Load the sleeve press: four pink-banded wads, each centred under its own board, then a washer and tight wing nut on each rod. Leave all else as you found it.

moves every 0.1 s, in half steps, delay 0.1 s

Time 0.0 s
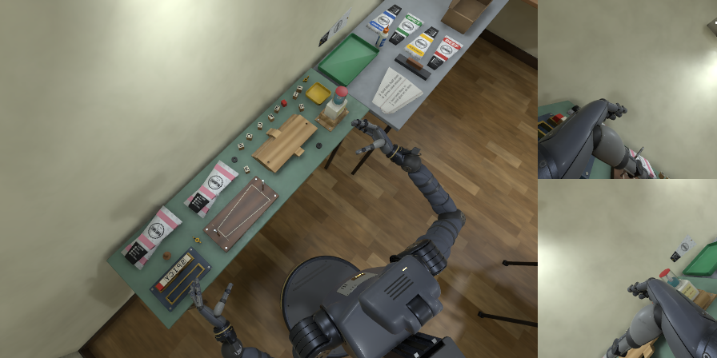C570 R590745384400503496495483598096t515488623i521606624m504606625r487607622l472604602e691789316 L460769254514498599594532488096t515512623i521394624m504394625r487393622l472396602e538817171

hold
R500494500 L500494500
R500482500e500482500 L500482500e500482500
R500464500e500464500 L500466500e500464500
R500450500e501454502 L500452500e499454498
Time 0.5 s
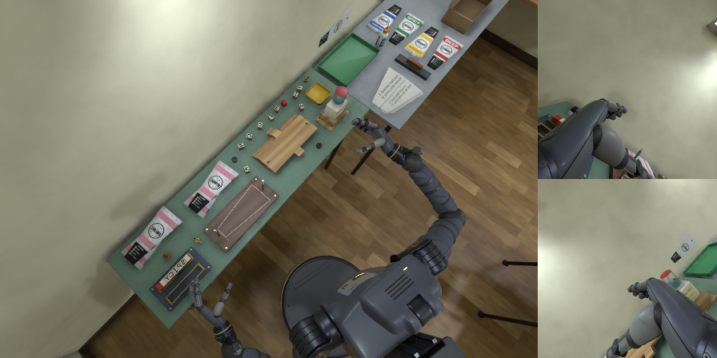C570 R590742384400503496495483598096t515488623i521606624m504606625r487607622l472604602e691788317 L460766254514498599594532488096t515512623i521394624m504394625r487393622l472396602e537816171

R500448500e499454503 L500448500e495454496
R500452500e501454502 L500450500e496454497
R499456498e500456500 L500456500e500456500
R499462498e501460497 L500462500e504458503
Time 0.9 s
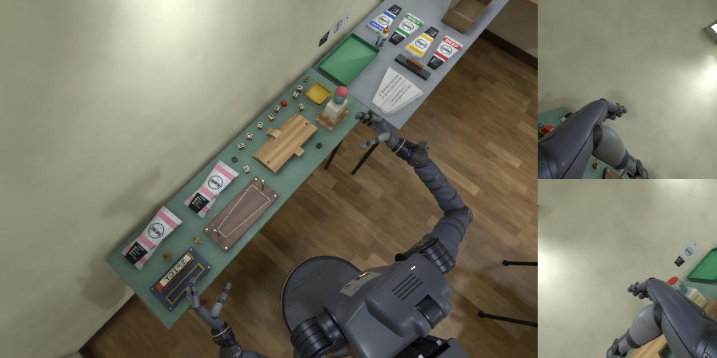C570 R590732384400503496495483598096t515488623i521606624m504606625r487607622l472604602e691778317 L460755254514498599594532488096t515512623i521394624m504394625r487393622l472396602e537806170

R500474500e499466494 L500474500e511466508
hold
L500498500
R500500500
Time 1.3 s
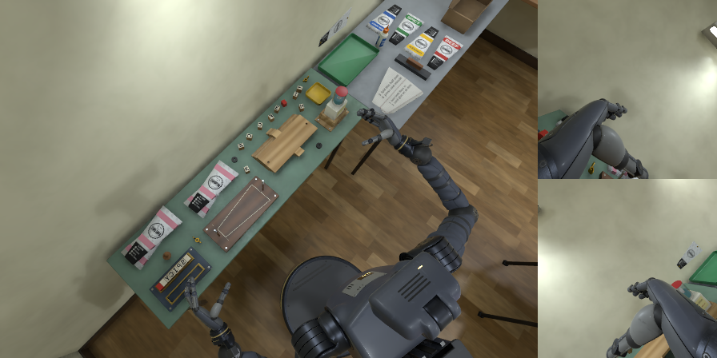C570 R590728384400503496495483598096t515488623i521606624m504606625r487607622l472604602e691771316 L460751254514497599594531488096t515512623i521394624m504394625r487393622l472396602e538799171

hold
hold
B500500498
R500500500 B500500489
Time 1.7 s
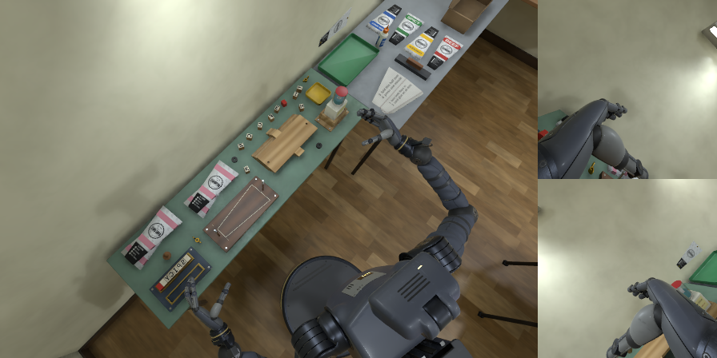C570 R590727384400503496495483598096t515488623i521606624m504606625r487607622l472604602e691771316 L460751254514497599594532488096t515512623i521394624m504394625r487393622l472396602e538800171

B500500474
R503500501 B500500457
R504500500 B500500444
R504500500 L502500504 B500500435
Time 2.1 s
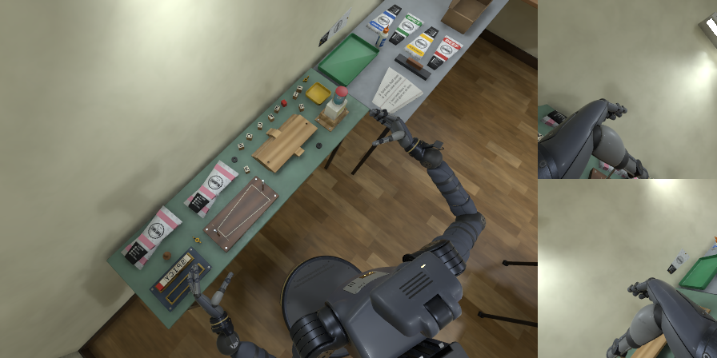C570 R600727384400503502502483598096t515488623i521606624m504606625r487607622l472604602e697771310 L462751263521498598593531481096t515512623i521394624m504394625r487393622l472396602e534800175

B500500429
B500500428
B500500432
B500500440
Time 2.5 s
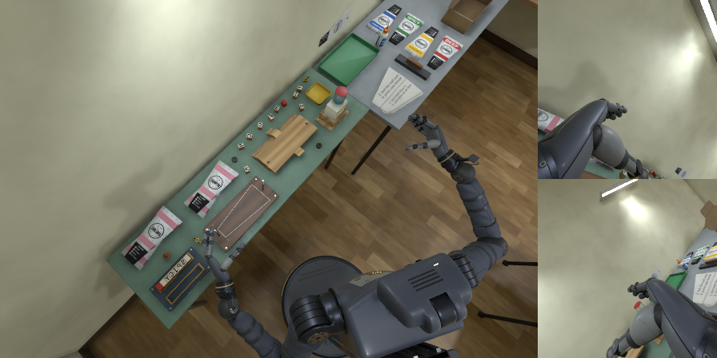C570 R632727380403503523522483596096t515488623i521606624m504606625r487607622l472604602e711771287 L472751290540498592587532463096t515512623i521394624m504394625r487393622l472396602e524800189

B500500450
B500500464
L499500498 B500500481
R496500502 L498500496 B503500495
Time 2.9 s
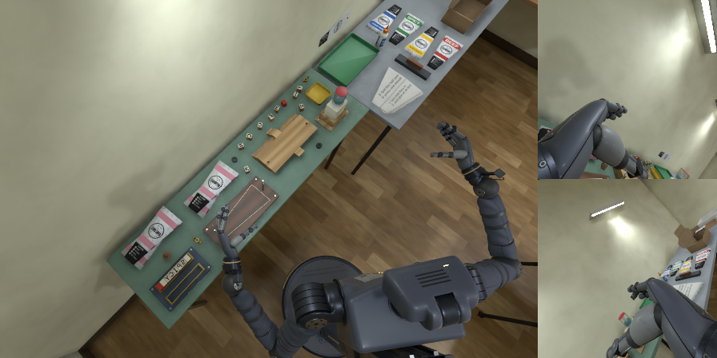C570 R655727372407503538537483591096t515488623i521606624m504606625r487607622l472604602e719771269 L483751309554498584580532449096t515512623i521394624m504394625r487393622l472396602e519800200

L496500497 B513500501
R497500504 B527500501
B541500500
B551500500
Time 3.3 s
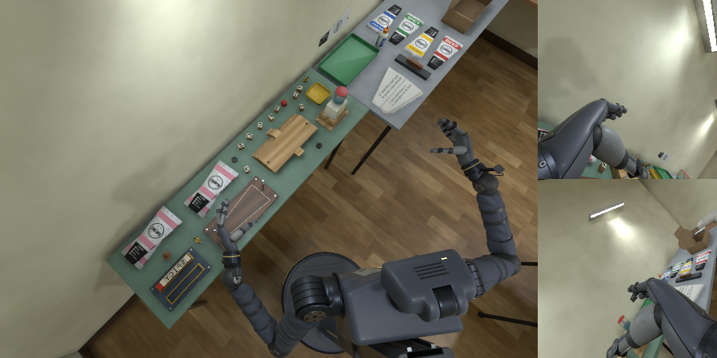C570 R655727376408502538537482591096t515488623i521606624m504606625r487607622l472604602e718771273 L482750313554497584580532449096t515512623i521394624m504394625r487393622l472396602e518800206

B558500501
B562500501
B561500501
B557500500
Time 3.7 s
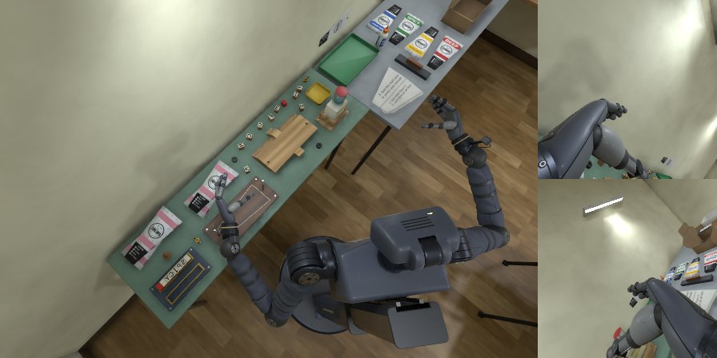C570 R651727405407503538537483591096t515488623i521606624m504606625r487607622l472604602e715771297 L479751340554497584580532449096t515512623i521394624m504394625r487393622l472396602e515800229

B549500500
B538500500
B524500500
B510500501
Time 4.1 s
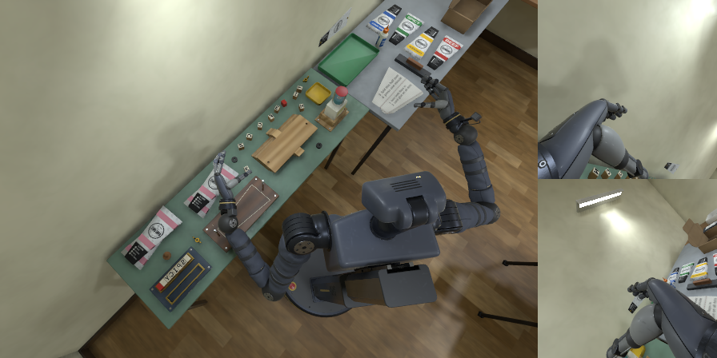C570 R649728425407503538537483591096t515488623i521606624m504606625r487607622l472604602e713771318 L477751360554498584580531449096t515512623i521394624m504394625r487393622l472396602e513800250

B501500506
B499500517
B500500530
R496502505 L496502502 B500500543
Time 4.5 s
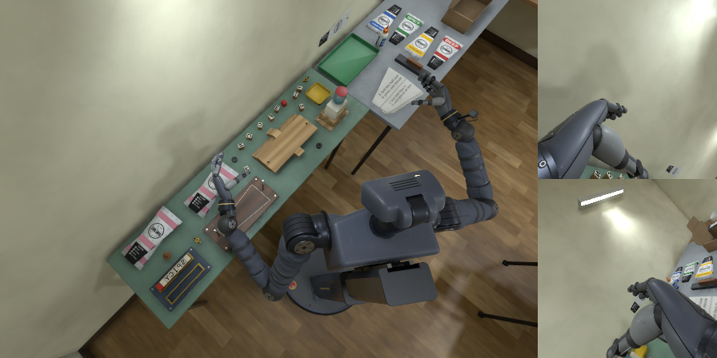C570 R644727426406502535534483592096t515488623i521606624m504606625r487607622l472604602e712771323 L474750357551497586582532452096t515512623i521394624m504394625r487393622l472396602e513800251

B500500553
R496498497 L498500496 B500500562
B500500568
R498500501 L499500498 B500500574
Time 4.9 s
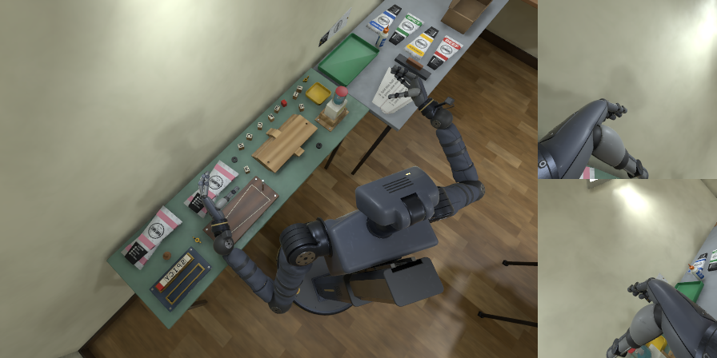C570 R619727434402503519518483597096t515488623i521606624m504606625r487607622l472604602e704771341 L463751337537497593589532466096t515512623i521394624m504394625r487393622l472396602e518800240

B500500578
B500500579
R499498498 B500500578
B500500576
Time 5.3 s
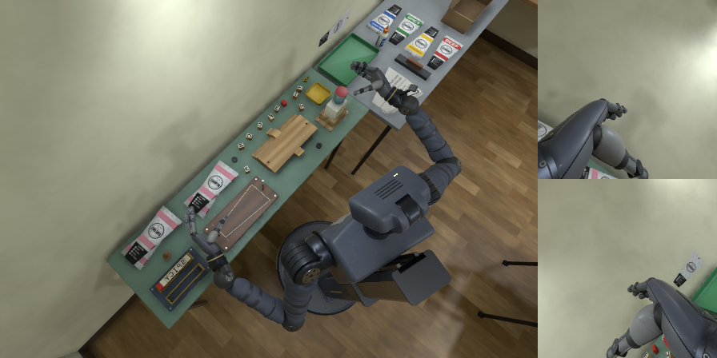C570 R588727437400503499499483599096t515488623i521606624m504606625r487607622l472604602e687771366 L454751311517498598594532484096t515512623i521394624m504394625r487393622l472396602e530800225

B500500572
B500500565
B500500556
R503500501 B500500546
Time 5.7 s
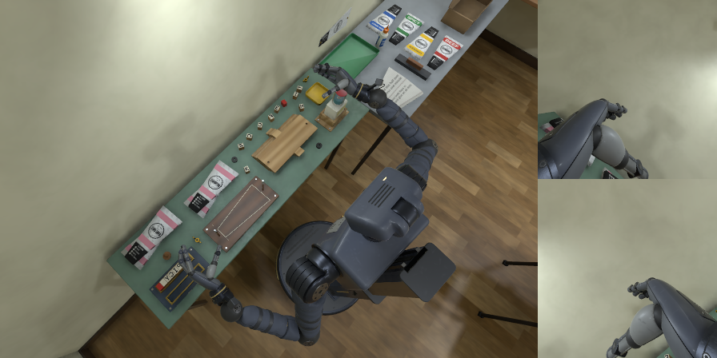C570 R552727432403503476476483596096t515488623i521606624m504606625r487607622l472604602e667771385 L451751279494498600595531506096t515512623i521394624m504394625r487393622l472396602e543800214

L501500502 B500500535
R503500501 B500500523
R503500501 L502498504 B500500511
R504500500
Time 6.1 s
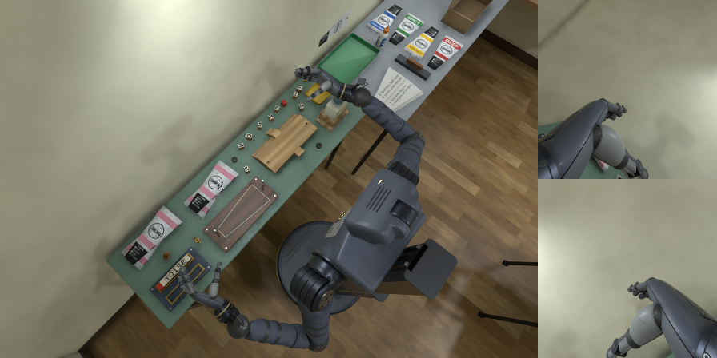C570 R538727428406503467467483593096t515488623i521606624m504606625r487607622l472604602e656771393 L452751266485498599594531515096t515512623i521394624m504394625r487393622l472396602e551800209

R503500501 L501500502
hold
hold
hold
hold
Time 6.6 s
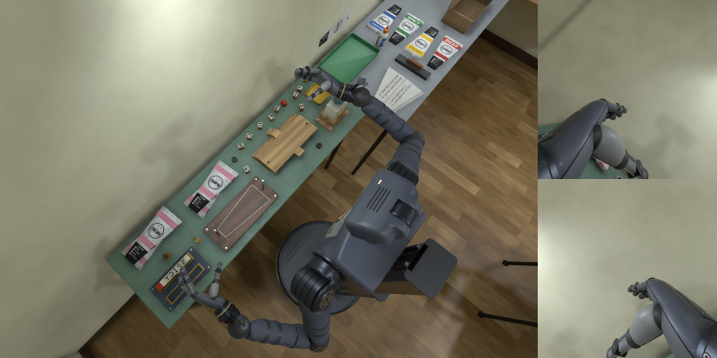C570 R539727428406503467467483593096t515488623i521606624m504606625r487607622l472604602e655771393 L452751266485498599594532515096t515512623i521394624m504394625r487393622l472396602e551800209

hold
Li499500500m500513500r500505501
Li496500500m500539491r500528499l501515506
Li495500500m501556468r501560478l505546502
Li495500500m502546454r502558452l507563477
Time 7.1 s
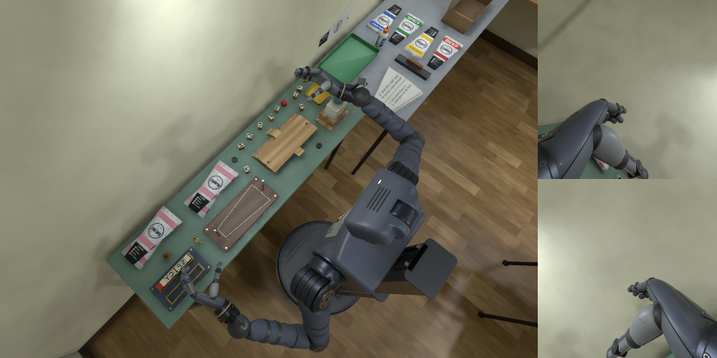C570 R539727428406503467467483593096t515488623i521606624m504606625r487607622l472604602e655771393 L452751266485498599594532515089t515512623i519395624m504422621r487412622l473405607e551800209

Lm502523460r504534448l506547454
Lm501506479r502508467l504518458
Li500499500l500500480
Ll501500496
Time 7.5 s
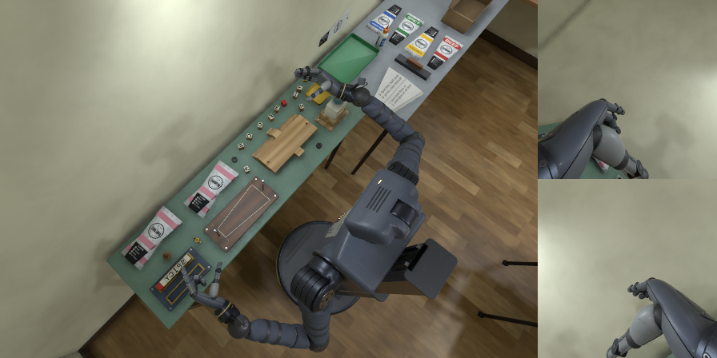C570 R539727428406503467467483593096t515488623i521606624m504606625r487607622l472604602e655771393 L452751266485498599594532515072t515512623i515395624m506457575r490460568l479462564e551800209

Lr500500499l501500498
hold
Ri498500500m500487500r500495501 Ll500499497
Ri496500500m500461491r500472499l501485506 Ll500500499
Ri495500500m501444468r501440477l505454502 Ll500500499
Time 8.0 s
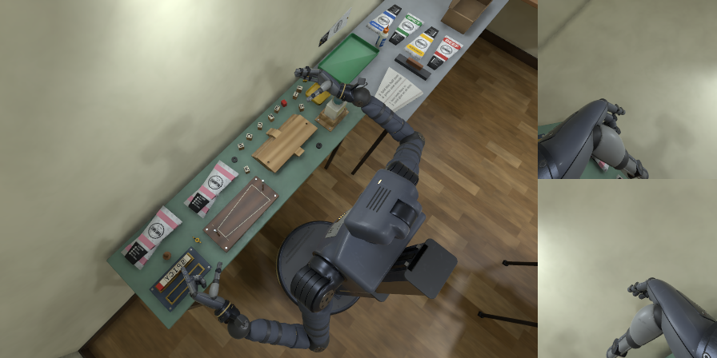C570 R539727428406503467467483593096t515488623i521606624m504603625r487606622l472604602e655771393 L452751266485498599594532515071t515512623i515395624m506457575r490460566l479461560e551800209

Rm502454454r502442452l507437477
Ri498500500m502477460r505467448l506453454
Rm501494479r503492468l504482458
Rr500499492
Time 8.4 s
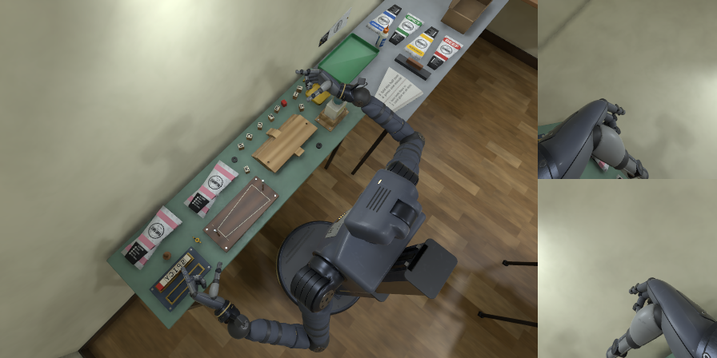C570 R539727428406503467467483593072t515488623i516604624m505546587r490542587l477546593e655771393 L452751266485498599594532515071t515512623i515395624m506457575r490460566l479461560e551800209

Rr500500498l501500496
Rr499501498l501500497
R499496498498498501500
R500492496496498505500l500500499
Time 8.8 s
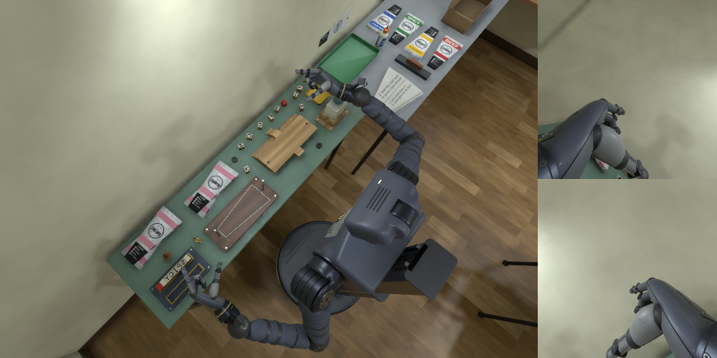C570 R539727428406502467467483593072t515488623i515605624m506543575r490540567l479538561e655771393 L452751266485498599594532515071t515512623i515395624m506457575r490460566l479461560e551800209

R498486492493496508500l500501500
R496480488489492510500e497498504
R496474484487490514500e498492505
R498466483482488518500e497494506
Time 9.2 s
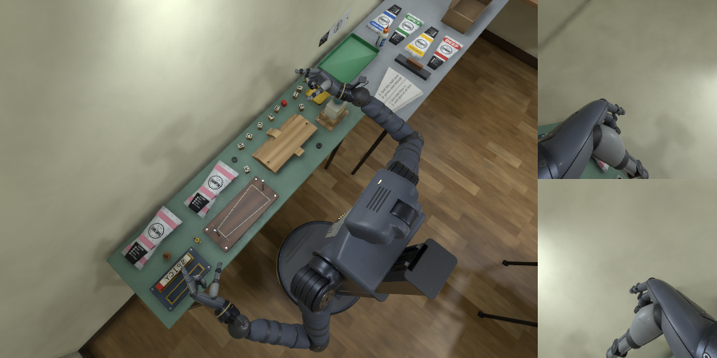C570 R538724426407495463464487592072t515488623i515605624m506543575r490541566l479539560e655771393 L452751266485498599594532515071t515512623i515395624m506457575r490460566l479461560e551800209

R499460480479486520500e493498508
R500456482475484522500e491496509
R502450481471482526500e491496509
R505446484467480528500e491496509
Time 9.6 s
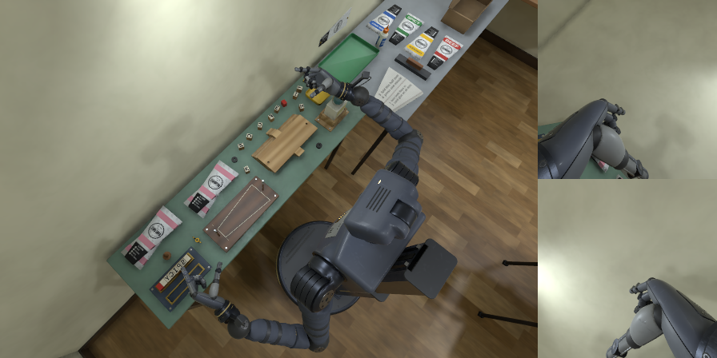C570 R538714422414474456456495589072t515488623i515605624m506543575r490541566l479539560e654770395 L452751266485498599594532515071t515512623i515395624m506457575r490460566l479461560e551800209

R507444487464478530500e489496510
R509440491459478530500e488494511
R513440495455476530500e487496509
R516442501453476531500e487498509
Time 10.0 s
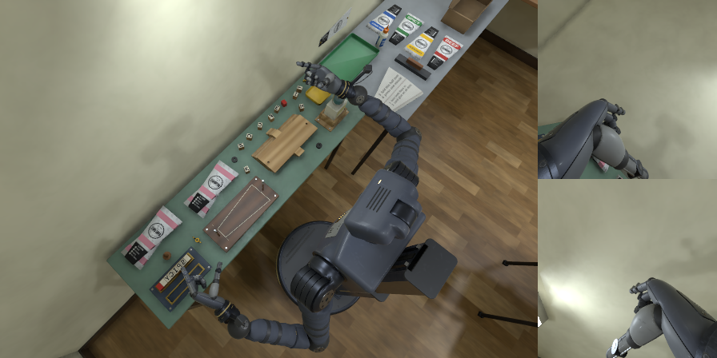C570 R541701419430444455441508581072t515488623i515605624m506543575r490541566l479539560e652769397 L452751266485498599594532515071t515512623i515395624m506457575r490460566l479461560e551800209

R516444510449476531500e486494512
R515448517444474531500e487490514
R515454524441474530500e487490514
R511462530440474527500e487490514
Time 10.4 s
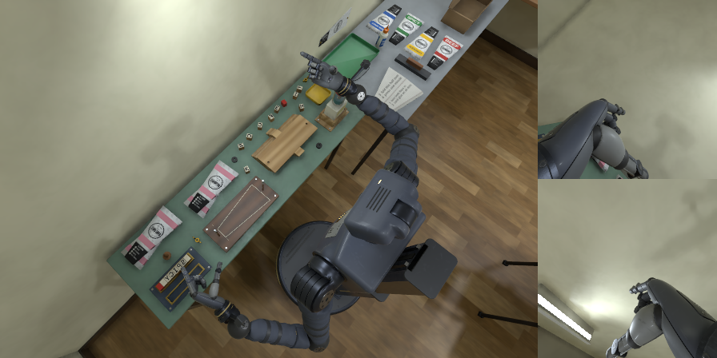C570 R545688423454416472424521562072t515488623i515606624m506543575r490541566l479539560e649767399 L452751266485497599594532515071t515512623i515395624m506457575r490460566l479461560e551800209

R507472535436472524500
R502482539432472522500
R496492540431472520500e487486514
R489504540430472516500e484490513
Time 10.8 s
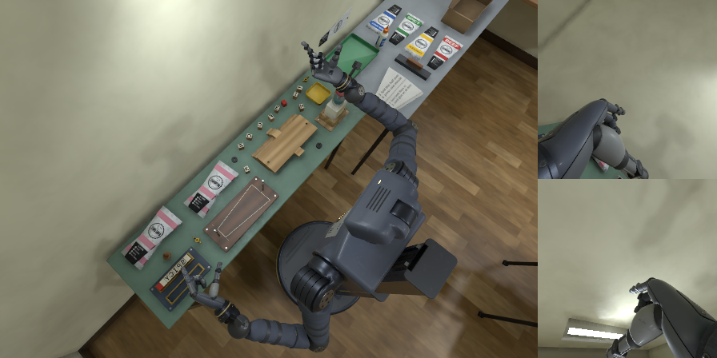C570 R547682432472404509410529533072t515488623i515606624m506543575r490541566l479539560e646764402 L452751266485498599594532515071t515512623i515395624m506457575r490460566l479461560e551800209

R481516537429472512500e486488512
R475526531428474508500e489482513
R471536522428474504500e490482512
R465544511428472499500e490482512
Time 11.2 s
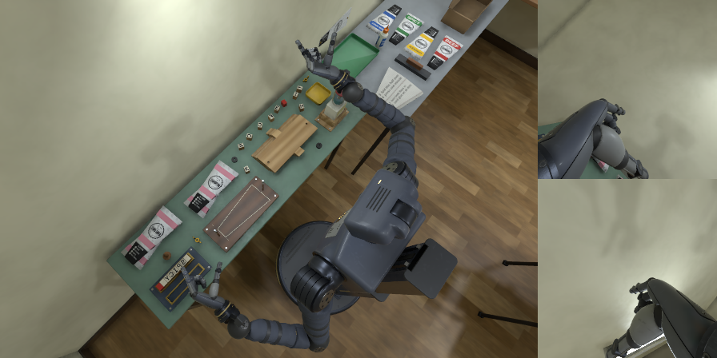C570 R543687441474418551404529498072t515488623i515606624m506543575r490541566l479539560e643762405 L452751266485498599594532515071t515512623i515395624m506457575r490460566l479461560e551800209

R462550501430472496500e490482512
R460562496428474492500e490484512
R460584496423478486500e489486510
R460612496413482480500e484494508
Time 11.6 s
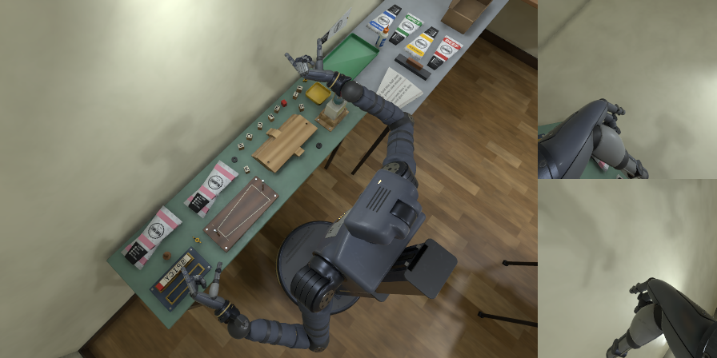C570 R534700442459455579409523466072t515488623i515606624m506543575r490541566l479539560e641759407 L452751266485497599594532515071t515512623i515395624m506457575r490460566l479461560e551800209

R463638490405486473500e479502507
R471652474404490466500e476506506
R481650454406490461500e476504506
R494638436411490458500e473506505
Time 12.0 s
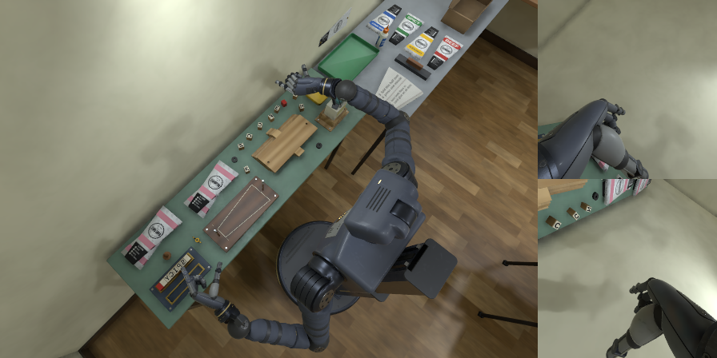C570 R526732439449523583417510446072t515488623i515606624m506543575r490541566l479539560e637759409 L452751266485498599594531515071t515512623i515395624m506457575r490460566l479461560e551800209

R506616425419490456500e473508505
R517598419428490456500
R523578418438490458500
R528562420445490459500
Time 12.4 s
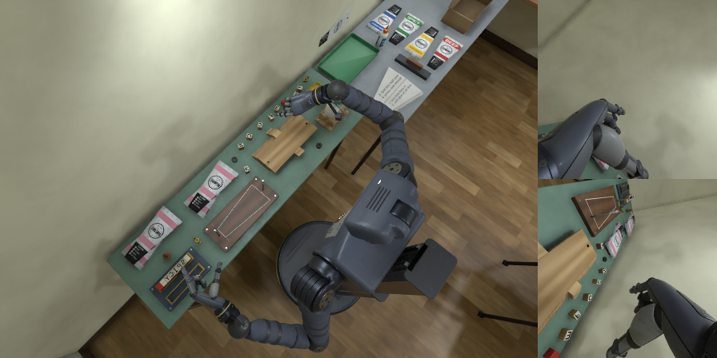C570 R529758422460577550423501437072t515488623i515606624m506543575r490541566l479539560e632760410 L452751266485498599594532515071t515512623i515395624m506457575r490460566l479461560e551800209

R534546426452488460500
R534534435458488463500
R534524444466490468500
R532514452472490472500
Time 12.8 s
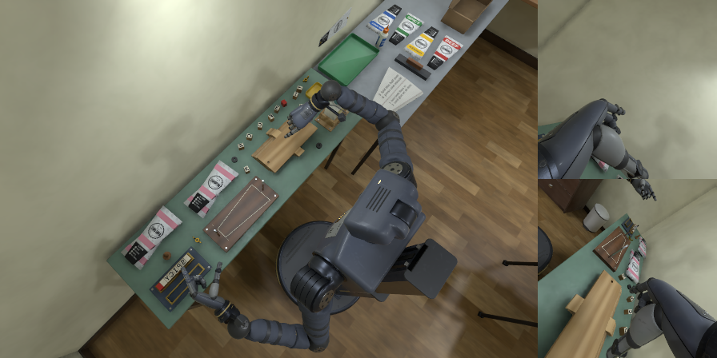C570 R536769405482597518428500430072t515488623i515606624m506543575r490541566l479539560e628761410 L452751266485498599594532515071t515512623i515395624m506457575r490460566l479461560e551800209

R527508461477492478500
R521506471482492482500
R517504480488494486500
R510502488493496490500
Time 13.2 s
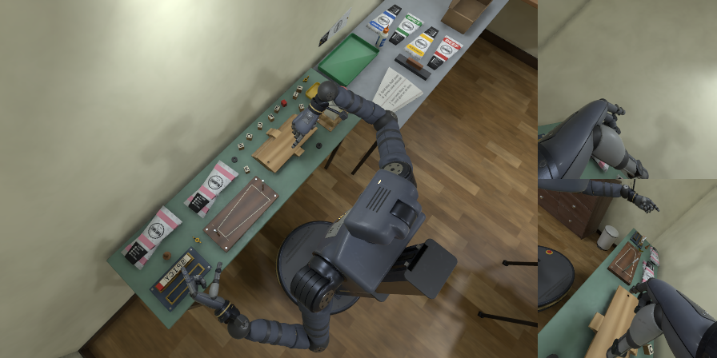C570 R542771397497600502433500426072t515488623i515606624m506543575r490541566l479539560e626761411 L452751266485498599594532515071t515512623i515395624m506457575r490460566l479461560e551800209

R504500495
R502500499
hold
hold
R492506506t500505501i500496501 L493504504497502499500i500501500
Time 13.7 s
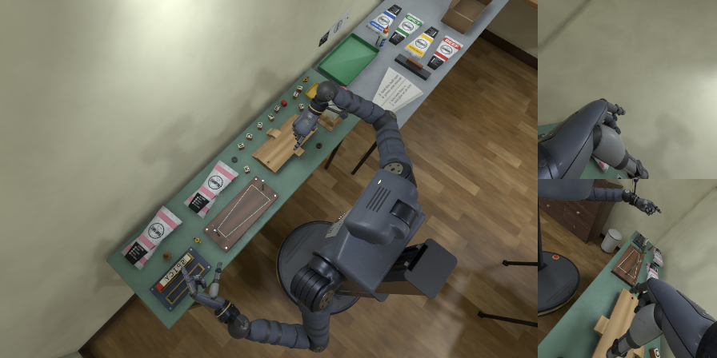C570 R544771396500600500434500425072t515488623i515606624m506543575r490541566l479539560e625761411 L452751266485498599594532515071t515512623i515395624m506457575r490460566l479461560e551800209

R483516515t500512501i500489501 L482510509493504499500t500495502i500505502m500500499r500500499
R469528527t500512501i500488501 L466520517486508498500t500497501i500501500
R457538538t500511499i500486495 L455528526480512497500t500496501i500503501
R444548549t500510493i500487488 L442534532475516495500t500501500i500497499
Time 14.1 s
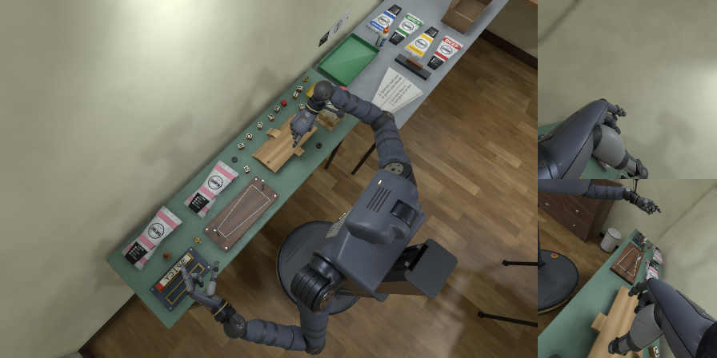C570 R540774399500600500434500425056t515498624i516595625m506543575r490541566l479539560e622762411 L449753268488503599594532511066t515509624i515400625m506457574r490460566l479461560e546799207

R436556555t500513485i500488483 L433538537470518495500t500501500m500500501
R433558557t501512491i500496498r500500499l500500499 L430540539470518495500
R436558558t500511497i500493500m500500497r500500497l500500498 L430542539468518494500
R443552552t500502494i500499496m500500499r500499500l500499500 L432540538468518494500
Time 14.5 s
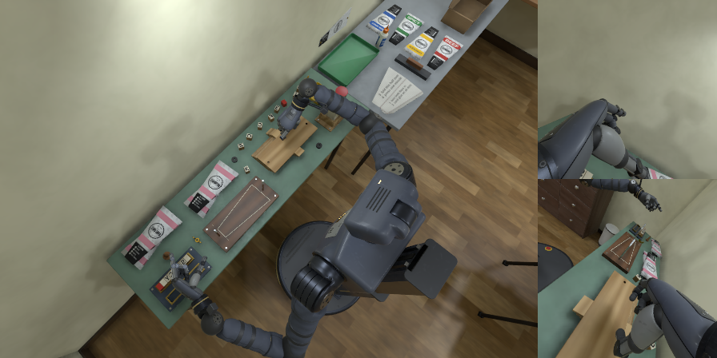C570 R527785410500600500434500425033t516514613i515580612m506543575r490541566l479539560e610765410 L436762276501522597595529492067t515510624i515399625m506457574r490460566l479461559e526793200

R451544544t500503496i501496496r500500499l501500500 L432540538469518496500
R465530532t500508496i501492497m500500498r500500498l501500498 L431540540470518498500
R477520521t500497501i500501500m500500501r500500501l500500501 L432540542470518498500
R489510510t500501500i500497497m500500499r500500499l500500499 L433540541469518500500
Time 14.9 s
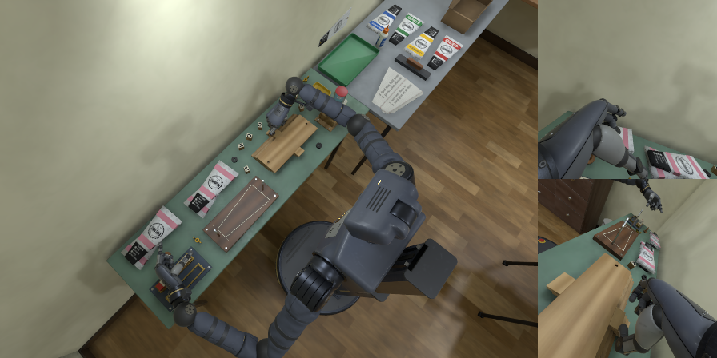C570 R517794420500600500434500425024t516520609i516574611m506543573r490540565l479539559e599765408 L422771284516544589594522473067t515510624i515399625m506457575r490460566l479461559e504783199

Rt501494497i500506497m500500502r500500502l500500502 L433542539470518502500
Rt500497497i500504498 L433542539470518502500
L432542542468518503500
L431542545469518505500
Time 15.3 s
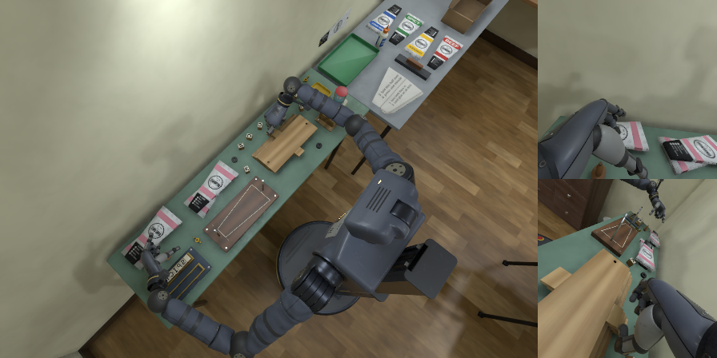C570 R516796421500600500434500425026t516518608i516575608m506543573r490540565l479539559e597765408 L410780291526560576589515458067t515510624i515399625m506457575r490460566l479461559e484773207

Rt500499500 L434542546471518504500
L442538541472516503500
L451530536477514503500
L465520525483510502500
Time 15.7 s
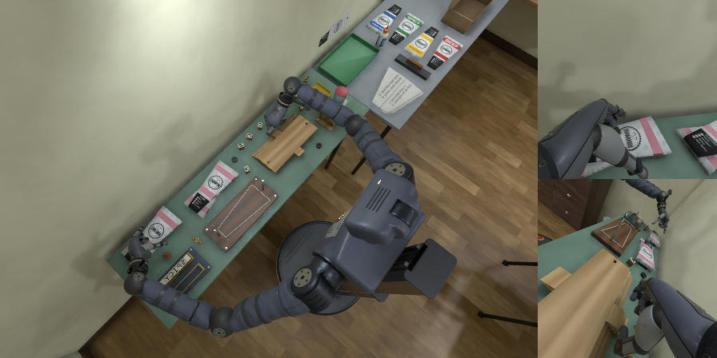C570 R516796421500600500434500425030t516516607i516578607m506543574r490540566l479539560e598765408 L396789299534575557582506443067t515510624i515399625m506457575r490460566l479461559e469767228

L479512515489506501500
L490506507495502503500
L497504504496500502500
hold
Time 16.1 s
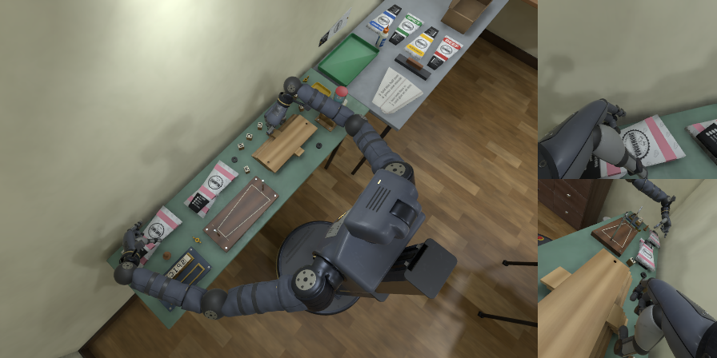C570 R516796421500600500434500425030t516516607i516578607m506543574r490540566l479539560e598765408 L389794303536581546578500437067t515510624i515399625m506457575r490460566l479461559e464762239

hold
hold
L500506500
L498514501
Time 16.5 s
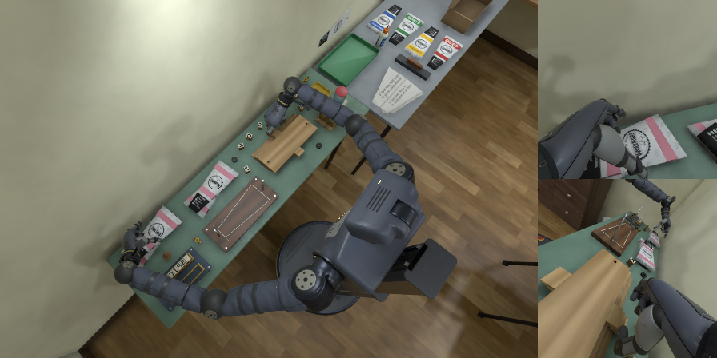C570 R516796421500600500434500425030t516516607i516578607m506543574r490540566l479539560e598765408 L389794303536582545578500438067t515510624i515399625m506457575r490460566l479461559e464762239

L498528501
L498538501
L500542500
L500538500
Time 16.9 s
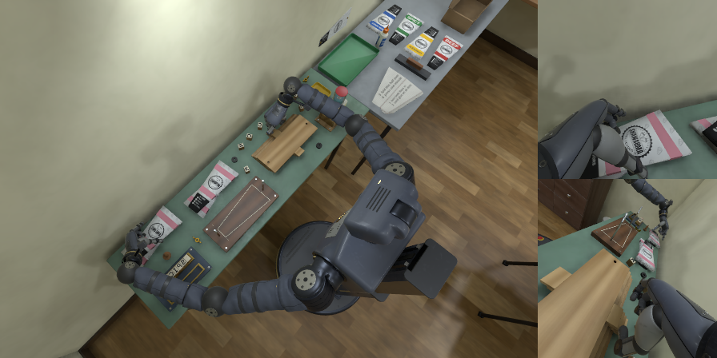C570 R516796421500600500434500425030t516516607i516578607m506543574r490540566l479539560e598765408 L389801303536582545578500438067t515510624i515399625m506457575r490460566l479461559e464764240

L500530500
L500522500
L500514500
L501508502
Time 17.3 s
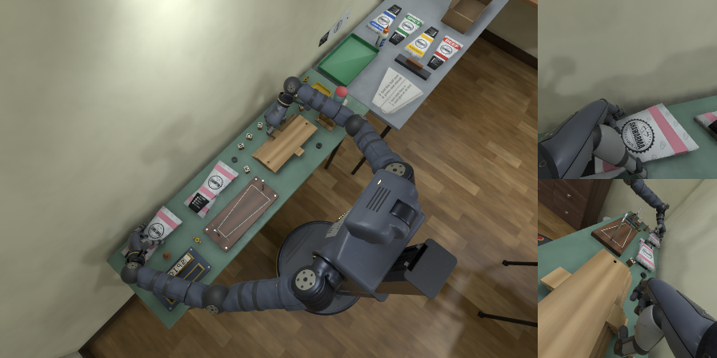C570 R516796421500600500434500425030t516516607i516578607m506543574r490540566l479539560e598765408 L389807303536582545578500438067t515510624i515399625m506457575r490460566l479461559e465765243

hold
L500502500r500500501
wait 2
L500500500500498500500t500496500i500503500r500499500
Lt500494500i500504500
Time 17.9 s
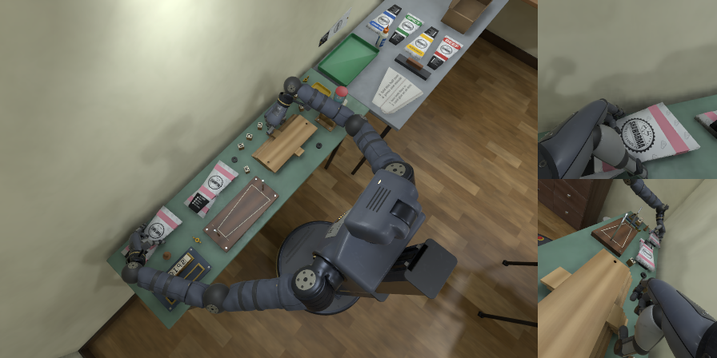C570 R516796421500600500434500425030t516516607i516578607m506543574r490540566l479539560e598765408 L389807303536582545578500438067t515510624i515399625m506457575r490460566l479461559e465765243

Lt500494501i500502500
Lt500494500
Lt500496501i500495499m500500499
Lt500492501i499500500m500500497r500500498l500499498
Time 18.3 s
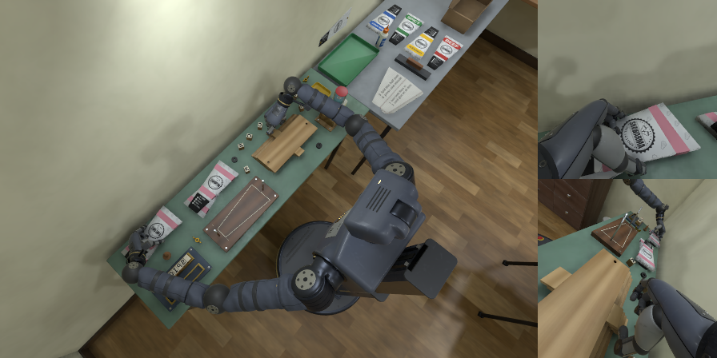C570 R516796421500600500434500425030t516516607i516578607m506543574r490540566l479539560e598765408 L388807303535582545579500438058t515504624i515405627m506457575r490460566l479461559e465766242

L500500500500502500500i500502500r500500497l500500497
L500500500500504500500t500493501m500500497
Lm500500497r500500497l501500498
L500498500502498499500t499494500i500503501m500500497r500500497l501499498
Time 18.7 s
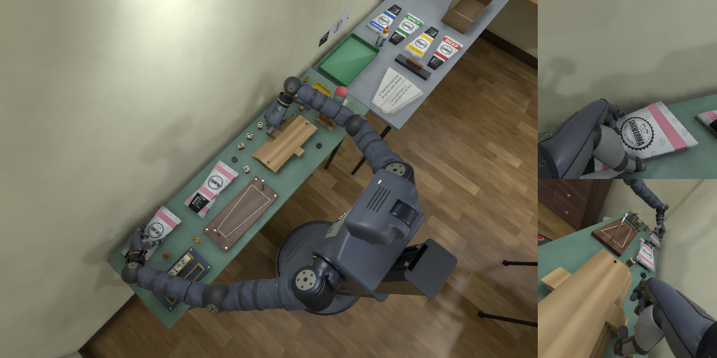C570 R516796421500600500434500425030t516516607i516578607m506543574r490540566l479539560e598765408 L389807303536582544578500437054t516500625i515404626m506457571r490460563l479461557e465765243

L500494500i500504501m500500497l501499498
L500486500m500500497r500500497l500500498
L500470500m500500497l500500498
L502454499t500495501i500505501m500500497r499499498
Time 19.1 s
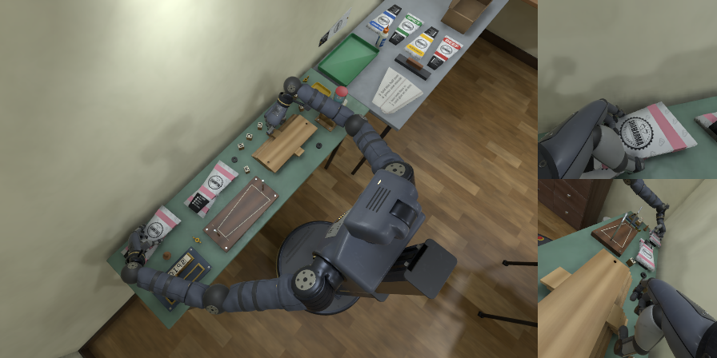C570 R516796421500600500434500425030t516516607i516578607m506543574r490540566l479539560e598765408 L388806303536582545578500438053t515499625i515404627m506456567r491460560l479460554e465765242

L507436501500502500500t501494501m500499498r499499498l500499499
L518426504l500499499
L537426510
L557438515500502500500r500499499e516504444
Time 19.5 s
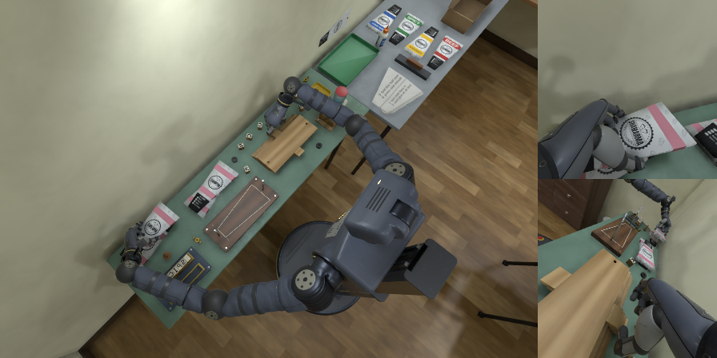C570 R516796421500600500434500425030t516516607i516578607m506543574r490540566l479539560e598765408 L391792304536582545578500437053t515498625i515405627m506456565r490459558l478459553e464764238

L580454524
L596466529
L606472531502502499500
L608472530
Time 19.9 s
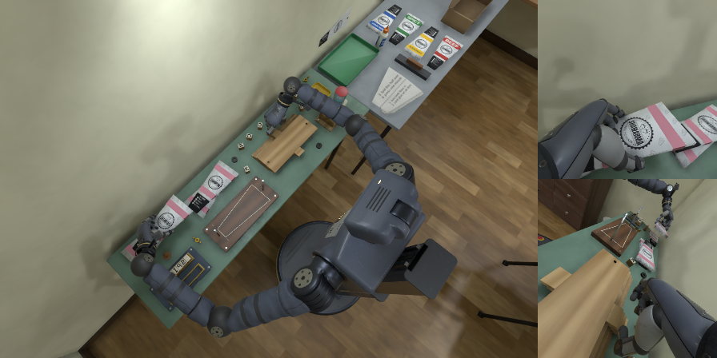C570 R516796421500600500434500425030t516516607i516578607m506543574r490540566l479539560e598765408 L406784308536582544578500437052t515498625i515405627m506456565r490458557l479459552e469766226

L609474532500504500500
L607474533
L606474531
L606474531502502499500
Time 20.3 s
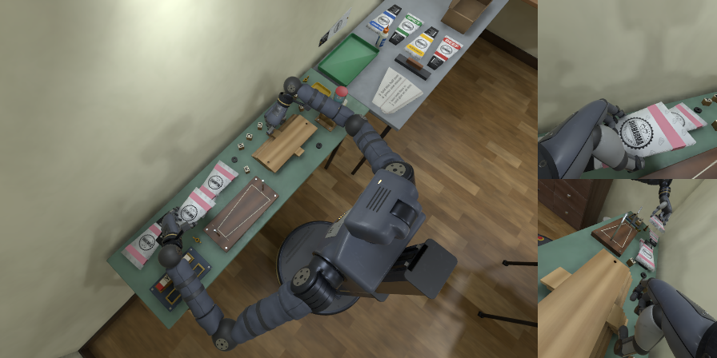C570 R516796421500600500434500425030t516516607i516578607m506543574r490540566l479539560e598765408 L431778316536582544577500436052t515497625i515405627m506456565r490458557l479459552e473766216

L608474530
L608476530501504497500
L606476531
L604476532
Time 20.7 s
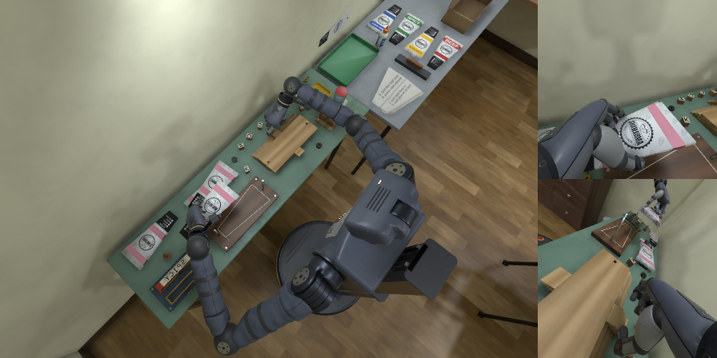C570 R516796421500600500434500425030t516516607i516578607m506543574r490540566l479539560e598765408 L454773322537582544576500435052t515497625i515405627m506456565r490458557l479459552e475766213

L602482531500502500500
L593490528
L575502522
L553514515502502499500
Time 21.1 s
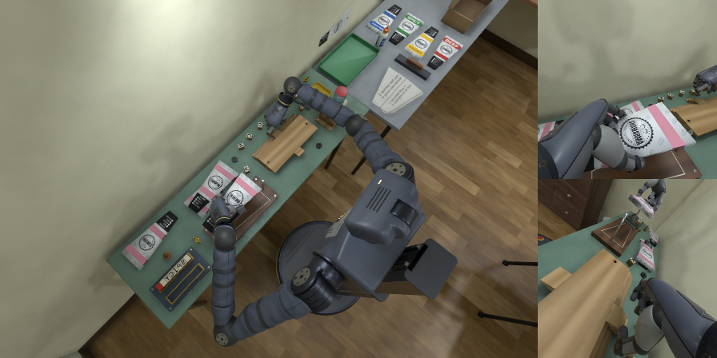C570 R516796421500600500434500425030t516516607i516578607m506543574r490540566l479539560e598765408 L475770328538582543575500434052t515497625i515406627m506456565r490458557l479459552e474769218

L531520507
L513520503499502498500
L504512500
L501506502
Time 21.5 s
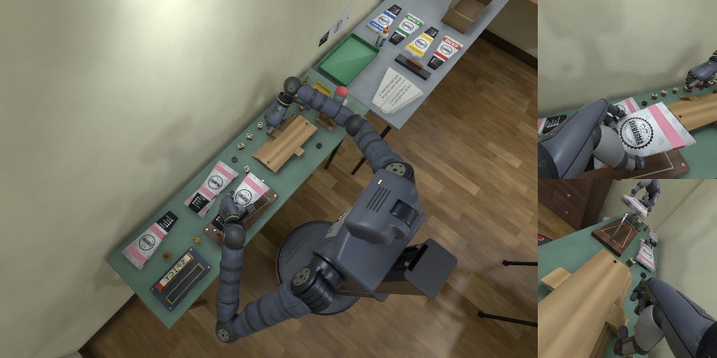C570 R516796421500600500434500425030t516516607i516578607m506543574r490540566l479539560e598765408 L481774329538582543575500433052t515497625i515406627m506456565r490458557l479459552e475772220

hold
L500500500
hold
hold
L501506497
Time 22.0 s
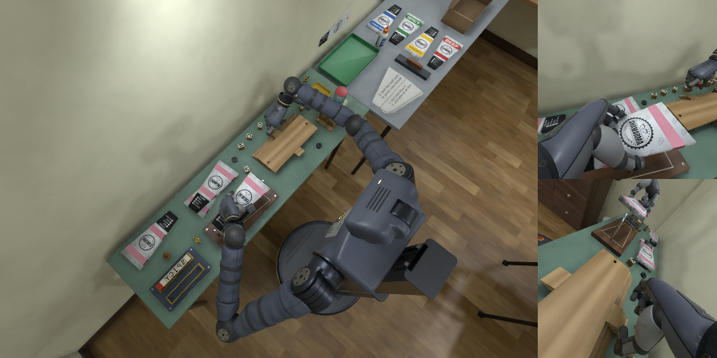C570 R516796421500600500434500425030t516516607i516578607m506543574r490540566l479539560e598765408 L481774330539582543574500433052t515497625i515406627m506456565r490458557l479459552e475773221

L500516496
L502536495501502502500
L502556495
L501576497t500496500
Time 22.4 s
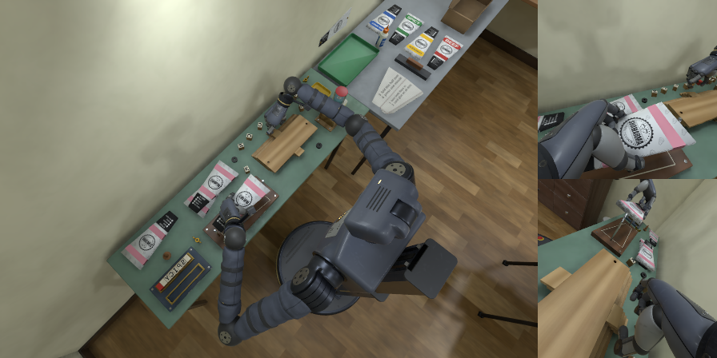C570 R516796421500600500434500425030t516516607i516578607m506543574r490540566l479539560e598765408 L481780329539582543574500433052t515497625i515406627m506456565r490458557l479459552e477773218

L500584500
L500584500
L502578499
L502560499
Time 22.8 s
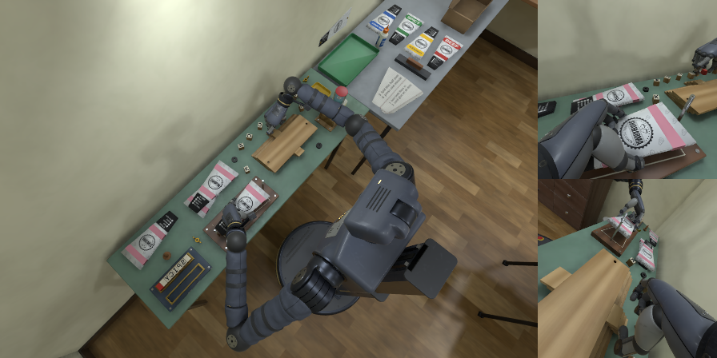C570 R516796421500600500434500425030t516516607i516578607m506543574r490540566l479539560e598765408 L481797329539582543574500432052t515497625i515406627m506456565r490458557l479459552e484778213

L500542500
L500526500
L500514500
hold
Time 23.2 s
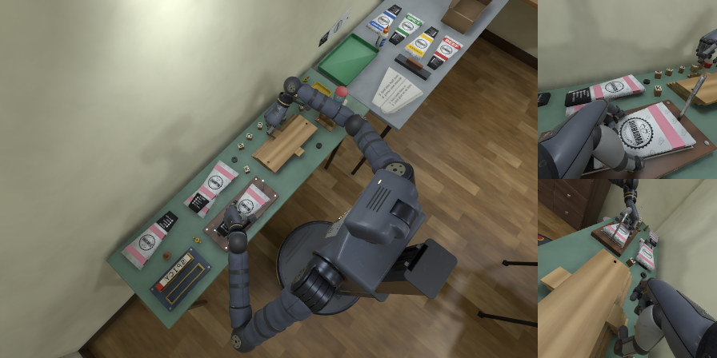C570 R516796421500600500434500425030t516516607i516578607m506543574r490540566l479539560e598765408 L481805329539582543574500433052t515497625i515406627m506456565r490458557l479459552e487781212

L500502500
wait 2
L500500500t499497500i500503500
L500498500t500499500i500501500
Lt500501500i500499500
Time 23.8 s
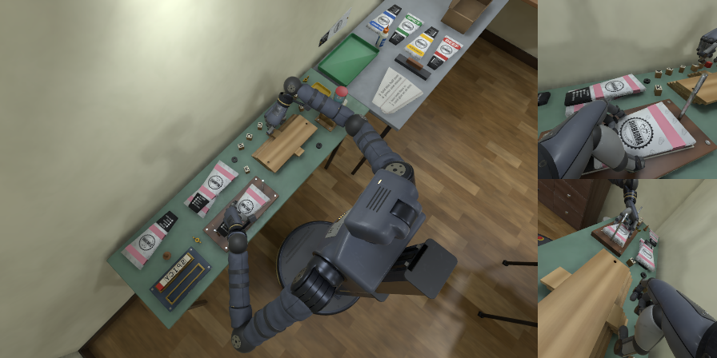C570 R516796421500600500434500425030t516516607i516578607m506543574r490540566l479539560e598765408 L481806329539582543574500433052t516497625i515406627m506456565r490458557l479459552e488781212

L500494500t500502500i500498500
L500478500t500504500i500497499
L500462500t500505500i500497499
L500456500t500507500i500496499m500500502r500500501l500500501
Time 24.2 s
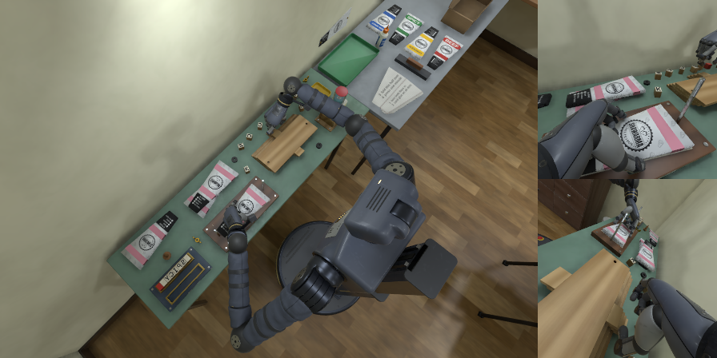C570 R516796421500600500434500425030t516516607i516578607m506543574r490540566l479539560e598765408 L481803329538582543574501433056t515501625i515404627m506456565r490458557l479459552e487781212

L502460499t500507500m500501505r500502503
L500474500t500505499i501494498m500500506r500501506l501503503
L500490500m500500506r500501505l501503504
Lm500500504r500500504
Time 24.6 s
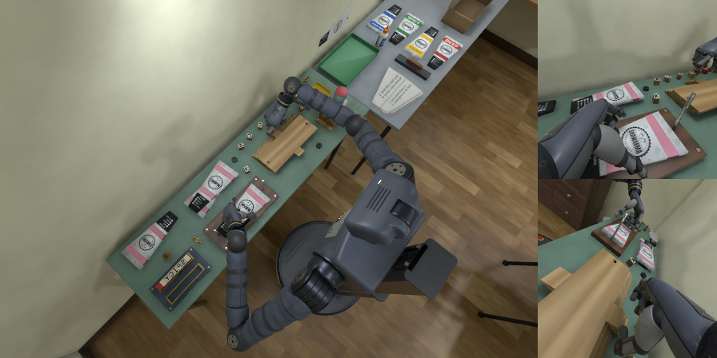C570 R516796421500600500434500425030t516516607i516578607m506543574r490540566l479539560e598765408 L481796329538582543574501433065t515508624i515401626m506456570r490460562l479461555e484779213

Li500496499m500500503
L500498500t500495500i500500499r500500502l500499503
L500488500498504501500t500488500i500508499m500500501r500500502
L500474500496510502500t500487497i500511498
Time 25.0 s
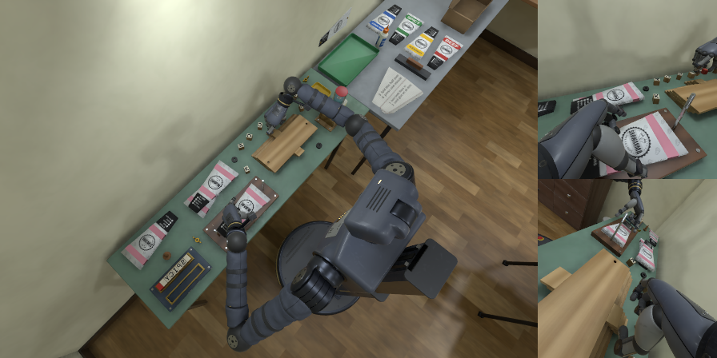C570 R516796421500600500434500425030t516516607i516578607m506543574r490540566l479539560e598765408 L481796329538582543574500433065t515508624i515400626m506456574r490460565l479462557e484779213

L501454502496516505500t499488492i499511491
L500436504495522507500t500488485i500512483
L506426511494530510500t501489493i500507497
L515426519492534511500t500490498i501509498m500500498r500500498l500500498
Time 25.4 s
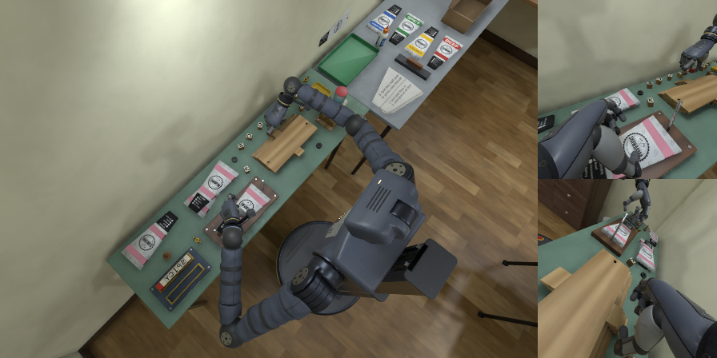C570 R516796421500600500434500425030t516516607i516578607m506543574r490540566l479539560e598765408 L481785329540585534564501423035t515488614i515420613m506456574r490460566l479461559e478774216

L529444534492534511500t500498494i500501494m500500501r499500500l501500500
L542464550495534512500t500496496i501504496m500500499r500500499l500500499
L555486564495536512500t500491495i501508497m500500497r500500497l500499498
L565498572496536513500t500502498i500498497m500500501r500500501l500500501
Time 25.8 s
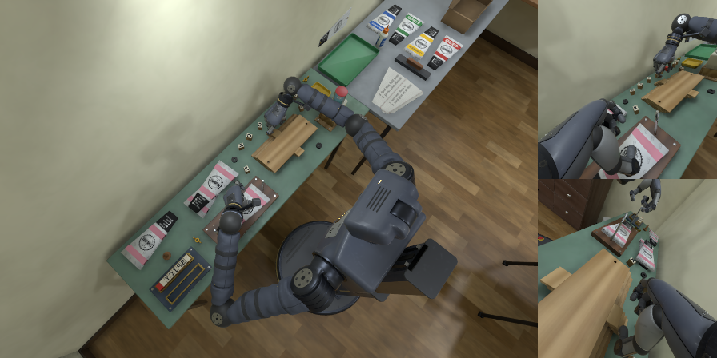C570 R516796421500600500434500425030t516516607i516578607m506543574r490540566l479539560e598765408 L488774337540590520542501409026t516481609i516424611m506456573r490460565l479461558e470771232

L569506577496534513500t500502501i500499498m500500501r500500501l500500501
L570508579497534513500t501505498i500495497m500500503r500500502
L570506579497534513500t500504499i500497499m500500501l500500501
L571506576498534514500
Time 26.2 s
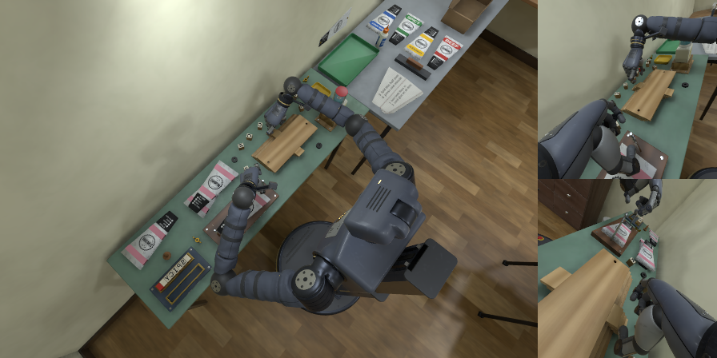C570 R516796421500600500434500425030t516516607i516578607m506543574r490540566l479539560e598765408 L502776353534594507517501401027t516482608i516424608m506456574r490460566l478461559e468773256

L571506576500534513500
L571508576500534513500
L570508574503534514500
L570508574505534513500
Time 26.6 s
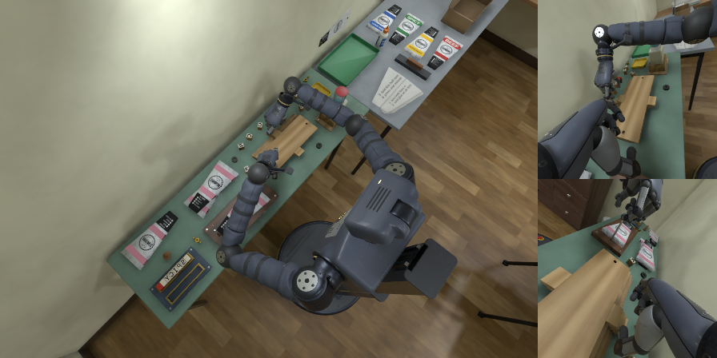C570 R516796421500600500434500425030t516516607i516578607m506543574r490540566l479539560e598765408 L517778368525597498491500400031t516485607i516422608m506456574r490460566l478461560e472770279

L570506574505534513500
L570508574505534513500
L569510572505534513500
L565514570506536512500e540464569
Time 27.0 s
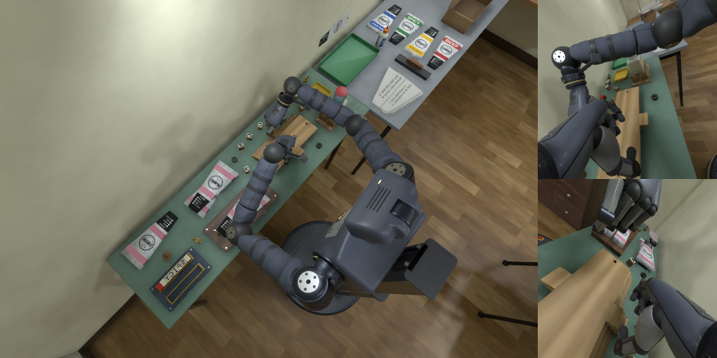C570 R516796421500600500434500425030t516516607i516578607m506543574r490540566l479539560e598765408 L530779382516599496469501405031t516485607i516422608m506456574r490460566l478461560e481766297

L554526557506536512500e528458553
L541542544506534512500e517460536
L527554526507530510500e506470520
L514558513508524507500e497478506
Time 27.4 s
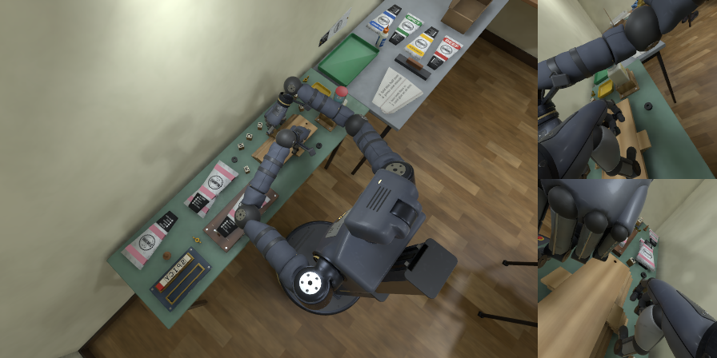C570 R516796421500600500434500425030t516516607i516578607m506543574r490540566l479539560e598765408 L542787396504600497443500418031t516485607i516422608m506456574r490460566l478461560e488758310

L504546503505518504500e493486499
L499530498504512503500e495494498
L499516498e495496498
L500508500e495492498
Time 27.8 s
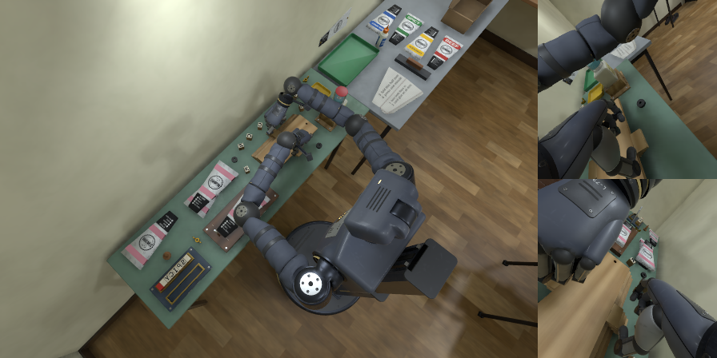C570 R516796421500600500434500425030t516516607i516578607m506543574r490540566l479539560e598765408 L543795397500600500433500425031t516485607i516422608m506456574r490460566l478461560e488754311

L500502500500500500500
hold
hold
R500504500 L499504498e497496499
R500512500 L499512498e496492500
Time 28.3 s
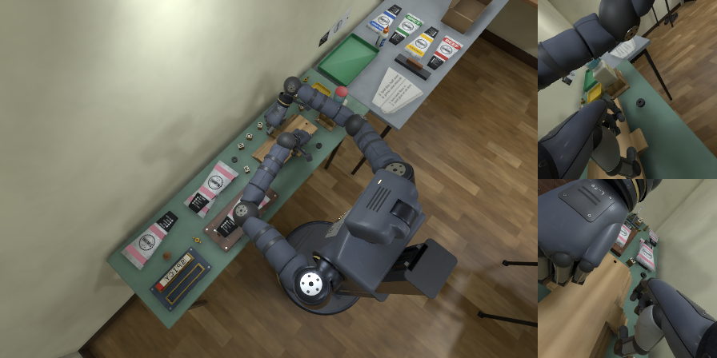C570 R516796421500600500434500425030t516516607i516578607m506543574r490540566l479539560e598765408 L543796397500600500433500426031t516485607i516422608m506456574r490460566l478461560e487753311

R497522499 L499522498e496492500
R497530499 L500530500e499500498
R499530498 L500532500
R499530498500502500500 L499530498
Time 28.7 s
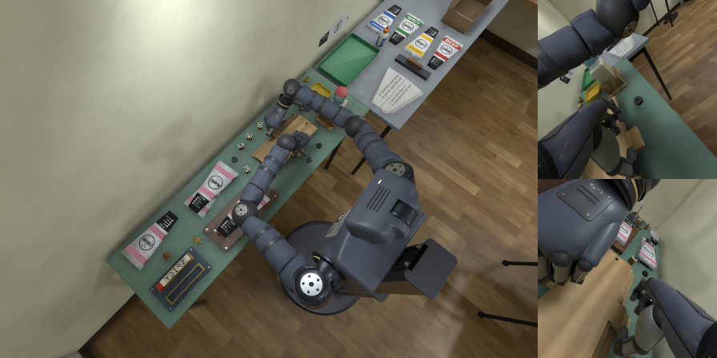C570 R515800421500600500434500425030t516516607i516578607m506543574r490540566l479539560e598767407 L543800397500600500433500426031t516485607i516422608m506456574r490460566l478461560e486752311

R499526498 L499524498
R500520500500500500500 L500520500
R500512500 L500514500
R500508500 L500510500
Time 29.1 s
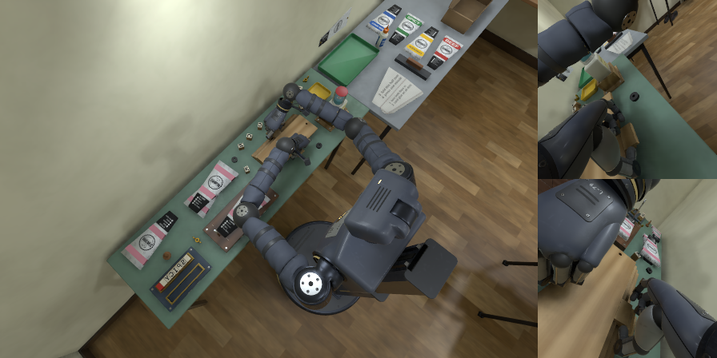C570 R515805421500600500433500426030t516516607i516578607m506543574r490540566l479539560e598769406 L543806396500600500433500425031t516485607i516422608m506456574r490460566l478461560e487755310

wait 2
R500500500
hold
Rt500503499i500496500 Lt500497499i500504500
Rt500504499i500495500 Lt500496499i500505500
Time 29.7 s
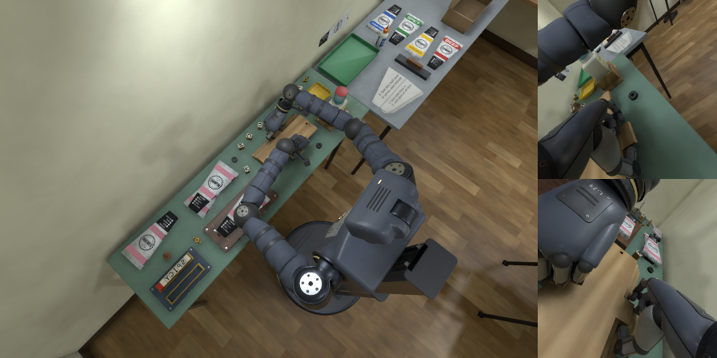C570 R515807421500600500433500426030t516516607i516578607m506543574r490540566l479539560e598769406 L543807397500600500433500426031t516485607i516422608m506456574r490460566l478461560e487756310

R502500499500498500500t501505499 L500500500500498500500t501496499i501505500
Rt501505500i501495500 Lt501495500i501505500
R500500500500500500500i501495500 L500500500500502500500t500501500i500505500
Rt500499500i500499500 L502498499500502500500i500502500
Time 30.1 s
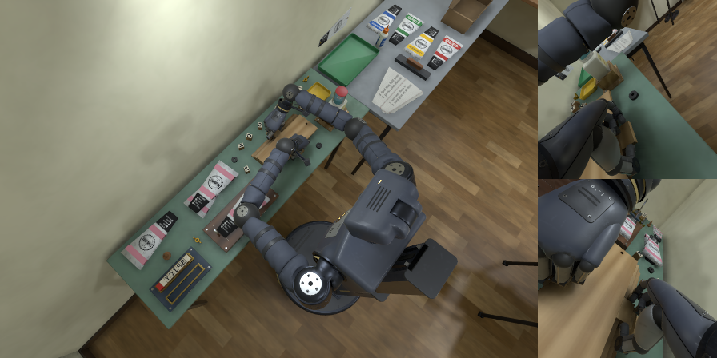C570 R515807421500600500434500425023t517520606i516573608m506543574r490540566l479539560e598769406 L543807397500600500434500425024t516481606i517427608m506456574r490460566l478461560e487756310

Rt499502499i500497498m500500499r500500498l500500498 L502500499500498500500t500498500i500502499m500500499l501500499
R500500500500502500500t500505498i501494497m500500497r500500497l501500497 L499500498500500500500t501493499i501504498m500500497r500500497l501500497
Rt500507498i501493497 L499500498500504500500t501491498i501506497
Ri501492498m500500497r500500497l501501497 L500500500500502500500i501507497m500500497r500500497l501500497
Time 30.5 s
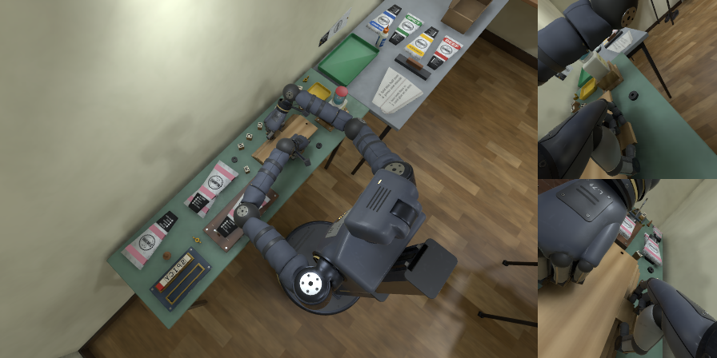C570 R515807421500600500433500426022t516521606i517572607m506543573r490540564l479539558e598769406 L543807396500600500434500425023t516480607i517429608m506456573r490460565l479461559e487756310

Rt501508498m500500497r500500497 Lt500491498i501509498m500500497r500500497l501500497
R499494498m500500497l500500498 L500496500m500500497
R499488498m500500497r500500497l500500498 L499488498m500500497r500500497l500500498
R496474493 L496474493m500500497r500499497l500500498
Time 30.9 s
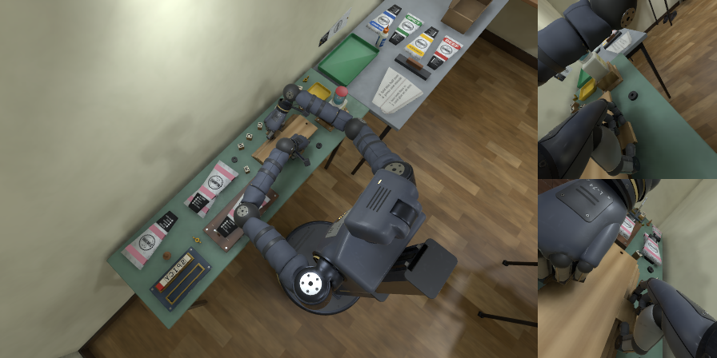C570 R515807421500600500433500426022t516521606i517572607m506544569r490540561l479540555e598769406 L543807397500600500433500426022t516479607i517429608m506456570r490460561l479461555e488756310

R493458486m500500497r500501497l500501498 L493458486
R485438476 L486438478m500500497r500499498l500499498
R480422470m500500497r500501498l500501498 L482422469
R476414463 L477414465m500500497r500499498e460454476
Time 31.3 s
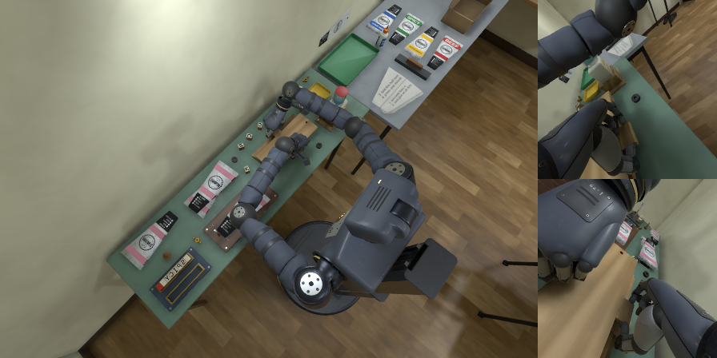C570 R514798418500600500433500426022t516521606i517572607m506544566r490541558l478541553e597767407 L541799394500600500433500426022t516479607i517429608m506456566r490459558l479461553e484752309

R474412459 L474412459e458448472
R474416455m500501499r500501499l500501499 L473416456i502509496m500499498l500499499
R470424450 L471424452r499499499
R465442441 L465444441
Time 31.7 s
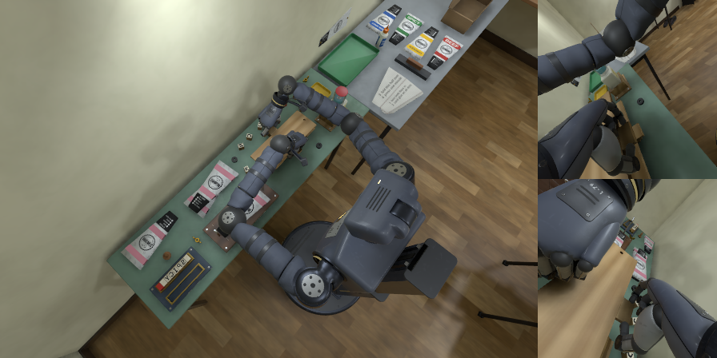C570 R508780410500600500433500426022t516521606i517572607m506544564r490541557l478541551e591762408 L536781386500600500433500426022t516479607i517429608m506456563r490459557l479460552e475742303

R457462430r499501499 L458462432
R451482422 L451480422500500500500
R447492415 L447492415
R446498413 L446500413
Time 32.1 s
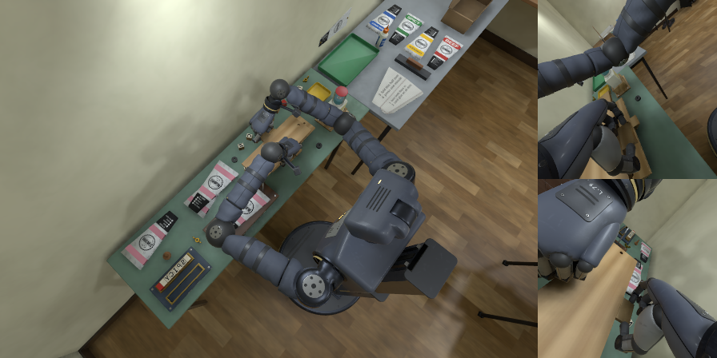C570 R500772396500600500433500426022t517521606i517572608m506545563r490542556l478542551e582759406 L527772372500600501433500426022t517479607i517429608m506455562r490458556l478459551e466739290

R446498413 L446500413e466502405
R446498413 L446500413e471498400
R446498413 L446500413e478498401
R446500413 L446502413
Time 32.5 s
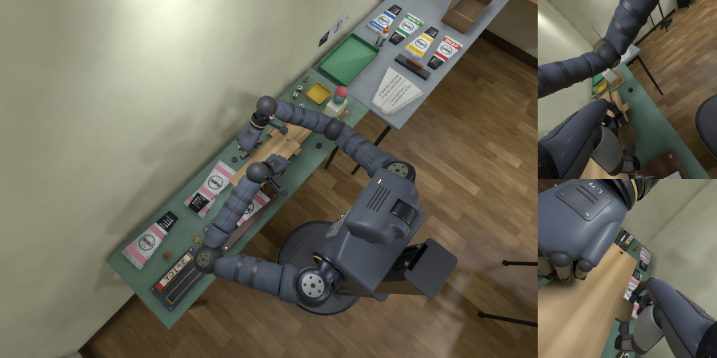C570 R488771378500600500433500426022t517521606i517572608m506545563r490542556l478542551e571759400 L516771353500600501433501426022t517479607i517429608m506455562r490458556l478459551e459740270

R447498415e449490463 L446500413
R447498415 L446498413
R449498414 L448500412
R450500416 L450502416
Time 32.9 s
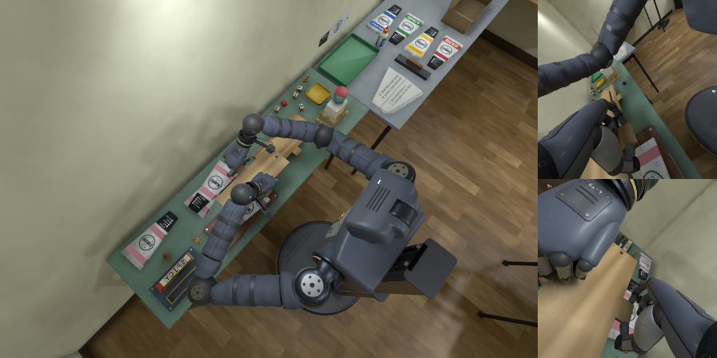C570 R477771359500600500433500426022t517521606i517572608m506545563r490542556l478542551e560758391 L504771335500600501433501426022t516479607i517429608m506455562r490458556l478459551e457740247

R452500421 L451502422
R461506437e466482468 L461508437
R472512454e481480485 L473512456498500501500
R485516476e494488497 L485518476
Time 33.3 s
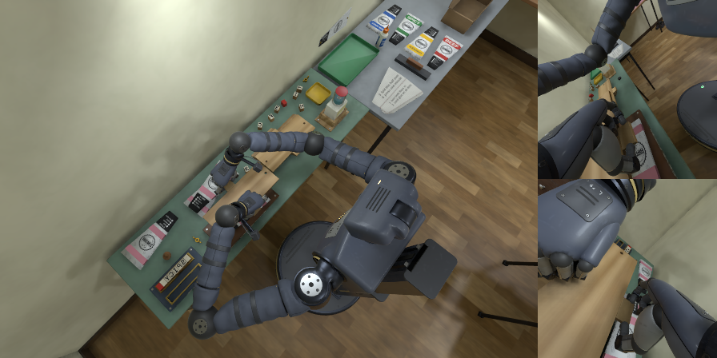C570 R466772343500600500433501426022t517521606i517572608m506545563r490542556l478542551e550755382 L494772318500600501433501426022t517479607i517429608m506455562r490458556l478459551e460740226

R495520491e501498502 L494520492
R500516500e504498507 L499516498
R500508500e505494509 L500508500
R500504500 L500504500
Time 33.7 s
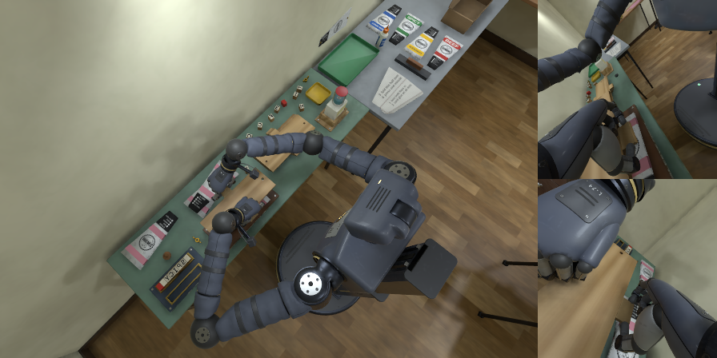C570 R464776339500600500433500426022t517521606i517572608m506545563r490542556l478542551e549753382 L492776315500600500433500426022t517479607i517429608m506455562r490458556l478459551e462740222

hold
hold
L501500502
hold
Li501508497r500499500l500499500
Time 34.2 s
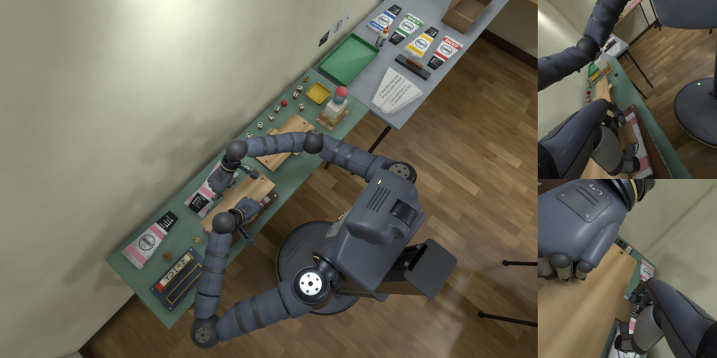C570 R464776339500600500433500426022t517521606i517572608m506545563r490542556l478542551e549753383 L492777315500600500433500426022t517479607i517429608m506455562r490458556l478459551e462740222

R502500499
R502502499 L502500499
R504504500 L504504500
R504510500 L504510500
R502514499 L503514501
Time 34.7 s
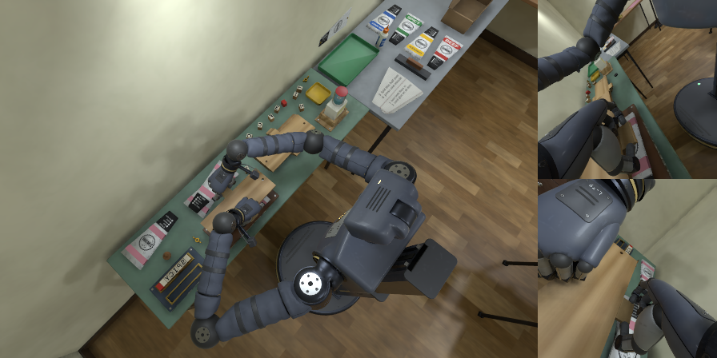C570 R465777339500600500433500426022t517521606i517572608m506545563r490542556l478542551e550753383 L492778315500600500433500426022t517479607i517429608m506455562r490457556l478458551e462740222

R500514500 L500514500
R500510500 L500510500
hold
hold
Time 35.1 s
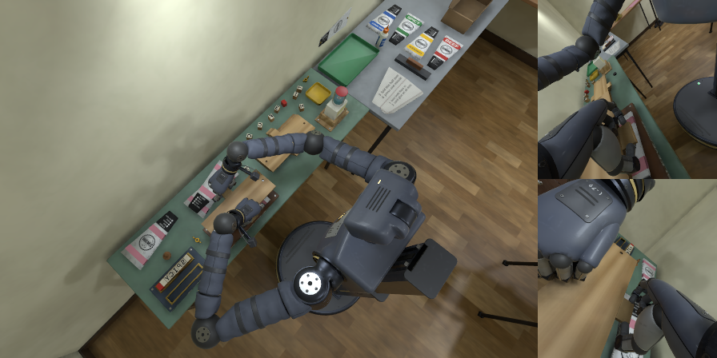C570 R465780339500600500433500426022t516521606i517572608m506545563r490542556l478542551e550755383 L492780315500600500433500426022t517479607i517429608m506455562r490457556l478458551e462741222

hold
R500508500 L500508500
R500520500 L500520500
R502536499 L500536500
R502546499 L500548500
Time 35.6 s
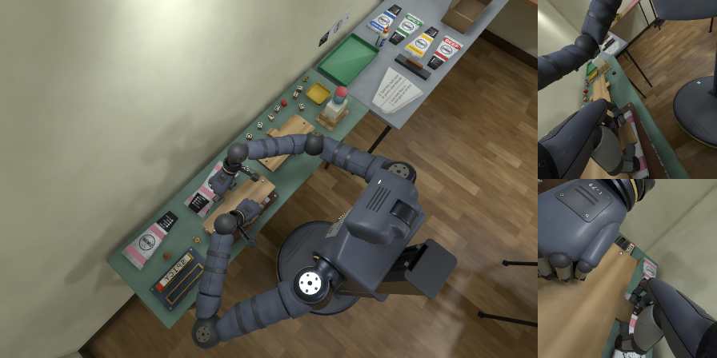C570 R465783339500600500433500426022t516521606i517572608m506545563r490542556l478542551e551756382 L492783315500600500433500426022t517479607i517429608m506455562r490457556l478458551e462742222

R502556499 L503556501
R500558500 L501558502e503512496
R500560500 L500558500
R500556500 L500556500
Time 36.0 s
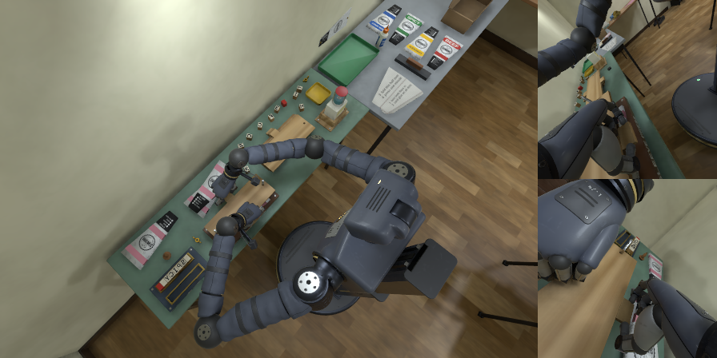C570 R465795339500600500433500426022t516521606i517572608m506545563r490542556l478542551e553762381 L492795315500600500433500426022t517479607i517429608m506455562r490457556l478458551e463746221

R502548499 L502548499
R502538499 L500538500
R502524499 L500524500
R500512500 L500512500
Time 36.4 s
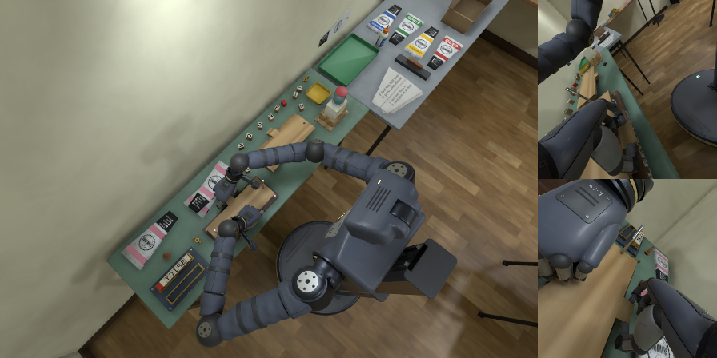C570 R465805339500600500433500426022t516521606i517572608m506545563r490542556l478542551e554767380 L492805315500600500433500426022t517479607i517429608m506455562r490457556l478458551e464749221

R500504500
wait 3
Rt501504499i501496499 Lt500496498i500504499
R500498500t499500500i500499500 Lt500501500i500501500
R500496500t500498500i500501500 L501498502t500502500i500499500
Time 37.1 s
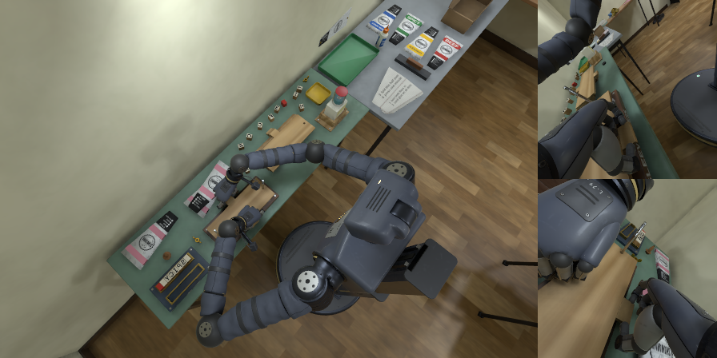C570 R465806339500600500433500426022t516521606i517572608m506545563r490542556l478542551e554767379 L492806315500600500433500426022t517479607i517429608m506455562r490457556l478458551e464749221

Rt499497500i500503500 Lt499503500i500497500
R500496500t499496500i499504500 L500496500t498504500i500496499
R501494502t499495501i499505500m500499503r500499502l500499501 L502494499t498508504i498492502m500501503r500501502l500501501
R501492502t500497501m500500506r500498506l501498505 L502490499t499510511i498485514m500501507r500500504l501502505
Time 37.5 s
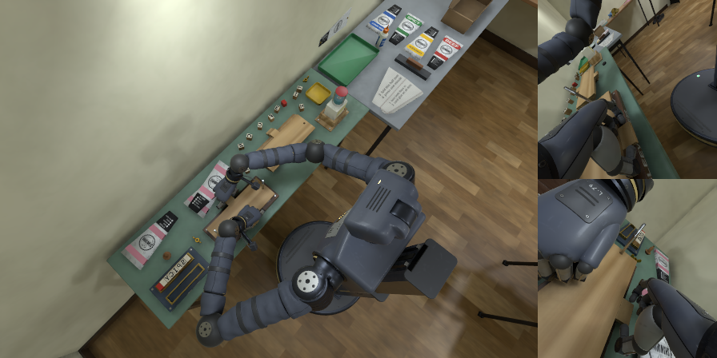C570 R465805339500600500433500426027t516518607i517575608m506545563r490542556l478542551e554767379 L492805315500600500433500426027t516482607i517426608m506455562r490457556l478458551e464749221

R505488504m500499507r500499505l500499503 L500482500500498500500t500516516i499481517m500502507r500501504l500501503
R512484519m500500506l501498505 L500464500499492498500t498521512i500479511m500501507r500503504l501502505
R520484535m500500505r500500502l501499504 L500442500498486496500t502516506m500500505r500502504l501501504
R533486555e533494542 L500420500497478495500t501507501i500494500m500499504r500502504
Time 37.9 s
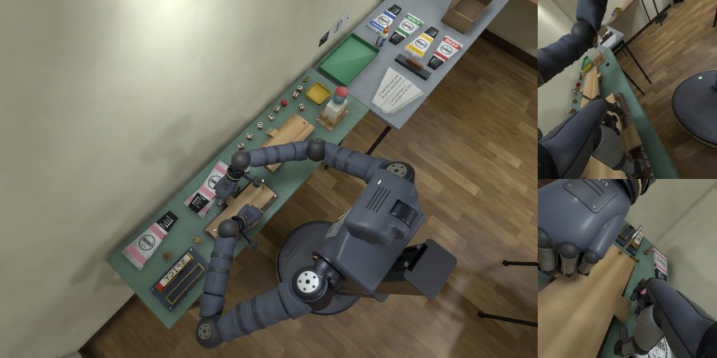C570 R466803341500600500433500426031t516515608i516578608m506543570r490541561l478540555e555766381 L492801315500600500435500424056t515501624i515403625m506457570r490459561l478460555e464748221

R542488573m500500502r500500502 L498404501496472493500t501502500r500500502
R550490587r500500502l500500502 L491404500496468493500r500500502l500500502
R554496591r500500502 L478414498495466491500
R556498595r500500502 L456438493495466491500
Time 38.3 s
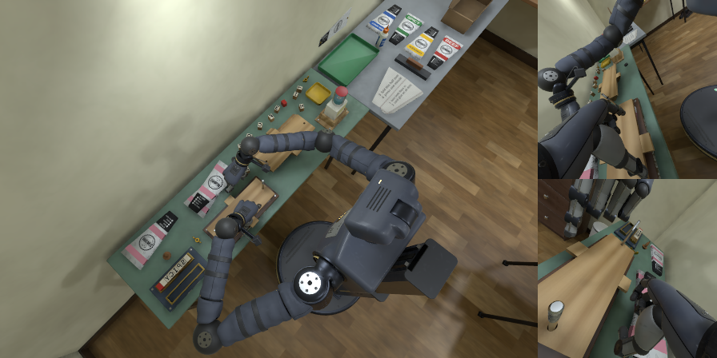C570 R475800358500600500433500426031t516515608i516578608m506544574r490541564l479539559e564766391 L491780315506600498454501411067t515509624i515397625m506456574r490460565l479461559e464741218

R556498595 L434462489495464491500
R556496595 L414490486497464490500r500500501
R554496596r500499501 L399508483500464491500
R554498596 L391518480500464491500
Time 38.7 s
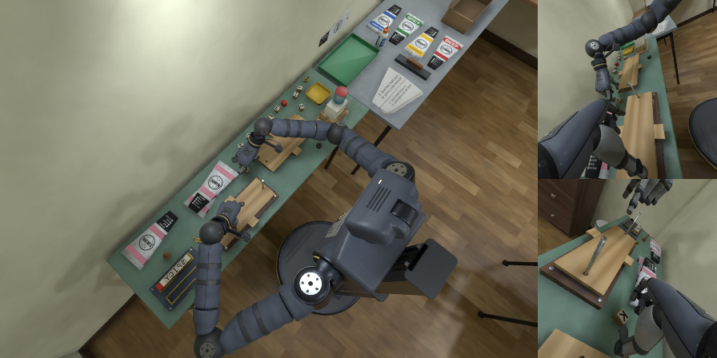C570 R487799378499600500433500426031t516515608i516578608m506544574r490541565l478539560e577766400 L476774313513599498478501402068t515509624i515397625m506456574r490460566l478461560e466737213

R555498593 L386520480498466492500
R555498593e546484528 L389520481498466492500
R554498596e542480525 L389520481500464491500e498496496
R554496596 L389520481501464493500
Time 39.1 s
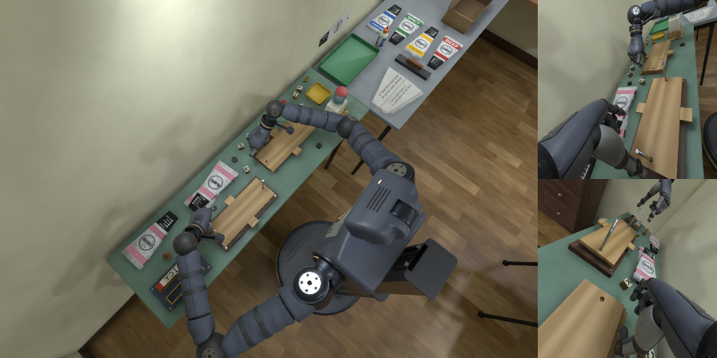C570 R498799395500600500433500426031t516515608i516578608m506544574r490540566l478539560e588764406 L455777309520598501501501400068t515509624i515397625m506456574r490460566l478461560e468737209

R554496591 L389518481501464493500
R549496583 L391520480501464493500
R542498573 L391520480503464492500
R529498552 L389520481503464494500
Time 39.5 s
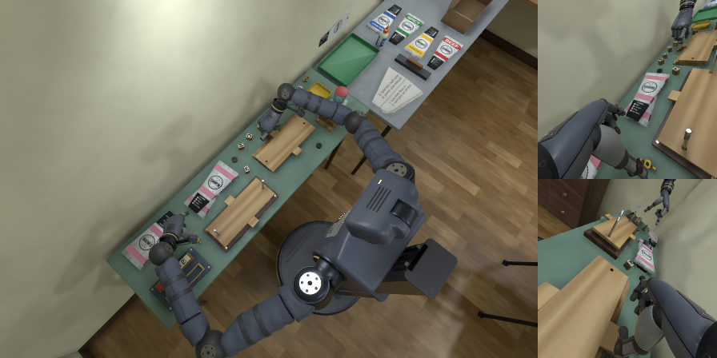C570 R509798415500600500433500426031t516515608i516578608m506544574r490540566l478539560e596761409 L432781305525597508527501404068t515509624i515397625m506456574r490460566l478461560e467738211

R517498534 L389520481503464494500
R507500514 L390520478503464494500
L392520479505464493500
R500500500 L396524482505464493500e484506547
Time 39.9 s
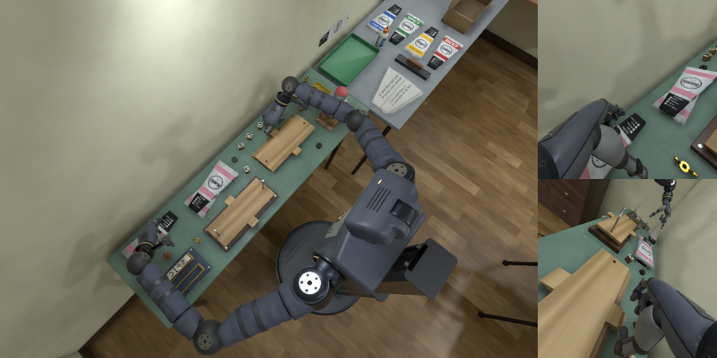C570 R513798423500600500433500426031t516515608i516578608m506544574r490540566l478539560e597760410 L405786301528594519555501416068t515509624i515397625m506456574r490460566l478461560e464741218

L404530484503466494500e483506554
L424532488504468495500e487514545
L446536492503474496500
L469532493502480499500
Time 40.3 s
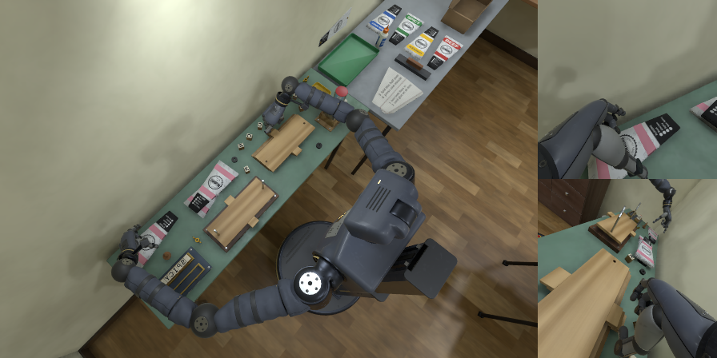C570 R513798423500600500433500426031t516515608i516578608m506544574r490540566l478539560e597760410 L387792298527592529573500432068t515509624i515397625m506456574r490460566l478461560e460743228

L487526497502488499500
L497516499502494499500
L498506501
hold
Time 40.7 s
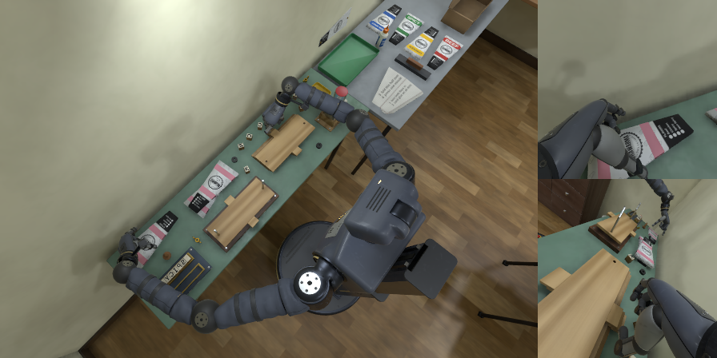C570 R513798423500600500433500426031t516515608i516578608m506544574r490540566l478539560e597760410 L384797297526591532578500438068t515509624i515397625m506456574r490460566l478461560e460746231

hold
hold
L500508500
L500516500
L500530500
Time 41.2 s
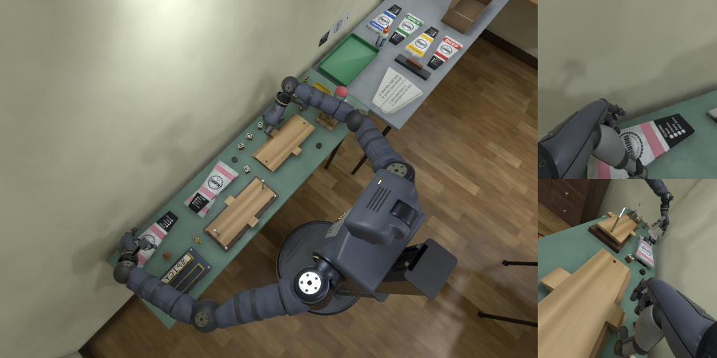C570 R513798423500600500433500426031t516515608i516578608m506544574r490540566l478539560e597760410 L384798297525591532578500438068t515509624i515397625m506456574r490460566l478461560e460746231

L499538498
L499540498
L500538500
L502530499
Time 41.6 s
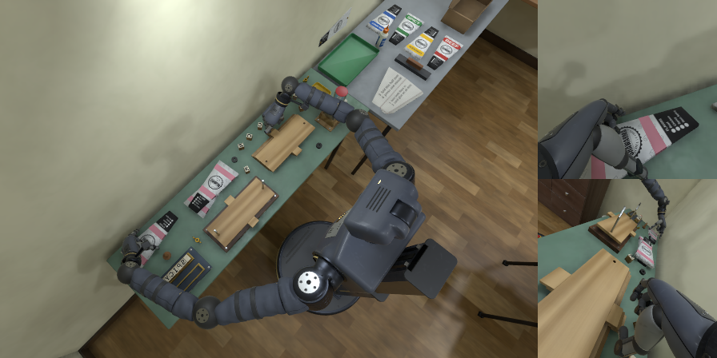C570 R513798423500600500433500426031t516515608i516578608m506544574r490540566l478539560e597760410 L384806297526591532578500438068t515509624i515397625m506456574r490460566l478461560e460750233

L502524499
L500514500
L500508500
hold
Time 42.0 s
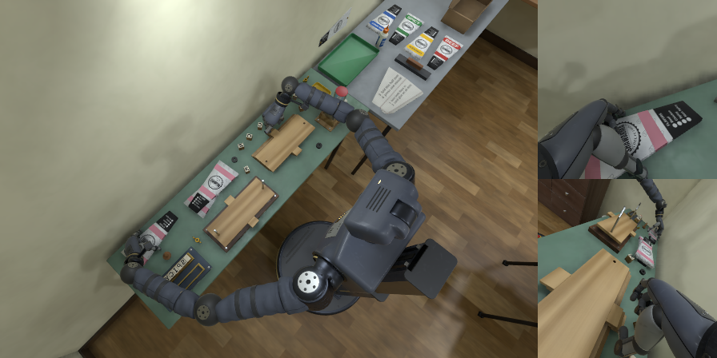C570 R513798423500600500433500426031t516515608i516578608m506544574r490540566l478539560e597760410 L384811297526591532578500438068t515509624i515397625m506456574r490460566l478461560e461752235

hold
L500500500
hold
Lt500495501i500504501
Lt500494501i500505501
L500500500500498500500t500494500i500505500
L500502500500500500500t499495500i500505500
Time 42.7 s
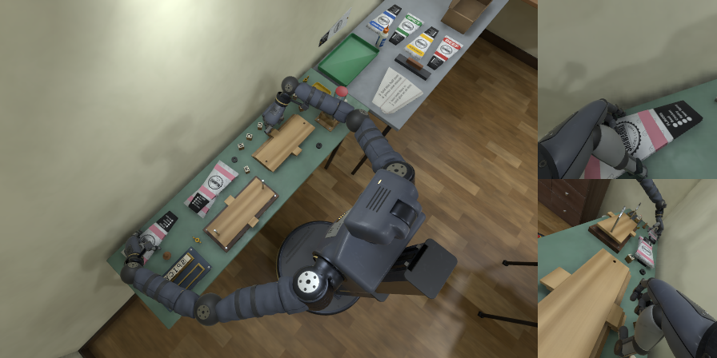C570 R513798423500600500433500426031t516515608i516578608m506544574r490540566l478539560e597760410 L384811297526591532578500438063t516507624i515401626m506456574r490460566l478461560e461753235

Lt499495500i500504500
L500502500t499494500i500506500
Lt499494500
Lt499498500i500502500
L500502500500502500500t499494501i500505501m500500499r500499499l501500499
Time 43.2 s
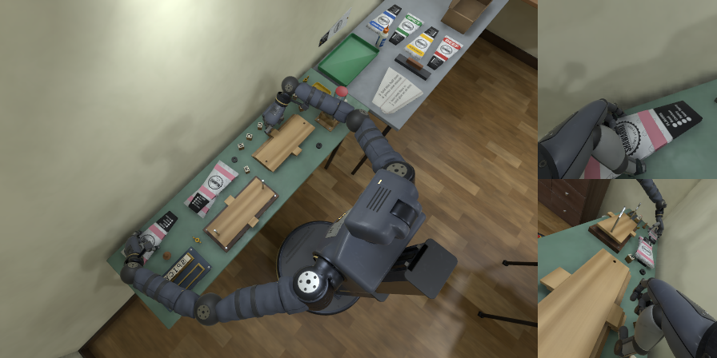C570 R514798423500600500433500426031t516515608i516578608m506544574r490540566l478539560e597760410 L384811297526591532578500438056t516502624i515406625m506456574r490460566l478461560e461752235

Lt499491501i500508501m500500497r500500497l501500497
hold
L500498500t499491501i500509501m500500497r500500497
L500490500t499491501m500500497r500500497l500500497
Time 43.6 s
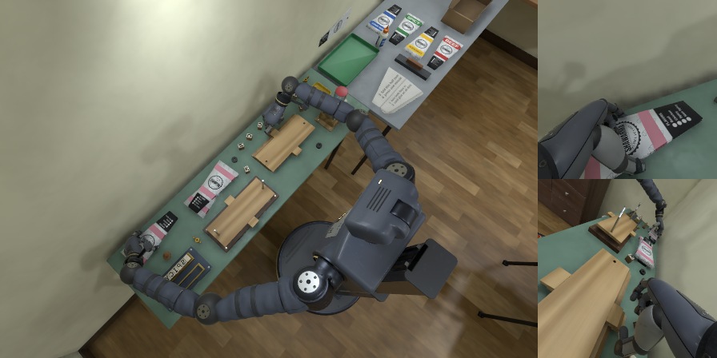C570 R514798423500600500433500426031t516515608i516578608m506544574r490540566l478539560e597760410 L384810297526591532578500437054t516501624i515407625m506456571r490460564l479461557e461752236

L500474500m500500497r500500497
L500454500
L500430500t501492501m500500497r500499497l500499498
L504416503e498458474
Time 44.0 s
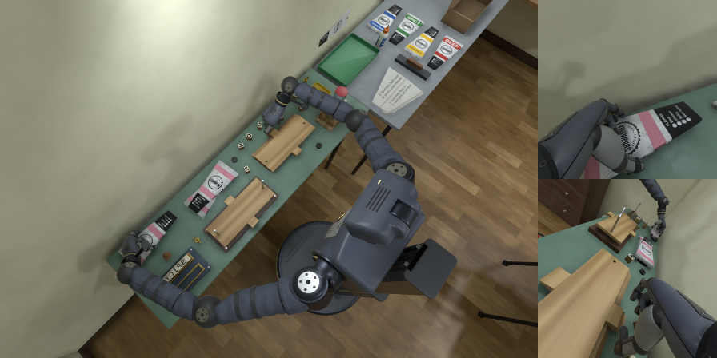C570 R513798423500600500433500426031t516515608i516578608m506544574r490540566l478539560e597760410 L384804297526591532578500437052t515499625i515408626m506456568r490460560l479461555e461750234

L513412503
L526416507500502500500m500499498r500499499l500499499
L548432514
L567448521
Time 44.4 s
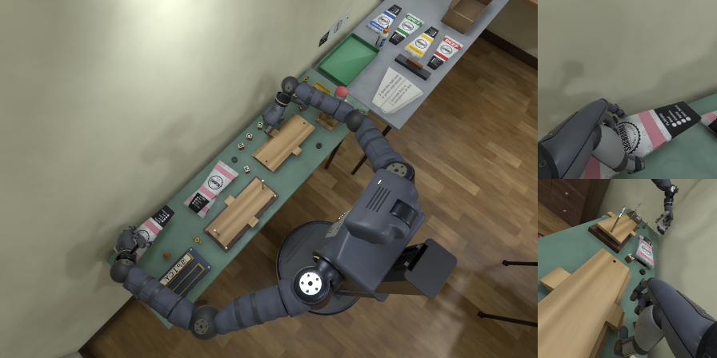C570 R513798423500600500433500426031t516515608i516578608m506544574r490540566l478539560e597760410 L387786298526591531577500437051t515498625i515409626m506456565r490459558l478459553e461742227

L588464527500502500500r500499499
L599474530
L604480532
L604480532502502499500
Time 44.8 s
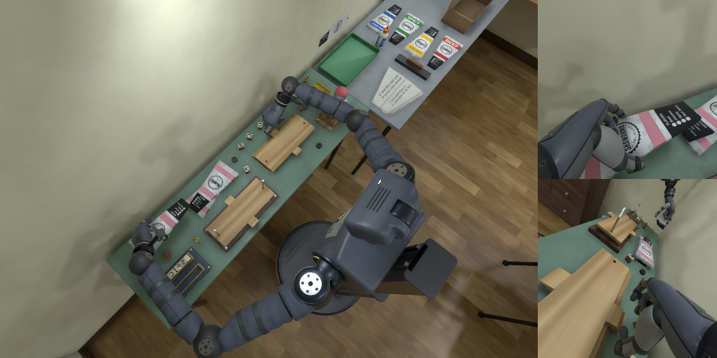C570 R513798423500600500433500426031t516515608i516578608m506544574r490540566l478539560e597760410 L406779304525592531577500436051t516498625i515409626m506455565r490458557l478459553e465738215

L604480532
L604480532
L604480532499502498500
L604478532499504498500e505486488
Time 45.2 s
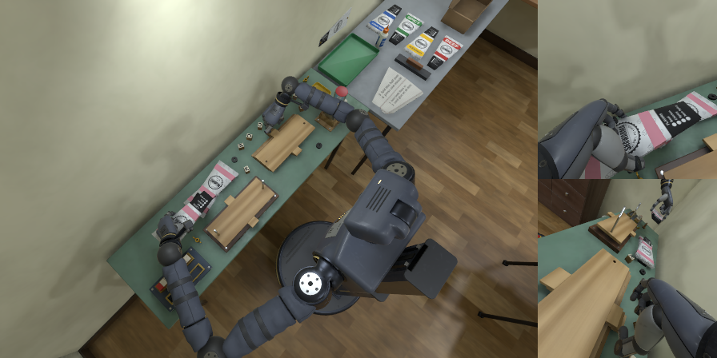C570 R513798423500600500433500426031t516515608i516578608m506544574r490540566l478539560e597760410 L428775310525592531577501436051t516498625i515409626m506455565r490458557l478459553e469736207

L604480532
L604480532502502499500
L604480532502502499500
L602480531
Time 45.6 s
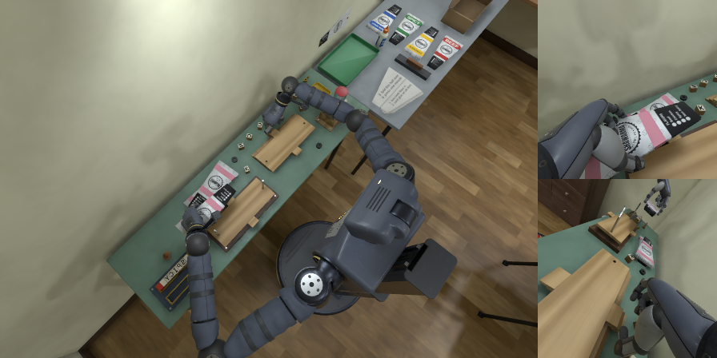C570 R513798423500600500433500426031t516515608i516578608m506544574r490540566l478539560e597760410 L450771317526591531576501435050t516498625i515410626m506455565r490458557l478459553e470734206

L596486529
L588496527499502498500
L572508521
L553518515
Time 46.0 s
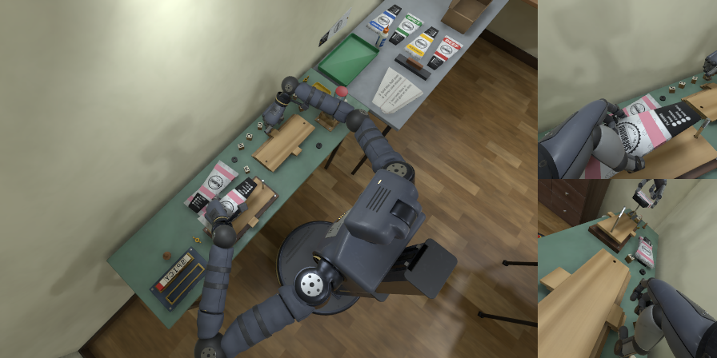C570 R513798423500600500433500426031t516515608i516578608m506544574r490540566l478539560e597760410 L470769322527591530575500434050t516498625i515410626m506455565r490458557l478459553e467735210

L530520509502502499500
L513520504
L503514501
L500506500
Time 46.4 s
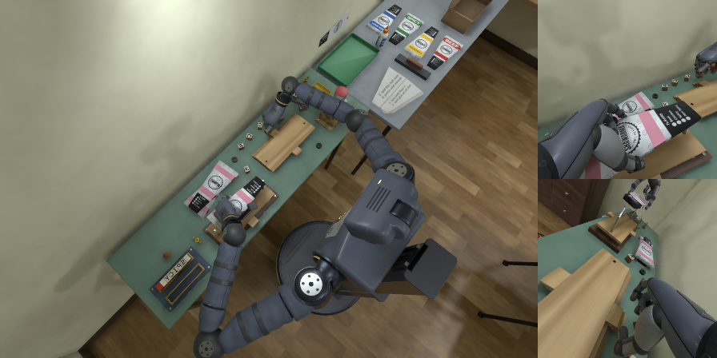C570 R513798423500600500433500426031t516515608i516578608m506544574r490540566l478539560e597760410 L476773324527591531574500433050t516498625i515410626m506455565r490458557l478459553e465737213

hold
hold
hold
L501506497
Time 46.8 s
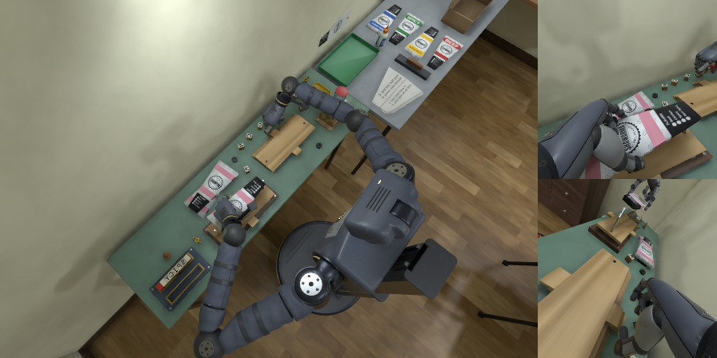C570 R513798423500600500433500426031t516515608i516578608m506544574r490540566l478539560e597760410 L476774324527591531574500433050t516498625i515410626m506455565r490458557l478459553e465737213

L501514497
L503532496
L501548497
L501564497e504512498
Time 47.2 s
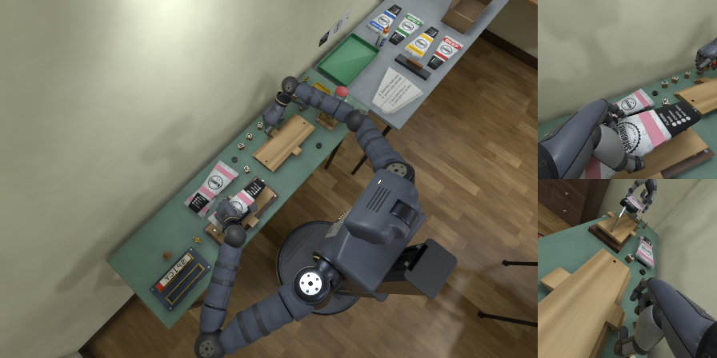C570 R513798423500600500433500426031t516515608i516578608m506544574r490540566l478539560e597760410 L476777324527591531574500433050t516498625i515410626m506455565r490458557l478459553e466738213

L499572498
L500568500
L500560500
L502546499
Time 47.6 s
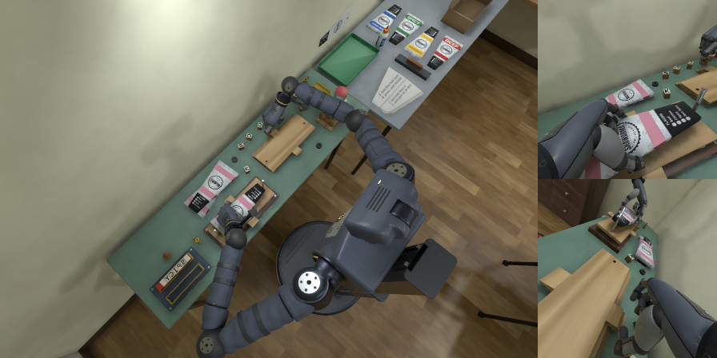C570 R513798423500600500433500426031t516515608i516578608m506544574r490540566l478539560e597760410 L476793324527591531574500433050t516498625i515410626m506455565r490458557l478459553e466742213

L500532500
L500518500
L500510500
hold
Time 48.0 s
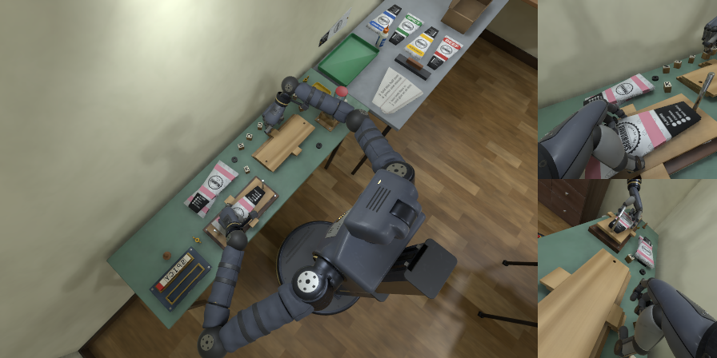C570 R513798423500600500433500426031t516515608i516578608m506544574r490540566l478539560e597760410 L476799324527591531574500433050t516498625i515410626m506455565r490458557l478459553e467745213

hold
Lt500496500i500505500
L500498500t500499500i500502500
L500496500t500501500i500499500
L500492500t500502500i500497500
L502478499t500503500i500496500
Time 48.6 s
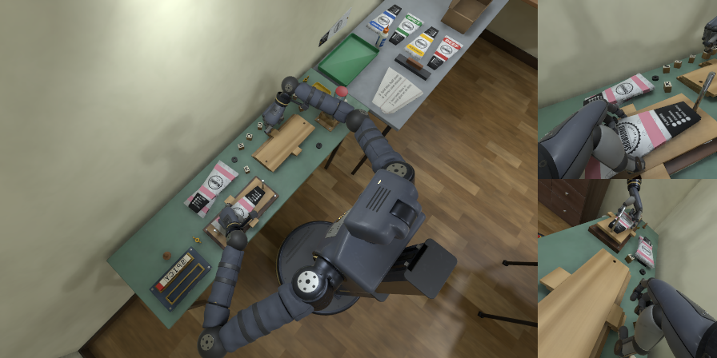C570 R513798423500600500433500426031t516515608i516578608m506544574r490540566l478539560e597760410 L476799324527591531574500433052t516499625i515409626m506455565r490458557l478459553e467745213

L502464499t500504500i500496500
L500456500t500508499i500492499m500501504r500501504l501502502
L500460500i501493499m500500506l500501504
L500474500i500494499m500500506
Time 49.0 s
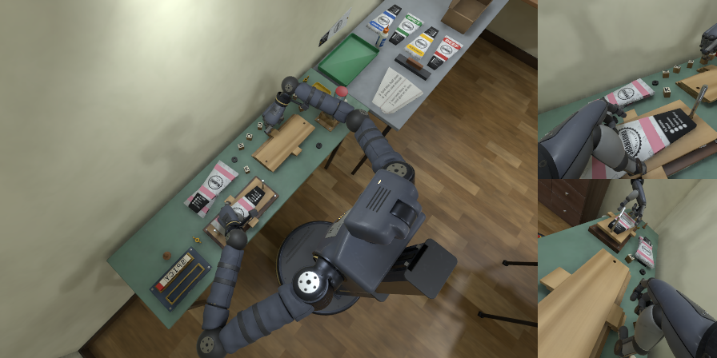C570 R513798423500600500433500426031t516515608i516578608m506544574r490540566l478539560e597760410 L476792324527591531574500433062t516506624i515401625m506456567r490459559l479460554e467743212

Lt499503500m500500505r500500502l500500503
Li500499500m500501504r500500502
Lt500501500l500500502
L500498500t500493501i500506501r500501504l501501502
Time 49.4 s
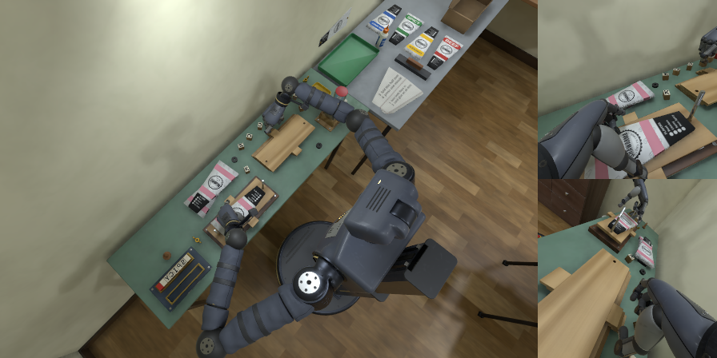C570 R513798423500600500433500426031t516515608i516578608m506544574r490540566l478539560e597760410 L476790324527591531574500433068t515509624i515397625m506456573r490459562l478460557e467742212

L501490502498504501500t500487500i500512501
L505478506497508504500t500487498i500512498
L514470518497516504500t500490494i500510493
L525464532496524505500t500489487i500512483
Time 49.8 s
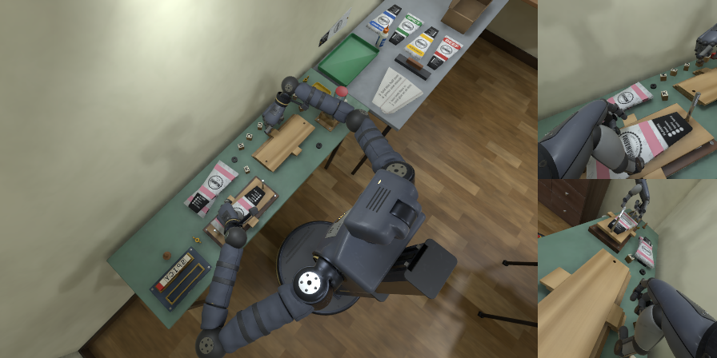C570 R513798423500600500433500426031t516515608i516578608m506544574r490540566l478539560e597760410 L477787324527592529572501430048t515496623i515410624m506457574r490460566l479461559e466741213

L542466550497530506500t501488489i500509492e472496564
L555470566496532509500t500490498i501509498m500500498r500499498l500500499
L563478578496534509500t500499496i501501495m500500501r499500500l500500501
L569482581495536507500t499501495m500500501l500500501
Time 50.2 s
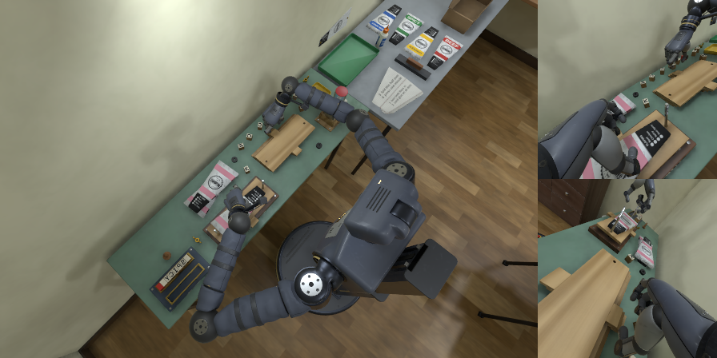C570 R513798423500600500433500426031t516515608i516578608m506544574r490540566l478539560e597760410 L486780336528594519555501416028t515483614i516423615m506457573r490460565l479461559e461741226

L570484583495536507500i500498494r500500501l500500501
L570484583497534508500t500500496e492490624
L572484582497534508500
L572484582498534510500t501500499
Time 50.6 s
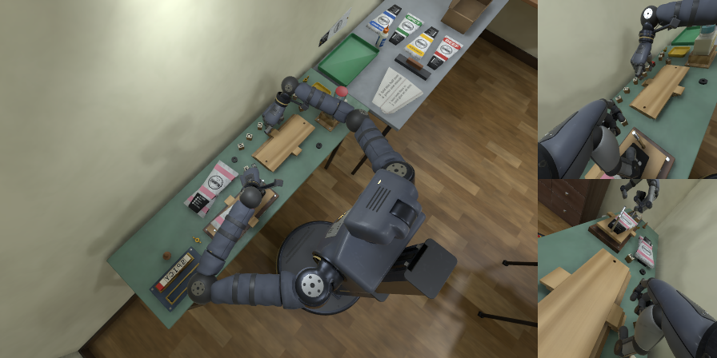C570 R513798423500600500433500426031t516515608i516578608m506544574r490540566l478539560e597760410 L499777351526596510534501406030t515484608i516422608m506457574r490460566l479461560e457741251

L571486580498536510500
L569484581500536509500
L571484580502534508500
L572484582503534510500e538478600
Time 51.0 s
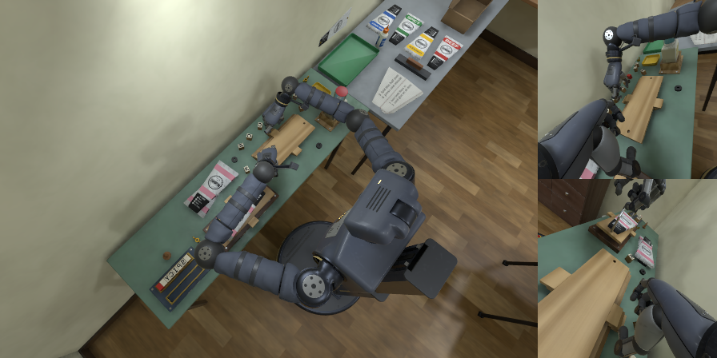C570 R513798423500600500433500426031t516515608i516578608m506544574r490540566l478539560e597760410 L514774368521598502508500400030t516484607i516422608m506457574r490460566l479461560e460738276

L571484580503534510500e546476598
L569484581503534510500
L566492576502534508500
L561500570503534510500
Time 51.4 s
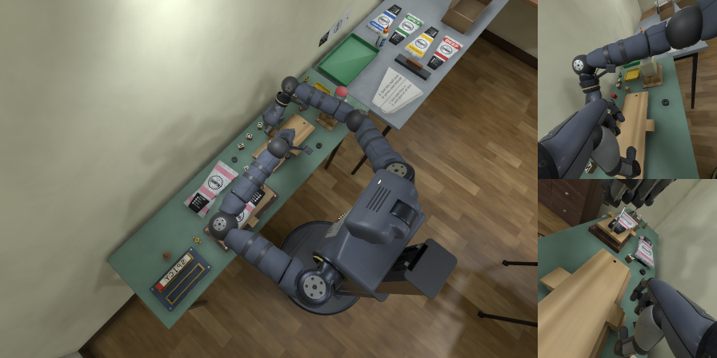C570 R514798423500600500433500426031t516515608i516578608m506544574r490540566l478539560e597760411 L531771387514599498479501402030t516484607i516422608m506457574r490460566l479461560e470734297

L551520555503536510500
L539544541505536509500e543510543
L521572523506534508500e525518523
L507588510506534508500e513532507
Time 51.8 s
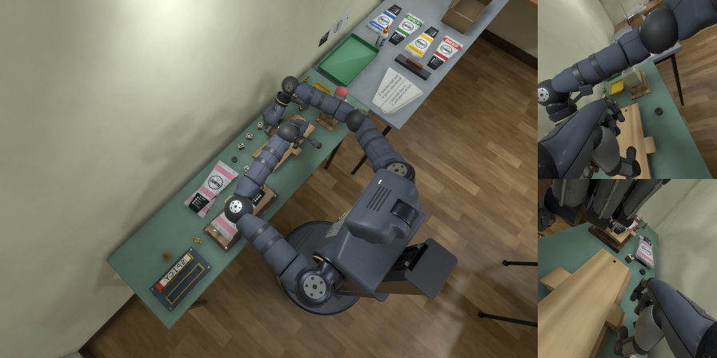C570 R514798423500600500433500426031t516515608i516578608m506544574r490540566l478539560e597760410 L540777398506600497454500411030t516484607i516422608m506457574r490460566l479461560e482735311

L500592500505530506500
L500580500505526504500
L502556499505518504500
L502536499502512504500
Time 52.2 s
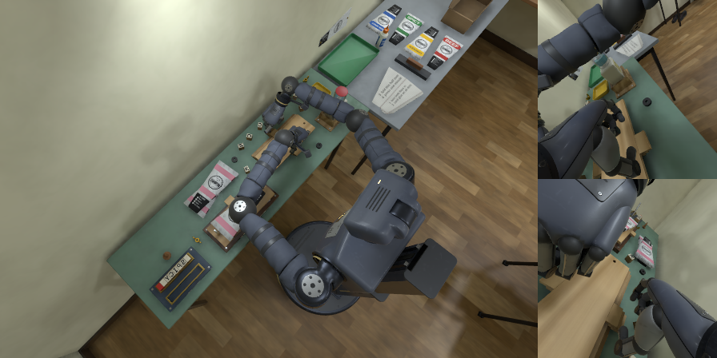C570 R513798423500600500433500426031t516515608i516578608m506544574r490540566l478539560e597760411 L541793399502600499438501422030t516484607i516422608m506457574r490460566l479461560e485744312

L501516497501506502500
L499506498
hold
L500500500500500500500
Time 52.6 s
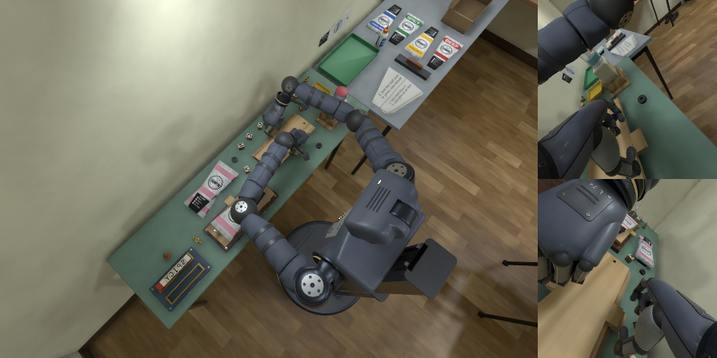C570 R513798423500600500433500426031t516515608i516578608m506544574r490540566l478539560e597760411 L541798399500600500433500425030t516484607i516422608m506457574r490460566l479461560e486747312

L500500500
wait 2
R499506498 L500504500
R499512498 L499512498
R501522497 L499522498
R499528498 L499530498
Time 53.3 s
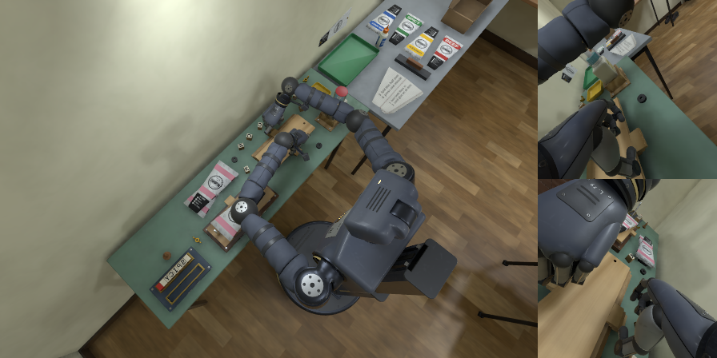C570 R513799423500600500433500426031t516515608i516578608m506544574r490540566l478539560e597760410 L541799399500600500433500425030t516484607i516422608m506457574r490460566l479461560e486748312

R499532498 L499532498
R499530498 L501530497
R501526497 L500526500
R500520500 L500520500
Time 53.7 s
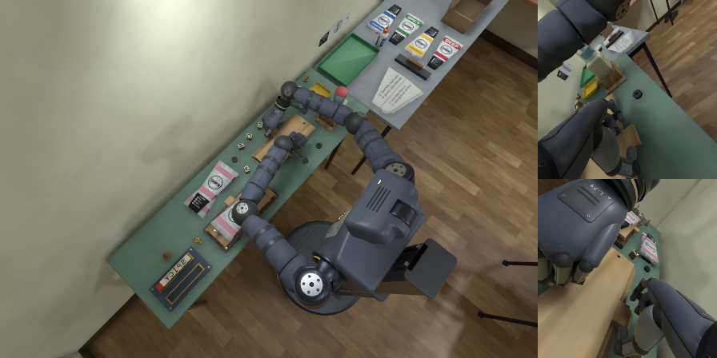C570 R513805423500600500433500426031t516515608i516578608m506544574r490540566l478539560e597763409 L541805398500600500433500425030t516484607i516422608m506457574r490460566l479461560e487751312

R500514500 L500514500
R500508500 L500508500
L500504500
hold
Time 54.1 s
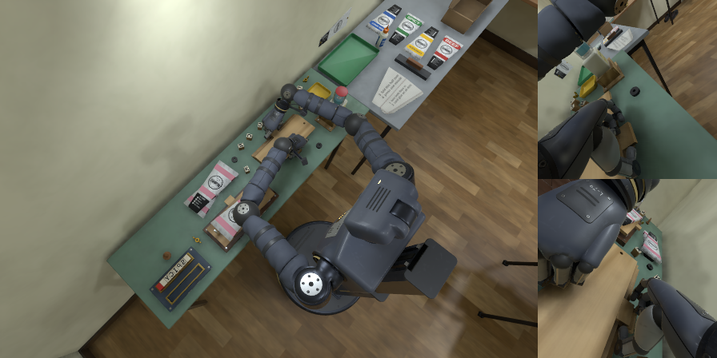C570 R513809422500600500433500426031t516515608i516578608m506544574r490540566l478539560e597764409 L541809398500600500433500425030t516484607i516422608m506457574r490460566l479461560e487753311

R500500500
hold
Rt501503499i501496500 Lt500497500i500504500
R500500500500498500500t501504499i501495500 Lt501495499i501505500
Rt501504499i501495500 L499500498500498500500i501505500
Rt500505500i500495500 Lt501496500i501505500
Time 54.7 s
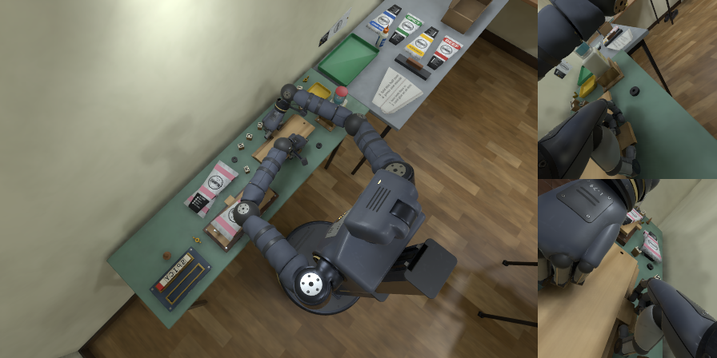C570 R513809423500600500433500425027t516517607i517575608m506544574r490540566l478539560e597764408 L541809398500600500433500425026t516482607i516425608m506457574r490460566l479461560e488753311

Rt500504500i500495500 L500498500500500500500t500502500i501505500
Rt500502500i500500499 Lt500501500i500502499
Rt500501499i500497498r500500499l500500499 Lt500497499i500504498m500500498r500500498l500499498
Rt500504498i501494497m500500497r500500497l501500497 L500500500500502500500t500492498i500505497m500500497r500500497l501500497
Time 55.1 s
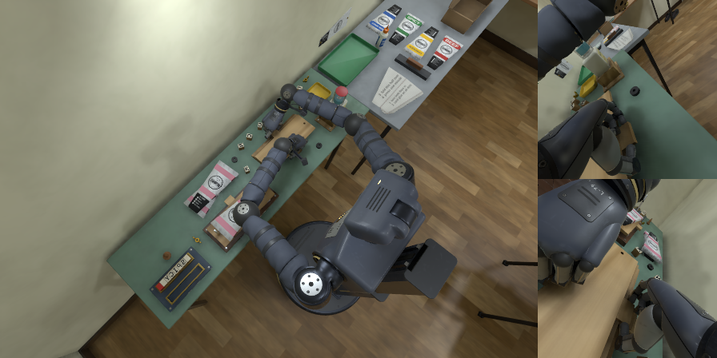C570 R513809423500600500434500425023t516520607i516572608m506544574r490540566l478539560e597764408 L541809398500600500434500425024t516482607i517429608m506457574r490460566l479461560e487753311

R501500497500502500500t500506498i501491497 L500500500500504500500i501505498m500500497l501500497
Rm500500497r500500497 L502500499500502500500t500491498i501507498m500500497r500500497l501500497
R500498500t501508498i501491498m500500497r500500497l501500497 L502498499500498500500i501508498m500500497r500500497
R500494500m500500497 L499496498m500500497l500500498
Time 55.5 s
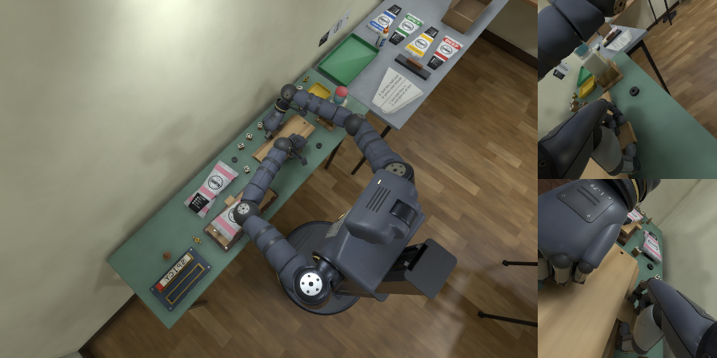C570 R513809422500600500433500426022t516521606i517571607m506544571r490540563l479539557e597764408 L541809398500600500433500426022t517479606i517429607m506457571r490460563l479461557e488754312

R499488498m500500497r500500497 L499490498m500500497r500500497l500500498e496486500
R496472493m500500497r500501497l500500498 L496474493
R493456486 L493456486m500500497r500499497l500499498
R488436477m500500497r500501498l500501498e497476511 L488436477
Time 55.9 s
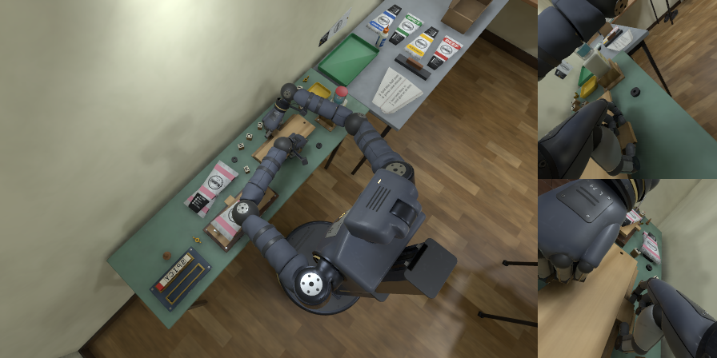C570 R513807422500600500433500426022t516521607i517571608m506544567r490540560l479539554e597763409 L540807398500600500433500425022t516479607i517429607m506456567r491460559l479461554e486751311

R482422469e492472511 L482420469m500500497r499499498l500499498
R478412462m500501497r500501498l500501498e487470509 L479412464
R476408458e479470507 L477410460
R475410457e476468506 L475412457m500499499r500499499l500499499
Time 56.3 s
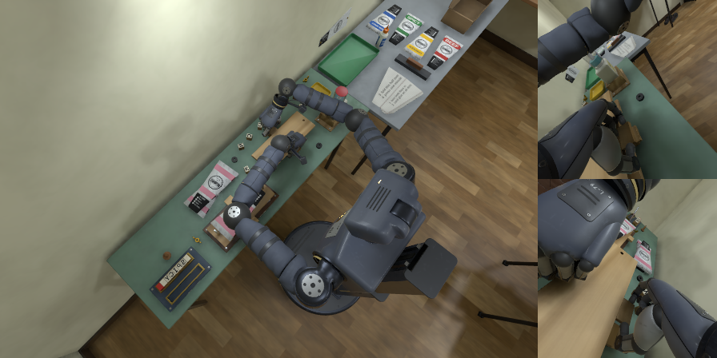C570 R510792416500600500433500426022t516521607i517571608m506544564r490541557l479540552e596758411 L537792392500600500433500425022t516479607i517429608m506456564r490459557l478459552e479743307

R473418453r500502499l500501499 L473418453
R466436443 L466434443
R461454433 L461454433
R455476422 L453476423e456488428
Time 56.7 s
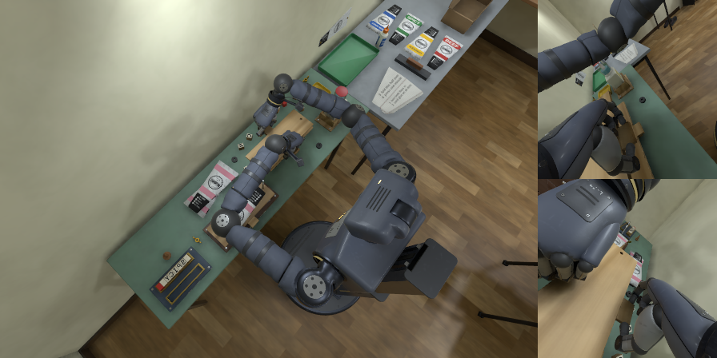C570 R504775406500600500433500426022t516521607i517571608m506545563r490543556l478541551e590752411 L531775382500600500433500425022t516479607i517429608m506455563r490458556l478458551e471735298

R450490416 L450490416e457496417
R449496409 L447498410e459502408
R449498409 L449500409e464504404
R449500409 L449500409e471504400
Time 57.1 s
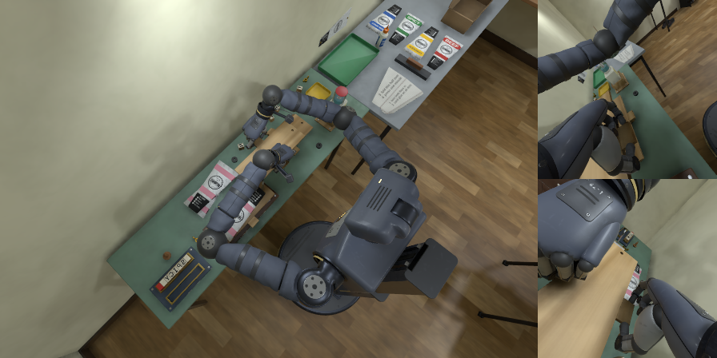C570 R493771389500600500433500426022t516521607i517571608m506545563r490543556l478542551e580751407 L521771364500600501433501425022t516479607i517429608m506455563r490458556l478458551e462734281

R447498410 L447498410e477504395
R449498409 L447500410e484502396
R450500409 L449502409e491506392
R450496411 L447498410e499504390
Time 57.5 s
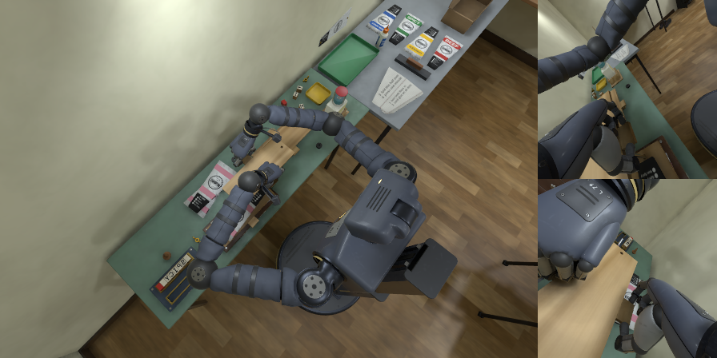C570 R482771369500600500433500426022t516521607i517571608m506545563r490543556l478542551e568752401 L510772345500600501433501425022t516479607i517429608m506455563r490458556l478458551e456735259

R450496411 L447498410e507498393
R450502413 L450502413e514498392
R453500418 L451500419
R462504434 L459506433
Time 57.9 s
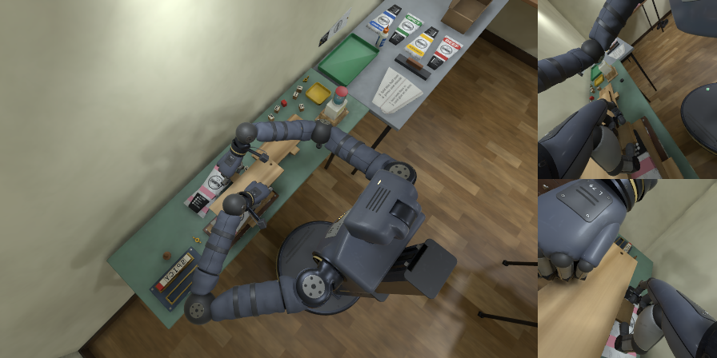C570 R471771351500600500433500426022t517521607i517571608m506545563r490543556l478542551e556750391 L499771326501600501433501425022t516479607i517429608m506455563r490458556l478458551e458735235

R474514450 L472514451
R486520473 L484518474
R494522489 L493522490
R499516498 L497516499
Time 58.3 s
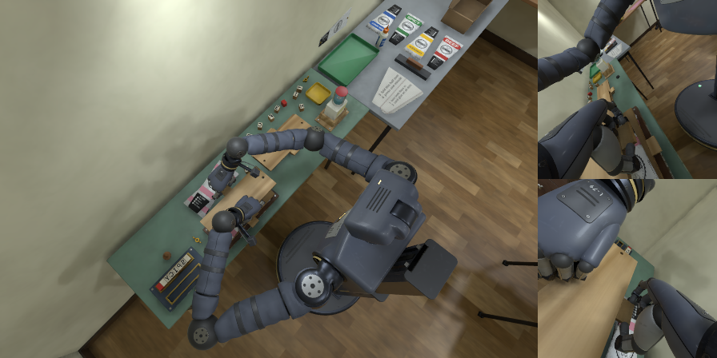C570 R465774339500600500433500426022t516521607i517571608m506545563r490543556l478542551e550750384 L492774315501600501433501425022t516479607i517429608m506455563r490458556l478458551e462735222

R500508500 L498508501
R502504499 L500504500
R502502499
L501500502
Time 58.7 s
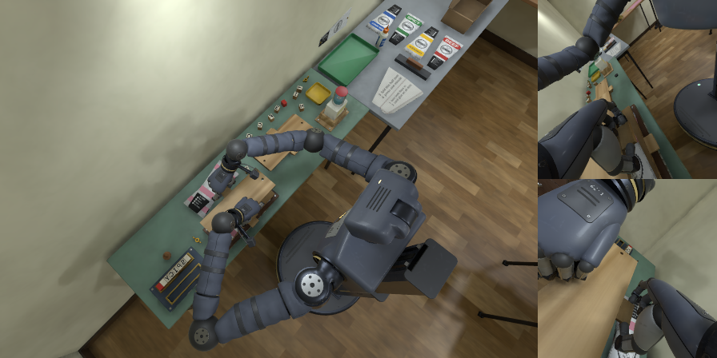C570 R464776339500600500433500426022t516521607i517571608m506545563r490543556l478542551e550751383 L492776315501600500433501426022t516479607i517429608m506455563r490458556l478458551e462736221

L501500502
hold
hold
R502502499 L500502500
R502506499 L502504499
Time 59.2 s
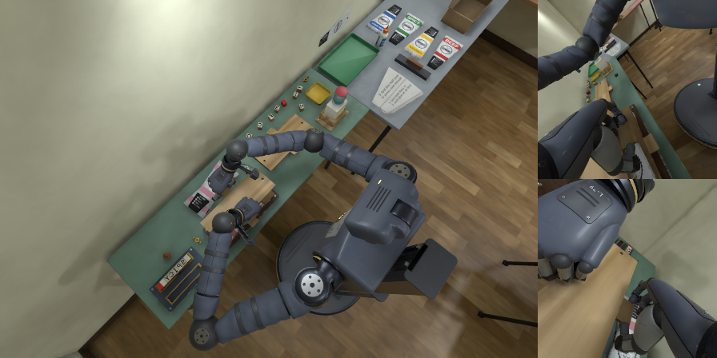C570 R464777339500600500433500426022t516521607i517571608m506545563r490543556l478542551e550751383 L492777315501600500433501426022t517479607i517429608m506455563r490458556l478458551e462736221

R502510499 L502510499
R502514499 L502514499
R503514501 L500514500
R501510502 L501510502
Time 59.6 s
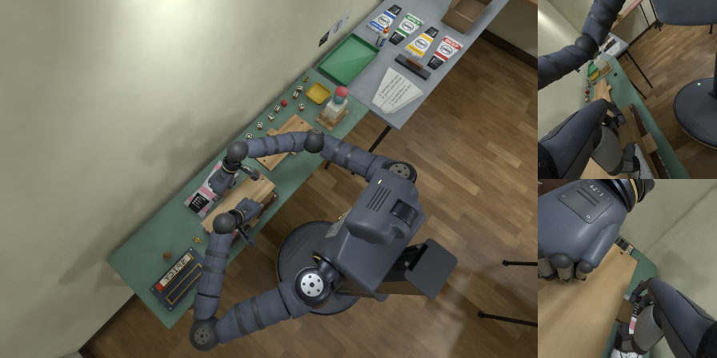C570 R465779339500600500433500426022t516521607i517571608m506545563r490543556l478542551e550753383 L492779315501600500433500425022t517479607i517429608m506455563r490458556l478458551e462737221

R500504500
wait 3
L500500500
R502500499
R502508499 L500508500
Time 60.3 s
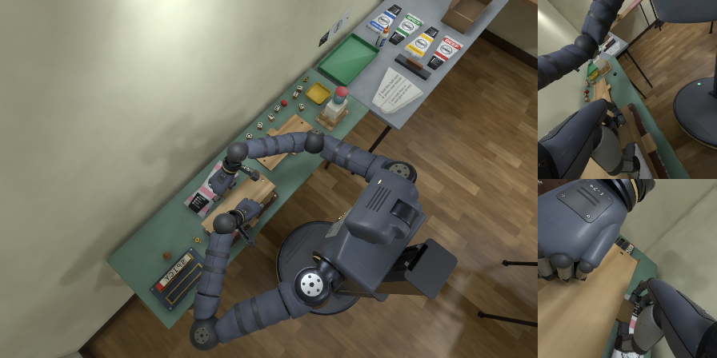C570 R465780339500600500433500426022t516521607i517571608m506545563r490543556l478542551e551753383 L492780315501600500433500425022t517479607i517429608m506455563r490458556l478458551e462737221

R502520499 L500518500
R500536500 L500536500
R500548500 L500548500
R502556499 L500556500
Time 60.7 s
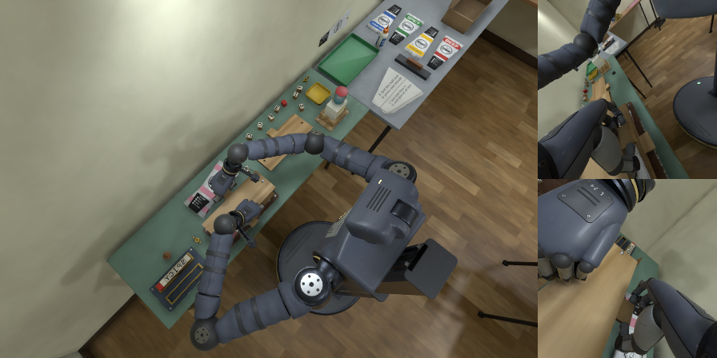C570 R465784339500600500433500426022t516521607i517571608m506545563r490543556l478542551e551756383 L492785315500600500433500426022t517479607i517429608m506455563r490458556l478458551e462739221

R503558501 L500556500
R502550499 L501550502
R502538499 L501538502501500502500e499506503
R500524500e503506501 L500524500
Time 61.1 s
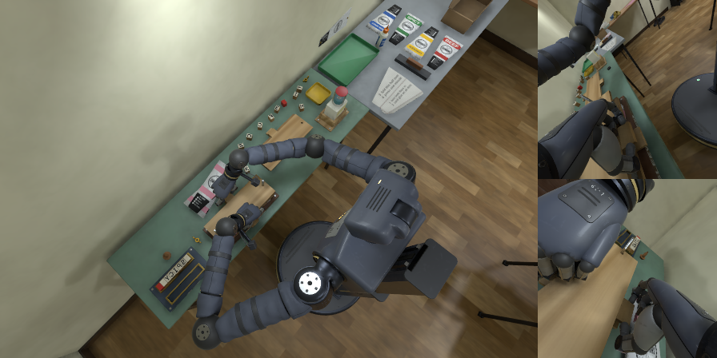C570 R465796339500600500433500426022t516521607i517571608m506545563r490543556l478542551e553762382 L492796315501600500433500426022t517479607i517429608m506455563r490458556l478458551e463743221

R500514500 L500512500
hold
Lt500492497i501508499r500499499
hold
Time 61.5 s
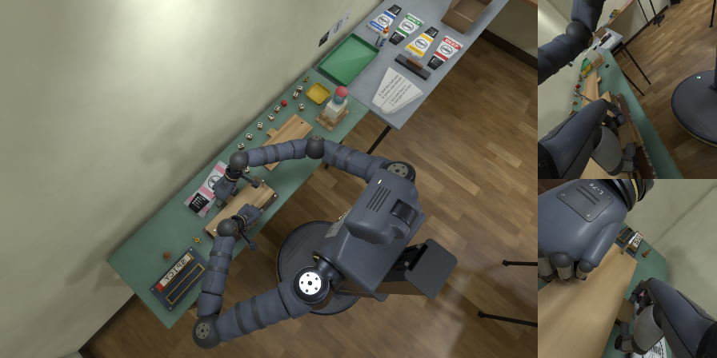C570 R465800339500600500433500426022t516521607i517571608m506545563r490543556l478542551e553763382 L492800315500600500433500426022t517479607i517429608m506455563r490458556l478458551e463743221

hold
Le502510499
Le507530496
Le510540497
Le512544498
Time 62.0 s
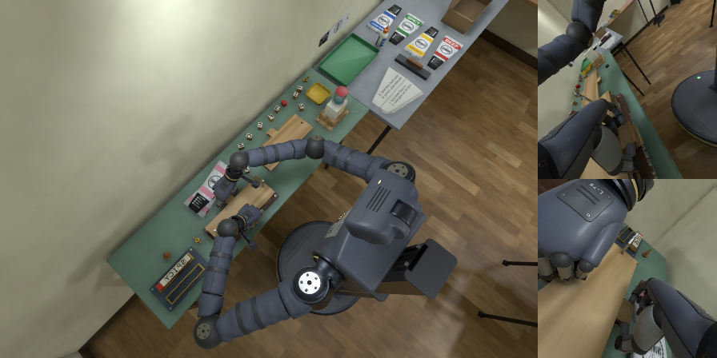C570 R465800339500600500433500426022t516521607i517571608m506545563r490543556l478542551e553763382 L492800315500600500433500426022t517479607i517429608m506455563r490457556l478458551e463746221

Le513546500
Le516548501
Le517550502
Le519552506
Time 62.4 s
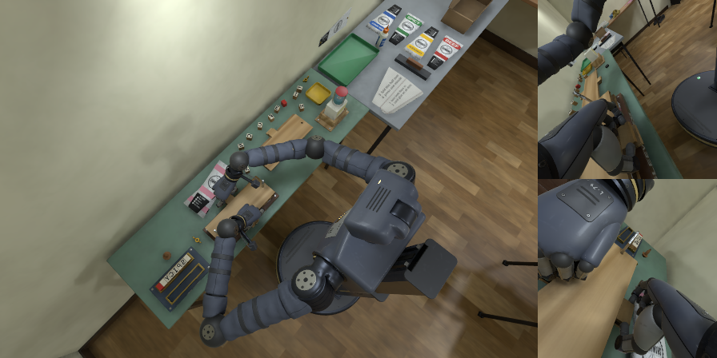C570 R465800339500600500433500426022t516521607i517571608m506545563r490543556l478542551e553763382 L492800315500600500433500426022t517479607i517429608m506455563r490457556l478458551e466755221

Le522554507
Le525556509
Le528560515
Le532562517
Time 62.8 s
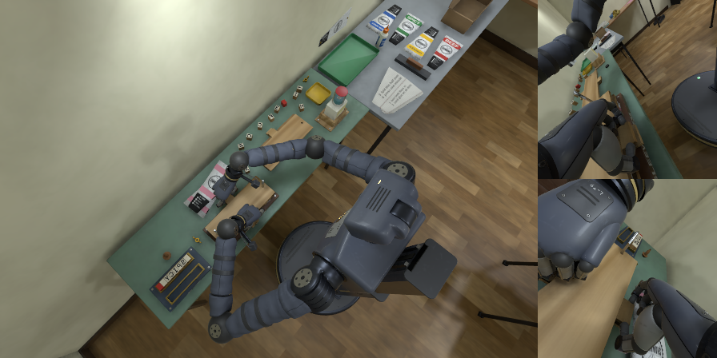C570 R465800339500600500433500426022t516521607i517571608m506545563r490543556l478542551e553763382 L492800315500600500433501426022t517479607i517429608m506455563r490457556l478458551e471767222

Le536564522
Le532554522
L500500500
hold
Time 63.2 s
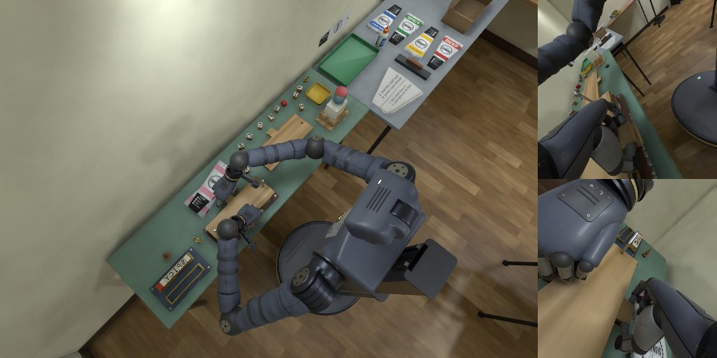C570 R465800339500600500433500426022t516521607i517571608m506545563r490543556l478542551e553763382 L492800315500600501433501426022t517479607i517429608m506455563r490457556l478458551e478779226

hold
Rt501504499i501496499 Lt500496499i501504499
R502498499t499500500i500499500 Lt499500500i500501500
R502496499t500498500i500501500 L500498500t500502500i500499500
R500496500t499497500i500503500 L500496500t499503500i499497500
R500496500t499496500i499504500 Lt498504500i499496500
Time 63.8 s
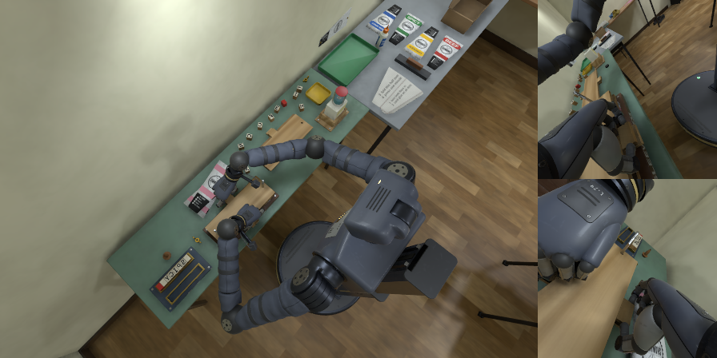C570 R465800339500600500433500426024t516520607i516572608m506545563r490543556l478542551e554763382 L492800315500600500433500426023t517480607i517428609m506455563r490457556l478458551e478780226

R500496500t499493504i498508503m500499503r500499502l500499501 L500496500t499505501i499493499m500501503r500501502l500501501
R500492500t500490511i499514514m500499506r500497503l501498505 L500492500t500503500i499495499m500500506r500502506l501503503
R499488503t500484516i499520516r500498506l500499504 L500482500i500498499m500501507r500501504l501502505
R497486504497506499500t498479512i501518511m500500506r500499504l501498504 L500464500m500500506r500501503
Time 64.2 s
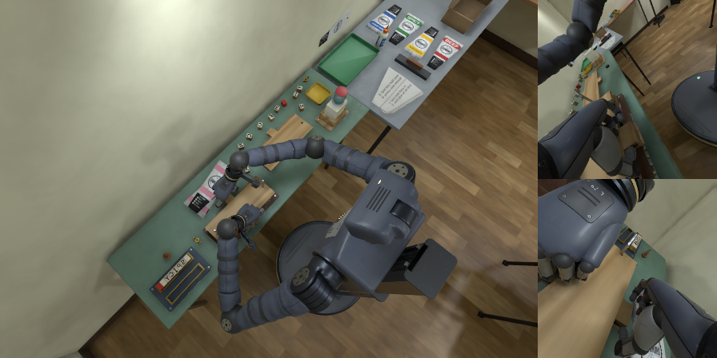C570 R465799339500600500433500426032t515514609i515579611m506544564r490542557l478541551e553762382 L492799315500600500433500426030t515484607i516422608m506456565r490458557l478459551e478780226

R495484507496512497500t501484506m500500506l500499504 L499446498m500500505r500501505l500500502
R492486511495520498500i500505500r500500502l501499504 L491434491500498500500l500500502
R489488513494526497500t501497500i500503500l500501503 L481434481501496497500m500500502r500500504e483476498
R488494515493532495500m500500501r500500502l500500502 L463448463503494496500m500500501l500500502e492474472
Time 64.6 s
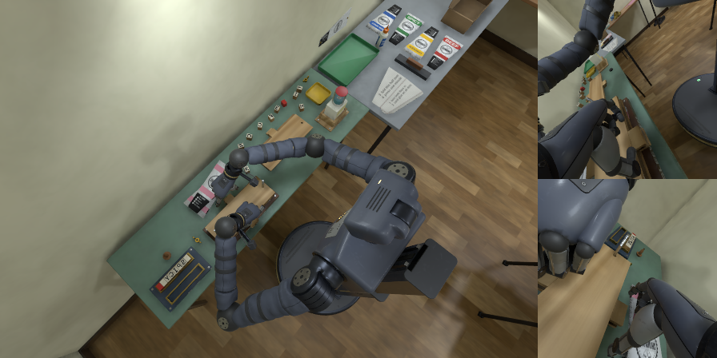C570 R464795340501600497427499432066t516492624i515601625m506543573r490540562l479539558e553761383 L491788314500600500433500425031t516485607i516421608m506456573r490460564l478461556e474776228

R486498516491534496500r500500502l500500501 L446466447503494496500
R486500516491536496500 L431484432503492496500r500500501l500500502
R486498516491536496500r500500502 L423496425504492495500
R487498518491536496500 L418502425507490496500
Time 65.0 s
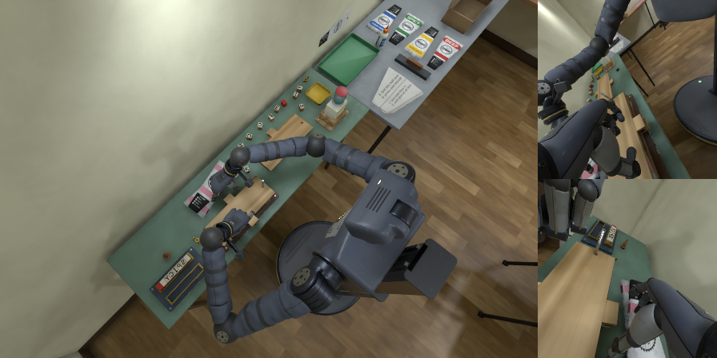C570 R461795343503600490413498452067t515491624i515601625m506543574r490540564l478539559e554762383 L480780304502600503437504422031t516485607i516421608m506456574r490460566l478461558e474770218

R487500518491536496500 L414502430507488496500e529476438
R486500516491534496500 L410502439509484495500
R486500516491534496500 L404502449511480494500
R487500518492536497500 L397502458513476495500
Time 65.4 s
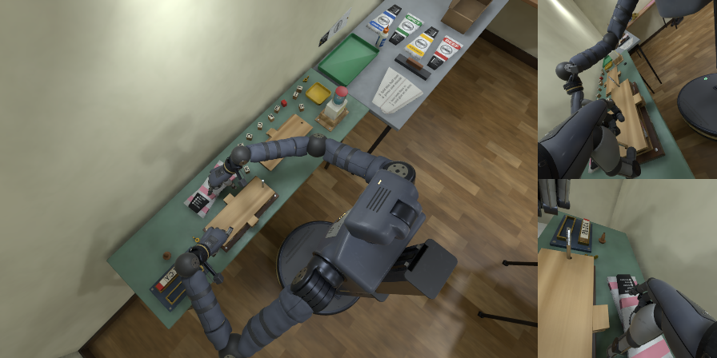C570 R458794347503598483403499476067t515491624i515601625m506543574r490540566l479539559e555762384 L462780289505599510445511417031t516485607i516421608m506456574r490460566l478461559e480764204

R487500518491536500500 L394502465515474494500
R487498518491534500500 L394502469517472494500
R489498517492534502500 L392502470519472493500
R488498515490536503500e506504503 L390504471520472494500
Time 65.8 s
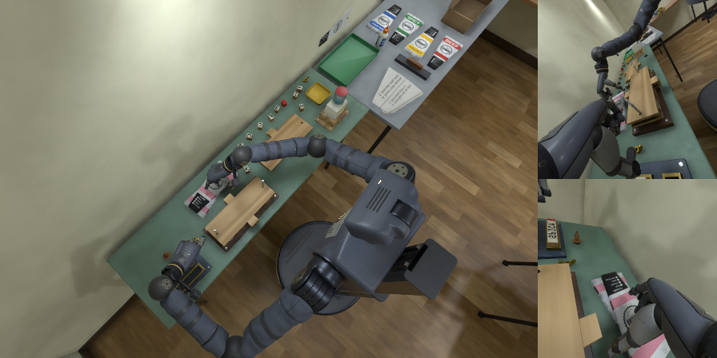C570 R455794350498597476400499502067t515491624i515601625m506543574r490540566l479539559e556764384 L440781282508597522462524411031t516485607i516421608m506456574r490460566l478461559e481765204

R488500515490536503500 L393504472518472495500
R487500518490534503500 L405502477515476494500
R489500517490534503500 L420502481513478495500
R489498517490536503500 L442502487510484497500
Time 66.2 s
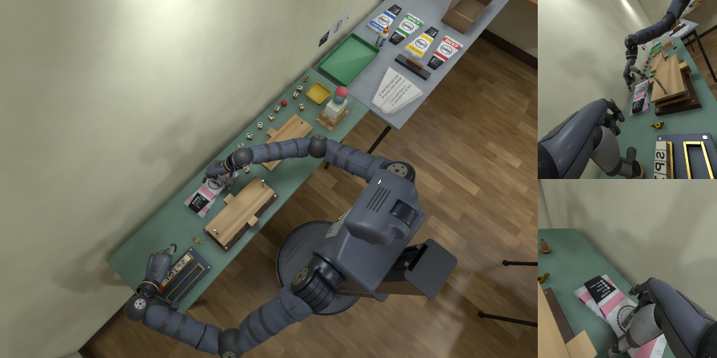C570 R452794353491595471403498525067t515491624i515601625m506543574r490540566l479539560e557765384 L420781277507593536479536409031t516485607i516421608m506456574r490460566l478461559e477766210

R489498514490536503500 L462502492506490499500
R490500512492532502500 L482498496
R492500511494526501500
R494500510496518502500
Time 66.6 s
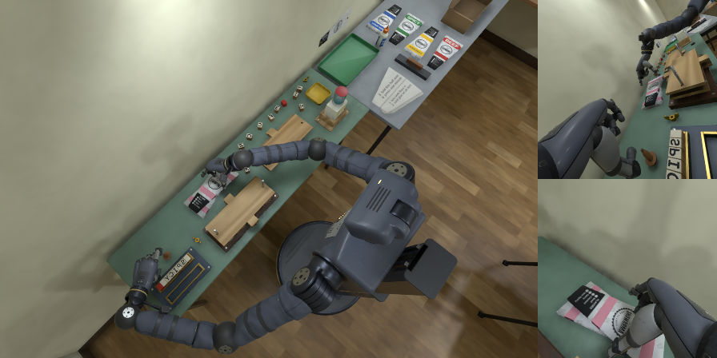C570 R449794357480592468414499551067t515491624i515601625m506543574r490540566l479539559e556767382 L409781274505590543490543410031t516485607i516421608m506456574r490460566l478461559e474765214

R497500506498510501500 L501500502
R499500503498506501500
hold
R500500500
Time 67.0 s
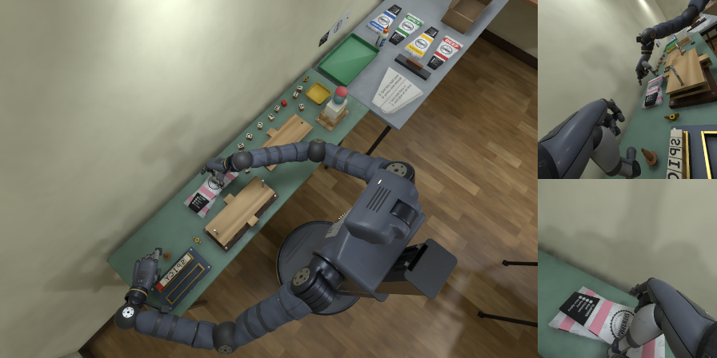C570 R448794358476591467419500559067t515491624i515601625m506543574r490540566l479539559e556768381 L409781274505590542489543410031t516485607i516421608m506456574r490460566l478461559e474765214

hold
hold
R500506500
R499516498
R501530497
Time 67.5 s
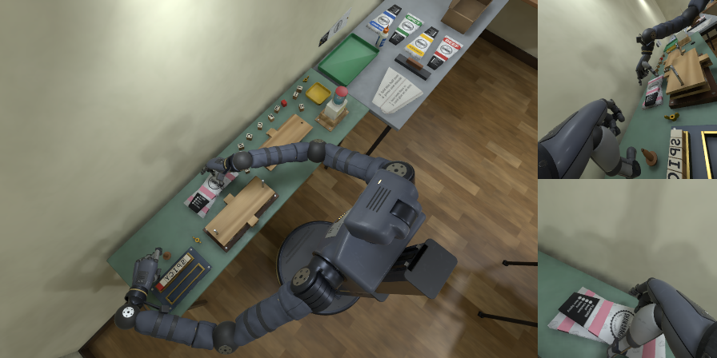C570 R448795358476591468420500559067t515491624i515601625m506543574r490540566l479539560e556768380 L409781274505590542489543410031t516485607i516421608m506456574r490460566l478461559e474765214

R501538497
R501540497
R499538498
R501532497
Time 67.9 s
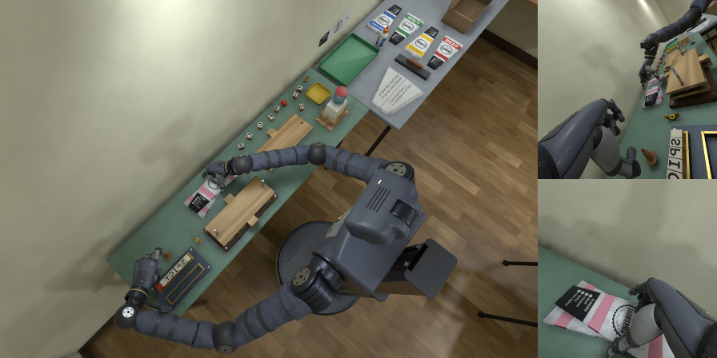C570 R447802358476591467420500559067t515491624i515601625m506543574r490540566l479539560e557771379 L409781274505590542489543410031t516485607i516421608m506456574r490460566l478461559e474765214

R500522500
R501514502
R501510502
hold
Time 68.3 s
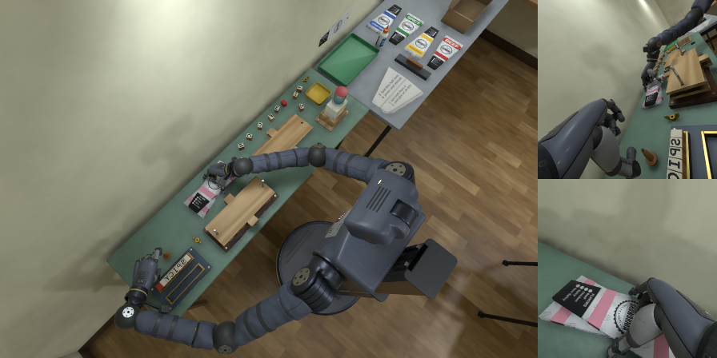C570 R447807357476591467419500559067t515491624i515601625m506543574r490540566l479539560e558773378 L409781274505590542489543410031t516485607i516421608m506456574r490460566l478461559e474765214

hold
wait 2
R500500500500498500500t500505500i500497500
Rt500506500i500496500e499494507
Rt500506500i500498500
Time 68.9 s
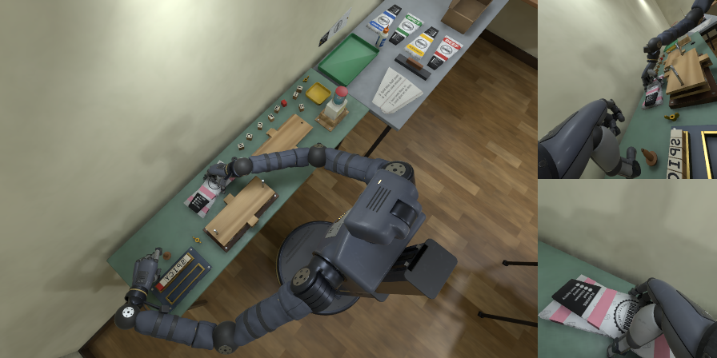C570 R447807357476591467419500559062t515494624i515598626m506543574r490540566l479539560e558774378 L409781274505590542489543410031t516485607i516421608m506456574r490460566l478461559e474765214

R502498499500502500500t499501500i499505498
R502498499500500500500t500506502i500502500m500500499r500500499l500500499
Rt500508502i500499500m500500497r500500497l501500497
R500500500500502500500
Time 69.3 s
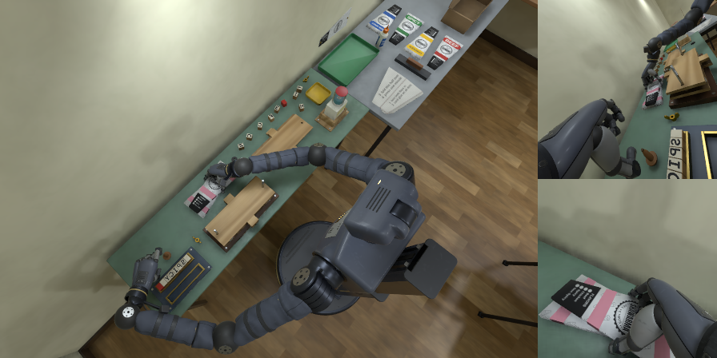C570 R448807357476591467419500559058t515497625i515597626m506544574r491540565l478539559e558773378 L409781274505590542489543410031t516485607i516421608m506456574r490460566l478461559e474765214

Ri500496501m500500497r500500497l501501497
Rt500504500i500496501m500500497r499500497l501500497
Ri500495501m500500497l500500498
R500494500m500500497r500500497l500500498
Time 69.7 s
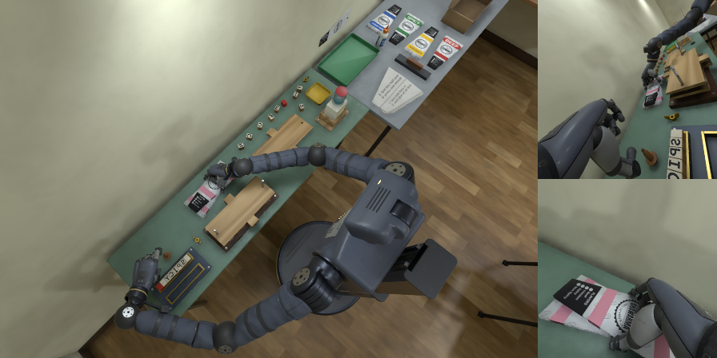C570 R447807357476591468420500560055t515500625i515596627m506544569r490540561l479539555e558773378 L409781274505590542489543410031t516485607i516421608m506456574r490460566l478461559e474765214

R500488500m500500497l500501498
R500470500t500505500m500500497r500501498
R502454499m500501498l500501499
R505434497500502500500m500501498l500501499
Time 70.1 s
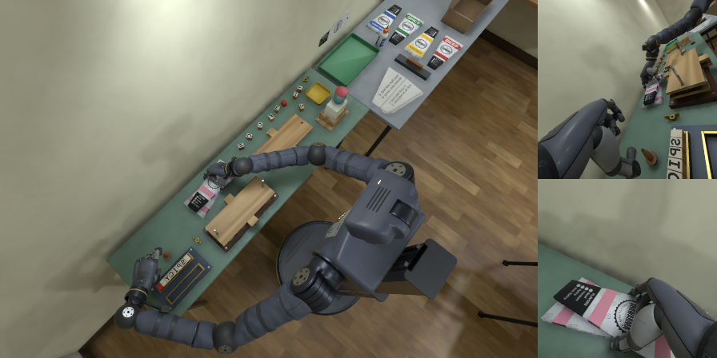C570 R447804357476591468420500560054t515500625i515595627m506544566r490540559l479540553e557772379 L409781274505590542489543410031t516485607i516421608m506456574r490460566l478461559e474765214

R512424492t500505500i500496500r500501499
R526420480500504500500i500495500
R543424469t500505500r500501499e505484518
R560434455500504500500t501506500i500495500e509490518
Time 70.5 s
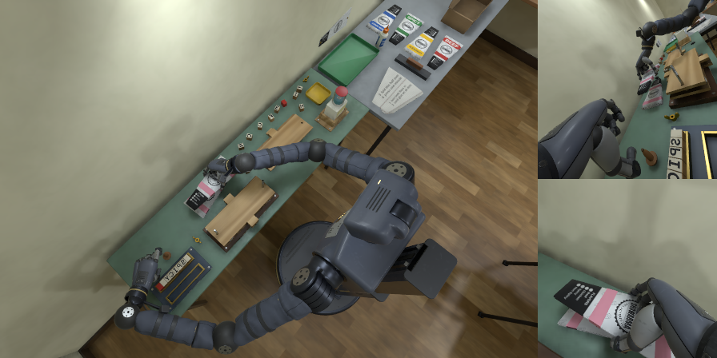C570 R451787354475591468421499561053t515501624i515594626m506545564r490542558l478541552e556768381 L409781274505590542489543410031t516485607i516421608m506456574r490460566l478461559e474765214

R571444445499504498500e511500512
R579450439499504498500t501507501i500494501e507504505
R579454439499504498500t500508501i500493501e504502503
R575460441500504500500e498498501
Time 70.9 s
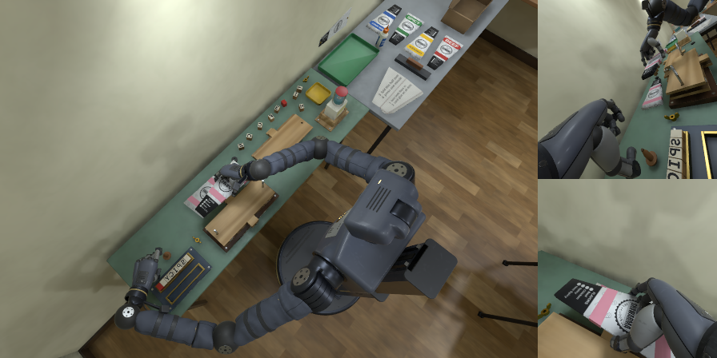C570 R466775343474591469423499564052t515503625i515594626m506545564r490542557l478541552e558767384 L409781274505590542489543410031t516485607i516421608m506456574r490460566l478461559e474765214

R571470445500504500500e497482511
R557486457499504498500e497468520
R541504470e500474518
R524516481e502490508
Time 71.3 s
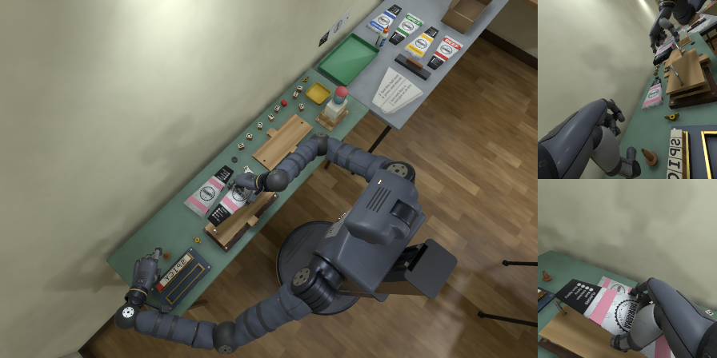C570 R479770332472591470425499566050t515504625i515593626m506545564r490542557l478541552e558764386 L409781274505590542489543410031t516485607i516421608m506456574r490460566l478461559e474765214

R511518490e504502503
R504512498500502500500
R500506500500502500500
hold
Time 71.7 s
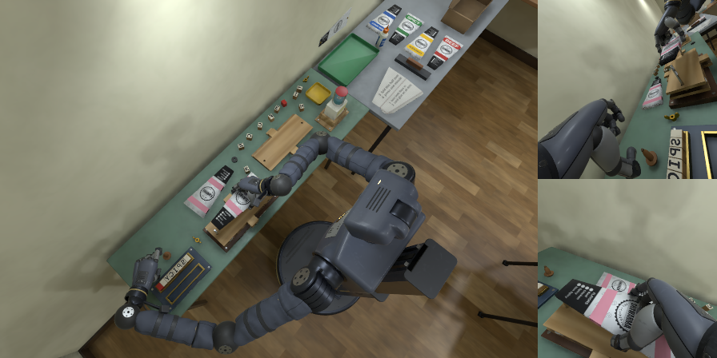C570 R482773331472591470426500567050t515504625i515593626m506545564r490542557l478541552e559764387 L409781274505590542489543410031t516485607i516421608m506456574r490460566l478461559e474765214

hold
hold
R502504499
R503514496
R503534496
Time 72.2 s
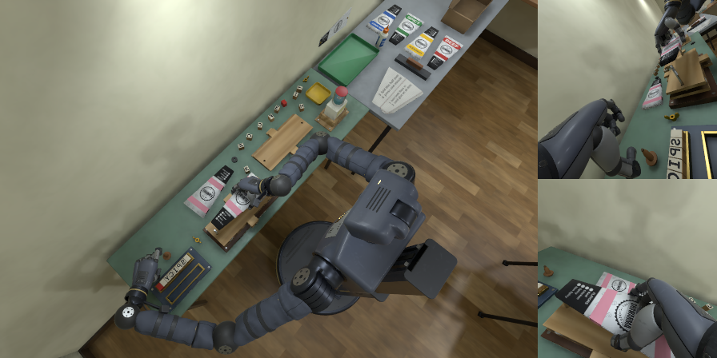C570 R482774331473591470426500567050t515504625i515593626m506545564r490542557l478541552e559764387 L409781274505590542489543410031t516485607i516421608m506456574r490460566l478461559e474765214

R503552496
R501564497
R502566499e522528500
R500554500e519520502
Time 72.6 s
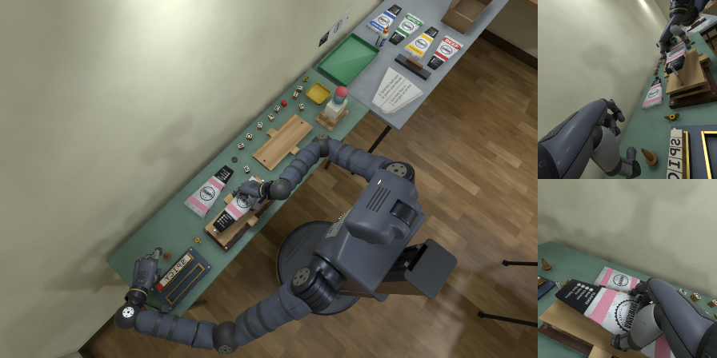C570 R482784330473591470426500567050t515504625i515593626m506545564r490542557l478541552e562769386 L409781274505590542489543410031t516485607i516421608m506456574r490460566l478461559e474765214

R500540500
R502524499
R503512501
R501504502
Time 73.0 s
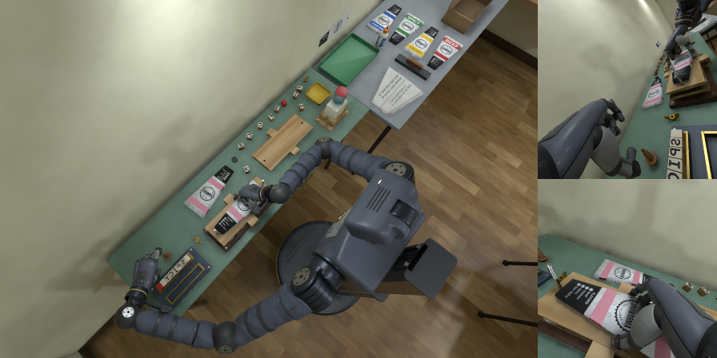C570 R482793330473591470426500567049t515504625i515592626m506545564r490542557l478541552e565773386 L409781274505590542489543410031t516485607i516421608m506456574r490460566l478461559e474765214

hold
R500502500
hold
Rt499504500i500495500
R500500500t500501500i500498500
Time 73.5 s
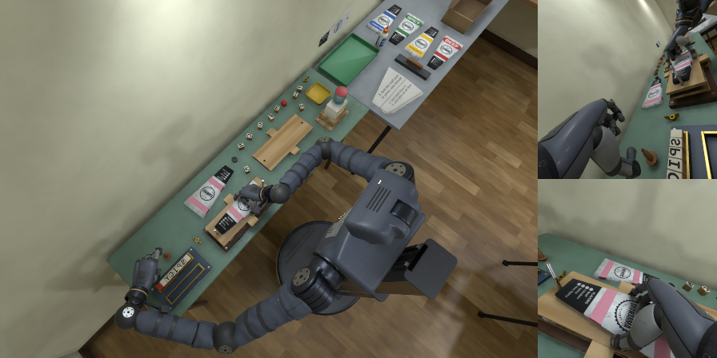C570 R482794330473591470426500567050t516504625i515592626m506545564r490542557l478541552e565773386 L409781274505590542489543410031t516485607i516421608m506456574r490460566l478461559e474765214

Rt500499500i500501500
R500498500t500498500i500503500
R500494500t500496500i500503500
R500478500t500495500i500504500
R500462500t500490500i500507499m500499504r500499504l500499503
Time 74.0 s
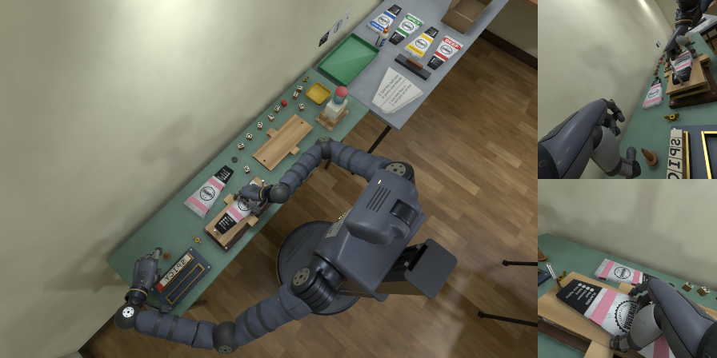C570 R482793330473591470426500567055t516501625i515596626m506545564r490542557l478541552e565773386 L409781274505590542489543410031t516485607i516421608m506456574r490460566l478461559e474765214

R500456500i500505499m500500506
R501460497t499494499i500503499m500500506
R500474500m500500506r500500502l500500502
R500490500i500501500r500500502
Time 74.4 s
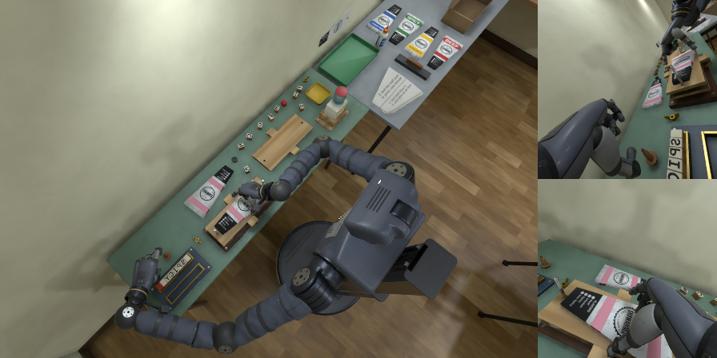C570 R482784329472591470426500567066t515492624i515602625m506544570r490541561l478540555e562770386 L409781274505590542489543410031t516485607i516421608m506456574r490460566l478461559e474765214

Rt500499500i500501500l500500502
Rm500500501r500500502
Rr500500502l500500502
Le501482484
Rr500500502 Le500466470
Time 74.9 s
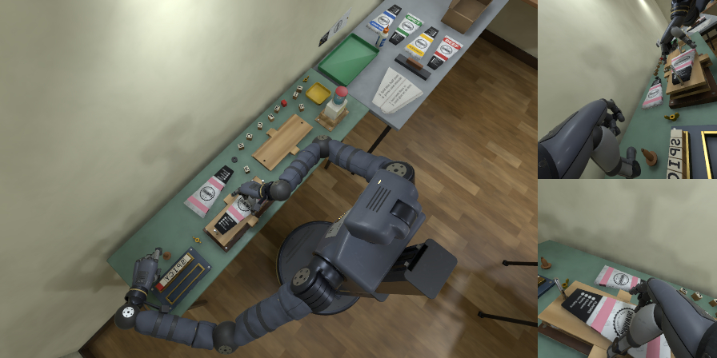C570 R482784330473591470426500567068t515490624i515603625m506544574r490541564l478540558e562770386 L409781274505590542489543410031t516485607i516421608m506456574r490460566l478461559e474765214

Rl501500501 Le500460469
Rr500499501l501499501 Le500460473
Le499460476
Le499462480
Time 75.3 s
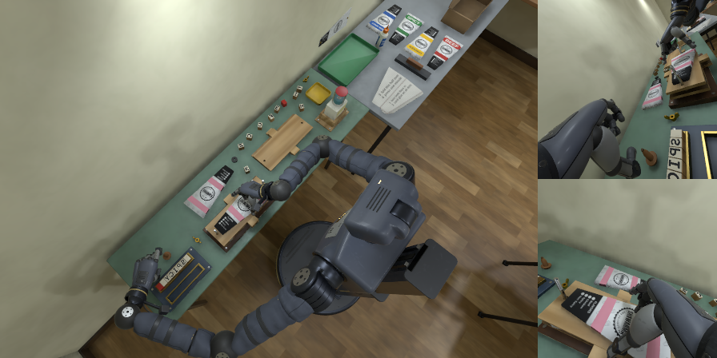C570 R482784330473591470426500567068t515490624i515603625m506544574r490540566l479539559e562770386 L409781274505591542489542410031t516485607i516421608m506456574r490460566l478461559e474757208

Le496460484
Le498464488
Le497468490
Le498472492
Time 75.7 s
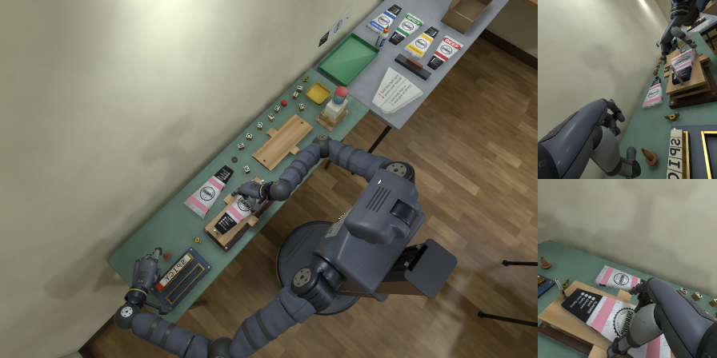C570 R482784329473591470426500567068t515490624i515603625m506544574r490540566l479539559e562770386 L409781274505590542489543410031t516485607i516421608m506456574r490460566l478461559e473749205

hold
hold
hold
R500488500502496499500t500504501i500498501e497486506 L506502512497502499500
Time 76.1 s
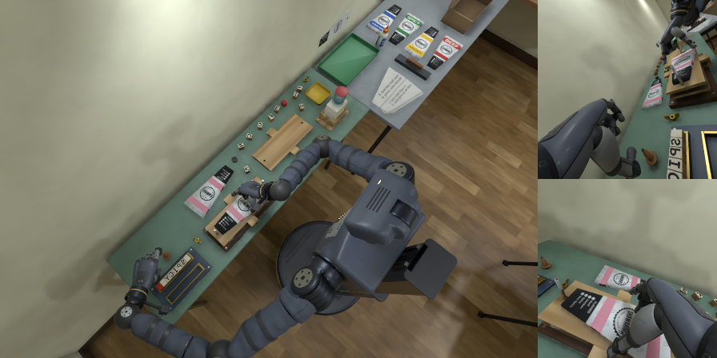C570 R482784330473591470426500567068t515490624i515603625m506544574r490540566l479539559e562770386 L409781274505590542489543410031t516485607i516421608m506456574r490460566l478461559e473746204

R501474502502490499500t500512501i500489501e494476510 L514502527496504500500
R501458506504484498500t500513500i500488501 L525504548495508503500
R502450512504478495500t500510497i500489496 L534506566493510504500
R507450526507470496500t500507492i500491489 L543508583491512505500
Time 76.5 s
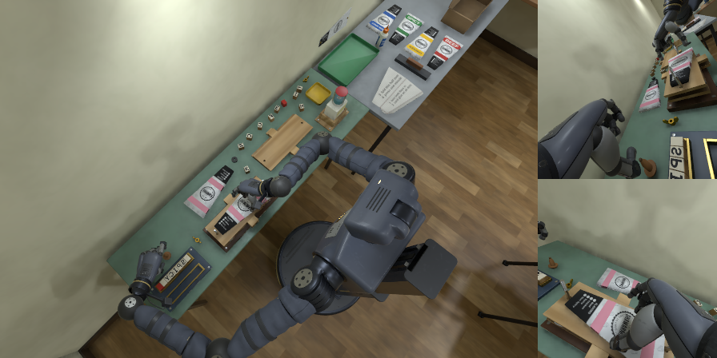C570 R482778330476592470420499560050t515503625i515591626m506544574r490540566l479539559e561766388 L412782281506592539485539409031t516485607i516421608m506456574r490460566l478461559e472746205

R511462544507466496500t500510485i501489482 L550508596491514505500
R517484563507464496500t501511490i500494495 L554508600490516503500
R523504578508464498500t500510498i501492499m500500498r500500498l500500499 L555508602488516504500
R525518588508466498500t500502495i500499496m500500501r499500500l500500501 L552510601489516506500e476518558
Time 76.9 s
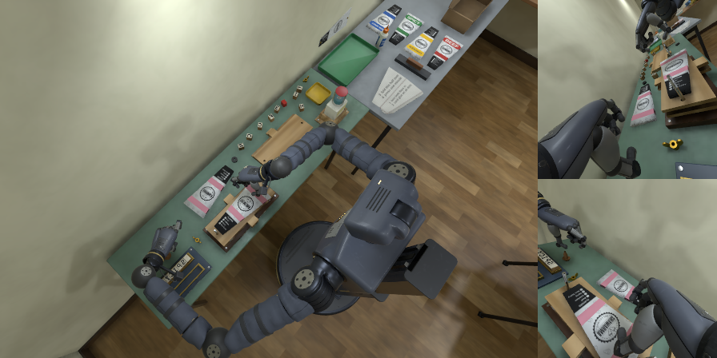C570 R485772341487595471408499539032t516515612i515580613m506544574r490540566l479539559e566760396 L423784301507595532475532409031t516485607i516421608m506456574r490460566l478461559e469750211

R526522590508466498500t500504496i501495496m500500499r500500499l500500499 L552510601491516505500e475516565
R526524590510464497500t500509494i501492496m500500497r500501498l500500498 L552510601490516503500e476514571
R526522590511464499500t499497501i499502500m500500501r500500501l501500500 L552510601488516504500e478516579
R526522590509464500500t500502497i500498496m500499500r500500499l501500500 L552510601489516506500e481514584
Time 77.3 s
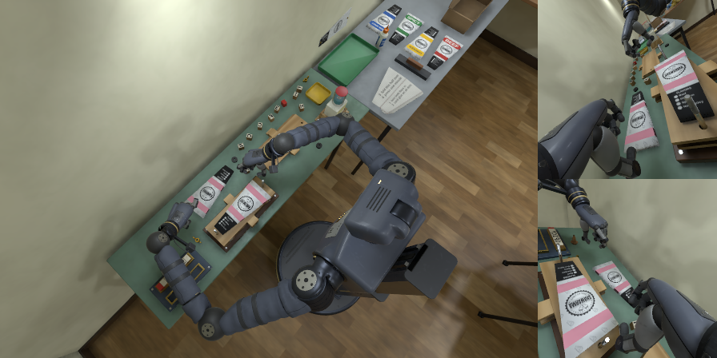C570 R491776360495597475401499514020t516522608i516571609m506544571r490540564l479539558e582759406 L434787322507597523463524410031t516485607i516421608m506456574r490460566l478461559e464754225

R527524592509464500500t500493499i499507498m500500503r500500502l500500502 L554510600491516505500
R526524590509464500500 L553510599491516505500
R528522589510464502500 L553510599488516504500
R528522589510464502500 L557510597488516504500
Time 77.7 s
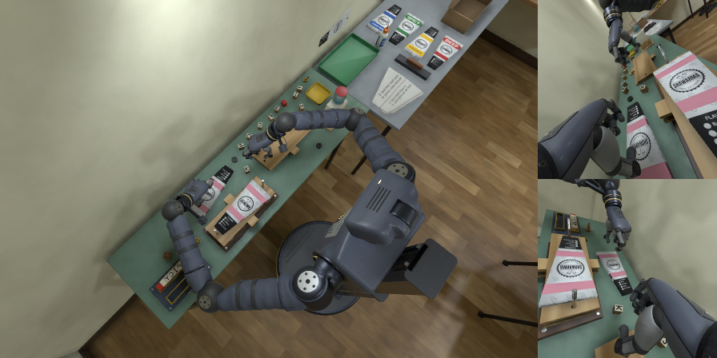C570 R497781379501598480401499488029t516516607i516578607m506544574r490540566l479539560e594758410 L445789343506599514452516414031t516485607i516421608m506456574r490460566l478461559e461757244

R529522591511464503500 L559510593491514505500
R528524589511464503500 L570510583493512504500e509498579
R528524589509464504500 L578510572495510503500e511498564
R528522589509464504500 L588510561497508504500e512504550
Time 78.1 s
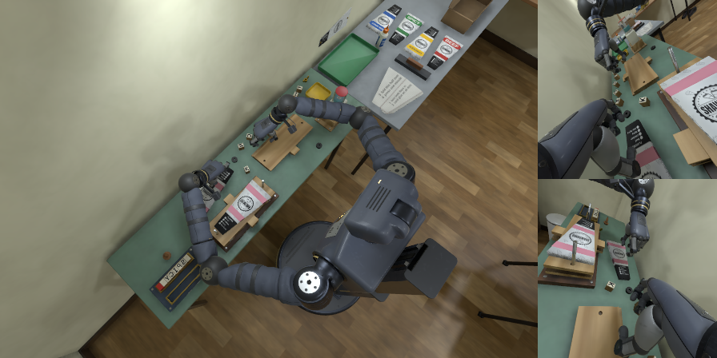C570 R503786399503599488407498462031t516516607i516579607m506544575r490540566l478539560e599757412 L459791362505600506443508418031t516485607i516421608m506456574r490460566l478461559e462757264

R527524587509464504500 L596512554e514510540
R524526582511464503500 L600510550498504501500
R523532576511466503500 L601512547498504501500
R520536560509468504500 L602512549498504501500
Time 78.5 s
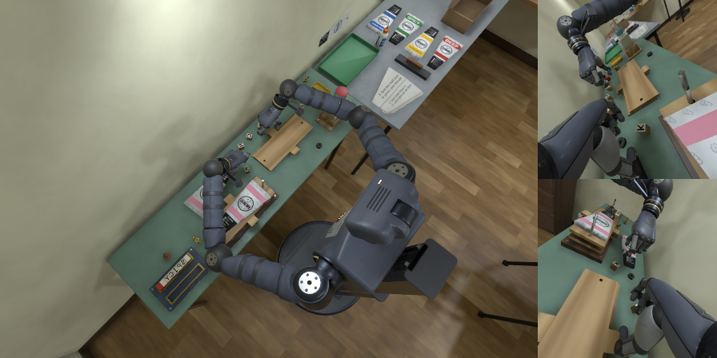C570 R509792417503600495420499440031t516516607i516579607m506544575r490540566l478539560e599756412 L479794373503600504439505421031t516485607i516421608m506456574r490460566l478461559e465758275

R514538540507472505500 L602512549498504501500
R508534520505480504500 L603510546498504501500
R505526509504488503500 L601510547499504503500
R501514502503494501500 L601510547499504503500e536500560
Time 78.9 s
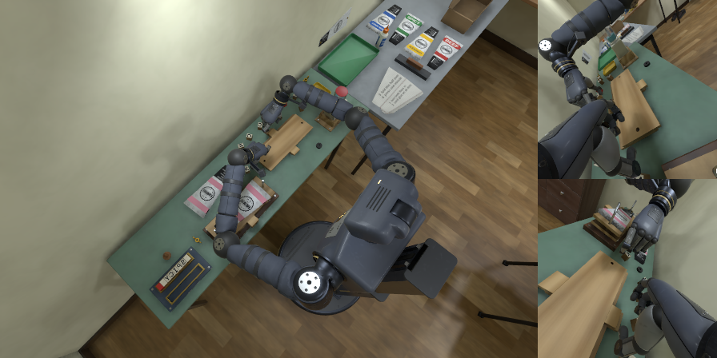C570 R511799425500600499431499427031t516515607i516579607m506544575r490540566l478539560e595757411 L498796382503600503437504422031t516485607i516421608m506456574r490460566l478461559e471760286

R500506500502498499500 L602510549498504501500e539496563
L602510549498504501500
L599512548
L589510542499504503500e549492556
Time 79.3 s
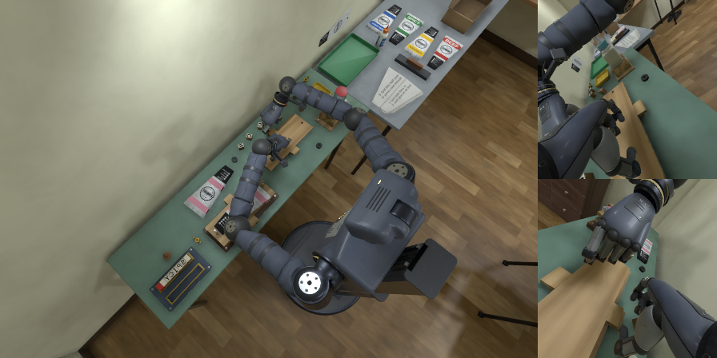C570 R511801425500600500433500426031t516515607i516579607m506544575r490540566l478539560e595757411 L523799393501600501435501424031t516485607i516421608m506456574r490460566l478461559e479760300

R500498500 L577508535e538478548
L553504524500502500500e525476535
L532504515e513480520
L515502508e504484512
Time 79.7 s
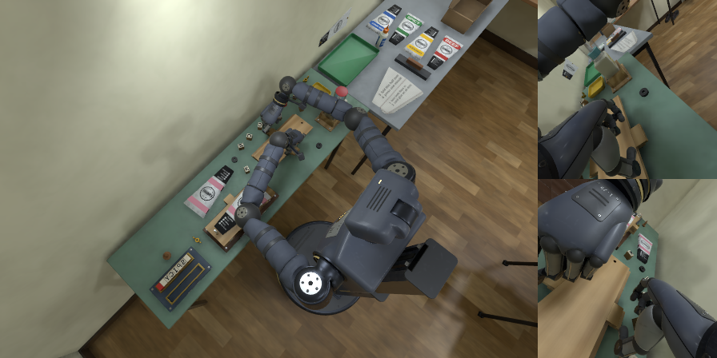C570 R511801425500600500433500426031t516515607i516579607m506544575r490540566l478539560e595757411 L537801400500600500433500425031t516485607i516421608m506456574r490460566l478461559e488757310

Le498486505
L502500499
hold
hold
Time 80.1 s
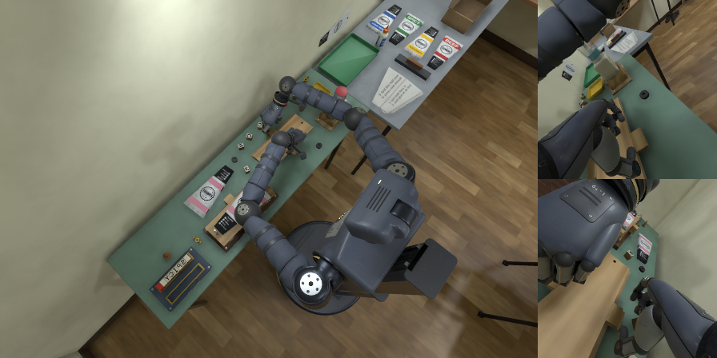C570 R511801425500600500433500426031t516515607i516579607m506544575r490540566l478539560e595757411 L538801401500600500433500425031t516485607i516421608m506456574r490460566l478461559e488754312

hold
R500506500 L500504500
R499512498 L500512500e498494501
R499522498 L499522498e496490502
R501530497 L499528498e498496501
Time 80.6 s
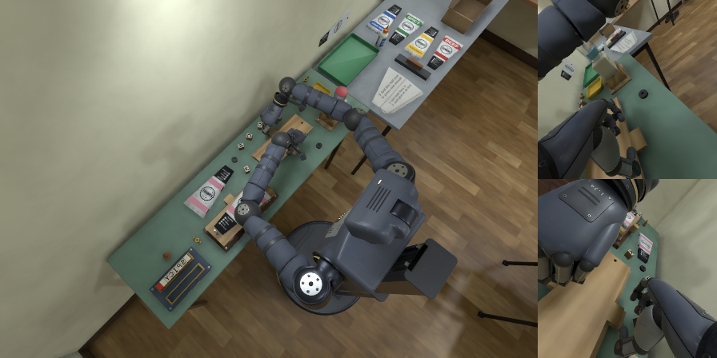C570 R511802425500600500433500426031t516515607i516579607m506544575r490540566l478539560e594758411 L538803401500600500433500425031t516485607i516421608m506456574r490460566l478461559e488754312

R501532497 L501532497e504512498
R499530498 L500532500e506516499
R499524498 L500526500
R499520498 L500520500
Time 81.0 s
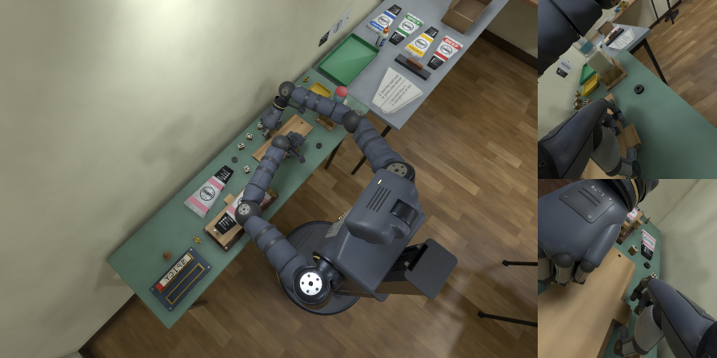C570 R511809425500600500433500426031t516515607i516579607m506544575r490540566l478539560e594760410 L538809401500600500433500425031t516485607i516421608m506456574r490460566l478461559e489755312

R499514498 L502514499
R500510500 L501510497
hold
R500500500
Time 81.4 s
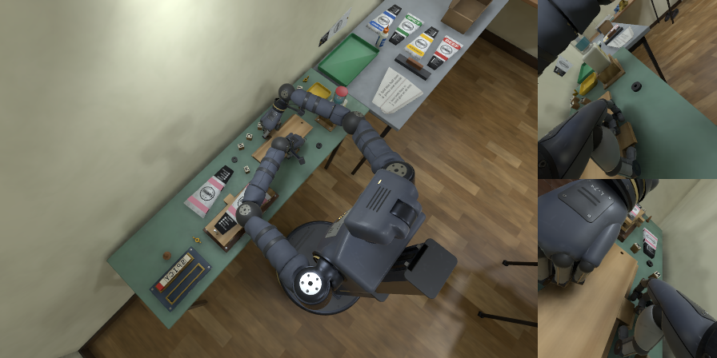C570 R511812425500600500433500426031t516515607i516579607m506544575r490540566l478539560e594762409 L538812400500600500433500425031t516485607i516421608m506456574r490460566l478461559e489757311

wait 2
R500500500500498500500t501503499i501496500 Lt500497499i500504500
Rt501504499i501495500 L500500500500498500500t501495499i501505500
Ri501495500 Li501505500
Rt500505500i500495500 L500500500500500500500t501495500i501505500
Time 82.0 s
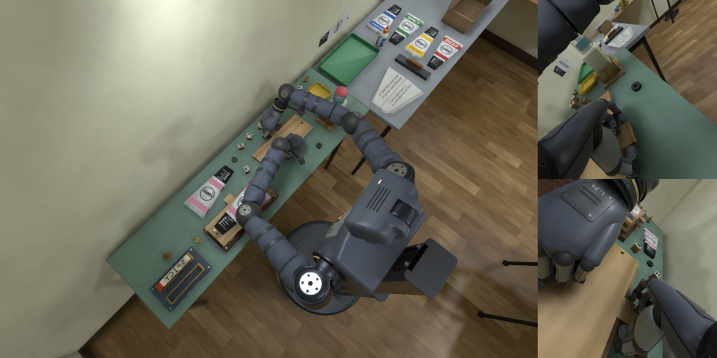C570 R511812425500600500434500425027t516518607i516575607m506544575r490540566l478539560e593762409 L538812400500600500434500425027t516482606i516425608m506456574r490460566l478461559e489757311

Rt500504500i500495500 Li500505500
Ri500501500 Lt500501500i500501500
R500498500500502500500t500500499i500498499m500500499l500500499 Lt499499499i500503498m500500499r500500499
R500498500500504500500t500503499i501495498m500500497r500500497l501500498 L500500500500504500500t500495499i501505498m500500497r500500497l501500497
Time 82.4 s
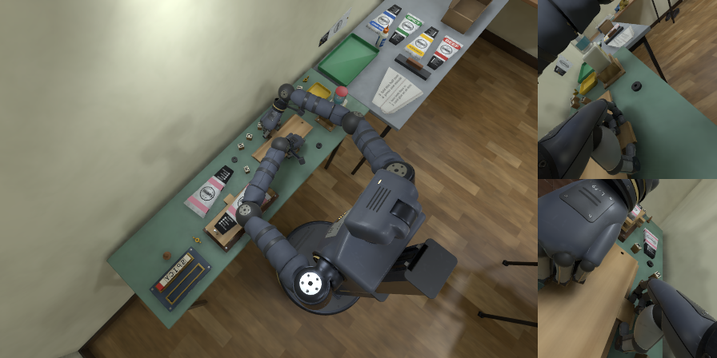C570 R511812425500600500434500425023t516521607i517572608m506544575r490540566l478539560e593761409 L538812400500600500434500425023t517480607i517428608m506456574r490460566l478461559e489757311

R500500500500502500500t500506498i501491497l501500497 L500498500500502500500t500493498i501507497
R502498499500498500500m500500497r500500497 Li501506498m500500497r500500497
R502494499t501508498i501492498m500500497r500500497l501500497 L500494500t501492498i501508498m500500497r500500497l501499498
R499488498m500500497r500500497 L499488498m500500497l501499498
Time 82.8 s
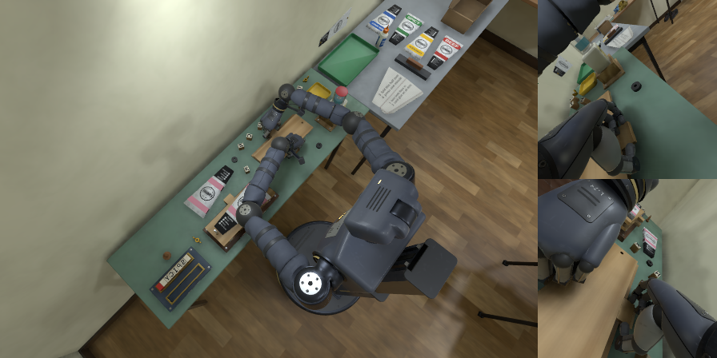C570 R511812425500600500433500426022t516521606i517571607m506544571r490540563l479539557e594762409 L538812400500600500433500426022t516479606i517429607m506456571r490460563l479461556e489757312

R496474493m500500497r500500497l501500498 L495472494m500500497r500500497l500499498
R493456486m500500497r500500497l500500498e505480509 L493456486m500500497r500500497l500500498
R488434477 L488436477
R483418468m500500497r500501497l500501498 L483420468m500500497r500499497l500499498
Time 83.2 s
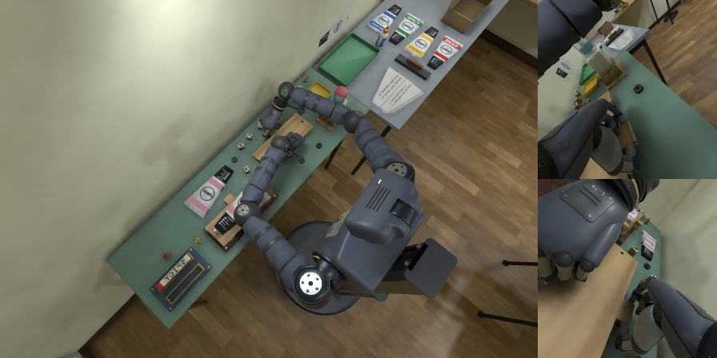C570 R510807423500600500434500425022t516521607i517572608m506544568r490540560l479539554e594759410 L538807399500600500433500426022t517479607i517429608m506456567r491460560l479460554e487754311

R481410463 L480410461
R479406459m500500497 L477406460e459450474
R477406456i501491497m500501498r499501499l500501499 L476406458m500499498r499499499l500499499e460448471
R476412454 L476412454e464454469
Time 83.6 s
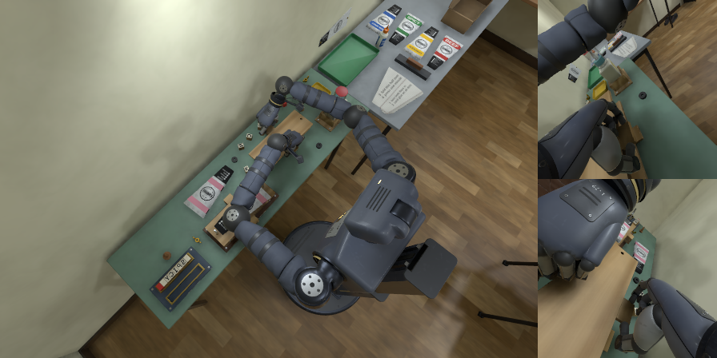C570 R506788416500600500434500425022t517521607i517572608m506544564r491541557l479540552e593753412 L533789392500600500433501426022t517479607i517429608m506456564r491459557l479459552e479746305

R472430445 L472428445e462468457
R464448435r500501499l500501499 L464448435r500498499e458476445
R458470423 L458470423e456490433
R452486412 L451486415e452496417
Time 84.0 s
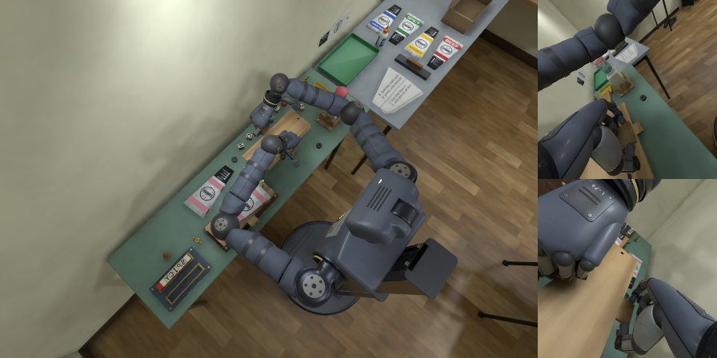C570 R501774407500600500434500425022t517521607i517571608m506545563r490542557l479541551e587748412 L528774382500600500433500426022t517479607i517429608m506455563r490458556l478458551e470738296

R450494407 L450496409
R450498407e453500479 L450500407
R450498407 L450500407
R451498406 L450500407
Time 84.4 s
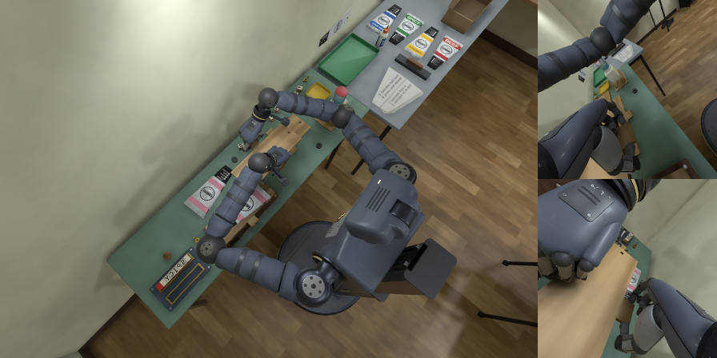C570 R490771386500600500434500425022t517521607i517571608m506545563r490542556l478542551e578748408 L517771362500600501433501426022t517479607i517429608m506455563r490457556l478458551e461738277

R451498406 L450500407
R450498409 L450500407
R452498408 L450500407498500501500
R452498408 L450498409
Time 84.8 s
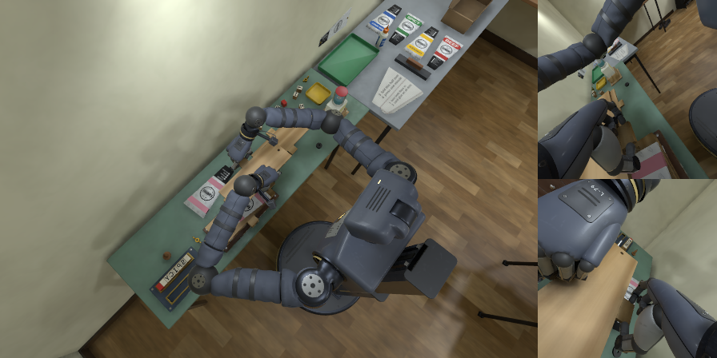C570 R479771366500600500434500425022t517521607i517571608m506545563r490542556l478542551e566748401 L506771342500600501433501426022t517479607i517429608m506455563r490457556l478458551e457740255

R453500409e446488456 L451500410e514490392
R456502415 L453502414e518486396
R464506431 L461508430
R473512448 L472512449
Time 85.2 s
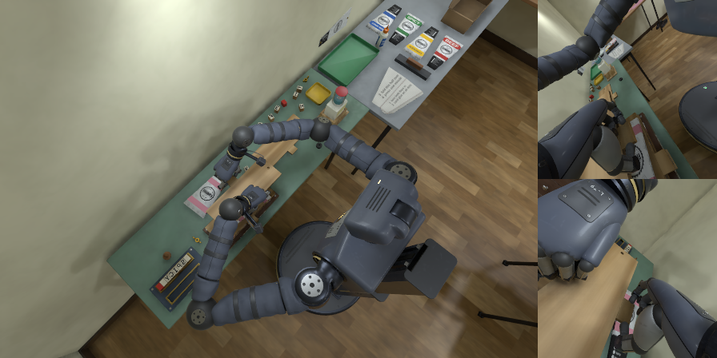C570 R470771349500600500434500425022t517521607i517571608m506545563r490542556l478542551e554746391 L497771325500600500433500426022t517479607i517429608m506455563r490457556l478458551e459738231

R485518472 L484518472
R494520489 L493520490
R499516498 L497516499
R500510500 L500510500
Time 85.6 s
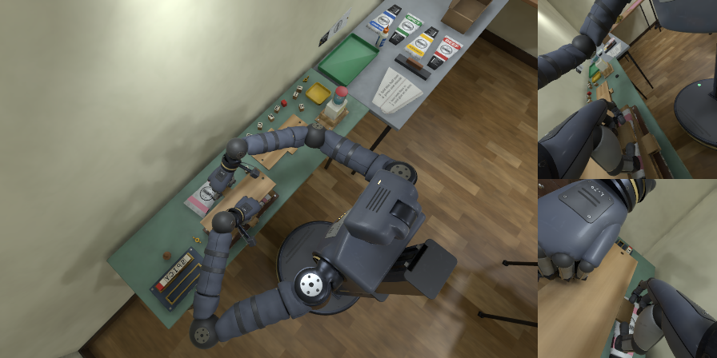C570 R465775339500600500433500425022t517521607i517571608m506545563r490542556l478542551e550747386 L492775315500600500433500426022t517479607i517429608m506455563r490457556l478458551e462738222

L500504500
R502502499 L500502500
hold
hold
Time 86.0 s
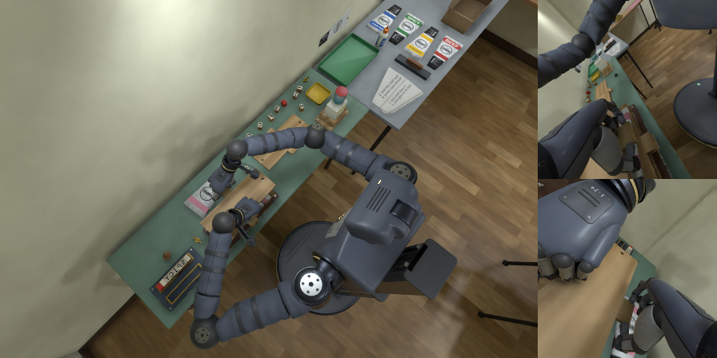C570 R465776339500600500434500425022t517521607i517571608m506545563r490542556l478542551e550748386 L492777315500600500433500426022t517479607i517429608m506455563r490457556l478458551e462739222

hold
R502502499 L500502500
R502506499 L500506500
R502512499 L501510502
R503514501 L501514502
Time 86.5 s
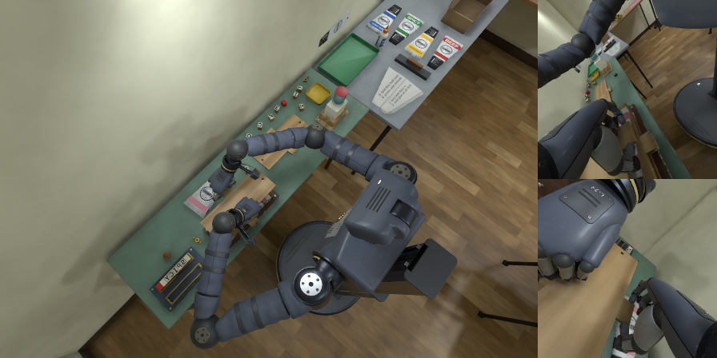C570 R465777339500600500433500425022t516521607i517571608m506545563r490542556l478542551e551748386 L492778315500600500433500426022t517479607i517429608m506455563r490457556l478458551e462739222

R502514499 L502514499
R502510499 L500512500
hold
L500500500
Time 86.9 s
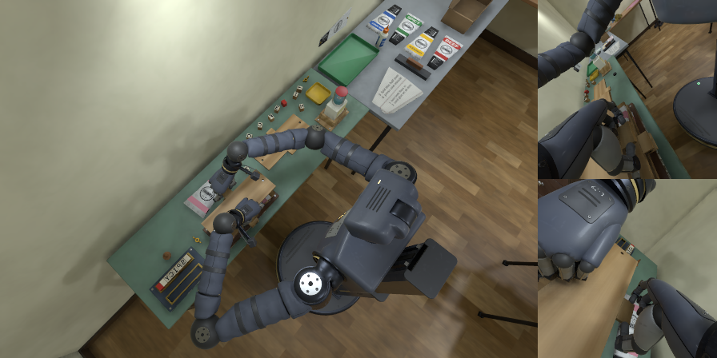C570 R465780339500600500433500425022t516521607i517571608m506545563r490542556l478542551e551750386 L492780315500600500433500426022t517479607i517429608m506455563r490457556l478458551e462740222

R500500500
hold
R502500499 L500500500t499492497
R502508499 L500508500
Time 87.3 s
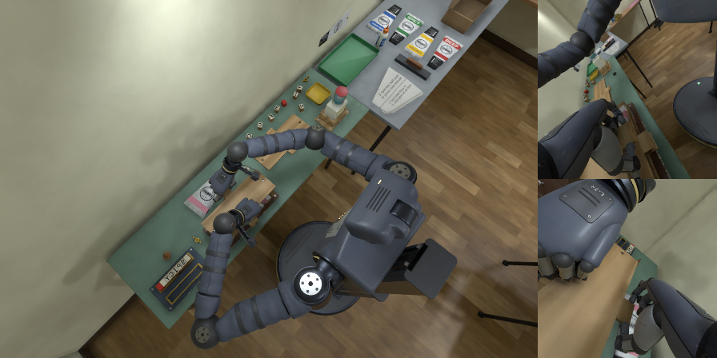C570 R465780339500600500433500425022t516521607i517571608m506545563r490542556l478542551e551750386 L492781315500600500433500426022t517479607i517429608m506455563r490457556l478458551e462740222

R502520499 L500520500
R502536499 L500536500
R500546500 L500548500
R500548500 L500548500
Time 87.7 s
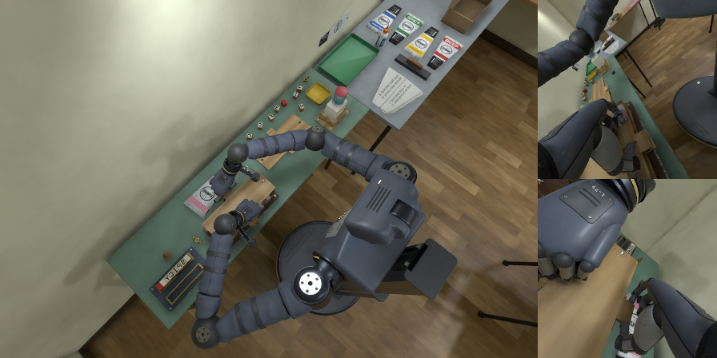C570 R465785339500600500434500425022t516521607i517571608m506545563r490542556l478542551e552752385 L492785315500600500433500426022t517479607i517428608m506455563r490457556l478458551e463742221

R502542499 L500540500
R502528499 L503526501
R502514499 L501512502
L500504500
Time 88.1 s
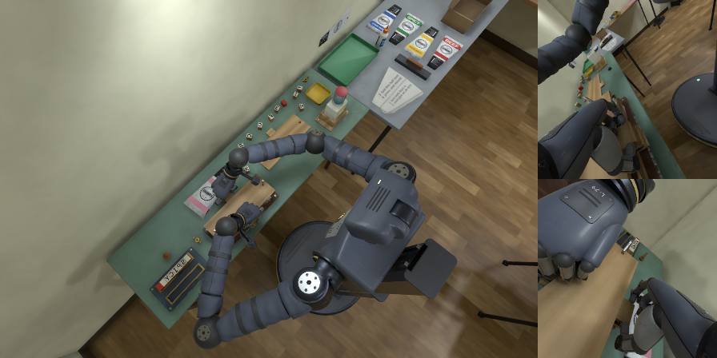C570 R465793339500600500434500425022t516521607i517571608m506545563r490542556l478542551e553757384 L492793315500600500433500426022t517479606i517428608m506455563r490457556l478458551e463745221

hold
R500500500
hold
Rt500506499i501493498r500501500 Lt499494498i501507498
Rt500502499i500498499r500501500 Lt500498499i501502499
R502498499t500499500i500501500r500499500 L500498500t500501500i500499500
R502496499t500498500i500502500r500499500 L501496502t500503500i500498500
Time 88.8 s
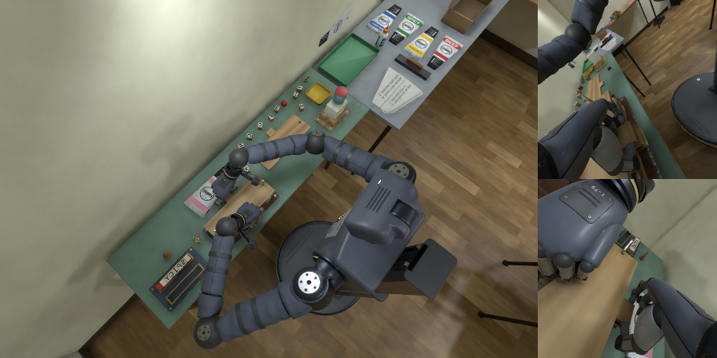C570 R465794339500600500434500425022t516521607i517572608m506545563r490543556l478542551e553757384 L492794315500600500433500426022t517479607i517428608m506455563r490457556l478458551e463745221

Rt498496500i499503500 Lt499504500i499497500
R501496502t498496501i500504500 L502496499t498504501i499496500
R501496502t499491508i499511510m500499505r500500503l500498504 L501496497t499503501i499495500m500501505r500502503l501502502
R498492501t501487515i499515517m500498507r500499503l500499503 L499492498m500501506r500501503l500501502
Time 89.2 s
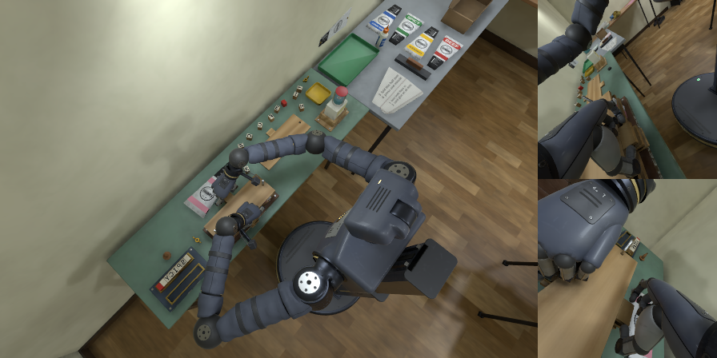C570 R465793339500600500434500425029t514517607i516576608m506545563r490542556l478542551e553757384 L492793315500600500433500426029t516483607i516424608m506455563r490457556l478458551e463745221

R498488501500502500500t500478515i499523514m500498508r500499507l501498506 L496486497500498500500m500500506r500502506l501502505
R496486502497508499500t501481509i500517506m500500506l500499503 L482478491502496499500m500500506r500501504l500501504
R494486505495514498500t501487502m500501504 L467472483504494498500m500500505
R488490508491520496500t500495500i500502500r500500502l500500502 L445468472505492497500m500501504r500500502l500500502
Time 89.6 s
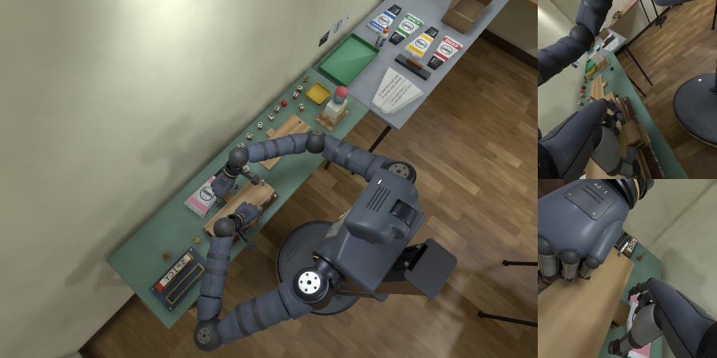C570 R464791340500600498431499428064t515494624i515602625m506543572r490541563l478539556e553756385 L489790314501600501435501424031t516484607i516421608m506456571r490459562l479460556e464744219

R485496510490526494500r500500502l501499502e499494503 L427464463506488495500m500500502r500500502
R482502509487532493500m500500501l501500502 L414464456508486494500r500500502l500500502
R481504512487534493500r500500502l500500502 L408466453510484493500r500500502
R484508513487536493500 L407466451510484493500r500500502
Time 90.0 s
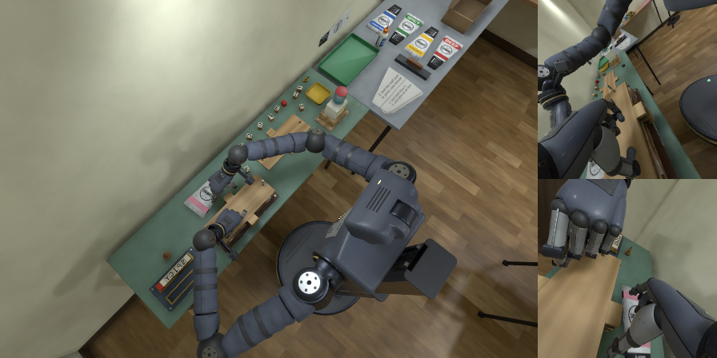C570 R462790341503600491419498441067t515491624i515601625m506544574r490541565l479539558e553755385 L476783307504600506441507420031t516484607i516421608m506456574r490459564l478460558e468739209

R481506512486536494500l500500501 L406466454508484494500l501500501
R481508512486534494500 L406466454509484495500r500501501
R481508512487534493500 L406468454509484495500
R484508513487536493500 L407468451509484495500
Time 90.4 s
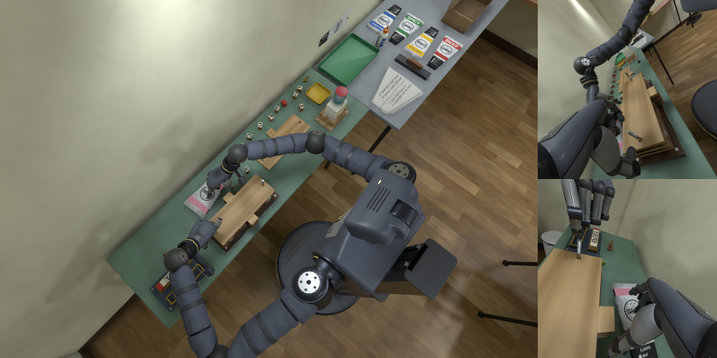C570 R457792344505598479406497467067t515491624i515601625m506544574r490541566l478539560e553757385 L454775296508599515453517414031t516484607i516421608m506456574r490460566l479461559e473735202

R482506514487536496500 L407466451509484495500
R482508514486534498500 L407466451509484495500e497490499
R484508513486534498500 L408466453510484497500
R484508513487536500500 L406466454510484497500
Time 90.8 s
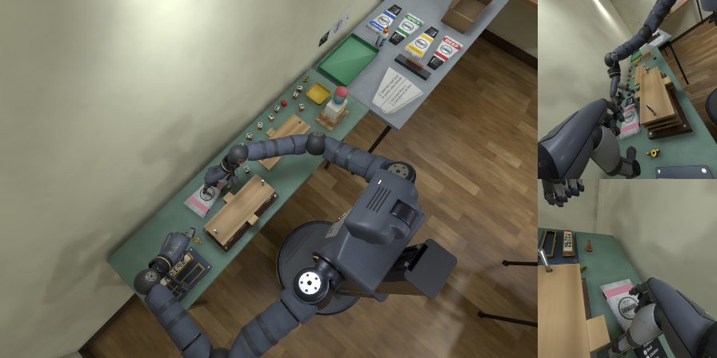C570 R453793346501595468400498492067t515491624i515601625m506544574r490541566l479539560e554759384 L434768286509597523464525410031t516484607i516421608m506456574r490460566l479461559e473733200

R486506512486536503500 L408470453510484497500
R485508510484534504500e511514503 L417480457510484497500
R486508512484534504500 L429498463510484497500
R486508512487536505500 L448528473510484497500
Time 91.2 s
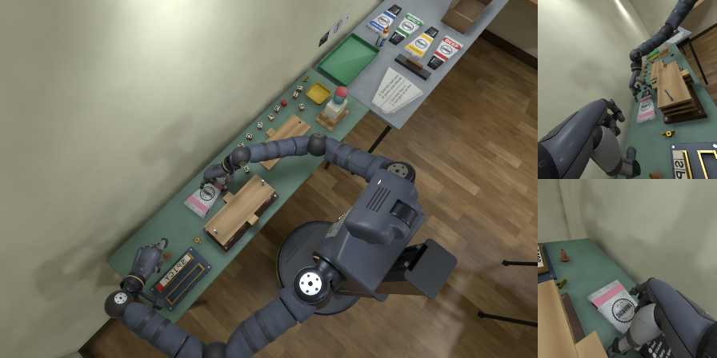C570 R450795348490590458402497518067t515491624i515601625m506544574r490541566l479539560e556762385 L415762277508594532475533409031t516484607i516421608m506456574r490460566l479461559e471734204

R486508512487536505500 L466554482510484497500
R485508510485536506500 L484570490511484499500
R485508510484534504500 L495574494509486500500
R487506509486530503500 L501560497504490500500
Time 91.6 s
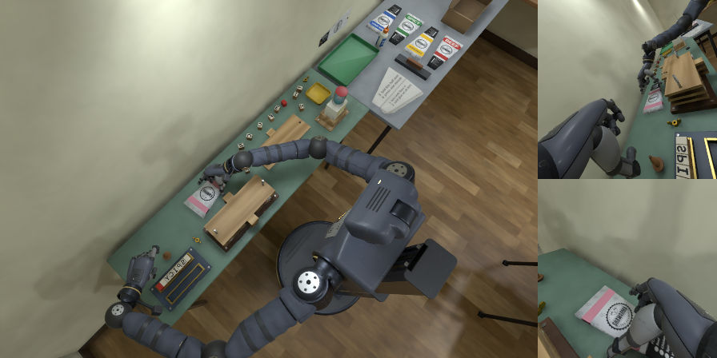C570 R446796350475585454410497544067t515491624i515601625m506544574r490541566l479539560e557767384 L409774274506591540486540410031t516484607i516421608m506456574r490460566l479461559e471737205

R488506508490526503500 L502538499503494501500
R493504504495518503500 L501518502
R496502502496512502500
hold
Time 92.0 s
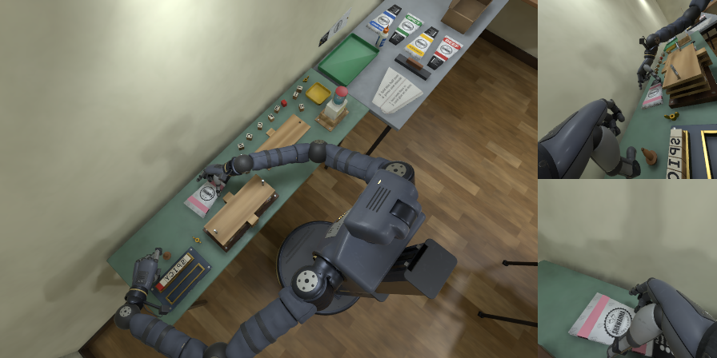C570 R443797351466581453419499558067t515491624i515601625m506544574r490541566l479539560e558770381 L408781274504591542490542410031t516484607i516421608m506456574r490460566l479461559e472738203

R499500503498504501500
hold
R500500500
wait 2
R502508499
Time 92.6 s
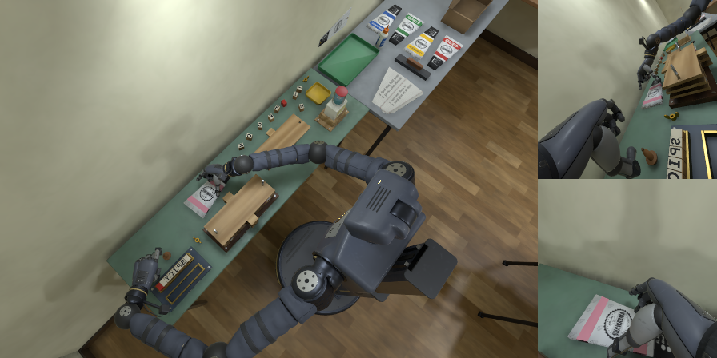C570 R443797352464581453420500560067t515491624i515601625m506544574r490541566l479539560e558771380 L408781274504591542490542410031t516484607i516421608m506456574r490460566l479461559e472738203

R502516499
R501530497
R499538498
R499540498
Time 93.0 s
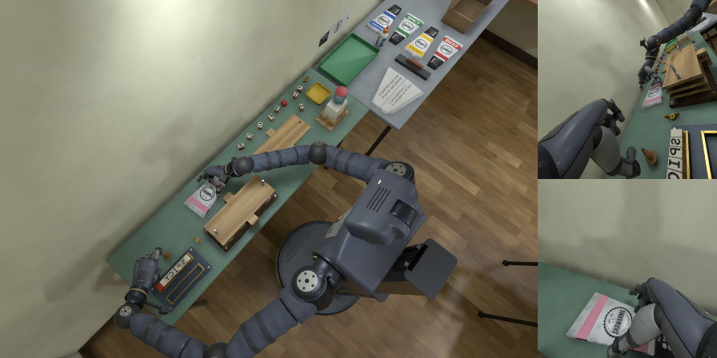C570 R443801351464581453420500560067t515491624i515601625m506544574r490541566l479539560e558772379 L408781274504591542490542410031t516484607i516421608m506456574r490460566l479461559e472738203

R501538497e502508495
R501530497
R501522502
R500514500
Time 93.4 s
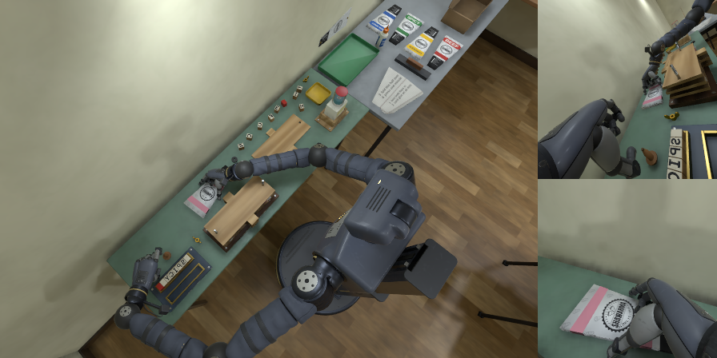C570 R443809351464581453420500560067t515491624i515601625m506544574r490541566l479539560e559775378 L408781274504591542490542410031t516484607i516421608m506456574r490460566l479461559e472738203

R500510500
hold
hold
hold
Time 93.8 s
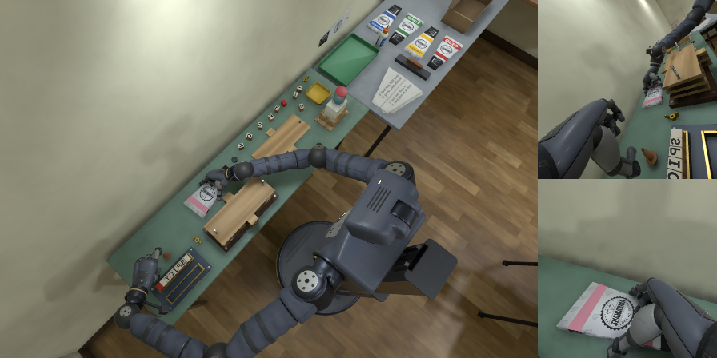C570 R443811351464581453420499560067t515491624i515601625m506544574r490541566l479539560e559775377 L409781274504591542490542410031t516484607i516421608m506456574r490460566l479461559e472738203

R500502500499498498500t500506500i500496500
Ri500496500
Rt500505500
Rt499506500i500505498 L500500500
Rt499507500
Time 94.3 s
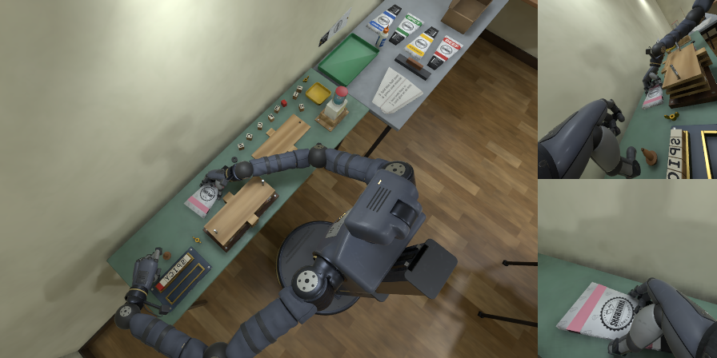C570 R443811351465581453420500559060t516495624i515596627m506544574r490541566l479539560e559775377 L409781274504591542490542410031t516484607i516421608m506456574r490460566l479461559e472738203

Rt499507500
R500502500500502500500t499504501i500502500
R500502500500504500500t499508501i500497500m500500498r500500498l500500498
R500502500498502501500i500496501m500500497r500500497l501500497
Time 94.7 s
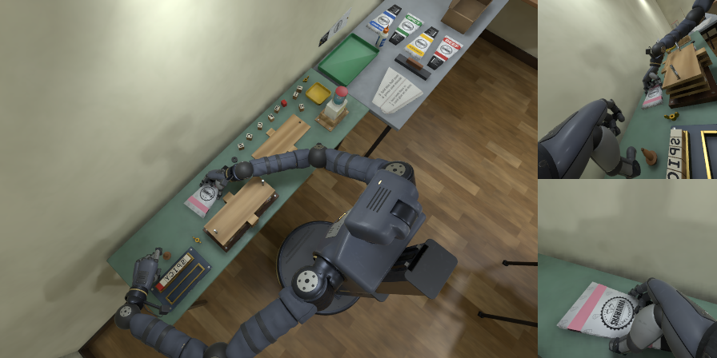C570 R443811351465581453420500560057t516499624i515598626m506544574r490541566l479539560e559775377 L409781274504591542490542410031t516484607i516421608m506456574r490460566l479461559e472738203

Rt499509501i500496501m500500497
R499498503i500495501m500500497r500500497l501501497
R501492502m500500497r500500497
R500476500t500507500m500500497l500500498
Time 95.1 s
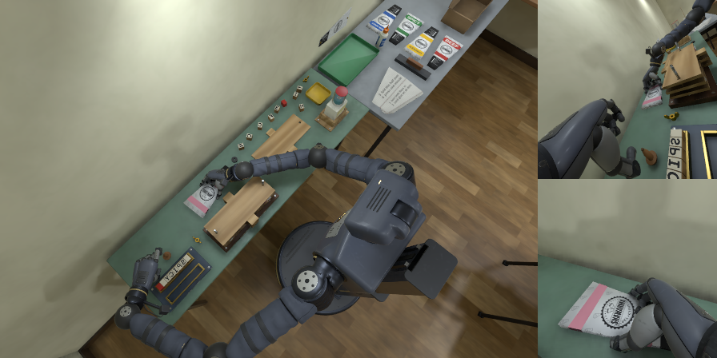C570 R443810351465581453420500560053t515502625i515596626m506544570r490541563l479540556e559775377 L409781274504591542490542410031t516484607i516421608m506456574r490460566l479461559e472738203

R500458500m500500497r500500497l500500498
R500436500m500500497l500500498
R502422499i500494501m500500497r500501497l500501498
R506412495500502500500
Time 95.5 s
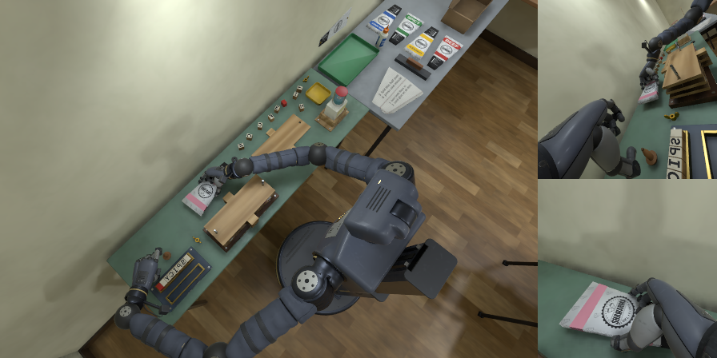C570 R443800351464581453420500560052t515503625i515596626m506544567r491541559l479540553e558773379 L408781274504591542490542410031t516484607i516421608m506456574r490460566l479461559e472738203

R515412490500504500500e495468521
R531422477500504500500t501506501m500501499r499501499l500501499
R546434467500504500500
R560448455
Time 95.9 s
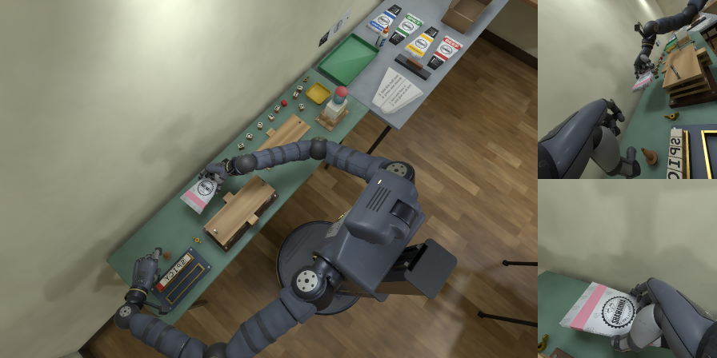C570 R448783347463581454422500563051t515503625i515595626m506544565r490542558l479541552e557767383 L408781274504591542490542410031t516484607i516421608m506456574r490460566l479461559e472738203

R570456448500502500500
R575460441500502500500e512506510
R577462440500504500500e505502506
R574472444
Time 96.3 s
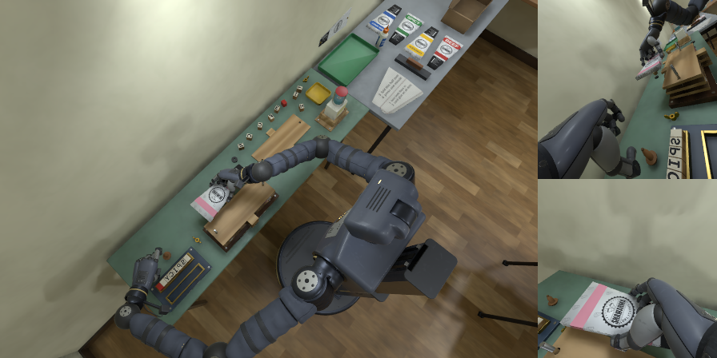C570 R460774338461580455423499564051t516504625i515595626m506545564r490542557l478541552e560769385 L408781274504591542490542410031t516484607i516421608m506456574r490460566l479461559e472738203

R568482449499502498500
R553496459499502498500
R538510469499502498500
R520518483
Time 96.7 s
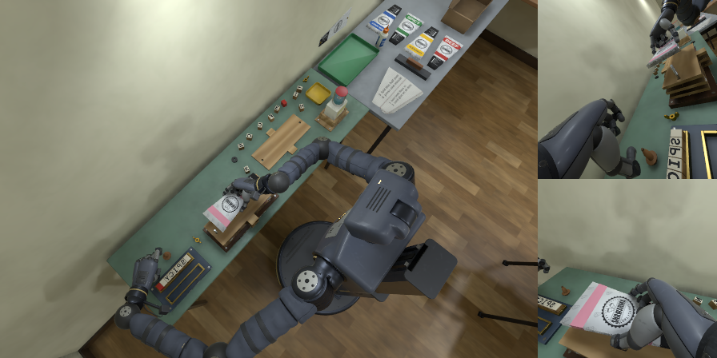C570 R475770327460580456425500566051t516504625i515595626m506545564r490542557l478541552e561771385 L409781274504591542490542410031t516484607i516421608m506456574r490460566l479461559e472738203

R508518494
R504514498
hold
R500502500
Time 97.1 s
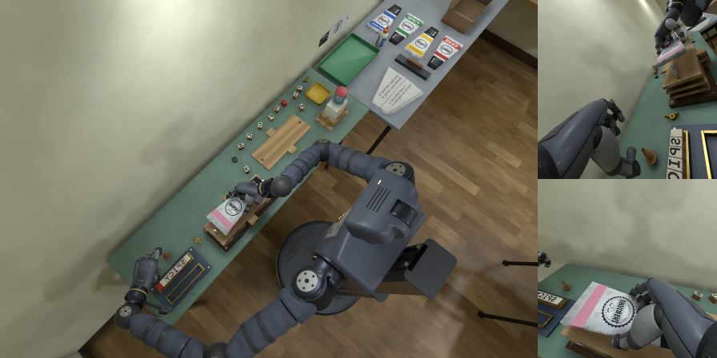C570 R477774325461581456425500567051t516504625i515595626m506545564r490542557l478541552e562773384 L408781274504591542490542410031t516484607i516421608m506456574r490460566l479461559e472738203

hold
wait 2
R504502498
R504506495500502500500
R503520494t499505500
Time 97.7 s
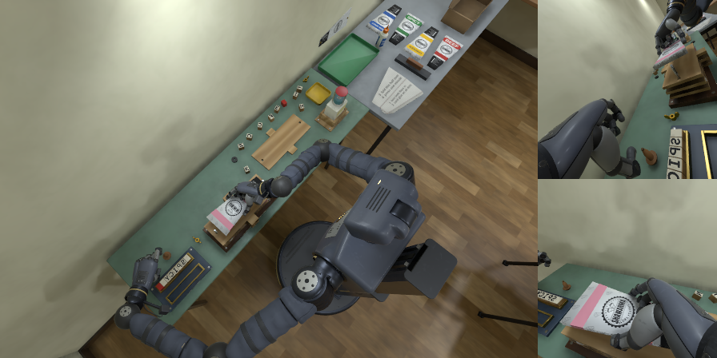C570 R477774325461581456425500567050t516505625i515595627m506545564r490542557l478541552e563773384 L408781274504591542490542410031t516484607i516421608m506456574r490460566l479461559e472738203

R503532494e511512499
R503544496e517516502
R502546499
R503540501
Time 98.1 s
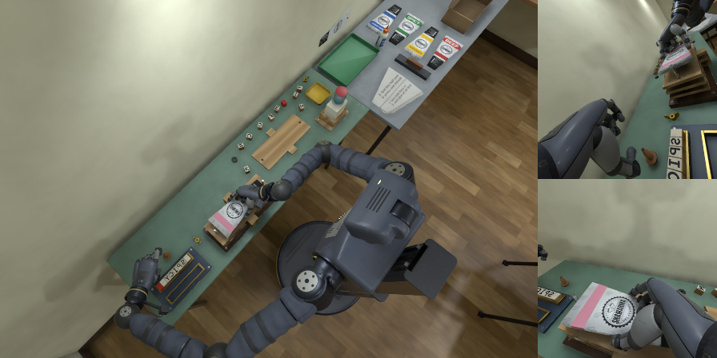C570 R477780324460581456426500567050t515505625i515595626m506545564r490542557l478541552e565776383 L408781274504591542490542410031t516484607i516421608m506456574r490460566l479461559e472738203

R501528502
R500518500
R500510500
hold
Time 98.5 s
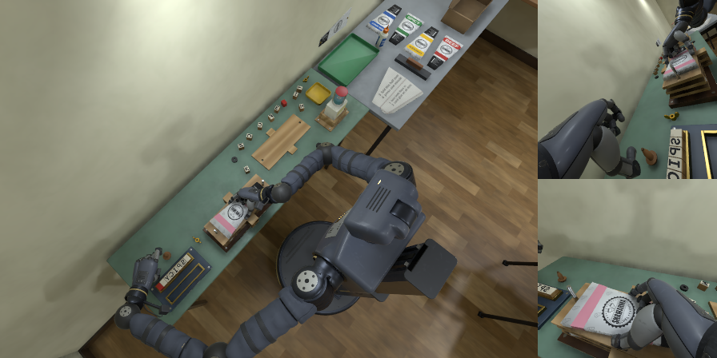C570 R478787324460581456426500567050t514505625i515595626m506545564r490542557l478541552e568779383 L408781274504591542490542410031t516484607i516421608m506456574r490460566l479461559e472738203

Rt501504500i500494501
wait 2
Rt501504500i501497500
R502498499t500502500i500499500
R502496499t500499500i500501500
R500492500t500498500i500502500
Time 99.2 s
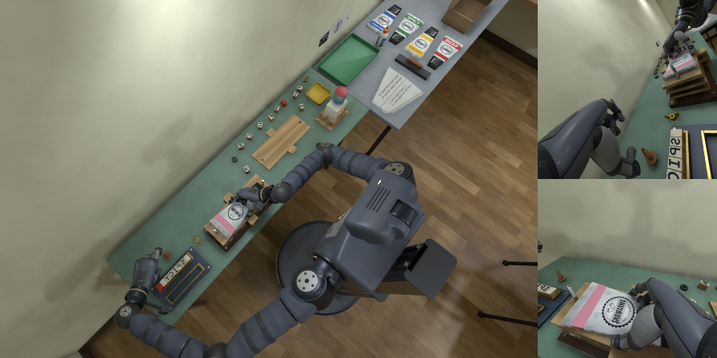C570 R478787324460581456426500567051t515504625i515595626m506545564r490542557l478541552e568780383 L408781274504591542490542410031t516484607i516421608m506456574r490460566l479461559e472738203

R500478500t500496500i500503499
R500464500t500496500i500504499
R500456500t500490500i500506499m500499504r500499504l500500502
R500460500t500491499m500500506l500500503e482476505
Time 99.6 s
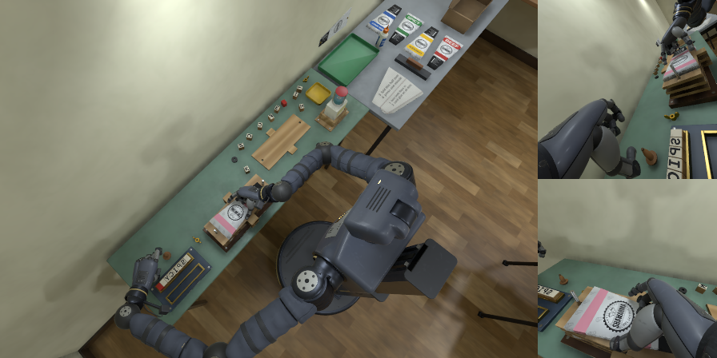C570 R478783324460581456426500567056t515500625i515598626m506545564r490542557l478541552e566778383 L408781274504591542490542410031t516484607i516421608m506456574r490460566l479461559e472738203

R500474500t500493499m500500506l500499503
Rm500500505r500500502l501497504
Rm500499504r500500502l501498504
Rr500500502
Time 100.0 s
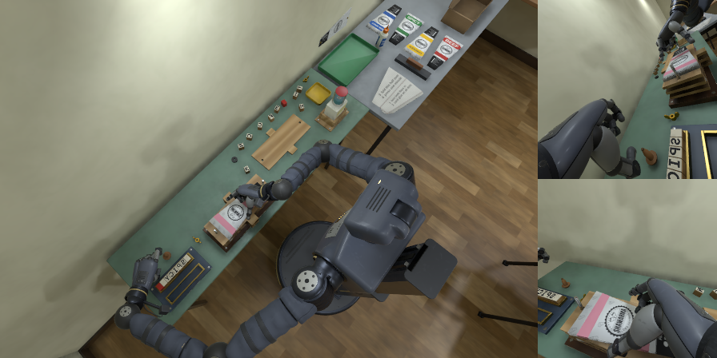C570 R478778324460581456426500567067t515491624i515601625m506544572r490541562l479539556e564775383 L408781274504591542490542410031t516484607i516421608m506456574r490460566l479461559e472738203

R502498499t500506501i500497500m500500502r500499504l500500502 L501500502
R500488500502496499500t500513500i500490500 L506500512500502500500
R501474502504492498500t500513498l500500501 L514502527497504499500
R499458507505484497500t500510494i500494498 L524504546494508501500
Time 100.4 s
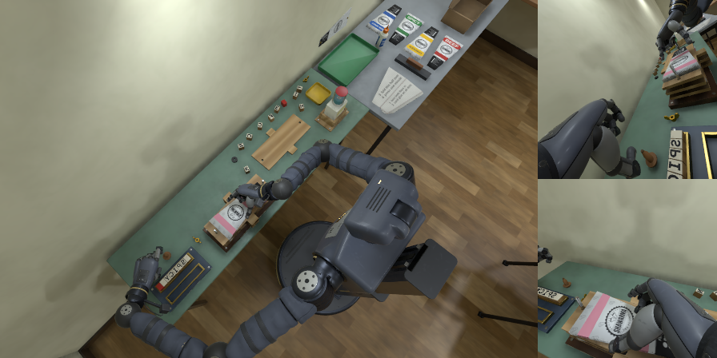C570 R478776324461581456425500566053t515500625i515593627m506544574r490540566l479539559e563774383 L409781276505591542489542410031t516484607i516421608m506456574r490460566l479461559e472738203

R502450512509476495500t500510488i500492489 L534506566493510504500
R506456529511470494500t501510485i501488482 L541508584491514505500
R512470545511466494500t501509496i501493497m500500499r500500499 L548510597490516503500e481506532
R517494568513466495500t500500499i500501497m500499500r500501500 L551512602490516503500
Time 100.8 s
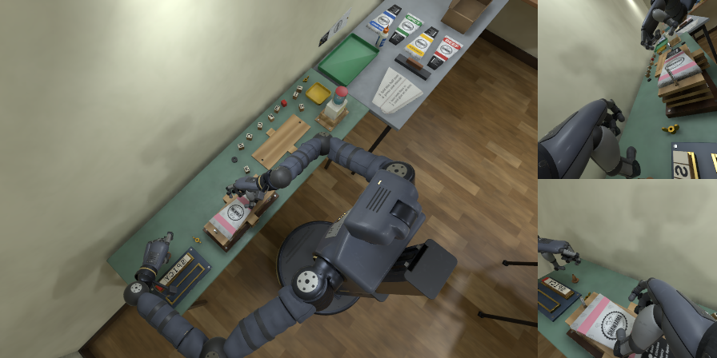C570 R479767328473585456414499551033t516514611i515579612m506544574r490540566l478539559e562767388 L417783290506593536480536409031t516484607i516421608m506456574r490460566l479461559e470740206

R522516581514466497500t499500499i500500499m500499500r500501500 L553510603489516506500
R524530586514464497500t500507496i501491494m500500498r500500498l500500499 L552510601489516506500
R526534590513464495500t500516495i502484494m500500497r500500497l501500497 L552510601489516506500
R525534591513464495500t500499500i500502500m500501500r500499500l501500500 L552512601490516503500e474508567
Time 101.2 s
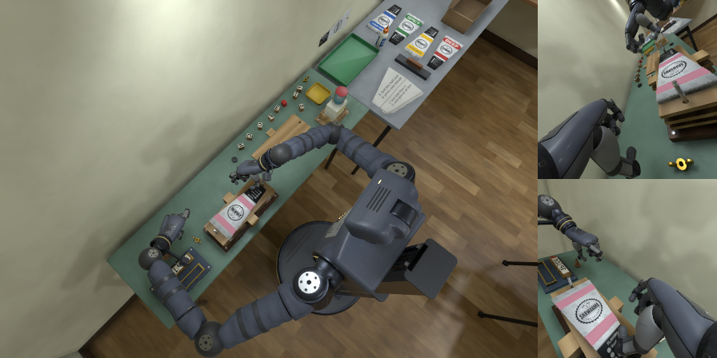C570 R484771345486590459404497527026t516519610i516575611m506543573r490541565l478539559e573764399 L428786312507596527468528409031t516484607i516421608m506456574r490460566l479461559e465742216

R525534591514464497500t500501497i500499496m500500499r500500499l501500500 L552512601490516503500e474506576
R526536590515464499500t500491499i499509498m500500502r500500502l500500502 L550512600489516506500e477504582
R526536590515464499500t500495498 L552512601489516506500
R526536590513464500500 L552510601489516506500
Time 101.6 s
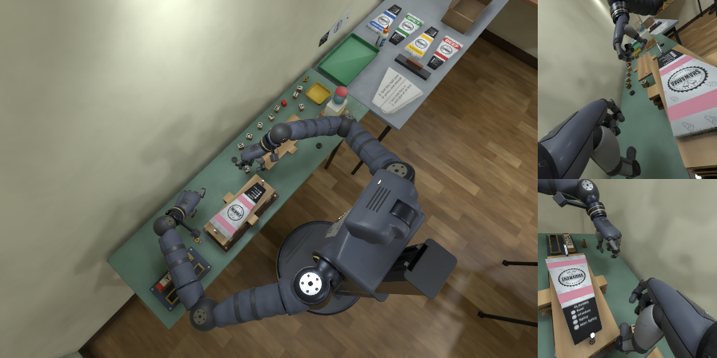C570 R489777362497594466400498504023t516520608i516573608m506543573r490540564l479539559e585762406 L438788330507598519458521412031t516484607i516421608m506456574r490460566l479461559e459744232

R526534590513464500500 L552512601490516503500
R528536589514464502500 L553512599490514503500e498498600
R528536589514464506500 L558512594491514505500e504496595
R528536589513464507500 L567512582494512505500e507496582
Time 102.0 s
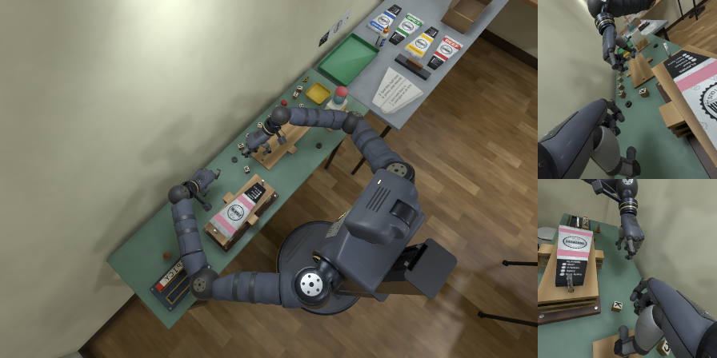C570 R495785382504597475402499478030t516516607i516578608m506543574r490540566l479539560e592761409 L449791351506599511448512416031t516484607i516421608m506456574r490460566l479461559e457745254

R528536589514464506500 L578512572495510503500
R527534587514464506500 L587510563496506502500
R527536587515464508500 L595512557496504502500
R528536589514464509500 L598514551499504503500e512502545
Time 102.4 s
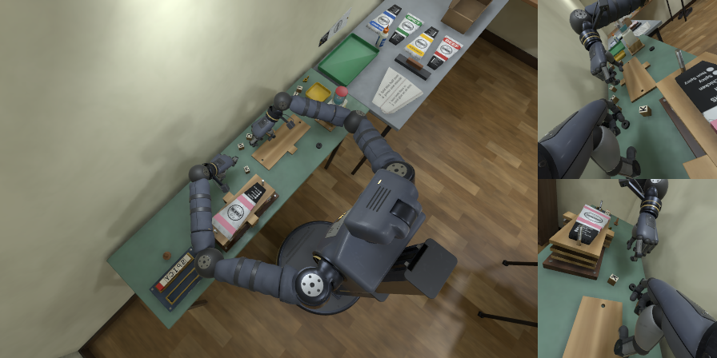C570 R502794403505599487413498451030t516516607i516578608m506543574r490540566l479539560e595761410 L467794369504600505441507419031t516484607i516421608m506456574r490460566l479461559e460745270

R529534586513466507500 L600512550499504503500e514498549
R527530578512468505500 L600512550498504501500e519498553
R521526566512472505500 L602512549498504501500e523500558
R513520547509480504500 L602514549498504501500e528498562
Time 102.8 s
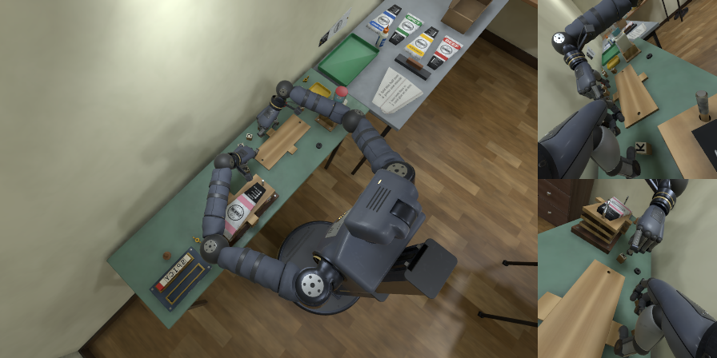C570 R507801421502600496428499431030t516516607i516578608m506543574r490540566l479539560e593759410 L489797379503600503439504421031t516484607i516421608m506456574r490460566l479461559e463745281

R511512530506488503500 L602512549499504503500
R506504515503494501500 L600512550499504503500
L600512550498504501500
R499500498 L600514550498504501500
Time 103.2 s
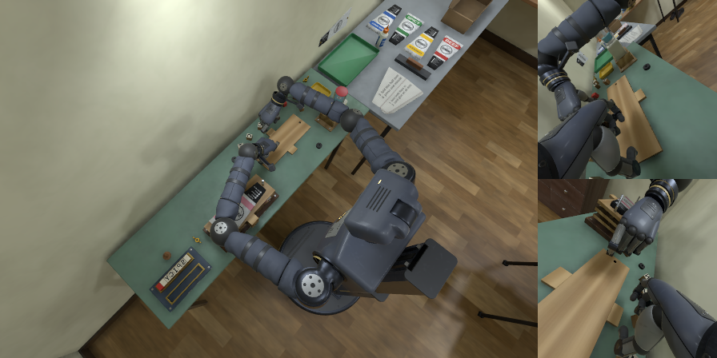C570 R509803427500600499433500425030t516516607i516578608m506543574r490540566l479539560e591758409 L510800390501600502436502423031t516484607i516421608m506456574r490460566l479461559e470745294

L599514548e554502565
L589512542501504502500e553500558
L575508536499504503500e549496551
L551506525
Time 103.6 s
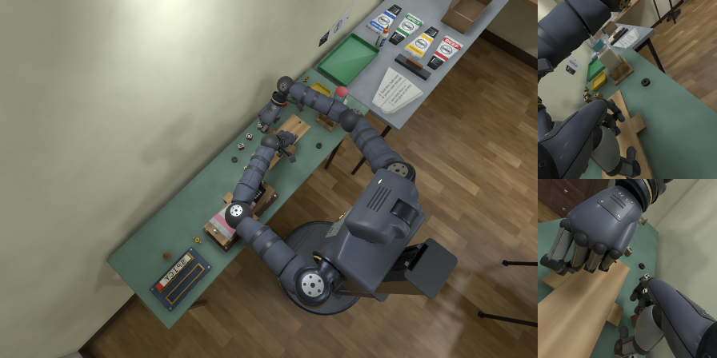C570 R509803427500600500433500425030t516516607i516578608m506543574r490540566l479539560e591758409 L530803399500600501434501425031t516484607i516421608m506456574r490460566l479461559e481746308

L533502517
L515500508
L506502503
hold
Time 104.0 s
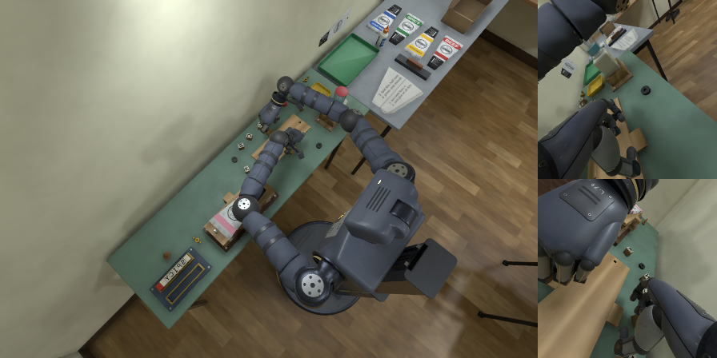C570 R509803427500600500433500426030t516516607i516578608m506543574r490540566l479539560e591758410 L536803403500600500434500425031t516484607i516421608m506456574r490460566l479461559e487746314

L500500500
hold
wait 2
R500506500 L499504498
R498512501 L499512498
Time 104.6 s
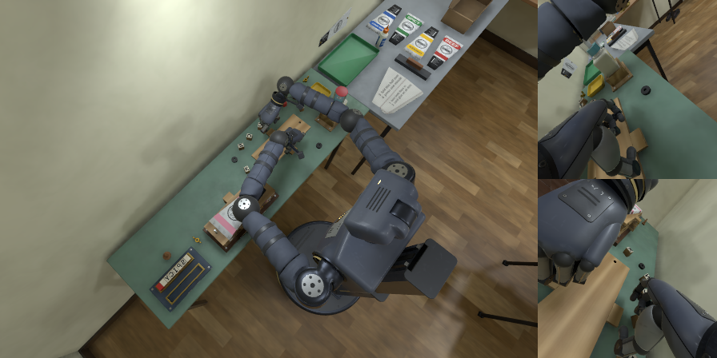C570 R509803427500600500433500426030t516516607i516578608m506543574r490540566l479539560e591758410 L536803403500600500434500425031t516484607i516421608m506456574r490460566l479461559e488746314

R497522499 L499522498
R499528498 L499530498
R501532497 L501532497
R499530498 L500530500
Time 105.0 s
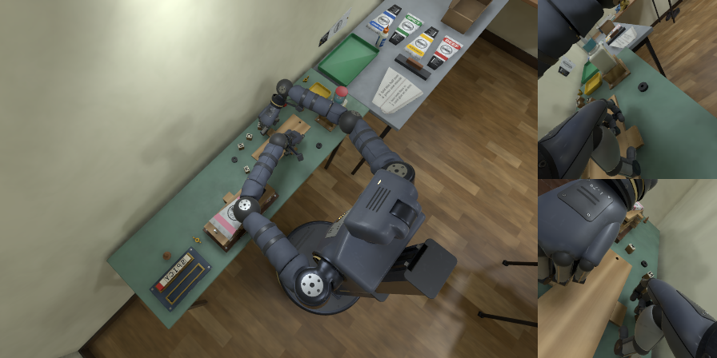C570 R509808427500600500433500426030t516516607i516578608m506543574r490540566l479539560e590760409 L536809402500600500434500425031t516484607i516421608m506456574r490460566l479461559e488748314

R499526498 L500526500
R500520500 L499520498
R500514500 L499514498
R500508500 L500508500
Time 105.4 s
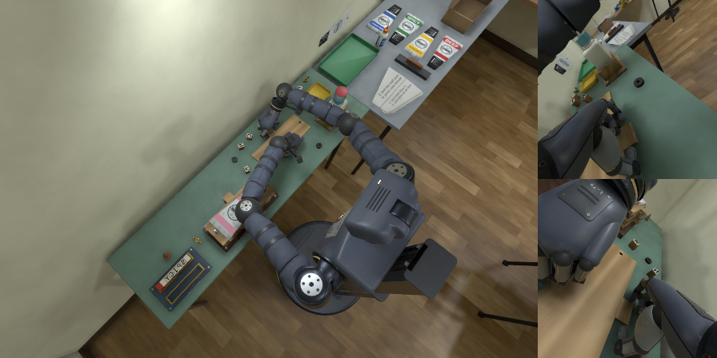C570 R509813427500600500433500426030t516516607i516578608m506543574r490540566l479539560e589762408 L536813402500600500434500425031t516484607i516421608m506456574r490460566l479461559e489752313

L500504500
hold
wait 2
R500500500500498500500t501504499i501495500 Lt501496499i501505500
hold
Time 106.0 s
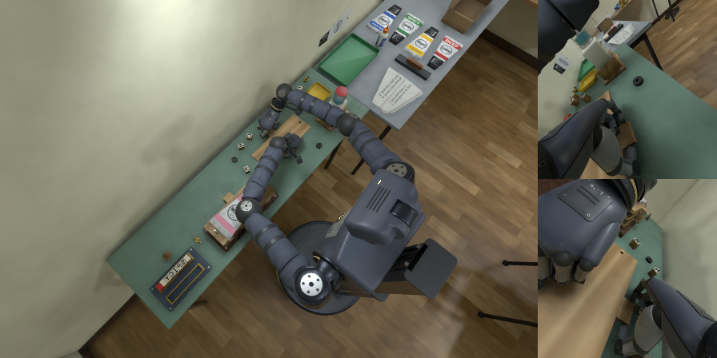C570 R509814427500600500433500426030t516516607i516578608m506543574r490540566l479539560e589762407 L536814402500600500434500425031t516484607i516421608m506456574r490460566l479461559e489752313

Rt501505500i501495500
Rt500504500i500495500 Lt500496500i500505500
Ri500499500 Li500505500
Rt500499499i500498499 Lt500500499i500503500
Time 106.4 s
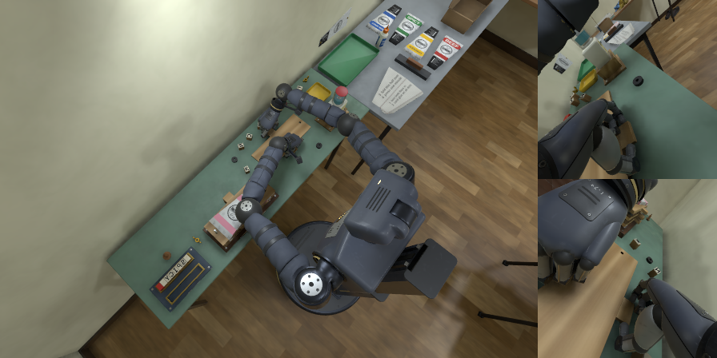C570 R509814427500600500434500425023t516521607i516573608m506543574r490540566l479539560e589762407 L536814402500600500434500425023t516480607i516427608m506456574r490460566l479461559e489752313

R502500499500502500500t500502499i501496498m500500498r500500499l500500499 Lt500499499i500502498
R500500500500504500500t500505498i501492497m500500497r500500497l501500497 L500500500500502500500t500496498i501505497m500500497r500500497l500500498
R500500500500502500500t500507499m500500497 Lt500493498i501507497
R499498498t500507499i501492498m500500497r500500497l501501497 Lm500500497r500500497l500500497
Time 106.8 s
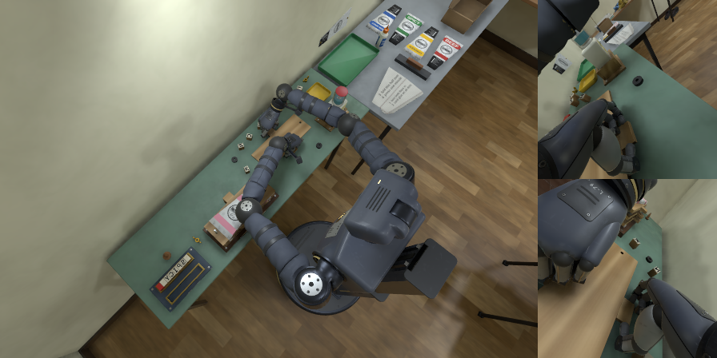C570 R509814427500600500433500426022t516521606i517571607m506543572r490540564l479539558e589762407 L536815402500600500433500426022t516479606i517428607m506456572r490460565l479460558e489753313

R499494498500498500500t501508498i501492498m500500497r500500497l501500497 L502494499t500492499i501509498m500500497r500500497
R499488498m500500497 L501488497m500500497r500500497l501499498
R496472493m500500497r500500497l500500498e507486505 L496472493t501492498m500500497r500500497l501499498
R494452485e510480511 L493454486m500500497r500500497l500499498
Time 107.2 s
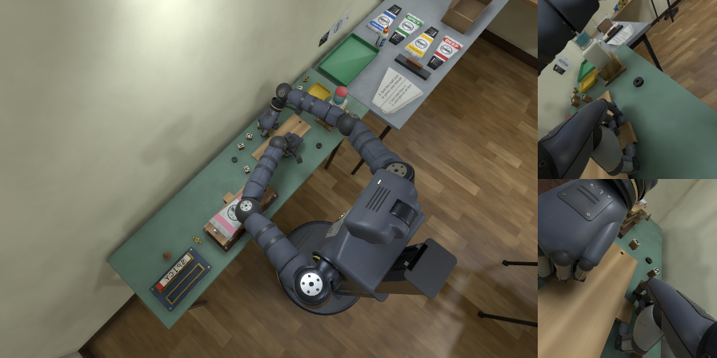C570 R509813427500600500433500425022t517521606i517571608m506543568r490540561l480539555e589762407 L536813402500600500433500426022t516479607i517429608m506456569r490460561l479460555e489752313

R487432475m500500497r500501497l500501498 L488432477
R485416467 L485418467m500500497r500499497l500500498
R481406463m500500497r500501498l500501498 L481406463
R479402459 L479402459m500499497l500499498
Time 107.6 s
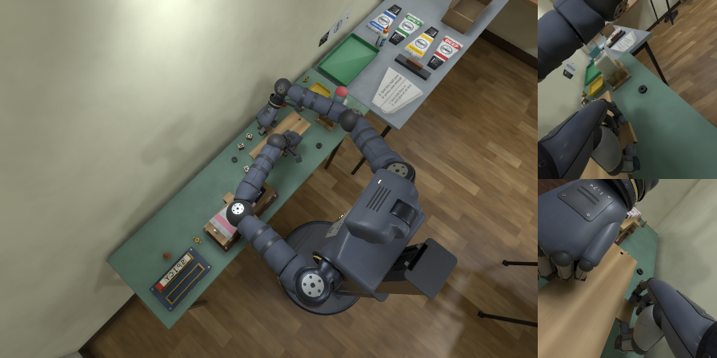C570 R506800422500600500433500425022t517521607i517571608m506544565r490541558l479540553e590758410 L534801398500600501433500426022t517479607i517429608m506456566r491460558l479459553e483745310

R478404457 L478402457
R479408455m500501499r499501499l500501499 L479408455r499499499
R475422448 L475424448
R468440438e476476497 L470442437e460466444
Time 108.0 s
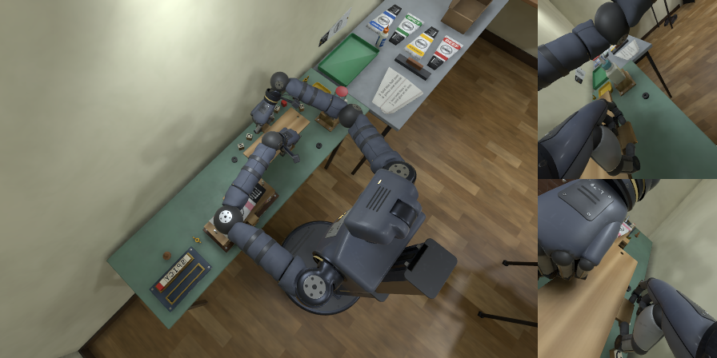C570 R501778412500600500433500425022t517521607i517571608m506544563r490542557l478541551e588751411 L528778388500600501433500426022t517479607i517429608m506455563r490459556l478458552e474735302

R460464424m500501500r500501499e471486492 L460464424r500498499l500500499e455476431
R455482413e466496486 L455480413e451490419
R454494407 L454494407e455498408
R452496403 L453498405
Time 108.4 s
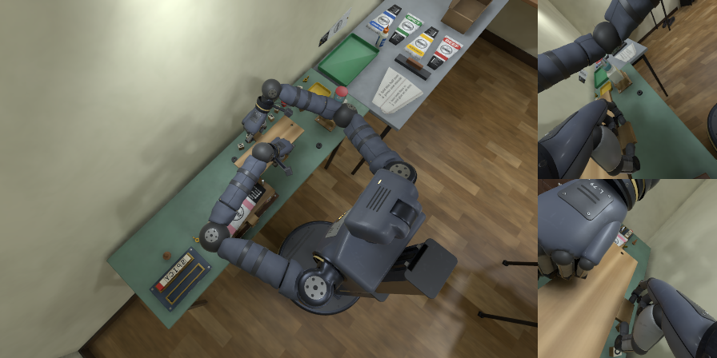C570 R493772395500600500433500425022t517521607i517571608m506545563r490542556l478542551e581748409 L520771371500600501433500426022t517479607i517429608m506455563r490457556l478458551e465730288

R452498403 L452500403
R452498403 L452498403
R453498405 L452498403
R453498405e449492466 L453498405e489502391
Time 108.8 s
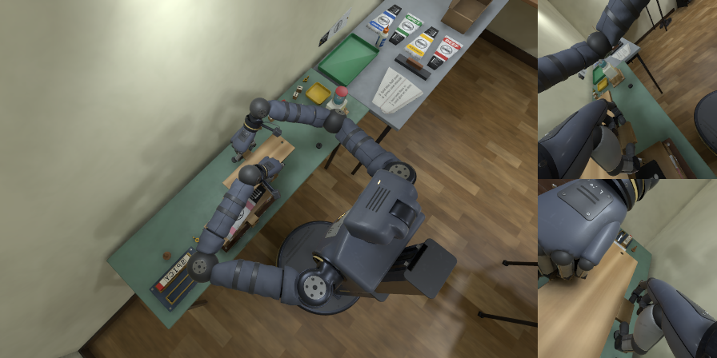C570 R482771375500600500434500425022t517521607i517571608m506545563r490543556l478542551e571750404 L510771350500600501433500426022t517479607i517429608m506455563r490457555l478458551e457731266

R453498405 L453500405e498498391
R453498405 L453500405e506500389
R454500407 L454500407e513502390
R454500411 L454500411
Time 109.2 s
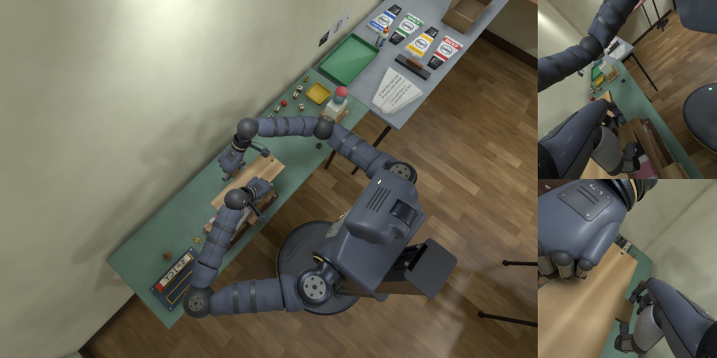C570 R472771355500600500434500425022t517521607i517571608m506545563r490543556l478542551e560748395 L499771330500600501433501426022t517479607i517429608m506455563r490457555l478458551e456732242

R464506426 L464506426
R474510446 L474512446
R487518471 L487518471
R494522489 L494520488
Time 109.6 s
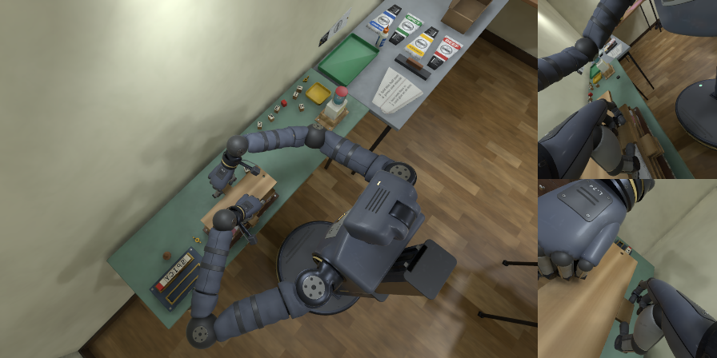C570 R465773340500600500434500425022t517521607i517571608m506545563r490543556l478542551e550748386 L492773316500600501433501426022t517479607i517429608m506455563r490457555l478458551e461733223

R497518499 L496516497
R500510500 L500510500
L500506500
R502502499
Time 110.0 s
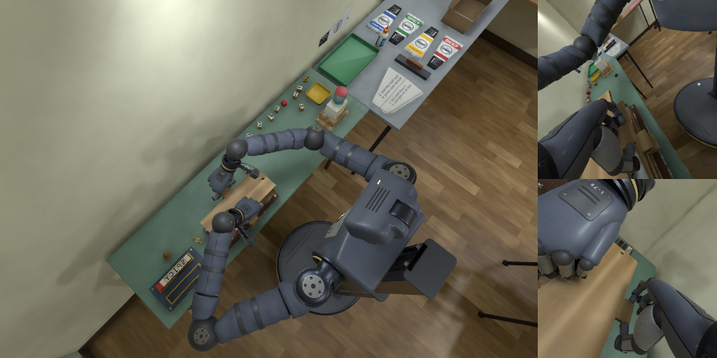C570 R464776340500600500433500425022t517521607i517571608m506545563r490543556l478542551e550750385 L492776315500600500433500426022t517479607i517429608m506455563r490457555l478458551e462734221

R500500500 L501500502
hold
hold
hold
R502502499 L502502499500498500500
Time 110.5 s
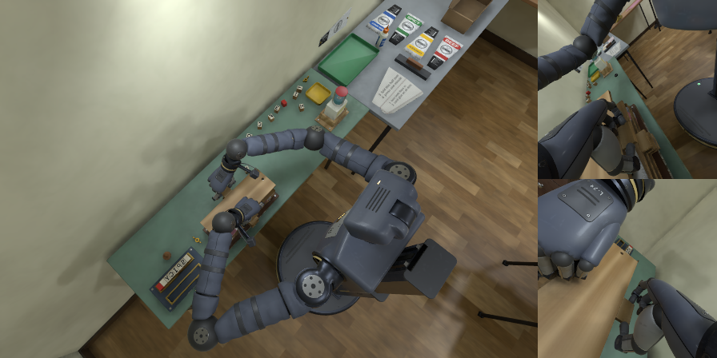C570 R464777340500600500433500425022t517521607i517571608m506545563r490543556l478542551e550750385 L492777315500600500433500426022t517479607i517429608m506455563r490457555l478458551e462734221

R502506499 L503504501
R502510499500498500500 L503510501500498500500
R502514499 L502514499
R500514500 L502514499
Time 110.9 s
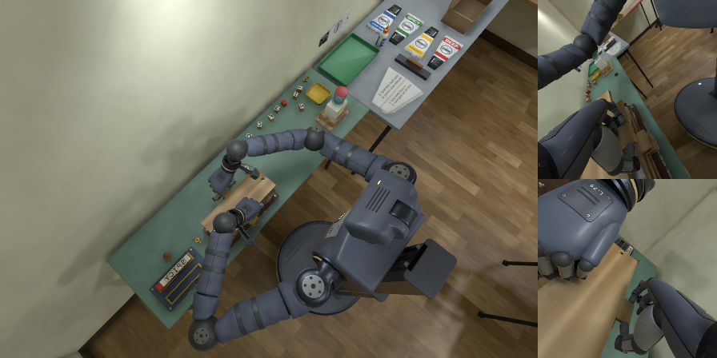C570 R465778339500600500434500425022t517521607i517571608m506545563r490543556l478542551e550750385 L492778315500600500434500425022t517479607i517429608m506455563r490457555l478458551e462735221

R500510500 L502510499
R500504500
hold
hold
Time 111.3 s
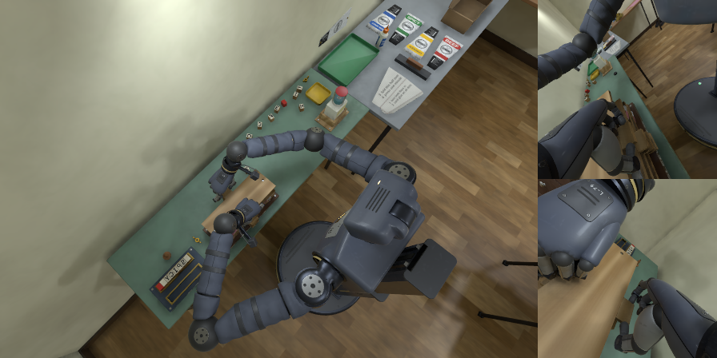C570 R465780339500600500434500425022t517521607i517571608m506545563r490543556l478542551e550752385 L492780315500600500434500425022t517479607i517429608m506455563r490457555l478458551e462735221

L500500500
hold
R500502500 L500502500
R500508500 L502508499
R502518499 L502518499
R502526499 L502526499
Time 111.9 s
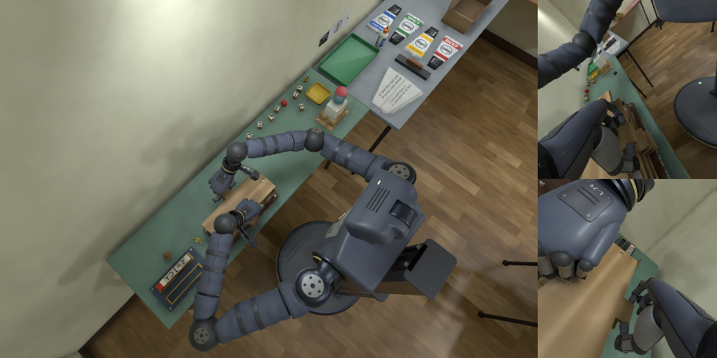C570 R464782339500600500434500425022t517521607i517571608m506545563r490543556l478542551e551752385 L492782315500600500434500425022t517479607i517429608m506455563r490457555l478458551e462736221

R500528500 L500528500
R500524500 L500524500
R500516500 L500516500
R503510501e504498503 L502510499
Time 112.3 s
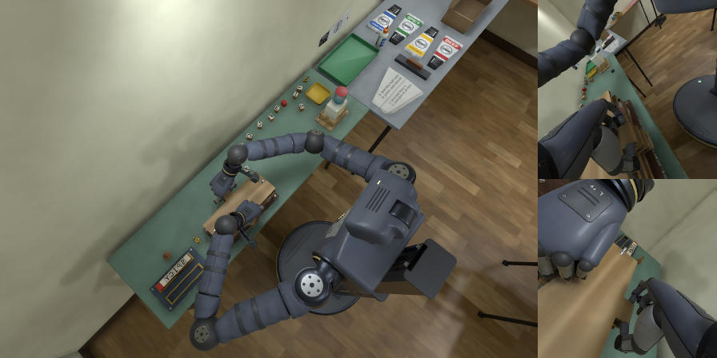C570 R464787339500600500434500425022t517521607i517571608m506545563r490543556l478542551e551755384 L492787315500600500434500425022t517479607i517429608m506455563r490457555l478458551e462738221

R501506502
hold
R500500500
L500500500
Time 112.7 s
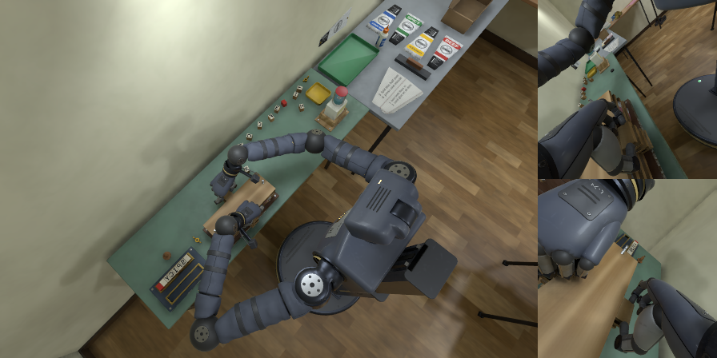C570 R465788339500600500434500425022t517521607i517571608m506545563r490543556l478542551e552755384 L492788315500600500434500425022t516479607i517429608m506455563r490457555l478458551e462738221

hold
Rt500504499i501495499 Lt500496499i501504499
Rt501500500i500499500 Lt499500500i500501500
R500496500t500498500i500501500 L500498500t500502500i500499500
Rt499497500i500503500 L500496500t499503500i499497500
R502496499t499496500i500504499 L500496500t498504500i499496499
Rt499495501i499506500m500499503r500499502l500499501 L500496500t499505501i499494499m500501503r500501502l500501501
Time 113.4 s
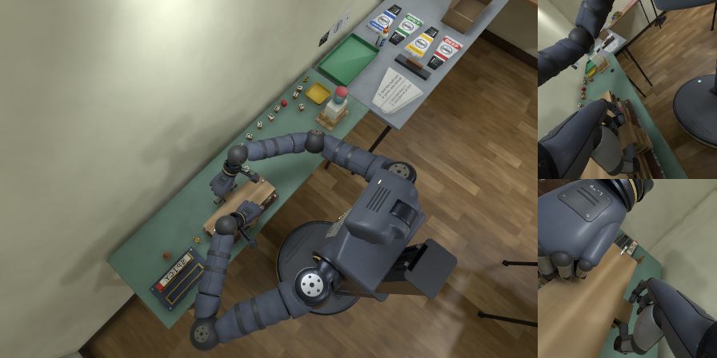C570 R464788339500600500434500425025t517519607i517573608m506545563r490543556l478542551e552755384 L492788315500600500434500425025t516481607i516427608m506455563r490457555l478458551e462738221

R501494502t499497500m500499506r500498506l501498505 L501494502t500503500m500501507r500502506l501503503
R501490502i499502500r500499505l500499504 L501488502t501501500m500502507r500501504l500501504
R507484510500502500500m500500506r500499503l501498504 L502474499500498500500m500500506r500503504l501501503
R517480520499504503500m500500505r500500502l500499504 L502456499500494500500m500500505r500501505l501500505
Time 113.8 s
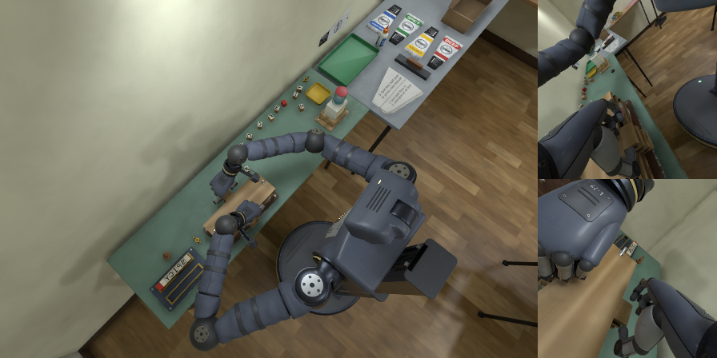C570 R465787340500600500434500425031t516515607i516579608m506544568r490541560l478540554e552754384 L492787315500600500434500425031t515485607i516421608m506457569r490459560l478461553e462737221

R529476539497508506500m500499505r500500502l501499504 L498442505500488500500i500501500
R543474557495512507500r500500502l500501503 L497438515500484500500r500499503l500500504
R554476574493516508500r500500502l500500502 L491452534500482500500r500500502e490480528
R560478581491516509500r500500502l500500501 L485474553500480500500e485488544
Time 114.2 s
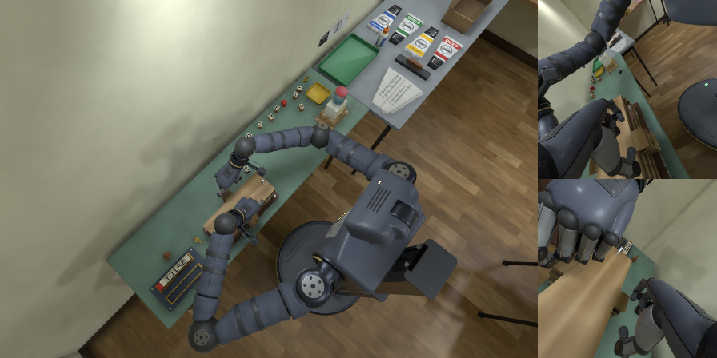C570 R470782347496600498430496429031t516515607i516578608m506543574r490541563l479539559e559755392 L492776316500600501440500420031t516485607i516422608m506457574r490460565l479461558e462734221

R564480584491518509500r500500502 L477500573500478500500e481496564
R564482584490518507500r500500502 L473522586500478500500
R562482585491518509500 L470534594500478500500
R562480585491518509500 L469538597500476500500
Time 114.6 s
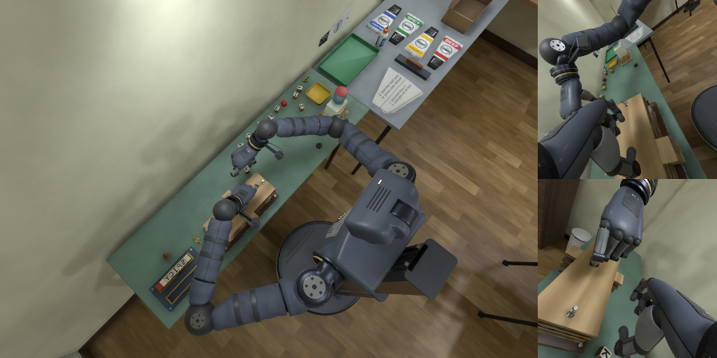C570 R483777364489599493422487439031t516515607i516578608m506543574r490541565l478539560e578759404 L487774331500600500453500412031t516485607i516422608m506457574r490460566l479461559e458733233

R564480584493516508500 L468538595500476500500
R564480584494516510500 L470538594501478502500e497510581
R564482584494518510500e596496520 L470540594501478502500
R566482583494518510500e596490516 L469538597501478502500
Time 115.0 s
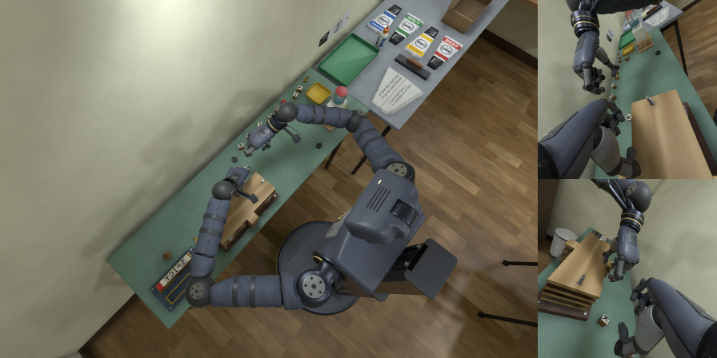C570 R495773380481598489417479449031t516515607i516578608m506543574r490541566l478539560e598760410 L481781349501600499467500406031t516485607i516422608m506457574r490460566l479461559e456736251

R564480584495518512500 L469540597503476501500
R563480582495518512500 L469540597503476501500
R563482582495518512500 L469542593501478502500
R563482582495516512500 L471546587501478502500
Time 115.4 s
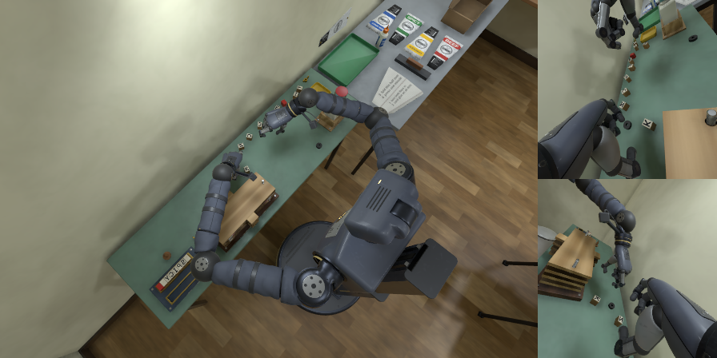C570 R510769400470595489413468463031t516515607i516578608m506543574r490541566l478539560e618758412 L474790372501600500485500401031t516485607i516422608m506457574r490460566l479461559e459739269

R558482578497516511500 L476550575501478502500
R553484567496514509500 L480548558501480502500
R541488553497512506500 L487544536501486502500
R527492535497508504500 L493536517503490501500e510512515
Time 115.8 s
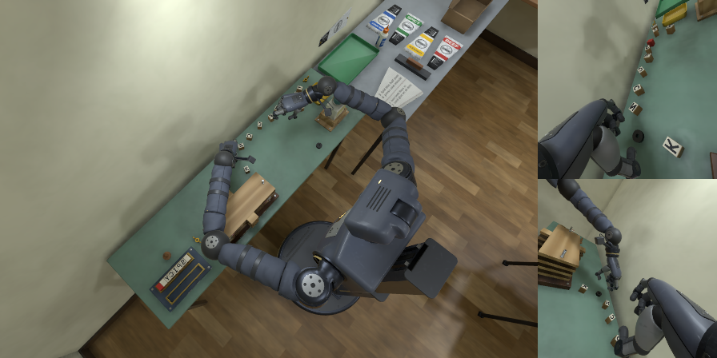C570 R522765416461592489412460475031t516515607i516578608m506543574r490541566l478539560e633756411 L469800388500600499500499400031t516485607i516422608m506457574r490460566l479461559e464744285

R514494518499504503500 L496522505
R506498508 L498510501500498500500
hold
hold
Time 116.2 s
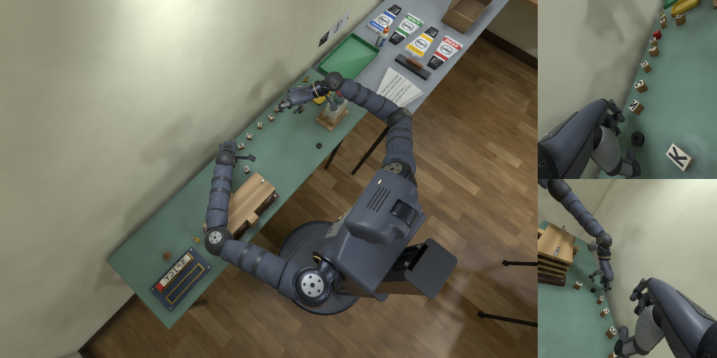C570 R526764422459590490412457479031t516515607i516578608m506543574r490541566l478539560e637755410 L468805390500600500505500400031t516485607i516422608m506457574r490460566l479461559e466746287

hold
hold
hold
hold
L499506498t500497500
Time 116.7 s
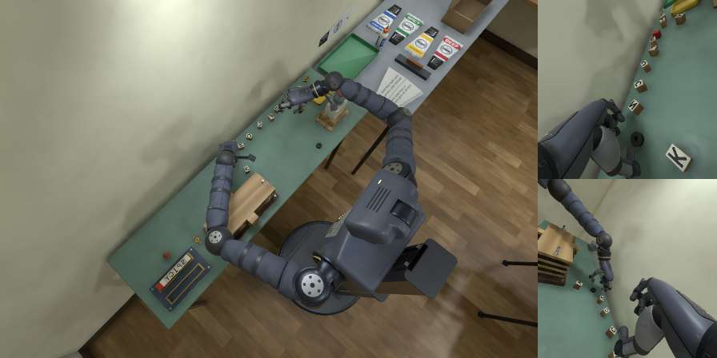C570 R526764422459591490412458479031t516515607i516578608m506543574r490541566l478539560e637755410 L468805390500600500505500400031t516485607i516422608m506457574r490460566l479461559e466746287

L499510498t500496500i500504499r500500499l500500499
L499518498t500498499i500503500r499500500l501500500
L499524498t500497499i500504499
L499528498t501493498i501508498m500500498r500499498l500500498
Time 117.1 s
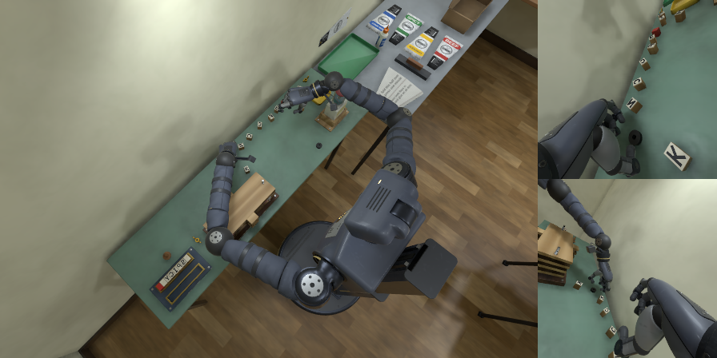C570 R526764422459591490412458479031t516515607i516578608m506543574r490541566l478539560e637755410 L468808390500600500505500400026t516482607i516425607m506457574r490460566l479461559e466747287

L499526498t500499500i500501500m500500501r501500500l500501500
L499524498i500498501m500500501r500500501l500500501
L499520498
L500514500
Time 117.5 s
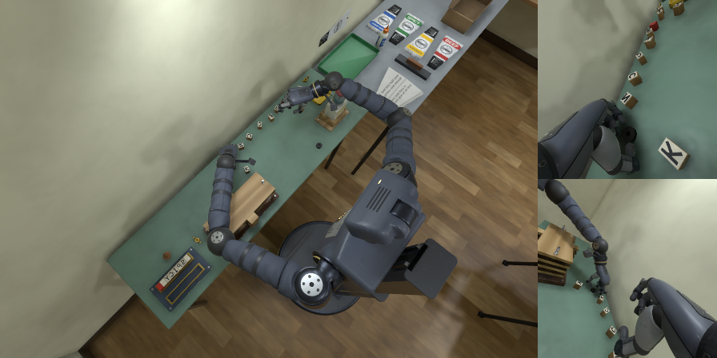C570 R526764422459591490412458479031t516515607i516578608m506543574r490541566l478539560e637755410 L468814390500600500505500400023t516480606i517426607m506457574r490460566l479461559e467750287

L500510500
L500506500
hold
Lt501500500
hold
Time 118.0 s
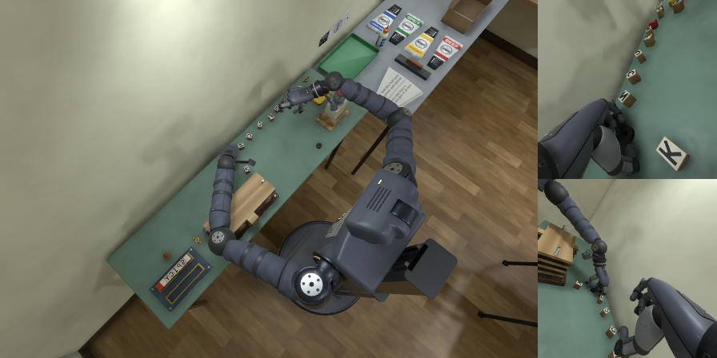C570 R526764422459591490412458479031t516515607i516578608m506543574r490541566l478539560e637755410 L468815390500600500505500400024t516480606i517426607m506457574r490460566l479461560e468751287

Lt501501500i499500501
L500496500
L500490500
L500478500
L500468500
L500464500
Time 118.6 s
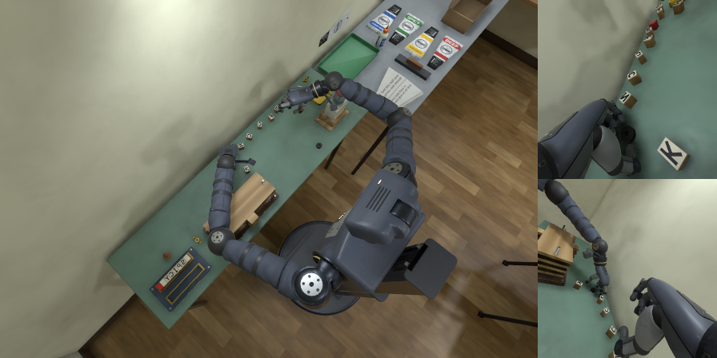C570 R526764422459591490412458479031t516515607i516578608m506543574r490541566l478539560e637755410 L468813390500600500505500400025t517481607i516426608m506457574r490460566l479461560e467750287

L500466500
L500474500e495480498
L500482500
hold
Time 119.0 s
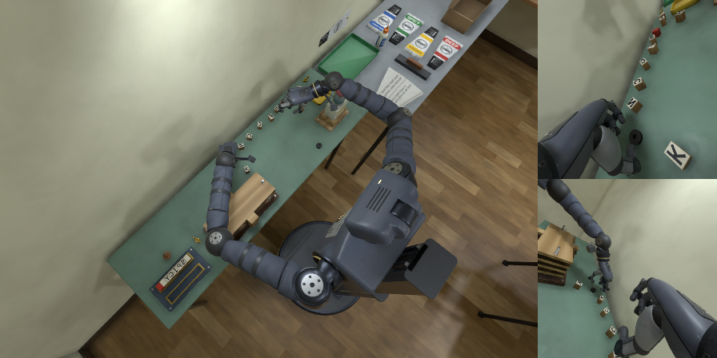C570 R526764422459591490412458479031t516515607i516578608m506543574r490541566l478539560e637755410 L468807390500600500505500400025t517481607i516426608m506457574r490460566l479461560e466747287

hold
hold
L508496494
L518492486
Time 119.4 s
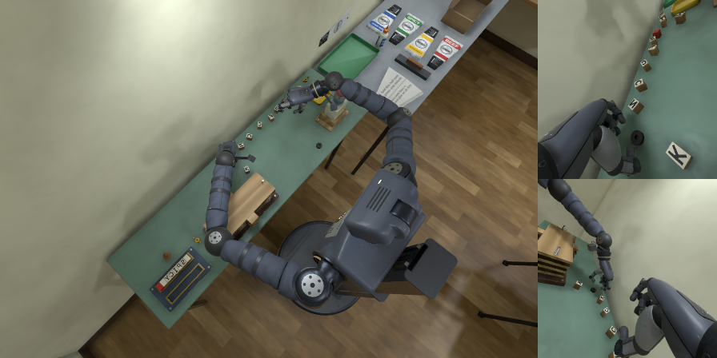C570 R526764422459591490412458479031t516515607i516578608m506543574r490541566l478539560e637755410 L468805390500600500505500400025t517481607i516426608m506457574r490460566l479461560e466746287

L529484474
L539480466
L547482460
L550488461
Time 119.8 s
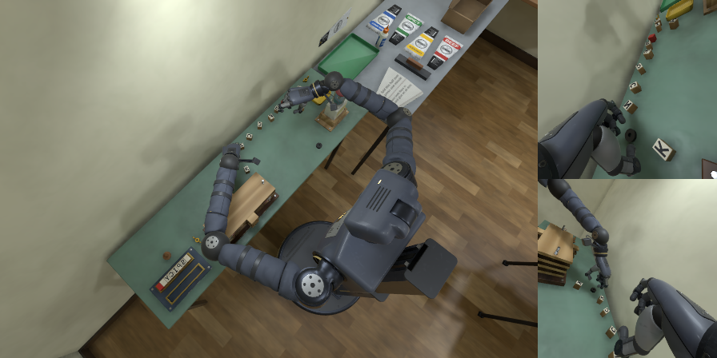C570 R526764422459591490412458479031t516515607i516578608m506543574r490541566l478539560e637755410 L473803385500600500505500400025t517481607i516426608m506457574r490460566l479461560e463744282

L540502468
L528514476e495500487
L516520487
L504516495
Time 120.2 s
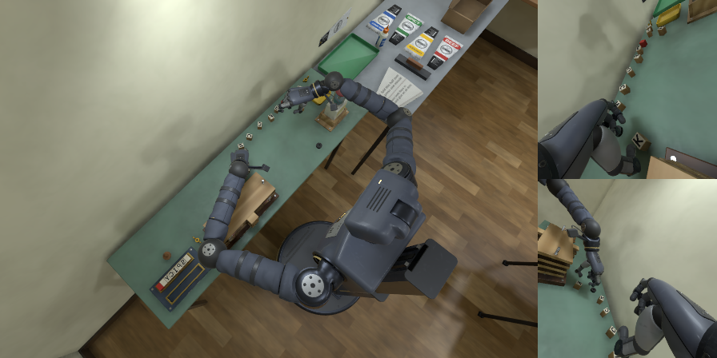C570 R526764422459591490412458479031t516515607i516578608m506543574r490541566l478539560e637755410 L482803378500600500505500400025t517481607i516426608m506457574r490460566l479461560e462744277

L502512499
L500506500
hold
hold
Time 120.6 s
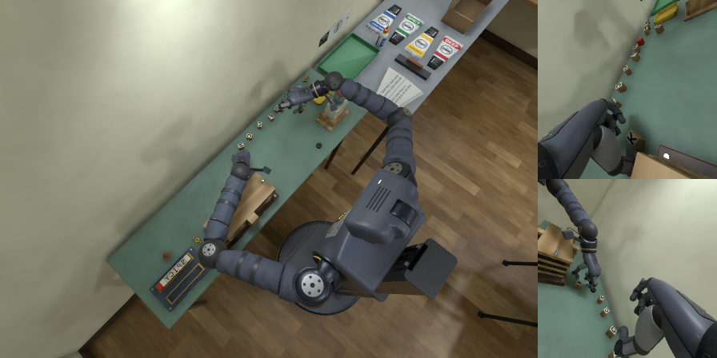C570 R526764422459591490412458479031t516515607i516578608m506543574r490541566l478539560e637755410 L482805377500600500505500400025t517481607i516426608m506457574r490460566l479461560e462745277

hold
L498500501500504500500
L498500501500512500500
L496502502500522500500
L495502503500530500500
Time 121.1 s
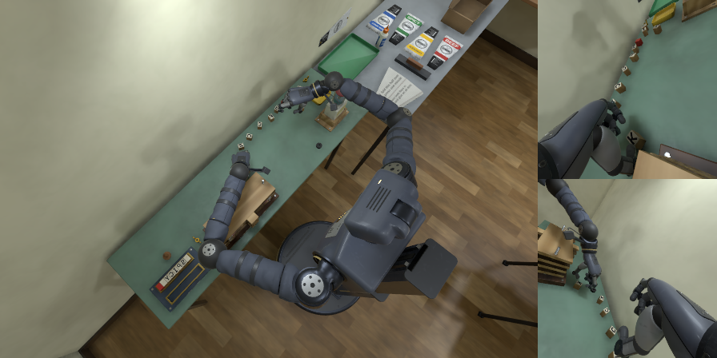C570 R526764422459591490412458479031t516515607i516578608m506543574r490541566l478539560e637755410 L482805378500600500501500400025t517481607i516426608m506457574r490460566l479461560e462745277

L491502505500534500500
L491504505500536500500
L493504504500536500500
L493506504500536500500
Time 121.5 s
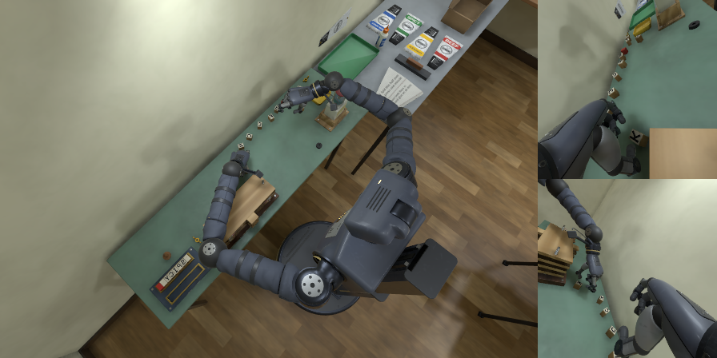C570 R526764422459591490412458479031t516515607i516578608m506543574r490541566l478539560e637755410 L481806378500600500477500403025t517481607i516426608m506457574r490460566l479461560e462746278

L495510503502530499500
L496516502502522499500
L498524501500512500500
L498528501501506502500
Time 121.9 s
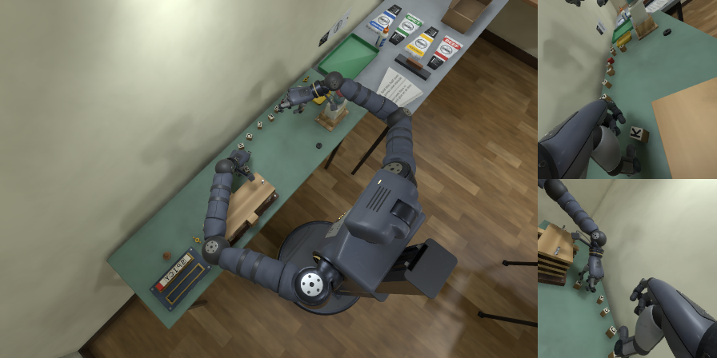C570 R526764422459591490412458479031t516515607i516578608m506543574r490541566l478539560e637755410 L480808379501600500458500409025t517481607i516426608m506457574r490460566l479461560e464749280

L499528498
L500524500
L500518500
L500512500e501500502
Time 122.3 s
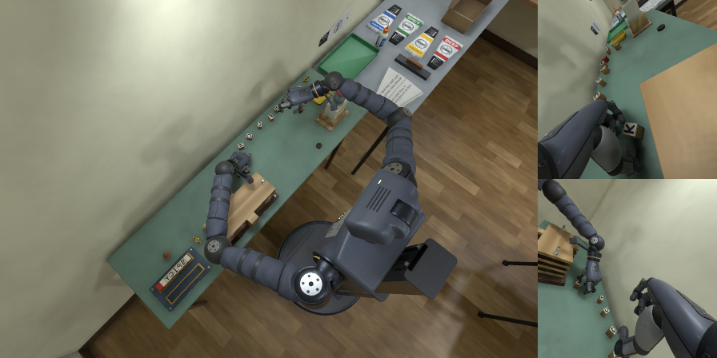C570 R526764422459591490412458479031t516515607i516578608m506543574r490541566l478539560e637755410 L479814379500600500454500411025t517481607i516426608m506457574r490460566l479461560e465753281

hold
hold
L499498498i500499500
L499490498
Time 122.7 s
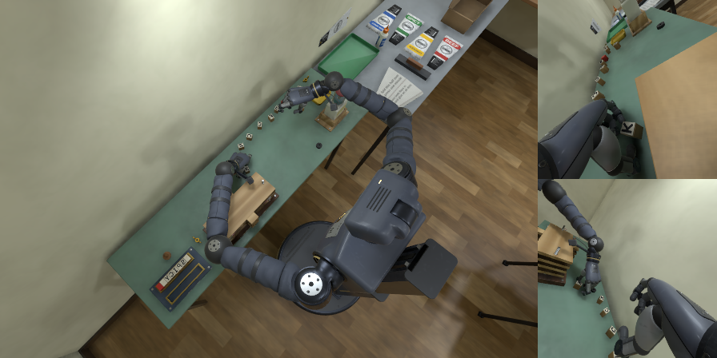C570 R526764422459591490412458479031t516515607i516578608m506543574r490541566l478539560e637755410 L479815379500600501455501411025t517481607i516426608m506457574r490460566l479461560e465753281

L500478500
L500468500
L500466500
L500468500
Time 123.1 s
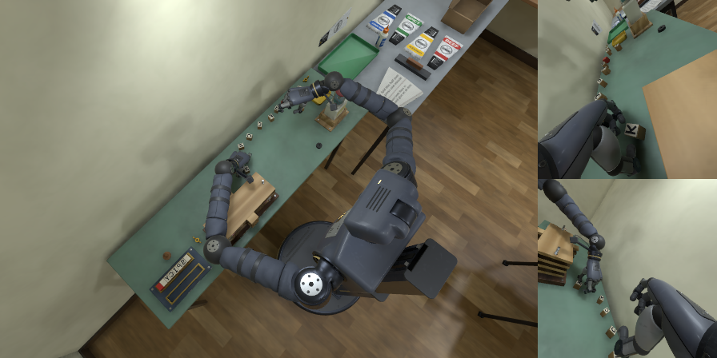C570 R526764422459591490412458479031t516515607i516578608m506543574r490541566l478539560e637755410 L479812379500600501455500411025t517481607i516425608m506457574r490460566l479461560e464751281

L500474500
L500482500
L500490500
hold
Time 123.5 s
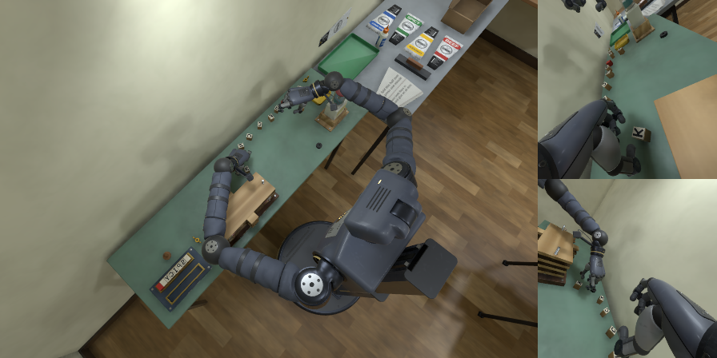C570 R526764422459591490412458479031t516515607i516578608m506543574r490541566l478539560e637755410 L479806379500600501455500411025t517481607i516425608m506457574r490460566l479461560e464748280

hold
hold
L502502499500506500500
L504502500500512500500
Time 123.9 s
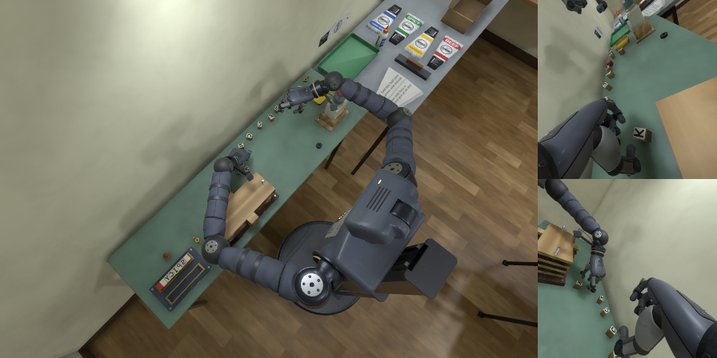C570 R526764422459591490412458479031t516515607i516578608m506543574r490541566l478539560e637755410 L479805379500600500455500411025t517481607i516425608m506457574r490460566l479461560e464748280

L506504503500522500500
L506506503500530500500
L508512503500528500500
L507520501498522501500
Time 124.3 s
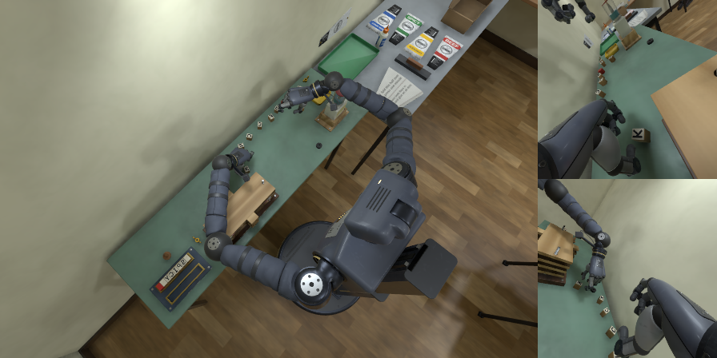C570 R526764422459591490412458479031t516515607i516578608m506543574r490541566l478539560e637755410 L480806380500600501442501419025t517481607i516425608m506457574r490460566l479461560e465750283

L503526501498514501500
L500528500e506508508
L500528500e505508504
L500524500e505510504
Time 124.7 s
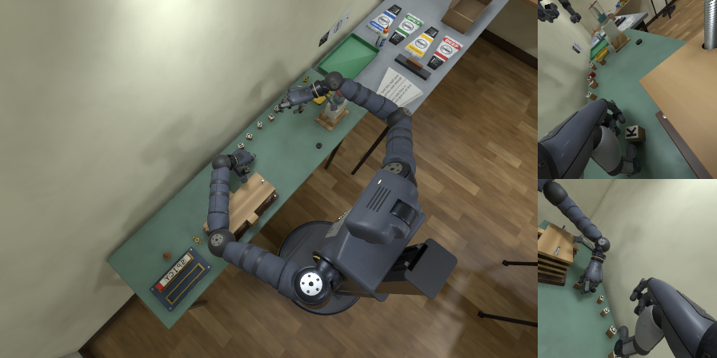C570 R526764422459591490412458479031t516515607i516578608m506543574r490541566l478539560e637755410 L481812380500600500433500426025t517481607i516425608m506457574r490460566l479461560e468753286

L502518499e504512500
L500512500e503506501
hold
L499502498500500500500
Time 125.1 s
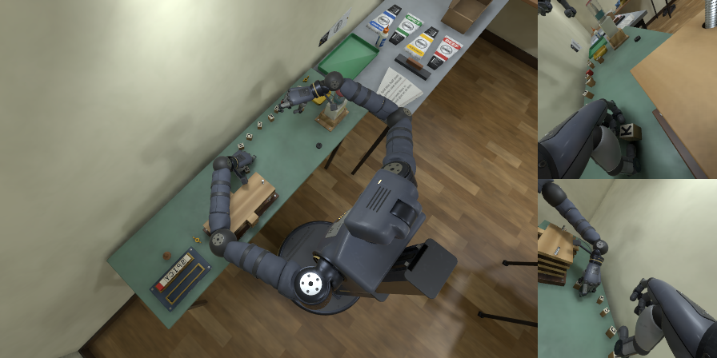C570 R526764422459591490412458479031t516515607i516578608m506543574r490541566l478539560e637755410 L481815380500600500433500426025t517481607i517426607m506457574r490460566l479461560e468754287

Li500500501
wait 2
L499498498
L499490498
L498478501
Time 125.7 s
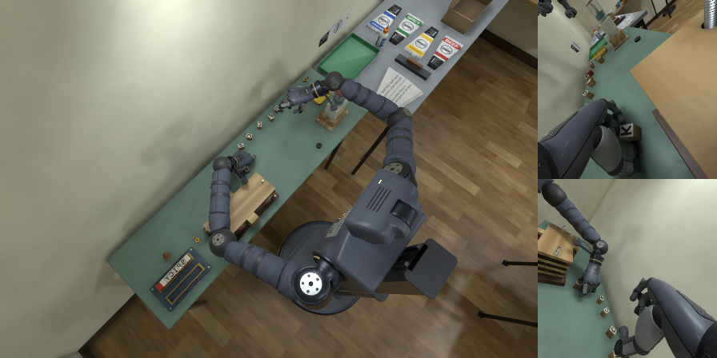C570 R526764422459591490412458479031t516515607i516578608m506543574r490541566l478539560e637755410 L481815380500600500433500426025t517481607i516425608m506457574r490460566l479461560e468754286

L498468501
L500466500
L502468499
L500474500
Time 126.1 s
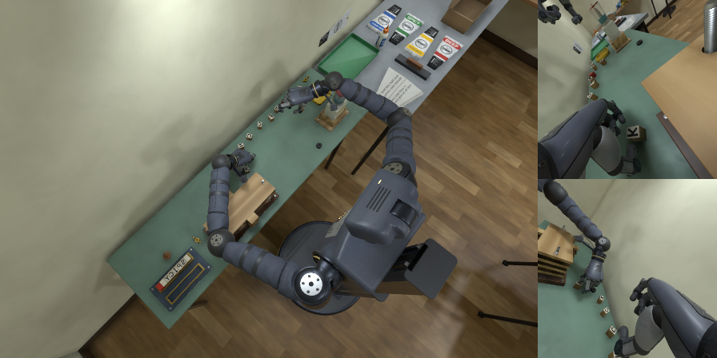C570 R526764422459591490412458479031t516515607i516578608m506543574r490541566l478539560e637755410 L481809380500600500433500426025t517481607i517426608m506457574r490460566l479461560e467752286

L500482500
hold
hold
L500500500
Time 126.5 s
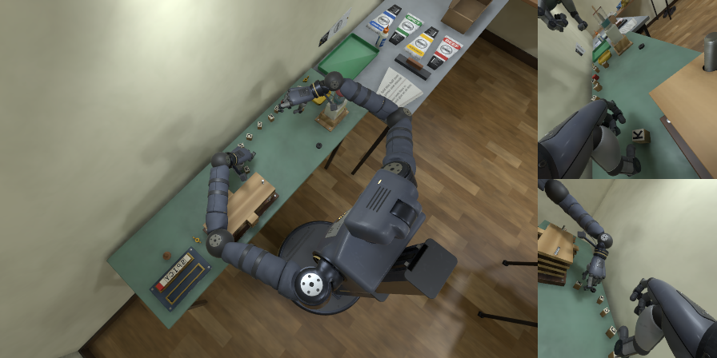C570 R526764422459591490412458479031t516515607i516578608m506543574r490541566l478539560e637755410 L481805380500600500433500426025t517481607i517426608m506457574r490460566l479461560e466750286

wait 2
L502500499500506500500
L503500501500512500500
L504502500500522500500
L504502500500530500500
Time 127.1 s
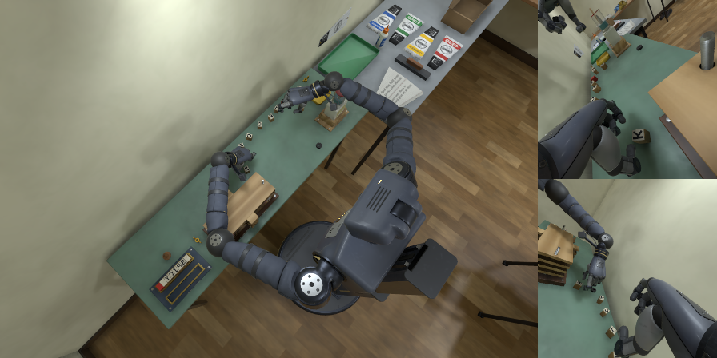C570 R526764422459591490412458479031t516515607i516578608m506543574r490541566l478539560e637755410 L481805380500600500431500427025t517481607i517426608m506457574r490460566l479461560e467750287

L504502500500536500500
L505502502500538500500e521496536
L504504500500538500500
L504504500500534500500
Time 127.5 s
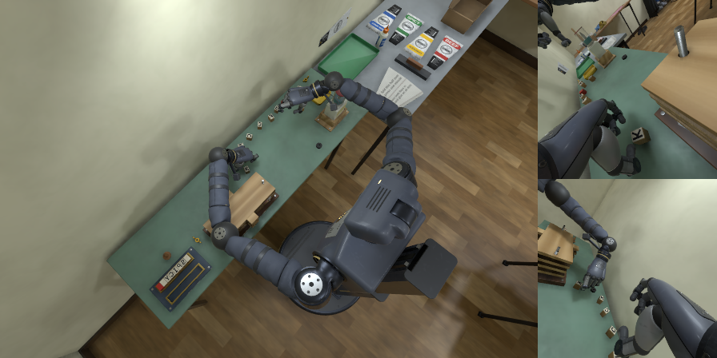C570 R526764422459591490412458479031t516515607i516578608m506543574r490541566l478539560e637755410 L483806380500600500415500448025t517481607i517426608m506457574r490460566l479461560e471751293

L504510500500528500500
L503516501498522501500
L502524499498512501500
L502528499500504500500
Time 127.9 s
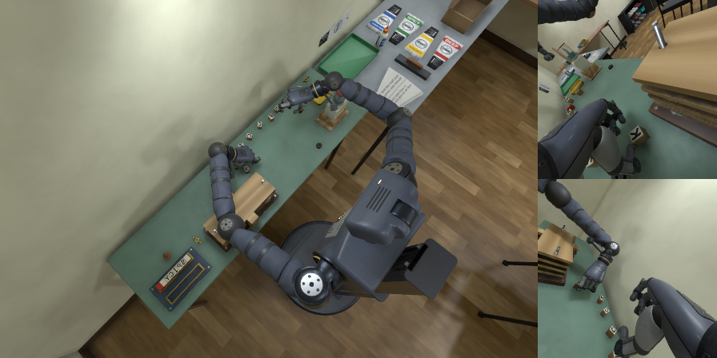C570 R526764422459591490412458479031t516515607i516578608m506543574r490541566l478539560e637755410 L483808380500600500406500467025t517481607i517426608m506457574r490460566l479461560e476751300

L499528498
L500524500
L500516500
L500510500
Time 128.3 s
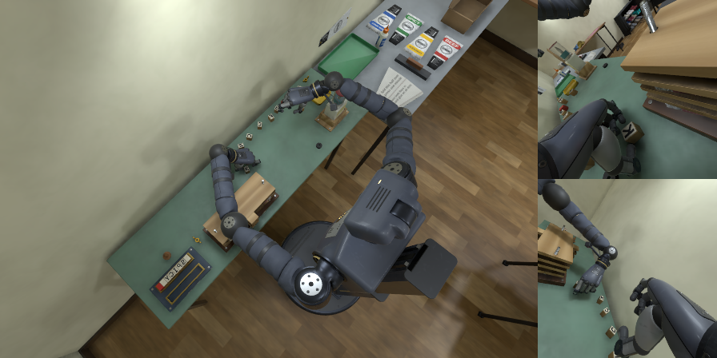C570 R526764422459591490412458479031t516515607i516578608m506543574r490541566l478539560e637755410 L483814380500600500405500469025t517481607i517426608m506457574r490460566l479461560e478753301

L500504500
hold
hold
L500498500
L500490500
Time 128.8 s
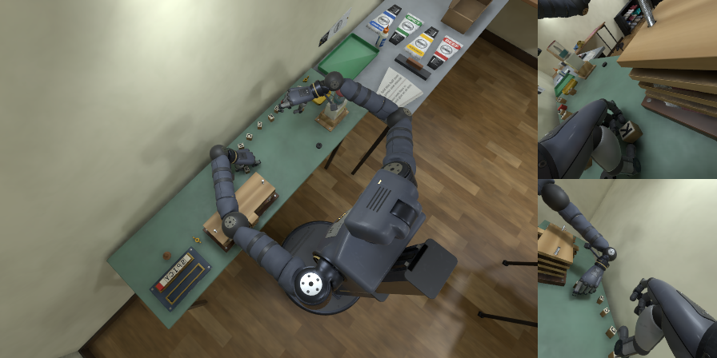C570 R526764422459591490412458479031t516515607i516578608m506543574r490541566l478539560e637755410 L483815380500600500405500469025t517481607i517426608m506457574r490460566l479461560e478754302

L500478500i499499500
L500468500e488480495
L500466500
L499466498
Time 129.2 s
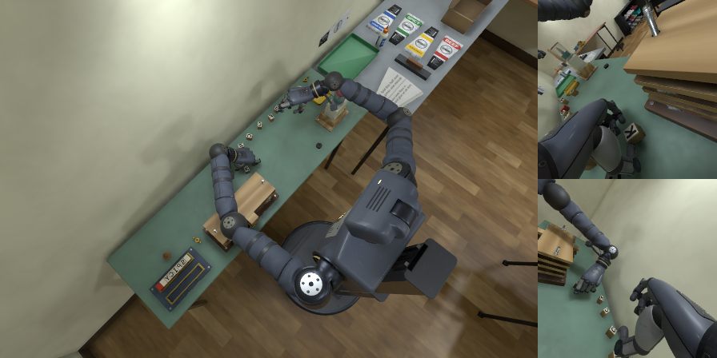C570 R526764422459591490412458479031t516515607i516578608m506543574r490541566l478539560e637755410 L484811380500600500405500469025t517481607i516425608m506457574r490460566l479461560e477752301

L499474498i500501500
L500482500
hold
L500498500
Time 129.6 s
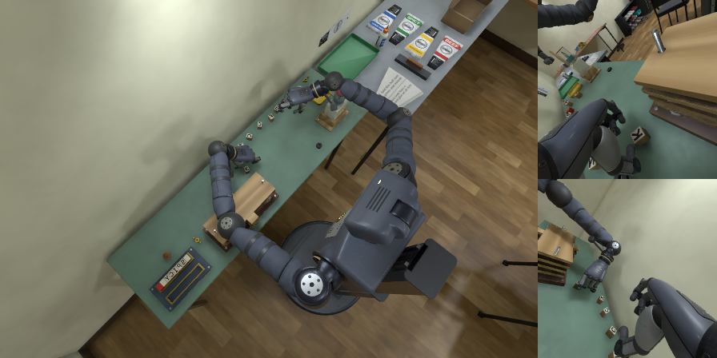C570 R526764422459591490412458479031t516515607i516578608m506543574r490541566l478539560e637755410 L483805380500600500405500469025t517481607i516426608m506457574r490460566l479461560e475749300

hold
hold
L500498500500496500500
L502496499500490500500
L504492498500482500500
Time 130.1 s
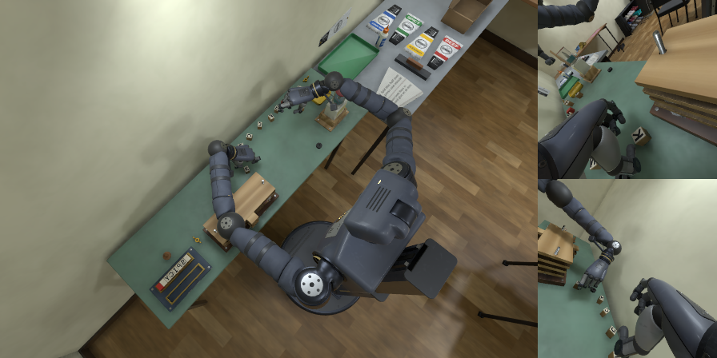C570 R526764422459591490412458479031t516515607i516578608m506543574r490541566l478539560e637755410 L483805380500600500405500468025t517481606i516426608m506457574r490460566l479461560e475749300

L504490500500474500500
L504488500500468500500
L504486500500464500500
L504484500500460500500e475488461
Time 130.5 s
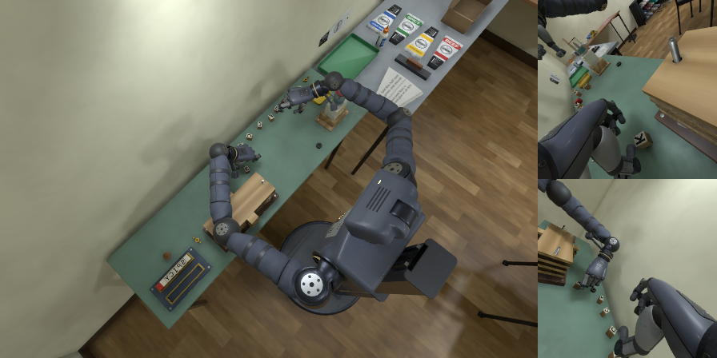C570 R526764422459591490412458479031t516515607i516578608m506543574r490541566l478539560e637755410 L484803380500600500412500452025t517481606i516426608m506457574r490460566l479461560e471749294

L504484500502460499500e475484461
L504484500502462499500
L504488500500462500500
L504490500500460500500
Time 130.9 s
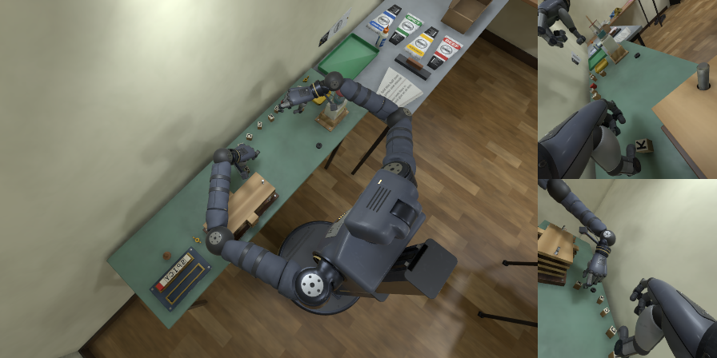C570 R526764422459591490412458479031t516515607i516578608m506543574r490541566l478539560e637755410 L485800380500600500430500429025t517481606i516426608m506457574r490460566l479461560e466747287

L504498498500460500500
L502504499500460500500
L500508500500460500500
L500512500502462499500
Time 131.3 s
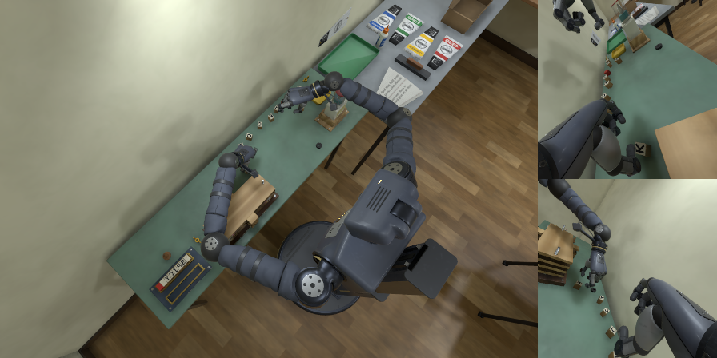C570 R526764422459591490412458479031t516515607i516578608m506543574r490541566l478539560e637755410 L486799380500600500453500412025t517481606i516426608m506457574r490460566l479461560e463744282

L502516499502462499500e494490489
L502516499499460498500e497488499
L500514500499460498500
L501514502500464500500
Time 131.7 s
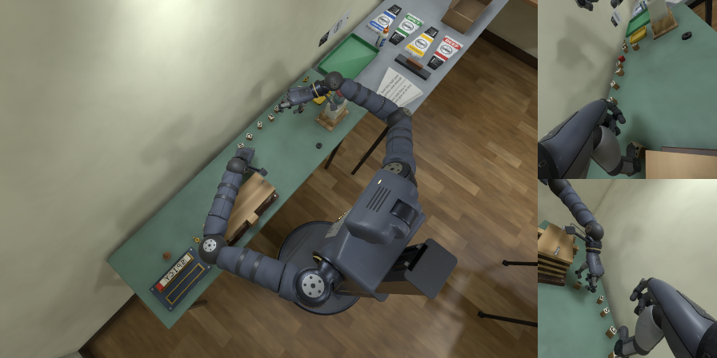C570 R526764422459591490412458479031t516515607i516578608m506543574r490541566l478539560e637755410 L486802380500600500480500402025t517481606i516426608m506457574r490460566l479461560e462742280

L500512500500470500500
L502508499500480500500
L500504500500488500500
L500502500500494500500
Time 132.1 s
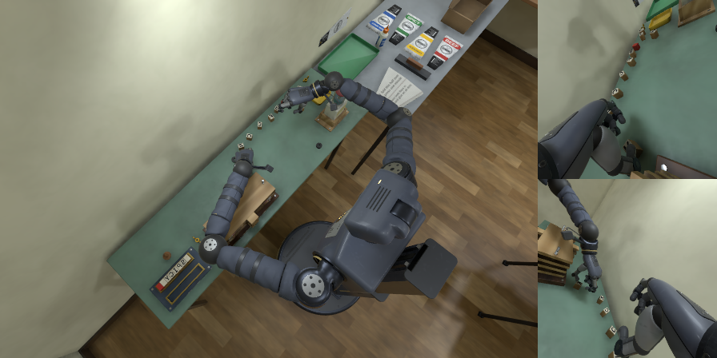C570 R526764422459591490412458479031t516515607i516578608m506543574r490541566l478539560e637755410 L486805380500600500502500400025t517481606i516426608m506457574r490460566l479461560e462743280

L502502499500496500500
hold
hold
hold
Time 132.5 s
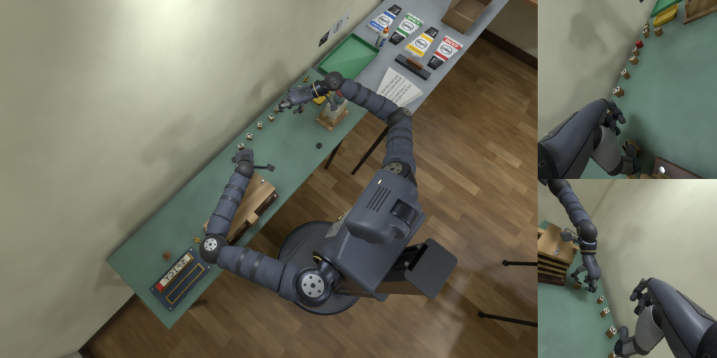C570 R526764422459591490412458479031t516515607i516578608m506543574r490541566l478539560e637755410 L486805380500600500506500400025t517481606i516426608m506457574r490460566l479461560e463744280

L498490501
L496482502
L486478507
L473480514
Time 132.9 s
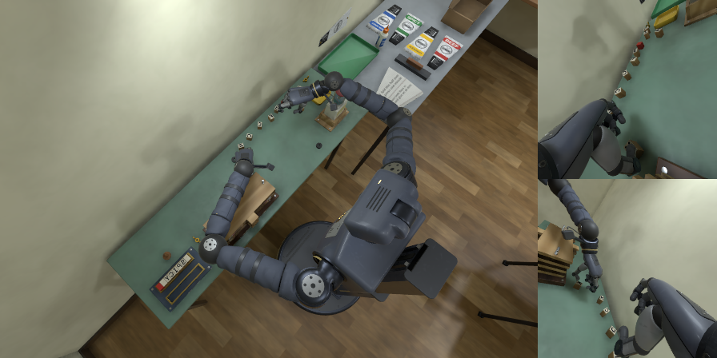C570 R526764422459591490412458479031t516515607i516578608m506543574r490541566l478539560e637755410 L485803380500600500505500400025t517481606i516426608m506457574r490460566l479461560e462743280

L457490522
L446504530e507498519
L442516532e511506526
L444520531e513510525
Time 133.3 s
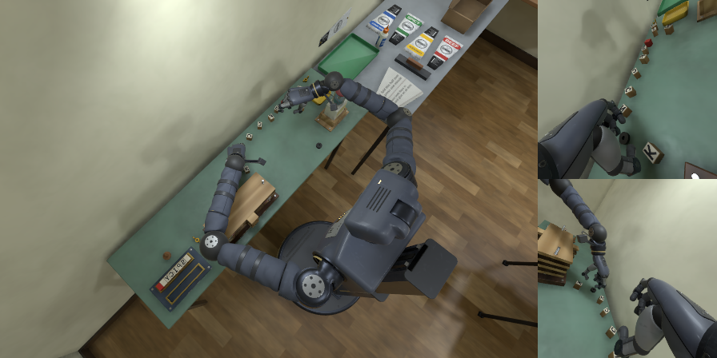C570 R526764422459591490412458479031t516515607i516578608m506543574r490541566l478539560e637755410 L476802386500600500505500400025t517481606i516426608m506457574r490460566l479461560e463741283

L459518521
L475510513
L487504505
L495502503
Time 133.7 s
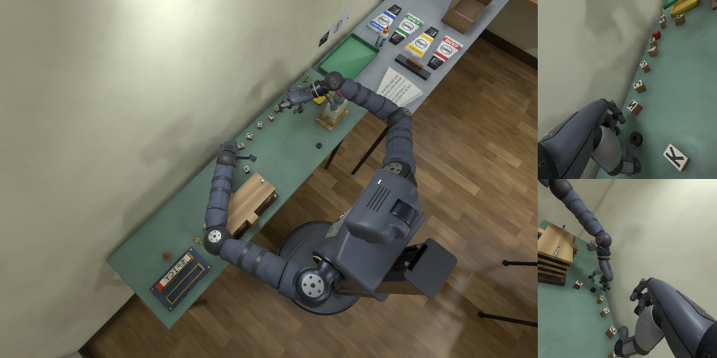C570 R526764422459591490412458479031t516515607i516578608m506543574r490541566l478539560e637755410 L468805390500600500505500400025t517481606i516426608m506457574r490460566l479461560e465743287

hold
L500500500
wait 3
L500504500
L500510500
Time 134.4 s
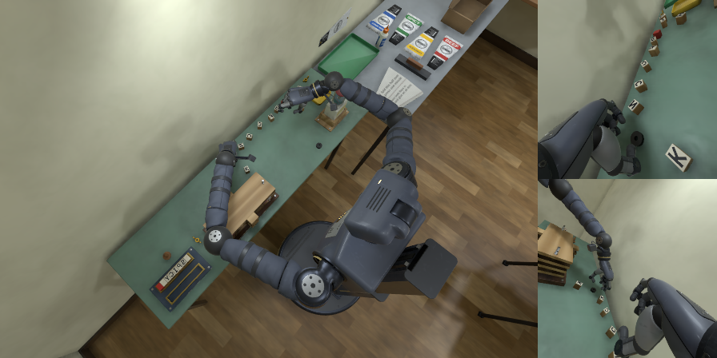C570 R526764422459591490412458479031t516515607i516578608m506543574r490541566l478539560e637755410 L468805390500600500505500400025t517481606i516426608m506457574r490460566l479461560e466744287

L499518498
L499524498
L499526498
L499526498
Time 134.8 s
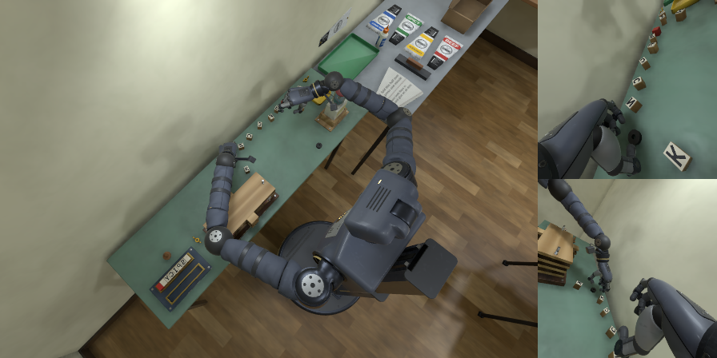C570 R526764422459591490412458479031t516515607i516578608m506543574r490541566l478539560e637755410 L468809390500600500505500400025t517481606i516426608m506457574r490460566l479461560e466746287

L499524498
L499520498
L500514500
L500510500
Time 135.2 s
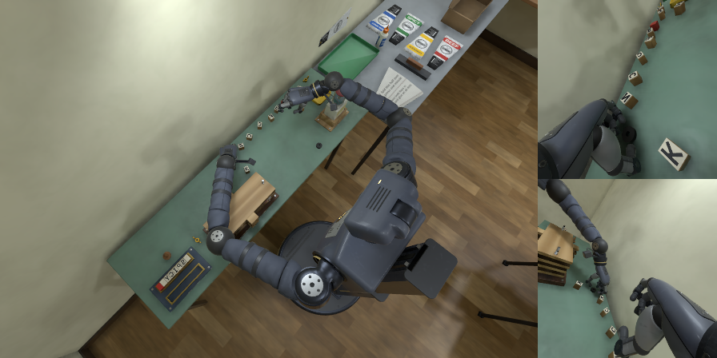C570 R526764422459591490412458479031t516515607i516578608m506543574r490541566l478539560e637755410 L467814390500600500505500400025t517481606i516426608m506457574r490460566l479461560e467749287

hold
L499502498
hold
Li500499500
Lt500496500i501504500
Lt500495500i501505500
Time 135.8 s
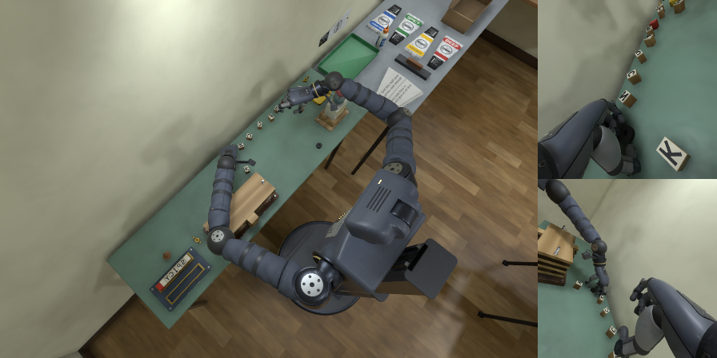C570 R526764422459591490412458479031t516515607i516578608m506543574r490541566l478539560e637755410 L467815390500600500505500400025t517481607i516426607m506457574r490460566l479461560e467749288

L500502500500498500500t500496500
Li500505500
L502500499500502500500i500505500
L500500500500500500500t500497500
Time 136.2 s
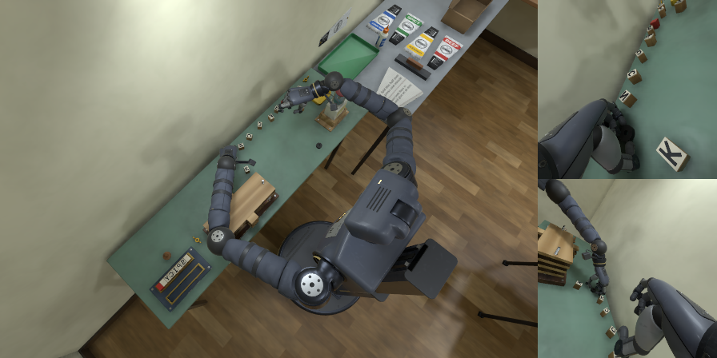C570 R526764422459591490412458479031t516515607i516578608m506543574r490541566l478539560e637755410 L467815390500600500506500400018t517477606i517432607m506457574r490460566l479461560e467749288

Lt501497500i501505500
Lt501496500i501505500
L500500500500502500500t500500499i500500501
Lt500498499i500501499m500500499r500500499l500500499
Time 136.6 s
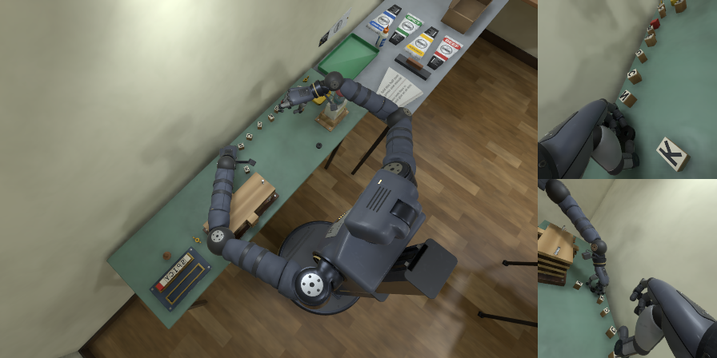C570 R526764422459591490412458479031t516515607i516578608m506543574r490541566l478539560e637755410 L467815390500600500506500400013t517475607i518436608m506457574r490460566l479461560e467749288

L502502499500498500500t500497498i500502498m500500497r500500497l501500497
L500502500500498500500t500497499
L500500500500502500500t500497499i501504499m500500497r500500497l501500497
L500498500m500500497r500500497l500500498
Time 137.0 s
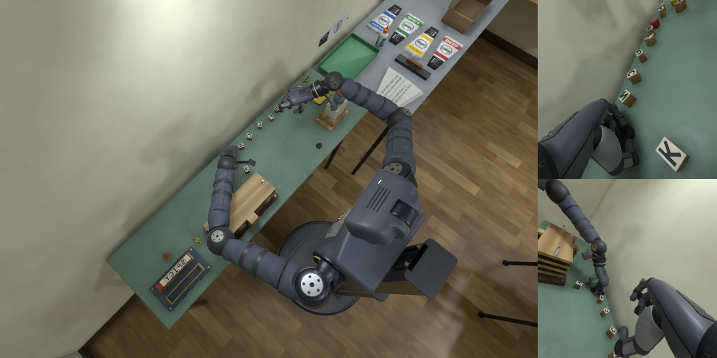C570 R526764422459591490412458479031t516515607i516578608m506543574r490541566l478539560e637755410 L467815390500600500506500400012t518473606i518435607m506457571r490460564l479461557e467749287

L500494500m500500497l500500498
L500484500m500500497r500500497l500500498
L500470500e494478501
L500450500i500505498m500500497r500499498l501499498
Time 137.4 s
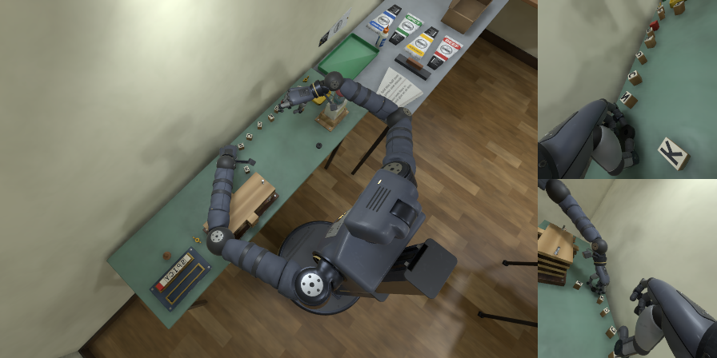C570 R526764422459591490412458479031t516515607i516578608m506543574r490541566l478539560e637755410 L467813390500600500505500400012t518472606i518435608m506456568r490460560l479460555e467749287

L499432498
L500420491
L497414481m500499499r500499498l500499499
L494422463
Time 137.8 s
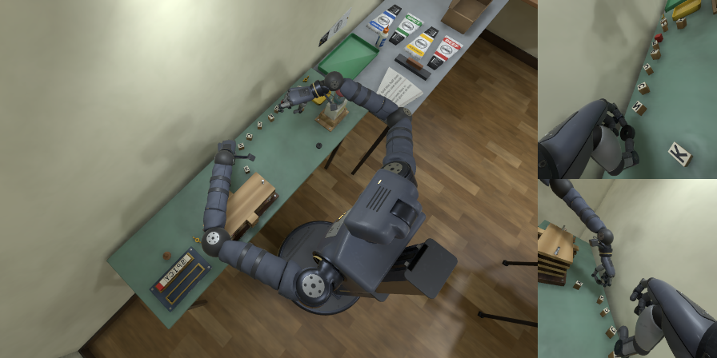C570 R526764422459591490412458479031t516515607i516578608m506543574r490541566l478539560e637755410 L467798389500600501505501400012t518472606i517435608m506456565r490459559l479459553e464742285

L492438441e473458440
Re503494501 L489456418e470468421
L488468403
L487476396
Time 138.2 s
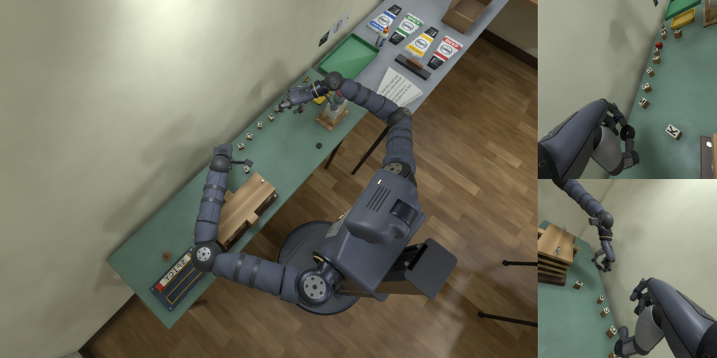C570 R526764422459591490412458479031t516515607i516578608m506543574r490541566l478539560e637755410 L465786375500600501505501400012t518472606i517435608m506456565r490459557l479459552e459734273

L486478395
L486476395
L488478394497500499500
L488478394e508484397
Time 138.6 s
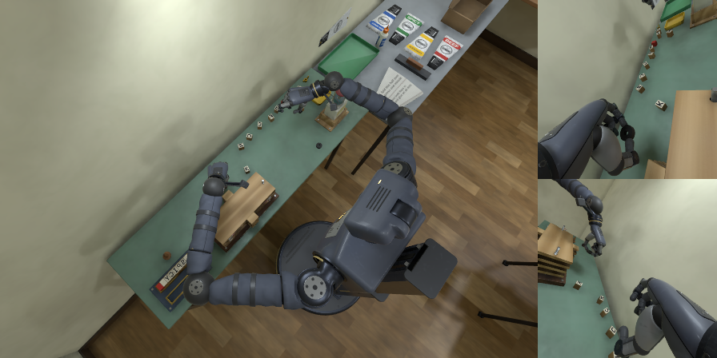C570 R526764422459591490412458479031t516515607i516578608m506543574r490541566l478539560e638754410 L463781352500600501505501400012t518472606i517435608m506456565r490459557l479459552e456732251

L486476395t498499500r500499500e514484396
L485476393e523490396
L485478393e530496397
L486476395e540496398
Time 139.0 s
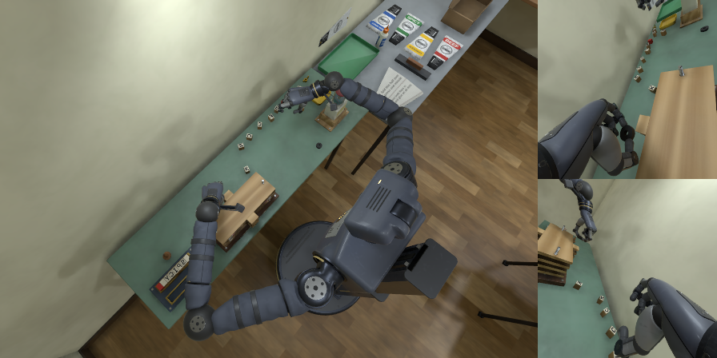C570 R526764422459591490412458479031t516515607i516578608m506543574r490541566l478539560e638754410 L460776330500600500506500400012t517472607i517435608m506456565r490458558l479459552e459729229

L487478396e545496405
L488478407
L489482422
L492488446
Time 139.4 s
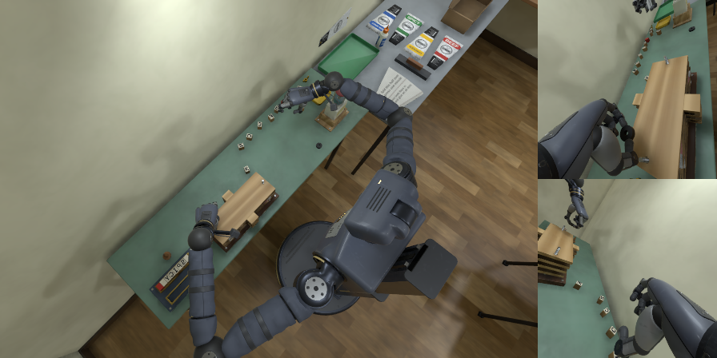C570 R526764422459591490412458479031t516515607i516578608m506543574r490541566l478539560e638754410 L457771309500600501505501400012t517473607i517435608m506456565r490458558l479459552e468729208

L495494464
L498496483
L499498494
hold
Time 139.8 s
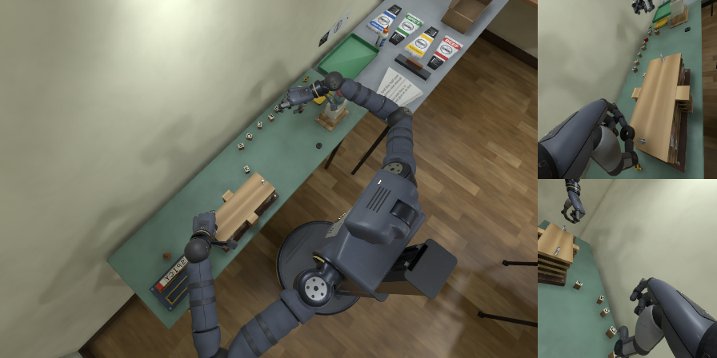C570 R526764422459591490412458479031t516515607i516578608m506543574r490541566l478539560e638754410 L456770302500600500505500400012t517473607i517435608m506456565r490458558l479459552e473729201

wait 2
L499508498
L499518498
L498530496
L498536496
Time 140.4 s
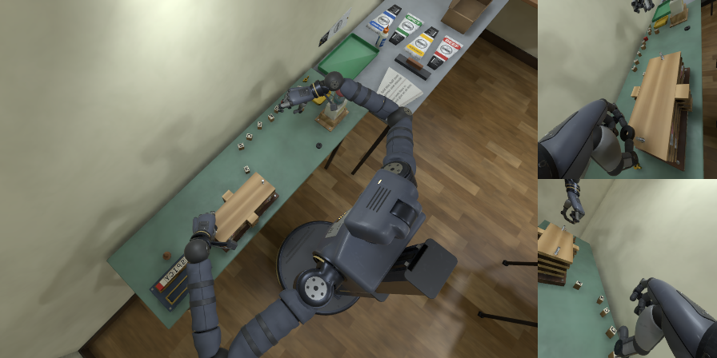C570 R526764422459591490412458479031t516515607i516578608m506543574r490541566l478539560e638754410 L456771302500600500505500400012t517473607i517435608m506456565r490458558l479459552e473729201

L498532496
L499526498
L500518500
L500514500
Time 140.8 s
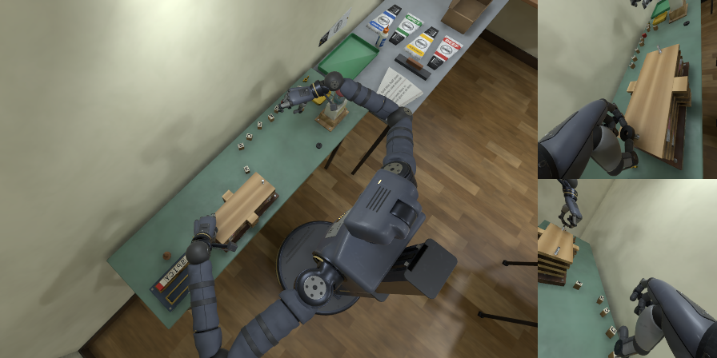C570 R526764422459591490412458479031t516515607i516578608m506543574r490541566l478539560e638754410 L456779301500600500505500400012t517473607i517435608m506456565r490458558l479459552e473730200

L500512500
L500510500
hold
hold
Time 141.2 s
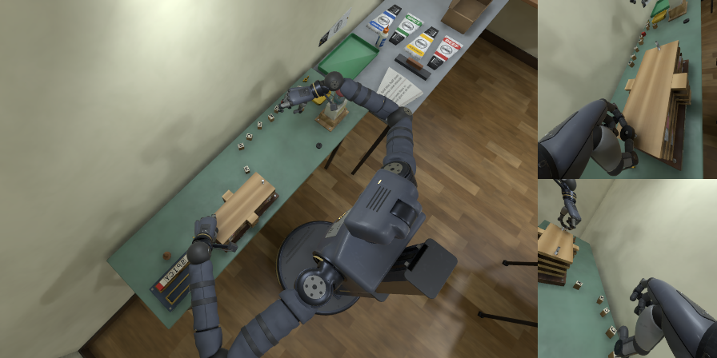C570 R526764422459591490412458479031t516515607i516578608m506543574r490541566l478539560e638754410 L456781302500600500505500400012t517472607i517435608m506456565r490458558l479459552e473730200

hold
L500506500
L500512500
L500520500
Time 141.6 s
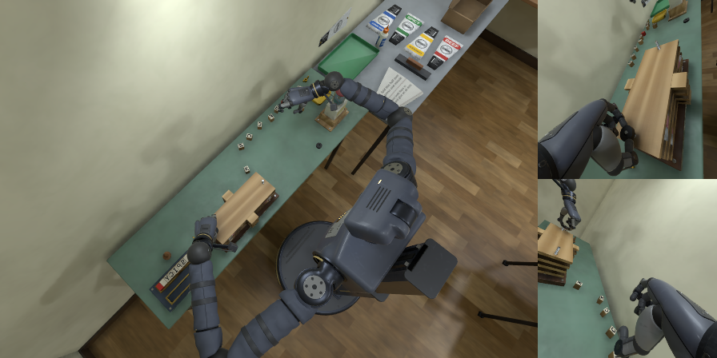C570 R526764422459591490412458479031t516515607i516578608m506543574r490541566l478539560e638754410 L456782302500600500505500400012t517473607i517435608m506456565r490458558l479459552e473730200

L500522500
L500518500
L500510500
L500504500
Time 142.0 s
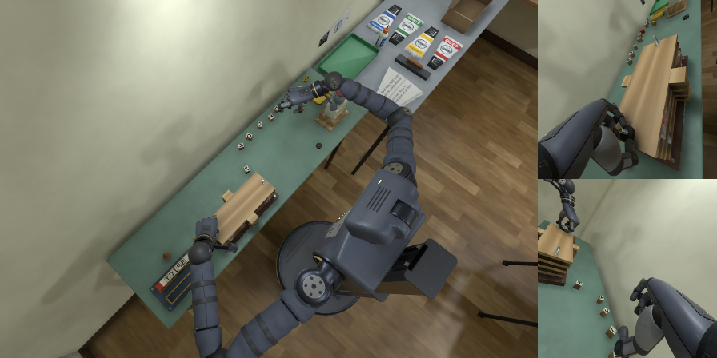C570 R526764422459591490412458479031t516515607i516578608m506543574r490541566l478539560e638754410 L456786302500600500505500400012t517473607i517435608m506456565r490458558l479459552e473731201

hold
hold
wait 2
Re500500500 Le502512499
hold
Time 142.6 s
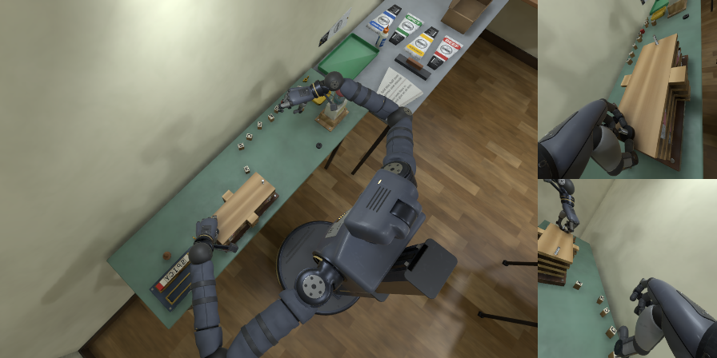C570 R526764422459591490412458479031t516515607i516578608m506543574r490541566l478539560e638754410 L456786302500600500505500400012t517473607i517435608m506456565r490458558l479459552e473731201

Le504516498
hold
Le504518500
Le503522501
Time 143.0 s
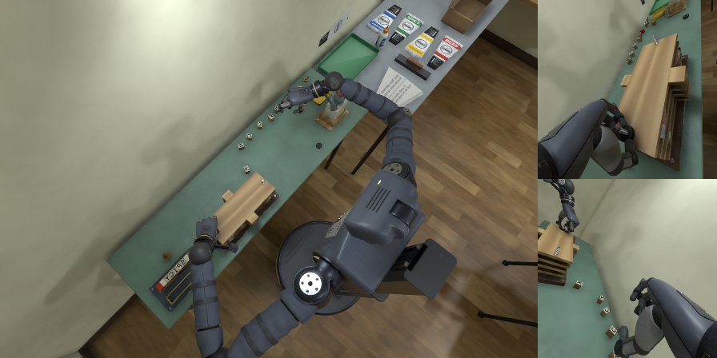C570 R526764422459591490412458479031t516515607i516578608m506543574r490541566l478539560e638755410 L456786302500600500505500400012t517473607i517435608m506456565r490458558l479459552e473734200

hold
Le503522501
hold
Le504528500
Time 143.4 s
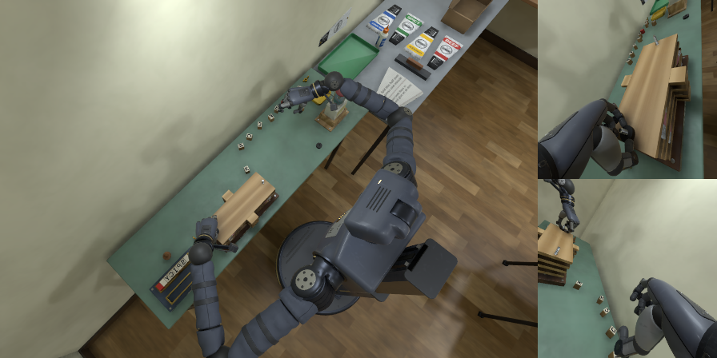C570 R526764422459591490412458479031t516515607i516578608m506543574r490541566l478539560e638754410 L456786302500600500505500400012t517473607i517435608m506456565r490458558l479459552e474738201

Le504530503
Le505536502
Le505536504
Le505540506
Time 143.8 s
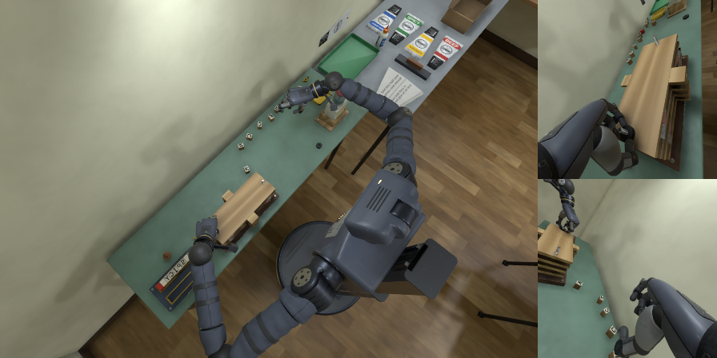C570 R526764422459591490412458479031t516515607i516578608m506543574r490541566l478539560e638754410 L456786302500600500505500400012t517473607i517435608m506456565r490458558l479459552e475744201

L500500500e507550510
Le510560515
Le512566519
Le510548515
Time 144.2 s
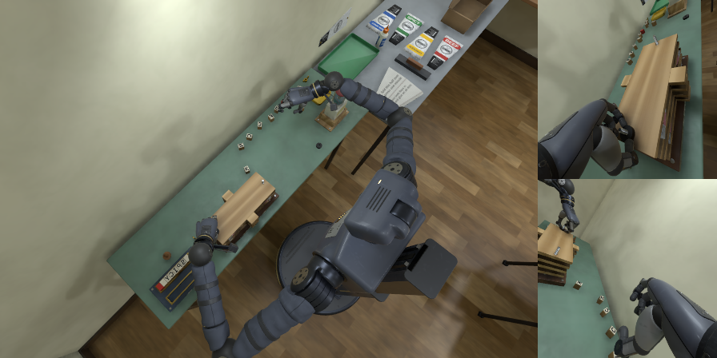C570 R526764422459591490412458479031t516515607i516578608m506543574r490541566l478539560e638754410 L456786302500600500505500400012t517473607i517435608m506456565r490458558l479459552e476755203

hold
hold
hold
Re496510497
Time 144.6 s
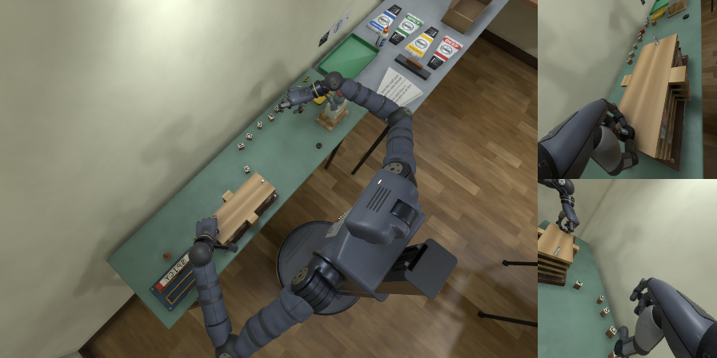C570 R526764422459591490412458479031t516515607i516578608m506543574r490541566l478539560e638754410 L456787302500600500505500400012t517473607i517435608m506456565r490458558l479459552e477761205

Re486530494
Re479544490
Re473550487
Re468552485
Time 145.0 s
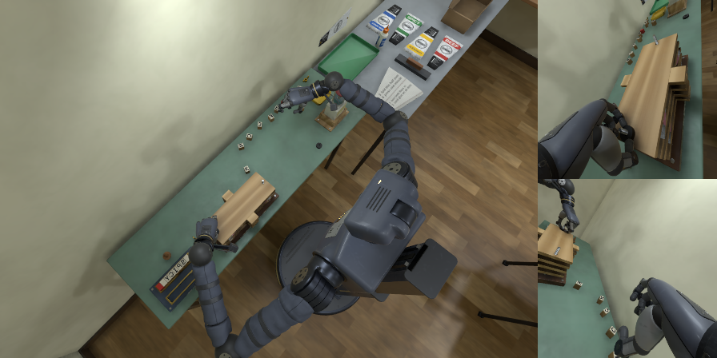C570 R526764422459591490412458479031t516515607i516578608m506543574r490541566l478539560e635759409 L456787302500600500505500400012t517473607i517435608m506456565r490458558l479459552e477761205

Re461554482
Re456554480
Re461544482 Lt500498499i501506498
hold
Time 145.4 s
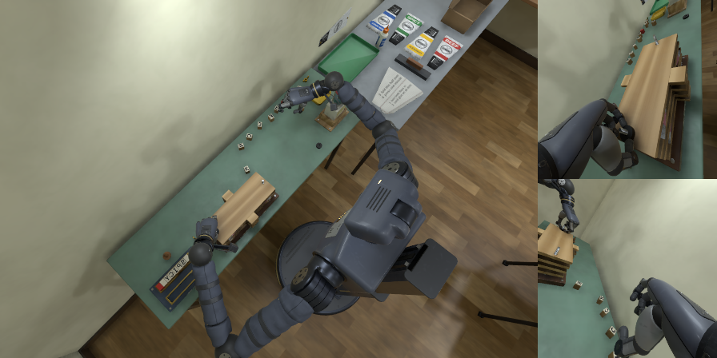C570 R526764422459590490412457479031t516515607i516578608m506543574r490541566l478539560e627771405 L456786302500600500505500400012t517473607i517435608m506456565r490458558l479459552e477760205

hold
hold
R508508498501502497500t501503500i500499500 Lt500499499i500503498
R520520494502502495500t501504499i501496499m500500499r500500499l501500499 L499498498t500499500i500501500
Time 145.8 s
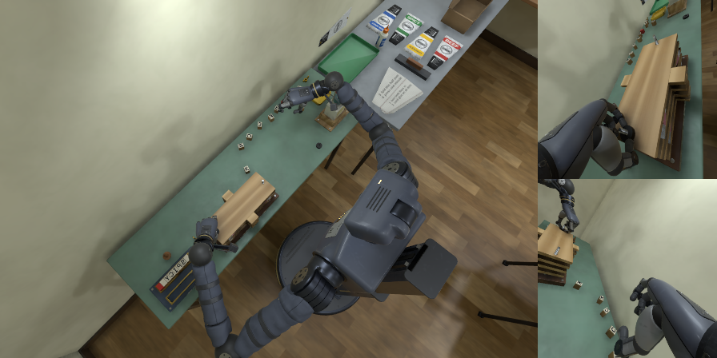C570 R526764422459591490412458479031t516515607i516578608m506543574r490541566l478539560e625773404 L456786302500600500505500400012t517473607i517435608m506456565r490458558l479459552e477761205

R535536489503504489500t500502500i500497500m500501500r500499500l501500500 L499496498t500501500i500499500
R550548483503506485500t500503499i500497499 L500494500t500503501i500497500
R561562479503508480500t501508498i501493498m500500498r500500498l500501498 L500492500t499505500i500496500
R570572479504510478500t500501500i500498500m500499500r500501500l500501500 L502488499t499507499i499492499m500500502r500501502l500501501
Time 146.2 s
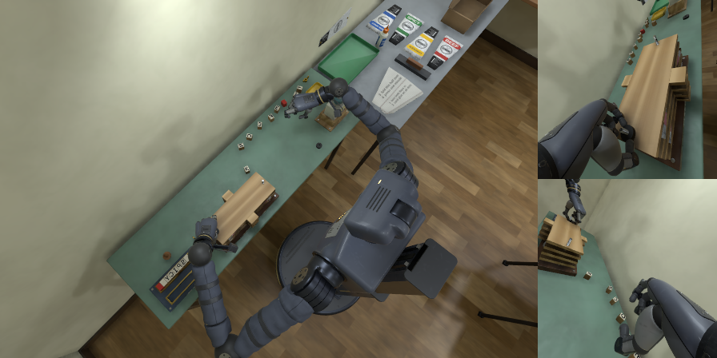C570 R535773419467594493408466482025t516519606i516575607m506544574r490540566l479539559e633774402 L456786302500600500505500400015t517475607i517433608m506456565r490458558l479459552e477760205

R574576478503510476500i500501501m500500501r500500501l500500501e577498467 L499478498m500501505r500502503l500502503
R576578477503510476500 L493470495501500502500m500501507r500503504
R574578478501510477500t500498500 L479470486503500501500m500500506r500502503l501502503
R572576478501508477500 L465476475m500500504r500500502l501501503
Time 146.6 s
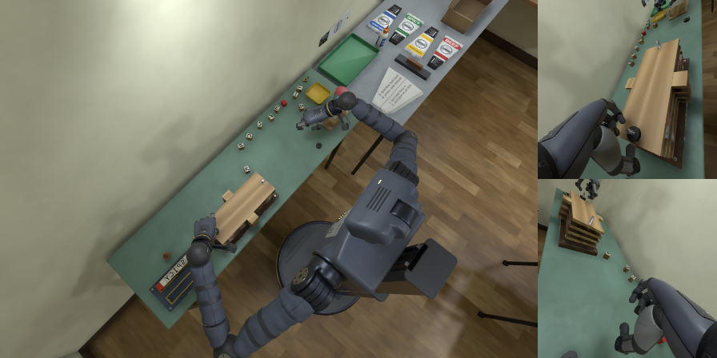C570 R551789415483598498402483488024t516520606i517574608m506544574r490540566l479539560e650773395 L455781301500600500505500400025t516481606i516426608m506457571r490461561l478461555e476759205

R566568479502508478500 L447486462504502500500r500500502l500500502
R556558482503506480500 L432494452507502501500m500500502r500500502l500500502
R540542486502504486500 L421500444507502501500m500500501r500500502
R525526492500504491500 L417504439507504501500l500500502
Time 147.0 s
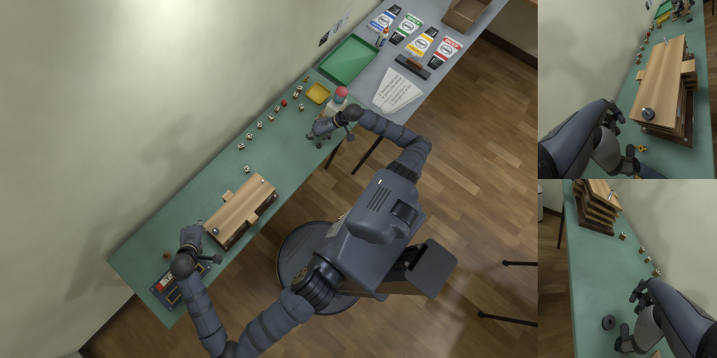C570 R565803411497600500400497493025t516519606i517574608m506544574r490540566l479539560e661771388 L443778292500600505504505400025t516481606i516426608m506456574r490461564l479461558e478755201

R512512496500502496500 L415506440507504501500r500499501
R504504500 L417506439507504501500r500499501
L424504436509504500500
L432504429513504500500
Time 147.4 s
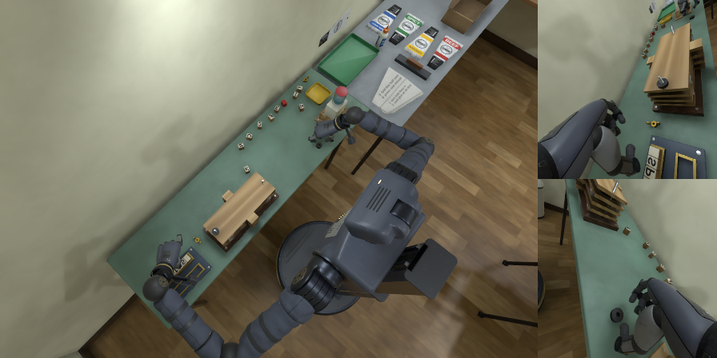C570 R567805410500600500400500495025t516519606i517574608m506544574r490540566l479539560e664771386 L425779280500599511501511401025t516481606i516426608m506456574r490460565l478461559e479755200

R500500500 L444504418516506501500
L455506408520508499500
L463506402522510500500
L470508403524510499500
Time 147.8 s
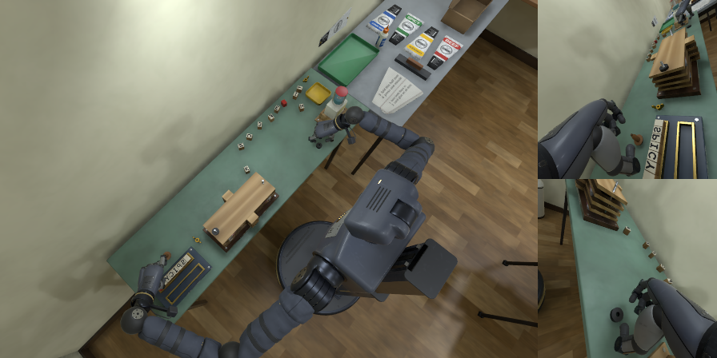C570 R567805410500600500400500495025t516519606i517574608m506544574r490540566l479539560e664771386 L413780262502597525496525403025t516481606i516426608m506456574r490460565l478461560e479757200

L475508412521510498500
L478506423518508500500
L486504447513506500500
L492502468506504499500
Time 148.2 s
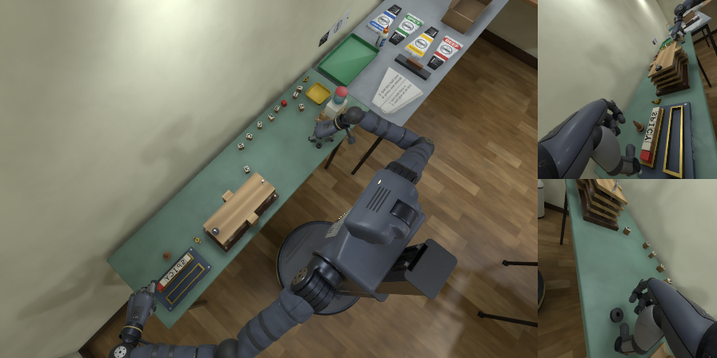C570 R567805410500600500400500495025t516519606i517574608m506544574r490540566l479539560e664771386 L408781245504592540491540409025t516481606i516426608m506456574r491460565l478461560e478757203

L494500485502502499500
L496500493
hold
hold
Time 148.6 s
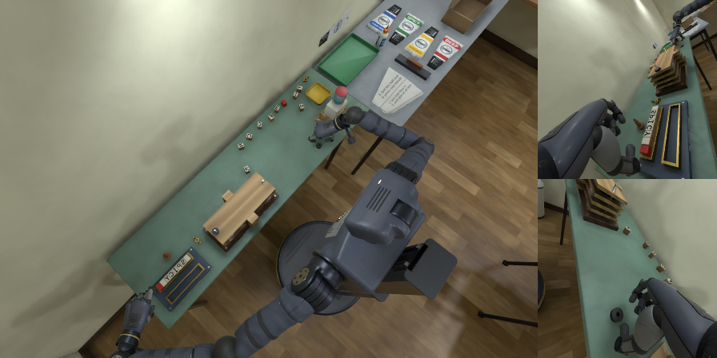C570 R567805410500600500400500495025t516519606i517574608m506544574r490540566l479539560e664771386 L407781242505591542490542410025t516481606i516426608m506456574r491460565l478461560e476756205

hold
R500504500
R500510500
R499518498
R498524496
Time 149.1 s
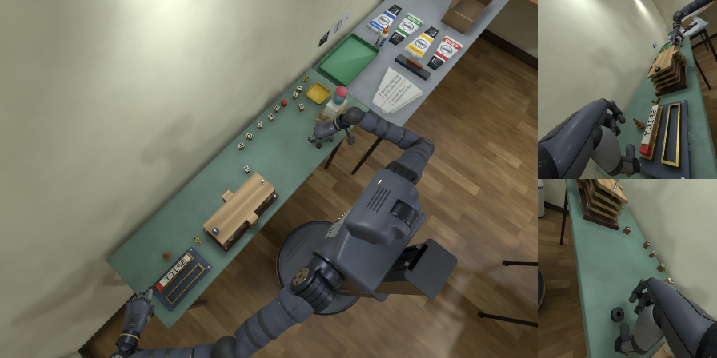C570 R567806410500600500400500495025t516519606i517574608m506544574r490540566l479539560e664771386 L407781242505591542490542410025t516481606i516426608m506456574r490460565l478461560e476756205

R499526498
R499526498
R501524497
R502522499
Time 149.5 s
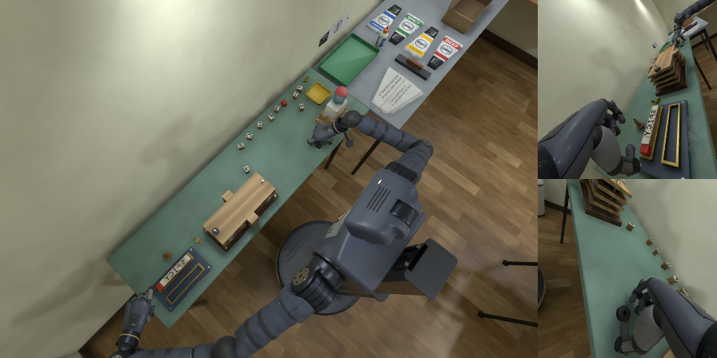C570 R567812410500600500400500494025t516519606i517574608m506544574r490540566l479539560e663773384 L407781242505591542490542410025t516481606i516426608m506456574r491460565l478461560e476756205

R500516500
R500510500
hold
hold
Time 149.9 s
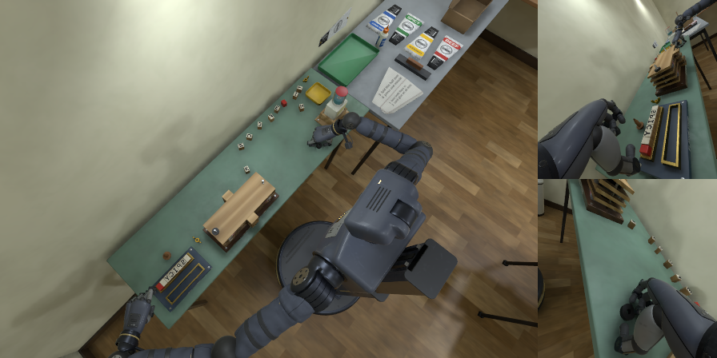C570 R567815409500600500400500495025t516519606i517574607m506544574r490540566l479539560e663774383 L407781242505591542490542410025t516481606i516426608m506456574r491460565l478461560e476756205

Rt501504500i500496500
R500502500500498500500
Ri500496500
Rt500502500i500496501
Rt500503500i500496501
Ri500496501
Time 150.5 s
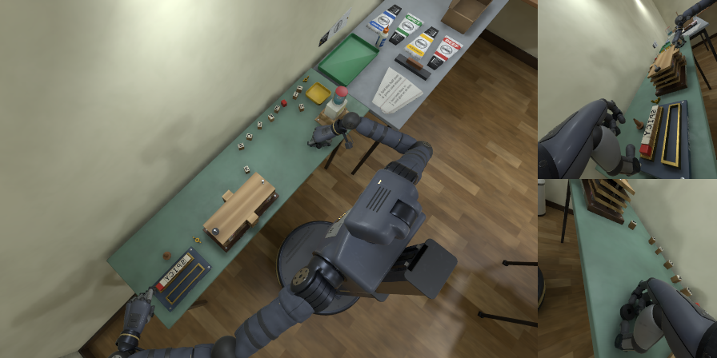C570 R567815409499600500400500494019t517523606i517569607m506544574r490540566l479539560e663774383 L407781242505591542490542410025t516481606i516426608m506456574r490460565l478461560e476756205

Rt501503500i501495500
R503502501499502498500t501503500i501495500
Rt500499500i500499500
R500502500500498500500t500502499i500498499m500500497r500500498l500500498
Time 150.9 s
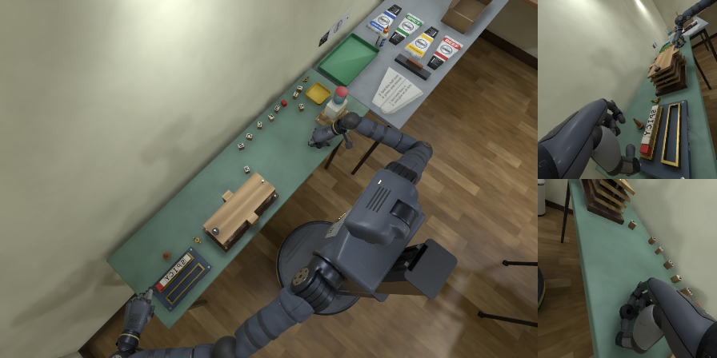C570 R567815409500600500400500494014t517526606i518565607m506544574r490540566l479539560e663774383 L407781242505591542490542410025t516481606i516426608m506456574r491460565l478461560e476756205

R500502500500498500500r500500497
R500502500500502500500t500504499i500497499m500500497r500500497l501500497
R500500500t500503499i501496499m500500497r500500497
R500496500t500503499m500500497r500500497l501501497
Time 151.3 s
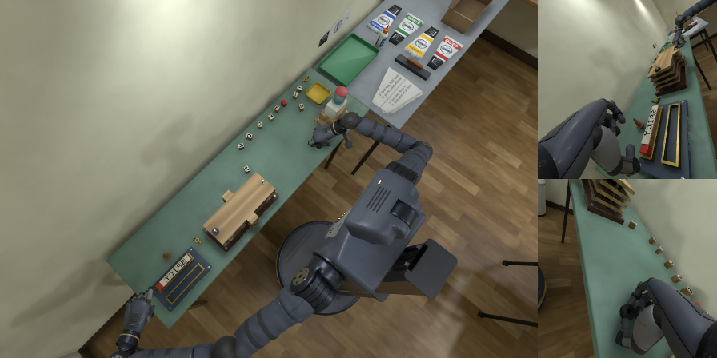C570 R567815409500600500400500494013t517527606i518565607m506544572r490540564l479539558e663774383 L407781242505591542490542410025t516481606i516426608m506456574r490460565l478461560e476756205

R496490497m500500497r500500497
R489482492m500500497r500500497l500500498
R476474481m500500497r500501497l500500498
R464466469e474510516
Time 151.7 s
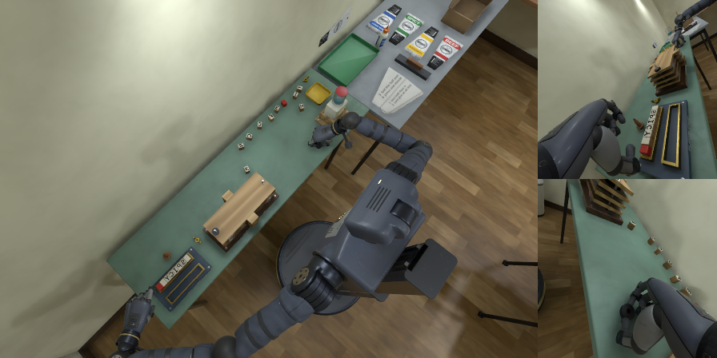C570 R566813409500600500400500495012t517527606i518565607m506544568r490540560l479540555e663774384 L407781242505591542490542410025t516481606i516426608m506456574r491460565l478461560e476756205

R450460456m500501498l500501499e459516521
R437456447e444522527
R431454441r499501499l500501499e430528530
R428454438e417532527
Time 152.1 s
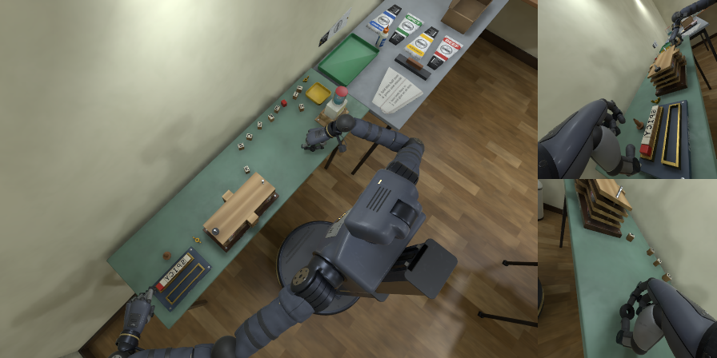C570 R556805400500600500400500495013t517528606i518566607m506545565r490541558l479540553e655777388 L407781242505591542490542410025t516481606i516426608m506456574r491460565l478461560e476756205

R429454437e405532525
R430454439e396528520
R430454439
R428454438
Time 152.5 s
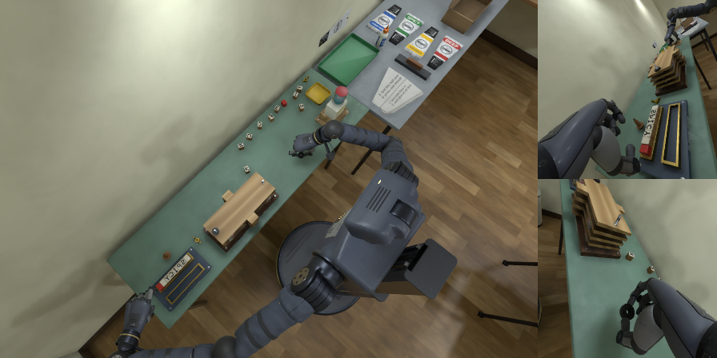C570 R541796387500600500400500495013t517528606i518566608m506545565r490541558l478541552e635784394 L407781242505591542490542410025t516481606i516426608m506456574r491460565l478461560e476756205

R428454438
R429454440
R430456439
R430456439
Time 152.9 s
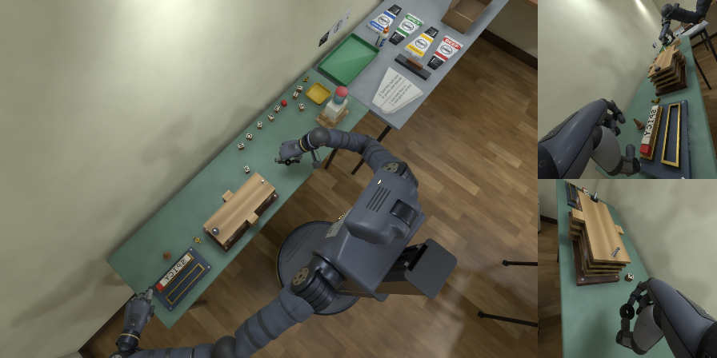C570 R525786374500600500400500495013t517528606i518566608m506545565r490541558l478541552e610785396 L407781242505591542490542410025t516481606i516426608m506456574r491460565l478461560e476756204

R429454437
R430454439e396460495
R438460446e415456497
R448466457
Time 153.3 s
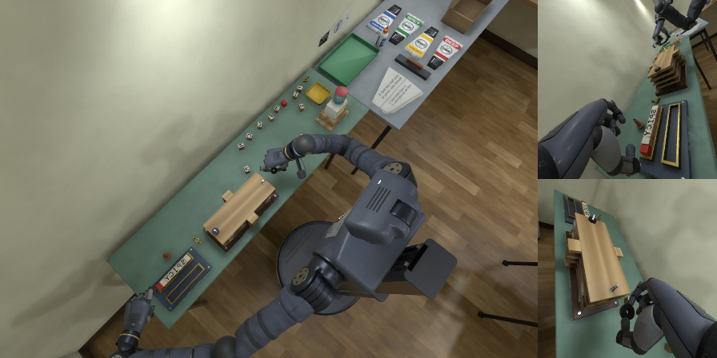C570 R510776361500600500400500495013t517528606i518566608m506545565r490541558l478541552e586780394 L407781242505591542490542410025t516481606i516426608m506456574r491460565l478461560e476756204

R465476466 L503498501
R478484480e472478499
R488492490e490478512
Re500482513
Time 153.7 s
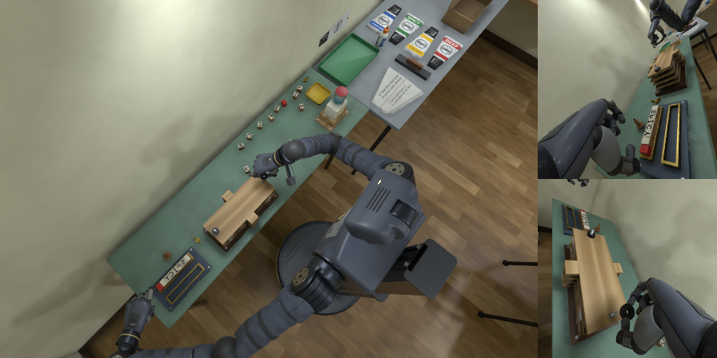C570 R502771354500600500400500495013t517528606i518566608m506545565r490541558l478541552e574774393 L407781242505591542490542410025t516481606i516426608m506456574r490460565l478461560e476756204

hold
hold
hold
R500508500
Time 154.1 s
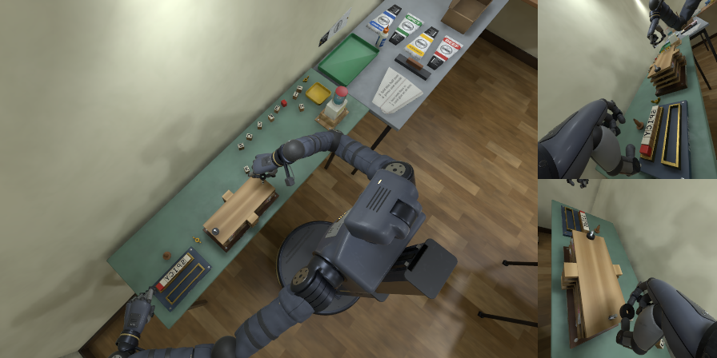C570 R501770353500600500400500495013t517528606i518566608m506545565r490541558l478541552e574772394 L407781242505591542490542410025t516481606i516426608m506456574r491460565l478461560e476756204

R502518499 L500500500
R502528499
R502534499
R502532499
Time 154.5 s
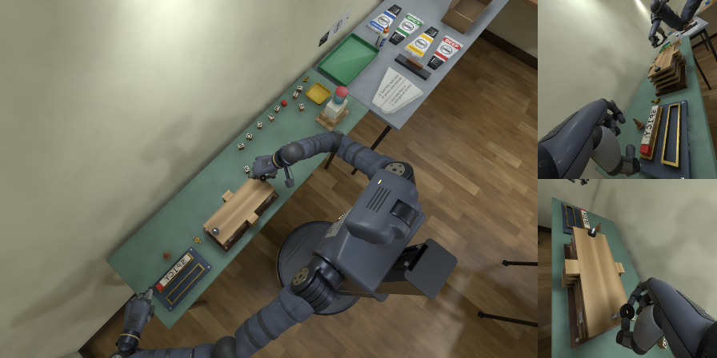C570 R501775353500600500400500495013t517528606i518566608m506545565r490541558l478541552e576774394 L407781242505591542490542410025t516481606i516426608m506456574r491460565l478461560e476756204

R502524499
R502518499
R500514500
R500512500
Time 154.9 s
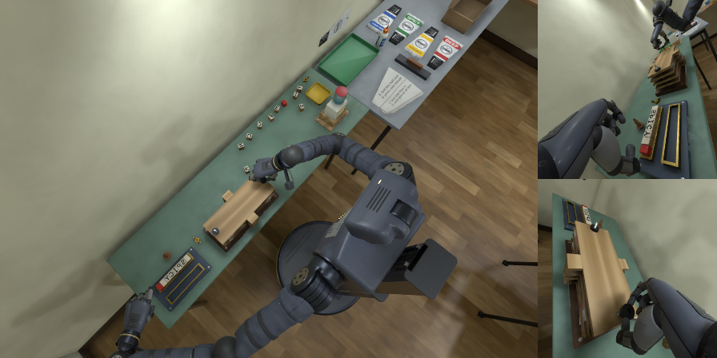C570 R501780353500600500400500495013t517528606i518566607m506545565r490541558l478541552e579777393 L407781242505591542490542410025t516481606i516426608m506456574r491460565l478461560e476756204

R500508500
R500504500
hold
hold
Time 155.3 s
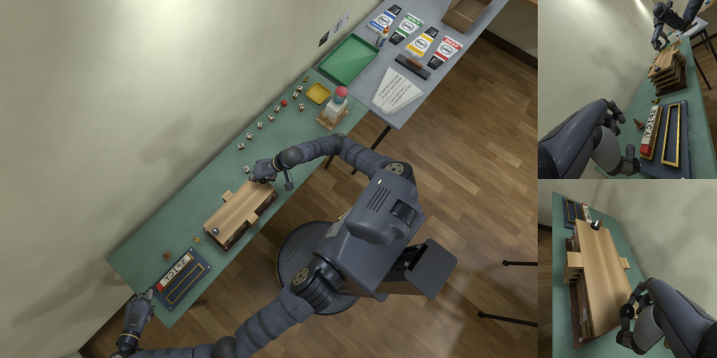C570 R501781353500600500400500495013t517528606i518566608m506545565r490541558l478541552e580778393 L407781242505591542490542410025t516481606i516426608m506456574r491460565l478461560e476756204

hold
R501504502
R501512502
R502520499
R502524499
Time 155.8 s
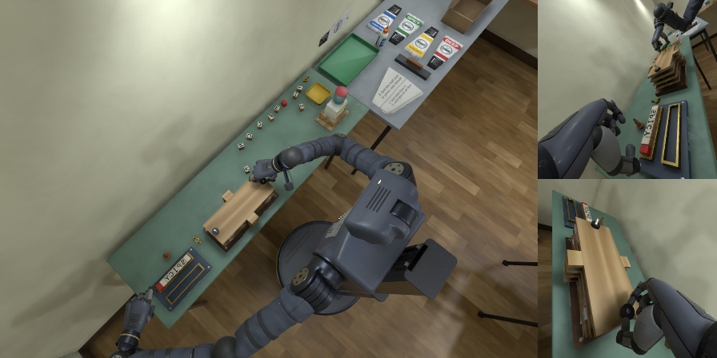C570 R501782353500600500400500495013t517528606i518566608m506545565r490541558l478541552e581778393 L407781242505591542490542410025t516481606i516426608m506456574r491460565l478461560e476756204

R500520500
R500512500
R500504500
hold
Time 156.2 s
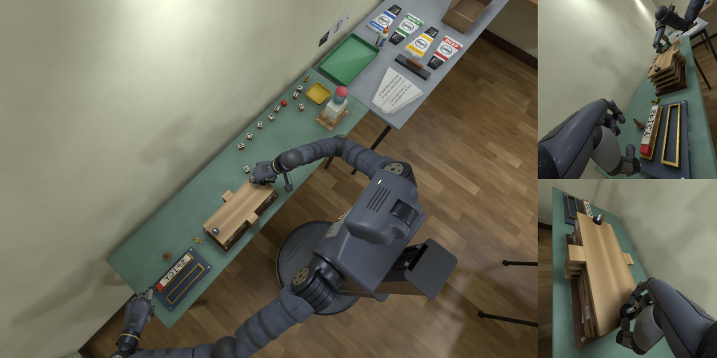C570 R501786353500600500400500495013t517528606i518566608m506545565r490541558l478541552e582780393 L407781242505591542490542410025t516481606i516426608m506456574r490460565l478461560e476756204

hold
Lt500500501i500499502m500500501
Lt501504508i500493510m499499511
Lt503514516i501481517m499490532
Lt498525515i505474513m499462546
Lt498526508i506481506m501441537
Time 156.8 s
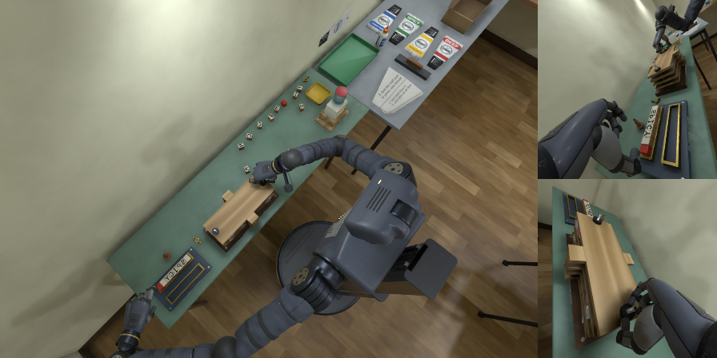C570 R501786353500600500400500495013t517528606i518566608m506545565r490541558l478541552e583780392 L407781242505591542490542410043t518490619i516411623m505453597r491460565l478461560e476756204

Lt500516502m501448518
Lt500506500i503498501
Lt499503499i502497499
hold
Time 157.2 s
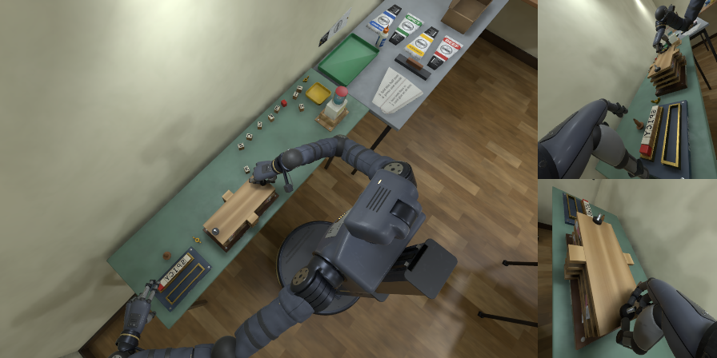C570 R501786353500600500400500495013t517528606i518566608m506545565r490541558l478541552e583780392 L407781242505591542490542410096t516511624i523396625m506395626r491460565l478461560e476756204

Li501498499
Rt500501499i500498499 L503502505t500488501i501507500m500508500
Rt499500500i500499500 L508504516498502501500t500483502i500510500m500511500
R500498500t500498500i500501500 L515510533494504501500t500484501m500511500
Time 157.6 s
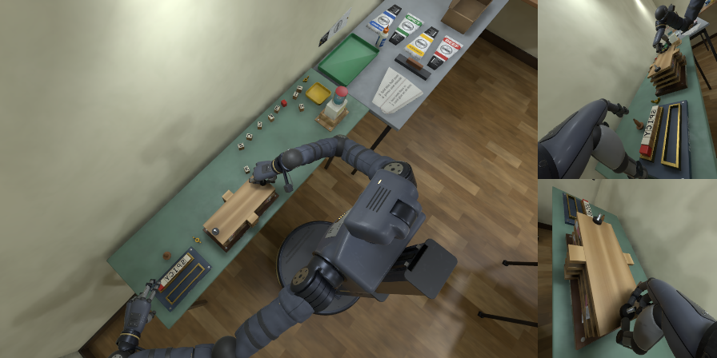C570 R501786353500600500400500495013t517528606i518566608m506545565r490541558l478541552e583780392 L408781243505591542490542410091t515506624i524402626m506399626r491460565l478461560e476756204

R500496500t500497500i500503500 L523514549489504501500t500487500i500509499m500511500
R501494502t500496500i500504499 L530522568486504503500t500488500i500511500m500512500
R503490501t499493500i499507500m500499502r500500502l500500502 L537526580484506504500t500486500i500511500m500512500
R503482501m500499505r500498503l500500503 L541528587481508503500t500488500i500512500m500512500e508514498
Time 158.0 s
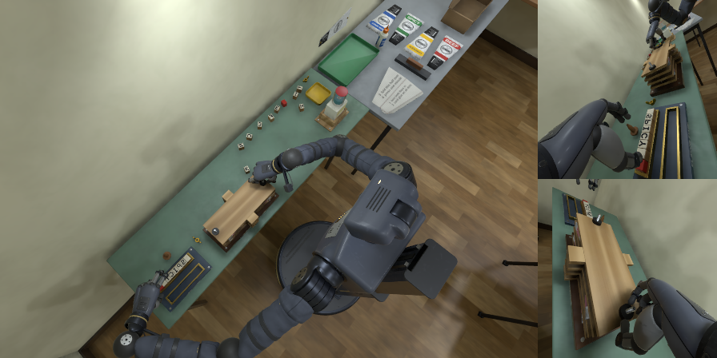C570 R501786353500600500400500495019t517524606i518570607m506545565r490541558l478541552e582780393 L413785254505594533486534407059t515488624i523416626m506414626r491460565l478461560e479760203

R502472504m500499507r500499506l500499503 L541528589481508503500t500492500i500511500m500512500
R505466518499498503500t500499500m500500506l500500503 L542528591481508503500t500498500i500505500m500505500
R511464535499496507500m500500504l500500502 L541528592482508505500t500498500i500504500m500506500
R522466556499496512500r500500502 L541528592482508505500t500496499i500503499m500503499
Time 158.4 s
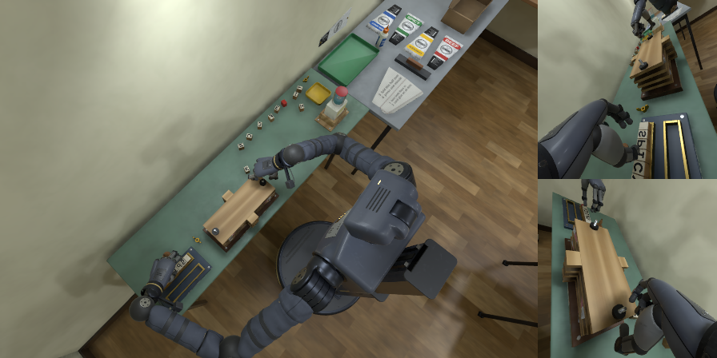C570 R502779355498600500400498494025t516519606i517574608m506544572r490540563l478541556e581778394 L422792273504598519480519404038t515479625i523427626m506425626r491460565l478461560e479763204

R531472577498494514500m500500501r500500502l500500501 L542528591482508505500t500499500i500502500m500503500
R534478593498494514500m500500501 L540526585484506504500t500496499i500503499m500502499
R537480598498494517500 L534524575487506505500t500501500i500500501m501500500
R538480600498492519500l501500501 L528518558488504504500i500499500
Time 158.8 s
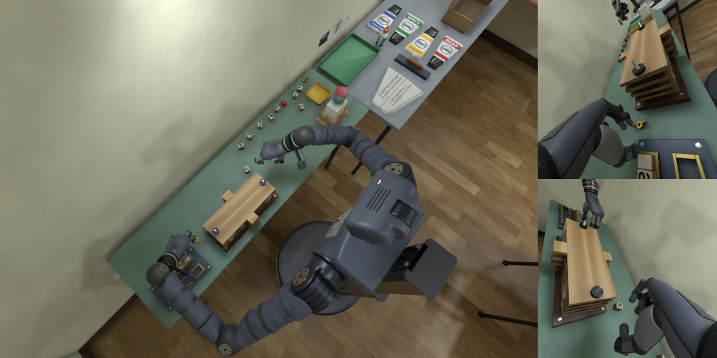C570 R508774372488599498401488490025t516519606i517574608m506544574r490540565l478541558e594776401 L430798291502600506474506404031t515476624i523430625m506429625r490460565l478461560e476767212

R538480600498492519500 L520512539492502502500
R538480600498492517500l501499501 L511506521496502502500
R538482600498492517500
R536482601496494518500
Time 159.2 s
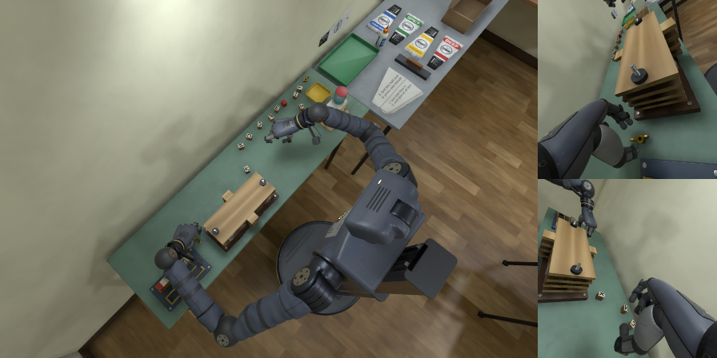C570 R515770390477597496404476485025t516519606i517574608m506544574r490540566l479540558e614774405 L434800298500600500472500404034t515477624i523428625m507429625r491460565l478461560e474769218

R536482601496494518500l500499501 L500500500500500500500
R535482594498494517500
R530486584498494514500
R522490565498494510500
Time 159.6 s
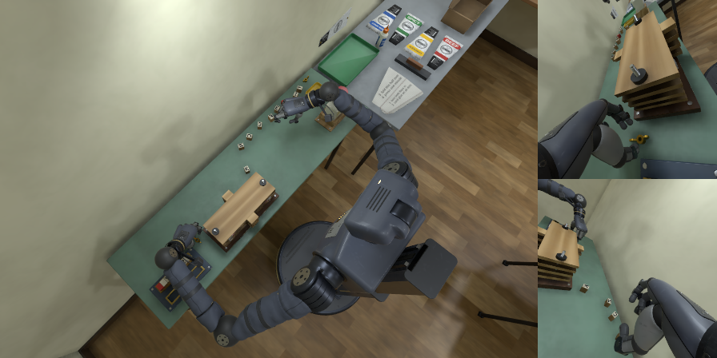C570 R523765413463593492409462481025t516519606i517574608m506544574r490540566l478539559e625772405 L434800298500600500472500404034t515477624i523428625m507429625r491460565l478461560e474769218

R515492542499496507500
R509494522
R506498511
R502500504500500500500
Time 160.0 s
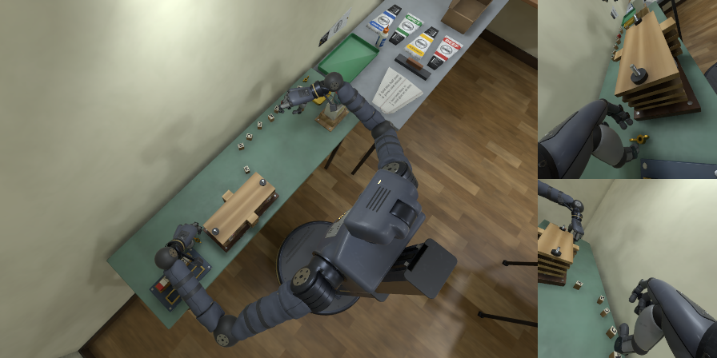C570 R526764421459591490412458479025t516519606i517574608m506544574r490540566l478539560e627771405 L434800298500600500472500404034t515477624i523428625m507429625r490460565l478461560e474769218

hold
hold
hold
L500504500
L500510500500498500500
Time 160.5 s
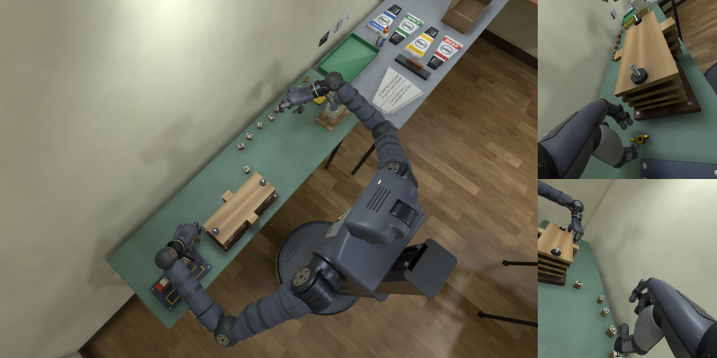C570 R526764422459591490412458479025t516519606i517574608m506544574r490540566l478539560e627771405 L434800298500600500472500404034t515477624i523428625m507429625r490460565l478461560e474769218

L502520499
L501524497500498500500
L501526497500498500500
L500526500500498500500
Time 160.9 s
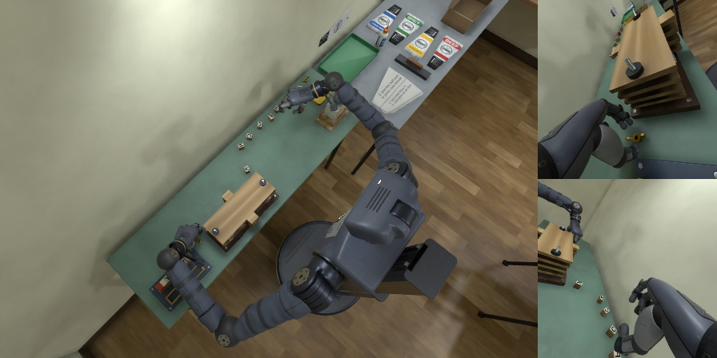C570 R526764422459591490412458479025t516519606i517574608m506544574r490540566l478539560e627771405 L434805298500600500473500404034t515477624i523428625m507429625r490460565l478461560e475771218

L500524500500498500500
L500520500
L500516500
L500510500
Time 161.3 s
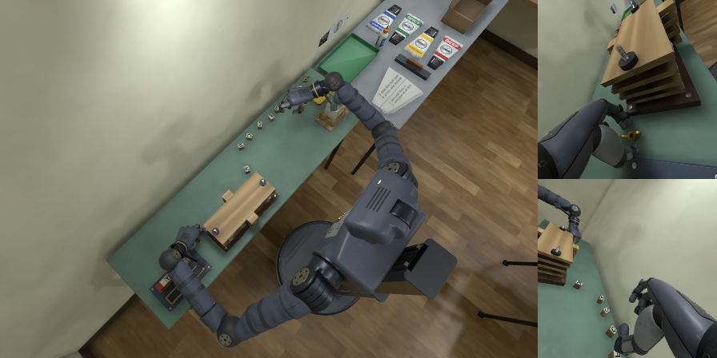C570 R526764422459591490412458479025t516519606i517574608m506544574r490540566l478539560e627771405 L434809298500600500474500403034t515477624i523428625m507429625r491460565l478461560e476772218

L500504500
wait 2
Lt500496500i500504500m499505500
L502500499500498500500
Li500504500m500505500
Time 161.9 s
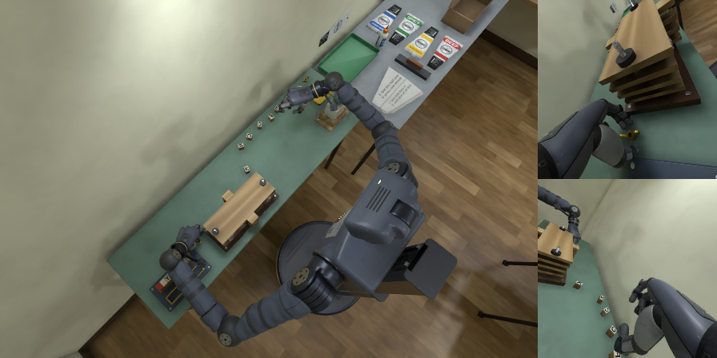C570 R526764422459591490412458479025t516519606i517574608m506544574r490540566l478539560e627771405 L434810298500600500474500403033t515477624i523429625m507429625r490460565l478461560e476773218

L500500500500500500500t500497500i500504500m500505500
Lt500497500i500504500m500505500
Lt500497500i500504500m500505500
Lt500497500i500504500m500505500
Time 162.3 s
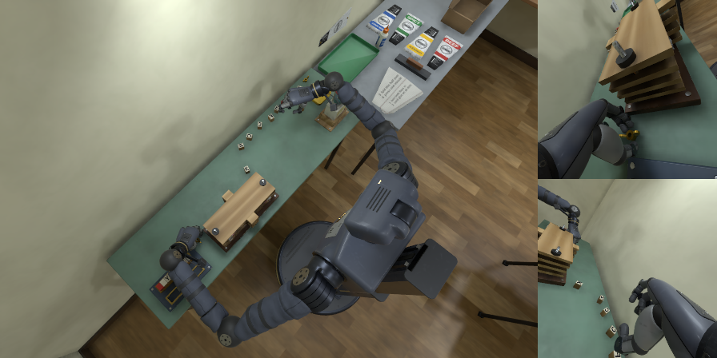C570 R526764422459591490412458479025t516519606i517574608m506544574r490540566l478539560e627771405 L434810297500600500475500403023t515473624i523434625m506436625r490460565l478461560e477773217

L500500500500504500500t500496500i500504500m500505500
L500500500500502500500t500496500i500504500m500505500
Lt500496500i500504500m500505500
L500498500t500501500i500505500m500500499
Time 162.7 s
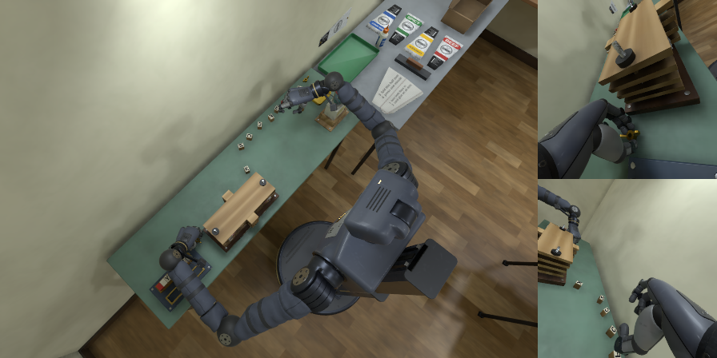C570 R526764422459591490412458479025t516519606i517574608m506544574r490540566l478539560e627771405 L434810298500600500473500404014t515469624i523439625m506442625r491460565l478461560e476773218

L500492500i500505500m500499499
L500478500500498500500i500505500
L500462500500494500500t500493499i500500499m500503500
R500498500 L500442500500492500500t501488498i499501499m500505499r500500498l501499498
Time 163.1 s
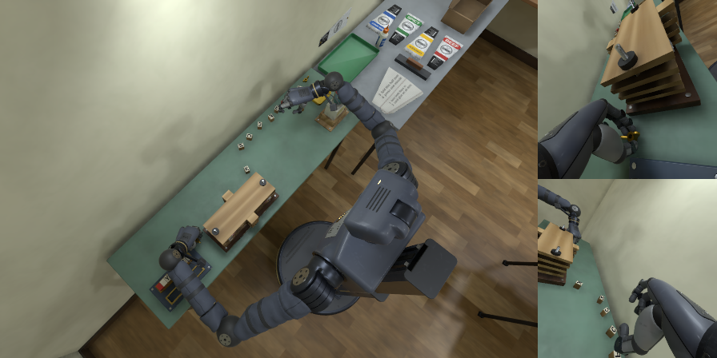C570 R526764422459591490412458479025t516519606i517574608m506544574r490540566l478539560e627771405 L434808298500600500474500403013t515471624i524444626m506442625r490460565l478461560e476772218

L502426499500490500500t501492498i499499499m500504499r500500497
L507416501500486500500i499502499m500504498l501500497
L515412503500484500500t500493498i499504499m500505498r500500497l500500498
L531414507500482500500r500500497l500500498
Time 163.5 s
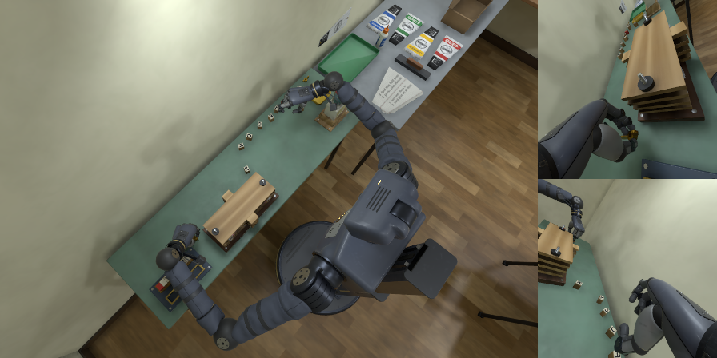C570 R526764422459591490412458479025t516519606i517574608m506544574r490540566l478539560e627771405 L434794298500600500482500402011t516468624i523442625m506443626r491460563l479461557e474767216

L546420510500482500500t500492498l500500498
L559428514502484499500m499505498r499500497l501499498
L566434515502484499500t500491498l501499498
L565444513499486498500t500490497i500504498m499506497r500499497l500499498
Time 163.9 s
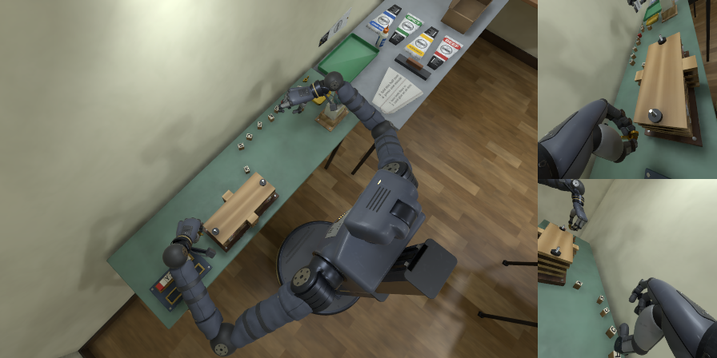C570 R526764422459591490412458479025t516519606i517574608m506544574r490540566l478539560e627771405 L441779299499600500493500400010t515468624i523443625m507443625r491460560l479461555e473762213

L556452512499488498500t501489497i500505498r500499498l500500498
L539466509502490499500l500499498
L523480506502494499500r500499499
R500500500 L513490503t500489497l500499499
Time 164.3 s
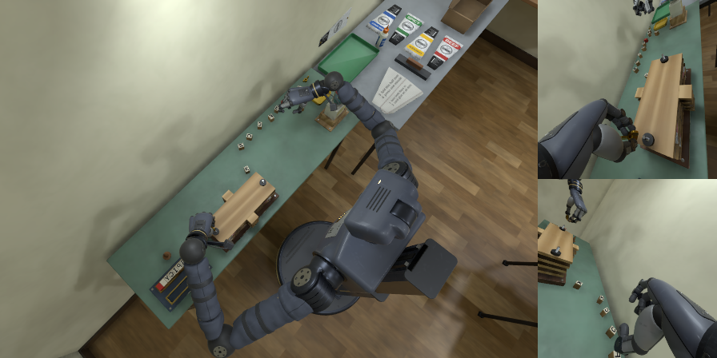C570 R526764422459591490412458479025t516519606i517574608m506544574r490540566l478539560e627771405 L454767302500600500503500400010t516468624i524444625m506443625r490459557l479460552e472759212

hold
Lr499499499
hold
hold
L502508499
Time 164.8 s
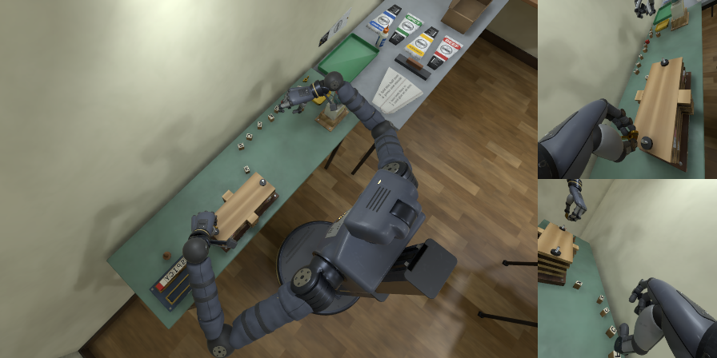C570 R526764422459591490412458479025t516519606i517574608m506544574r490540566l478539560e627771405 L456765303500600500505500400009t516468624i524444625m506443625r490458556l478458551e471758213

L501518497
L501528497
L501532497
L501532497
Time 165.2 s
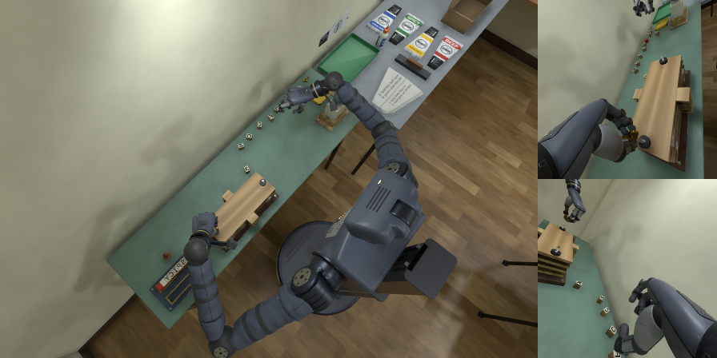C570 R526764422459591490412458479025t516519606i517574608m506544574r490540566l478539560e627771405 L457769302500600500505500400009t516468624i524444625m506443625r490458556l478458551e473759211

L501526497
L501518497
L500514500
L500514500
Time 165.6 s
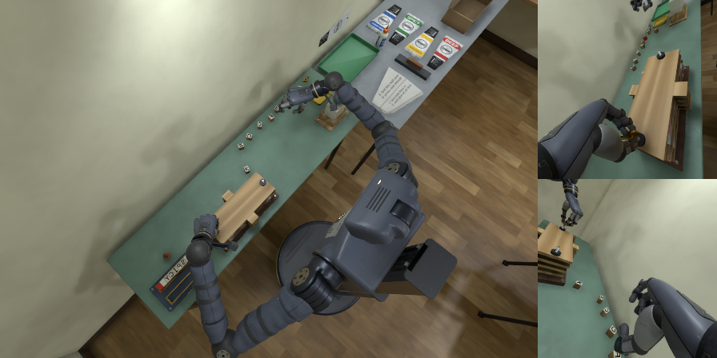C570 R526764422459591490412458479025t516519606i517574608m506544574r490540566l478539560e627771405 L457774302500600501505501400009t516468624i524444625m506444625r490458556l478458551e475760209

L498512501
hold
L498510501
hold
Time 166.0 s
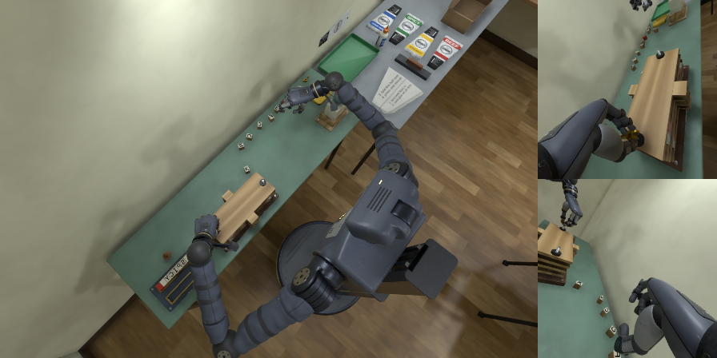C570 R526764422459591490412458479025t516519606i517574608m506544574r490540566l478539560e627771405 L457775302500600501505501400009t516468624i524444625m506444624r490458556l478458551e475761209

hold
L497506499
L497504499
L496504500
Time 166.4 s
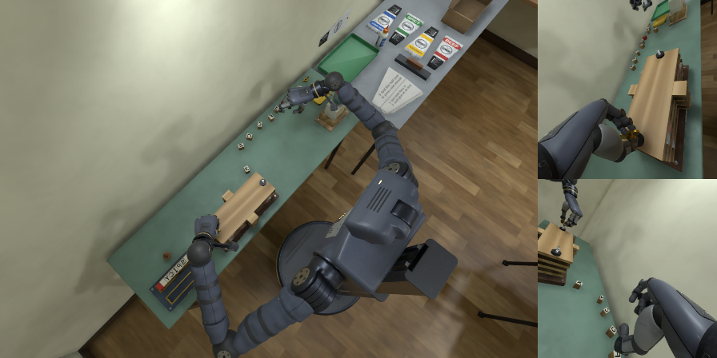C570 R526764422459591490412458479025t516519606i517574608m506544574r490540566l478539560e627771405 L457775302500600501505501400009t516468624i524444625m506444624r490458556l478458551e475761208

L493504499
hold
L496502497
L500500496
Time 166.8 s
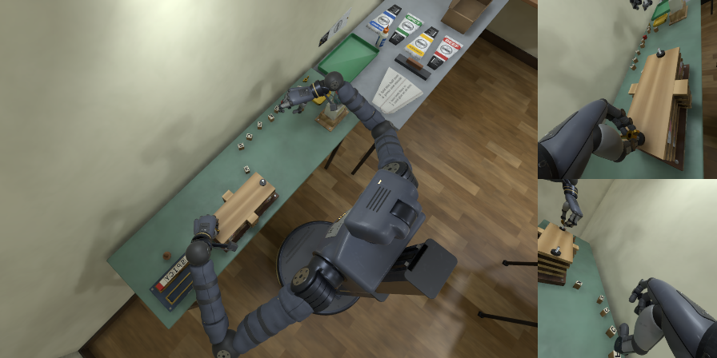C570 R526764422459591490412458479025t516519606i517574608m506544574r490540566l478539560e627771405 L456776302500600500505500400009t516468624i524444625m506444625r490458556l478458551e475761209

L503500496
L504500498
L503500501t499490497i498505498m500507497r500499500
L504500503
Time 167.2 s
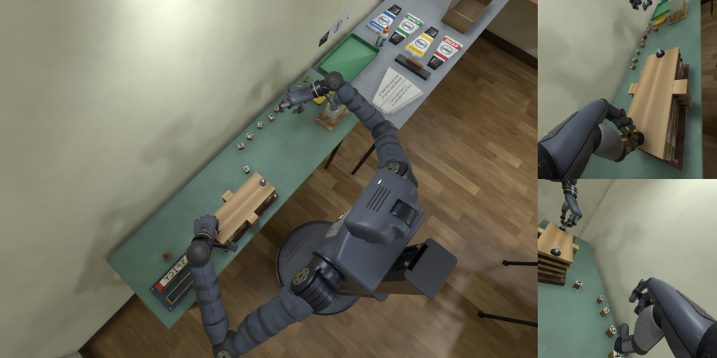C570 R526764422459591490412458479025t516519606i517574608m506544574r490540566l478539560e627771405 L456776302500600501505501400009t516467624i524443625m506443625r490458556l478458551e475760208

L502498504
L499498503
hold
L496500502
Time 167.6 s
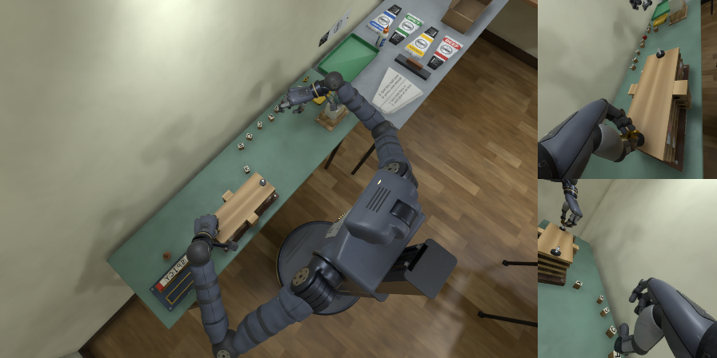C570 R526764422459591490412458479025t516519606i517574608m506544574r490540566l478539560e627771405 L457776302500600500505500400009t515467624i523443625m506444625r490457556l478458551e475761209

L496500500
L496500497
L498500496
L498500496
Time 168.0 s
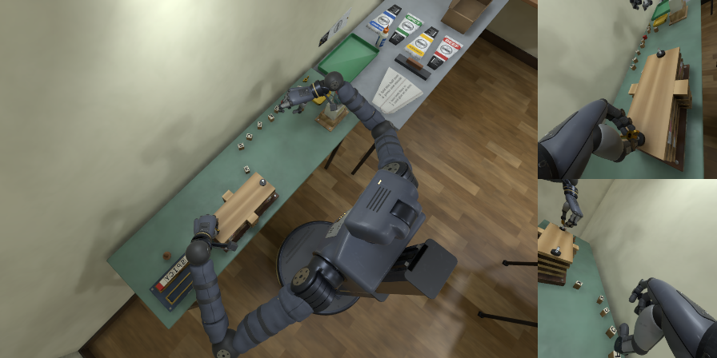C570 R526764422459591490412458479025t516519606i517574608m506544574r490540566l478539560e627771405 L456776302500600500505500400009t515468624i523443625m506444625r490457556l478458551e475761209

L500500496
L501500497
L502502499
L502504499
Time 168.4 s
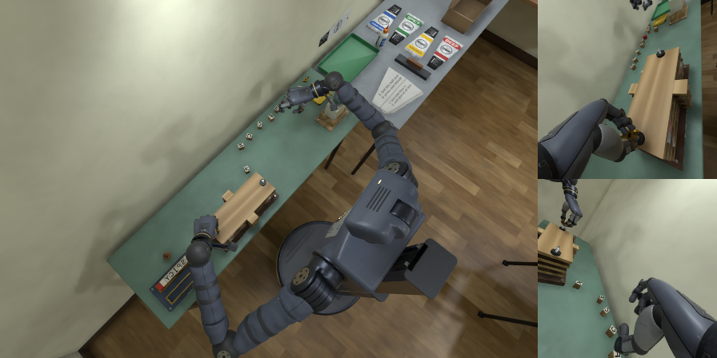C570 R526764422459591490412458479025t516519606i517574608m506544574r490540566l478539560e627771405 L456776302500600501505501400009t515467624i523443625m506444625r490457556l478458551e475761208

L500504500
hold
hold
L500500500
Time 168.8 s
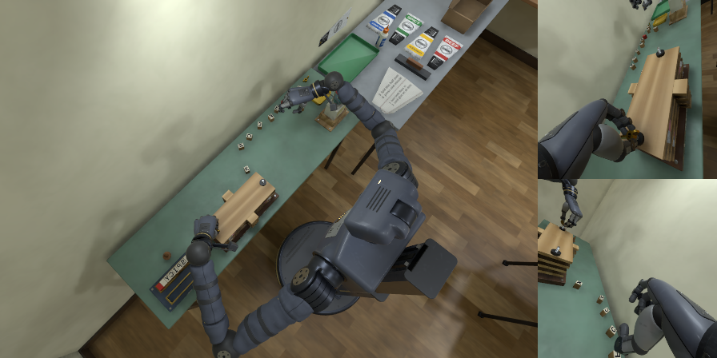C570 R526764422459591490412458479025t516519606i517574608m506544574r490540566l478539560e627771405 L456776302500600500505500400009t515467624i523443625m506444625r490457556l478458551e475761208

hold
hold
L502504499
L502508499
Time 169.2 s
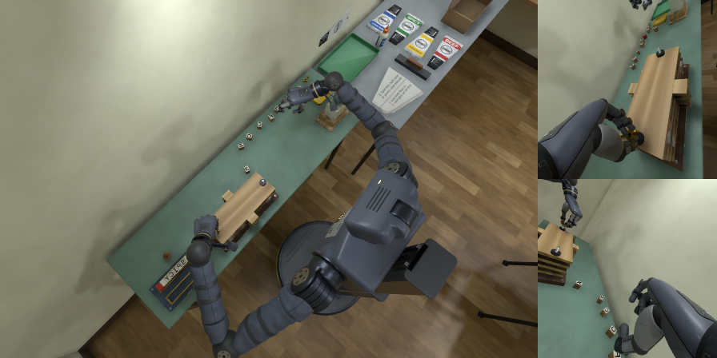C570 R526764422459591490412458479025t516519606i517574608m506544574r490540566l478539560e627771405 L456776302500600500505500400009t515467624i523443625m506444625r490457556l478458551e475761208

L502508499
L500506500
L500504500
Lt498490497
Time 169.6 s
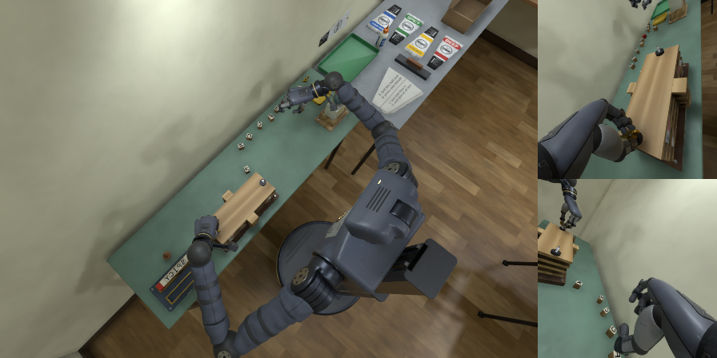C570 R526764422459591490412458479025t516519606i517574608m506544574r490540566l478539560e627771405 L457778302500600500505500400009t515467624i523443625m506444625r490457556l478458551e476761208

hold
hold
Rt500500501i499501502m500500501
Rt501496508i500508510m499501511
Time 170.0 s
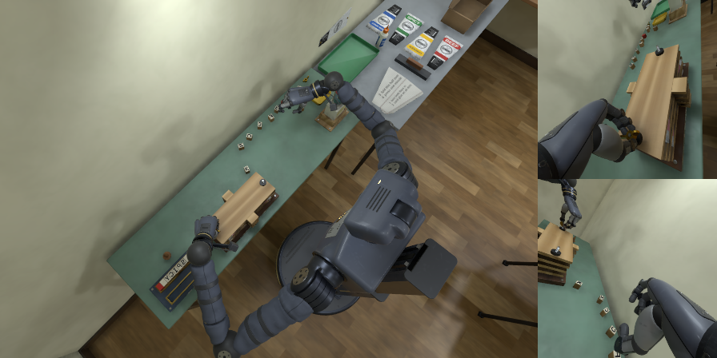C570 R526764422459591490412458479025t516519606i517574608m506544574r490540566l478539560e627771405 L457778302500600500505500400009t515467624i523443625m506444625r490457556l478458551e476761208

Rt503486516i501519517m499509532
Rt498475515i503526513m499538546
Rt498475508i505521505m501559537
Rt500484502i505508501m501552518
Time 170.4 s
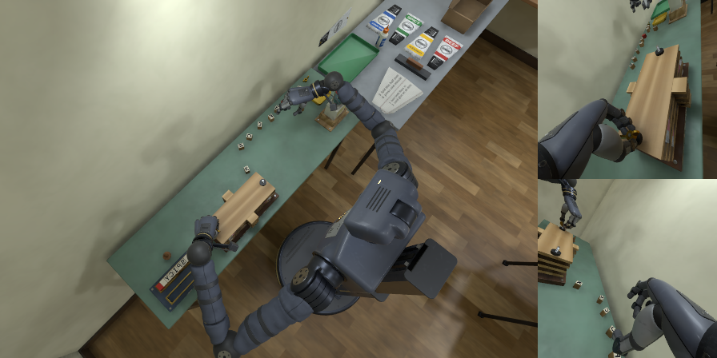C570 R526764422459591490412458479054t518505622i517595625m505554608r490540566l478539560e627771405 L457778302500600500505500400009t515467624i523443625m506444625r490457556l478458551e476761208

Rt500494499i505503499m501526502
Rt499497499m500510499
hold
hold
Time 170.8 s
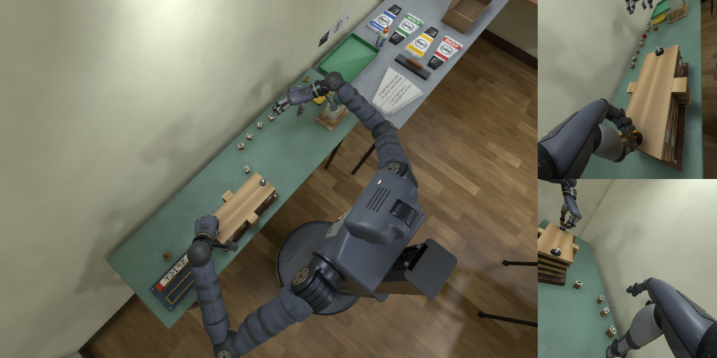C570 R526764422459591490412458479096t516490623i523602625m506604625r490540566l478539560e627771405 L457778302500600500505500400009t515467624i523443625m506444625r490457556l478458551e476761208

hold
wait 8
R500488500t500512502i500496500m500492501 Lt500494498i500502499m500505498
R500478500t500518502i500491500m500487501 L500498500t500499500i500501500m500501500
R500468500t500516501m500488500 L502496499t500501500i500499500m500499500
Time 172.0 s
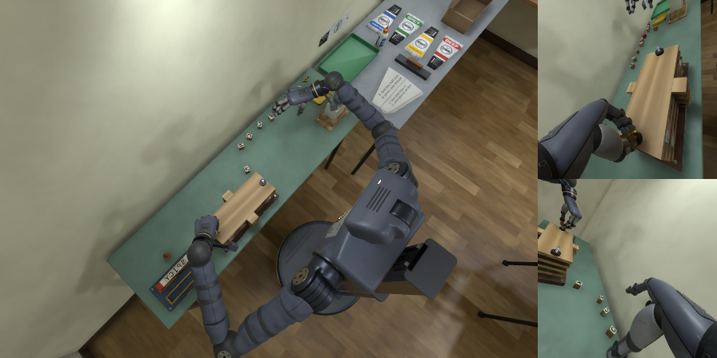C570 R526763422459591490412458479096t515490623i524600626m506605625r490540566l478539560e627771406 L457778302500600500505500400010t515468624i524443625m506444625r490457556l478458551e476761208

R502462499t500511500m500489500 L502496499t500502500i500497500m500497500
R502464499t500511500i500494499m500489500 L499492498t500503500i500496500m500496500
R500472500t500514500i500491500m500488500 L500486500t500506500i500493500m500491500r500501501l500501501
R500484500t500513500i500490500m501488500 L497474504t500508500i500489501m500488500r500500503l500502504
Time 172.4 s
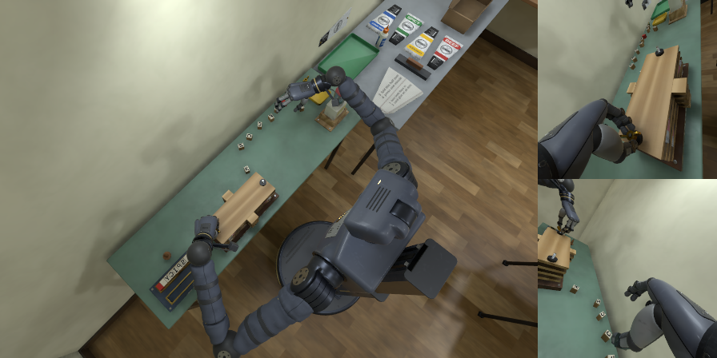C570 R526756422459591490412458479066t515509625i524591626m506589626r490540566l478539560e625768408 L457777302500600500505500400015t515470624i524440625m506440625r490457556l478458551e475761208

Rt500509500i500490500m501488500 L496462509504500500500t500506500i500491500r500502506l500501503
Rt500502500i500489500m500495500 L491446518509502500500r500501503l501501505
Rt500502500i500495500m500494500 L486434525513506500500i500498500r500503504l501501504
Ri500494500 L478426536518508500500r500502504l501501504
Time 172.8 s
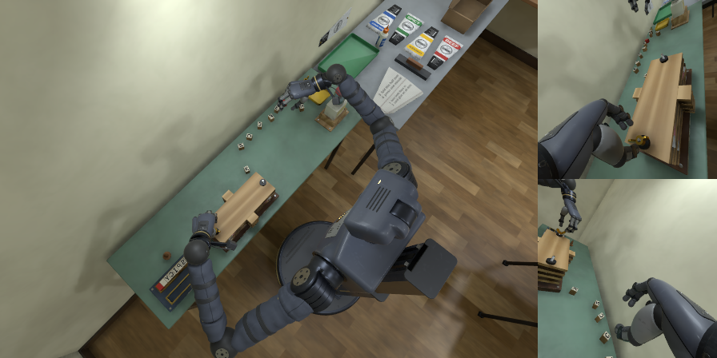C570 R526754422459591490412458479041t515521625i524579626m507576626r490540566l478539560e624767408 L456771303500600502505502400033t515477624i524430625m506429625r490458560l478460554e473760211

Rt500504499i500497499m500496499 L476420544522508500500l500500502
Rt500500499i500498500m500499500 L473418548525508501500r500500502l500500502
Ri500499500 L473418548525510501500r500499501
Rt500499500 L472418546525510501500r500499501
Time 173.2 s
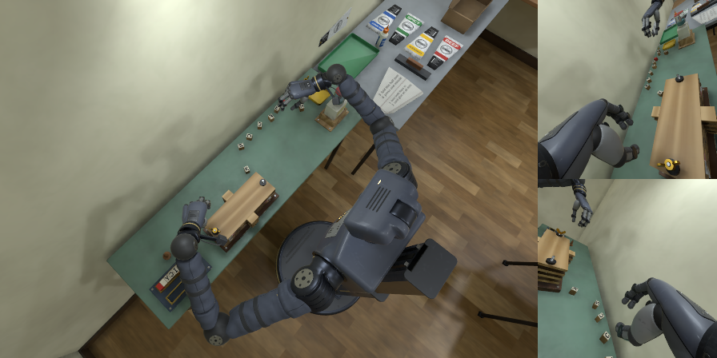C570 R526754422459591490412458479033t515523624i523572625m506571625r490540566l478539560e624767408 L451755312501599516499516401035t515478624i524429626m506428626r490461565l478461559e467759222

L472420546524508499500
L476428541521508498500
L480438535520506499500
L486456525515504499500
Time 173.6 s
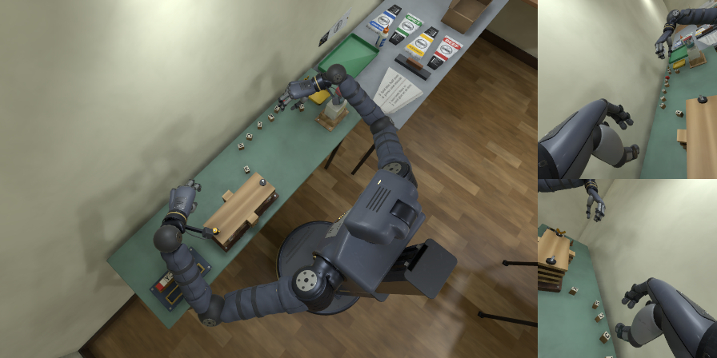C570 R526754422459591490412458479034t515522624i523572626m506572626r490540566l478539560e624767408 L446737322503594533493533406035t515478624i524429626m506428626r490460566l478461560e462756236

L490474516509502500500
L495488507504502500500
L499494503
L500498500
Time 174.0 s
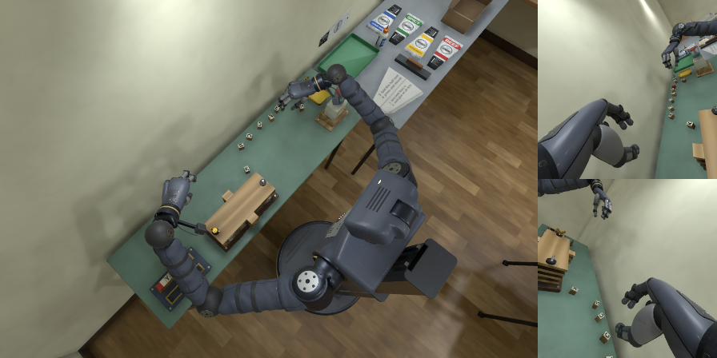C570 R526754422459591490412458479034t515523624i523572626m506572626r490540566l478539560e624767408 L443729327505591541490542410035t515478624i524429626m506428626r490460566l478461560e460755241

hold
hold
B500500498
B500500493
B500500486
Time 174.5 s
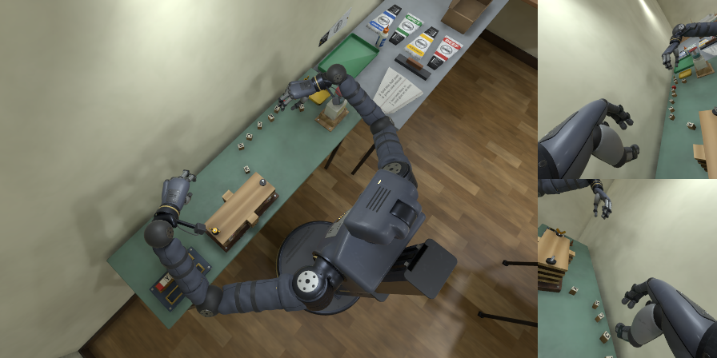C570 R526754422459591490412458479034t515523624i523572626m506572626r490540566l478539560e624767408 L443729328505591542490542410035t515478624i524429626m506428626r490460566l478461560e460755241

B500500477
B500500469
R503500501 L502500504 B500500462
R503500501 B500500455
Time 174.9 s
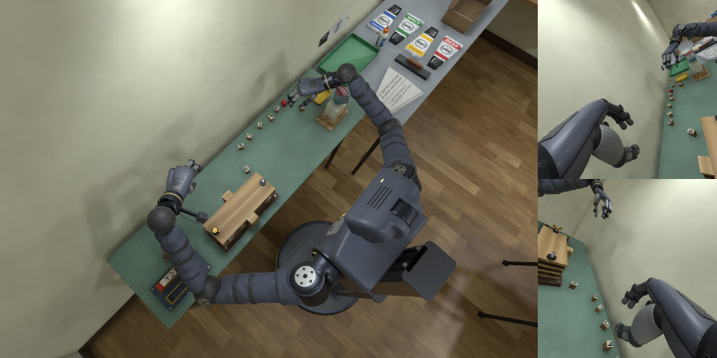C570 R537754426459591493410458486034t515523624i523572626m506572626r490540566l478539560e632767406 L447729339508591541483542411035t515478624i524429626m506428626r490460566l478461560e458755249

R503500501 B500500449
B500500443
L503498501 B500500437
B500500431
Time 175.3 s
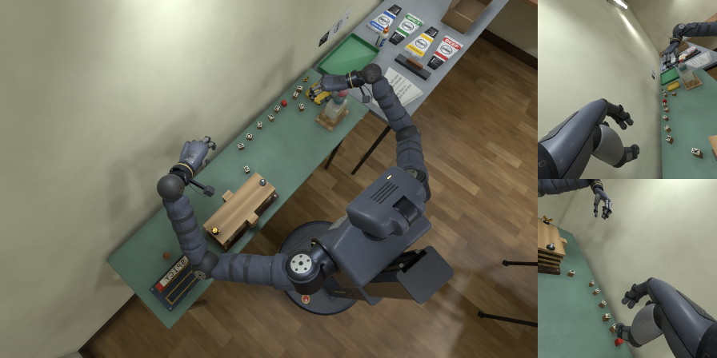C570 R560754433458591500409458500034t515523624i523572626m506572626r490540566l478539560e650767398 L457729360515591540469542415035t515478624i524429626m506428626r490460566l478461560e455755269

B500500427
R503500501 B500500424
B500500421
B500500418
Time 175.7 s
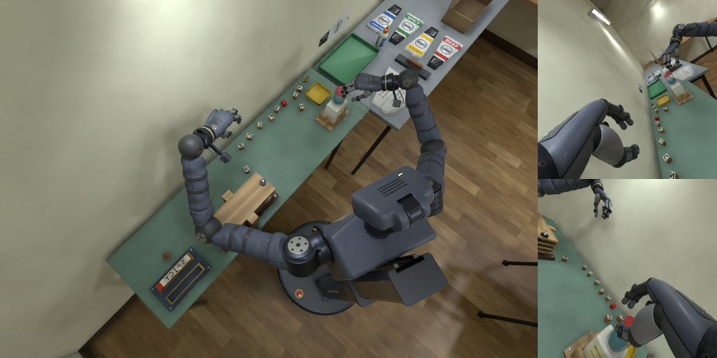C570 R594754435459591509411458520034t515523624i523572626m506572626r490540566l478539560e673767382 L478729387523591535451542423035t515478624i524429626m506428626r490460566l478461560e455755298

B500500416
B500500414
B500500414
B500500414
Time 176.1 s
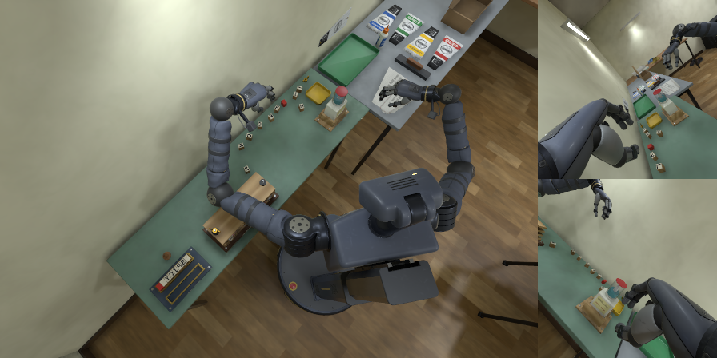C570 R627754431462591518418458538034t515523624i523572626m506572626r490540566l478539560e695767359 L503729409530591529436542436035t515478624i524429626m506428626r490460566l478461560e463755330

B500500416
L500500500 B500500417
B500500420
B500500423
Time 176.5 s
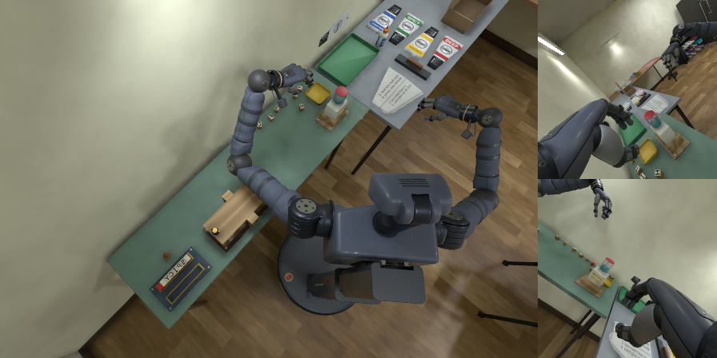C570 R667754414468591528432458560034t515523624i523571626m506572626r490540566l478539560e711767330 L542729428537591520421542456035t515478624i524429626m506428626r490460566l478461560e479755360

B500500427
B500500431
B500500437
B500500443
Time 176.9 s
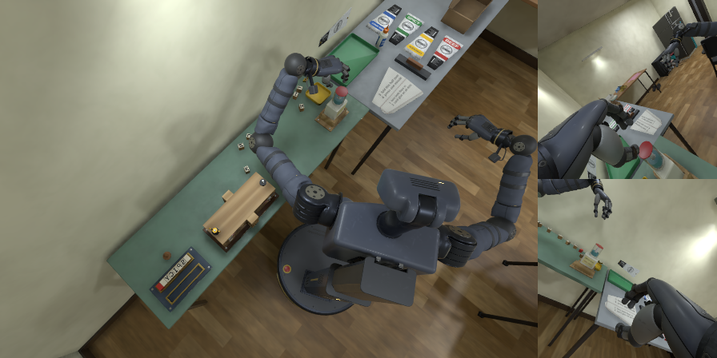C570 R691754397474591533444458571034t515523624i523571626m506572626r490540566l478539560e719767302 L571729434540591513414542472035t515478624i524429626m506428626r490460566l478461560e499755382

L497500499 B500500449
B500500455
R496500502 B500500462
B500500470
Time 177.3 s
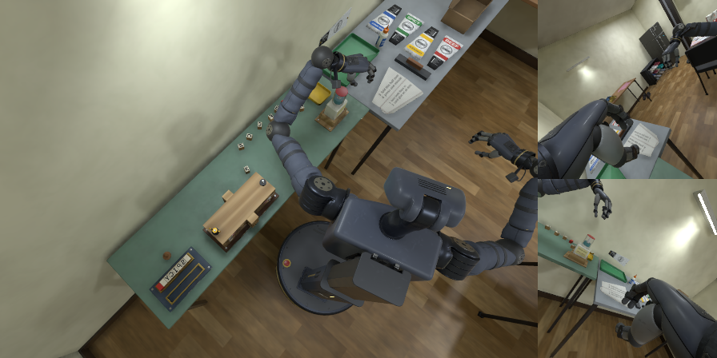C570 R709754378480591537457458580034t515523624i523571626m506572626r490540566l478539560e720767281 L596729435542591506410542487035t515478624i524429626m506428626r490460566l478461560e516755394

L497500499 B500500477
B500500485
R498498501 L496498500 B500500492
B506500498
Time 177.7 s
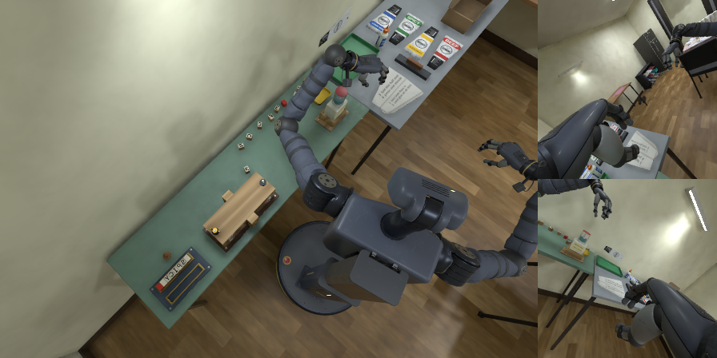C570 R714754371482591538462458582034t515523624i523571626m506572626r490540566l478539560e720767272 L605729434542591503410542492035t515478624i524429626m506428626r490460566l478461560e524755399

B520500500
B536500501
L508508512500500500500 B546500501
B546500501
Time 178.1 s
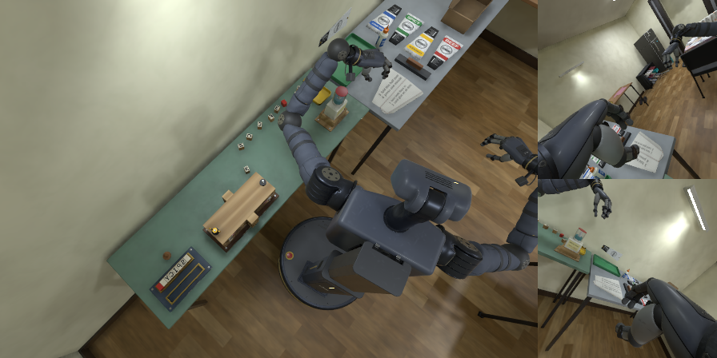C570 R719753379483591539462458582034t515523624i523571626m506572626r490540566l478539560e724767278 L610728442542591504410542492035t515478624i524429626m506428626r490460566l478461560e528755406

B538500500
L494494492 B522500500
B507500502
B499500507
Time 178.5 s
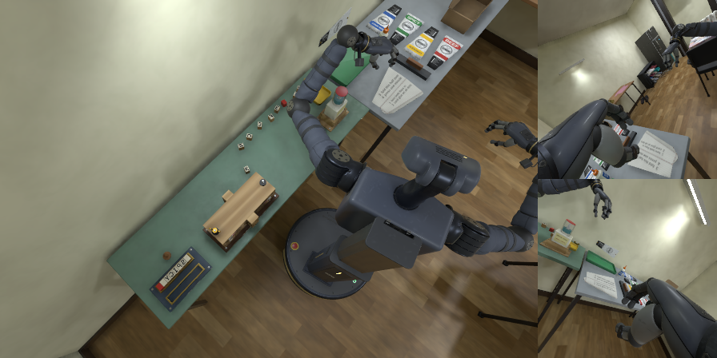C570 R727755392482591538462458583034t515523624i523571626m506572626r490540566l478539560e732767292 L618729456542591503410542492035t515478624i524429626m506428626r490460566l478461560e536755420

B499500515
B500500523
R499504507 L501504506 B500500531
B500500538
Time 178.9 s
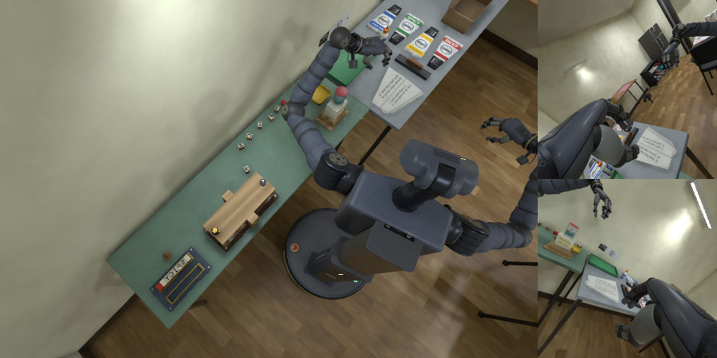C570 R721754397480591537458458580034t515523624i523571626m506572626r490540566l478539560e732767297 L610729455542591506410542488035t515478624i524429626m506428626r490460566l478461560e531755417

L496498497 B500500546
R497496499 L496498497 B500500552
B500500558
L498500501 B500500563
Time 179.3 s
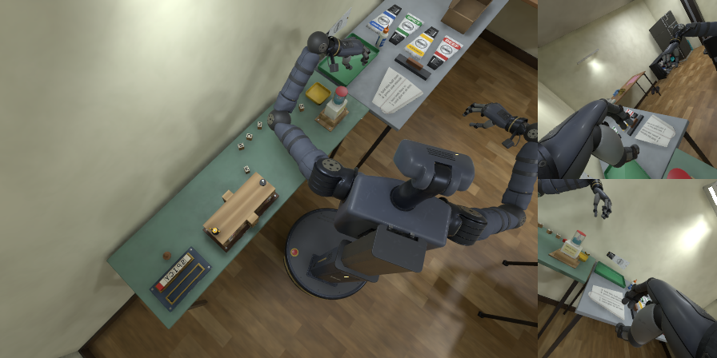C570 R706754413475591534447458574034t515523624i523571626m506572626r490540566l478539560e731767314 L588728454541591512413542476035t515478624i524429626m506428626r490460566l478461560e517755407

B500500569
B500500573
B500500577
R498500501 L497500499 B500500580
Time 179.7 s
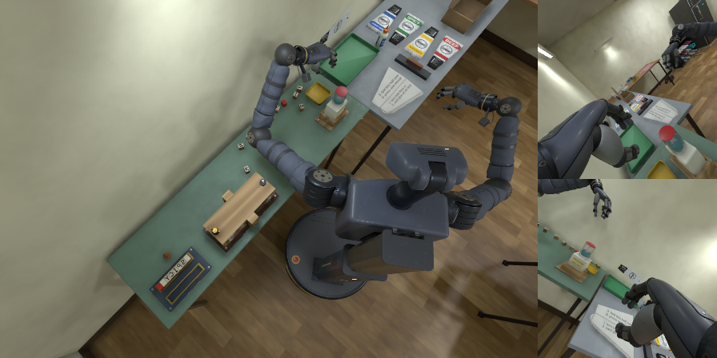C570 R681754433469591528433458561034t515523624i523571626m506572626r490540566l478539560e726767340 L556728449538591520420542458035t515478624i524429626m506428626r490460566l478461560e497755388

B500500583
B500500584
B500500585
B500500585
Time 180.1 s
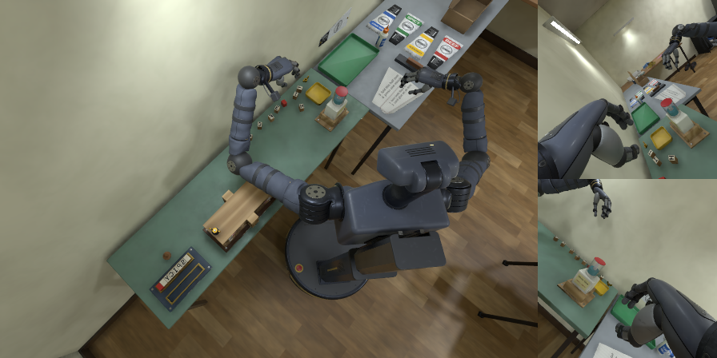C570 R647754449463591520420458543034t515523624i523571626m506572626r490540566l478539560e713767369 L522729433532591528432542440035t515478624i524429626m506428626r490460566l478461560e480755361

B500500585
B500500584
B500500582
B500500579
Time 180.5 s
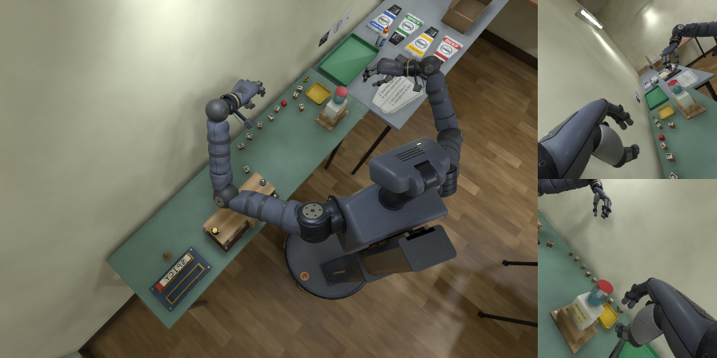C570 R609754455459591510412458522034t515523624i523571626m506572626r490540566l478539560e693767395 L492729410524591535449542425035t515478624i524429626m506428626r490460566l478461560e469755329

B500500575
B500500571
L503500501 B500500567
B500500561
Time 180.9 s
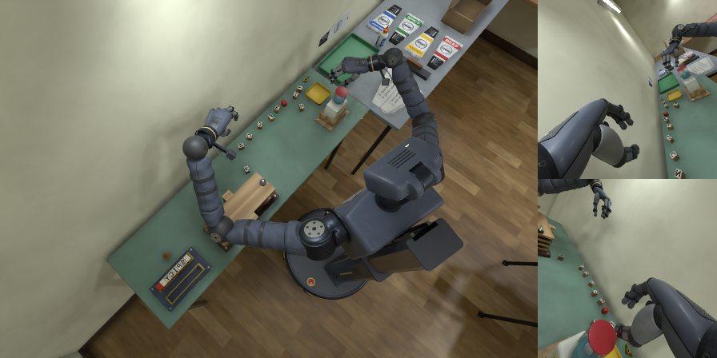C570 R579754454458591502409458505034t515523624i523571626m506572626r490540566l478539560e670767414 L473729386516591539465543417035t515478624i524429626m506428626r490460566l478461560e466755299

R502500499 B500500555
B500500548
R503500501 B500500542
B500500535
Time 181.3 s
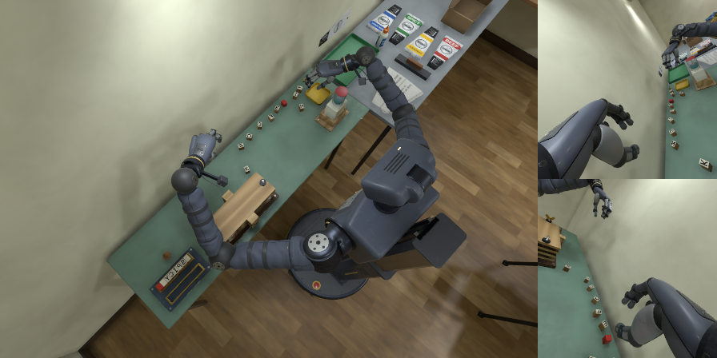C570 R551754447458591494410458488034t515523624i523571626m506572626r490540566l478539560e650767423 L460729362509591542481543412035t515478624i524429626m506428626r490460566l478461560e468755276

R503500501 L501500502 B500500527
B500500519
R503500501 L502498504 B500500511
R504500503 L502498504
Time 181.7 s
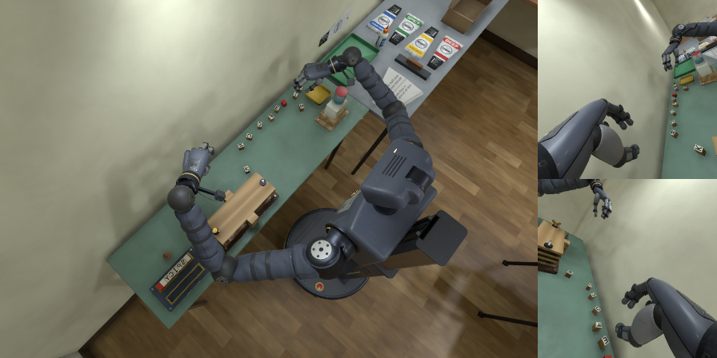C570 R541754443459591491411458481034t515523624i523571626m506572626r490540566l478539560e640767427 L456729351506591542487543410035t515478624i524429626m506428626r490460566l478461560e471755265

hold
hold
hold
hold
R502506508501502497500
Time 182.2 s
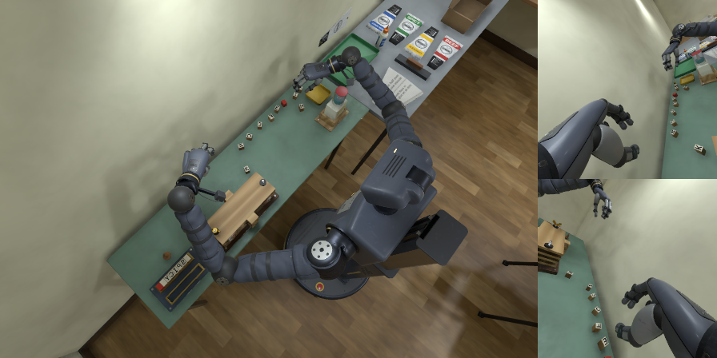C570 R541754443459591491411458481034t515523624i523571626m506572626r490540566l478539560e639767428 L456729351506591542487542410035t515478624i524429626m506428626r490460566l478461560e471755264

R506516520500506496500
R511528535501512493500
R514538549502516490500
R516548562500520487500
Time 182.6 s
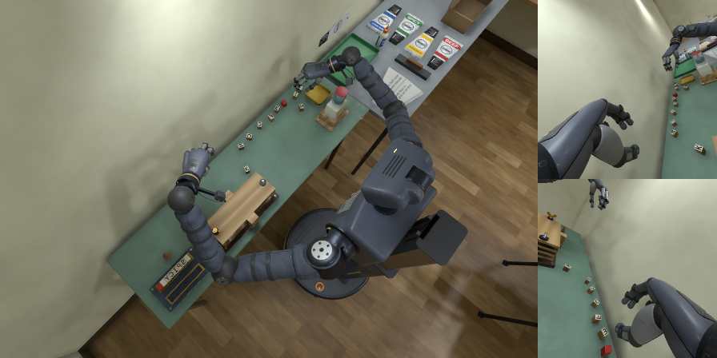C570 R543758449462592494409462486034t515523624i523571626m506572626r490540566l478539560e640767427 L456729351506591542487542410035t515478624i524429626m506428626r490460566l478461560e471755265

R519556571501522484500
R521560575502524483500
R521560575502526483500
R521560575500526482500
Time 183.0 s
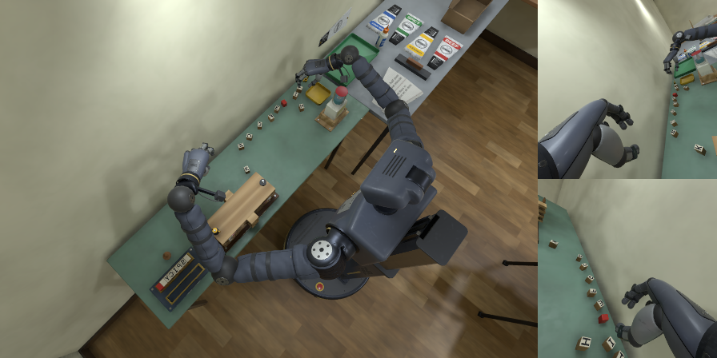C570 R547770464473596500404473502034t515523624i523571626m506572626r490540566l478539560e642766427 L456729351506591542487542410035t515478624i524429626m506428626r490460566l478461560e471755265

R521560575498524483500
R521560575498524483500
R521560575498524483500
R519558576498524483500
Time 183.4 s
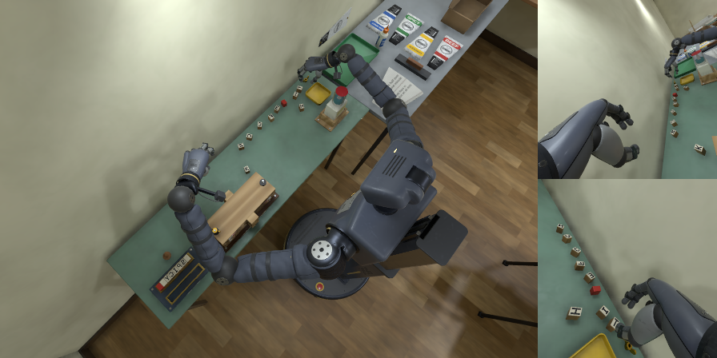C570 R552784481485599502403485520034t515523624i523571626m506572626r490540566l478539560e640765428 L456729351506591542487542410035t515478624i524429626m506428626r490460566l478461560e471755265

R518558574496524484500
R517554568497522486500
R514546558499518489500
R511530539500514491500
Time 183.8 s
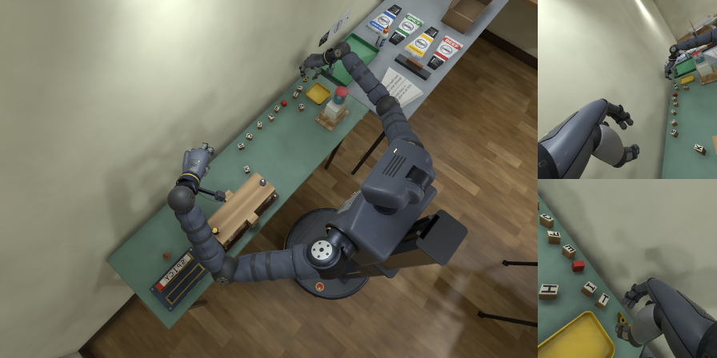C570 R557796496496600500407497536034t515523624i523571626m506572626r490540566l478539560e632764430 L456729351506591542487542410035t515478624i524429626m506428626r490460566l478461560e471755265

R507518523501508493500
R502508512501504497500
R501502506
hold
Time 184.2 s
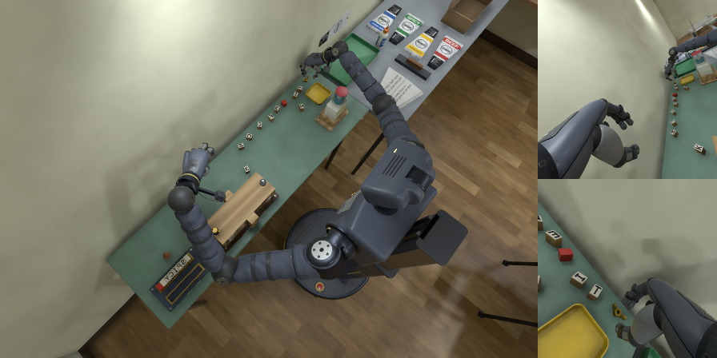C570 R558799500500600500409500541034t515523624i523571626m506572626r490540566l478539560e628763431 L456729351506591542487542410035t515478624i524429626m506428626r490460566l478461560e471755265

R500500500
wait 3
R500504500
R498512501500502500500
R495522503
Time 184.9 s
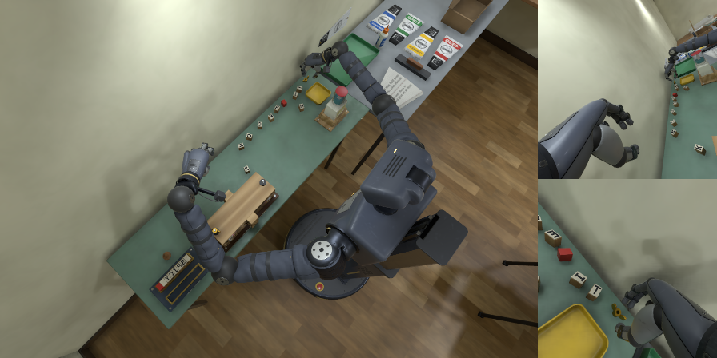C570 R558799500500600500409500541034t515523624i523571626m506572626r490540566l478539560e628763431 L456729351506591542487542410035t515478624i524429626m506428626r490460566l478461560e471755265

R496528505
R496530505
R495530503
R496526500
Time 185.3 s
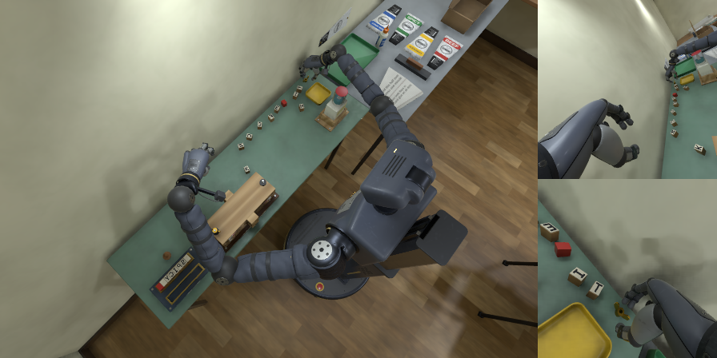C570 R557805501500600500409500542034t515523624i523571626m506572626r490540566l478539560e626764430 L456729351506591542487542410035t515478624i524429626m506428626r490460566l478461560e471755265

R498520501
R501514502
R500510500500502500500
hold
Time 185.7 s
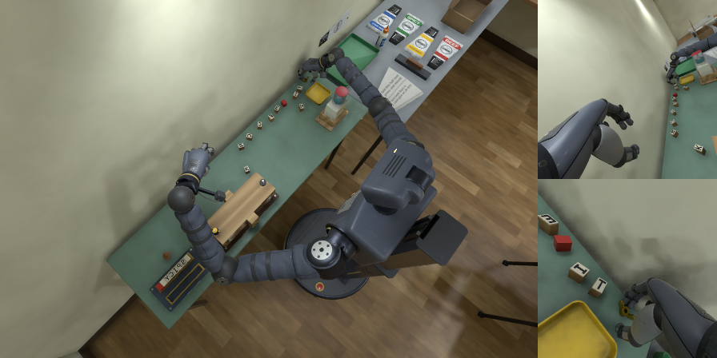C570 R556809502500600500409500541034t515523624i523571626m506571626r490540566l478539560e624765429 L456729351506591542487542410035t515478624i524429626m506428626r490460566l478461560e471755265

hold
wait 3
R500502500500498500500t500504501i500494500m500495500
hold
Rt500504500i500494500m500494500
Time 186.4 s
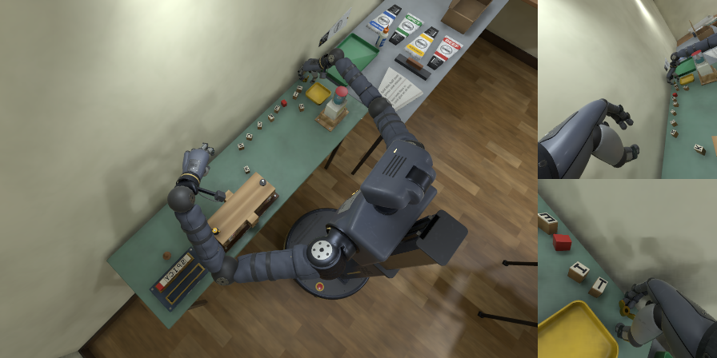C570 R556810502500600500409500542032t515523624i523570626m506570626r490540566l478539560e624766429 L456729351506591542487542410035t515478624i524429626m506428626r490460566l478461560e471755265

Rt500506500i500494500m500494500
Rt500506500i500494500m500494500
R500502500t500506500i500494500m500494500
Rt500507499i500493499m500494499
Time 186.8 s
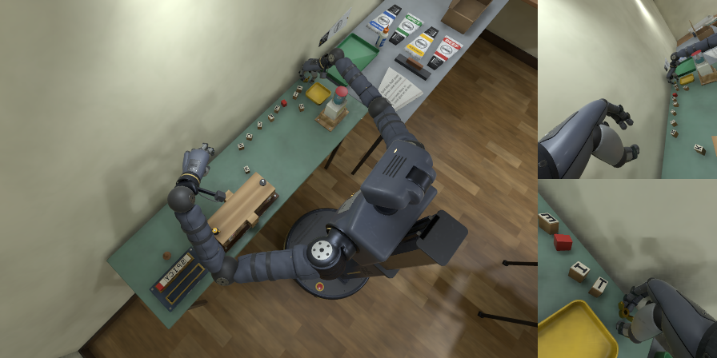C570 R556810502500600500409500542020t515527625i524562626m506562626r490540566l478539560e624765429 L456728351506591542487542410035t515478624i524429626m506428626r490460566l478461560e471755265

Rt500507499i500494499m500494499
R500502500500502500500t500507500i500494500m500494500
Rt500503499i500499500m500499500
Rt501508497i499498498m500498498r500500499l501500499
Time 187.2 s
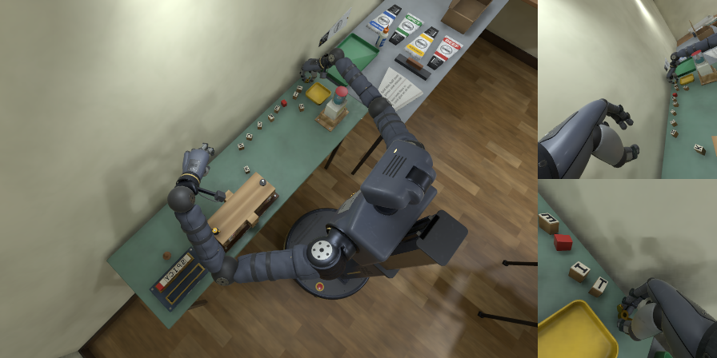C570 R556810501500600500409500542011t515531625i524557626m507557626r490540566l478539560e625766429 L456729351506591542487542410035t515478624i524429626m506428626r490460566l478461560e471755265

R501504502t502512496i499496498m499497497r500500497l501500497
Rt502514496i499495498m499495497
Ri499494498r500500497l501500497
Rt501512497r500500497l501501497
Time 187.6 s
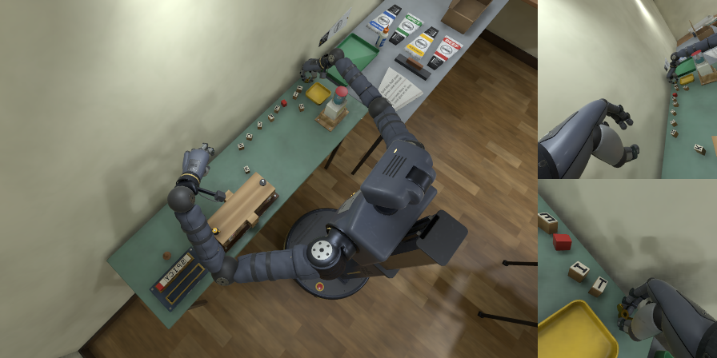C570 R557810502500600500409500542010t515532624i524557625m506557625r490540563l479539557e625766429 L456728351506591542487542410035t515478624i524429626m506428626r490460566l478461560e471755265

R500498500i498493498
R500490500r500500497l500500498
R500472500500498500500r500501497l500500498
R500452500500496500500
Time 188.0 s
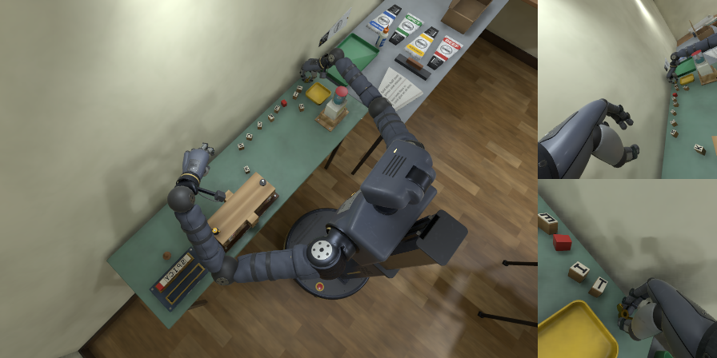C570 R556810502500600500409500542009t515533624i524557626m506557625r490540560l479540554e625765429 L456729351506591542487542410035t515478624i524429626m506428626r490460566l478461560e471755265

R499430498500496500500
R497416495500494500500r500501498l500501499
R493414481500492500500
R487424462500492500500
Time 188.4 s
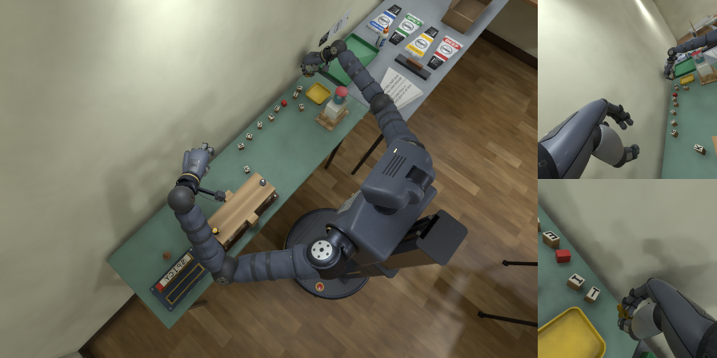C570 R556799501500600500408500540009t515533625i524557626m506557625r490541558l479540553e625761431 L456729351506591542487542410035t515478624i524429626m506428626r490460566l478461560e471755265

R478442439500492500500r500501499l500501499
R470462421500490500500
R465476406498490501500e526514493
R463484398498492501500
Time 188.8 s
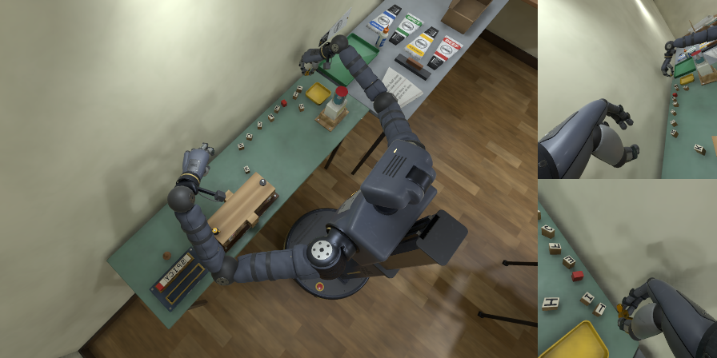C570 R553784492500600501406500534009t515533625i524557626m506557625r490542556l478541551e629761431 L456729351506591542487542410035t515478624i524429626m506428626r490460566l478461560e471755265

R461486394498492501500
R461486394499492498500
R461486394499490498500
R461486394498490501500
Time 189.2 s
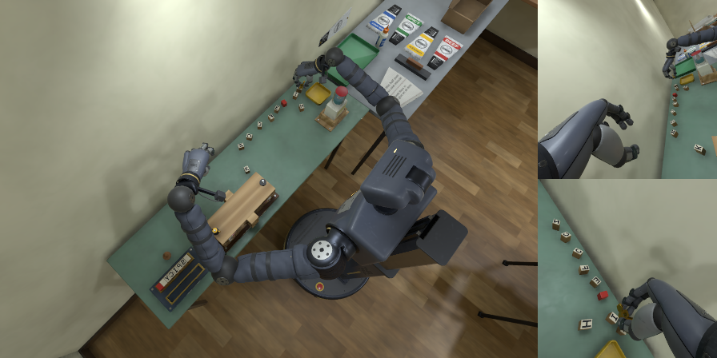C570 R544780467500600500404500528009t515533625i524557626m506557625r490542556l478542551e632764430 L456728351506591542487542410035t515478624i524429626m506428626r490460566l478461560e471755265

R460488392498490501500
R461488394498492501500
R459486395500492500500
R461486394499492498500
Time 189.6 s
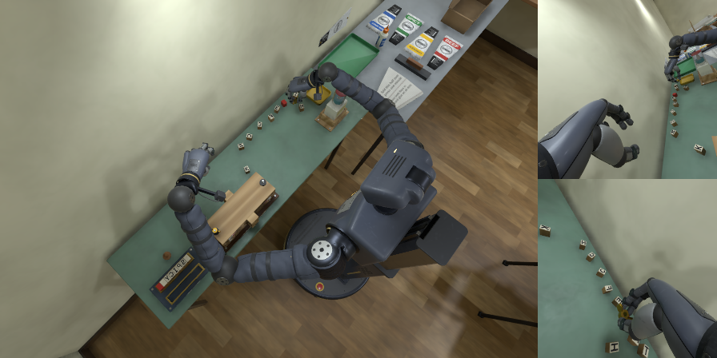C570 R536778447500600500402500522009t515533625i524557626m506557625r490542556l478542551e628767429 L456729351506591542487542410035t515478624i524429626m506428626r490460566l478461560e471755265

R461484394500490500500
R461484394498490501500
R461486394498490501500i498492497m500496499r499501499
R462486396500492500500
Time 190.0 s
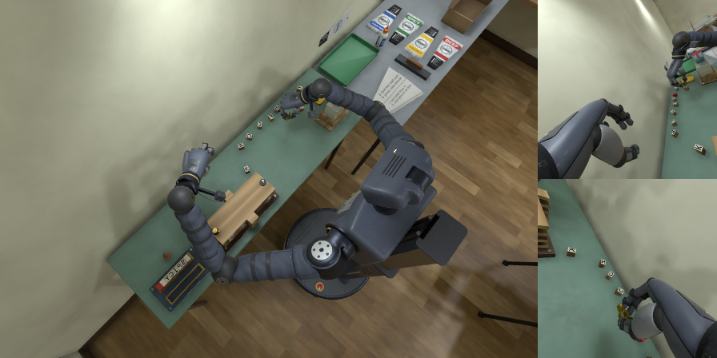C570 R528775425500600501401500515009t515533625i524557626m506557625r490542556l478542551e618769427 L456729351506591542487542410035t515478624i524429626m506428626r490460566l478461560e471755265

R461484394500492500500
R461486394500490500500
R461486394498490501500
R461486394498492501500
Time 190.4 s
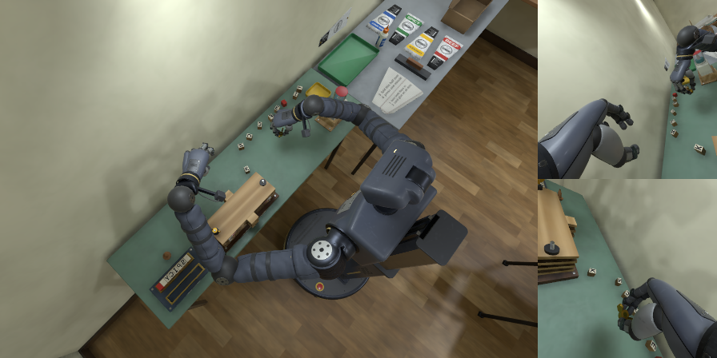C570 R518771400500600500400500508009t515532625i523557626m506557625r490543556l478542551e603770423 L456729351506591542487542410035t515478624i524429626m506428626r490460566l478461560e471755265

R459484395500492500500
R461486394500492500500
R461486394500492500500e428462474
R463484398498490501500e439436491
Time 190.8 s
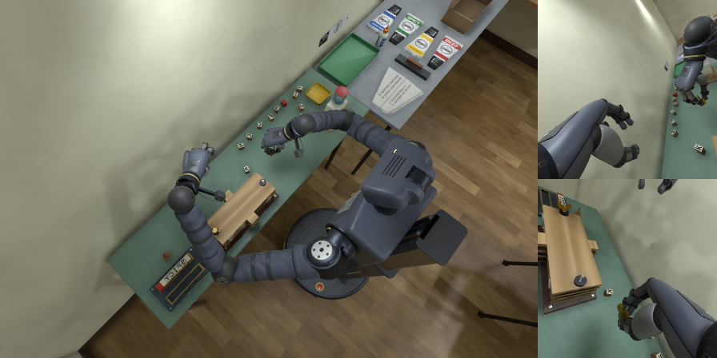C570 R510769377500600500400500502009t515532625i523557626m506557625r490543556l478542551e586768416 L456729351506591542487542410035t515478624i524429626m506428626r490460566l478461560e471755265

R467486409498492501500e444428493
R473490422498494501500e451448483
R480492445500496500500
R487494466500496500500
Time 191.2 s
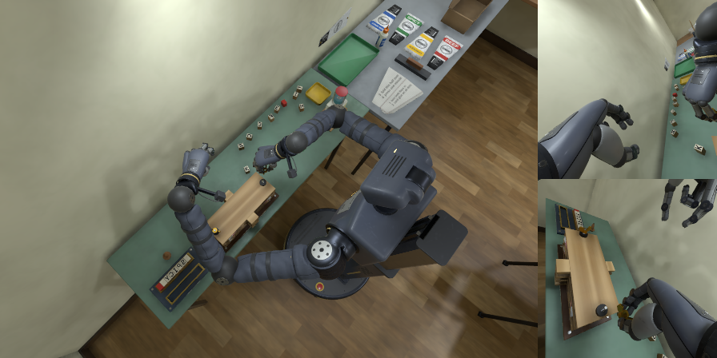C570 R503766357500600500400500496009t515532625i523557626m506557625r490543556l478542551e573756413 L456729351506591542487542410035t515478624i524429626m506428626r490460566l478461560e471755265

R494498483e490490494
Re497484504
R500498500
hold
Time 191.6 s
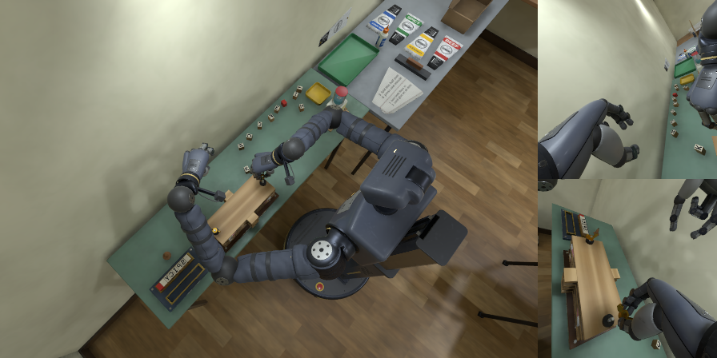C570 R501765352500600500400500495009t515532625i523557626m506557625r490543556l478542551e570753411 L456729351506591542487542410035t515478624i524429626m506428626r490460566l478461560e471755265

hold
hold
R502508499
R502518499
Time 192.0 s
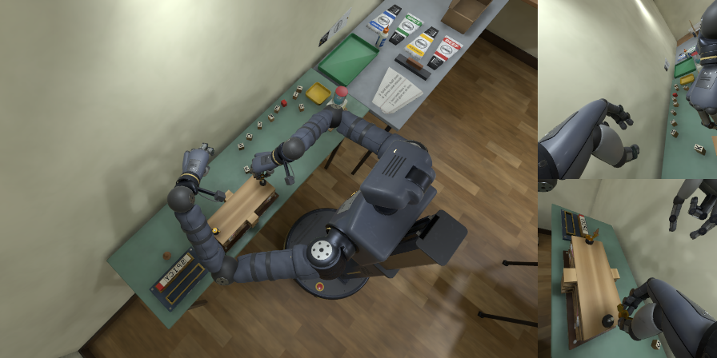C570 R501765352500600500400500495009t515532625i523557626m506557625r490543556l478542551e570752411 L456729351506591542487542410035t515478624i524429626m506428626r490460566l478461560e471755265

R501530497
R501536497
R501532497
R500524500
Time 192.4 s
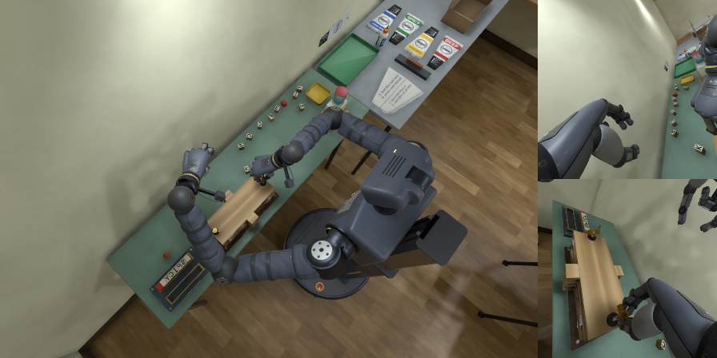C570 R501772352500600500400500495009t515532625i523557626m506557625r490543556l478542551e571756411 L456729351506591542487542410035t515478624i524429626m506428626r490460566l478461560e471755265

R500518500
R500516500t501511497
R500512500
R500508500
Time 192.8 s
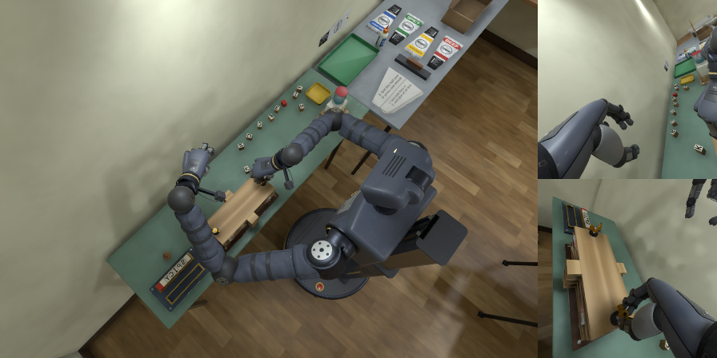C570 R501776352500600500400500495009t515532625i523557626m506557625r490543556l478542551e573758411 L456729351506591542487542410035t515478624i524429626m506428626r490460566l478461560e471755265

hold
hold
hold
R500504500
R500508500
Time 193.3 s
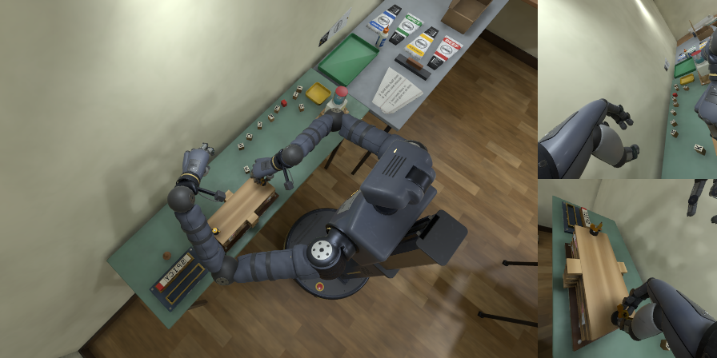C570 R501776352500600500400500495009t514532625i523556626m506556625r490543556l478542551e573759411 L456729351506591542487542410035t515478624i524429626m506428626r490460566l478461560e471755265

R500508500
R500506500
R500504500
hold
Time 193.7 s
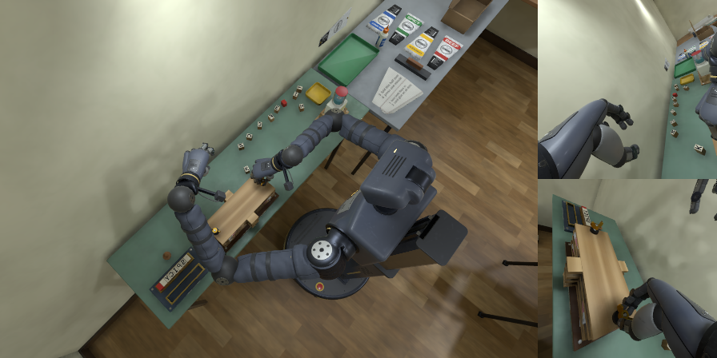C570 R501778352500600500400500495009t514532625i523556626m506556625r490543556l478542551e573760411 L456729351506591542487542410035t515478624i524429626m506428626r490460566l478461560e471755265

R500500500
hold
Rt501509498i499494498m500497499
Rt500503499i500498499m500499499 L500506491
R500498500t500499500i500501500m500501500 L498514479498498501500
Rt500498500i500502500m500502500 L498528461
R500496500t500497500i500503500m500504500 L497538445497498499500
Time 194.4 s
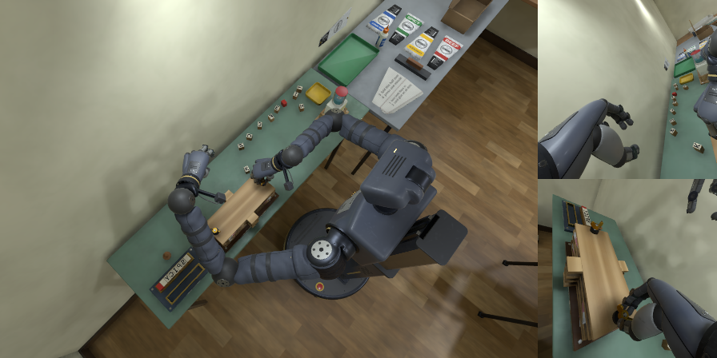C570 R501778352500600500400500495011t514531625i523557626m506557625r490543556l478542551e574760411 L455730349505591542488542410035t515478624i524429626m506428626r490460566l478461560e472756262

R500490500t500496500i500504500m500505500 L494548431496496500500
R500484500t500490500i500513500m500513500r500498504l501498502 L494554422496496500500
R500478500499498503500t501494500r500499504l501497503 L493558418496496500500
R501474502500494504500r500498507l500499504 L493558418494496501500
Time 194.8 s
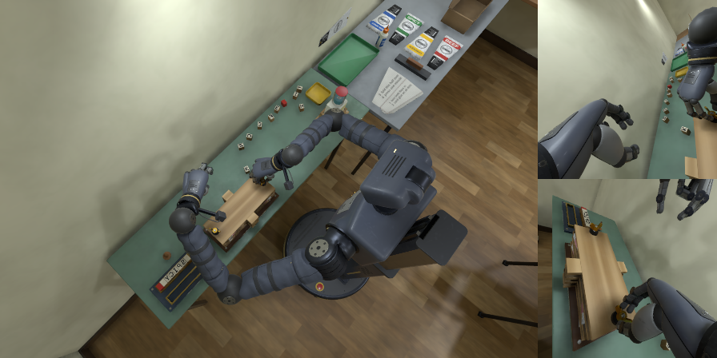C570 R501776352500600500400500495023t514526625i523563626m506564625r490542556l478541551e573759411 L454740336504592540490540409035t515478624i524429626m506428626r490460566l478461560e477761248

R499472507498488510500l500499503 L493558418493496499500
R499474512498482514500r500500504 L493558418493496499500
R498480514496476518500r500500502l501500502 L494560420493496499500
R499484516495472521500r500500502l501500502 L494558420494496501500
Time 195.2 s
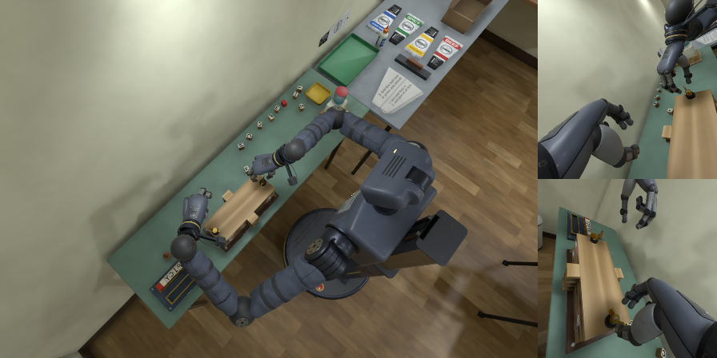C570 R500771353495600499401495488035t515522625i523571626m506571625r490540563l478539556e575758413 L453750320503593537493537407035t515478624i524429626m506428626r490460566l478461560e487765232

R498488517493470522500r500500502 L494552427496496500500
R496488518493470522500l500500502 L495546437495496498500
R497490515492474520500 L495534455
R497492513493478517500l500500502 L497522472496498500500
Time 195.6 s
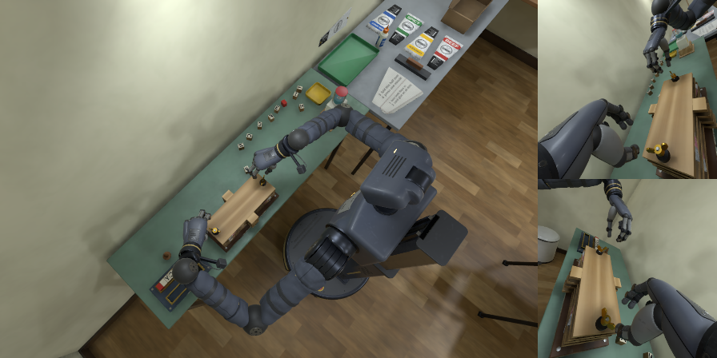C570 R499767356479597492409477467035t515522625i523572626m506571625r490541565l479539558e584761418 L451763302501594534496534406035t515478624i524429626m506428626r490460566l478461560e497773226

R498494510497484511500 L500510487
R499496507498490505500
R499498503497496504500
R498500501498498501500
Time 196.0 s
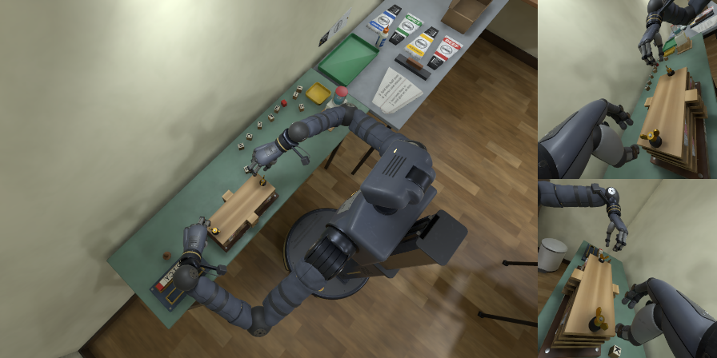C570 R498766358472595486416469456035t515522625i523572626m506571625r490541566l478539560e588763420 L451766298501595533497533405035t515478624i524429626m506428626r490460566l478461560e499774225

R500500500
hold
hold
Lt505498500i500496500
Lt529484497i501477499m500488502r500501505l501500501
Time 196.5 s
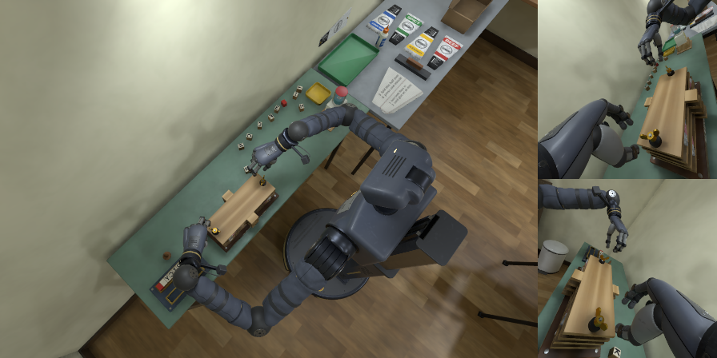C570 R498766358472595485416468456035t515522625i523572626m506571625r490541566l478539560e589764420 L451766298501595532497532405035t515478624i524429626m506428626r490460566l478461560e499774225

L500500500t548464485i502455492m500465503r498491535l500500514
Lt546446468i503439476m499437490r494449554l492478540
Lt520439457i502453474m498440481r493405531l482436537
Lt492449461m498457476r493411501l481423513
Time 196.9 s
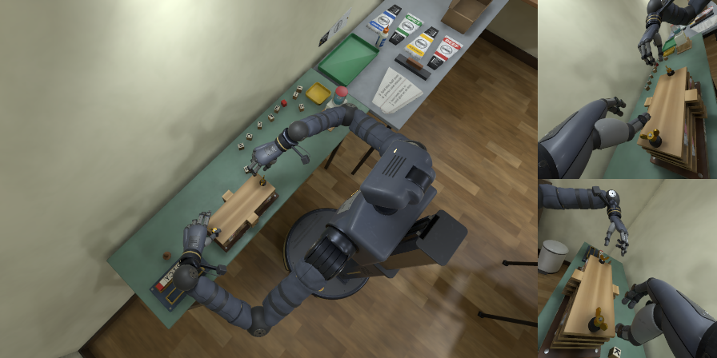C570 R498766358472595485416468456035t515522625i523572626m506571625r490541566l478539560e589764420 L451766298501595532497532405045t569436604i527373612m506378624r486434616l477453591e499774225

Lt484471478i500491491r499449482l487439485
Lt491491494i498500501m500494494l496475484
Lt498507506i493522518m499519512r501505503l500494494
Lt496521513i490555530m499572517r502544516l503519512
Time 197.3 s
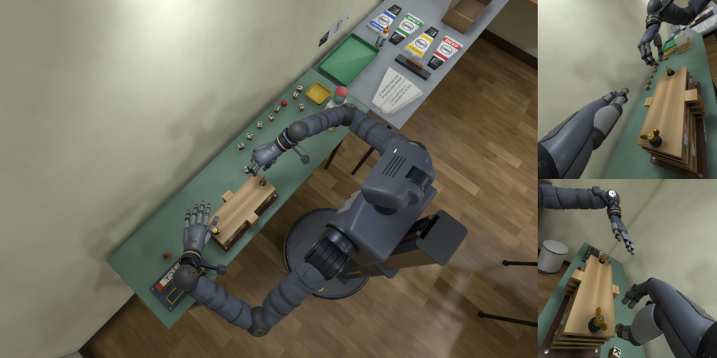C570 R498766358472595485416468456035t515522625i523572626m506571625r490541566l478539560e589764420 L451766298501595532497532405028t558398575i526359600m504350606r483362604l459380588e499774225

Lt485534512i493580522m501599484r505586497l511561511
Lt473543503i497572507m503579456r507585460l517577482
Lt471539494i500542497m502535458r506550447l514557459
Lt479526494i501515497m501507482l510521465
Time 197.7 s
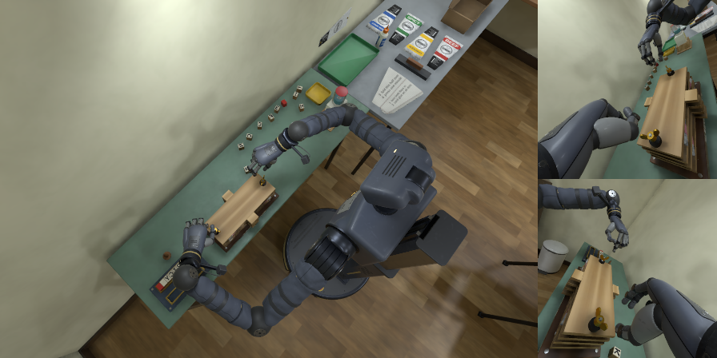C570 R498766358472595485416468456035t515522625i523572626m506571625r490541566l478539560e589764420 L451766298501595532497532405000t538437587i516443627m506454587r489456589l471454588e499774225

Lt491510496m500501497
Lt497503499i501504499m500500495r500500497l501500495
Rt504502500i501504500m500501500 Lt498502499i500502499l500499496
Rt529516497i502523499m501513503r500499507l501500501
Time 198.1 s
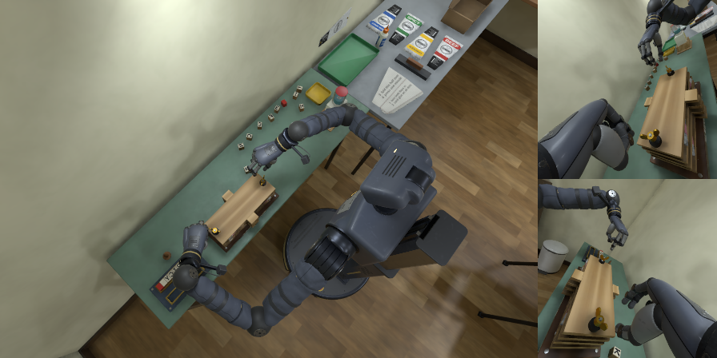C570 R498766358472595485416468456035t515522625i523572626m506571625r490541566l478539560e589764420 L451766298501595532497532405000t523455582i517451625m506456577r490460566l478462562e499774225

Rt548536485i503545492m500540502r499507532l500500514 Lt499501499
Rt547554468i502561476m499559492r494547553l492523540 Lt499500499
Rt520561457i501547474m498560478r493592533l482564537 Li500498501
Rt494549462m498537480r494591502l478580509 Li500498501
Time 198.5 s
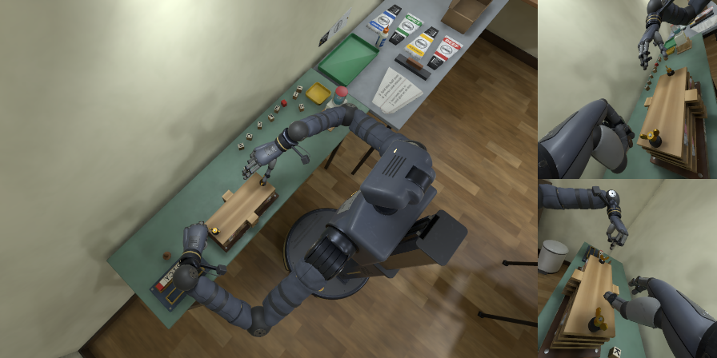C570 R498766358472595485416468456045t570564604i527628612m506621624r488564614l477548591e589764420 L451766298501595532497532405000t521457580i518454624m506456575r490460566l478461560e499774225

Rt486528479l486558487
Rt491508495i499498502m500503498l496523486
Rt497493506i493477519m499482511r500496503l500504497
Rt493479513i490445529m499430514r502455517l502483511
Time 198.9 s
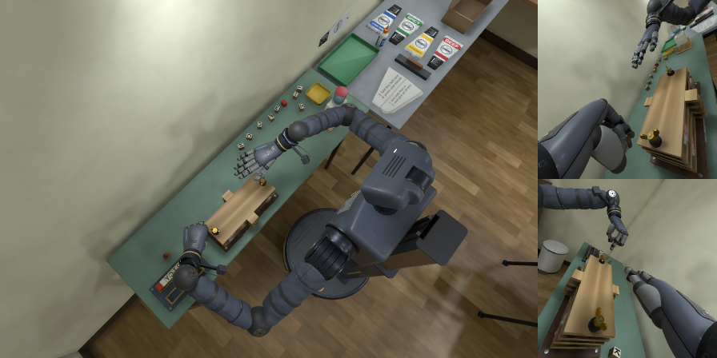C570 R498766358472595485416468456027t559601576i526640602m504646609r483639604l458619589e589764420 L451766298501595532497532405000t521456580i518452624m506456575r490460566l478461560e499774225

Rt483465512i493421521m501403480r506413498l512440510
Rt471457501i497431507m503425457r507414460l518423480
Rt471463493m502467454r504450446l515443460
Rt482478493i501485497l509479463
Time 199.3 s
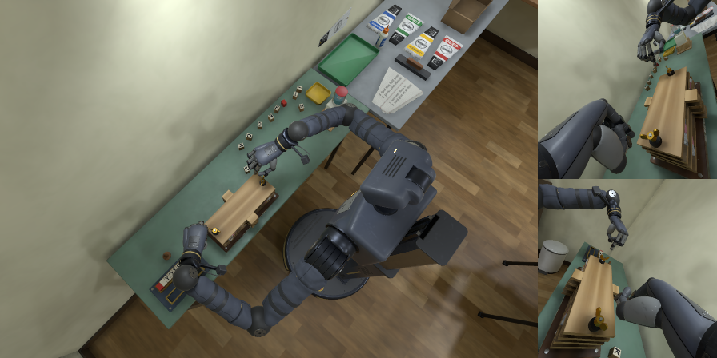C570 R498766358472595485416468456000t536562587i516558627m506547588r489544589l471546587e589764420 L451766298501595532497532405000t521456580i518452624m506456575r490460566l478461560e499774225

Rt492490497i501494498m500498493l503498484
Rm500499498l501501494
R500506500t498498499i500498499 L500506500
R500518500t497498498i500499500 L499518503
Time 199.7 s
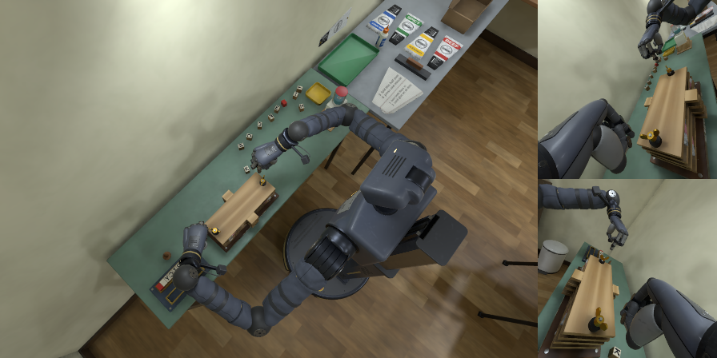C570 R498766358472595485416468456000t524546582i517548624m506544575r490540566l477539560e589764420 L451766298501595532497532405000t521456580i518452624m506456575r490460566l478461560e499774225

R501534502 L499534503
R501544502 L499544503
R502544499 L501544502
R502534499 L500532500
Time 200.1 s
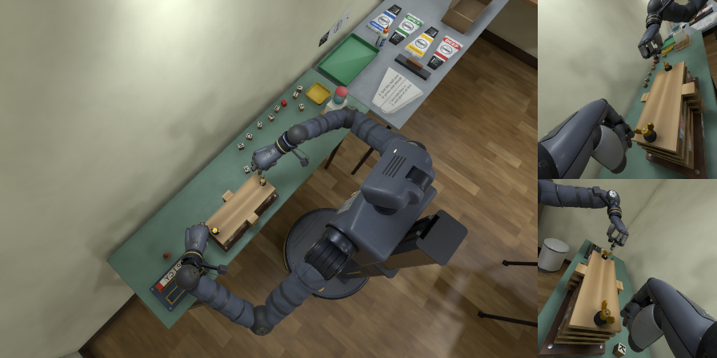C570 R498772358472595485416468456000t521544580i517547624m506543574r490540566l478539559e591767420 L451772299501595532497532405000t521456580i518452624m506456575r490460566l478461560e501777225

R513520500i500501500 L502520512
R535508498 L502508535
R545502488 L515502546
R540500468 L535498541i499497501
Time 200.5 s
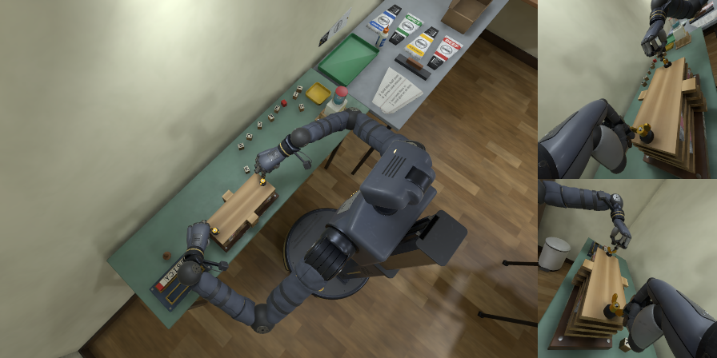C570 R503777357472595485416468456000t521544580i518547624m506543574r490540566l478539559e595770420 L451777303501595532497532405000t521456580i518455624m506456575r490460566l478461560e502780227

R519500454i499502501 L548498518i499496501
R495500446 L551500489
R472500458i499503501 L539502466i499498501
R451500480 L517502451i499496501
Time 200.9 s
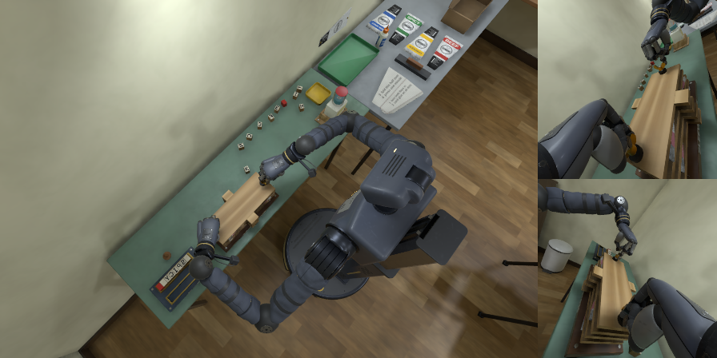C570 R505777349472595485416468456000t521544580i518546624m506543574r490540566l478539559e593773417 L460777305501595532497532405000t521456580i517453624m506456575r490460566l478461560e506782226

R450500508i499504501 L490500451i499498501
R460500532i499505502 L465500462i499500500
R482500548 L451500483i501505499
R508500554i499505502 L447500511i500503499
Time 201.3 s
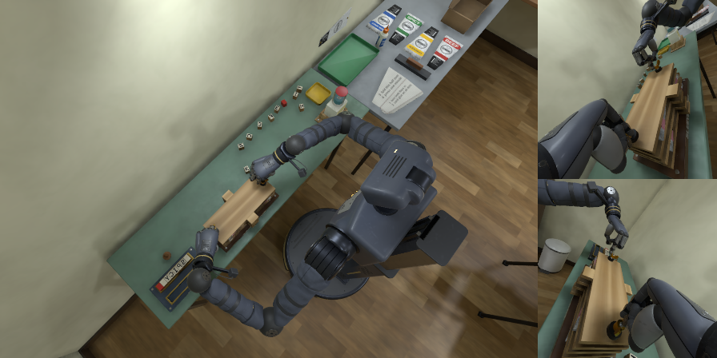C570 R496777351472595485416468456000t521544580i517548624m506543574r490540566l478539559e587771415 L457777296501595533497533406000t521456580i516448626m506456575r490460566l478461560e509783224

R531502543 L459500535i500503499
R548502518 L483500549i500501500
R551500489i500498499 L512500550i500499500
R541500465i500497499 L535498538
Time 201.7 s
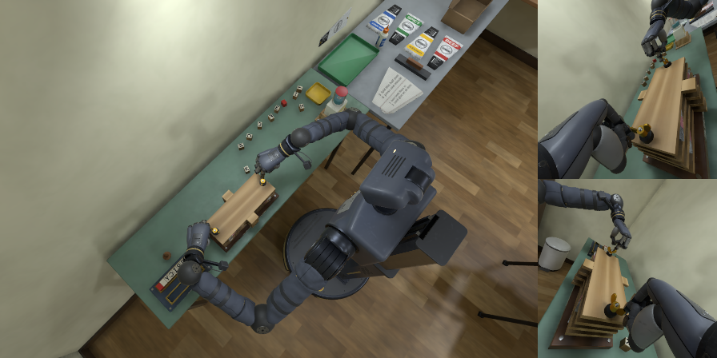C570 R502777358471595485416468456000t521544580i516552626m506543574r490540566l478539559e595771420 L451778302502595532497532405000t521456580i518456623m506456575r490460566l478461560e502779226

R517502451 L549498515i499498501
R490500446e465502480 L550500488i499495502
R467498458i500502500 L538502465i499497501
R451498483i500502501 L515500450i499498500
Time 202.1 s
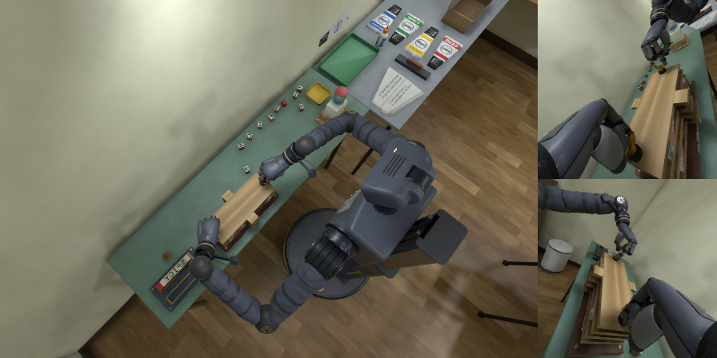C570 R505778349472595485416468456000t521544580i518545624m506543574r490540566l478539559e593772417 L460778305501595532497532405000t521456580i517451625m506456575r490460566l478461560e506782226

R451500510i500502501 L488500450
R462500535i499503501 L463502463i500501500
R485500549i499505501 L452502486
R511502551 L450500512i499500500
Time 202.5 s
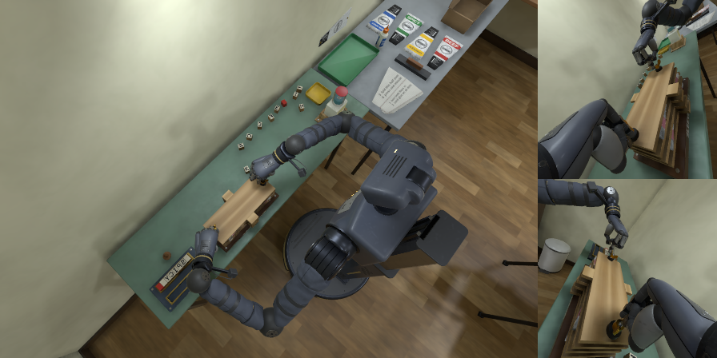C570 R496777352472595485416468456000t521544580i518546624m506543574r490540566l478539559e588770415 L457778296501594533497533406000t521456580i517451625m506456575r490460566l478461560e509782223

R534502539i499504501 L463500537i500501500
R549502517i499504501 L486500552i500499500
R551500489i499504501 L515498551
R538500465 L539498536i499495502
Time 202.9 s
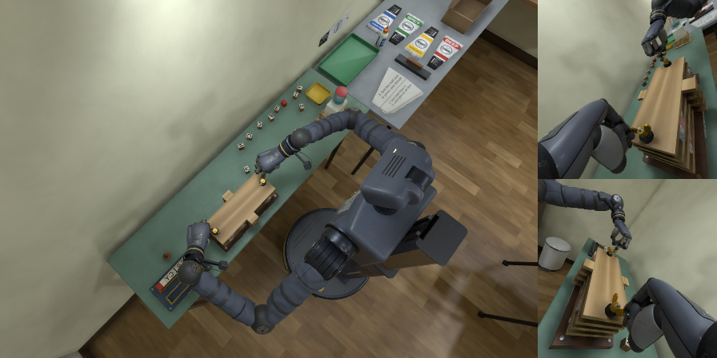C570 R503778357471595485416468456000t521544580i517550625m506543574r490540566l478539559e595770420 L451778304501595532497532405000t521456580i518456623m506456575r490460566l478461560e503779226

R515500450 L551500512
R489500447 L550500483i499497501
R466500461i499504501 L534500462
R450500485 L510502450i500502500
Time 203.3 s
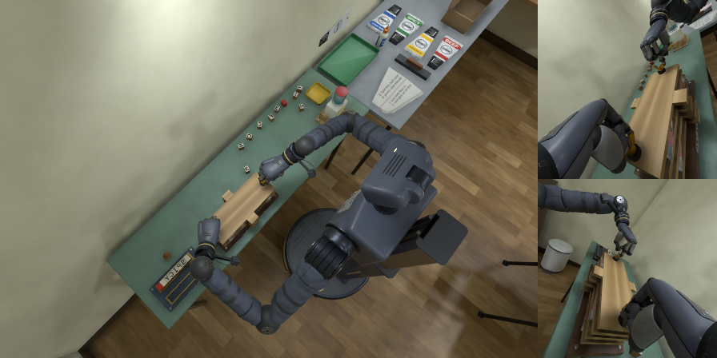C570 R504778349472595485416468456000t521544580i517546624m506543574r490540566l478539559e593772417 L460778305501595532497532405000t521456580i517450625m506456575r490460566l478461560e507782225

R450500512i499505501 L484502452
R463500537 L462502466i500503499
R487500549i499506501 L452500489i501506498
R515500551 L449500515i501506498
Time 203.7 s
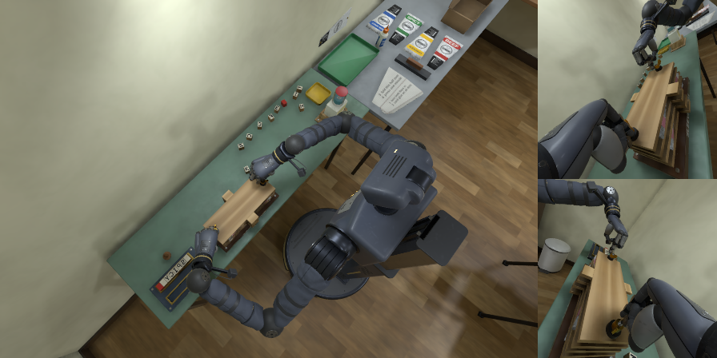C570 R496778352472595485416468456000t521544580i517547624m506543574r490540566l478539559e588771415 L457778296501594533497533406000t521456580i517450625m506456575r490460566l478461560e509782223

R536502535i499506501 L464500539
R551502512i499505501 L489500553i500501500
R549502486 L519498549i500499501
R535500464 L543498534i499497501
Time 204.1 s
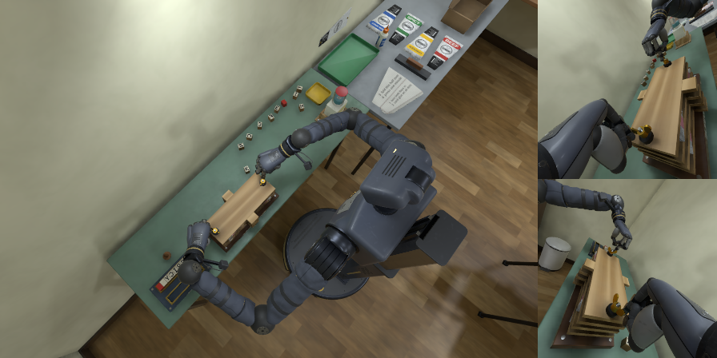C570 R503778357471595485416468456000t521544580i517552626m506543574r490540566l478539559e596771420 L451778304501595532497532405000t521456580i518458622m506456575r490460566l478461560e503779226

R513500451i500501500 L552500509i499496502
R486500447i500500499 L549500481i499494502
R476498458i499503500 L534500471i499496501
R484498477i499505501 L516500483i500498500
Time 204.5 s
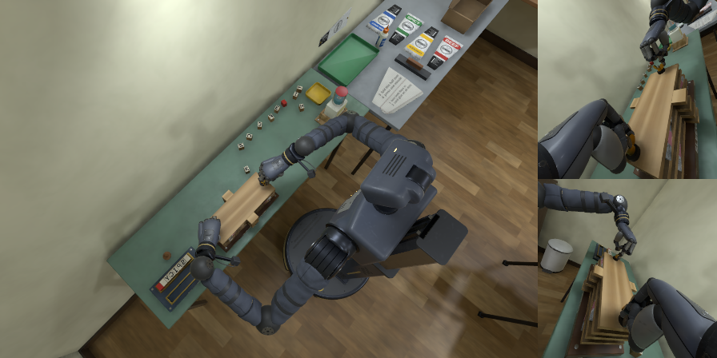C570 R504778348472595485416468456000t521544580i518546624m506543574r490540566l478539559e593773417 L461778305501595532497532405000t521456580i517450625m506456575r490460566l478461560e507782225

L503502494i500499500
Li500501500
Ri499507502 Li500502500
hold
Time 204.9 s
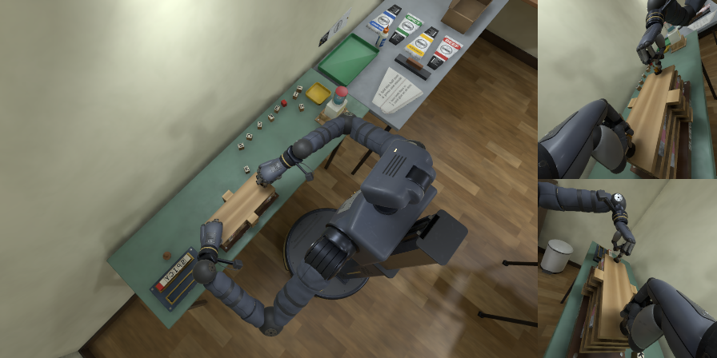C570 R503778347472595485416468456000t521544580i517547624m506543574r490540566l478539559e590773415 L462778303501595532497532405000t521456580i516448626m506456575r490460566l478461560e509783224

R487500505i498508502 L496500488
R464500509i498508502 L492500468i501504499
R457500522i498508502 L476500458i501505498
R467500537 L458502467i501505498
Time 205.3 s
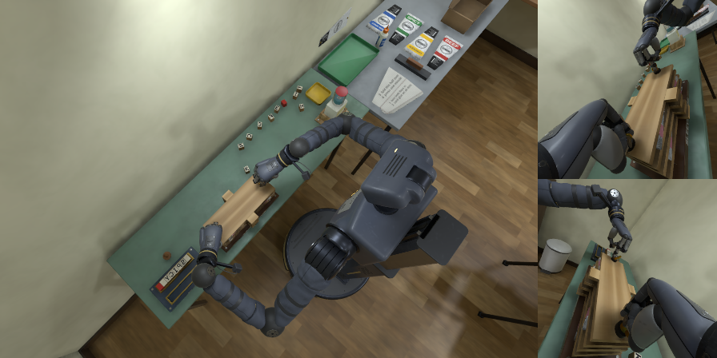C570 R500778348472595485416468456000t521544580i517548625m506543574r490540566l478539559e589772415 L461778300501595532497532405000t521456580i517448626m506456575r490460566l478461560e510783223

R492502549 L449500493
R519502549 L452500520i500504499
R539502532i499503500 L469498541i500503499
R551500507 L495500552i500502499
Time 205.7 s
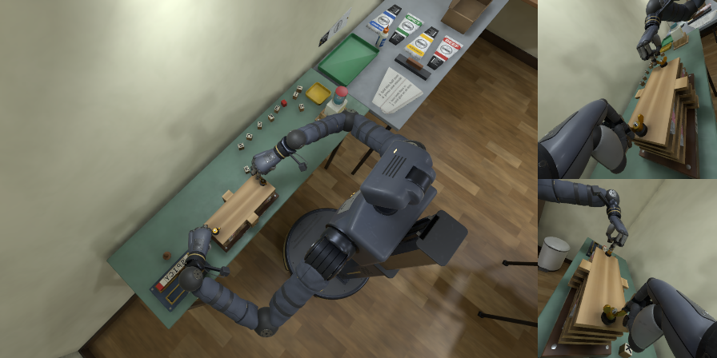C570 R499778357472595485416468456000t521544580i516555626m506543574r490540566l478539559e592770418 L451778299501595532497532405000t521456580i518456623m506456575r490460566l478461560e505779224

R546500481 L521500545i500499500
R533502458 L542500530
R508502446i500501500 L550500506i499495502
R483500441i500501500 L549500477i499496502
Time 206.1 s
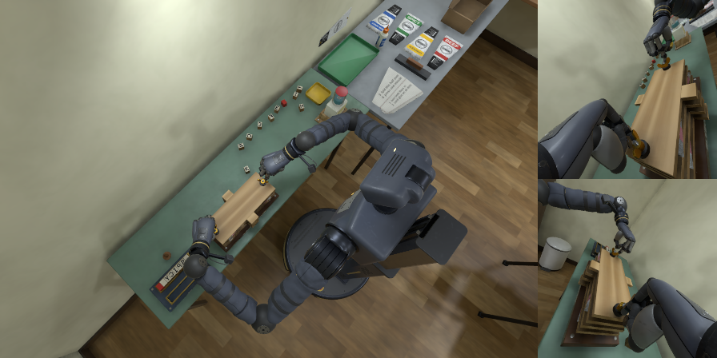C570 R506779354471595485416468456000t521544580i517551626m506543574r490540566l478539559e597772419 L456779307501595532497532405000t521456580i518457622m506456575r490460566l478461560e503780226

R460498462i499502500 L530500458i499497501
R450498490i499504501 L505500448
R454500519i499505501 L480500456
R471498540 L459500474
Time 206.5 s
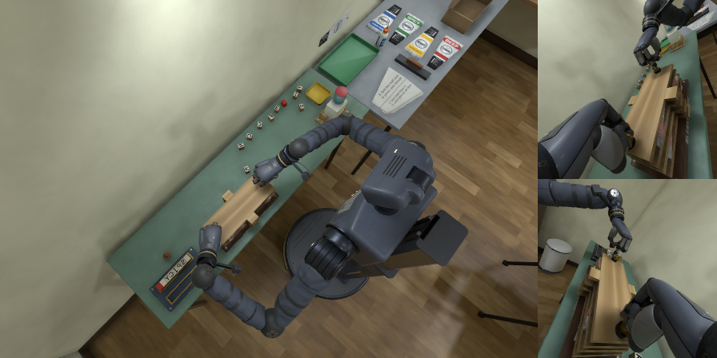C570 R500778347472595485416468456000t521544580i517546624m506543574r490540566l478539559e589772415 L461778300501595533497533405000t521456580i517449625m506456575r490460566l478461560e510782223

R496498549i499506501e524486524 L452498498i501505499
R521498545i499507501e538490530 L456498523i501505498
R534500530i499507501 L471498535i500504499
R535500511i499504500 L492498536i500503499
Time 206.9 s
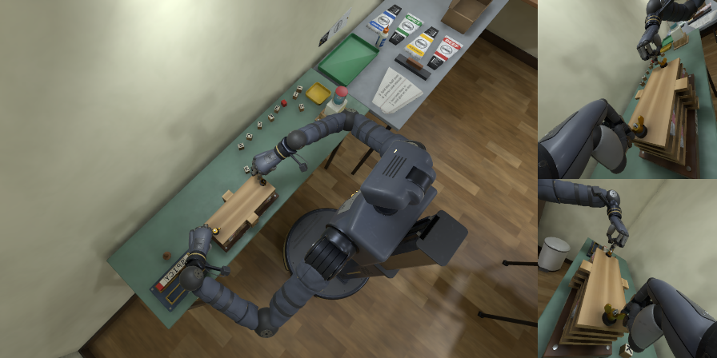C570 R499778356471595485416468456000t521544580i517551625m506543574r490540566l478539559e592770418 L452778299502595532497532405000t521456580i518458622m506456575r490460566l478461560e505779224

R530500498 L506498529
R525500487 L516498523i500500499
R521500480i500500499 L522498520i500499500
R516500474 L528500515i499496501
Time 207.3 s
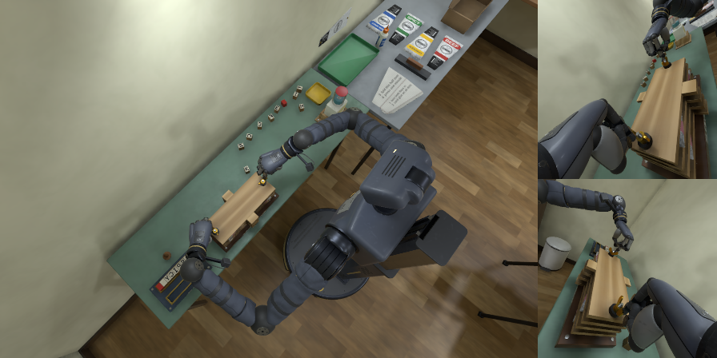C570 R504778356471595486416468456000t521544580i516552626m506543574r490540566l478539559e596771420 L453778305501595532497532405000t521457580i519461621m506456575r490460566l478461560e503779225

R510500463 L531500504i498491504
R500500466i500502500 L530500493
R497500472i499504501 L523500493
R496500484i499505501 L512500494i499499500
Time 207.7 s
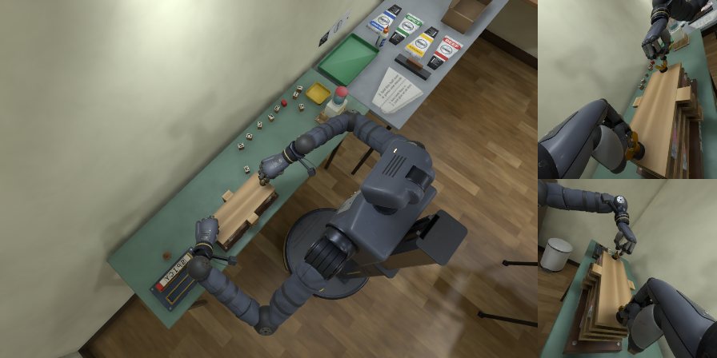C570 R505778351472595485416468456000t521544580i518546624m506543574r490540566l478539559e594772418 L458778306501595532497532405000t521456580i517453624m506456575r490460566l478461560e505780225

Ri499505501
hold
Li501506498
R498498496i499506501 L503500496i500501499
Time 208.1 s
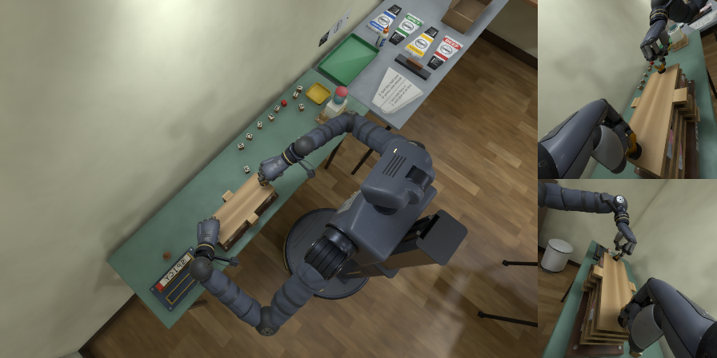C570 R505778350472595485416468456000t521544580i518546624m506543574r490540566l478539559e593772417 L459778305501595532497532405000t521456580i517451624m506456575r490460566l478461560e506781224

R492500493 L504500491i501508497
R489500492 L507500487i500504499
R487500493 L507500487
R485500497i499507502 L506500486i501508497
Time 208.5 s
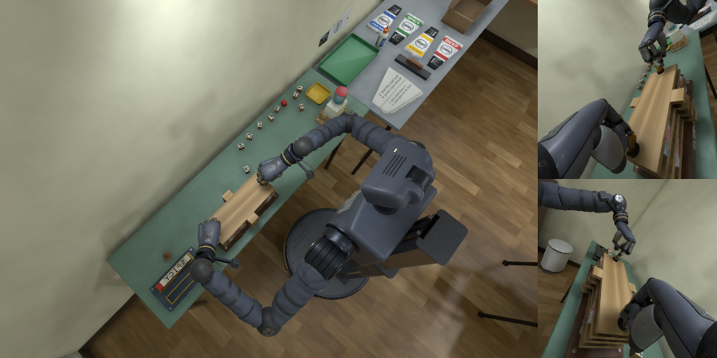C570 R504778349472595485416468456000t521544580i518545624m506543574r490540566l478539559e592772417 L460778304501595532497532405000t521456580i517452624m506456575r490460566l478461560e508781224

R484500499i499508502 L503502485i502511495
R487500500 L502502486
Ri498509502
Ri498509502
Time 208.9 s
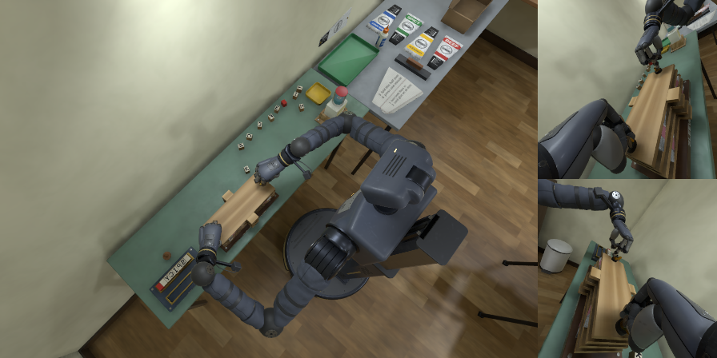C570 R501778348472595485416468456000t521544580i518545624m506543574r490540566l478539559e590772416 L461778301501595532497532405000t521456580i518457623m506456575r490460566l478461560e509782223

Ri498510502
Ri498511502 Li501507497
R493500504 L497500495
R487500505i498512503 L494500488
R481500507 L489500483
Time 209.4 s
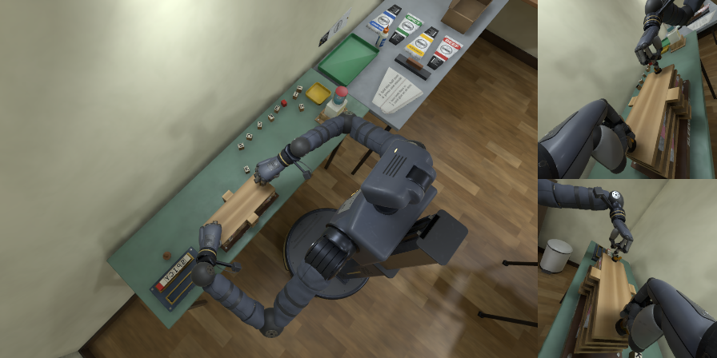C570 R501778348472595485416468455000t521544580i518546624m506543574r490540566l478539559e590772416 L461778301501595532497532405000t521456580i518456623m506456575r490460566l478461560e510782223

R480500510i498513503 L485502483
R483500511 L485502485
Ri497514503
Ri497514503
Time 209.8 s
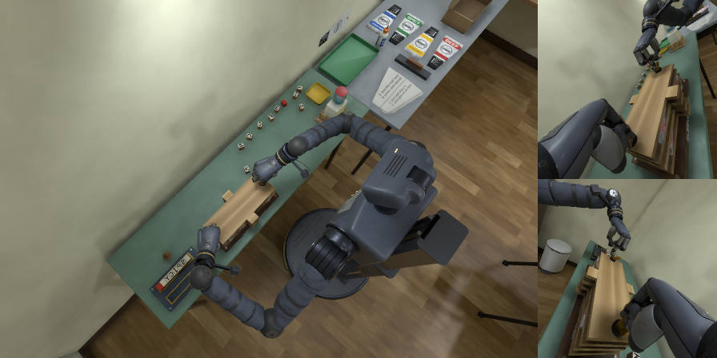C570 R499778349472595484416468455000t521544580i518546624m506543574r490540566l478539559e589771415 L460778299501595533497533406000t521456580i518455624m506456575r490460566l478461560e510782223

L494500497
hold
hold
R494500510i498509501 L488500495
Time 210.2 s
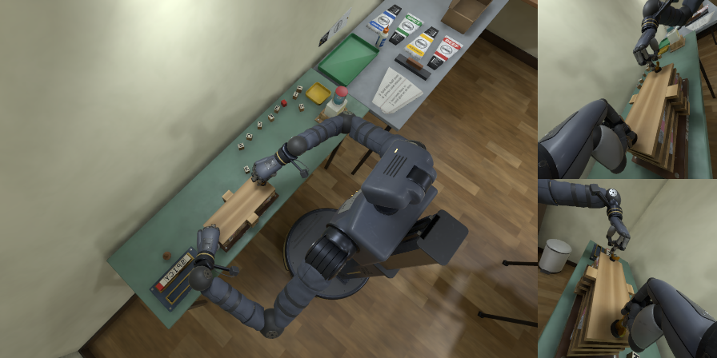C570 R499778349472595484417468455000t521544580i516552626m506543574r490540566l478539559e589771415 L459778298501595532497532405000t521456580i518455623m506456575r490460566l478461560e510782222

R492500515i498508501 L483500493i502508496
R490500519 L480500497
R490500519i499507501 L479502499
Ri499506501
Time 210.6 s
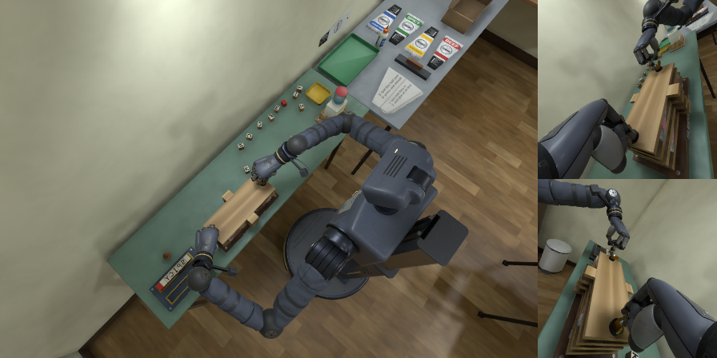C570 R498778350472595484417468455000t521544580i516553626m506543574r490540566l478539559e589771416 L458778298502595532497532405000t521456580i520456623m506456575r490460566l478461560e509781223

Li499508496
Ri499505501 L491500500
Ri499504500 Li500509496
hold
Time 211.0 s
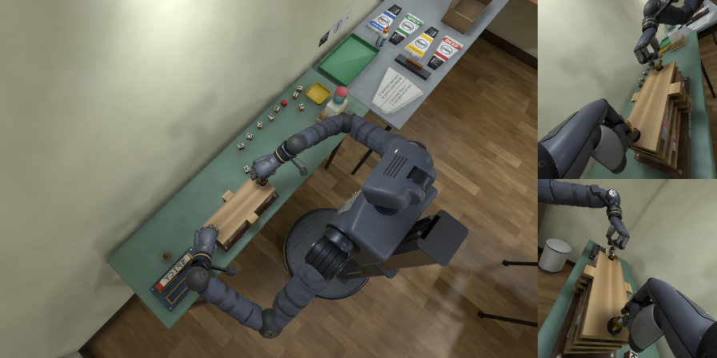C570 R498778351472595484417468455000t521544580i517553626m506543574r490540566l478539559e589771416 L457778298502595532497532405000t521456580i519460621m506456575r490460566l478461560e508781223

R497502511i499503500 Li502505497
R498502514 L488500504
R500502518i499503500 L486500507i501504498
R501502520i499502500 L484502508i500500501
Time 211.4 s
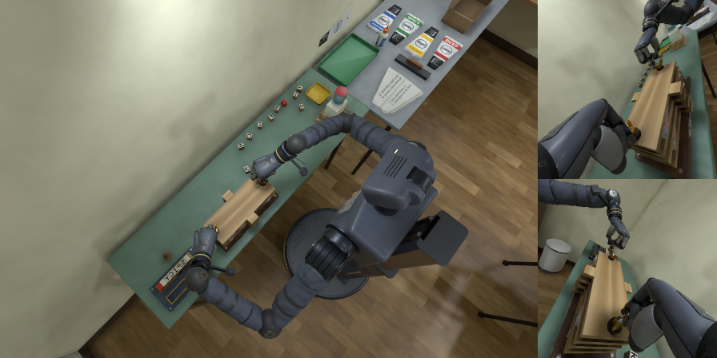C570 R498778351472595484417468455000t521544580i517553626m506543574r490540566l478539559e589771416 L457778298502595532497532405000t521457581i520465619m506456575r490460566l478461560e508781223

R498502519 L486500507
R498502517 L488500506i499497501
L493500508i499496501
Ri499499499 Li498496501
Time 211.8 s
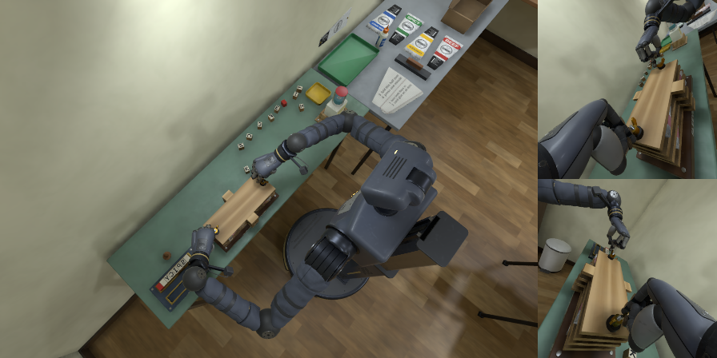C570 R498778352472595484417468455000t521544580i516554626m506543574r490540566l478539559e591771417 L455778298501595532497532405000t521458581i519462620m506456575r490460566l478461560e507780223

Ri500499499 Li498495502
Ri500498499 Li497492503
Ri500498499 Li497491504
Ri500497499
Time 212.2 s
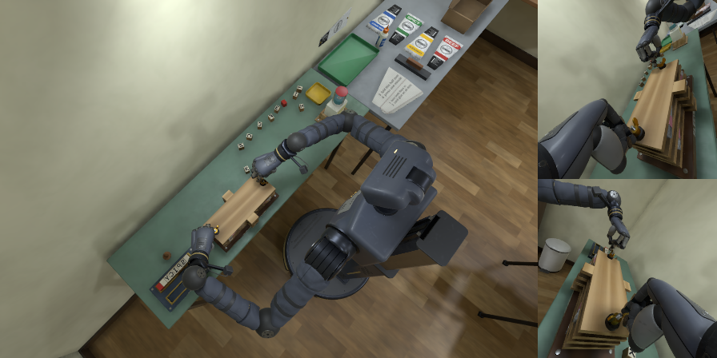C570 R498778353472595484417468455000t521544580i516553626m506543574r490540566l478539559e591771417 L454778298501595532497532405000t521457581i520465619m506456575r490460566l478461560e506780223

L493488499i496489505
R501500515i500497499 L487472493
R502500517 L479472504i496490504
R502502517i500496498 L477486525i497494502
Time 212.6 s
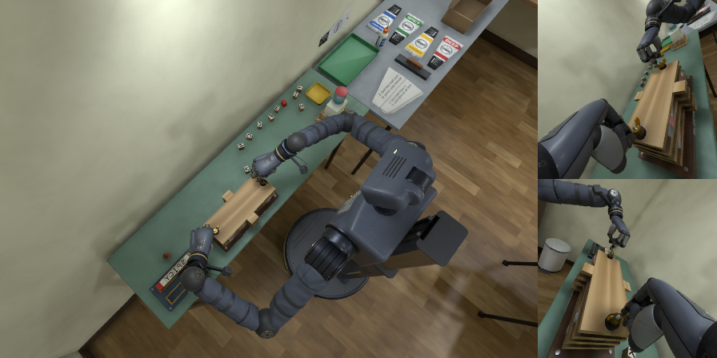C570 R498778353472595484417468455000t521544580i516553626m506543574r490540566l478539559e591771417 L454777298501595532497532405000t521456580i519461620m506456575r490460566l478461560e505779223

R504502516 L490496541i499498501
R505500518 L505500545
Ri500495498 L511512530i500501500
L509526513
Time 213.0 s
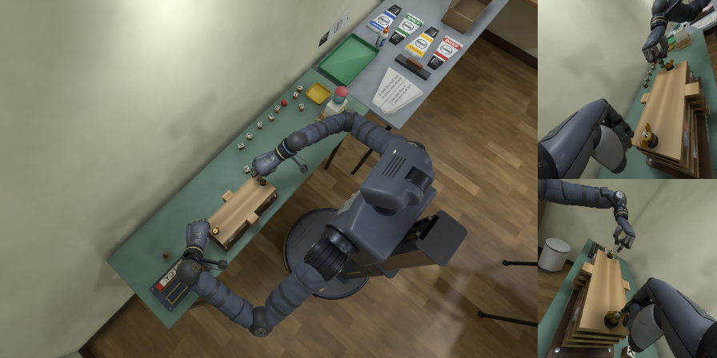C570 R498778354472595484417468455000t521544580i516552626m506543574r490540566l478539559e592771418 L451774304501595532497532405000t521456580i517452624m506456575r490460566l478461560e501776225

L511524503i500500501
Ri501494498 L517510502
L520500503e512502492
R505502513 L520498503
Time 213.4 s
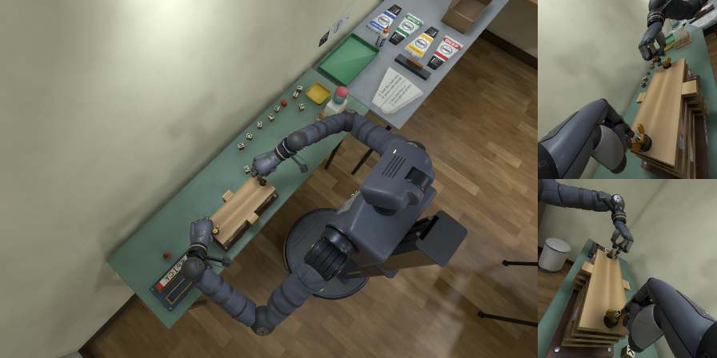C570 R498778354472595484417468455000t521544580i517552626m506543574r490540566l478539559e592770418 L453779305501595532497532405000t521456580i517452625m506456575r490460566l478461560e503779225

L517498502
Ri501494498 L516498501
L512498501
Ri501493497
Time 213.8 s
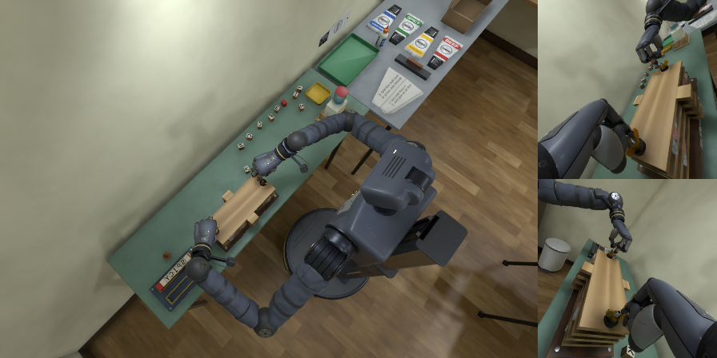C570 R498778354471595484417468455000t521544580i517552626m506543574r490540566l478539559e592770418 L456779305501595532497532405000t521456580i517452624m506456575r490460566l478461560e505779224

hold
Ri500495498
hold
hold
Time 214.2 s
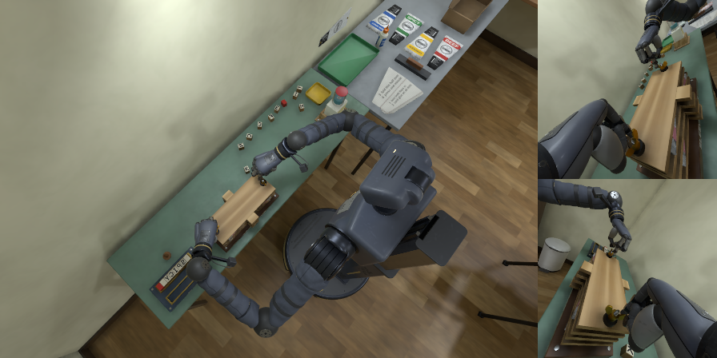C570 R498778355471595485417468455000t521544580i517549625m506543574r490540566l478539559e592770418 L457779305501595532497532405000t521456580i517452625m506456575r490460566l478461560e505779224

R506500511i500497499 L510500502i500501500
R510502515 L515500499
R514502518 L518498495
R517500516i500496498 L519498493
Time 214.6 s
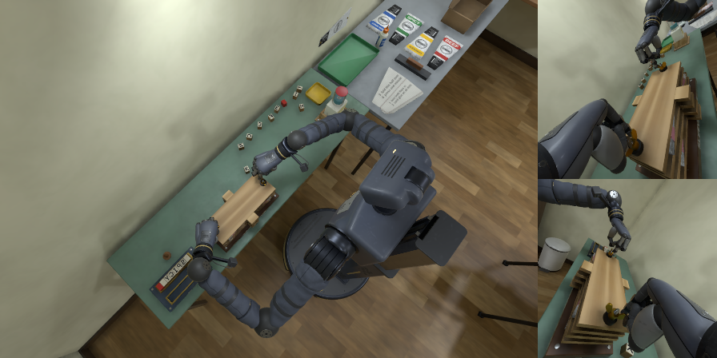C570 R499778355472595485416468455000t521544580i517550625m506543574r490540566l478539559e593770418 L457779305501595533497533405000t521456580i517450625m506456575r490460566l478461560e506780223

R515500512 L517498494
R511500508 Li501504499
R507500505500500500500i500495498 Li501508498
hold
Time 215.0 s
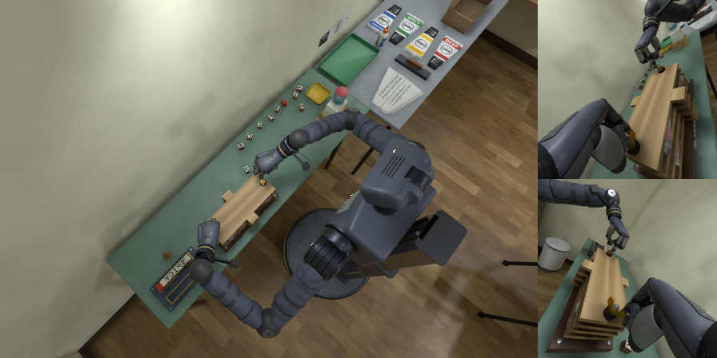C570 R500778357471595485416468456000t521544580i517551625m506543574r490540566l478539559e594770419 L459779304501595533497533405000t521456580i516446626m506456575r490460566l478461560e508781223

Li502510497
hold
R511500503 L508498494i501508498
R517500502 L508500489i501510497
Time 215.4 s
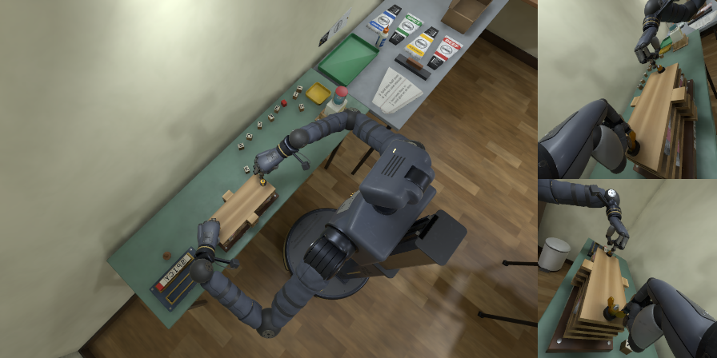C570 R500778357471595484417467456000t521544580i517551625m506543574r490540566l478539559e594770419 L459779304501595533497533405000t521456580i517449626m506456575r490460566l478461560e508781223

R521502501 L508500485
R519502497 L509500482i502511496
R517502494 L507498483i502511496
Ri501492497
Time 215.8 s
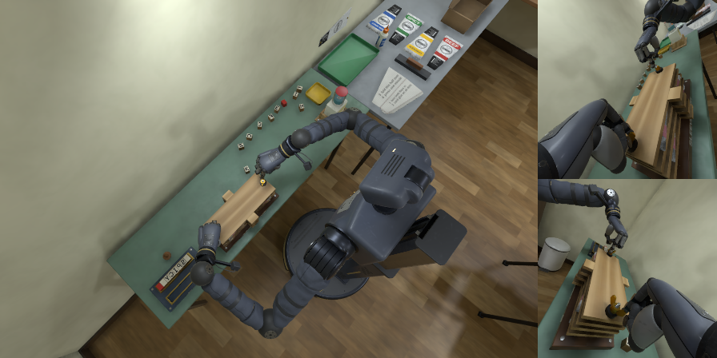C570 R502778357471594485416467456000t521544580i516555626m506543574r490540566l478539559e596771420 L460779301501595532497532405000t521456580i517449626m506456575r490460566l478461560e509781222

hold
hold
R514502493i501490497 L503498487i502512496
R515502490 L499498480
R517502489i502489496 L495498478i502514495
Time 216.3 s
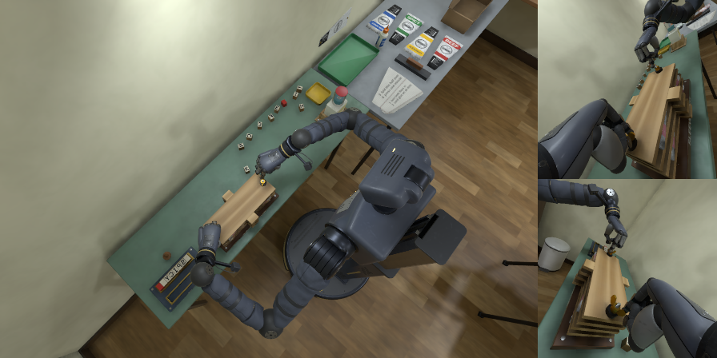C570 R502778357471594485416467456000t521544580i516555626m506543574r490540566l478539559e596771420 L460779301501595532497532405000t521456580i517448626m506456575r490460566l478461560e510781222

R516502487 L491500478
hold
R513502486 Li503520493
Ri502485495 L494500483i504522493
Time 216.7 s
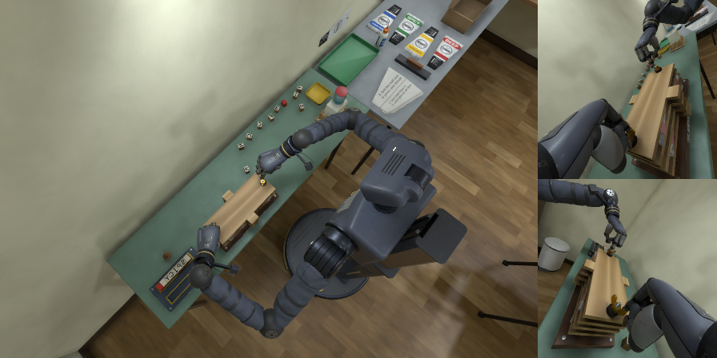C570 R503778357471594485416467457000t521544580i516558627m506543574r490540566l478539559e596771419 L459779300502595532496532405000t521456580i516442627m506456575r490460566l478461560e510781222

Li504523492
Ri503484495 Li504525491
R514502484i503483494 L498500483i500525491
R515502481i503482494 L498500479i501529489
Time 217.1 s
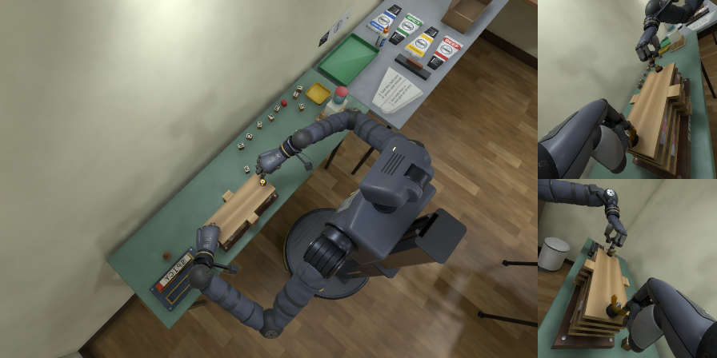C570 R502778357471594485416467457000t521544580i516557627m506543574r490540566l478539559e596771419 L459779300501595533497533406000t521456580i519441628m506456575r490460566l478461560e510781222

R516502478i503481493 L493500479i505530488
R518502477 L492500480i506531488
R518502477i504480493 Li507533486
Ri504479492 Li507533485
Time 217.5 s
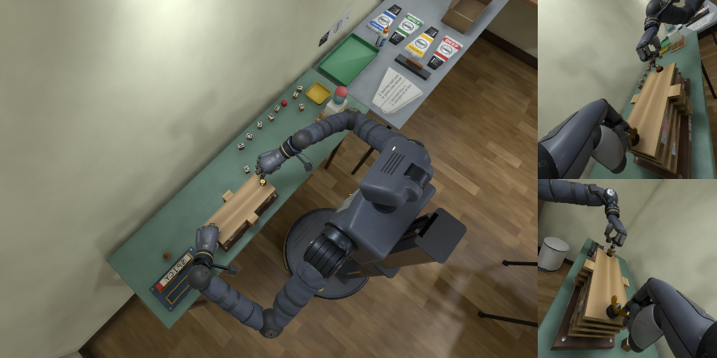C570 R502778357470594485416467457000t521544580i516556627m506543574r490540566l478539559e595771419 L458778299502594533497533406000t521456580i516443627m506456575r490460566l478461560e510781222

hold
Ri503478491 Li507530486
R511504494i504478491 L497506486i507533485
R491502505 L495506482
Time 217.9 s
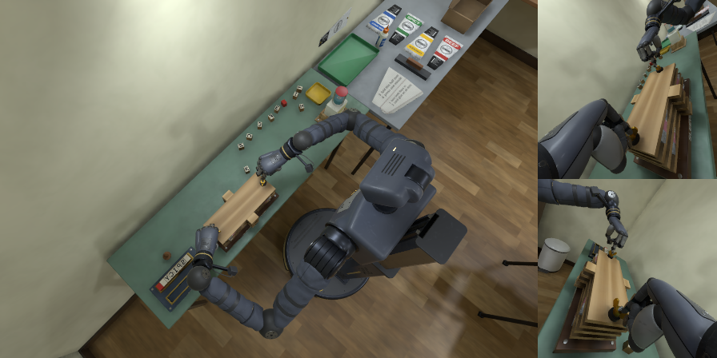C570 R503778355470594485417466456000t521544580i516555626m506543574r490540566l478539559e595771419 L458778299501594533496533406000t521456580i516445627m506456575r490460566l478461560e509781222

R471496513i504474488 L492506480i507531486
R470486516i504475488 L488504481
R485478506i505480489 L485504483
R496496493i503488493 L481506481i507532485
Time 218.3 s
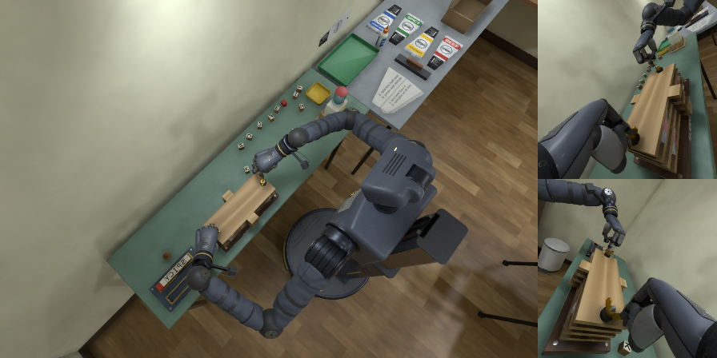C570 R498777358471594484416467456000t521544580i519539620m506543574r490540566l478539559e592769419 L458778299502594533496533406000t521456580i516446626m506456575r490460566l478461560e509781222

R497520490i499504503 L479506482i507532484
R503524492i498508505 L479506482
R512514492i498512506 Li507532484
R514510488i498509504 Li507532483
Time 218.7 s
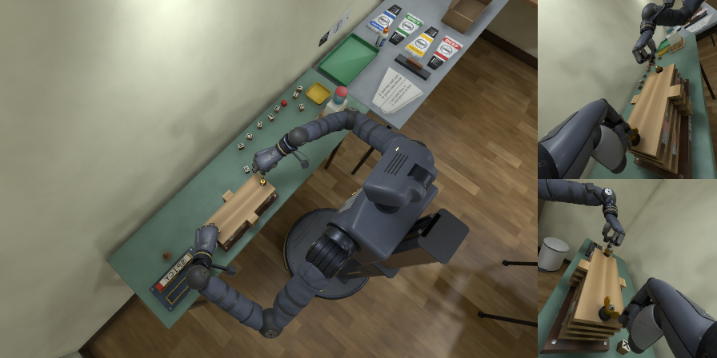C570 R499777359471594485417467456000t521543581i520535619m506543574r490540566l478539559e593770419 L458778299502594533495533406000t521456580i517447626m506456575r490460566l478461560e508780222

R513508486i498509504 Li508533483
R512506480i499508503
R512506476i499507502
R509506475i499507502
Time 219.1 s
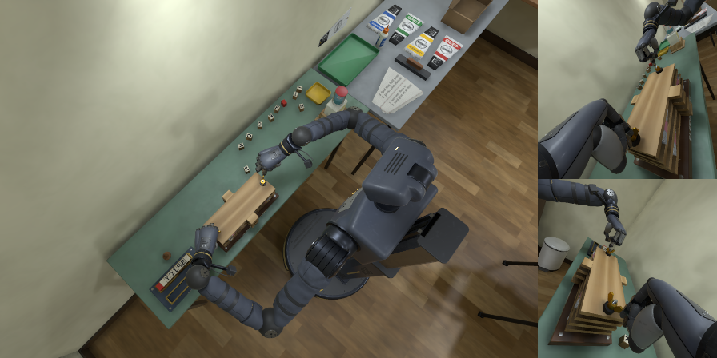C570 R503778360470594485416467456000t521543580i517546624m506543574r490540566l478539559e596770420 L458778299502594533495533406000t521456580i517447626m506456575r490460566l478461560e508780222

hold
Ri499505501
Ri499504501
R501502472i499503501 L483506480
R503488476 L503502494
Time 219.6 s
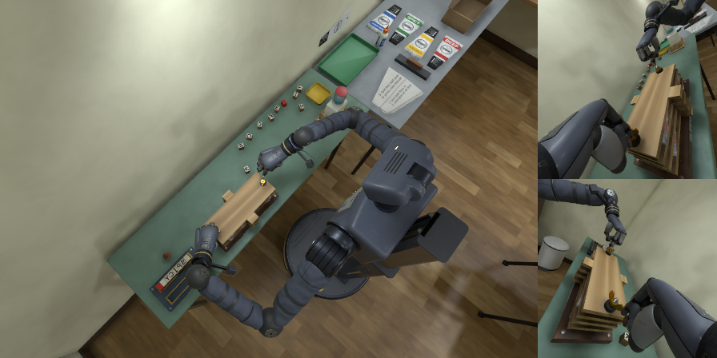C570 R504778360470594485416467457000t521544580i517550625m506543574r490540566l478539559e597771420 L458778300502594533495533406000t521456580i517448626m506456575r490460566l478461560e508780222

R505474475i500501500 L524496508
R516474460 L529486508
R528478445i500501500 L528480501i507526484
R519492445i500499500 L526500498i506520487
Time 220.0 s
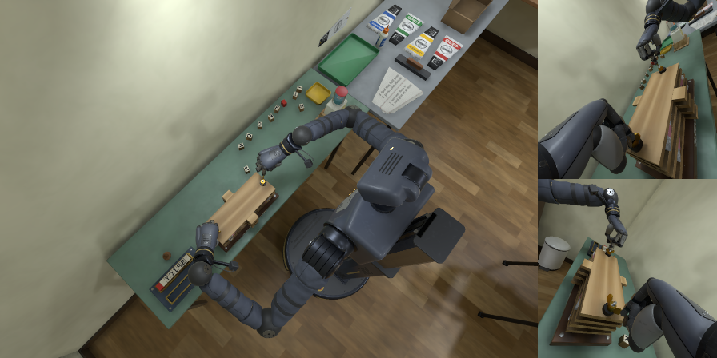C570 R503775357472595485416468456000t521544580i517551625m506543574r490540566l478539559e596769421 L458776302500594533498533406000t521457581i518459622m506456575r490460566l478461560e508780222

R494500458i500498500 L507524496i504514491
R484518477i500497499 L491526496i498491505
R488530495 L486512489i497486507
R492522502i500499500 L493500486i498487506
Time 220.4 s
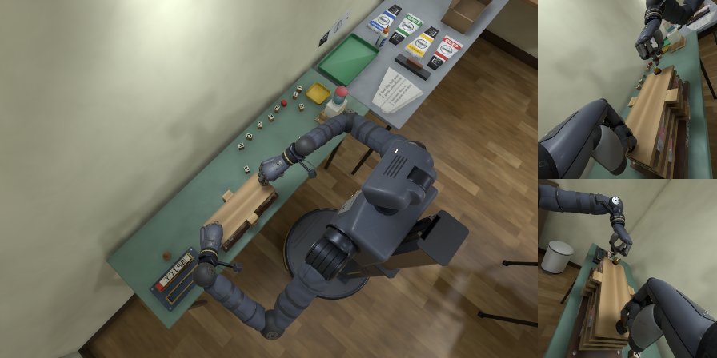C570 R504776348472595485417468455000t521544580i517549625m506543574r490540566l478539559e591771417 L461779301501595532497532405000t521458581i520466618m506456575r490460566l478461560e510781222

R488508502 L494496485i498491504
R482500500 L489500488i499493503
R479500502i500501500 L483502489i499495502
R479502507i499505502 Li500499500
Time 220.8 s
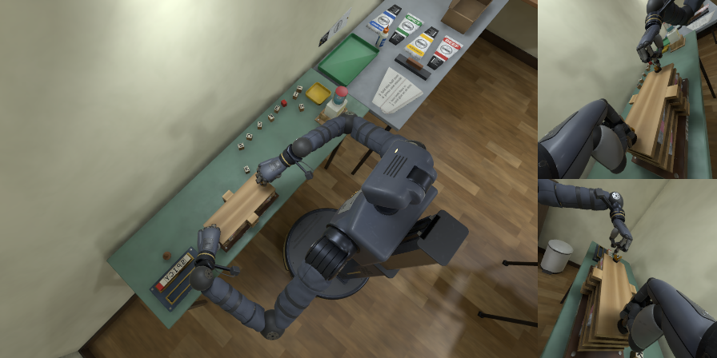C570 R503778348472595484417468455000t521544580i518545623m506543574r490540566l478539559e591772416 L460778298501595532497532405000t521456580i517453624m506456575r490460566l478461560e510781222

R479502511i498509504 L495500498
Ri498512505
R485502515i498511505 Li500498501
Ri498512505 Li500498501
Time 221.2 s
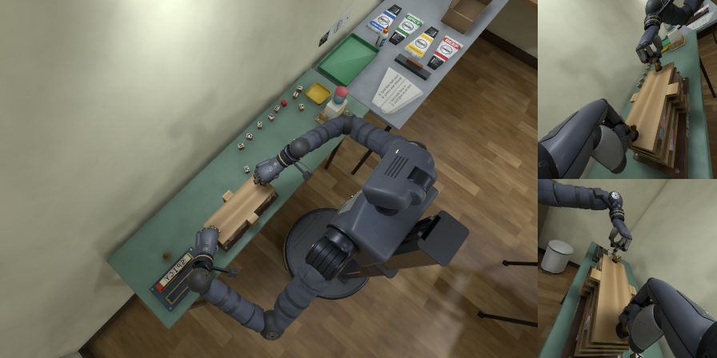C570 R501778347472595484417468455000t521543581i519537620m506543574r490540566l478539559e589772415 L458778297501595533497533405000t521456580i518454624m506456575r490460566l478461560e509781222

Ri497514505
Ri497516506
Ri497518507
Ri496519506 L494504505
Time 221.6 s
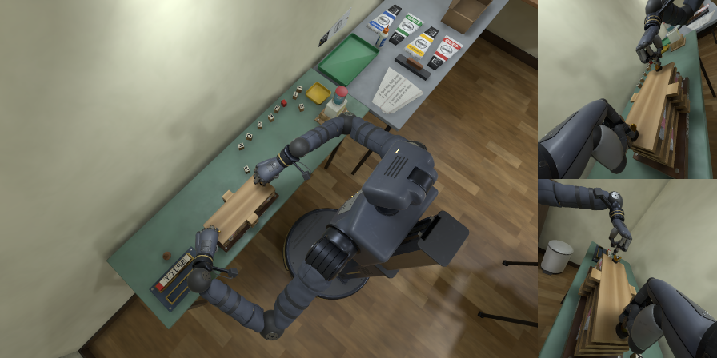C570 R501778347472595484417468455000t521542581i519536620m506543574r490540566l478539559e589772415 L458778297501595533497533405000t521456580i518452624m506456575r490460566l478461560e509781222

Ri496520506 L491506505
Ri496521507 L491506505
Ri496523507
Ri496524507
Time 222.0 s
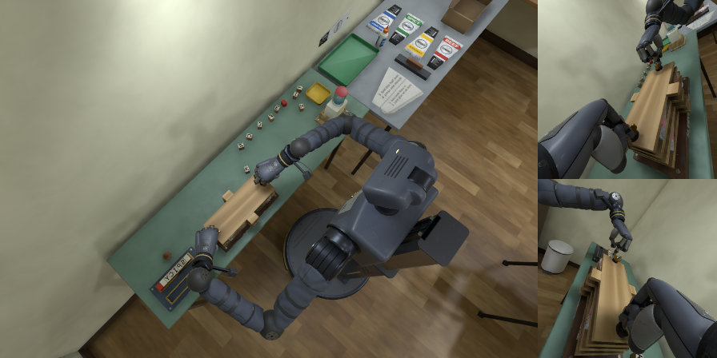C570 R501778347472595484417468455000t521542581i519538621m506543574r490540566l478539559e589772415 L458779297501595532497532405000t521456580i518452625m506456575r490460566l478461560e509781222

Ri495526507
R491500514
R512496510i495528507 L489504501
R528490515i495528506 L485504501
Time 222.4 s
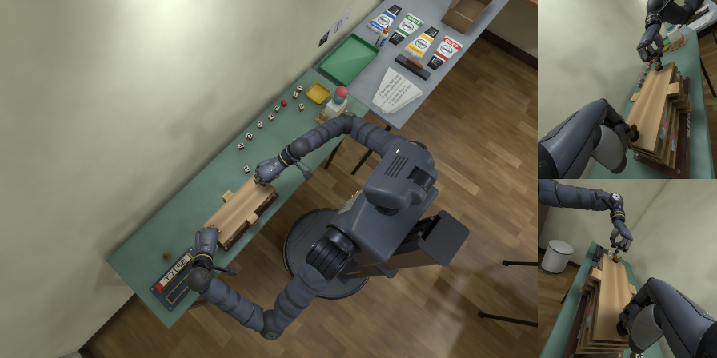C570 R502778348472595484417468455000t521543581i518542622m506543574r490540566l478539559e590772415 L458779297501595532497532405000t521456580i518452625m506456575r490460566l478461560e509781222

R525476530i495527505 L486502503
R512472545i496521503 L488500504
R486480548i497514501 L489500506i499499500
R465494536i501490499 L491500505
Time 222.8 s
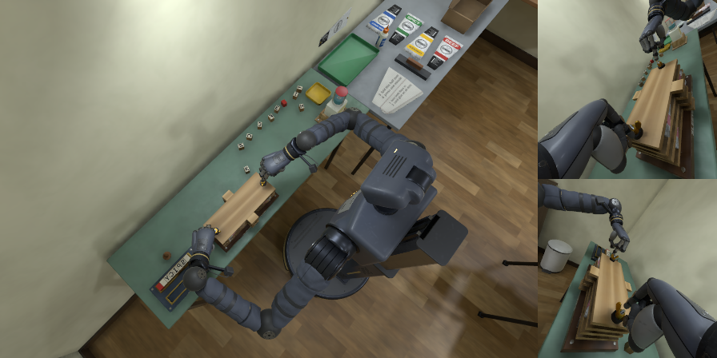C570 R506774355471595485416467456000t521544580i514570629m506543574r490540566l478539559e595770420 L455779298501595532497532405000t521456580i518454624m506456575r490460566l478461560e507780222

R452498511i503480497 L495500503i499497501
R457504491i503480496
R476520488
R496530497
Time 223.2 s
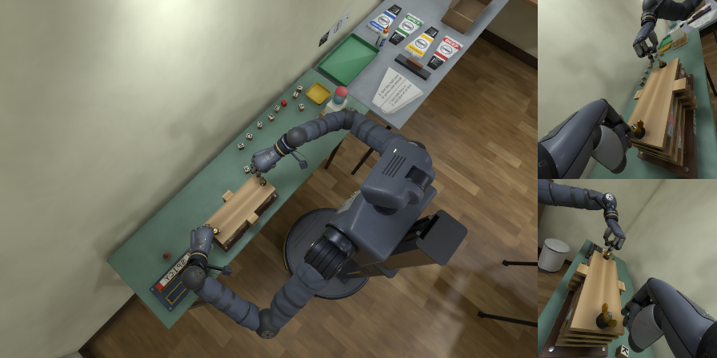C570 R497775356472595484416468455000t521544580i517549625m506543574r490540566l478539559e591768419 L454779298501595532497532405000t521456580i517452624m506456575r490460566l478461560e506779223

R513522503 L501500502
R519506506i500502501e519500510
R520500508i500502501
R517500507
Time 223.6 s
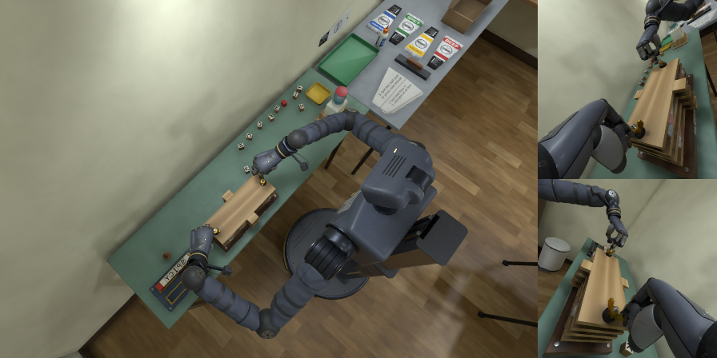C570 R499778357471595485416468456000t521544580i518546624m506543574r490540566l478539559e593770418 L454779298501595532497532405000t521456580i517453624m506456575r490460566l478461560e506779223

R518500504
R518500500
Ri500496499
R508500498i500495499
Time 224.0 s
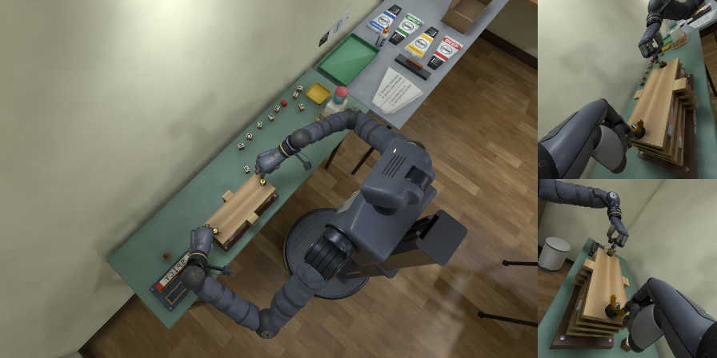C570 R502778357471595485416467456000t521544580i516554626m506543574r490540566l478539559e596770420 L453779298501595532497532405000t521456580i517452625m506456575r490460566l478461560e506779223

hold
Ri501493498
Ri501492498
Ri501491497
Ri502490497 L504498500
Ri502489497 L508496498
Ri502488496 L508494498i500501500
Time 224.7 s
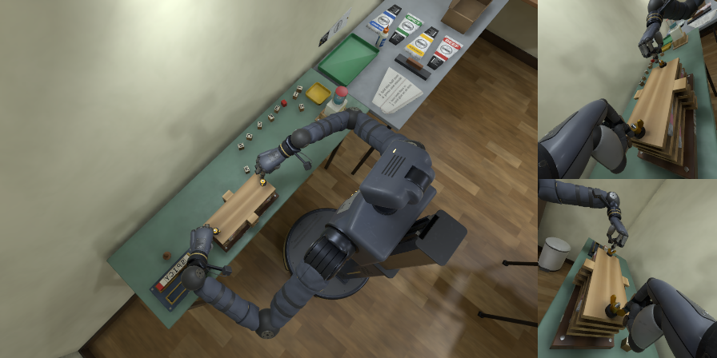C570 R502778357471595485416467456000t521544580i516554626m506543574r490540566l478539559e596770420 L453779298501595532497532405000t521456580i517451625m506456575r490460566l478461560e507779223

Ri502487496
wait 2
R512500496i502486495 L502496504
R515500494 L497496506i500502499
R516500492i503485494 L494496510
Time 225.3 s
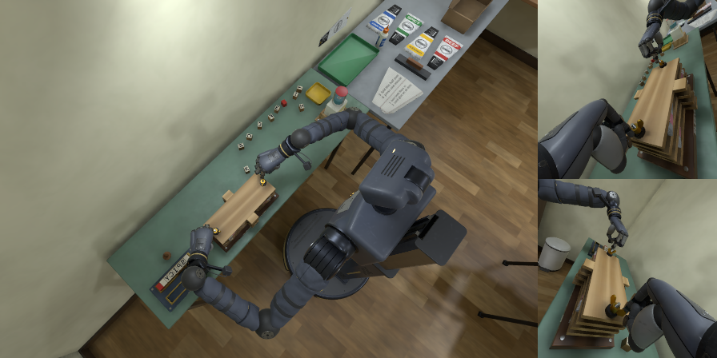C570 R502778357471595485416467456000t521544580i516553626m506543574r490540566l478539559e596770420 L453779298501595532497532405000t521456580i517452625m506456575r490460566l478461560e507779223

R517500489i503483494 L494498510
R517500489i504480492 L497496506i500499501
Ri504479492 Li499497501
Ri504477491 L504496500i499497501
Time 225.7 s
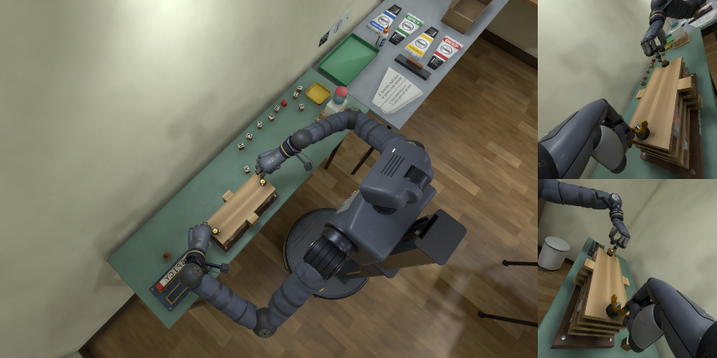C570 R502778357471595485416467456000t521544580i516555627m506543574r490540566l478539559e596771420 L451779300501595532497532405000t521456580i518455623m506456575r490460566l478461560e504778223

Ri504477491
Ri504476490 Li499496501
R517500489i504475490 L505496506
R519500485i504475489 L505498513i499495502
Ri504476490 L507498519i499493503
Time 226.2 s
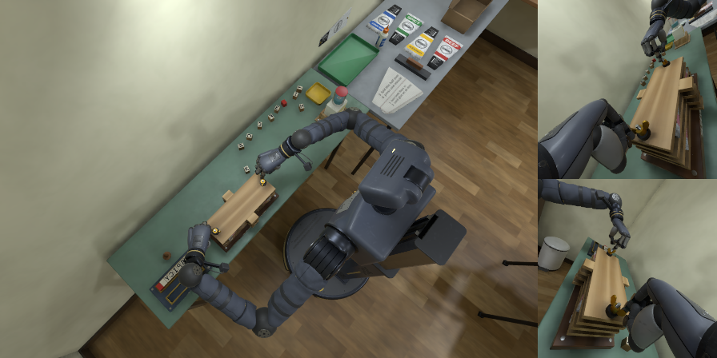C570 R502778357471595485416467457000t521544580i517554626m506543574r490540566l478539559e596771420 L451779301501595532497532405000t521456580i518456622m506456575r490460566l478461560e504778223

R521502485i504475489 L512498519i498491503
R521500485i505475489 Li498488504
L514498511i497485506
Ri505474489 Li497482508
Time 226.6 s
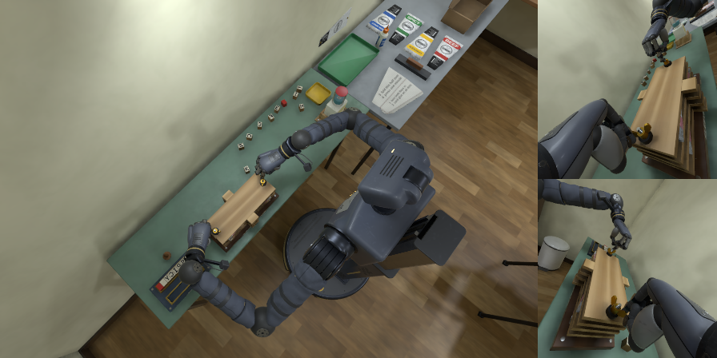C570 R502778357471595486416468457000t521544580i516553626m506543574r490540566l478539559e596771420 L451779303501595532497532405000t521456580i520465618m506456575r490460566l478461560e503778224

Ri505474488 Li497481508
R520500487i506472487
R518502495 L515498512
R513500503i506472486 L519498515i496480507
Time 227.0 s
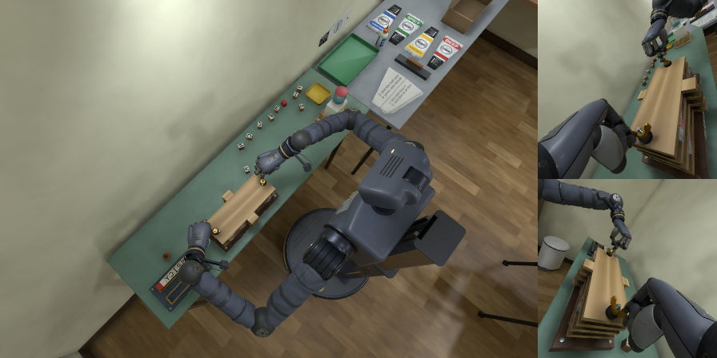C570 R501778357471595486416467457000t521544580i517551626m506543574r490540566l478539559e596771420 L451779303501595532497532405000t521456580i520464619m506456575r490460566l478461560e503778224

R504500503 L522498516i496479508
R497500504 L525498518i496478508
R500500504 Li496478509
Ri505479488
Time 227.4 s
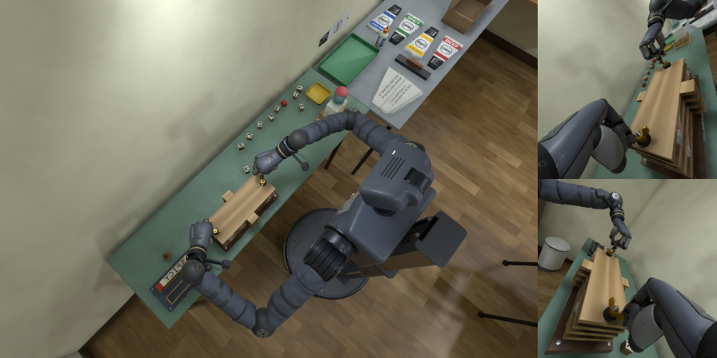C570 R499778357471595485416468456000t521544580i518543623m506543574r490540566l478539559e594770419 L453778303501595532497533405000t521456580i520465617m506456575r490460566l478461560e504778224

hold
hold
Ri504484491 L504498482
Ri503485492 L504492455i496477509
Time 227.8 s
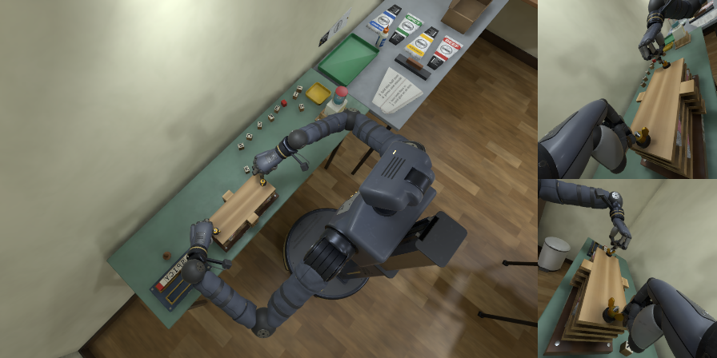C570 R499779356471595485416468456000t521543580i518542622m506543574r490540566l478539559e594770419 L453778303501595532497532405000t521456580i520464618m506456575r490460566l478461560e504778224

Ri504483491 L520482460
Ri504483491 L541474483i498490503
Ri503485492 L547480512500500500500i501505499
R508500503i503486493 L538490534i501509498
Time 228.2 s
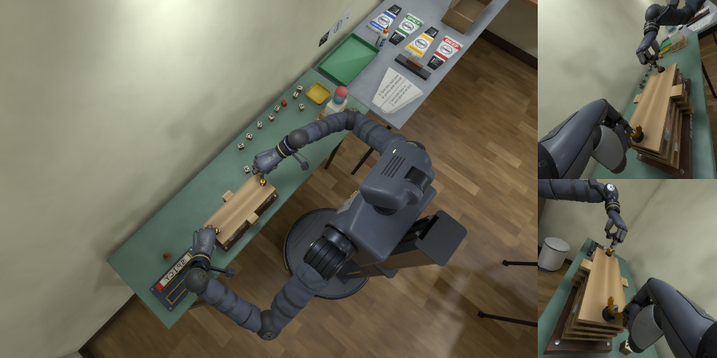C570 R499778357471595485416467456000t521543580i518543623m506543574r490540566l478539559e594770419 L458775297501595533497533406000t521456580i515441627m506456575r490460566l478461560e508779222

Ri503487493 L513496547
Ri503485492 L490500546i501505499
L485516528i501503499
Ri503487494 L496528509i500501500
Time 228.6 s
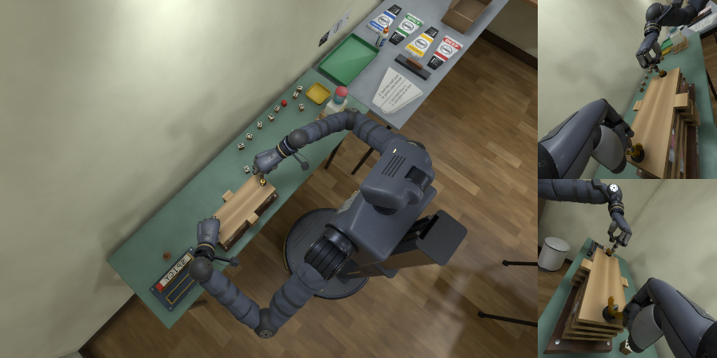C570 R499779357471595485416467456000t521544580i518543623m506543574r490540566l478539559e594770419 L459775306501595532497532405000t521456580i517451625m506456575r490460566l478461560e505779223

Ri502488494 L505522493
R508498503 L507506483
L507500483e512498489
Ri502488494 L511498486
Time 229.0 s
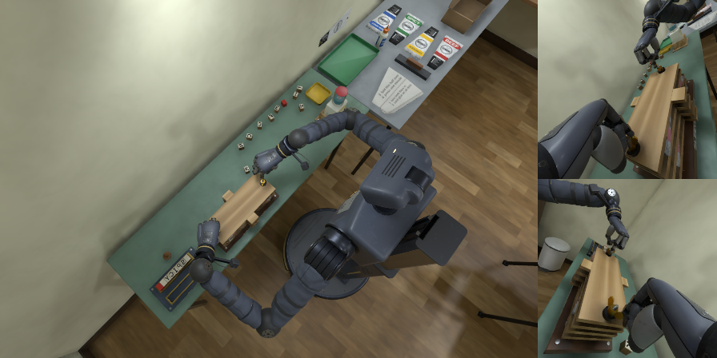C570 R499778357471595485416467456000t521543580i518543623m506543574r490540566l478539559e594770419 L459779304501594533497533406000t521456580i517452625m506456575r490460566l478461560e507781223

Ri502489495 L511498486
L509498486
Ri502490495 L506498490i500503499
hold
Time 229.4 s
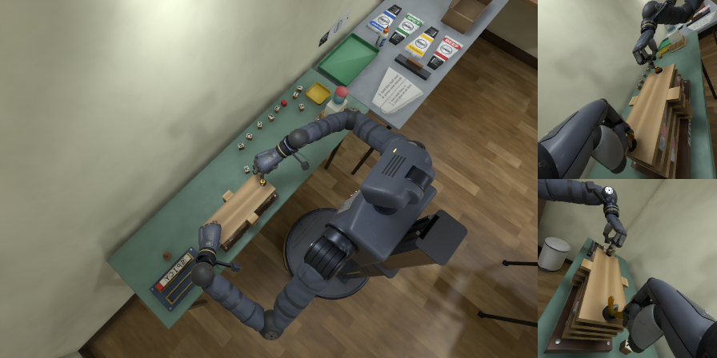C570 R500778357471595485416467456000t521543580i518544623m506543574r490540566l478539559e594770419 L461779301501594533497533406000t521456580i516447626m506456575r490460566l478461560e510781221

Ri502491496 Li501505499
Ri501492496 Li501506498
Ri501493497 L502498495i501507498
Ri501493497 L499500489i501508498
L497500481i501509497
Ri501494497 L492498480i502509497
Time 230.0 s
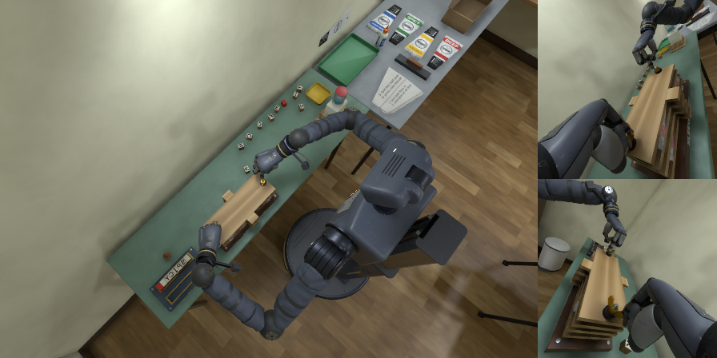C570 R500778358471595484416467456000t521544580i518545624m506543574r490540566l478539559e594770419 L461779301501594533497533406000t521456580i516446626m506456575r490460566l478461560e510781221

Ri501494497 L486498482
L487498484i502515496
Ri502491496 Li502518495
Ri501492497 Li502521494
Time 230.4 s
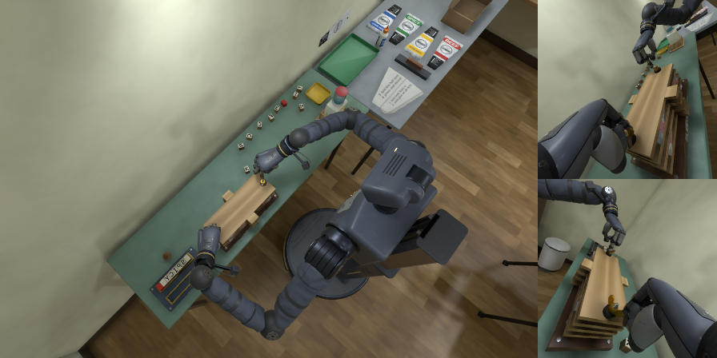C570 R500779358471595484416467456000t521544580i517547624m506543574r490540566l478539559e594770419 L460779299502595533496533406000t521456580i517439628m506456575r490460566l478461560e510781221

Li502523493
Ri501491496 L492500488i502524493
Ri501494498 L486500487i503525492
R500500496 L484500486i505526491
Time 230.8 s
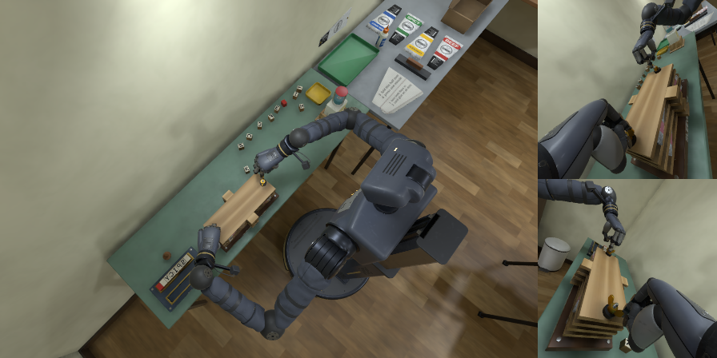C570 R500778358471594484416467456000t521544580i517547624m506543574r490540566l478539559e594770419 L460779299502595533496533406000t521456580i515439628m506456575r490460566l478461560e510780221

Ri501493497 L481500485i505527491
Ri501494498 L486502487i505528490
Li505528489
L490506489i505527489
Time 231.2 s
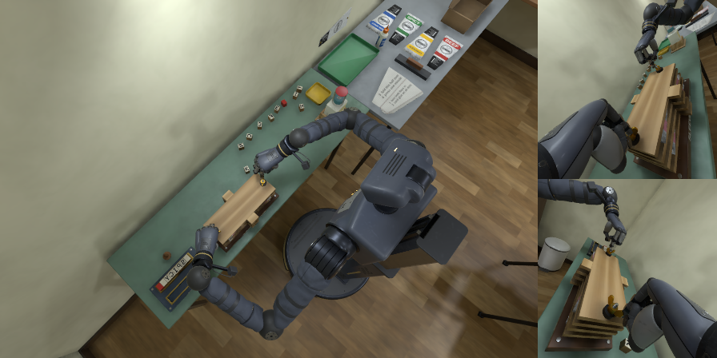C570 R500778358471595484416467456000t521544580i517546624m506543574r490540566l478539559e594770419 L458778299502594533496533406000t521456580i516444627m506456575r490460566l478461560e509780221

R500500496i501494498 Li505527488
Li505528487
Ri501495498 L495506491i505529487
L510502502i506529487
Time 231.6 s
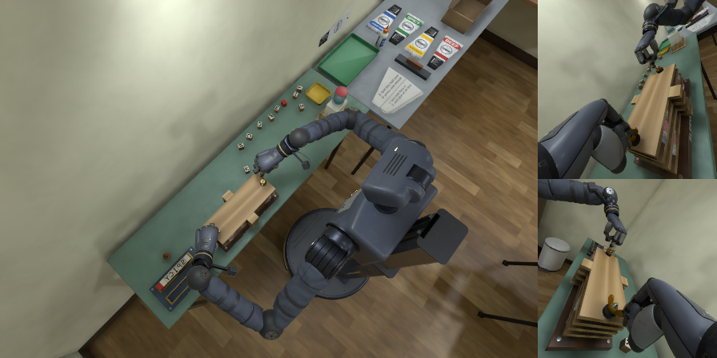C570 R500778358471594484416467456000t521544580i517547624m506543574r490540566l478539559e594770419 L458778299502594534496534406000t521456580i516446626m506456575r490460566l478461560e509780221

L524498512i506529486
L521486527i506527487
Ri500499500 L509478538i506524487
L487482531i505520488
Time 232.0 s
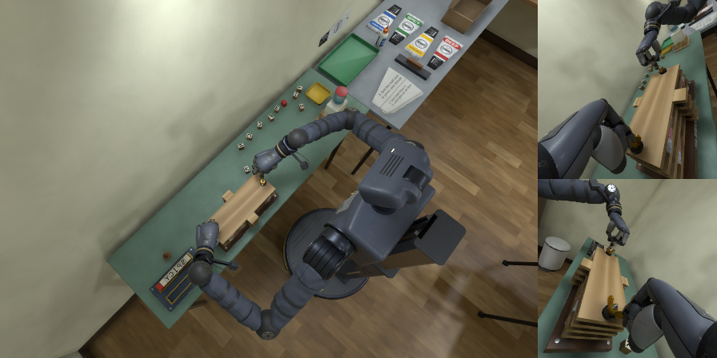C570 R499779357472595485416468456000t521543580i518544623m506543574r490540566l478539559e594770419 L459776303501594533497533406000t521458581i519462621m506456575r490460566l478461560e508779222

Ri500498499 L457492513i503510494
Ri500497499 L451500485i499497502
L466502464i499493503
Ri500497499 L485514472i499493503
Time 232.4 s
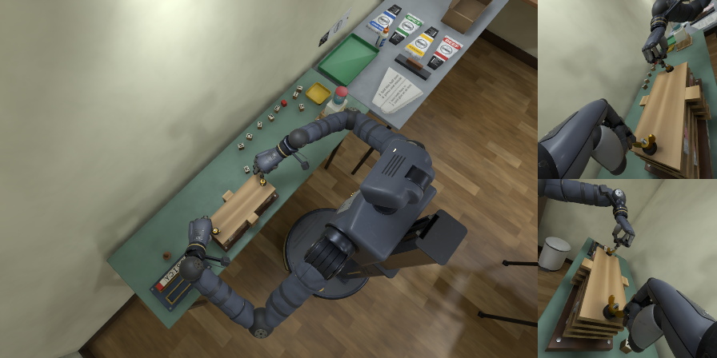C570 R500779357472595485416468456000t521544580i517546624m506543574r490540566l478539559e594770419 L452775304502595533497533406000t521458581i519461621m506456575r490460566l478461560e501775223

Ri500498499 L500528491i499496501
L508524507i499497501
L512510514
Ri500499500 L516502519i499495502
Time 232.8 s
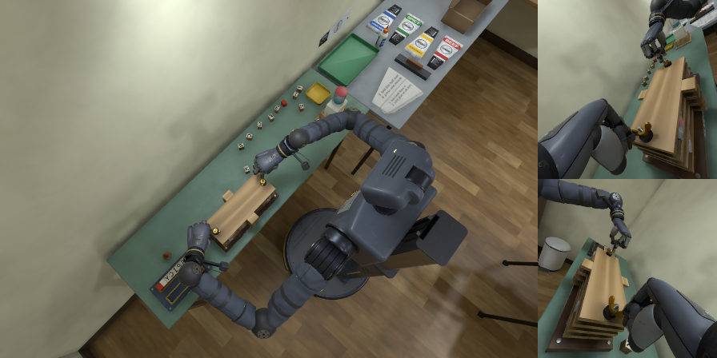C570 R500779357472595485416468456000t521544580i517546624m506543574r490540566l478539559e594770419 L451778302501594533497533406000t521458581i519460622m506456575r490460566l478461560e503777223

Ri500499500 L520502521i499493503
L523500522i498490504
Ri499500500 L524500519
L521500518i497485506
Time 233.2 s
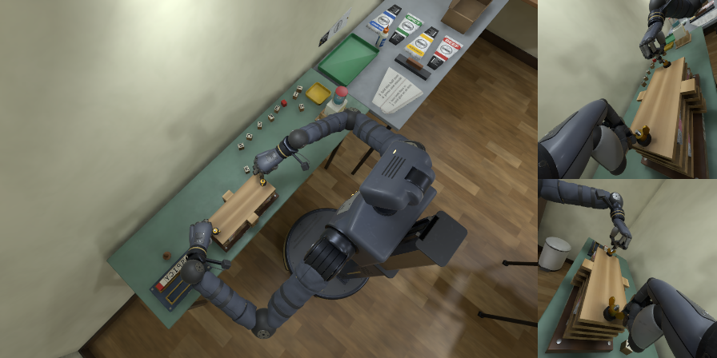C570 R500779357472595485416468455000t521544580i517546624m506543574r490540566l478539559e594770419 L453779303501595532497532405000t521458581i520466618m506456575r490460566l478461560e504777223

Ri499500500 Li497483507
Li496481508
Li496479508
Li496478508
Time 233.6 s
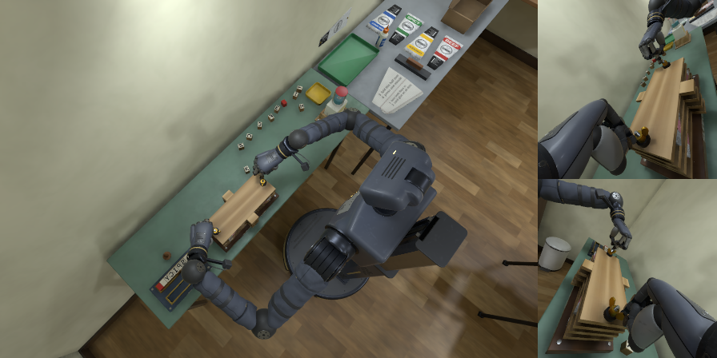C570 R500779356472595485416468455000t521544580i517547624m506543574r490540566l478539559e594770419 L453778303500595532497532405000t521458581i520466619m506456575r490460566l478461560e504777223

Ri499500500 L518500518i495475509
L519500519i495473509
L520500521i495472509
Ri500501500 L522500520i495470509
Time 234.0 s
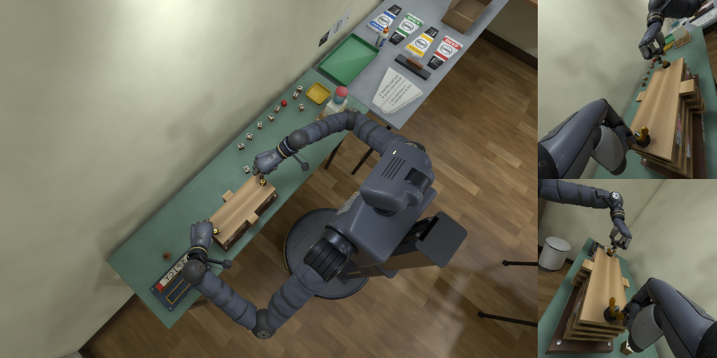C570 R500779356472595485416468455000t521544580i517547624m506543574r490540566l478539559e594770419 L453778303500595532497532405000t520458581i520465619m506456575r490460566l478461560e504778223

Li495468510
L523500522i494466509
Li494465509
Li494463510
R506498508 Li494461509
R505496509i499503501 L521502518
R502492508 L519502515i494460509
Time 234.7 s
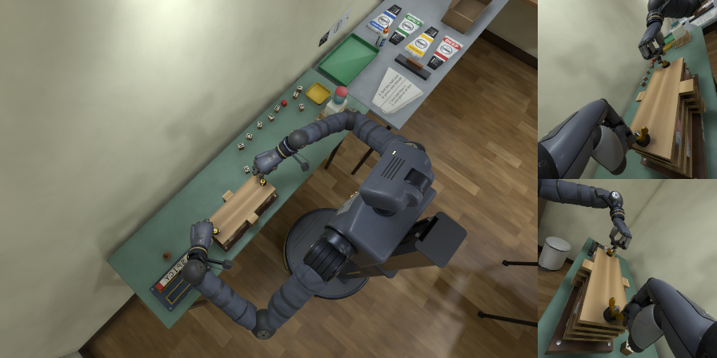C570 R499779356472595485416468455000t521544580i518546624m506543574r490540566l478539559e594770419 L453778303500595532497532405000t521458581i520465619m506456575r490460566l478461560e504777223

R502482508 L514502511
R505470509499498503500i500501500 L509500504
R515456508496494505500 L504500498
R527444509495490507500 L499496494i494463506
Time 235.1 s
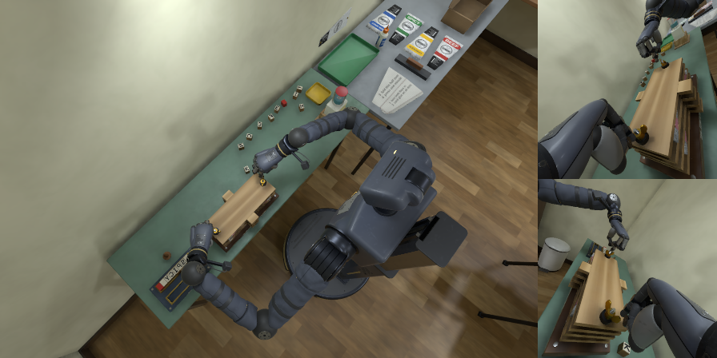C570 R499775357471595485417467455000t521544580i517547624m506543574r490540566l478539559e593768420 L453778301501595532497532405000t521457581i518459622m506456575r490460566l478461560e505778223

R543432509492486511500i500502501 L495488494i495463505
R553428506489480514500i500502501 L492476493
R556432507489478514500 L495462496503494501500
R551442507490480512500 L502452499505488502500i496472501
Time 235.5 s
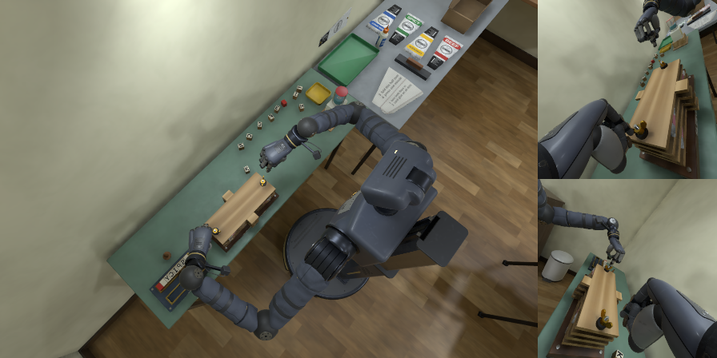C570 R506763357467592478423460450000t521544580i518546624m506543574r490540566l478539559e598764424 L453777298502595532496532405000t521456580i517447626m506456575r490460566l478461560e505777222

R539458507491486509500 L512450496507482501500i499496500
R525472501495492507500 L517452489509476500500i502517498
R510486497497496504500 L521454485510470502500i503521498
L523454484513466503500i502513498
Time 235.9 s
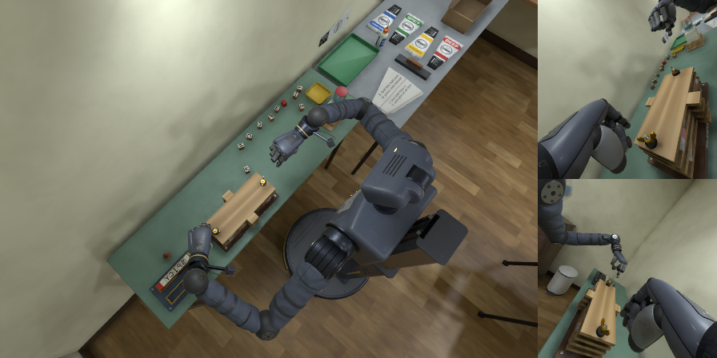C570 R516751358462587468434450444000t521544580i518547624m506543574r490540566l478539559e605763427 L454766297497593537508537407000t521456580i514434628m506456575r490460566l478461560e506778221

L523452488513466503500i501509498
R501500502 L524454490513468503500
L522458491511470503500
L518466491508474503500
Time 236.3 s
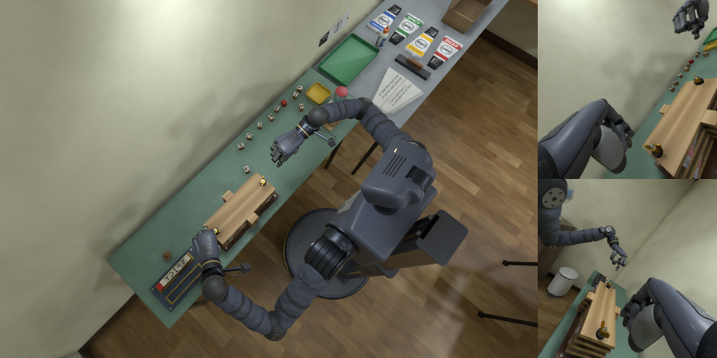C570 R516751358462586467434450444000t521544580i518548624m506543574r490540566l478539559e605763427 L458756294485589543529545416000t521456580i517450625m506456575r490460566l478461560e513782221

R501500502 L512476496505484502500i500501500
L508486498504490503500
hold
L502498499502498499500
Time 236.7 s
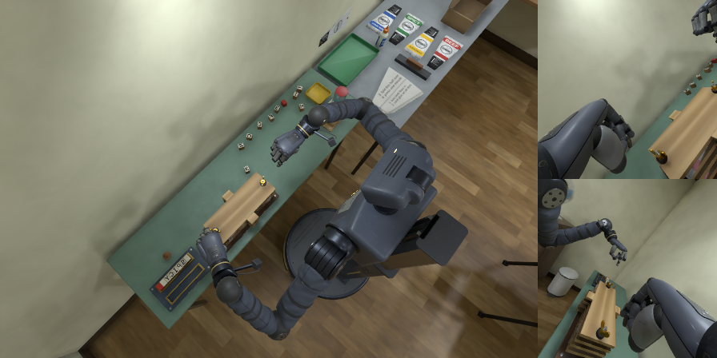C570 R516750358462586467434450444000t521544580i518548624m506543574r490540566l478539559e605763427 L461751293477587544540550423000t521456580i517452625m506456575r490460566l478461560e515784221

L500498500
L500498500500500500500
hold
hold
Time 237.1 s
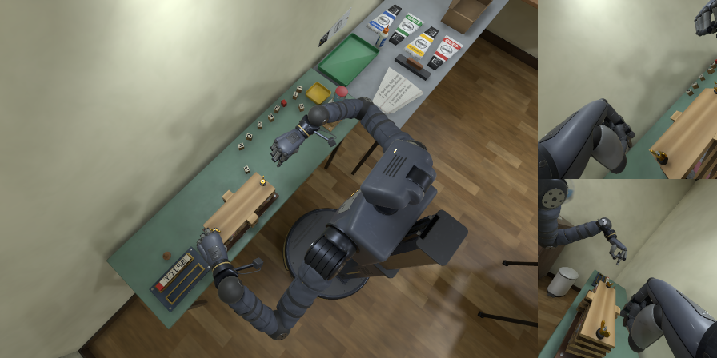C570 R516751358462586467434450444000t521544580i518548624m506543574r490540566l478539559e605763427 L461750293477587544541550424000t521456580i517453624m506456575r490460566l478461560e515784221

hold
hold
L500502500
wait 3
Lt500499502i499496501
Lt500500515i499482504m500500511r500501505l500501501
Lt497517537i498465504m499486534r499498526l501503514
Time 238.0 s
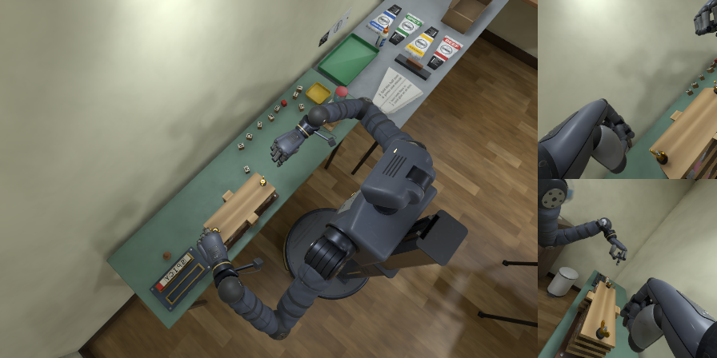C570 R516751358462586467434450444000t521544580i518548624m506543574r490540566l478539559e605763427 L461751293477587544541550423000t521456581i517453624m506456575r490460566l478461560e516784221

Lt495545541i502454502m498463547r497471551l499490538
Lt495552527i503460498m498443537r497443549l494457546
Li503476497m499450516r499442527l493437528
Lt499519498i503485496m500472502r500460504l496446504
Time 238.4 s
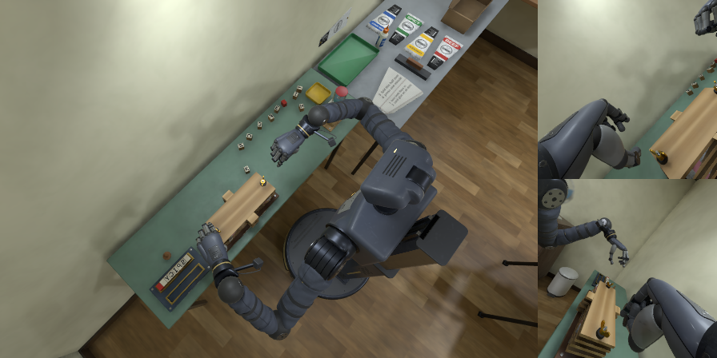C570 R516751358462586467434450444000t521544580i518548624m506543574r490540566l478539559e605763427 L461751293477587544541550423062t516493625i518410628m504422623r488435618l476451599e516784221

Lm500490499r500482498l500477495
Ll500490495
hold
Rt500500502i499503501 Li500499500
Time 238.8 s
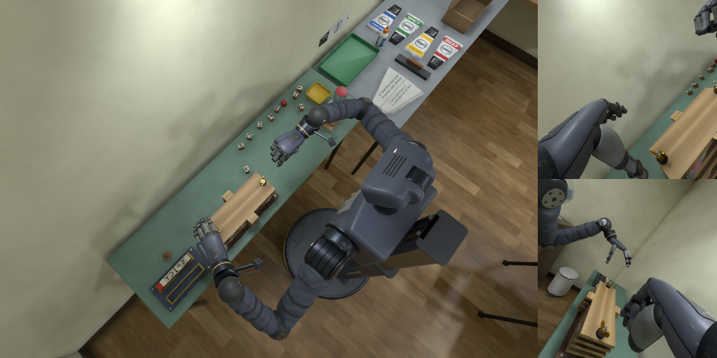C570 R516750358462586467434450444000t521544580i518548624m506543574r490540566l478539559e605763427 L461751293477587544541550423096t515512623i521396624m504394625r487395622l473400605e516784221

Rt500500513i498516504m500501510r500499504l500499501
Rt497486535i499531504m499508529r500499521l501497513
Rt495458541i501548500m498535546r498522548l499508537
Rt495447528i503538498m498554539r498558550l495539547
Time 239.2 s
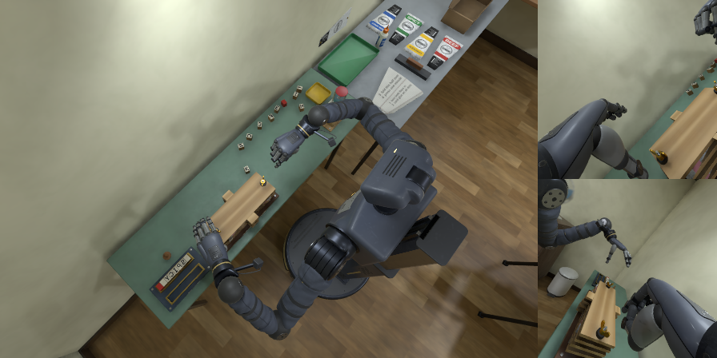C570 R516751358462586467434450444000t520543596i516562628m506544587r490538573l478537563e605763427 L461751293477587544541550423096t515512623i521394624m504394625r487394622l472395602e516784221

Rt497458508i502528495m499548520r498560531l493562530
Rt499480499i504513497m500526504l495555506
Rt500493498m500514499r500516498l499529493
Ri502503499r500510499l501511495
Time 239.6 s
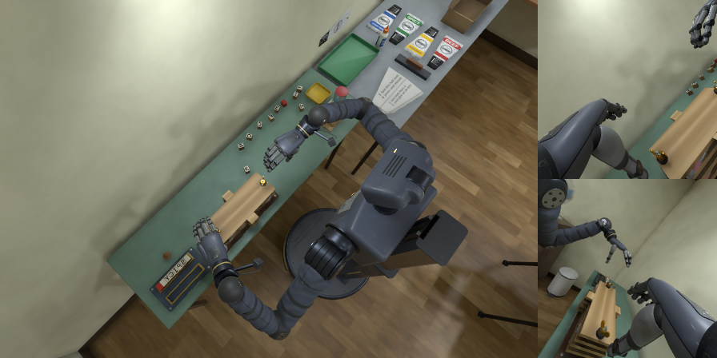C570 R516751358462586467434450444095t515491624i519603625m504598626r487597623l471593608e605763427 L461751293477587544541550423096t515512623i521394624m504394625r487394622l472395602e516784221

Rm500506500
hold
hold
Rl499502499
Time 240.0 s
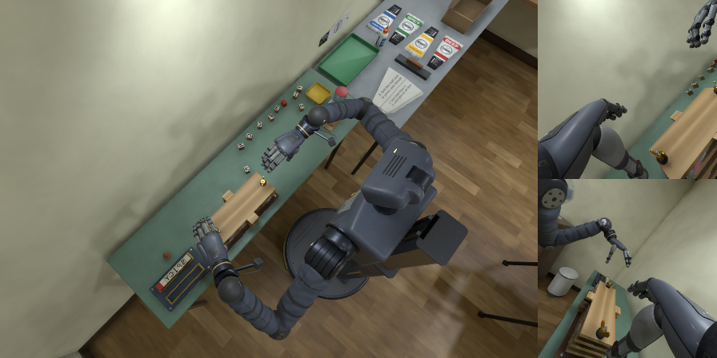C570 R516750358462586467434450444096t515488623i521606624m504607625r487607622l473603603e605763427 L461751293477587544541550423096t515512623i521394624m504394625r487394622l472395602e516784221

hold
hold
hold
hold
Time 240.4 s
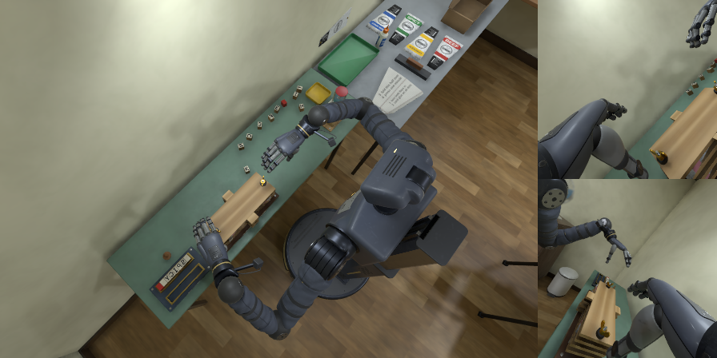C570 R516751358462586467434450444096t515488623i521606624m504607625r487607622l472604602e605763427 L461751293477587544541550423096t515512623i521394624m504394625r487394622l472395602e516784221

hold
hold
hold
hold
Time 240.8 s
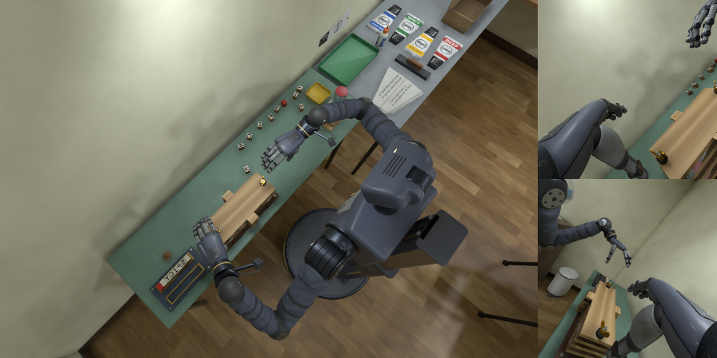C570 R516751358462586467434450444096t515488623i521606624m504607625r487607622l472605602e605763427 L461751293477587544541550423096t515512623i521394624m504394625r487394622l472395602e516784221

done
